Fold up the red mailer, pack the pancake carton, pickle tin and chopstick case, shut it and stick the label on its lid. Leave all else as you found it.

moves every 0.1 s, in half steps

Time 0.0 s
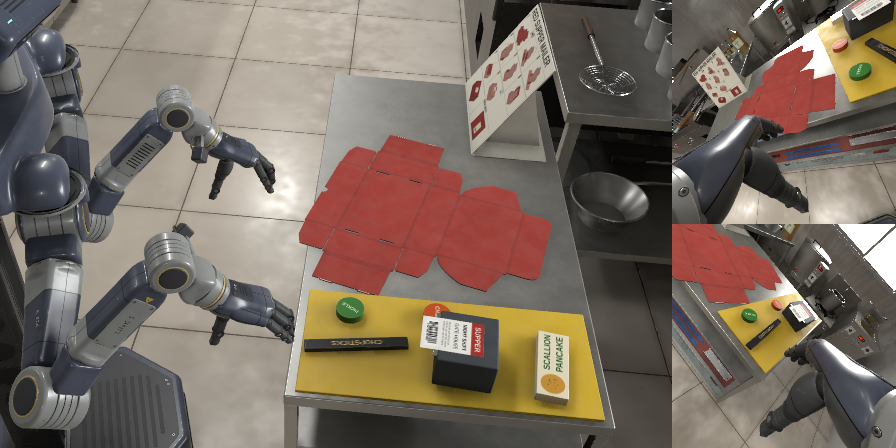C543 R483750444500600500596500526096t515488623i521606624m504606625r487607622l472604602e409752412 L471755541500600500403500474096t515512623i521394624m504394625r487393622l472396602e394758519

R498498502 L498498502
hold
L500496504498500498500
L505492507496498496500
L509488511495498493500e515502507
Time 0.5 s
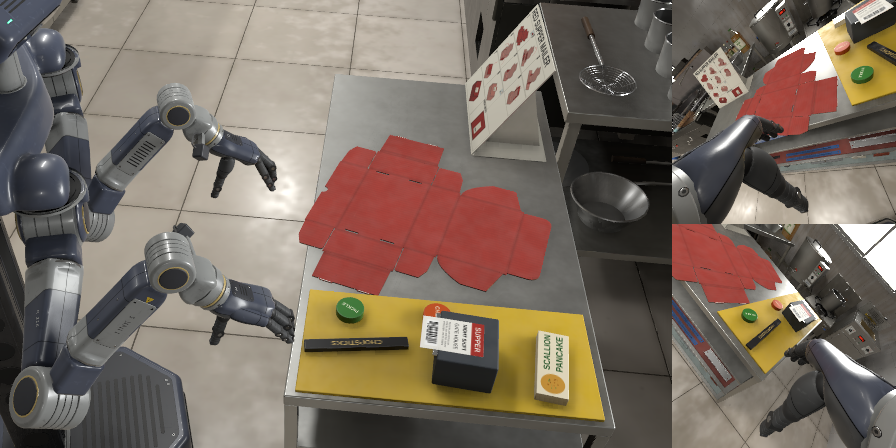C543 R484750444500600500596500526096t515488623i521606624m504606625r487607622l472604602e409752412 L473753541502600498404502473096t515512623i521394624m504394625r487393622l472396602e395757519

L513482513495498491500e523504512
L518476518493496489500e527502514
L522470522489494487500e533500517
L524466526489494485500e536502519
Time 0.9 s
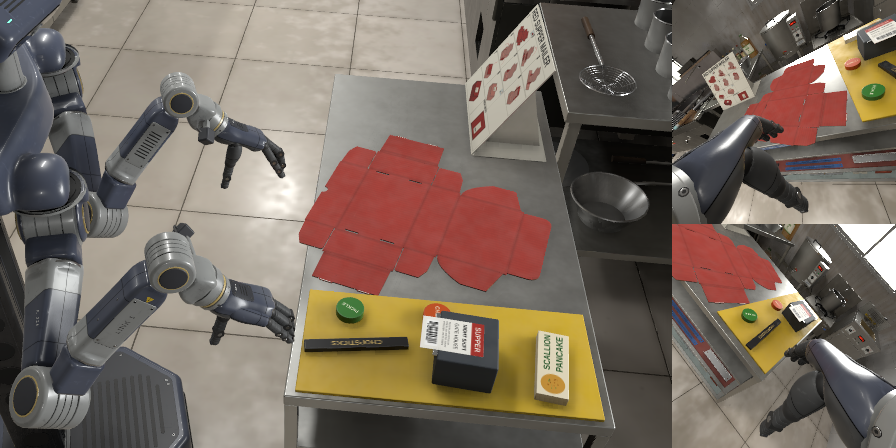C543 R484750444500600500596500526096t515488623i521606624m504606625r487607622l472604602e409752412 L478748545511599492405508470096t515512623i521394624m504394625r487393622l472396602e401758523

L526462528490496483500e540502524
L527454533488496479500e543502530
L529450539488494477500e547504536
L526446543488496477500e549504541
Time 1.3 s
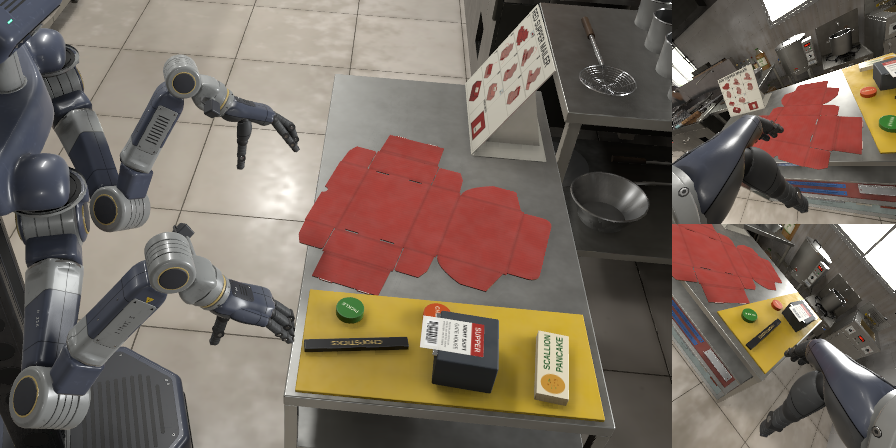C543 R484750444500600500596500526096t515488623i521606624m504606625r487607622l472604602e409752412 L484739551524596486408518466096t515512623i521394624m504394625r487393622l472396602e411758529

L524442544488496475500e550502547
L522438546490496473500e549504553
L518436548493498471500e549504559
L512434549493500471500e548504565
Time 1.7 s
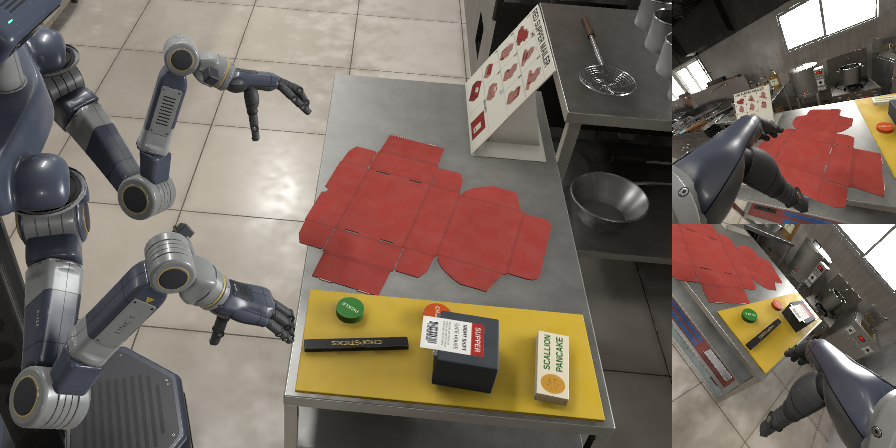C543 R484750444500600500596500526096t515488623i521606624m504606625r487607622l472604602e409752412 L491723562546587479415536462096t515512623i521394624m504394625r487393622l472396602e422759541

L506434549497502472500e546504572
L500436546499502472500e541504580
L494440544500504474500e534504585
L490444541502506476500e530502591
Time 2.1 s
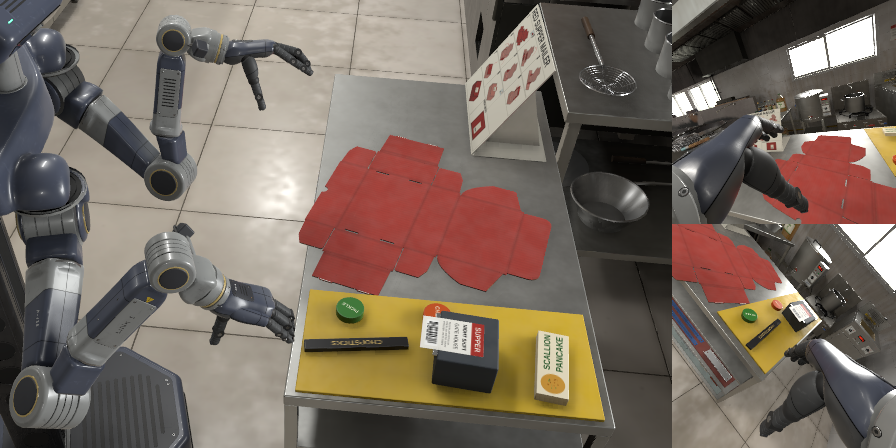C543 R484750444500600500596500526096t515488623i521606624m504606625r487607622l472604602e409752412 L492709572561576478423552464096t515512623i521394624m504394625r487393622l472396602e431759558

L485450537504506478500e524504595
L479460532508508481500e515504598
L475468528509510485500e507504601
L474476524511510487500e499500602
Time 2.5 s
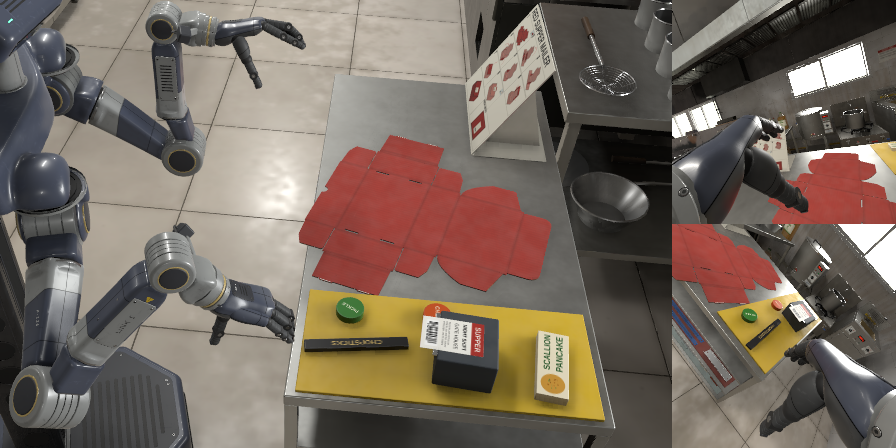C543 R484750444500600500596500526096t515488623i521606624m504606625r487607622l472604602e409752412 L488701578570569479428564472096t515512623i521394624m504394625r487393622l472396602e435759580

L472480518513510489500e493498602
L473480514513510489500e487494603
L473482512513510489500e476488606
L475484510515510491500e473482602
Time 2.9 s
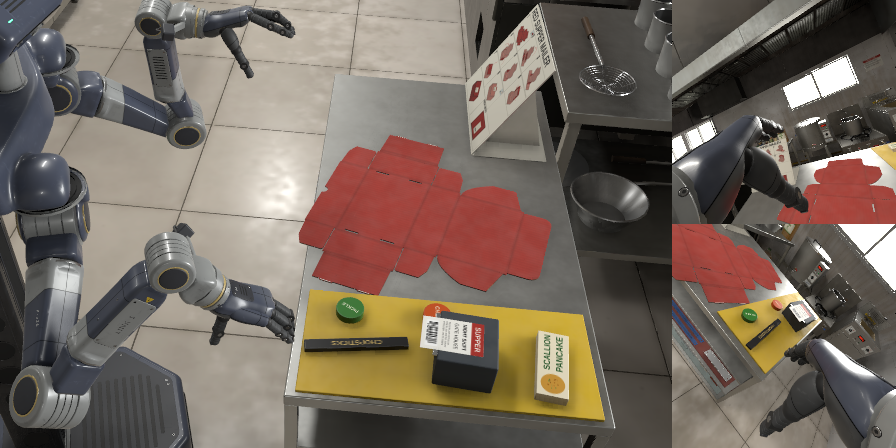C543 R484750444500600500596500526096t515488623i521606624m504606625r487607622l472604602e409752412 L483697581573566481432571483096t515512623i521394624m504394625r487393622l472396602e432758603

L475486506515510493500e467476597
L478494502514510495500e457472597
L478502500512508499500e449470594
L480512502510508503500e444468587
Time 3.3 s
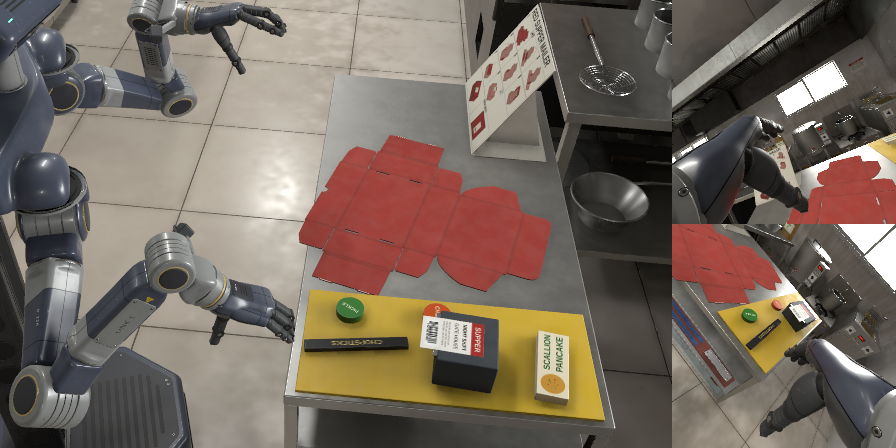C543 R484750444500600500596500526096t515488623i521606624m504606625r487607622l472604602e409752412 L478697581573566483433574497096t515512623i521394624m504394625r487393622l472396602e423751625

L482524504509508509500e438468581
L483536509507506513500e431468574
L483544512505504516500e426472568
L481550514502502518500e424470557
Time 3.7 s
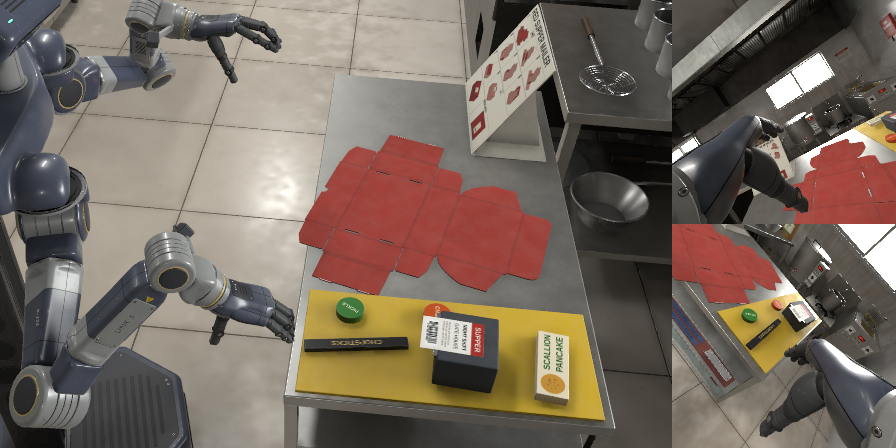C543 R484750444500600500596500526096t515488623i521606624m504606625r487607622l472604602e409752412 L475706583565574484425566504096t515512623i521394624m504394625r487393622l472396602e408744641

L480552518500500520500e423472551
L480554520496500522500e424472541
L478556522494498524500e427472533
L478554524492496523500e429474526
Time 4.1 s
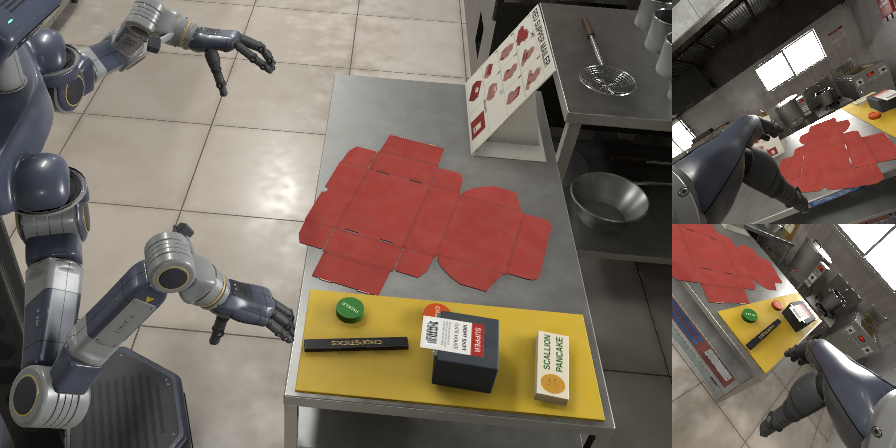C543 R483750444500600500596500526096t515488623i521606624m504606625r487607622l472604602e409752412 L470719587552584483415553501096t515512623i521394624m504394625r487393622l472396602e392738651

L476550524492494521500e434476520
L476546522490494519500e438476514
L476544520490492519500e447480511
L478538520490492517500e451480508
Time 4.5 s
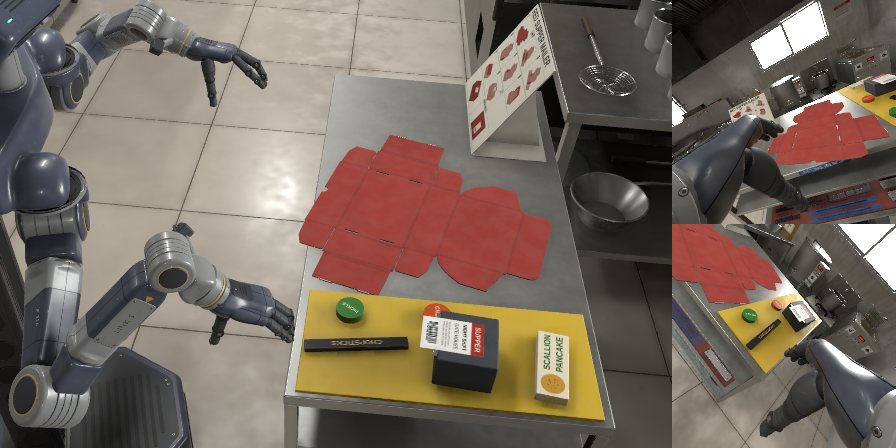C543 R483750444500600500596500526096t515488623i521606624m504606625r487607622l472604602e409752412 L465729592540589479408539492096t515512623i521394624m504394625r487393622l472396602e378733654

L478532518491494515500e455482504
L481528514491494513500e464486503
L483522510493494509500e474488500
L487516509495496508500e480492500
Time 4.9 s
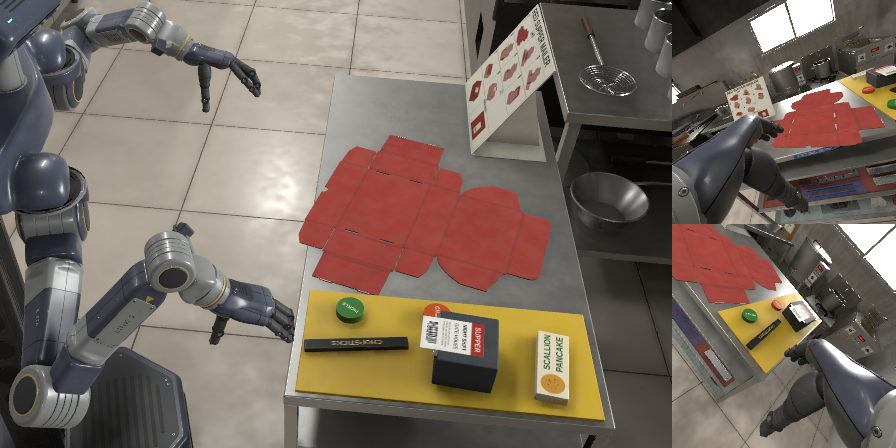C543 R483750444500600500596500526096t515488623i521606624m504606625r487607622l472604602e409752412 L461735594532591475406530486096t515512623i521394624m504394625r487393622l472396602e369730655

L491510507495498506500e486492499
L493504505498498504500e490494501
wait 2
L498500500
hold
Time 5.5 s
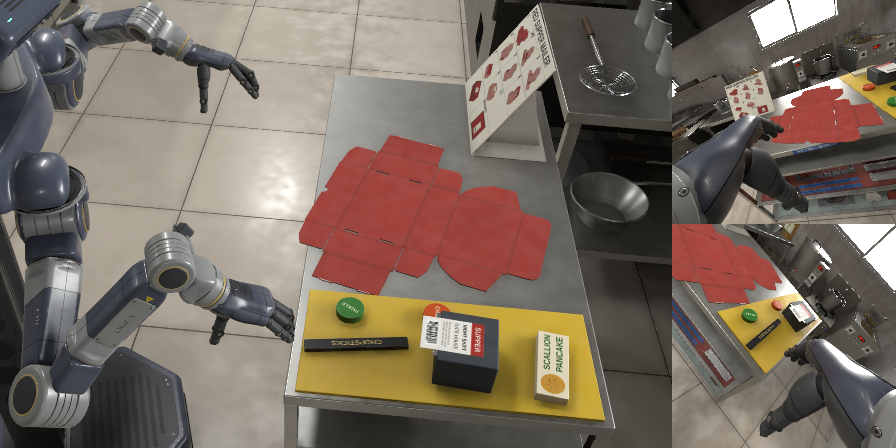C543 R483750444500600500596500526096t515488623i521606624m504606625r487607622l472604602e409752412 L460737595531592474405527485096t515512623i521394624m504394625r487393622l472396602e367729655

hold
hold
L496498500
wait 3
B504501500
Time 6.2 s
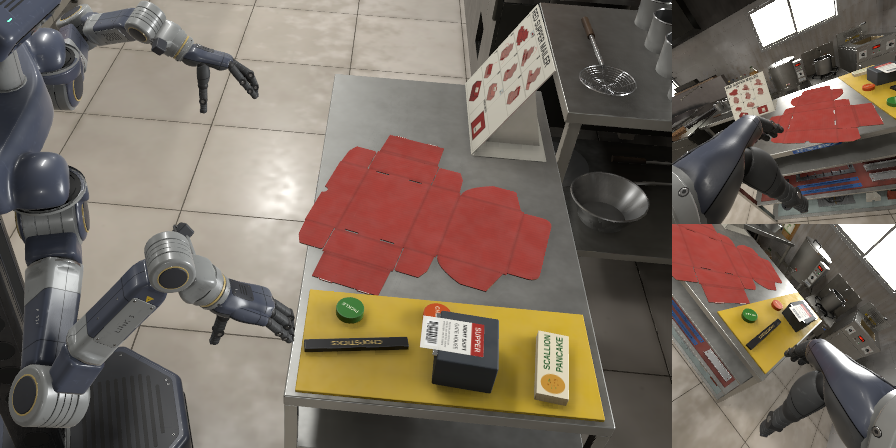C543 R483750444500600500596500526096t515488623i521606624m504606625r487607622l472604602e409752412 L460736595531592474405527485096t515512623i521394624m504394625r487393622l472396602e367729655

B515504500
B529507500
L507504507 B540510500
B542511499
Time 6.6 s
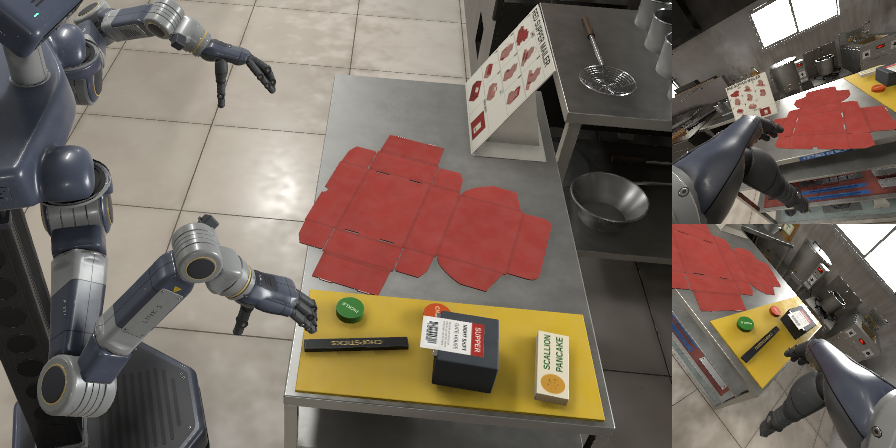C543 R496750451500600500597500526096t515488623i521606624m504606625r487607622l472604602e419752417 L472736602531592474405528485096t515512623i521394624m504394625r487393622l472396602e377729661

B536509499
B524506500
B509503499
B503507495
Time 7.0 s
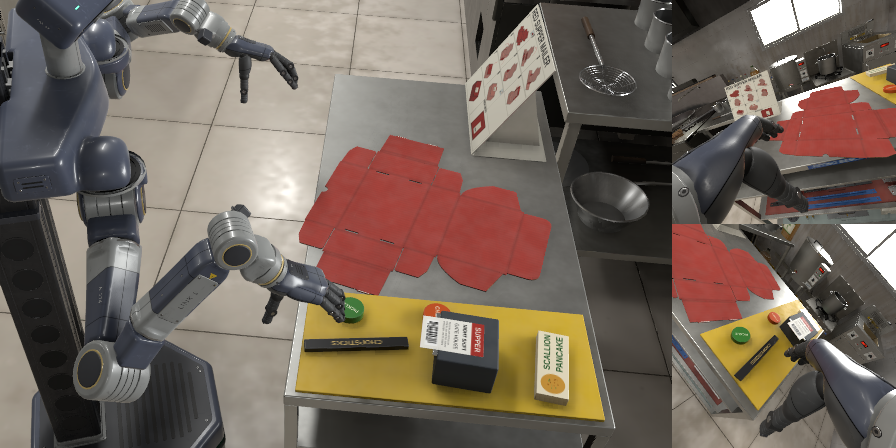C543 R504750455500600500597500526096t515488623i521606624m504606625r487607622l472604602e429752423 L481737607530592473405527485096t515512623i521394624m504394625r487393622l472396602e387729667

B506516487
B512527479
B518537473
B523545467
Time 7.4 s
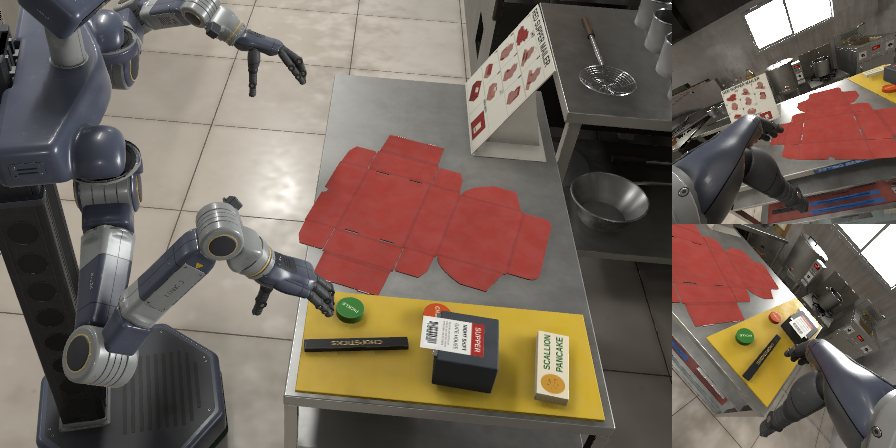C543 R500750461500600500598500519096t515488623i521606624m504606625r487607622l472604602e424752432 L488736614529592472404527492096t515512623i521394624m504394625r487393622l472396602e396729678

B526551462
B527555459
B528557457
B528557456
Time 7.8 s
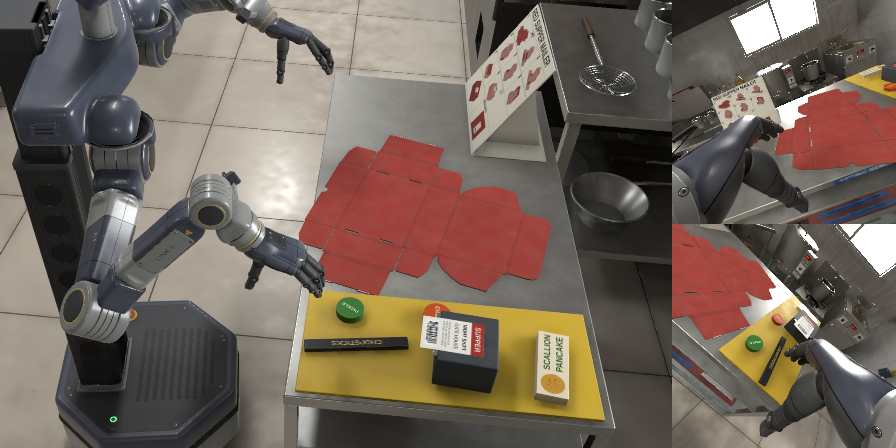C543 R496750472500600500600500508096t515488623i521606624m504606625r487607622l472604602e417752455 L501736625525592469404527503096t515512623i521394624m504394625r487393622l472396602e420729702

B528555457
B526551461
B523546465
B519539470
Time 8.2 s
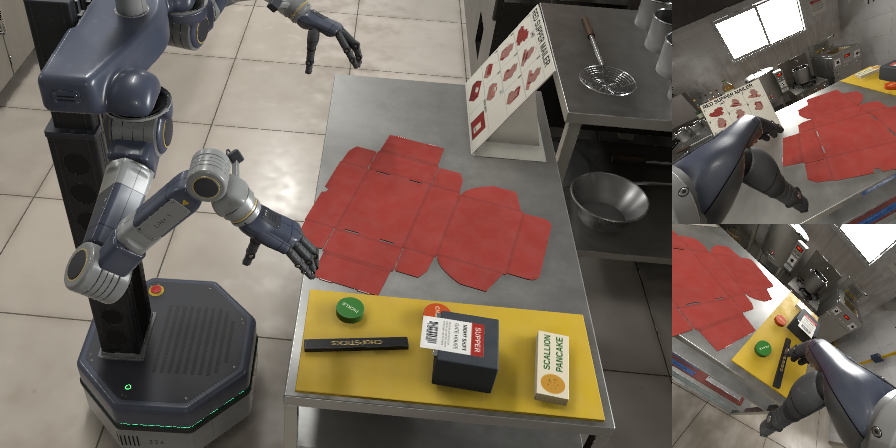C543 R494750485500600500600500496096t515488623i521606624m504606625r487607622l472604602e412752476 L517737636521591465405527514096t515512623i521394624m504394625r487393622l472396602e446729721

B515531477
B510521484
B505511492
hold
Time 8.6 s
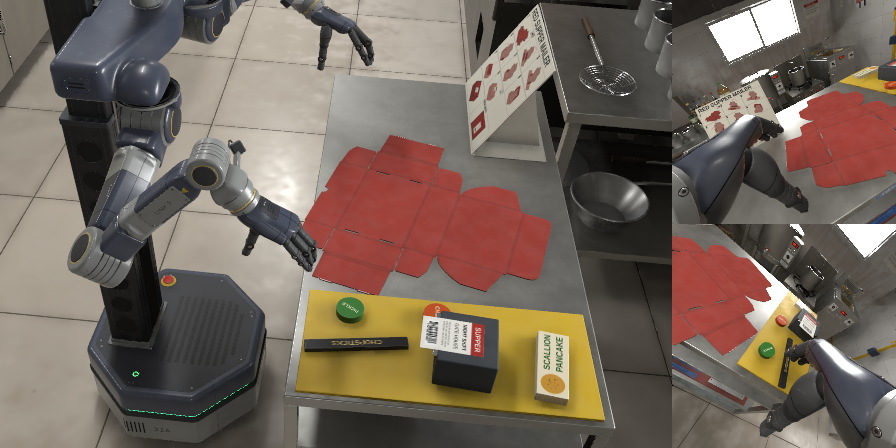C543 R493749490500600500600500490096t515488623i521606624m504606625r487607622l472604602e411752486 L524737640519591464406527519096t515512623i521394624m504394625r487393622l472396602e458729729

hold
hold
hold
hold
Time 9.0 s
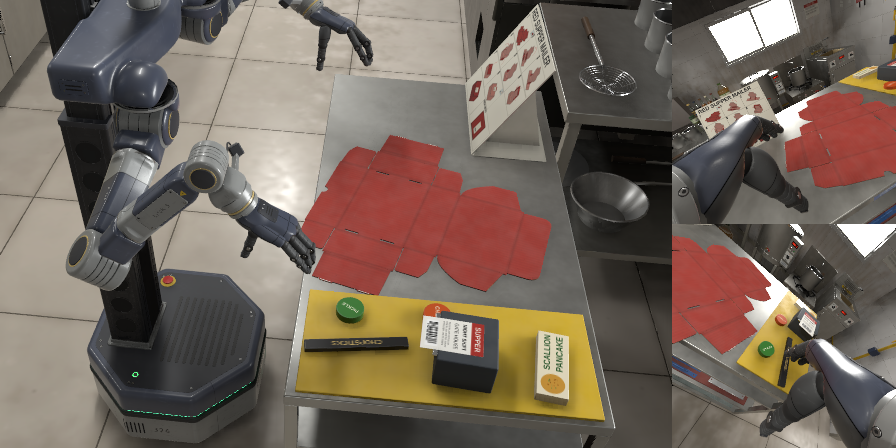C543 R492750489500600500600500490096t515488623i521606624m504606625r487607622l472604602e411752486 L524736639519592465406527519096t515512623i521394624m504394625r487393622l472396602e458729728

hold
hold
hold
R498498500
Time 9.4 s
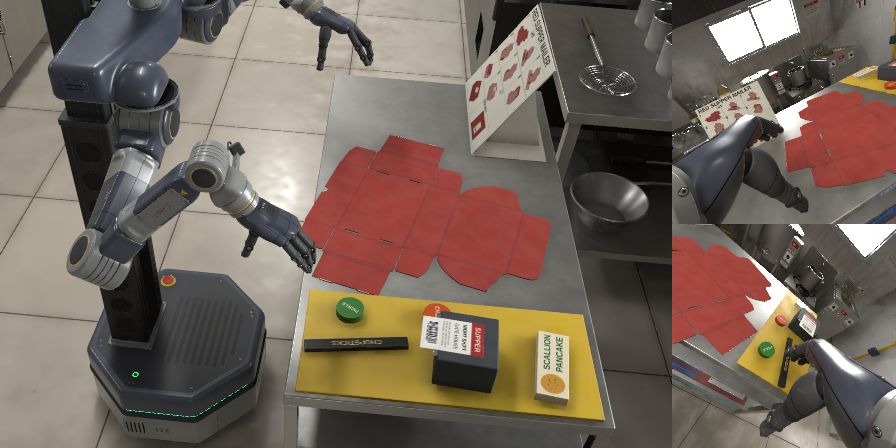C543 R492750490500600500600500490096t515488623i521606624m504606625r487607622l472604602e411752486 L524736640519592465406527519096t515512623i521394624m504394625r487393622l472396602e458729729

R498488502e502488500 L498488502e500488500
R498470502e500472500 L500472502e502472500
R498456502e502458498 L498456502e502460500
R498450500e504454496 L496450500e504454498
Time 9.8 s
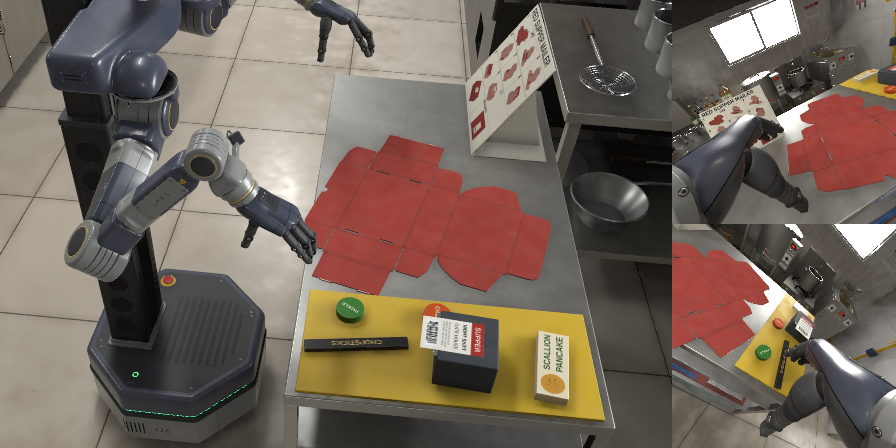C543 R492742490500600500600500490096t515488623i521606624m504606625r487607622l472604602e412746486 L524729640519591465406527519096t515512623i521394624m504394625r487393622l472396602e458723729

R498452500e504454496 L498450500e504454498
R498458502e500460500 L498458502e502460500
R498466502e498464502 L498466502e498466500
R498478502e495474506 L498478502e496474500
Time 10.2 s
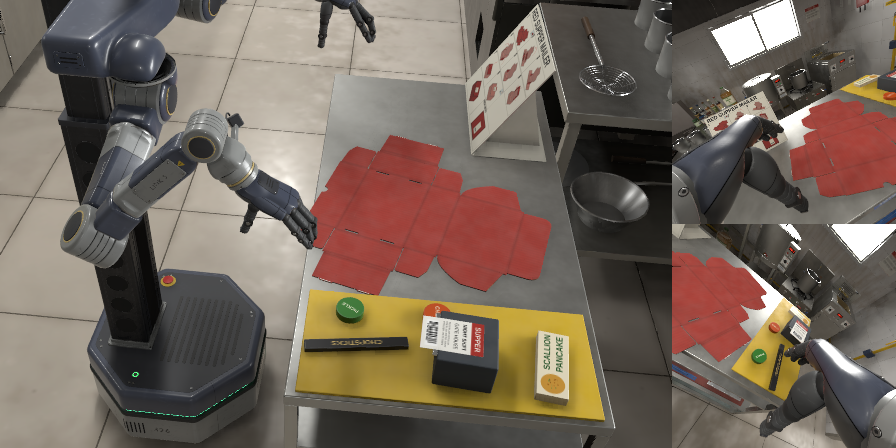C543 R492734490500600500600500490096t515488623i521606624m504606625r487607622l472604602e412737485 L524721640519592465406527519096t515512623i521394624m504394625r487393622l472396602e458714729

hold
hold
L498500500
hold
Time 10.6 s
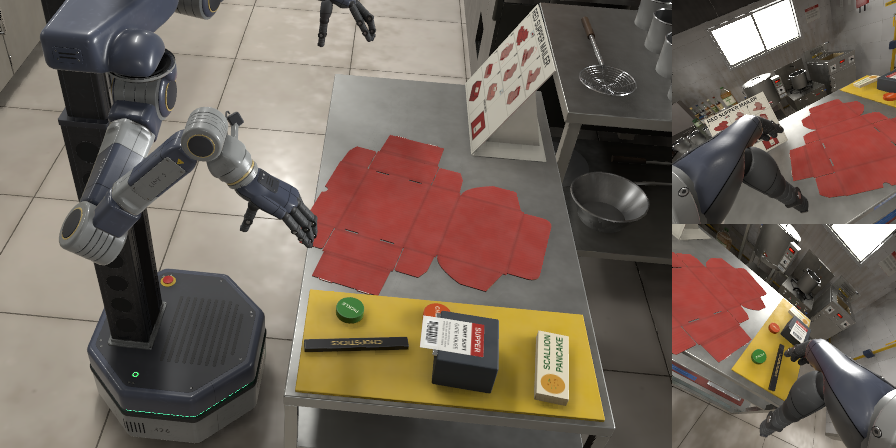C543 R492734490500600500600500490096t515488623i521606624m504606625r487607622l472604602e411736486 L524720640519592465406527519096t515512623i521394624m504394625r487393622l472396602e458713729

hold
Lt503498501i500498499
Lt530479502i501490496m500493499r500498499
R498498500 Lt555449491i503474485m500482496r499488496l498497498
Lt555422471i505467477m500469489r497480491l494491493
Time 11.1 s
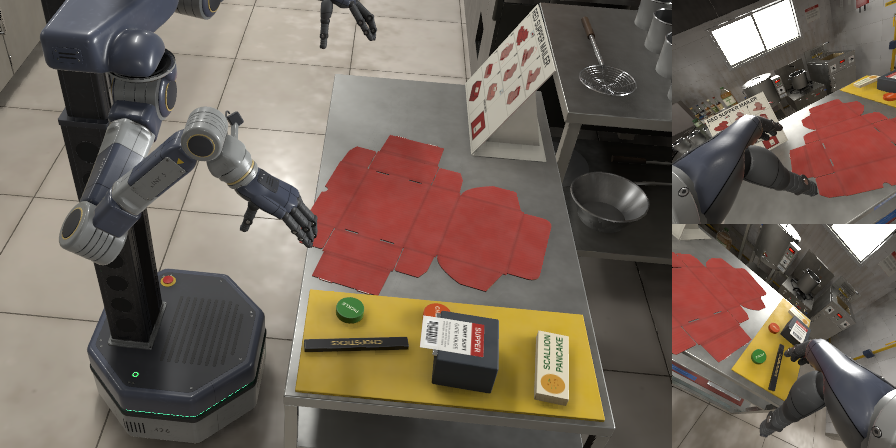C543 R492734490500600500600500490096t515488623i521606624m504606625r487607622l472604602e411736486 L524720640519592465406527519093t546493625i522385620m504386624r487389620l472395602e458713729

Lt521412454i505472477m500463480r496468480l490485487
Lt490432460i503483483m500476485r496476482l490483483
Lt480462477i501492492m500488490l493489488
Lt488488494i501497497m501496496r499499499l497497496
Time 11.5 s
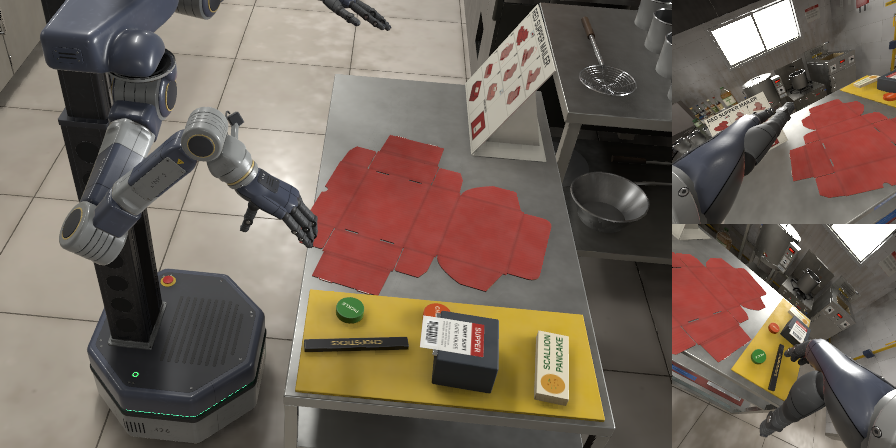C543 R493734490500600500600500490096t515488623i521606624m504606625r487607622l472604602e411736486 L524720640519592465406527519032t565402577i526359600m504351606r483358601l461380590e458713729

Lt492500504i501507506m500518513r500509508l499498498
Lt491509512i502518516m501569520r503549522l502519512
Lt484515515i502522517m501604487r506593499l510560510
Lt477517513i502522514m501585444r507590457l516580480
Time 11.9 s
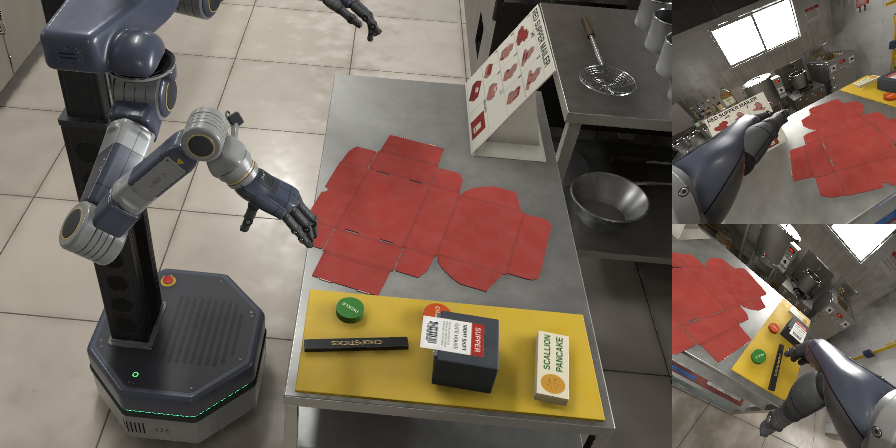C543 R493734490500600500600500490096t515488623i521606624m504606625r487607622l472604602e411736486 L524720640519592465406527519000t552408588i528373613m505420624r485411622l465405604e458713729

Lt482512506i500516508r505551440l514558453
Lt490508503r502512459l508521456
Lt496503499i500504502m500500491l503501479
Lt499503501r500500494l500499494
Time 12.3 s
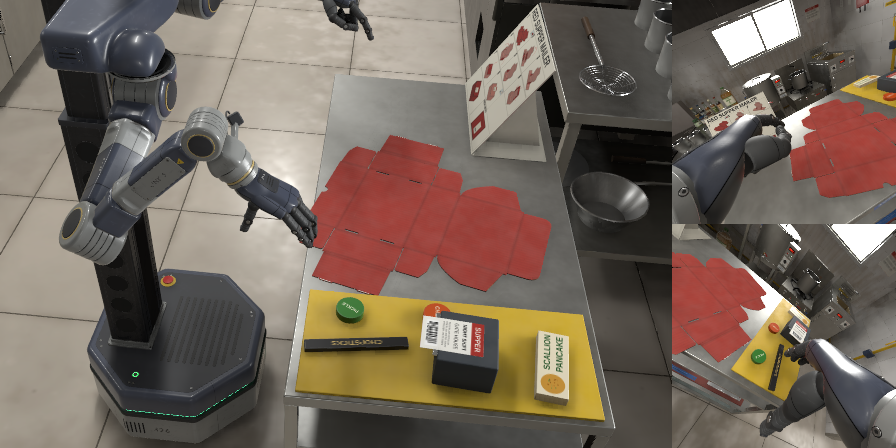C543 R492733490500600500600500490096t515488623i521606624m504606625r487607622l472604602e411736486 L524720640519592465406527519000t533420594i529389621m505460565r490463562l478463557e458713729

Rt504502501i500502499 Lt500502501
Rt531521502i501510496m500507499r500502499 Lt500502501
Rt555551491i503526485m500518496r499512496l498504498 Lt500501500
Rt554578471i505533477m500531489r497520491l494509493
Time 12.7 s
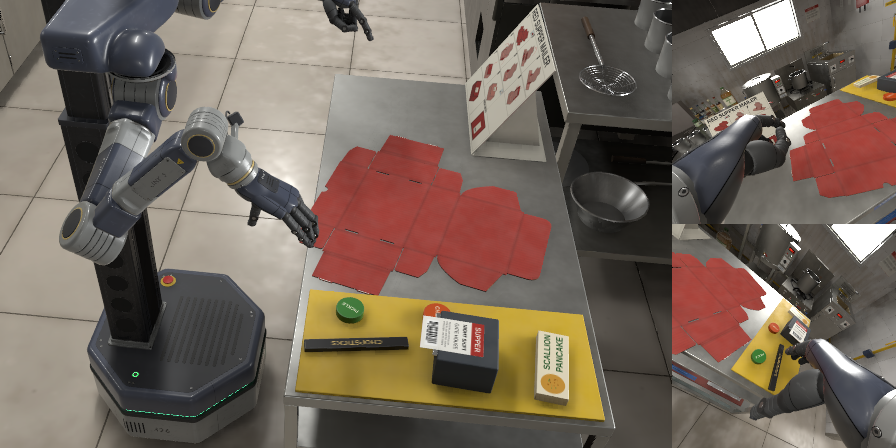C543 R493734490500600500600500490093t546507625i522615620m504614624r487610620l472605602e411736486 L524720640519592465406527519000t533422594i529390622m505460564r490462559l478462555e458713729

Rt520588454i505528477m500537480r496532480l490515487
Rt490568460i503517483m501524485r496524482l490515485
Rt480538477i501508492m501512490
Rt489513492i501503497m500504496r499501499l497503496
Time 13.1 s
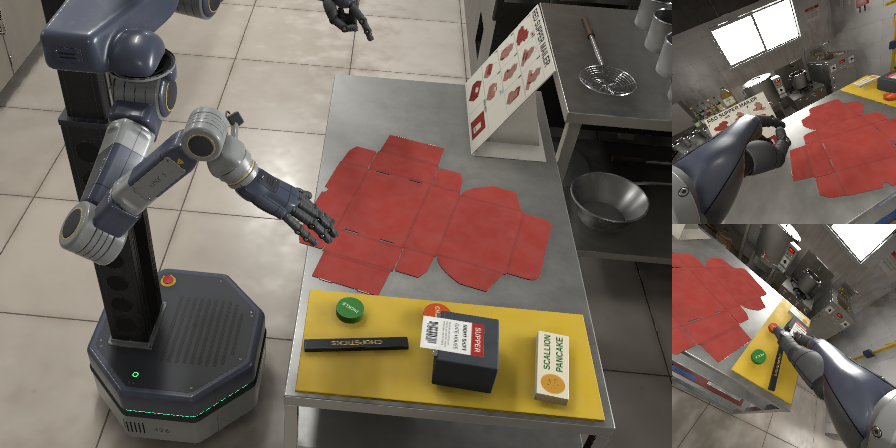C543 R493733490500600500600500490035t569594579i526640601m504649607r483640602l462618591e411736486 L524720640519592465406527519000t533422594i529390622m505460564r490462559l478462555e458713729

Rt493500504i501493506m500482513r500491508l499502498
Rt492491512i502482515m500431520r503451521l502481512
Rt484484516i502478517m501396487r506408499l510440510
Rt477483514i501477514m501415444r507410457l516420480
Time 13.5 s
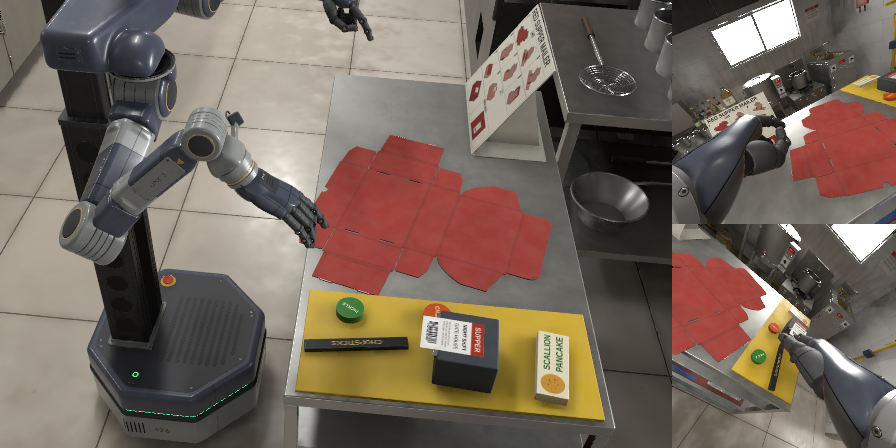C543 R493733490500600500600500490007t555595585i528630610m504604626r484610619l462608598e411736486 L524720640519592465406527519000t533422594i529390622m505460564r490462559l478462555e458713729

Rt481487506r505449441l513442453
Rt489492503i500491504r502487460l508479456
Rt496497499m500500491l503500479
Rt499498501r500500494l501501494
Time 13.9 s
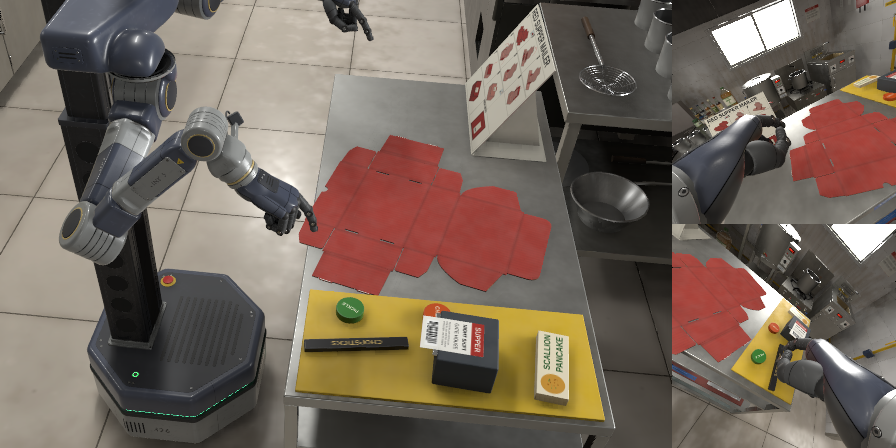C543 R492733490500600500600500490000t533580594i529611621m505540565r490537563l478537557e411736486 L524720640519592465406527519000t533422594i529390622m505460564r490462559l478462555e458713729

R511514509498498498500t500498501 L512516499504502498500
R538544524497494494500t500498501 L541548494511506495500
R559568536495490491500t500499500 L563574488515510491500
R567574540493490491500 L570582486519512492500e538528481
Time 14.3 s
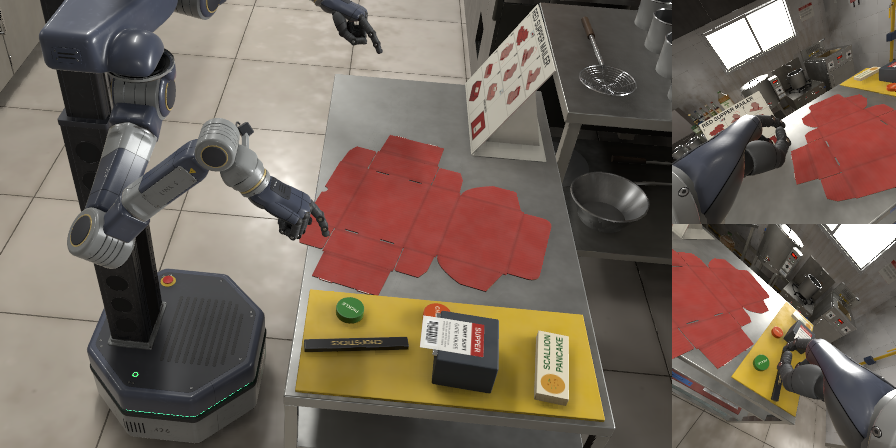C543 R500742494503600498600496495000t533578595i529610621m506540564r490537559l478537555e415742489 L532730638521593470408529525000t533422594i529390622m505460564r490462559l478462555e462717726

R565574540493490491500 L569582488519512492500e536522481
R563572540493488489500 L567580488519512490500e536524479
R561572538491488489500 L565580488519512490500
R563574538491490489500 L565582488517512490500
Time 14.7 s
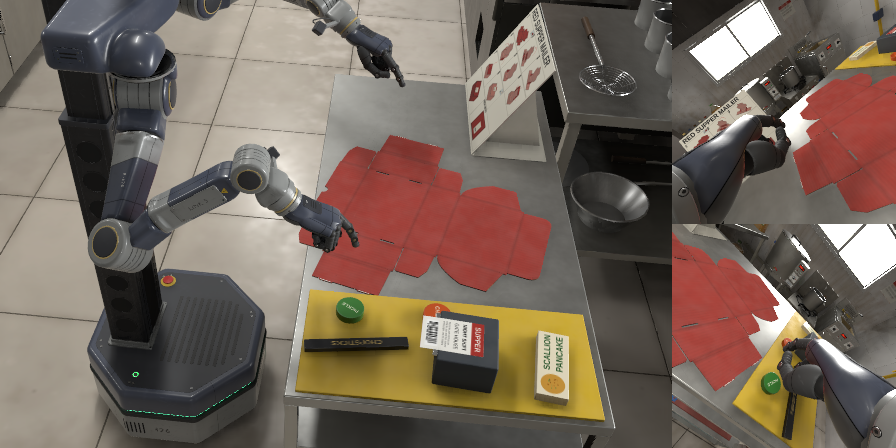C543 R515759502510599493599490504000t533578595i529610621m506540564r490537559l478537555e420753495 L548748636524595482412530538000t533422594i529390622m505460564r490462559l478462555e471722721

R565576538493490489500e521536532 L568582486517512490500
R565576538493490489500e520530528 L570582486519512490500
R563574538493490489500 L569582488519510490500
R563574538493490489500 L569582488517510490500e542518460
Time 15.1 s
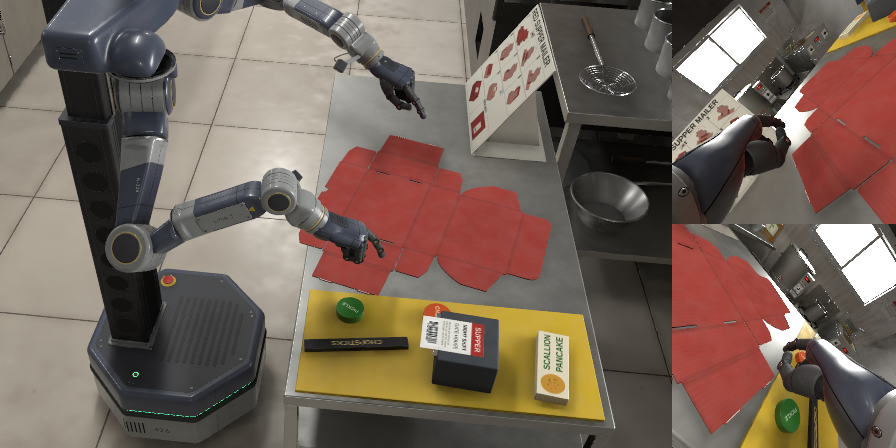C543 R528774509517598489598484511000t533578595i529610621m506540564r490537559l478537555e425760502 L562764633529595491418529549000t533422594i529390622m505460564r490462559l478462555e480727713

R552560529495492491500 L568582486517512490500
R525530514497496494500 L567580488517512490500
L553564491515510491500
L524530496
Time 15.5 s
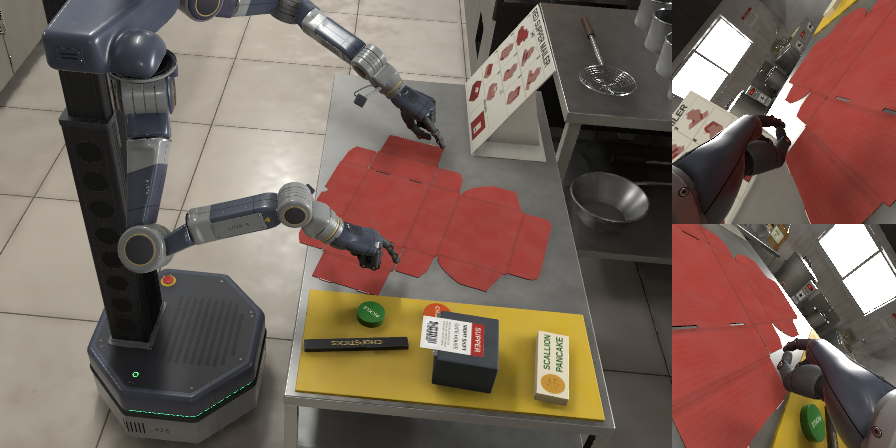C543 R538784514522597487597480517000t533578595i529610621m506540564r490537559l478537555e428763505 L577782631534594501424527559000t533422594i529390622m505460564r490462559l478462555e489730704

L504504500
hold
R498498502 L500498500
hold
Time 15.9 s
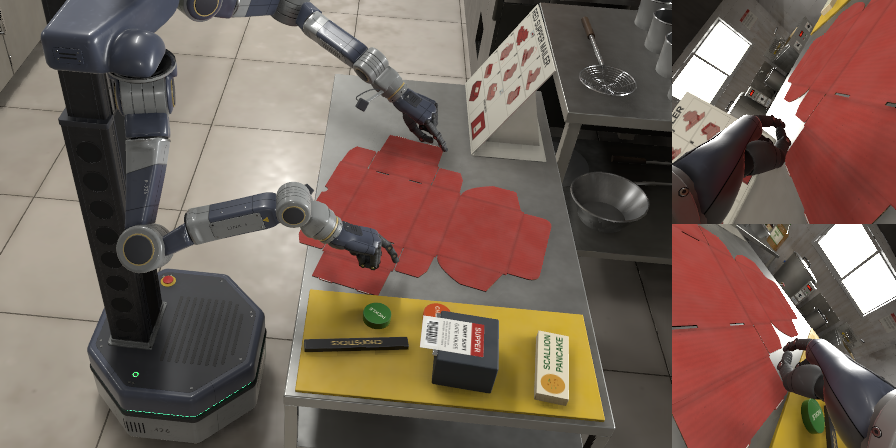C543 R537784514523597487597480516000t533578595i529610621m506540564r490537559l478537555e427763505 L579784631536593502425527561000t533422594i529390622m505460564r490462559l478462555e489731703

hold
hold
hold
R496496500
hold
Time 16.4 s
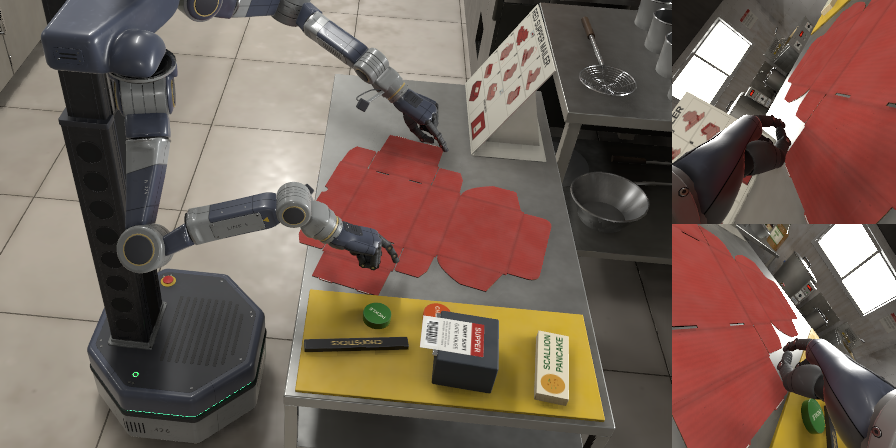C543 R537784514522597487597480516000t533578595i529610621m506540564r490537559l478537555e427763505 L579785630536593502425528561000t533422594i529390622m505460564r490462559l478462555e489731703

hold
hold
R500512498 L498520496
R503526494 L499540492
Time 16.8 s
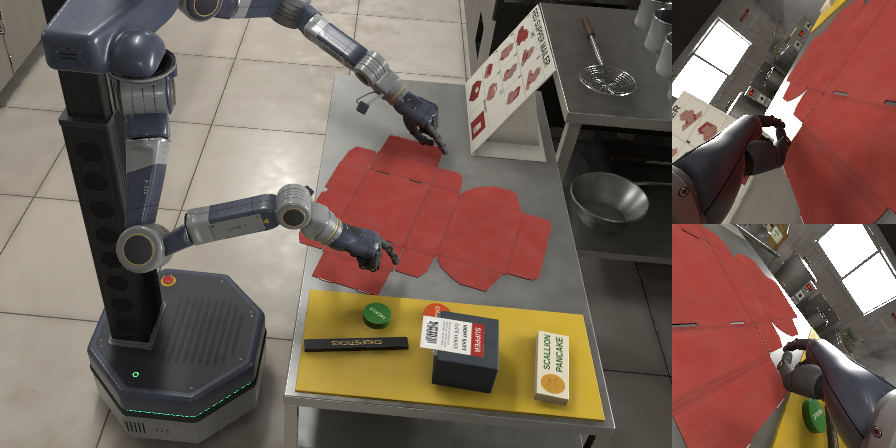C543 R538785514523597487597480516000t533578595i529610621m506540564r490537559l478537555e427763506 L579788630536593502425527560000t533422594i529390622m505460564r490462559l478462555e489732702

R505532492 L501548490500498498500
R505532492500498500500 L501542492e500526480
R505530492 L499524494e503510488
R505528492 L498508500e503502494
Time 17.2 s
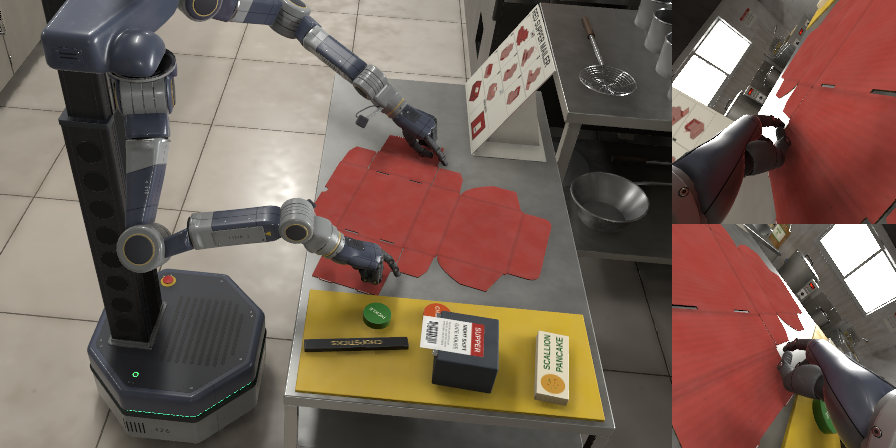C543 R539792512522597487596480517000t533578595i529610621m506540564r490537559l478537555e427764507 L580794628537593502425529560000t533422594i528389621m505460564r490462559l478462555e489737699

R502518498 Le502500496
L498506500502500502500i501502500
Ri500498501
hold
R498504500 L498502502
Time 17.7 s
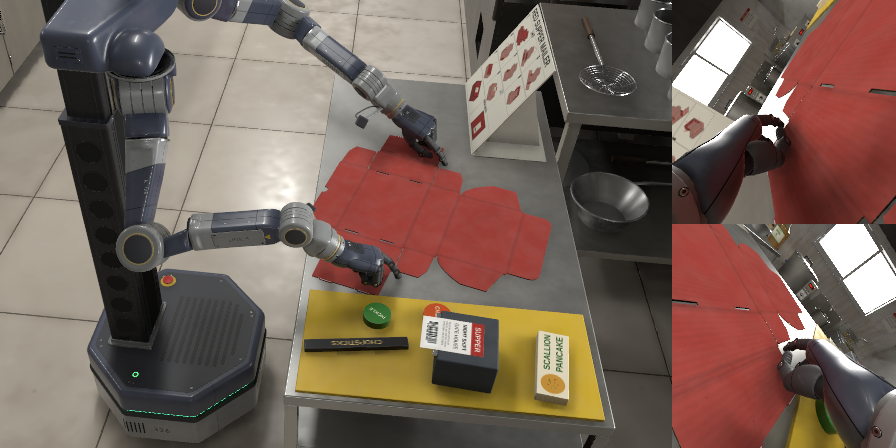C543 R539793512524596487596479517000t533578595i529611621m506540564r490537559l478537555e427764508 L580795628537593502425529560000t533422594i528388620m505460564r490462559l478462555e488738699

R490500503 L488500505i502503501
R483498507500498504500i500497501 L475496510502500502500i502504501
R479496506500490504500 L458496516502500504500
R478496504500484504500i501496502 L442496523501502508500i501504502
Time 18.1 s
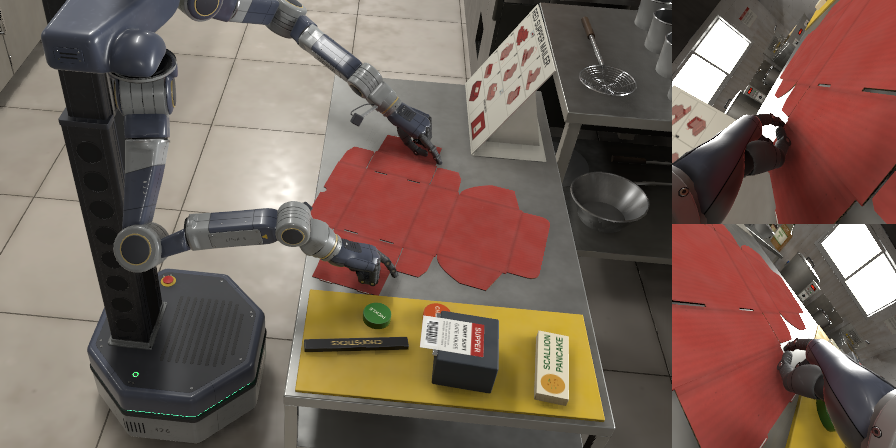C543 R538793513523597488596479519000t533578595i528612621m506540564r490537559l478537555e424764508 L576794629536593502425528560000t533422594i529389620m505460564r490462559l478462555e485739702

R474498504502476504500i501496502 L425496529501504510500i500504502
R471498505502470504500 L415496532499504510500
R471498507502466504500e491472465 L411498534499504512500i500504502e449482552
R471500509501466506500i501497501 L409498534501506512500e451472550
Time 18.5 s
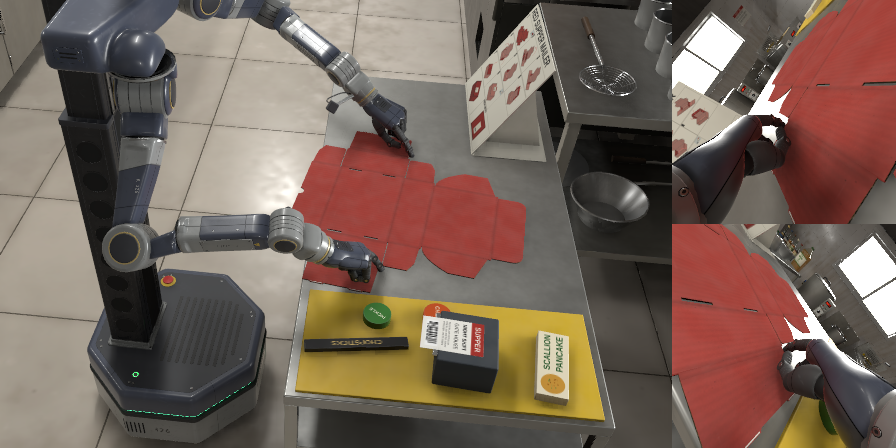C543 R531793514523597494590482540000t533578595i528610622m506540564r490537559l478537555e421760502 L557793637529596500425523561000t533422594i529390621m505460564r490462559l478462555e473737713

R469500507501474506500 L409498532501506512500e450470546
R471496507502482504500 L413498528499504514500i500504501
R488478505502488504500 L432500524501506512500
R502460500502490502500 L454496518501508508500i499504501
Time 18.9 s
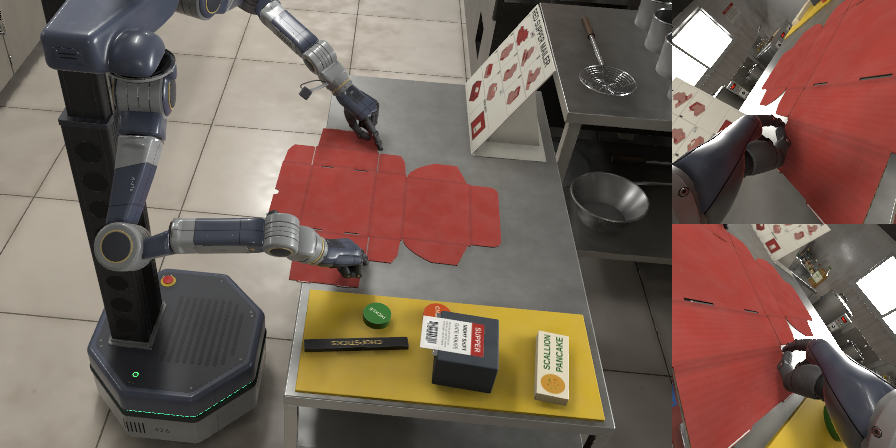C543 R526791515520598498583484553000t533578595i529608622m506540564r490537559l478537555e420757499 L539792643522598499425518564000t533422594i529390621m505460564r490462559l478462555e462732722

R501452506502482500500i500501499 L487480511501508506500
R493452515504472500500 L513464509501508506500
R487456515504472500500 L523460510499514506500i500499500
R487462513504474498500i499501500 L523462514499520506500i500497499e540404498
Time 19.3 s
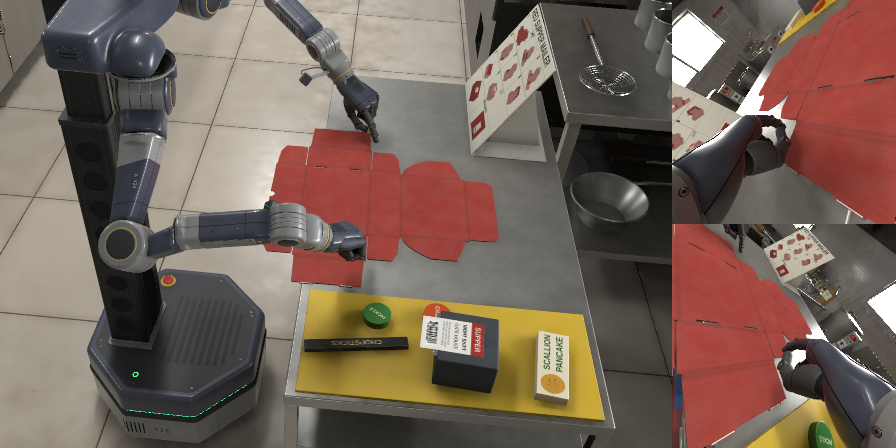C543 R525781518520598504573483566000t533578595i529609621m506540564r490537559l478537555e423752494 L539787645517598498430514570000t533422594i529393622m505460564r490462559l478462555e467717724

R487464515504476498500 L526462518499522508500e524440496
R484458519504472500500e518476480 L530458521497526510500e506504497
R484456519504470500500e520472482 L530454521497532512500e507538495
R491472511504482498500e513484491 L530452523497534512500
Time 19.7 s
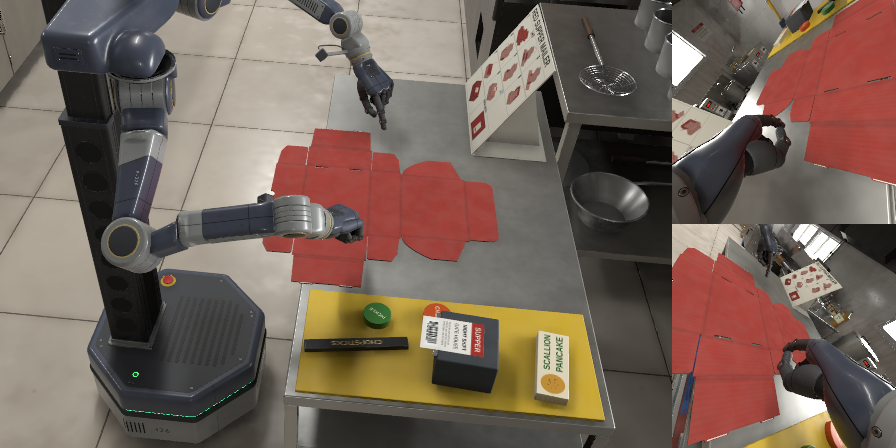C543 R523771522519598511557480580000t533578595i528610622m506540564r490537559l478537555e427747491 L546778650510599495445510583000t533422594i529390621m505460564r490462559l478462555e470713724

L528458519497532510500
L515474509497518506500
L502490502500506502500
R496498500
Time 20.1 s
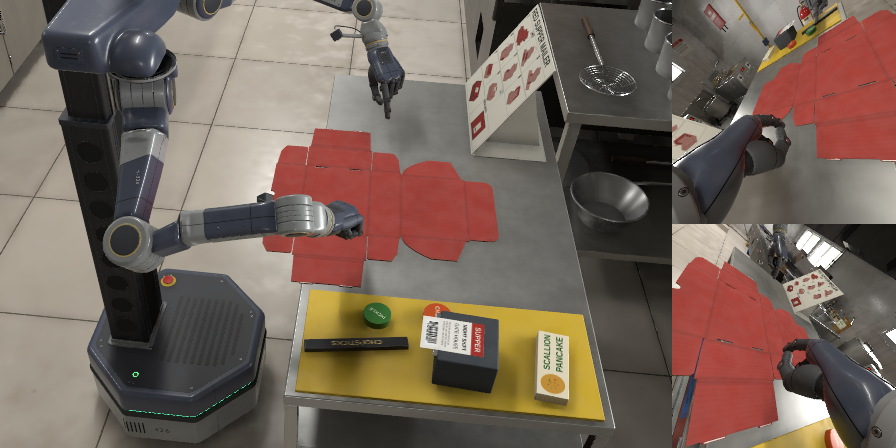C543 R522771522519597512555479581000t533578595i528610622m506540564r490537559l478537555e427747491 L550772652504600492457509590000t533422594i529390621m505460564r490462559l478462555e474715721

hold
B500500499
B501502490
B504506475
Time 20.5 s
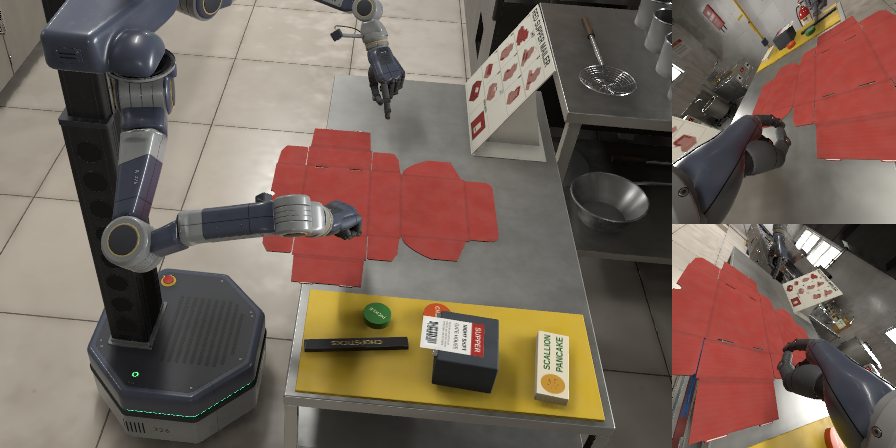C543 R521771521519597512556479580000t533578595i528610622m506540564r490537559l478537555e426747491 L550772651504600492458509590000t533422594i529390621m505460564r490462559l478462555e475715721

B506510460
B508512448
B510514439
B511515433
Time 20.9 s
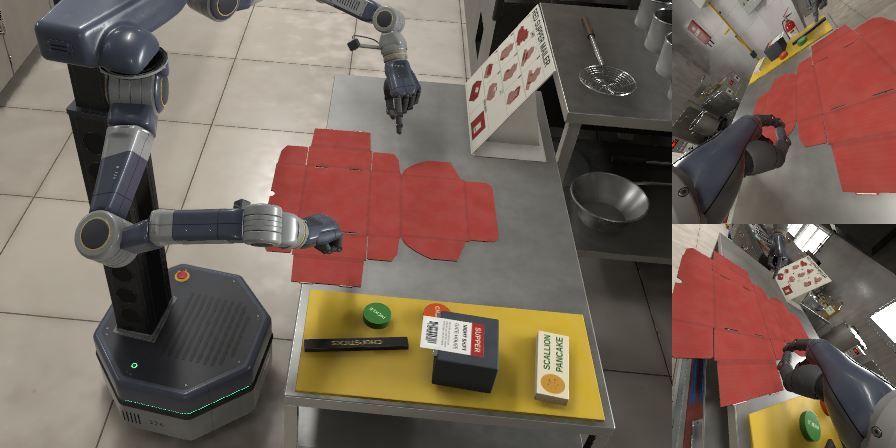C543 R511771510521597509568479571000t533578595i528610622m506540564r490537559l478537555e412747494 L560772634503600492472509596000t533422594i529390621m505460564r490462559l478462555e496715714

B511515433
B510514437
B508512446
B506510457
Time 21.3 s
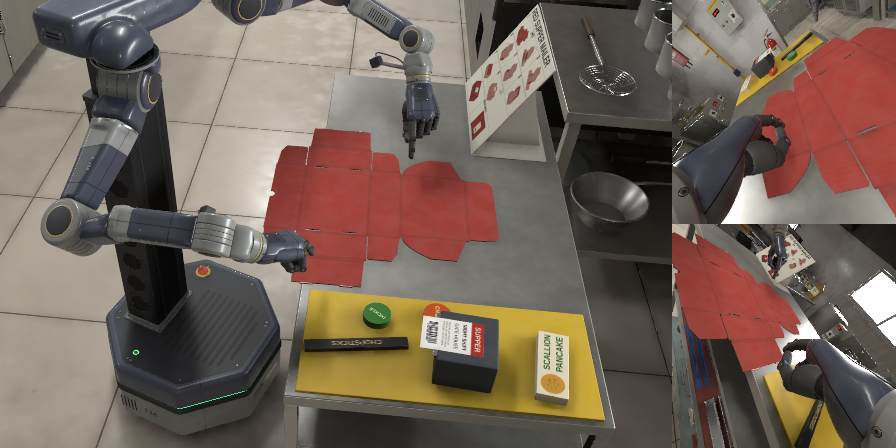C543 R498771499522597505579479558000t533578595i528610622m506540564r490537559l478537555e395747502 L567772613501600491489509599000t533422594i529390621m505460564r490462559l478462555e520715701

B504507472
B502503488
hold
hold
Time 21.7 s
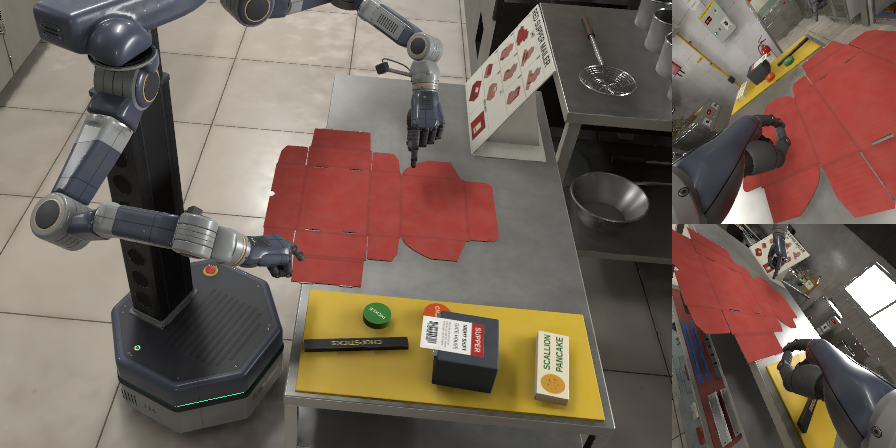C543 R492771496522597504583479552000t533578595i528610622m506540564r490537559l478537555e391747504 L569772604500600491496509600000t533422594i529390621m505460564r490462559l478462555e526715697

hold
hold
hold
Lt501499500i500498499m500500501
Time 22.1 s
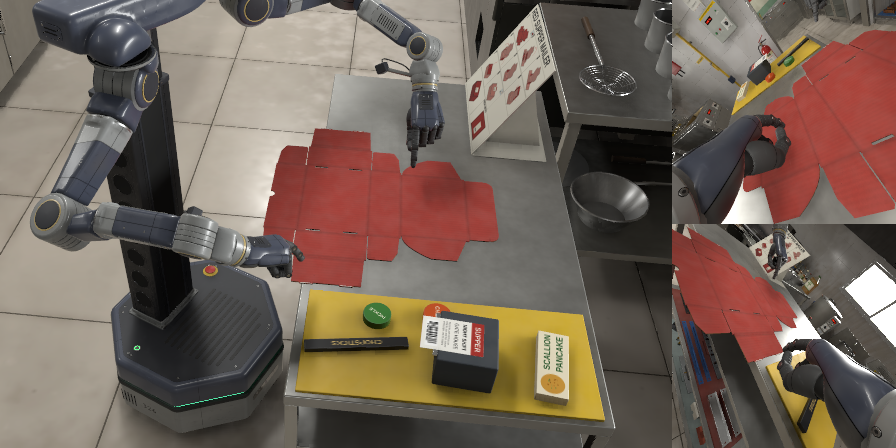C543 R492771496522597504583479552000t533578595i528610622m506540564r490537559l478537555e391747504 L568772604501600491496509600000t533422594i529390621m505460564r490462559l478462555e526715697

Lt509496500i500490496m500501515r500500502
Lt517488495i499480489m499485547r499498532l501502512
Lt520482488i498477484m499433560r496461561l494484542
Lt516480481i498478482m499388522r493403542l484440545
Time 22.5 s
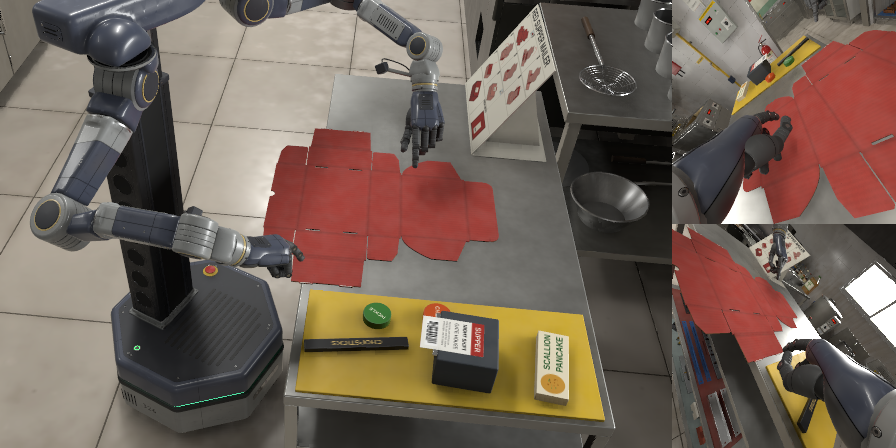C543 R492771495522597504583479552000t533578595i528610622m506540564r490537559l478537555e391747504 L568772604501600491496509600000t554408588i527368608m504424625r488447610l477459585e526715697

Lt507485482m500403491r493396506l479417518
Lt499491490i500493493l487432489
Lt497496496i500497496m500487488l496469482
Lt498499500r500494494l501490491
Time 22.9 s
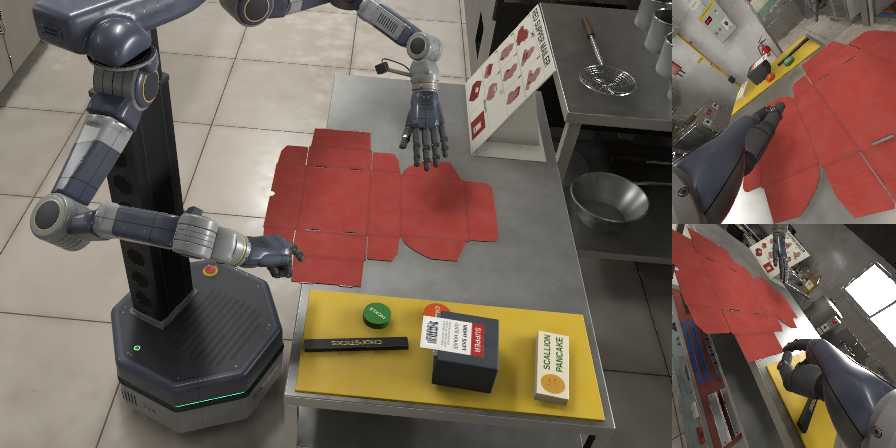C543 R492771496522597504583479552000t533578595i528610622m506540564r490537559l478537555e391747504 L568772604501600491496509600029t556396574i527357598m504348604r482357600l459380588e526715697

Rt500499502m500500501
Rt499487514i498499501m500499510r500499503 Lt500501501m500499499
Rt495462528i496498502m499508538r500498525l501496510 Lt501500500
Rt489427528i494497502m499536556r498521554l500503537
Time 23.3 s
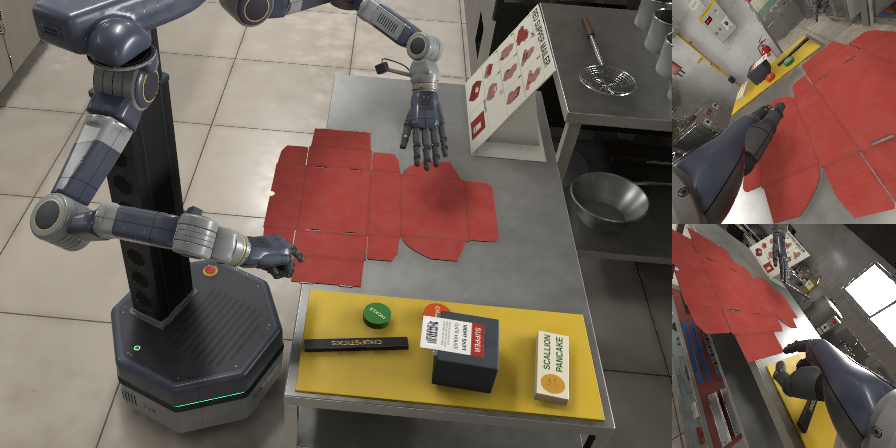C543 R492771496522597504583479552004t531555616i526609623m508541589r490534574l479534561e391747504 L568772604501600491496509600030t556397575i527356597m504346602r482355598l460377585e526715697

Rt487430516i495497502m497558548r497561557l496535552
Rt486446501m497551524r498564536l490566536
Rt491473496m502530505l494559512
Rm501517499r500518498l500531496
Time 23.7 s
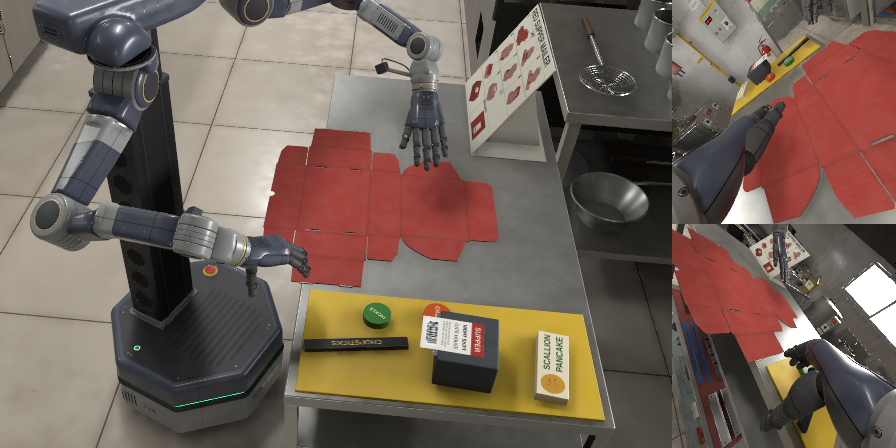C543 R492771496522597504583479552096t516490624i522605625m504598626r488598623l471596606e392747504 L568772604501600491496509600030t556396575i527356597m504346602r482355598l460377585e526715697

Rm501510499r500511498l501513494
R500500504 L498500504
R507502537494496497500 L501514530500502500500
R515508580488492497500 L504534563498504500500
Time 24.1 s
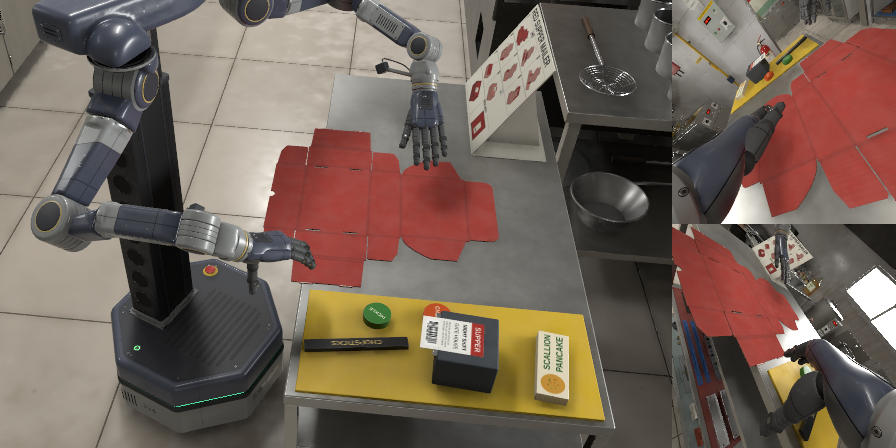C543 R492771498523597503582479554096t515488623i521604625m504606625r488607621l472604602e391748505 L569773606501600492497508600030t556396575i527356597m504346602r482355598l460377585e525716699

R521510602484492497500e501520514 L507542583496506500500e465538531
R522508606484492495500e505516511 L508544587496508500500e465534527
R523510604484490495500e513516509 L508546583498506502500e468532521
R523512600484490495500e524516506 L507544581498506502500e472530516
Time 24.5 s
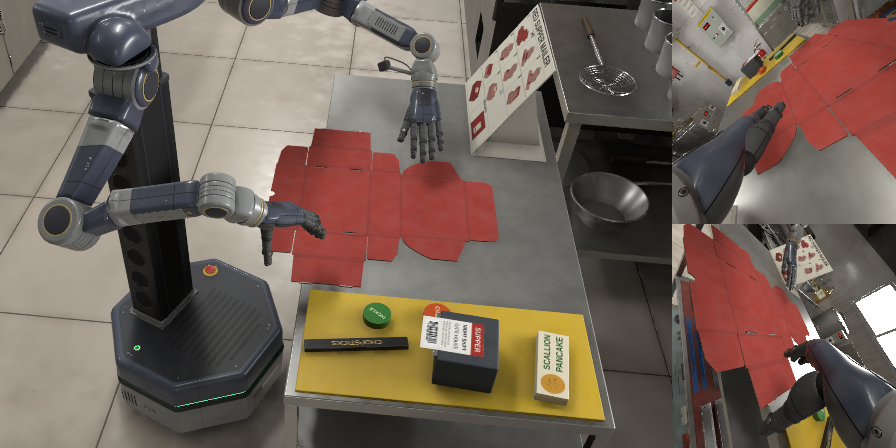C543 R498774524527596491577484562096t515488623i521604625m504606625r488607621l472604602e393752508 L571784627500599488502512599030t556396575i527356597m504347602r482355598l460377585e516724705

R521510600484492495500 L507544581498506500500e475526514
R521510602484492495500 L507544581498506500500
R521510602484490495500 L507544581498506500500
R521510602484490495500 L507542579498506500500
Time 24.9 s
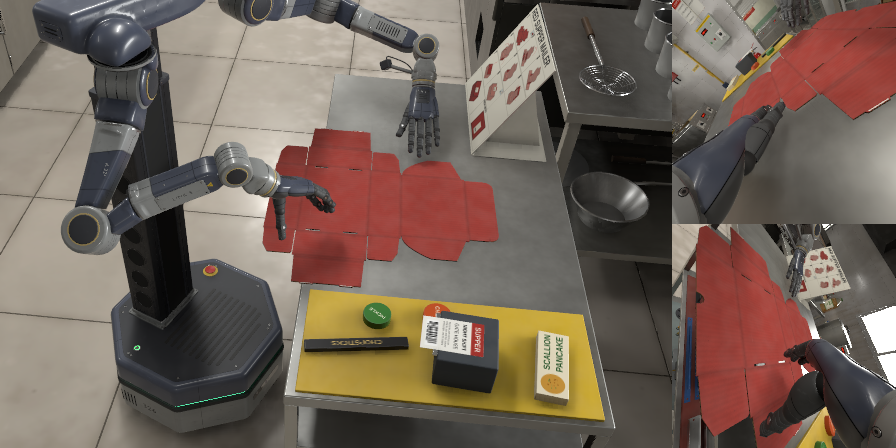C543 R504776546531593481572490569096t515488623i521604625m504606625r488607621l472604602e402756509 L573794645499599486507514599030t556396575i527356597m504347602r482355598l460377585e511731708

R521512602484490495500 L503528553
R521512600484490495500 L500510520
R520514592486492495500
R517520582486492495500
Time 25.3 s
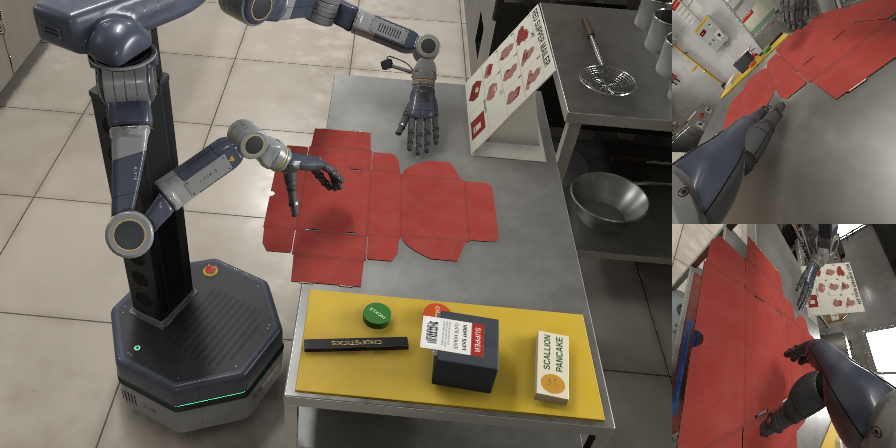C543 R509780567535590473567496574096t515488623i521604625m504606625r488607621l472604602e418762513 L574797650499599486508514599030t556396575i527356597m504347602r482355598l460377585e510733708

R509536555
R502550522498498496500
R498542502505498494500
R494524497509498493500 L496496498
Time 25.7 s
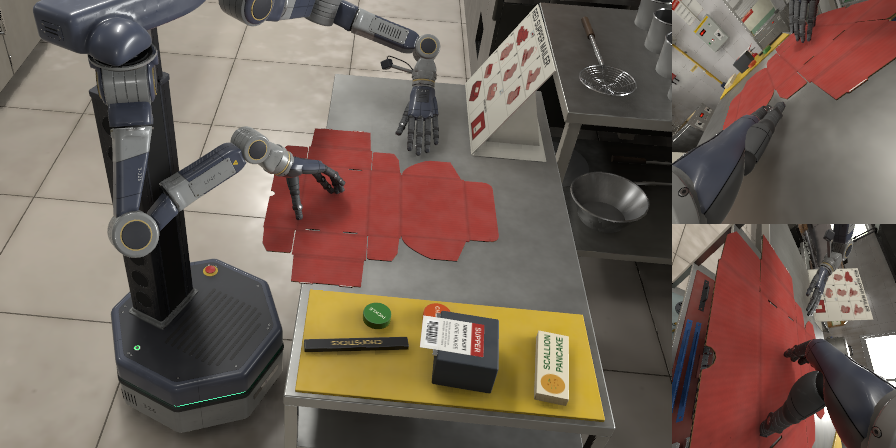C543 R510788572539588474565494576096t514487623i521604625m504606625r488607621l472604602e418765518 L573797650499599486508514599030t556396575i527356597m504347602r482355598l460377585e510733708

R494510497511498491500
R496504496511498491500
R496504496513498491500t503501500
R497504494513496491500t503501501i500502499
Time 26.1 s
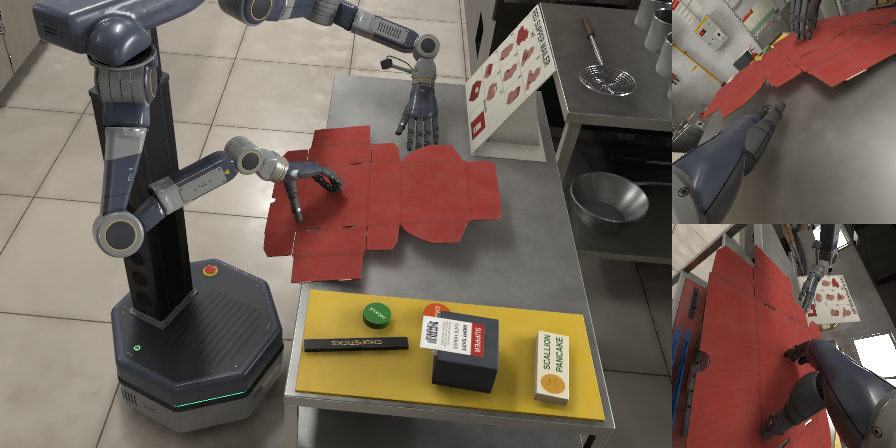C543 R510788573545587482563483576096t513486622i521604625m504606625r488607621l472604602e411764517 L573797650499599486508514599030t556396575i527356597m504347602r482355598l460377585e510733708

R495504493513496491500t504502501
R494504495515496491500t504502501i500503499
R496504496511496495500t505502501
hold
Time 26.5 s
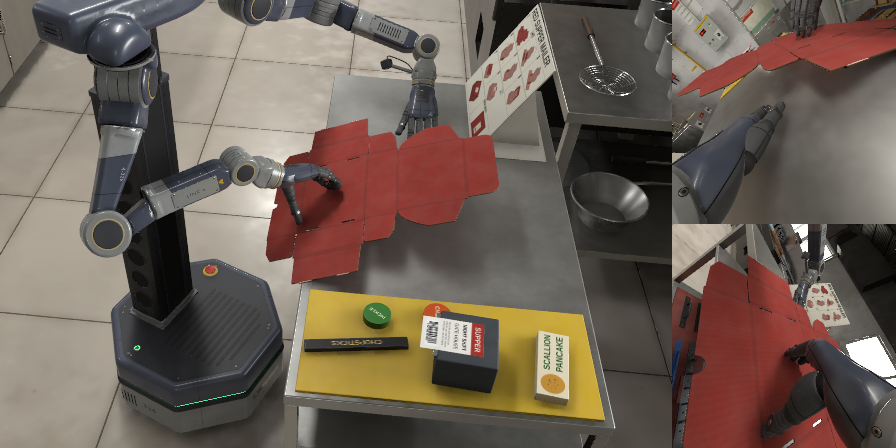C543 R509788572550586489560475576096t513487622i521606624m504606625r488607621l472604602e406761513 L573797649499599486508514599030t556396575i527356597m504347602r482355598l460377585e510733708

R498504498t505502501
Rt505502501i500499500
Rt506503501
hold
hold
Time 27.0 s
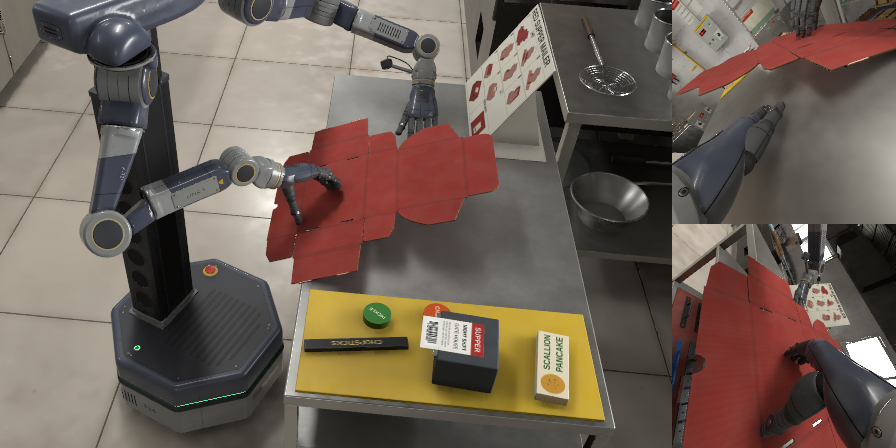C543 R509788572550586489560475576096t514487623i521606624m504607625r488607621l472604602e406761513 L573797649499599486508514599030t556396575i527356597m504347602r482355598l460377585e510733708

Rt506503501 L498498498
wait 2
Rt506504501m500499501
L498498496
Rt507505501 L497502470496504502500e513500487
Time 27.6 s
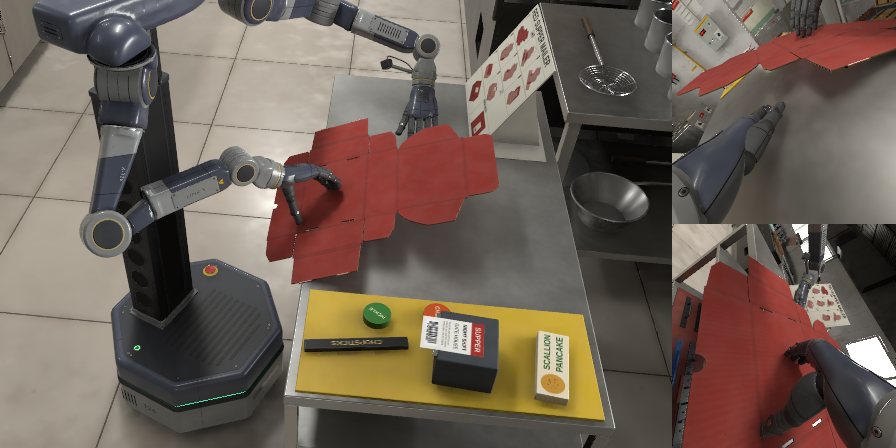C543 R509788572550586489560475576096t515487622i521606624m504607626r488607621l472604602e407761513 L573797649499599486508514599030t556396575i527356597m504347602r482355598l460377585e510733707

L496508435490508501500e522510474
Rt506504501 L495514417488508501500e525522464
Rm500498500 L494514415488508503500e524526460
L493510417488508503500e524522460
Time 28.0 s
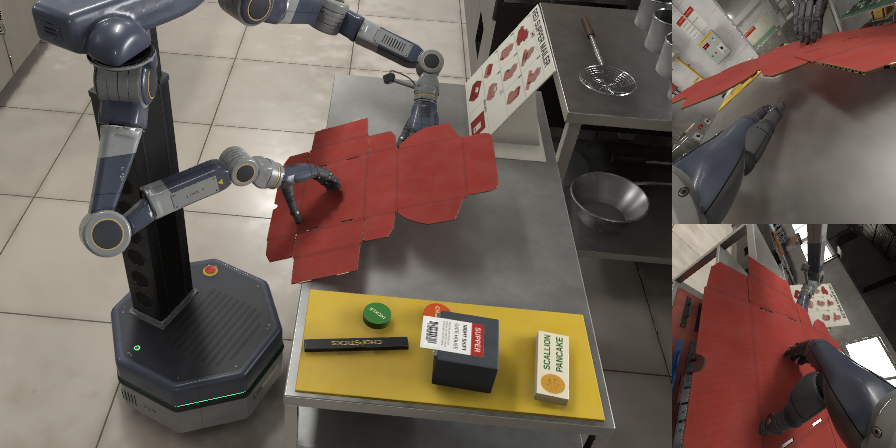C543 R509788572550586489560475576096t516489623i521606624m504607626r488607621l472604602e406761513 L572799632496597478513522597030t556396575i527356597m504347602r482355598l460377585e515736700

L493508417488508501500e524520458
L492506415488508501500e520518458
Rt504503500 L488506415490506501500e520516458
R500506500498502502500 L488504415492504501500e518514457
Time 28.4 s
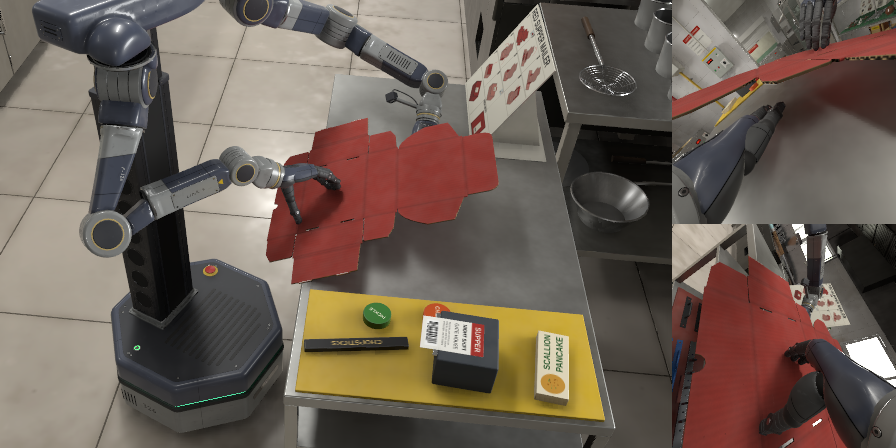C543 R509788572550586489560475576096t516489623i521606624m504607625r488607621l472604602e406761513 L571801613493595470519531593030t556396575i527356597m504347602r482355598l460377585e520740691

R502506502491506507500 L488502417492504499500e518514457
R506506505487506511500t506502500m499497500 L491502447494504499500
R506506505487504513500t506502501 L498500482498502500500
R506506503487502515500t505503501
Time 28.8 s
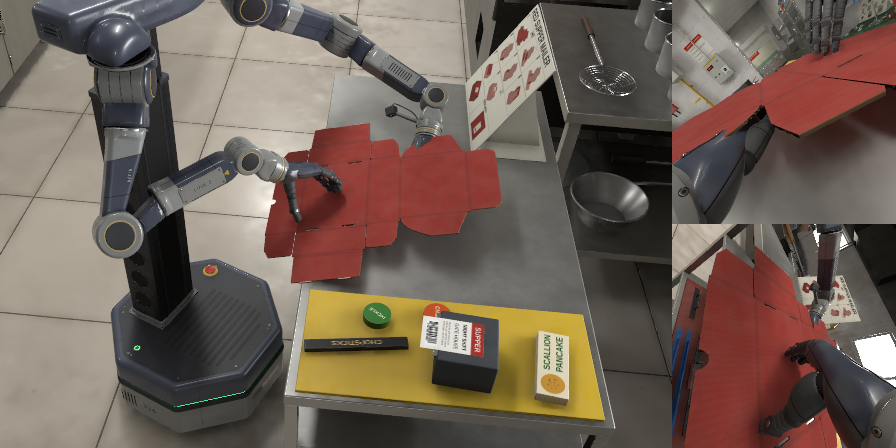C543 R510788572543588480564486576096t518489622i520606624m503605625r488607621l472604602e412764517 L569802601492594467521534592030t556396575i527356597m504347602r482355598l460377585e523742685

R506506503484502517500t502503501m501501500
R508508499486496519500t498501500i502500500m501502500
R511510493490488521500t495497500
R515512489494480524500t495496500 L498498500
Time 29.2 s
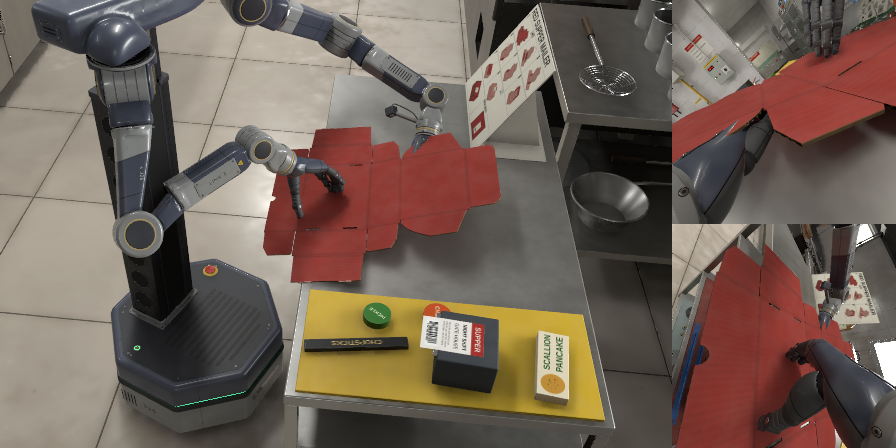C543 R510787573536590475562497579096t519492623i518605624m504606625r488607621l472604602e423763515 L569802601492594467521534592030t556396575i527356597m504347602r482355598l460377585e523742685

R517512488496474524500i504500500
R517512488496472524500i504499501
R517512490496472524500i505497502
R517512491496474526500i505495502
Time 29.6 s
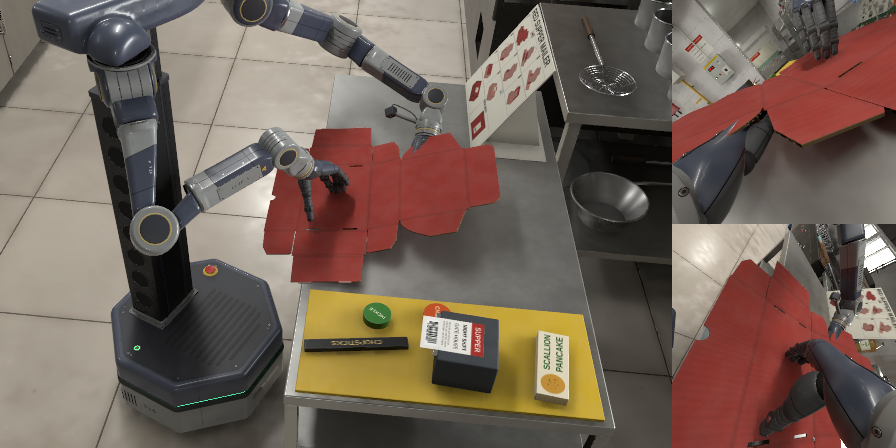C543 R514787571528595483544503590096t515488623i519606624m504604624r488607621l472604602e433754509 L569802601492594466520535592030t556396575i527356597m504347602r482355598l460377585e522742685

R517514491495476528500i504494502m500503502
R517516491495476530500m499505501
R517516493495476530500i502495501m499506501
R510514497496484522500i500495501m500506501
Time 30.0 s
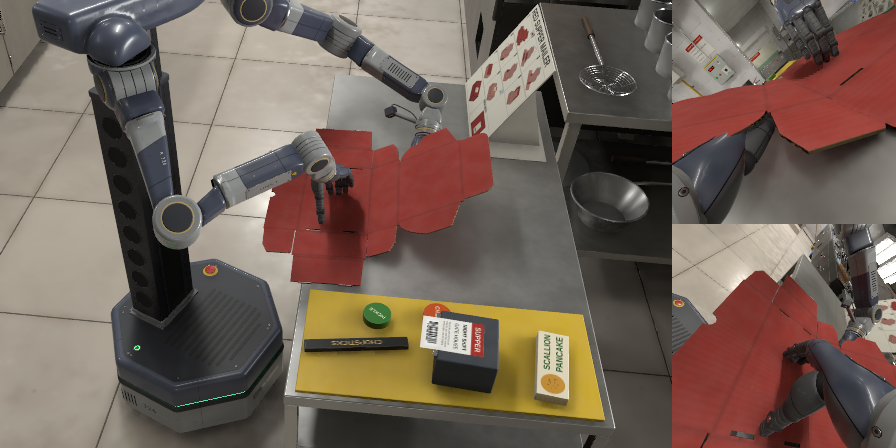C543 R517787570511599490523507597096t515488623i524603625m504603625r488607621l472604602e445747508 L569802601493594466521535592030t556396575i527356597m504347602r482355598l460377585e522742685

Rm500507501
Ri499495501m499508501
Ri498495501m499509500
hold
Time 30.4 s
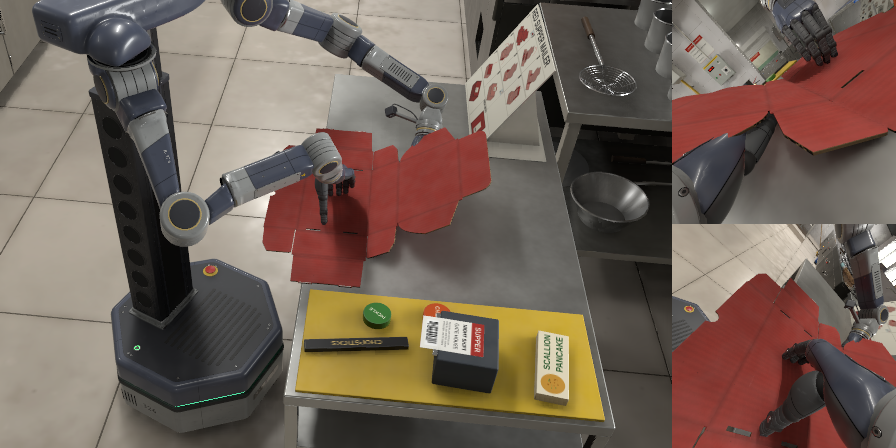C543 R518787569509599491520507598096t515488623i523598626m504603626r488607621l472604602e447746509 L569802601492594466521535592030t556396575i527356597m504347602r482355598l460377585e522742685

R500514500497498510500i498497501m500510499
R504518498504494522500i498497501
R506522499511494529500i499497501m500510499 L494490497
R504526500513496531500i500504499m500510499 L488480495504500500500
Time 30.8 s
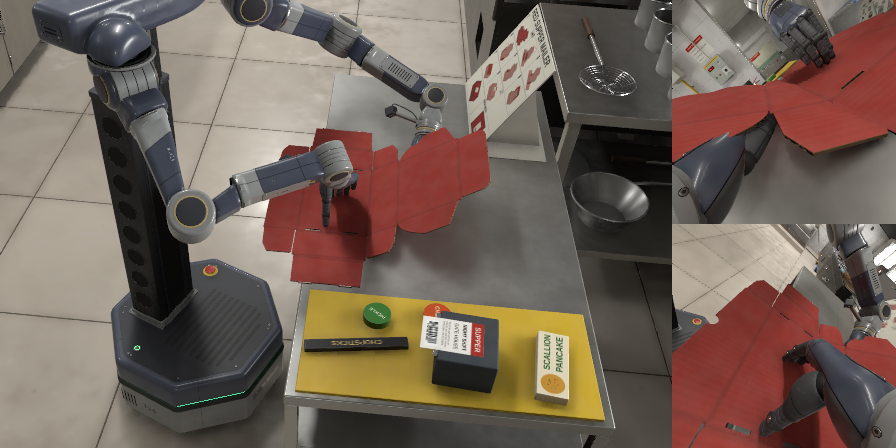C543 R519788569497600499517502598096t515488623i521596627m504605625r488607621l472604602e451746510 L569801601492594466521535591030t556396575i527356597m504347602r482355598l460377585e522742685

R500524502508496525500i500509498 L482472496508500499500
Ri500509498m499511500 L478468500512502497500
R493520505492498497500i500506499m499511500 L474466502514502497500
R489520505490498483500t499500500 L470468503516500497500t502499497
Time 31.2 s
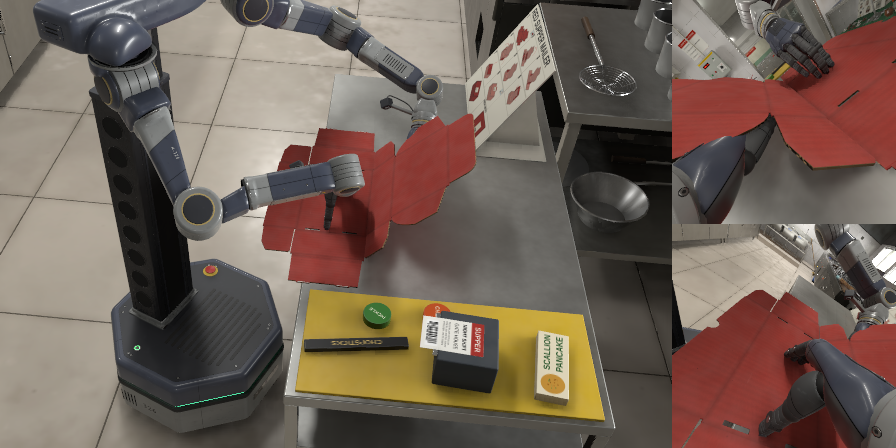C543 R519788569489599506517496599096t516488623i521604625m504607625r488607621l472604602e452746512 L566797602494595471521530593030t552396577i527356597m504347602r482355598l460377585e521739691

R486518505488498473500 L468468503516500497500e508458523
R488516503489498469500t498502500m500502500 L466472503516500497500
R490514499493500469500t499503501m499498501e455522492 L465478505516500497500t506500496
R492516499495500467500m499495501e450524495 L463482505514500499500t507500496
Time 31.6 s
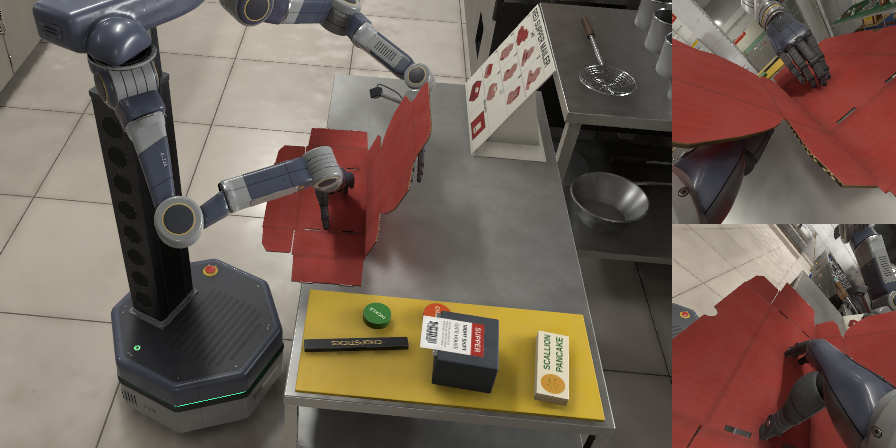C543 R518789570514599500516498599096t514485622i521606624m504616624r488607621l472604602e443751510 L559791604497598483520518596029t550395576i527356597m504347602r482355598l460377585e522731696

R492516497495500467500t500504501m499494501 L461486505512498499500t508501496
R492516497495500467500t500505502m500493501 L461490507510496499500t509501496
R494516497495498467500m500494500 L461496509508496499500t506501497
R496518500497498468500t502505502i501498501 L461502509506496499500t509503498
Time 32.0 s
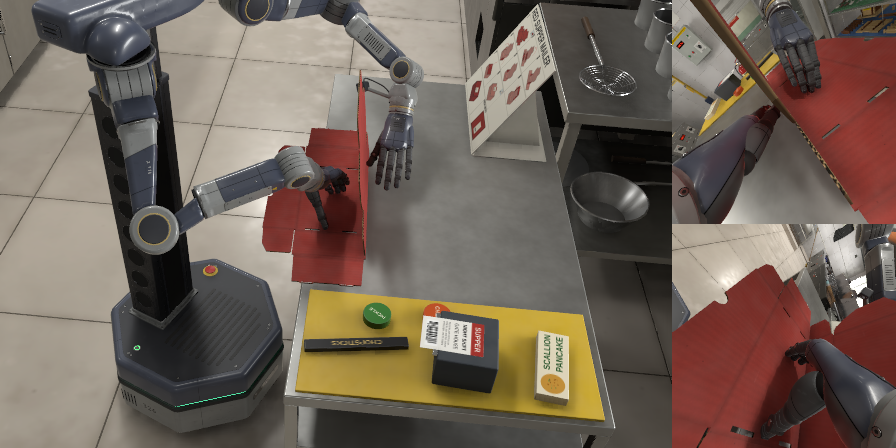C543 R517789569538592496515498599096t513486622i520607623m504608626r488607621l472604602e430757510 L552789606498599490517510598028t553394573i527356597m504347602r482355598l460377585e521726700

R496518500497500466500 L461508507502494498500t508502498e486490521
R496518498497500466500t503506502i502497501 L463512505500492498500t509503499e486492519
R498518498495498467500t504506502i503496501 L465518507500492500500t507503500
R500518498495498467500t505506502i503495501 L467520507500494500500t507504501
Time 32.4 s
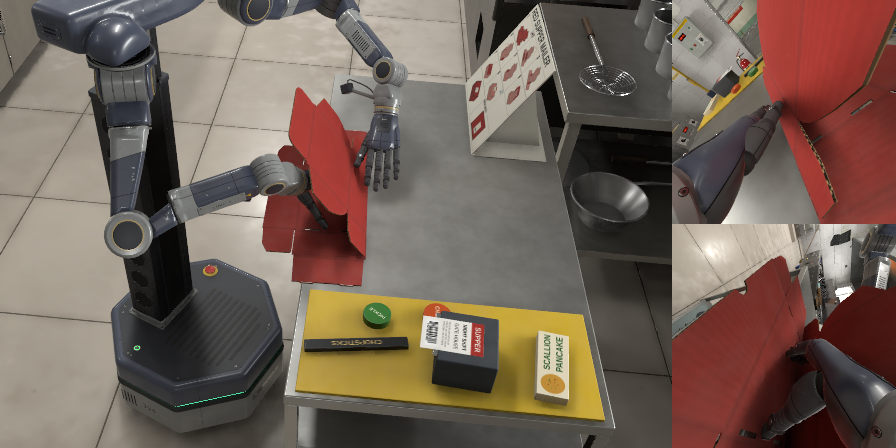C543 R517789569558581494515496599096t512486622i519607623m504606625r488607621l472604602e416764516 L545790607498600491511509599028t555394572i527356597m504347602r482355598l460377585e517725704

R502516498498498476500t506506502i503493502 L476518504502496498500
Ri503491503l500502499
R504512496498500500500t508508503i503488504 L506502499502504498500t509504502
Ri504486504l499501500 L529488495502510498500t510505502
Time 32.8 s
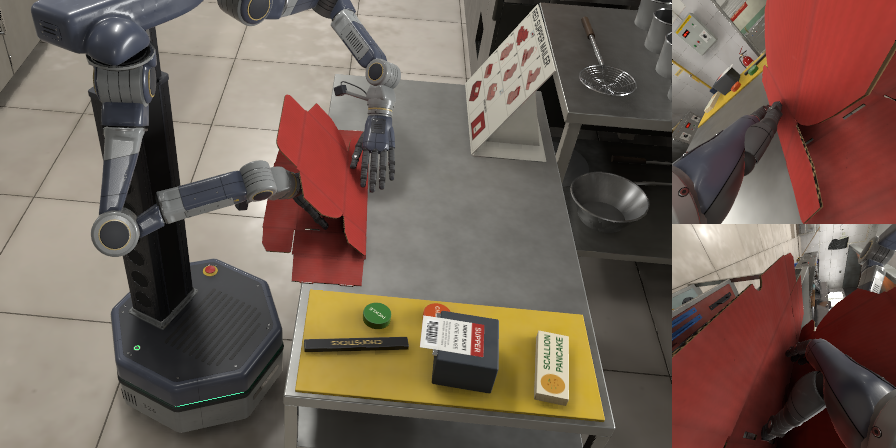C543 R517789570570571494514495599096t512485622i520607623m504606625r488607621l472606601e410766519 L542792608498600490508510599029t554395572i527356597m504347602r482355598l460377585e516725705

R504514496t508509503l500498501 L543482494500512498500t509505503
Rt508509503i504485504 L551484493498510498500t503503503e522500476
Rt509510503 L551494491496510500500t500501502e520506474
L547500490492508499500t500501501e514518473
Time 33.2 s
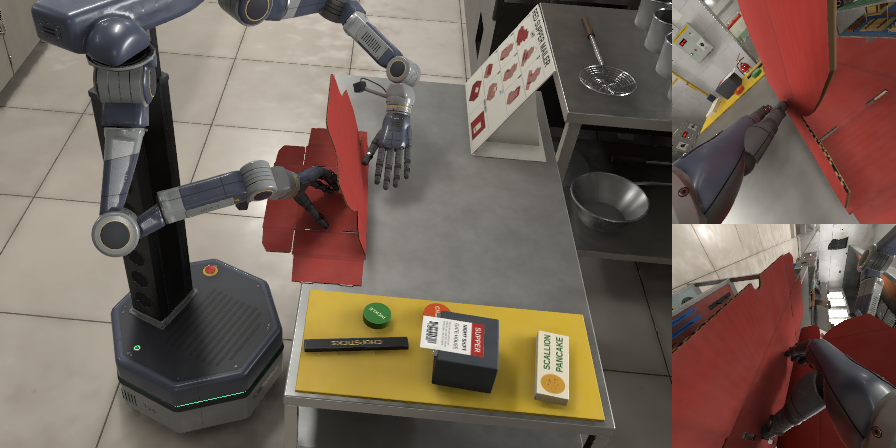C543 R517789570570571494514495599096t513486622i520606624m504606625r488607621l473602604e410766519 L551789606498599489515511598033t561399575i527356597m504347602r482355598l460377585e521726700

Rt509511503 L539506491492504501500t500500501e508522479
Rt509511503 L533510495492502501500t499500500e506522480
Rt510512503 L526512496494502499500t499499500e505516484
Rt510513503 L520512500t499499499
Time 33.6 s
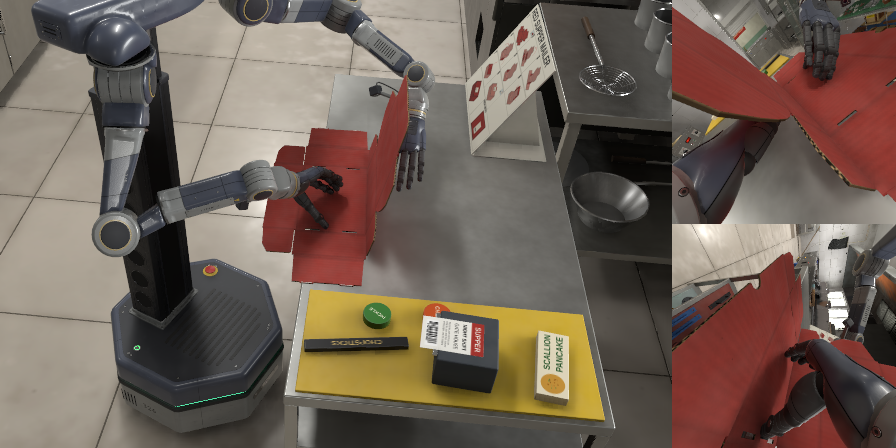C543 R517789570570571494514495599096t513486622i520605624m504606625r488607621l473601604e410766519 L560790604496598483518517597032t559398575i527356597m504347602r482355598l460377585e522731695

Rt510512503 L516510501t499499499
Rt510511503i504486503 L516510501t498499499
Rt510508502 L519512516t498499500
Rt510507502 L521514538t498499500
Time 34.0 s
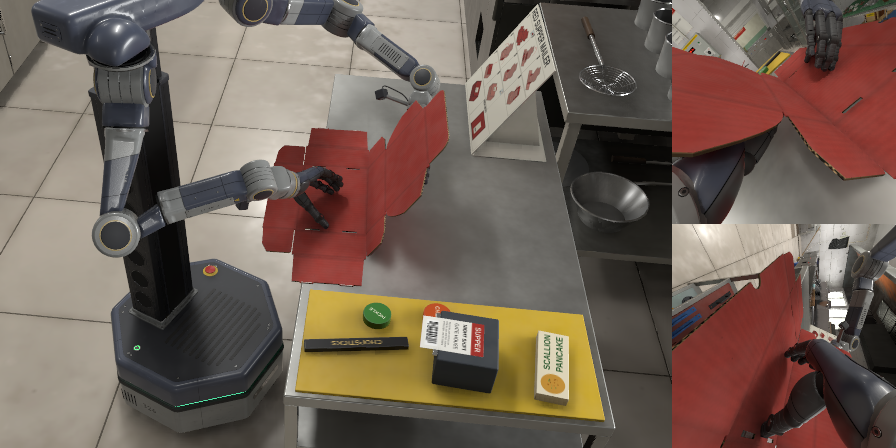C543 R517789570570571494514495599096t514487622i520604624m504606625r488607621l473601604e411766519 L564793606496598483518517597031t557397574i527356597m504347602r482355598l460377585e523732693

Rt510506501 L520512566502498500500e484498523
Rt511504501 L518506588504496500500e475492536
R503508494499498512500 L515498602504492498500e468490545
R507494491500496526500 L511492603506490499500e463486549
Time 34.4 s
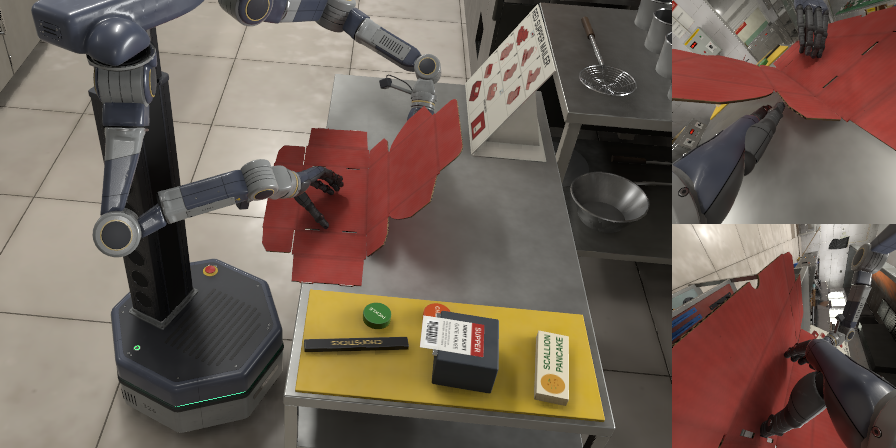C543 R517788569568573494513496599096t515488622i521602625m504606625r488607621l473601604e412766518 L569795624498599485515516598030t556396575i527356597m504347602r482355598l460377585e517732701

R511480489501496532500i504488503 L509488603508490501500e464482545
R511470489501496534500t508502500i503490502 L507486603508490501500e466480539
R509462491501496534500t498500500i500501500 L495482596506486499500e454482544
R507458495499496532500t493498500i497512498 L476478586502482498500e441486549
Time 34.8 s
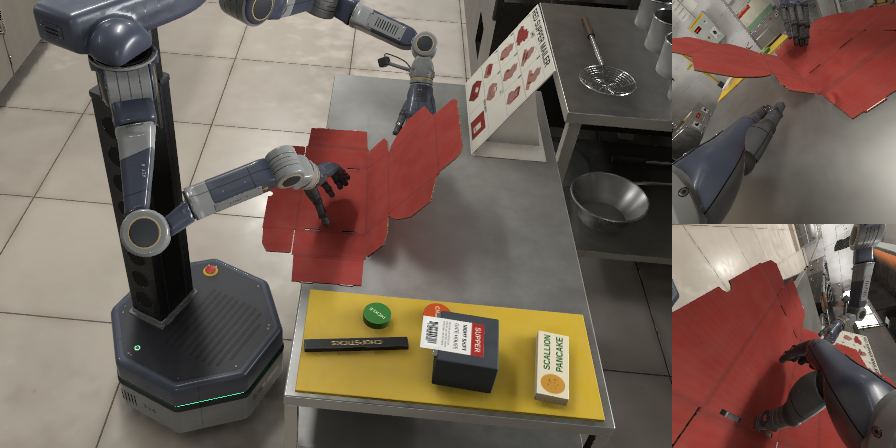C543 R519783567547588496511498599093t525491623i525591628m504606625r488607621l473601604e429757510 L570792646499599489506511599030t556396575i527356597m504347602r482355598l460377585e508728711

R507460495501496532500t492497500i497514497 L453472570496476500500e421492553
R509462493501496532500t494498500i497510497 L431468552492470499500e393498554
R507472495500498522500 L431474534492474499500e400502541
R502486498t498500500 L450482518494484499500e432502522
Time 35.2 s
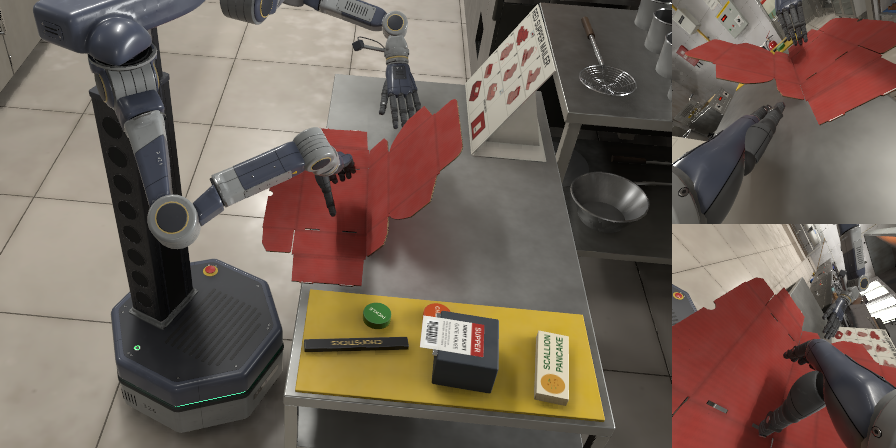C543 R521776566527596497508500600096t516488623i521602625m504606625r488607621l473601604e443746506 L558786659503599485487515598030t556396575i527356597m504347602r482355598l460377585e487727722

R500498498502500502500 L467486511494488499500e455502512
L473488510496490500500e459498510
L473490512496490500500e465490509
R496498500 L469486505494494499500e484428521
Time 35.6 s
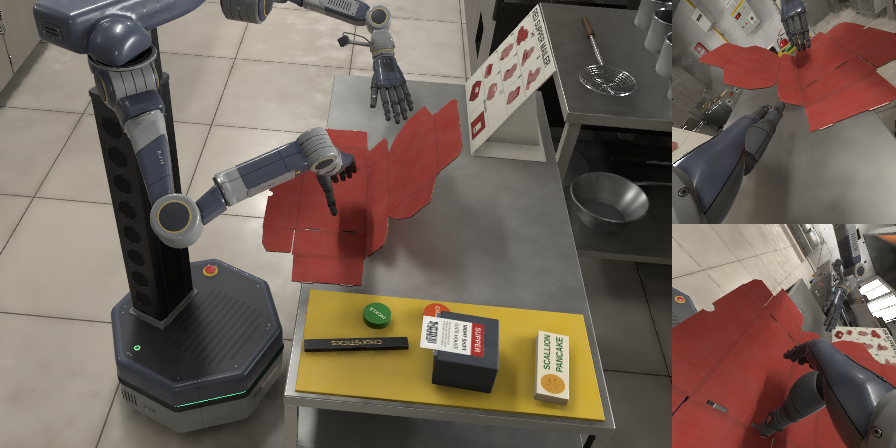C543 R521776566525597498508500600096t515488623i521602625m504606625r488607621l473601604e444745506 L553784661504598482479518596030t556396575i527356597m504347602r482355598l460377585e477726725

L471488509496492500500e508370523
L485494513500492500500e511406511
Le508470501
hold
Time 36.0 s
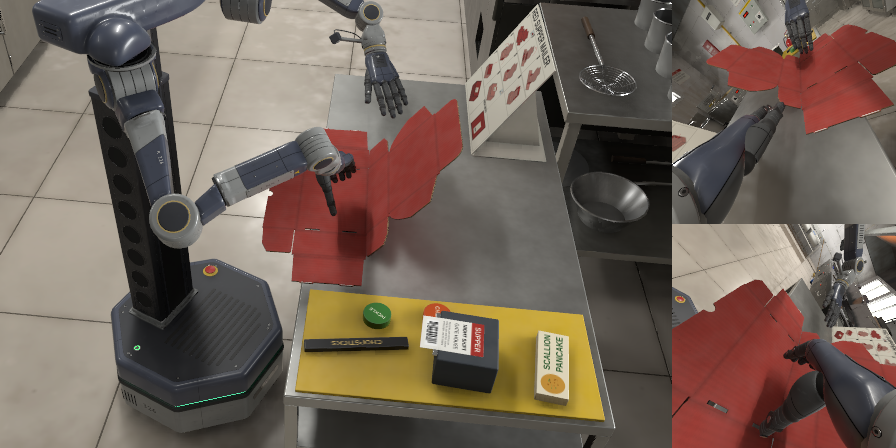C543 R521776566526597498508500600096t515488623i521602625m504606625r488607621l473601604e444746506 L548782663506598480474520594030t556396575i527356597m504347602r482355598l460377585e477708728

L498500500
hold
hold
R496500498 L496500500
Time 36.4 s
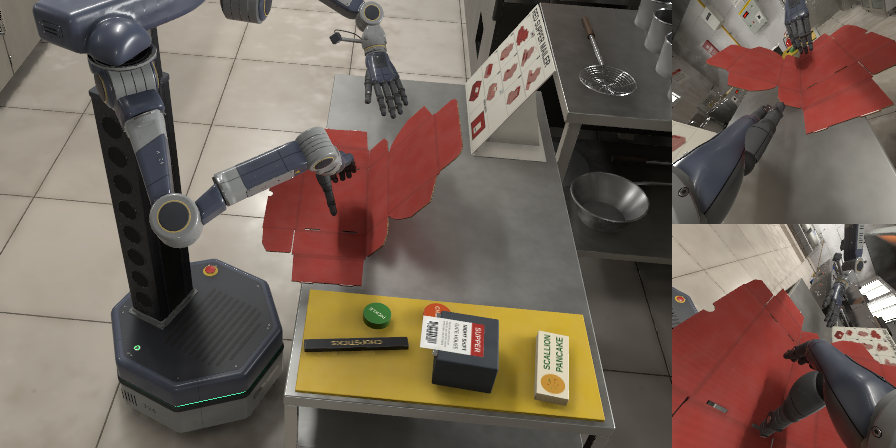C543 R521776566526597498508500600096t515488623i521602625m504606625r488607621l473601604e444746506 L549782663505598480474520594030t556396575i527356597m504347602r482355598l460377585e478708728

hold
hold
hold
R496500500 B498497505
B491490517
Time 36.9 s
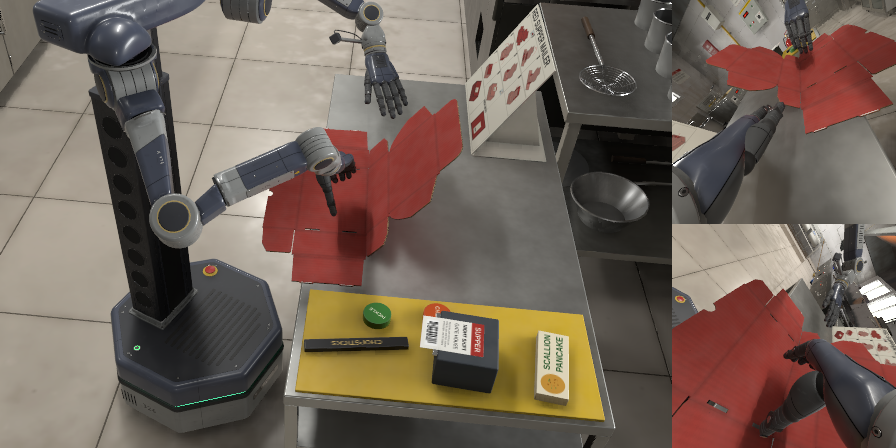C543 R521776566526597498508500600096t515488623i521602625m504606625r488607621l473601604e444746506 L548782663505598480474520594030t556396575i527356597m504347602r482355598l460377585e476708728

L494496497500500500500 B483481532
B476472546
B471464558
B467459565
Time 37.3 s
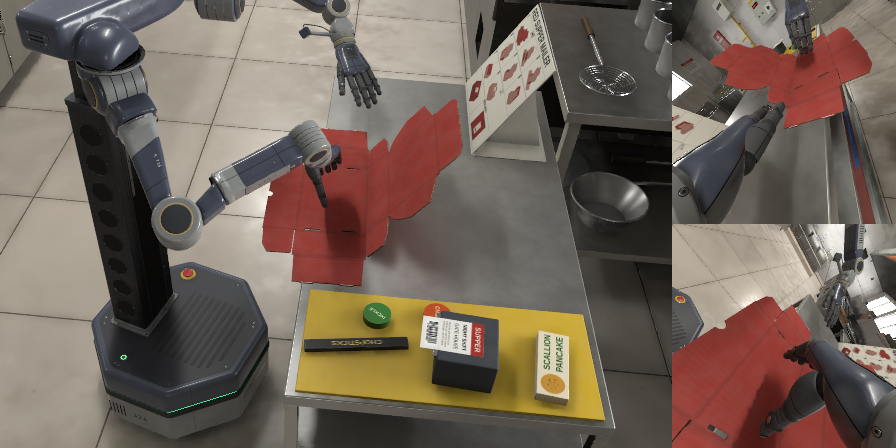C543 R514776573526597501497500600096t515488623i521602625m504606625r488607621l473601604e444746504 L531782672507598481464520591030t556396575i527356597m504347602r482355598l460377585e447708728

B466458568
B468460566
B471463560
B475469551
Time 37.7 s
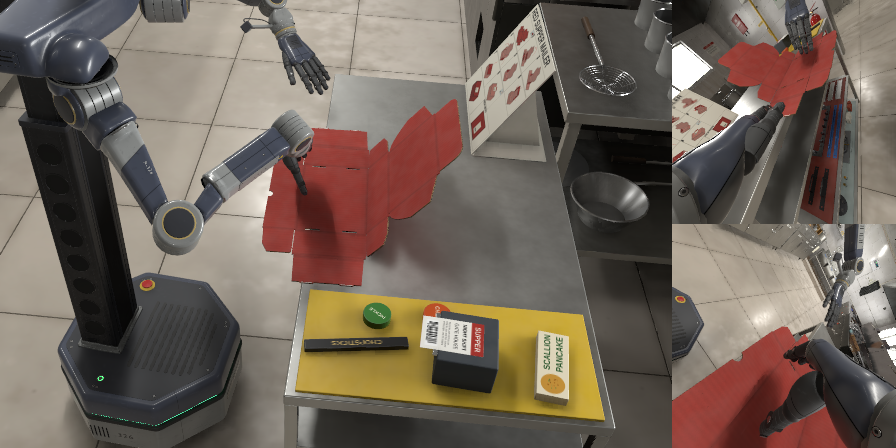C543 R498776583525597507475500597096t515488623i521602625m504606625r488607621l473601604e446746501 L492782684512598483444521581030t556396575i527356597m504347602r482355598l460377585e404708722

B481478538
B489488522
hold
L504504504
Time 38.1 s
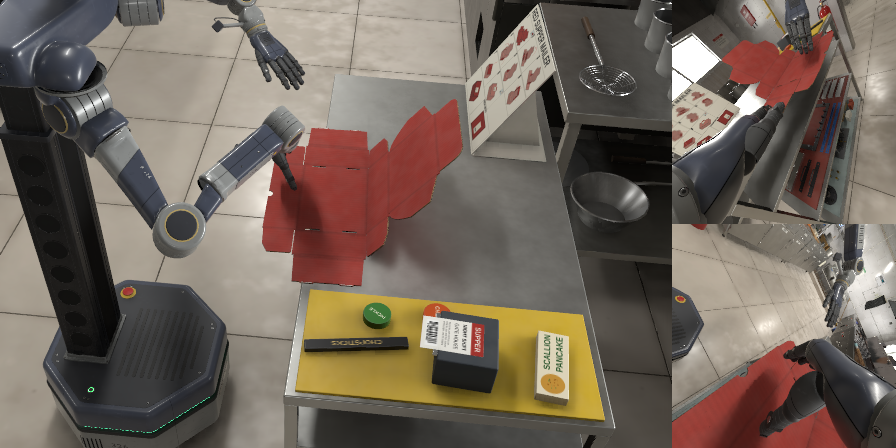C543 R492776586525597509467500594096t515488623i521602625m504606625r488607621l473601604e447746500 L478782685513598484438521576030t556396575i527356597m504347602r482355598l460377585e388708717

hold
hold
hold
hold
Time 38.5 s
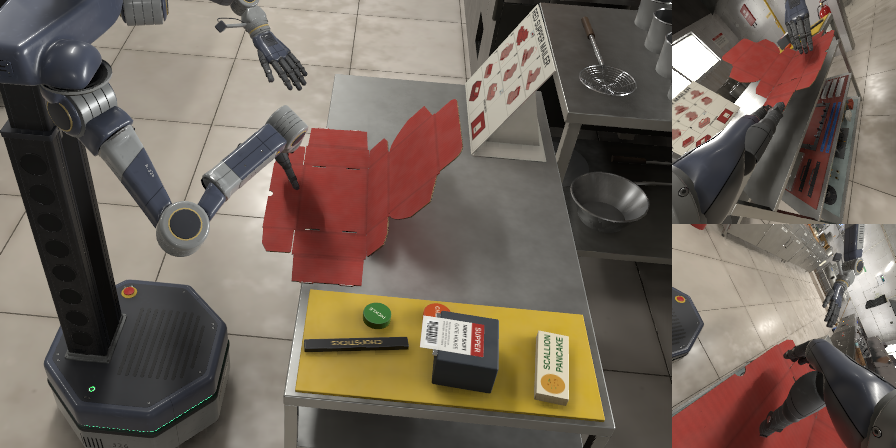C543 R493776586524597509467500594096t515488623i521602625m504606625r488607621l473601604e447746500 L479782686513598484438521576030t556396575i527356597m504347602r482355598l460377585e388708717

hold
hold
R534510481500512498500 L498512476500516500500
R568520464500524498500 L494524453500532500500
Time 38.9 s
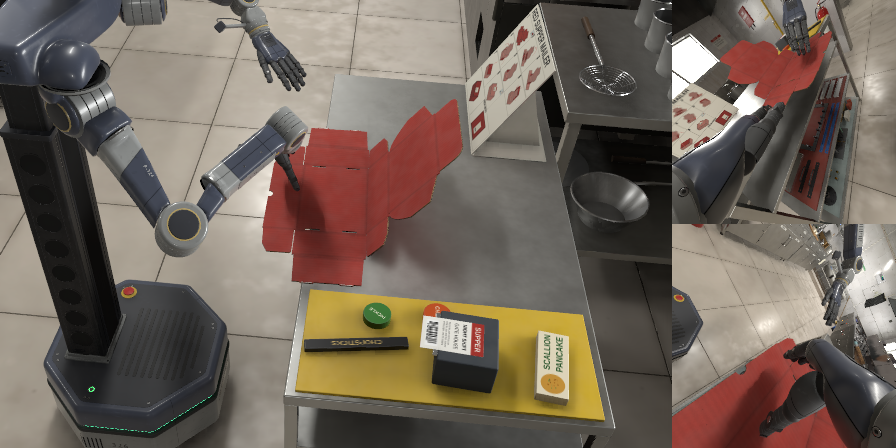C543 R496777585525596508471500596096t515488623i521602625m504606625r488607621l473601604e446746500 L479783684512598483442521579030t556396575i527356597m504347602r482355598l460377585e390709717

R580524457500528498500 L495528443500536500500e543520508
R580522457500528496500 L495526443500536500500e548518506
R578522457500530496500 L495526445500538500500e552518505
R576522461500528496500 L493528447500536500500e556524501
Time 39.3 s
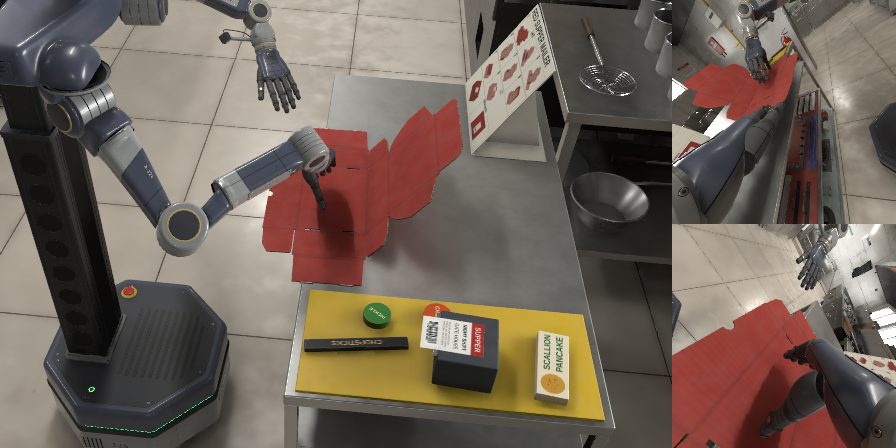C543 R514782575527596502493500600096t515488623i521602625m504606625r488607621l473601604e447746501 L478790672507598481467520592030t556396575i527356597m504347602r482355598l460377585e400714719

R563526468500522496500 L493538449500532500500e552528499
R544528476500518496500 L494550453500526500500e549536494
R523532486500510498500 L496570459500514500500e537548489
R505532494 L493586463e526558484
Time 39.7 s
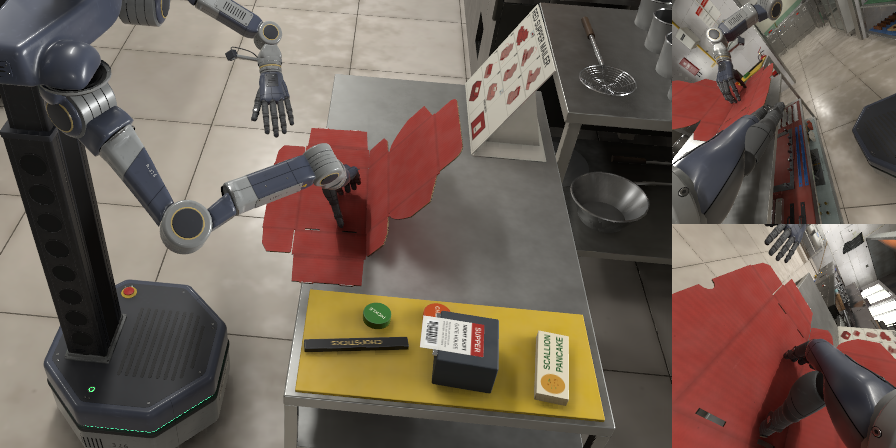C543 R525788570529596499506499600096t515488623i520603625m504606625r488607621l473601604e448746503 L477802662503598480485520597030t556396575i527356597m504347602r482355598l460377585e410722717

R496524498i501504499 L490572451500498498500e517548486
L492546431500496498500e515532489
Ri503504499 L492520411500492500500e519516494
Rt503500500 L491502399500490500500e526504496
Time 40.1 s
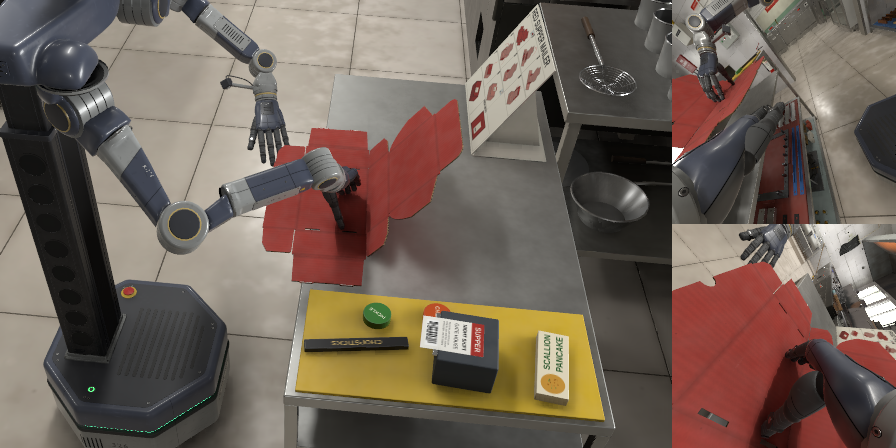C543 R525789570530595500506498600096t513488623i519604625m504606625r488607621l473601604e447747503 L475813650504598480483521596030t556396575i527356597m504347602r482355598l460377585e414730715

Ri504503499 L490494395500490500500e539498495
L489488401500490500500e557484495
L489466425506488501500
Rt503501500 L490446451512486501500
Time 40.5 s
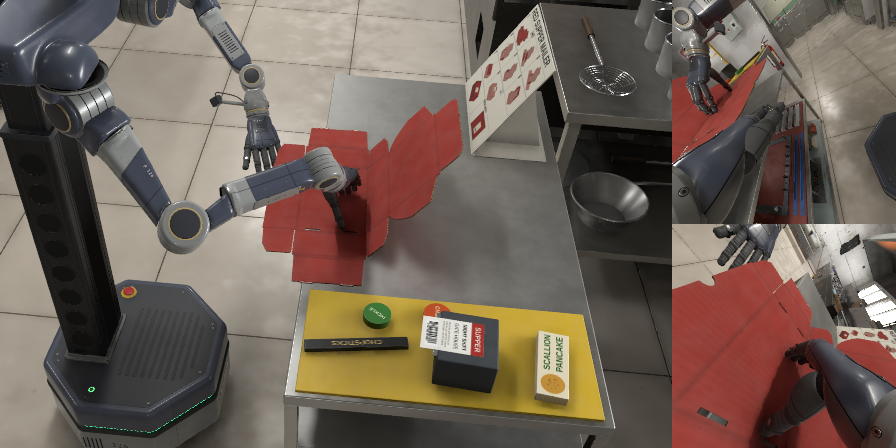C543 R525789570530595500506498600096t514487623i520606624m504606625r488607621l473602604e448747503 L472810627504598483474518595030t556396575i527356597m504347602r482355598l460377585e428723714

Rt503501501i504502500 L491436465512486503500
L493432467510486505500r500499499
Rt504502501i504501500 L497440466508488503500r500499499
L502464476506494501500r500499498l501500500
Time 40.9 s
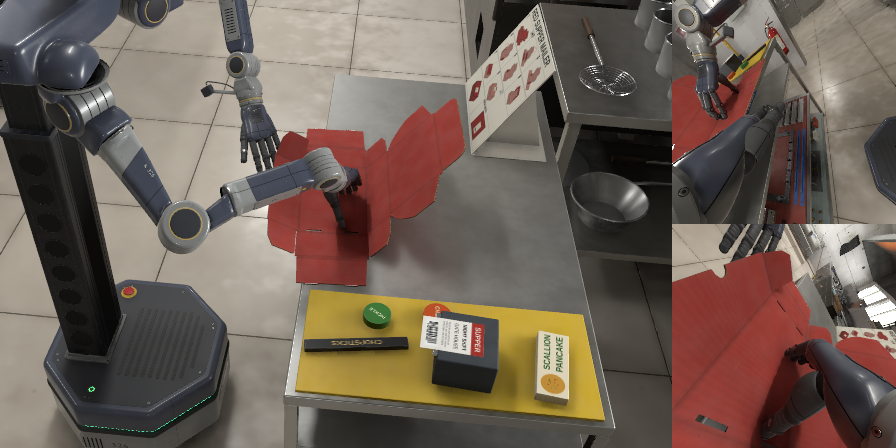C543 R526789570530595500506498600096t513486622i521607624m504606625r488607621l473602604e447747503 L470797621502600491463509593030t556396575i527356597m504347602r482356599l460379587e455690700

Ri503500500 L503484490502498498500r500499498l501500499
Rt506504501 Lr499498497l501498497
Rt507504501i502498501 Lr499499498
Ll500495494
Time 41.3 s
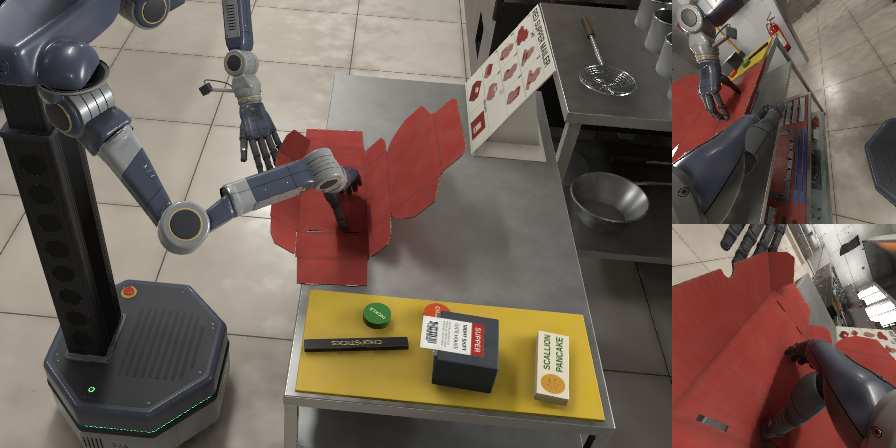C543 R526789569530595500506498600096t513486622i522608623m504606625r488607621l473602604e447747503 L470795620502600492462508592030t556396575i527356597m504347602r482355597l461381589e458686697

Rt508504501i502497501 Ll499494493
Rt508504501i502496501 Ll499493492
Rt508505502i502496502
Rt509506501i502495502 Lr500500501l500494493
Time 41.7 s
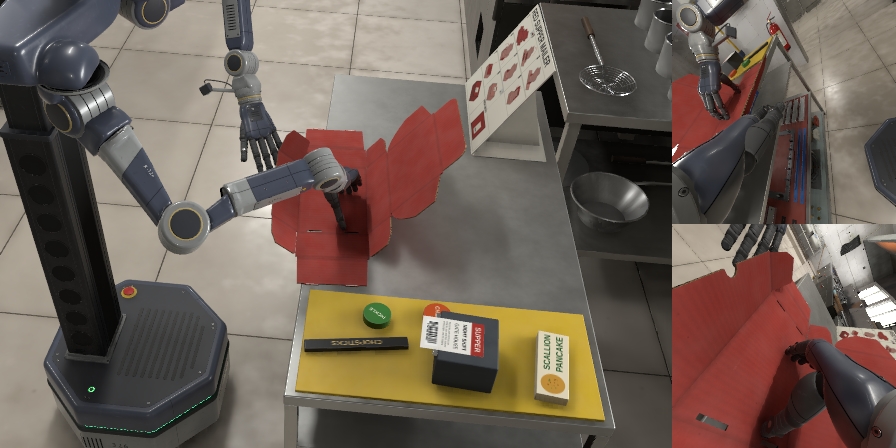C543 R526789569530595500506498600096t513487622i522609623m504606625r488607621l473602603e448747503 L470795620502600492461508592030t556396575i527356597m504347602r482355597l460378586e458686697

Rt509505501i501494502
Rt509505501i501494502
Ri501493502
Rt509504501 Ll501496495
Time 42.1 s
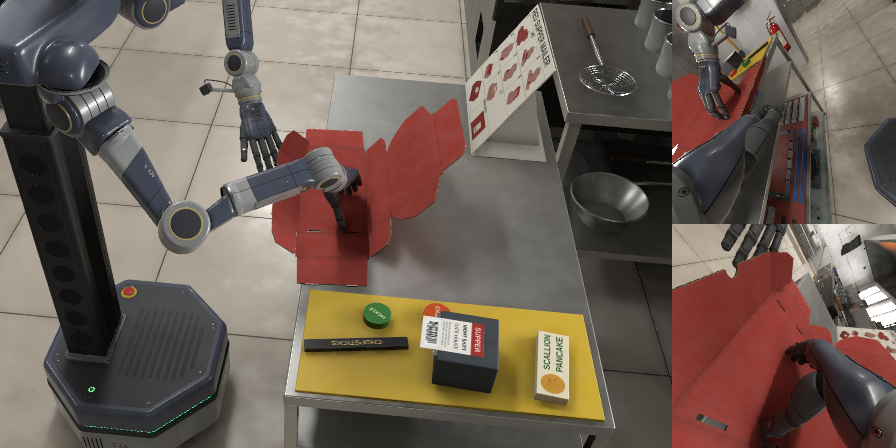C543 R526789569530595500505499600096t514487622i522609623m504606625r488607621l473602603e448747503 L470795620501600492461508592030t556396575i527356597m504347602r482355597l460377585e458686697

Ri501492503
Rt509504501i501492503
Ri501492502
Ri501492502
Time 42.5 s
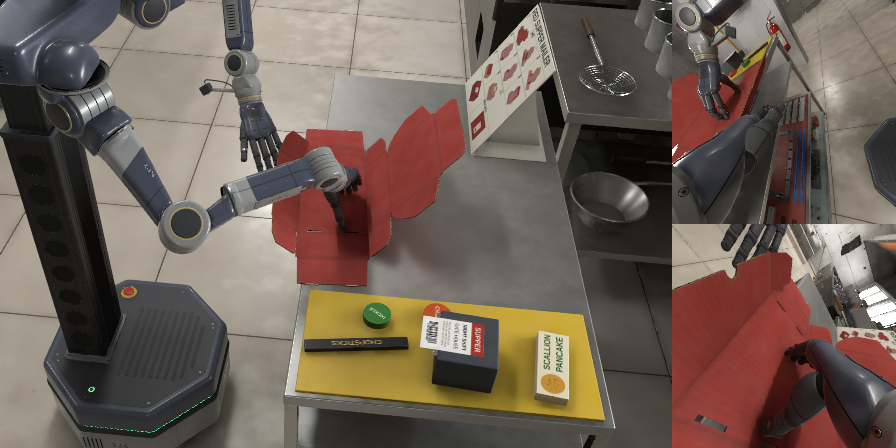C543 R526789570530595500505499600096t515487622i521607624m504606625r488607621l473603603e448747503 L470795620501600492461508592030t556396575i527356597m504347602r482355598l461376584e458686697

Ri501491502 Ll500497496
Ri501489503
Ri501488504
Ri500485504 Ll499498496
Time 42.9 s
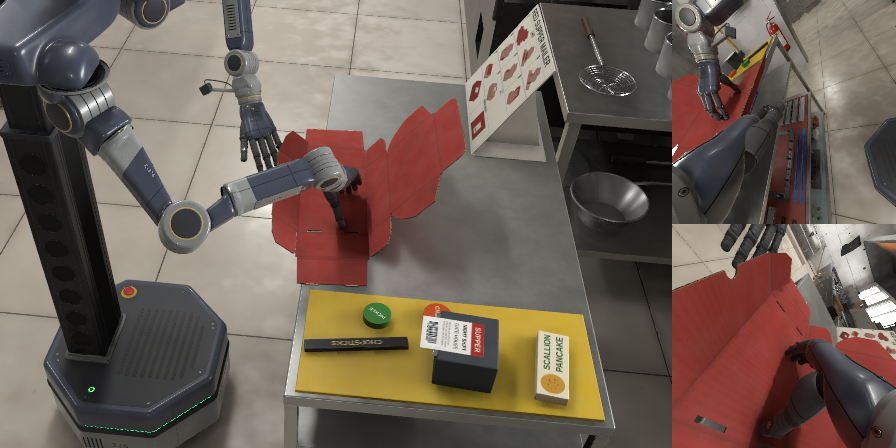C543 R526789570530595500505499600096t515487622i521607623m504606625r488607621l473603603e448747503 L470795620501600492462508592030t556396575i527356597m504347602r482355598l461376584e458686697

Ri500484504
Ll499497495
Rt507505501
hold
Ll500496495
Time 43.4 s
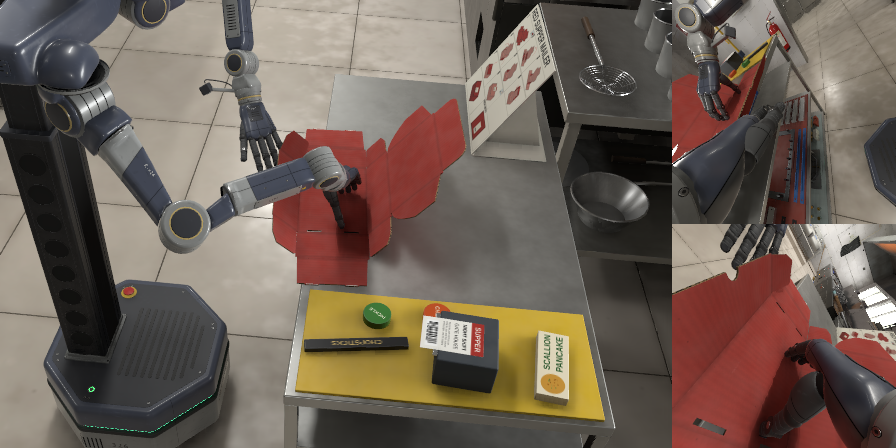C543 R525789570530595500505498600096t515487622i521605624m504606625r488607621l473603603e448747503 L470795620501600492462508592030t556396575i527356597m504347602r482355598l460377585e458686697

Rt506505501
hold
Rt505505501i502486503
Rt505504501
hold
Ri502486504
Rt504505501
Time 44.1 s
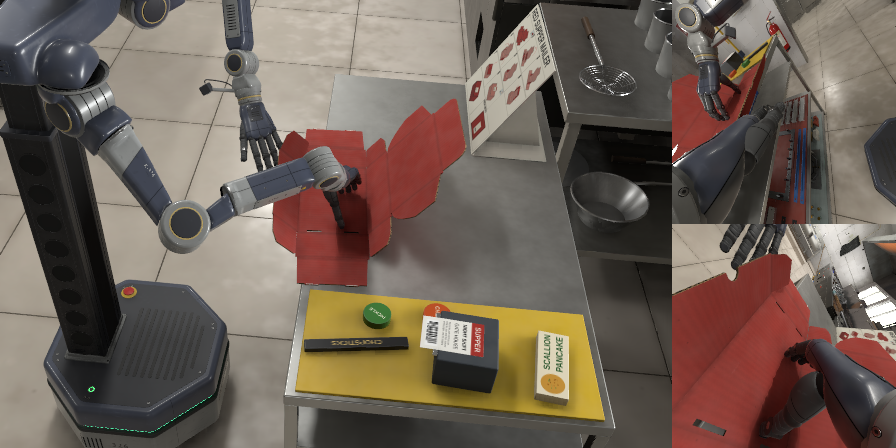C543 R525789570530595500505498600096t515487622i521605624m504606625r488607621l473603603e448747503 L470795620502600492462508592030t556396575i527356597m504347602r482355598l460377584e458686697

Ll499497496
hold
hold
Ll500498498
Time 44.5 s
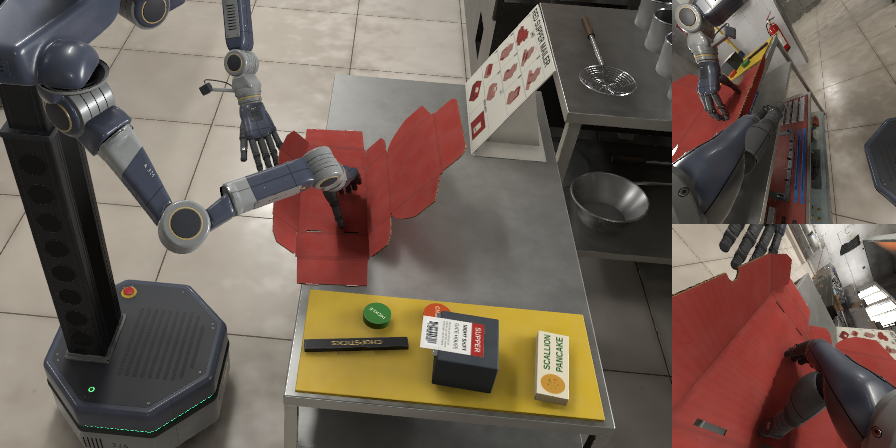C543 R525789570530595500506498600096t515487622i521605624m504606625r488607621l473603603e448747503 L470795620502600492462508592030t556396575i527356597m504347602r482355598l460377584e458686697

hold
L504498496
Ll500498498
hold
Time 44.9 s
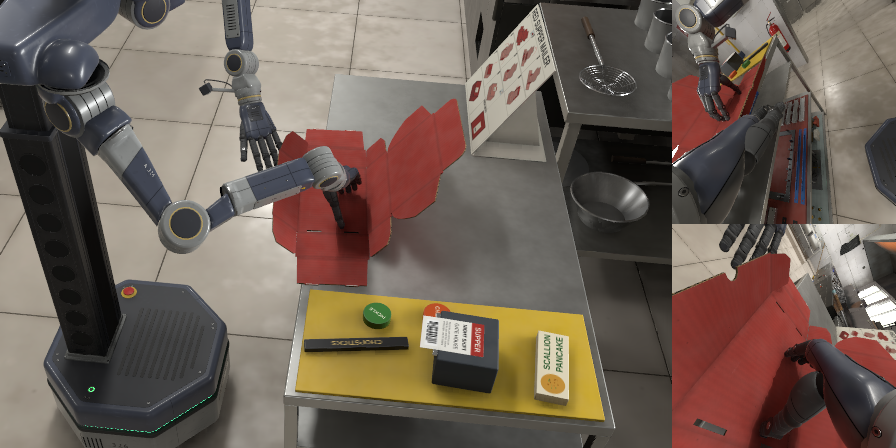C543 R525789570530595500506498600096t515487622i521605624m504606625r488607621l473603603e448747503 L470795620502600492462508592030t556396575i527356597m504347602r482355598l460376585e458686697

Ll500498497
Ll500499499
Ll500501501
L504498498l499498496
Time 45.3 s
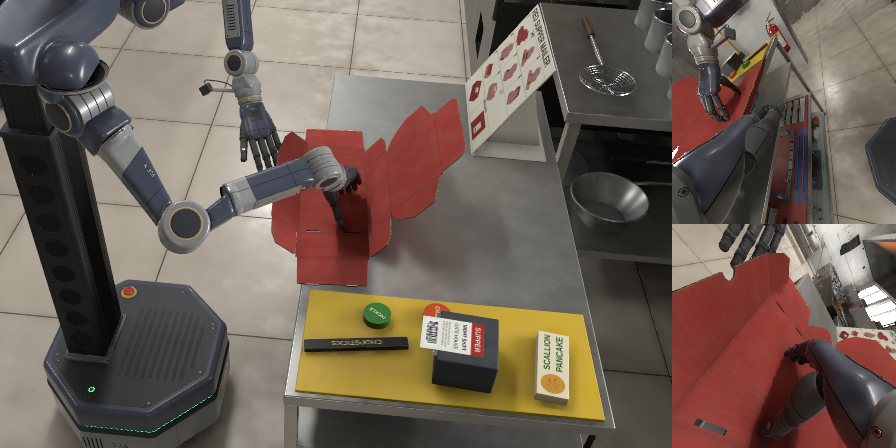C543 R525789570530595500506498600096t515487622i521605624m504606625r488607621l473603603e448747503 L470795620502600492462508592030t556396575i527356597m504347602r482355598l461378587e458686697

Ll498497495
hold
Ll498497496
hold
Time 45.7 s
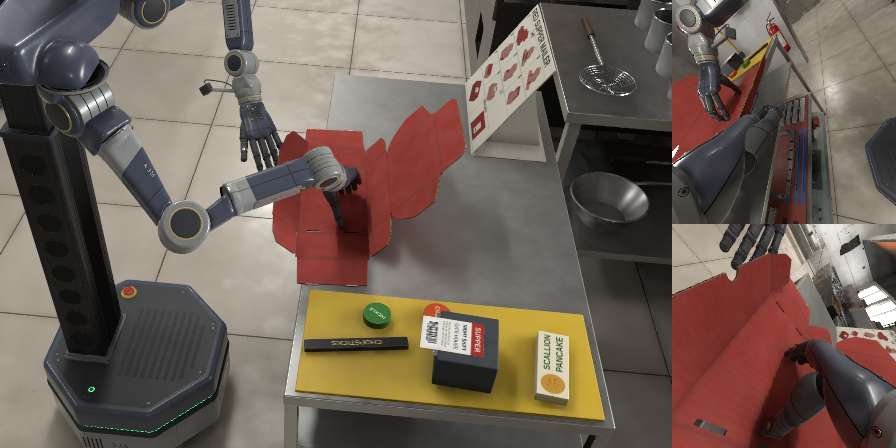C543 R525789570530595500506498600096t515487622i521605624m504606625r488607621l473603603e448747503 L470795620502600492462508592030t556396575i527356597m504347602r482355598l460378586e458686697

L498498496500502500500
L487502491498504504500
L473504484493508507500
L462504478491512509500
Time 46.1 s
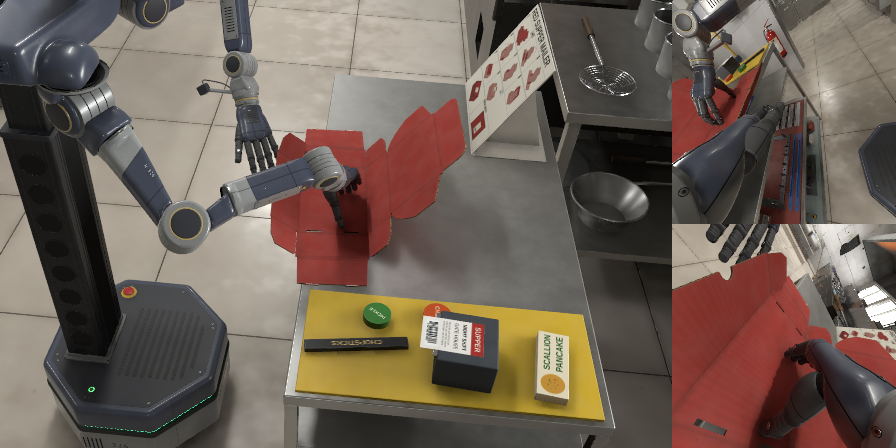C543 R525789570530595500506498600096t515487622i521605624m504606625r488607621l473603603e448747503 L467796618499599490464509593030t556396575i527356597m504347602r482355598l459377584e456690700

L454504476489512511500l500498497
L456506476489512509500l500498498e450580544
L464506481491510505500l501500501e434590544
Rt504504501 L479506486496506502500l501502503e422596541
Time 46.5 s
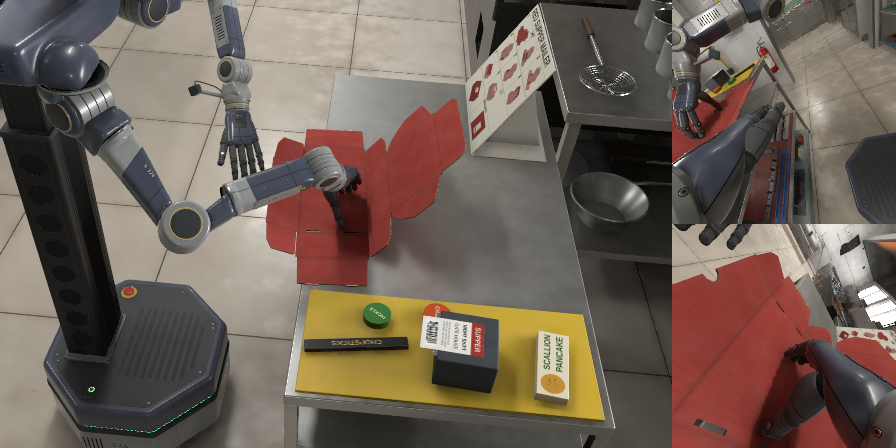C543 R525789570530595500506498600096t515487622i521605624m504606625r488607621l473603603e448747503 L457797613491598482473515595030t556396575i527356597m504347602r482355598l460375582e445706709

L495504491500502498500e417598529
L512506499505496494500e416594518
Ri502486503 L527508509507490491500e419588505
L537506515509486489500e426578495
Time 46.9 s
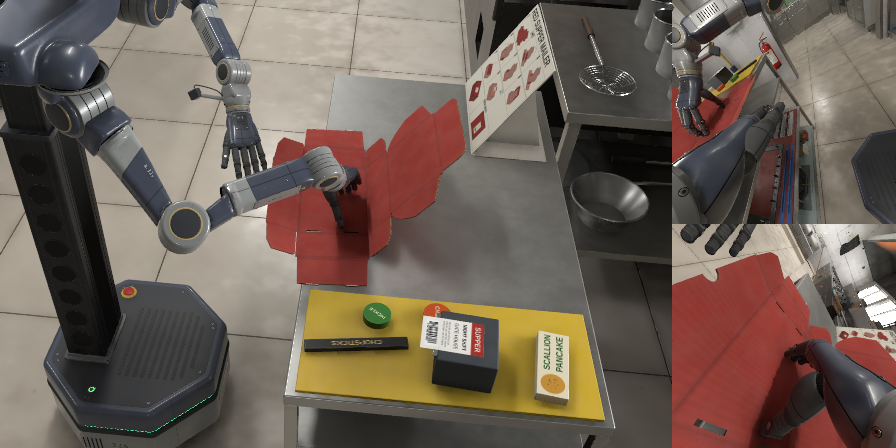C543 R525789570530595500506498600096t515487622i521605624m504606625r488607621l473603603e448747503 L460798613496599484470514595030t556396575i527356597m504347602r482355598l460377585e427727713

L538504522511484491500e439564488
L532502521511484493500e451550487
L527502516509486495500l499500500e467534489
L515500509504492496500e482518494
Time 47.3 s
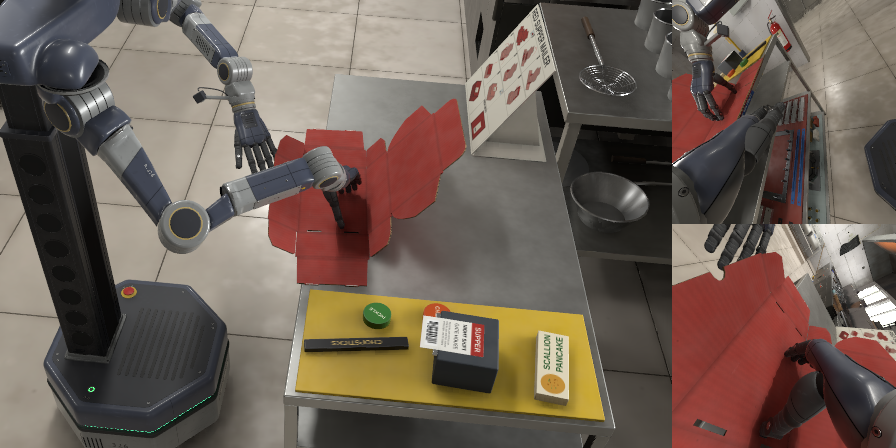C543 R525789570530595500506498600096t515487622i521605624m504606625r488607621l473603603e448747503 L467799618503600492460509591030t556396575i527356597m504347602r482355598l461377585e416738711

hold
hold
hold
hold
Ri503486504 Ll498500500
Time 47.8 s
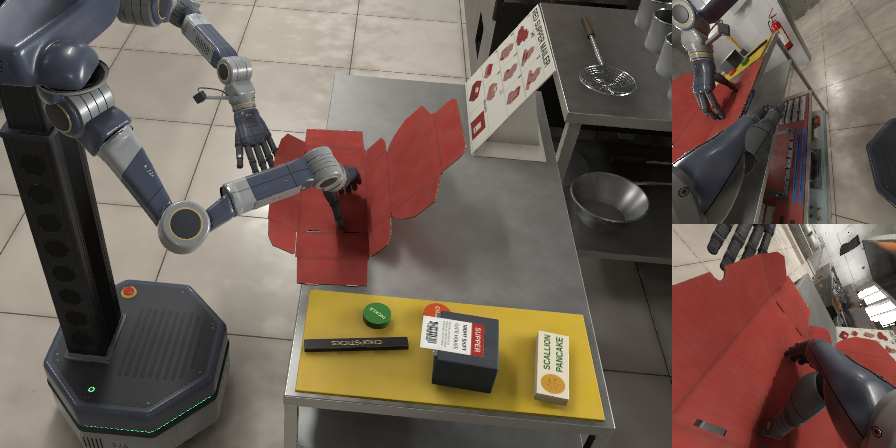C543 R525789570530595500506498600096t515487622i521605624m504606625r488607621l473603603e448747503 L468799618504600492460509591030t556396575i527356597m504347602r482355598l461377585e415739711

hold
hold
hold
Ll499499499
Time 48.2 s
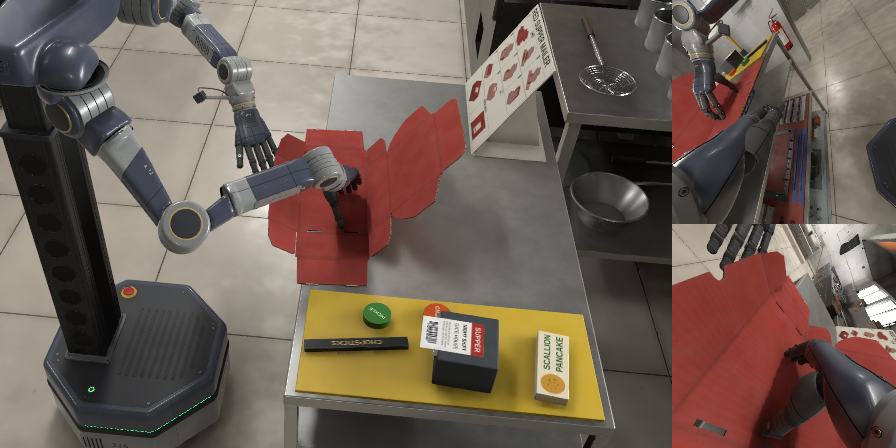C543 R525789570530595500506498600096t515487622i521605624m504606625r488607621l473603603e448747503 L468799618504600492460509591030t556396575i527356597m504347602r482355598l459377585e415739711

Ri502486503
Ll500499498
Ll500501500
hold
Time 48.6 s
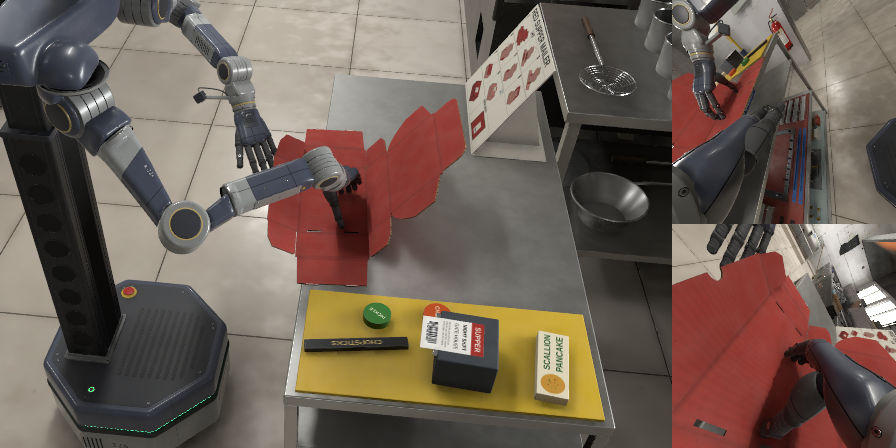C543 R525789570530595500506498600096t515487622i521605624m504606625r488607621l473603603e448747503 L468799618504600492460509591030t556396575i527356597m504347602r482355598l460378586e415739711

Ll500499498
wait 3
Ll499497495
Ll499497495
Ll499497495
Ll499497494
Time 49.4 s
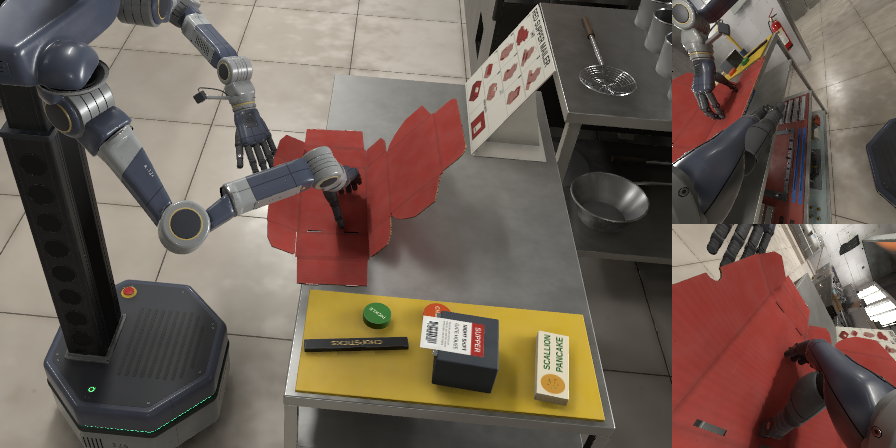C543 R525789570530595500506498600096t515487622i521605624m504606625r488607621l473603603e448747503 L468799618504600492459509591030t556396575i527356597m504347602r482355598l460378587e415739711

Ll499496493
Ll499495492
Ll499495491
L502496496l499495491
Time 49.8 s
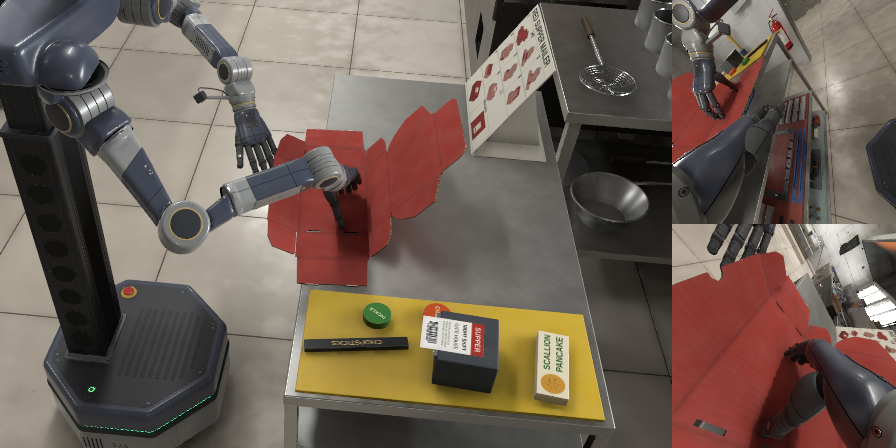C543 R525789570530595500506498600096t515487622i521605624m504606625r488607621l473603603e448747503 L468799618504600492459509591030t556396575i527356597m504347602r482355598l460375583e415739711

L507474485504496502500l499496492
L513448469510490505500l499496492
L518438457512486505500l499496492
L522438452514484505500l499496492
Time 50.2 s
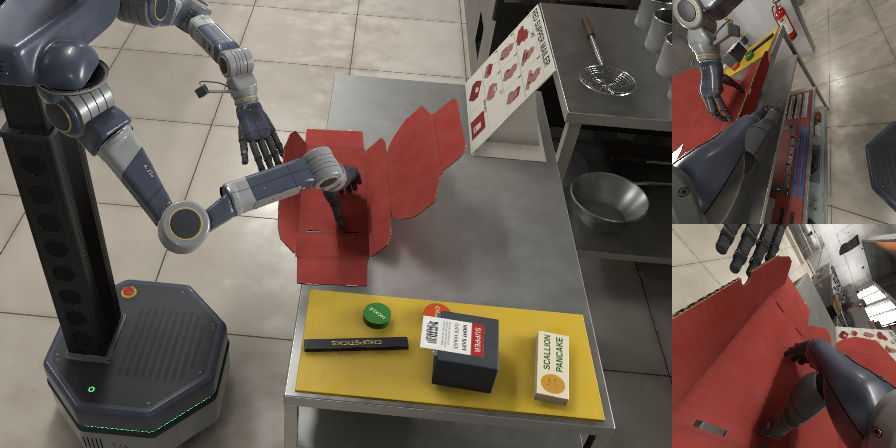C543 R525789570530595500506498600096t515487622i521605624m504606625r488607621l473603603e448747503 L470789612499600499452501588030t556396575i527356597m504347602r482355598l461374582e423743707

L532444453515482507500l498496492
L542450454517480510500l497496492
L546458456517478510500l496497492
L548468460517478512500l496497492
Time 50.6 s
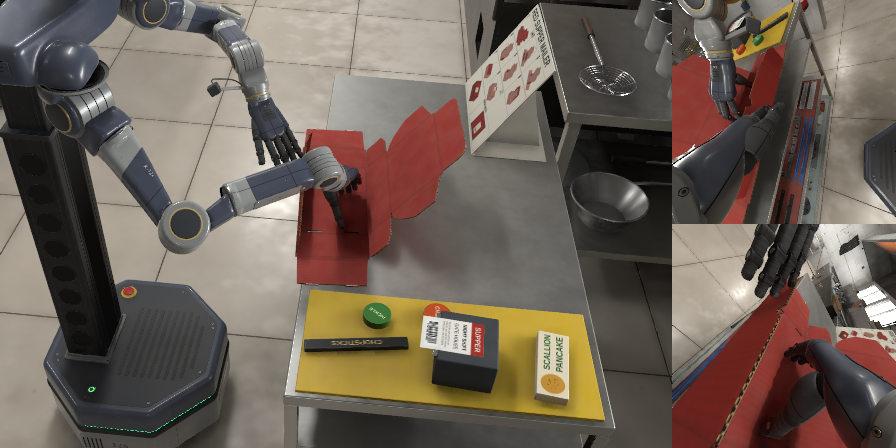C543 R525789570530595500506498600096t515487622i521605624m504606625r488607621l473603603e448747503 L477780604492599510441487580030t556396575i527356597m504347602r482355598l461373581e447744694

L547482468517478512500l496497492
R496524496 L545494474515480511500r499499499l497497492
L542506484513486509500r496499498l500500499
L537514489509490509500r496496495l502503505
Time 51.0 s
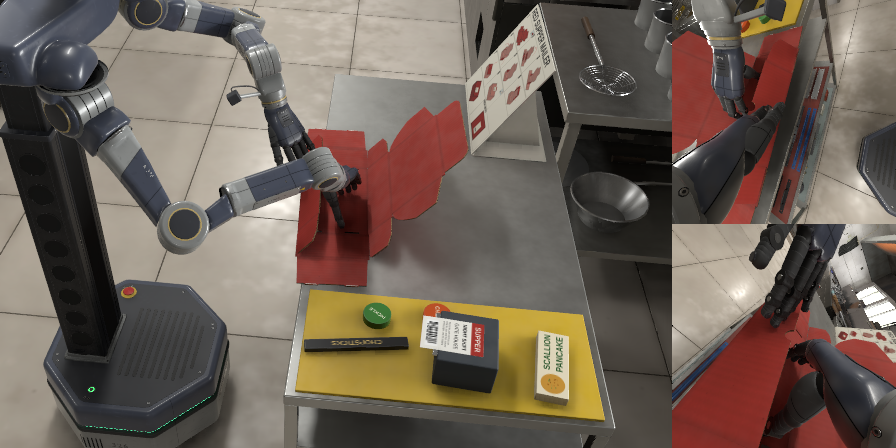C543 R525788570530595501506497600096t515489622i521602625m504606625r488607621l473603603e448747503 L486778599481596519433473569030t556396575i527356597m504347602r485359601l458372579e461739683

L510498497503488510500r495496495l502503505
L478478504499484512500l501502503e504492500
L461472509497480516500r494496495
L455476510494476518500r495498497
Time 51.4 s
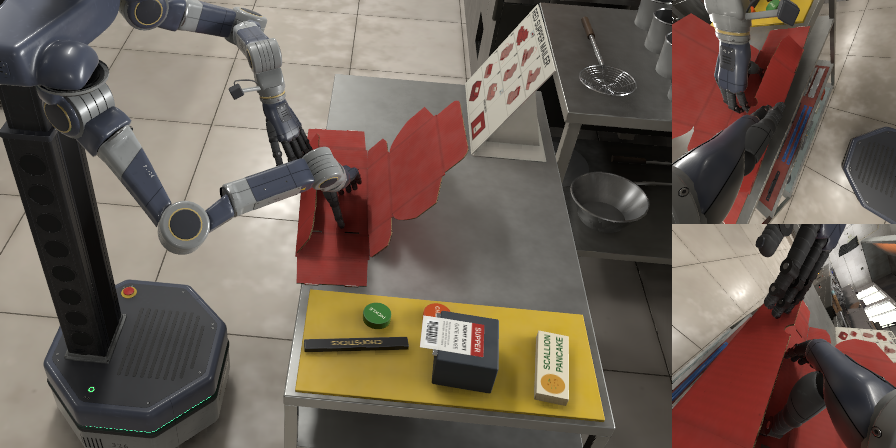C543 R525788570530595501506497600096t515489622i521602625m504606625r488607621l473603603e448747503 L481774599470594514428468561030t556396575i527356597m504347602r482354596l460376584e462739682

L455482512494476518500
L457488514494476518500
Ri501489502 L461492512494476518500r498500500
L466498515494476518500r499500500
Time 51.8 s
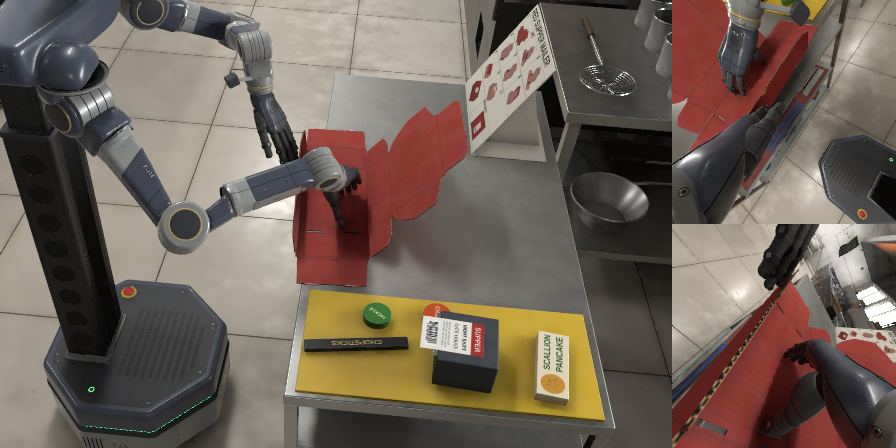C543 R525788570530595501506497600096t515489622i521602625m504606625r488607621l473603603e448747503 L472771601458591505423462551030t556396575i527356597m504347602r480354595l460376584e458743684

L481504536495478516500r500501501e459516530
L492508564497480514500r502501501e439514549
Ri501489503 L500512584497480512500r503501501e421516555
L503512597495482512500r502500501e409514554
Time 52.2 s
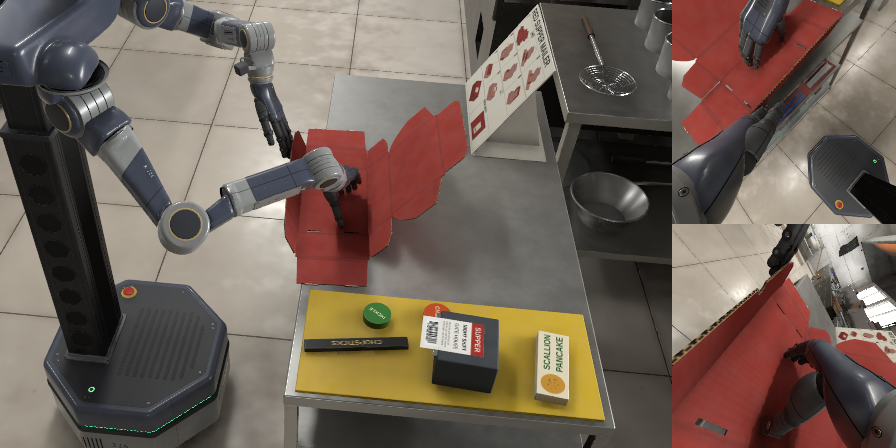C543 R525788570530595501506497600096t515489622i521602625m504606625r488607621l473603603e448747503 L469773616448585492419455538030t556396575i527356597m504347602r482355597l460376584e444747694

L505514601495482512500r501500501
L507514595497482512500
L505508561499488508500
L502502520
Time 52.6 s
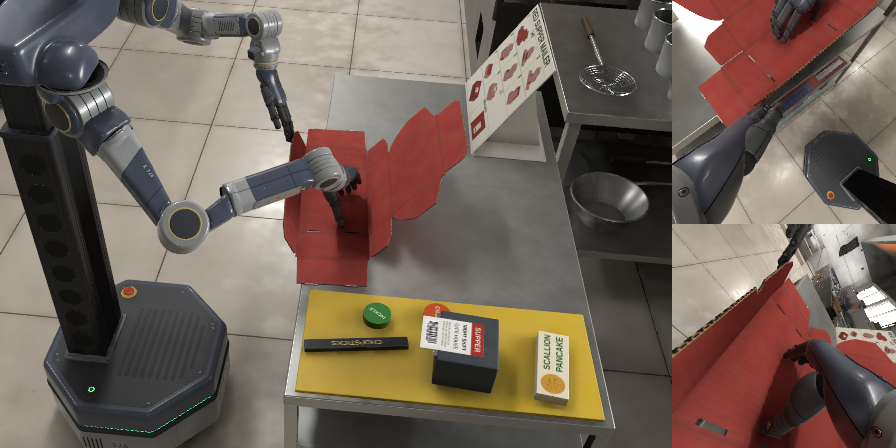C543 R525788570530595501505497600096t515488622i521601626m504606625r488607621l473603603e448747503 L470775633444581484419450530030t556396575i527356597m504347602r482355598l460376584e427749701

Ri502490502
hold
hold
L500500500
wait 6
Ri501490502
hold
hold
hold
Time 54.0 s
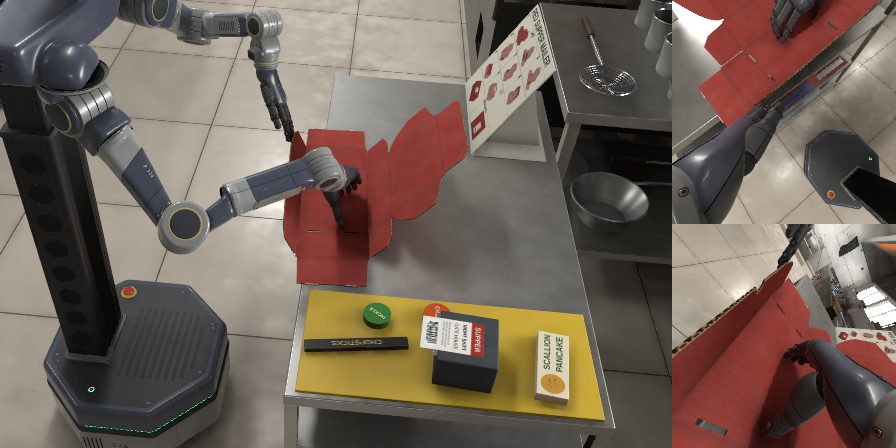C543 R525788570530595501506497600096t515488622i521602625m504606625r488607621l473603603e448747503 L470775632444581485419450531030t556396575i527356597m504347602r482355598l460376584e427749701

hold
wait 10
L538490501500502500500
L574484499500504500500
L582488477e580468485
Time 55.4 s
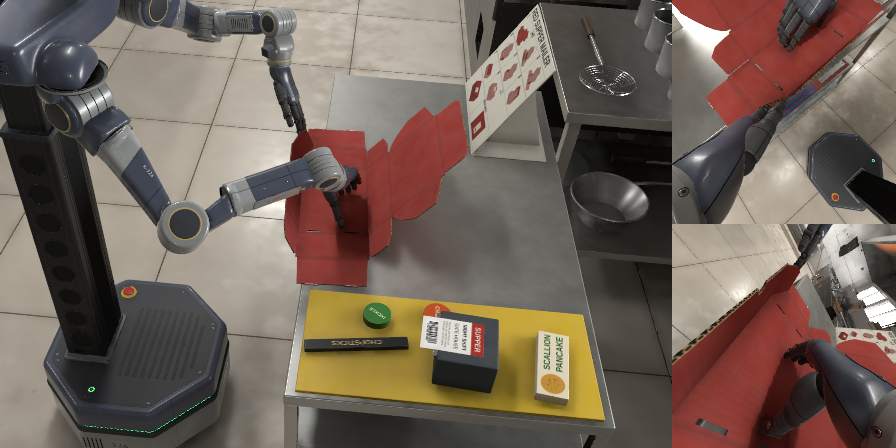C543 R525788570530595501505498600096t515488622i521602625m504606625r488607621l473603603e448747503 L478773633444581485419450532030t556396575i527357597m504347602r482355598l460376584e434746700

L571494452e579472473
L551500430e570486462
L526508416e558496457
L498514415i502499499e542506460
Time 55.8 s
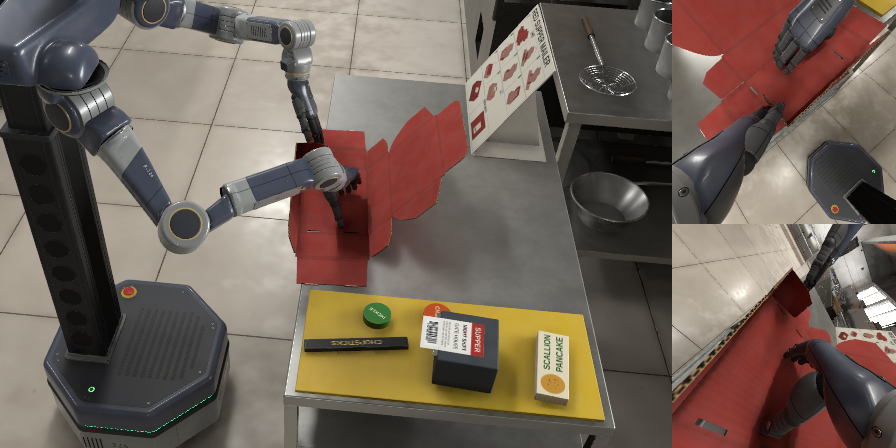C543 R525788570530595501505497600096t515488622i521602625m504606625r488607621l473603603e448747503 L489773616444581486420450532030t556396575i525357597m504347602r482355598l460376584e450742693

L473518423e525514466
L457522442e506520478
L457518464
L496500502
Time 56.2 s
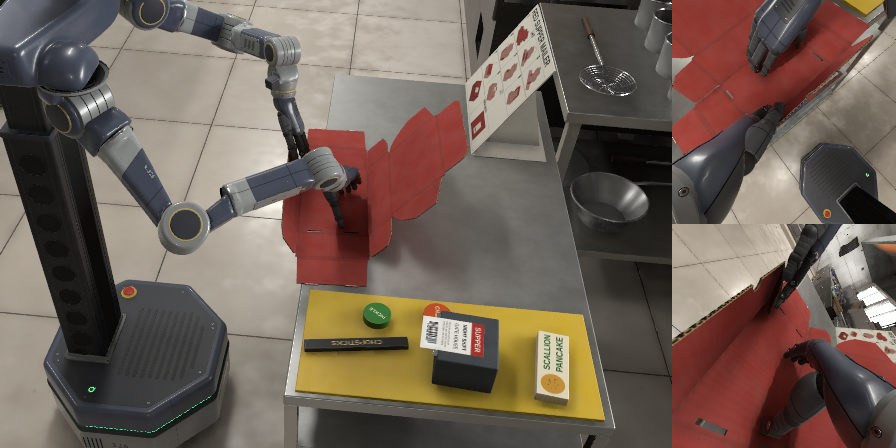C543 R525788570530595501505498600096t515488622i521602625m504606625r488607621l473603603e448747503 L481777606444581486419450532030t556396575i527356596m504347602r482355598l460376584e453746688

L537480535
L543472556
L526474563500502502500i500501501
Ri502490502 L508476561498504504500
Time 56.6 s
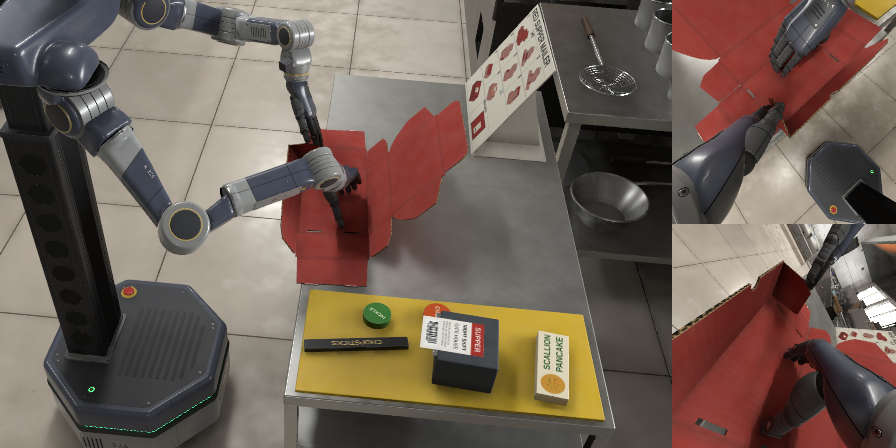C543 R525788570530595501505498600096t515488622i521602625m504606625r488607621l473603603e448747503 L488771618443581486420450533030t556396575i527356597m504347602r482355598l460376584e451743692

L497478554497506506500i499500500e480486526
L495488532497504506500
hold
hold
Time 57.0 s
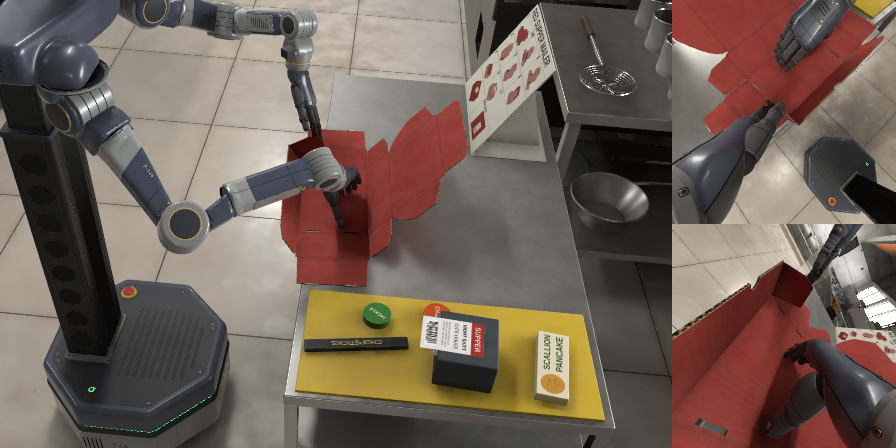C543 R525788570530595501506497600096t515488622i521602625m504606625r488607621l473603603e447747503 L487769624441579485422448535030t556396575i526356596m504347602r482355598l460376584e448741695

hold
hold
L502500500
L504502500
L504502500
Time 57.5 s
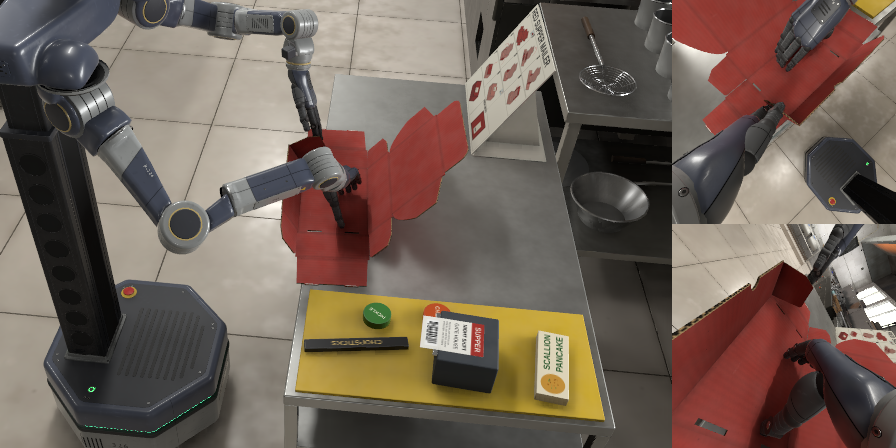C543 R525788570530595501506497600096t515488622i521602625m504606625r488607621l473603603e448747503 L488769624440579486422448535030t556396575i526356596m504347602r482355598l460376584e448741695

hold
hold
L505498516500508496500
L513496535501516490500
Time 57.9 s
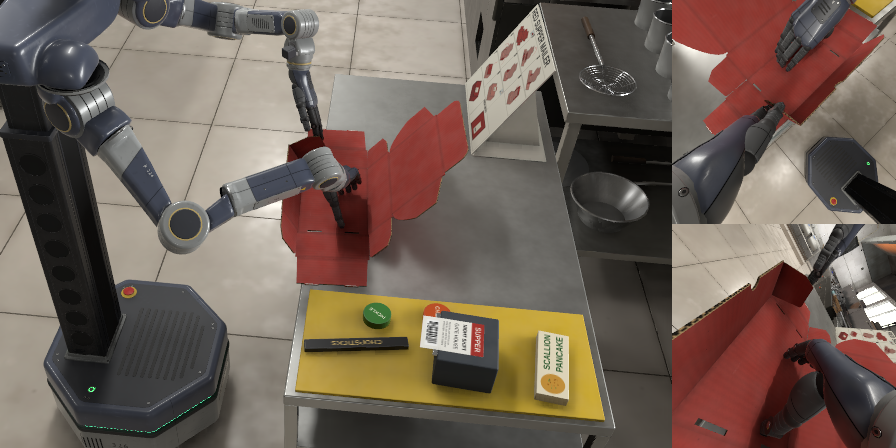C543 R525788570530595501506497600096t515488622i521602625m504606625r488607621l473603603e448747503 L488769624441579486422448536030t556396575i526356596m504347602r482355598l460376584e448741696

L526502541501522484500
L539508538504524478500
Ri502489502 L545512538504526474500
L543512538504526474500
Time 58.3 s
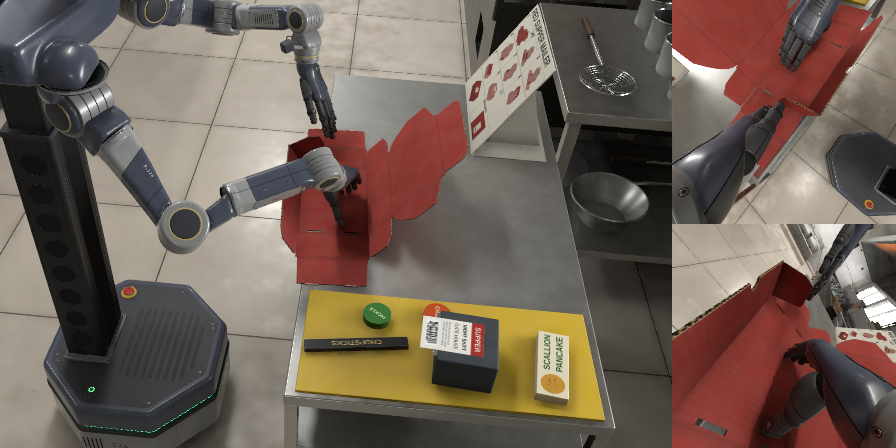C543 R525788570530595501506497600096t515488622i521602625m504606625r488607621l473603603e447747503 L497771635453588499423460550030t556396575i526356596m504347602r482355598l460376584e446739698

L543512538504526476500e491494511
L543512538504526476500e491494511
L543514538504526474500e489498509
L543514538504526474500
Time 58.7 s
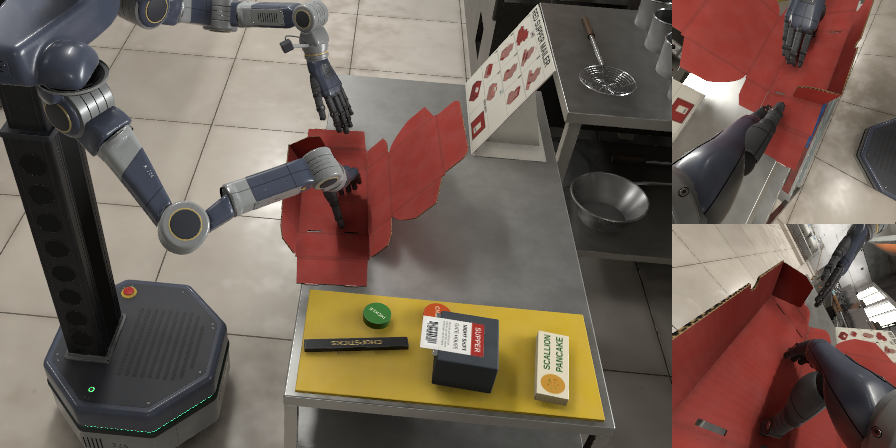C543 R525788570530595501506497600096t515488622i521602625m504606625r488607621l473603603e448747503 L506773642469595508428471563030t556396575i526356596m504347602r482355598l460376584e444738700

L541512538504528474500
L541512538502528474500
L543514538502526474500
L545516534502524476500
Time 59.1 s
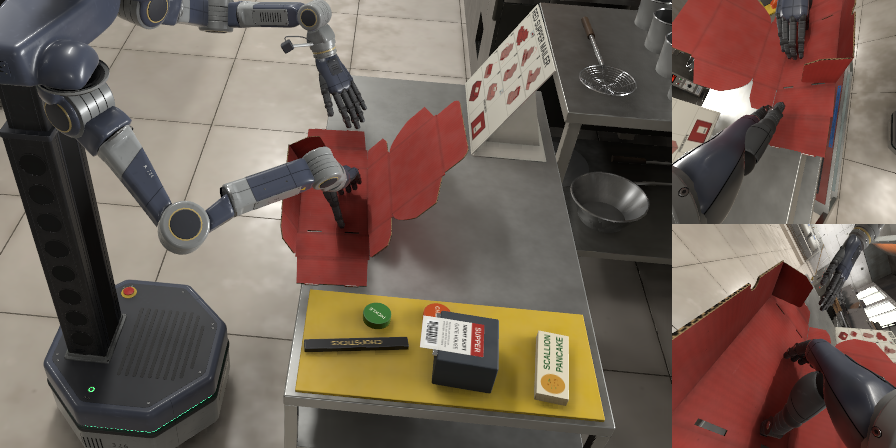C543 R525788570530595501506497600096t515488622i521602625m504606625r488607621l473603603e448747503 L516776652490598514438483576030t556396575i526356596m504347602r482355598l460376584e441740701

L550522525500524474500
L555530515497524472500
Ri501489502 L557536509495524471500
L562536506493522471500e508518481
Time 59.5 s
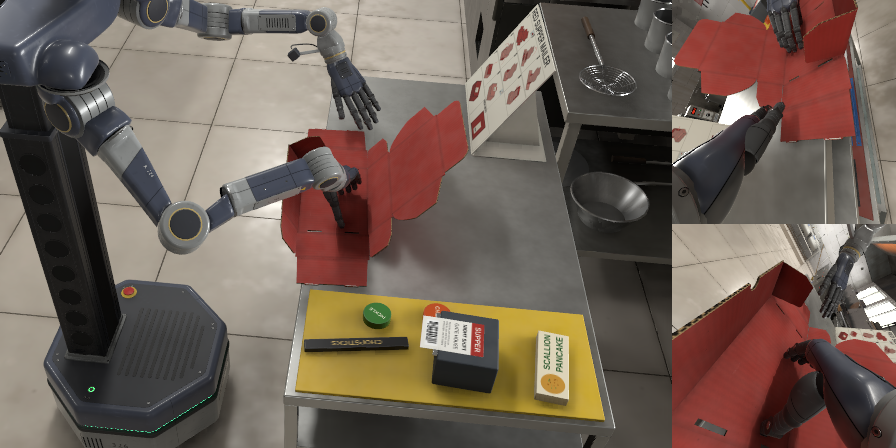C543 R525788570530595501506497600096t515488622i521602625m504606625r488607621l473603603e448747503 L528782657513598513450495587030t556396575i526356596m504347602r482355598l460376584e441745698

Ri501489503 L562536506493522471500
L562536506493522471500
L560538503493522471500
L557534495494522473500
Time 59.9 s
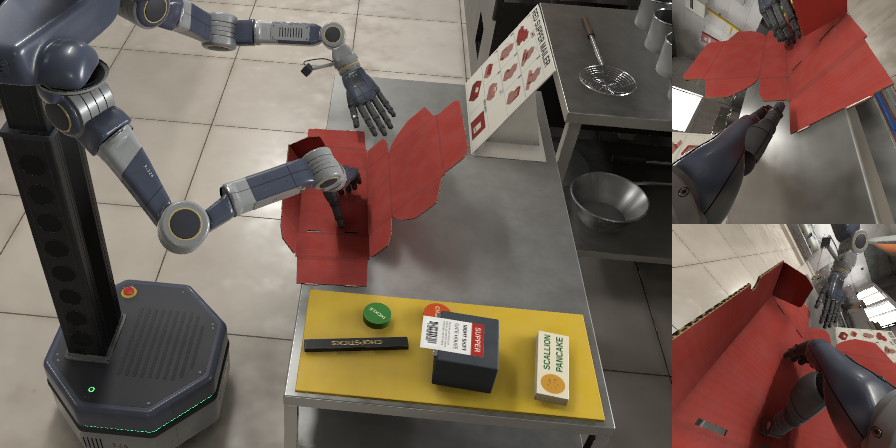C543 R525788570530595501506497600096t515488622i521602625m504606625r488607621l473603603e447747503 L545791658537593501468512594030t556396575i526356596m504347602r482355598l460376584e445748692

Ri501490502 L534520463497514484500
L506502434
L473478445504496498500e479510510
L450462473508488501500e461504533
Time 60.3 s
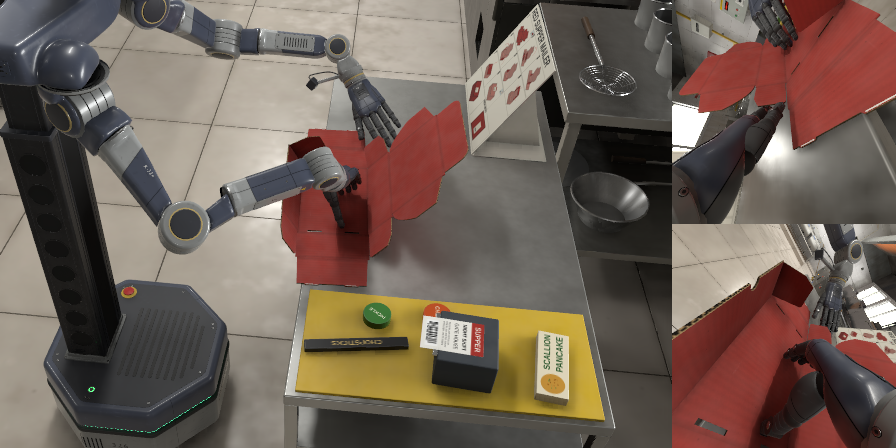C543 R525788570530595501505497600096t515488622i521602625m504606625r488607621l473603603e447747503 L547791648544590499474514595030t556396575i526357597m504347602r482355598l460376584e446751689

L445458483514480505500i501500500
L449462481517476510500
L454464476519472512500i501500499
L456468472519470512500
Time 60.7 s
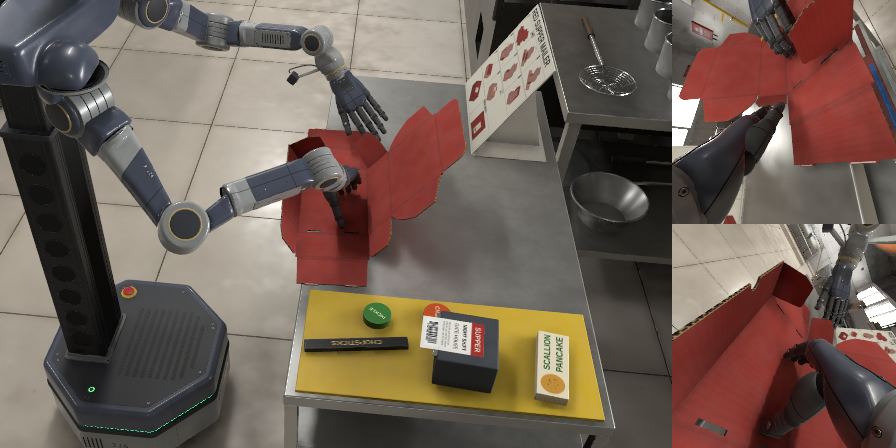C543 R525788570530595501505497600096t515488622i521602625m504606625r488607621l473603603e448747503 L536784645539591515459502591030t556396575i526357598m504347602r482355598l460376584e441748695

L457470464517470512500
Ri502490502 L458472454517470514500i501500500
L463476446517472516500
L467482439515472513500
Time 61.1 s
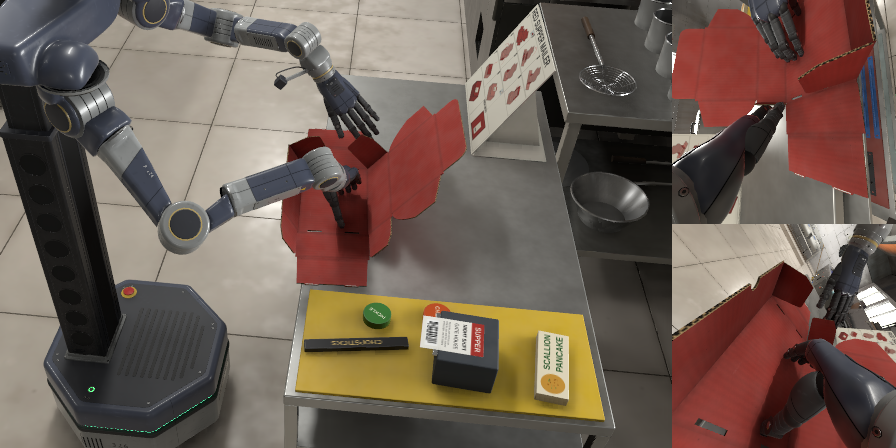C543 R525788570530595501505497600096t515488622i521602625m504606625r488607621l473603603e448747503 L525777636522590536439484577029t556396575i527358598m504347602r482355598l460376584e449744693

L475492425511476511500
L488506417509482511500i501499499e566482438
L511520427e556484441
L523524448502498502500i500498498m501499499
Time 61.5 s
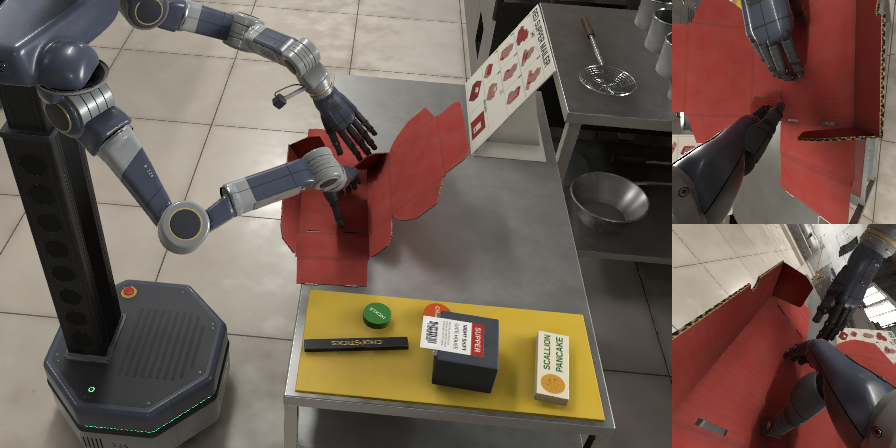C543 R525788570530595501505497600096t515488622i521602625m504606625r488607621l473603603e448747503 L522776622511589545430475567029t556396575i527358598m503347603r482355598l460376584e462741680

L504502496i499499499
L484476545m501499498
L486476569494500501500
L498490570488500503500
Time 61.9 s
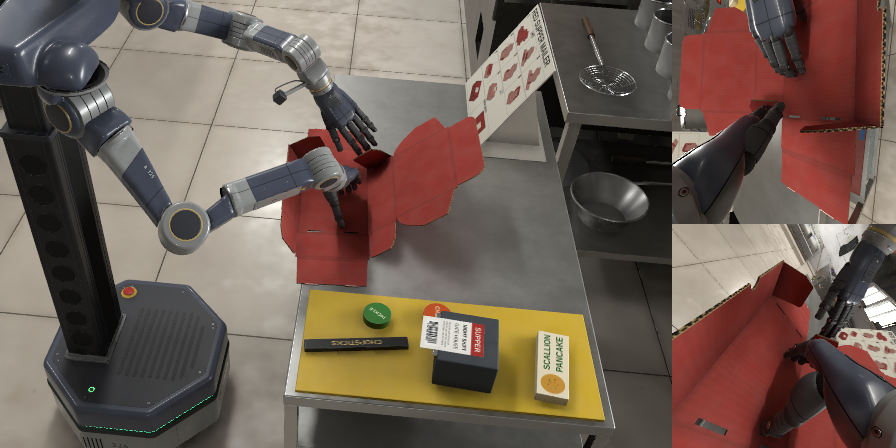C543 R525788570530595501506498600096t515489622i521602625m504606625r488607621l473603603e448747503 L521775626510589544430475567030t556396575i527357596m504346601r482355598l460376584e459741685

L500504562477498506500m500500501
L491512555471498505500m500500501
L455514552469498505500m500501501e412540538
L419512549471500505500m500499499e390546536
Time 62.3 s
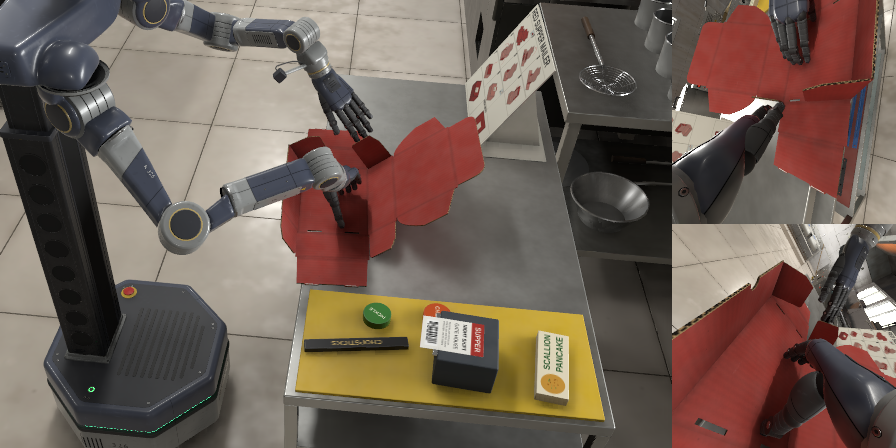C543 R525788570530595501506498600096t515489622i521602625m504606625r488607621l473603603e448747503 L517777638506597525430486570030t556396575i527356596m504347603r482355598l460376584e443748693

L403510547473500506500e378550521
L408508544475500506500m500498498e381546505
L444506525484500505500m500499498
L481502506
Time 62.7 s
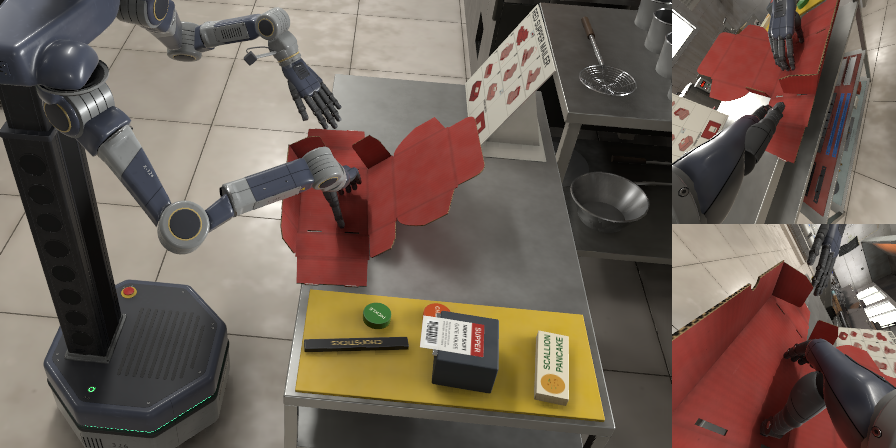C543 R525788570530595501506498600096t515489622i521602625m504606625r488607621l473603603e448747503 L499778647504600507430498571030t556396575i527356596m504346602r482355598l460376584e419758696

Lm500501500
Lm500501501
hold
hold
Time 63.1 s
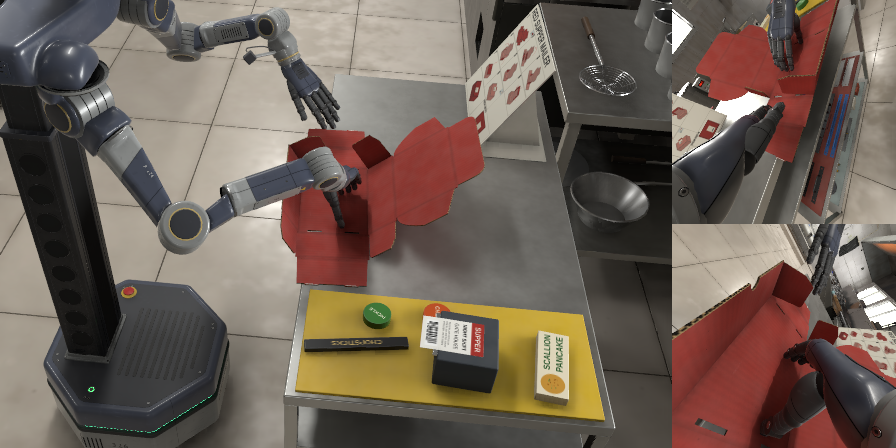C543 R525788570530595501506497600096t515489622i521602625m504606625r488607621l473603603e448747503 L499778647503600507430497571030t556396575i527356596m504347602r482355598l460376584e420758696

hold
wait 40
L459524504490508497500
L421544509479514492500e377572422
L431534504481510492500e398570404
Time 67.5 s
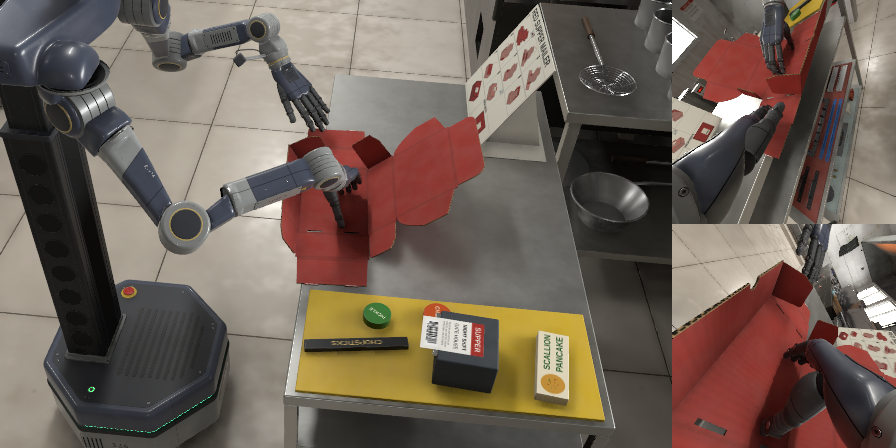C543 R525788570530595501505498600096t516488622i521602625m504606625r488607621l473603603e448747503 L491783648506600499434504575030t556396575i526356596m504347602r482355598l460376584e406765688

L462518499488506495500e448542427
L476516500492506497500e471526445
L480514502494506497500e482528434
L484512505494504495500e507542384
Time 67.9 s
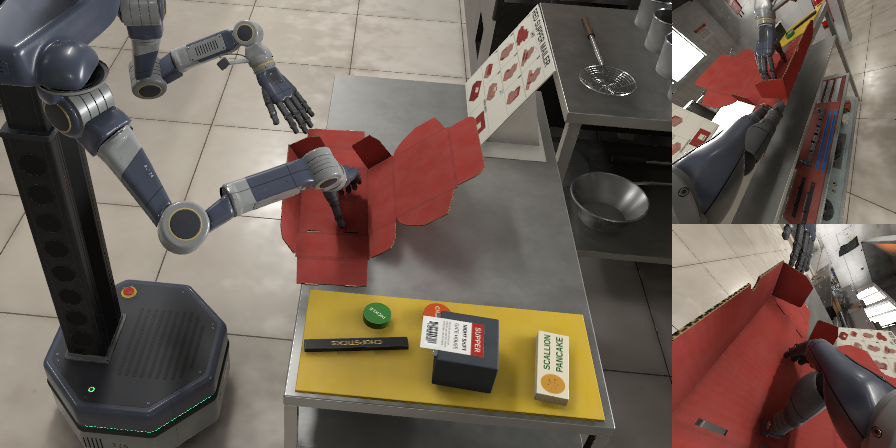C543 R525788570530595501506498600096t515489622i521602625m504606625r488607621l473603603e448747503 L484787647510599492438513577030t556396575i526356596m504347602r482355598l460376584e397773672

L478514500494504497500e526542346
L472518497492504501500e528522364
L474526496492502499500e527506380
L477546492495500493500e528494368
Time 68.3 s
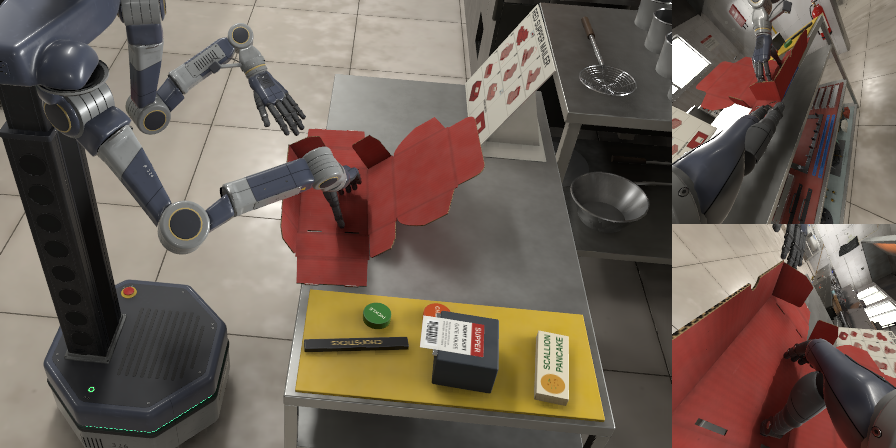C543 R525788570530595501506498600096t515489622i521602625m504606625r488607621l473603603e448747503 L480790647513598486440519578030t556396575i526356596m504347602r482355598l460376584e403779641

L479562486493500491500e522482373
L484574478493500489500e502478408
L496580478495496488500e483482440
L520566482497496490500e475496488
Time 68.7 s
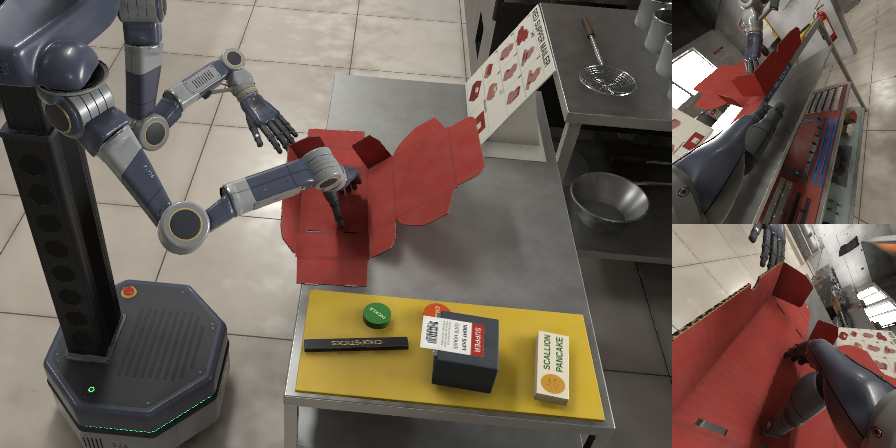C543 R525788570530595501506498600096t515489622i521602625m504606625r488607621l473603603e448747503 L476804644521596481441528576030t556396575i526356596m504347602r482355598l460376584e404775619

L551532487e476512546
L567502494504500500500e485518575
L560484497510500501500
L542466502518500500500
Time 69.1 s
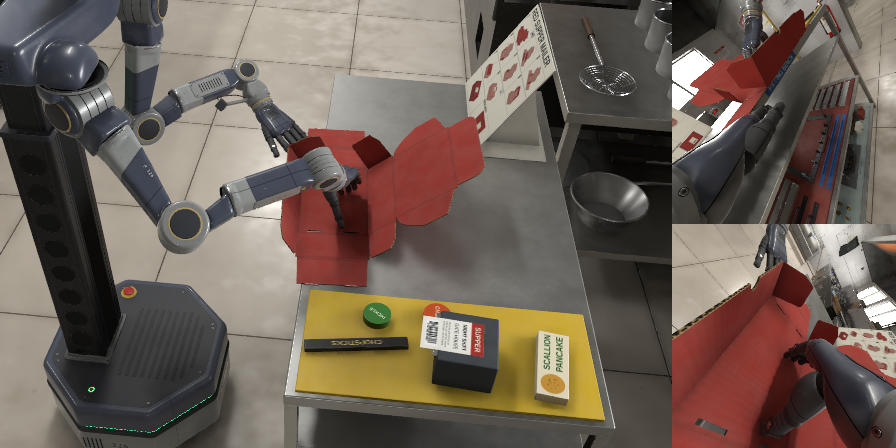C543 R525788570530595501506498600096t515489622i521602625m504606625r488607621l473603603e448747503 L488809641523596483441528576030t556396575i526356596m504347602r482355598l460376584e401778632

L520448506528500497500l501500500
L507442507536500497500r500501501l500499499
L506446505538500497500r500500499
L510446501534500499500r500500499
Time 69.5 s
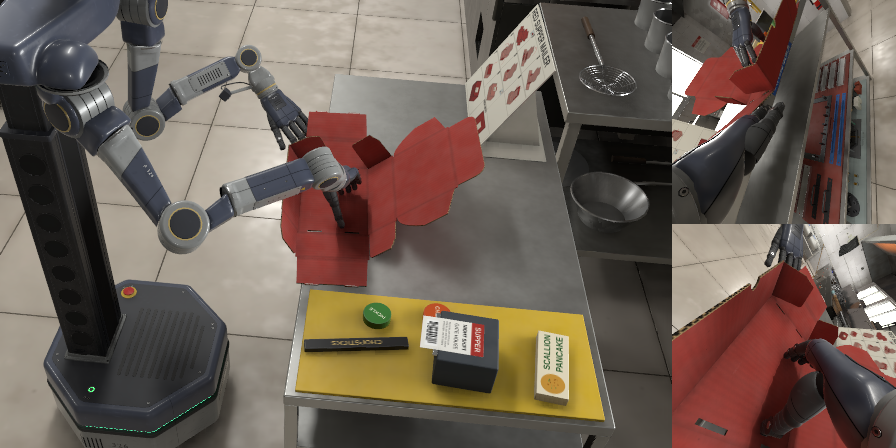C543 R525788570530595501506498600096t515489622i521602625m504606625r488607621l473603603e448747503 L491799643525597505442511581029t556396575i526356596m505348603r482356598l460376585e401779638

L514440499530500499500
L519438492526500498500m499499498r500499499
L526442482518500500500m498498498
L521454470510500499500e554486587
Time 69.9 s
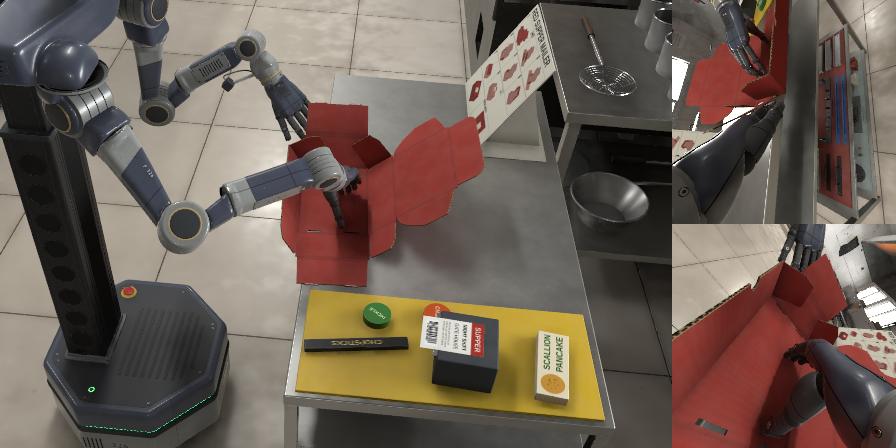C543 R525788570530595501506498600096t515489622i521602625m504606625r488607621l473603603e448747503 L495785642525593527442492581030t556396575i527357597m504347602r482355597l460375583e409778657

L506468456e536490545
L492486473i500499499m501501501e508498505
L491506513
L492520539
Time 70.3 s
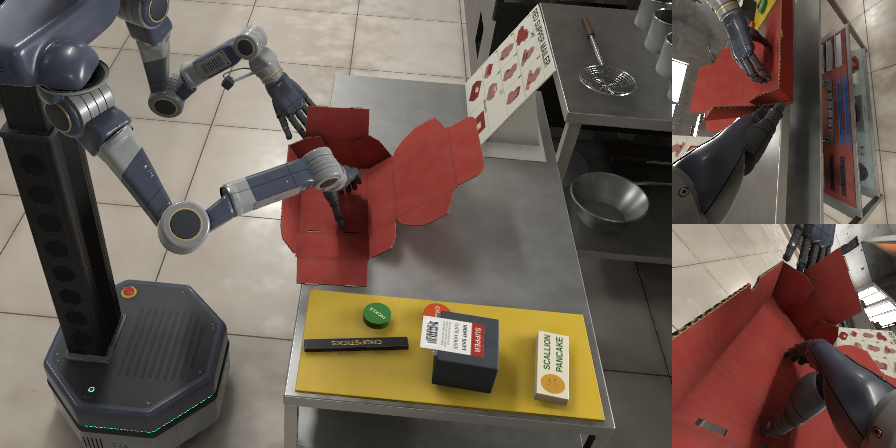C543 R525788570530595501506498600096t515489622i521602625m504606625r488607621l473603603e448747503 L495781639526592529442491581029t556396575i525358598m504346602r482355597l460375583e411778661

L496526542i502498498
L484524539i502498498
L462514539i501499499
L445500535498498502500
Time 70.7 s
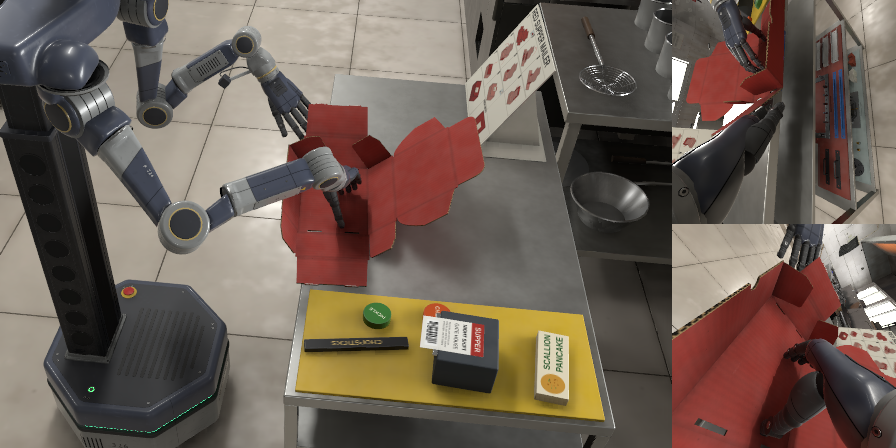C543 R525788570530595501506498600096t515489622i521602625m504606625r488607621l473603603e448747503 L491786648526592528442492581030t556396575i528356596m504347602r482355597l460375583e404779649

L437488526494498503500i499501501
L451474510483496507500
L477458490473494510500
L494450479467492511500
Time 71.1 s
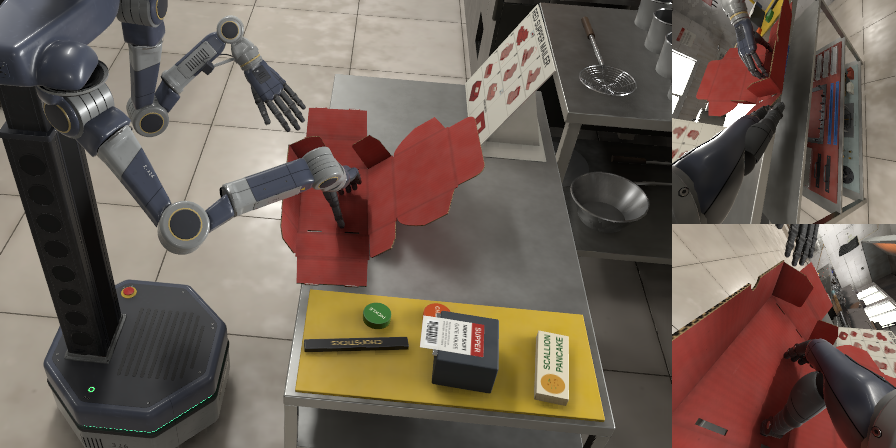C543 R525788570530595501506498600096t515489622i521602625m504606625r488607621l473603603e448747503 L481780650522596517440500580030t556396575i527357597m505347602r482355597l460375583e403779645

L498450474465492511500e518494586
L499450472463492511500
L499450472463492511500
L500462478473496508500
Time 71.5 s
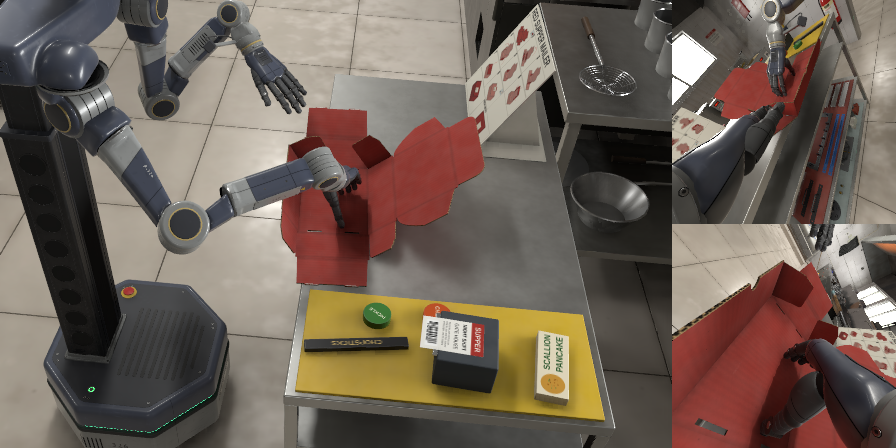C543 R525788570530595501506498600096t515489622i521602625m504606625r488607621l473603603e448747503 L480769643514599491435516574030t556396575i527357597m505347602r482355597l460375583e407778660

L501482490488498503500
hold
hold
hold
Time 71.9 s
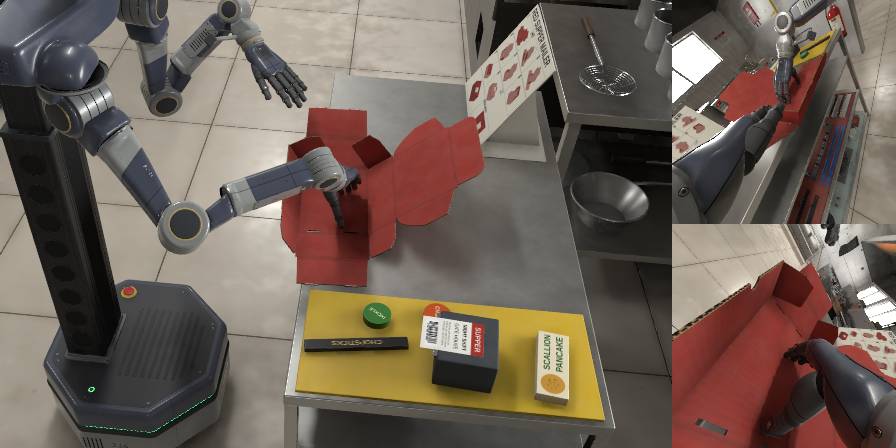C543 R525788570530595501506498600096t515489622i521602625m504606625r488607621l473603603e448747503 L479766641513598486434519572030t556396575i527357597m505347602r482355597l460375583e408777662

Lt501501500i500501501
Lt516514508i499507508m500505505r500501502
Lt523541526i497517516m500518515r501509509l501502503
Lt507570542i496526521m499529518r503520517l505508509
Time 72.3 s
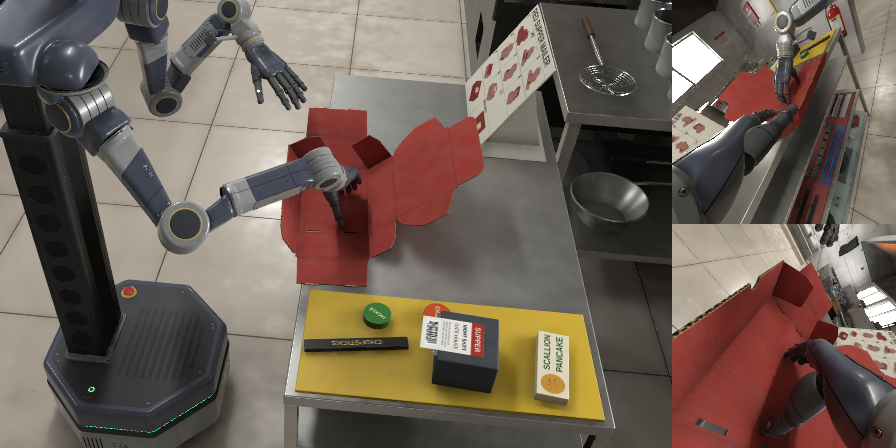C543 R525788570530595501506498600096t515489622i521602625m504606625r488607621l473603603e448747503 L479766641513598486434519572042t575420590i525368609m504358612r483360603l460377585e408777662

Lt466589543i496525518m499531516r504526517l509515515
Lt445577526m500528509r504527514l510516515
Lt451547508i498513506m500519505r502519508
Lt473523498i499507503m500510502l503507505
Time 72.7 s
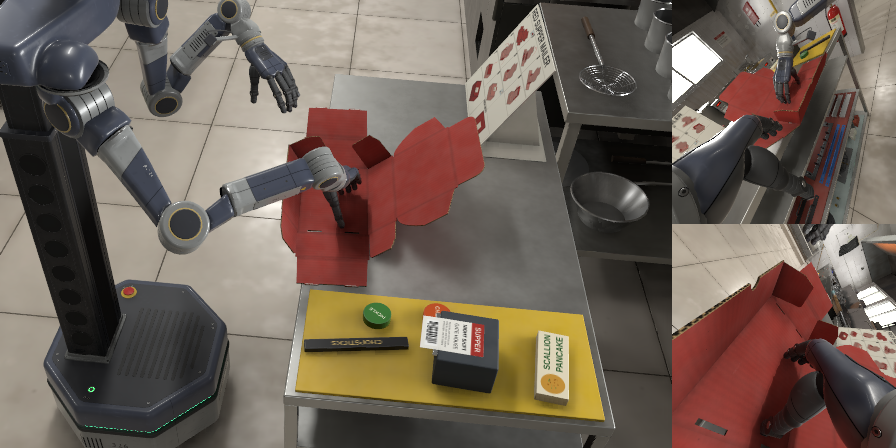C543 R525788570530595501506498600096t515489622i521602625m504606625r488607621l473603603e448747503 L479766641513598486434519572096t527503626i521390622m504390625r487389620l471394601e408777662

Lt488509497
Ll501500500
hold
Lt499500500
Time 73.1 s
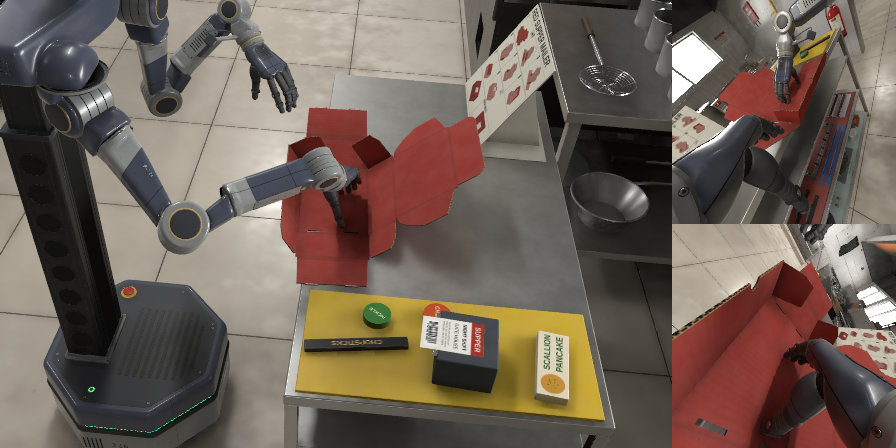C543 R525788570530595501506498600096t515489622i521602625m504606625r488607621l473603603e448747503 L479766641513598486434519572096t515512623i521397625m504393626r487393621l472398603e408777662

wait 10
Ri502489502
hold
hold
Ri502488503
hold
hold
Ri503490502
hold
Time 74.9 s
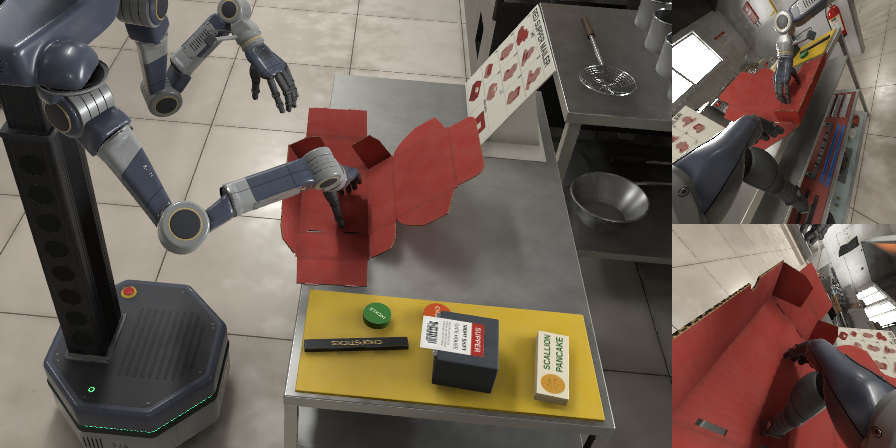C543 R525788570530595501506497600096t515489622i521602625m504606625r488607621l473603603e448747503 L479766641513598486434519572096t515512623i521397625m504393626r487393621l472397603e408777662

L507500489502496504500
R494524497494504501500 L520498462509486511500
R494524497494506501500 L530494438515476515500
R494526497494506503500 L534492431516472518500
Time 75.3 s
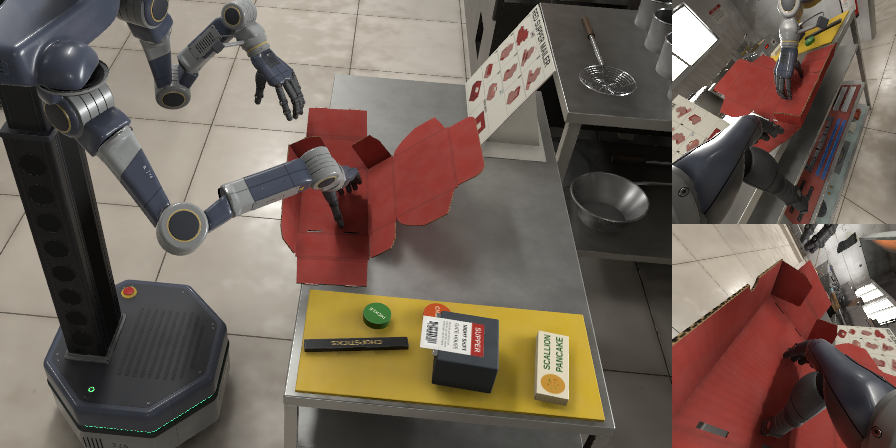C543 R525788570530595500508497600096t514489622i522602625m504606625r488607621l473603603e447748503 L483766634507600493426510566096t515512623i521397625m504393626r487393621l472397603e414775668

R492526497494506503500i501489502 L534494431514472517500
R492524497494506503500 L536494431514472517500
L534494431514474517500
R494524495494504501500 L534492431514474517500e618444485
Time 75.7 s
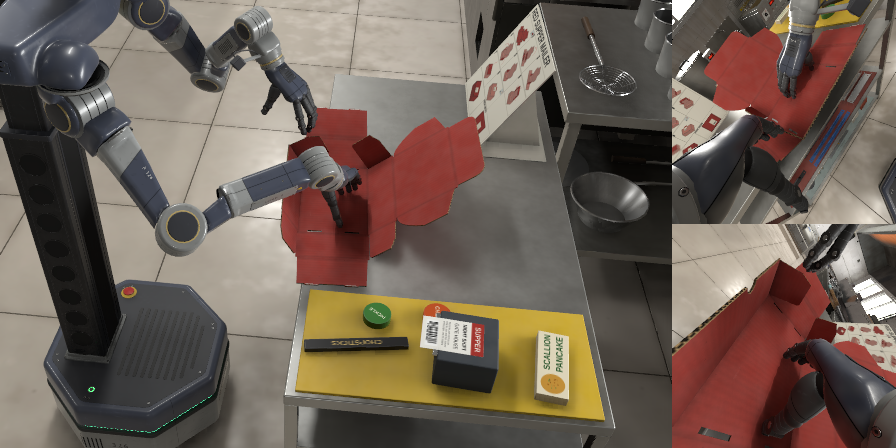C543 R525788570530595500511497599096t513490622i522601625m504606625r488607621l473603603e446748502 L491764618490599506413489547096t515512623i521396625m504393626r487393621l472397603e439765674

L534492431516472518500
L534494431516472518500
L532500435513474515500e581444451
L527514444511478513500e558452463
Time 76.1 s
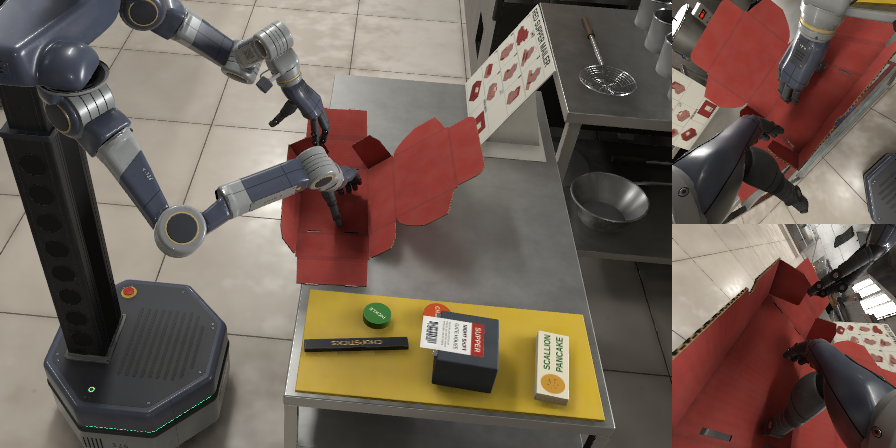C543 R525788570530595499512497599096t513490622i522602625m504606625r488607621l473603603e446748502 L498764603475596514408472526096t515512623i521396625m504393626r487393621l472397603e461752664

Ri500490502 L524538460509484509500
L516568479504492504500
L515576493502498502500
L528554499500500502500
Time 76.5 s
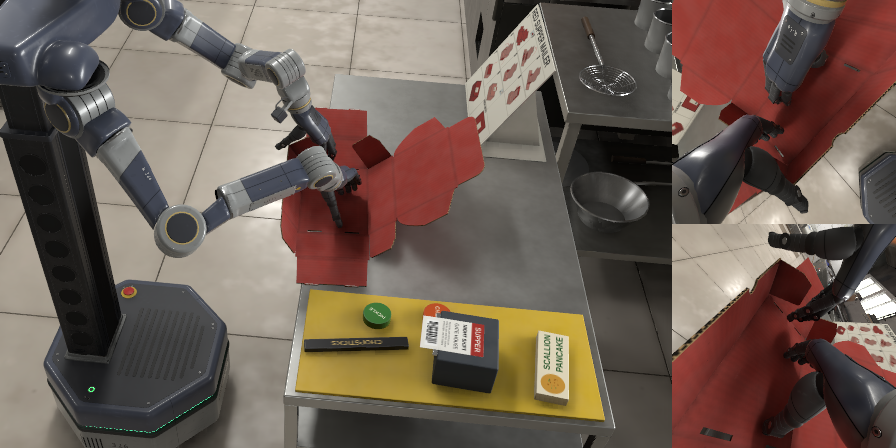C543 R524788570530595499512497599096t512490622i521602625m504606625r488607621l473603603e446748502 L502777599470594517408467520096t515512623i521396625m504393626r487393621l472397603e462753660

L540528498500500504500
R496524496 L545514496501500506500
R495508489493504505500 L543512496503500508500
R494470475495508508500e506476482 L535522495505500516500t500494503
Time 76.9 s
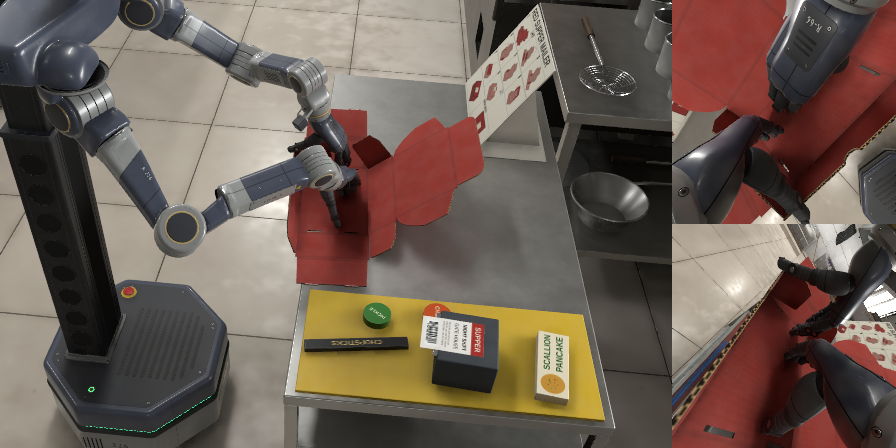C543 R524788569528596497513499599096t517491623i521598626m504606625r488607621l473603603e446748502 L511781598463591518410460519096t514523618i521396625m504393626r487393621l472397603e465750657

R494432459497512510500 L522526498504500518500t501489505
R486416451501516510500t498498500i500501500 L508518499t502484506
R479424444505522512500t497497500i499509499 Lt503480508
R476438434509526515500i499511498 L496512504500500500500t503479507i501497499m501495499
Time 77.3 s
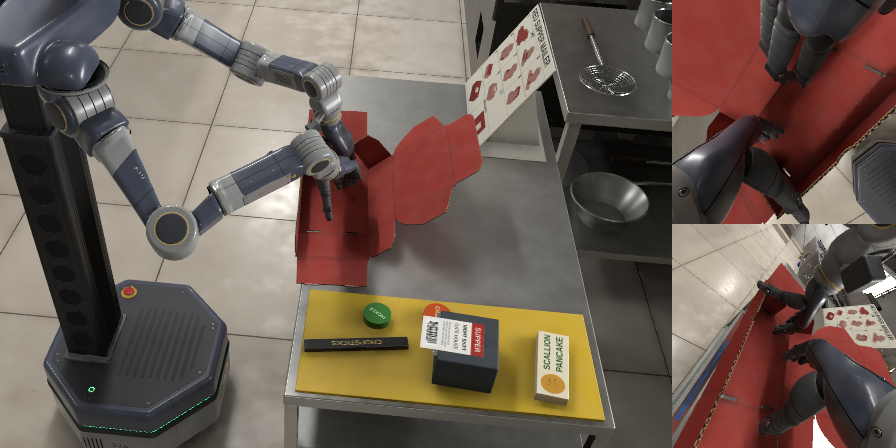C543 R520771557520598497528498596096t516488623i521599626m504606625r488607621l473603603e444742494 L513782598458588520413454519096t514520620i521396625m503397626r487393621l472397603e468747654

R474448427511528515500t498499500i500509498e466490459 Lt503478507i501497499m501495499
R473454425513530515500e462490458 L498514502t502480505i501497499m501495499
R471454423513530515500i500503499 Lt501482504
R473454423510530517500 Lt501483504m501495500
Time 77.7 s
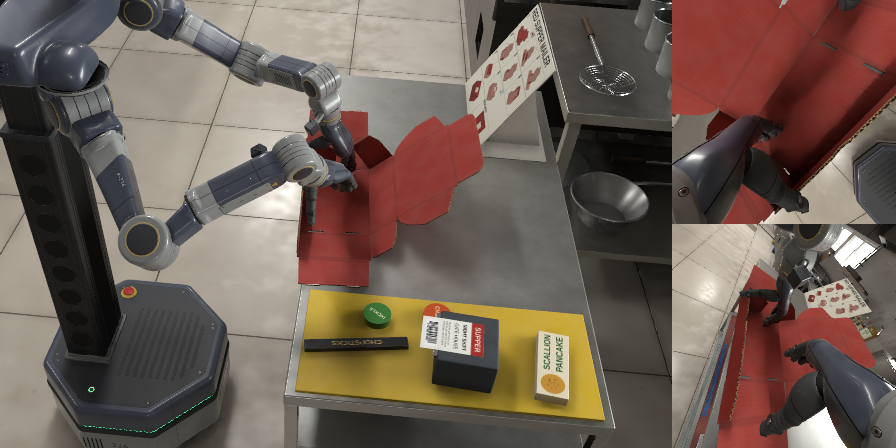C543 R514762542510599502547493588096t515488623i521605624m504606625r488607621l473603603e436740486 L513782598458589520413455518096t516513622i521394624m504394625r487393621l472397603e468747654

R478462438509526515500 Lt501484504
R489480469505514507500
Li500501500
R502500502
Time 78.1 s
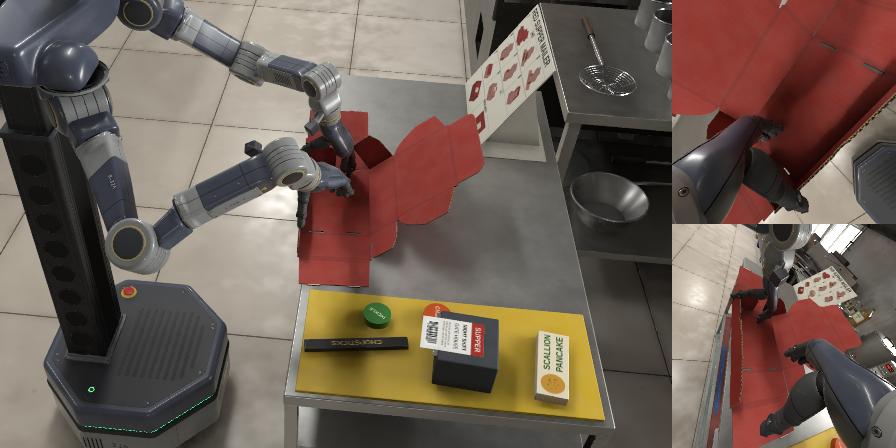C543 R511756533505600506558492581096t515488623i521606624m504606625r488607621l473603603e432740483 L513782598458589520413454518096t515513623i522394624m504394625r487393621l472397603e468747654

Lt501484504
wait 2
R502502504
R504502504 Lt501483504
hold
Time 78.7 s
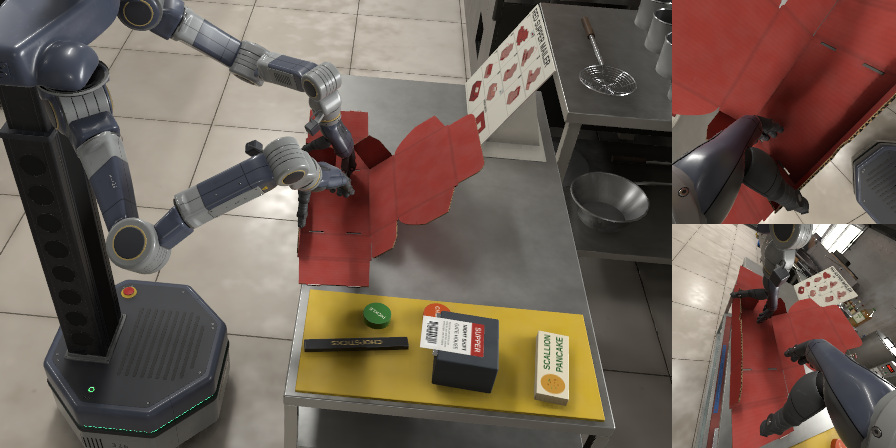C543 R511757534504600506557493582096t515488623i521606624m504606625r488607621l473603603e432740483 L513782598458588520413454518096t515513623i522394624m504394625r487393621l472397603e468747654

R502500502
hold
Lt501484504
Rt502500501i500501500
Rt523514503i501509496m500505500r500501500 Lt500485503
Rt552544495i503520490m500515497r499510497l498504498
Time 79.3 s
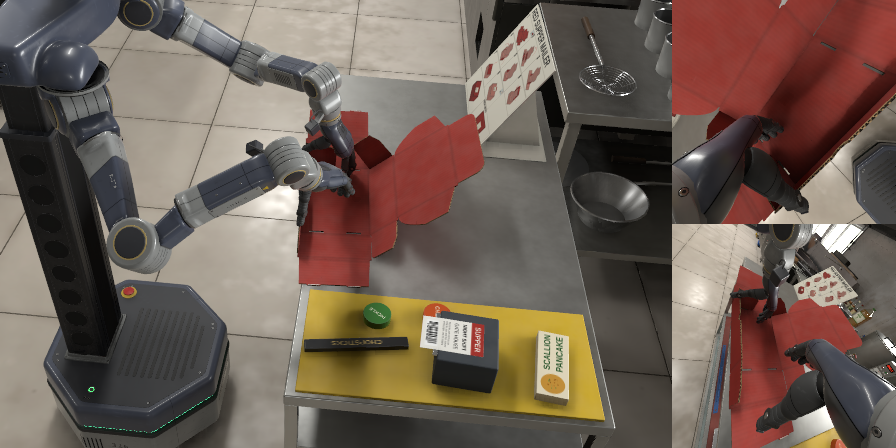C543 R511757534504600506557493582096t529494625i521609623m504609625r488608621l473603603e432740483 L513782598458588520413454518096t515513623i522394624m504394625r487393621l472397603e468747654

Rt558574476i505535476m501530490r497520491l494510493 Lt500486503
Rt530589457i505531475m501538481r496525487l490516487
Rt492576457i503518484m501526485r496525482l490515486 Lt500489503m502496500
Rt477546473m500512490l494508491 Lt500490502
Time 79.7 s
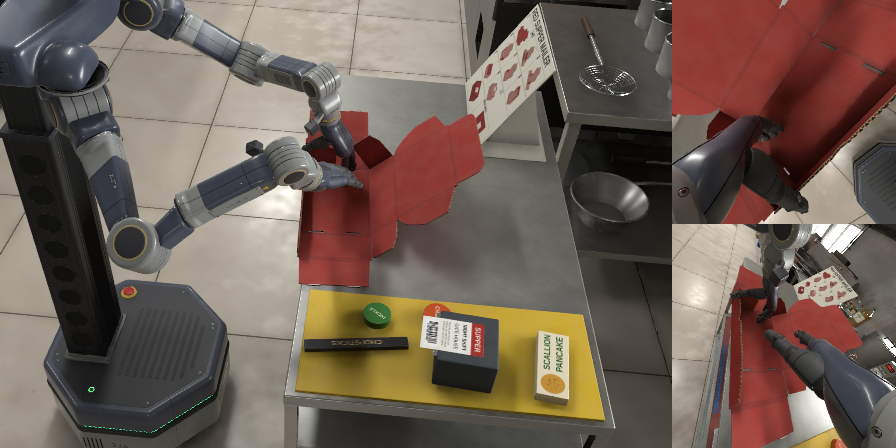C543 R511757534504600506557493582045t576584585i526642599m504647609r484635608l463618591e432740483 L513782598458589520413455518096t515513622i522394624m504394625r487393621l472397603e468747654

Ri500501498m500507493r498510490 Lt500491502
Rt490506497i500501498r499505495l499502497 Lt500491502
Rt496502499i500501499 Lt499493501
L498514502t499495501
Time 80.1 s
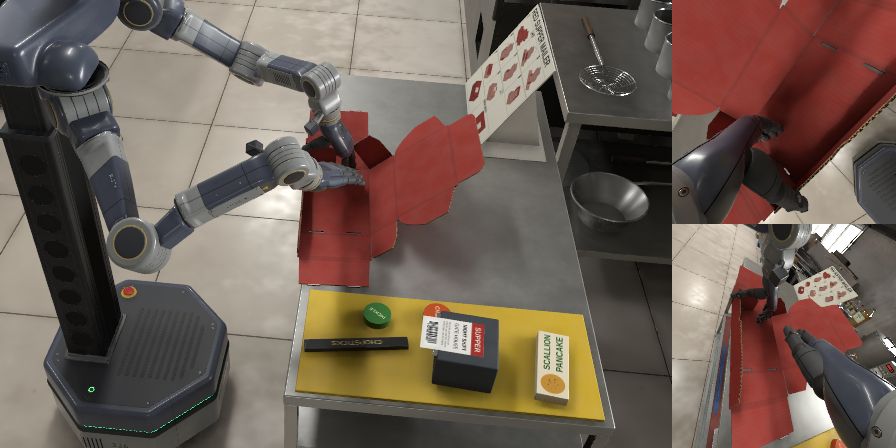C543 R511757534505600506557493582030t555604574i527644596m504654602r482645597l460622586e432740483 L513782598458589520413455518096t515511623i522394624m504394625r487393621l472397603e468747654

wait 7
Lm502495500
Lt500495501
hold
hold
hold
hold
Lm501495499
hold
Lm501494499
hold
hold
Lt499496501
R498500500500502502500
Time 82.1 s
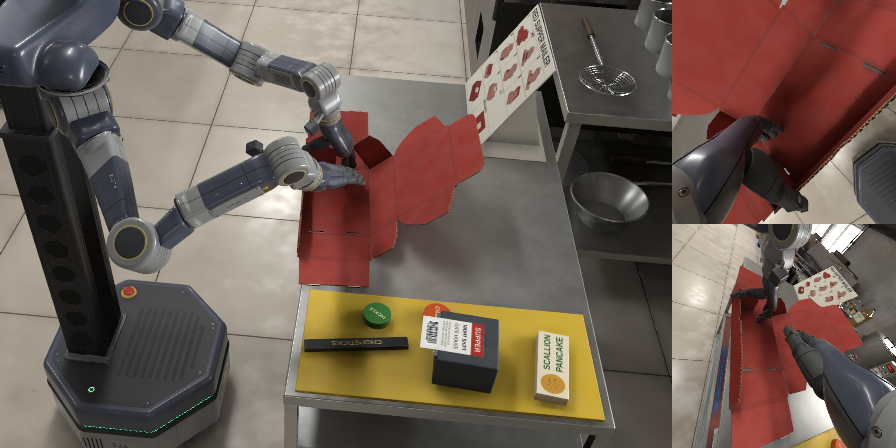C543 R511757534504600506557493582030t555604574i527644597m504654602r482645598l460622585e432740483 L513782598458589520413455518096t515512623i522394624m504394625r487393621l472397603e468747654

R473508486497510512500 Lm502494500
R447516467494520522500 Li499501501
R434520458494526526500e454500478
R430520457493526528500e452498478 Li499500500
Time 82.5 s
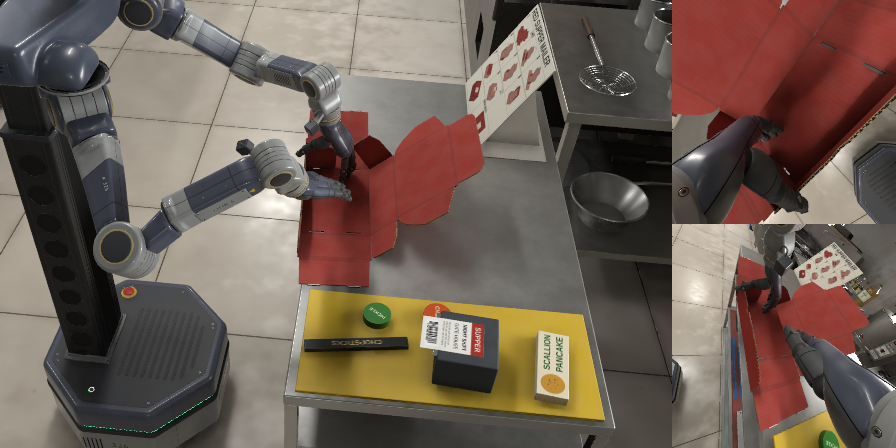C543 R501760527492600503568504573030t555604574i527644597m504654602r482645598l460622585e425740480 L513782598458589520413455518096t515513622i521395624m504394626r487393621l472397603e468747654

R432520458493526528500e455500482
R432520458493526528500e455502486 Li500499500
R432522458493524530500e455502488
R434520458493524530500e457500488
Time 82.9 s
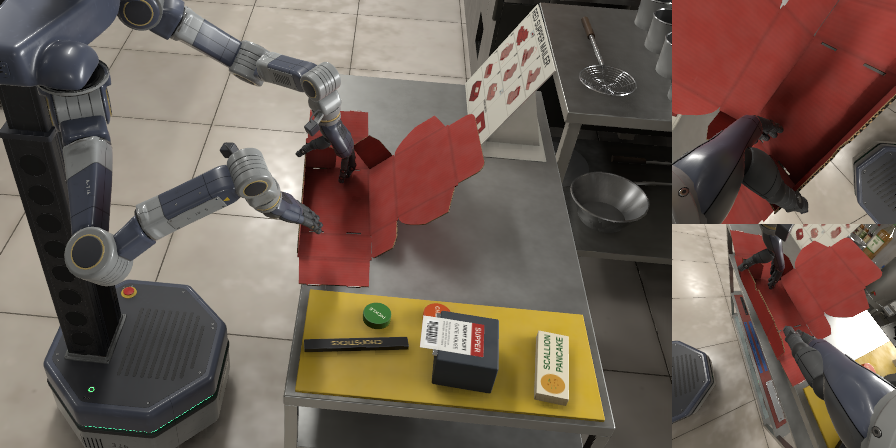C543 R485764517471596502578522558030t555604574i527644597m504654602r482645598l460622585e415741476 L513782598459589520412455518096t515513622i521394624m504394626r487393621l472397603e468747654

R439520464493526528500e463500491 Lm502493499
R448520477496526526500 Lt500495501
R470522503500526526500
R493524530502528524500
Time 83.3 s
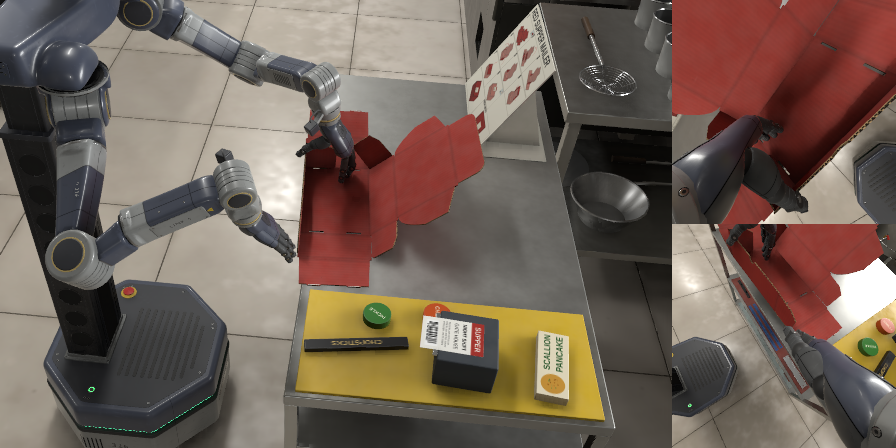C543 R473768513454588507582540541030t555604574i527644597m504654602r482645598l460622585e408742475 L513782598459589520412455518096t515512623i521394624m504394625r487393621l472397603e468747654

R505522551502526522500
R513518559502522518500
R533514559501514510500
R553510553e561490514
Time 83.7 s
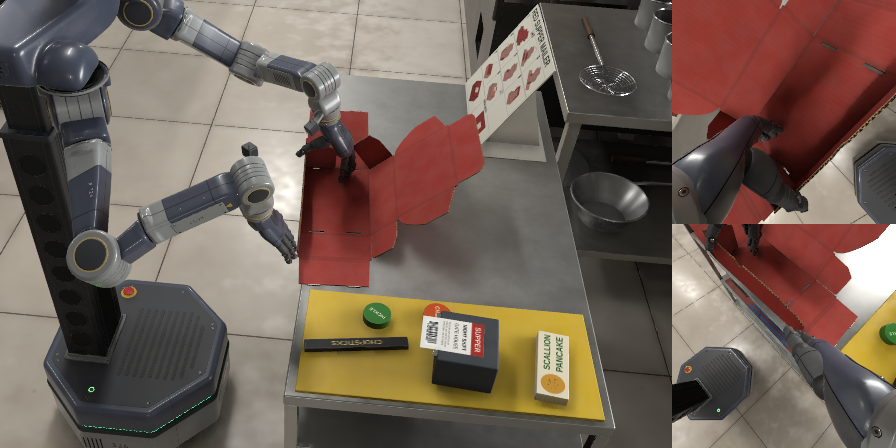C543 R476772525444581517582550528030t555604574i527644597m504654602r482645598l460622585e417744479 L513782598459589520412455518096t515512623i521394624m504394625r487393621l472397603e468747654

R568514548e569484518
R574520553i500498502e572490527
R560520570i500498502m504498502e567496532
R539514584i501502497m502499501
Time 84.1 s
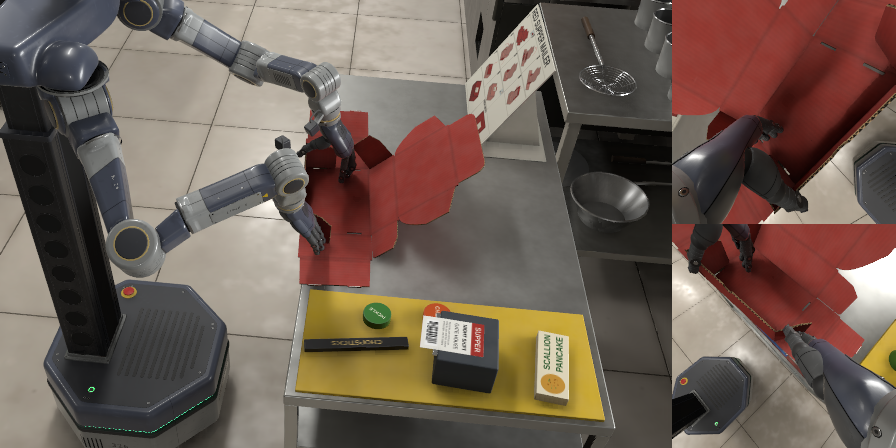C543 R489776534444581517582551527029t555604574i525641600m504654601r482645598l460622585e432741484 L513782598459589520412455518096t515512623i521394624m504394625r487393621l472397603e468747654

R506506589i502504495 Lm502493498
R478500588
R458496568i504502497
R449496548e492512503 Lm502493499
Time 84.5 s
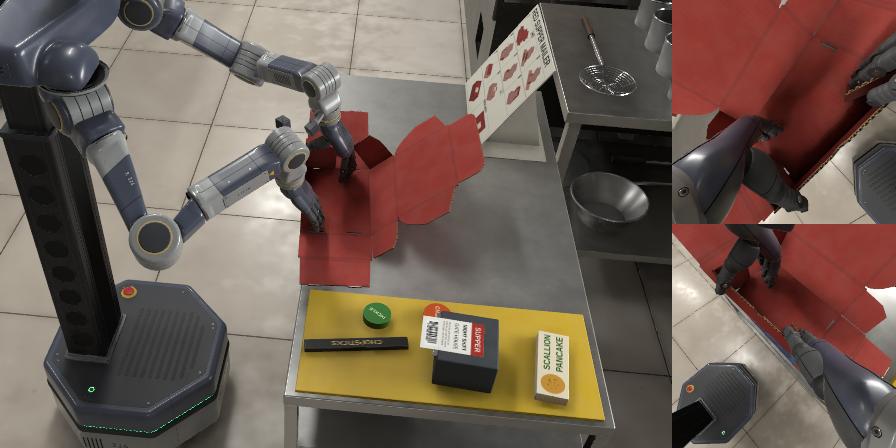C543 R487777555445581517582550527030t555604574i527645595m505654602r482645598l460622585e437744489 L513782598458589520413455518096t515512623i521394624m504393625r487393621l472397603e468747654

R464498525e490506497 L498514502500502502500
hold
Ri502500500
Ri502499501 Lt502496501i501500500m500494500
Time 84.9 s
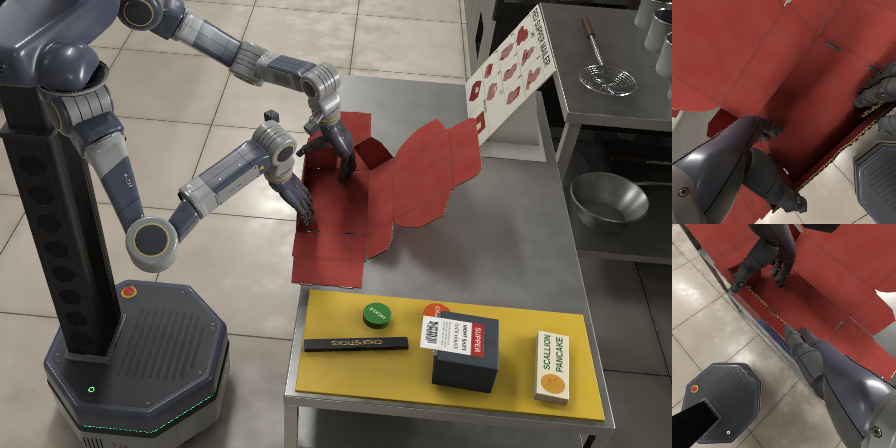C543 R483776557445582518582550527031t555604574i527646593m505654602r482645598l460622585e436745489 L513782598459589520413455519096t514512622i521394624m505393624r487393621l472397603e468747654

hold
R519502486
R545504464i502498503 L498514502t503496501
R553504447i501498503 Li499500500m499494500
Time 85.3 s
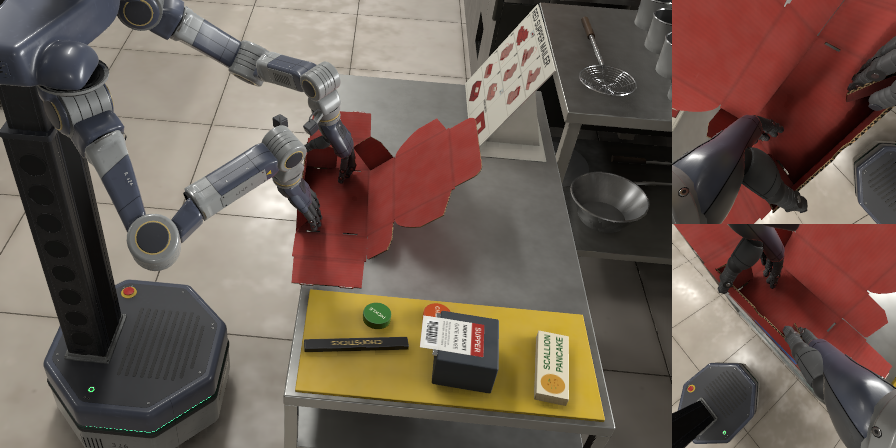C543 R487777554445581517582550528031t556604574i529645594m505654602r482645598l460622585e437743489 L513782598459589520413455519096t514512623i522394624m505393625r487393621l472397603e468747654

R540502437i499497504
R522492438502498502500i498498502
R507484442503496506500i498500501e494480481
R509480445503498506500
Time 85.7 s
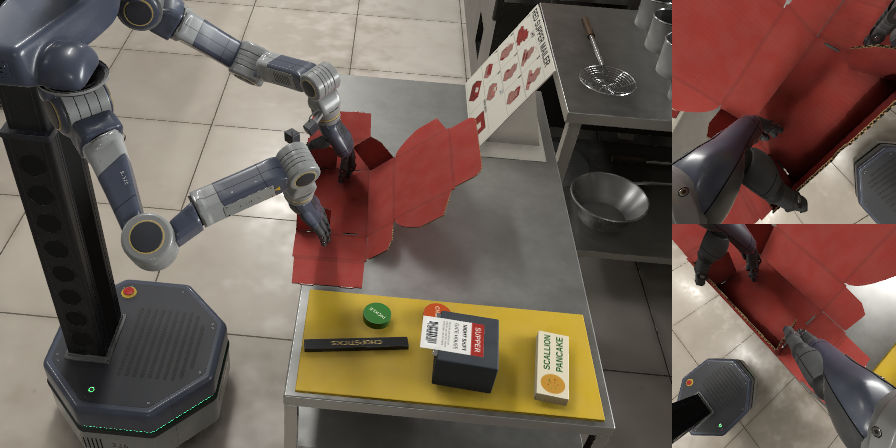C543 R493774539442579518580552530030t556604574i527644597m505654602r482645598l460622585e436740486 L513782598459589520413456520096t514512623i521394624m505393625r487393621l472397603e468747654

R519478442506500505500
R538480435506506501500i500500499 Lt503497500m499494499
R557484427506514497500i500501498
R570494436507516495500 Lt503496501
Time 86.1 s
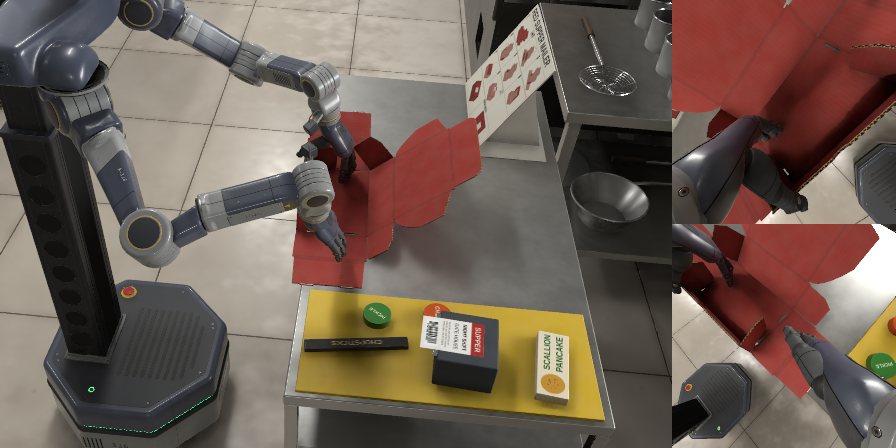C543 R503770524444578526582550527029t556604574i527642599m505654602r482645598l460622585e437736484 L513782598459589520412456520096t515511622i521394624m504394625r487393621l472397603e468747654

R579506453507516495500i500501498e535476513 Lt503497501
R585520474504514496500e550474527
R591530492502512496500e562476544 Lm499492500
R587532512502510496500e563480554
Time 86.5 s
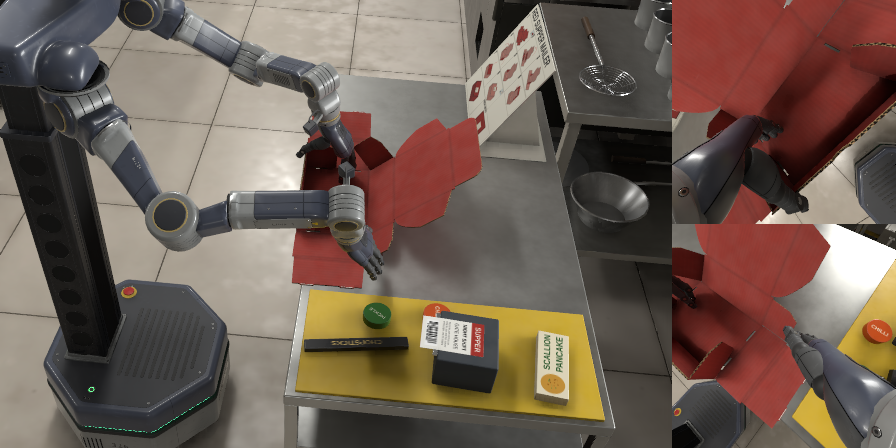C543 R522775519448578535586547521029t556604574i526641600m505654602r482645598l460622585e448731490 L513782598460589520412456520096t516512622i521394624m504395625r487393621l472397603e468748654

R574530527502508496500e557482557
R537508539 Lm499491499
R496480548
R472468540490496497500 Lt501496501
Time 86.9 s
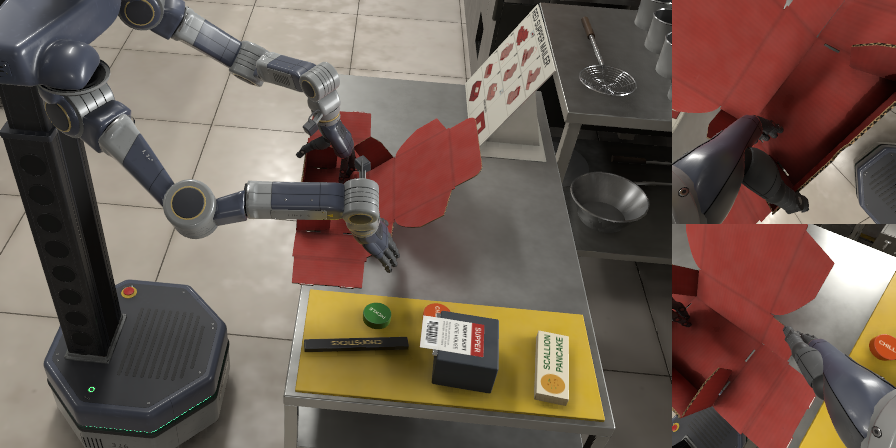C543 R528776527450579537587546519029t556604574i526641600m505654602r482645598l460622585e454729496 L513782598460589520412456520096t516512622i521394624m504395626r487393621l472397603e468747654

R466470525480488496500i501502497
R468478523474482496500i502502497 Lm499491499
R470484525472480495500i503502497
R471486530470480495500i504502497 Lt502497501m500490498
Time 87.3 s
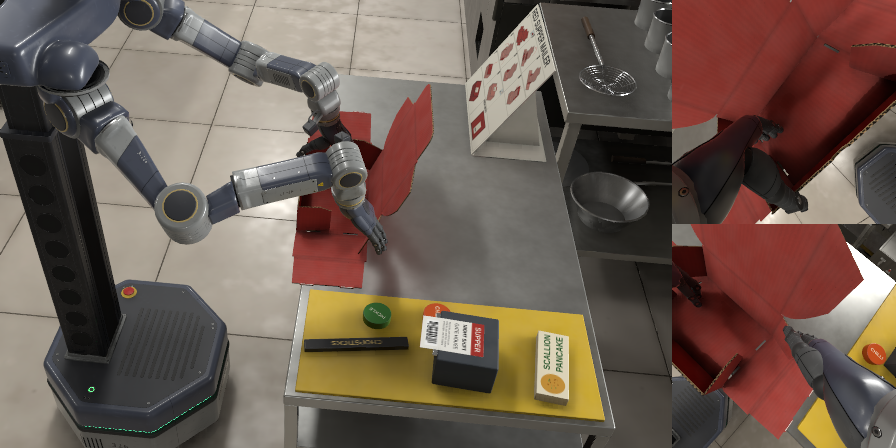C543 R520770531451586513587546520029t556604574i525642599m505654602r482645598l460622585e451728492 L513782597460589520412456520096t515511622i521394624m504394626r487393621l472397603e468747654

R475490534470480495500i504502496e508478499
R476494540470478495500
R476498546472478495500i503502496
R482506565476482496500i504502496
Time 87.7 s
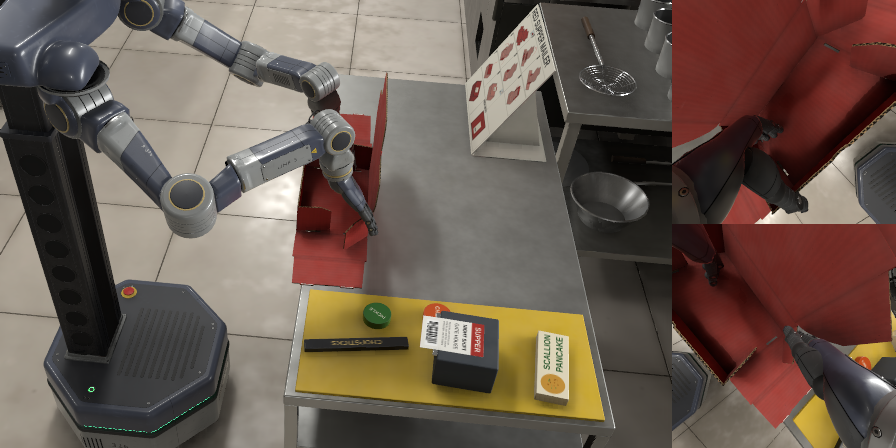C543 R516769538455589487586546521029t556604574i523643598m504653602r482645598l460622585e453724493 L513782597459589520412456519096t515512622i521394624m503394625r487393621l472397603e468748654

R494516584480484496500i506502496
R508526585488486499500i507503495
R524532568i507504493
R512512521i505504492e514494519 Lm503491499
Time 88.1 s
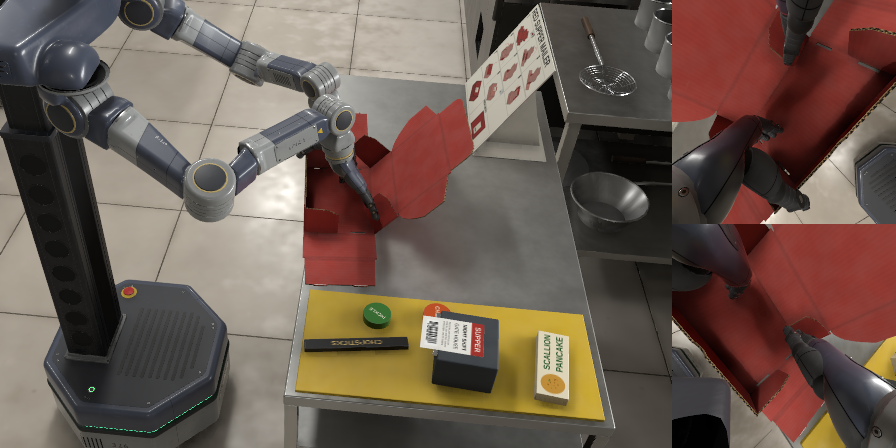C543 R518774553457588477585547523030t556604574i529644597m504653602r482645598l460622585e461724504 L513782598459589520412456519096t518511623i521394624m502393625r487393621l472397603e468747654

R488482473500498500500i501503495 Lt498497500m503491499
R483470442500498498500i498502497 Lm503491499
R492478437502496498500i497501498 Lt497497500
R503494442505490492500 Lm504492499
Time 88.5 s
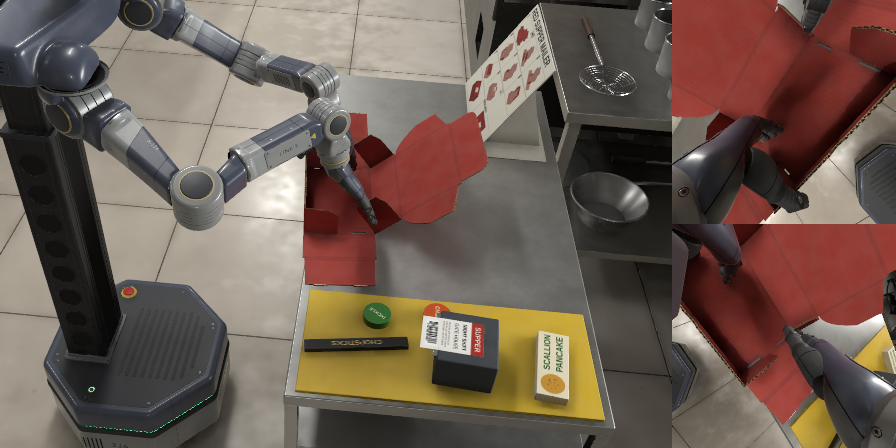C543 R516769541460589477585545526030t556604574i527643597m505654602r482645598l460622585e457722497 L513782598460589520412456518096t517509622i521394624m503393625r487393621l472397603e468747654

R511510451507484487500i500502498 Lt497499500
R510518455508480483500i500502498 Lt497499501
R506518456510478481500i500502497 Lm504492500
R484518454512478481500e434530454 Lt497498501
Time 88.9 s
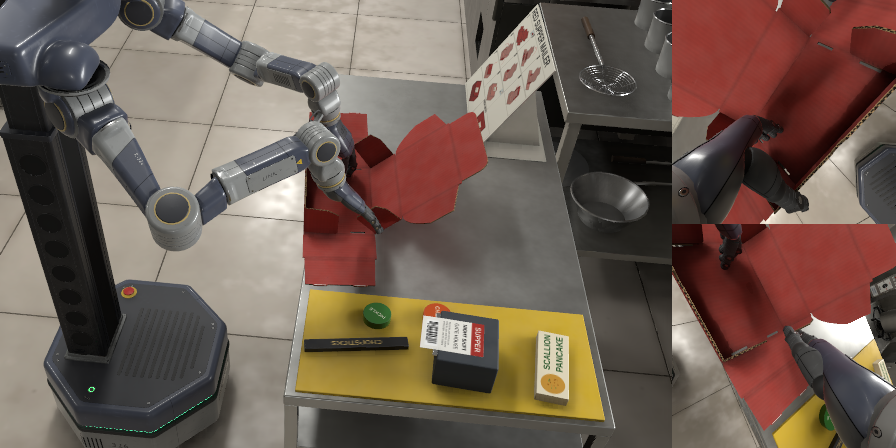C543 R518773532474594478585533540030t556604574i527645596m505654602r482645598l460622585e447728488 L513782598460589520412456518096t516511622i521394624m503393625r487393621l472397603e468747654

R456518454514478481500e412538448 Lm505492500
R436516454514476481500e394548452 Lt497496501m505492499
R428514453514476481500i500502498e387550464
R428514451516476483500
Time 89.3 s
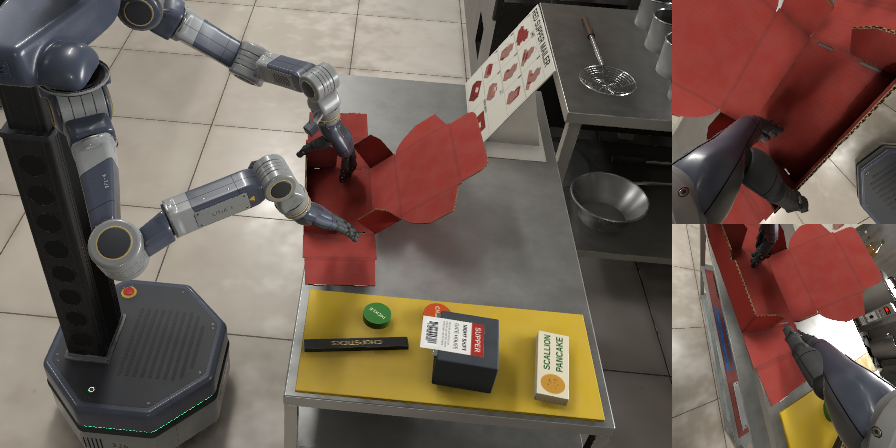C543 R505777520494599486579513560030t556604574i527644597m505654602r482645598l460622585e424737478 L513782598460589520412457518096t515512622i521394624m503393626r487393621l472397603e468747654

R430516453516476483500i500502497 Lt497495501
R453510470511484489500 Lm505493499
R481504488i500499500
Ri500499502 Lt498497500m506494499
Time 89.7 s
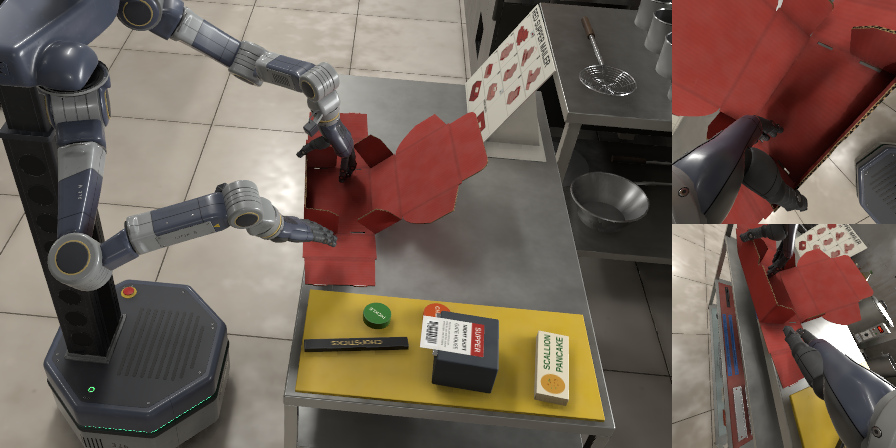C543 R496778515502600493573503568030t556604574i527645595m505654602r482645598l460622585e407745477 L513782598460589520412456518096t515511623i521394624m503392625r487393621l472397603e468747654

Lm506495499
Ri500499501 L496514502
Ri500500499 Lt497496501
Lt498497501m505495499
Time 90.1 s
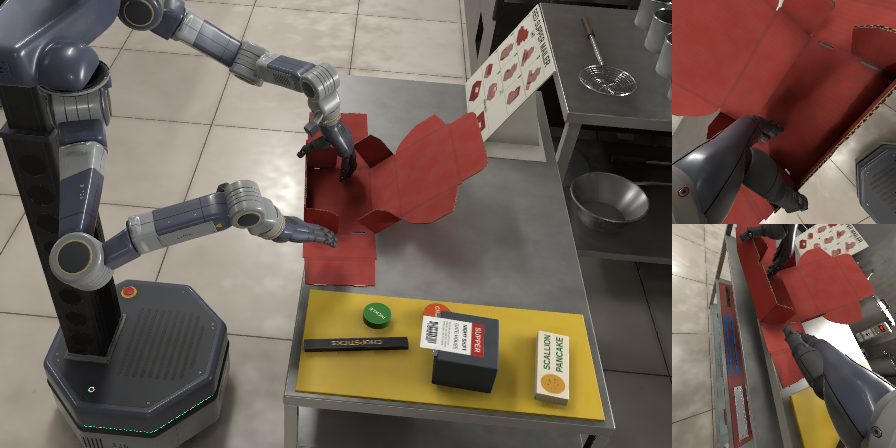C543 R497779515501600493574504568029t556604574i526642599m505654602r482645598l460622585e408745477 L513782598460589520412456517096t515510622i521394624m504393625r487393621l472397603e468747654

Ri500502497
Lt498495501
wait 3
Lm503496500
hold
Lm503497501
Lm502497501
hold
hold
Lm502497500
hold
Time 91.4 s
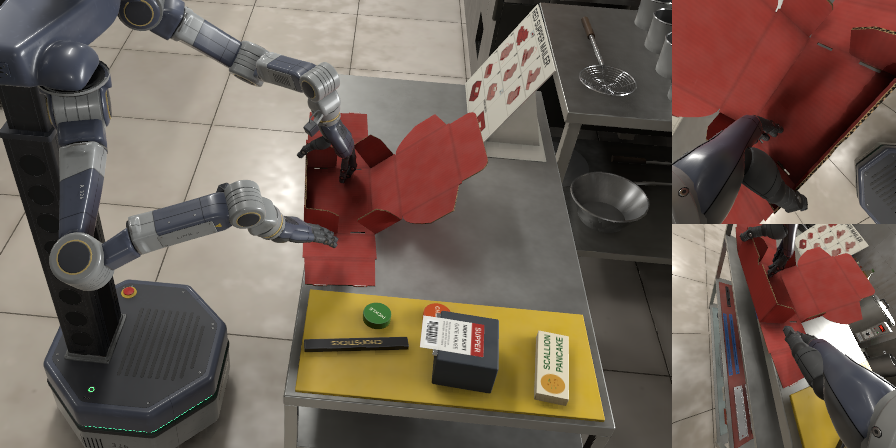C543 R497779515501600493574504568029t556604574i526641600m505654602r482645598l460622585e408745477 L513782598460589520412456518096t515510623i521394624m505393625r487393621l472397603e468747654

Lm501497500
hold
Lm501498501
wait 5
Lt499496501m501498500
hold
hold
Lt500496501
hold
Lm501499500
hold
hold
Lm501499501
hold
hold
hold
hold
Lm501500501
hold
hold
hold
hold
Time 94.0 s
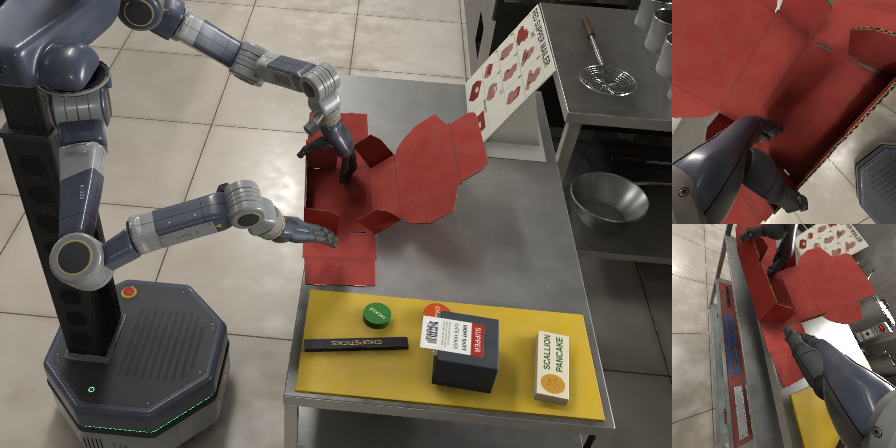C543 R497779515501600493574504568029t556604574i526641600m505654602r482645598l460622585e408745477 L513782598460589520412456519096t515511623i521394624m504393625r487393621l472397603e468747654

hold
R519492508495508512500 Lm501500502
R537486511490518523500
R547482514488520527500 Lt500497501
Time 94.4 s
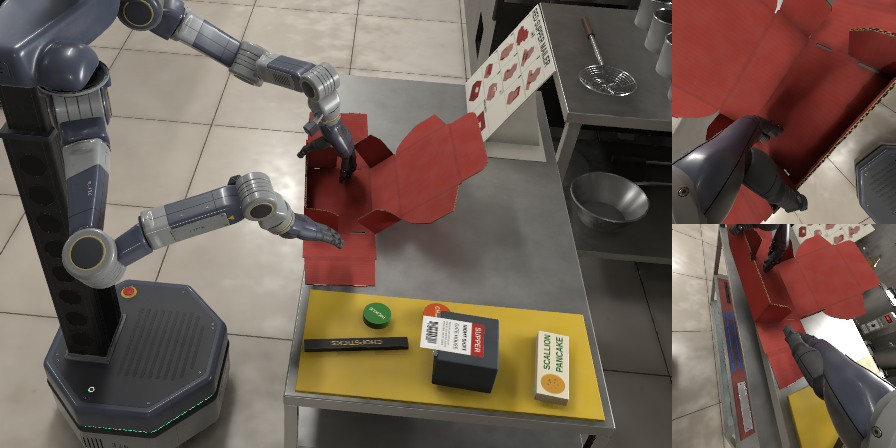C543 R500777516492599489577513562029t556604574i526641600m505654602r482645598l460622585e416740476 L513782597460590520412456519096t515510623i521394624m504393626r487393621l472397603e468747654

R545482514488520527500
R545482514486522527500e593442516
R543484512486522527500 Lm502499500
R543484512488520527500
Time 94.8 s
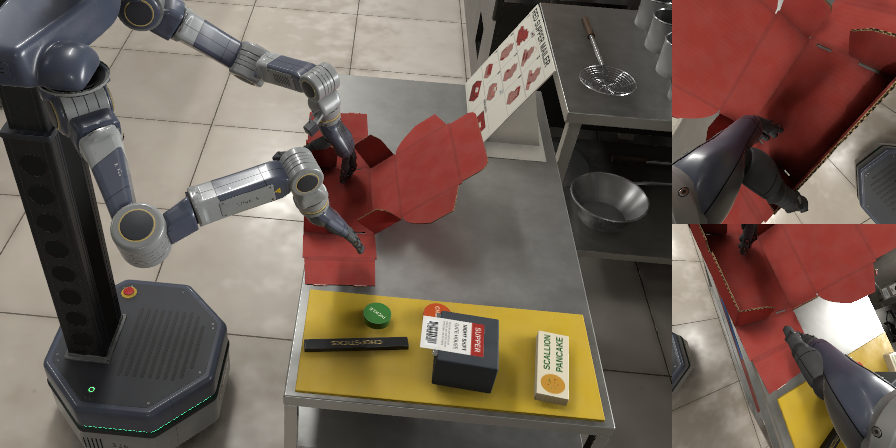C543 R510773518469593483581536547029t556604574i526641600m505654602r482645598l460622585e437728480 L513782597460590520412457519096t515512622i521394624m504394626r487393621l472397603e468748654

R545484512488520527500
R545484512488520527500
R543484512488520525500 Lt500496501
R543486512488520525500
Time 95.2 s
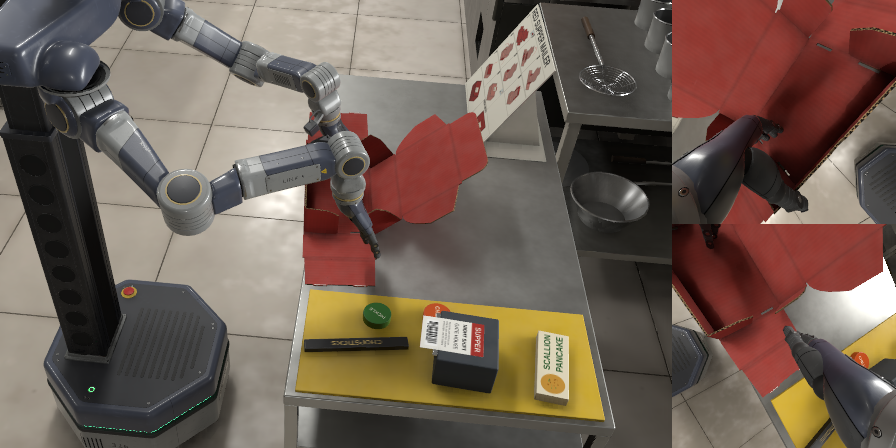C543 R519769520447583481577556530029t556604574i526641600m505654602r482645598l460622585e455719493 L513782598460589520412456519096t515511623i521394624m504393625r487393621l472397603e468747654

R539490510488518525500 Lm501500500
R523508508491512515500
R507528507
R498540504
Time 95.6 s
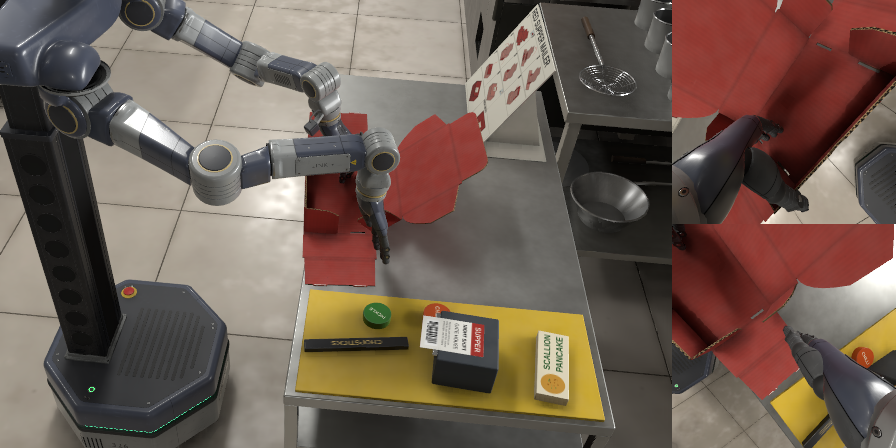C543 R524770522435574482572567519029t556604574i526641600m505654602r482645598l460622585e464716506 L513782598460589520412456519096t516511623i521394624m505393625r487393621l472397603e468747654

R496540504500500500500
R488524503 Lt499497500
R478508502e486504477
R472502499m500499501 Lt499497500m501501501
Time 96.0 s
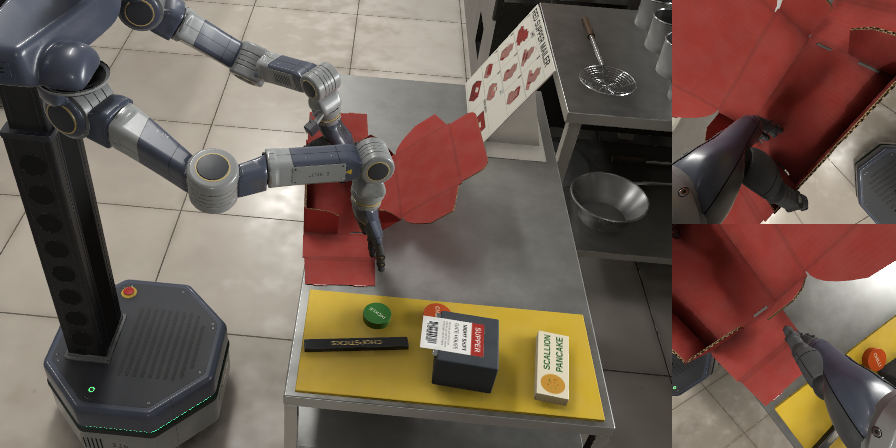C543 R521776523436574482572567519029t556604574i526641600m504655600r482645598l460622585e462719503 L513782598459589520412456519096t516510623i521394624m504393625r487393621l472397603e468747654

R470502499 Lt499497501m500501502
R470500501
R472498501m501496504
R486484497502498500500m502496505
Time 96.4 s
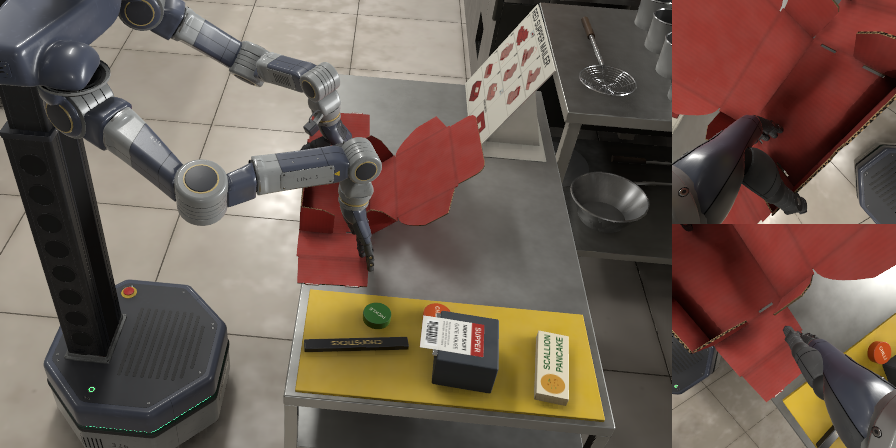C543 R516776522436575482572566519030t556604574i526641600m503656598r482645598l460622585e458720497 L513782598460589520412456519096t513512622i521394624m504395626r487393621l472397603e468748654

R499472492504494498500 Lt502494502
R497478484507488489500 Lt503495502m500498501
R484492476512482481500m500500499 Lm500498500
R474500472512478477500m500501499 Lt503495501
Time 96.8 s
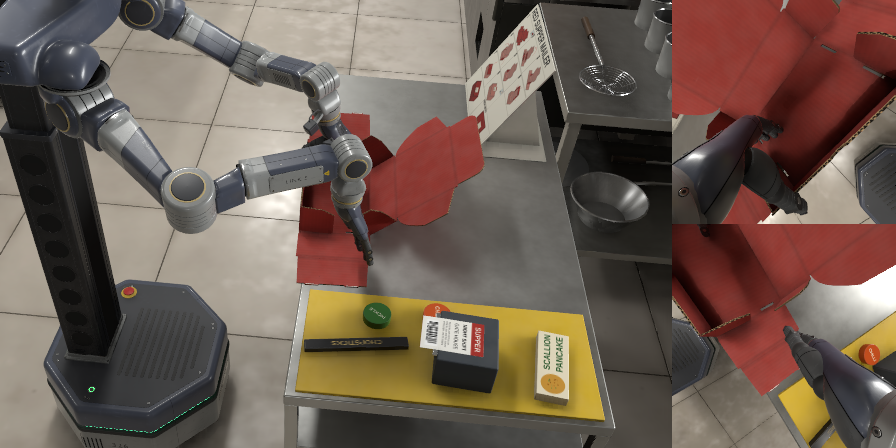C543 R514772519444581481575559529028t556604574i526641600m505652603r482645598l460622585e452721490 L513782598460590519412456520096t514514622i521394624m505395626r487393621l472397603e468748654

R474500472514476475500
R474502474514476475500e436524454 Lt503495501
R476502474514478475500 Lt503496501m500498500
R474502472514478477500
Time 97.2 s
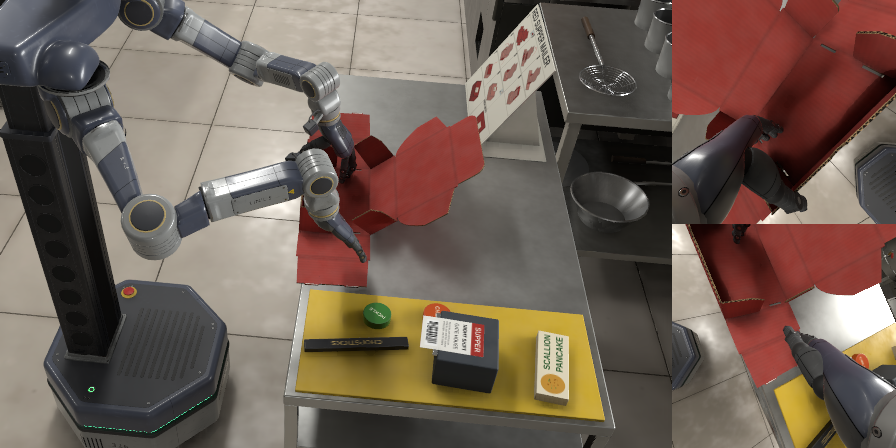C543 R509773513465592482578539549029t556604574i526641600m505653602r482645598l460622585e437727480 L513782598460589520412456520096t514511622i521394624m504394625r487393621l472397603e468748654

R474502472512478477500 Lt503496501
R474502472512478475500 Lm499497501
R476502474512478477500 Lt504496501
R485502485507486487500
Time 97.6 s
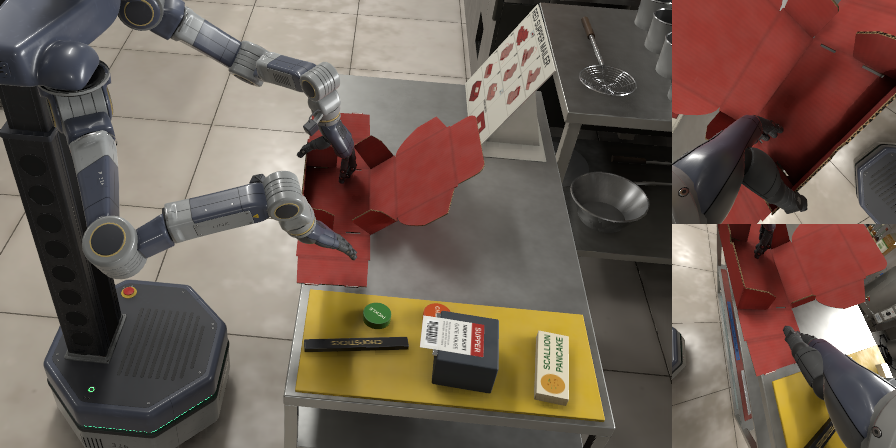C543 R504774506486598487574520565029t556604574i526641600m505653602r482645598l460622585e422735475 L513782598460589520412456520096t515510622i521394624m504394625r487393621l472397603e468748654

R496500496
R502500502
hold
Lt502497501m500496500
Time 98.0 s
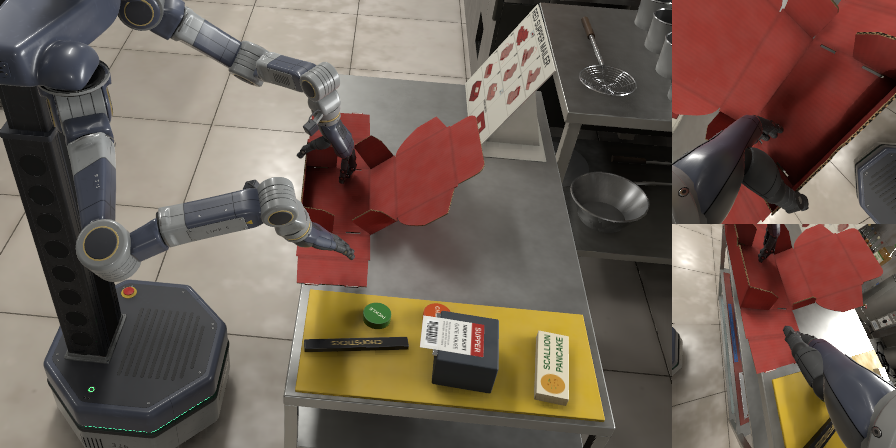C543 R504774506487598488573518566029t556604574i526641600m505653602r482645598l460622585e421736475 L513782598460590520412456520096t516511622i521394624m504395626r487393621l472397603e468747654

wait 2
R498500502 Lm500495500
Lt501496501
hold
Lm500495499
hold
Lm500495499
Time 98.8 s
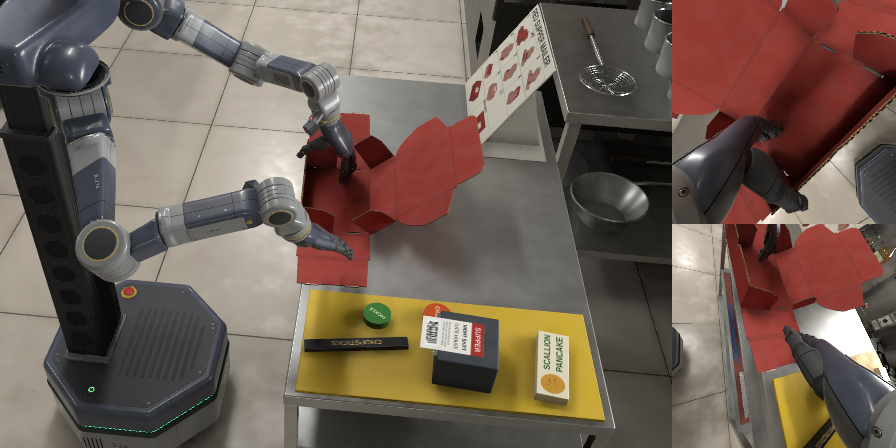C543 R504774506487598488573518566029t556604574i526641600m505653602r482645598l460622585e421736475 L513782598460589520412456519096t516511622i521394624m504394625r487393621l472397603e468747654

hold
Lm500494500
hold
Lt501497501i501500500
hold
hold
Lt501496501
hold
hold
hold
Lm500494500
hold
Lm500493500
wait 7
R461518512511496491500e448532501
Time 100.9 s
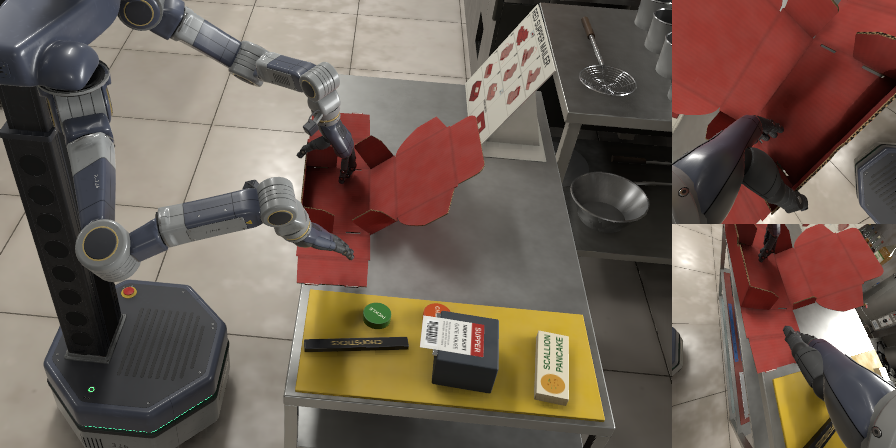C543 R503774506488599488573516567029t556604574i526641600m505653602r482645598l460622585e421736475 L513782598460589520412456519096t516510623i522394624m504394626r487393621l472397603e468747654

R421538525522492482500e394570512 Lm500492499
R407544530524490478500e377584533 Lt500496501
R411544530522490478500e381582553
R415546530522490480500e385576572
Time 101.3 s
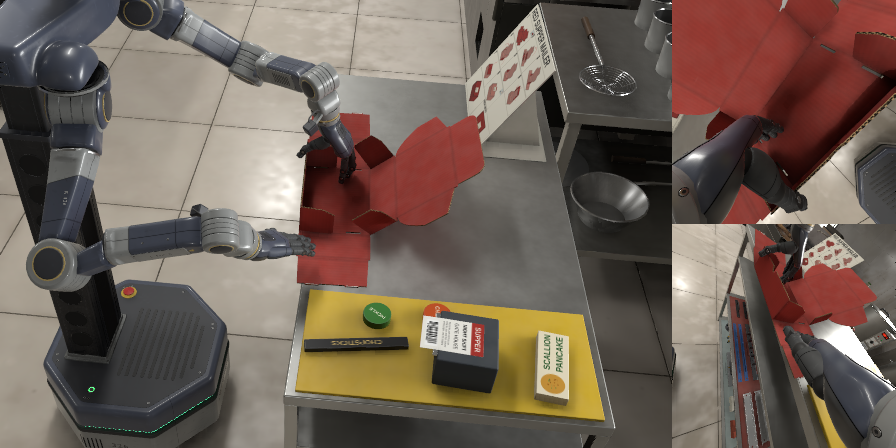C543 R484785513505600506568492573029t556604574i526641600m505653602r482645598l460622585e395753482 L513782598460589520412456519096t515510623i522394624m504394625r487393621l472397603e468747654

R421548531522490482500e398566585
R445548525515494485500e427550578
R474548520509498489500e450516538 Lt501497501
R486548519507500491500e451448459 Lm501492498
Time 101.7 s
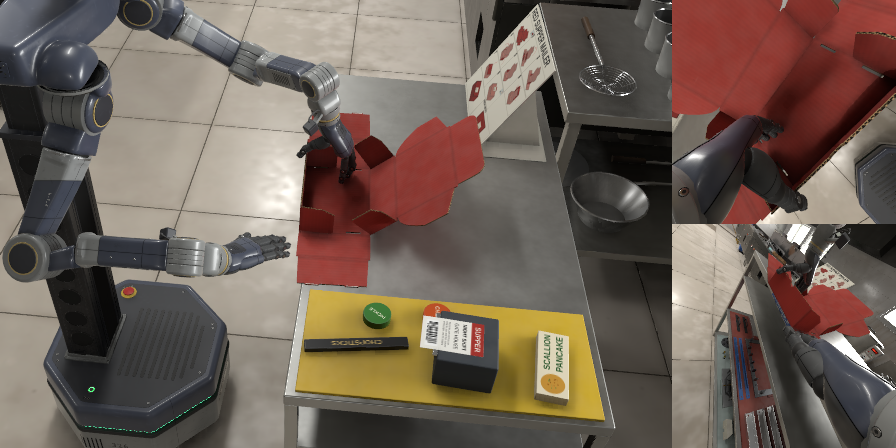C543 R474795518517597517564476573029t556604574i526641600m505653602r482645598l460622585e378763497 L513782598460589520412456519096t515510623i522394624m504394625r487393621l472397603e468747654

R486556519505502490500e457408418
R486576519505506486500e475428442 Lt501496501
R506574521505506488500e505464464 Li499500500m500492499
R537544515501504494500e545482466
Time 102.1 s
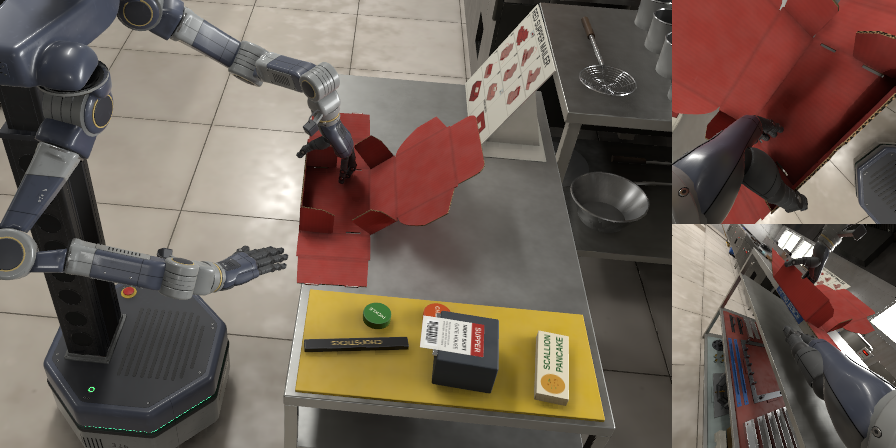C543 R475809523525595519564469570029t556604574i526641600m505653602r482645598l460622585e373749484 L513782598459589520412456519096t515510623i521394624m504393625r487393621l472397603e468748654

R549506509494500497500e558478463
R534474499482500500500
R517456493472500501500 Lt501497501
R513446493468500501500
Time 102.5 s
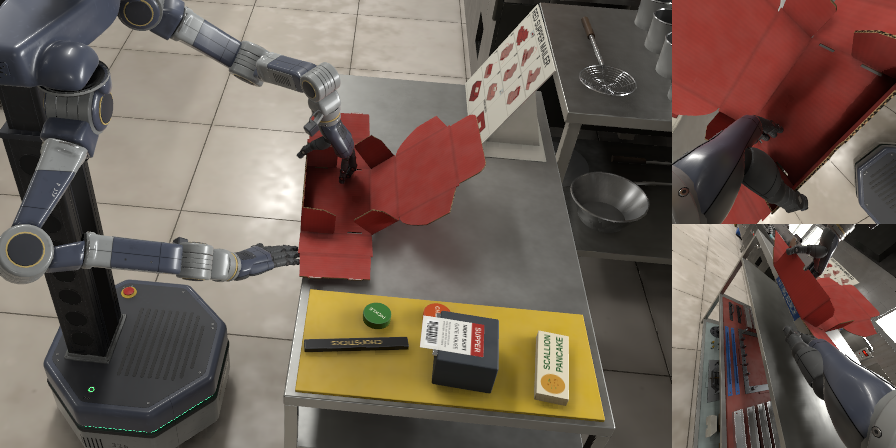C543 R482803521525597504564480574029t556604574i526641600m505653602r482645598l461622586e384738474 L513782598459589520412456519096t516510623i521394624m504393625r487393621l472397603e468747654

R520446496466500501500l499501499e554420459
R534452497468500499500r500499500e558450477 Lm501493500
R538450501472500499500r500499500
R532442503472500499500r500501498
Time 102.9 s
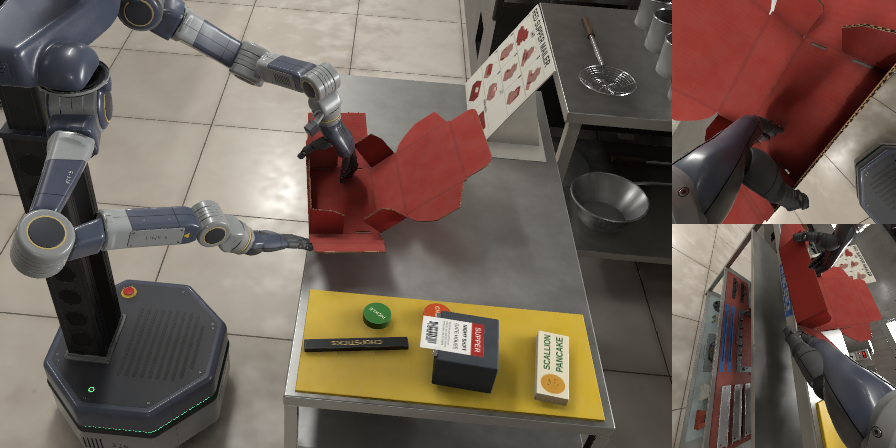C543 R488792519524595481564499577028t556604574i526641600m505653603r483641601l460623585e397724467 L513782597460590520412457519096t517509623i521394624m503391624r487393621l472397603e468747654

R527438509476500500500m500500499r500504496l500501499 Lm502496501
R526442520484500501500m499501498r499505495 Lt498498501m503497501
R519454532490500499500r499505495 Lm503499501
R506468541r498505495
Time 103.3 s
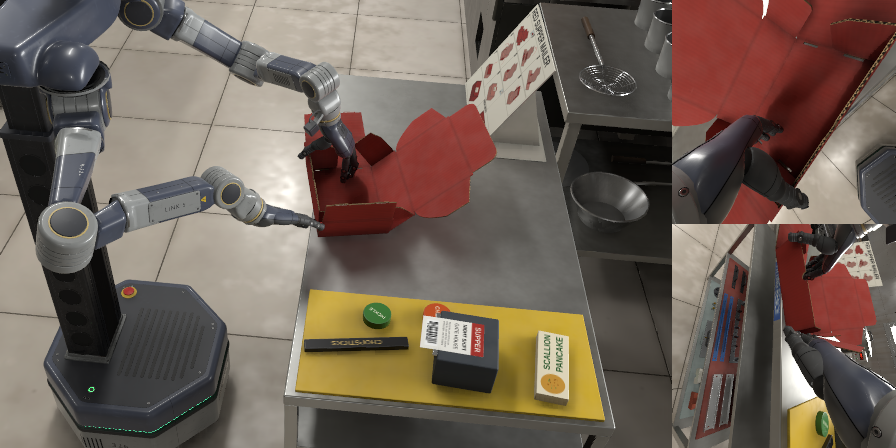C543 R493781524524592470564508577028t556604574i526641600m505653602r483644599l460623585e408720467 L514782597461590520412457519096t517510623i521394624m503389625r487393621l472397603e468747654

R495486528m499500501r498504495l500499501 Lt498499500m503502501
R489506491m499500500 Lm504503501
R489518465r500499500 Lt498498500
R492526459r501503495e470492495 Lm504504502
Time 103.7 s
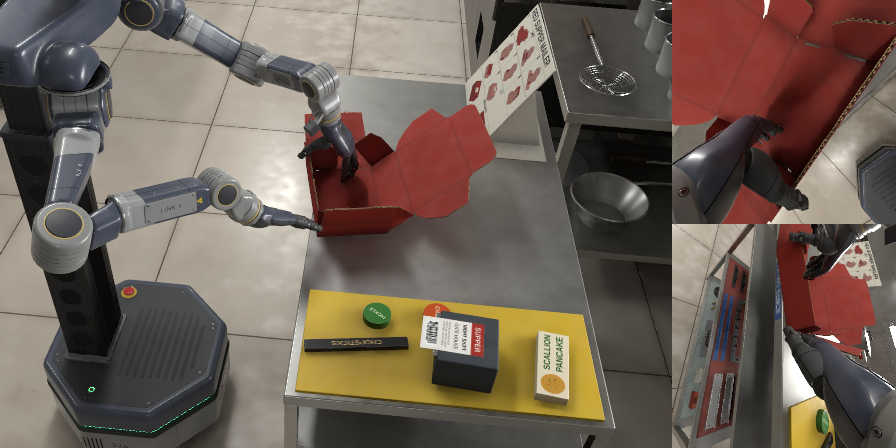C543 R492783521524592471564507577028t556604574i526641600m504653602r481642601l460622586e405720467 L514782598461590520411457518096t516510623i521394624m503389624r487393621l472397603e468747654

R483524462r501505493 Lt497497500m504505502
R461514464 Lm504506502
R443504469502500500500r500501498e434474496 Lm504506502
R434492476508502501500e432454498 Lm504507502
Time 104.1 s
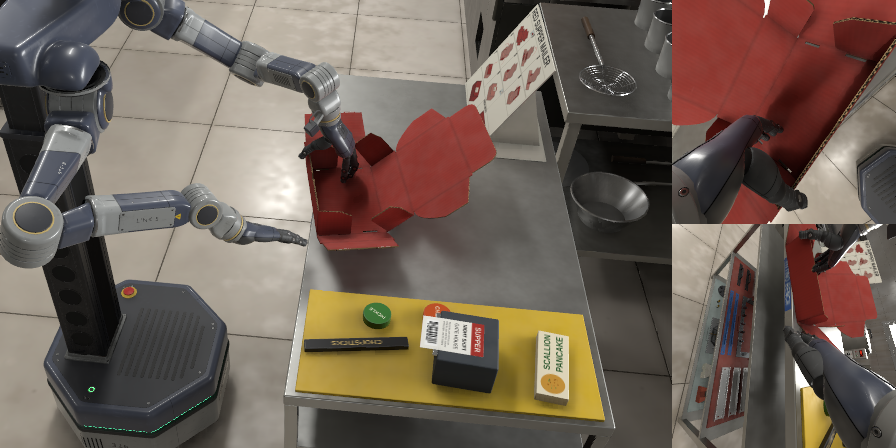C543 R482785513524593472564506577028t556604574i526641600m504653602r482644599l460622586e394717466 L514782598461590520411458518096t515508623i521394624m504390624r487393621l472397603e468747654

R445480487516504503500r500499500e438456500
R472470503528504505500r500499500 Lm503507502
R493464513536504503500 Lm502506502
R499462516536506503500r500504495 Lm501505502
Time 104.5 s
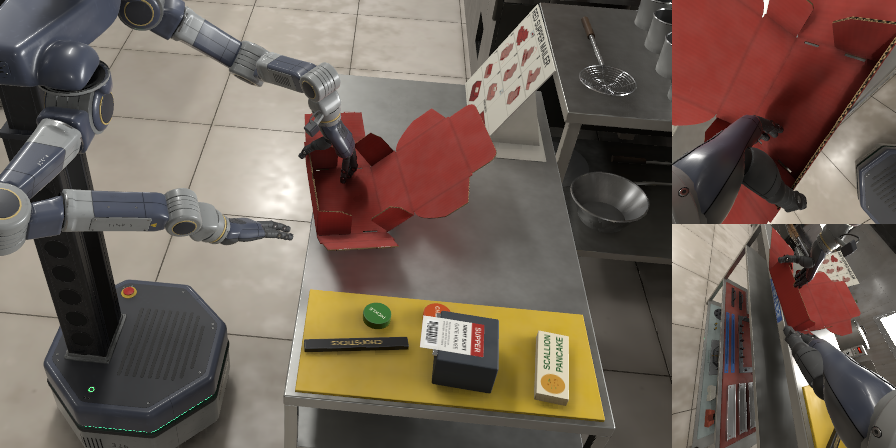C543 R477780514522597489566493575028t556604574i526641600m504653602r483640604l460622586e383711466 L514782598460590520412457519096t514509623i521394624m506394625r487393621l472397603e468747654

R498462520538506503500 Lt500499500
R498462520538504503500
R512464521534502501500 Lm500502502
R540470528526500498500 Li501500500
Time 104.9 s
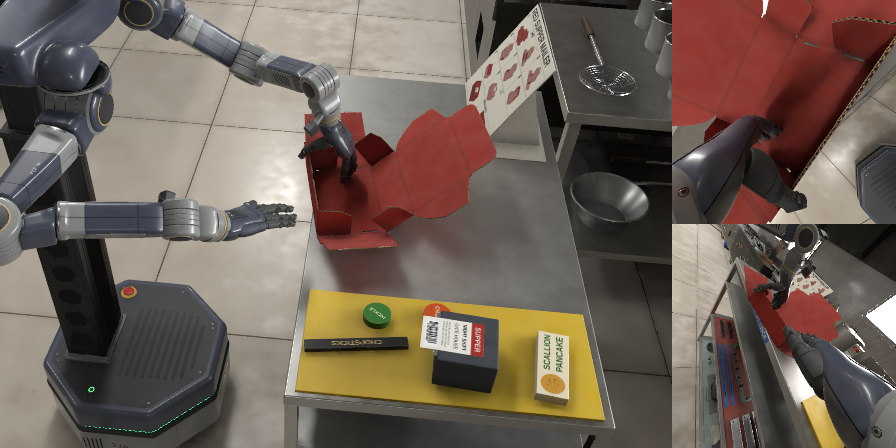C543 R478771518521597515568474568028t556604574i526641600m504653602r483642601l460622586e378720469 L513782597460590520412457519096t515508623i521394624m505396626r487393621l472397603e468747654

R565476536519494494500 Lm500501501
R585478540515492491500 Lt500499501m500500501
R575482535511492491500
R536490519 Lm499498500
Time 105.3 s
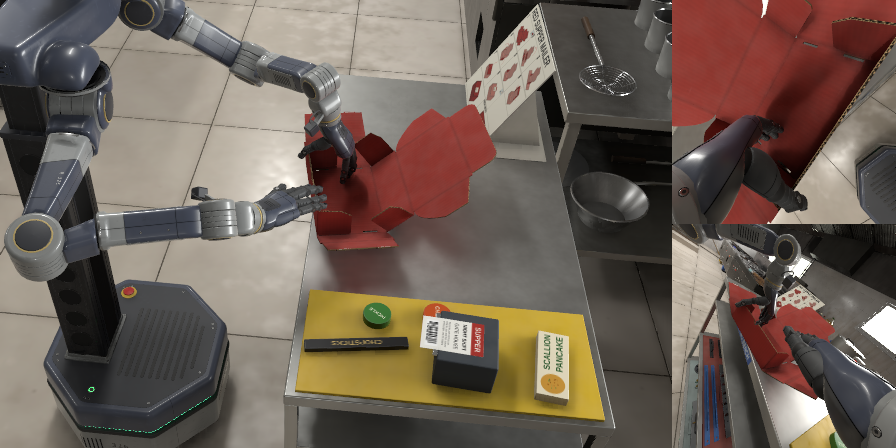C543 R494767526524593528563463568028t556604574i526641600m504653602r483642601l460622586e394728468 L514782597460590520412457519096t515510623i521394624m505397626r487393621l472397603e468747654

Lt501498500
R498498502 Lm499497500
Lm499497500
Li500501500
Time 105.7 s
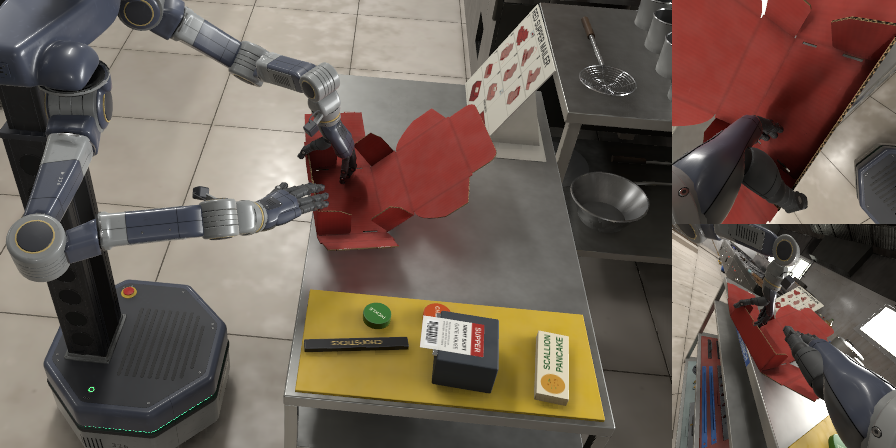C543 R495766527525592528563462568028t556604574i526641600m504653602r483642601l460622586e395728469 L513782597460590520412457519096t516509623i521394624m504396626r487393621l472397603e468747654

Lm499497500
Lm499496500
hold
Li500502501m499495500
Li500503501
Lm499494500
hold
Li501503501
Li500499500m500493499
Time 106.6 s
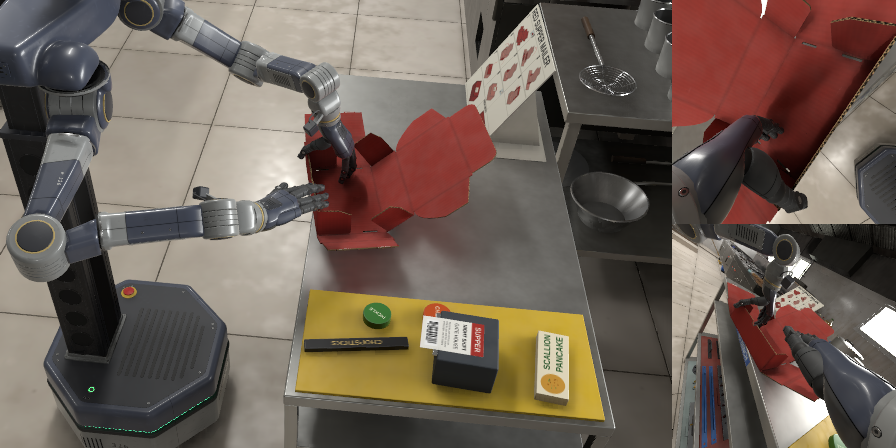C543 R495766527525592528563462568028t556604574i526641600m504653602r483642601l460622586e395728469 L513782597460590519412457520096t516509623i521397625m504396626r487393621l472397603e468747654

Li500498500
Lm500493499
Li500498499m500493499
Lm499492500
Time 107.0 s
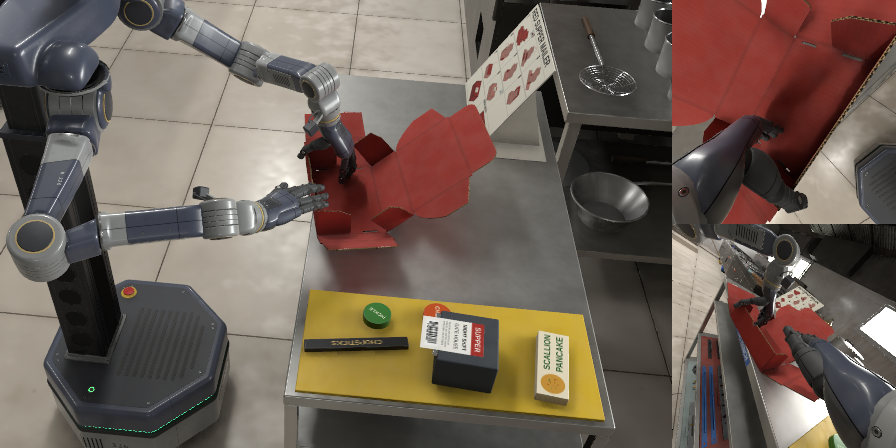C543 R495766527525593528563462568028t556604574i526641600m504653602r483642601l460622586e395728469 L513782597460590520412456519096t516509623i521396625m504395625r487393621l472397603e468747654

hold
Li500497499
Lt499499501
Lm500491499
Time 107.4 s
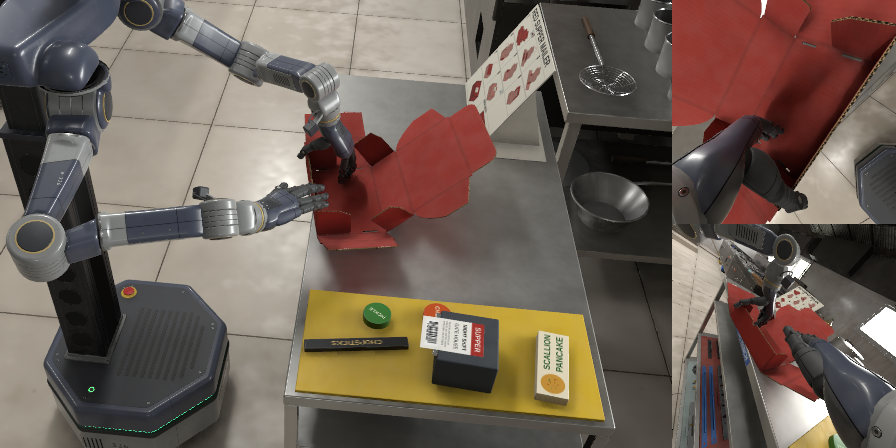C543 R495766527525592528563462568028t556604574i526641600m504653602r483642601l460622586e395728469 L513782597460590520412457519096t515510623i521396625m504395626r487393621l472397603e468747654

hold
hold
Lt500498500
Lm499491498
hold
Lm499490498
hold
hold
hold
hold
Lm500489499
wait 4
Lm499489499
hold
hold
Lm499488499
hold
Lm499488498
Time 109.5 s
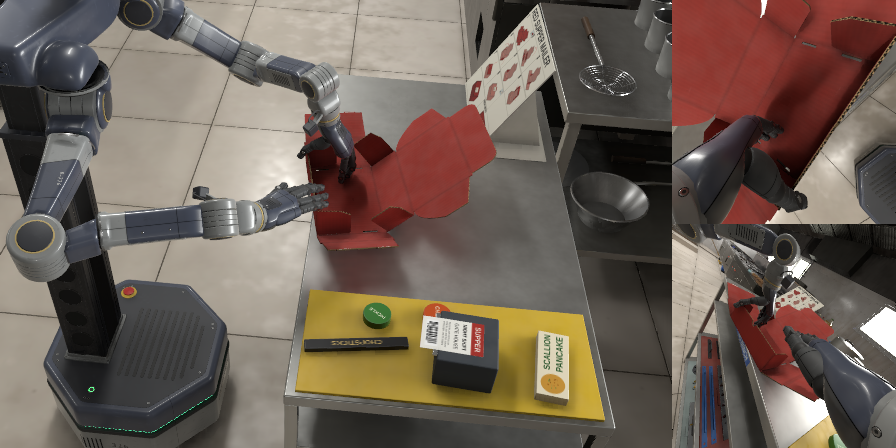C543 R495766527525592528563462568028t556604574i526641600m504653602r483642601l460622586e395728469 L513782597460590520412457519096t515509623i521395625m504394626r487393621l472397603e468747654

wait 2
Lm500487497
hold
Re499522508
Re496548518
Re498560526
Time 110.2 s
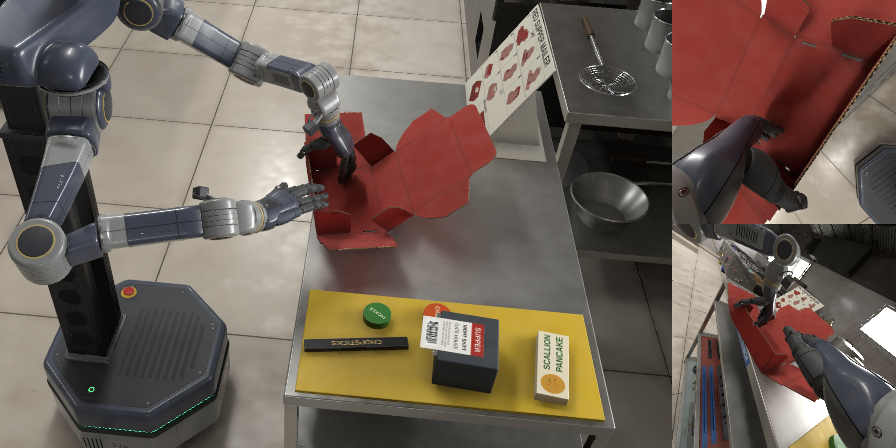C543 R495766527525592528563462568028t556604574i526641600m504653602r483642601l460622586e394733470 L513782597460590520412456519096t515509623i521395625m504394626r487393621l472397603e468748654

Re499560530
Re503558532
R504500502498502504500e512544525 Lm499487497
R522496506489508513500e541494496
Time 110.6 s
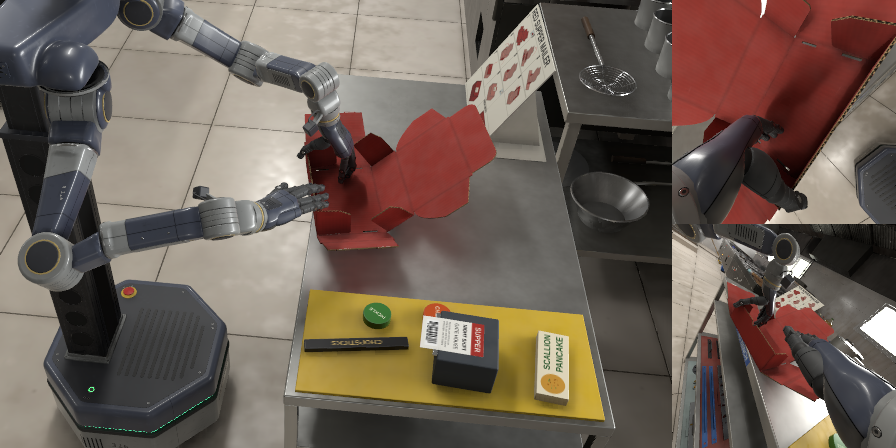C543 R495766527525593528564463568028t556604574i526641600m504653602r483642601l460622586e395745477 L513782597460589520412456519096t515509623i521395625m504394625r487393621l472397603e468748654

R539490508482512522500
R547488508480514526500
R549488511478516526500
R547488510478516526500
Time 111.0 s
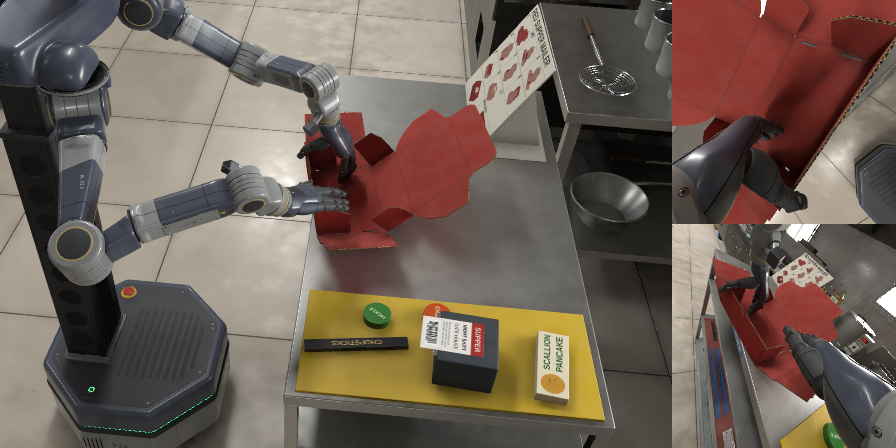C543 R504764528508599512575486564028t556604574i526641600m504653602r483642601l460622586e413731471 L513782597460589520412456519096t515509623i521395625m504394625r487393621l472397603e468747654

R547488508480516524500
R547488508480516524500
R547490508478516526500e590434526
R547490508478516526500e591434538
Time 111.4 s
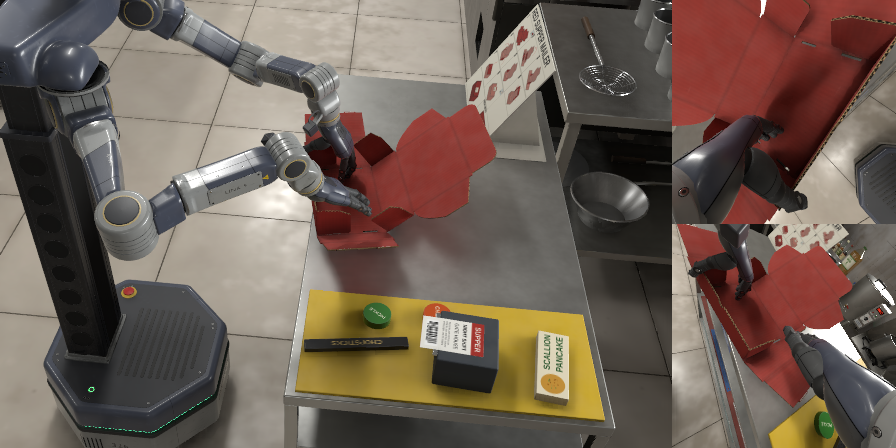C543 R514762528488599496583512555028t556604574i526641600m504653602r483642601l460622586e434717475 L513782597460589520412456519096t515509623i521395625m504394625r487393621l472397603e468748654

R549490509480516524500e588444550 Lm500486498
R547490508480514524500
R547490508478514526500
R547492508478516526500
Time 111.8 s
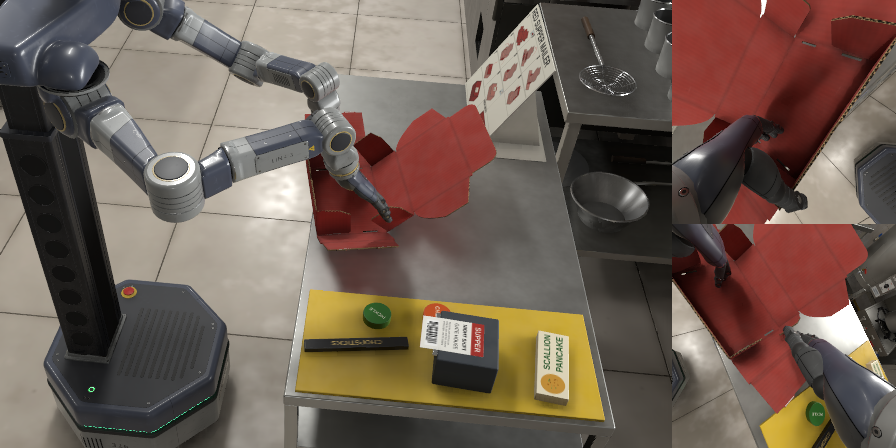C543 R524760529467593483583537541028t556604574i526641600m504653602r483642601l460622586e452706488 L513782597460589520412456519096t515509623i521395625m504394625r487393621l472397603e468747654

R546496506480514524500
R534510497484510517500
R522526484489506509500 Lm499486497
R511540473
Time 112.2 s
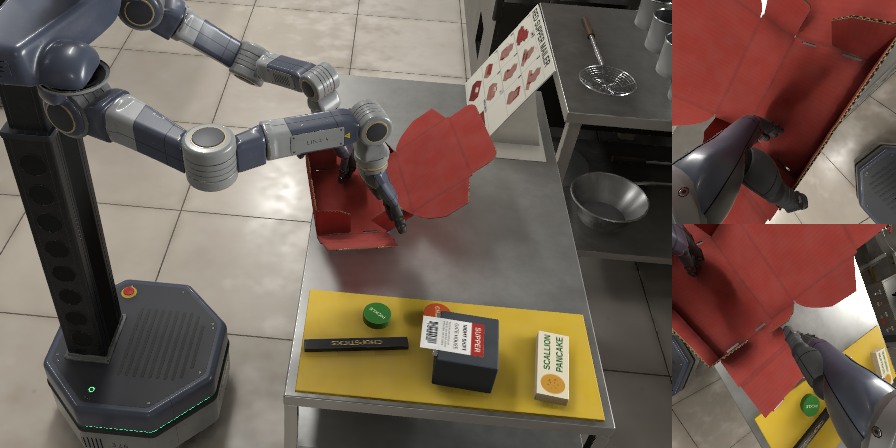C543 R531761529454585476580552529028t556604574i526641600m504653602r483642601l460622586e463704502 L513782597460590520412456519096t516509623i521395625m505394626r487393621l472397603e468747654

R501546472
R486534479500502500500
R471516489500504500500e483504470
R460504496500512500500e473496461
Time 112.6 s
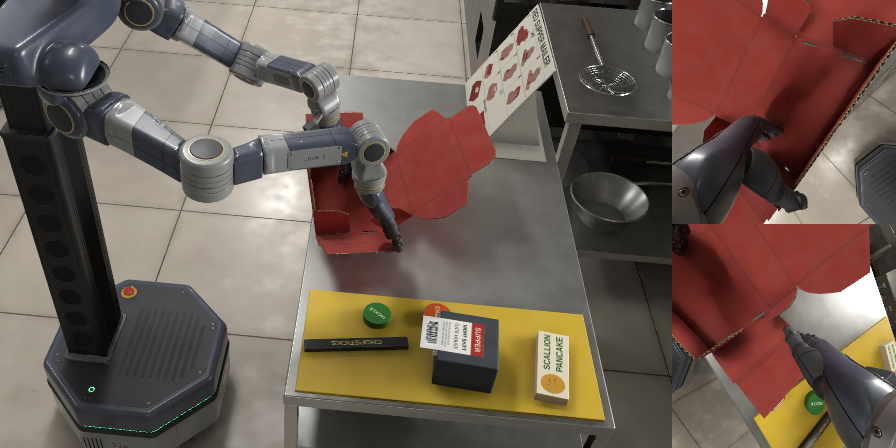C543 R529769523452584476580553527028t556604574i526641600m504653602r482643600l460622586e461707498 L513782597460589520412456519096t515509623i521395625m504394625r487393621l472397603e468748654

R452500500500518500500r500502497e470498459
R450500501500518500500e473496463
R451500504500518500500r500502496e473500467 Lm499486497
R453500506500520502500r501502496e474500472
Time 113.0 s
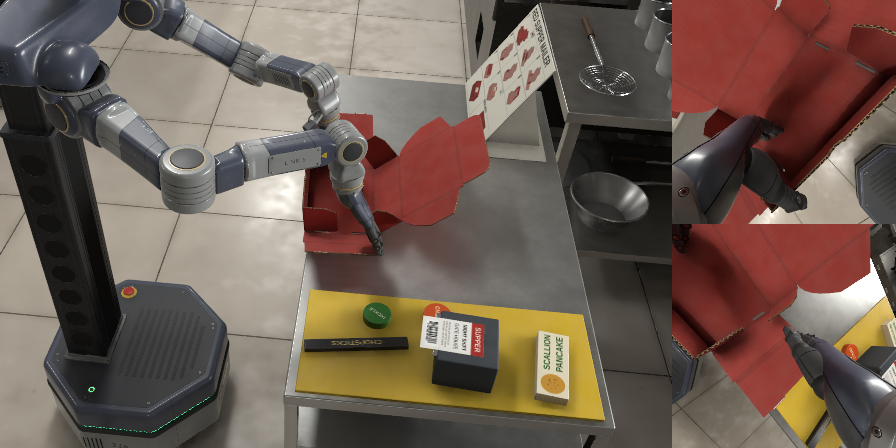C543 R518769523450585483584552516029t556604574i526641600m504653602r482644599l460622586e454707489 L513782597460589520412456519096t515509623i521395625m504393625r487393621l472397603e468747654

R459494510500518502500r501501496 Le504498500
R482472520500510502500m500499501r501501496
R499448534m500499502r501498499 Lt501499500
R486436549m500500501r500500501 Lt502499501
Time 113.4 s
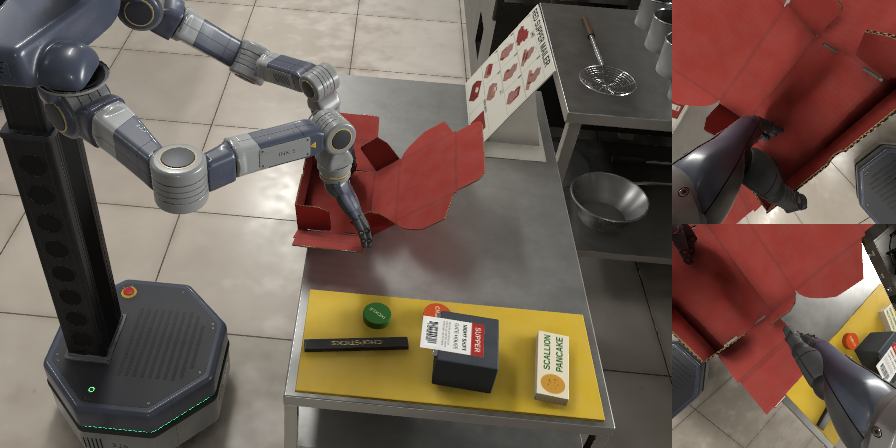C543 R513763528448585487584553508028t556604574i526641600m504653602r483645595l460622586e452703488 L513782597460589520412456519096t515509623i521395625m504393625r487393621l472397603e468747655

R467434549r499501501
R475460530r499500502
Lm499488498
hold
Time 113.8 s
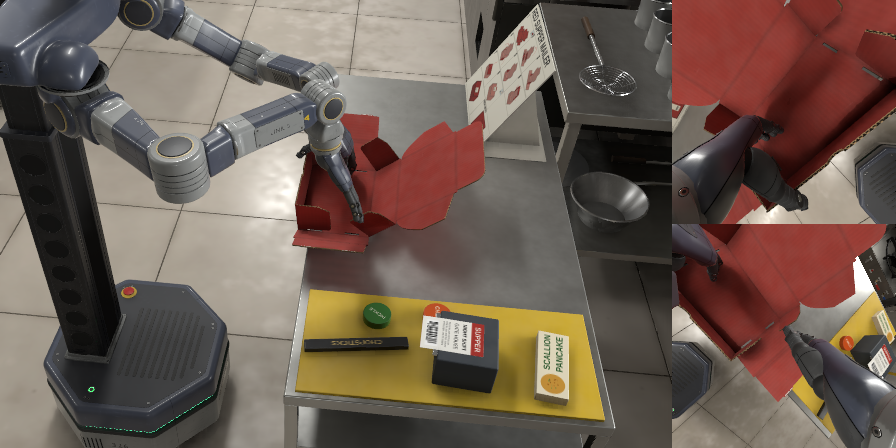C543 R508754534448585487584553508029t556604574i526641600m504654602r482645597l460622586e452699488 L513782598460589520412456520096t516510623i521395625m504392625r487393621l472397603e468747655

hold
R500500502 Lt501497501m499489498
hold
Lt500497500
Lm499489498
hold
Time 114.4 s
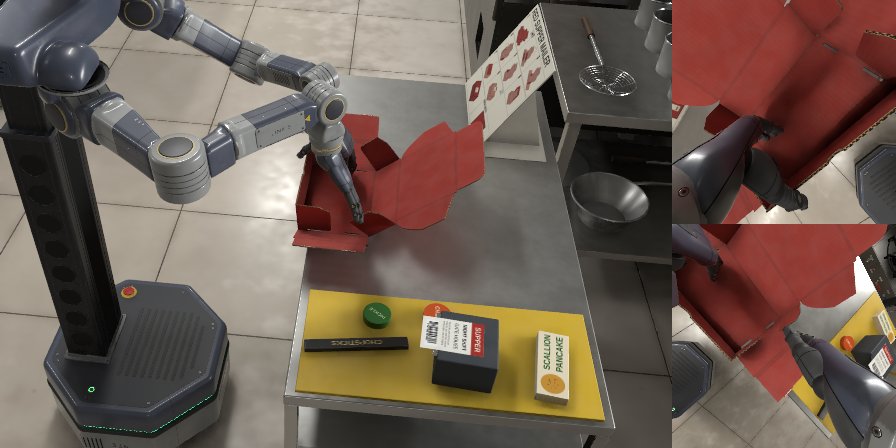C543 R508754534448584487584553509029t556604574i526641600m504654602r482645598l460622586e452699488 L513782597460589520412456519096t515508623i521395625m504393625r487393621l472397603e468747655

Lt500498501
Lm499490499
Lt501498501
hold
hold
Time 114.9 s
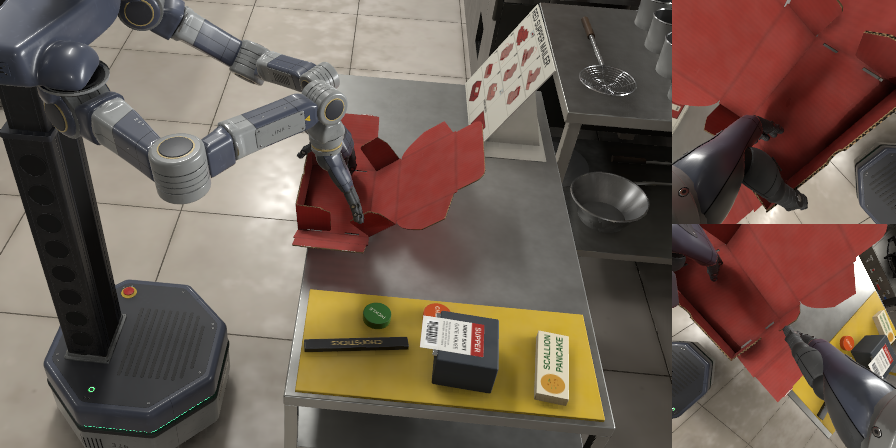C543 R508754534448584487584553509029t556604574i526641600m504654602r482645598l460622586e452699488 L513782597460590520412456520096t515509623i521395625m504393625r487393621l472397603e468747655

Lm499490498
hold
hold
hold
Lm499491498
hold
hold
Lm499491499
Lt501498500
hold
Lm499492499
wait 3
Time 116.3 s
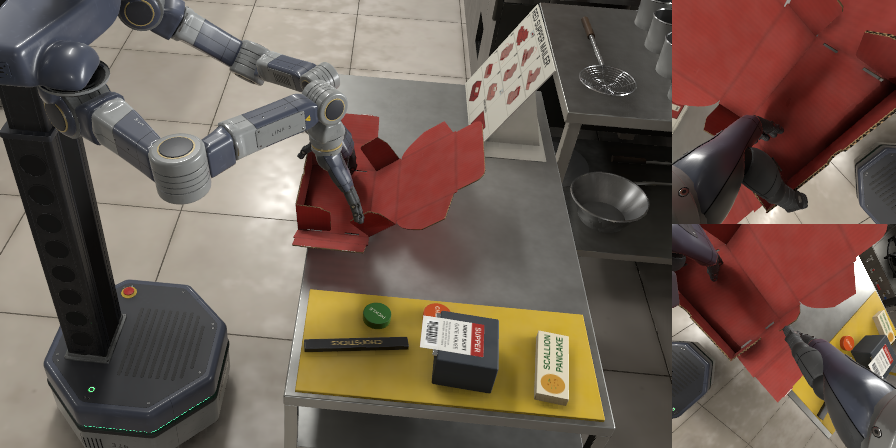C543 R508754534448584487584553509029t556604574i526641600m504654602r482645598l460622586e452699488 L513782597460589520412456520096t516509623i521395625m504393625r487393621l472397603e468747655

hold
Lt500499500
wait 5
Lm499492500
hold
Lt500499501
hold
hold
hold
hold
Lt500498500m499492498
hold
hold
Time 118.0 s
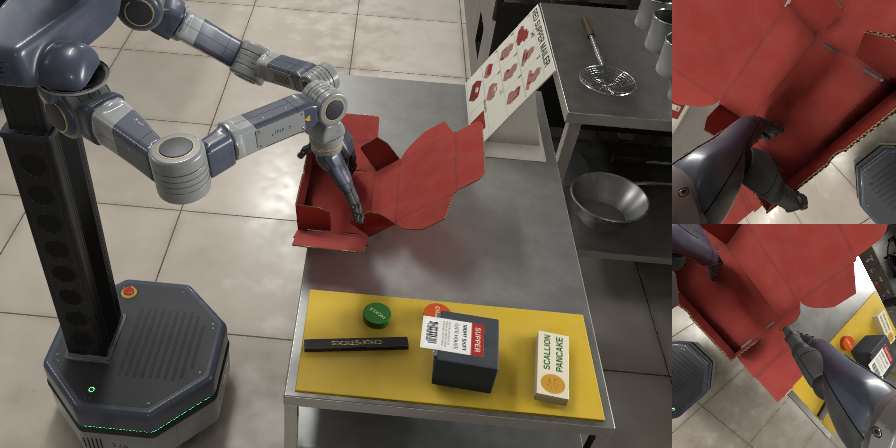C543 R508754534448584487584553509029t556604574i526641600m504654602r482645598l460622586e452699488 L513782597460590520412456520096t516509623i521395625m504394625r487393621l472397603e468747655

hold
hold
R515500509516496497500
R533502515531490495500
R537504515535488495500
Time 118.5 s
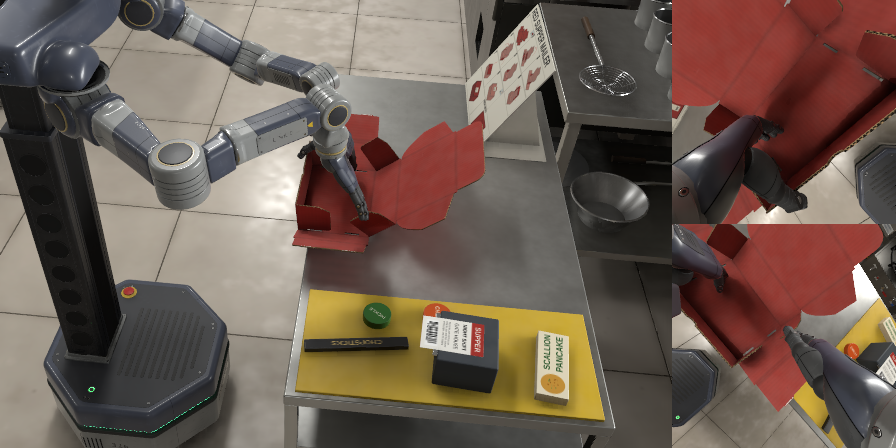C543 R512754536450586495585550518029t556604574i526641600m504653602r482645598l460622586e452703488 L513782597460590520412456520096t516509623i521395625m504393625r487393621l472397603e468747655

R537504515535490495500
R537506517535490495500e507534509
R537510517535488495500e509534513 Lm499492500
R537518517535490495500e514540519
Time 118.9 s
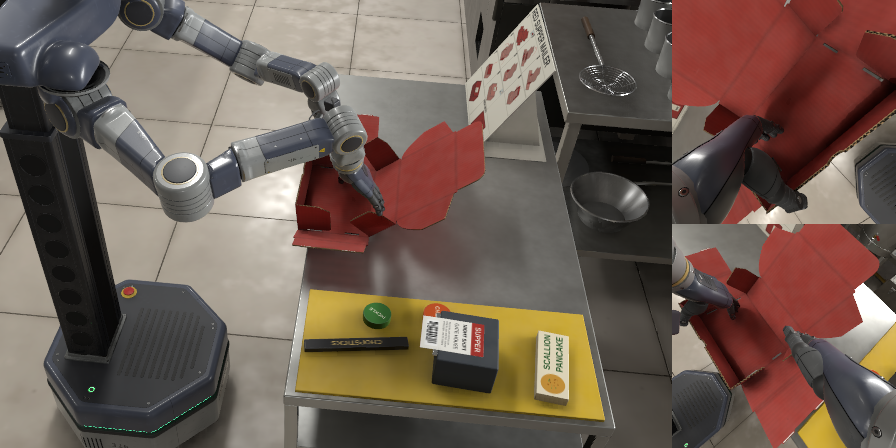C543 R519755539452587512584541535029t556604574i526641600m504653602r482645598l460622586e453711489 L513782597460589520412456519096t515509623i521395625m504393625r487393621l472397603e468747655

R537528517534490497500e514544525
R537534517535490495500
R537536517535490495500
R537536517535488495500 Lm500492499
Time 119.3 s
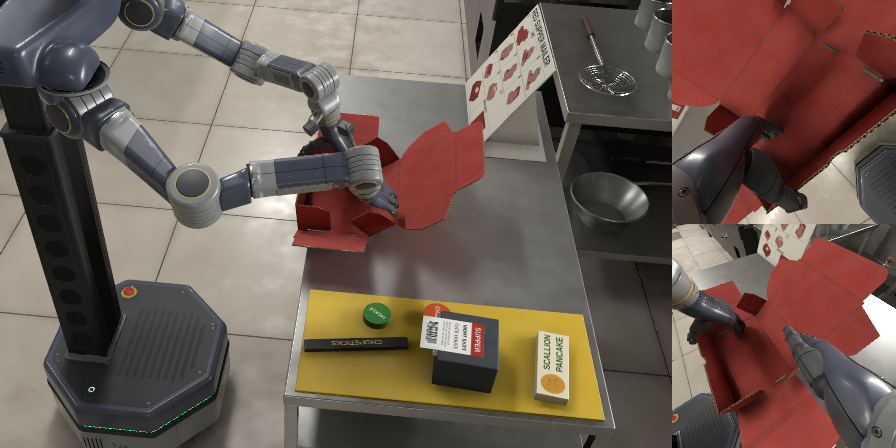C543 R529763544453582533581525553029t556604574i526641600m504653602r482645598l460622586e457720496 L513782597460590520412457520096t515509623i521395625m504394626r487393621l472397603e468747655

R532538519533488495500
R508536519523492494500
R482534516515494493500
R469530511511494489500
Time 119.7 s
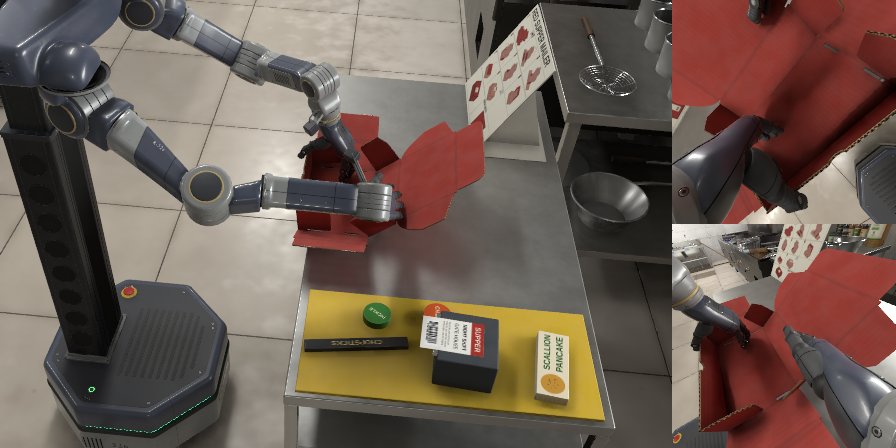C543 R531770548453576545577511563029t556604574i526641600m504653602r482645598l460622586e459728503 L513782597460590520412457520096t516509623i521395625m504394626r487393621l472397603e468747655

R465528507510492483500
R468522501510488477500
R472520497512484473500e468532481 Lm499492499
R476520496511484471500
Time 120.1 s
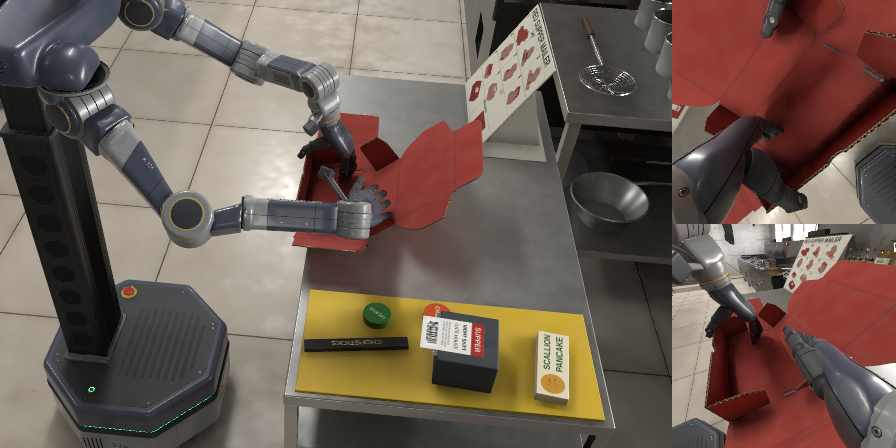C543 R524776549462580548571492570029t556604574i526641600m504653602r482645598l460623585e451737497 L513782597460590520412457519096t516509623i521395625m504394625r487393621l472397603e468747655

R480520496509484471500
R480520498507484468500
R480522500507484468500
R480524504503490468500
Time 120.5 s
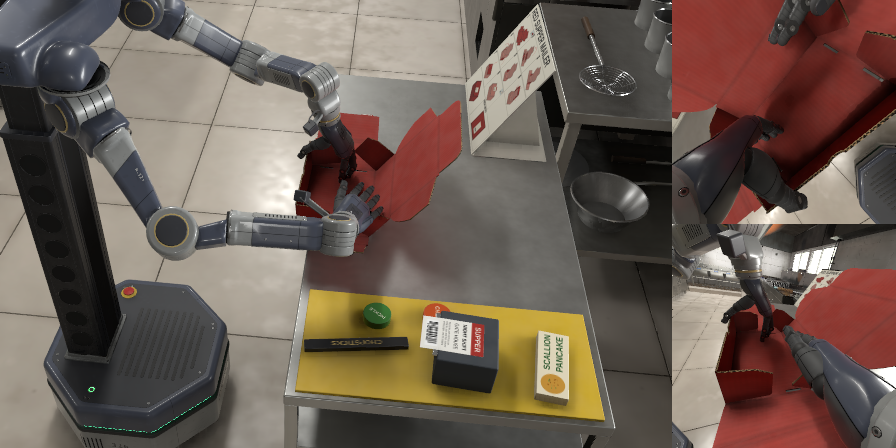C543 R521780548476584549560474576029t556604574i526641600m504653602r482645598l460623585e444744495 L513782597460590520412457519096t516509623i521395625m504394625r487393621l472397603e468747655

R479526508499496468500
R475528510497498470500
R473528514496498474500e452534498
R473528514496500480500
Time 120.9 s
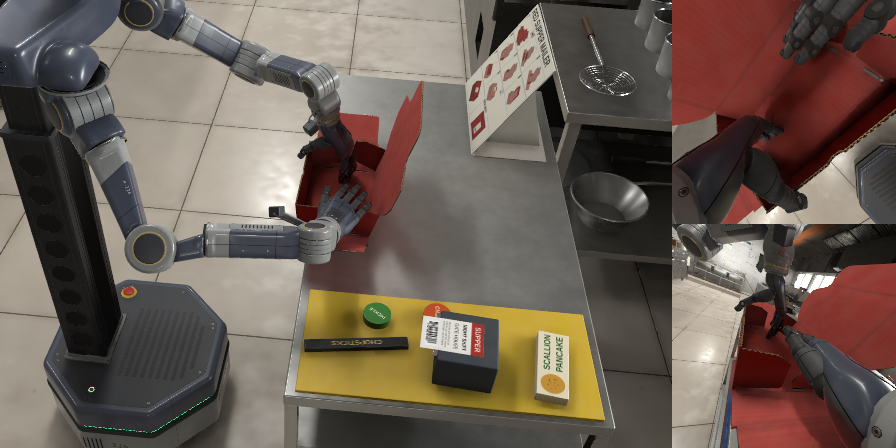C543 R517785549498588548548459578029t556604574i526641600m504653602r482645598l460623584e433753494 L513782597460590520412457519096t516509623i521395625m504393625r487393621l472397603e468747655

R477528512497500486500
R487528509497500484500l500498502
R498528504496500480500
R502520504497498488500
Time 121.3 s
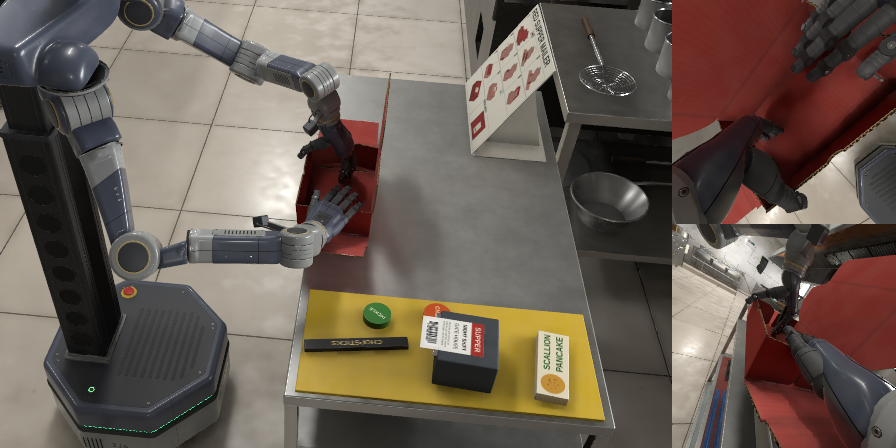C543 R515790550512588546542453578028t554605573i526641600m504653602r482645598l460623585e425759496 L513782597460590520412457519096t516509623i521395625m504393625r487393621l472397603e468747655

R498516504496498498500t500499501 Lt500501501
Rl501499502 Lt499503501
Rt502498502 Lt500503500
Rt503498502 Lt500502500
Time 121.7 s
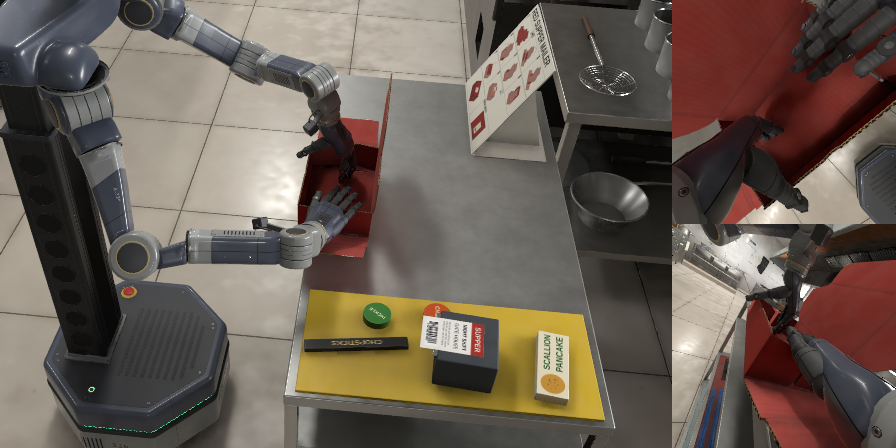C543 R515790550513588546541453578027t551606573i526641600m504653602r482645598l460623585e425759496 L513782597460590520412457520096t515512623i521395625m504394625r487393621l472397603e468747655

Rt503498502l500498502 L493508505
Rt503498502 L489484507
Rt504498502 L483458509500502504500i500504501m500501500r500505500l500504502
Rl500498502 L489436513492510495500i500512501m500517501r500513500l500510505
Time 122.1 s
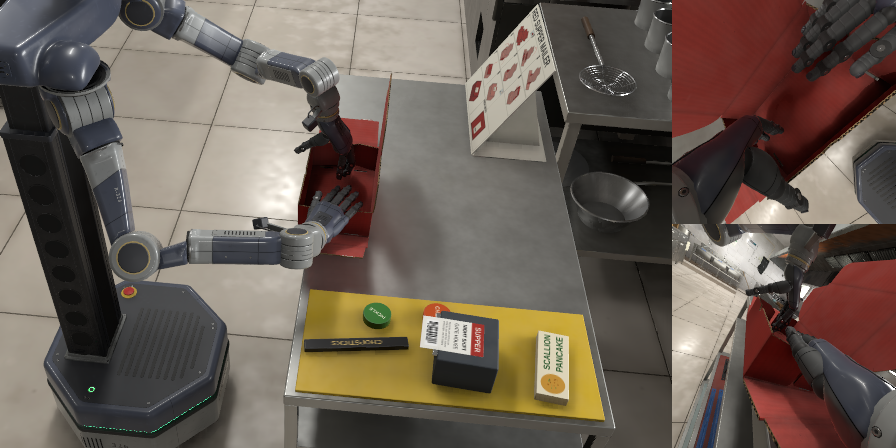C543 R516790551513588546541453578027t553605574i526641600m504653602r482645598l460623585e425759496 L511778598459589520413455520096t515512623i521397625m503388625r487394621l472398604e469746655

Rt505497502 L494430520485518489500r500513500l500510505
Rt504497502 L500434524483522486500i500508499m500512500r500512500l500511503
L506444527483526486500i500508499m500511500r500513500l500510502
Rt505497502 L507464533485530491500i500510500m500511500r500511500l500505501
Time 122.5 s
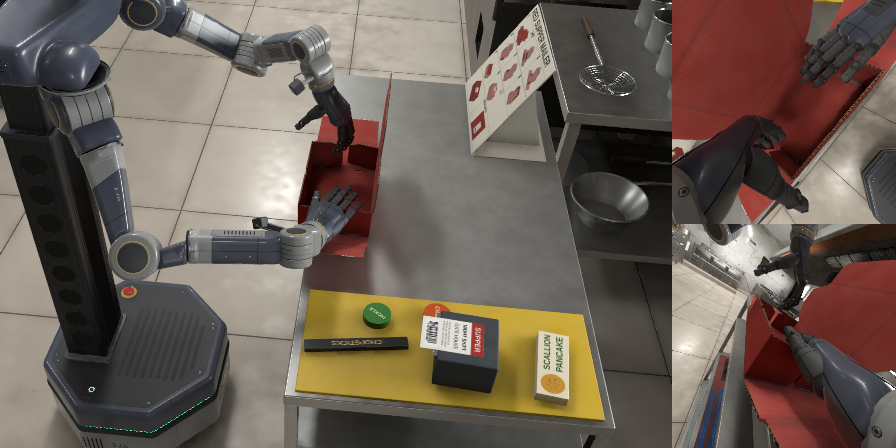C543 R515790551513588546541453578028t554604574i526642600m504653602r482645598l460622586e425759496 L512764603471595514414468539089t515512623i521410626m504407626r487411621l472413609e467745662

Rt505497502 L507482539491532493500i500504500m500511500r500505500l500502500e484502541
L508494541493532493500i500504500m500505500r500502500e482504541
L508498541493532493500t500488503i500503500m500501500e481506536
Rt504497502 L508500541493534493500t500471504i500512499m500504499
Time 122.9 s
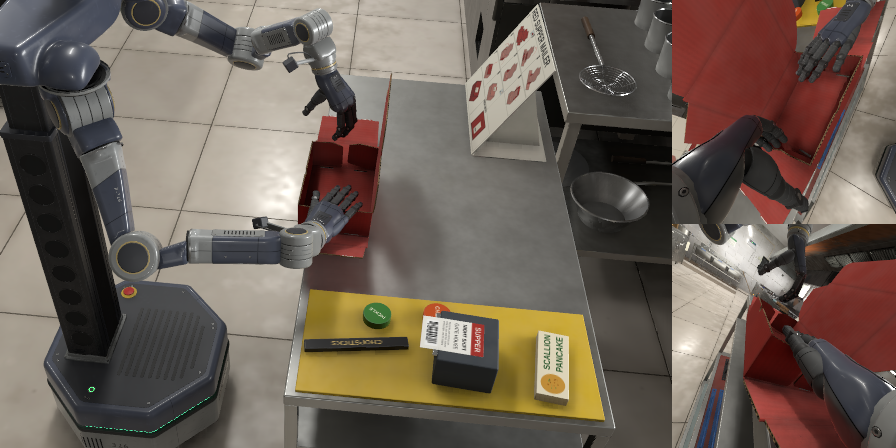C543 R515790551513588546541453578029t557604574i526642600m504653602r482645598l460622586e425759496 L514762610479597514423475559081t515512623i521417626m504417626r487417621l472415609e463746671

L510500541493534493500t500490501i500501500m500501500
L510500543493534493500t500494499
Rt503498502 L508500543493534493500t500501498
Rl500500501 L508500543493534493500t500494499
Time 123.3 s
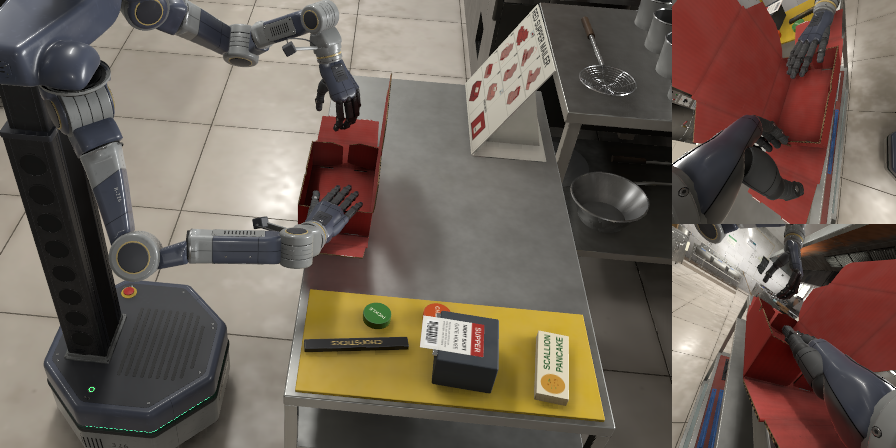C543 R515790551513588546541453578029t557603575i526642599m504653602r482645598l460622586e425759496 L517761620488599513440483578062t515495625i521419626m504418626r487417621l472415609e459748677

L510502539493534493500i500504499m500503499
R496516502t501498502l500500501 L511512533493534493500t501479498i500512498m500507498
Rl500499501 L512524525492534495500t500498500i501500500m500501500
Rt502499501 L513540513494534497500i500495501m500497501
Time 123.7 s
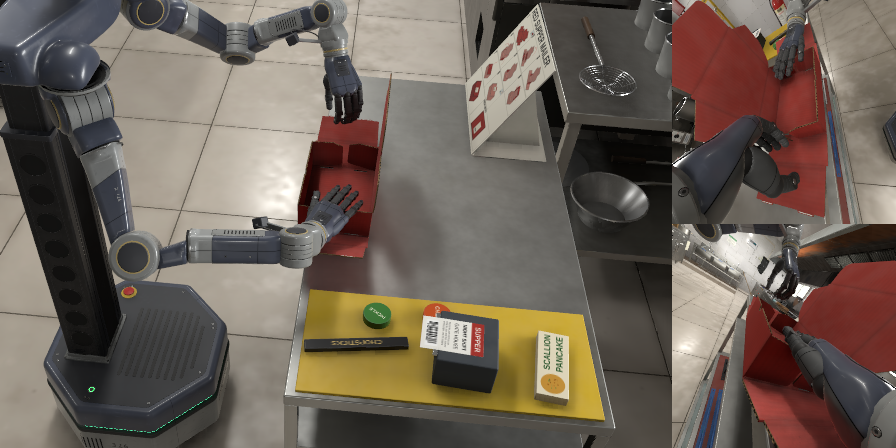C543 R516789551514588546540453578029t556603575i526642599m504653602r482645598l460624584e425759496 L520764628497600508465491593041t516480624i521426624m504423624r487417621l472415609e457748680

Rl500498502 L514552505494534497500t499508500i500492501
L514554497494534497500
Rl500498502 L511548491494528497500
Rl499499501 L504528474496516500500
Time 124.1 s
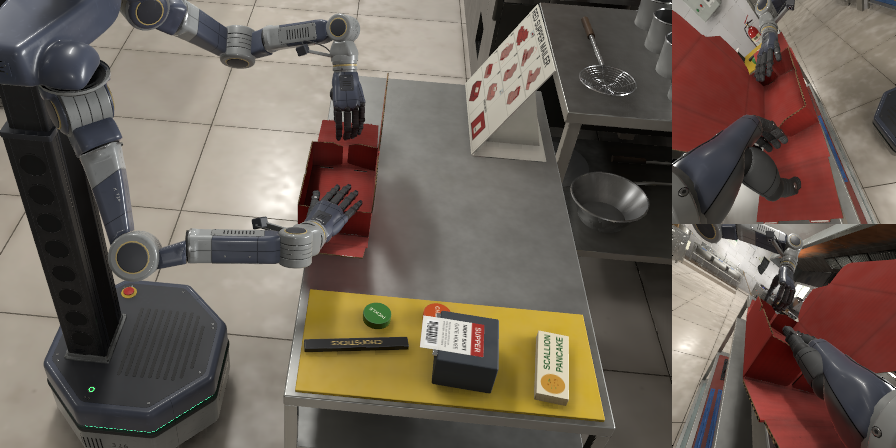C543 R515789551514588546540453579029t556604575i526642599m504653602r482645598l461623586e425759496 L523775628500600504488496599055t515488624i521418625m504418626r487417621l472415609e457750677

L496510457e509498487
Rl498499500 L494502451
Rl498499499 L494500455500500498500
Rt502499500l498499499 L497490486
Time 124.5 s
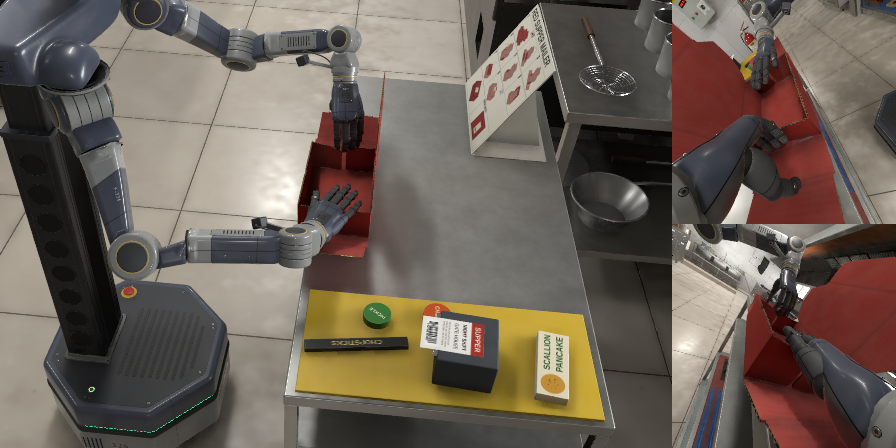C543 R515789551514588546540453578029t556604575i526642599m504653602r482645598l461622586e425759496 L523777618500600503491497600055t515488624i521418625m504418626r487418621l472415609e459750674

Rl498500499 L502474518500498500500
Rl498500498 L505450535496494500500
Rt503498501l498500497 L502434540492488499500
Rl497501496 L503442556488482497500
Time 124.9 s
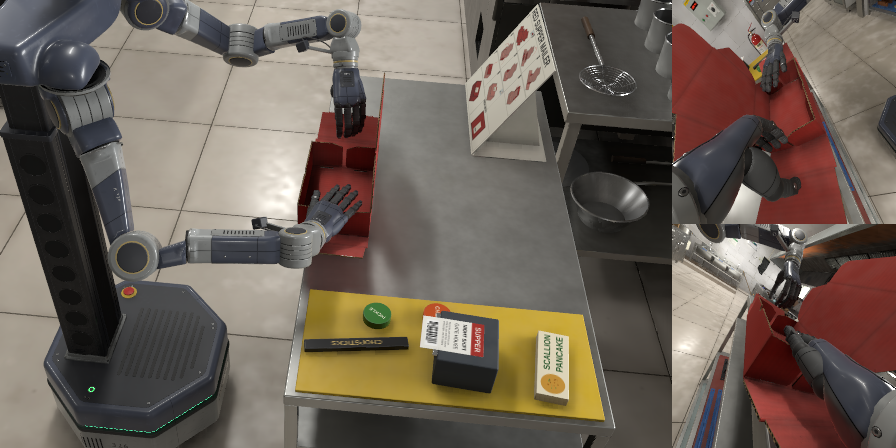C543 R515790551514588546540453579028t555605574i526642599m504653602r482645598l461623586e425759496 L523769623500600501488499599055t515488624i521418625m504418626r487418621l472415609e459747677

Rl498501496 L505462573486478497500
Rt503498502l499503495 L504478587482478496500e465510535
Rt502498503l500500499 L504490593480478496500e461512535
Rt502498503l501499501 L506506593480478494500
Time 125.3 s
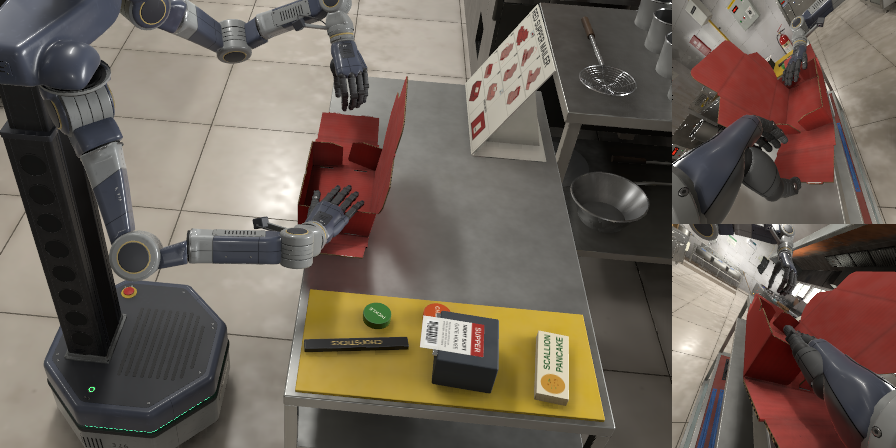C543 R515790551512588546541453578028t556604573i526642599m504653602r482645598l458625580e425759496 L525761642504599487470513594055t515488624i521418625m504418626r487418621l472415609e452749685

Rt502498503l501499502 L506524587481478492500
Rt503497502l501499502 L505542581483480492500
Rt504497503l501499502 L503550573484484495500
Rt502498502l501499502 L502532542490490495500
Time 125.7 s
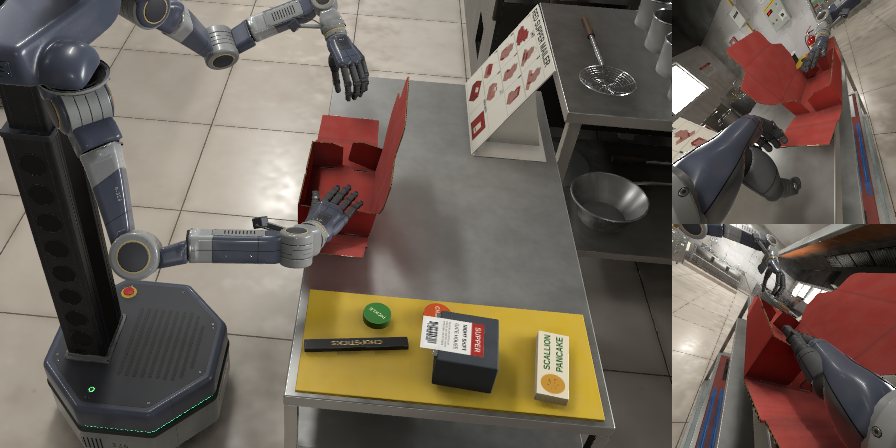C543 R515790551513588546541453578030t558603574i526642599m504653602r482645598l459624582e425759496 L527769660512596475457528586055t515488624i521418625m504418626r487418621l472415609e443756686

Rl501499502 L501510512
Rt502498502l501499502
hold
Rl500499502
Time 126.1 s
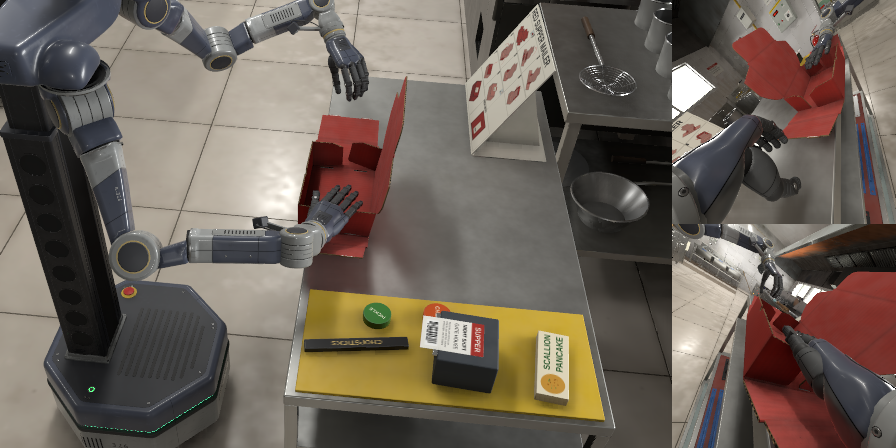C543 R515790551513588546541453578029t557604574i526642599m504653602r482645598l461623583e425759496 L527770662514595474456530585055t515488624i521418625m504418626r487418621l472415609e442756686

Rl500499502
hold
Rl499499501 L498498498
Rl499498502
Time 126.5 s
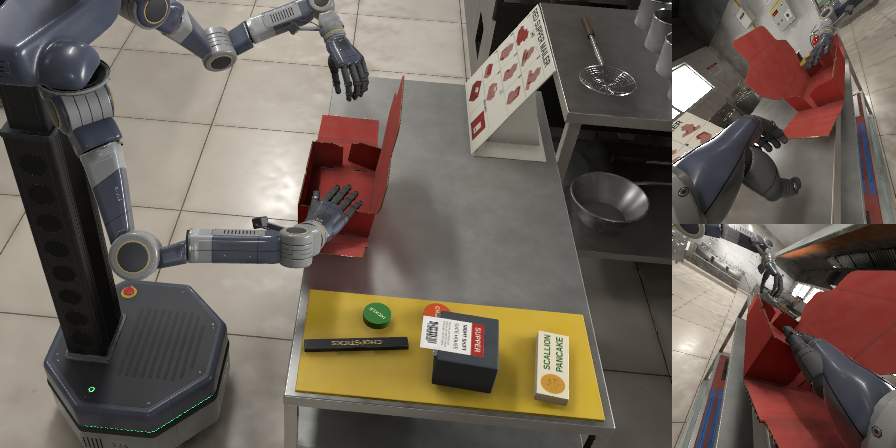C543 R515790551513588546541453578029t556604575i526642599m504653602r482645598l461623584e425759496 L527770662514595474456530585055t515488624i521418625m504418626r487418621l472415609e442756686

Rl499498503
Rt502498501l499499502
Rl500498503
hold
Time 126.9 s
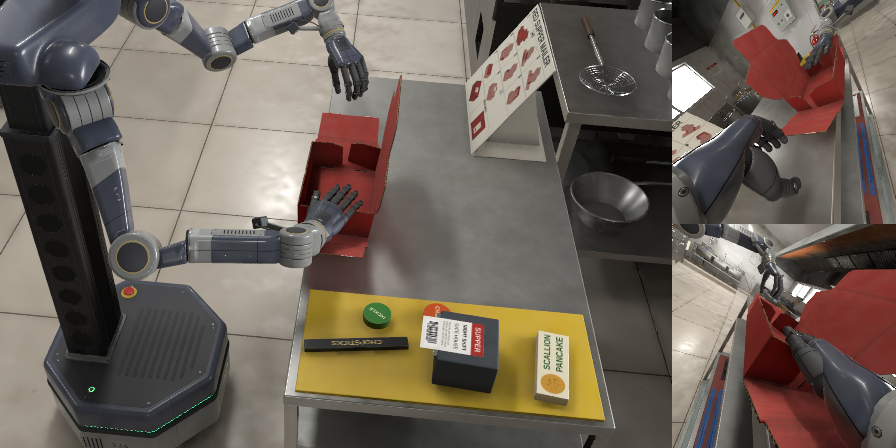C543 R515790551514588546540453579029t555604575i526642599m504653602r482645598l460624584e425759496 L527770661514596474456530585055t515488624i521418625m504418626r487418621l472415609e442756686

Rt502498501l499498502
hold
Rt503498501 L498504500
Rt505497501 L504534500498504500500
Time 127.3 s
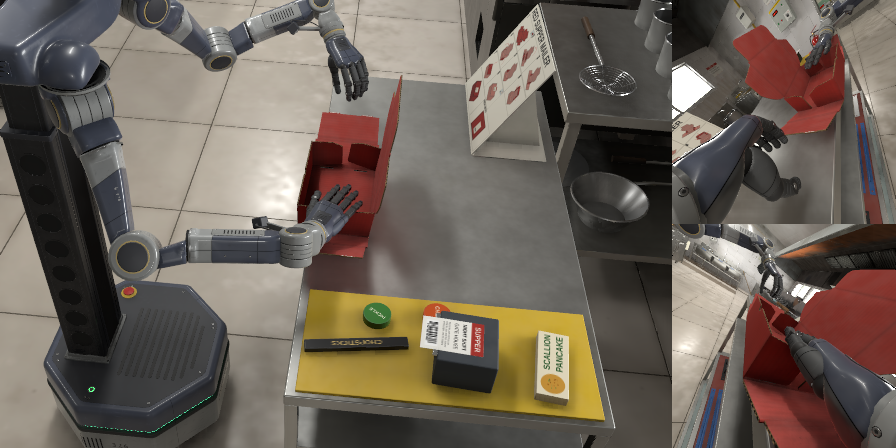C543 R515790551514588546540453578029t553604574i526642599m504653602r482645598l460623585e425759496 L527770661514596474456530585055t515488624i521418625m504418626r487418621l472415609e442756686

Rt504498502 L508564499494506499500
Rt505498502i501501498 L505562486492506497500
L500540476490502495500
Ri501502497 L497510472490500495500
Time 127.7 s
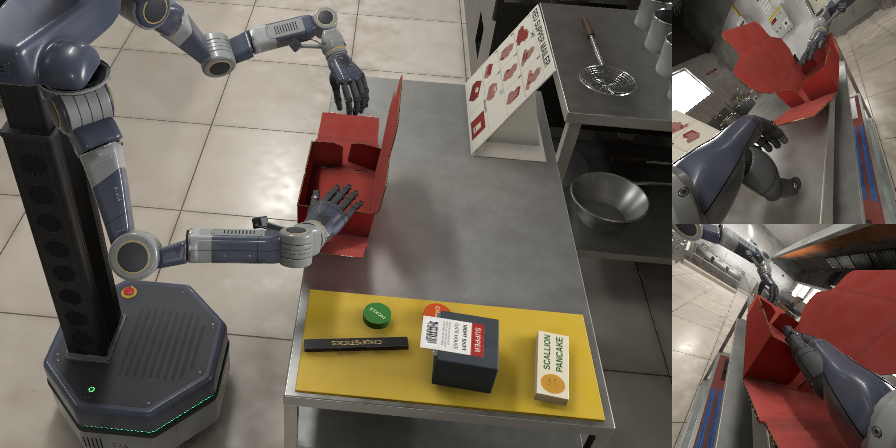C543 R515790551513588546540453579029t557604574i527641600m504653602r482645598l460623585e425759496 L528783659515594468460535584055t515488624i521418625m504418626r487418621l472415609e441759682

Ri500503497 L497486472488502495500
Rt502498501 L497478466483506490500
Ri500503497 L498480458477510490500e501506490
Rt502498502i500502497 L498486452475518492500i501497500
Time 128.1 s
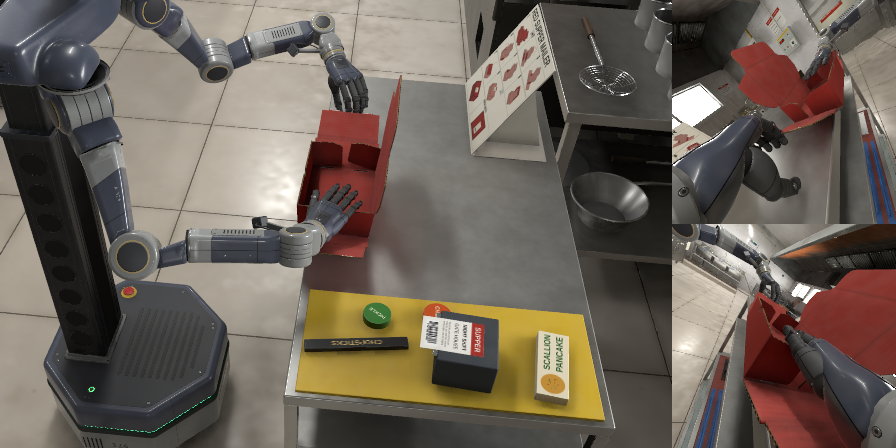C543 R515790551514588546540453579030t556604574i527644597m504653602r482645598l460623585e425759496 L528779652519587455466549580054t515488624i520421625m504418626r487418621l472415609e440761680

L501492450477526492500i501496500
L503496446478530494500
Rt500499502i500501498 L503494444480530496500i502496500
Rt499499502i500501498 L501490442478528496500
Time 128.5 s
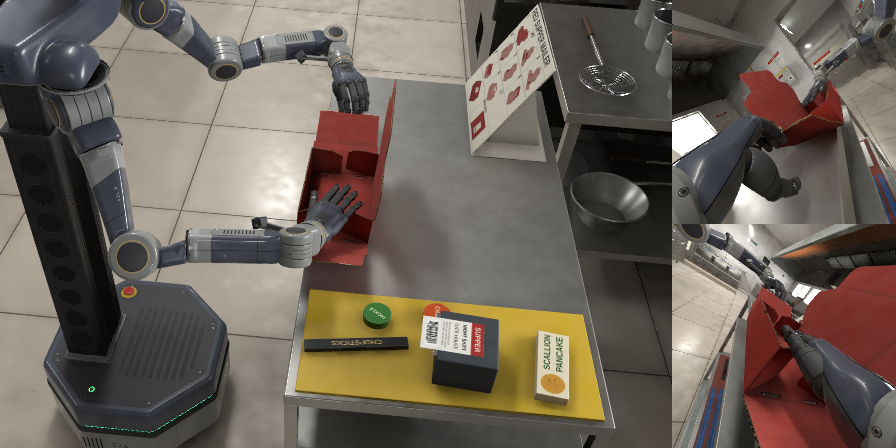C543 R515790551514588546540453579031t559602575i527643598m504653602r482645598l459623585e425759496 L528776643514578439482563575055t515488624i520419625m503418625r487418621l472415609e448758677

Ri500501498 L498486438478528496500m501500500
L498480434484530499500
Rt498500501 L496470435488530499500i499501500
Rl500500501 L490468435492526499500
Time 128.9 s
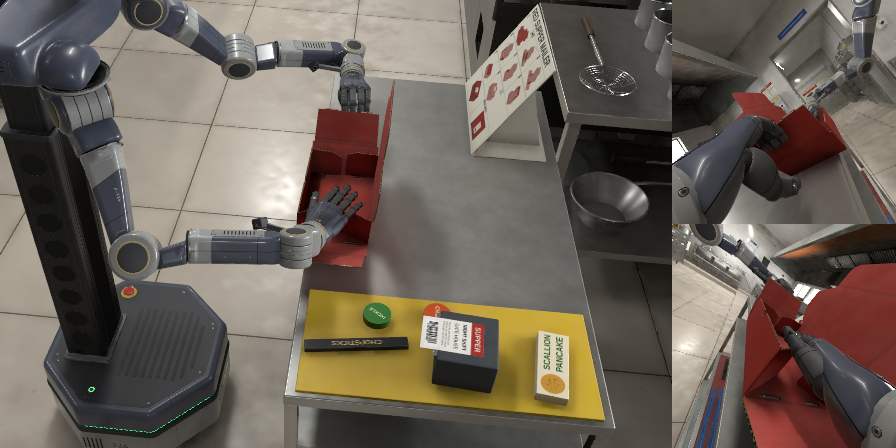C543 R515790551513588546540453579029t557603575i526641600m504653602r482645598l460622586e425759496 L528771627498566425501575566056t515488624i522417625m504418625r487418621l472415609e458752671

Rt498500501 L488470433498522500500
Rt498500501l501500501 L486480432510512499500i500501500
Rt498500501l501498502 L486494436520504498500e491512493
Rt498500501l501497503 L489510447528500497500
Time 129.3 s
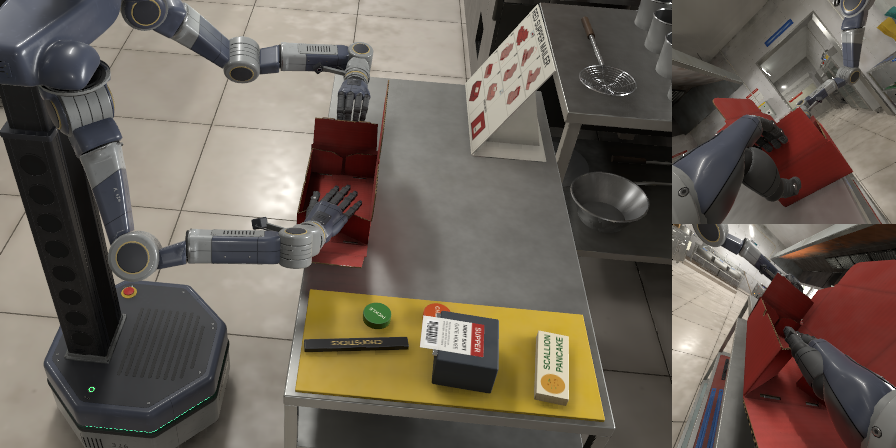C543 R515790551514588546540453579029t554604575i526641600m504653602r482645598l461624585e425759496 L525766614491569429508572569055t515488624i521418625m504419625r487418621l472415609e460753667

Rt500500501l500496504 L494518459535500495500
Rl498501498 L497524472537500495500
L496526478537500495500t500499500i500500501r500503500l500503500
Rt500499500l497503495 L497528484536500497500t500494500i500504500m500502500
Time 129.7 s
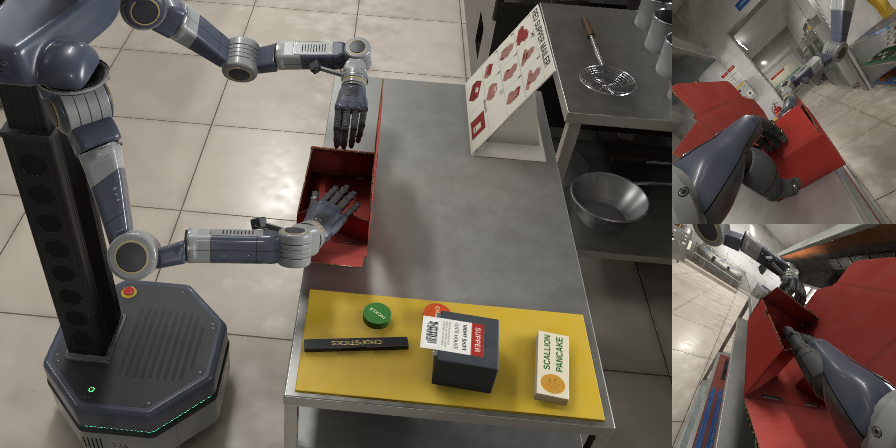C543 R515790551514588545539453579028t555604575i526641600m504653602r482645598l461621588e425759496 L524771607494587451511549586056t515488624i521417625m504417625r487418621l472416609e460752667

Rt501499500l498502496 L499528490536500497500t501486499i500509500m500505500r500506500l500506500
Rt501499500l498502496 L499530494539502495500t502475496i500514498m500508499
R502514500t499500501l498501496 L500538498537506495500t502474494i499516498m500510499r500505500l500504500
R502512500500500504500t500500501l498501496 L502542502532508497500t501488498i499511499m500506500
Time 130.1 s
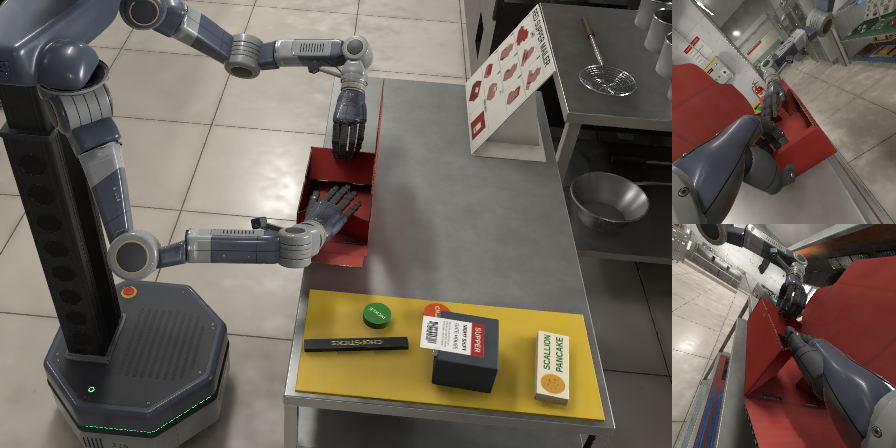C543 R515790551514588545540453579028t554604574i526641600m504653602r482645598l460623585e425759496 L524775605497597474514526596027t517465621i521424625m504423624r487424621l472422609e463749666

R504512502l499498499 L503542506528508499500t500502501i500507500m500502501
Rt502499501l500500499 L503530512518506498500t500499500i500512498m500507500r500502500l500508500
R499510506498500502500t501499501l500501499 L499522514512504497500t500495499i500514498m500508499r500502500l500509500
Rt501498501l501501500 L499518514508500499500t500492498i500514498m500508499r500503500
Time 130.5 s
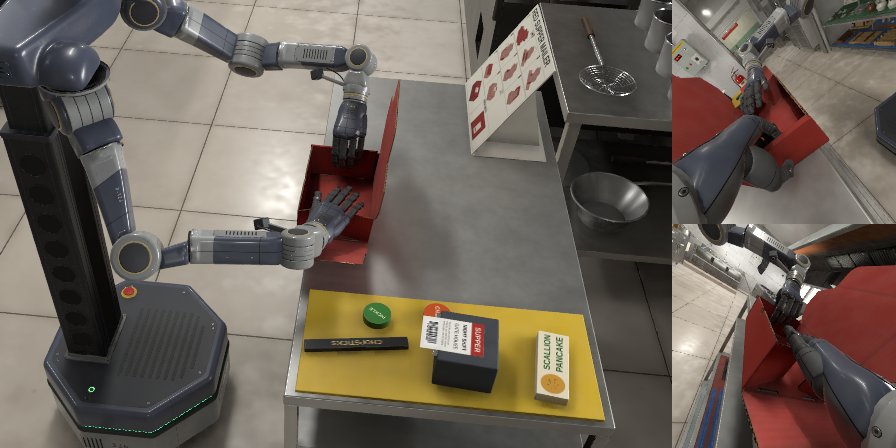C543 R516790551513588546541453578028t555605574i526641600m504653602r482645598l459623583e426759496 L524782606498599489519511598016t517461620i521431624m504431624r487427621l472429609e465748665

L499516512t500492498i500512498m500506499r500503500l500504500e501496506
Rt503498502 L499514512t500492497i500513497m500506499l500504500
Rt505498502 L501514512502500500500t501491497i499513497r500503500l500504500
Rl500500501 L501516514t501490496i499515496m500506499r500503499
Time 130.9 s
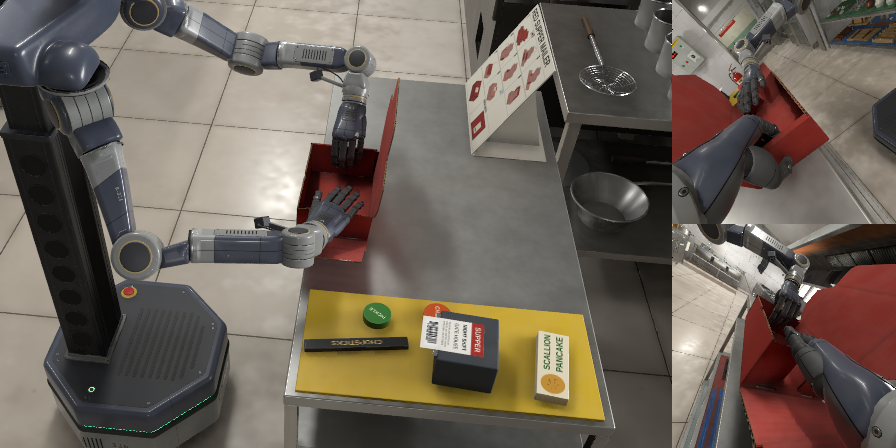C543 R516790551512588546541454578028t555604574i526641600m504653602r482645598l460623584e426759496 L524783607498599490519510598010t517458620i521433625m504433624r487430621l472434609e465747666

R498510502 L501514516t501490496i499516496m500507499r500503499
Rl500499502 L500514518t501489495m500507498r500503500
Rt501498501l500499502 L500512520500498502500t501489495i500517495
L498510518t501488495i500517495m501507498r500502500
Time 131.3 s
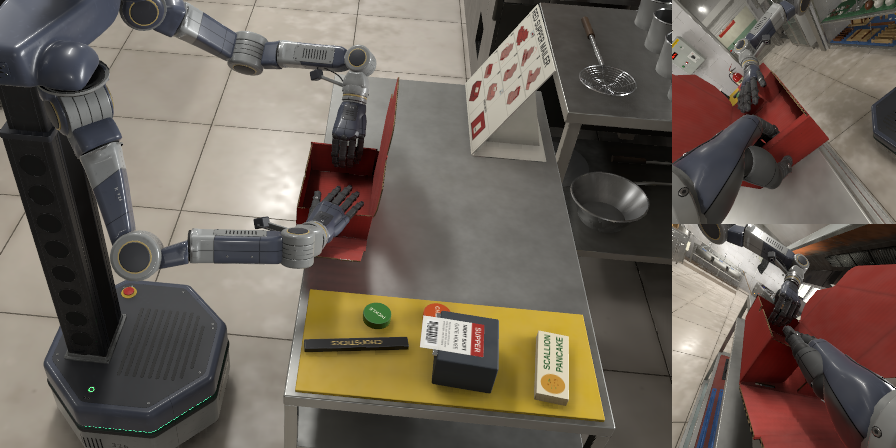C543 R516790551513588546541453579028t556604574i526641600m504653602r482645598l460623584e426759496 L524783608498599489519511598008t517457620i521434625m504434624r487434621l472435609e464747666

L499508516t502486494i500519495m501509498r500503499l500502500
Rt502499501l499498502 L499504512t502485493l500503500
Rt502499501 Lt502485493i499519494m500509498r500502500
L499504508500500500500t502483492i498520493m500509497l501502500
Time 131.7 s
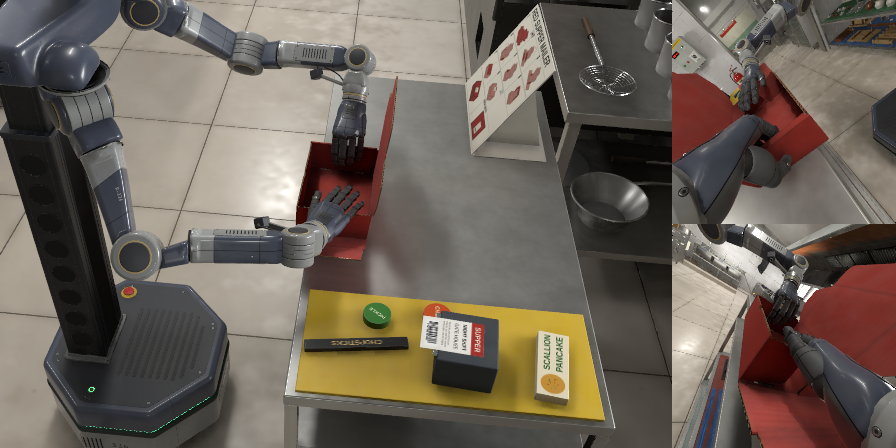C543 R516790551513588546541453579029t556603575i526641600m504653602r482645598l460622585e426759496 L524783609498599489519511598004t517455619i522437625m505437624r487436620l472437609e464748667

L499504510t502481491i498521493m500510497r500502500l501503499
Lt503479489i499521492r501503500
Lt503478488i500522491m500511496
Rl500500501 Lt503477488i499523491l501501500
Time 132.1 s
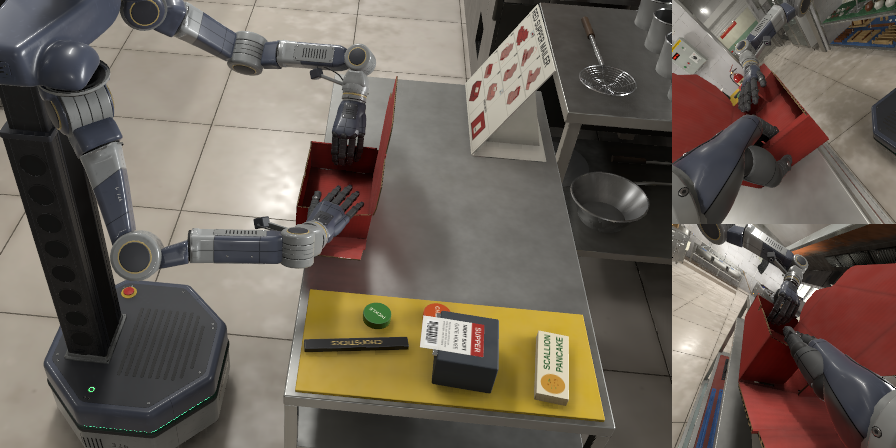C543 R516790551513588546541453579029t556603575i526641600m504653602r482645598l460622586e426759496 L524783609498599489519511598003t516455620i521437625m504438625r488437621l472438609e464748667

L499504506502500500500t503477488r500503499
L498504504504500500500
Rt500500501l501498503 L498502502504498498500
Rt499500500l501497504 L498502500504498498500
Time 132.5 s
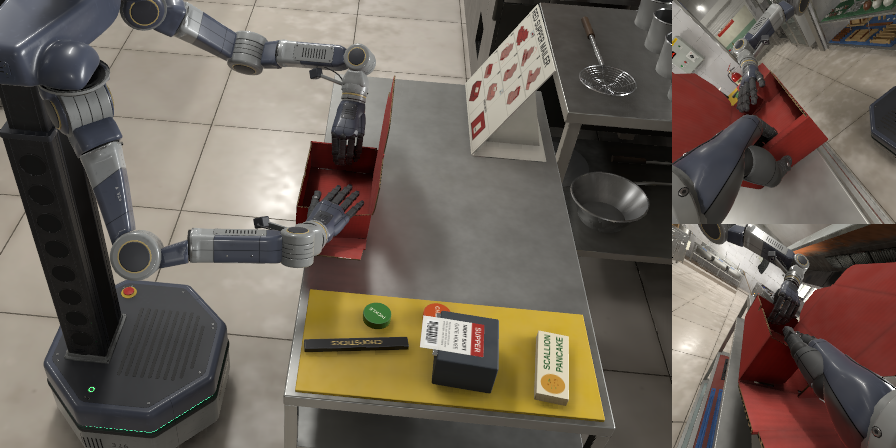C543 R516790551513588546540453579029t556603575i526641600m504653602r482645598l460623585e426759496 L524783609498600491519509598003t515456620i518438625m504438625r488438621l473439609e464747667

Rt498500500 L498502500t505475487l499501500
Rl500500499 L496502498504500500500t505475486l500502500
hold
Rt502500500
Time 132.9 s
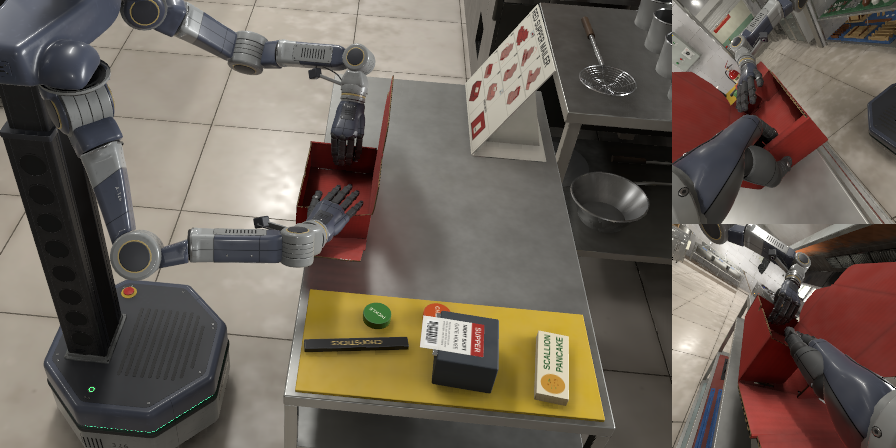C543 R516790551514588545540453579028t553604574i526641600m504653602r482645598l461622587e426759496 L523783608499600493519507598003t515457621i517439625m504439625r488439621l472440609e464747667

Rt502499500l499501498
Rt500500501 Li502521492r500501500l500502500
Rt498500501l498501497
Rt500500501l498501497 L498504502490500501500t506476487i502520492m501509496l499502500
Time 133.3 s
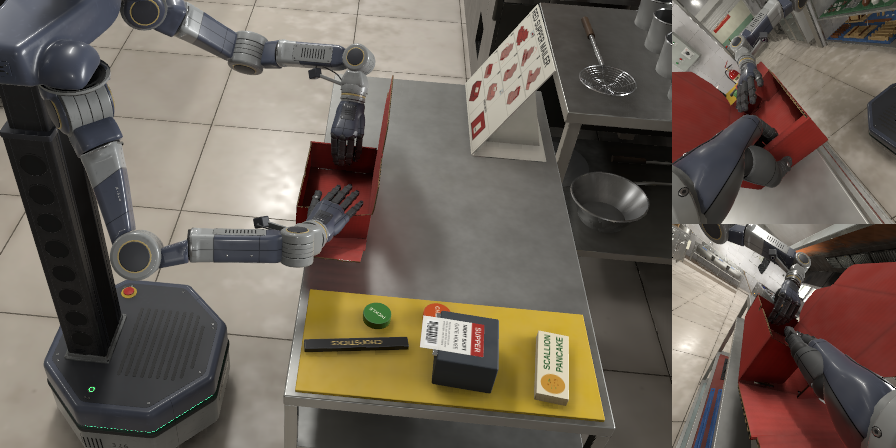C543 R516790551514588545540453579028t554604574i526641600m504653602r482645598l461622587e426759496 L523783608499600493519507598003t515457621i518439625m504439625r488439621l472440610e464747667

Rt498500500l498501497 L499508506478500504500
Rl499501497 L501512508471498507500t505477488i502519493m501508497
Rl499501496 L501516508469498507500
Rt501500501 L499524506473498506500t504479489i501518492
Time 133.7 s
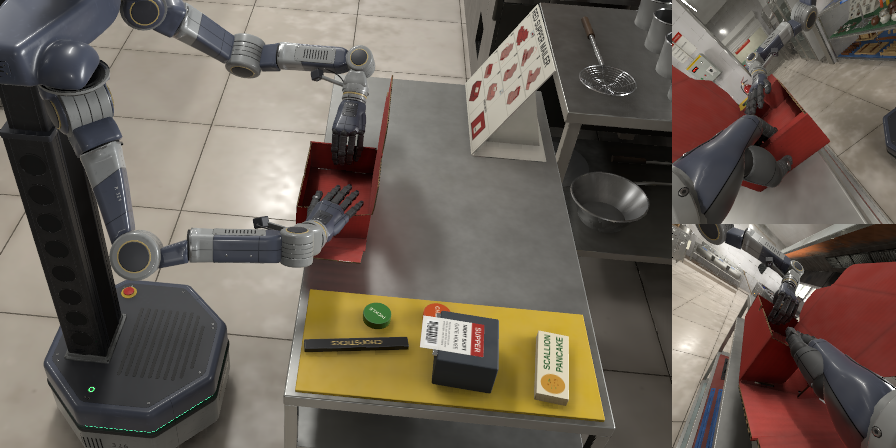C543 R516790551514588545540453579028t551605574i526641600m504653602r482645598l459623585e426759496 L524783609495596474519527595003t517456620i521438626m504439625r488438621l472438610e463750666

L498530504481498506500
Rt501499501l501500500 L498538504485498507500t502480490r500503499l501506499
Rt498500501l501501500 L498546504485498507500i498518493
L496548504489498505500
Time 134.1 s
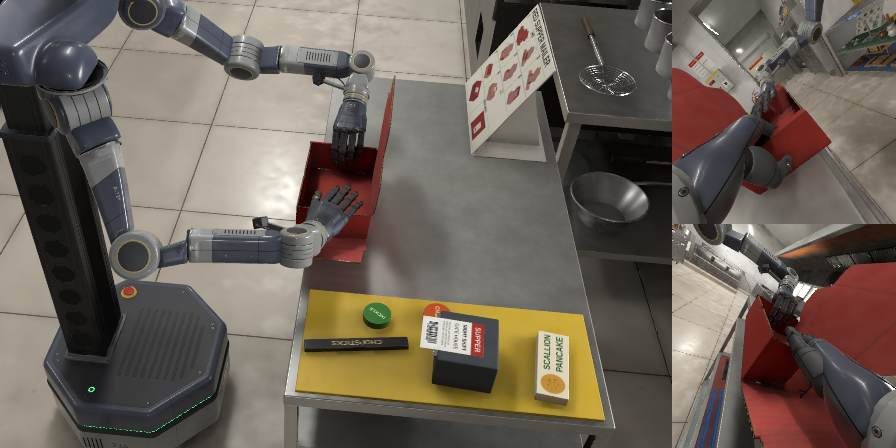C543 R515790551513588546541453579027t552605574i526641600m504653602r482645598l460623583e426759496 L524784608494593463519538591003t517457620i521439624m504440625r488439621l472437610e463750665

Rt497500502l500499502 Li499518494l501506499
hold
Rt499499502l500499502 L498546504
L498546504493496507500
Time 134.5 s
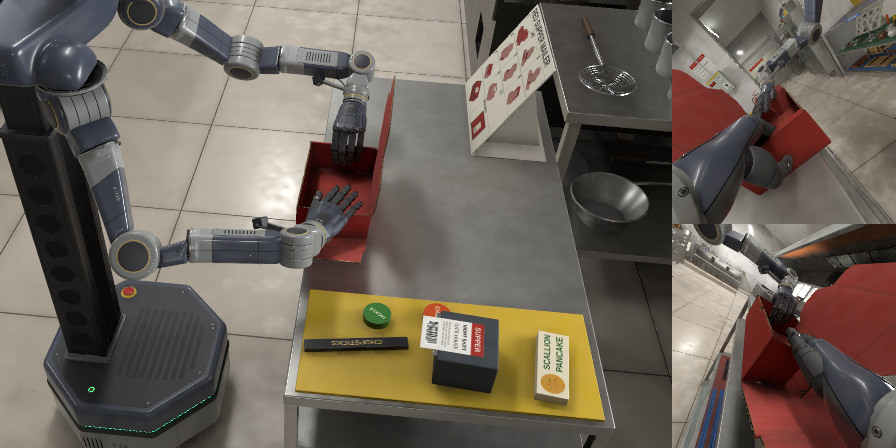C543 R515790551513588546541453579027t550606575i526641600m504653602r482645598l460623585e426759496 L524784608494593463520538590003t517457620i521439625m504440625r488440621l472437610e463750665

Rl501499501
Rl501500501 L504504502500500500500
hold
Rt499500500
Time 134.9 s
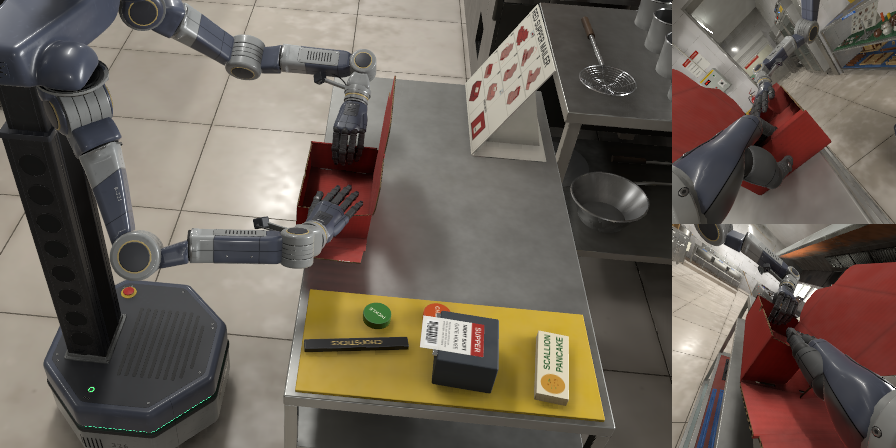C543 R516790551513588546540453579027t550605575i526641600m504653602r482645598l461624584e426759496 L524784608494594466521535591003t518457620i521439625m504440625r488440621l472439610e463750665

Rl500498502
Rl499497503
L500500500500500500500
Rl499500499
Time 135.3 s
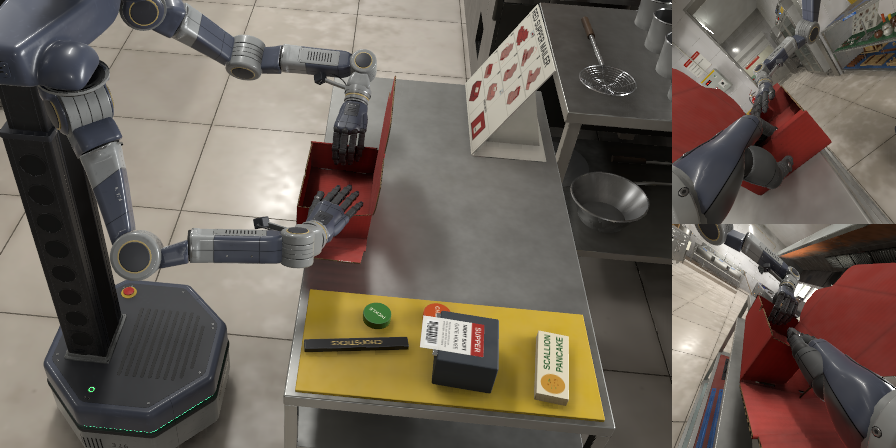C543 R516790551513588546540453579027t549606574i526641600m504653602r482645598l460622587e426759496 L524783608494594467522534592003t518458620i521439625m505440625r488440621l472439610e463750665

Rt500500501l499501498
hold
L498500500500500500500
Rl500501499
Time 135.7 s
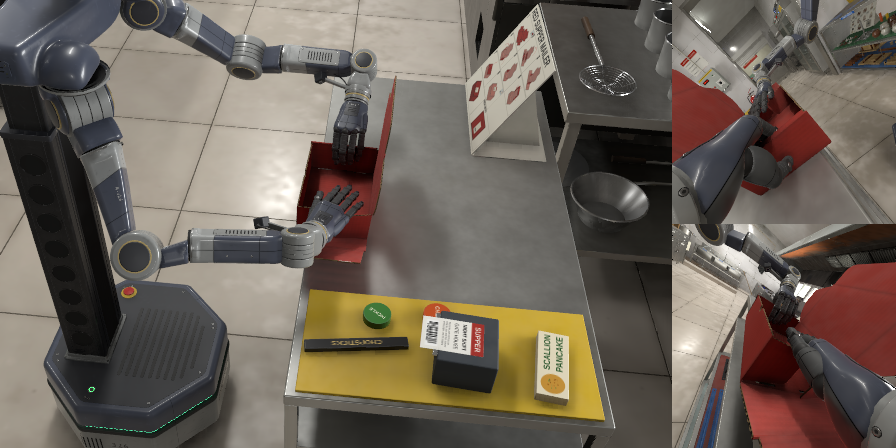C543 R516790551513588546540453579027t550606574i526641600m504653602r482645598l460623585e426759496 L524783608494594468522533592003t517458621i521439625m504440625r488440621l472440610e463749665

Rt500499501
Rt501499501
Rl500500501 L498504500t501483492i499513495m500505497l500502499
Rt502499501 L496526504490496503500t500494498i500504499m500502499r500501500l500501500
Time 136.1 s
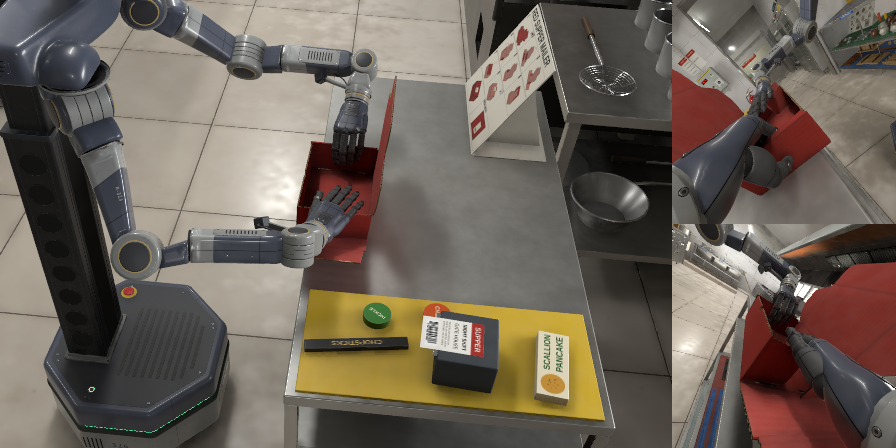C543 R516790551513588546541453579027t551605574i526641600m504653602r482645598l460624584e426759496 L524783608494594468522533592003t517458621i521439625m504440625r488440621l472440610e463749665

L493548505483492507500t500501500i500499500m500499500r500499500l500499500
Rl500500501 L493550505489494507500t500502500i500499500m500498500r500498500l500499500
Rt500499501l501499502 Ll501501500
Lr500499500
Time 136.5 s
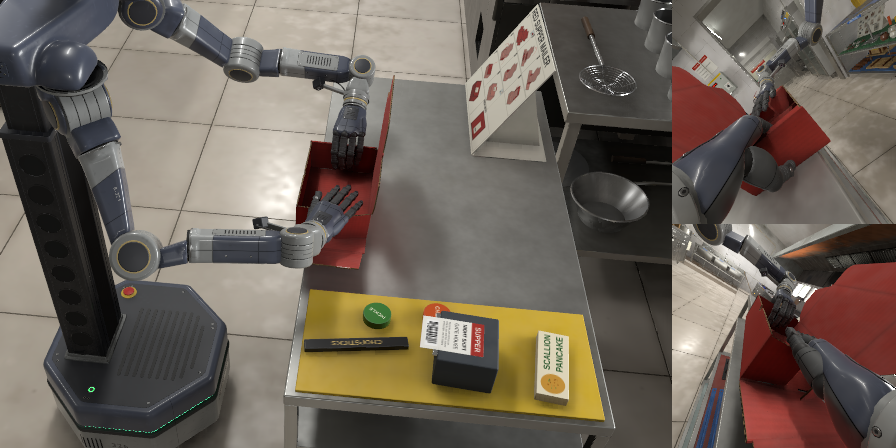C543 R516790551513588545540453579028t551605575i526642600m504653602r482645598l460624585e426758496 L524786608494592461520540590014t518465622i521434626m504438625r488438621l471434610e462751664

L497532508t498504502i500502499r500501501l502504499
Rt499500500 Lt498500501i499504499r500503501
Rt498501500 Lt498495500i499506499m500502500
Rl499499500 Lt499491498i500507499l501502500
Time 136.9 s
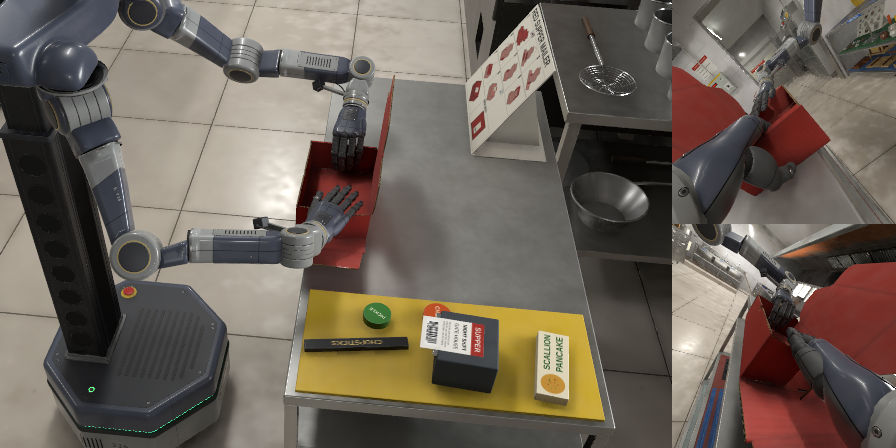C543 R516790551513588546540453579027t550606574i526642600m504653602r482645598l461623585e426759496 L524787607494592461520540590015t516467623i521435625m504439625r488441622l472436609e462751664

Ll501501500
Rt499500501
Rt500499501l500499500 Lt500493498i500505499
Rt501499501 Lt499495499i499504499l501501500
L495522508504498504500m500499500
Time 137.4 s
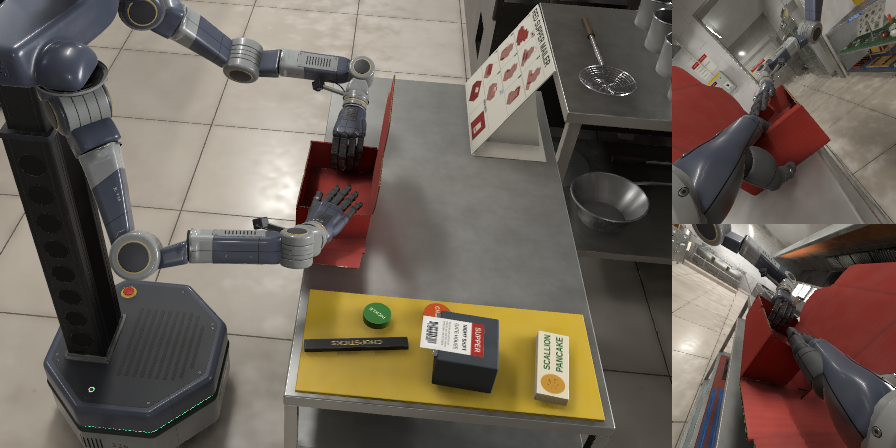C543 R515790551513588546540453579027t550606574i526642599m504653602r482645598l460621585e426759496 L524787608494592461519539590014t516467623i521436625m504440625r488441622l472434609e462751664

Rt500499502l500502499 L495514508512498503500t499496499i500503499
Rl500502498 L495508506516498501500
Rl500501500 L496500504516498499500t500498499i500501500
Rl500498502 L496492502514500499500t500499500i500501500r500501500
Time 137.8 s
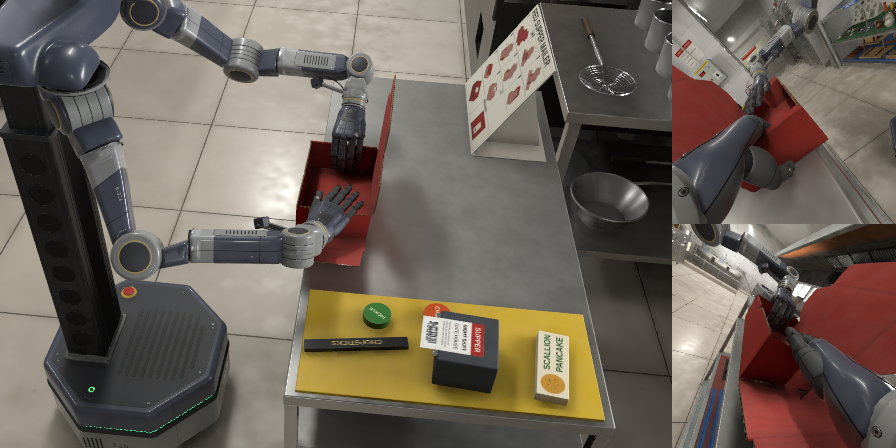C543 R516790551513588546540453579028t552605574i526642599m504653602r482645598l460624584e426759496 L524787608495596473518528594011t515464623i521438624m504439625r488441622l472435609e461752665

L496488500514500499500
Ri500502497 L496490500510500499500r500497499l500499500
Lt500505502i500499501m500498501r500495500
Lt500505501r500495500
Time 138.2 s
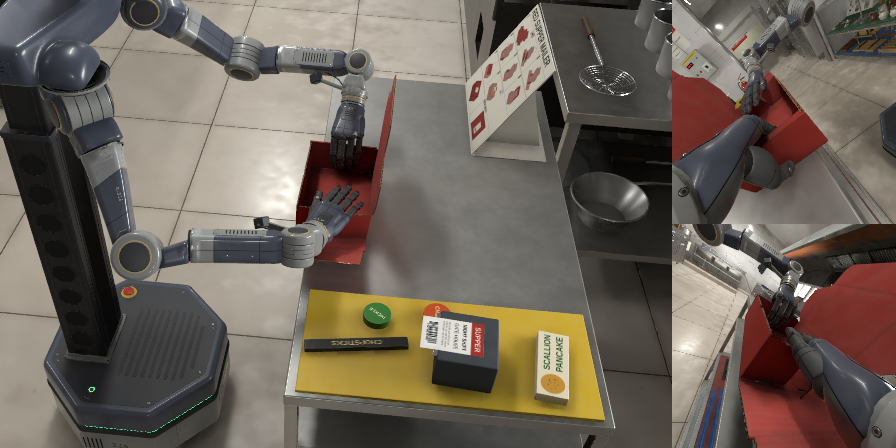C543 R516790551513588546540453579028t551605575i526642600m504653602r482645598l460622586e426759496 L523785608496598480519521596011t515464623i521438624m504439625r488440621l473435609e462751666

Lr500498500
L500500500
Rt499500501
R498500500500500500500
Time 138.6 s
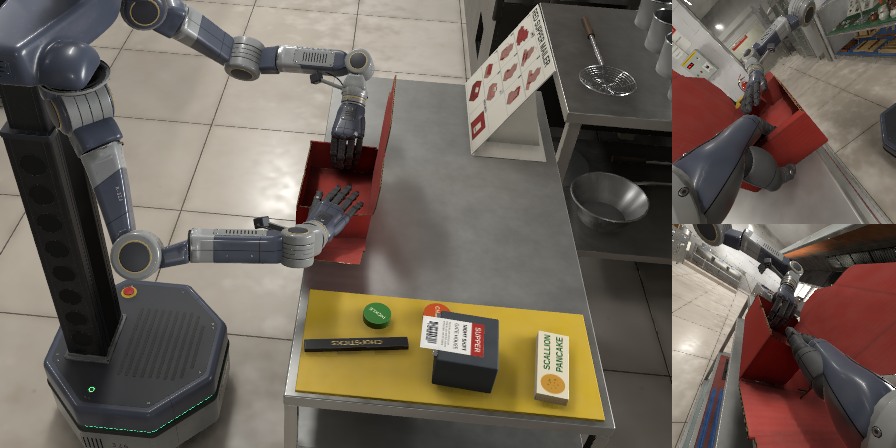C543 R516790551513588546540453579027t552605575i526641600m504653602r482645598l460622586e426759496 L523785609496598480519521596017t515469624i521437625m504437626r488437621l472435609e462751666

Rl500500501
Rt500499500l500501500
Rt501499500
Rl500500499
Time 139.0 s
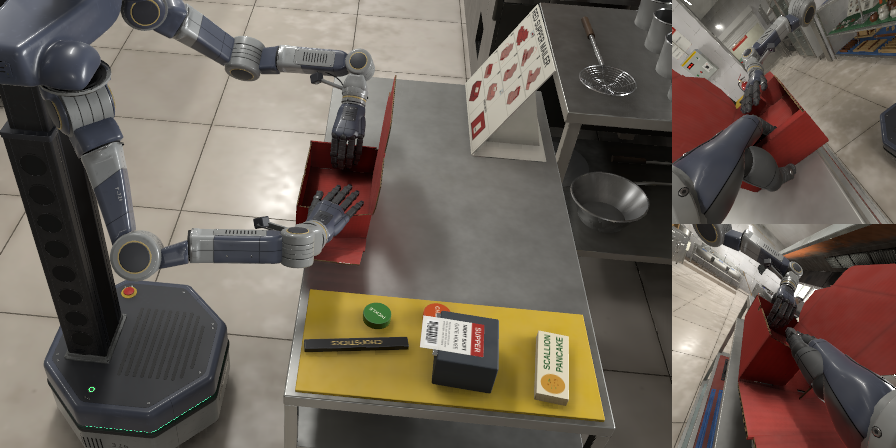C543 R516790551513588546540453579028t551605575i526641600m504653602r482645598l460623585e426759496 L523785608496598480519521596017t515469624i521437625m504437626r488437621l472435609e462751666

Rt501500500l500499500
R496508500l500501499 L498500502
R496514500498500504500t499500500l500501499
R496514500
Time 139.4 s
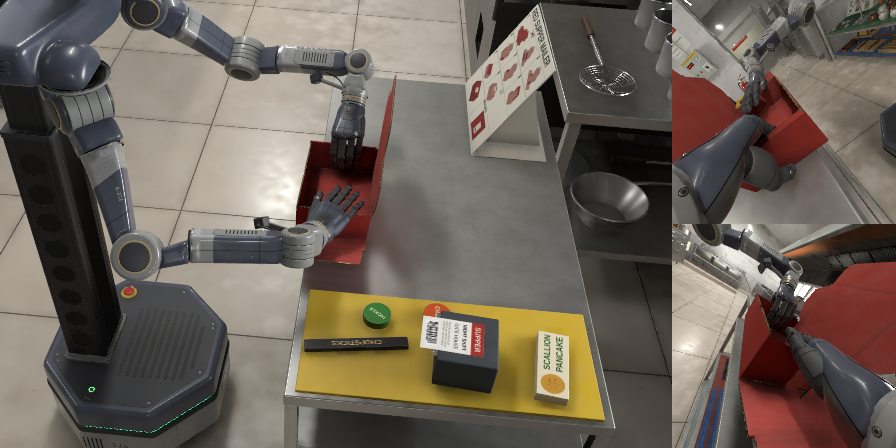C543 R516790551512588545541454579027t551605574i526641600m504653602r482645598l460624584e426759496 L523785609496598480519521596017t515469624i521437625m504437626r488437621l472435609e462751666

R496514500l500499501
hold
Rt501500501l500499502
hold
L498496500510498497500
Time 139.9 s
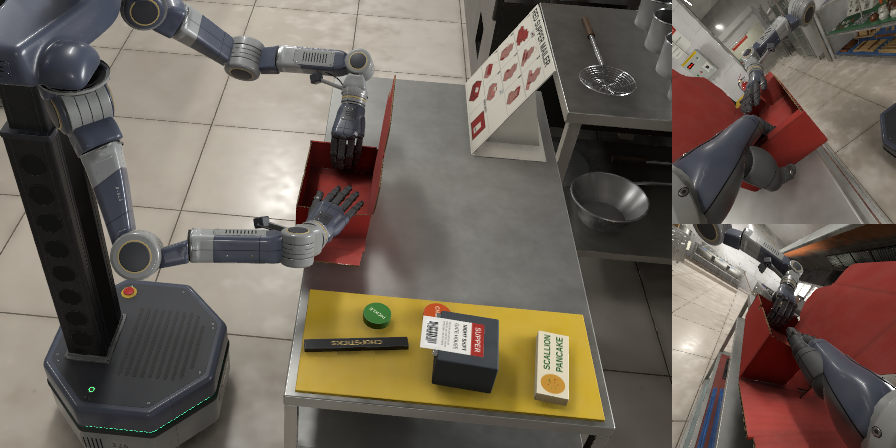C543 R516790551512588545541454579027t551606574i526641600m504653602r482645598l460624584e426759496 L523786609496598480519521596017t515469624i521437625m504437626r488437621l472435609e462751666

Rl500497503 L500494496523498494500t500499500i500502500m500502500r500501500l500502500
Rt500499501l500496504 L500494496520500496500t500496500i500505500m500505500r500504500l500506500
Rt501499501l500497502 L500494496512500499500m500506500
Rt502498501l499500500 Lt500496500i500501499m500501499r500504500l500506500
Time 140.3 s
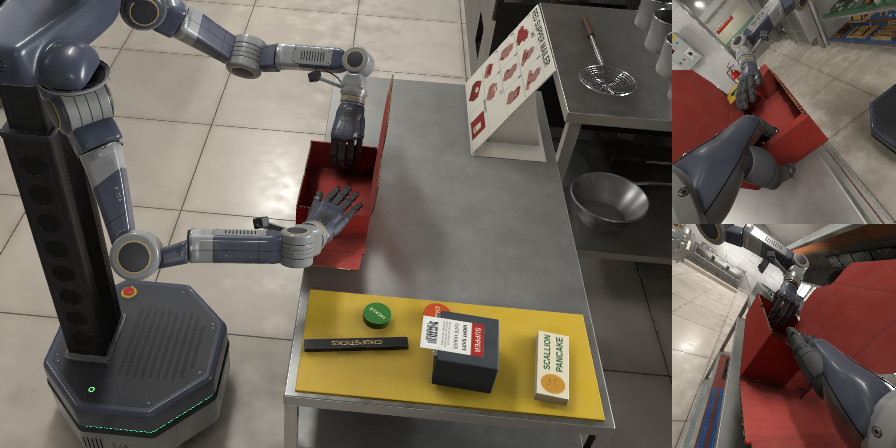C543 R516790551513588545541454579027t551606574i526641600m504653602r482645598l461621587e426759496 L523785608499600492518508598013t515467624i521439626m504440626r488439621l472438610e464749665

Rt501499501 L498496502t500497500i500500499r500505500l500506500
Rt502498501l499500500 L498494502t500497500m500499499l500506500
Rt501499501l499500500 Lt500497500r500499500l501501499
L500496502t500496500i500499500r500499500l501500499
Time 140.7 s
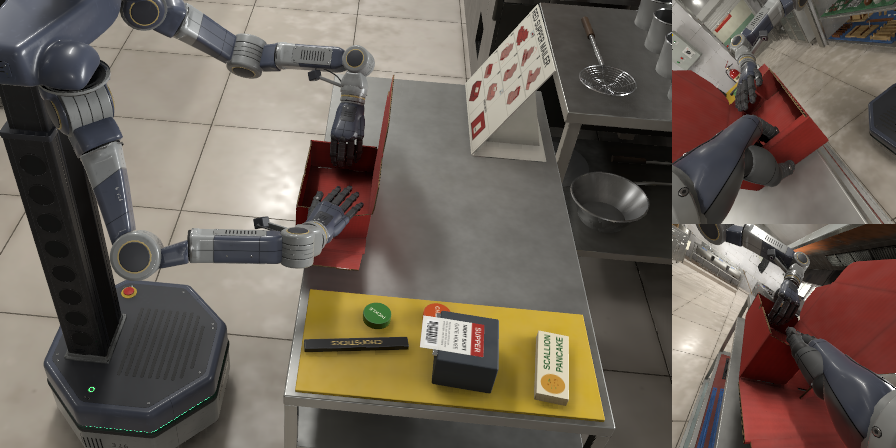C543 R516790551512588545541454579027t551605574i526641600m504653602r482645598l460622586e426759496 L523784608498600493519507598009t515463624i521439625m504440625r487442622l472444610e464749665

Rt500499502 Lt500498499i500501500r500501499l501498499
Lt501484493i499509497m500504498r500503499l500500499
Rl500499501 Lt503472486i499516494m500509496r501505498l500502499
Lt504467481i499519492m500510495r501506498
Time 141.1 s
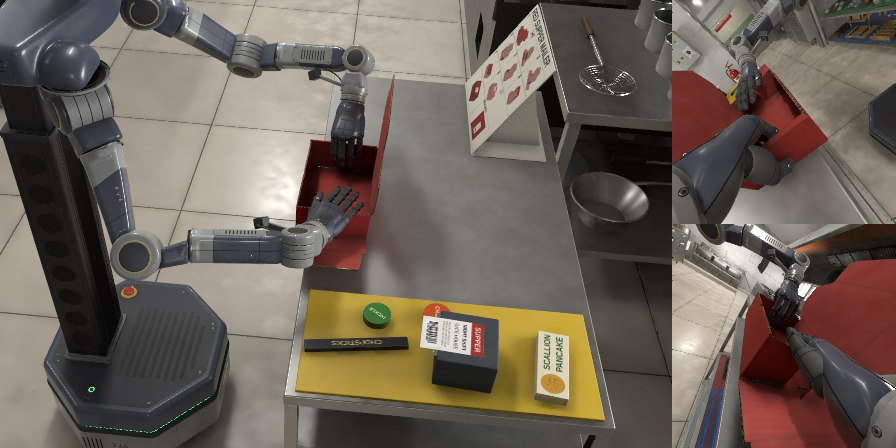C543 R516790551512588545541454579027t550605574i526641600m504653602r482645598l460623585e426759496 L523783609499600493519507598003t516459623i521440625m504441624r488442622l472442609e464749666

Lt504468483
Lt504469483l501503500
L500500502
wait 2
L501502506486498503500
L501506508469498505500t503470484i499517493m501509496l500502499
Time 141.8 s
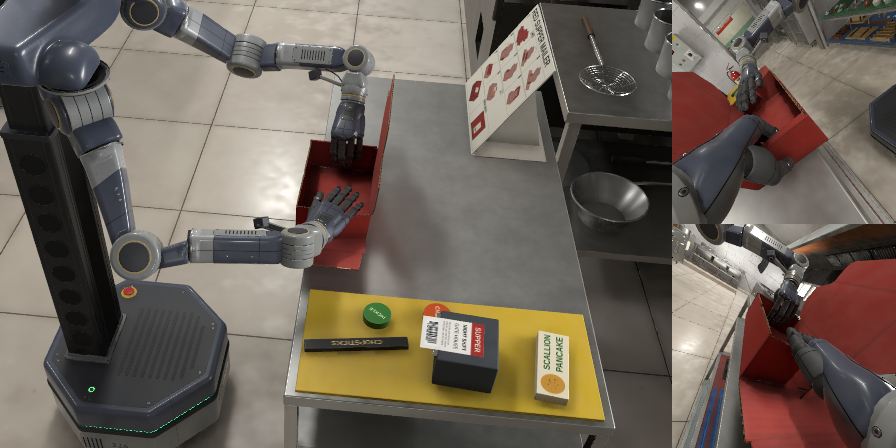C543 R516790551512588545541454579027t550605574i526641600m504653602r482645598l460623585e426759496 L523784609498599489519511598003t516459623i521440625m504441624r488442622l472442610e463749666

L501510510467498505500t503472485
L501514508471498505500
L501518506478498504500t503473486i499517493m500509496l501505499
L501528506484498505500t502474487
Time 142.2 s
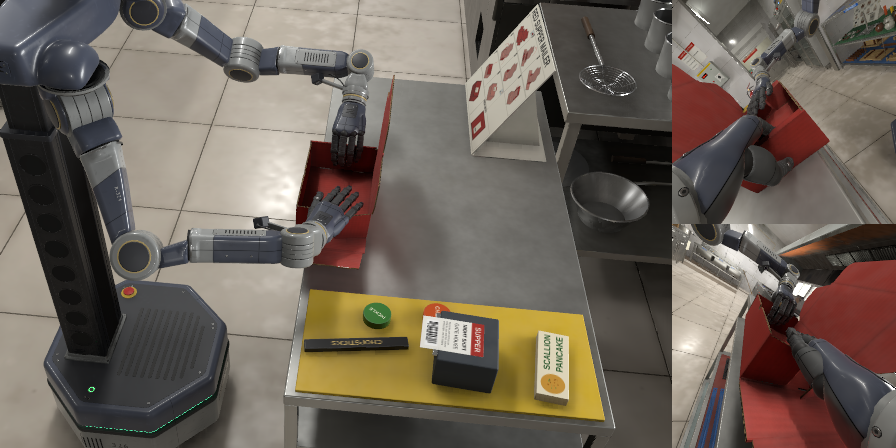C543 R515790551512588545541454579027t550605574i526641600m504653602r482645598l460623585e426759496 L524785609495595469519532593004t516459623i522440625m505441624r488442622l472439610e462751665

L501538506486498505500i499516494m500508497
Rl500499501 L501546506486496505500t503471486m500507497l501504499
L499548506487496507500
L499546508
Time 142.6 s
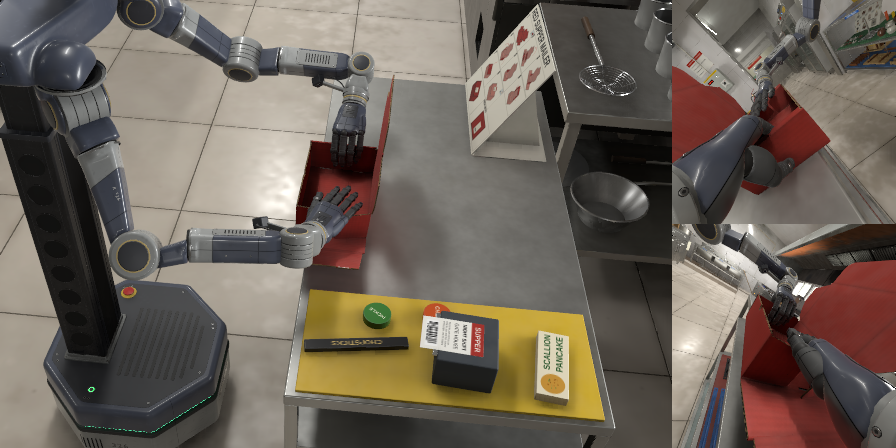C543 R515790550512588545541454579027t549606575i526641600m504653602r482645598l460623585e427758496 L524785609495593464520536591004t517460623i522440624m504442624r488443621l472439609e462751664

Rl501500501 L499546508489496507500t502471486i498515495l500503499
Rt502499500
Lt501478490i499512496m500505498r500503499l500502500
Rt503499500l500499501 Lt501492497i500504499m500502499r500501500l500501500
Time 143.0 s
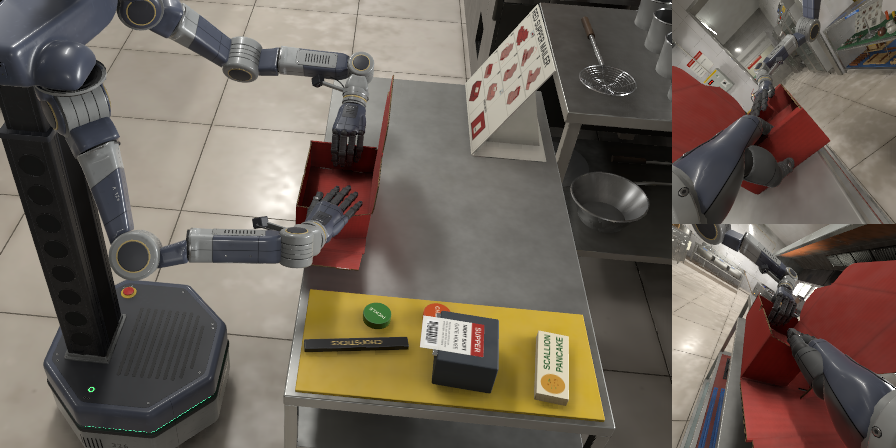C543 R515790550512588545541454579027t548606574i526641600m504653602r482645598l461624584e427758496 L524785609495593464520536591004t517460623i521440624m504442624r488443621l472439609e462751664

Rt502500501l500498502 L499546506t500501500i501500500m500499500r500499500l501500500
Rl499498502 L499546506t500502501i501499500m500498500r500498500l500499500
Rt501499500 Lt500501500
R502516502500500504500t499500500 Ll500501500
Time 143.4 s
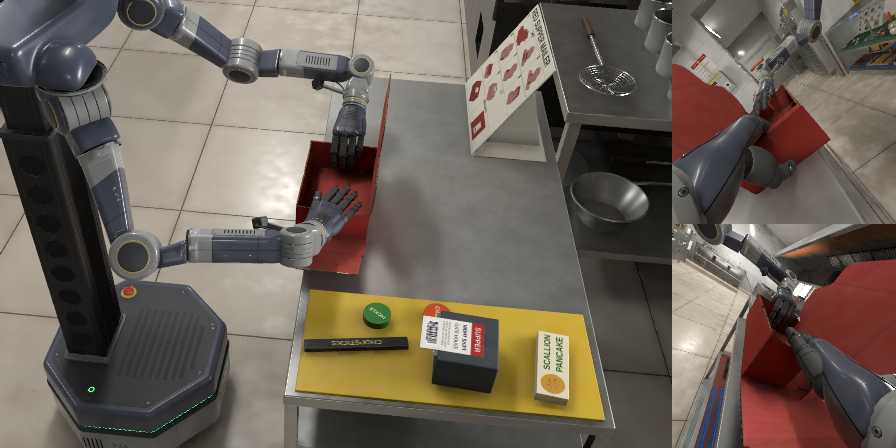C543 R515790551513588545540454579027t551605575i526641600m504653602r482645598l461622587e426759496 L524786608495592462520538590012t517465624i522434625m504441624r487441622l472435609e462752664

Rt500499500l499500499
Rt502499500l499500498 L497538510i499505499l501503500
Lt497502501i498500501m500499501r500499500l501502500
Rl499501498 L497538510t498498500i498501500r500500499
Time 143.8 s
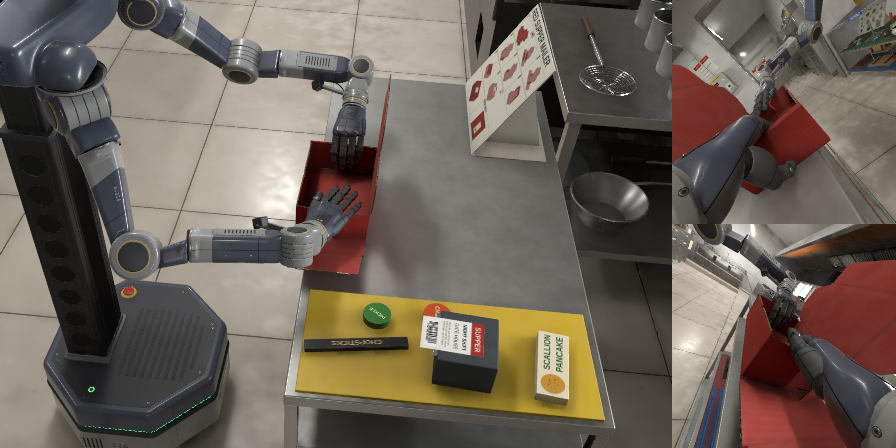C543 R515790551513588545540454579027t549606574i526642600m504653602r482645598l461622587e426758496 L524787608495592460519540590015t517466623i522433625m504440625r487440622l472433609e462752664

Rt501500501l499501497 Lt499494498i499504499m500501499l500502500
Rl498501496 Lt500491497l500501500
Rt500500501l498502496 Lt500493498m500501499r500500501
R502514502t502498501l498502495 L497534510501498508500t500491497i500506499m500501500
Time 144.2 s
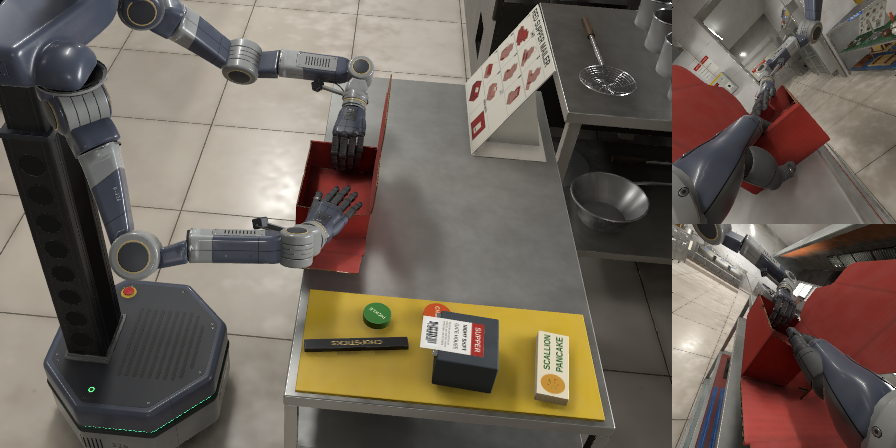C543 R515790550513588545540454579026t550606574i526642600m504653602r482645598l460623585e426759496 L524787608495592460519540590014t516466623i521432625m504441624r487440621l472431609e462752664

Rl500501498 L497528508507498507500t500488496i500508499m501502500l501502500
Rt503498501l501499502 L497520508514498505500t500488496
Rt503498502 L495512506516498503500
Rl501500501 L496502504516498501500t500492498i500503500m500501500
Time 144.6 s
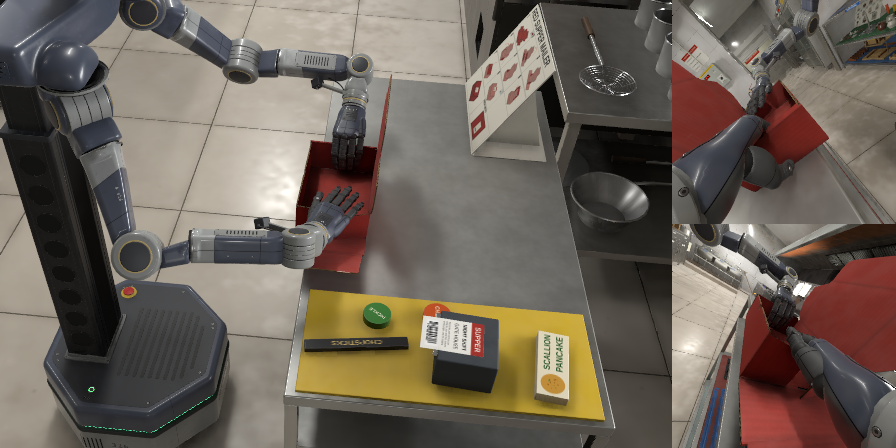C543 R516790551511588546541454579027t552605574i526642599m504653602r482645598l460624584e427758496 L524787609496595470519531593009t516462622i521437624m505441624r487440622l472432609e461752664

Rt500499502l501499501 L496494502516498501500t500496499i499500500
Rl500499502 L496488500514500499500t501500500i500497501m499500500
Rt498500502l500499502 L496490500508500499500t500501500i500499500m500502499r500502499e505490507
Lt500503501i500499500l500501500
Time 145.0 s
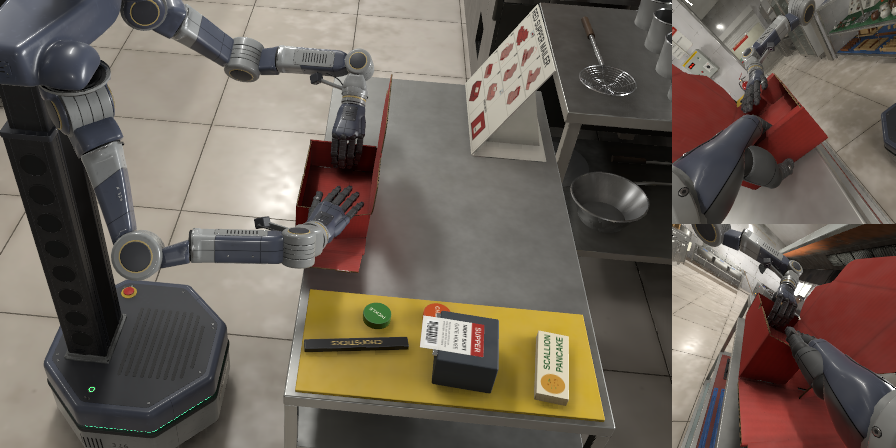C543 R516790551511588545541454579028t552605574i526642599m504653602r482645598l460623584e426758496 L524786609497598479518521596009t516461622i521436625m504439625r487440622l472433609e462751666

Li500499500m500502500
Rt498499501 Lt499503501m500501500r500501500
Rt499499501 L498498500502500500500t499506501i500501501m500497500r500496500l500501500
L498496498514500497500r500495500
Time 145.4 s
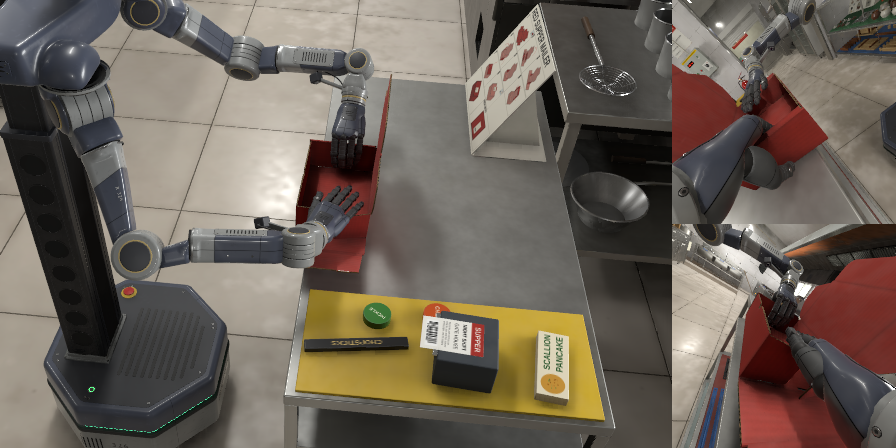C543 R516790551512588545541454579028t551605574i526642599m504653602r482645598l460623585e426758496 L524785609497598482518519597015t515466624i521436625m504438626r487438622l472434609e462751666

Rt500499501 L498494498518500496500t500504501m500497500
L498496498510500497500
Li500502499r500501500
R500500500500500500500t502499502 Li500503499m500501499
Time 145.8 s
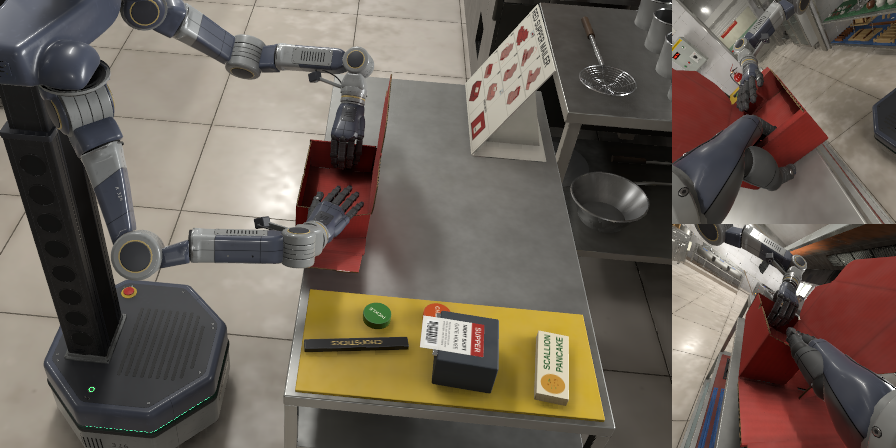C543 R516790551512588545541454579028t550605574i526642599m504653602r482645598l460623585e426758496 L524785609498599489518511598019t515469624i521436626m504436626r487436622l472434609e463750666

Rt501499502 Lm500501500
R498502502t500500501 Lm500501500
Li500503500m500501500
hold
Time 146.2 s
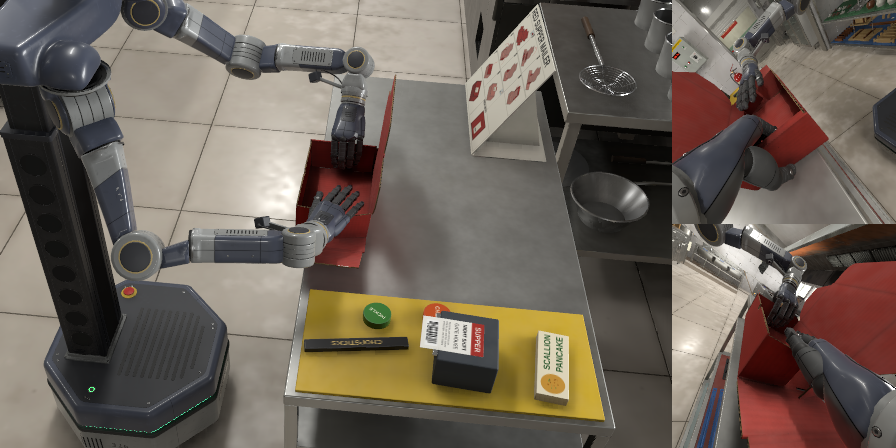C543 R516790551512588545540454579028t552604576i526642599m504653602r482645598l460623585e426759496 L524785609498599489518511598018t515469624i521436626m504436625r487437622l472434609e463750666

Rt499500499 Lt500498500m500502500r500502500l500502500
R496508502t500500499 L498498502504500500500t500495500i500501499m500505500r500506500l500506500
R496514502l500500499 L496494500508500499500t500495500m500505500
R494516501t501500500 L496494500506502499500t500495500m500500499r500506500l500506500
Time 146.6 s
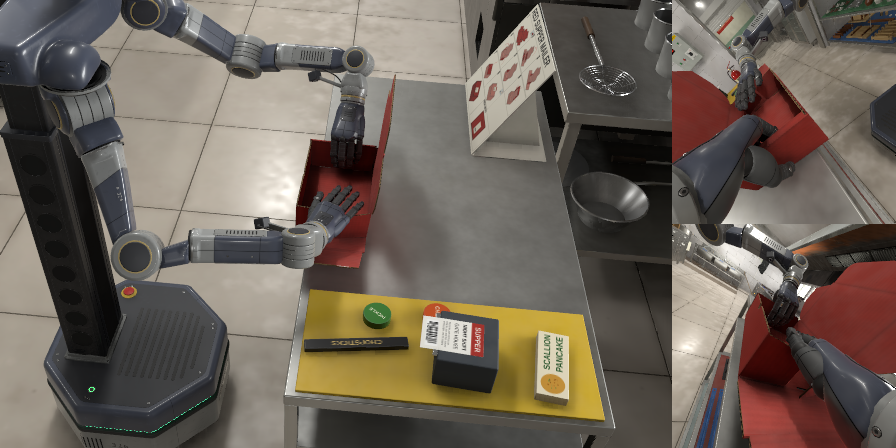C543 R516790551513588546540453579028t550605574i526642599m504653602r482645598l460623585e426759496 L523784609499600492519508598011t515465624i521438625m504440626r487441622l472440609e463749666

Rt501500500l500499500 L498496500t500495500i500499500m500499499r500500499l500506500
R496514502498500502500t501500501l500499501 L498496500502500500500t500495500l500506500
L498496500t500498499m500501500r501502499l500501500
Rt500499501l500498502 Lt502483493i500508498m500505499r501502499l501498499
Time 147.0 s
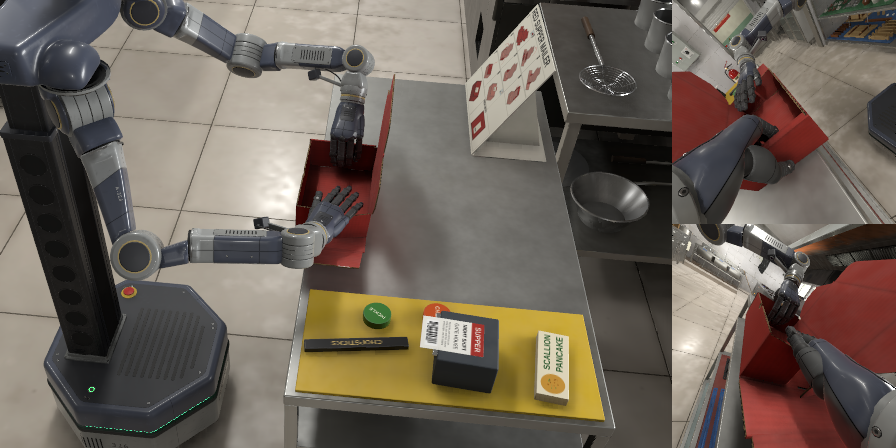C543 R516790551512588545541454579027t552606573i526642599m504653602r482645598l460623584e426759496 L523784609499600494519507598010t515463625i521437625m504439625r487441621l471443610e464749666

Rl500499501 L500498500t504470485i499515495m500508497r501504499
Rt500498502l500499501 L500498500t505464480i499518493m501510496r500505498
Rt501498502 Lt504467481r500505498l500501500
Rt501499502l500500501 Lt504467482i500517493
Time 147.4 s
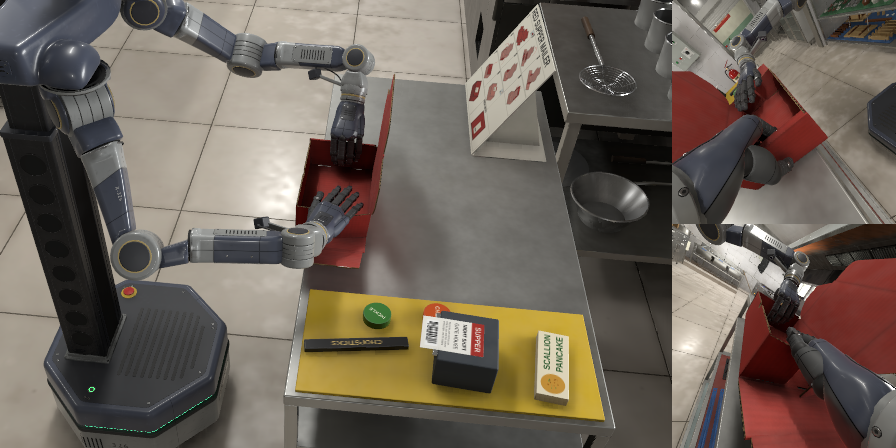C543 R516790551512588546541454579027t550605573i526642599m504653602r482645598l460622585e426759496 L523784609499600493519507598003t516459623i520440624m504441625r487442621l472441609e464748666

Rt501499502 L498500500494500501500t504469483i500516494
Rt500499502 L500502502482498504500m500509496
Rt500499502i501502497l500500501 L500508504471498505500t504470484i499515494
L501510506469500505500t503470484m500508496l501501499
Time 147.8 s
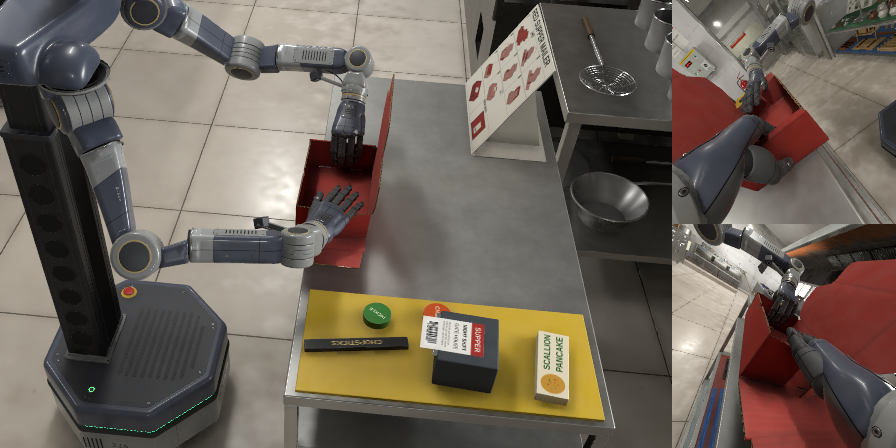C543 R516790551512588545541454579028t550605574i526642599m504653602r482645598l460623585e426759496 L523784609496598481519519596004t516459623i522440625m504441625r487442621l472441610e462750666

L502510504476500504500t503471485l501502499
Rl501498502 L500514502482498504500l501504499
Ri500502497l501497503 L500516502484498503500i498515494l501503499
L500526502488498503500
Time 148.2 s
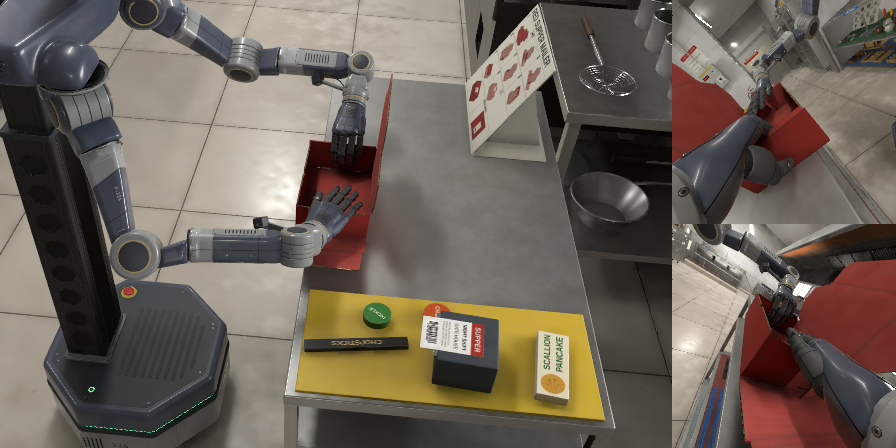C543 R515790551513588545540454579027t550605575i527641600m504653602r482645598l461623586e426759496 L523785609494595468519532593004t516460623i521441624m504442624r487442621l472440609e462751665

Rl499500500 L500534502488496505500i499513495m500506497r501504499
L500542502486496505500i500514495m500507497r501503499l500501500
L500546502485498507500
L500546504487498507500
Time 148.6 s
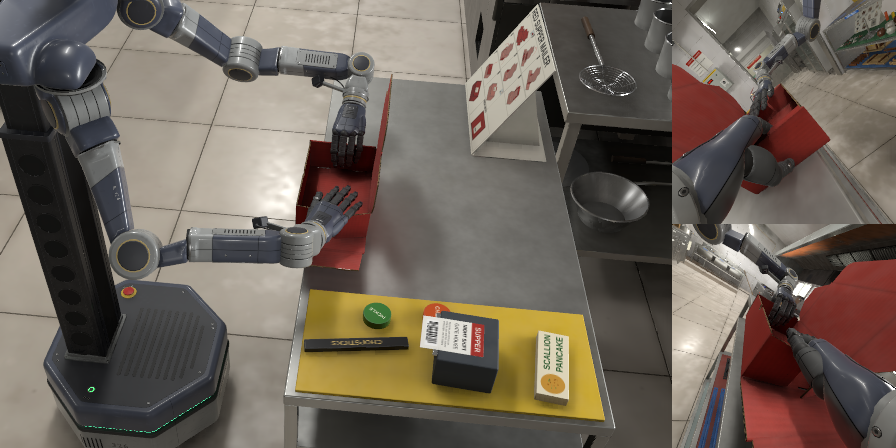C543 R515790551512588545541454579027t549606575i527641600m504653602r482645598l460623584e427758497 L524786609494593465520536591005t517461623i521440624m504443624r488443621l472438609e462751664

Rt502499501
Rt503498501
hold
Lt501482493i499508498m500503499r500502499l500501500
Rt503499501 L500546504t500498500i500501500m500501500r500501500l500501500
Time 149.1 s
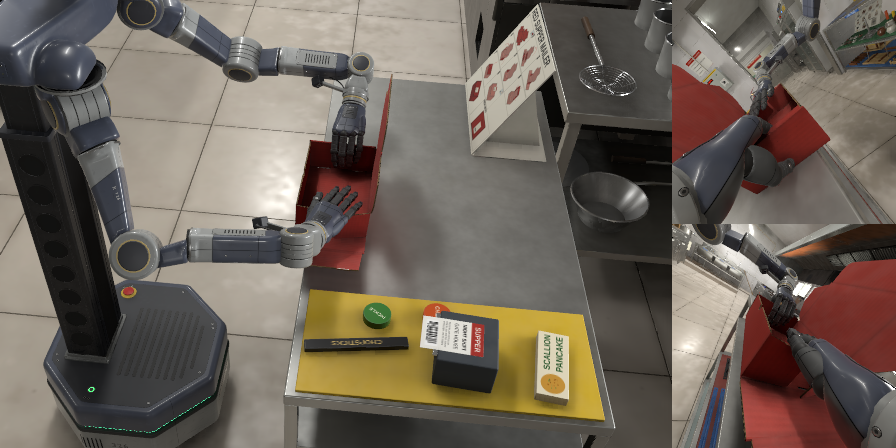C543 R515790551512588545541454579027t548605575i527641600m504653602r482645598l460623584e427758497 L524786609495593465520536591006t517461623i521439624m504442624r488443621l472437609e462751664

Rl501498502 Lt500501500i500499500m500499500r500499500l500499500
L498546504t500502500i500499500m500497500r500497500l500498500
Rt502499500
Rt501499500
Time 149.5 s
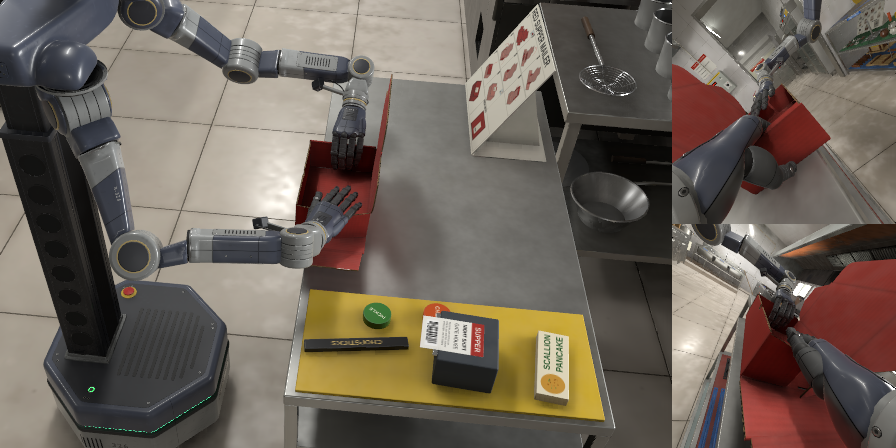C543 R515790551512588545541454579027t550606574i527641600m504653602r482645598l461622586e426759496 L524787608495592461519539590015t517467624i521434625m504440624r488440621l472432609e462752664

Lt499497499
Rl499499501 Lt499496499i500505499l500503500
L497538508i500506499
Rt502499502 Lt498498500i500499501m500499501l501502500
Lt498494498i500501500m500501500
Lt499490497i500504499
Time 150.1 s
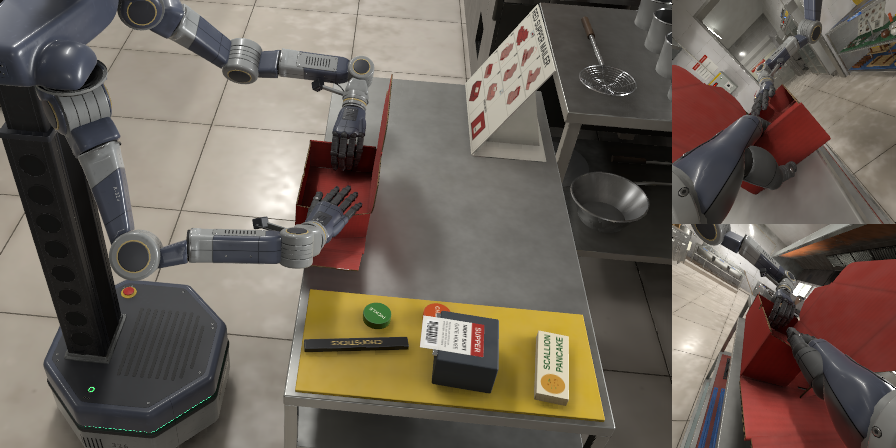C543 R515790551512588545541454579026t549606574i527641600m504653602r482645598l460622586e426759497 L524787608495592461519539590016t517467624i521432625m504439625r488440621l472432609e462752664

Rt501498501 Ll500501500
L497538508
Rt501499501
Rt501500501 L497536508t499490497m500501499
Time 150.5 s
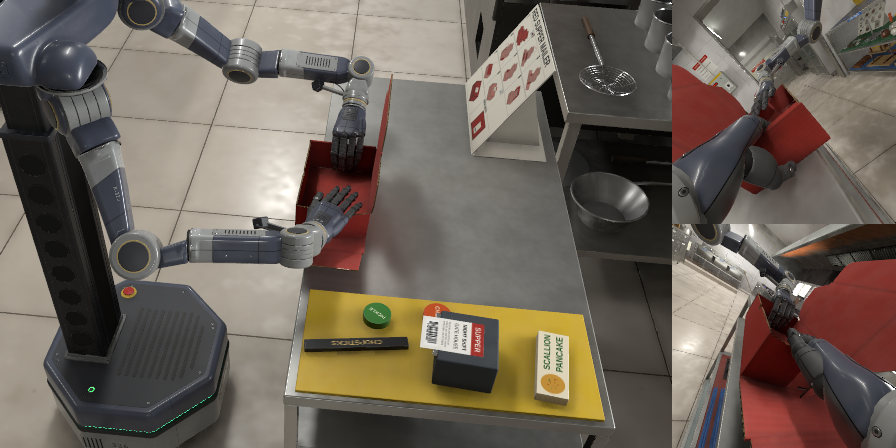C543 R515790551512588545541454579027t549606574i527641600m504653602r482645598l460622586e426759497 L524787608495592461519539590015t517466624i521433624m504440625r488440621l472430609e462752664

Rt500500501 L495528506505498507500t499488496i499506499l501502500
Rt500500501 L495518506514498503500
Rt500499501l500500501 L496510504516498503500
Rt501499501 L496500500516498501500t500490497m500501500
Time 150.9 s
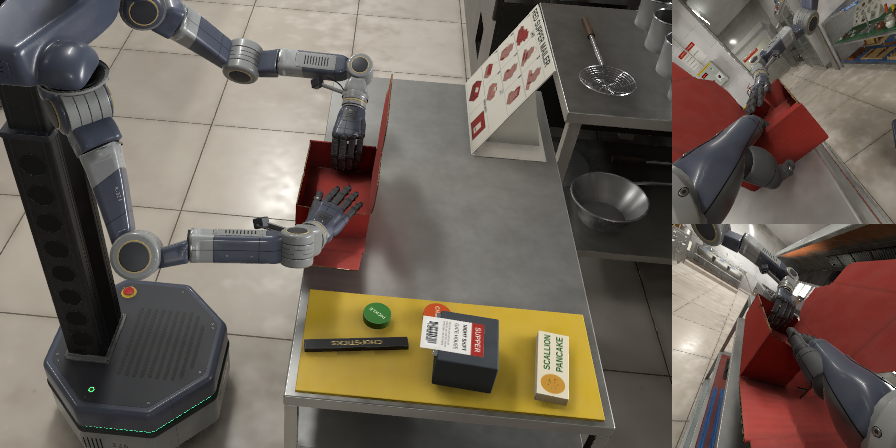C543 R516790551513588545540454579026t550606574i527641600m504653602r482645598l460623585e426759496 L524788609495596471518529594009t516463623i520437624m504440624r488440621l472431609e461752664

Rt501498502l499500500 L496490498516500499500t500492498i500501500
R498514500500500504500t500499502 L496484498514500499500t500494499i500499501l500501500
L496488498508498499500t500497499m500503499r499501500
R496516502t499500501 Lt500499500m500502500
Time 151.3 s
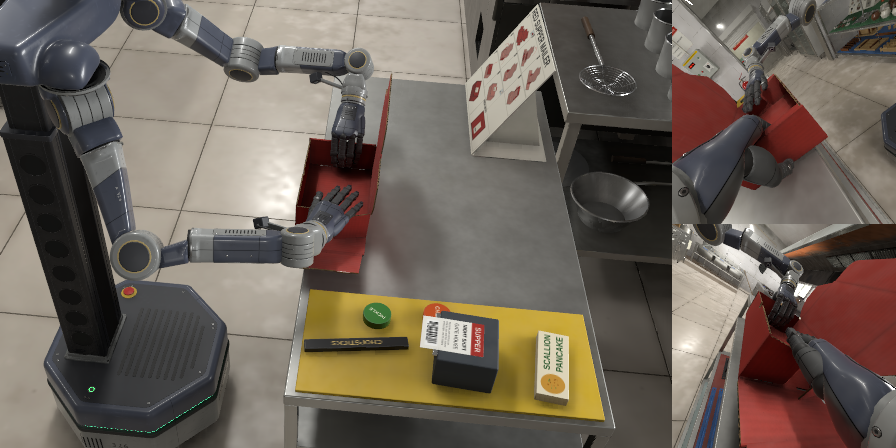C543 R516790551513588545540454579027t551605575i527641600m504653602r482645598l460622587e426759496 L523785609497598479518521596008t516462623i520437625m504440624r487440621l472433609e462751665

Lt500501500i500499500r500502500
Rt500499500 Lt500501500m500501500
Rl499501498 Lt500501501
Rt502499500 Li500499501r500501500
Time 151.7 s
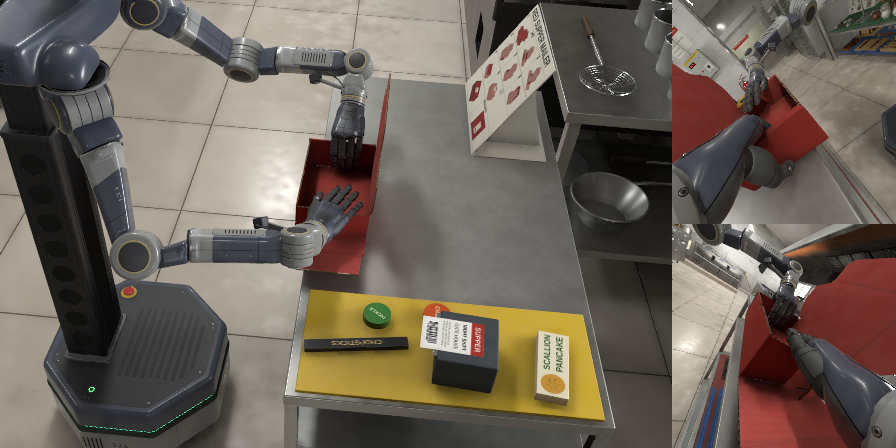C543 R516790551513588545540454579027t549605575i527641600m504653602r482645598l460622587e426759496 L523785609496598479518521596011t516464624i520436625m504440625r488441621l472433609e462751665

Rl499501498 L498500500
Rl499501497 L496500502498500502500t500499499i500501500m500499500r500499500
Rt501500500l499501497 L496500502t500501499i500499499m500498500r500498500l500498500
Rl499501497 L496500502498498500500t500503499i500497499m500497500r500497500l500496500
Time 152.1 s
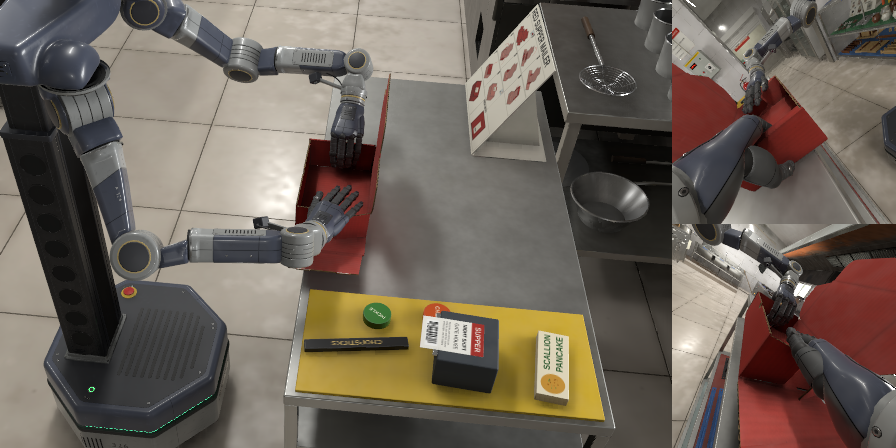C543 R516790551513588545540454579027t550605574i527641600m504653602r482645598l460622586e426759496 L523785609496597478518522596013t515464623i520435625m504438625r487439622l472432609e461752665

Rl499501497 L496500500496496500500t500504500i500495500m500496500r500496500l500495500
Rl499502496 Lt500510501i500492501m500491500r501495499l500493500
Rl499502495 L498500502t500510501i500495501m500491500r501493499l500497500
Rt501499501l499503494 Lt500508501i500499501m500492500r500491499e501496506
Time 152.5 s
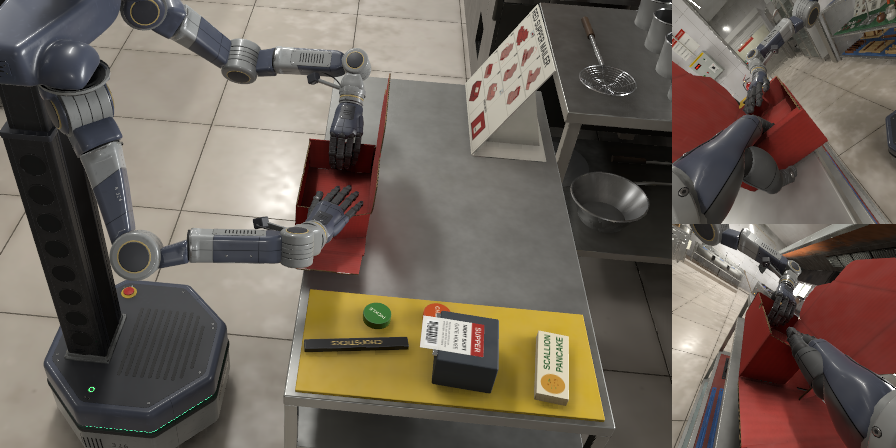C543 R516790551513588545540454579027t550606574i527641600m504653602r482645598l460624584e426759496 L522785609496597476516524596029t515473624i521428625m504430625r488432621l472425609e460753666

Rl499503494 L498500500t500505500m500498500r500492499
Rl499502494 Lm500501500
Rl499502495 Lt500499500i501503499m500501500r500498501
R496512502499500506500l499502495 L498500500502500500500t500495500m500509500r500509501l500509500
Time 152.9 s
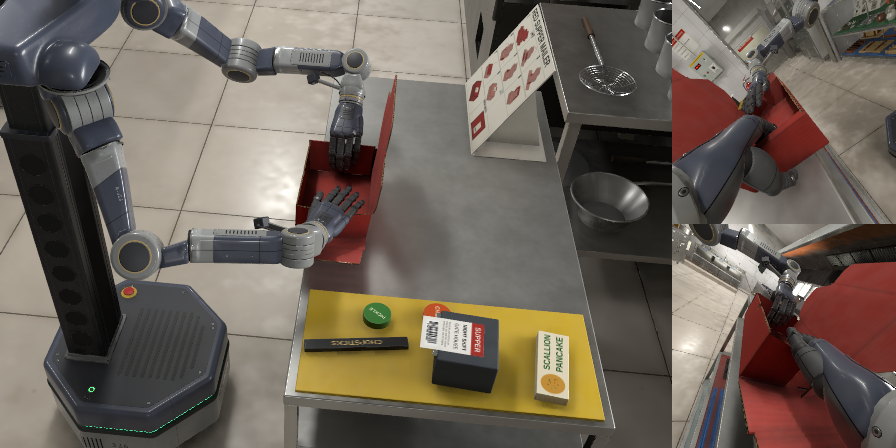C543 R516790551512588545541454579027t550606573i527641600m504653602r482645598l459627578e426759496 L522785609496597477516524596034t515476624i521428626m504428625r488424621l472426609e460752666

R494508501499500508500l499501497 L498500502508500499500t500491500m500511500r500511501l500510500
R492506501499500508500t500499502l500499499 L498498504510502497500t500492498i500507499m500502499l500505500
R492504501501500510500l500498501 L498498502512502497500t502482493i499513497m501502497
R494502501l500498503 L498496502510500499500t502480492i499514496m501502497
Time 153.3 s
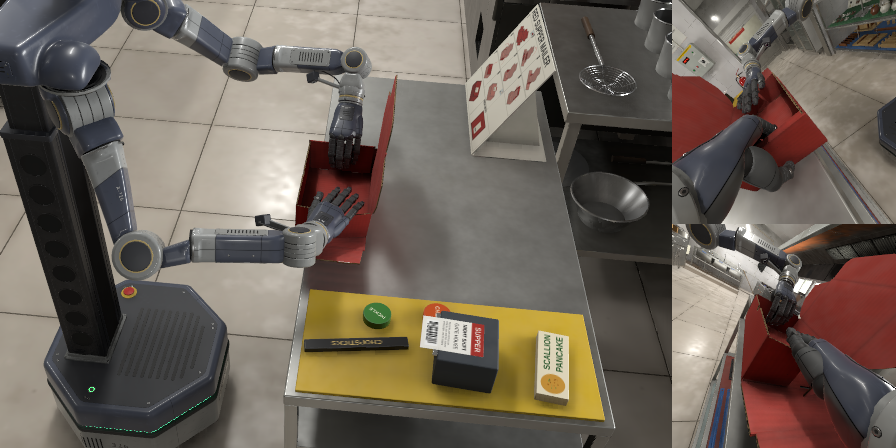C543 R514790551506589546544456578027t550605575i527641600m504653602r482645598l459627576e427758496 L522785609497599485517516597012t516462621i521436624m504434624r488435622l472433609e461752667

Rl500498504 L498496502508500499500t503476489i499516495m500505498
Rl500498504 L498494500508500499500t502481491m500504499
Rl501498504 L498494498506500499500t502480491i499516495m500507499r500504500l500504500
Rl501498504 L498496498504500498500t502480491i499518494m500507499r500505500
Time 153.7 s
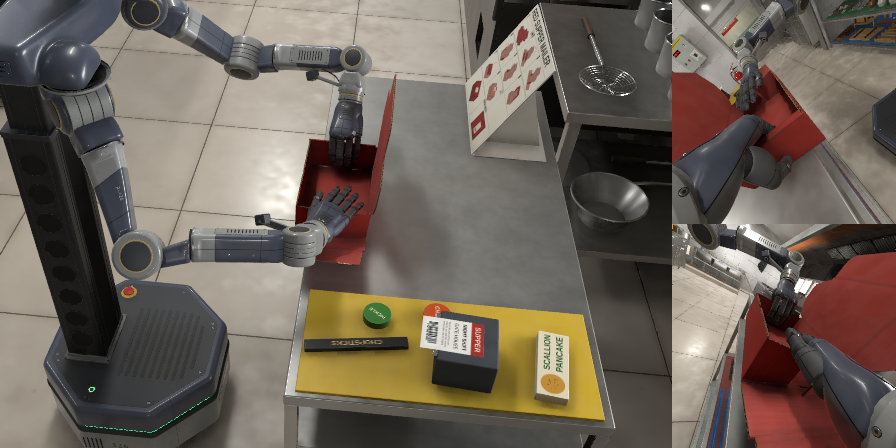C543 R514790551507589546544456578028t550605575i527641600m504653602r482645598l459625580e426758496 L522784610498599490517510598004t516457620i520438624m504438623r488437622l472435610e462751667

L498496498504502500500t503479490i500519493m500507498r500505500l501505500
R498506502t501500500l500498503 L498494498t503477489i500520493m500508498r500504500l501504500
Rl500498503 L498494500t503476488i500521493r500506498l500504500
R496506502500498504500t500500499l500498503 Lt503475487i498521492m500508497
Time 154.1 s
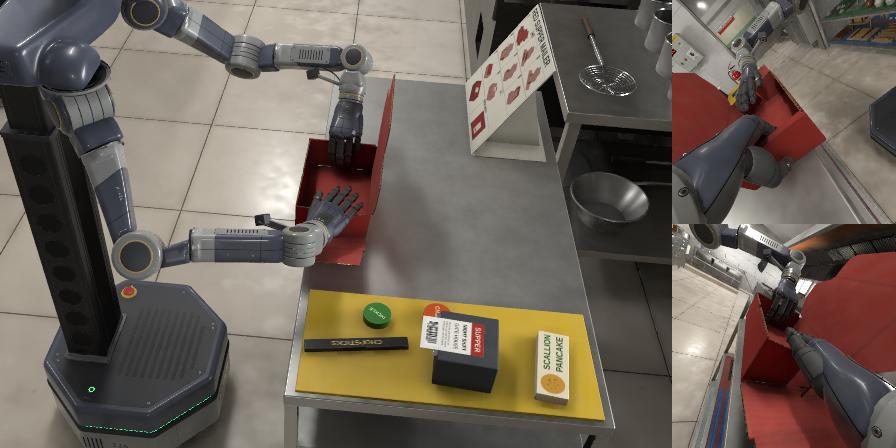C543 R514790551507589546544456578028t551605575i527641600m504653602r482645598l460624583e426758496 L522783609498600491518509598003t517458621i522440625m504440624r488441622l472440610e462750666

Rt500500499l500498503 Lt503474486i498522491m501509497r500505498l500503500
Rl500498503 L500498502
Rt502500500l500498503 L500498502500498498500l501503499
Rt504500500l500498504
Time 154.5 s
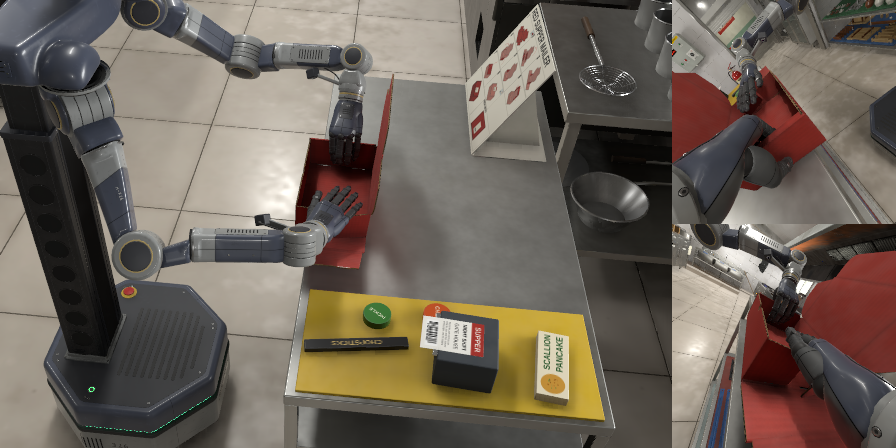C543 R514790551507589546543456579028t552605574i527641600m504653602r482645598l460623584e427758496 L522783609498600491518509598003t516458621i519440625m505440625r487441622l472441610e462750666

R498508502t503500500
R498508502t502499500 L500500502
Rt501499500
hold
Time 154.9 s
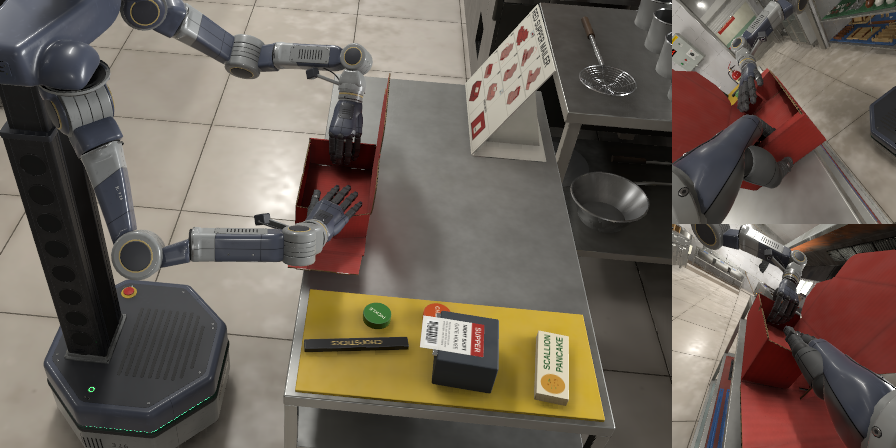C543 R514789551507589546543456579029t555604574i527641600m504653602r482645598l461623585e427758496 L522783609498600491518509598003t516458621i519440625m505440625r487441622l472441609e462750666

Rt501500500
Rl499498502 L500500502496500500500
L501504506484500503500t503475487i501520492m500508496r501504499
L501508508471498505500
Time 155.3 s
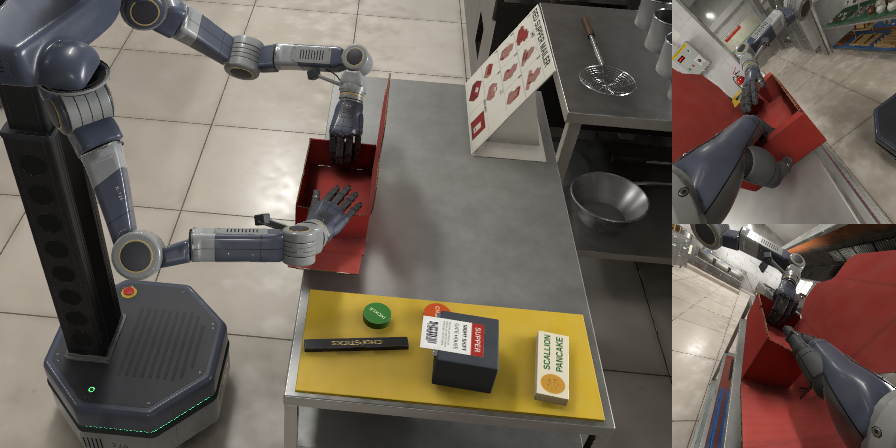C543 R514790551507589545543456579029t556604574i527641600m504653602r482645598l460623586e427758496 L522783609497599486518514597003t516458621i518440625m505440625r487441622l472441609e462750666

Rt501500500 L501512508469498505500
Rl499499501 L501514508474498504500t503476488i502519492
Rl499499501 L501514506480498502500t503477489
L499520506482498502500i501518493m500507497r500503499l501503499
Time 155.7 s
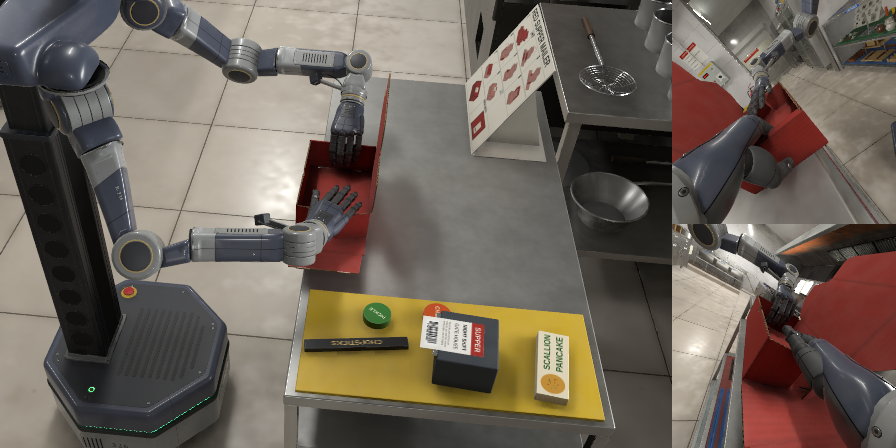C543 R514790551507589545542456579029t557604574i527642600m504653602r482645598l460623585e427758496 L523785609494595468518532593003t517460622i522442625m504442624r488442622l473440609e461752666

Rt499500500 L499530506482496504500i499516494m500505497
L497534508482496504500t502475488r500505498
L497536508i498516494l500502500
hold
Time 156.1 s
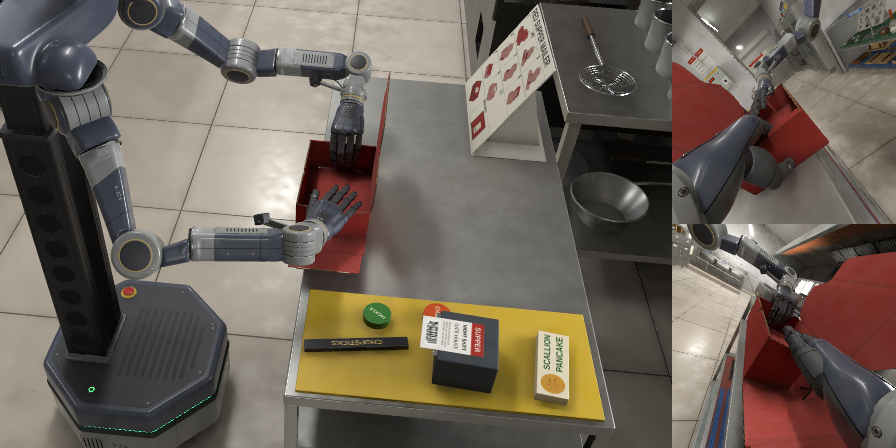C543 R514789551507589545542456579029t556604574i527642600m504653602r482645598l460624584e427757496 L523786609495594465518535592004t517461621i521442624m504443623r487443621l473438609e461752665

Rl500497502
hold
Rt499500500l500498502 Lt501479492i499513495m500503499r500503499l500502499
Rl500498502 L497536506t500484495i499511497m500502500
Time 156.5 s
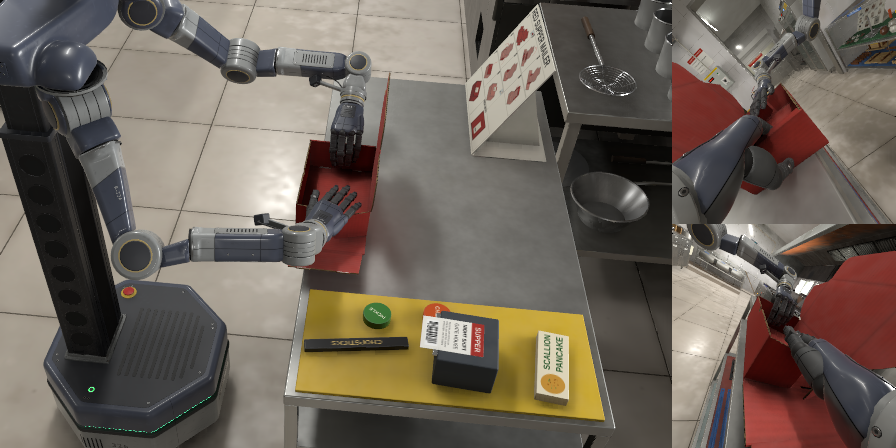C543 R514789551507589545542456579029t555604574i527642599m504653602r482645598l460622585e427758496 L523786609495594465518535592004t517461621i521442624m504442623r487443622l473438609e461753665

Rl500497503 L499538506t500488497i500509498m500501500r500502499l500501500
Rl500498503 L499540506t500490497i500508498l499500500
Rt501500501 L497542508t499491498i500508498m500499500
Rl500499502 L497542508t499491498i499507498
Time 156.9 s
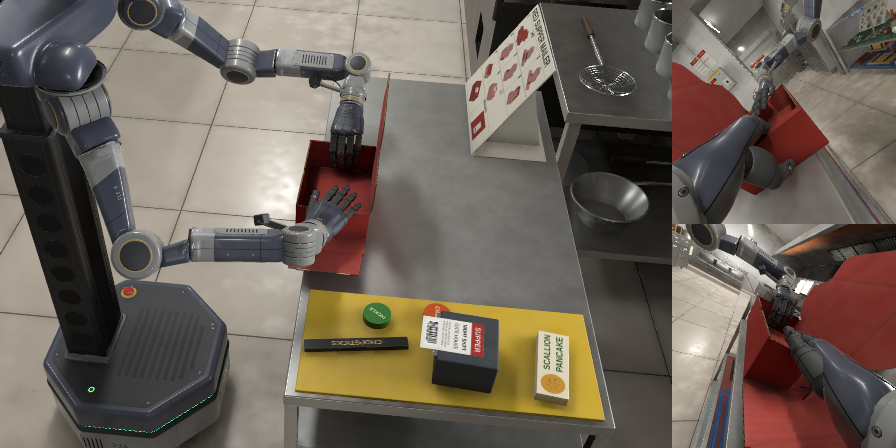C543 R514790551507589546543456579029t555604574i527642599m504653602r482645598l460622586e427758496 L523786609495593463517537591007t517463622i521439625m504442624r487443621l473436609e460753665

L497542508t499492498r501501500l500501500
Rl500499501 Lt499492498
Rt501500500 L499540510i500507499
Ri500502497 Lt499492498l500501500
hold
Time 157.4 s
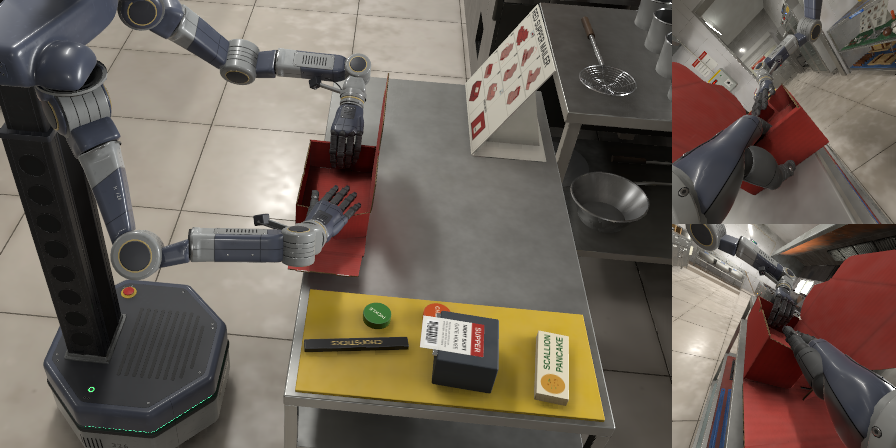C543 R514790551507589546543456579029t557603575i527642599m504653602r482645598l460622586e427758496 L523786609495593462518538591010t517464623i521438625m504441624r488443622l473436609e460753665

L497536508t499495499i500506499l500501500
Rl499499501 L497526508499498506500t500498499i500502499r500501500l500501500
Rt499500500 L497512506504498504500t500501500i500500499m500499500r500499500l500499500
Rt499501500 L496500504506496503500t500502500i500498500m500497500r500497500l500498500
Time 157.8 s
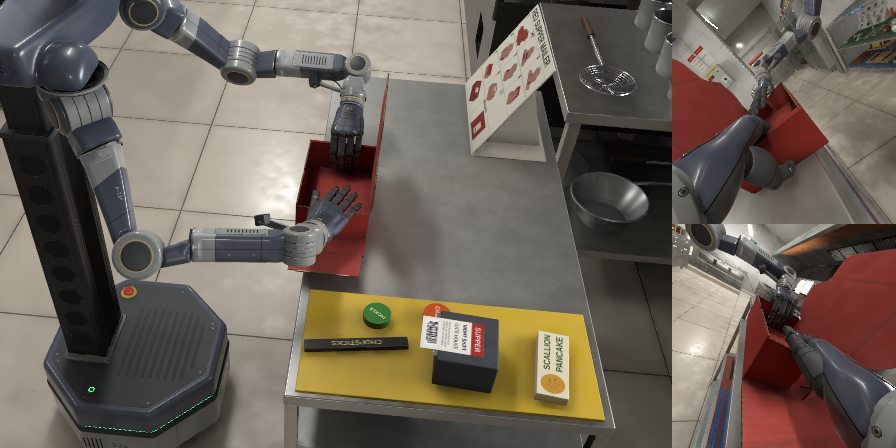C543 R514790551507589546543456579029t556604575i526641600m504653602r482645598l460622586e427758496 L523786609495594466516534593012t517465623i521436625m504441624r488442622l473434609e460753665

L496486502508496501500t500504500i500496500m500496500r500496500l500497500e497498512
L496470500516494499500t500505500i500495500m500494500r500495500l500496500
Rt500500499 L494456497522492496500t499514501i500488500m500486501r500481499l500488500
Rt499500500 L495444493527492492500t499519501i500485500m500484501r500484500l500484500
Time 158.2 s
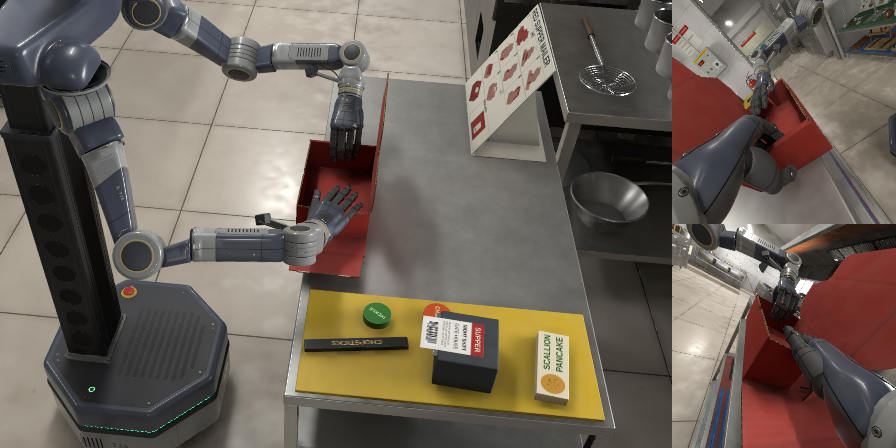C543 R514790551507589546543456579028t555604574i526641600m504653602r482645598l460622586e427758496 L522779610498598480512520597031t516475624i521427625m504430625r488429622l473425609e460752668

Rl500499502 L495436489527494488500t499516501m500485501
L492436477524496482500t499510500r500492500
Rt499501500l500499501 L488446459518496476500
Rt501500500l499500500 L482472434509494471500t500502500
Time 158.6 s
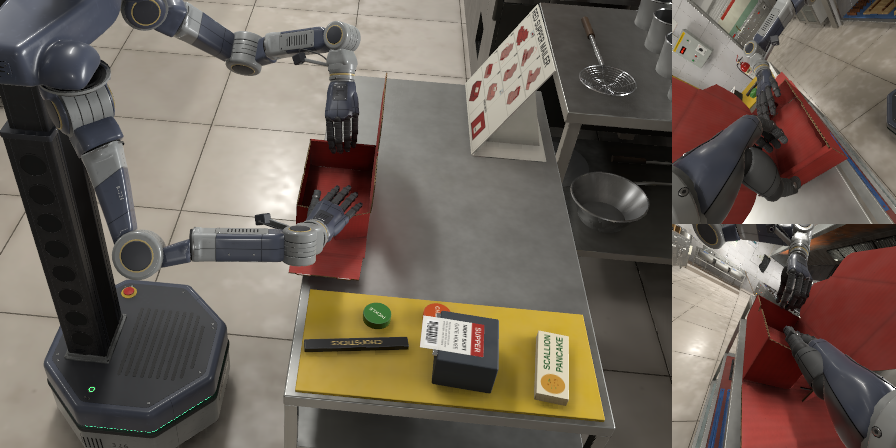C543 R514790551507589546543456579028t555604574i526641600m504653602r482645598l460622586e427758496 L521767603514599497509502600055t515488624i521418625m504418625r488418622l473416609e462749669

R498502500l499500500 L479508422503494468500e483526484
R498476500 L490548437501498472500e473534486
R496450496498502504500 L504576458500504478500e469538485
R495446486490506503500 L511586473498506482500e467538485
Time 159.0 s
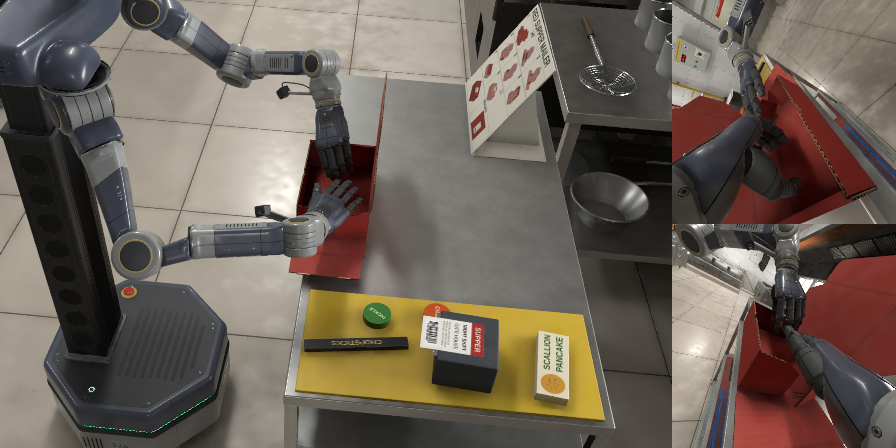C543 R514784550506589545544457579028t556604574i526641600m504653602r482645598l459623586e427756494 L521776591531595498509500600055t515488624i521418625m504418625r488417622l473416609e457756665

R490458475480510504500l501500499 L508582483497504488500e469532489
R489466467474514504500 L503566494499502494500
R487472463472516503500e493464463 L500546500
R490474461472516503500e495460463 L500530504
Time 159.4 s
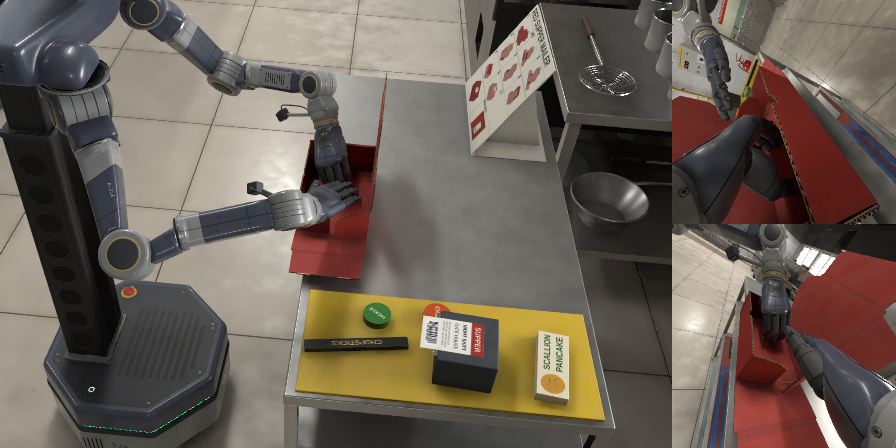C543 R511776541507597524554476581028t556604574i526641600m504653602r482645598l460622585e425750486 L522788588538592494511502599055t515489624i519420624m504418625r488417622l473416609e452761664

R494478459470514503500 L501530506
R496480459469514505500 Li502498501
R493478461469516505500
R493476461470516503500 Li503497502
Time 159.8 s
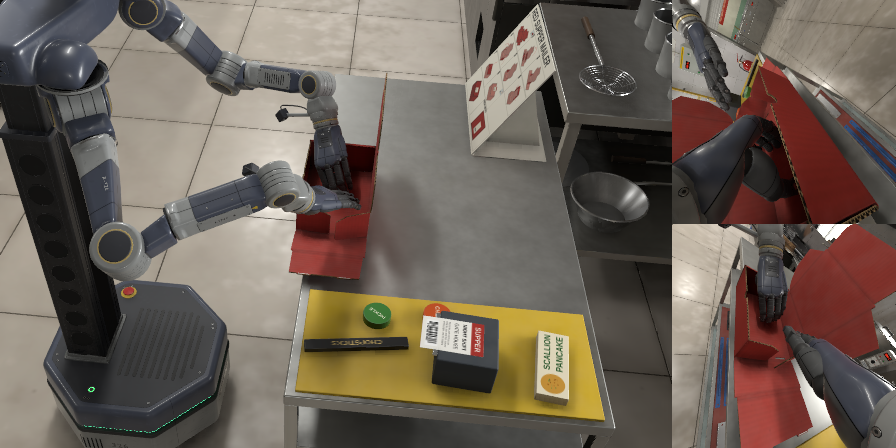C543 R510771532506600500564496577028t556604574i526641600m504653602r482645598l460622585e425741480 L522788588538592494511502599055t514488624i519420624m504418625r488417622l473416609e452761664

R491478461470514503500
R493478461470514503500
R495480463472514503500e512452483 L502530504t501500501i504497501
R498488480484508503500 Li504496501
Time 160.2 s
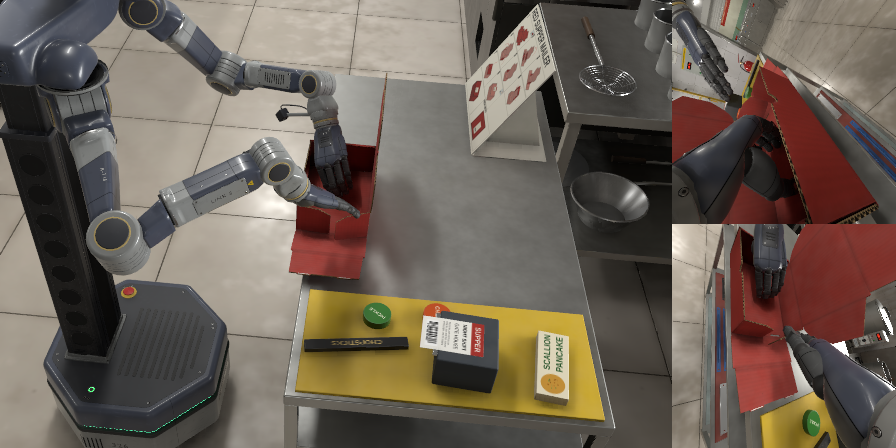C543 R508767523503598480571512569028t556604574i526641600m504653602r482645598l460622585e426731476 L522788588538592493511503599054t515488624i520420625m504418625r488417622l473416609e452761664

Li504496501
Li504496501
Lt501500500
Li504495501
hold
R502502500
Li504495501
R504502500
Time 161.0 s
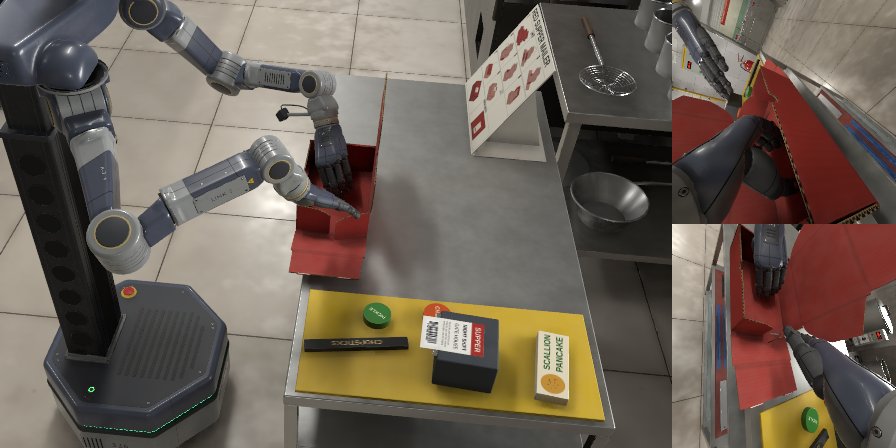C543 R508766522502598478572514568028t556604574i526641600m504653602r482645598l460622585e426730475 L522787588538592493510503599054t516488625i521419626m504418625r488417622l473416609e452761664

Lt500501500i504494501
hold
R502502500500500502500
R502510500502508504500
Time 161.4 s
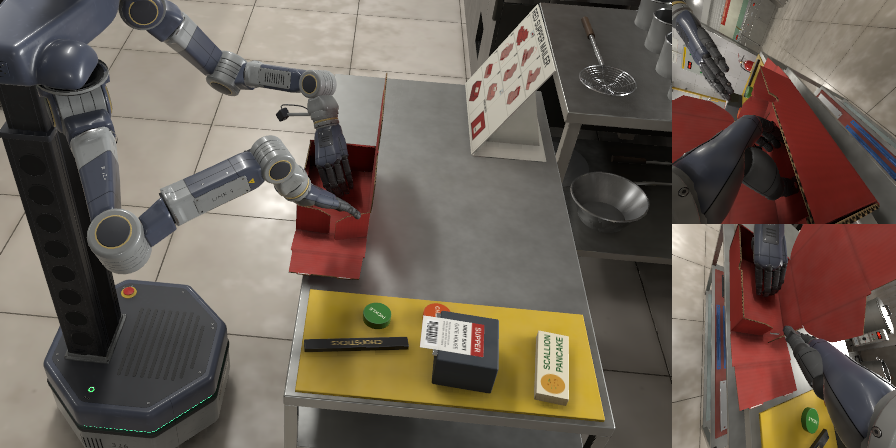C543 R508766522502598478572514568028t556604574i526641600m504653602r482645598l460622585e427730475 L522787588538592493511503599054t516488624i521419626m504418625r488417622l473416609e452761664

R504522502505522509500 Li504494500
R505532507509528513500 Lt499501500
R505538507509526513500
R501542512505522509500 Li504494501
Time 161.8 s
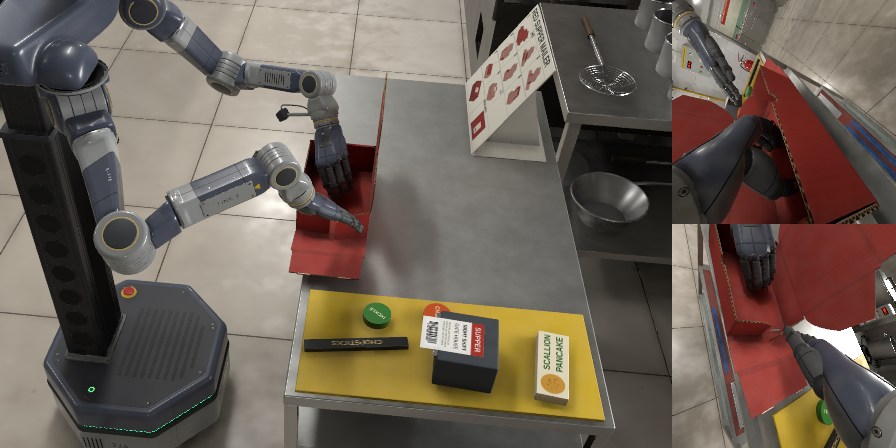C543 R508773523490598484582517555028t556604574i526641600m504653602r482645598l460622585e428733477 L522787588538592493510503599054t515488624i521419625m504418625r488417622l473416609e452761664

R494546524501516506500 Lt500502500
R486530539497516510500e519504512
R479506554495522516500e537488513 Li504493501
R480490560496528518500e548484520
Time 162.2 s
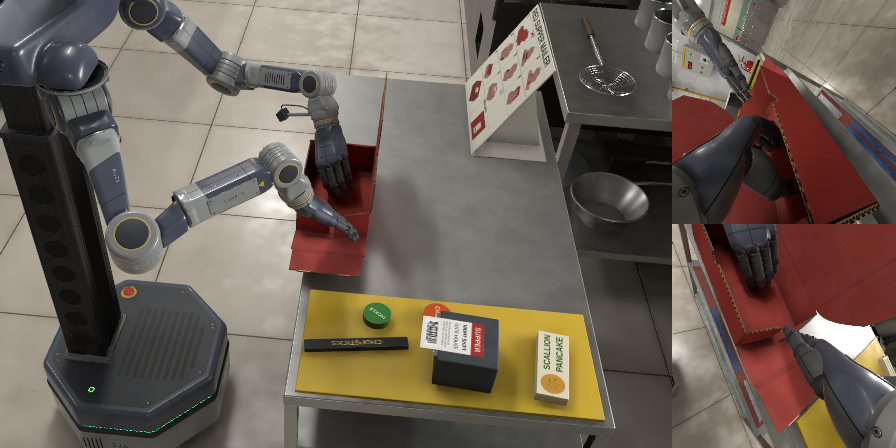C543 R505779532480597485587524542028t556604574i526641600m504653602r482645598l460622585e433734480 L522787588538592493511504599055t515488624i521419625m504418625r488417622l473416609e452761664

R488488563496530518500i501502497
R496486564498530520500i501503496
R504486563498528520500
R514488562500528518500i501503495 Li503492501
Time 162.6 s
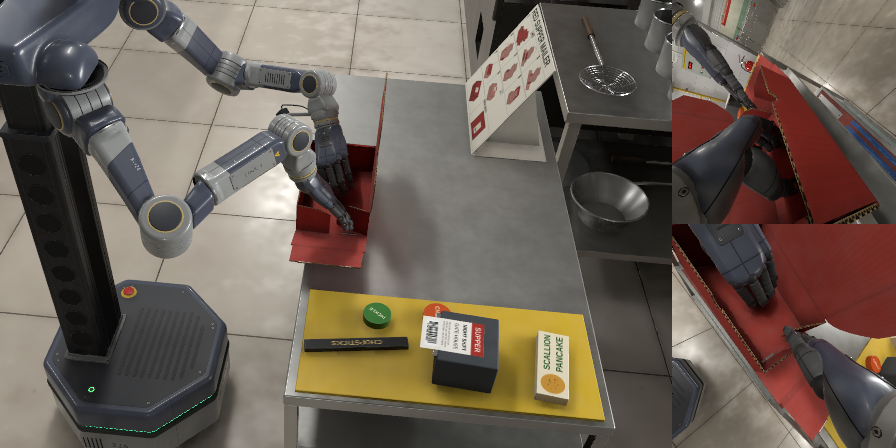C543 R503776544465593489590536523028t556604574i526641600m504653602r482645598l460622585e446731489 L522787588538592493511504599055t515488624i521419625m504418625r488417622l473416609e452761664

R527488561500528518500i501503494
R535490551501522514500e555478555
R542494542501516510500i501502495e546478550
R519500510502504502500i501500498e515492515
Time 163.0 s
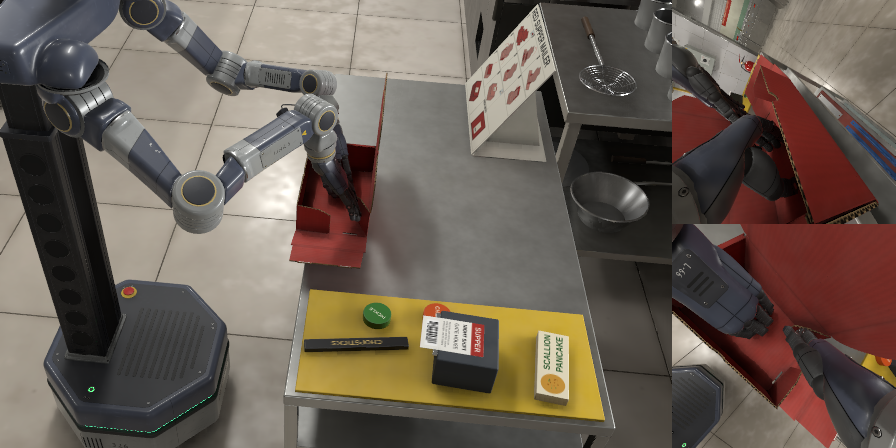C543 R508773557453588497588547507029t556604574i526643596m504653603r482645598l460622585e458727501 L522787589538592492511504599055t515488624i521418625m504418625r488417622l473416609e452761664

R476506472501488492500i500499502m501501498e471508463
R457510444499478486500e444520437
R464510434500474482500i500501500e435522438
R480512434502472482500i500500501e433520444 Lt501502501
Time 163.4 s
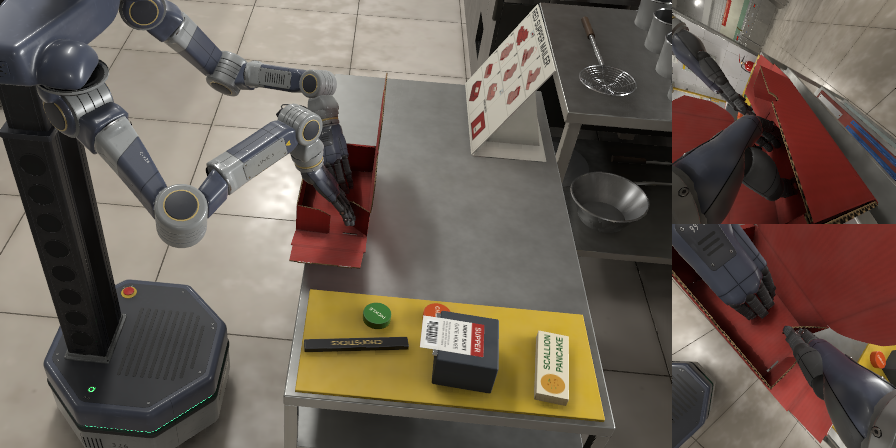C543 R503775548461592491590540517029t556604574i527643597m504654601r482645598l460622585e448730490 L522787589538592492511504599055t514488624i521418626m504418625r488417622l473416609e452761664

R492510437502470482500m500500501e436516452
R497508442501472484500i500500501m500500501e441512461
R503504444501474484500i500501500 Lt502502500
R493502447506476482500m500500499
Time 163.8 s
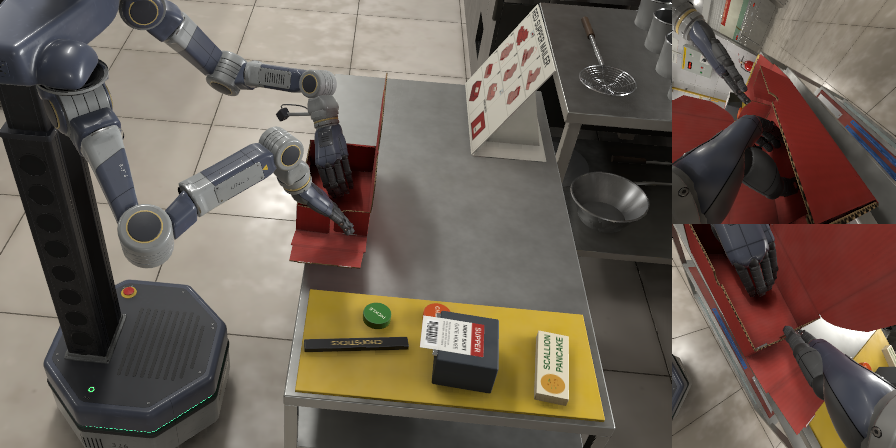C543 R503776536474596486589529535030t556604574i527643597m504654602r482645598l460622585e435733481 L522787589538592493511503599055t514488625i521418626m504418625r488417622l473416609e452761664

R476502452512478481500m500499500 Li504492500
R462502452514478479500
R456502454514476477500
R456502454516476477500
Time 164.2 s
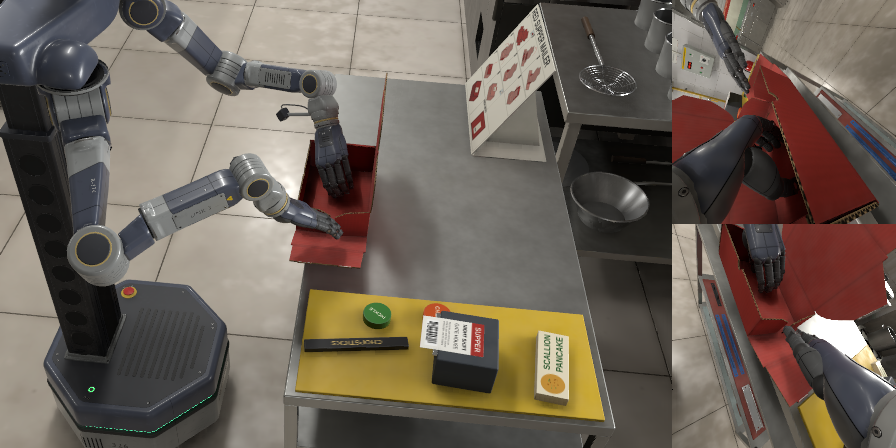C543 R496777524495600493583508555029t556604574i527644597m504653602r482645598l460622585e413741476 L522787589538592493511503599055t515489625i521418625m504418625r488417622l473416609e452761664

R456500454516478477500m500501500e395532506
R469500467511484485500
R487502487505492494500
Lt502501500
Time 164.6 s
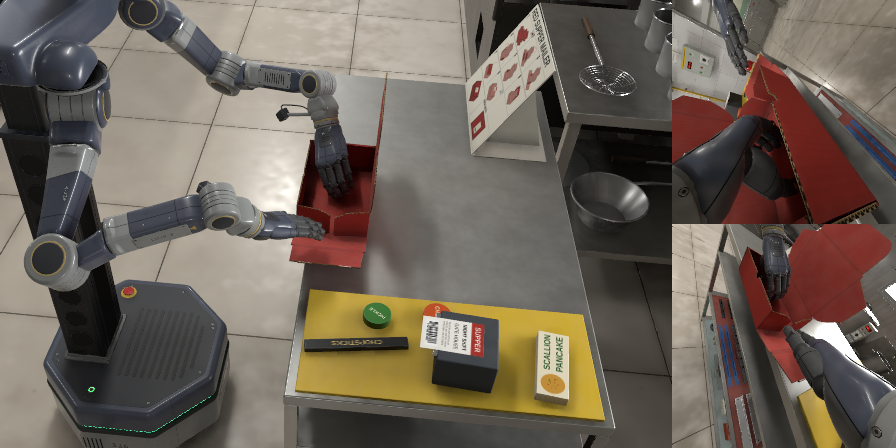C543 R490776518508600501576493564030t556604574i527644597m504654602r482645598l460622585e397747478 L522787589538592493511503599056t515489625i521418625m504418625r488417622l473416609e452761664

R504502500 Li503492501
hold
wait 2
Lt503501500
R502500498
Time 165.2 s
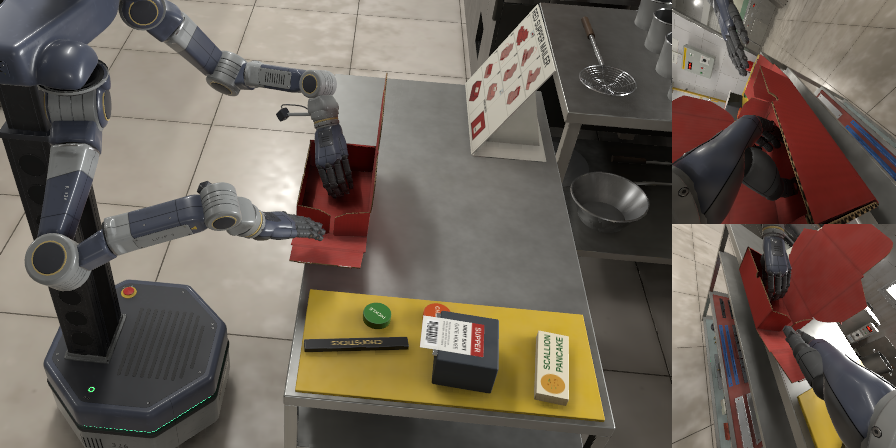C543 R490776518507600501576494564030t556604574i527644597m504654602r482645598l460622585e397746477 L522787589538592493511504599055t515488624i521418625m504418625r488417622l473416609e452761664

hold
hold
Ri500501498m500501498
Rt504497502i500499501m500501499
Rt520478513i498490510m500494506r501498503l500500501
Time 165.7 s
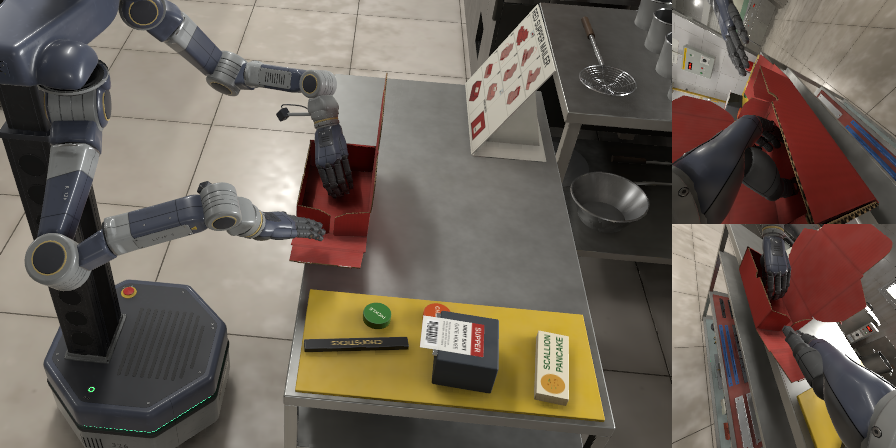C543 R490776517507600501576494564031t558602576i527642600m504655601r482645598l460623585e397746477 L522787589538592492511504599056t515489624i521418625m504418625r488417622l473416609e452761664

Rt520449532i496480518m500481516r502489510l502496505
Rt496422544i495472520m500466521r503481516l506491511
Rt452410538m500462516r504473517l509488512
Rt445435521i498484508m500472509r503480511l509488511
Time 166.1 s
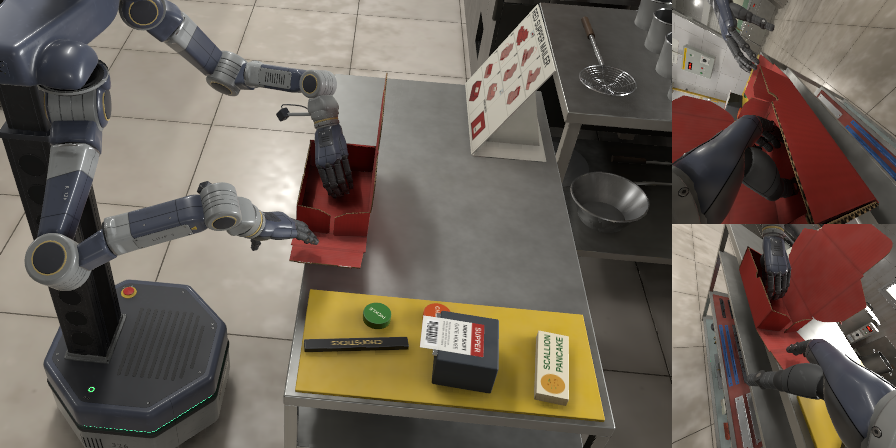C543 R490776517507600501576494564085t547514625i522613621m504615624r486621616l468612596e397746477 L522787589538592492511504599056t515489624i521418625m504418625r488417622l473416609e452761664

Rt457463504m500485503r502483508l505492506 Lt503500500
Rt481483497r501489504l503494504
Rt491496499i500498501
R511498485502498498500t496508500i500491502m500491500r500488501l502492505
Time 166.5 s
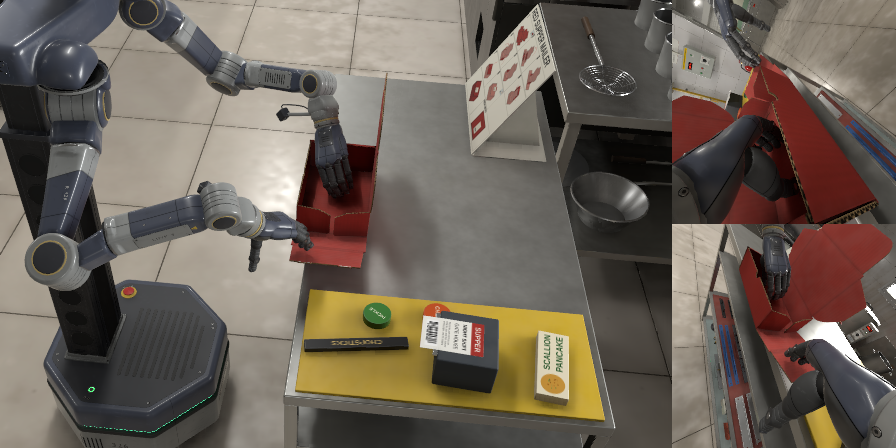C543 R490776517507600501576494565096t516491624i521606624m505606626r487607622l472605602e397746477 L522787589538592492511504599055t515488624i521418625m504418625r488417622l473416609e452761664

R528492460506492497500t498513500i500488501m499488499r500488500l501491505
R537488445509488495500t499511500i500489501m499489500r500488500
R539488441511488495500t500510500i500494499m500488500r500489500l500491504
R537490443511488495500t500505500i500492499m500488500r500488500l500490503
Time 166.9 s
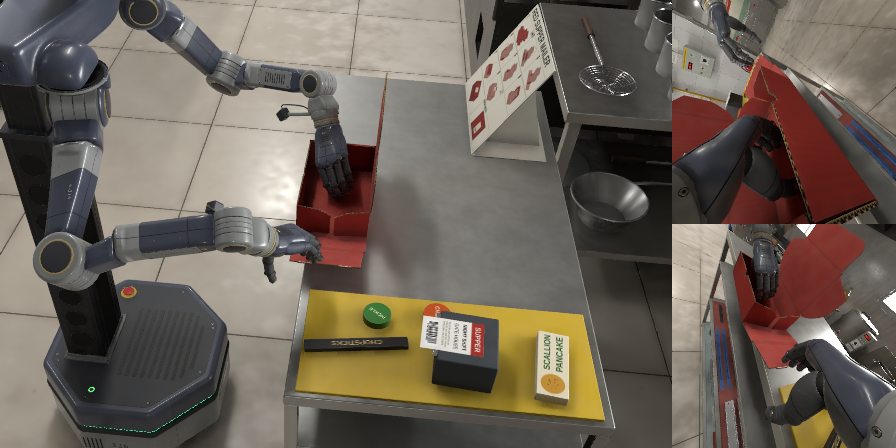C543 R498774506510599509570486570070t515506625i521591626m504590625r487590622l472593608e402745476 L522787589538592492511504599055t515488624i521418625m504418625r488417622l473416609e452761664

R537492447509488495500t500505500i500491500m500489500r500490500l500489502
R534504459507490495500t500504500i500492500m500495500r500495500l500495501e530488497
R526522476509494495500i500496500m500498500r500498500l500498500 Lt503500501
R521532488509496493500i500500499m500499500r500499500
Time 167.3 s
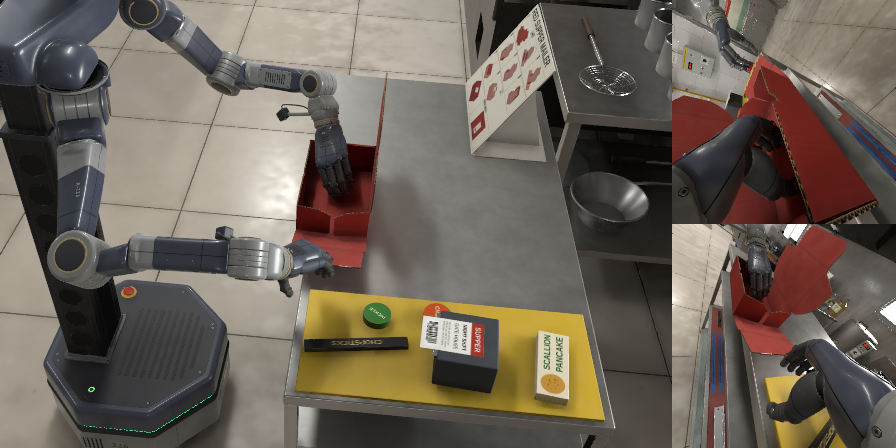C543 R504775498513598516565480573057t515510625i521583626m504583625r487583622l472586609e408743476 L522787589538592492511504599055t515488624i521418625m504418625r488417622l473416609e452761664

R520538496509496493500t501511499i500495499m500496499
R517536508509496493500t500503500i500498500m500499500
R514532523509498491500t500499500i500500501
R509516531509500491500i500502500
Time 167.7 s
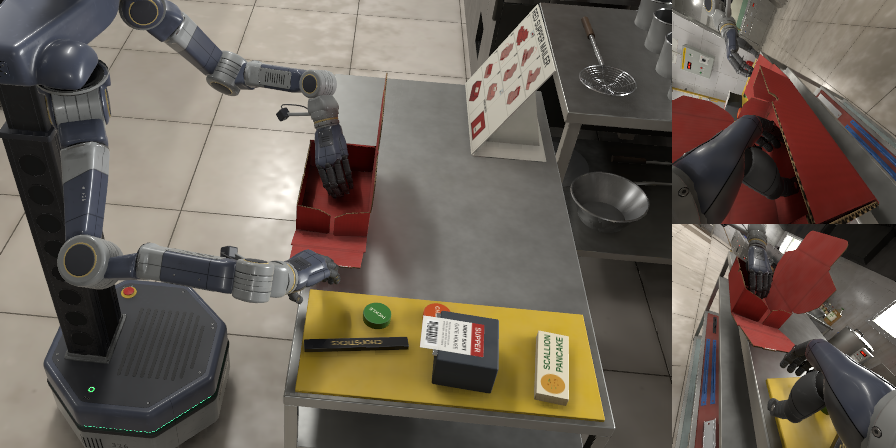C543 R508782500519595523561470573051t515515625i521581626m504581625r487583622l472585609e410749480 L522787589538592493511503599055t515488625i521418625m504418625r488417622l473416609e452761664

R507494533511498489500i500501500m500501500
R509482533517492488500 Lt503500500
R512482539522488484500e511514513
R514488547524482484500i501504500
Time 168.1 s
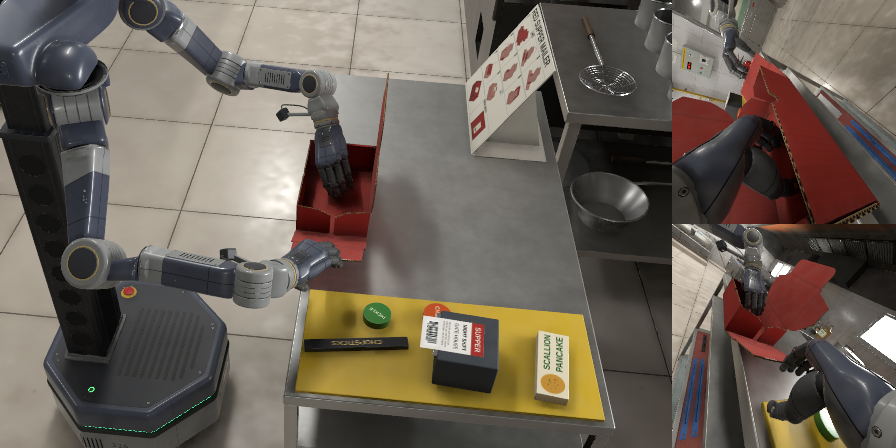C543 R510778508529588538553453571049t515512625i519572624m504581625r487583622l472585609e410752483 L522787588538592493511503599056t515489625i521419625m504418625r488417622l473416609e452761664

R517496556523474486500i502510501 Lt503499499
R520502564521470490500i502514501
R522506566519470492500i503512501
R521492552519472490500i501501500 L498530504508500503500i503490500
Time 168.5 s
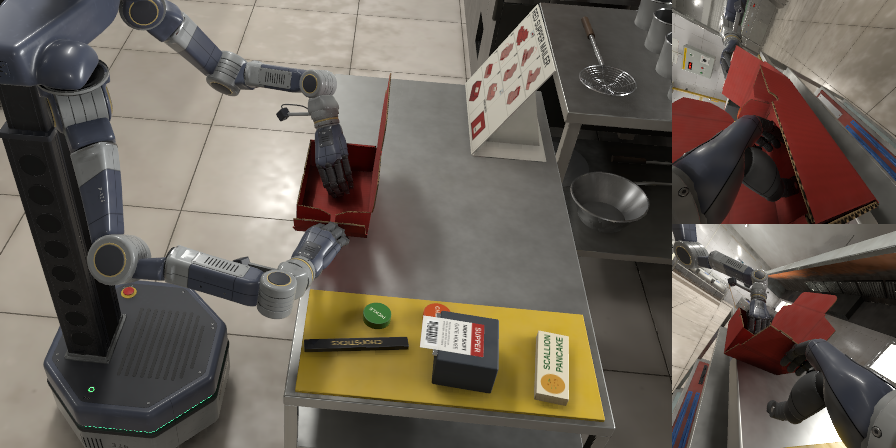C543 R514776521526577558532436570057t515512625i522586626m504582625r487583622l472585609e420754488 L522787589538592493511504599054t516487624i521418625m504418625r488417622l473416609e452761664

R518484548521472490500i500497500m501501501 Li503491500
R513478551521472492500 L498530500
R511474557518472496500i499498500m500501500e558478519 Lt502502501
R510470563512474497500e553476517 Lt501502501i503492501
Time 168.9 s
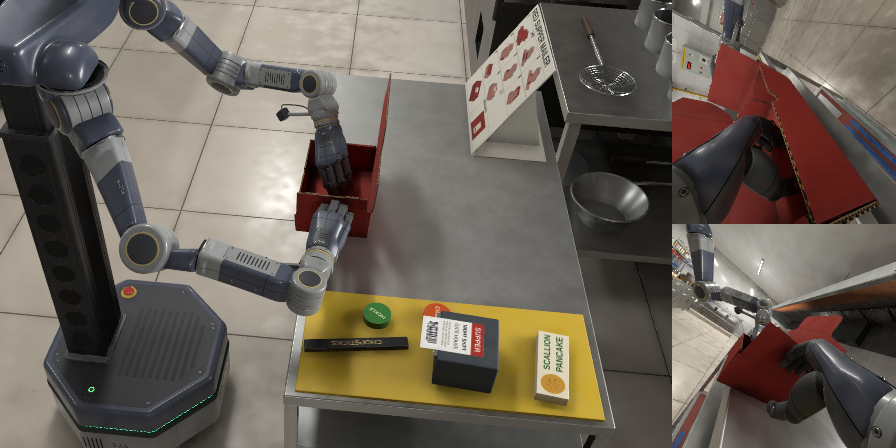C543 R516772532517567572516426565055t515512625i521582626m504581626r487583622l472585609e434750492 L522787589538592493511503599054t516487624i521418625m504418625r488417622l473416609e452761664

R508470567504474498500
R504478569496482502500
R502488568486492503500 Lt501502501
R503502560476498502500i500502500m500499500 Lt501503501
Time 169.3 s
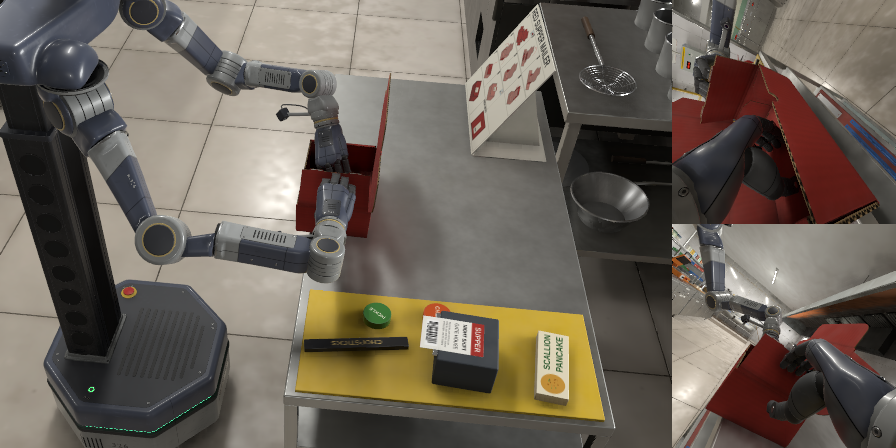C543 R517767546507569572507428569054t515512625i521580625m504582625r487583622l472585609e440748495 L522787589538592493511503599054t516487624i521419625m504418625r488417622l473416609e452761664

R503516551470500503500 Lt500503501
R505524539465500505500i500503500e505484490 Lt500503500
R503524528464500503500t500501500i501500500m500500501r500499500e509476487
R504524518462502503500t500503500i500498500r500497500l500497500
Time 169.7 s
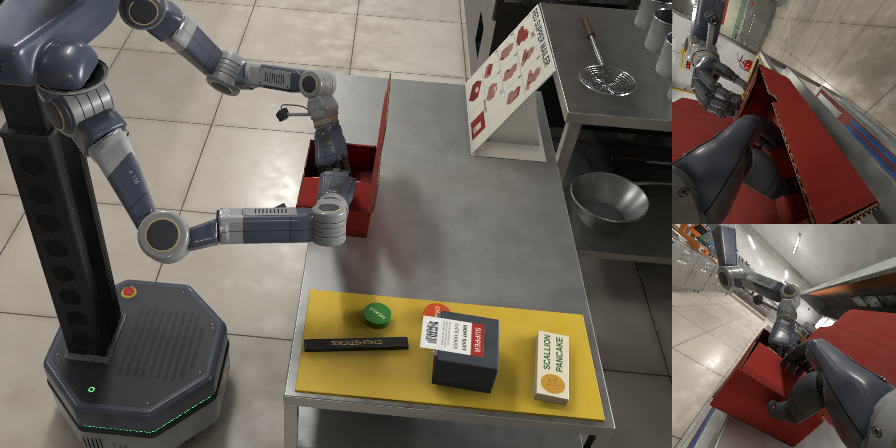C543 R517772555505587549509451587054t515512625i521582625m504580625r487582622l472585609e441745494 L522787589538592493511503599054t516488625i521419625m504418625r488417622l473416609e452761664

R503524510463502505500t500510499i500495500m500498500r500494500l500494500 Li503490501
R501526506465498505500t500507500r500494500l500494500 Lt500503500
R503526506466494503500t500507499i500496499m500497499r500495500l500495500 Li504490501
R504528504468492501500t500506500i500496500m500496500r500496500l500496500
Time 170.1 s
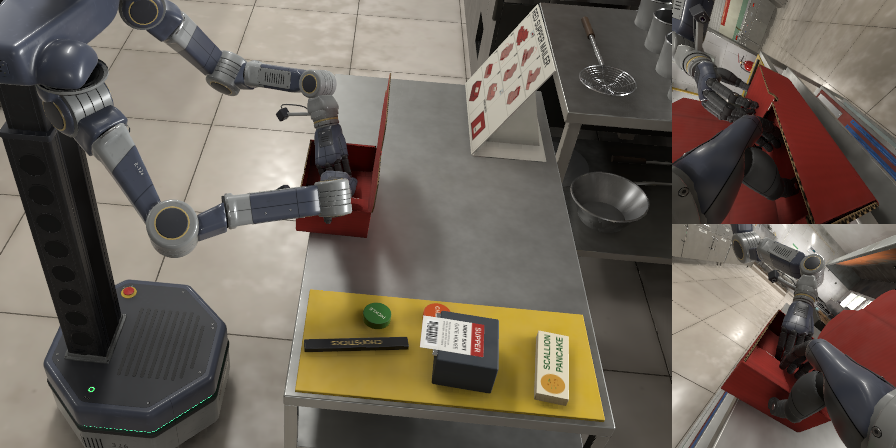C543 R518777555502597524508476597046t515517624i521577625m504578625r487575622l472577609e446739493 L522787589538592493511503599056t515489625i521419626m504418625r488417622l473416609e452761664

R504530500474490502500t500506499r500497500l500497500 Li504490500
R502530498480492502500t500506499i500498500m500497500r500497500l500497500
R500524496486496501500t500506499i500497500m500497500r500497500l500497500e510490503
R501520494i500496500m500497500r500497500l500497500e504494498 Lt500501500
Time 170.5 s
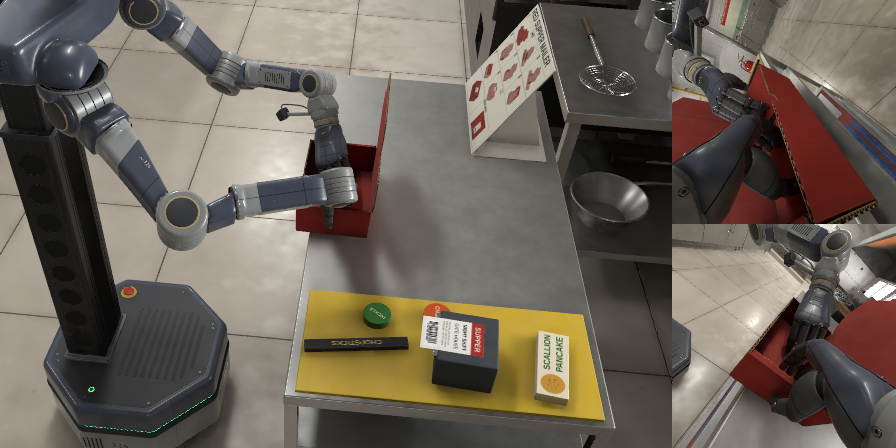C543 R518782554501599510503490599039t515521624i521575625m504575625r487572622l472573609e449735495 L522787589538592493511503599056t515489625i521418626m504418625r488417622l473416609e452761664

R501518494496500502500t500504500i500496500
R501516494t500505500i500495500m500497500r500498500l500498500
R501514494t500505500m500497500r500498500l500498500
R499512492t500507499i500494499m500497500r500497500l500497500
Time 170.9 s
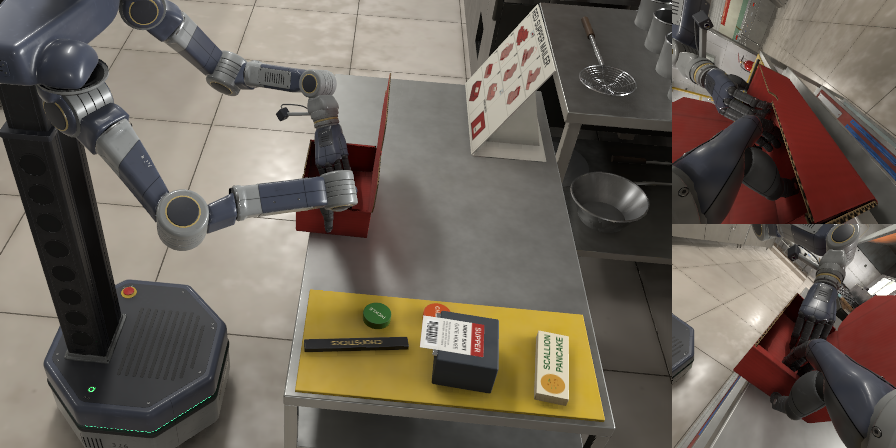C543 R518784553500600509504491600032t515525624i521571625m504571625r488569622l472571609e450735495 L522787589538592493511503599056t515489625i521418625m504418625r488417622l473416609e452761664

R499508492t500508499i500494499m500496500r500497500l500497500 Lt500501499
R499506494t500509498i500493498m500496499r500497500l500497500
Rt501508498i500493498m500496499r500497500 Li504492500
R500502498t501509498i500492499m500496499r500497500l500498500 Lt500499500
Rt501510498r500497499 Lt500499501
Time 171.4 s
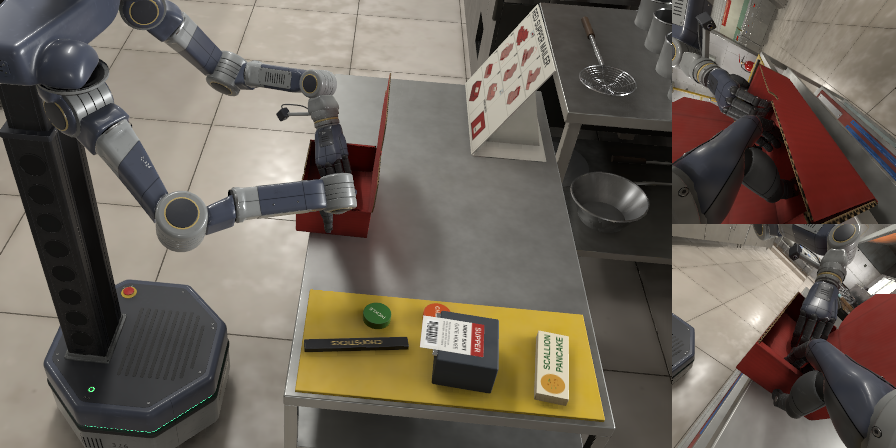C543 R517785552500600509504491600024t515529623i521568625m504568625r487566622l472567609e449736494 L522788589538592492511504599057t515489624i521417625m504418625r488417622l473416609e452761664

Rt501511497i500491498m500496499r500497499l500498500
R500500496t501513497i499490498m500495499r500497499l501498500 Lt500499501
R499500494502500500500t502515496i499489497
R499498494t502515496m500495499 Li504493501
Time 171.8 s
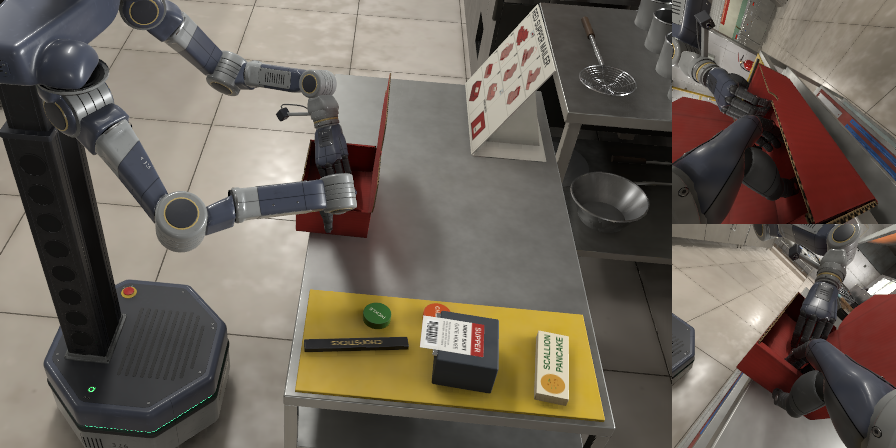C543 R517785552500600510504490599022t515530623i521567625m504567625r487565622l473565609e449736494 L522787589538592493510503599056t515489625i521417625m504418625r488417622l473416609e452761664

R499496494502500500500t502516495i500487496m501493498r501497499l500498500 Lt500499500
R499494494t502517495
R501492494t502518494i500486496m501492497r501496499 Li504494501
R500490496t502520494i500485496
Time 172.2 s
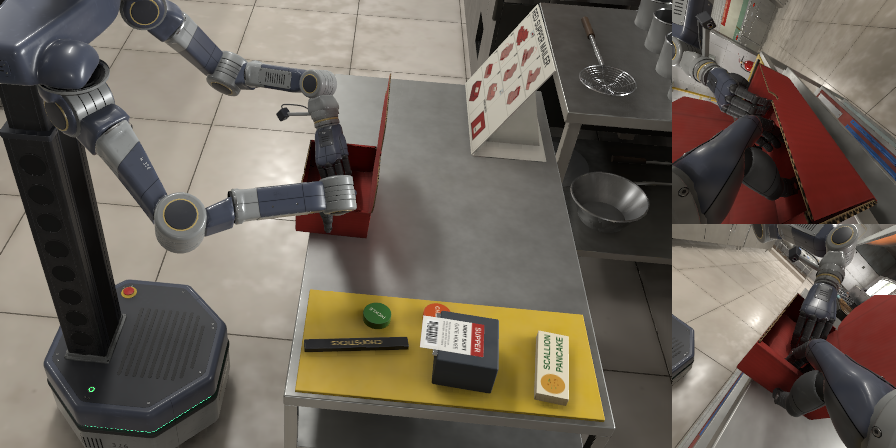C543 R517785552500599510504490599020t515531623i521567625m504566625r488564621l473563609e448736494 L522787589538592493511504599056t514488624i521416625m504418625r488417622l473416609e452761664

Rt502521493r500497499l500499500
Rt503523492i499485496m500492498r500497499 Lt501500500i503496501
Rt503525491i499484495l500498500 Lt502500500i503497501
Rt503526490i499483494m500491497
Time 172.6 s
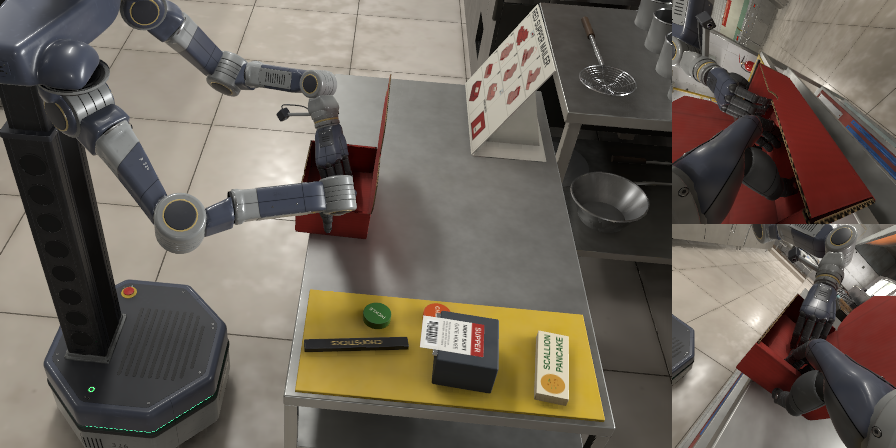C543 R517784551500599510504490599019t515531624i521565625m504565625r488563621l473562609e448736494 L523787589538592492511504599056t514488624i521416626m504418625r488417622l473416609e452761664

Rt503528489i499482494m500490497l500498500 Li503498500
Rt503529488i499482494
R500494502t503530487m500492497r500498500 Li503498500
Rt504531487i499484494m500492497l500498500 Lt503500500i503499501
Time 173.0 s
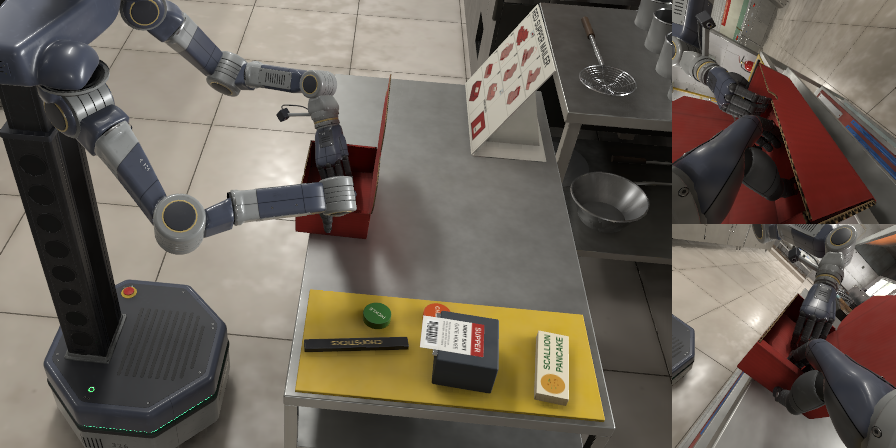C543 R517785551500599510504490599011t515534624i521560624m504560624r488561621l472560609e448736493 L523788588538592493511504599056t514489624i521416625m504418625r488417622l473416609e452761664

Rt504532486i499484494r500498500
Rt505532485i499484494m500493497r500498499l500498500 Lt503499500i503499501
Rt505532484m500494498r500498499l500498500
Rt505533484i500485495r500498500l500498500
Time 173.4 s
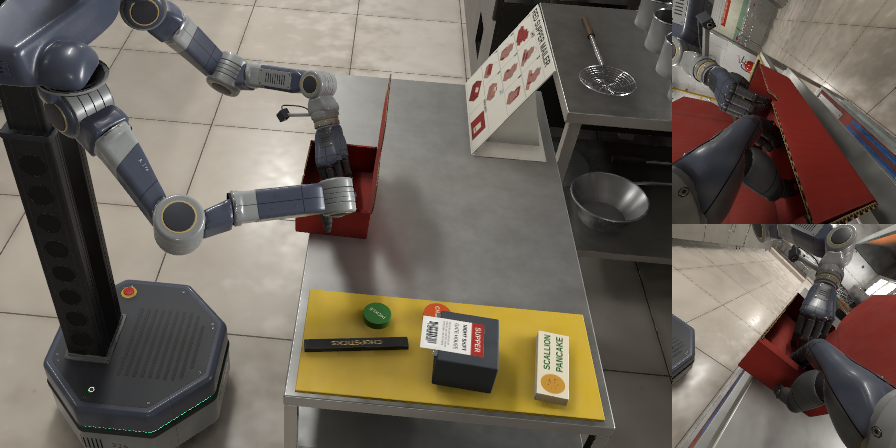C543 R517785550500599510504490599004t515537623i519556624m504556623r488558620l472558609e448736493 L522787588538592492511504599057t515489624i521418625m504418625r488417622l473416609e452761664

Rt505534483i500485494m501493498r500499500l500498500 Lt503498500
R501492508t505535482i500484493m501492497r500499500l500498500
R499490508498500500500r500498500 Li503499501
R499488508496500500500 Lt503498501
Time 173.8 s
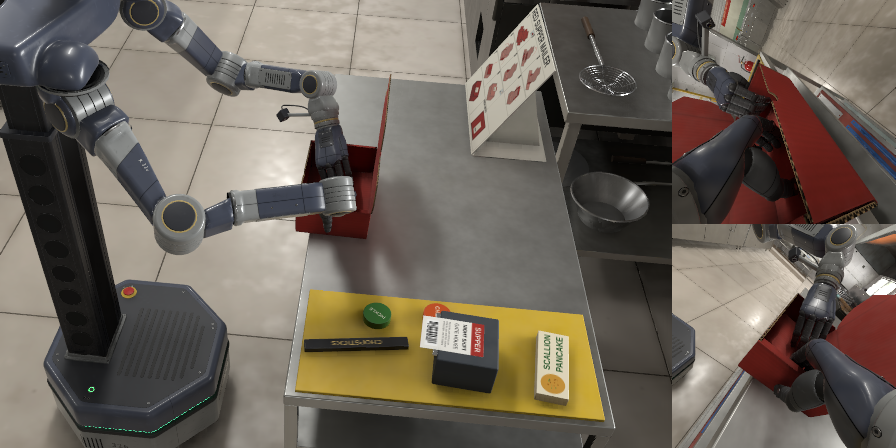C543 R517784550500600509504491599004t515537624i518555624m505555624r488557620l472555609e448735493 L522787588538592492511504599056t515489624i521417625m504418625r488417622l473416609e452761664

Rt505536481 Lt503497501
R501486506498498500500r500498500
hold
R499488506498500500500
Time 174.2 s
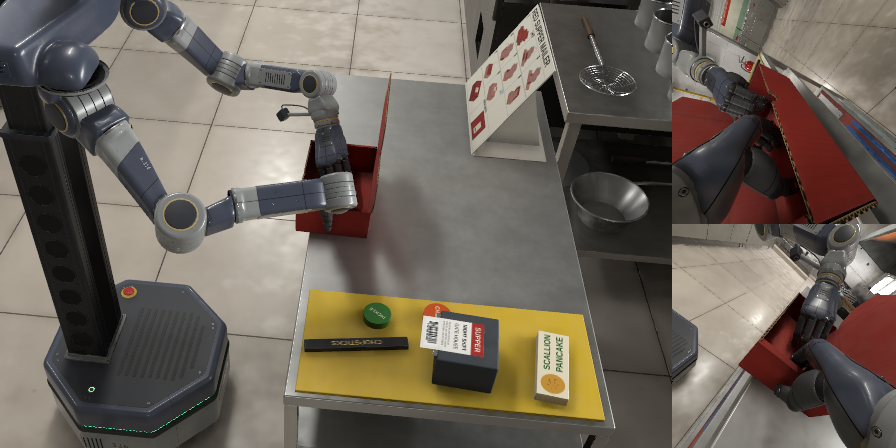C543 R517784550500600508503492600004t515537624i518556624m505555624r488555620l472555609e449735493 L522787588538592493511503599056t515488625i521417625m504418625r488417622l473416609e452761664

Lt503498500i503500501
Lt503498499
Rm500491495r500498499
R502490504506500499500t505534483m500492496
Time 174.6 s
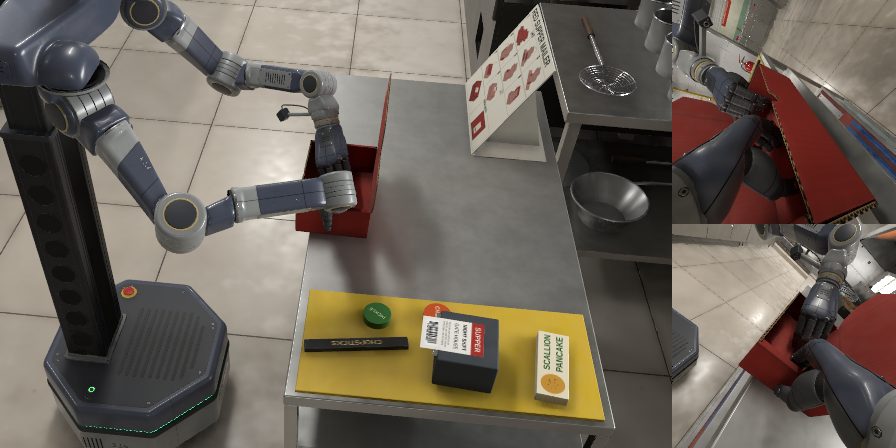C543 R517784550500600507503493600004t514537624i518556624m504555624r488555620l472555609e449734493 L522787588538592492511504599055t516488624i521417625m504418625r488417622l473416609e452761664

R502496502518500498500t505533484i502485494 Li503500501
R500502498528500499500
R500504498530500499500t504532484i501486494 Li503501501
R500512498528500499500i499487495l501497499
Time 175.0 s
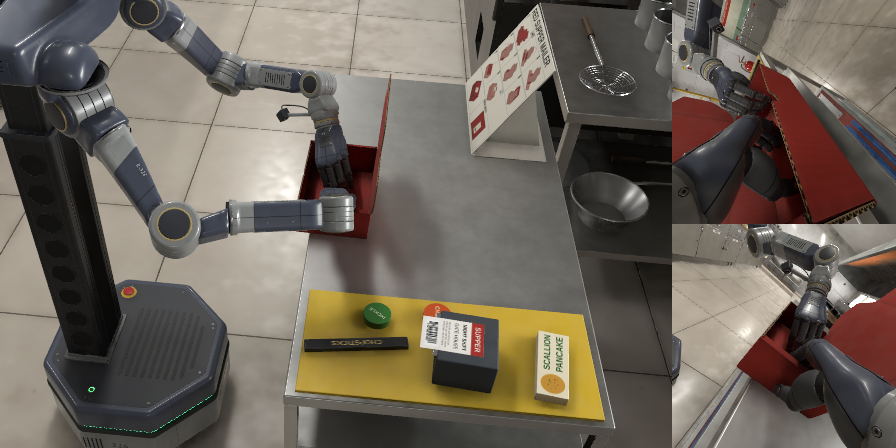C543 R517784550501596527503473596004t515537624i522556625m504555624r488555621l472557610e446740494 L522787588538592493511504599055t516488624i521417626m504418625r488417622l473416609e452761664

R500520500524500500500t503531485 Lt502499501
R500528502518500502500
R500536502514500501500t503530485
R500542502514502501500t504532485i498485493m500494497l501497499 Lt502500500i504502500
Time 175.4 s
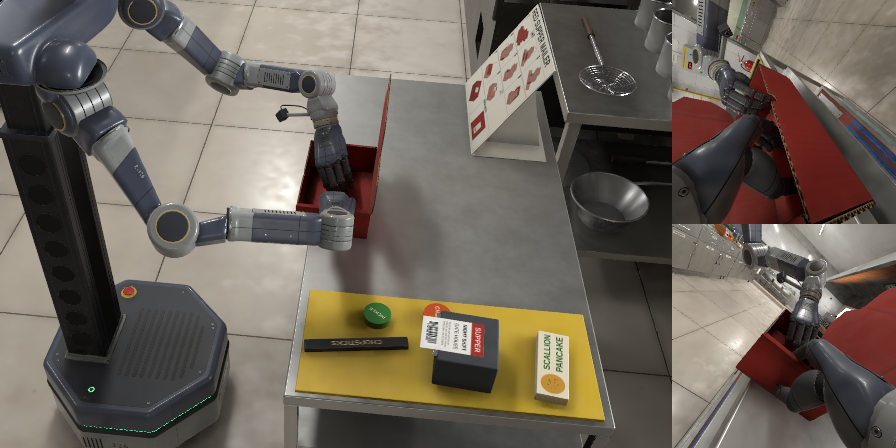C543 R517785550502593537502463593005t516536623i522556625m504555624r488555620l472557610e445743496 L522787588539592493510503599054t515486625i520417626m504418625r488417622l473416609e452761664

R500544502
Lt502501500
Lt502502500i504503500
hold
Rt503528488i499487495r500499500l500497499
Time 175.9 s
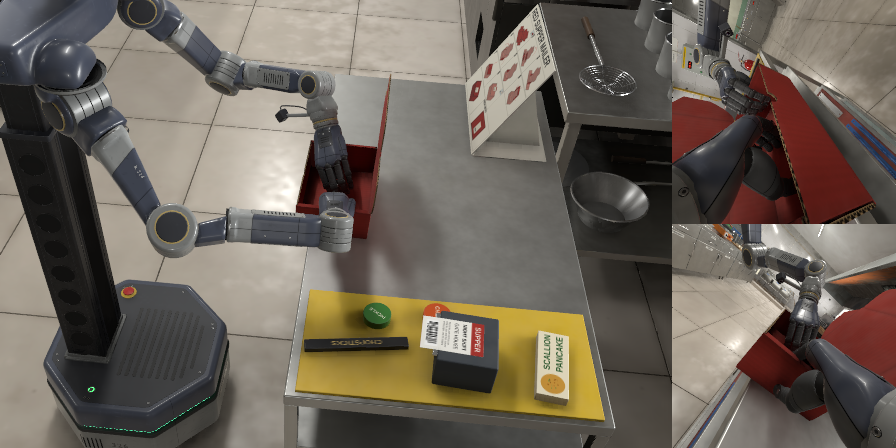C543 R517785550503593538502462593005t516536623i521556624m504555624r488555620l472558609e445743496 L522788588539592493510503599055t515487624i520417625m504418625r488417622l473416609e452761663

R500544502t502523492i499490497m501496499 Li504504501
R500546502t502519494i500492498m501497499l500498500
Rt501516495i500493498m500498499r500499500 Lt502502501
R500548502t501514496i500493498e499512510 Li505504501
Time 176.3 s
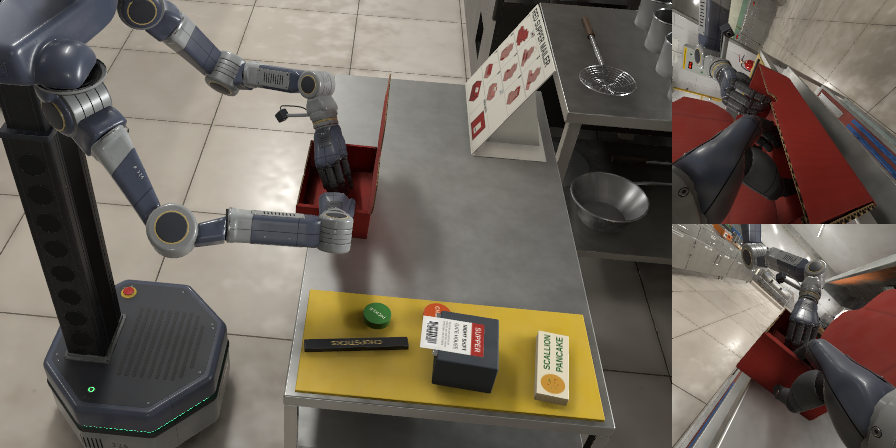C543 R517785550503592538502462592006t516536623i521558624m504555624r487556621l472559610e445743496 L522787588539592493510503599055t515487625i520418626m504418625r488417622l473416609e452761663

R500550502t501513496i500494498m500499499
R500550502t500512497i500494499
Li505504500
Rt500512497i499495499m500499500 Lt502503500
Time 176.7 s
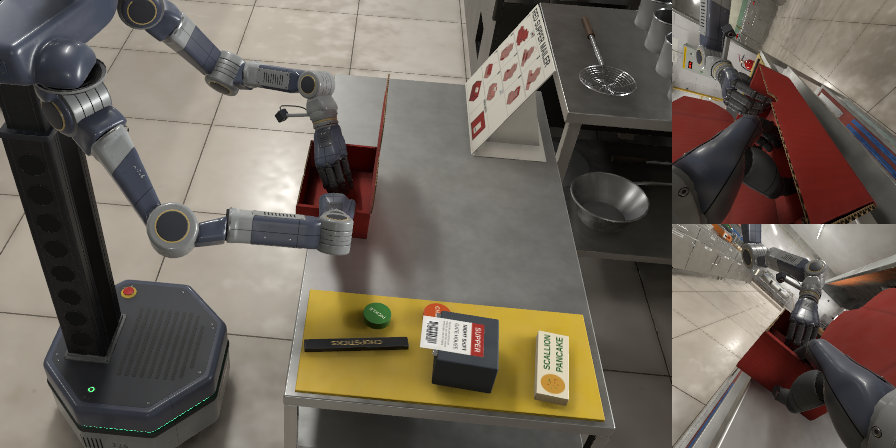C543 R517786550504592539502461592008t516534624i521559625m504555624r488555621l472559610e445743496 L522787588539592493510503599055t515487625i521418626m504418625r488417622l473416609e452761663

Rt500512497l501497499
Lt502503499
R498542502503502506500t500508498i500496499l501498500
R500530504499502506500t500502500i500499500l500500501
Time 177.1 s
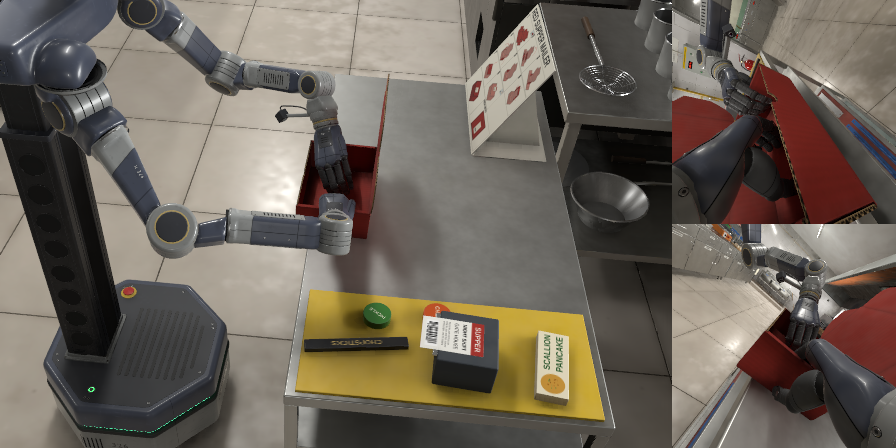C543 R517786550504592538502462592009t516534624i521559625m504555624r488555621l472560610e445743496 L522787588539592493510503599056t515489624i521418625m504418625r488417622l473416609e452761663

R500516504495504506500t500499500i500501500m500501500r500501500l500501500 Lt502502500
R499502506493506505500t500498500i500503500m500503500r500503500l500502500
R497486508489506505500t500497500i500504500m500505500r500505500l500503500
R497470508482506504500t500496499i500506500m500508500r500508500l500507500
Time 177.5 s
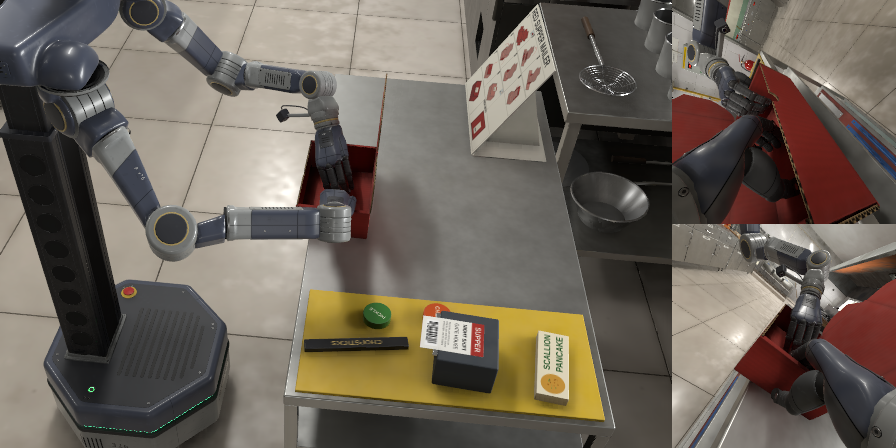C543 R517785551502595532506468595015t516530625i521562625m504558624r488558621l472562610e444742494 L523787588538592493510503599056t516490624i522419625m504418625r488417622l473416609e452761664

R499456508474508502500t500487499i500513500m500514500r500515500l501512500 Lt500500501
R499444508468508499500t499481500i500518501m500516501r500518501l500517500e510448475
R500434500470508497500t499496500i500503500m500506501r500506501l500506499e512438473
R502430480482508494500t499495500i500505500m500508501r500508500l500508499
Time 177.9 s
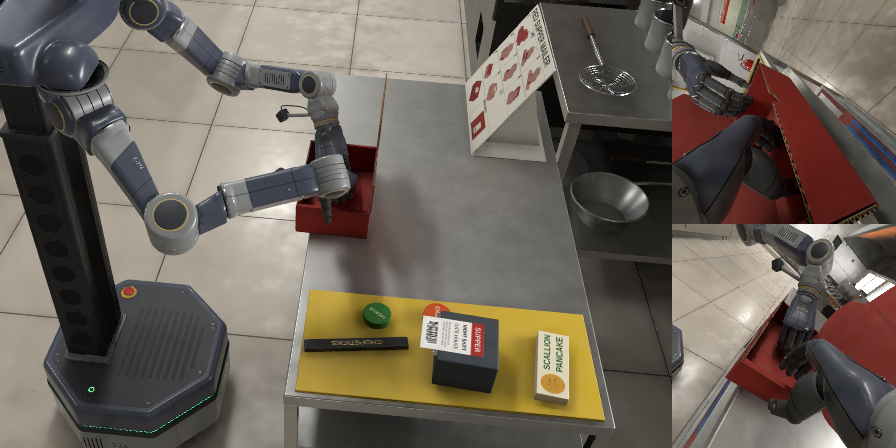C543 R517771550505600508512491599042t515517624i521575626m504573625r487574622l472576610e446732489 L523787588538592493510503599056t516489625i522418625m504418625r488417622l473416609e452761664

R502438454494510495500t500491500i500510499m500514500r500513500l500513499 Li503504501
R505454422506514499500t500486500i500515500m500516500r500514500l501512500 Lt499500500
R507468400516518501500t500490500r500511500e465494469
R510474394518520504500l500503499
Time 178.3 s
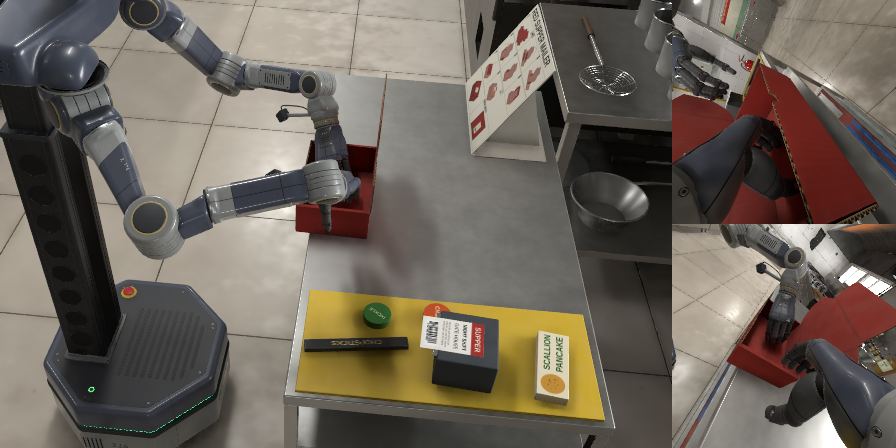C543 R518761532507599514524485596069t515505624i521588625m504589625r487589622l473589609e440728482 L522787588538592493510503599056t515489625i521419626m504418625r488417622l473416609e452761664

R521476405518520502500
R547478430518520500500
R572480456518520498500 Li503503500
R588482478517518493500
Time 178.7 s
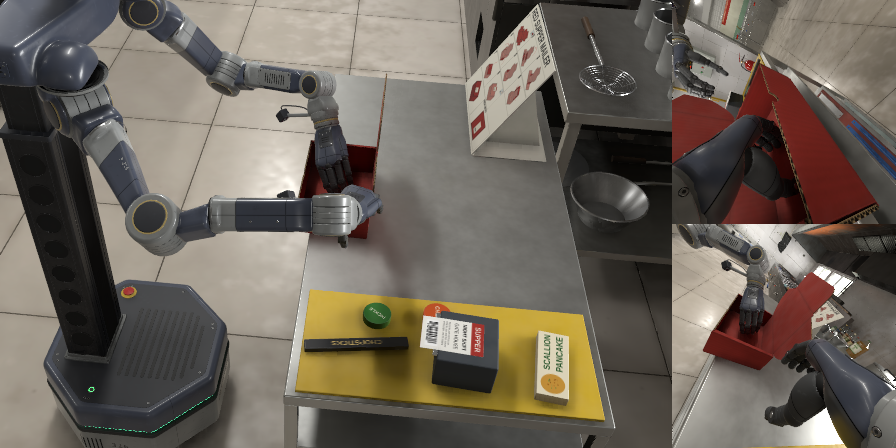C543 R528756519510596525536473589070t515504624i521589625m504589625r487590622l472591609e442726483 L522787588538592493510504599056t515489625i521419626m504418625r488417622l473416609e452761664

R580486501513516493500e549480535 Lt499499500
R543492540509510495500e521496516
R498498564506504497500 Li503503501
R455502554507500495500
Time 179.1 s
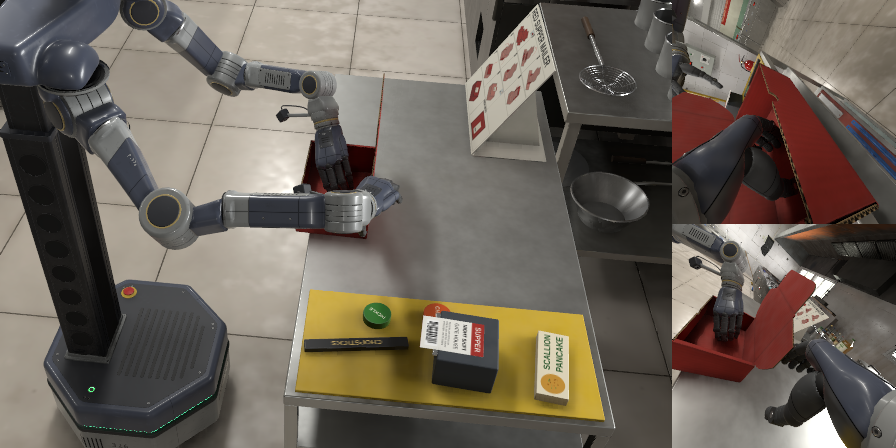C543 R538754525516593532542464583070t515504624i521589625m504589625r487590622l472591609e446726487 L522787588538592493510503599056t514489624i521418625m504418625r488417622l473416609e452761664

R432504538509502495500 Lt500499500
R432506544511508495500 Lt501499500
R443506557508514497500e431548484
R458504562504524498500i502502500e441534487
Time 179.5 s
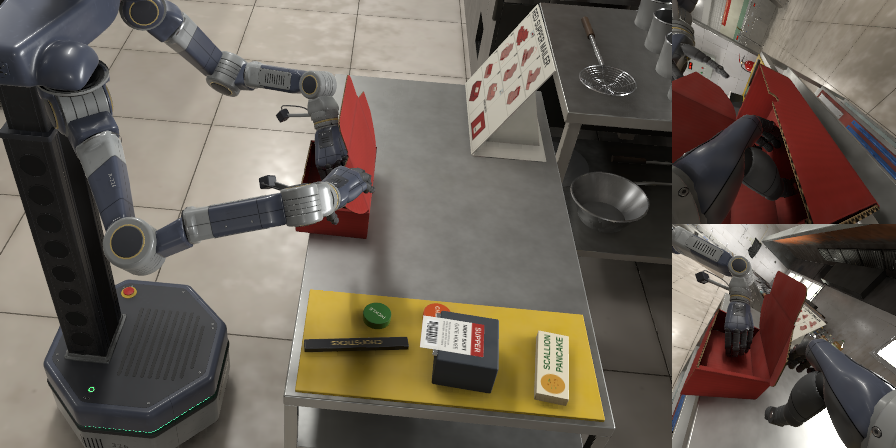C543 R523755536523590537548457576069t515504624i519587625m504589625r487590622l472591609e431738481 L522787588538592492511504599055t514489624i521419625m504418625r488417622l473416609e452761664

R472502562502530498500e453524490 Li503502501
R485500555502534498500i503503500e465514493
R494500548502536498500e477502492 Li503502501
R498502542502536498500i502500500
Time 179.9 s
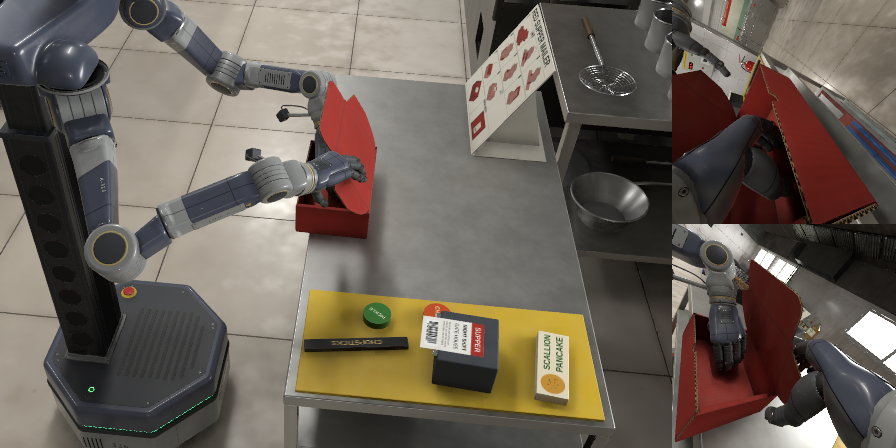C543 R521754546534589531566454560071t515504624i521591625m504589625r487590622l472591609e422741479 L522787588538592492511504599055t514488624i521418626m504418625r488417622l473416609e452761664

R501502538500536498500i502499500 Lt502500500i503502500
R505502537500536500500
R509500537500536500500i501498500
R513500535500536498500i500498500
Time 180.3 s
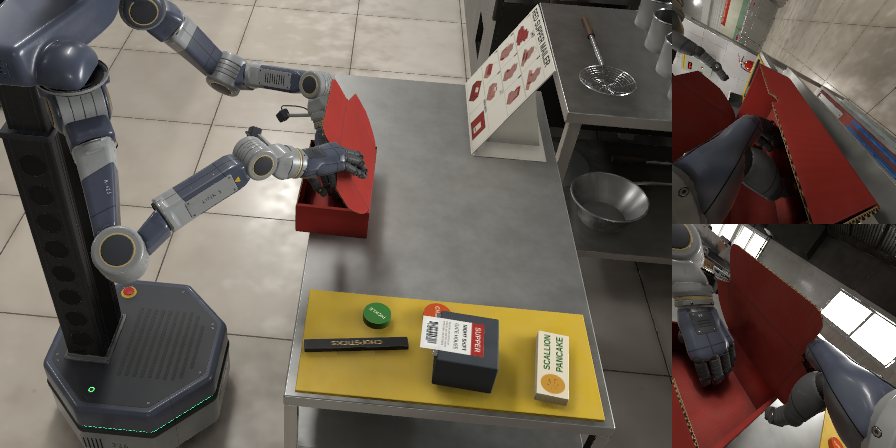C543 R522753552542588522580453538070t515504624i523590625m504589625r487590622l472591609e424744482 L522788588538592493511503599054t514489624i521421625m504418625r488417622l473416609e452761664

R516502542498536498500
R520504544494538499500i499499500 Li503496502
R526506545492538501500 Li503490502
R534512543492538503500 Lt502498500i504484503
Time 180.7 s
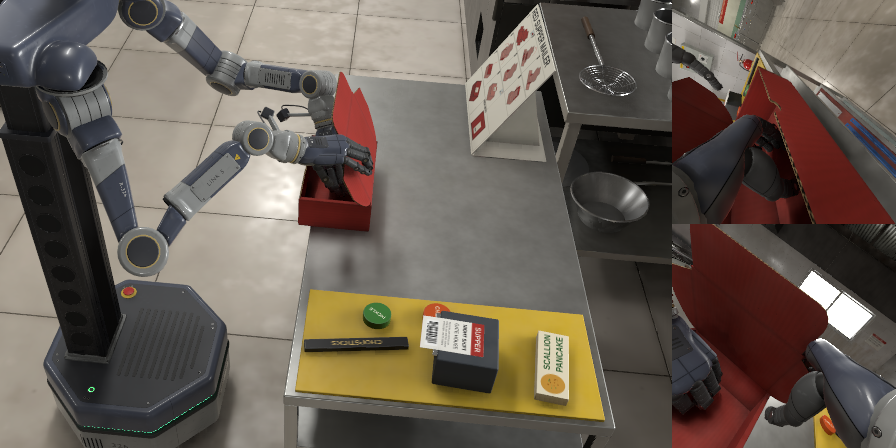C543 R527752557547587512587451512070t515504624i522589625m504589625r487590622l472591609e430754494 L523787589539592494510502599048t515490624i521435622m504418625r488417622l473416609e452761664

R542516544490536503500i499500500 Lt502497500i504478503
R550516543490534503500 Li504473504
R547512532490532503500e570480553 Li504473502
R526512526 Li504470502
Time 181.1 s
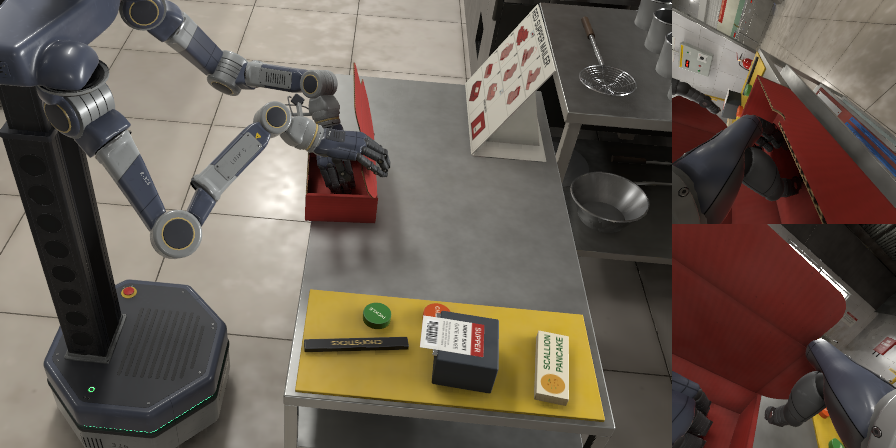C543 R537754560547588501588453491070t515504624i521589625m504589625r487590622l472591609e443754506 L523788589539592495510502599048t515488624i521432624m504418625r488417622l473416609e452761664

R506508523488504501500 Li505467501
Li505465500
Ri500501500 Li505464499
R494508518488496503500 Lt499501500i505464498
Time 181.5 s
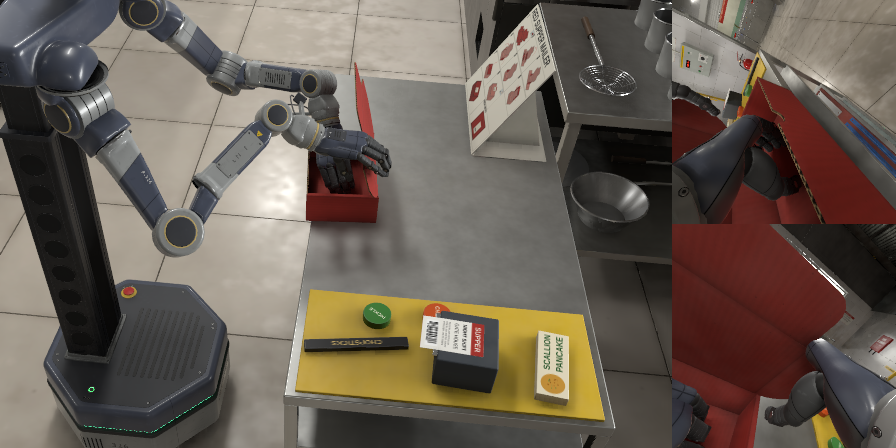C543 R536754561547588501588453490070t515504624i521589625m504589625r487590622l472591609e444753507 L523787589539592494510502599052t516487624i520422625m504418625r488417622l473416609e452761664

R471504507488486505500 Li506467497
R446498493489478507500 Lt499501500
R440492478489474509500 Lt501498500i502495499
R447492467491474511500e461488448 Lt503489500i498516503m500502500
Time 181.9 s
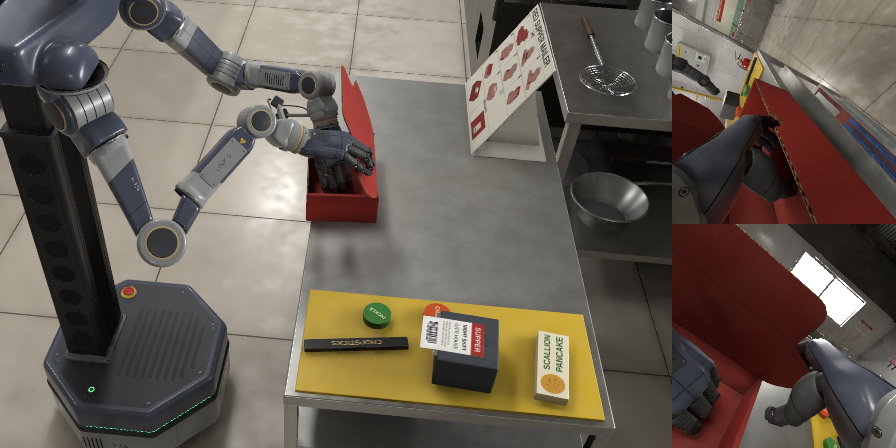C543 R525753558543590505590457507070t515504624i521590625m504589625r487590622l472591609e437755500 L522788589538592495510501599068t512488624i523393622m504418625r488417622l473416609e452761664

R459494460493472511500i500499501e463478444 Lt504479498i498526504m500505499
R470496455495470514500 Lt505468494i498532503m500508498
R478498452497470514500i500496501 Lt506469493i499530502
R484496452497470514500i500494500 Lt504488497i500527501m500502500
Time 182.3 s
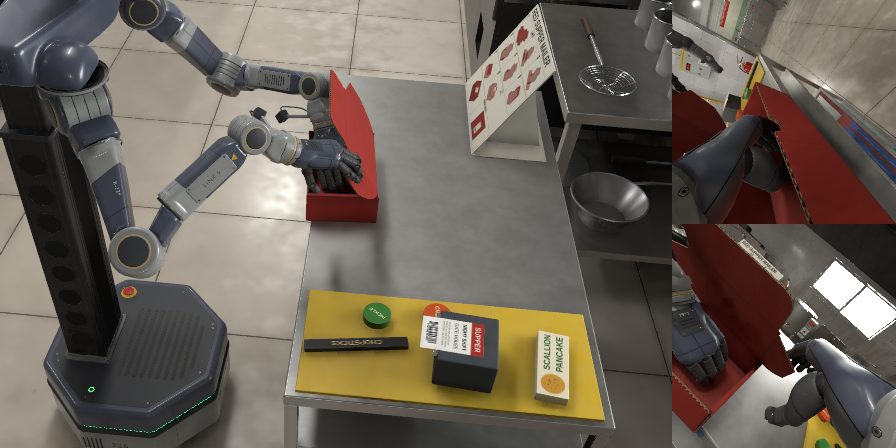C543 R518752548532594510590466529072t515504624i521593626m504589625r487590622l472591609e429750489 L521788587537592492512504599030t516459618i519403624m504426624r488417622l473416609e452761663

R480494458495470516500i500493500 Lt499527505i502518501m500493502
R473494465492470517500 Li502519501
R468496473492470517500i500494500 Lt499526505i502521501
R468496479492472517500e494464475 Lt501523503i502521500m500498500
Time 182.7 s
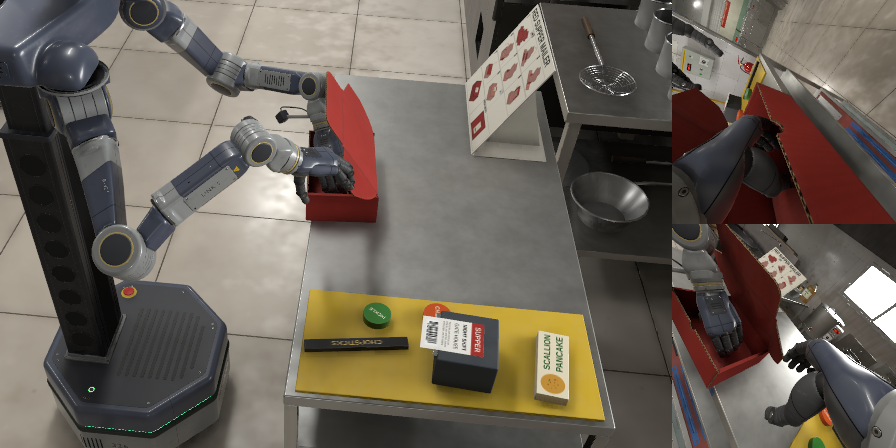C543 R513751540520597511585477547072t515504624i520594625m504589625r487590622l472591609e425742481 L522788587538592492512504599048t512476623i519408625m504419626r488417622l473416609e452761663

R479498490495482512500i502490501 Lt503521502i502522500
R494498499i501500500 Lt505513500
Ri500503500
Ri500504500 Lt505505499i503506500
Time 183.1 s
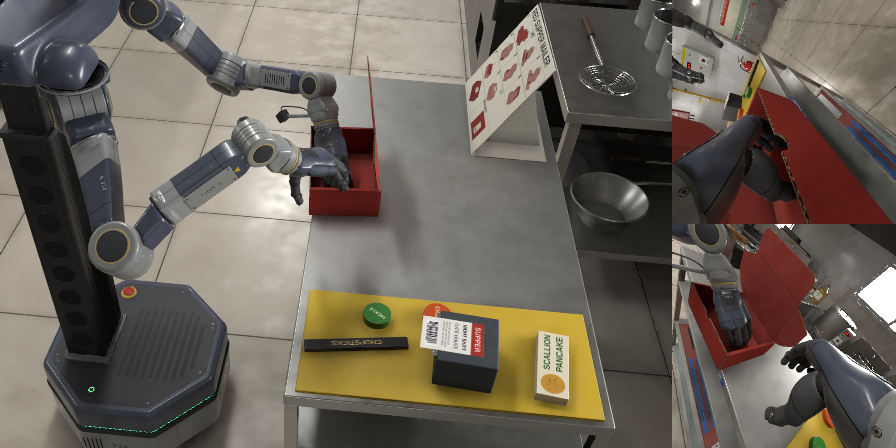C543 R510751539515598510582482554069t515504624i521587625m504589625r487590622l472591609e425739479 L522788587538592493511503599059t513495624i519424625m504418625r488417622l473416609e452761663

Lt505501500
Ri500501500 Lt505499500i504503501
R501500506 Lt505497500i504502501
Lt505496500i504501501
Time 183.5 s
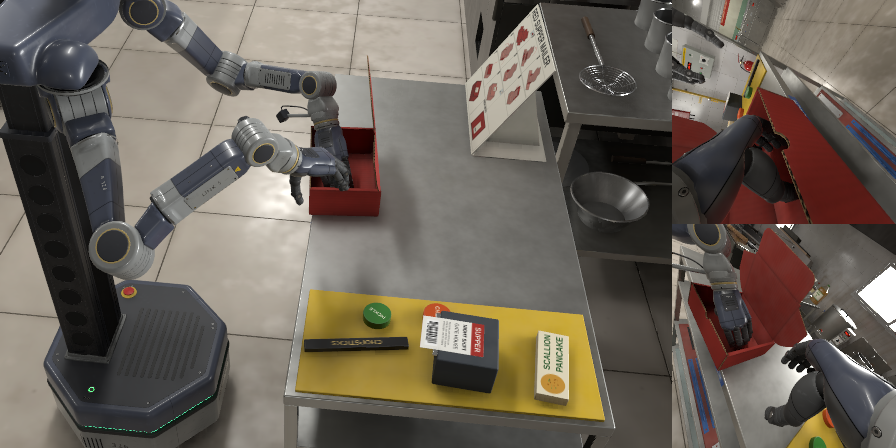C543 R510751539515598510582482554070t515504624i521589626m504589625r487590622l472591609e425739479 L522788588539592493511503599060t515496624i520423625m504418625r488417622l473416609e452761663

Lt504495500i505501501
R500500502 Lt503494500i505501501
R500500502 Lt503493501i505500501
Lt502493501
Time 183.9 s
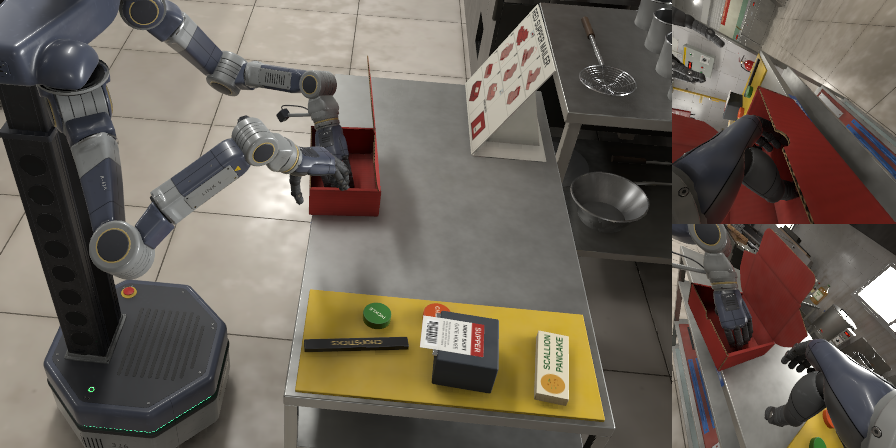C543 R510751539515598510582482554070t515504624i521589625m504589625r487590622l472591609e425739479 L523787588539592493510503599058t516492624i521421625m504418625r488417622l473416609e452761664

R514502497500490498500 L495512506t502493501i504500501
R539508491502476498500 L495482506t502493500i504500501
R553510489504468496500 L501474528506496503500t500497500
R551508489507464495500 L510484567502488500500t498501500i499499500
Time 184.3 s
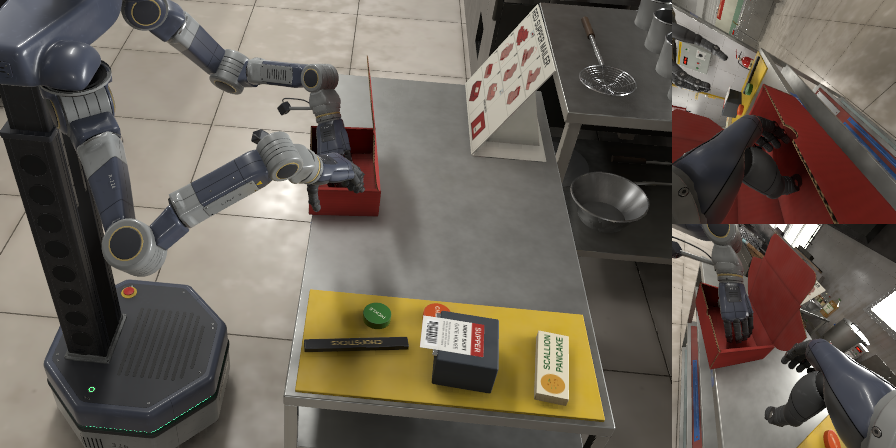C543 R518752537514598514573480566070t515504624i521589625m504589625r487590622l472591609e430739481 L523785591537593496509500600051t518486625i525421626m504418625r488417622l473416609e453760665

R547506490505464494500 L510502583500486500500t497502500i497498499
R549508490505464494500 L509514573500486500500t498502500i497498499
R553510489505464494500 L506526547
R555510487505466494500 L502536518502496500500i499499500
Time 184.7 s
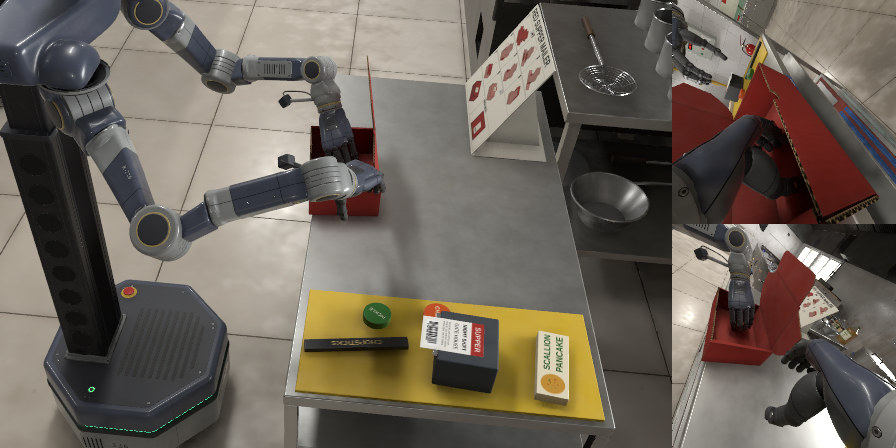C543 R531754535512597523548474584070t515504624i521589625m504589625r487590622l472591609e441735487 L525787606538593499500502600055t515488625i521418625m504418625r488417622l473416609e447763669

R561508493507472495500 L500532504
R570502502511482495500
R569500514511488495500 L504530504
R540502544e535482535
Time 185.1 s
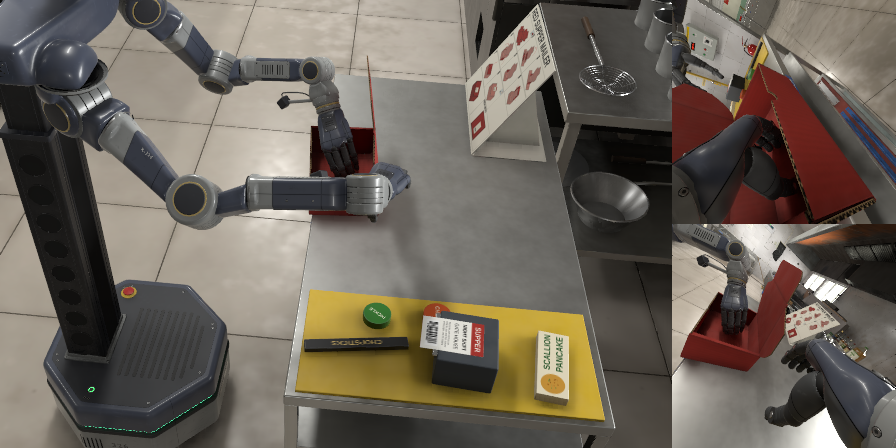C543 R544754537512594532535466587070t515504624i521589625m504589625r487590622l472591609e456727499 L525788605538592498499502600055t514488625i520419625m504418625r488417622l473416609e446763669

R506506565500500498500e501514508
R472510548502502498500e471540483 Lt502500500i502499502
R450514520506502497500e451552467 Lt502501500
R445516511510502497500 Li503499502
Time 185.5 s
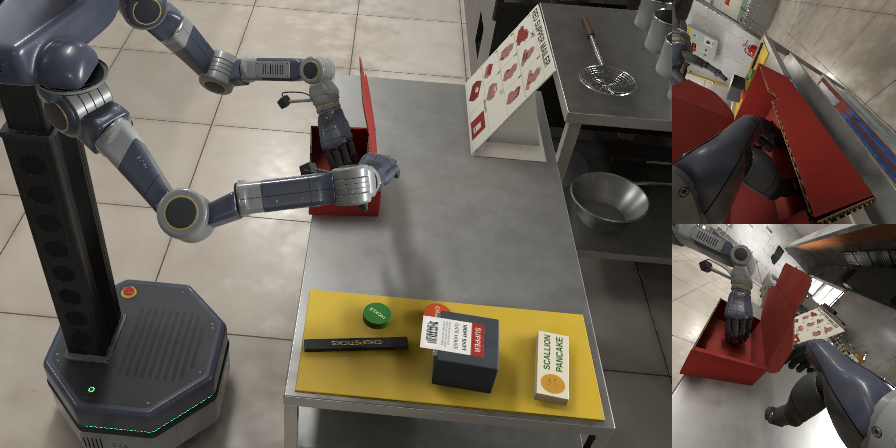C543 R537756546514593534535463586070t515504624i521589625m504589625r487590622l472591609e452733496 L525787606538592497500503600055t514488624i520419625m504418625r488417622l473416609e446763669

R446518519510502497500
R451516532506502499500 Lt502501500i503498501
R458512538504504498500i501501500 Li503497501
R475508530i502502500
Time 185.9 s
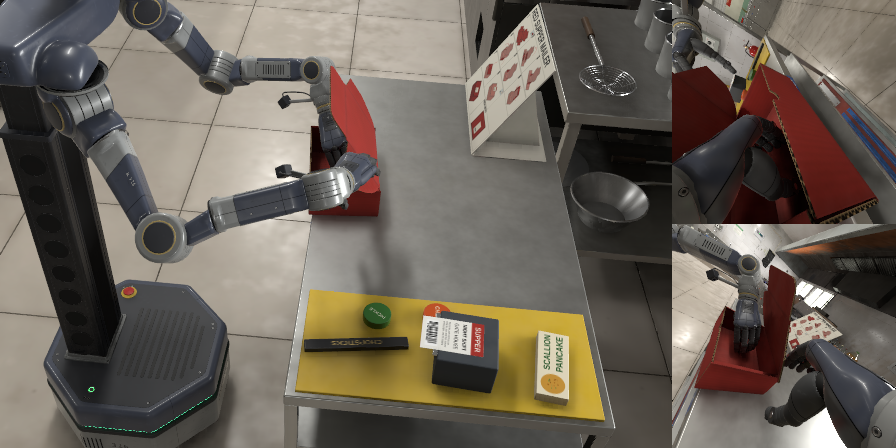C543 R529758550518591538537458583068t515504624i517586625m504589625r487590622l472591609e441744493 L525787605538592497500504600055t515489624i521420626m504418625r488417622l473416609e446763669

Ri505504500 Lt501499500i502496501
R490506517i506505500
Li502494501
R499506506 L500528502i502494501
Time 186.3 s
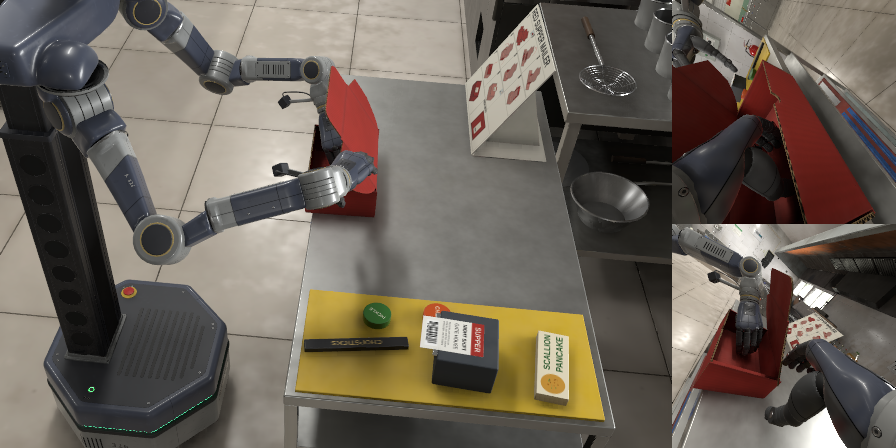C543 R527758552518590539538457582069t515504624i518587625m504589625r487590622l472591609e440746493 L525787606538592497499504600054t515488624i521421626m504418625r488417622l473416609e446764669

R516506495496496504500i505505500 L500516502i502493501
R534506485493496505500 L500500502i502493500
R542504476492498503500i504502500 L500486502506500501500t499500500
R543500472492498503500i503499501 L499474494504500502500e519482508
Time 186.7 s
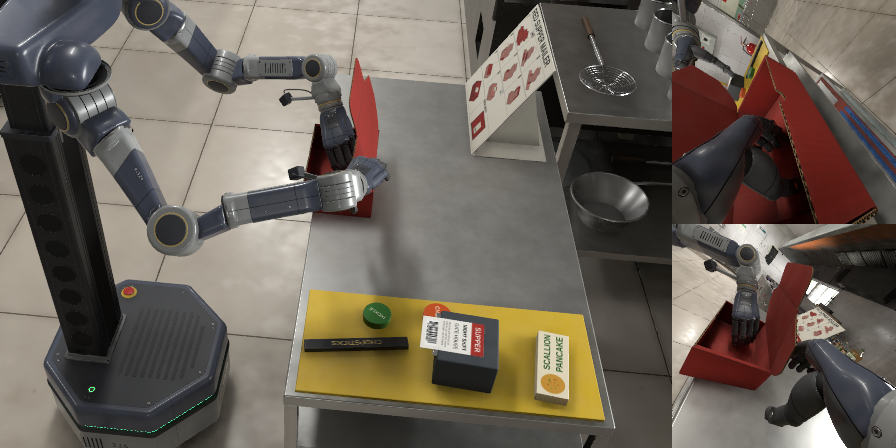C543 R535760548515592535538462584072t515504624i523593625m504589625r487590622l472591609e446741495 L526786606537593499499501600057t516488624i523414626m504418625r488417622l473416609e447763669

R542494478492498503500i501498501 L496478474503502512500i499502500
R539492488492500501500i498497500 L494496453502504522500i498504500
R525496494i497497500 L496512453500504524500
L497522466500504522500
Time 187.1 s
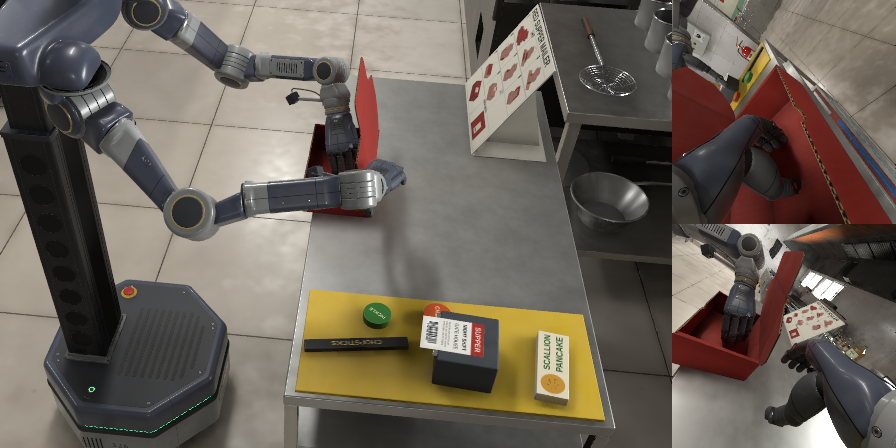C543 R542759545513594531538466586070t515504624i522590625m504589625r487590622l472591609e453734498 L525786597522598500502500600056t515488624i521418626m504418625r488417622l473416609e456757666

L498528482500502518500
L498530496499500514500
R498500502 L502528504502500520500
R498502502e500496496 L506528505504500526500
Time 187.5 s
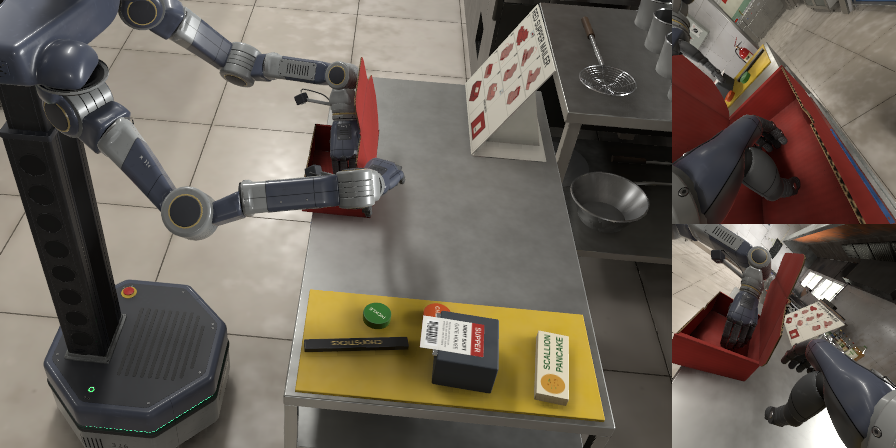C543 R541759545514594531537466586070t515504624i521589626m504589625r487590622l472591609e453734498 L525788596508600499502501600054t514488624i520420625m504418625r488417622l473416609e461753662

R477506508502500500500e480514482 L506526503503500530500i502498500
R450506518504500498500 L506526503503500528500
R441506531504504498500 L502524504502500518500i501497500
R448504541504508498500
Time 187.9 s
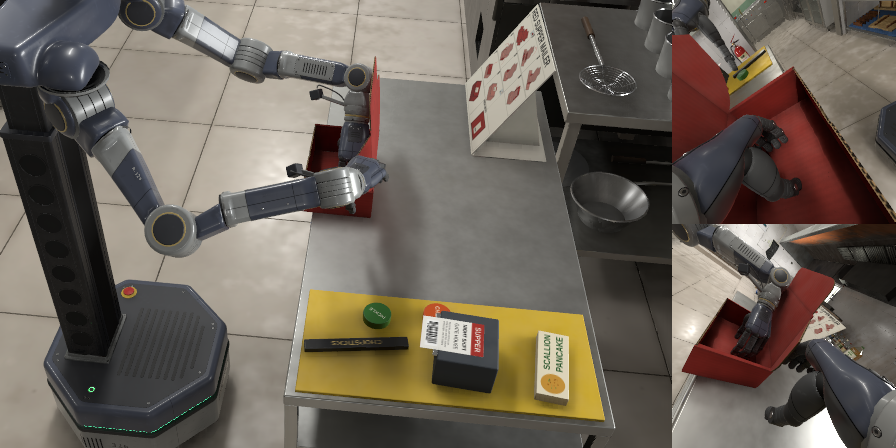C543 R532760550516593533540463584070t515504624i520589626m504589625r487590622l472591609e445740494 L526788595492600500502500600056t515490624i521418625m504420624r488417622l473416609e467747657

R459504553504514498500 L495524508i499500500m499498502
R469502557504522498500 Lt500498500
R475500556504530498500e466526497 Lt500497500i500501500m499497502
R484498549502532498500i502504499
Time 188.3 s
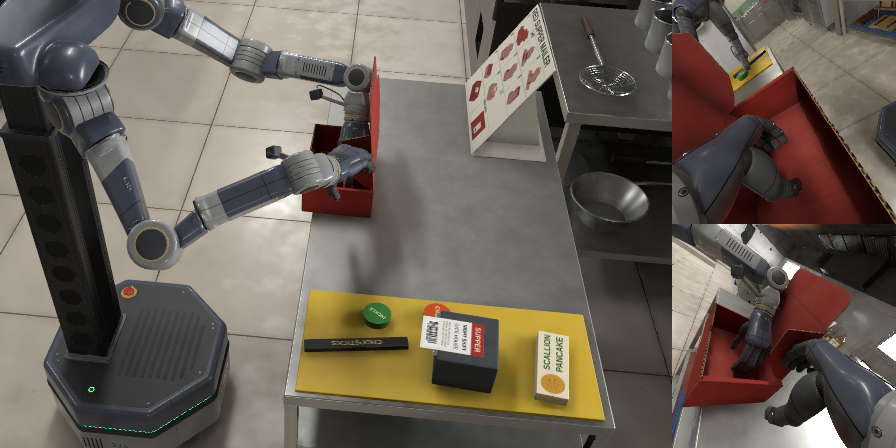C543 R526760560524592532555460573068t515504624i521588626m503586625r487590622l472591609e436748492 L526788595492600500502501600056t515490624i521418625m504420624r488417622l473416609e467747657

R491498533502518498500 Lm500496503
Rm502505500 Lt500496501m500496503
R501502508i500500501m502507500
Rm502508500 Lm500495503
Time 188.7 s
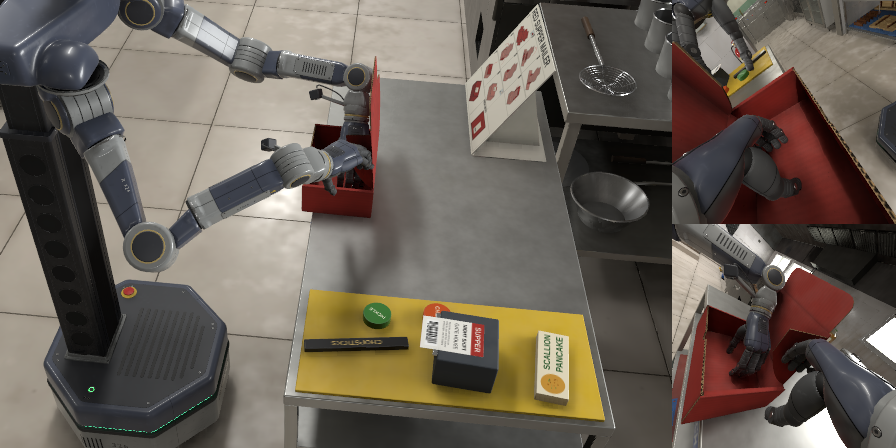C543 R525760562526591532559459570069t515504624i522591625m504585625r487590622l472591609e434750493 L526788595493600499502501600056t515489625i521418625m504420625r488417622l473416609e467747657

Ri499499500m502508500 Lt500496500
Rm501508500 Lt500496500m499495503
Rm501508500 Lm499494503
Lt500495500
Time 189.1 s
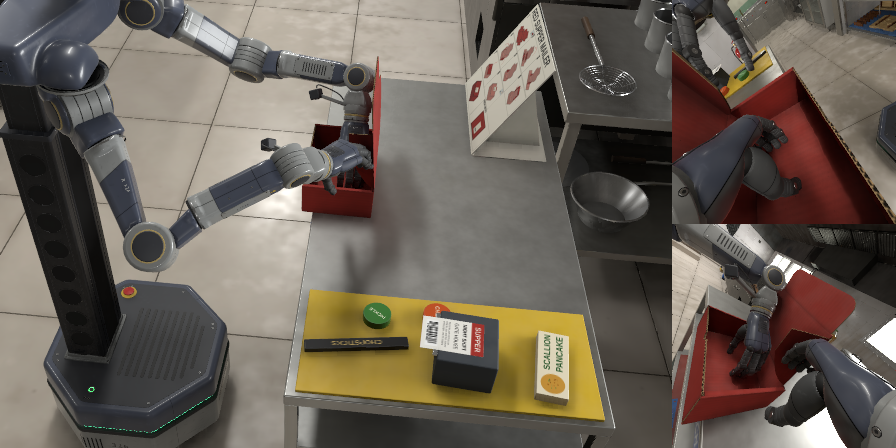C543 R525760563526591532558459570070t515504624i521590625m504589625r487590622l472591609e434750493 L526788595493600499502501600055t515489625i521418625m504419625r488417622l473416609e467747658

hold
hold
Lm499494503
R503502508500500500500 Lt500496499
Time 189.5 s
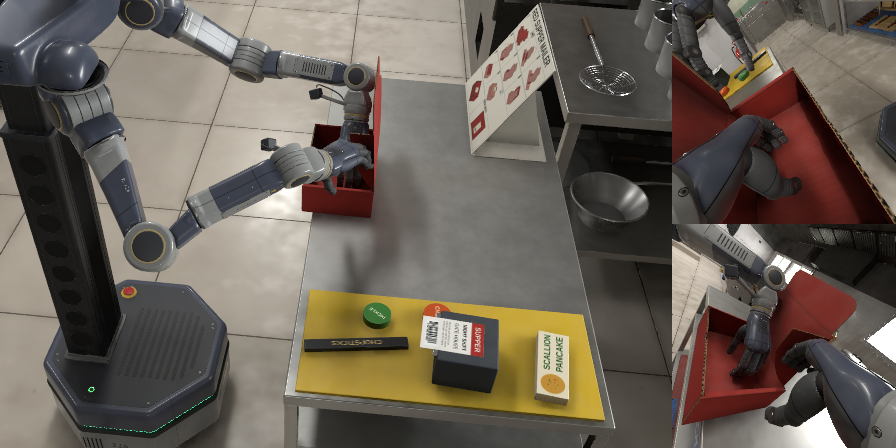C543 R525760563526591532558459570071t515504624i521590625m504590625r487590622l472591609e434750493 L526788596493600499502501600055t515488625i521418625m504419625r488417622l473416609e467747658

R506504527505508494500 Lm499493503
R508506543509516491500
R510504541507524493500
R513500531505532494500m500503500
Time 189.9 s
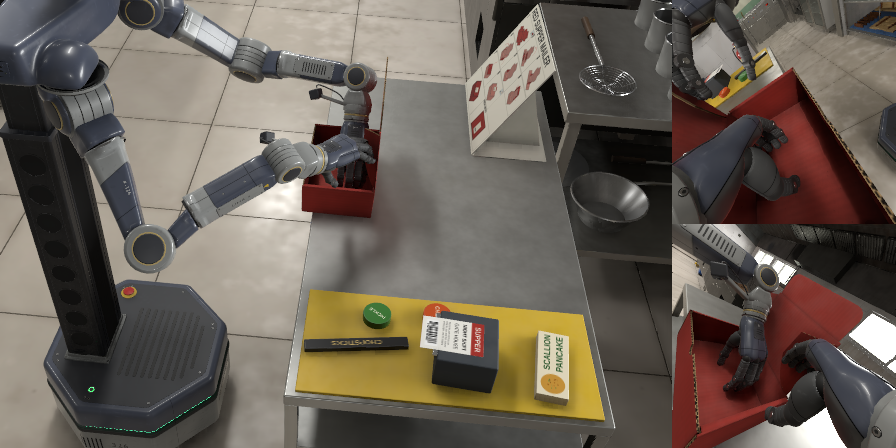C543 R527760570536588532566452558071t515504624i521590625m505592625r487590622l472591609e433754496 L526788596493600498502502600052t515486624i521418625m504419625r488417622l473416609e467747658

R514498525502536496500m500502500 Lt500499500m500492503
R516500524500538498500
R520500524500538498500m499501500 Lt500500501
R522500522500538498500 Lt500501501
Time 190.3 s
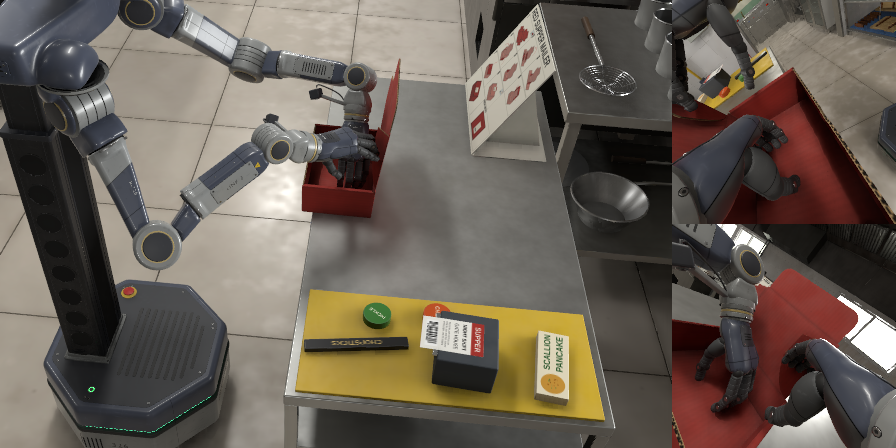C543 R530760575545587522578450537071t515504624i521590625m504591625r487590622l472591609e433761506 L526788596493600498502502600052t515485624i521418625m504419625r488417622l473416609e467747658

R522502520500538500500m499500500
R521502516498534500500 Lt500502500m499492503
R515502509498520500500m500501500 Lt500503500
Lt500504500
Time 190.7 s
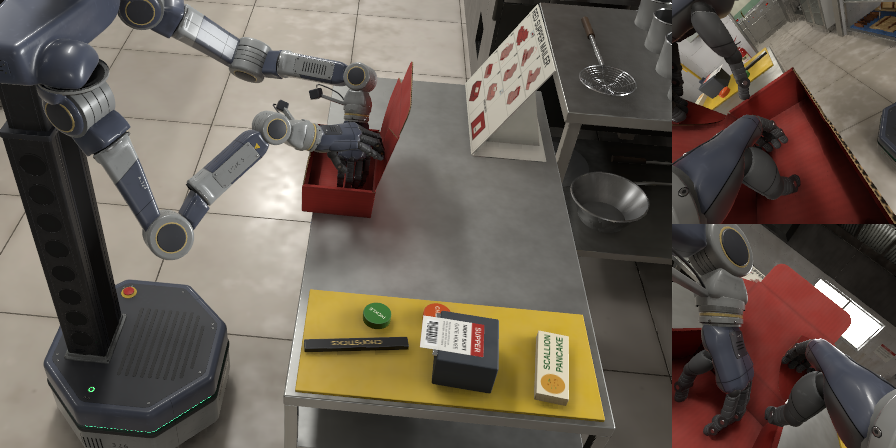C543 R534759577549587513584450521070t515504624i521590625m504589625r487590622l472591609e437764516 L526788596493600498502502600052t515485624i521418625m504419625r488417622l473416609e467747658

R502502498500502500500
Lt500505500m499491503
hold
Lt500505500
R508504499 Lt500505500
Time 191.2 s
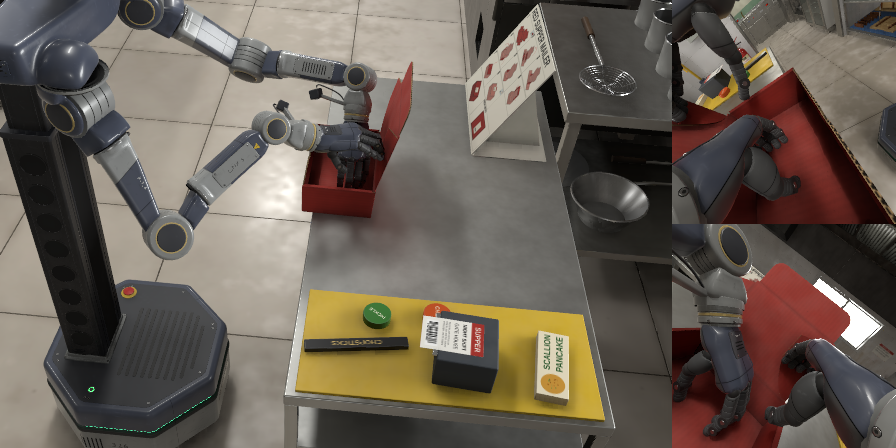C543 R534759577549586512584450521070t515504624i521590625m504589625r487590622l472591609e437764516 L526788596493600498502502600053t515487624i521418625m504419625r488417622l473416609e467747658

R514504499
R514504497 Lt500505500m499490502
R511504495500496502500
R495502489498484502500
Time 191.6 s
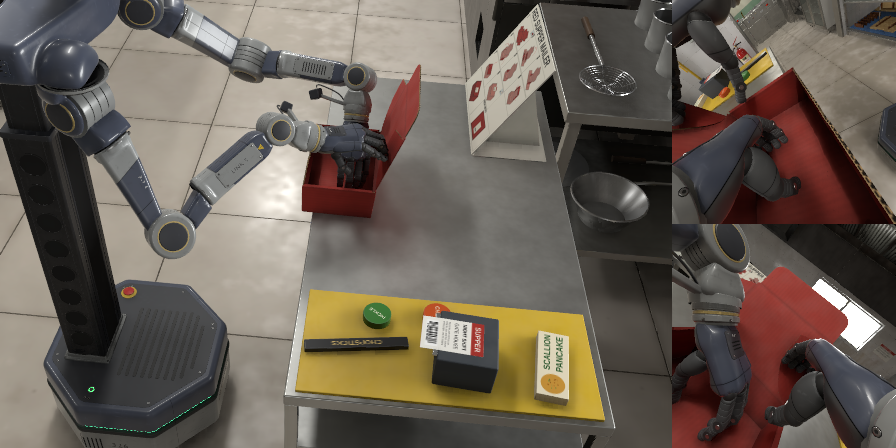C543 R536760577548587513584450522070t515504624i521590625m504590625r488589622l472591609e438763515 L526788596493600498502502600055t515488624i521418625m504419625r488417622l473416609e467747658

R482500482498472504500e488488453 Lm500490502
R476500478500466504500e485480440 Lm500490503
R474498478500466504500 Lt500505501
R476498478498466504500 Lm500489503
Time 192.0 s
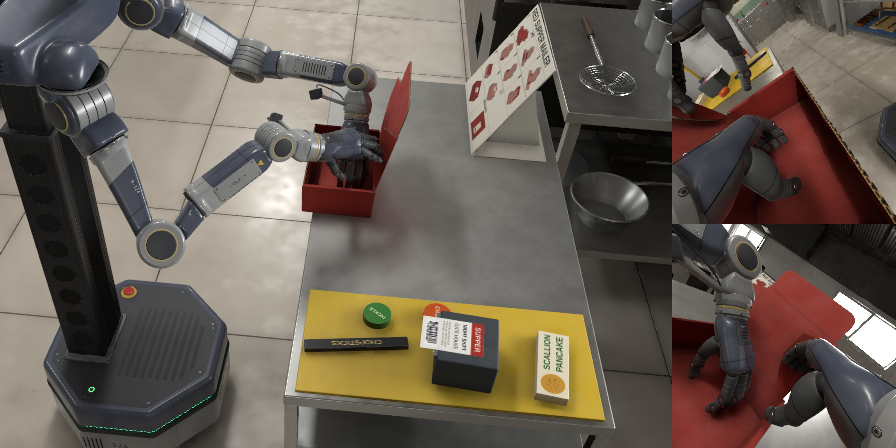C543 R531760573543588522578452541071t515504624i521590625m504590625r487590622l472591609e435759505 L526788596493600498502502600055t515489624i521418625m504419625r488417622l473416609e467747658

R478500476498464504500m499500500 Lm499489503
R480500472497466506500
R485500468495466506500m500499500
R489502467495466508500
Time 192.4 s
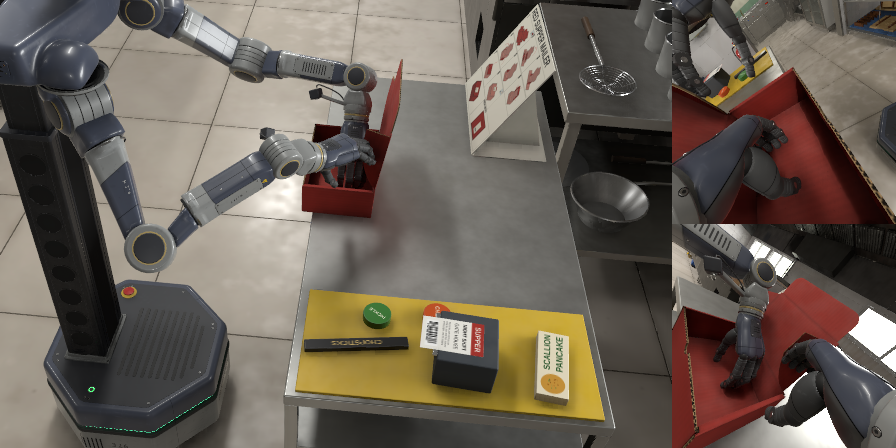C543 R527760568535589529568455558071t515504624i521590625m503590625r487590622l472591609e433753495 L526788596493600499502502600055t515488625i521418625m504419625r488417622l473416609e467747658

R491502465495466508500 Lt500504500m499488503
R495500463493470505500
R497496464491474507500
R495494463489480509500e518464484
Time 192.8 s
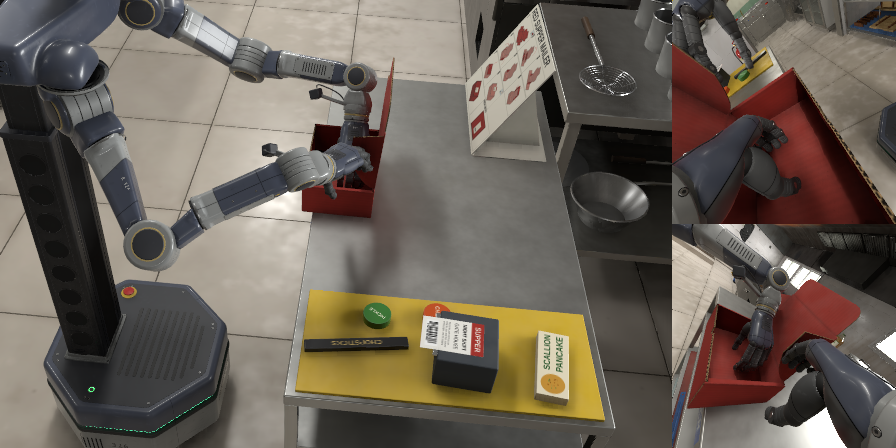C543 R524760560523592531554461575070t515504624i521590625m504590625r487590622l472591609e436747491 L526788596493600499502502600055t515488625i521418625m504419625r488417622l473416609e467747658

R490494461487490511500e510464479
R470494459481502514500e495468471 Lt500504499
R459492466479508514500e485472468 Lm499487502
R472496481487506509500
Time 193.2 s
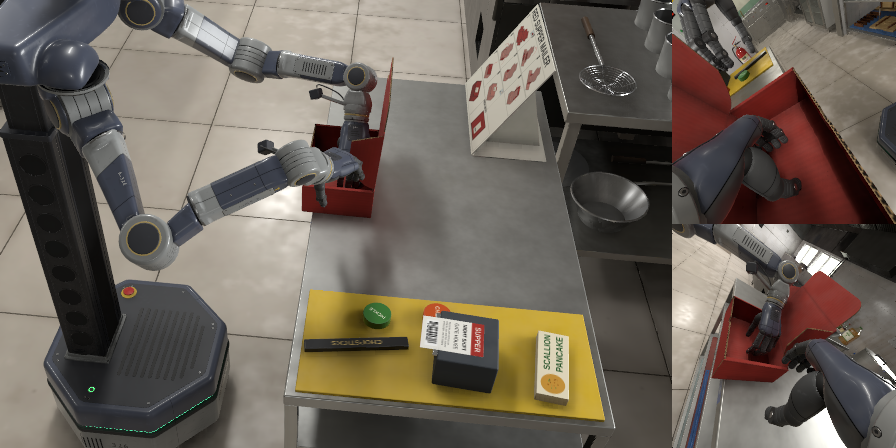C543 R518758550513597519554477581070t515504624i521590625m504590625r487590622l472591609e435740485 L526788596493600498502502600058t515491624i521418625m504418625r488417622l473416609e467747658

hold
Lt500501500
R502500500
Lt500500501
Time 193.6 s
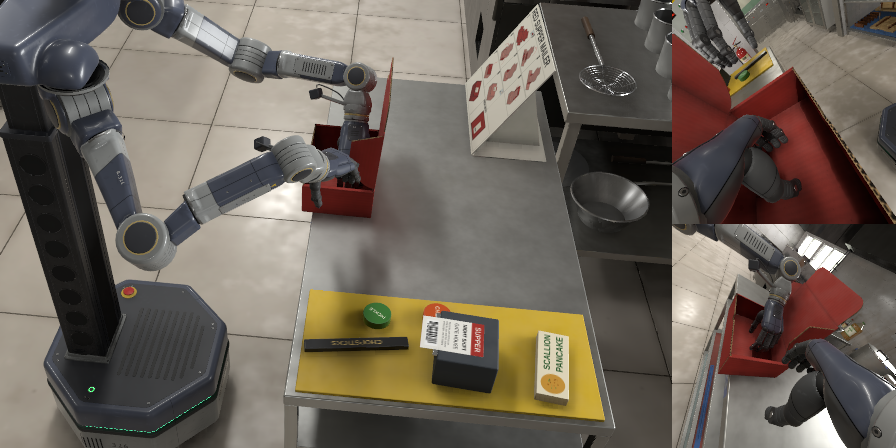C543 R517758549511598517555479581070t515504624i521590625m504590625r487590622l472591609e435739484 L526788596493600498502502600058t515490624i521418625m504418625r488417622l473416609e467747658

Lm499488503
R500500498
Lt500499500
R502500498
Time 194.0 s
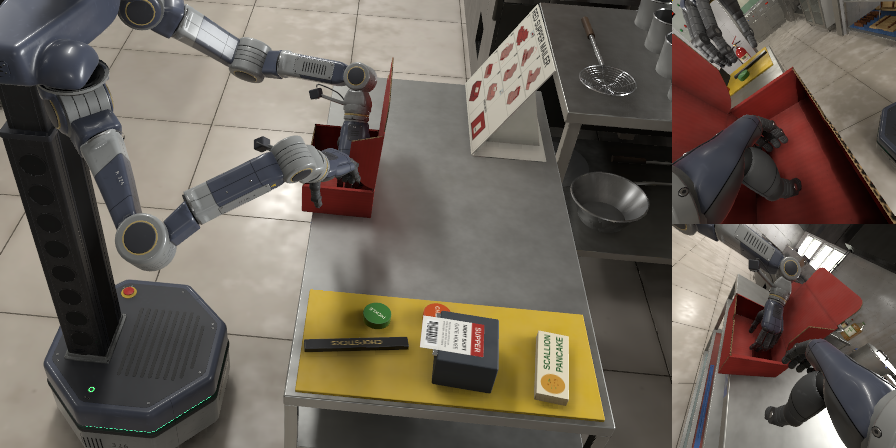C543 R517758549511598517555479581070t515504624i521590625m504590625r487590622l472591609e435739484 L526788596493600499502502600057t515490625i521418625m504417625r488417622l473416609e467747658

Lt501499500m499489503
hold
Rt500502500i500498500m500499500l500499500 Lt501498500
R487504515494500495500t500506500i500494500m500495500r500495500l500495500 L494516503503504494500
R466508541485498487500l500496500 L489498507502508480500t501499500i500498500m499488503r500498500l499498500
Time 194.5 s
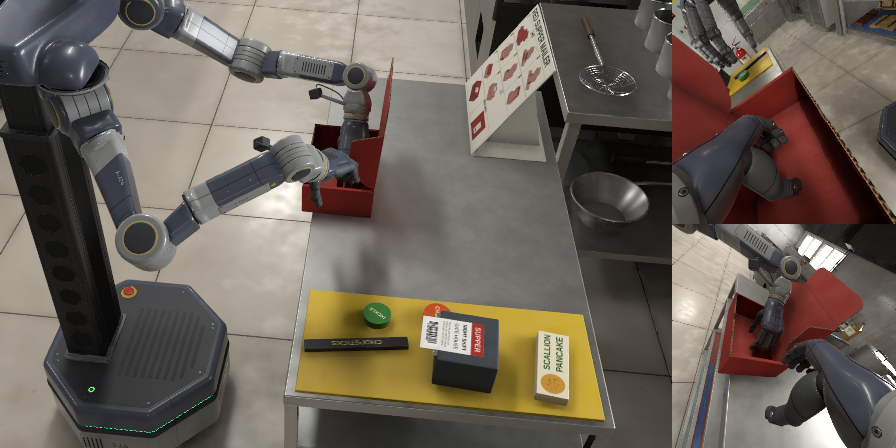C543 R516758550513598516554480582067t515506624i521587625m504588625r487589622l473587610e434739484 L526788596495600498503502600057t515489624i521418625m504417625r488417622l473416609e466748659

R455510556480496482500t500505500i500494500m500495500l499499499 L485480509503508472500t500507500i500493500m500481501r500493500l499493499
R448508560478496482500t500504500i500497500m500499500r500496500l499501499 L485462511501508468500m500485499
R460504545483496486500t501513499i500493500m500497499l499502498e504494498 L486444527498500478500m501502498
R480502520t500504500i500497500m500498500 L487432549497486492500t500502500m501510499e486498541
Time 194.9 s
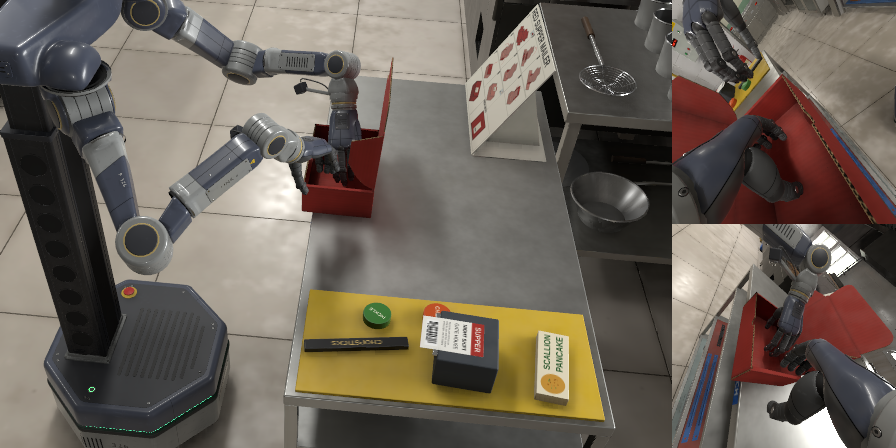C543 R507760560525597502550486586054t515514624i521581625m504584625r488583622l473583611e433740484 L524780599515599498507501600075t515495624i521412625m504400626r488411622l472409608e460753665

Rt500498500i500501500 L492428566496478502500
L493432574493476507500m500505499
R510506519496492500500 L497448582491476509500
R526514551490478499500 L499468594489476511500
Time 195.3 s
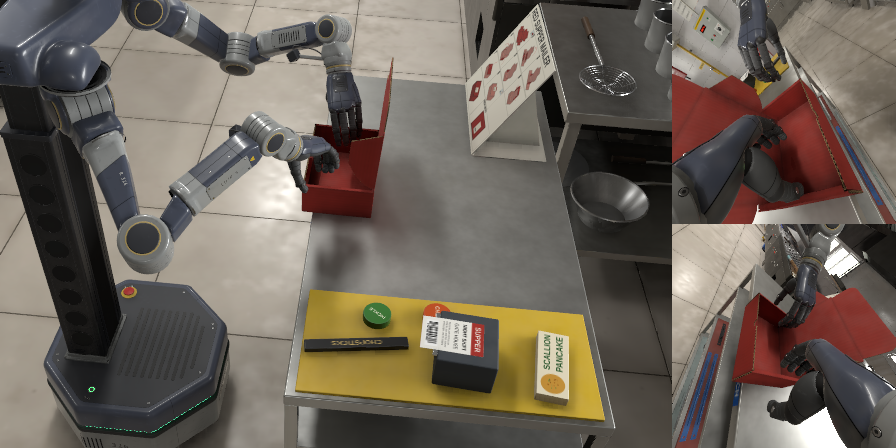C543 R507761561525597501549486586054t515513624i521581625m504582625r488583622l472585609e435739485 L523767613513599496492505600070t515496624i521411625m504410625r488411622l472409608e457752674

R534520569486468499500 L501480604487476513500
R537520574486466497500 L500484608487474515500
R538522572488468497500e567476556 L503484605487474515500e479492534
R534524567488470497500e561476560 L505484599487476513500e485486533
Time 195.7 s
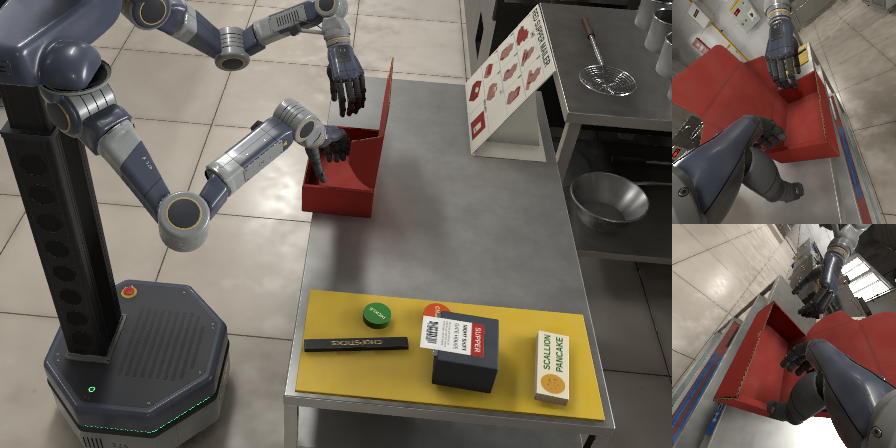C543 R516765576526597497527495596055t515512624i521582625m504582625r488582622l472585609e451734496 L523762635505599488472513595070t515496624i521411625m504411625r488411622l472409608e451752682

R529542553491476493500e539498552 L524484587485476513500e504476524
R525570536495486488500e511526537 L550486569485478515500
R518584520497492486500e494540524 L574488551485478515500
R513582511499496486500e488538517 L585488538485478515500
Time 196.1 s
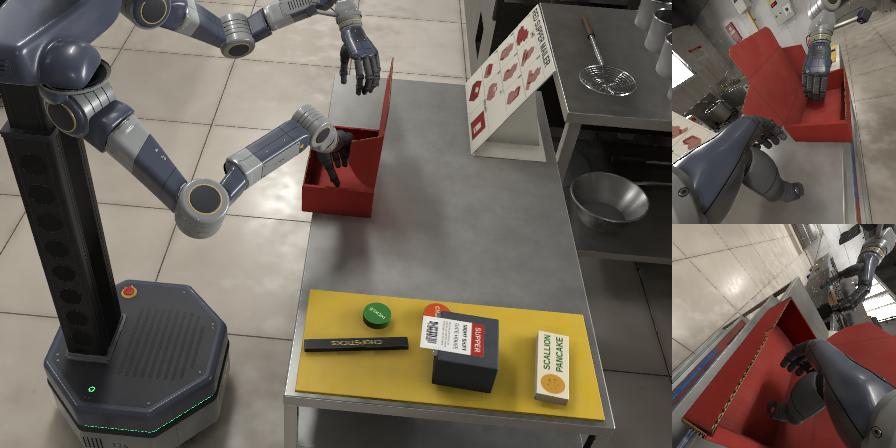C543 R523779587533594495511501599055t515512624i521582625m504582625r488582622l472585609e456737505 L534759654496597474451521585070t515496624i521411625m504411625r488411622l472409608e455744686

R507568507501498490500 L585492520487480515500
R502546502 L579498497487482513500
R498532498500500500500 L566502476487482511500
R503530492499500512500i502502501 L531502447
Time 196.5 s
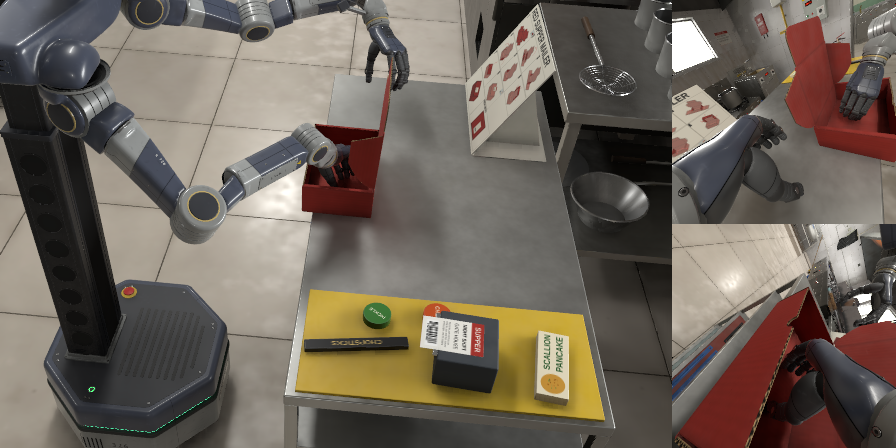C543 R525788589538592497510498599054t515512624i519580624m504582625r488582622l472585609e454742507 L549758656490593463439524575070t515496624i521411625m504411625r488411622l472409608e468729680

R507528493498500524500i502503501 L495504427498498500500
R507528493 L466506451499504494500
R503530492497500508500t501499501i503503502 L451502487499510488500
R501530494496500504500 L451502504500518482500
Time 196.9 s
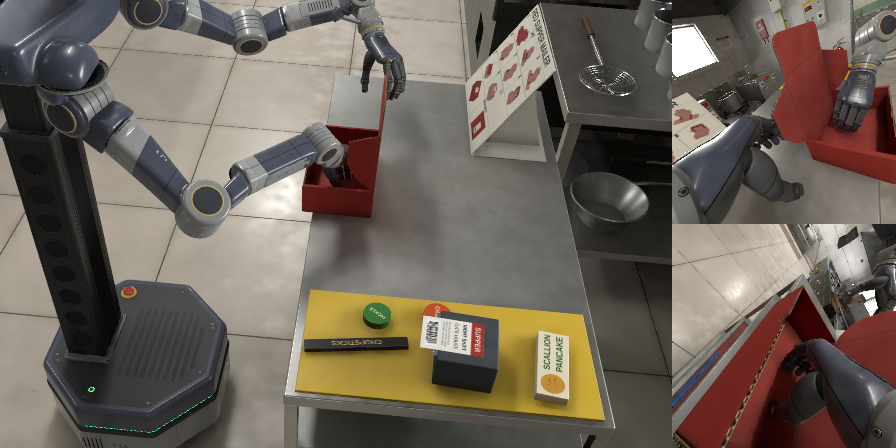C543 R525788589529596499511498599054t515512624i520580625m504582625r488582622l472585609e456740509 L545758645493592461440528575070t515496624i521411625m504411625r488411622l472409608e463741679

R501530494i503504502 L462504501500522478500e473526514
Ri503505501 L470506495498526480500
L475506490498528480500
Ri503506500 L479504484498528480500
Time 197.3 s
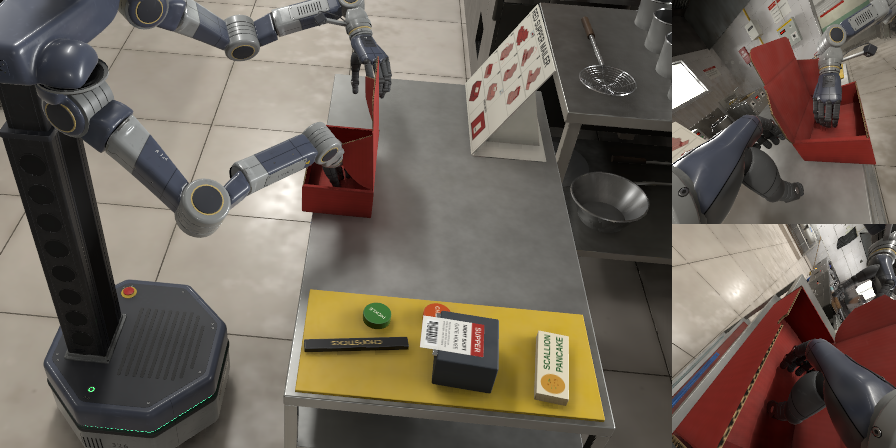C543 R525787589529596499511498599054t516512625i521579626m504582625r488582622l472585609e456740509 L538759645502592461460536584071t515496624i520410625m504411625r488411622l472409608e458745680

Ri503506500 L482504480498528482500
Ri503507500 L484504476497528484500i501501501
Ri503507501 L488504475497528484500i502500501
Rt499498500 L494502481499518490500
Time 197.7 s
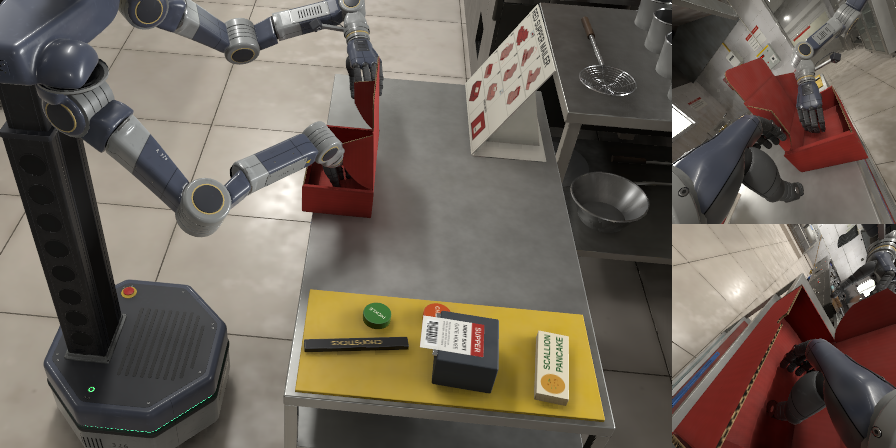C543 R525788589529596498511499599054t516512625i521580625m504582625r488582622l472585609e457740509 L534760640506591458484542589070t515496624i520412626m504411625r488411622l472409608e459746679

hold
Ri503508501
Rt498498500
L500502496498498500500i501498499
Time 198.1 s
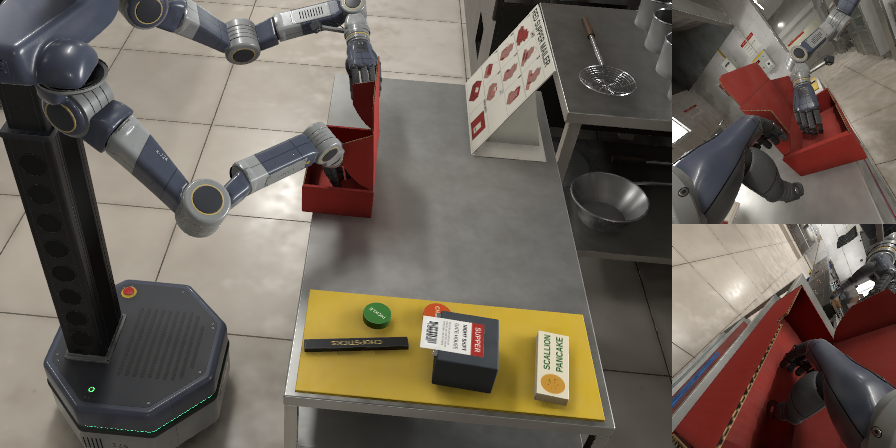C543 R525787589529596499511498599054t516512624i521580625m504582625r488582622l472585609e456740509 L534760639506591458487542590070t515496624i521412626m504411625r488411622l472409608e459746678

Ri502509501 L494504475498488500500i501497499
L486504453496476500500
Rt498498500 L486504451496468500500
Ri502510500 L491502461496464500500i500498500
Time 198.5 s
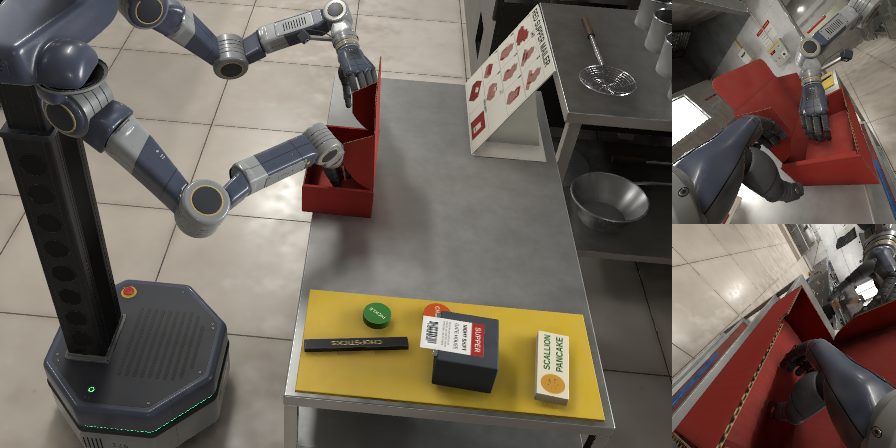C543 R525788589529596499510497599054t515512624i521580625m504582625r488582622l472585609e456740509 L532760632514589457473545585070t515496624i522410625m504412625r488411622l472409608e452756676

L495502467496464498500i499500500
L499502470496464498500i499501500m501497501
Ri503510501 L503500470496462498500
Rt500497501 L505500470496462498500e462532480
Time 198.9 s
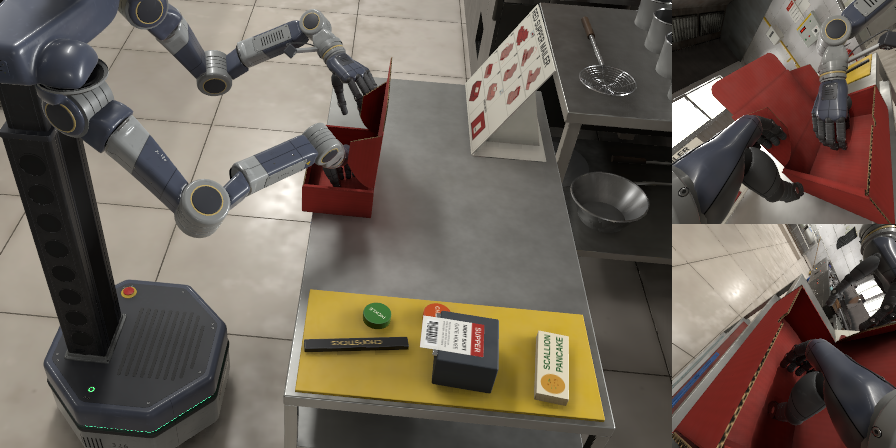C543 R525788589529596499511498599055t514512624i521581625m504582625r488582622l472585609e456740509 L532760625529587461448548571070t515496624i521410625m504412626r488411622l472409608e442765670

L509500471498462498500m501497500
L512500473498462498500
Rt501497500i502510500 L514502473500462498500m500497500
Ri502511500 L516502475500462500500m500496500
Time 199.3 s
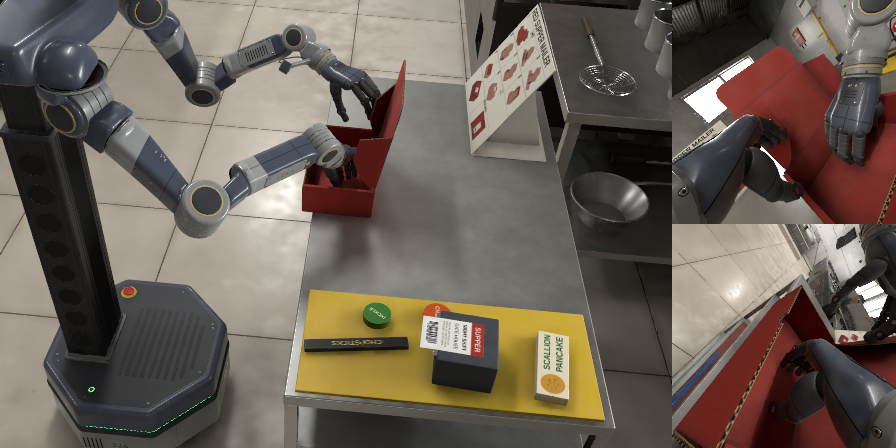C543 R525788588529596499510497599055t514512625i521581625m504582625r488582622l472585609e456741509 L534759619540587470431550552070t515496624i521411625m504411626r488411622l472409608e436770665

Rt502497500 L518502476500462500500
Rt502497500 L520502478500466500500
L513502487500478498500
hold
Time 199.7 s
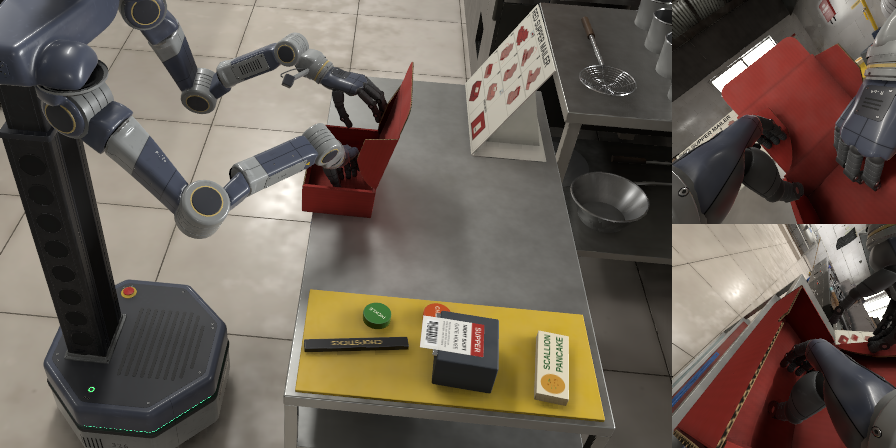C543 R525788588529596499510497599055t514513624i521582625m504582625r488582622l472585609e456741509 L537759615545586478422550537071t515496624i521411625m505410626r488411622l472409608e435772660

Rt503496500 L504502502m499498499
hold
hold
L508502501m500499500
Rt503496500 L514504499
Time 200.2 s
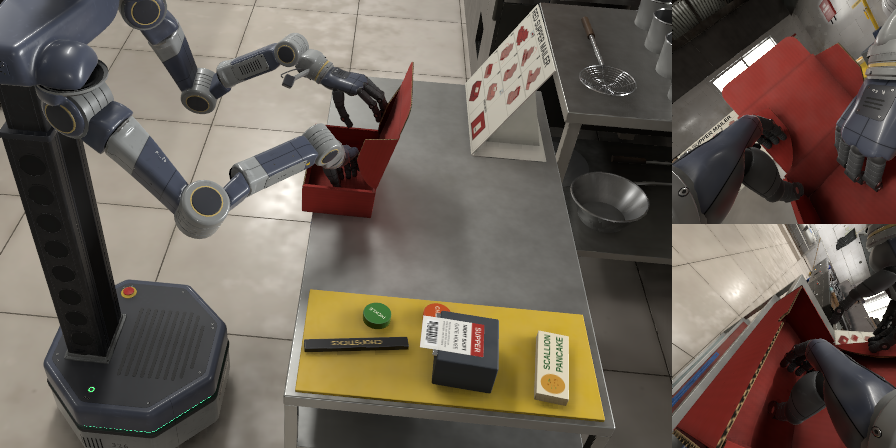C543 R525788588529596500510497599055t514512624i521582625m504582625r488582622l472585609e456741509 L537759616546586478422551537071t515496624i521411625m504410625r488411622l472409608e435772660

Rt504496500 L516504499
L512504503500502502500m500499501
L499504512502514502500
L486502523502528504500
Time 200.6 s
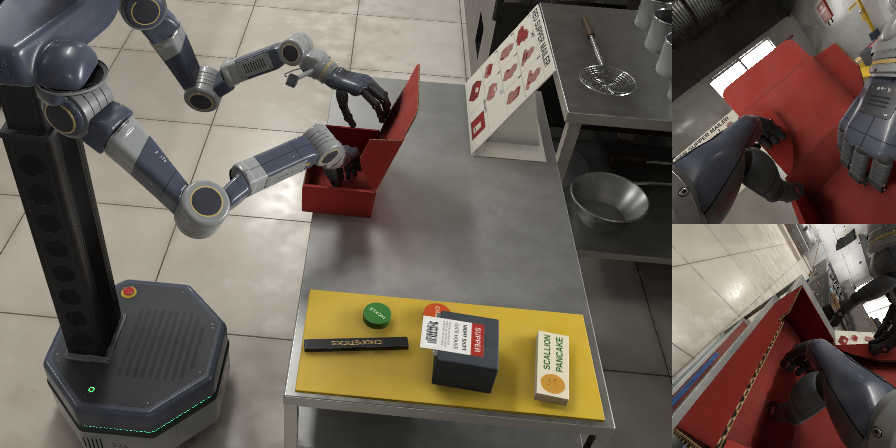C543 R525788588529596500510497599055t514512624i521582625m504582625r488582622l472585609e456741509 L539760616544587477423550541071t515496624i521411625m504410625r488411622l472409608e436771661

L480500526502534504500
L477500528502534502500m499500500
Rt504496501 L477500528502534504500
L481500528504536504500
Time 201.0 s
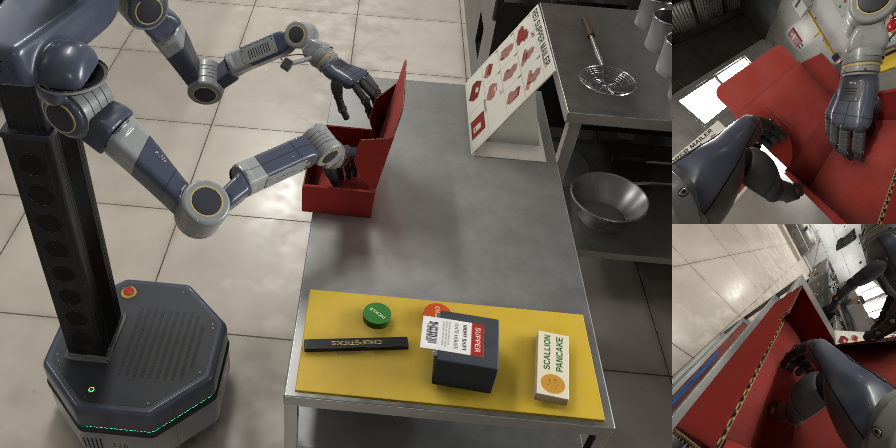C543 R526788588529596500510497599055t514512624i521582625m504582625r488582622l472585609e456741509 L533759622535588468435548559071t515496624i521411625m503410625r488411622l472409608e437769667

L487500531504536504500
Rt505496500 L491500533504534504500m501500500
L495502536506534505500
L499502536507534507500
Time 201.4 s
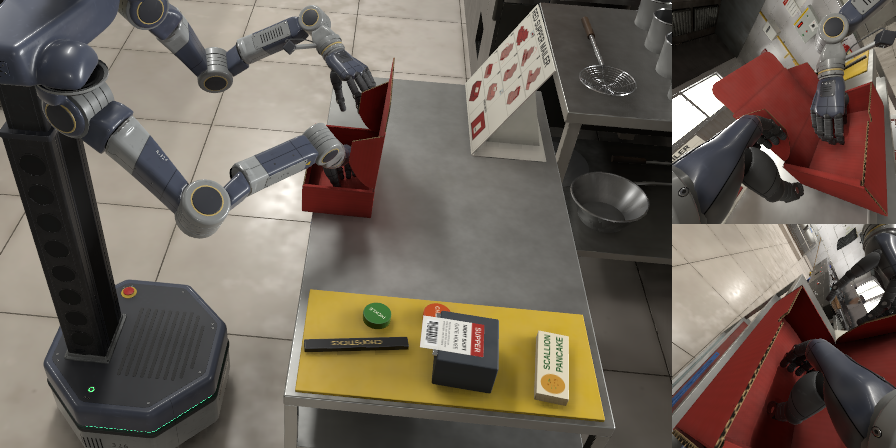C543 R526788588529596499510498599056t515511624i521582625m504582625r488582622l472585609e456740509 L530760629524590463452544576071t515496624i521411625m504410625r488411622l472409608e443763673

L505500539507530507500
L506498541510526505500
L504496543512520505500
L498496542515512507500e520462528
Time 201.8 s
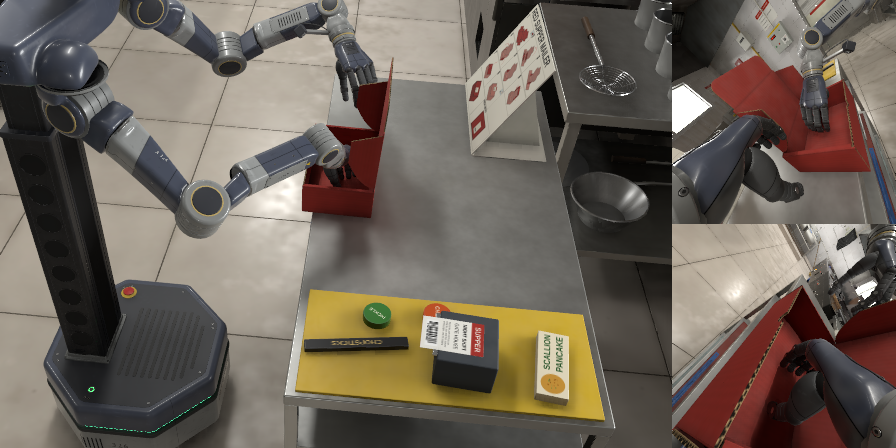C543 R526788588529596500510497599056t515511624i521582625m504582625r488582622l472585609e456741509 L531759638513593466467536587071t515496624i521411625m504410625r488411622l472409608e451754679

L482494545521500510500
Rt505497501 L468492545523492510500
L475496528516492505500
Ri501511501
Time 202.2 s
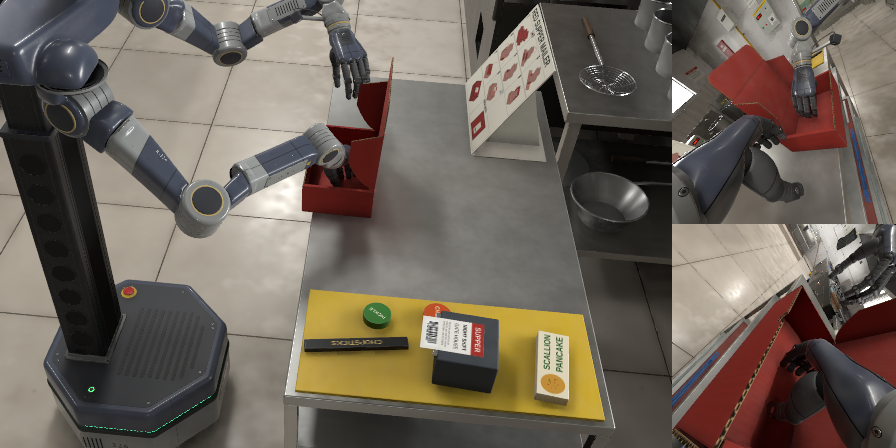C543 R526788588529596499510498599056t515511625i521582625m504582625r488582622l472585609e456740509 L525758647508598480463522590071t515496624i521411625m504410625r488411622l472409608e450751684

Rt505497500
hold
Rt504498500 L502500500
Ri501511500
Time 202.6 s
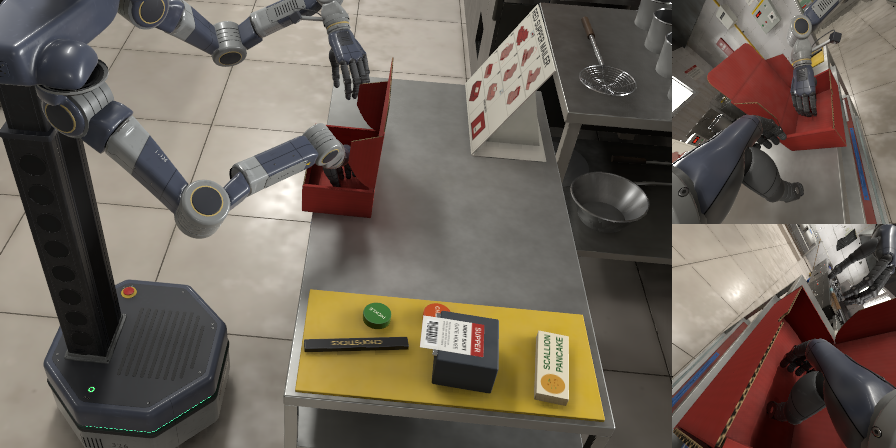C543 R525787588529596500510497599056t515511625i521582626m504582625r488582622l472585609e456740509 L525758647508598481463521591071t515496624i521411625m504410625r488411622l472409608e450751684

hold
Ri501511499 L504502502
Rt504499500
hold
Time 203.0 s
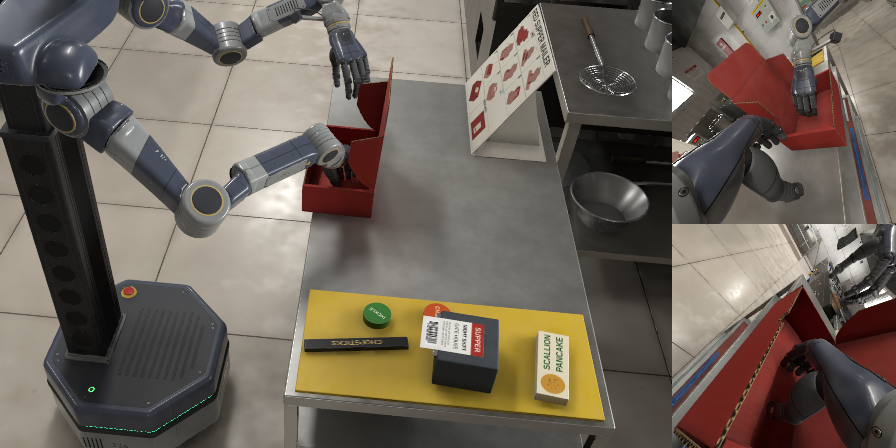C543 R525788588529596499510498599056t515511624i521582625m504582625r488582622l472585609e456740509 L526758647508598480463521591071t515496624i521411625m504410625r488411622l472409608e450751684

hold
Ri502510500 L505470486500484500500t500496500i500505500m500504500r500504500l500505501
L508438475500470500500t500495500i500506500m500505500r500505500
L509426469500464500500t500495500m500505500
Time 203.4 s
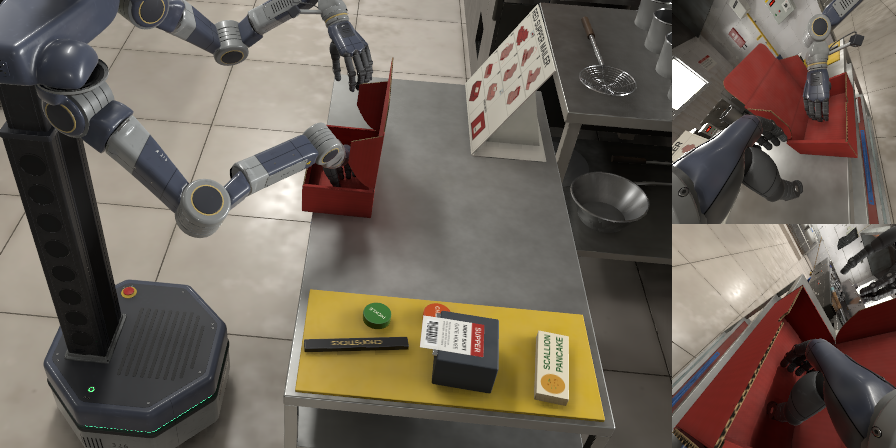C543 R526788588529596499510498599056t515511624i521582625m504582625r488582622l472585609e456740509 L527749643511598482450521584063t515492624i521416625m504414625r488415622l472413609e451751684

L511426469500464500500t500496500m500501500
Rt503500500 L511426471500464500500t500489500i500506500m500503500r500501500
L513428471500464502500t500497500i500502500m500501500e530464505
L515430465500464500500t500502500i500499500
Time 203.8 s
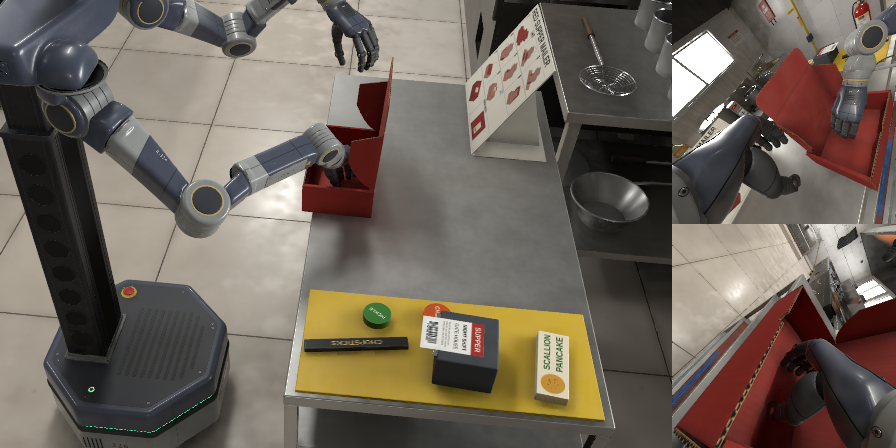C543 R526788588529596499510498599056t515511624i521582625m504582625r488582622l472585609e456740509 L529732637515598486429520567053t515485624i521419625m504417625r488416622l472414609e456745684

Ri502509501 L518434457500464500500
Rt503500501 L523438450500464500500
L527442442500464500500
Rt503501501 L532444439500464500500
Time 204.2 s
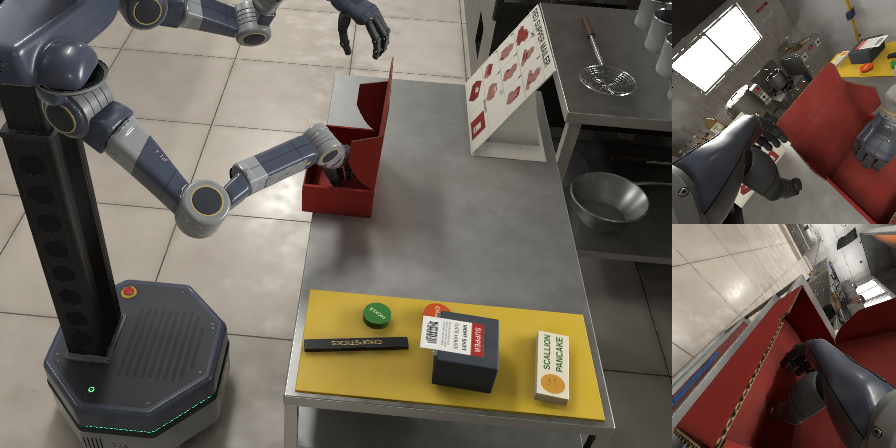C543 R525787588529596499510498599056t515511625i521582626m504582625r488582622l472585609e456740509 L535719625518598491413520545058t515490624i521417625m504417625r488416622l472414609e466734680

L534446437500464500500
L536452437500464500500
L541466442500464498500
L555492447500464498500
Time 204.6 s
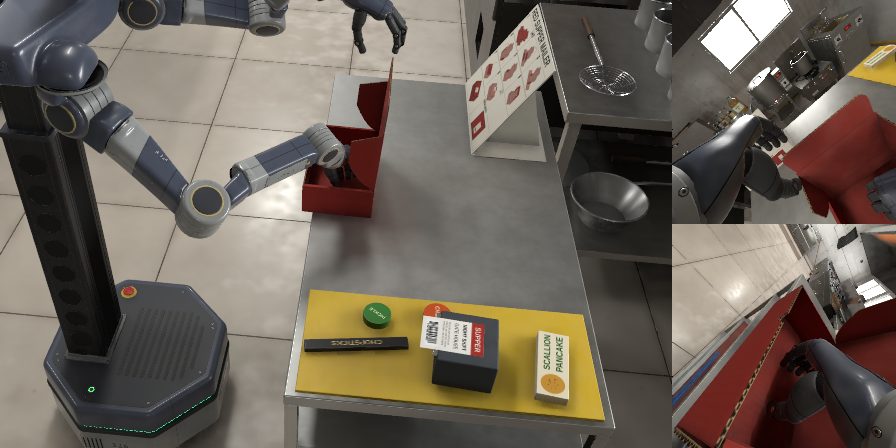C543 R525787588529596499510498599056t515512625i521583626m504582625r488582622l472585609e456740509 L543710611520598496404520520058t515490624i521417625m504417625r488416622l472414609e477720667

L560512455500468500500e521468448
Ri501508500 L540514476500480500500
Rt502500500
hold
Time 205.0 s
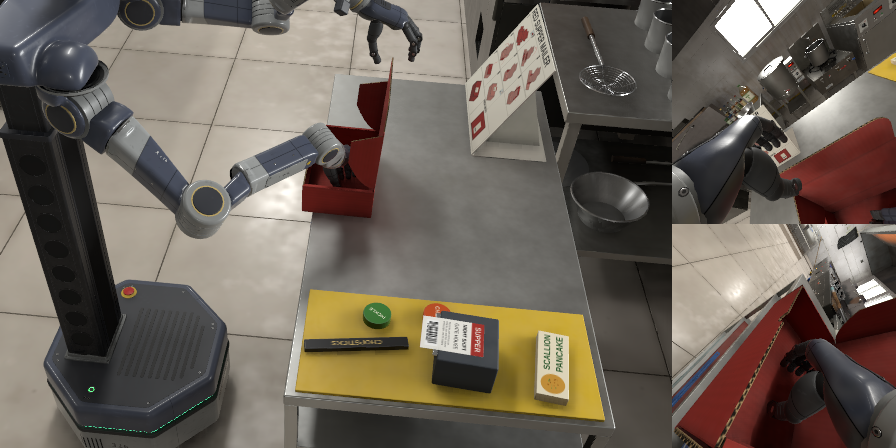C543 R525788588529596499510498599056t515512625i521583625m504582625r488582622l472585609e456740509 L550711606520598499402520507059t515490624i521417625m504417625r488416622l472414609e480715660

hold
hold
Rt503501500
L504504500
Ri502507501
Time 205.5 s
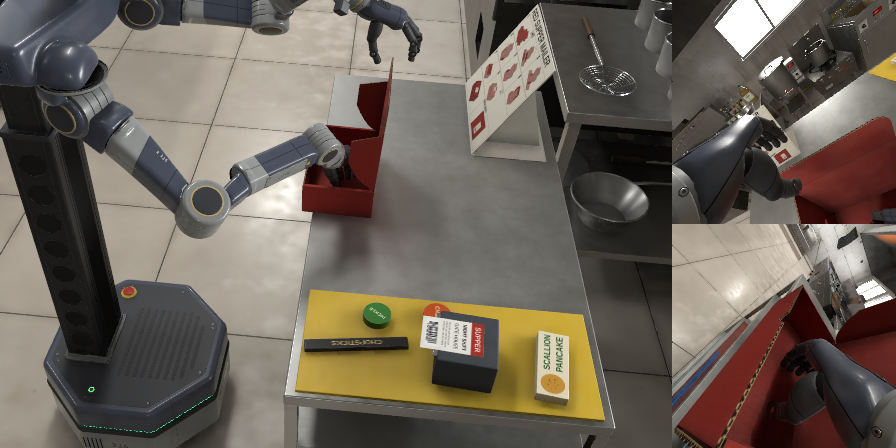C543 R525788588529596499510498599056t515512624i521583625m504582625r488582622l472585609e456740509 L550712606520598499402520508059t515490624i521417625m504417625r488416622l472414609e480716660

L504504502
hold
Ri502507500
hold
L502510502500502502500t500498500i500502500m500501500r500503500l500503500
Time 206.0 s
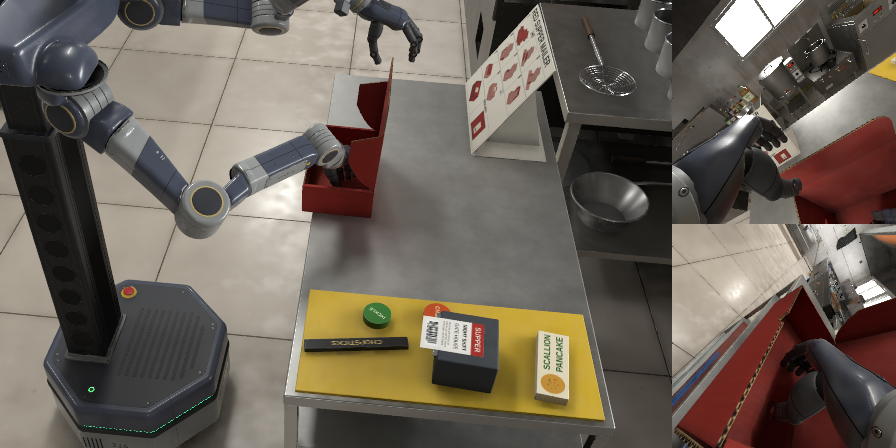C543 R525788588529596499510498599056t515511624i521582626m504582625r488582622l472585609e456740509 L550712606520598499402520508059t515490624i521417625m504417625r488416622l472414609e480716660

L500526500500506504500t500490499i500505500m500503499
L500538500498506504500t500497500i500502500m500501500
Ri502506501 L498542502t500489499i500506500m500504500
L498532502t500503500i500499500m500501500
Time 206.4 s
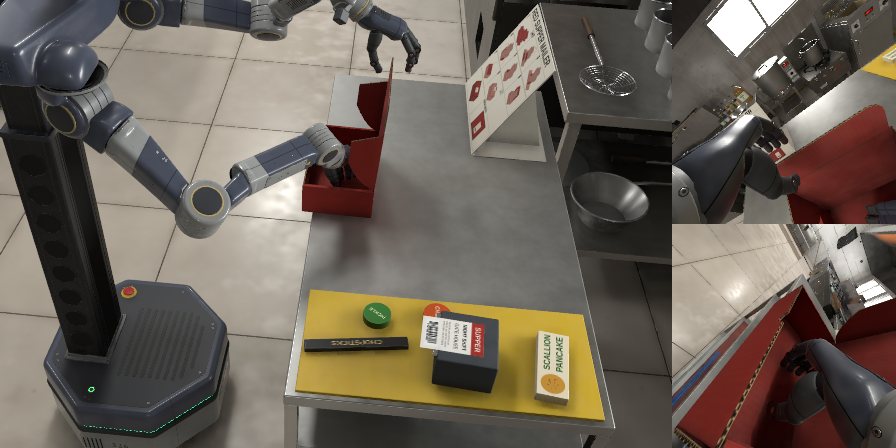C543 R525788588529596499510498599056t515511624i521582625m504582625r488582622l472585609e456740509 L550719606518598497402518511049t515484624i521421625m504419625r488419622l472417609e478721661

L502516502i500499500m500501500
Rt502502500
hold
Lt500495500i500505500m500505500r500505500l500505500
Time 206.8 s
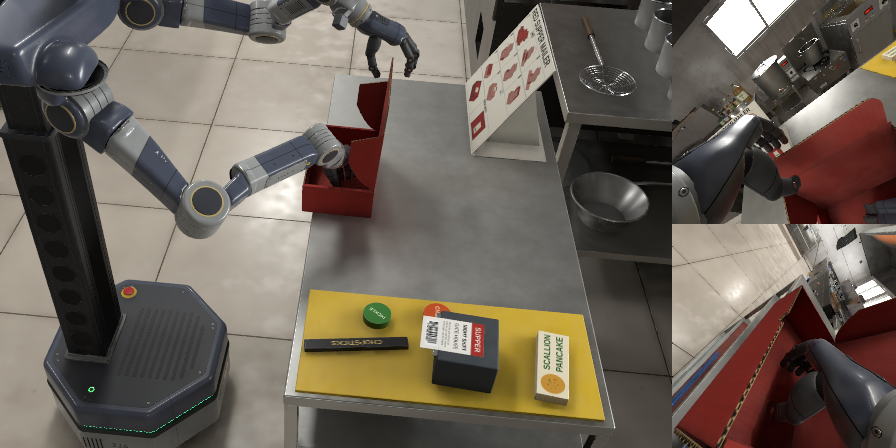C543 R525788588529596499510498599056t515511624i521582626m504582625r488582622l472585609e456740509 L550721606518598497402518511052t515486624i521420625m504420625r488419622l472417609e478722661

Ri502506500 Lt500495500
Li500505500m500505500r500505500l500505500
Lt500496500i500505500m500505500r500505500l500505500
Li500505500m500505500r500505500l500506500
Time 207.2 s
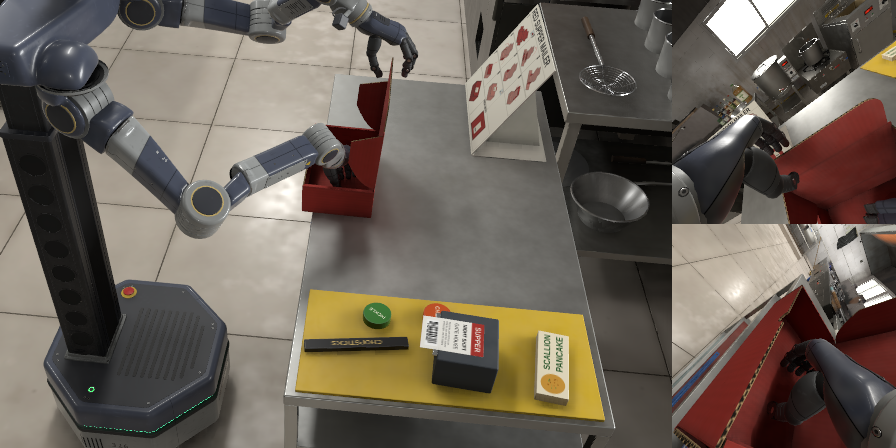C543 R525788588529596499510498599056t515511624i521583625m504582625r488582622l472585609e456740509 L550721606518598497402518511039t515481624i521427625m504427625r488426622l472424609e478722661

Ri502505501 Lt500497500i500505500m500505500r500505500l500505500
Rt502503500 Lt500497500i500505500m500505500r500505500l500505500
Lt499496500i500505500m500505500r500505500l500505500
Li500505500m500505500r500505500l500505500
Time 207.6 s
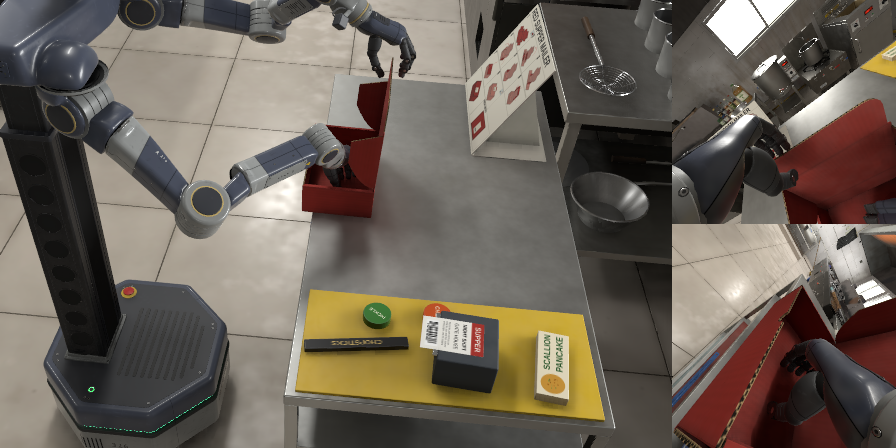C543 R525788588529596499510498599056t515511624i521582625m504582625r488582622l472585609e456740509 L550721606518598497402518511029t515477624i521433625m504433625r488432622l472431609e478722661

Lt500496500i500505500m500505500r500505500l500505500
Lt500496500i500505500m500505500r500505500l500505500
Ri502504501 Lt500496500i500505500m500505500r500505500l500505500
Lt500496500i500505500m500505500r500505500l500505500
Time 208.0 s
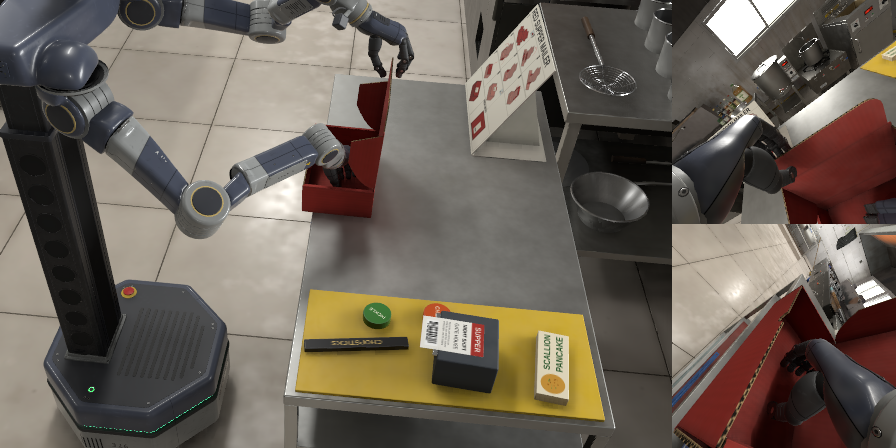C543 R525788588529596499510497599056t515511624i521582625m504582625r488582622l472585609e456740509 L550721606518598497402518511018t515473624i521439625m504439625r488438622l472437609e478722661

Rt502503501 Lt500496500i500505500m500505500r500506500l500505500
Lt500496500i500505500m500505500r500506500l500505500
Lt500495500i500505500m500505500r500506500l500505500
Lt500495500i500505500m500505500r500506500l500505500
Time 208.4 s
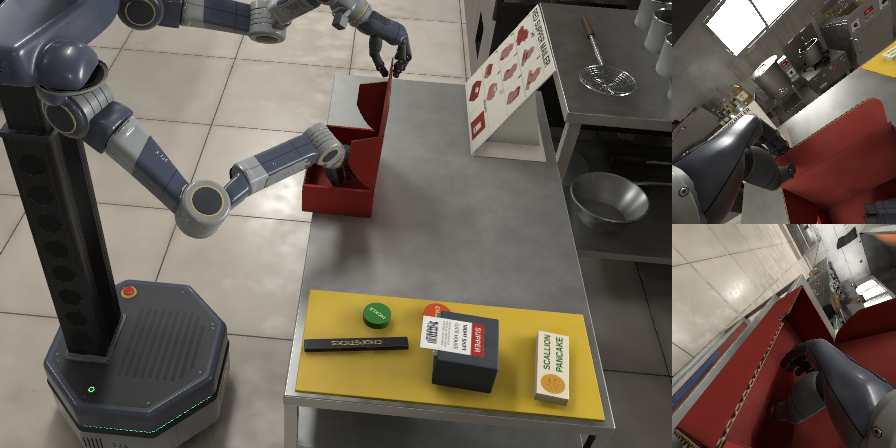C543 R525787588529596499510498599056t515511625i521582626m504582625r488582622l472585609e456740509 L550720606518598497402518511007t515467624i521445626m504446625r488445622l472443609e478722661

Lt500495500i500505500m500505500l500505500
Rt502504500 Lt500495500
Lt500499500m500501500r500502499
Ri502504500 Lt501492498i499504498m500501499r500505499
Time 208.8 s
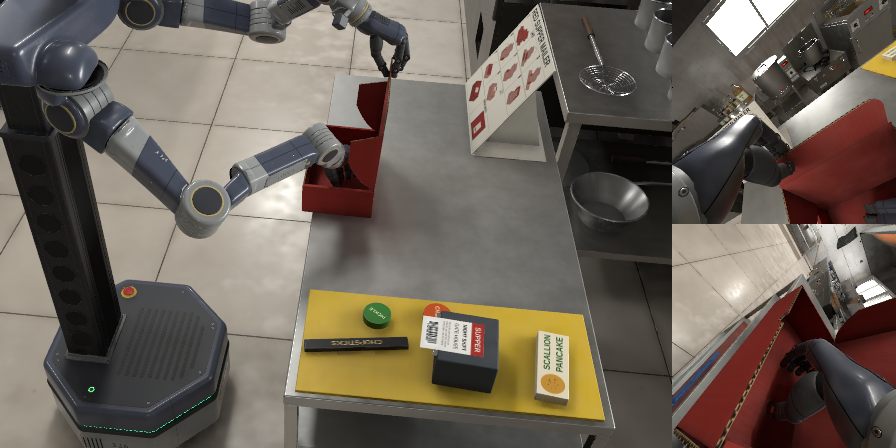C543 R525787588529596499510498599056t515511625i521582626m504582625r488582622l472585609e456740509 L550720606518598497402518511002t515465625i521449626m504449626r488449622l472447609e478722661

Lt502484494i499508496m500503497
Lt502478491i499510495m500505497r500503499l501502499
Lr501504498
Li499510496m500505498
Rt502504499
Ri502503501 L502500502t502480492m501505498
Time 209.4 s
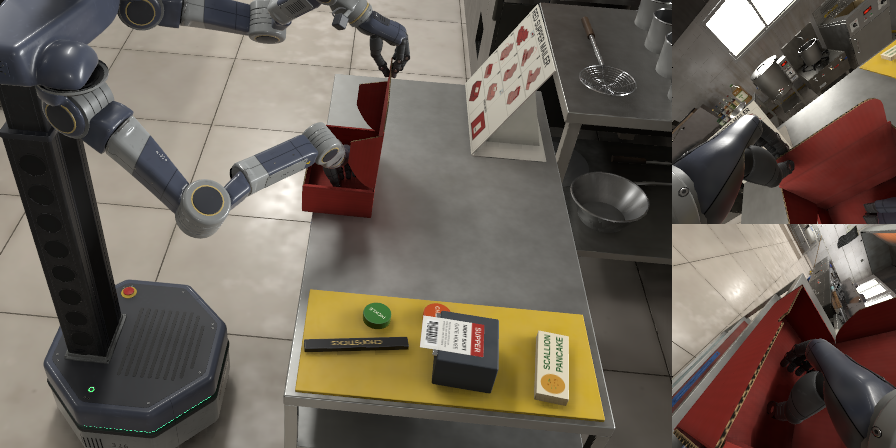C543 R525788588529596499511498599056t515511625i521582625m504582625r488582622l472585609e456740509 L549721606518598497402518511000t515463624i520450625m503450625r487450622l472447609e478722661

hold
hold
hold
hold
L500500502
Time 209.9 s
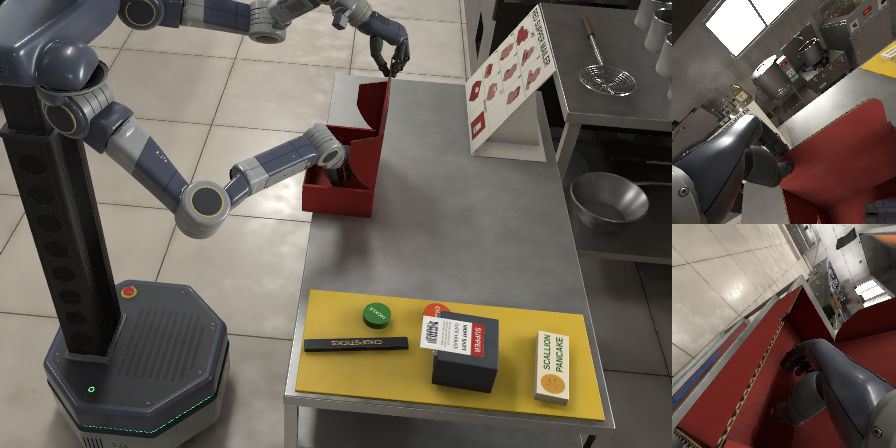C543 R526788588529596500510497599056t515511624i521582625m504582625r488582622l472585609e456741509 L550721606518598497402518511000t515463624i520450625m504450625r488450622l472447609e478722661

Rt502505501
L502498502
Ri502502501
Ll500501500
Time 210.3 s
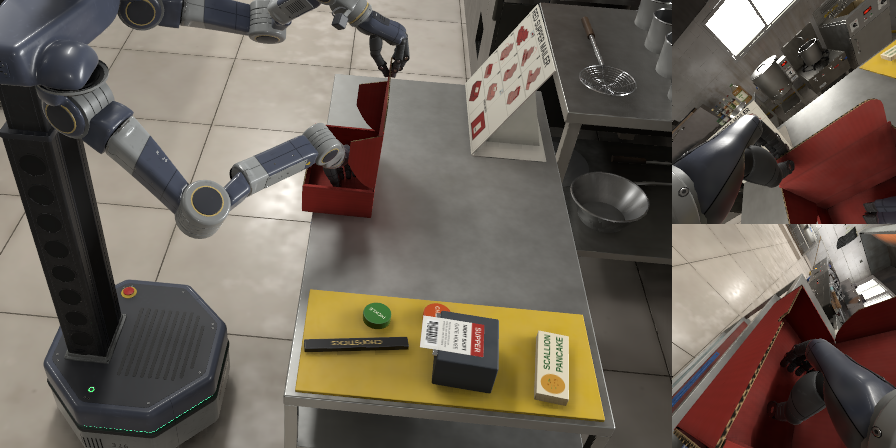C543 R526788588529596499510498599056t515512624i521582625m504582625r488582622l472585609e456740509 L549721606518598497402518511000t515463624i520450625m504450625r488450622l472447609e478722661

L500500504
L484500505501498492500
L465502507499498484500
L455504508498500480500
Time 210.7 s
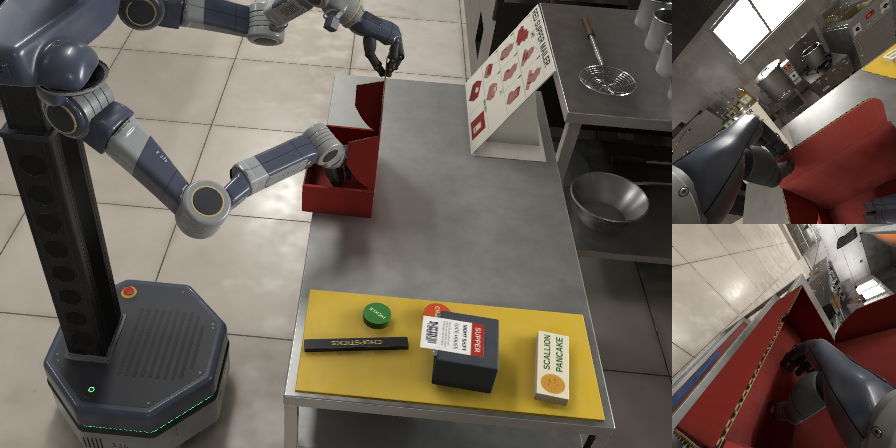C543 R526788588529596499510498599056t515512625i521582625m504582625r488582622l472585609e456740509 L546720607524597497404524511000t515463624i520450625m504450625r488450622l472447609e476726664

L455506508498500480500
L459512508496498476500e471544532
L461520507497498472500
Rt503505500i502502501 L463528507497500470500
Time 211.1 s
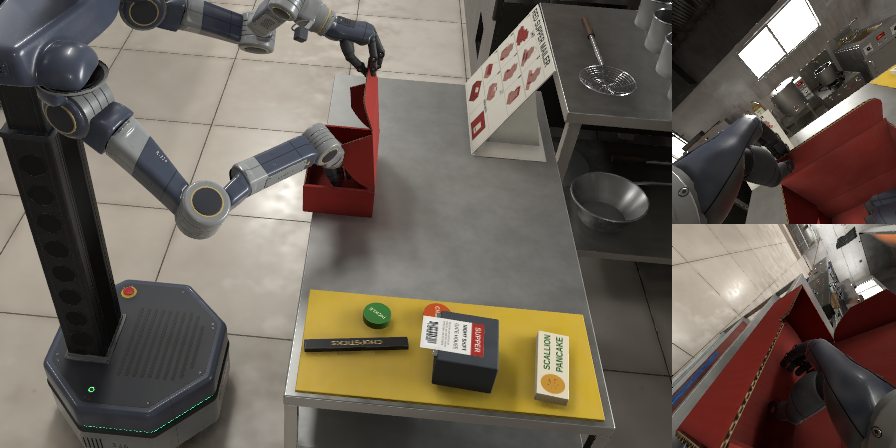C543 R526788588529596499511497599055t514512625i521582625m504582625r488582622l472585609e456741509 L537722608544590495411544510000t515462624i520450625m504449625r488450622l472448609e470736671

L467538505497500470500
Ri502501501 L473548506496500474500
L480556504496500476500
Rt505503500 L490560503496500478500
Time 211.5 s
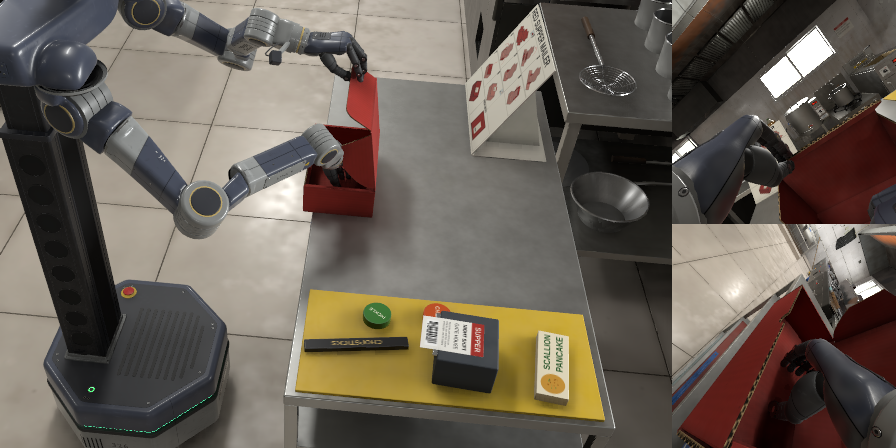C543 R525788588530596500511497599055t513513625i520583626m504582625r488582622l472585609e456741509 L530727608564576493424565508000t515463624i520450625m504449625r488451621l472448609e456752675

L500564502498500482500e425562503
Ri503500500 L510570501497498486500e432552498
L520576500497498490500
Rt506502499i503499500 L528580501497500490500
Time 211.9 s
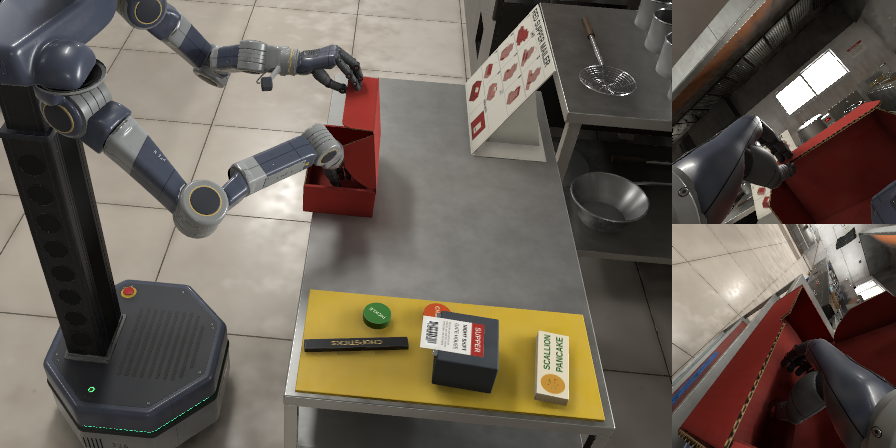C543 R525788588530595499511497599055t514513624i520583625m504582625r488582622l472585609e456741509 L530734608578562492439579507008t515468625i520448626m504444626r487448623l472448609e441764674

L530578499497500490500
Rt506502500 L524564498496500500500
Ri503499501 Lt501478493i500513495m500514495r501505498
Ri503499501 Lt501493498i501506498m500506498r500499500
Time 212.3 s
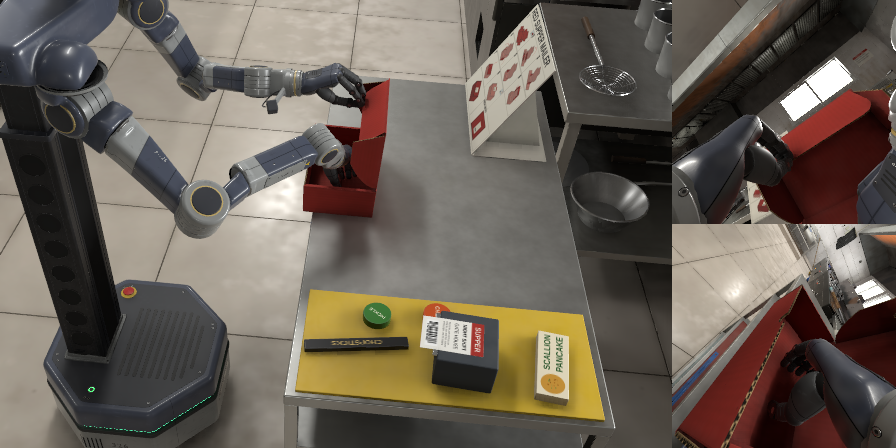C543 R526788588529596499510497599055t515512624i521582625m504582625r488582622l472585609e456741509 L533743608582556491445583506000t515458622i520450625m504451624r488453621l472448609e432770671

Rt505502501i503499501 Lt502493497i500507497m500502499l501500500
Lt502491497i500508497m500502499
L502498502500500504500
Rt504502500 L497476506501498514500t501495499i500503499m500498500r500496500l499497500
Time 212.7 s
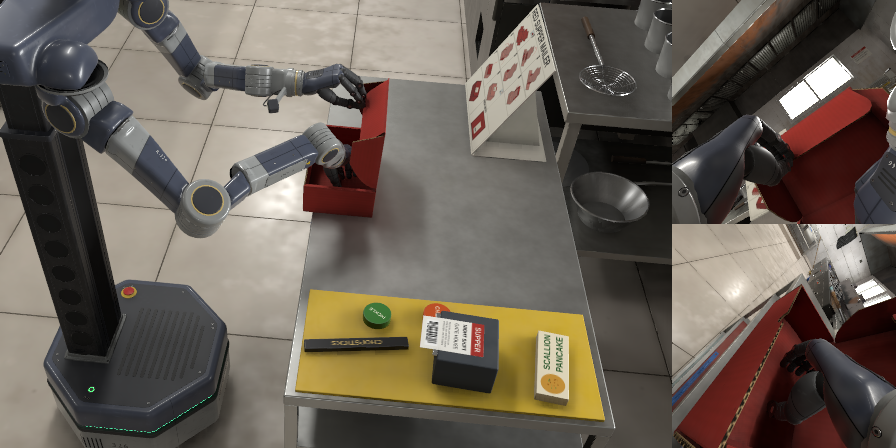C543 R526787589529596499511498599055t516512624i521582625m504582625r488582622l472585609e456740509 L533743608581558491443582506000t515458623i521450625m504451624r488451621l473448609e433769671

L491454505502498526500t500502501i500496500m500493501r499492500l499494500
Ri502499501 L492446503503500530500t500515501i500482501m499482502r500487500l499487500e589438520
R492522495t501506500i501495500m500495500r500495500l500494500 L492446501503502528500t500507501i500490501m500491501r500493501l500493500e585434514
R482482494494502499500t500505500i500495500 L490448501504504526500t500512501i500488500m500486501r500490500l500491500e572438507
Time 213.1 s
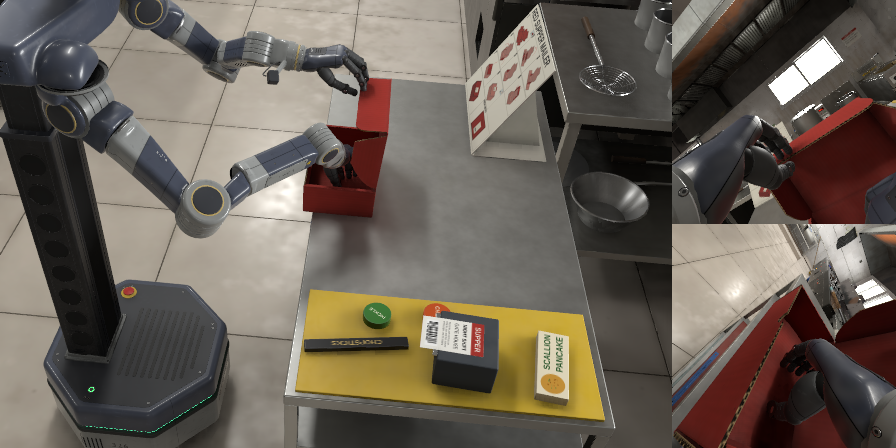C543 R526787588529596499510498599054t516513624i521582626m504581625r488581622l473583609e456740509 L531733609568573493427568507015t515468624i521437626m503438625r488440621l472437609e450757675

R470438493496506498500t499505500m500495500r500495500 L482454504504508524500t500515501i500487499m501485500r500486500l500488501e553444509
R468406493504516500500t499501500i499500500m500499500 L457464512504518520500i500487499m500486500r500488500l500488501e520462524
R461412490510526505500t500515498i499494499m500496499 L440486525504526518500t500501500i500499500m500501500r500498500l500497500e482486541
R451432489513530509500t500499500i500499500m500499500 L449522548503532514500t500500499i500501500m500502500r500499500l500498499
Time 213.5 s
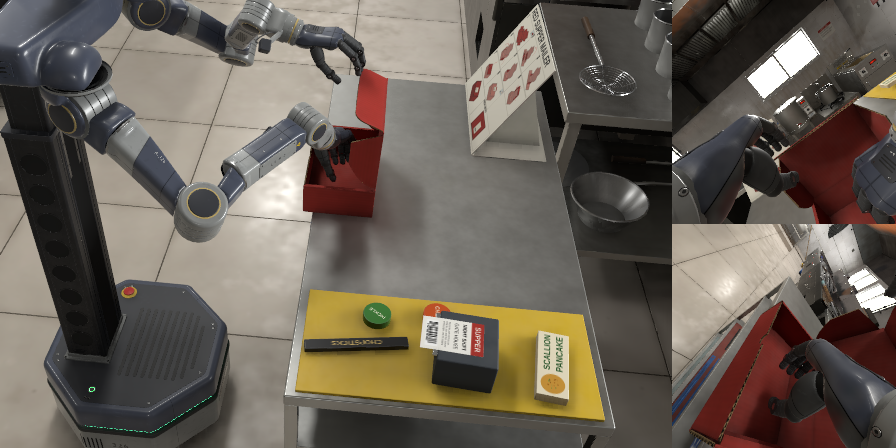C543 R519772587528596498522495597042t515519624i521577625m504576625r488577622l473579609e455736502 L523726612554584488419555519040t515480625i521426626m504425625r488428621l472426610e455749680

R439454486517532512500t500508499i500494500m500497500 L466552565503536510500
R421482483521530512500t499493501i500502501m500501501e446530457 L473568574501538508500
R405500481523528512500i500502500 L475572574501538506500t500501500
R399504481523526512500m500502500 L475572574502536504500
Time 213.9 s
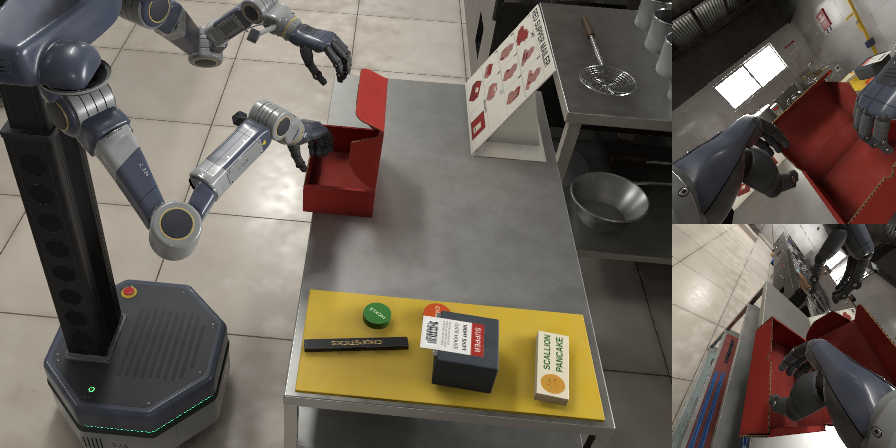C543 R502766584520598508544484588041t515520624i521575626m504575626r488577622l472579609e443742493 L516740627543587476424549543036t515479624i521428625m504427625r488428621l472425609e430758691

R403510481523526512500 L476572568502536504500
R423522487522528506500 L485578553500534502500
R448534497520528498500e394570514 L497588538498530500500
R477548508519526492500e395568533 L508600519496526498500
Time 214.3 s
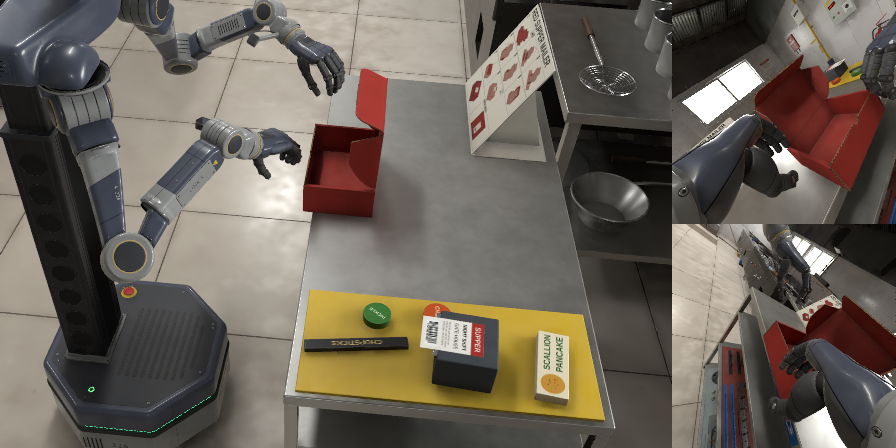C543 R486771581520596521562471573044t515517625i521576625m504576625r488577622l472579609e419758492 L513757639535587466437549560037t515479624i521428625m504427625r488427621l472425609e415764689

R497558514517528486500e393566550 L516606505496524496500
R503562514516528481500 L516606501496522496500
R503554514516524483500 L514596501496520496500
R499530512509514491500 L508556501
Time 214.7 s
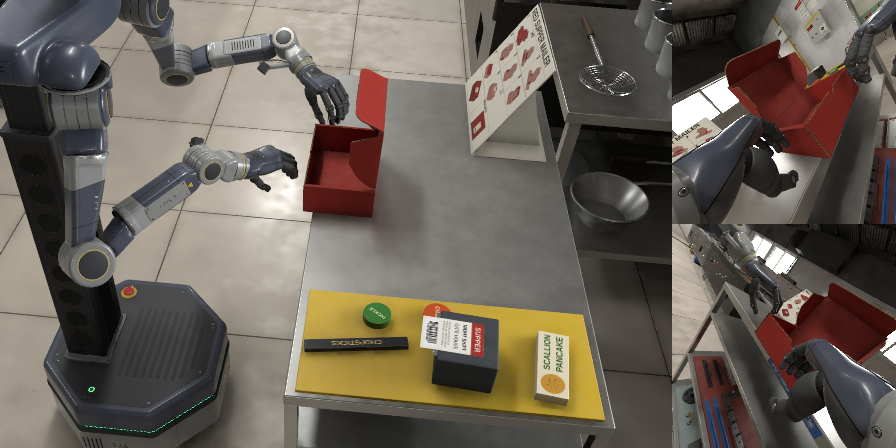C543 R487783585536589527571455554044t515517625i521576625m504576625r488577622l473579609e397770503 L517780640532585457449553567037t515479624i521428625m504427625r488427621l472425609e415768683

hold
hold
hold
hold
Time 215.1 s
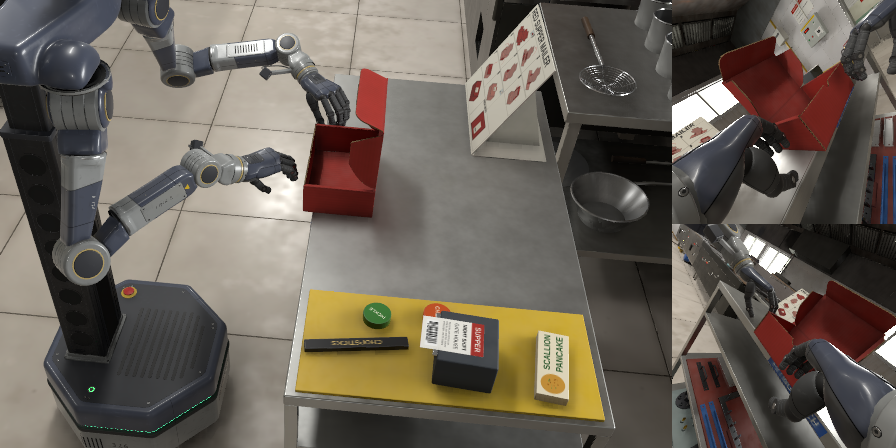C543 R487784586538588527571453552044t515517625i521576625m504576625r488577622l473579609e395770504 L517782640531584457450554568037t515479624i521428625m504427625r488427621l472425609e416768682

hold
R496500498 L496498498
R494500497 L494498495
hold
hold
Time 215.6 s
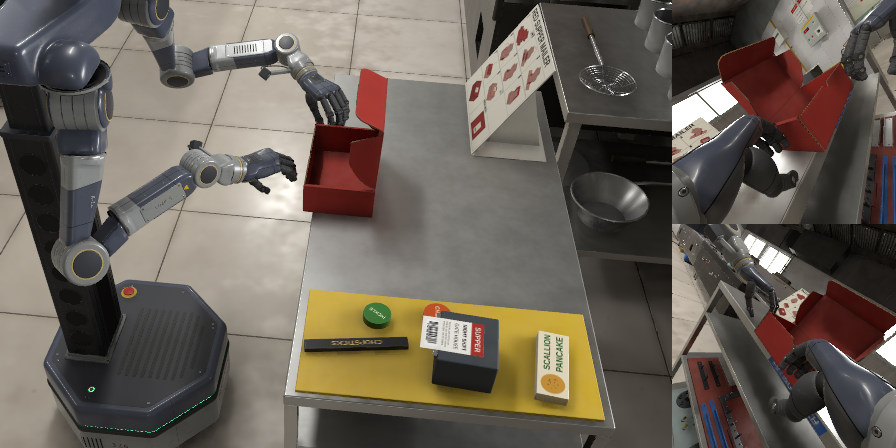C543 R486784585538589527571454552044t515517625i521576625m504576625r488577622l473579609e395770504 L517782639531585457450553568037t515479624i521428625m504427625r488427621l472425609e415769682

hold
R508500499502502498500 L501500494
R518498498502504496500 L503500486
R525498494502506496500 L508498481
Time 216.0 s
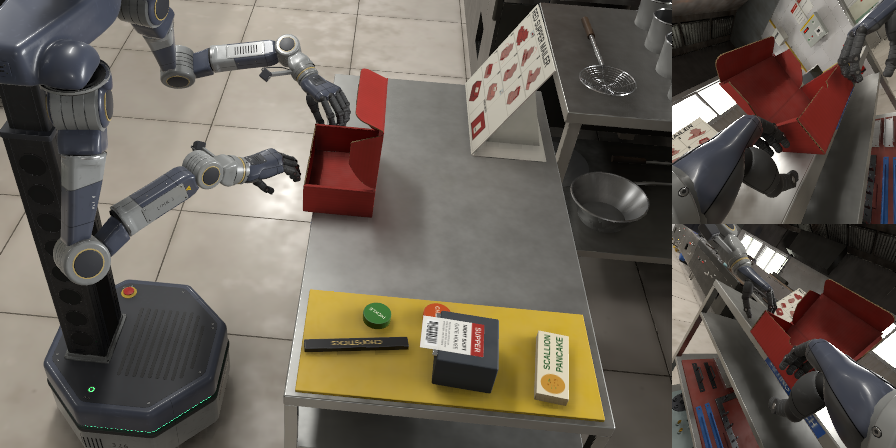C543 R489784585540588528572452550044t515517625i521576625m504576625r488577622l473579609e395771505 L518782637531585457450553568037t515479624i521428625m504427625r488427621l472425609e416769682

R529498489502506496500 L514498477
R536498479502508496500 L527500470500496498500e524492506
R545498468502510496500 L538500461500494498500
R556498459503512494500 L549498452498494498500
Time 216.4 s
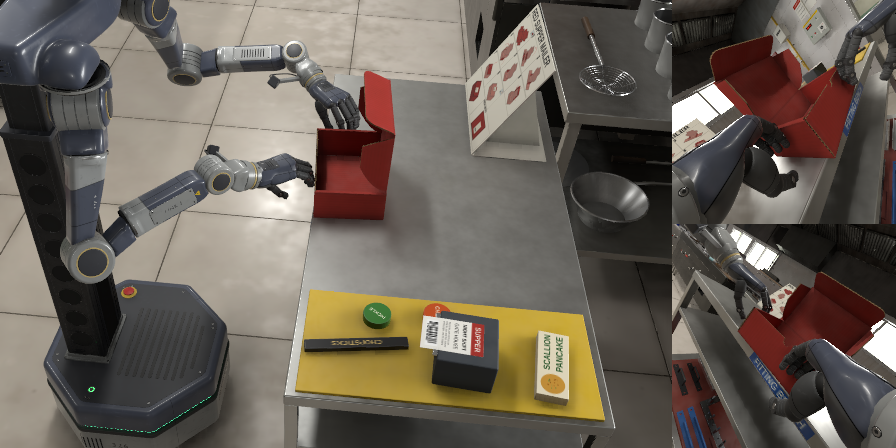C543 R499783580544586526574449545044t515517625i521576625m504576625r488577622l473579609e397772507 L525782630533584458448554567037t515479624i521428625m504427625r488427621l472425609e421767683

R562498453505514492500 L557498447498492498500
R567498450505516492500 L559500443498490496500
R569498448503516492500 L562498441496490496500
R569498448503516492500 L562498439496490496500e562482486
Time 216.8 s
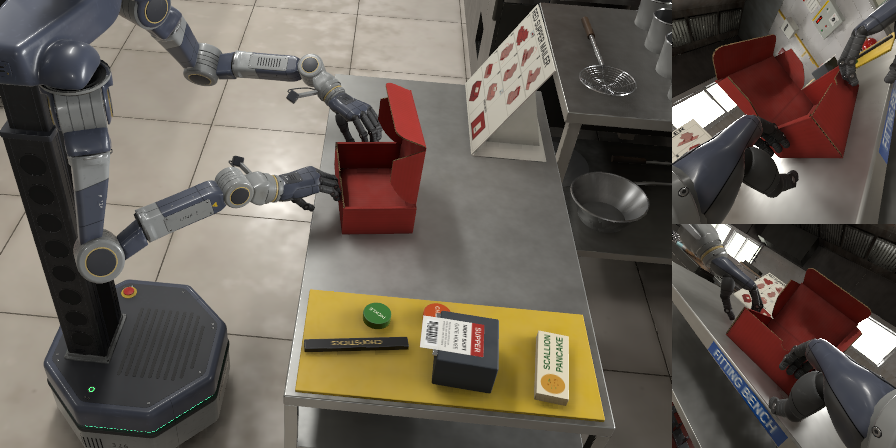C543 R515783569551583523575444535044t515517625i521576625m504576625r488576622l473579609e402772508 L539782617537583458445556562036t515479624i521428625m504427625r488427621l472425609e433765680

R569498446503516492500 L564498440498490496500
R567498446503512494500 L564500442498492498500
R563500446502508496500 L561498443
R561500445 L561496443
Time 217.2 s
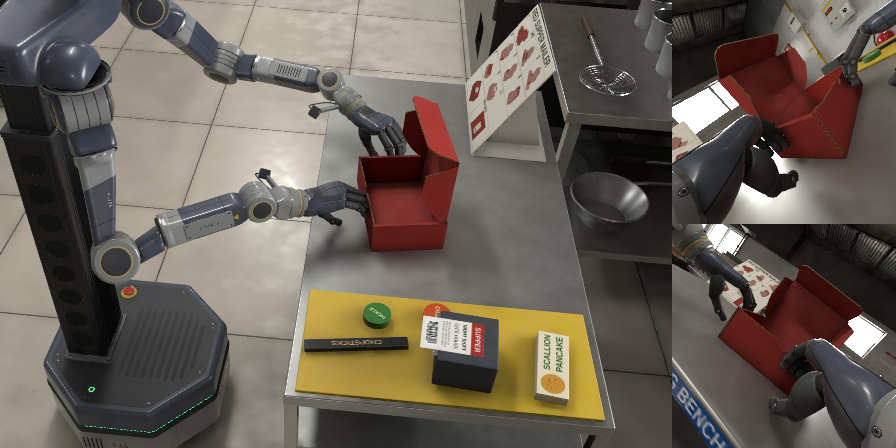C543 R530783557555581521576441527044t515517625i521576625m504576625r488576622l473579609e412769505 L553782605539582459443557559036t515479624i521428625m504427625r488427621l472425609e448760675

R559498447500502498500 L559496447500498496500
R553496453 L553498453
R546498458 L546498460
R539498465 L539496465
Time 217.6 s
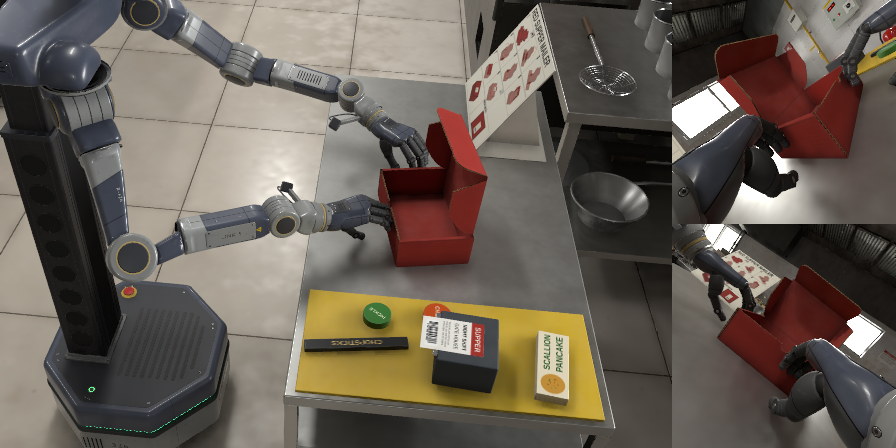C543 R542783546555581520576441527044t515517625i521576625m504576625r488576622l473579609e423759495 L565782594540582459443557559036t515479624i521428625m504427625r488427621l472425609e460754664

R531498471 L531496473
R516498483 L516498483
L502498496
hold
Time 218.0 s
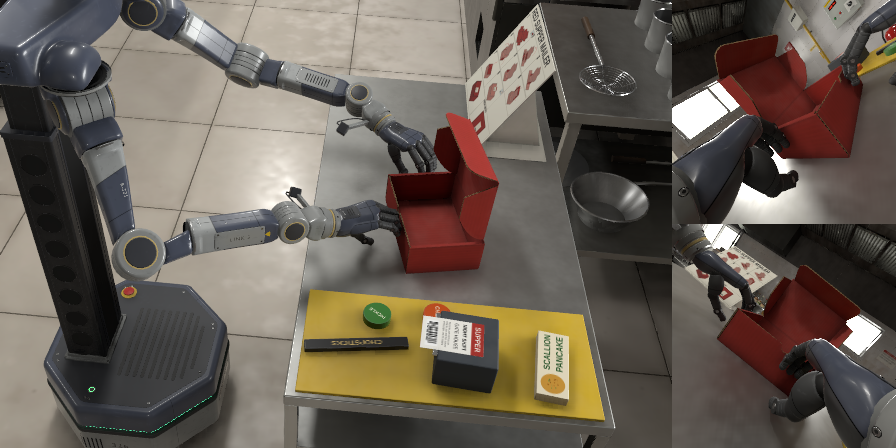C543 R545783543555581520576441527044t515517625i521576625m504576625r488576622l473579609e427753491 L569782591540582459443557559036t515479624i521428625m504427625r488427621l472425609e464751659

hold
hold
hold
R500500502
hold
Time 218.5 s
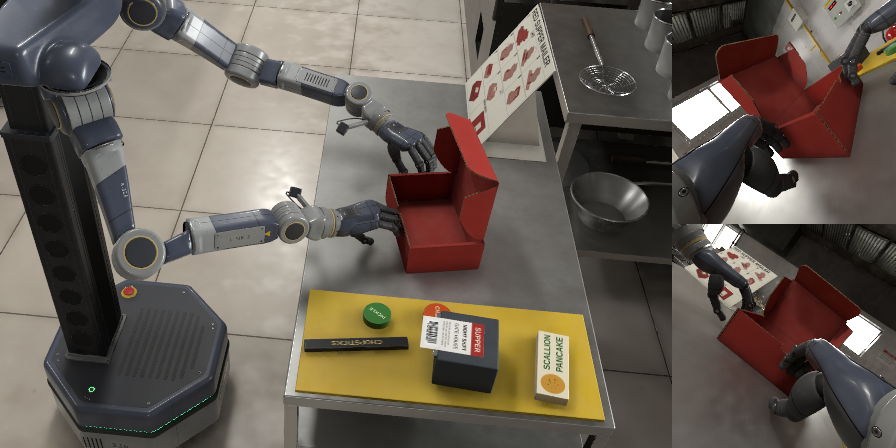C543 R545783543556581520576441527044t515517625i521576625m504576625r488576622l473579609e427753491 L569782591540582459443557559036t515479624i521428625m504427625r488427621l472425609e464751659

hold
hold
R475472488t500492500i500508500m500508500r500508500l500508500 L473478530500498502500t500508500i500491500m500492500r500491500l501493500e486500547
R456446472t500483500i500516500m500516500r500516500l500513499 L446460559502496504500t500514500i500486500m500486500r500486500l500487500
R470434451t500483500i500516500m500516500r500516500l500513498 L433456572505494509500l500488500
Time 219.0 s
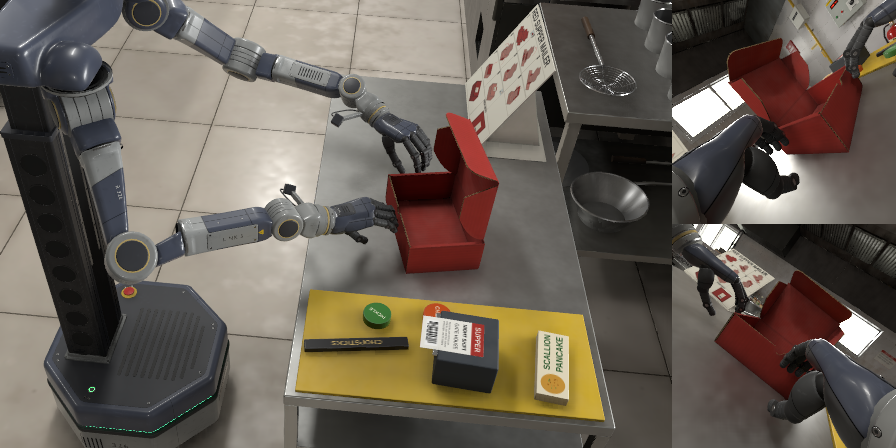C543 R541778540556581520576441527059t514510625i521584626m504584625r487584622l472586609e423752488 L564778598540583461441556558050t515485624i521420626m504420626r488420622l473418609e460752669

R496434433r500511499 L433460572509490513500
R513440425500502502500m500504500 L437464573511488515500
R517448425499506506500l500501500 L439466573511488515500r500499500
R514460435499512512500 L439464573511490515500
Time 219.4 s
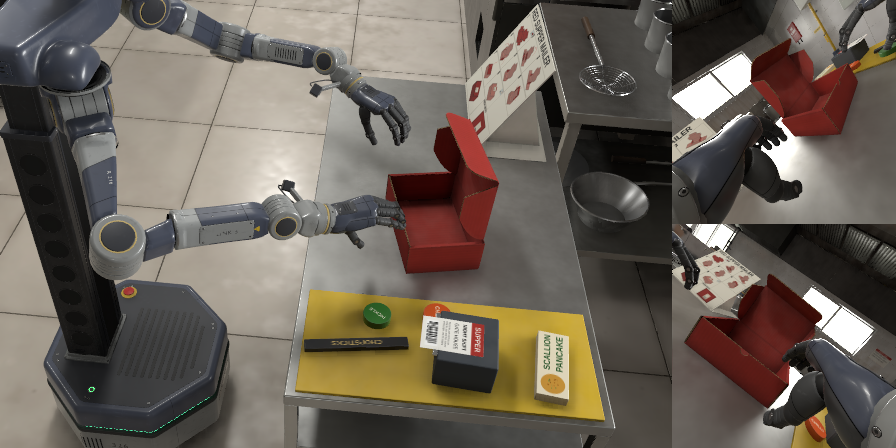C543 R543765525555582519577442526080t514499625i521594625m504594625r487595621l472594607e424731474 L550770614535589470432546556064t515493624i521414625m504414625r488414621l472412609e450750686

R511470445501516516500e511462491 L439462575511490515500
R510480453500520520500l500501500e516478499 L437462575511488515500
R512486455500526522500l500502499e522488506 L437462573509488515500
R514490455500528524500 L439462573509490515500
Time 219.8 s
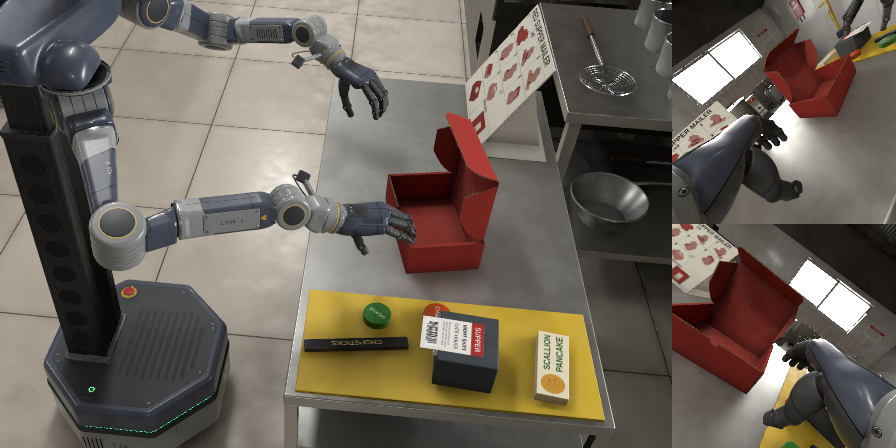C543 R545760513544589511588455512080t514499625i521594625m504594625r487595621l472595607e427725473 L536762630528594479423535553064t515493624i521414625m504414625r488413621l472412609e440748696

R514490455500526524500 L441462575511490515500e466468543
R512490455500526524500 L441462575511488515500e466464543
R512490455500526522500 L441466569511490515500
R512490455498526522500 L462478543507494509500
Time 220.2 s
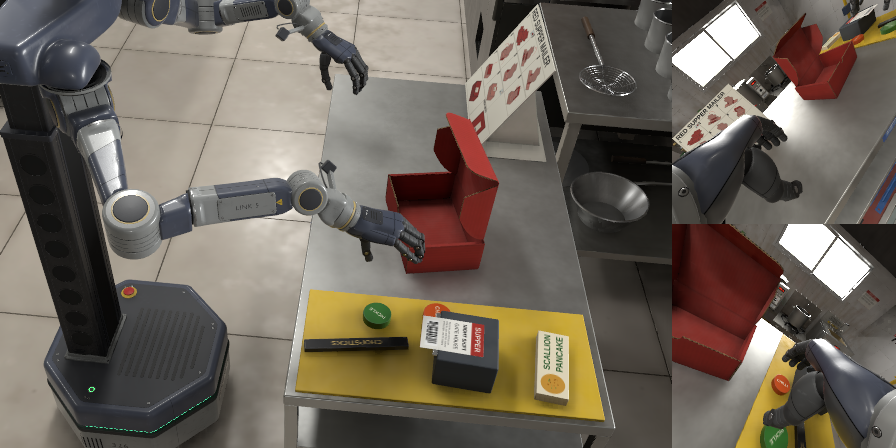C543 R548759504530595505595470496080t514499625i521594625m504594625r487595621l473592608e434718475 L525756645520597487416524549064t515493624i521414625m504414625r488413621l472412609e431742705

R514490453498526524500
R516490453500526524500 L498498502500500502500
R514492453500526524500
R512492453500526524500
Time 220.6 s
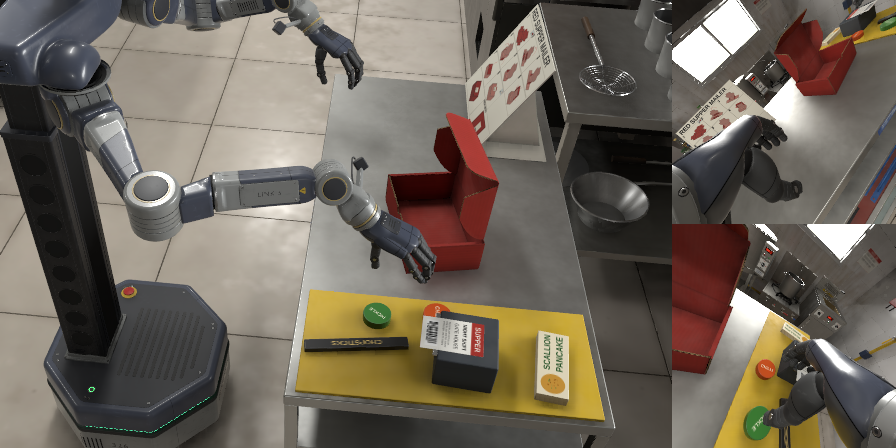C543 R551757491510599500596490474080t514499625i521594625m504594625r487595621l473592608e443711480 L522754648518598489415521548064t515493624i521414625m504414625r488413621l472412609e431741705

R510488457500524522500
R506490476499514512500
R501496494
hold
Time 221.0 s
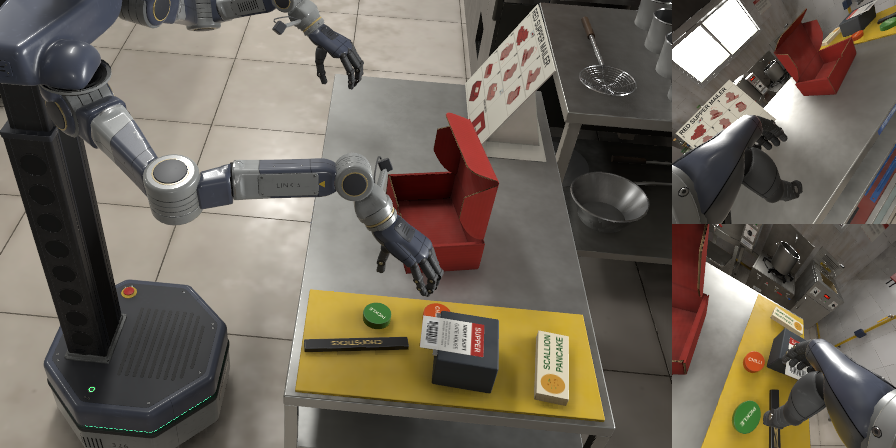C543 R552756486500600500593500463080t514499625i521594625m504594625r487595621l473592608e449708485 L522754648518598489415521548064t515493624i521414625m504414625r488413621l472412609e431741705

hold
hold
B504496502
B512488505
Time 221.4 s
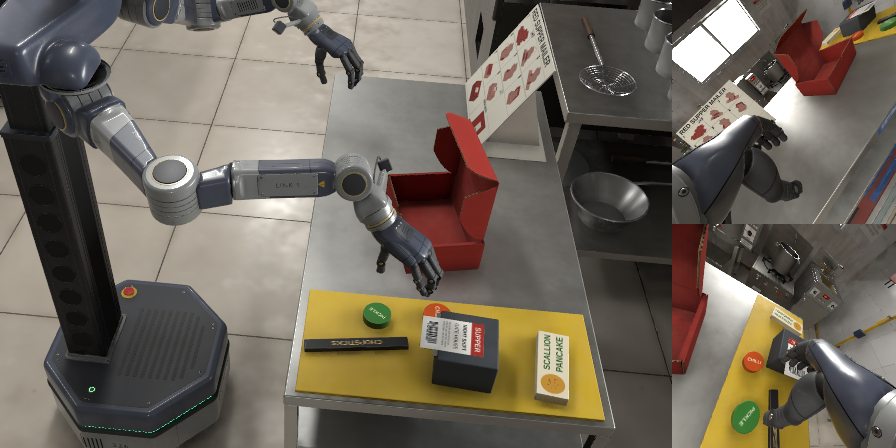C543 R553756486500600500593499464080t514499625i521594625m504594625r487595621l473592608e450708484 L522754648518598489415521548064t515493624i521414625m504414625r488413621l472412609e431741705

B521479509
B529472512
B536465515
B540460517
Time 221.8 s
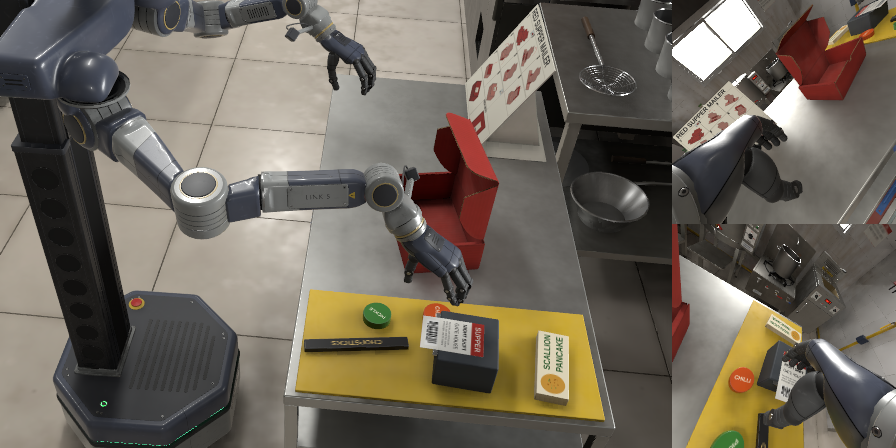C543 R568756479500600500594500467080t514499625i521594625m504594625r487595621l473592608e465708474 L531754640518598490413521545064t515493624i521414625m504414625r488413621l472412609e439741694

B543458519
B545457520
B545457519
B543458518
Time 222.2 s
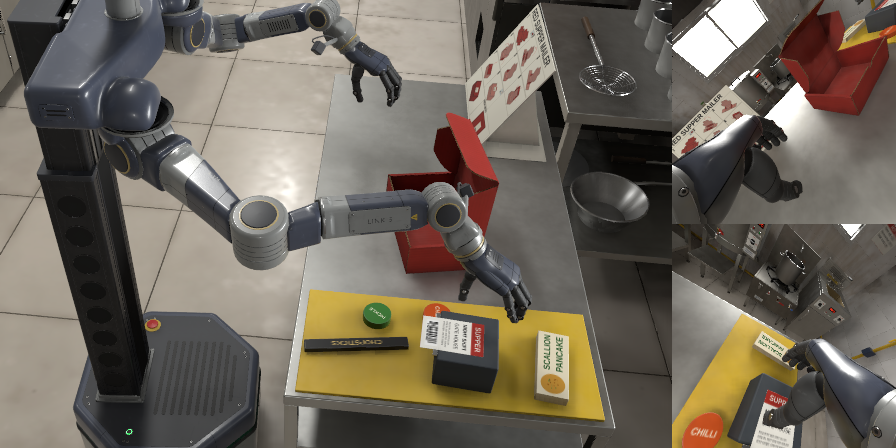C543 R593756469500600500596500473080t514499625i521594625m504594625r487595621l473592608e490708458 L546754628519598491410521539064t515493624i521414625m504414625r488413621l472412609e450741676

B540461517
B535466515
B528473512
B520480509
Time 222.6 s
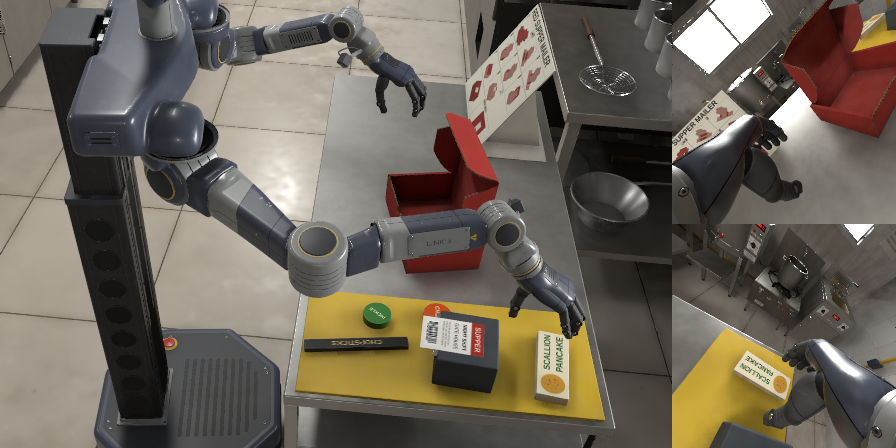C543 R613757462500600500597500477080t514499625i521594625m504594625r487595621l473592608e510708447 L560754618519598492409520535064t515493624i521414625m504414625r488413621l472412609e460741663

B512488506
hold
hold
hold
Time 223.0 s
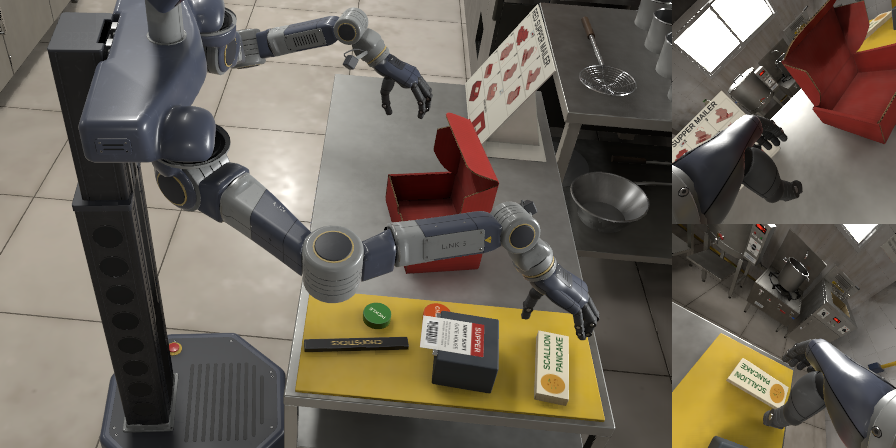C543 R617756462500600500598500478080t514499625i521594625m504594625r487595621l473592608e514708445 L561754618519598492408521534064t515493624i521414625m504414625r488413621l472412609e462741661

hold
hold
hold
hold
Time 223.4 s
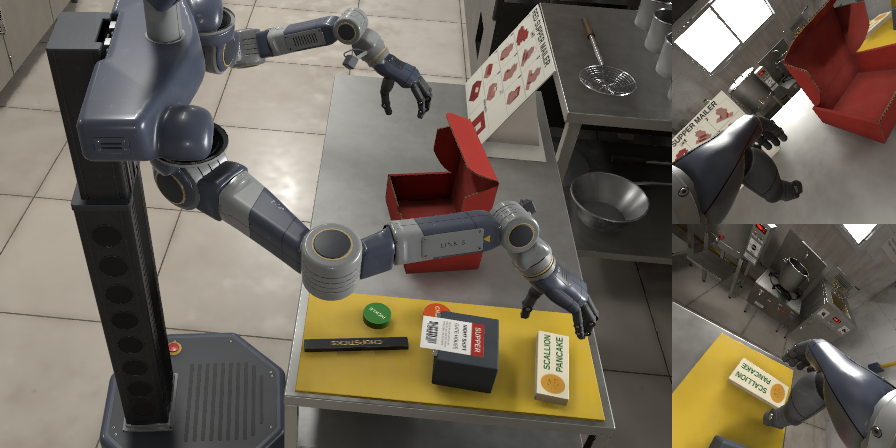C543 R617756462500600500598500478080t514499625i521594625m504594625r487595621l473592608e515708445 L562754618519598492408521534064t515493624i521414625m504414625r488413621l472412609e463741661

hold
hold
hold
R510534499
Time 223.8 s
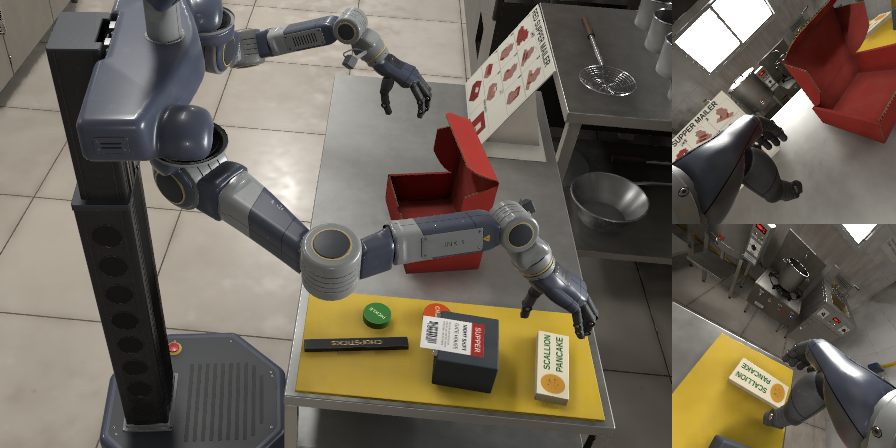C543 R616756462500600500598500478080t514499625i521594625m504594625r487595621l473592608e515708445 L561754618519598492408521534064t515493624i521414625m504414625r488413621l472412609e463741661

R522568498
R524582498
R522578498500502500500
R514572499
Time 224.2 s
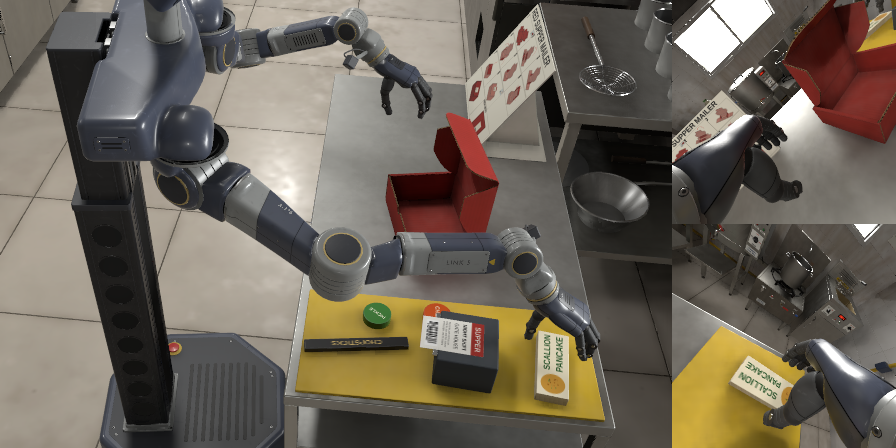C543 R622773461500600500597500478080t514499625i521594625m504594625r487595621l473592608e519716452 L562754618519598492408521534064t515493624i521414625m504414625r488413621l472412609e463741661

R504566498
R500554498e506522523
R498538500e505512516
R498518502
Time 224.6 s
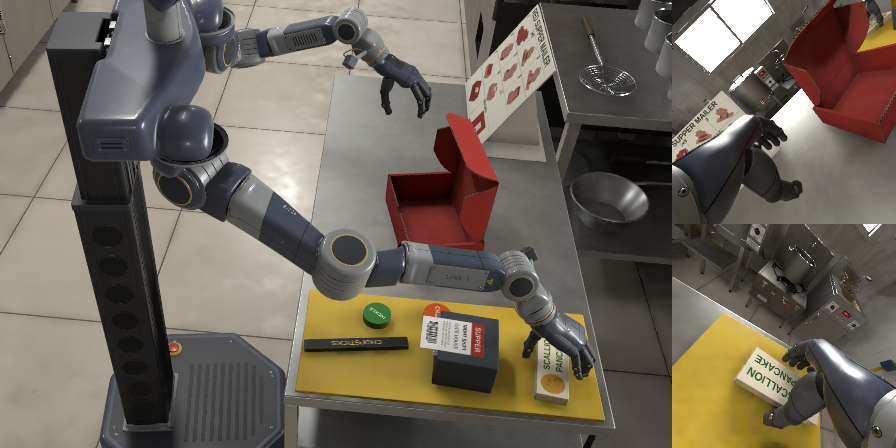C543 R623784461500600500597500477080t514499625i521594625m504594625r487595621l473592608e520721457 L561754618519598492408521534064t515493624i521414625m504414625r488413621l472412609e463741661

R496504500
R496498500
Rt501503500i500496500m500496500r500495500l499495501
Rt501504500i500495500m500495500r500494500l499494501
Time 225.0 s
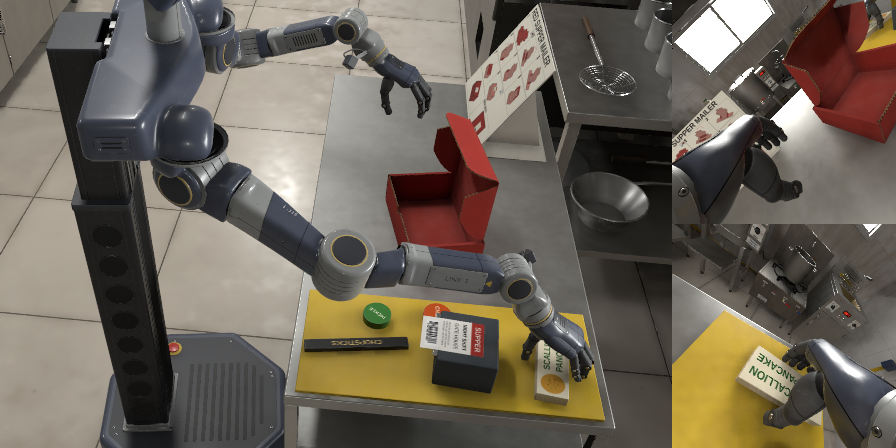C543 R623786461500600500597500477079t515500625i521593625m504593625r487594621l473590609e520722457 L561754618519598492408521534064t515493624i521414625m504414625r488413621l472412609e463741661

Ri500495500m500495500r500494500l499495501
Rt500504500i500495500m500495500r500494500l499500499
Rt500504500i500495500m500495500r500494500l499503498
Rt500504500i500495500m500495500r500494500l499504498
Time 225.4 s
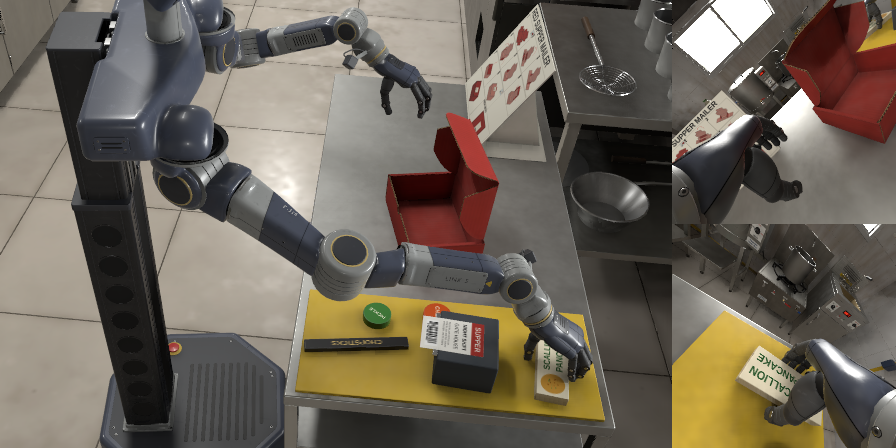C543 R623786461500600500597500477067t515505625i521586625m504586625r488586621l473582611e520722457 L561754618519598492408521534064t515493624i521414625m504414625r488413621l472412609e463741661

Rt500504500i500495500m500495500r500495500l499508498
Rt500504500i500495500m500495500r500495500
Rt500504500i500495500m500495500r500495500
Rt500504500i500495500m500495500r500495500
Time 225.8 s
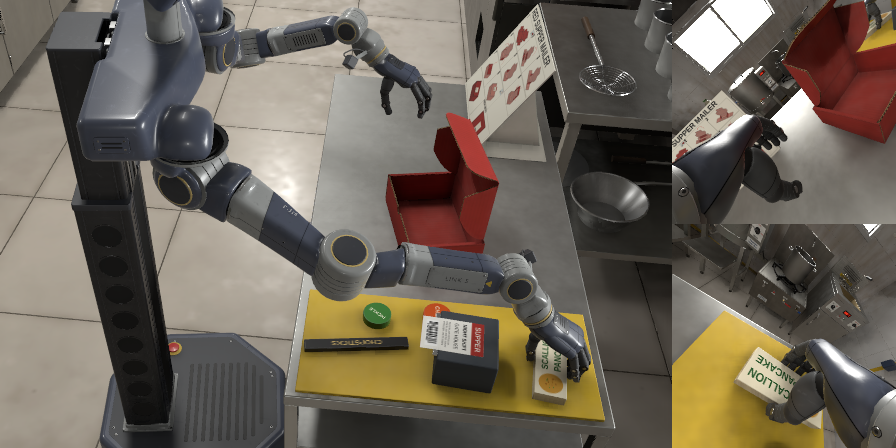C543 R623786461500600500597500477057t515509625i521580625m504581626r488580621l472590609e520722457 L561754618519598492408521534064t515493624i521414625m504414625r488413621l472412609e463741661

Rt500499500i500495500m500495500r500495500
Rt500504500i500498500m500499500r500500501
Rt500516499i500495499m500498499r500499500
Rt501527496i500491498m500496498r500498500l500499500
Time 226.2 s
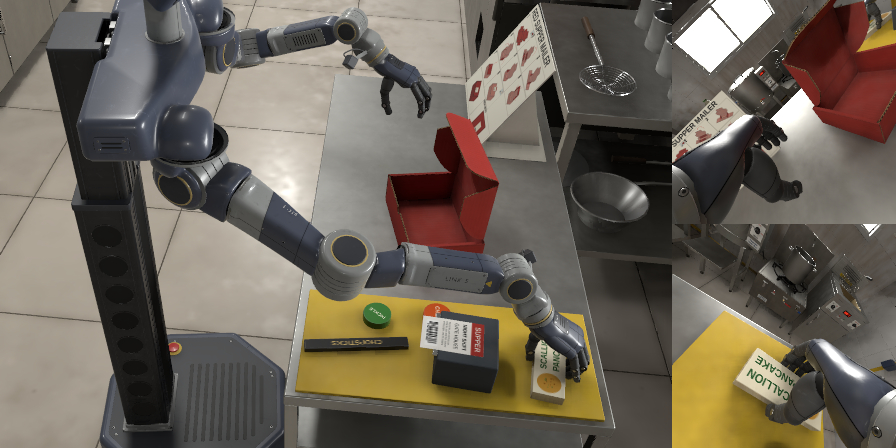C543 R623786461500600500597500477055t515509625i521578625m504579626r487578622l472590609e520722457 L561754618519598492408521534064t515493624i521414625m504414625r488413621l472412609e463741661

Rt501528495i500488498m500494498r500496499
Rt501527495i500485498m500491498
Ri499484498l500498501
hold
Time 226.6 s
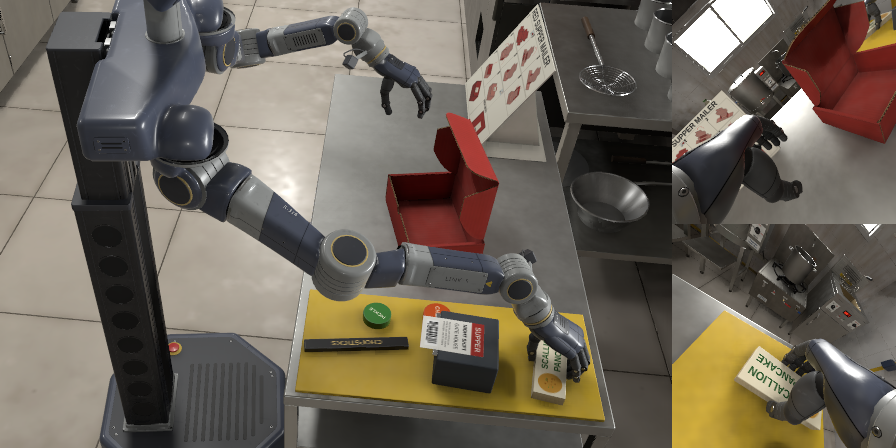C543 R623786461500600500597500477052t516512624i521579625m504579625r487578622l472589609e520722457 L561754618519598492408521534064t515493624i521414625m504414625r488413621l472412609e463741661

hold
Rt500526495l500501500
hold
R496496500
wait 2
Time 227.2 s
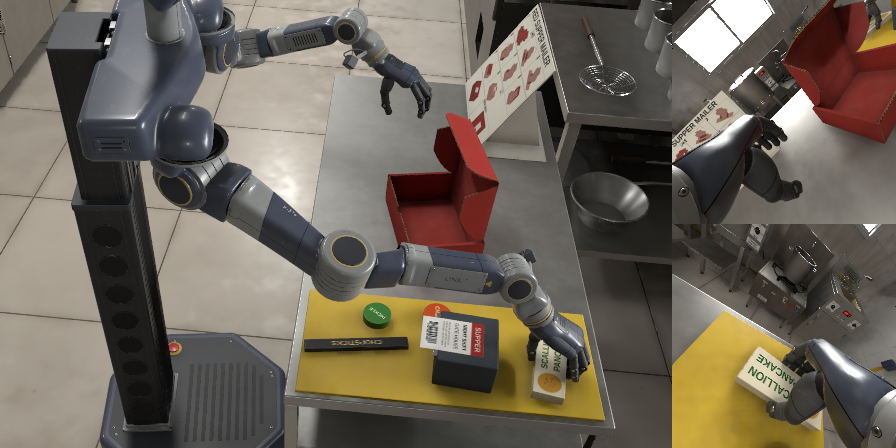C543 R623786461500600500597500477052t516512624i520579625m503578625r487578621l473588610e520722457 L561754618519598492408521534064t515493624i521414625m504414625r488413621l472412609e463741661

hold
R496470500
R496442500
R496422500t499526495
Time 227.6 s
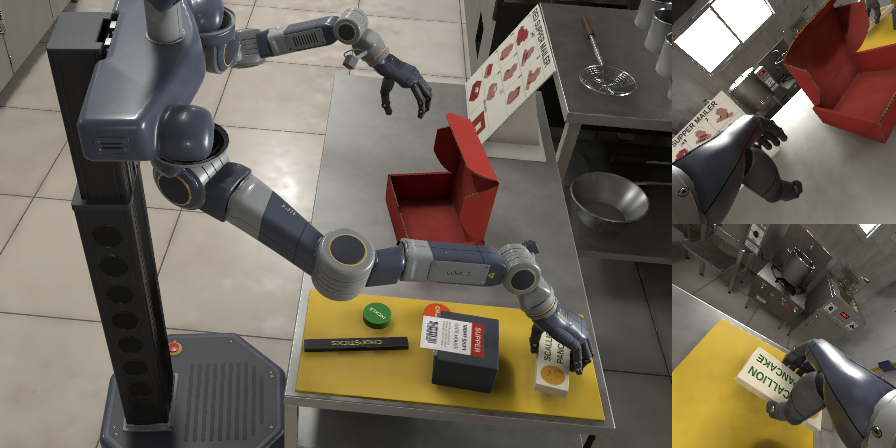C543 R623778461500600500597500477052t516512624i520579625m503578625r487578621l473588610e519719455 L561754618519598492408521534064t515493624i521414625m504414625r488413621l472412609e463741661

R496414502
R491412505e499458488
R481420512500498500500e492460479
R453452530500492500500e476478460
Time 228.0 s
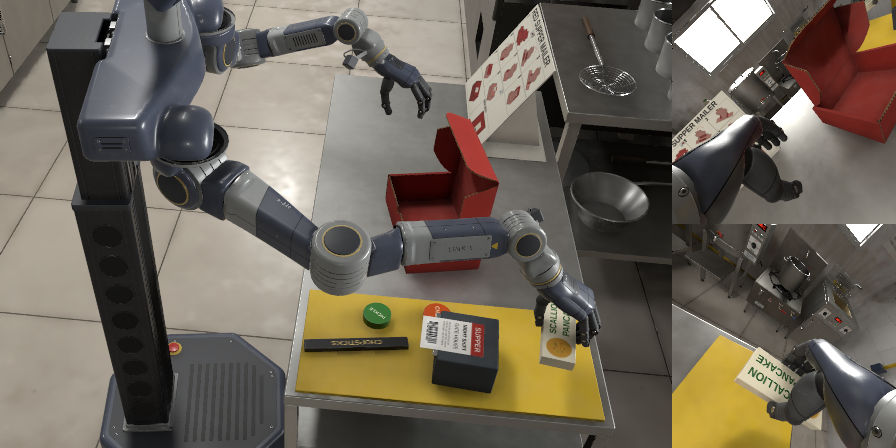C543 R620760463501600500598499479052t515512624i520578625m503578625r487578621l473588610e518711450 L561754618519598492408521534064t515493624i521414625m504414625r488413621l472412609e463741661

R425484547500486500500e457496444
R413498556500486498500e453508445
R412502558502486498500e458510456
R414502558502484500500e463504465
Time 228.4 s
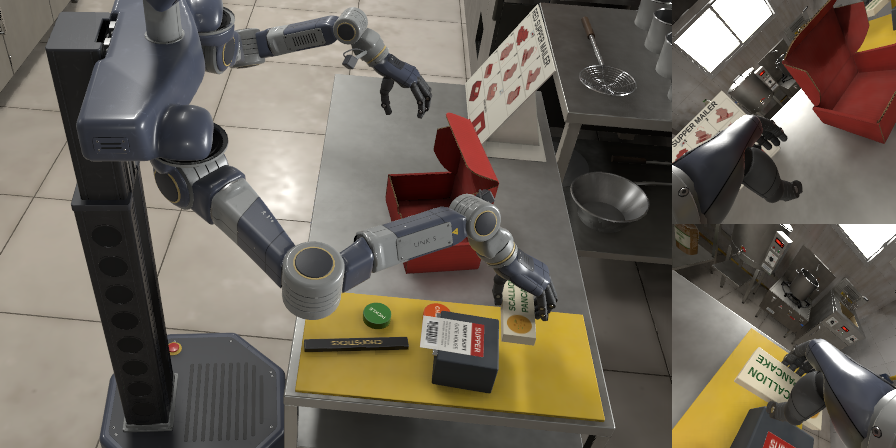C543 R604760474502600500599498488052t515512624i520578625m503578625r487578621l473588610e508711438 L561754618519598492408521534064t515493624i521414625m504414625r488413621l472412609e463741661

R414504560500484500500e470502473
R412502560500486500500e472506477
R412502558500486500500e476506482
R414502558502484500500e477506484
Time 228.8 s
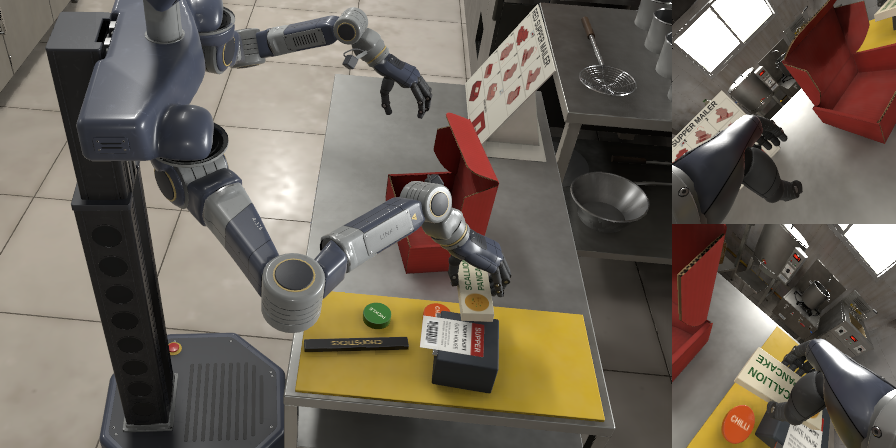C543 R583760489503600500600497501052t515512624i520578625m503578625r487578621l473588610e500711432 L561754618519598492408521534064t515493624i521414625m504414625r488413621l472412609e463741661

R414502560502484500500e483504488
R420502563500486500500
R428502568500488500500
R445500577500492500500
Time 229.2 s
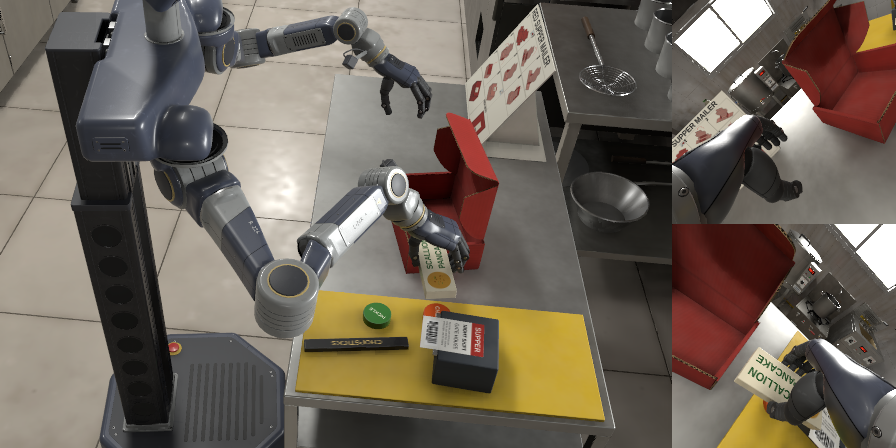C543 R568761501504600500599496510052t515512624i520578625m503578625r487578621l473588610e498713430 L561754618519598492408521534064t515493624i521414625m504414625r488413621l472412609e463741661

R460500587500494502500e551500539
R475500596e565494554
R485500599t499527495i501485497e570502569
R487500601e569502579
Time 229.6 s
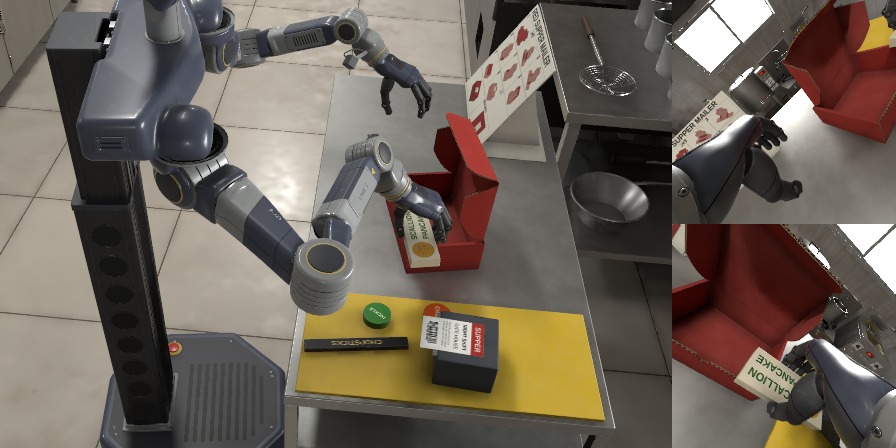C543 R562761522503600500599497512052t515512624i521578625m503578625r487578621l473588610e511713442 L561754618519598492408521534064t515493624i521414625m504414625r488413621l472412609e463741661

R487500601e564500586
R487498601e558500592
R491498600e550498595
R512500585
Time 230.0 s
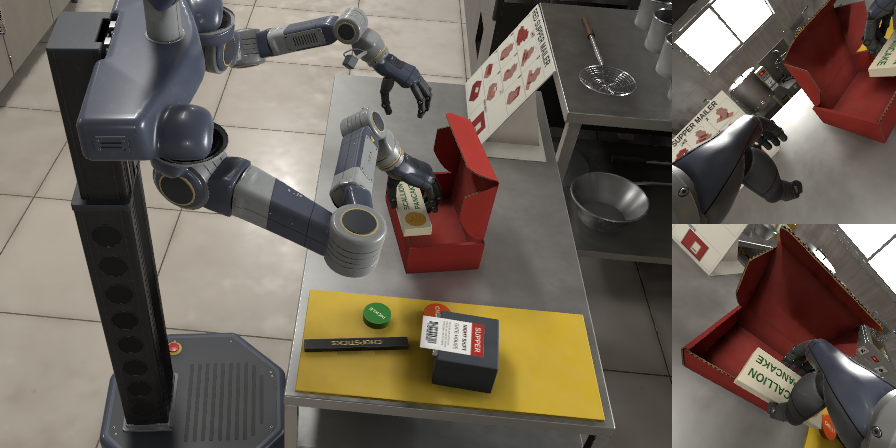C543 R560761544503600500599497512052t514511624i522578625m504578625r487578621l473588610e524713462 L561754618519598492408521534064t515493624i521414625m504414625r488413621l472412609e463741661

R530500567
R523500536
hold
hold
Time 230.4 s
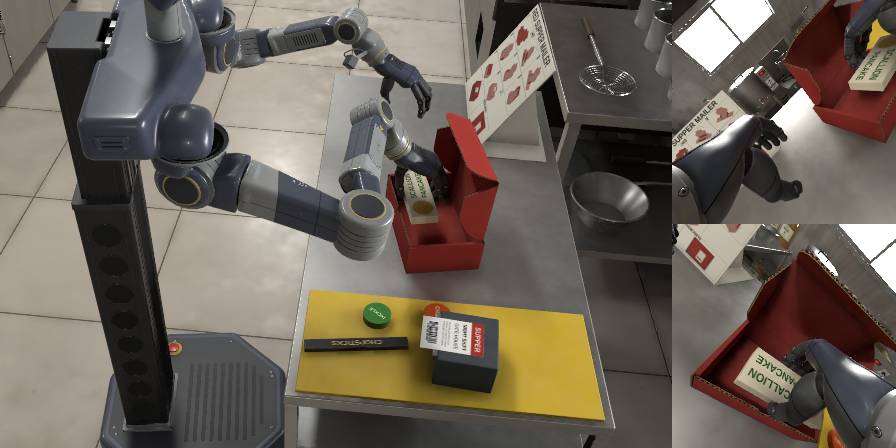C543 R565762554503600500599497512052t514511624i522578625m504578625r487578621l473588610e528713472 L561754618519598492408521534064t515493624i521414625m504414625r488413621l472412609e463741661

hold
R498498498
hold
Rt501527496i499486498
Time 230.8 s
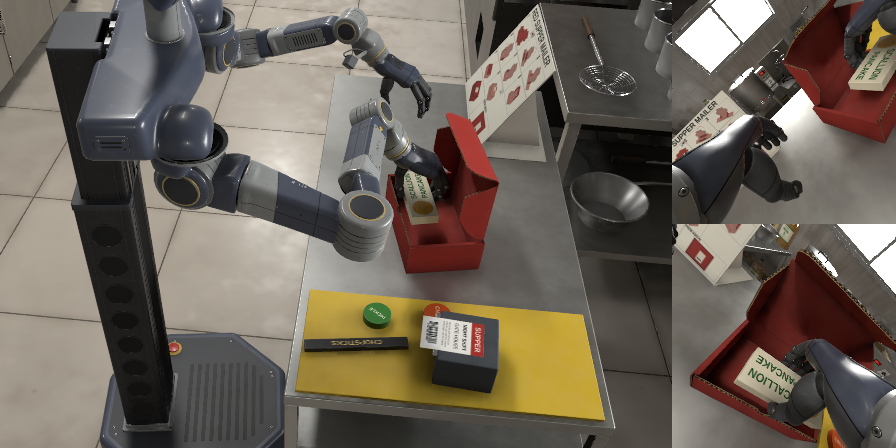C543 R565762554503600500599497512052t514511624i522578625m504578625r487578621l473588610e527713471 L561754618519598492408521534064t515493624i521414625m504414625r488413621l472412609e463741661

R500500498
hold
hold
hold
R518530502499502514500
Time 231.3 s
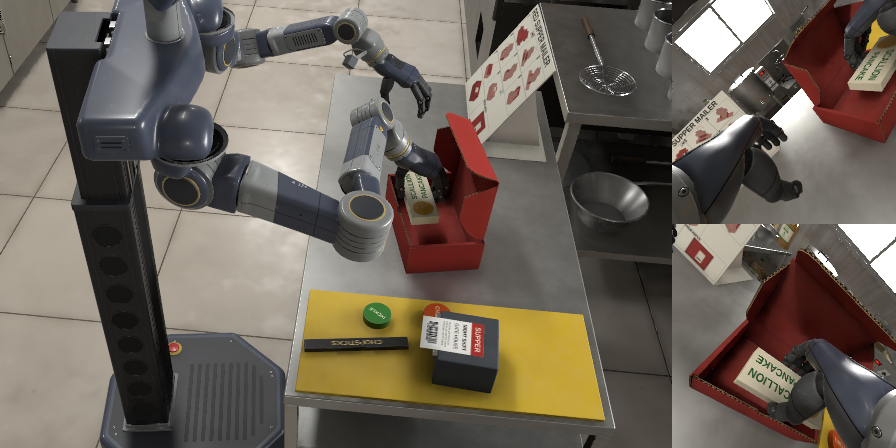C543 R565762554503600500599497512052t514511625i521578625m504578625r487578621l473588610e527713471 L561754618519598492408521534064t515493624i521414625m504414625r488413621l472412609e463741661

R536564505498502526500e503526528
R530586505498502520500e501532528
R514592501e495540514
R502574500500500500500e493536507
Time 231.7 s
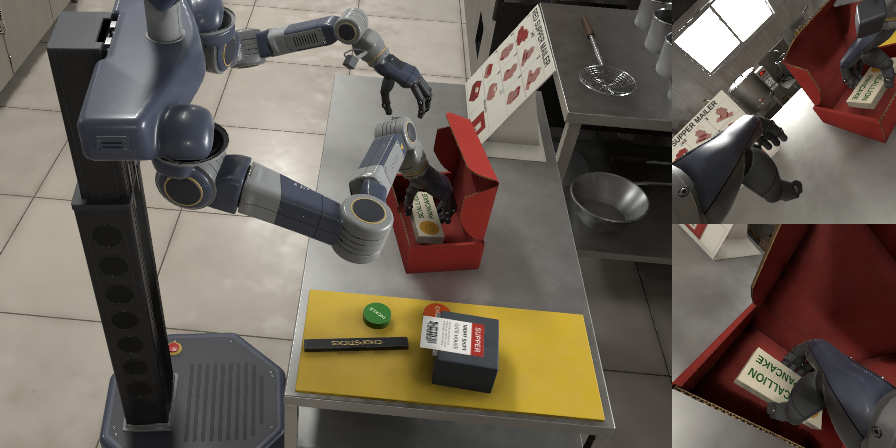C543 R571780555489599499599511511052t514511625i521578625m504578625r487578621l473588610e527720476 L562754618519598492408521534064t515493624i521414625m504414625r488413621l472412609e463741661

R498550498t501521497i500489498m501494499r500497500e495526508
R498524498t500507500i500496500m500498500r500499500
R498506498t500499500i500501500m500501500r500501500
Rt500498500i500502500m500502500r500502500l500502499
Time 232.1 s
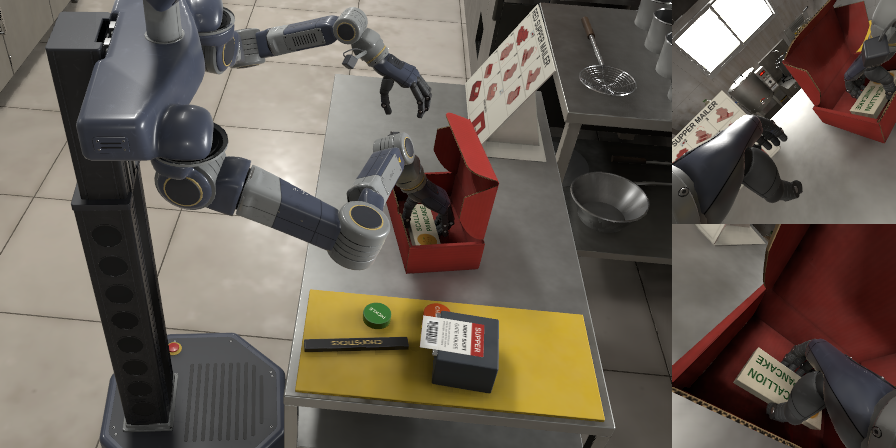C543 R571787555490599499599510511054t515510625i521578625m504579625r487579622l473588610e527724477 L561754618519598492408521534064t515493624i521414625m504414625r488413621l472412609e463741661

Rt500498500i500504500m500504500r500504500l500504499
R498500498t500497500i500504500m500504500r500505500l500505498
Rt500495500i500507500m500507500r500507500l499507497
Rt500498500m500505500l499505498
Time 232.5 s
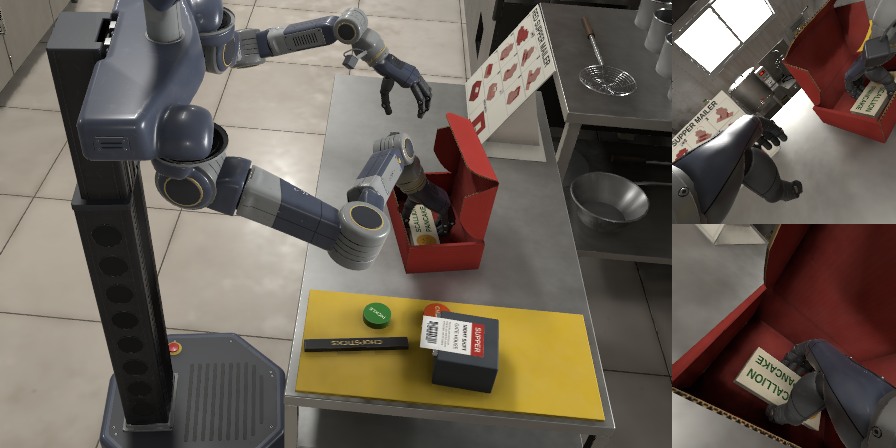C543 R571787555490599499599510511061t515507625i521583625m504583625r487583622l473590609e527724477 L561754618519598492408521534064t515493624i521414625m504414625r488413621l472412609e463741661

Ri500505500l499503499
Rt500502500m500502500l499500500
R498494498i500501500l500499500
R496468498
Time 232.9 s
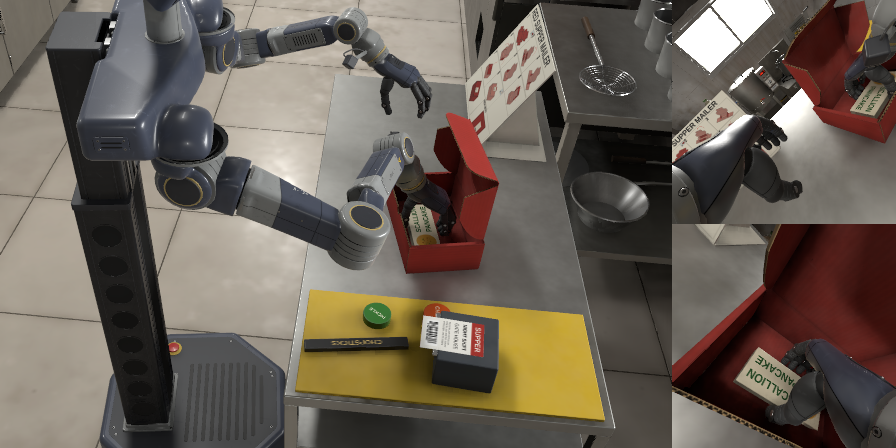C543 R571786555490599499599510511067t515506625i521588625m504588625r487587622l473589609e527724477 L561754618519598492408521534064t515493624i521414625m504414625r488413621l472412609e463741661

R494436497i500499500
R486414497500500496500e507458489
R476408494501500490500e505454484
R455420486502500482500e499466472
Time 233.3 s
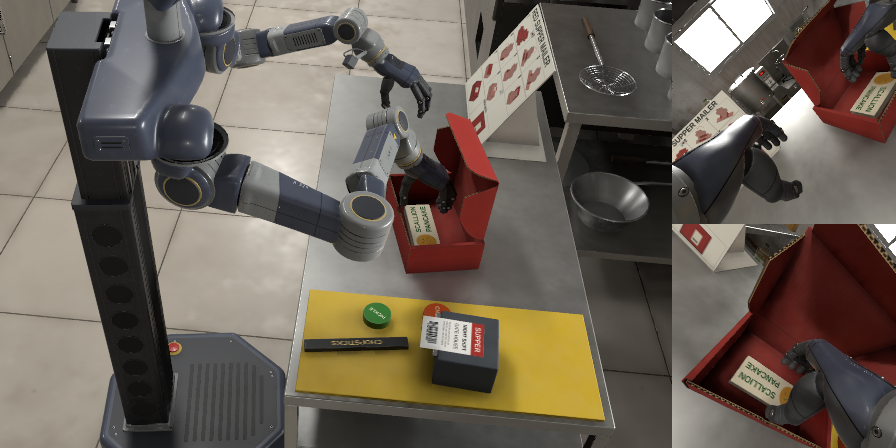C543 R567767554496600499599504511066t515506625i521587625m504588625r487587622l474586610e528716474 L561754618519598492408521534064t515493624i521414625m504414625r488413621l472412609e463741661

R442442473502500480500e492480459
R457468442501500488500e482488438
R480488412500500496500e468496415
R497498395e455500403
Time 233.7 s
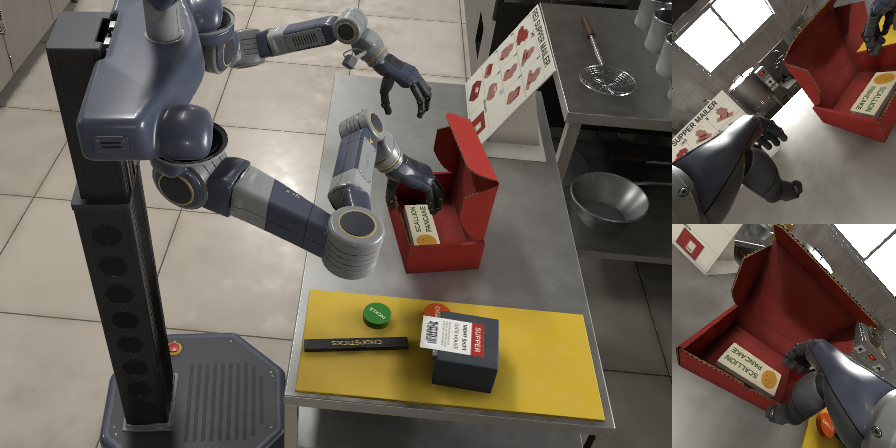C543 R560761540504600500599496511066t515506625i521587625m504588625r487587622l474586610e523713460 L561754618519598492408521534064t515493624i521414625m504414625r488413621l472412609e463741661

R506498390e443502400
R508498390e434502406
R506498394500498500500t500495500i500505500m500505500r500506500l499507498e429496415
R496498407500492500500t500494500i500506500
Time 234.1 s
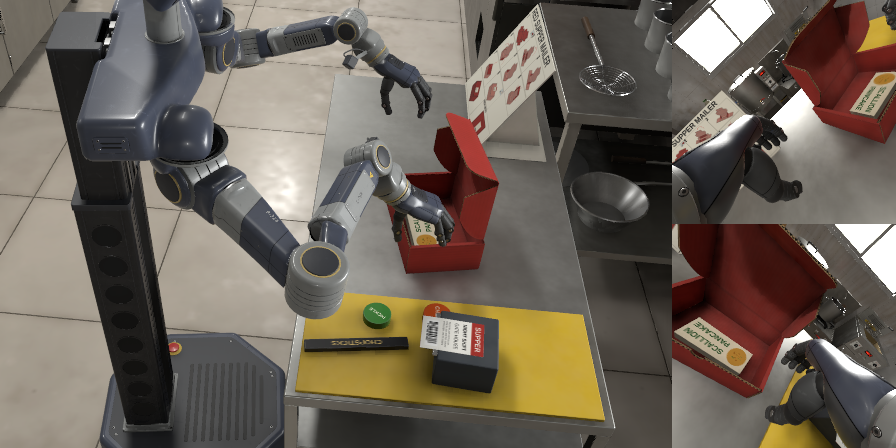C543 R562761516504600501599496512071t514504625i521590625m504590625r487590622l473589609e509713440 L561754618519598492408521534064t515493624i521414625m504414625r488413621l472412609e463741661

R487498422500484502500r500505500l499507498
R477498442500474502500
R468498455498468502500l500502499
R463498463498464502500e435488462
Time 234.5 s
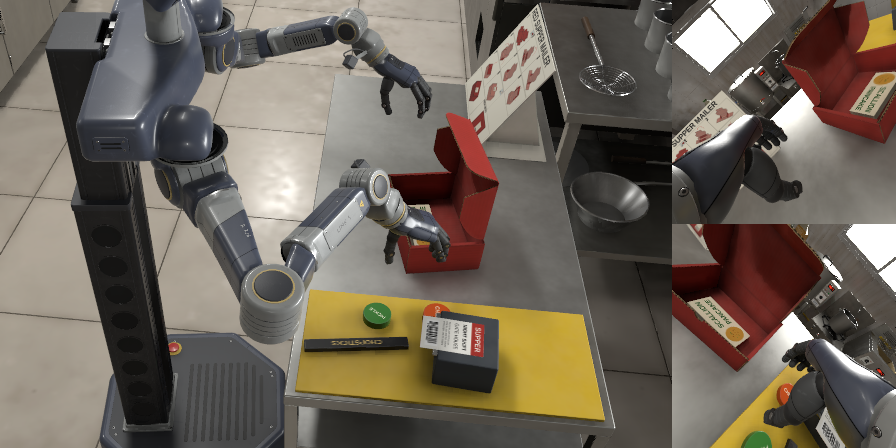C543 R556761504502600500594498533078t514500625i521593625m504593625r487593622l473593608e493712427 L561754618519598492408521534064t515493624i521414625m504414625r488413621l472412609e463741661

R463496466500462500500e435488468
R461496466500462500500e434492472
R461500464500462502500l499503499e438494476
R461506464500462502500
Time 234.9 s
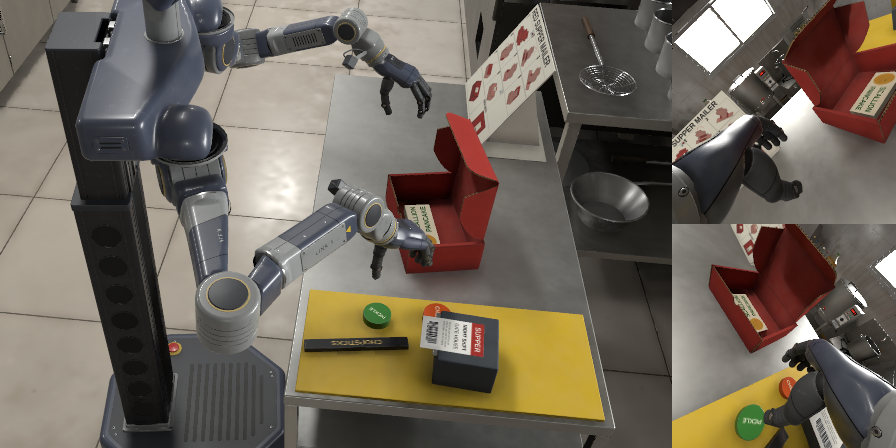C543 R549760497502600501583498556078t514500625i521593625m504593625r487593622l473592608e478710420 L561754618519598492408521534064t515493624i521414625m504414625r488413621l472412609e463741660

R461516466498462502500
R461540466498462502500
R465558469500464502500
R478542480500478502500
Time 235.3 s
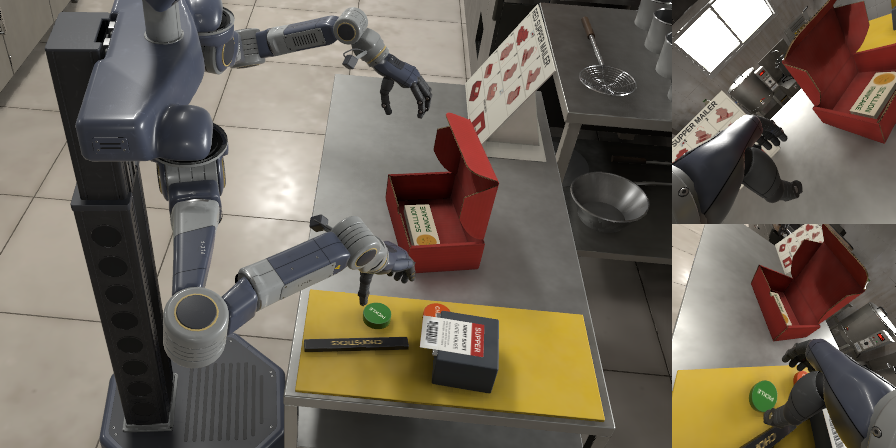C543 R540770490500600501563499578078t514500625i521593625m504593625r487593622l472595607e466717418 L561754618519598492408521534064t515493624i521414625m504414625r488413621l472412609e463741661

hold
hold
hold
hold
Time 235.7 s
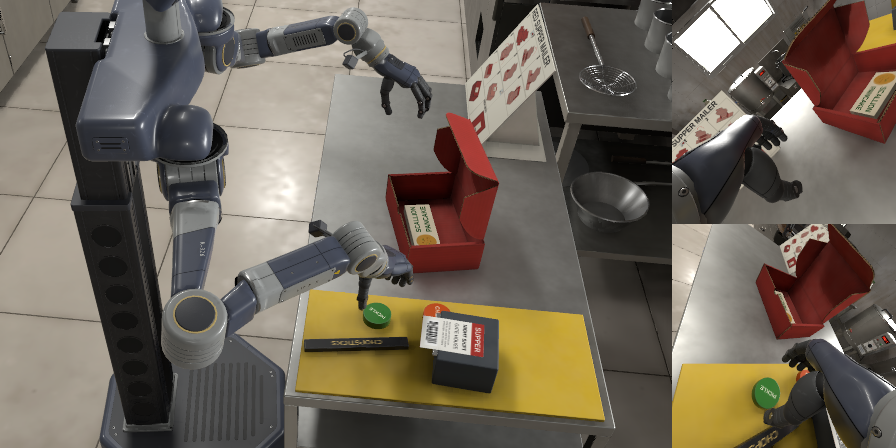C543 R540771489500600500562500578078t514500625i521593625m504593625r487593622l472595607e465718419 L561754618519598492408521534064t515493624i521414625m504414625r488413621l472412609e463741661

R496540500e500518504
R496576498498498498500e497534508
R498572498e499532508
R498550500500500500500
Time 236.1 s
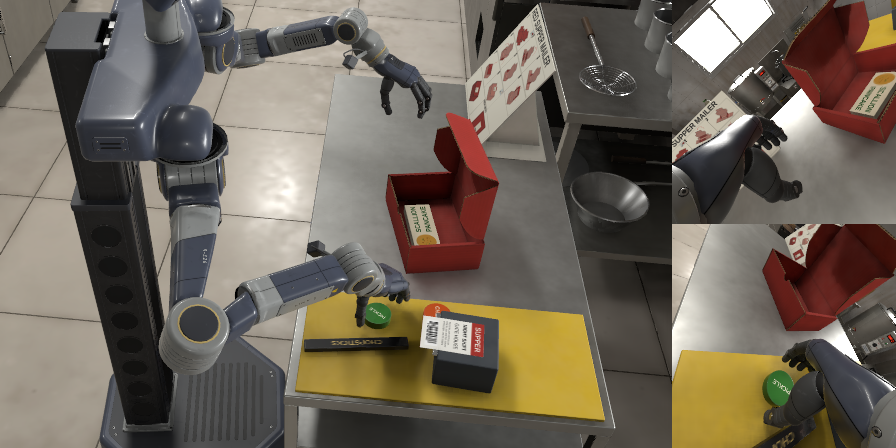C543 R540784489500600500561500579078t515500625i521593625m504593625r487593622l472595607e465723420 L561754618519598492408521534064t515493624i521414625m504414625r488413621l472412609e463741660

R498526500
hold
hold
Rt500503500i500496500m500496500r500496500l500496501
Ri500495500m500495500r500495500l500496502
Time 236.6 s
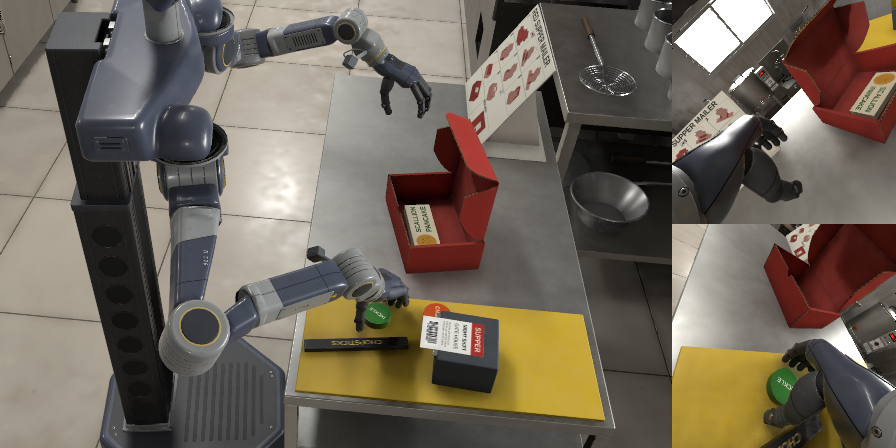C543 R540786489500600500562500579078t515500625i521593625m504593625r487593622l472595607e465725420 L561754618519598492408521534064t515493624i521414625m504414625r488413621l472412609e463741661

Rt500503500i500495500m500495500r500495500l500496501
Rt500503500i500495500m500495500r500495500l500492501
Rt500503500i500495500m500495500r500495500
Rt500503500i500495500m500495500r500495500l500494500
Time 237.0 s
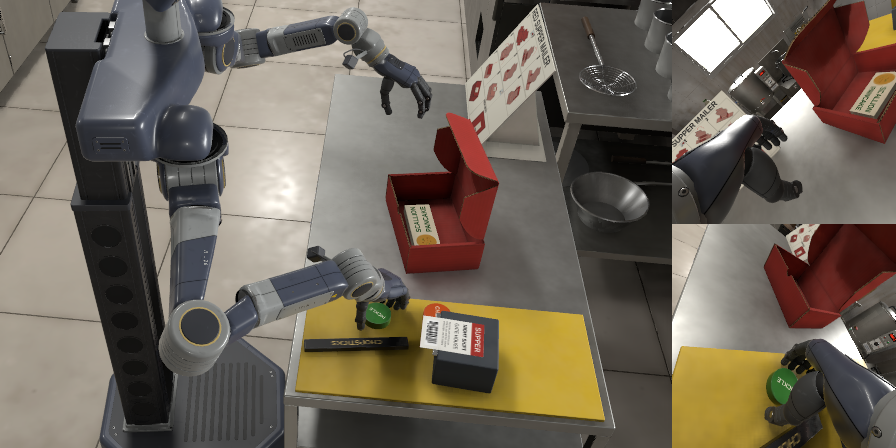C543 R540786489500600500562500579066t515505625i521585625m504585625r487586622l473585609e465725420 L561754618519598492408521534064t515493624i521414625m504414625r488413621l472412609e463741661

Rt500503500i500495500m500495500r500495500l500495500
Rt500504500i500495500m500495500r500495500l500495500
Ri500495500m500495500r500495500l500494500
Rt500504500i500495500m500495500r500495500l500495500
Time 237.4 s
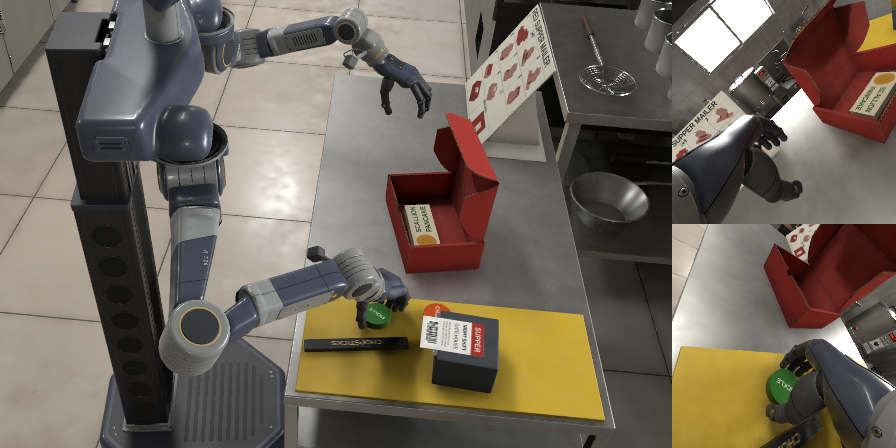C543 R540786489500600500562500579057t515508625i521580625m504580625r487580622l473579609e465725420 L561754618519598492408521534064t515493624i521414625m504414625r488413621l472412609e463741661

Rt500504500i500495500m500495500r500495500l500495500
Rt500504500i500495500m500495500r500495500l500495500
Rt500499500i500495500m501500500r500495500l500495500
Ri500495500m500501500r500495500l500495500
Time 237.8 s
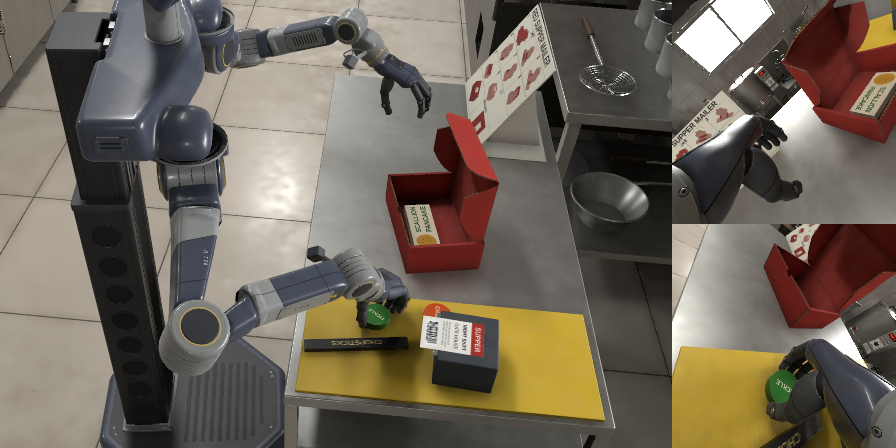C543 R540786489500600500562500579050t515510625i521573625m504576626r487573622l472572609e465725420 L561754618519598492408521534064t515493624i521414625m504414625r488413621l472412609e463741661

Rt500502500i500499500m500499500r500495500l500499500
Rt501513499i500496499m500496499
Rt502524497i500492498m500493498
Rt502529495i500488497m500492498r501496499
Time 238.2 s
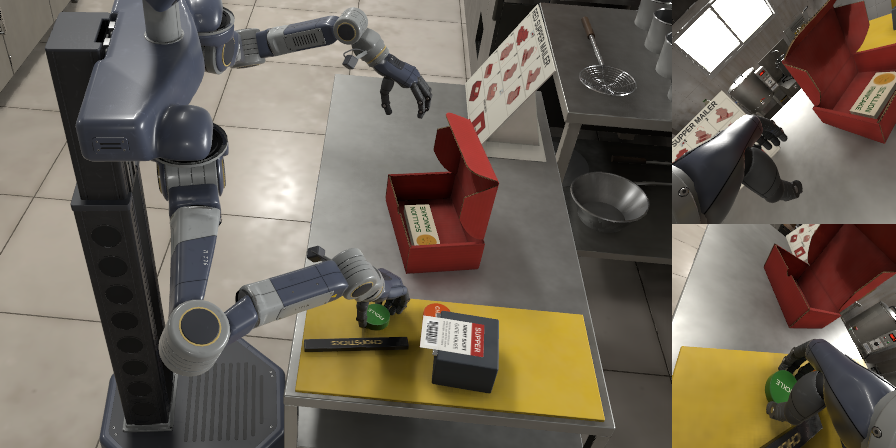C543 R540786489500600500562500579049t515511625i521572625m504576625r487570622l472570609e465725420 L561754618519598492408521534064t515493624i521414625m504414625r488413621l472412609e463741661

Rt501527495i499487497
Rt501528495i499485497m501489498l500498500
Rt500528495
hold
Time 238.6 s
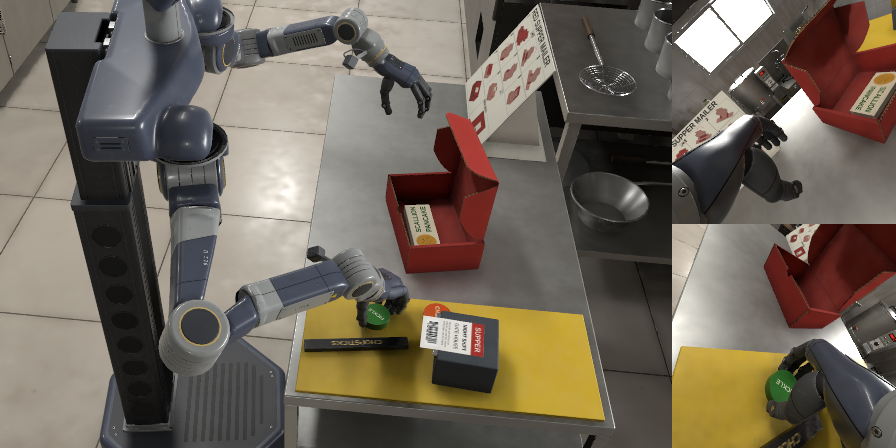C543 R540786489500600500562500579047t516512625i521572626m504575626r488569622l472569609e465725420 L561754618519598492408521534064t515493624i521414625m504414625r488413621l472412609e463741661

hold
R498472500
R498442500
R496420502
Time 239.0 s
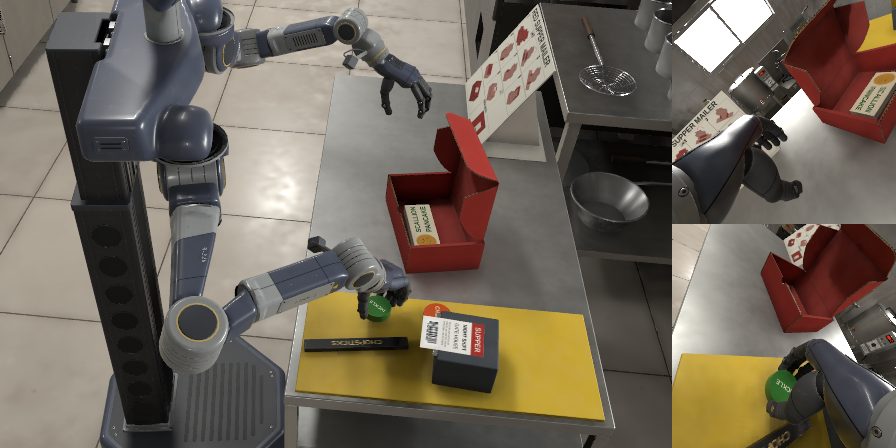C543 R540780489500600500562500579047t516512625i521572626m504575626r488569622l472569609e465722419 L561754618519598492408521534064t515493624i521414625m504414625r488413621l472412609e463741661

R498410502e509452491
R502414502500504500500e513450493
R509428507500510500500e516456495
R523458514500522498500
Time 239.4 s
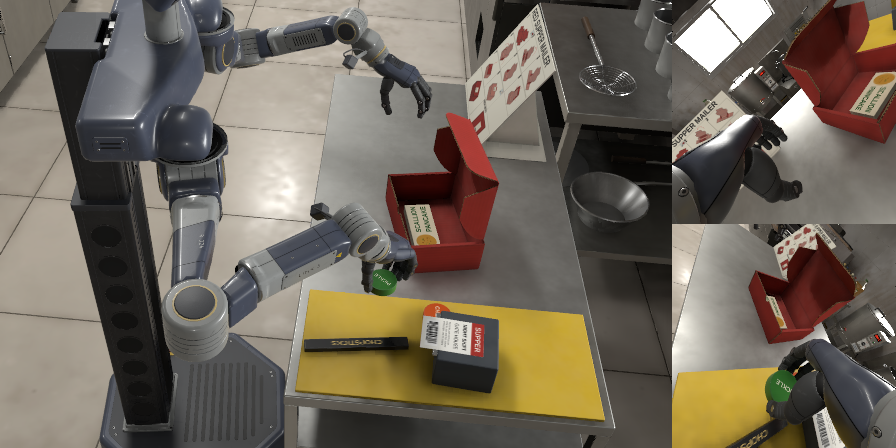C543 R542761490501600500566500575047t516512625i521572626m504575626r488569622l472569609e467712418 L561754618519598492408521534064t515493624i521414625m504414625r488413621l472412609e463741661

R532488519502532498500
R536500521502536498500
R538502522500536498500
R538502522500538498500
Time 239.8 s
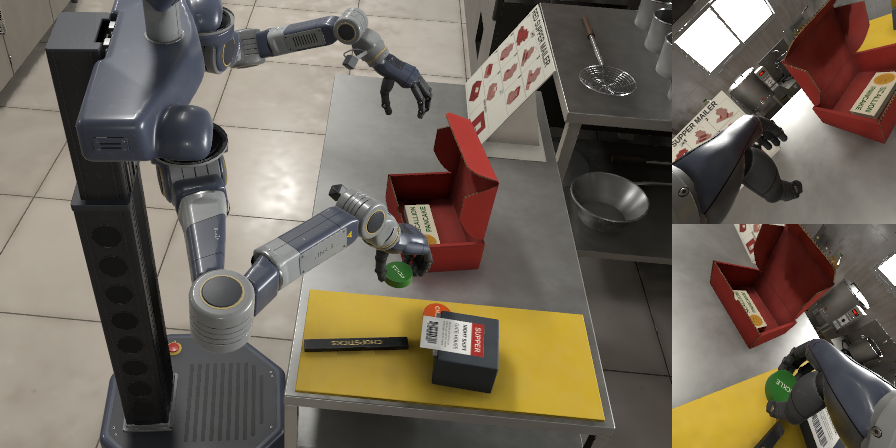C543 R551761495501600500584499554046t516512625i521572626m504575626r488569622l472569609e476708419 L561754618519598492408521534064t515493624i521414625m504414625r488413621l472412609e463741661

R536500521502538498500
R536500521502538498500e556496521
R536502523500536498500t499528494r500496499e560502526
R534500527500534498500e562504530
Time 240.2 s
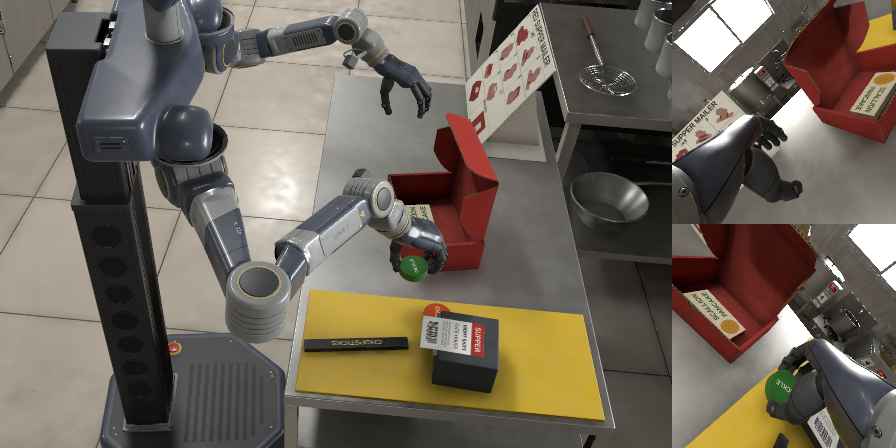C543 R558761499502600500595498532046t516512625i521571626m504575626r488569622l472569609e488708424 L561754618519598492408521534064t515493624i521414625m504414625r488413621l472412609e463741661

R529500535500532498500
R519502552500524498500
R508500571500516498500
R496500590500508498500e576504565
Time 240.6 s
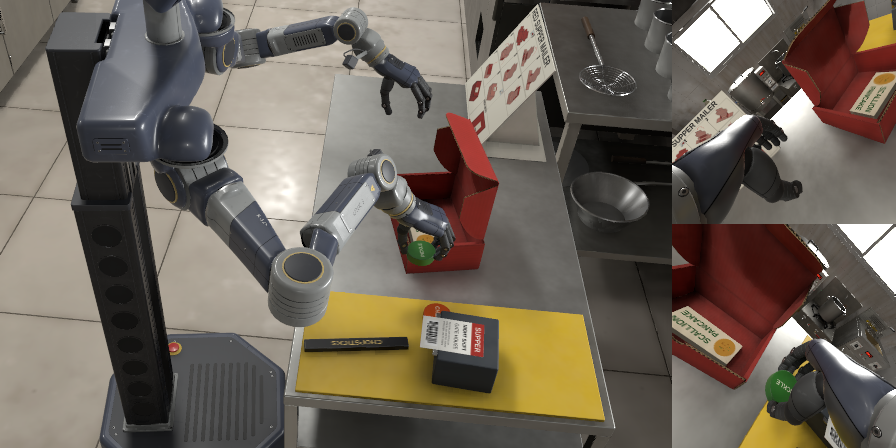C543 R563762513504600500599496513046t515512624i521571626m504575626r487569622l472569609e503710434 L561754618519598492408521534064t515493624i521414625m504414625r488413621l472412609e463741661

R489500601e577498577
R486500605e573500583
R486500605500500500500e566506590
R486498605e559504598
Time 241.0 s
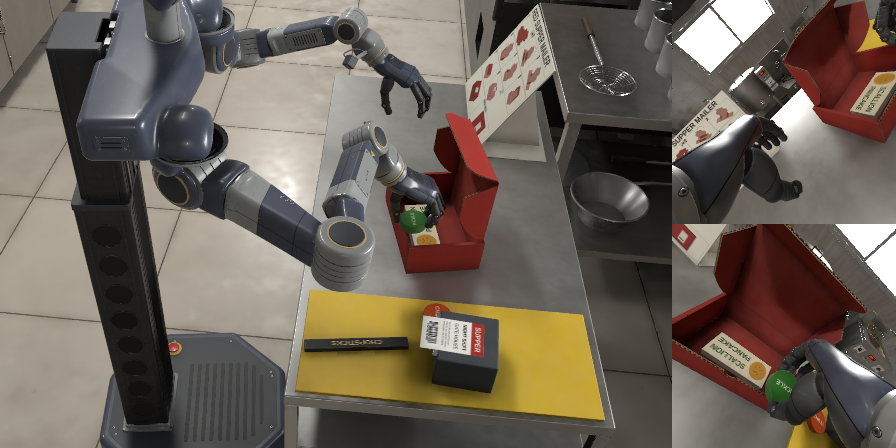C543 R561762536504600500599496512046t515512624i521571626m504575626r487569622l472569609e519710452 L561754618519598492408521534064t515493624i521414625m504414625r488413621l472412609e463741661

R489500603e549504597
R510502591e538502592
R530502571
R523500538
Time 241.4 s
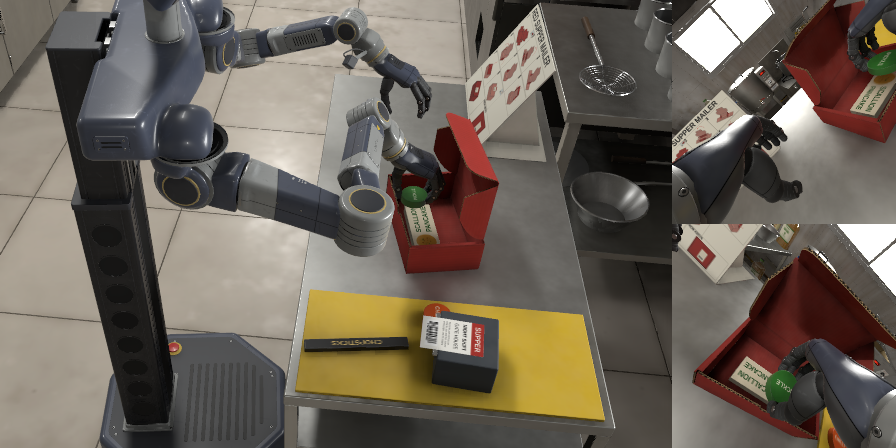C543 R563762554504600500599496512046t515512624i521571626m504575626r487569622l472569609e528711471 L561754618519598492408521534064t515493624i521414625m504414625r488413621l472412609e463741661

hold
hold
hold
R498498498
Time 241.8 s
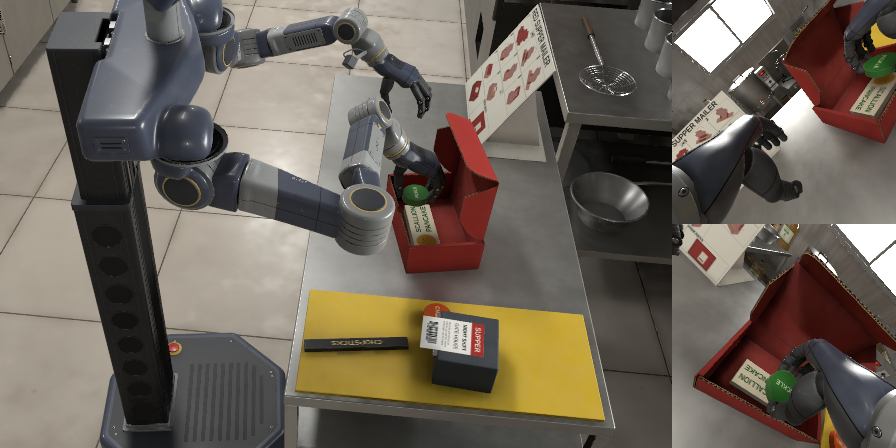C543 R564762555504600500599496513046t515512624i521571626m504575626r487569622l472569609e528711473 L561754618519598492408521534064t515493624i521414625m504414625r488413621l472412609e463741661

hold
R509512515500500504500
R524538542499502510500
R527560555499502510500
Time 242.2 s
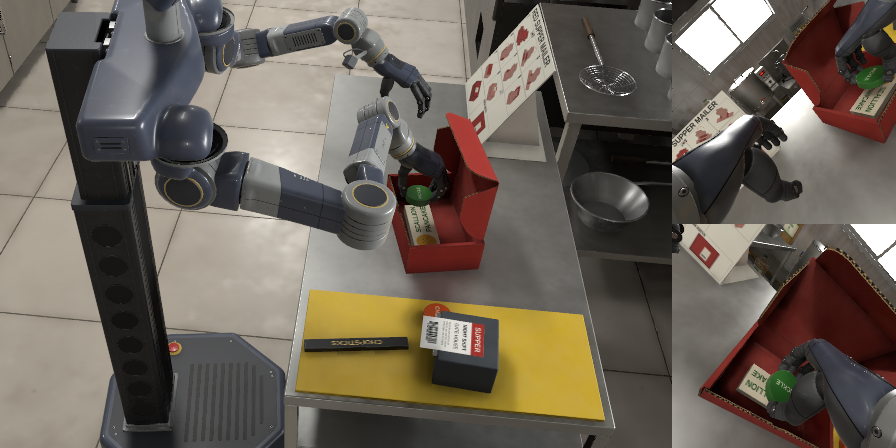C543 R568768562499600500599501512046t515512624i521571626m504575626r487569622l472569609e529713478 L561754618519598492408521534064t515493624i521414625m504414625r488413621l472412609e463741661

R520570546499502506500e503530556
R510566527e499526534
R501552508e497524516
R498532498t500514499i500493499m500495499r500498499
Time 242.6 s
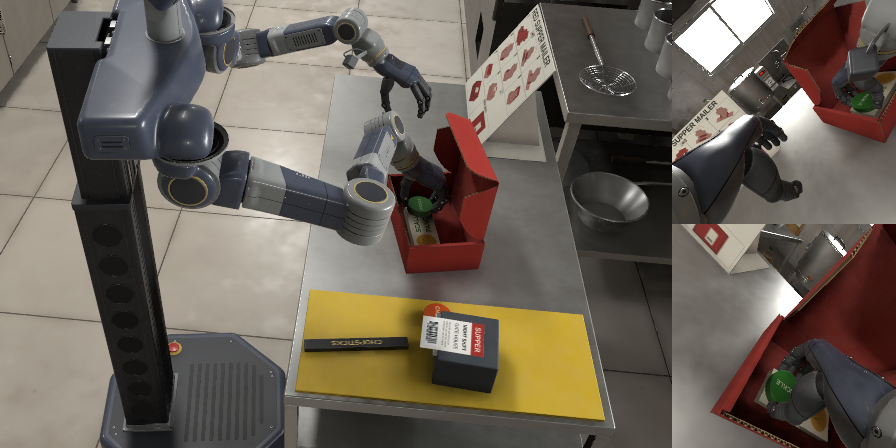C543 R570781567497600499599503511047t515512624i521571626m504575626r487569622l472569609e529719487 L561754618519598492408521534064t515493624i521414625m504414625r488413621l472412609e463741661

R498512496t501500500i500499500m500499500r500499500
R496504498500500500500t500499500i500502500m500502500r500502500l500502500
Rt500498500i500503500m500503500r500503500l500503500
R498500498t499498500i500504500m500504500r500505500l500505500
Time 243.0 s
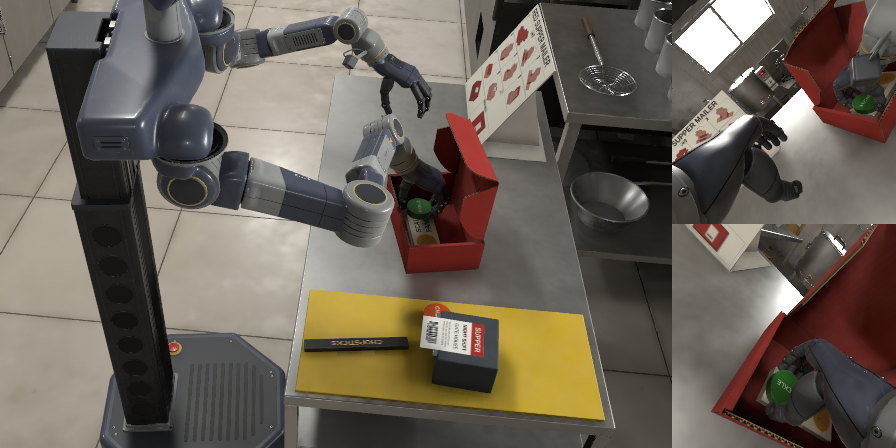C543 R570783567497600499599503511052t515509624i521574626m504578626r487572622l472571609e529720487 L561754618519598492408521534064t515493624i521414625m504414625r488413621l472412609e463741660

Rt500494500i500512500m500508500r500512500l500512500
Ri500515500m500509500r500514500l500515500
Rt500498500i500510500r500511500
Rt500502500i500503499m500502499l501505500
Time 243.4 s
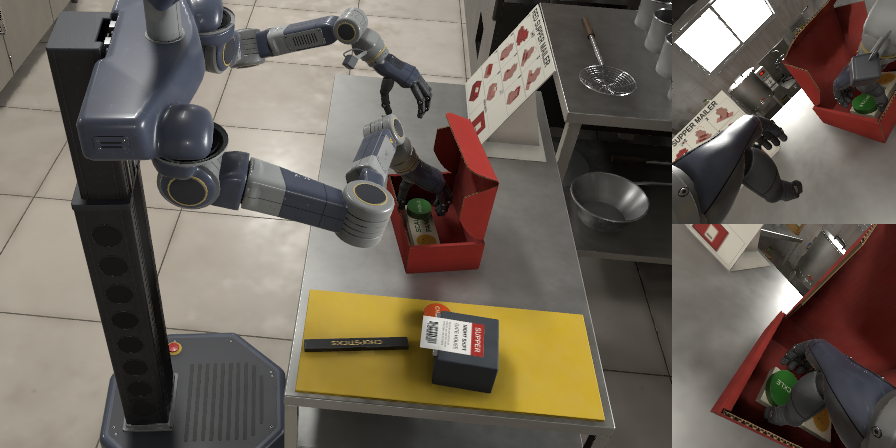C543 R570782567497600499599503511068t515504624i521588626m504587626r487586622l472586609e529720487 L561754618519598492408521534064t515493624i521414625m504414625r488413621l472412609e463741660

hold
R498482498l500501500
R497452494l499502500
R488430479500500498500e504464474
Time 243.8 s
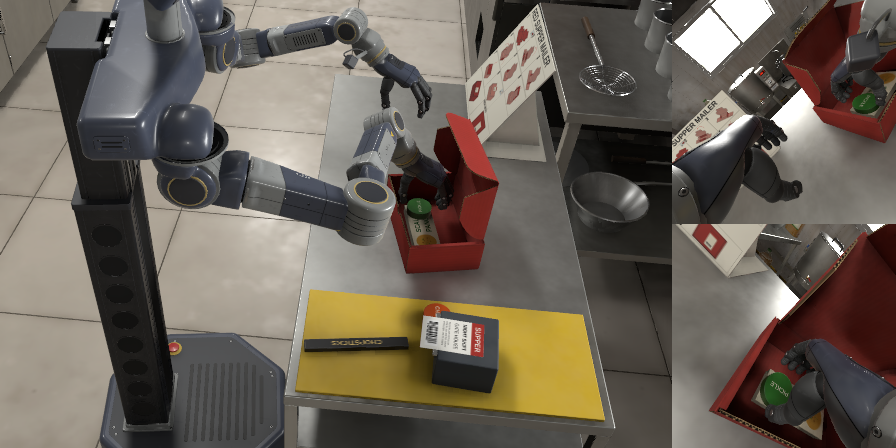C543 R570778566497600499599503511065t515507624i521587625m504586625r487586622l473588609e529718486 L561754618519598492408521534064t515493624i521414625m504414625r488413621l472412609e463741660

R476422454501500494500l500501500e501460450
R462430436501500490500t500505500i500494500m500495500r500495500l500495500e492472429
R444448431501498492500e487478426
R449468421500492496500t500505500i500494500m500495500r500495500e476486411
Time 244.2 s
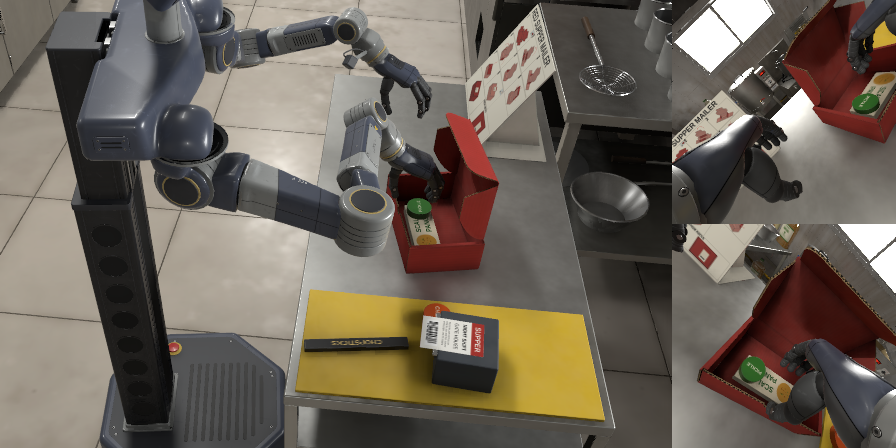C543 R562763555503600500599497512058t515510624i521582625m504583625r487583622l472584609e528711472 L561754618519598492408521534064t515493624i521414625m504414625r488413621l472412609e463741661

R474486405500480498500t500504500i500495500m500495500r500495500l500496500e458492388
R494496393500472500500t499504500e439498376
R500498388500470502500t499504500e423500376
R500496388500468502500t500505500i500497500e410494385
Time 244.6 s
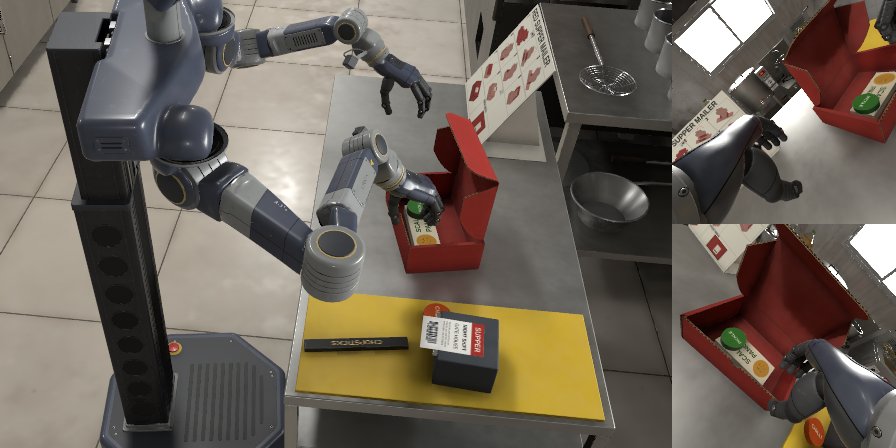C543 R559761529504600501594496533048t515515624i521578625m504578625r487578622l472580609e515710446 L561754618519598492408521534064t515493624i521414625m504414625r488413621l472412609e463741661

R500496390500468500500t500502500i500500501e404494403
R495496399500468500500t500505499i500497500m500498500e407492421
R486498412500466502500t500499500i500501500m500499500e413490438
R478498430498464502500
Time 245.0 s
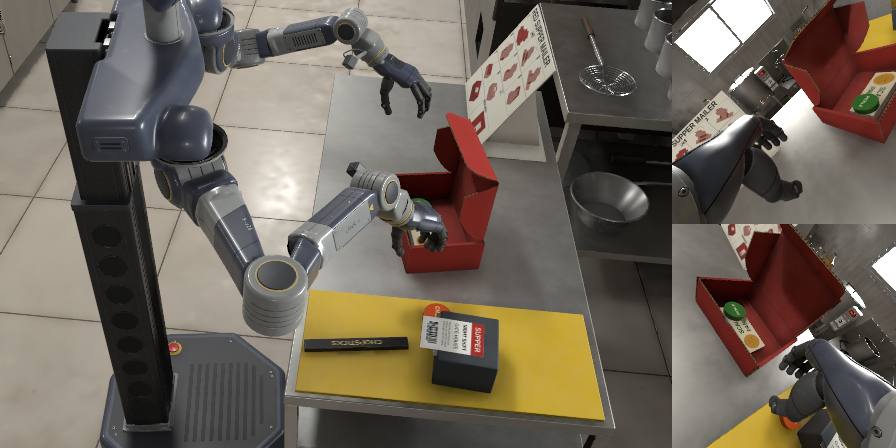C543 R557761508503600502583497556043t515518624i521576625m504576625r487578622l472580609e494708427 L561754618519598492408521534064t515493624i521414625m504414625r488413621l472412609e463741661

R471498443498464500500m500501500
R464498451498462500500
R462498452500462500500
R462498454500462502500
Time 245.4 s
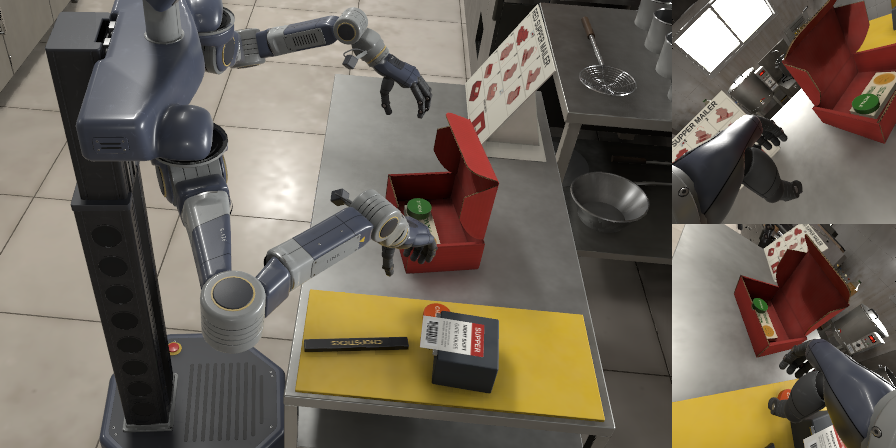C543 R551760499503600502567497574046t515516624i521577625m504577625r487578622l472580609e480710421 L561754618519598492408521534064t515493624i521414625m504414625r488413621l472412609e463741660

R462500454498462502500
R460500454498460500500
R462498452498460500500e468514495
R462500454498462502500e474506496
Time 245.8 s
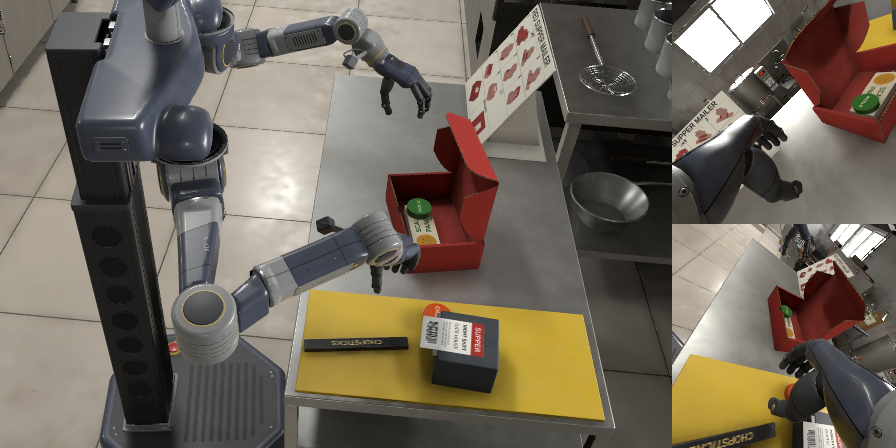C543 R542760487502600501539498592046t515516624i521577625m504577625r487578622l472580609e470715419 L561754618519598492408521534064t515493624i521414625m504414625r488413621l472412609e463741661

R462500454498462502500
R462506454498462502500
R462520454498462502500
R462536452498462502500
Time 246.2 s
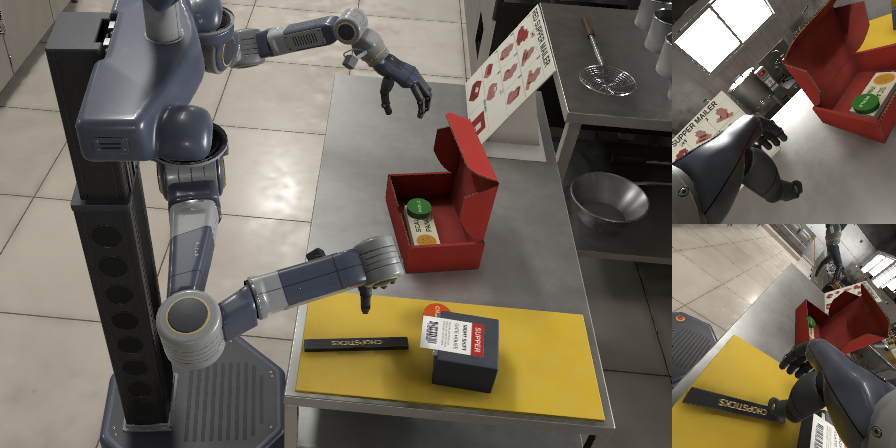C543 R533763477501600501511499599046t515516624i521577625m504577625r487578622l472580609e465718419 L561754618519598492408521534064t515493624i521414625m504414625r488413621l472412609e463741660

R462552452498462502500e490518503
R471546465498470500500e492510501
R485522485498486500500
hold
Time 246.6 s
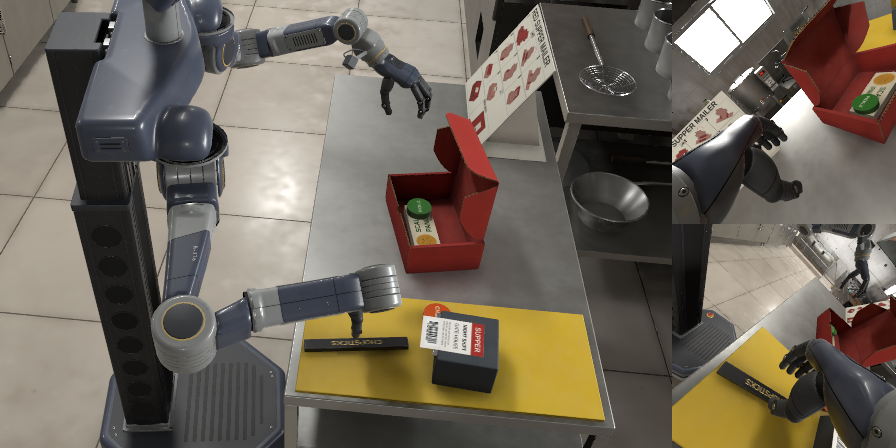C543 R529771470500600500494500600046t515516624i521577625m504577625r487578622l472580609e462721419 L561754618519598492408521534064t515493624i521414625m504414625r488413621l472412609e463741660

R498498502
hold
hold
R496538496
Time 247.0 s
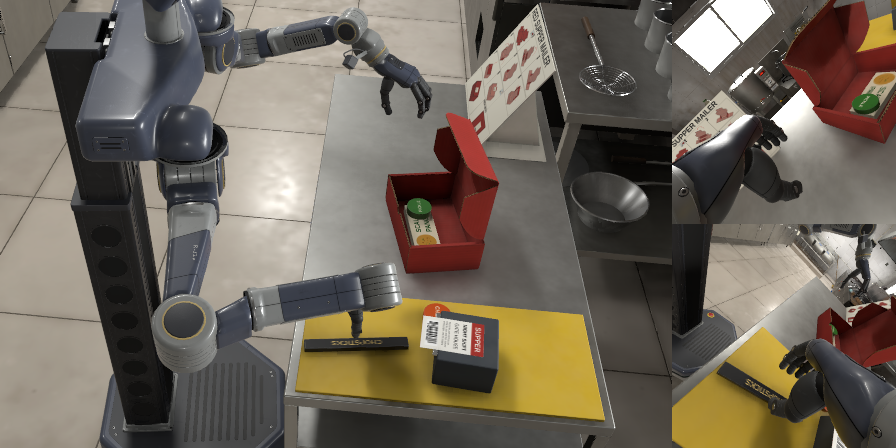C543 R529772471500600500494500600046t515516624i521577625m504577625r487578622l472580609e462721419 L561754618519598492408521534064t515493624i521414625m504414625r488413621l472412609e463741660

R495576493
R496572496e497534510
R498550500e501520506
R498526500e502510504
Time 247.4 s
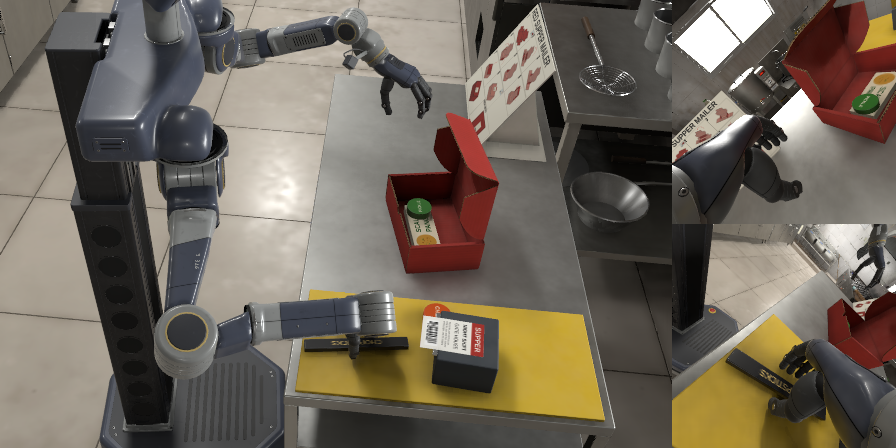C543 R528785470500600500494500600046t515516624i521577625m504577625r487578622l472580609e461728421 L561754618519598492408521534064t515493624i521414625m504414625r488413621l472412609e463741661

hold
hold
Rt500504500i500496500m500496500r500496500l500497500
Rt500505500i500495500m500495500r500495500l500496500
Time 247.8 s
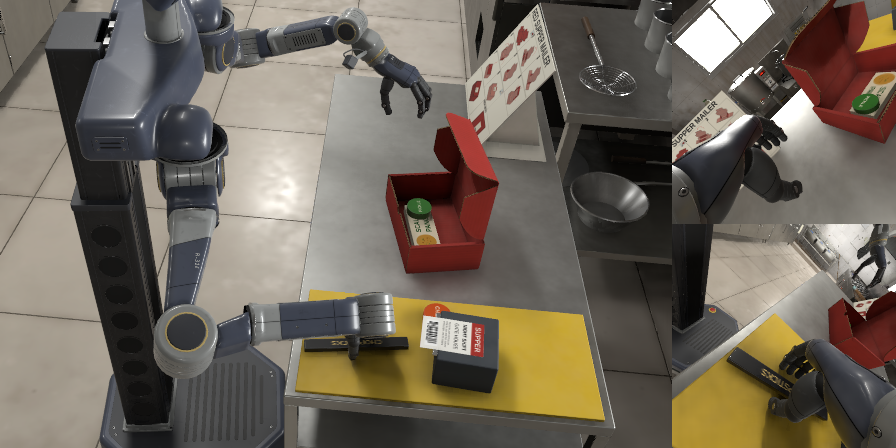C543 R528786470500600500494500600043t515518624i521575625m504575625r487576622l472579609e461728421 L561754618519598492408521534064t515493624i521414625m504414625r488413621l472412609e463741660

Rt500505500r500495500
Rt500505500i500495500m500495500r500495500l500496500
Rt500504500i500496500m500495500r500494500l500496500
Rt500504500i500496500m500495500r500495500l500496500
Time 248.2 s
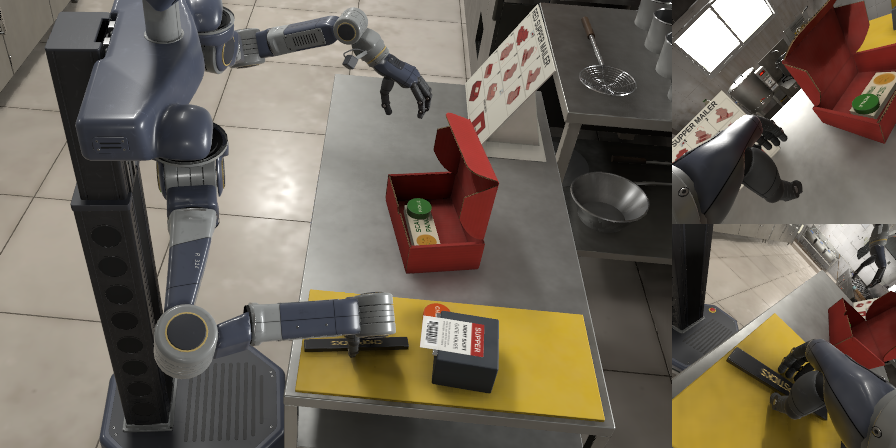C543 R528786470500600500494500600032t515523625i521570625m504570625r487570622l472574609e461728421 L561754618519598492408521534064t515493624i521414625m504414625r488413621l472412609e463741660

Rt500504500i500496500m500495500r500494500l500496500
Rt500505500i500496500m500495500r500494500l500495500
Rt500505500i500496500m500495500r500494500l500495500
Rt500505500i500496500m500495500r500494500l500495500
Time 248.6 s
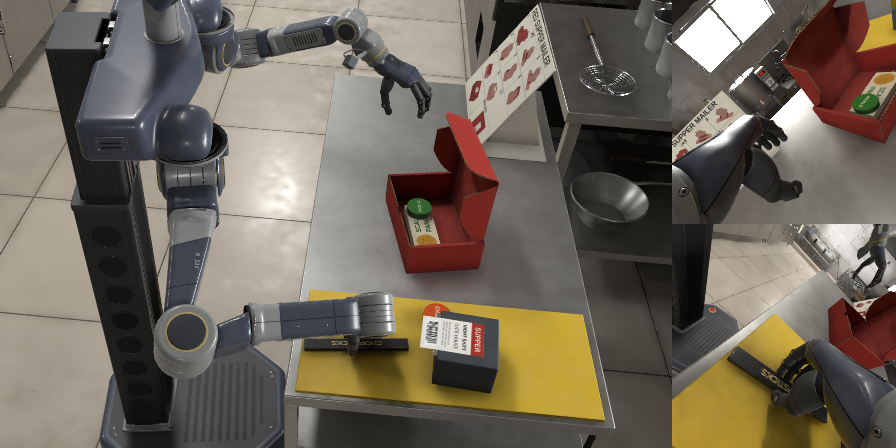C543 R528786470500600500494500600023t515527625i521565625m504564625r487563622l472569609e461728421 L561754618519598492408521534064t515493624i521414625m504414625r488413621l472412609e463741660

Rt500500499i500496500m500499500r501500500l500494500
Rt500500499i500495500m500501500l500494500
Rt500508498i500498499m500498499r501498499l500494500
Rt501519495i499494497m500495498
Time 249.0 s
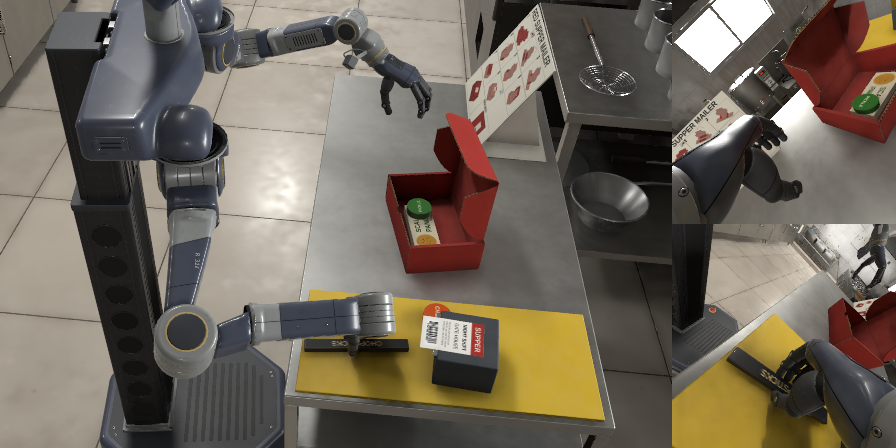C543 R528786470500600500494500600021t515527624i521563625m504563625r488562622l472561610e461728421 L561754618519598492408521534064t515493624i521414625m504414625r488413621l472412609e463741660

Rt502528491i499490496m500493497r500496499
Rt502527491i499487496m500492498
Rm501492497r500496499
Ri500485495
hold
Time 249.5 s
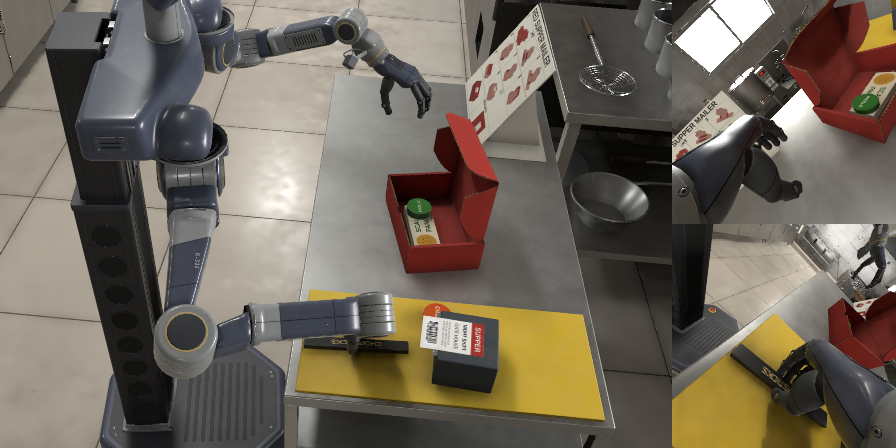C543 R528786470500600500494500600018t516530624i521564625m504563625r488561622l472560609e461728421 L561754618519598492408521534064t515493624i521414625m504414625r488413621l472412609e463741660

Rt501525491
hold
hold
hold
R498500502
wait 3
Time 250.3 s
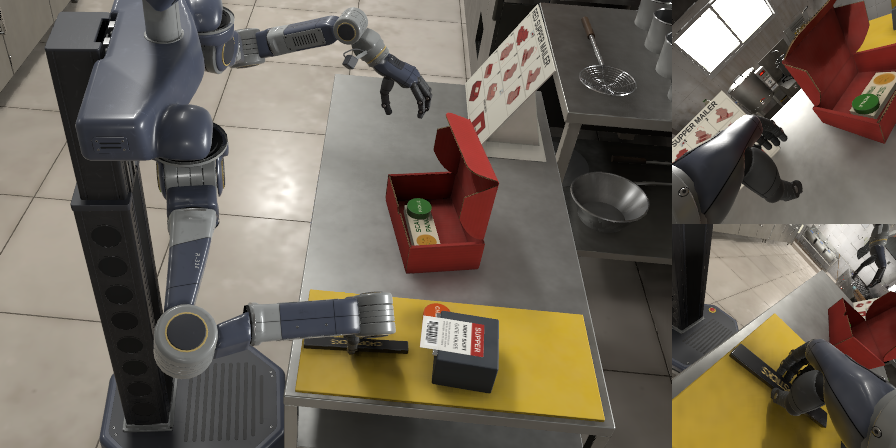C543 R528786470500600500494500600018t517530624i522564625m504562625r488561622l472560609e461728421 L561754618519598492408521534064t515493624i521414625m504414625r488413621l472412609e463741660

R498472500t499525491r500496499
R498442500
R498420500e503462488
R498410502502502500500e505456488
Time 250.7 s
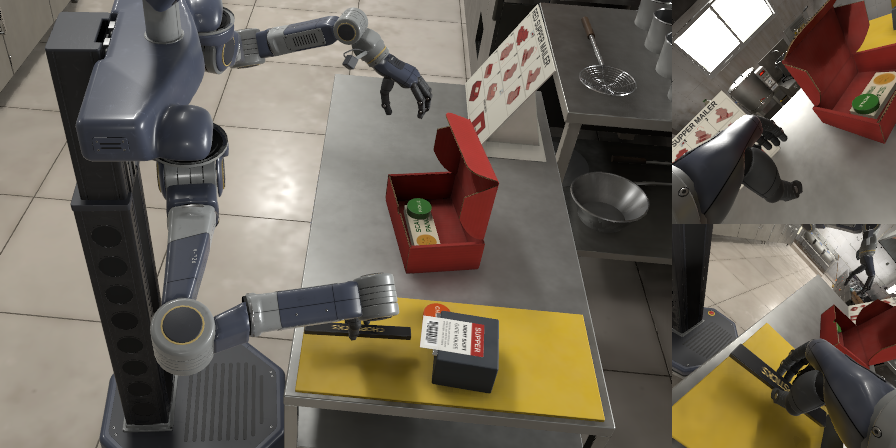C543 R528775470500600500494500600018t516530624i522564625m504563625r487561622l472560609e461723419 L561754618519598492408521534064t515493624i521414625m504414625r488413621l472412609e463741660

R502412504502504500500e507458491
R505426509500510500500e511466495
R516458518500522500500e504482496
R524488524502532500500r501495498e502492498
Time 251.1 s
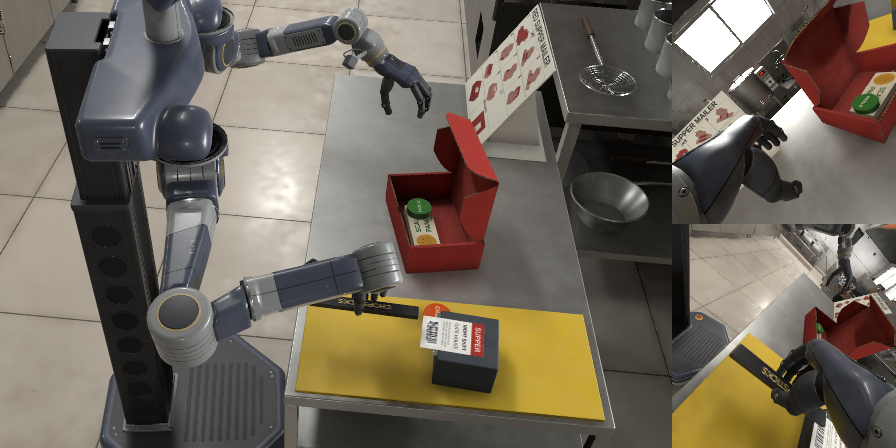C543 R530760472500600500503500600018t516530624i522563625m504563625r487561622l472560609e462716418 L561754618519598492408521534064t515493624i521414625m504414625r488413621l472412609e463741660

R528500527502536500500e504500500
R530500527500538500500
R528500529500536498500
R528500529500536498500
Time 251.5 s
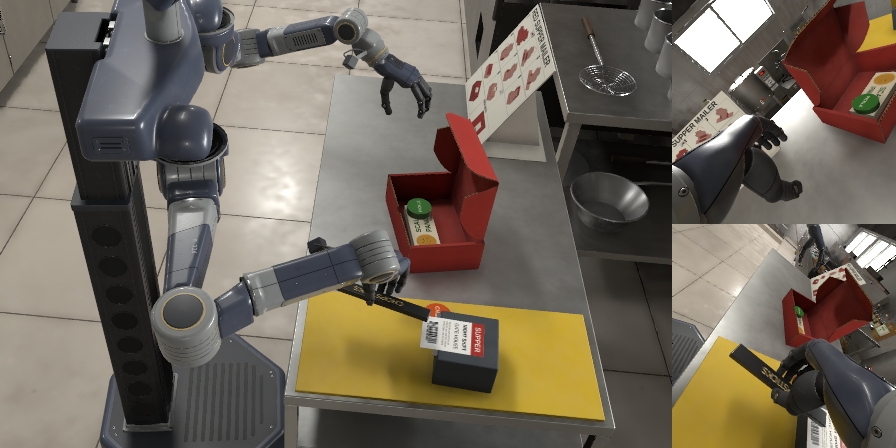C543 R538761479500600500534499594018t516530624i522563625m504562625r488561622l472560609e463716418 L561754618519598492408521534064t515493624i521414625m504414625r488413621l472412609e463741660

R528500529502538498500e508490499
R528500527502538498500e512484499
R528500527500536498500e518482500
R528500529500536498500e526480502
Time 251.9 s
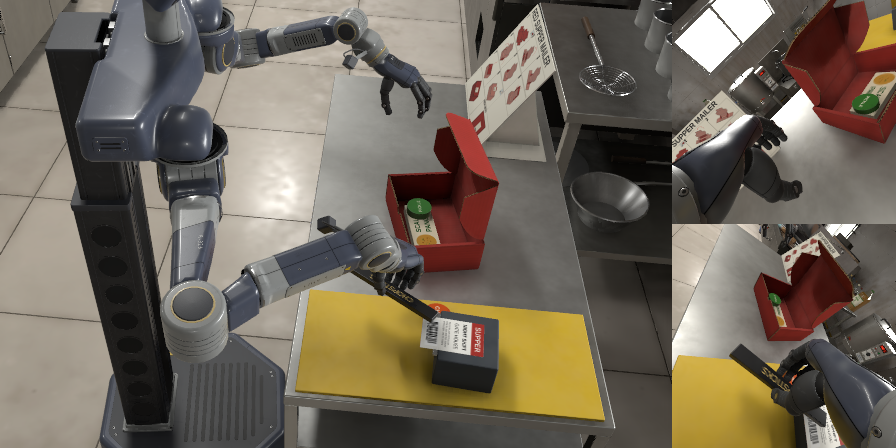C543 R545761485501600501559499581018t516530624i522563625m504562625r488561622l472560609e466713418 L561754618519598492408521534064t515493624i521414625m504414625r488413621l472412609e463741661

R528500529502538498500e526478502
R528500527502538498500
R528500527500536498500
R528500529500536500500
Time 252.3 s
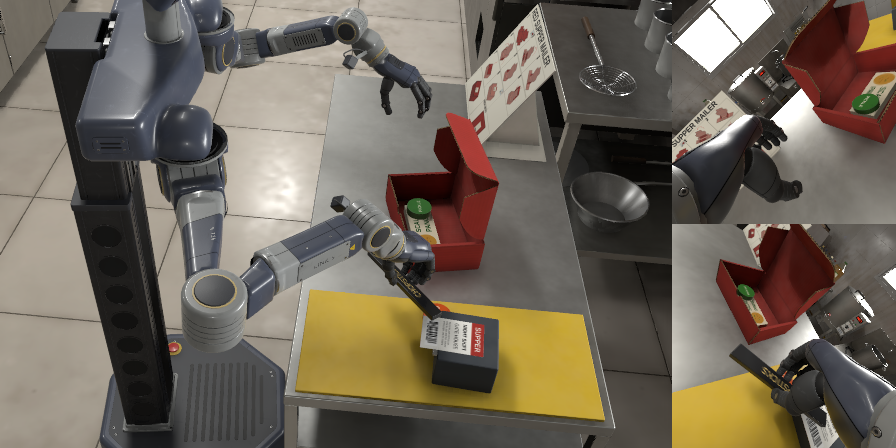C543 R551761490502600501577498563018t516530624i522563625m504562625r488561622l472560609e473707419 L561754618519598492408521534064t515493624i521414625m504414625r488413621l472412609e463741660

R528498529502538500500
R528498527502538498500
R528500527500538498500
R526500528500538498500e560496526
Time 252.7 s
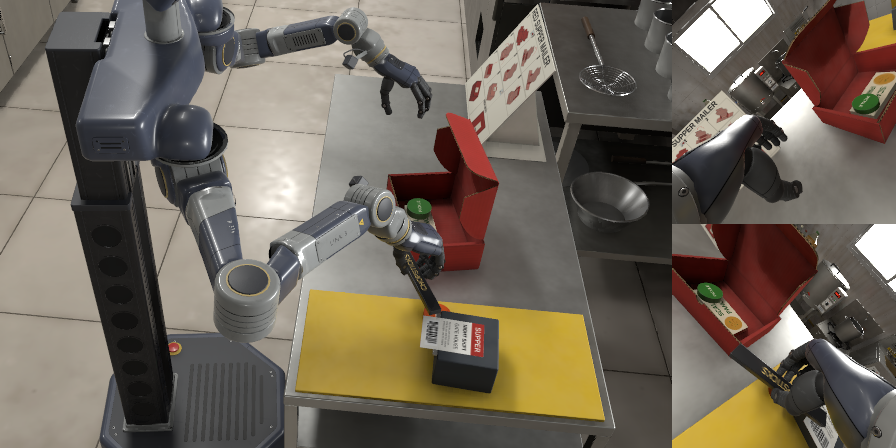C543 R558761497503600501593497536018t516530624i522563625m504562625r488561622l472560609e484706422 L561754618519598492408521534064t515493624i521414625m504414625r488413621l472412609e463741660

R525500532500536500500e564500530 Le506504501
R523500538500532500500e565508536
R515498556500526498500e572508547
R503500573500518498500e575506555
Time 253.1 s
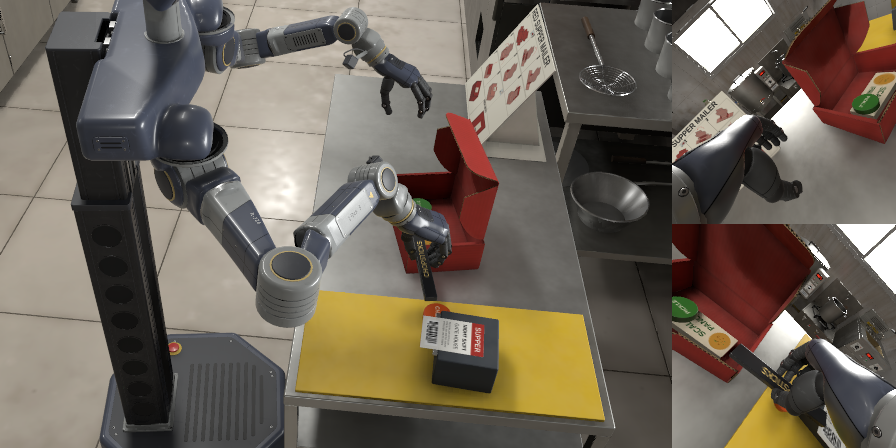C543 R563762508504600500599496514018t516530624i522563625m504562625r488561622l472560609e499706430 L561754618519598492408521534064t515493624i521414625m504414625r488413621l472412609e463741660

R494500590t498525491e577504563
R489500599500502500500e576504573
R488500605e573504581
R488500607e568504591
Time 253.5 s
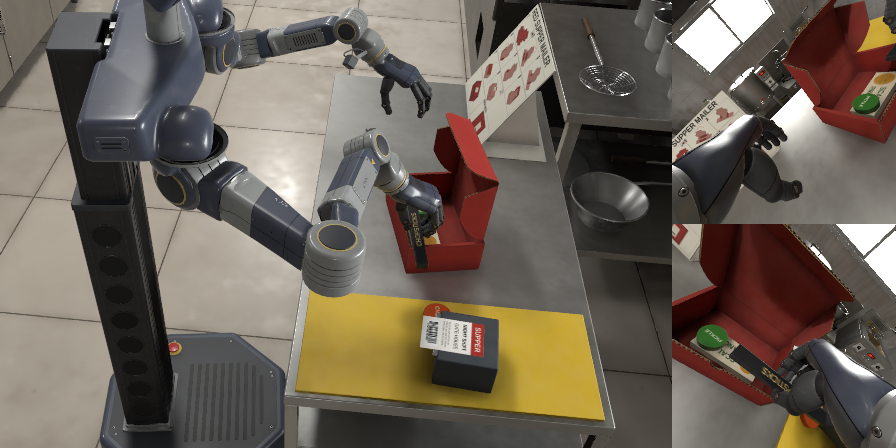C543 R561762530503600500599497512018t516530624i522563625m504562625r488561622l472560609e515707446 L561754618519598492408521534064t515493624i521414625m504414625r488413621l472412609e463741660

R486500605e560506596
R489500601e549506597
R510500589e538504592
R529500573e526500571
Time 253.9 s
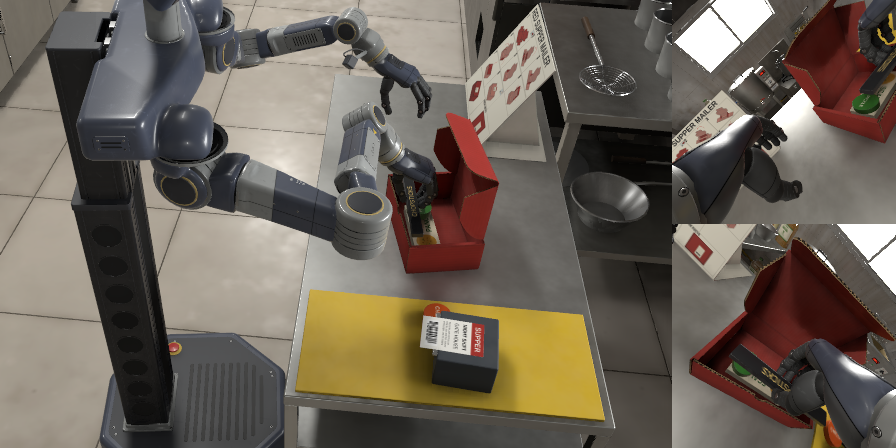C543 R561762550503600500599497512018t516530624i522563625m504562625r488561622l472560609e527708467 L561754618519598492408521534064t515493624i521414625m504414625r488413621l472412609e463741660

R522500540e512502539
hold
R498498496
hold
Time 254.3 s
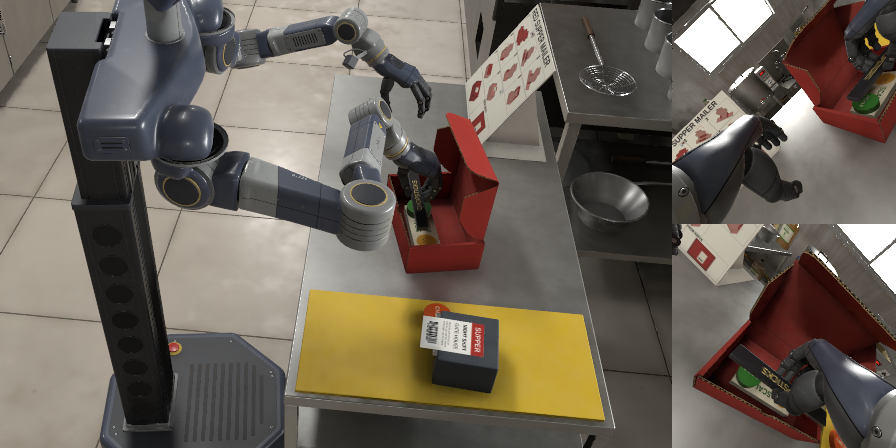C543 R564762555503600500599497512018t516530624i522563625m504562625r488561622l472560609e528708472 L561754618519598492408521534064t515493624i521414625m504414625r488413621l472412609e463741660

hold
hold
hold
R498498496
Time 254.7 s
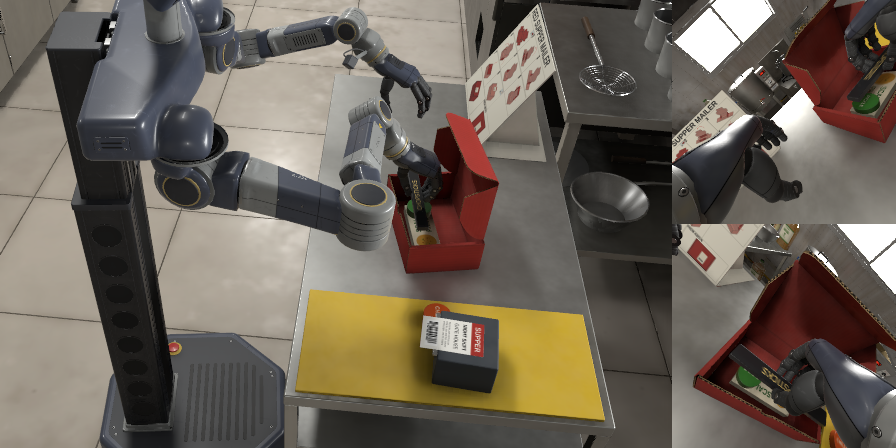C543 R564762555503600500599497512018t516530624i522563625m504562625r488561622l472560609e528708472 L561754618519598492408521534064t515493624i521414625m504414625r488413621l472412609e463741660

R498498496
hold
hold
R532520503503496488500
R564540508504492476500
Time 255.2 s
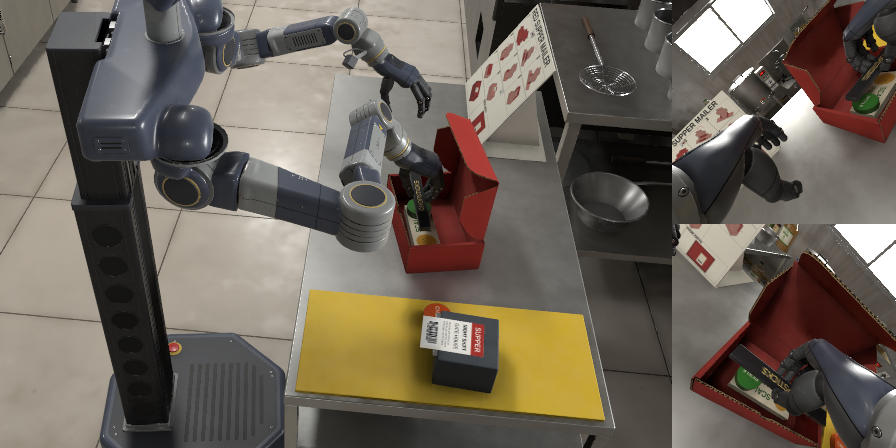C543 R567764555507600501599493513018t516530624i522563625m504562625r488561622l472560609e528710472 L561754618519598492408521534064t515493624i521414625m504414625r488413621l472412609e463741660

R572552507505492472500e497534506
R564558506505494472500e497536510
R544566504504498478500e495544510
R526568502503500488500e495546514
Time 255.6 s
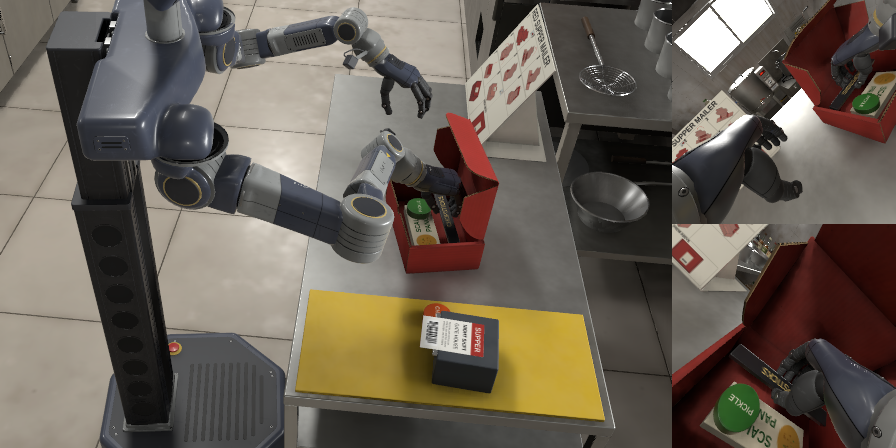C543 R582777557525597504595475517018t516530624i522563625m504562625r488561622l472560609e527718474 L561754618519598492408521534064t515493624i521414625m504414625r488413621l472412609e463741660

R512558501e495536512
R502542498t499519494i499490497m500494497r501496499e495524508
R498522498500500498500t499506498i500496499m500498499r500499500
Rt500499500i500501500m500501500r500501500l500501500
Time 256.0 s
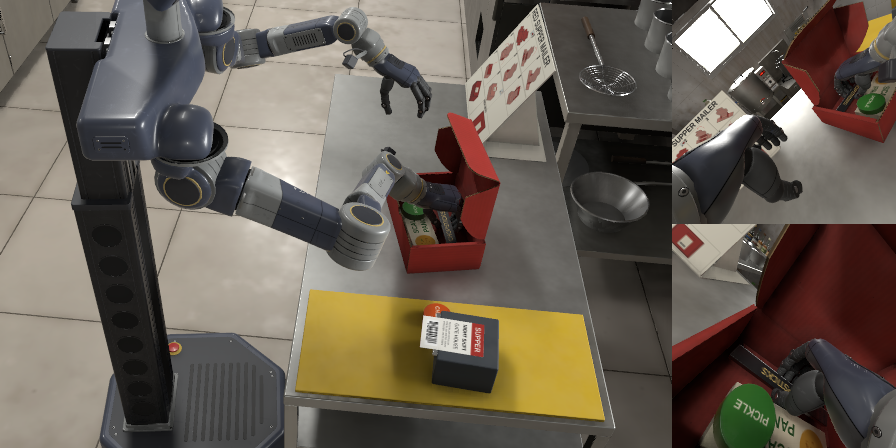C543 R584786557527596505595473517019t516529625i521564625m504563625r488561622l472560609e527723476 L561754618519598492408521534064t515493624i521414625m504414625r488413621l472412609e463741660

Rt500498500i500502500m500502500r500502500l500503500
Rt500497500i500503500m500504500r500503500l500504500
Rt500496500i500503500m500504500r500504500l500504500
Rt500495500i500503500m500504500l500503500
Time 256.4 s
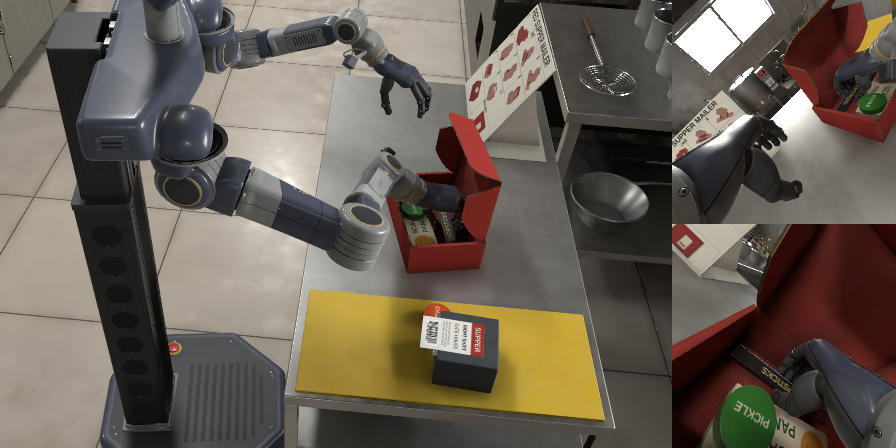C543 R584786557527596505595472517023t516529624i522567625m504565625r488565622l472563610e527724476 L561754618519598492408521534064t515493624i521414625m504414625r488413621l472412609e463741660

Rt500494500i500501500m500504500
Rt500494501i500499500
Rt500494501m500504500
R498496498t500494501
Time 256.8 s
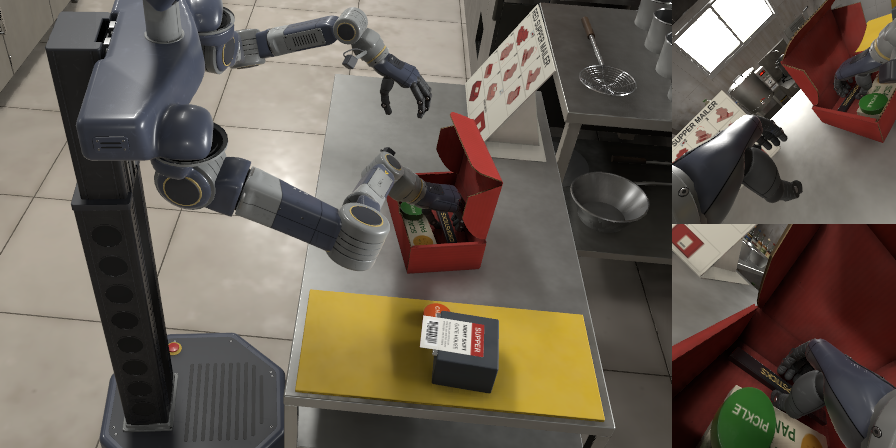C543 R584786557527596505595472517025t516527624i522567625m504567625r488566622l472565610e527724476 L561754618519598492408521534064t515493624i521414625m504414625r488413621l472412609e463741660

R490470497500500502500t500493501m501504501
R482438496500500504500t500490500i500504500m501508500r500506500l500507500e505464486 L500498496500502500500
R464420495499498510500t500488500i500513500m500513500r500511500l500513500e507448485 L507496493498516498500
R445416491496500518500t500484500i500521500m499518500r500518500l498524499e505446484 L513494487497530494500
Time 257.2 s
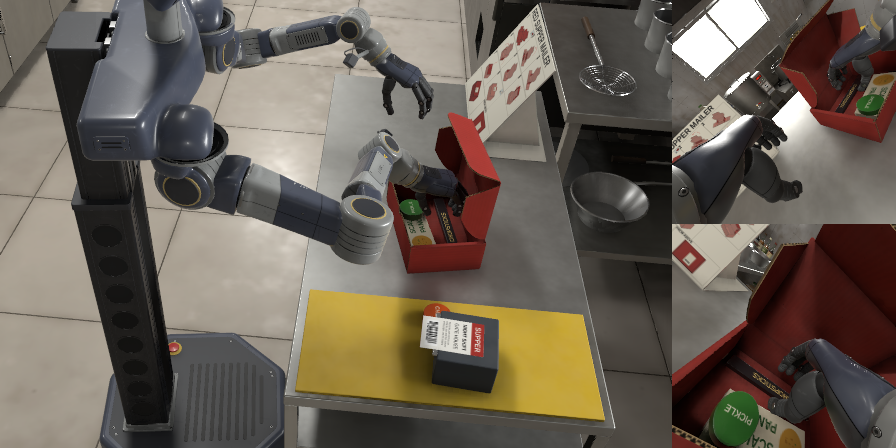C543 R578773557522598504596478517048t516514625i522576626m505578625r488574622l472575610e527717473 L563754617520597489412522542064t515493624i521414625m504414625r488413621l472412609e464741660

R432418492496500524500t500480500i499525500m499521500r500523500l499523497e503450486 L517494486495536493500
R428422493496500526500m499516500r500520499l501517497e503452492 L517494486495538493500
R438418498496504522500e504454502 L517494486493538493500
R451408504497508516500e505448516 L519494486495536493500e519496494
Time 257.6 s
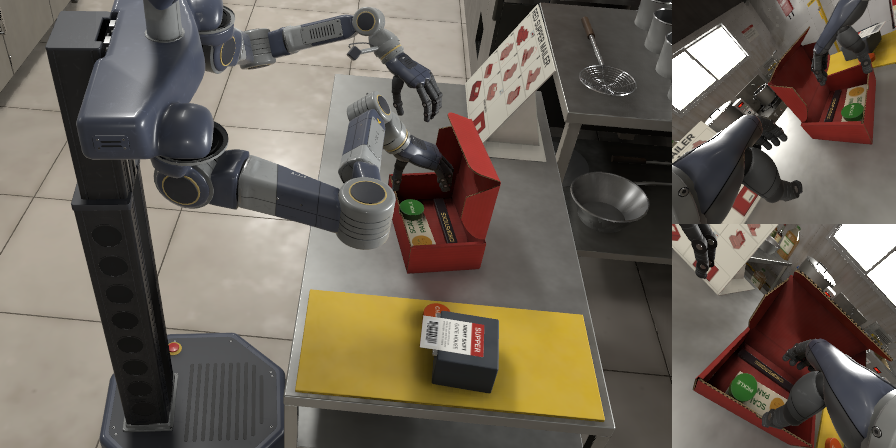C543 R565758556507600502598493516084t516497625i521596626m504596625r488596622l472596607e528706471 L567753614520596480426528561064t515493624i521414625m504414625r488413621l472412609e469740659

R461400507497508512500m500501500r500502500l500502499e504446520 L519496486495536493500e543498488
R471396505499506510500e502446518 L519494486495538493500e552498485
R484392503e499446516 L520494484495538493500e552490483
R496392500e497448514 L520494482495536493500e552484481
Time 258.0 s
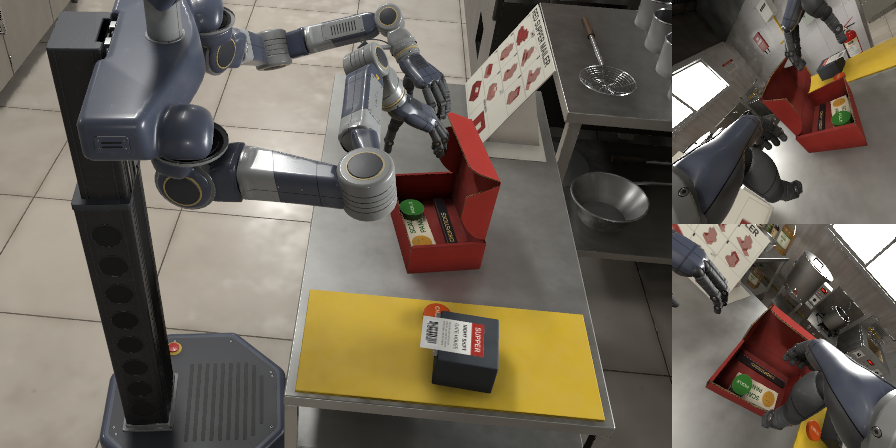C543 R559732557501600500599499512086t516496624i521597626m504597625r488598622l472598606e528694475 L572752611517594469451535580064t515493624i521414625m504414625r488413621l472412609e479738656

R516408499e497458516 L519496472493536493500e556484477
R540428502e498470520 L518498459493536493500
R570456506e502486526 L519500446492536495500
R588480508500500500500e505498533 L518502439490532497500
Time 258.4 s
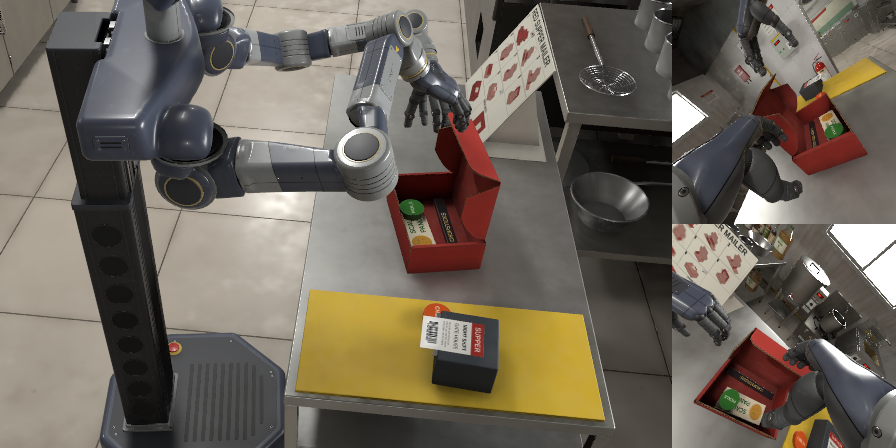C543 R568719558500600500599500512086t516496624i521597626m504597625r488598622l472598606e528687479 L576752602512591461473541587064t515493624i521414625m504414625r488413621l472412609e492735650

R558494503 L510502461494518497500
R518498500 L501500486498506500500
hold
hold
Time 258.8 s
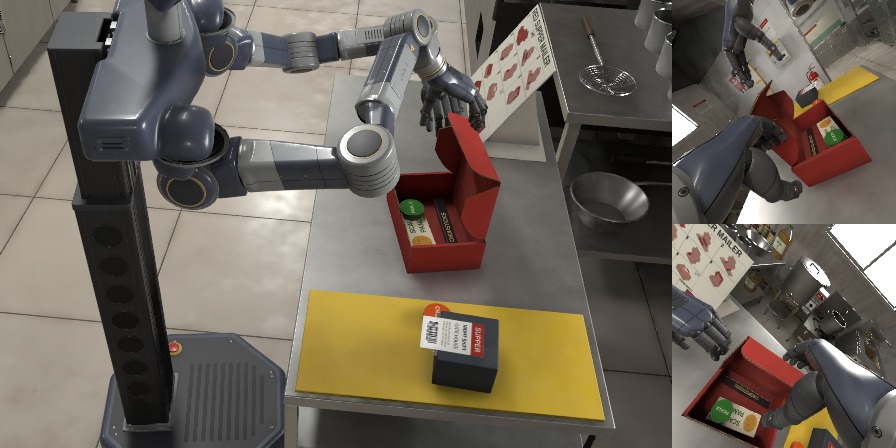C543 R575718559500600500599500512086t516496624i521597626m504597625r488598622l472598606e528687481 L577752597509590457481544588064t515493624i521414625m504414625r488413621l472412609e496734646

hold
L498500498
hold
R498500496
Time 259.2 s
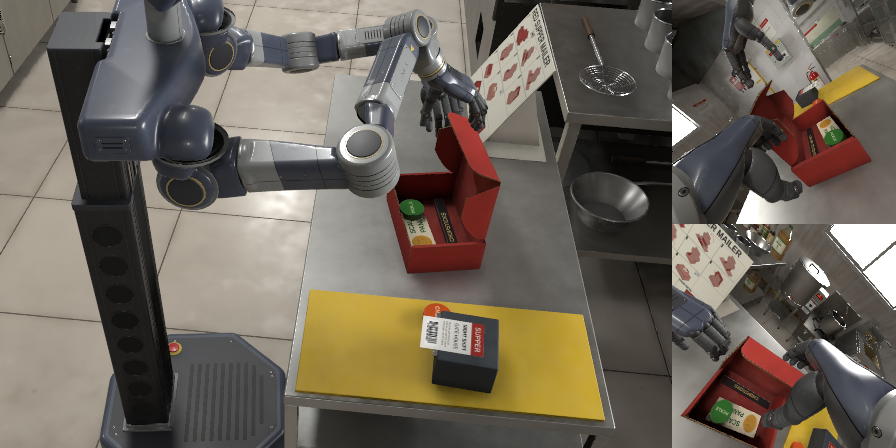C543 R576719559500600500599500512086t516496624i521597626m504597625r488598622l472598606e528687481 L577752597509590457480544588064t515493624i521414625m504414625r488413621l472412609e496734647

hold
hold
hold
hold
R532512503 L501498488
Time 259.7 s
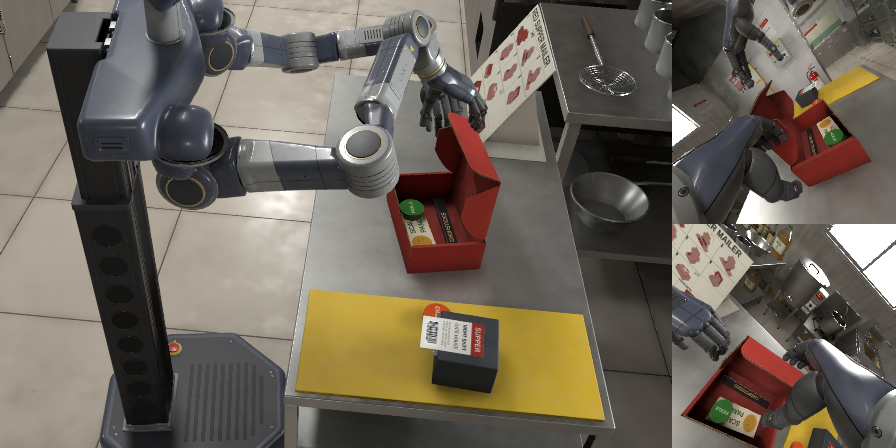C543 R575719559500600500599500512086t516496624i521597626m504597625r488598622l472598606e528687481 L577752597509590457480544588064t515493624i521414625m504414625r488413621l472412609e496734647

R564526508 L504498480
R564536508 L504500476
R550542507498498500500 L504500476
R524552502e505526511
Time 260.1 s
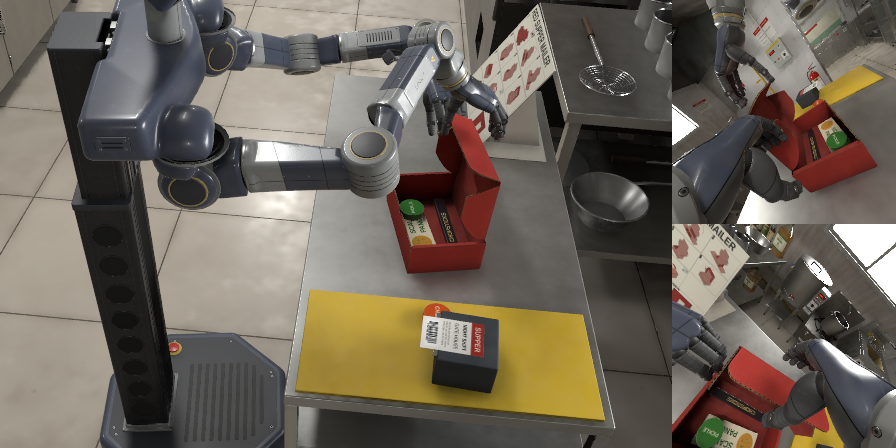C543 R589726561499600499599501512086t516496624i521597626m504597625r488598622l472598606e530692487 L578752593509590457480544588064t515493624i521414625m504414625r488413621l472412609e497734645

R496556498500500500500e503526492 L495498491
R468538493501500506500e501516486 L484504495
R451514491499500514500 L472510493
R445506489498500518500 L468514495
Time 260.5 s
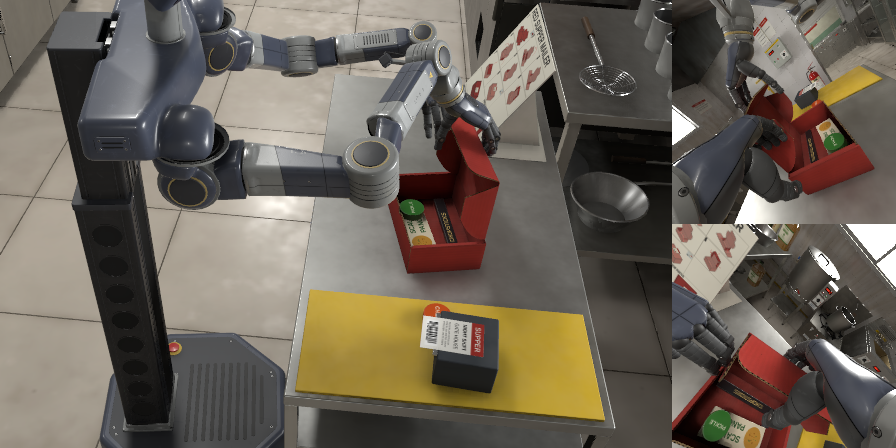C543 R585735560496600499599504513086t516496624i521597626m504597625r488598622l472598606e530695485 L577753592509590457480544588064t515493624i521414625m504414625r488413621l472412609e495737646

R447504491498500520500 L468516495
R451506491496500526500 L468522493
R458508494495500530500t499504500r500496500l500488504 L470524493
R474508496498500524500t499512500r500488500l500486504 L480516496
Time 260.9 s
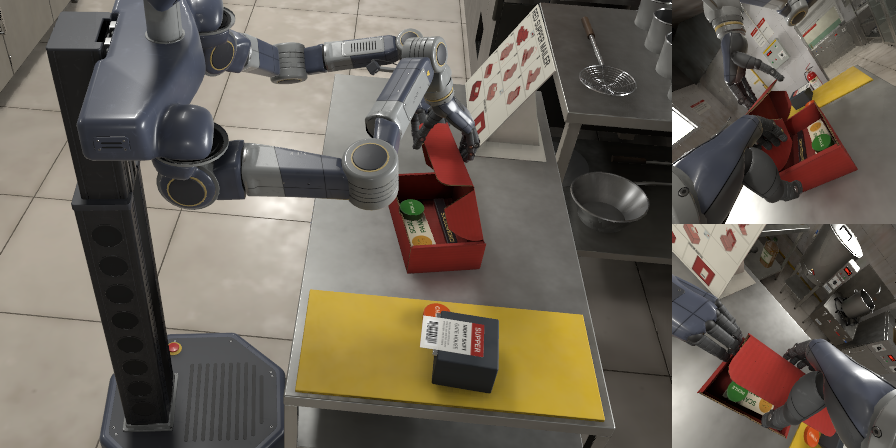C543 R573736559476597497596524512086t515497625i521598625m504598625r488597622l472595607e530697485 L569758591510590457480544588064t515493624i521414625m504414625r488413621l472412609e489743647

R488508497499500514500r500488500 L488508497
R496508498499500508500t500511500r500501500 L492506497
R496506498499500506500t501505500i500495500m500497500r500501500l500508499 L492506497e498498504
R496506498500500504500t501504500i500494500m500496500r500499500l500508499 L492504497
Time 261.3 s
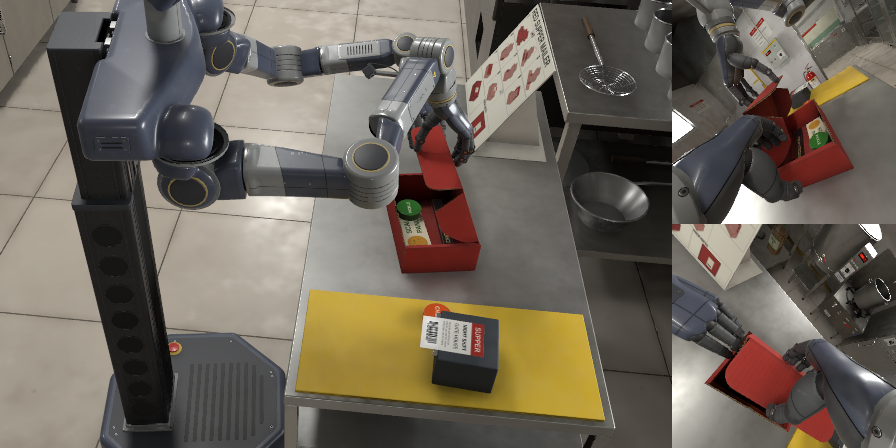C543 R571738558468595496594532512073t515509625i521597625m504597625r488593622l472586610e530698487 L567760591509590457480544588064t515493624i521414625m504414625r488413621l472412609e487744647

R496506498500500504500t500503500i500493500m500495500r500499500l501504499e500498504 L494504497
R496506498499500506500t500504500i500494501m500495500r500499500l501498501 L494506497
R496506498t500505500i500494501m500495500r500499500l500497501 L492506497
R486512497501500492500i500494500r500499500l500497501 L490506497
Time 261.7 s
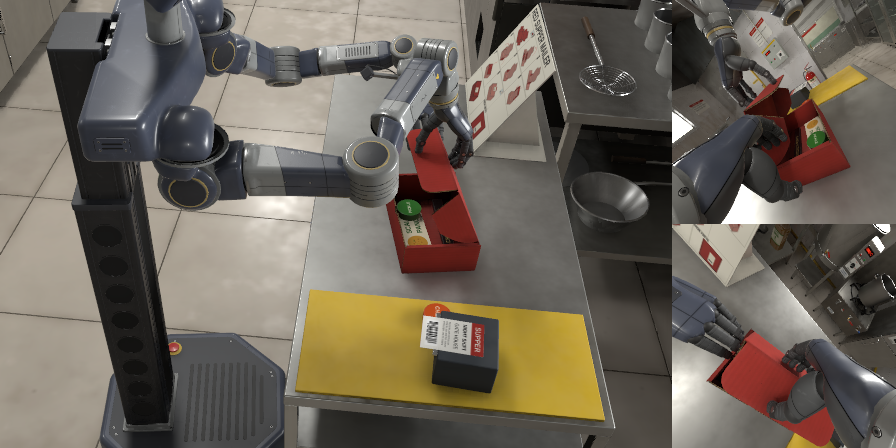C543 R571739558465594496593535512063t515513625i521590626m504591625r487590621l473589609e530697487 L566762591509590457480544588064t515493624i521414625m504414625r488413621l472412609e486745648

R476516494502500480500t500504500m500497500r500499500l500497500 L490508497
R470516493504500474500t500504500i500496500m500497500r500499500l500498499 L490510495
R472516493504500474500t500505499i500495500m500497500l499499499 L492510495
R482510496501500484500m500497500r500499500l499500499 L494506497
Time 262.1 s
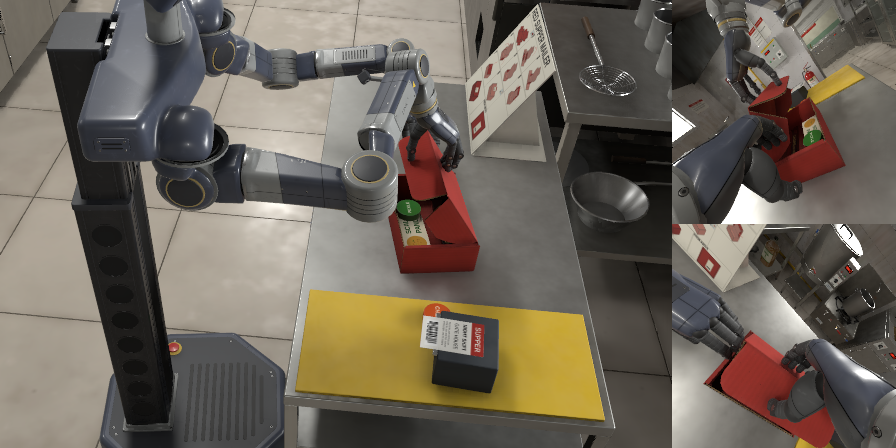C543 R567743558483598498598518512058t515515625i520588625m504588625r488589621l474582611e530700480 L565764591509590457480544588064t515493624i521414625m504414625r488413621l472412609e485747647

Rt500504499i500495500m500497500r500499500l499501498
Rt500504500i500494500m500496500l499501498
Rt500504500r500499500
Rt500504500l500500499
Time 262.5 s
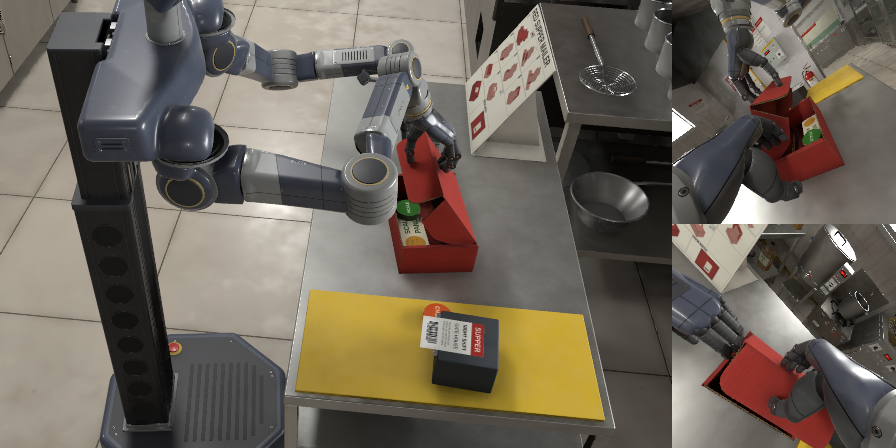C543 R566743558485599498598516512053t515518624i520585625m504585625r488588621l473582609e530700479 L565764591509590457480544588064t515493624i521414625m504414625r488413621l472412609e484747647

Rt500505500i501495500m500497500r500499500l500499500
R496500498r500499500l500498500
R486506497501504492500i500495500m500497500 L492502497
R472514493502508480500t500504499i500494500m500496499r500499500l500498500 L484506499
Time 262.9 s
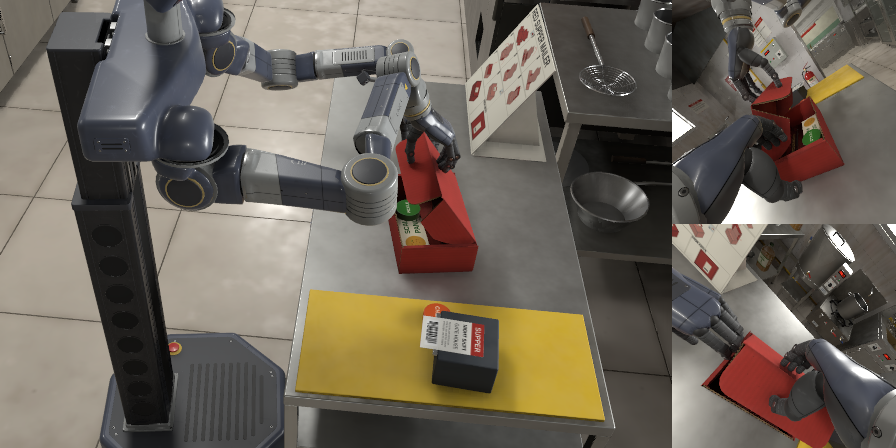C543 R566743558485599498598515512049t515520624i521584625m504584626r488587621l473581609e530700479 L565764591509590457480544588064t515493624i521414625m504414625r488413621l472412609e484747647

R465520493503508472500e496500478 L480512500
R461524492503504466500t500501500i500496500l500498500 L484518503
R468518495503500468500t501500500i500498500m500499500l500499500 L498510524502500500500e498492504
R480512498502498474500t501499501i500499500 L513496555504498500500e509472511
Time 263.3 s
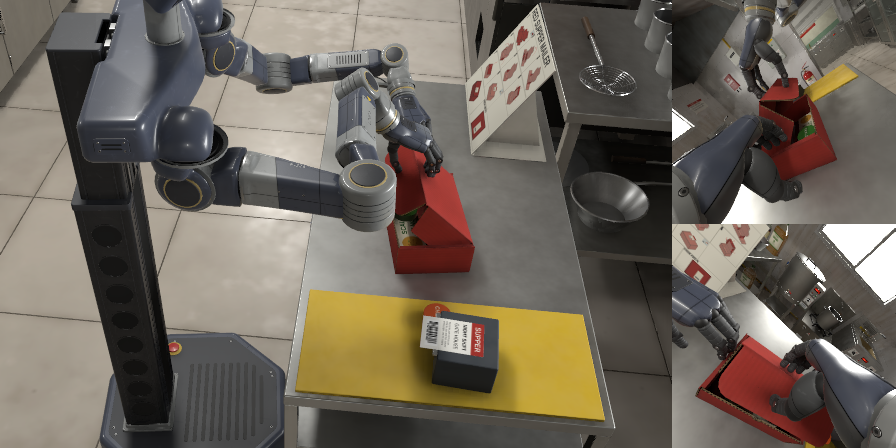C543 R559748557510599500599490508046t515521624i521581626m504581625r488587621l473579609e529700475 L562768593509590457480544588064t515493624i521414625m504414625r488413621l472412609e481749648

R488510499502500478500t500498500 L541498558506496501500e533462507
R490508499502500480500 L571510537512494503500e561456492
R492504499501500484500i500498500l500499500 L589516518516490503500e576450477
R496502498 L591518510516490503500e580448463
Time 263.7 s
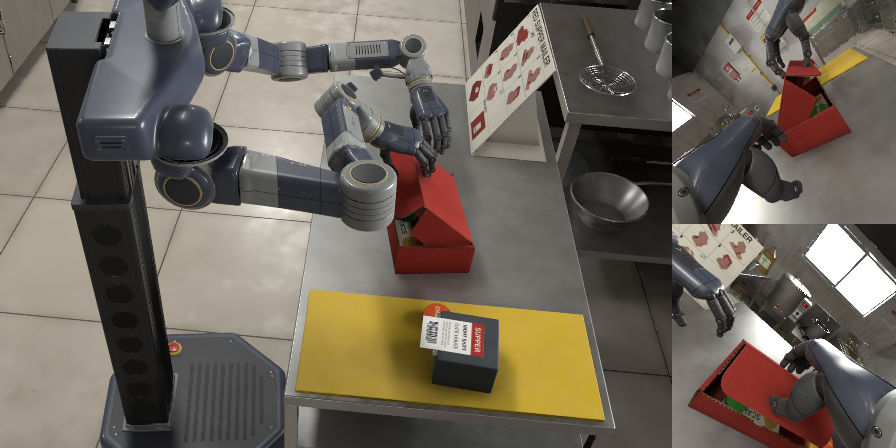C543 R558749557525597502596474508047t515519624i521581626m504581625r488587621l473578609e529700476 L576770603509593465475537590064t515493624i521414625m504414625r488413621l472412609e492739646

L585528498514488503500e575458453
Ri500499500 L576538479512486501500e563470446
L556540459510488501500
L533534443
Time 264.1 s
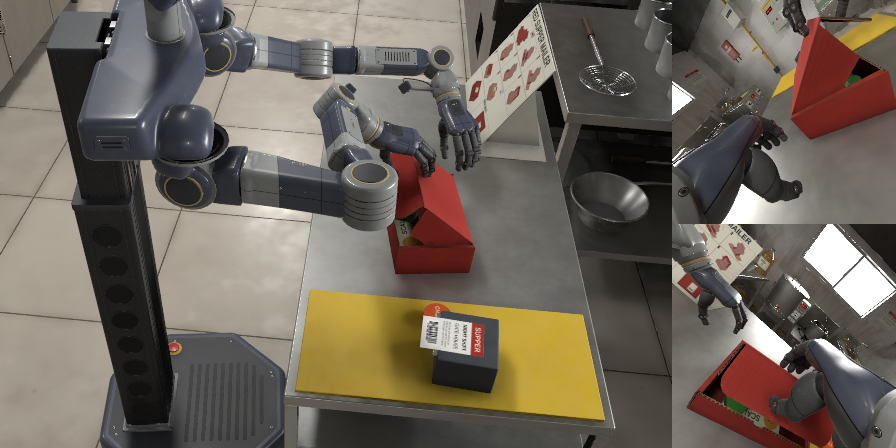C543 R558750557526597502596474508047t515519624i521581626m504581625r488587621l473578609e529700476 L593778600509596473467528590064t515493624i521414625m504414625r488413621l472412609e506733636

L516528431502500498500
L505522426502502498500
L499514448502502498500
L498504478
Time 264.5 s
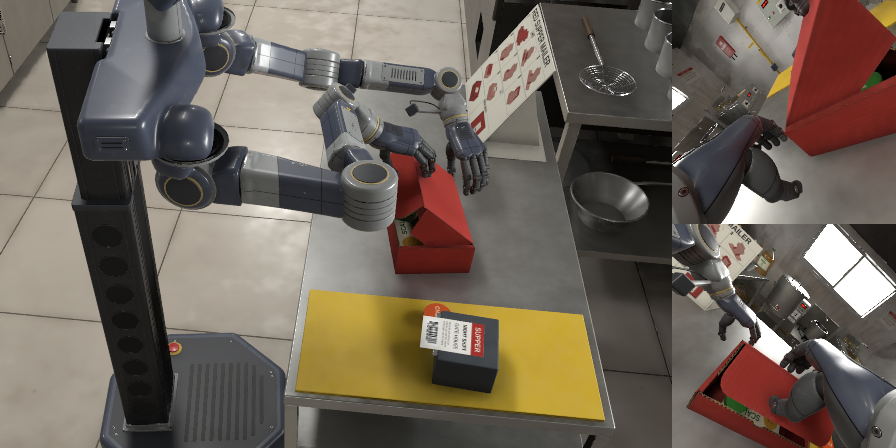C543 R558750557526597502596474508047t515519624i521581626m504581625r488587621l473578609e529700476 L595783587509596474467527591064t515493624i521414625m504414625r488413621l472412609e509735629

hold
L496498500
hold
R498500498
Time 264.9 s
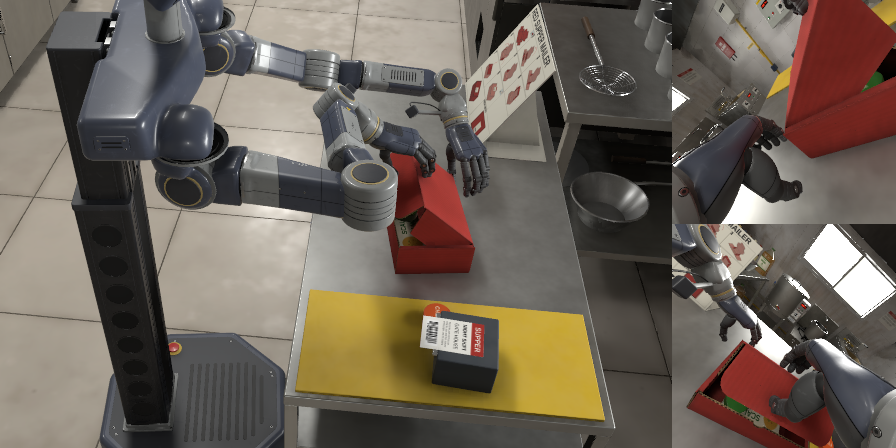C543 R558750557526597502596474508047t515519624i521581626m504581625r488587621l473578609e529700476 L595783586510596475468527591064t515493624i521414625m504414625r488413621l472412609e509735629

R496502496500500498500 L489500489500504500500
R495504491500502496500 L480500478498510502500
R495506489501502494500 L474500480498510502500
R495506491501502492500 L475498486
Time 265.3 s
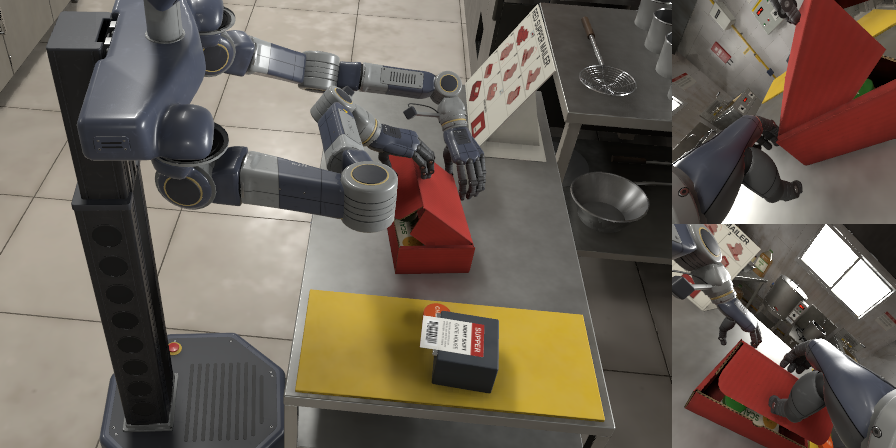C543 R557750556528596502596472507047t516519624i521581626m504581625r488587621l473578609e529701476 L592783583508596473472528592064t515493624i521414625m504414625r488413621l472412609e508737629

R501508494501502492500t499500500 L482498494
R506514497 L492498497
R512516497500500496500
R514516499
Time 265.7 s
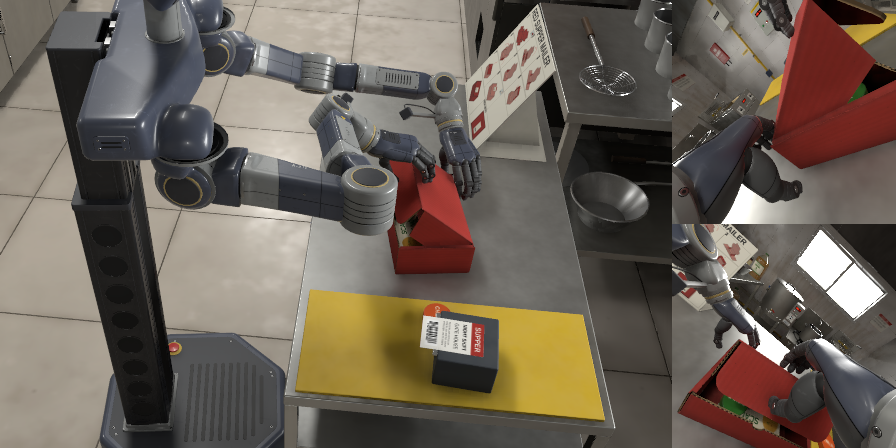C543 R559753555532595502594467506048t516518624i521581626m504581625r488587621l473578609e529703475 L590783582507596473472528592064t515493624i521414625m504414625r488413621l472412609e507738630

R510518499500500500500
R504520498499500506500 Li500499500
R502522498499500512500
R500522498499500514500
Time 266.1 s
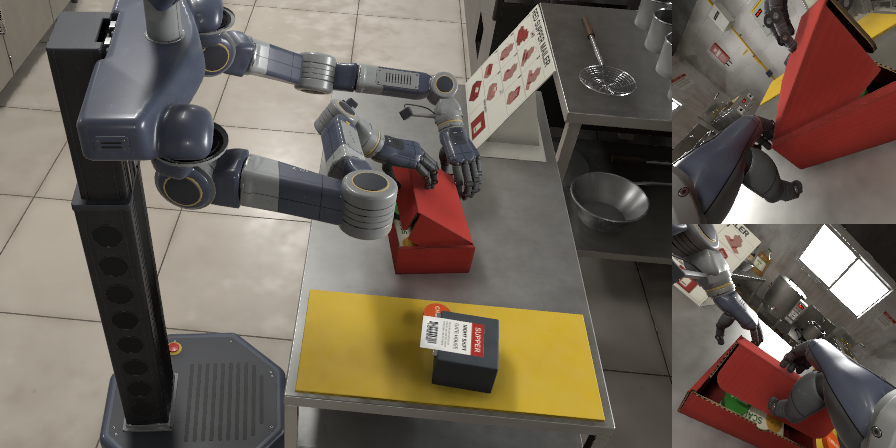C543 R560757555528596502596472506050t515516624i521581626m504581625r488587621l473578609e529705475 L590783582507596473472528592065t515493624i521414625m504414625r488413621l472412609e507738630

R500516498499500510500t500502500
R500508498
hold
hold
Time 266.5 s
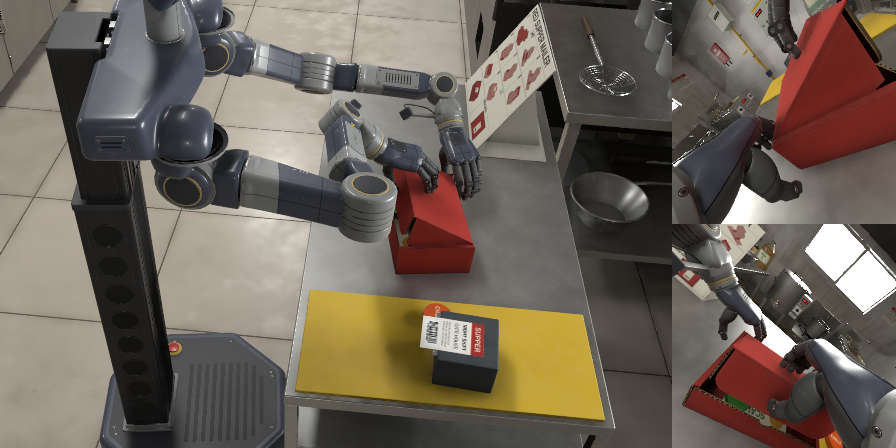C543 R560759555525597501597475506052t515514624i521581625m504582625r488587621l473578609e529706475 L590783582507596473472528592065t515493624i521414625m504414625r488413621l472412609e507738630

R496512498
R492520497e500508500
R490524497e500506500 Li501500500e504492502
R490524497
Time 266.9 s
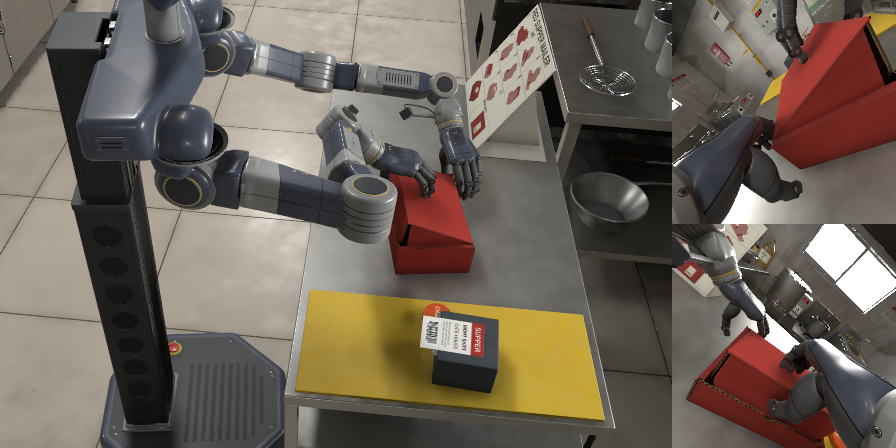C543 R559762555525597501597475506052t515514624i521581625m504582625r488587621l473578609e529707475 L590783582507596473472528592065t515493624i521414625m504414625r488413621l472412609e507737631

R488522497499500506500
R486522499501500514500
R482518500501500516500
R478512500499500514500
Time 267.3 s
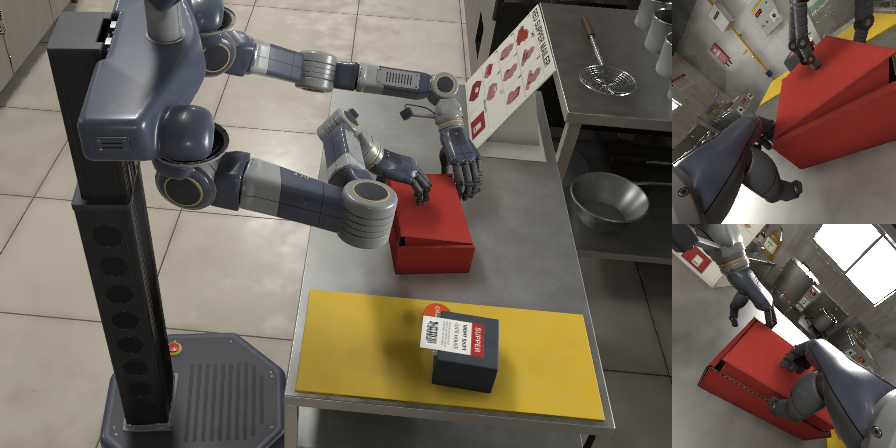C543 R556767555516599501598484506050t515517624i521581626m504583625r488587621l473578609e529709475 L590783582507596473472528592065t515493624i521414625m504414625r488413621l472412609e507737631

R474516500t500496500l500506500
R472524499t500495500i500501500r500495500
R478524498e500510502
R488514499
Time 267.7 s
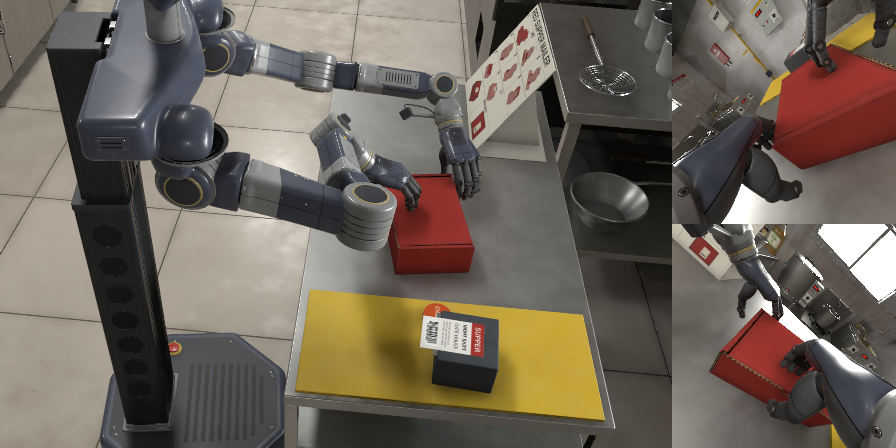C543 R552771555514599501599486506054t515514624i521582626m504582625r488583621l473583609e529712476 L590783582507596473472528592065t515493624i521414625m504414625r488413621l472412609e507737631

Ri500499500
Rm501498501
hold
hold
R498500500
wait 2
R496504500
R494510499502498502500 L498498500
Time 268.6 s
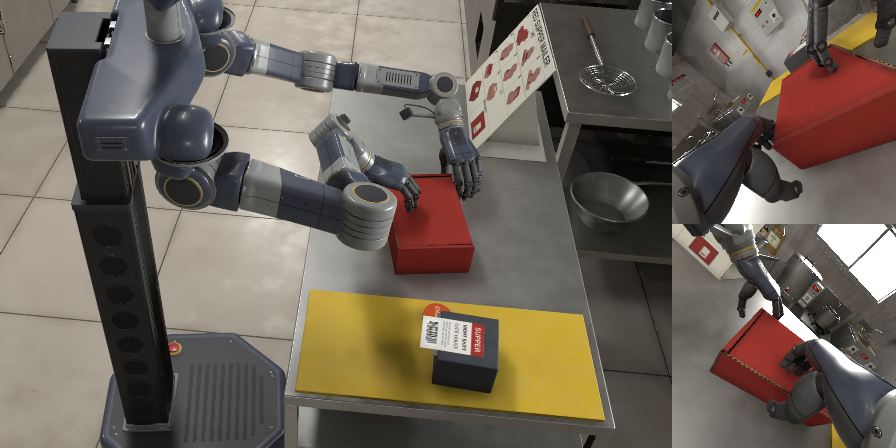C543 R551771555515599501599485506054t515513624i521581626m504581626r488582621l473584609e529712476 L590783582507596473472528592065t515493624i521414625m504414625r488413621l472412609e507737631

R490516499
R488520501m500498500
R490520501
R492514499 Li499500500
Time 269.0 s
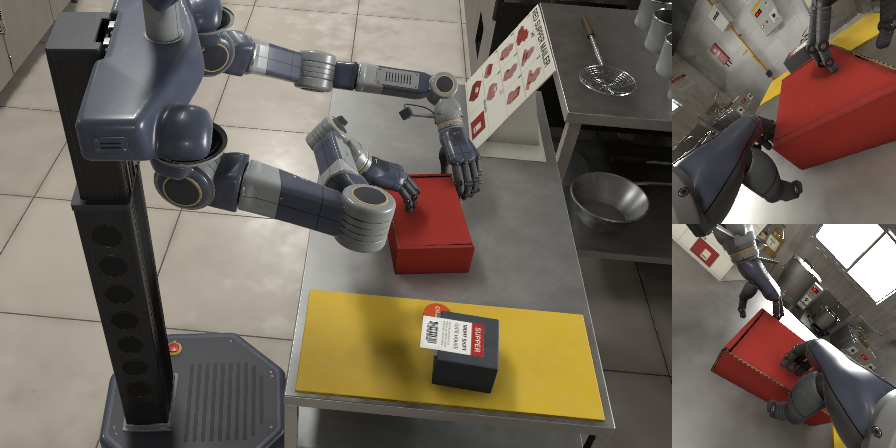C543 R551772555516599502598483506056t515513624i521583625m504584625r488582621l473584609e529713476 L590783582508596473472528592065t515493624i521414625m504414625r488413621l472412609e507737631

R494488497i500497500m501495501
R496458498m501494501e501476490
R502430496500500502500i500499500m500497500e501462490
R500428496m500501500e501462490 L496496500502500498500
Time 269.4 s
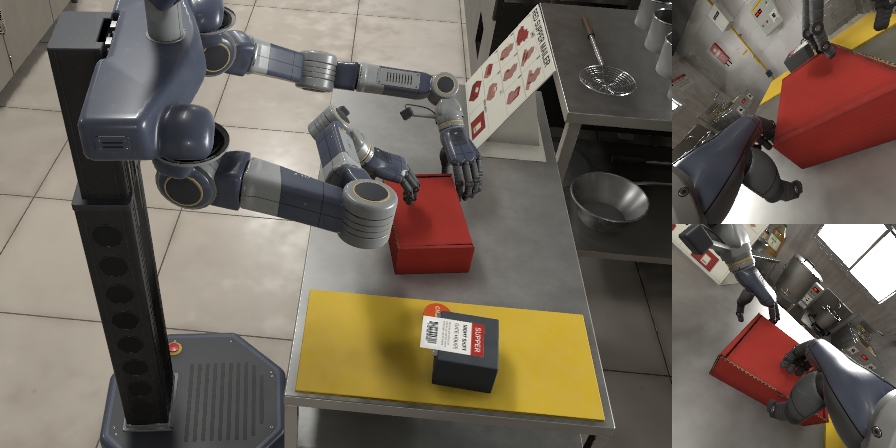C543 R551764555514599501599486507052t515513624i521581625m505579626r488582621l473584609e529708475 L591783582507596473472528592065t515493624i521414625m504414625r488413621l472412609e507737631

R498456496e500474498
Rm500502500e500492498 L498494504
R500498500 L510464525
L516432546t500494500i500504500m500504500r500504500l500504500
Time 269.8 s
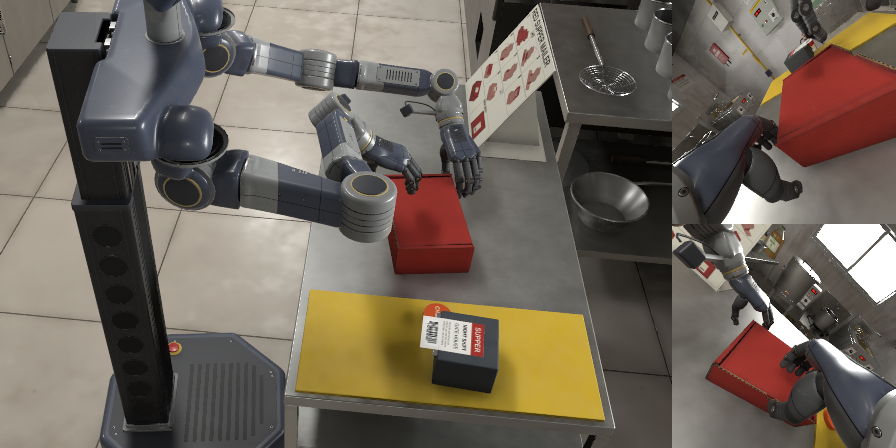C543 R551758554514599501599486507053t515513624i521581626m504581626r488582621l473584609e529705474 L591780584508596474473527592065t515493624i521414625m504414625r488413621l472412609e507735632

L500414546504500502500t500487500i500512500m500512500r500512500l500512500
L477408536510498503500t500487500m500512500r500512500l500512500e492458541
L450410522520498506500t500489500i500512500m500512500r500512500l500511500
L435422508525496508500t500497500i500502500m500501500r500506500l500504500
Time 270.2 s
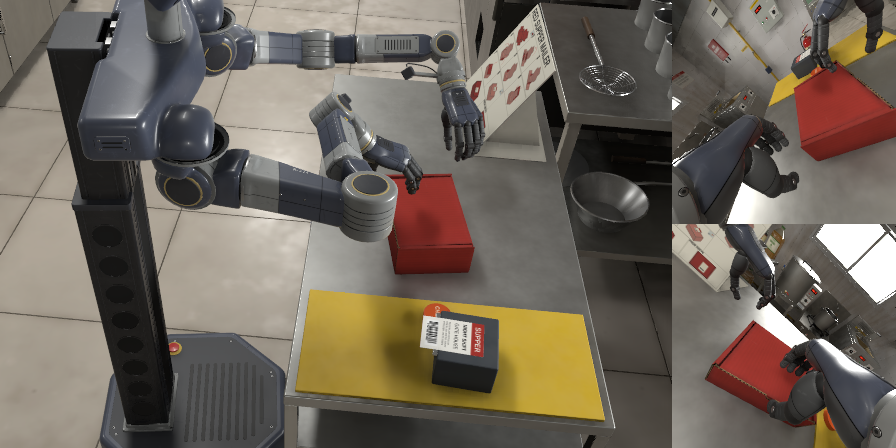C543 R551758554514599501599486507053t515513624i521581626m504581626r488582621l473584609e529705474 L587761593506598482471519594039t515480624i521426625m504426626r488426622l473425609e505726641

L456456500520496506500t501485497i500508498m500504498r500504500l500503500
L484486499t500498500i501503500m500503500
Li500502500m500502500
Lt501490498i500507499m500505500l500501500
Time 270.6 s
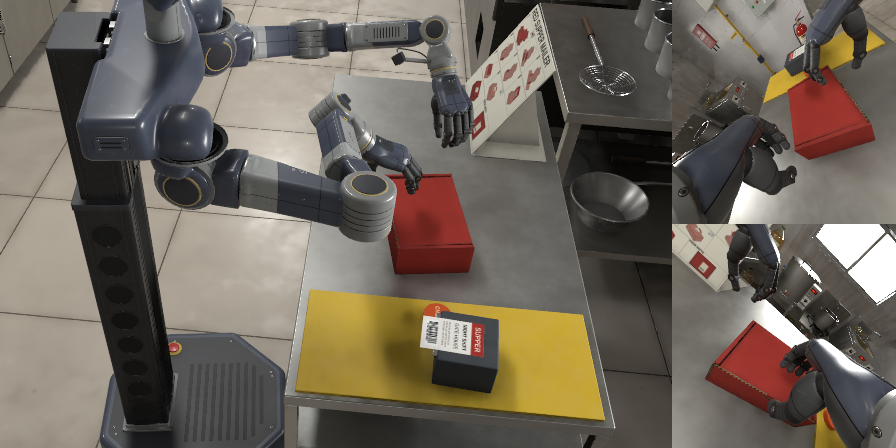C543 R551758554514599501599486507053t515513624i521581626m504581626r488582621l473584609e529705474 L582755594504599491469510595027t515473623i521431625m504430625r488430621l473427609e503724645

Lt500502501i500499500m499500500
Lt501493498i500504499m500503499
R494496499 Lt499507501i500496501m500499500
L496498498
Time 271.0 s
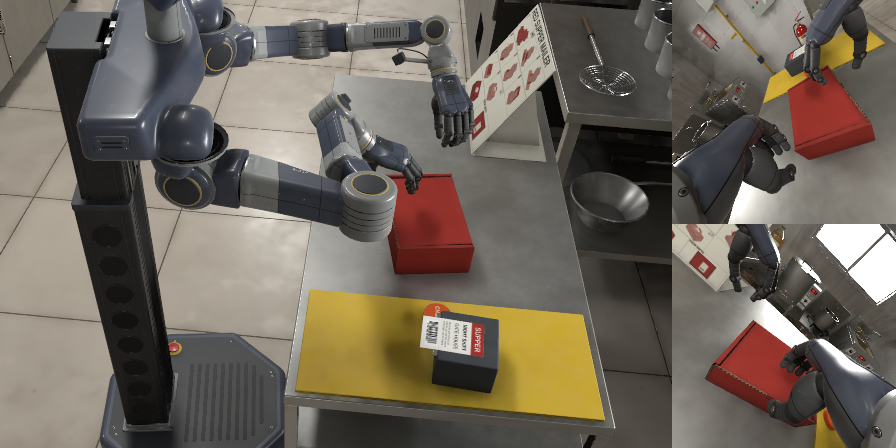C543 R550758555514599501599486507053t515513624i521581626m504581626r488582621l473584609e529705474 L582755594504599490469510595022t516470623i521434624m504432625r488430621l473428609e503724645

hold
R498498498 Lt500503501
hold
L496498498
B498500496
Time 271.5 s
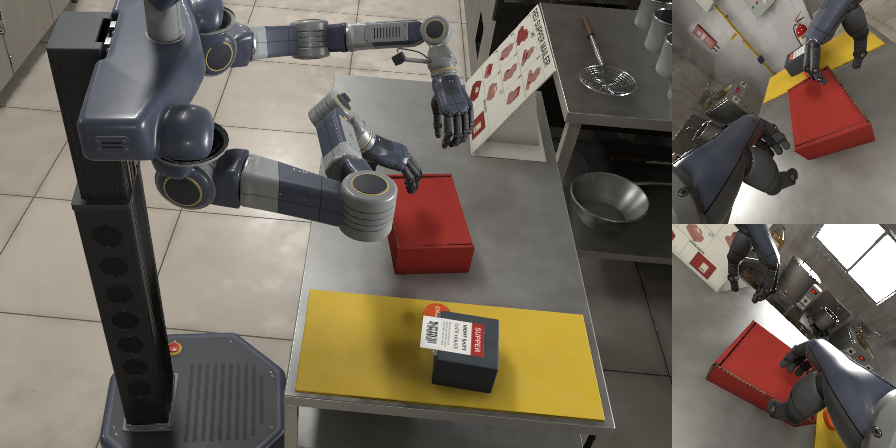C543 R550758554514599501599486507053t515513624i521581626m504581626r488582621l473584609e529705474 L582755594504599490469510595030t515476624i521431625m504431625r488430621l473428609e503724645

B493501484
B486501466
B480502451
B476503444
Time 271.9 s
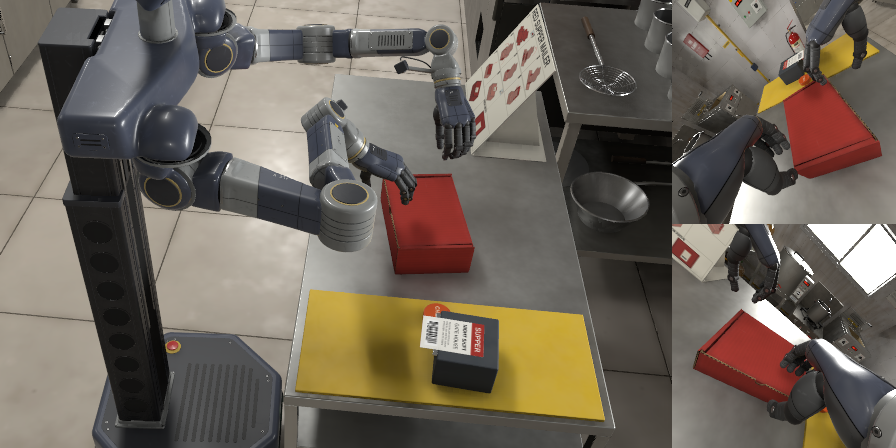C543 R546758544514599500599486498053t515513624i521581626m504581626r488582621l473584609e517705466 L580755580502599490478511597030t515476624i521431625m504431625r488430621l473428609e506724638

B476503444
B480502451
B486502465
L506504501500500502500 B493501483
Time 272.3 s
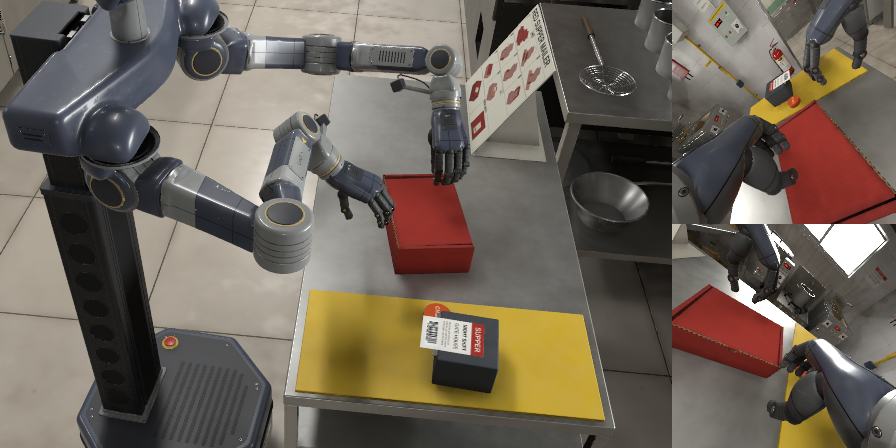C543 R535757527514599498598486483053t515513624i521581626m504581626r488582621l473584609e495705455 L574755558501599490493510599030t515476624i521431625m504431625r488430621l473428609e511724627

L504502502
hold
hold
hold
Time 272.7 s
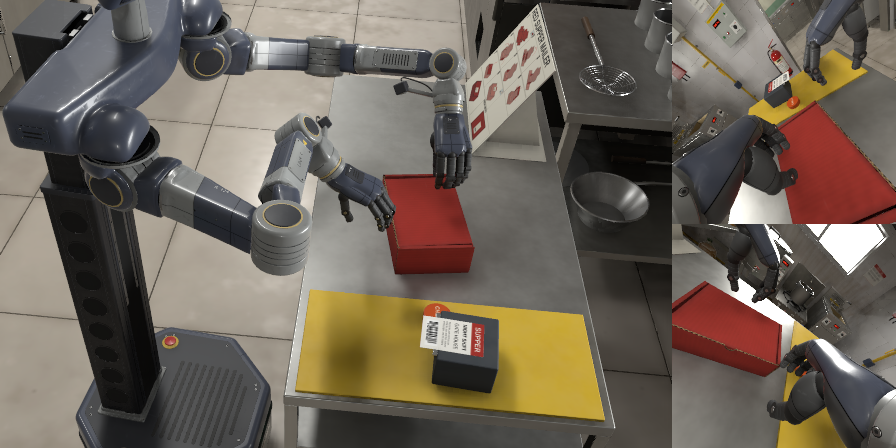C543 R535758527513599498597486482053t515513624i521581626m504581626r488582621l473584609e494705455 L575755557500599490493510599030t515476624i521431625m504431625r488430621l473428609e511724626

hold
hold
hold
hold
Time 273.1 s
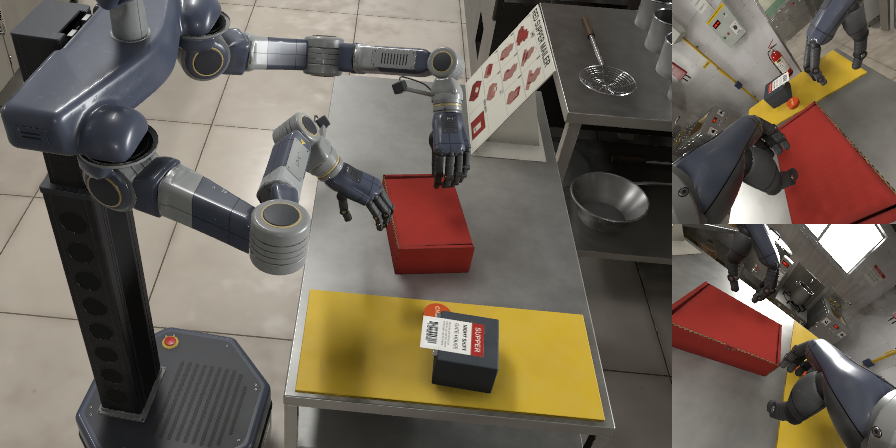C543 R535758527514599498597486482053t515513624i521581626m504581626r488582621l473584609e494705455 L575755557500599490493510599030t515476624i521431625m504431625r488430621l473428609e511724626

R512500459501488488500t500507500i500493500m500493500r500493500l500493500 L506498521502496500500
R525500420500478476500t500512500i500488500m500488500r500488500l500488500e435498402 L512494543506494501500e500498502
R527500404501474472500t500504500i500495500m500495500r500494500l500494500e415496392 L516492550508492501500e499482510
R527500406501474472500t500510499i500495499m500498499r500494500l500495500e403502399 L514494547506492501500e501482508
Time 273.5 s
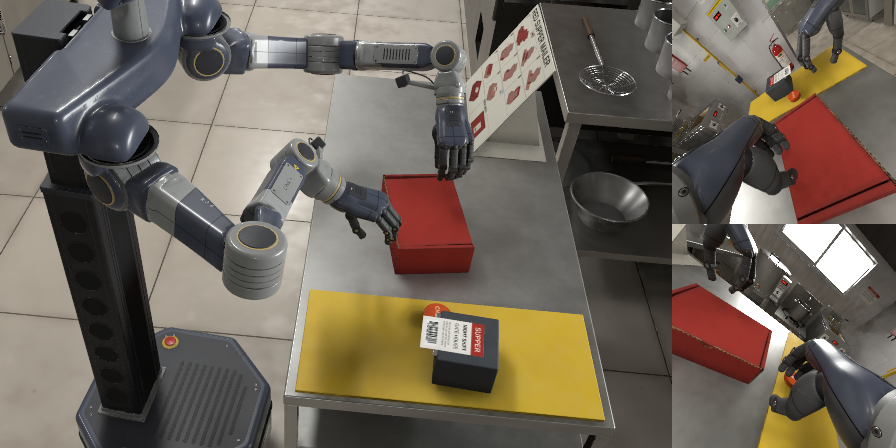C543 R540758514528596500596472495036t515521624i521572626m504572626r488572622l473574609e483704438 L577755565500600493489507599030t515476624i521431625m504431625r488430621l473428609e511722628

R526500410501476472500t500501500i500497500m500496500l500497500e396510412 L516496550506492501500e499484508
R524500414499478472500t500503500i500496500r500496500 L516498548506492501500
R517502421499486472500t500502500i500499500m500499500 L509498531
R510502431499496470500t501517496i500491498m500497498
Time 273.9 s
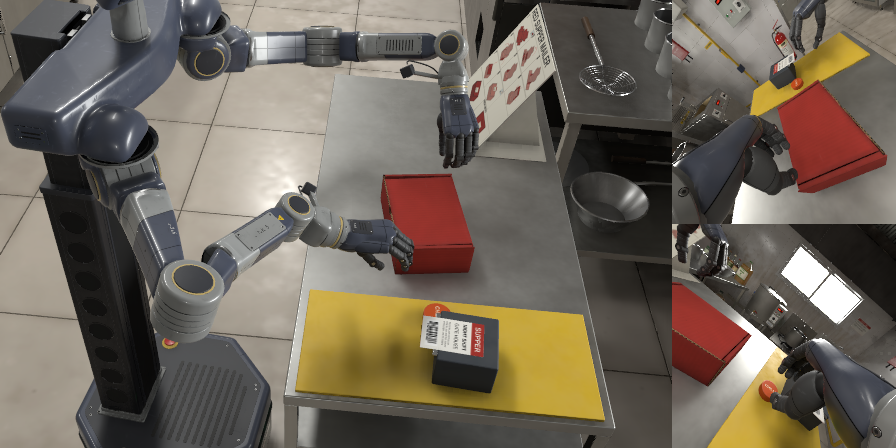C543 R546758497545589505589455510030t515524624i521569625m504569626r488569622l472571609e460709422 L581754574500600497484503599030t515476624i521431625m504431625r488430621l473428609e510720630

R503502442501508468500t500501500i500499500m500499500
R499502448501516468500t500504500i500497500m500497500e434594498
R496502453499518468500t499492502i500504501m500500501e437594510 L498498500
R496502455499520466500e436596520
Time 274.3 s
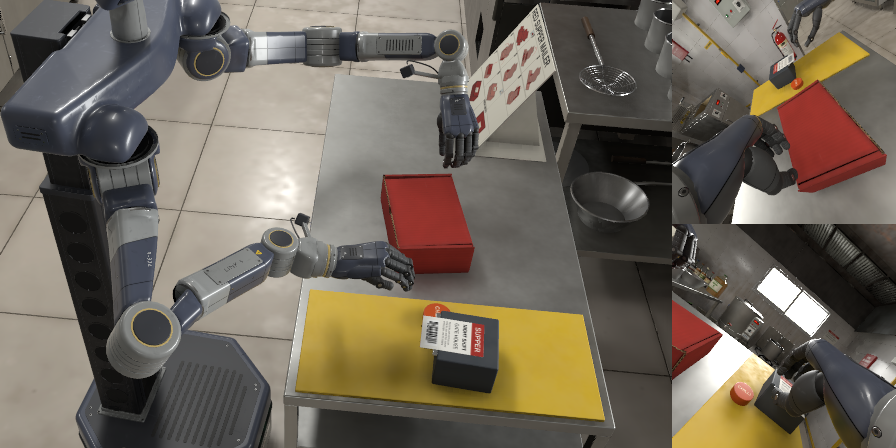C543 R548758484565576501576436504021t515530624i521565625m504567625r488569622l473571609e444729420 L581754574500600497484503599030t515476624i521431625m504431625r488430621l473428609e510720630

R496502455499520466500
R496504453499520468500
R496504453499520468500
R498510460499518470500
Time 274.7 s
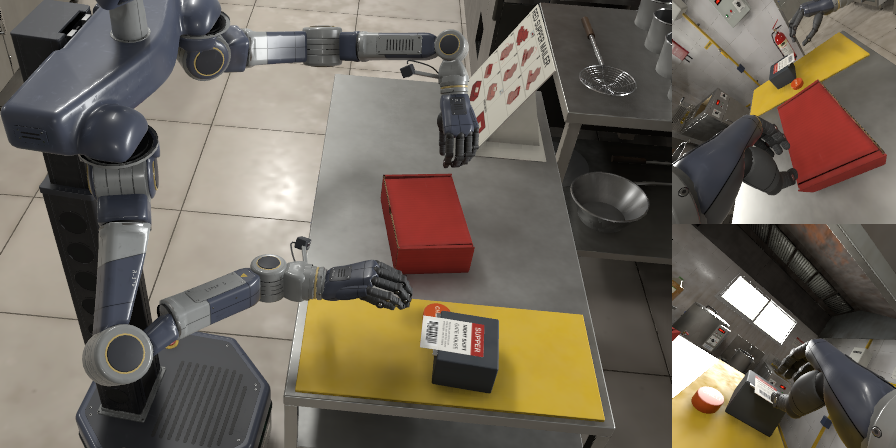C543 R548758472582556488555417493027t515526624i521568625m504568625r488569622l473571609e431747428 L581754574500600497484503599030t515476624i521431625m504431625r488430621l473428609e510719630

R505530472498510480500
R509548487499504490500e507522517
R507534495
hold
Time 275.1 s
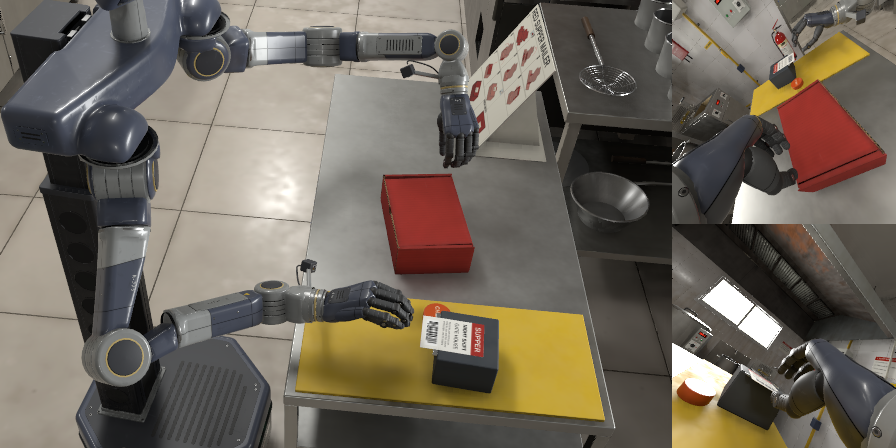C543 R549766467587547483546412491027t515526624i521568625m504568625r488569622l473571609e430753433 L581754575500600497484503599030t515476624i521431625m504431625r488430621l473428609e510720630

hold
R496498502
hold
hold
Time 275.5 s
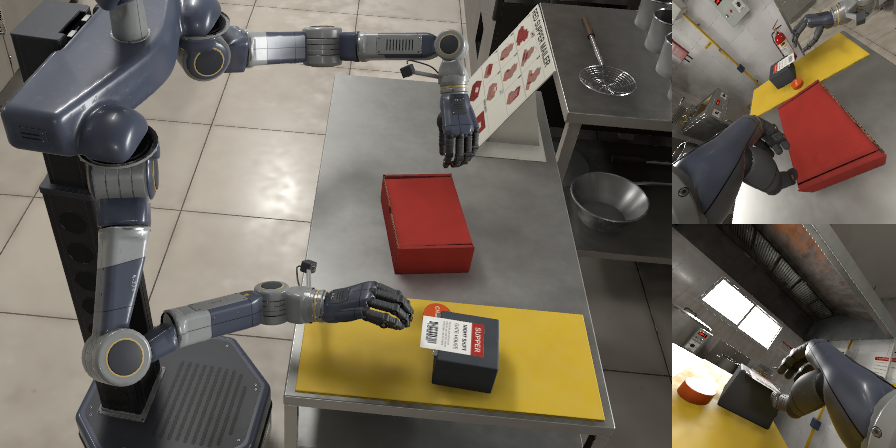C543 R549766468587547483546412491027t515526624i521568625m504568625r488569622l473571609e430753433 L581754575500600497484503599030t515476624i521431625m504431625r488430621l473428609e510720630

R500500500 L500500500
R502500500 L500500500
R500498500
hold
hold
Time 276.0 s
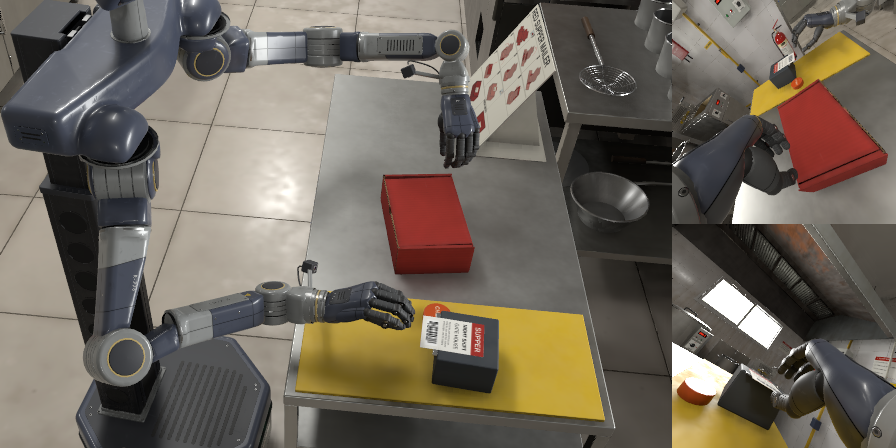C543 R550766467587547483546412491027t515526624i521568625m504568625r488569622l473571609e430753433 L581754575500600497484503599030t515476624i521431625m504431625r488430621l473428609e510720629

hold
R529518493
R557536487
R559528489500500498500
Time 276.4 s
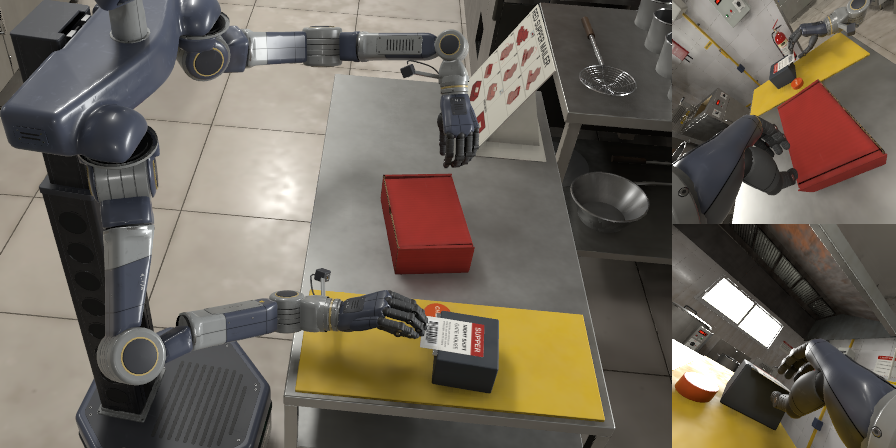C543 R558771466587547483546412491027t515526624i521568625m504568625r488569622l473571609e435754434 L581754575500600497484503599030t515476624i521431625m504431625r488430621l473428609e510720629

R547510492
R524498496
R504496498
hold
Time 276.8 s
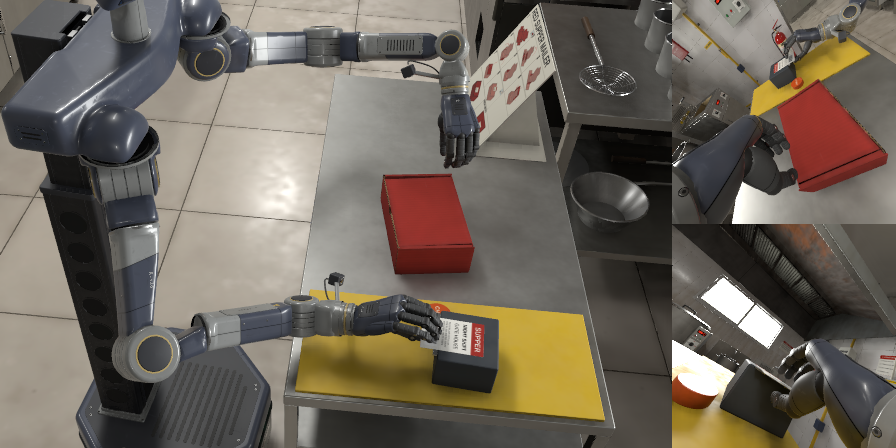C543 R563771465587547483546412491027t515526624i521568625m504568625r488569622l473571609e440755435 L581754575500600497484503599030t515476624i521431625m504431625r488430621l473428609e510720629

Rt500504500i500496500m500496500r500496500l500496500
Rt500505500i500495500m500495500r500495500l500495500
Rt500505500i500495500m500495500r500495500l500495500
Rt500504500i500495500m500495500r500495500l500495500
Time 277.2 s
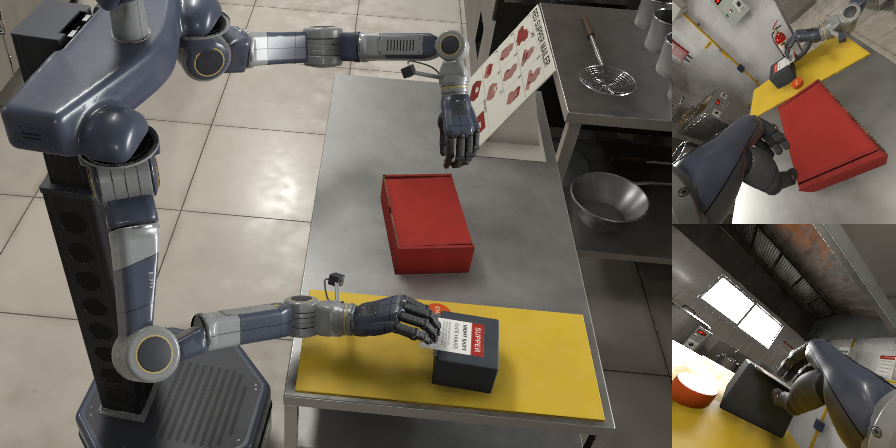C543 R563771465587547483546412491017t515531624i521563625m504563625r488563622l472566609e440755435 L581754575500600497484503599030t515476624i521431625m504431625r488430621l473428609e510720629

Rt500504500i500495500m500495500r500495500l500495500
Rt500504500i500495500m500495500r500495500l500495500
Rt500504500i500495500m499495500r500495500l500495500
Rt500504500i500495500m499495500r500495500l500494500
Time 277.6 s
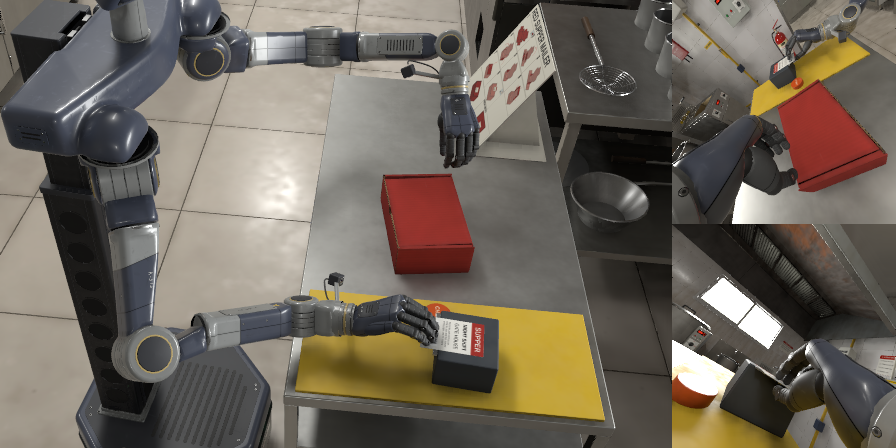C543 R563771465587547483546411491007t515535624i521557626m504557626r488557622l472560609e440755435 L581754575500600497484503599030t515476624i521431625m504431625r488430621l473428609e510720629

Rt500504500i500494500m500495500r500495500l500494500
Rt500504500i500499500m500500499r500495500l500494500
R498498500t500504500r500496500
R496486500t500503499i500496499m500497499r500494500l500494500
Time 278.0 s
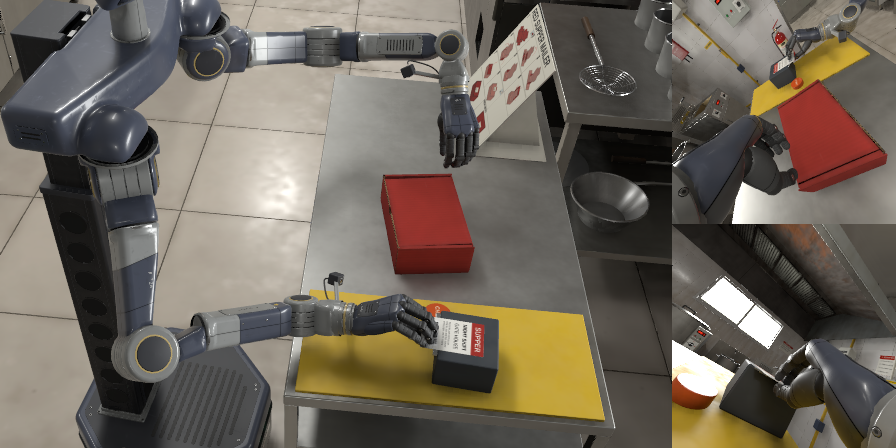C543 R563771465587546483546411491003t515538625i521556626m504556625r487553622l472553609e440755435 L581754575500600497484503599030t515476624i521431625m504431625r488430621l473428609e510720629

R494470499t501509497i500491497m500495499r500498499
R494456501t501514494i499489496m501494498r500496498
R494448501t501515494i499490496m501495498r501497498e501484488
R494440499r500498499e505480484 L496498502
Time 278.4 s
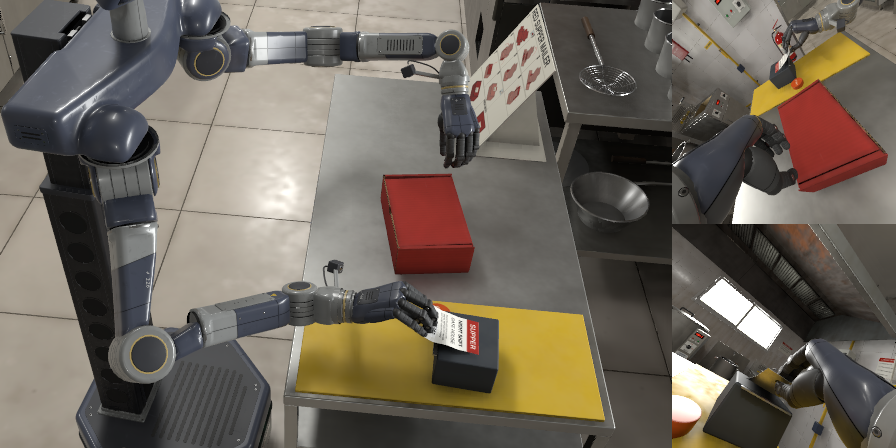C543 R562762465587547483546412491000t515541623i521552625m504553625r488549621l472549609e439753433 L581754574500600497484503599030t515476624i521431625m504431625r488430621l473428609e510719629

R492436501m500495498e503480484
R486432503e500478482
R482432504
R486456503
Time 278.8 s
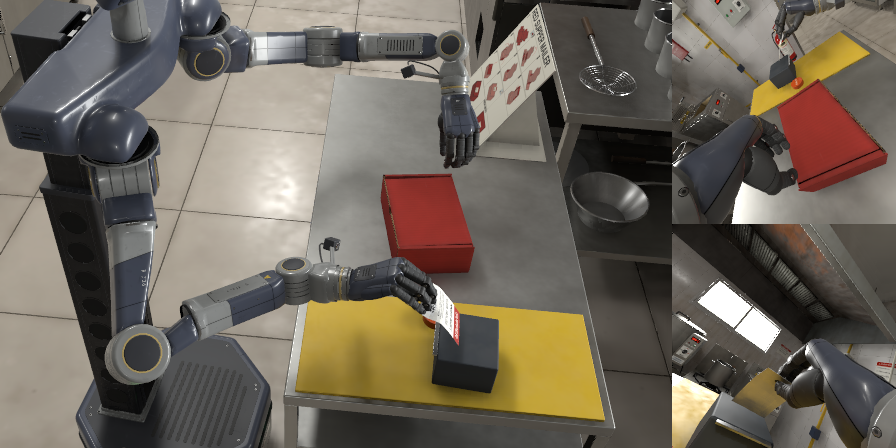C543 R560748465587547483546412491000t515541623i521552625m504552625r487548620l472549609e439748430 L581754575500600497484503599030t515476624i521431625m504431625r488430621l473428609e510720629

R492484501
hold
hold
R502500542500496500500
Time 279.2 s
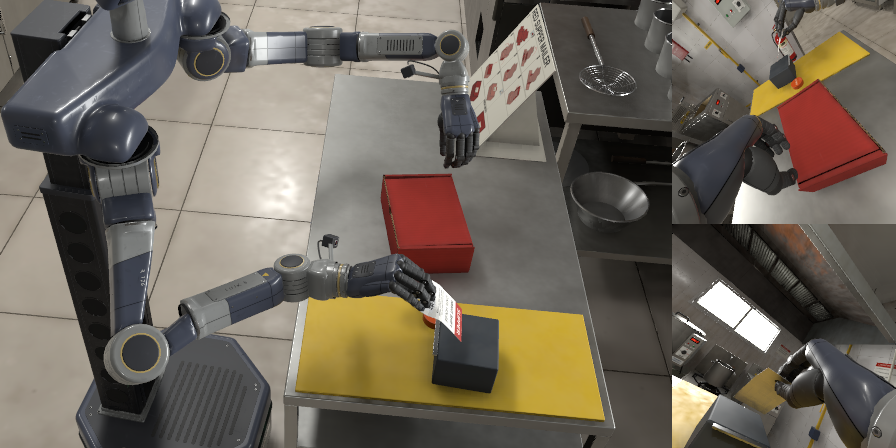C543 R559746465587547483546412491000t515541623i521552625m504552625r487548620l472549609e439747429 L581754575500600497484503599030t515476624i521431625m504431625r488430621l473428609e510720629

R502500587500494498500e546518524
R503500603498494496500e555522533
R503500601498494496500e555522537
R501500599500492496500e554520541
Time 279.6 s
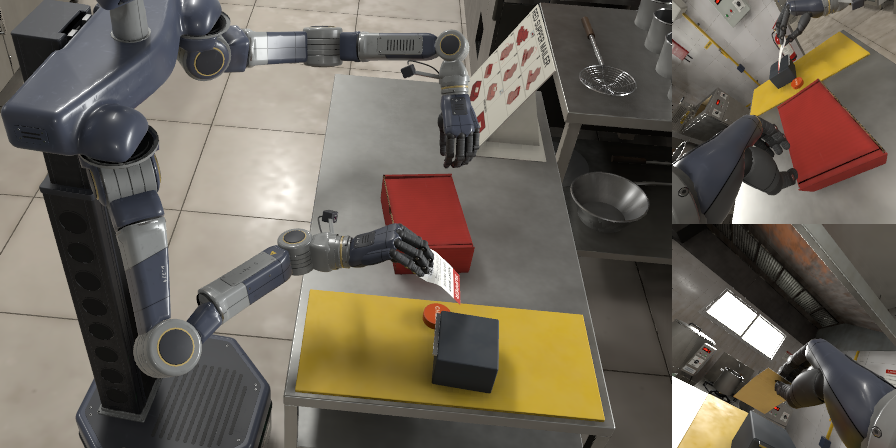C543 R560746489589545488544411494000t515541623i521552625m504552625r487548620l472549609e450752436 L581754575500600497484503599030t515476624i521431625m504431625r488430621l473428609e510719629

R501500599500492496500e554518545
R501500599500492498500e556516549
R501500599500492498500e555514553
R501500599498492496500e553512557
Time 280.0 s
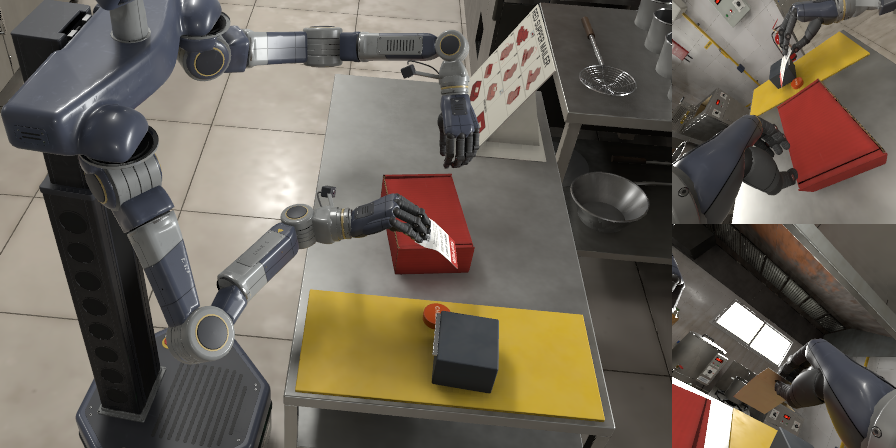C543 R561747511590543493543410496000t515541623i521552625m504552625r487548620l472549609e461755446 L581754575500600497484503599030t515476624i521431625m504431625r488430621l473428609e510720629

R503500599498492496500e553506559
R503502597500492496500e553502561
R502504593500492496500e549498561
R502506585501492494500e541496556
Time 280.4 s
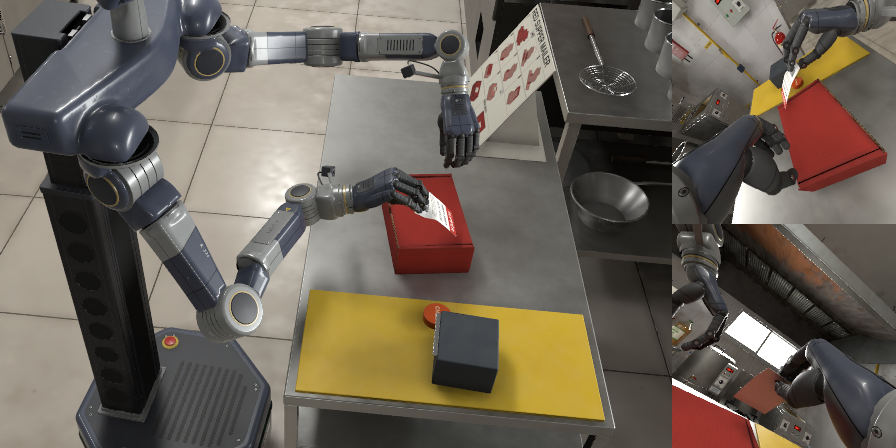C543 R562747533592540498540408499000t515541623i521552625m504552625r487548620l472549609e472756459 L581754575500600497484503599030t515476624i521431625m504431625r488430621l473428609e510720629

R505512573501492492500e533496551
R506518563501492490500e526496545
R507520551499492490500
R503512528t502513495m500495497
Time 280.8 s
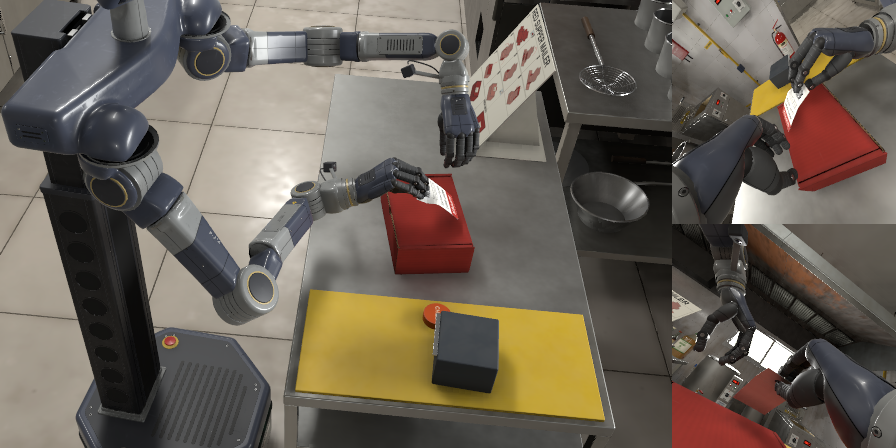C543 R565751546594534503534406502000t515541623i521552625m504552625r487548620l472549609e478756470 L581754575500600497484503599030t515476624i521431625m504431625r488430621l473428609e510719629

R499502508500498498500
hold
hold
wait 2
R498500498
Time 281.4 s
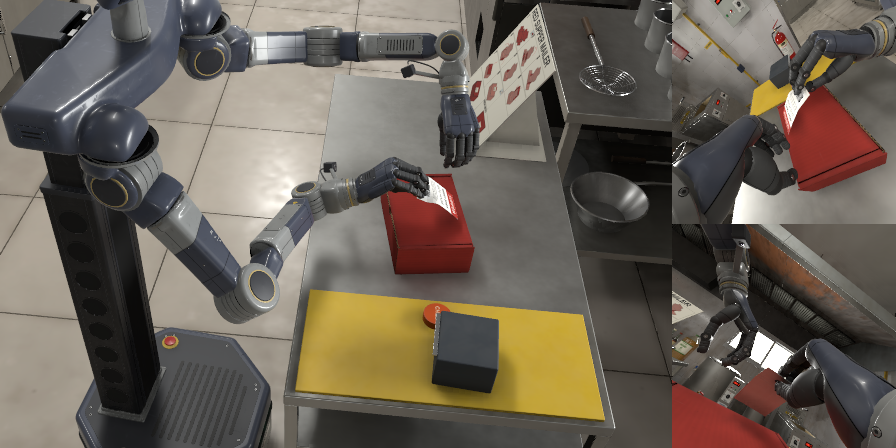C543 R565751547594534503534406502000t515541623i521552625m504552624r487548620l472549609e479756470 L581754575500600497484503599030t515476624i521431625m504431625r488430621l473428609e510719629

R496500496
hold
hold
hold
R498514500 L498506452502504498500
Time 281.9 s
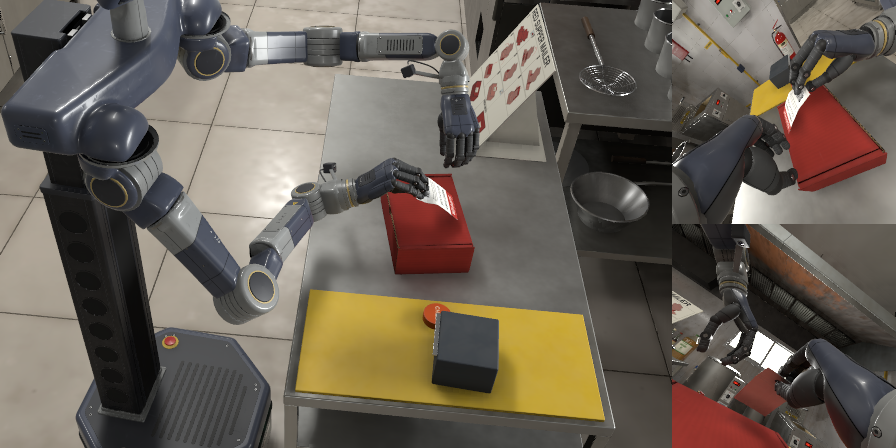C543 R564752546594534503534406502000t515541623i521552625m504552624r487548620l472549609e479756470 L581754575500600497484503599030t515476624i521431625m504431625r488430621l473428609e510719629

R498530500500502500500 L501516406504510498500
R496536496 L500528390506512501500e530498430
R496532496 L499536400504510500500e526498434
R492524499 L499542426502506498500
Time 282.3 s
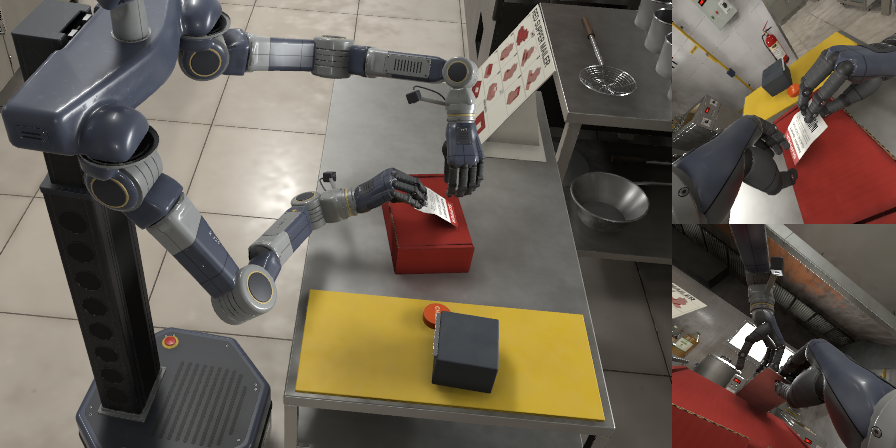C543 R564758546594534503534406501000t515541623i521552625m504552624r487548620l472549609e477757472 L582759556500600500491500600030t515476624i521431625m504431625r488430621l473428609e516719616

R490520501 L496546455502504498500
R490518501 L494544479
R490516499 L495534493
R492510499 L496518500
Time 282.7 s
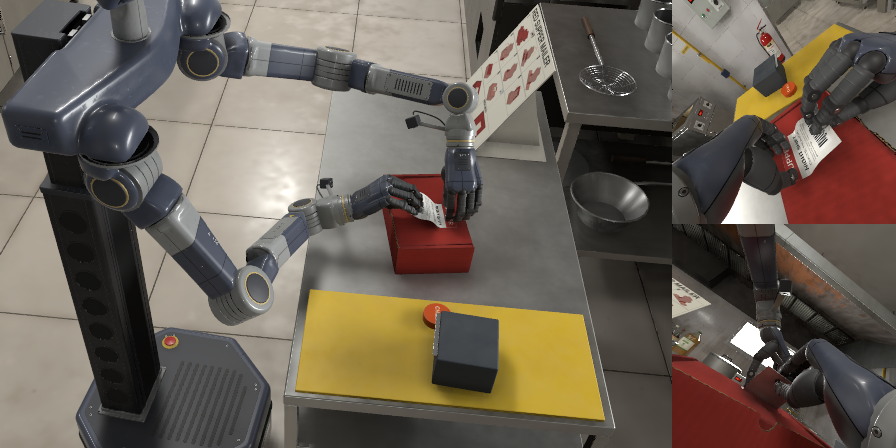C543 R563763546594534503534406501000t515541623i521552625m504552624r487548620l472549609e476759472 L582769548500600501494499600030t515476624i521431625m504431625r488430621l473428609e517723612

R496502498i499490496m501495498 L498510502500500500500
hold
Lt500499500
hold
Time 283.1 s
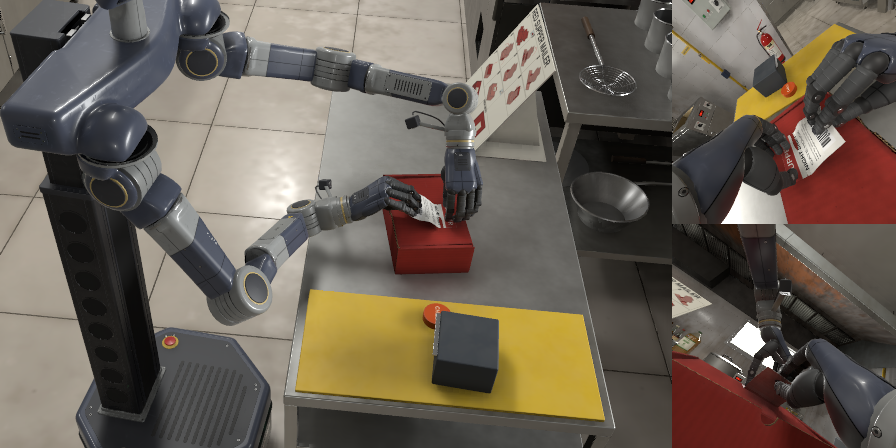C543 R562764546594534503534406501000t516541623i521552625m504552625r487548620l472549609e476759472 L581769548500600500494500600030t515476624i521431625m504431625r488430621l473428609e517723611

Rt502513495
hold
R502500498
Lt499499500m500499501
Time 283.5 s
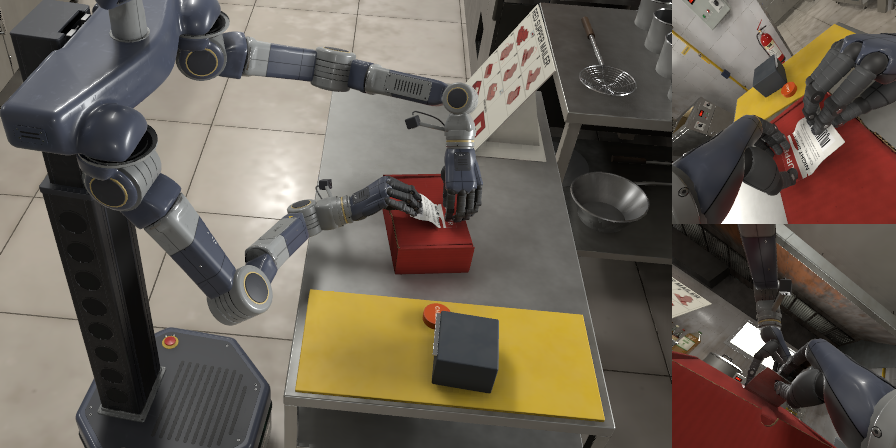C543 R563764546594534503534406501000t516541623i521552625m504552625r487548620l472549609e476759472 L581769548500600500494500600030t515476624i521431625m504431625r488430621l473428609e517723611

Li501499500
R500500498
Li501499501
Rt501506498i500495498m500497499
Rt499500500i500499500m500499500
Rt500498500i500502500m500502500r500502500l500502500 Lt499498500
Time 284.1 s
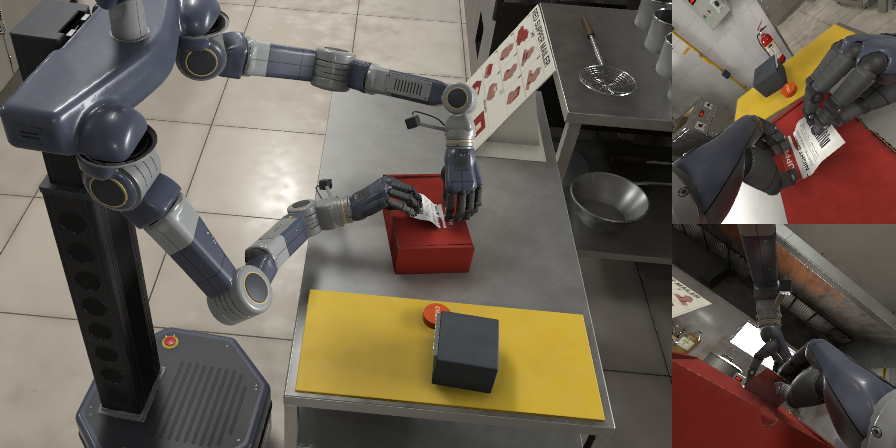C543 R563764546594534503534406501000t516541624i521552625m504552625r487548620l472549609e476759472 L581769547501600500494500600030t515476624i522431626m504431625r488430621l473428609e517723611

Rt500497500i500503500m500503500r500503500l500503500 Li500499500m500498501
Rt500496500i500504500m500505500r500505500l499505500 Li499499500
Rt499493500i500508500m500507500r500508500l499509500
Rt499492500m500506500r500509501l500511500
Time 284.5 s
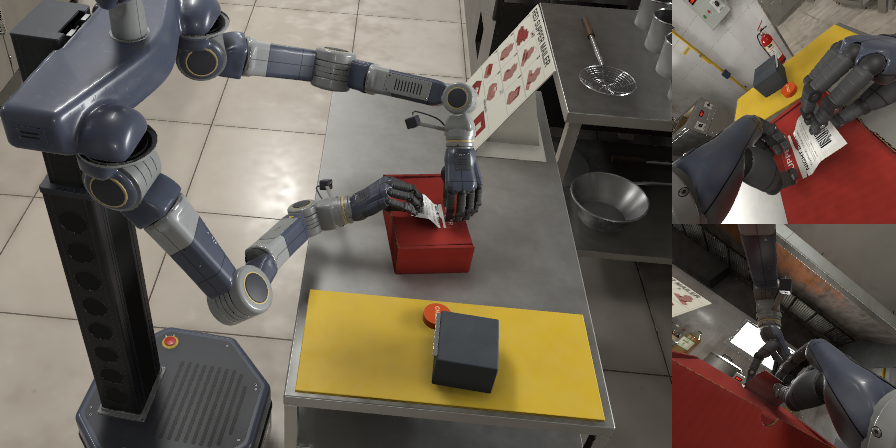C543 R563764546594534503534406501006t516536624i521557625m504557625r487553620l472554609e476759472 L581769548500600500494500600030t515476625i521431626m504431625r488430621l473428609e517723611

Rt498492501r500508501l500507500 Lt499498500
Rt498494501r500505501l501505500
Rt498496501l501503500 Lm500498501
R486496497t498490500i500507500m500508500r500508500l500508500
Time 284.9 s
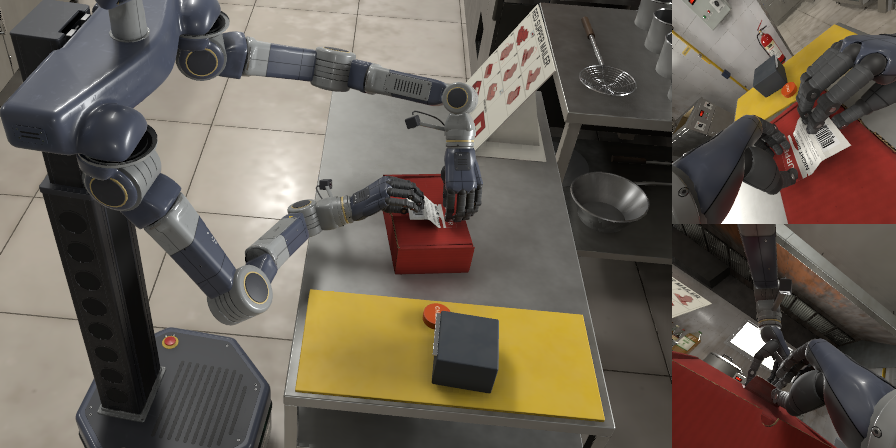C543 R563764546594534503534406501017t516529625i521561625m504561625r487561621l472563609e476759472 L581769548500600500494500600030t515476625i521430626m504431625r488430621l473428609e517723611

R460492496t498490499l500508500
R442486493502500504500t498489499i500508500m500508500r500508500l500508500e478512478 L488510499
R439482490501500510500t500489500i500513500m500513501r500512500l500513500 L472512497
R443478485499500516500t501494500r500511500 L458512498
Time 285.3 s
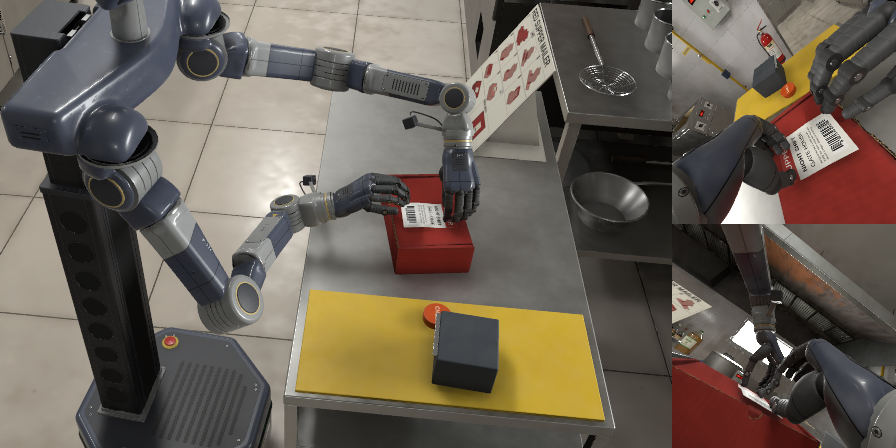C543 R552761545593537503537407501040t514516624i521572625m504572625r487572621l472574610e471761468 L580769547501600500494500600030t512475624i521431626m504431625r488430621l473428609e516725614

R442472481498500524500t501498500m500508500 L452512498i501500500m500498501
R444468477499500530500t501501500 L452512498t504499500
R444468475499500534500e477506484 L452512500t503500500i501500500e483514529
R458476480500500526500e489502491 L454514500t503501500
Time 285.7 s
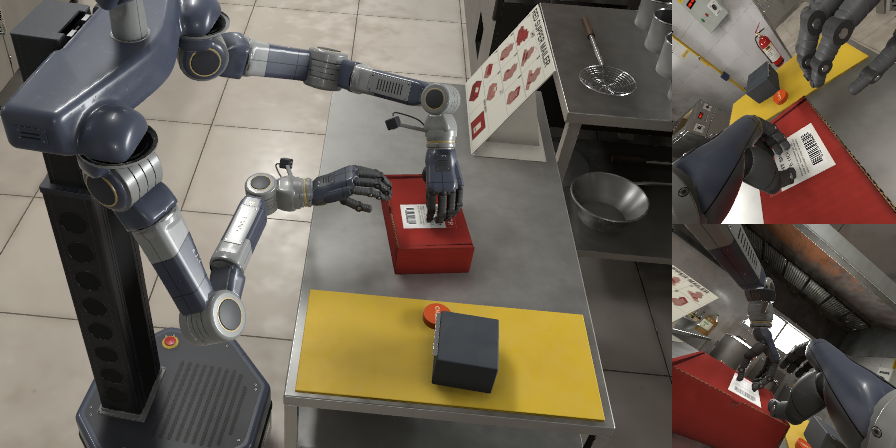C543 R539755540582557502557418502050t515514624i521579625m504579625r487579621l472581610e464764463 L570770547501600500494500600028t514474624i521431625m504431625r488430621l473428609e512728621

R479490492499500512500 L456512498i500499500m501498501
R496498498 L454512498t502502500
L454512500
L462498503m500497501
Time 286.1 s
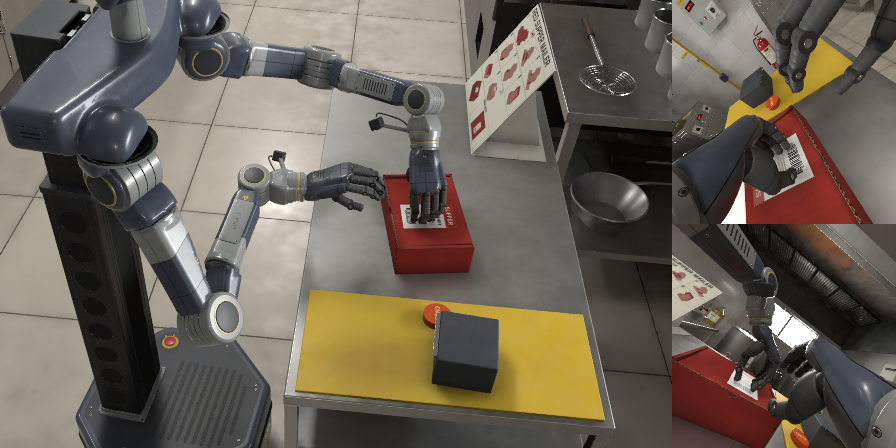C543 R537754539579561502561421502050t515514624i521579625m504580625r487579621l472581609e463764462 L562770546501600500493501600029t514475624i521431625m504431625r488430621l473428609e508731626

R498498500 L479472506502500502500m500497501
L496448522500498500500t500510500i500491500m500489500r500491500l500491500e501476516
L504444549498496500500i500490500m500491499r500490500l500490500e493472530
L506448569498494502500m500494499e487478535
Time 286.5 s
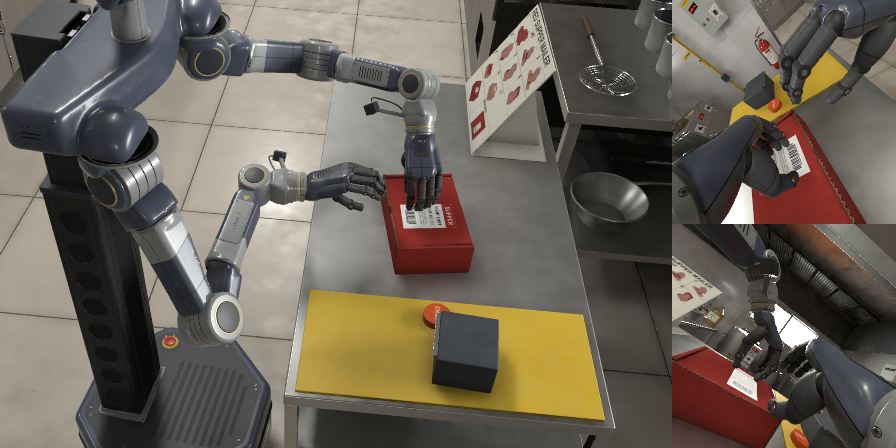C543 R537754539579561502561421502050t515514624i521579625m504580625r487579621l472581609e463764462 L560763550501600500492500600040t516480624i521426625m504424626r488425622l473423610e507728630

L509452577498494502500e483482537
L507464561498496500500
L501484528
hold
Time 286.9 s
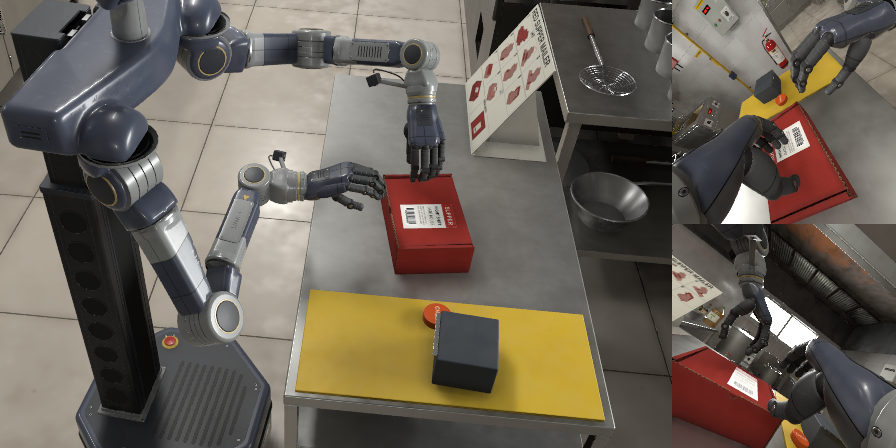C543 R537754539579561502561421502050t515514624i521579625m504580625r487579621l472581609e463764462 L562754564501600498489502599050t515485624i521421625m504420625r488420621l473418609e504725637

hold
hold
hold
hold
R496500502
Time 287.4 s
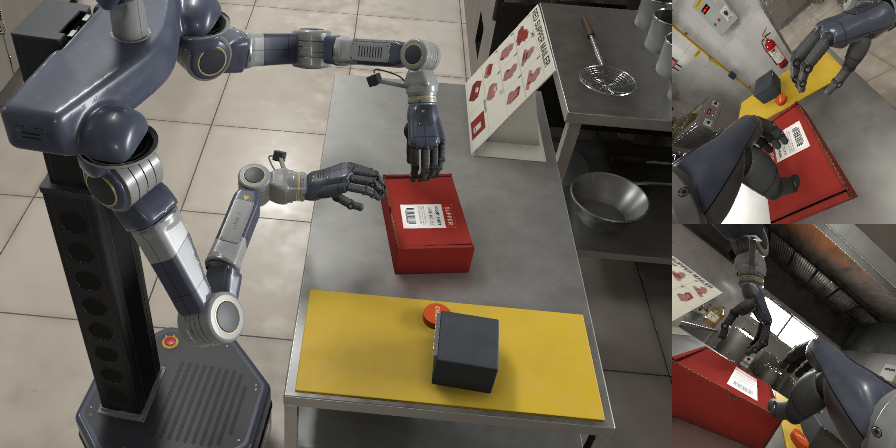C543 R537754539579561502561421502050t515514624i521579625m504580625r487579621l472581609e463764462 L562754564500600498489502599050t515485624i521421625m504420625r488420621l473418609e504725636

hold
R496500500
hold
hold
R499470470501496516500t500496500i500504500m500504500r500504500l500504500 L484480525496484498500t500504500i500496500m500496500r500496500l500496500
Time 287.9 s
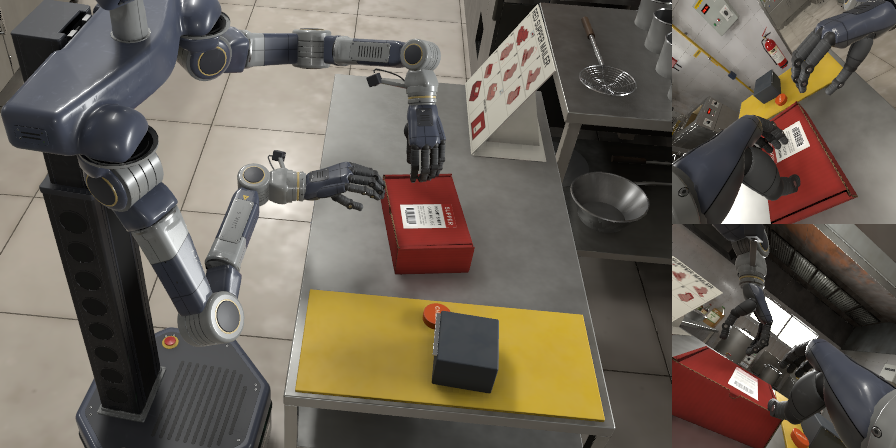C543 R537754539578563502563422502050t515514624i521579625m504580625r487580621l472581610e463764463 L561754564501600498488502599050t515485624i521420625m504420625r488420621l473418609e504725636

R499440440499492530500t500488500i500512500m500512500r500513500l500512498e512470459 L469462551494468497500t500513500i500488500m500488500r500488500l500488498
R496428433497490534500t500486500i500514500m500514500r500515500l500513497e526456452 L464456563492462495500t500515500i500486500m500486500r500486500l500487497
R496430435497490534500t500489500e534448457 L464458561492464495500
R498432436497490534500e538440457 L464460561492464497500t500505500
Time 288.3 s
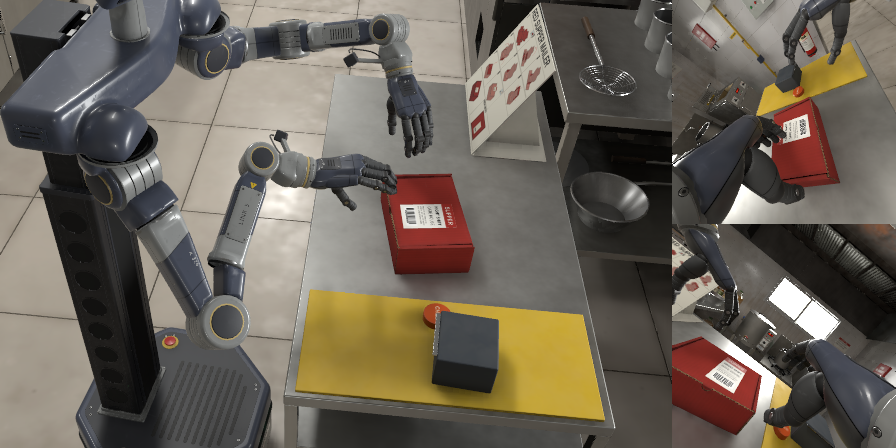C543 R536741526562578506578438508077t515501624i521593625m504593625r487594621l472594607e468756453 L555746577505600494464508593077t515499624i521407625m504407625r487406622l473405607e491727649

R497438440497490532500r500501500e536438459 L466460559492464497500l500499500
R495460463498492520500 L466460559492464497500
L464458559492466497500
L464458559494466497500
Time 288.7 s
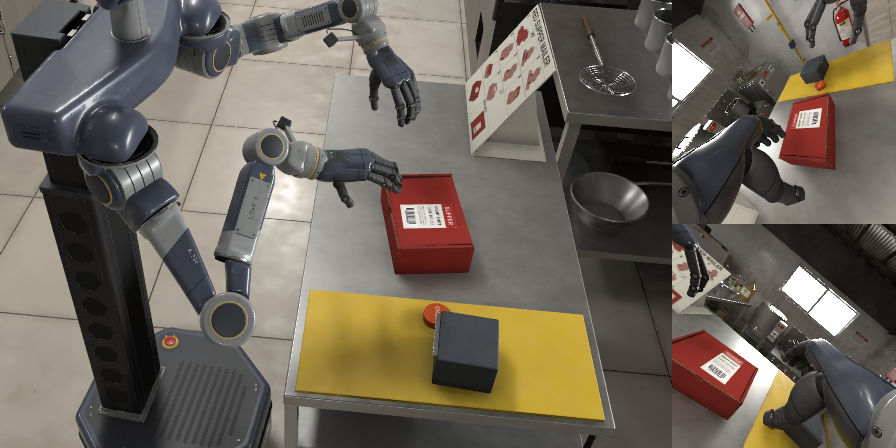C543 R536733518549587507586451513080t515499624i521594625m504594625r487595621l472595607e473747448 L547735591510599489437515576080t515501624i521406625m504406625r487405622l473404607e476728657

L467460555494466497500e444492525
L479476534496480498500e465492515
L493492509500494500500
hold
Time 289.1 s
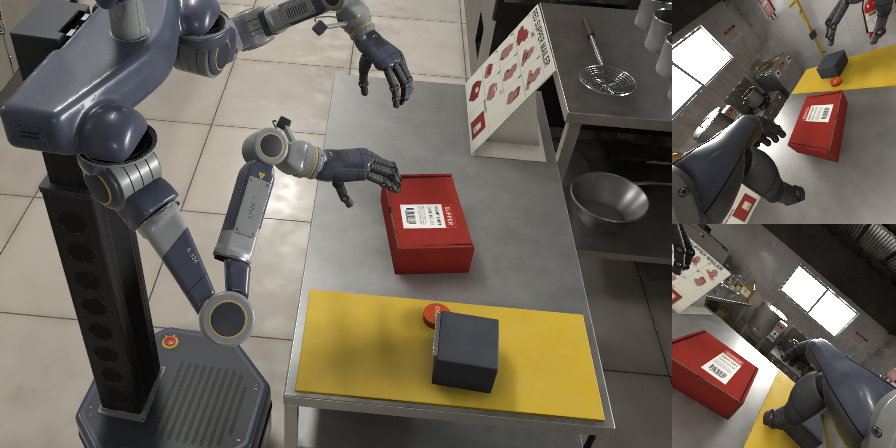C543 R535733518549587507586451513080t515499624i521594625m504594625r487595621l472595607e473747448 L544731598513598488428518567080t515501624i521406625m504406625r487405622l473404607e468727661

hold
hold
hold
R494498499 L494498497
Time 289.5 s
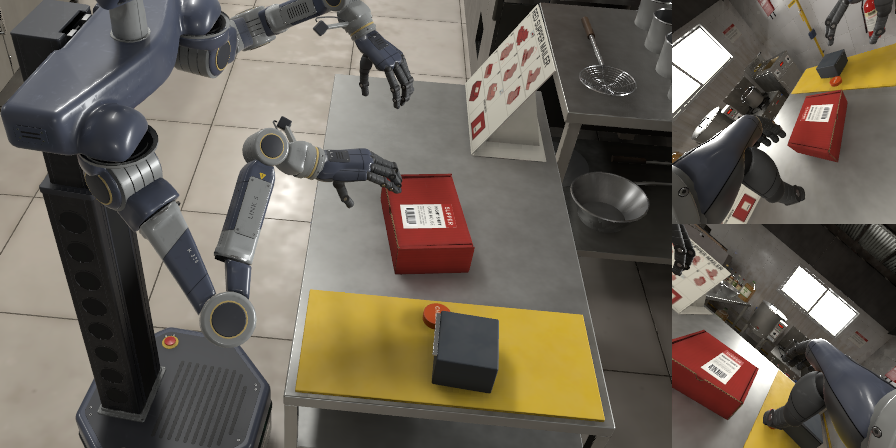C543 R536733518549587507586451513080t515499624i521594625m504594625r487595621l472595607e473747448 L544731598513599488428517567080t515501624i521406625m504406625r487405622l473404607e468727661

hold
L496498498
hold
hold
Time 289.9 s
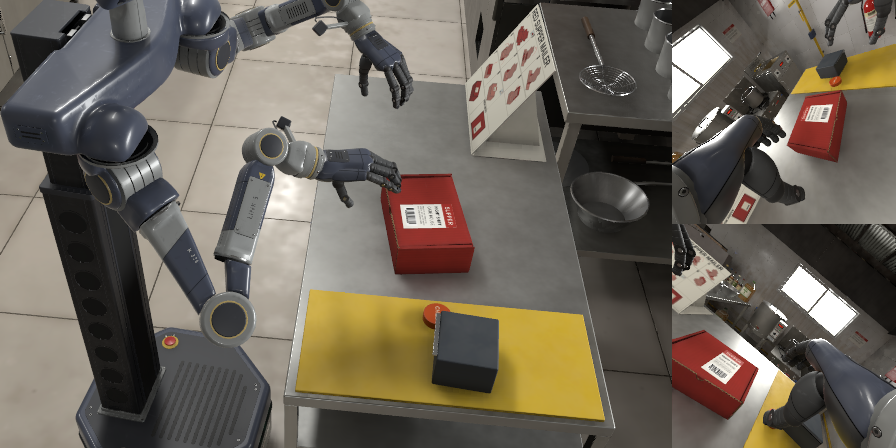C543 R535733518549587507586451513080t515499624i521594625m504594625r487595621l472595607e473747448 L544731597513599488428517568080t515501624i521406625m504406625r487405622l473404607e468727661

hold
hold
hold
hold
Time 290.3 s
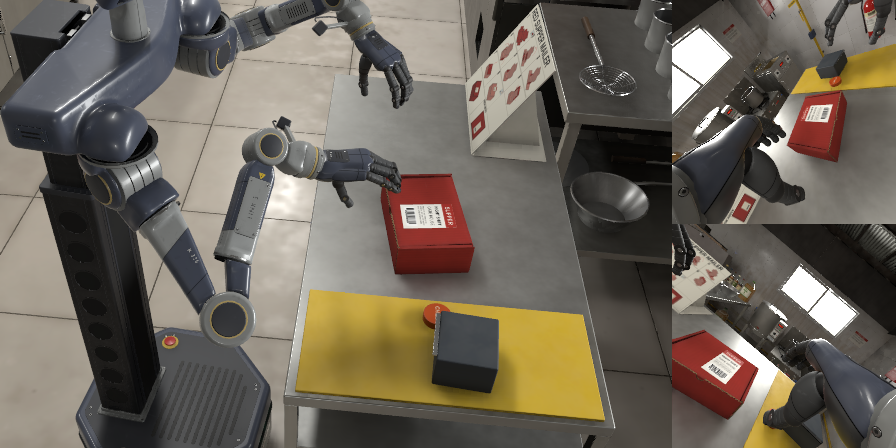C543 R535733518549587507586451513080t515499624i521594625m504594625r487595621l472595607e473747448 L544731597513599488428517568080t515501624i521406625m504406625r487405622l473404607e468727661

done
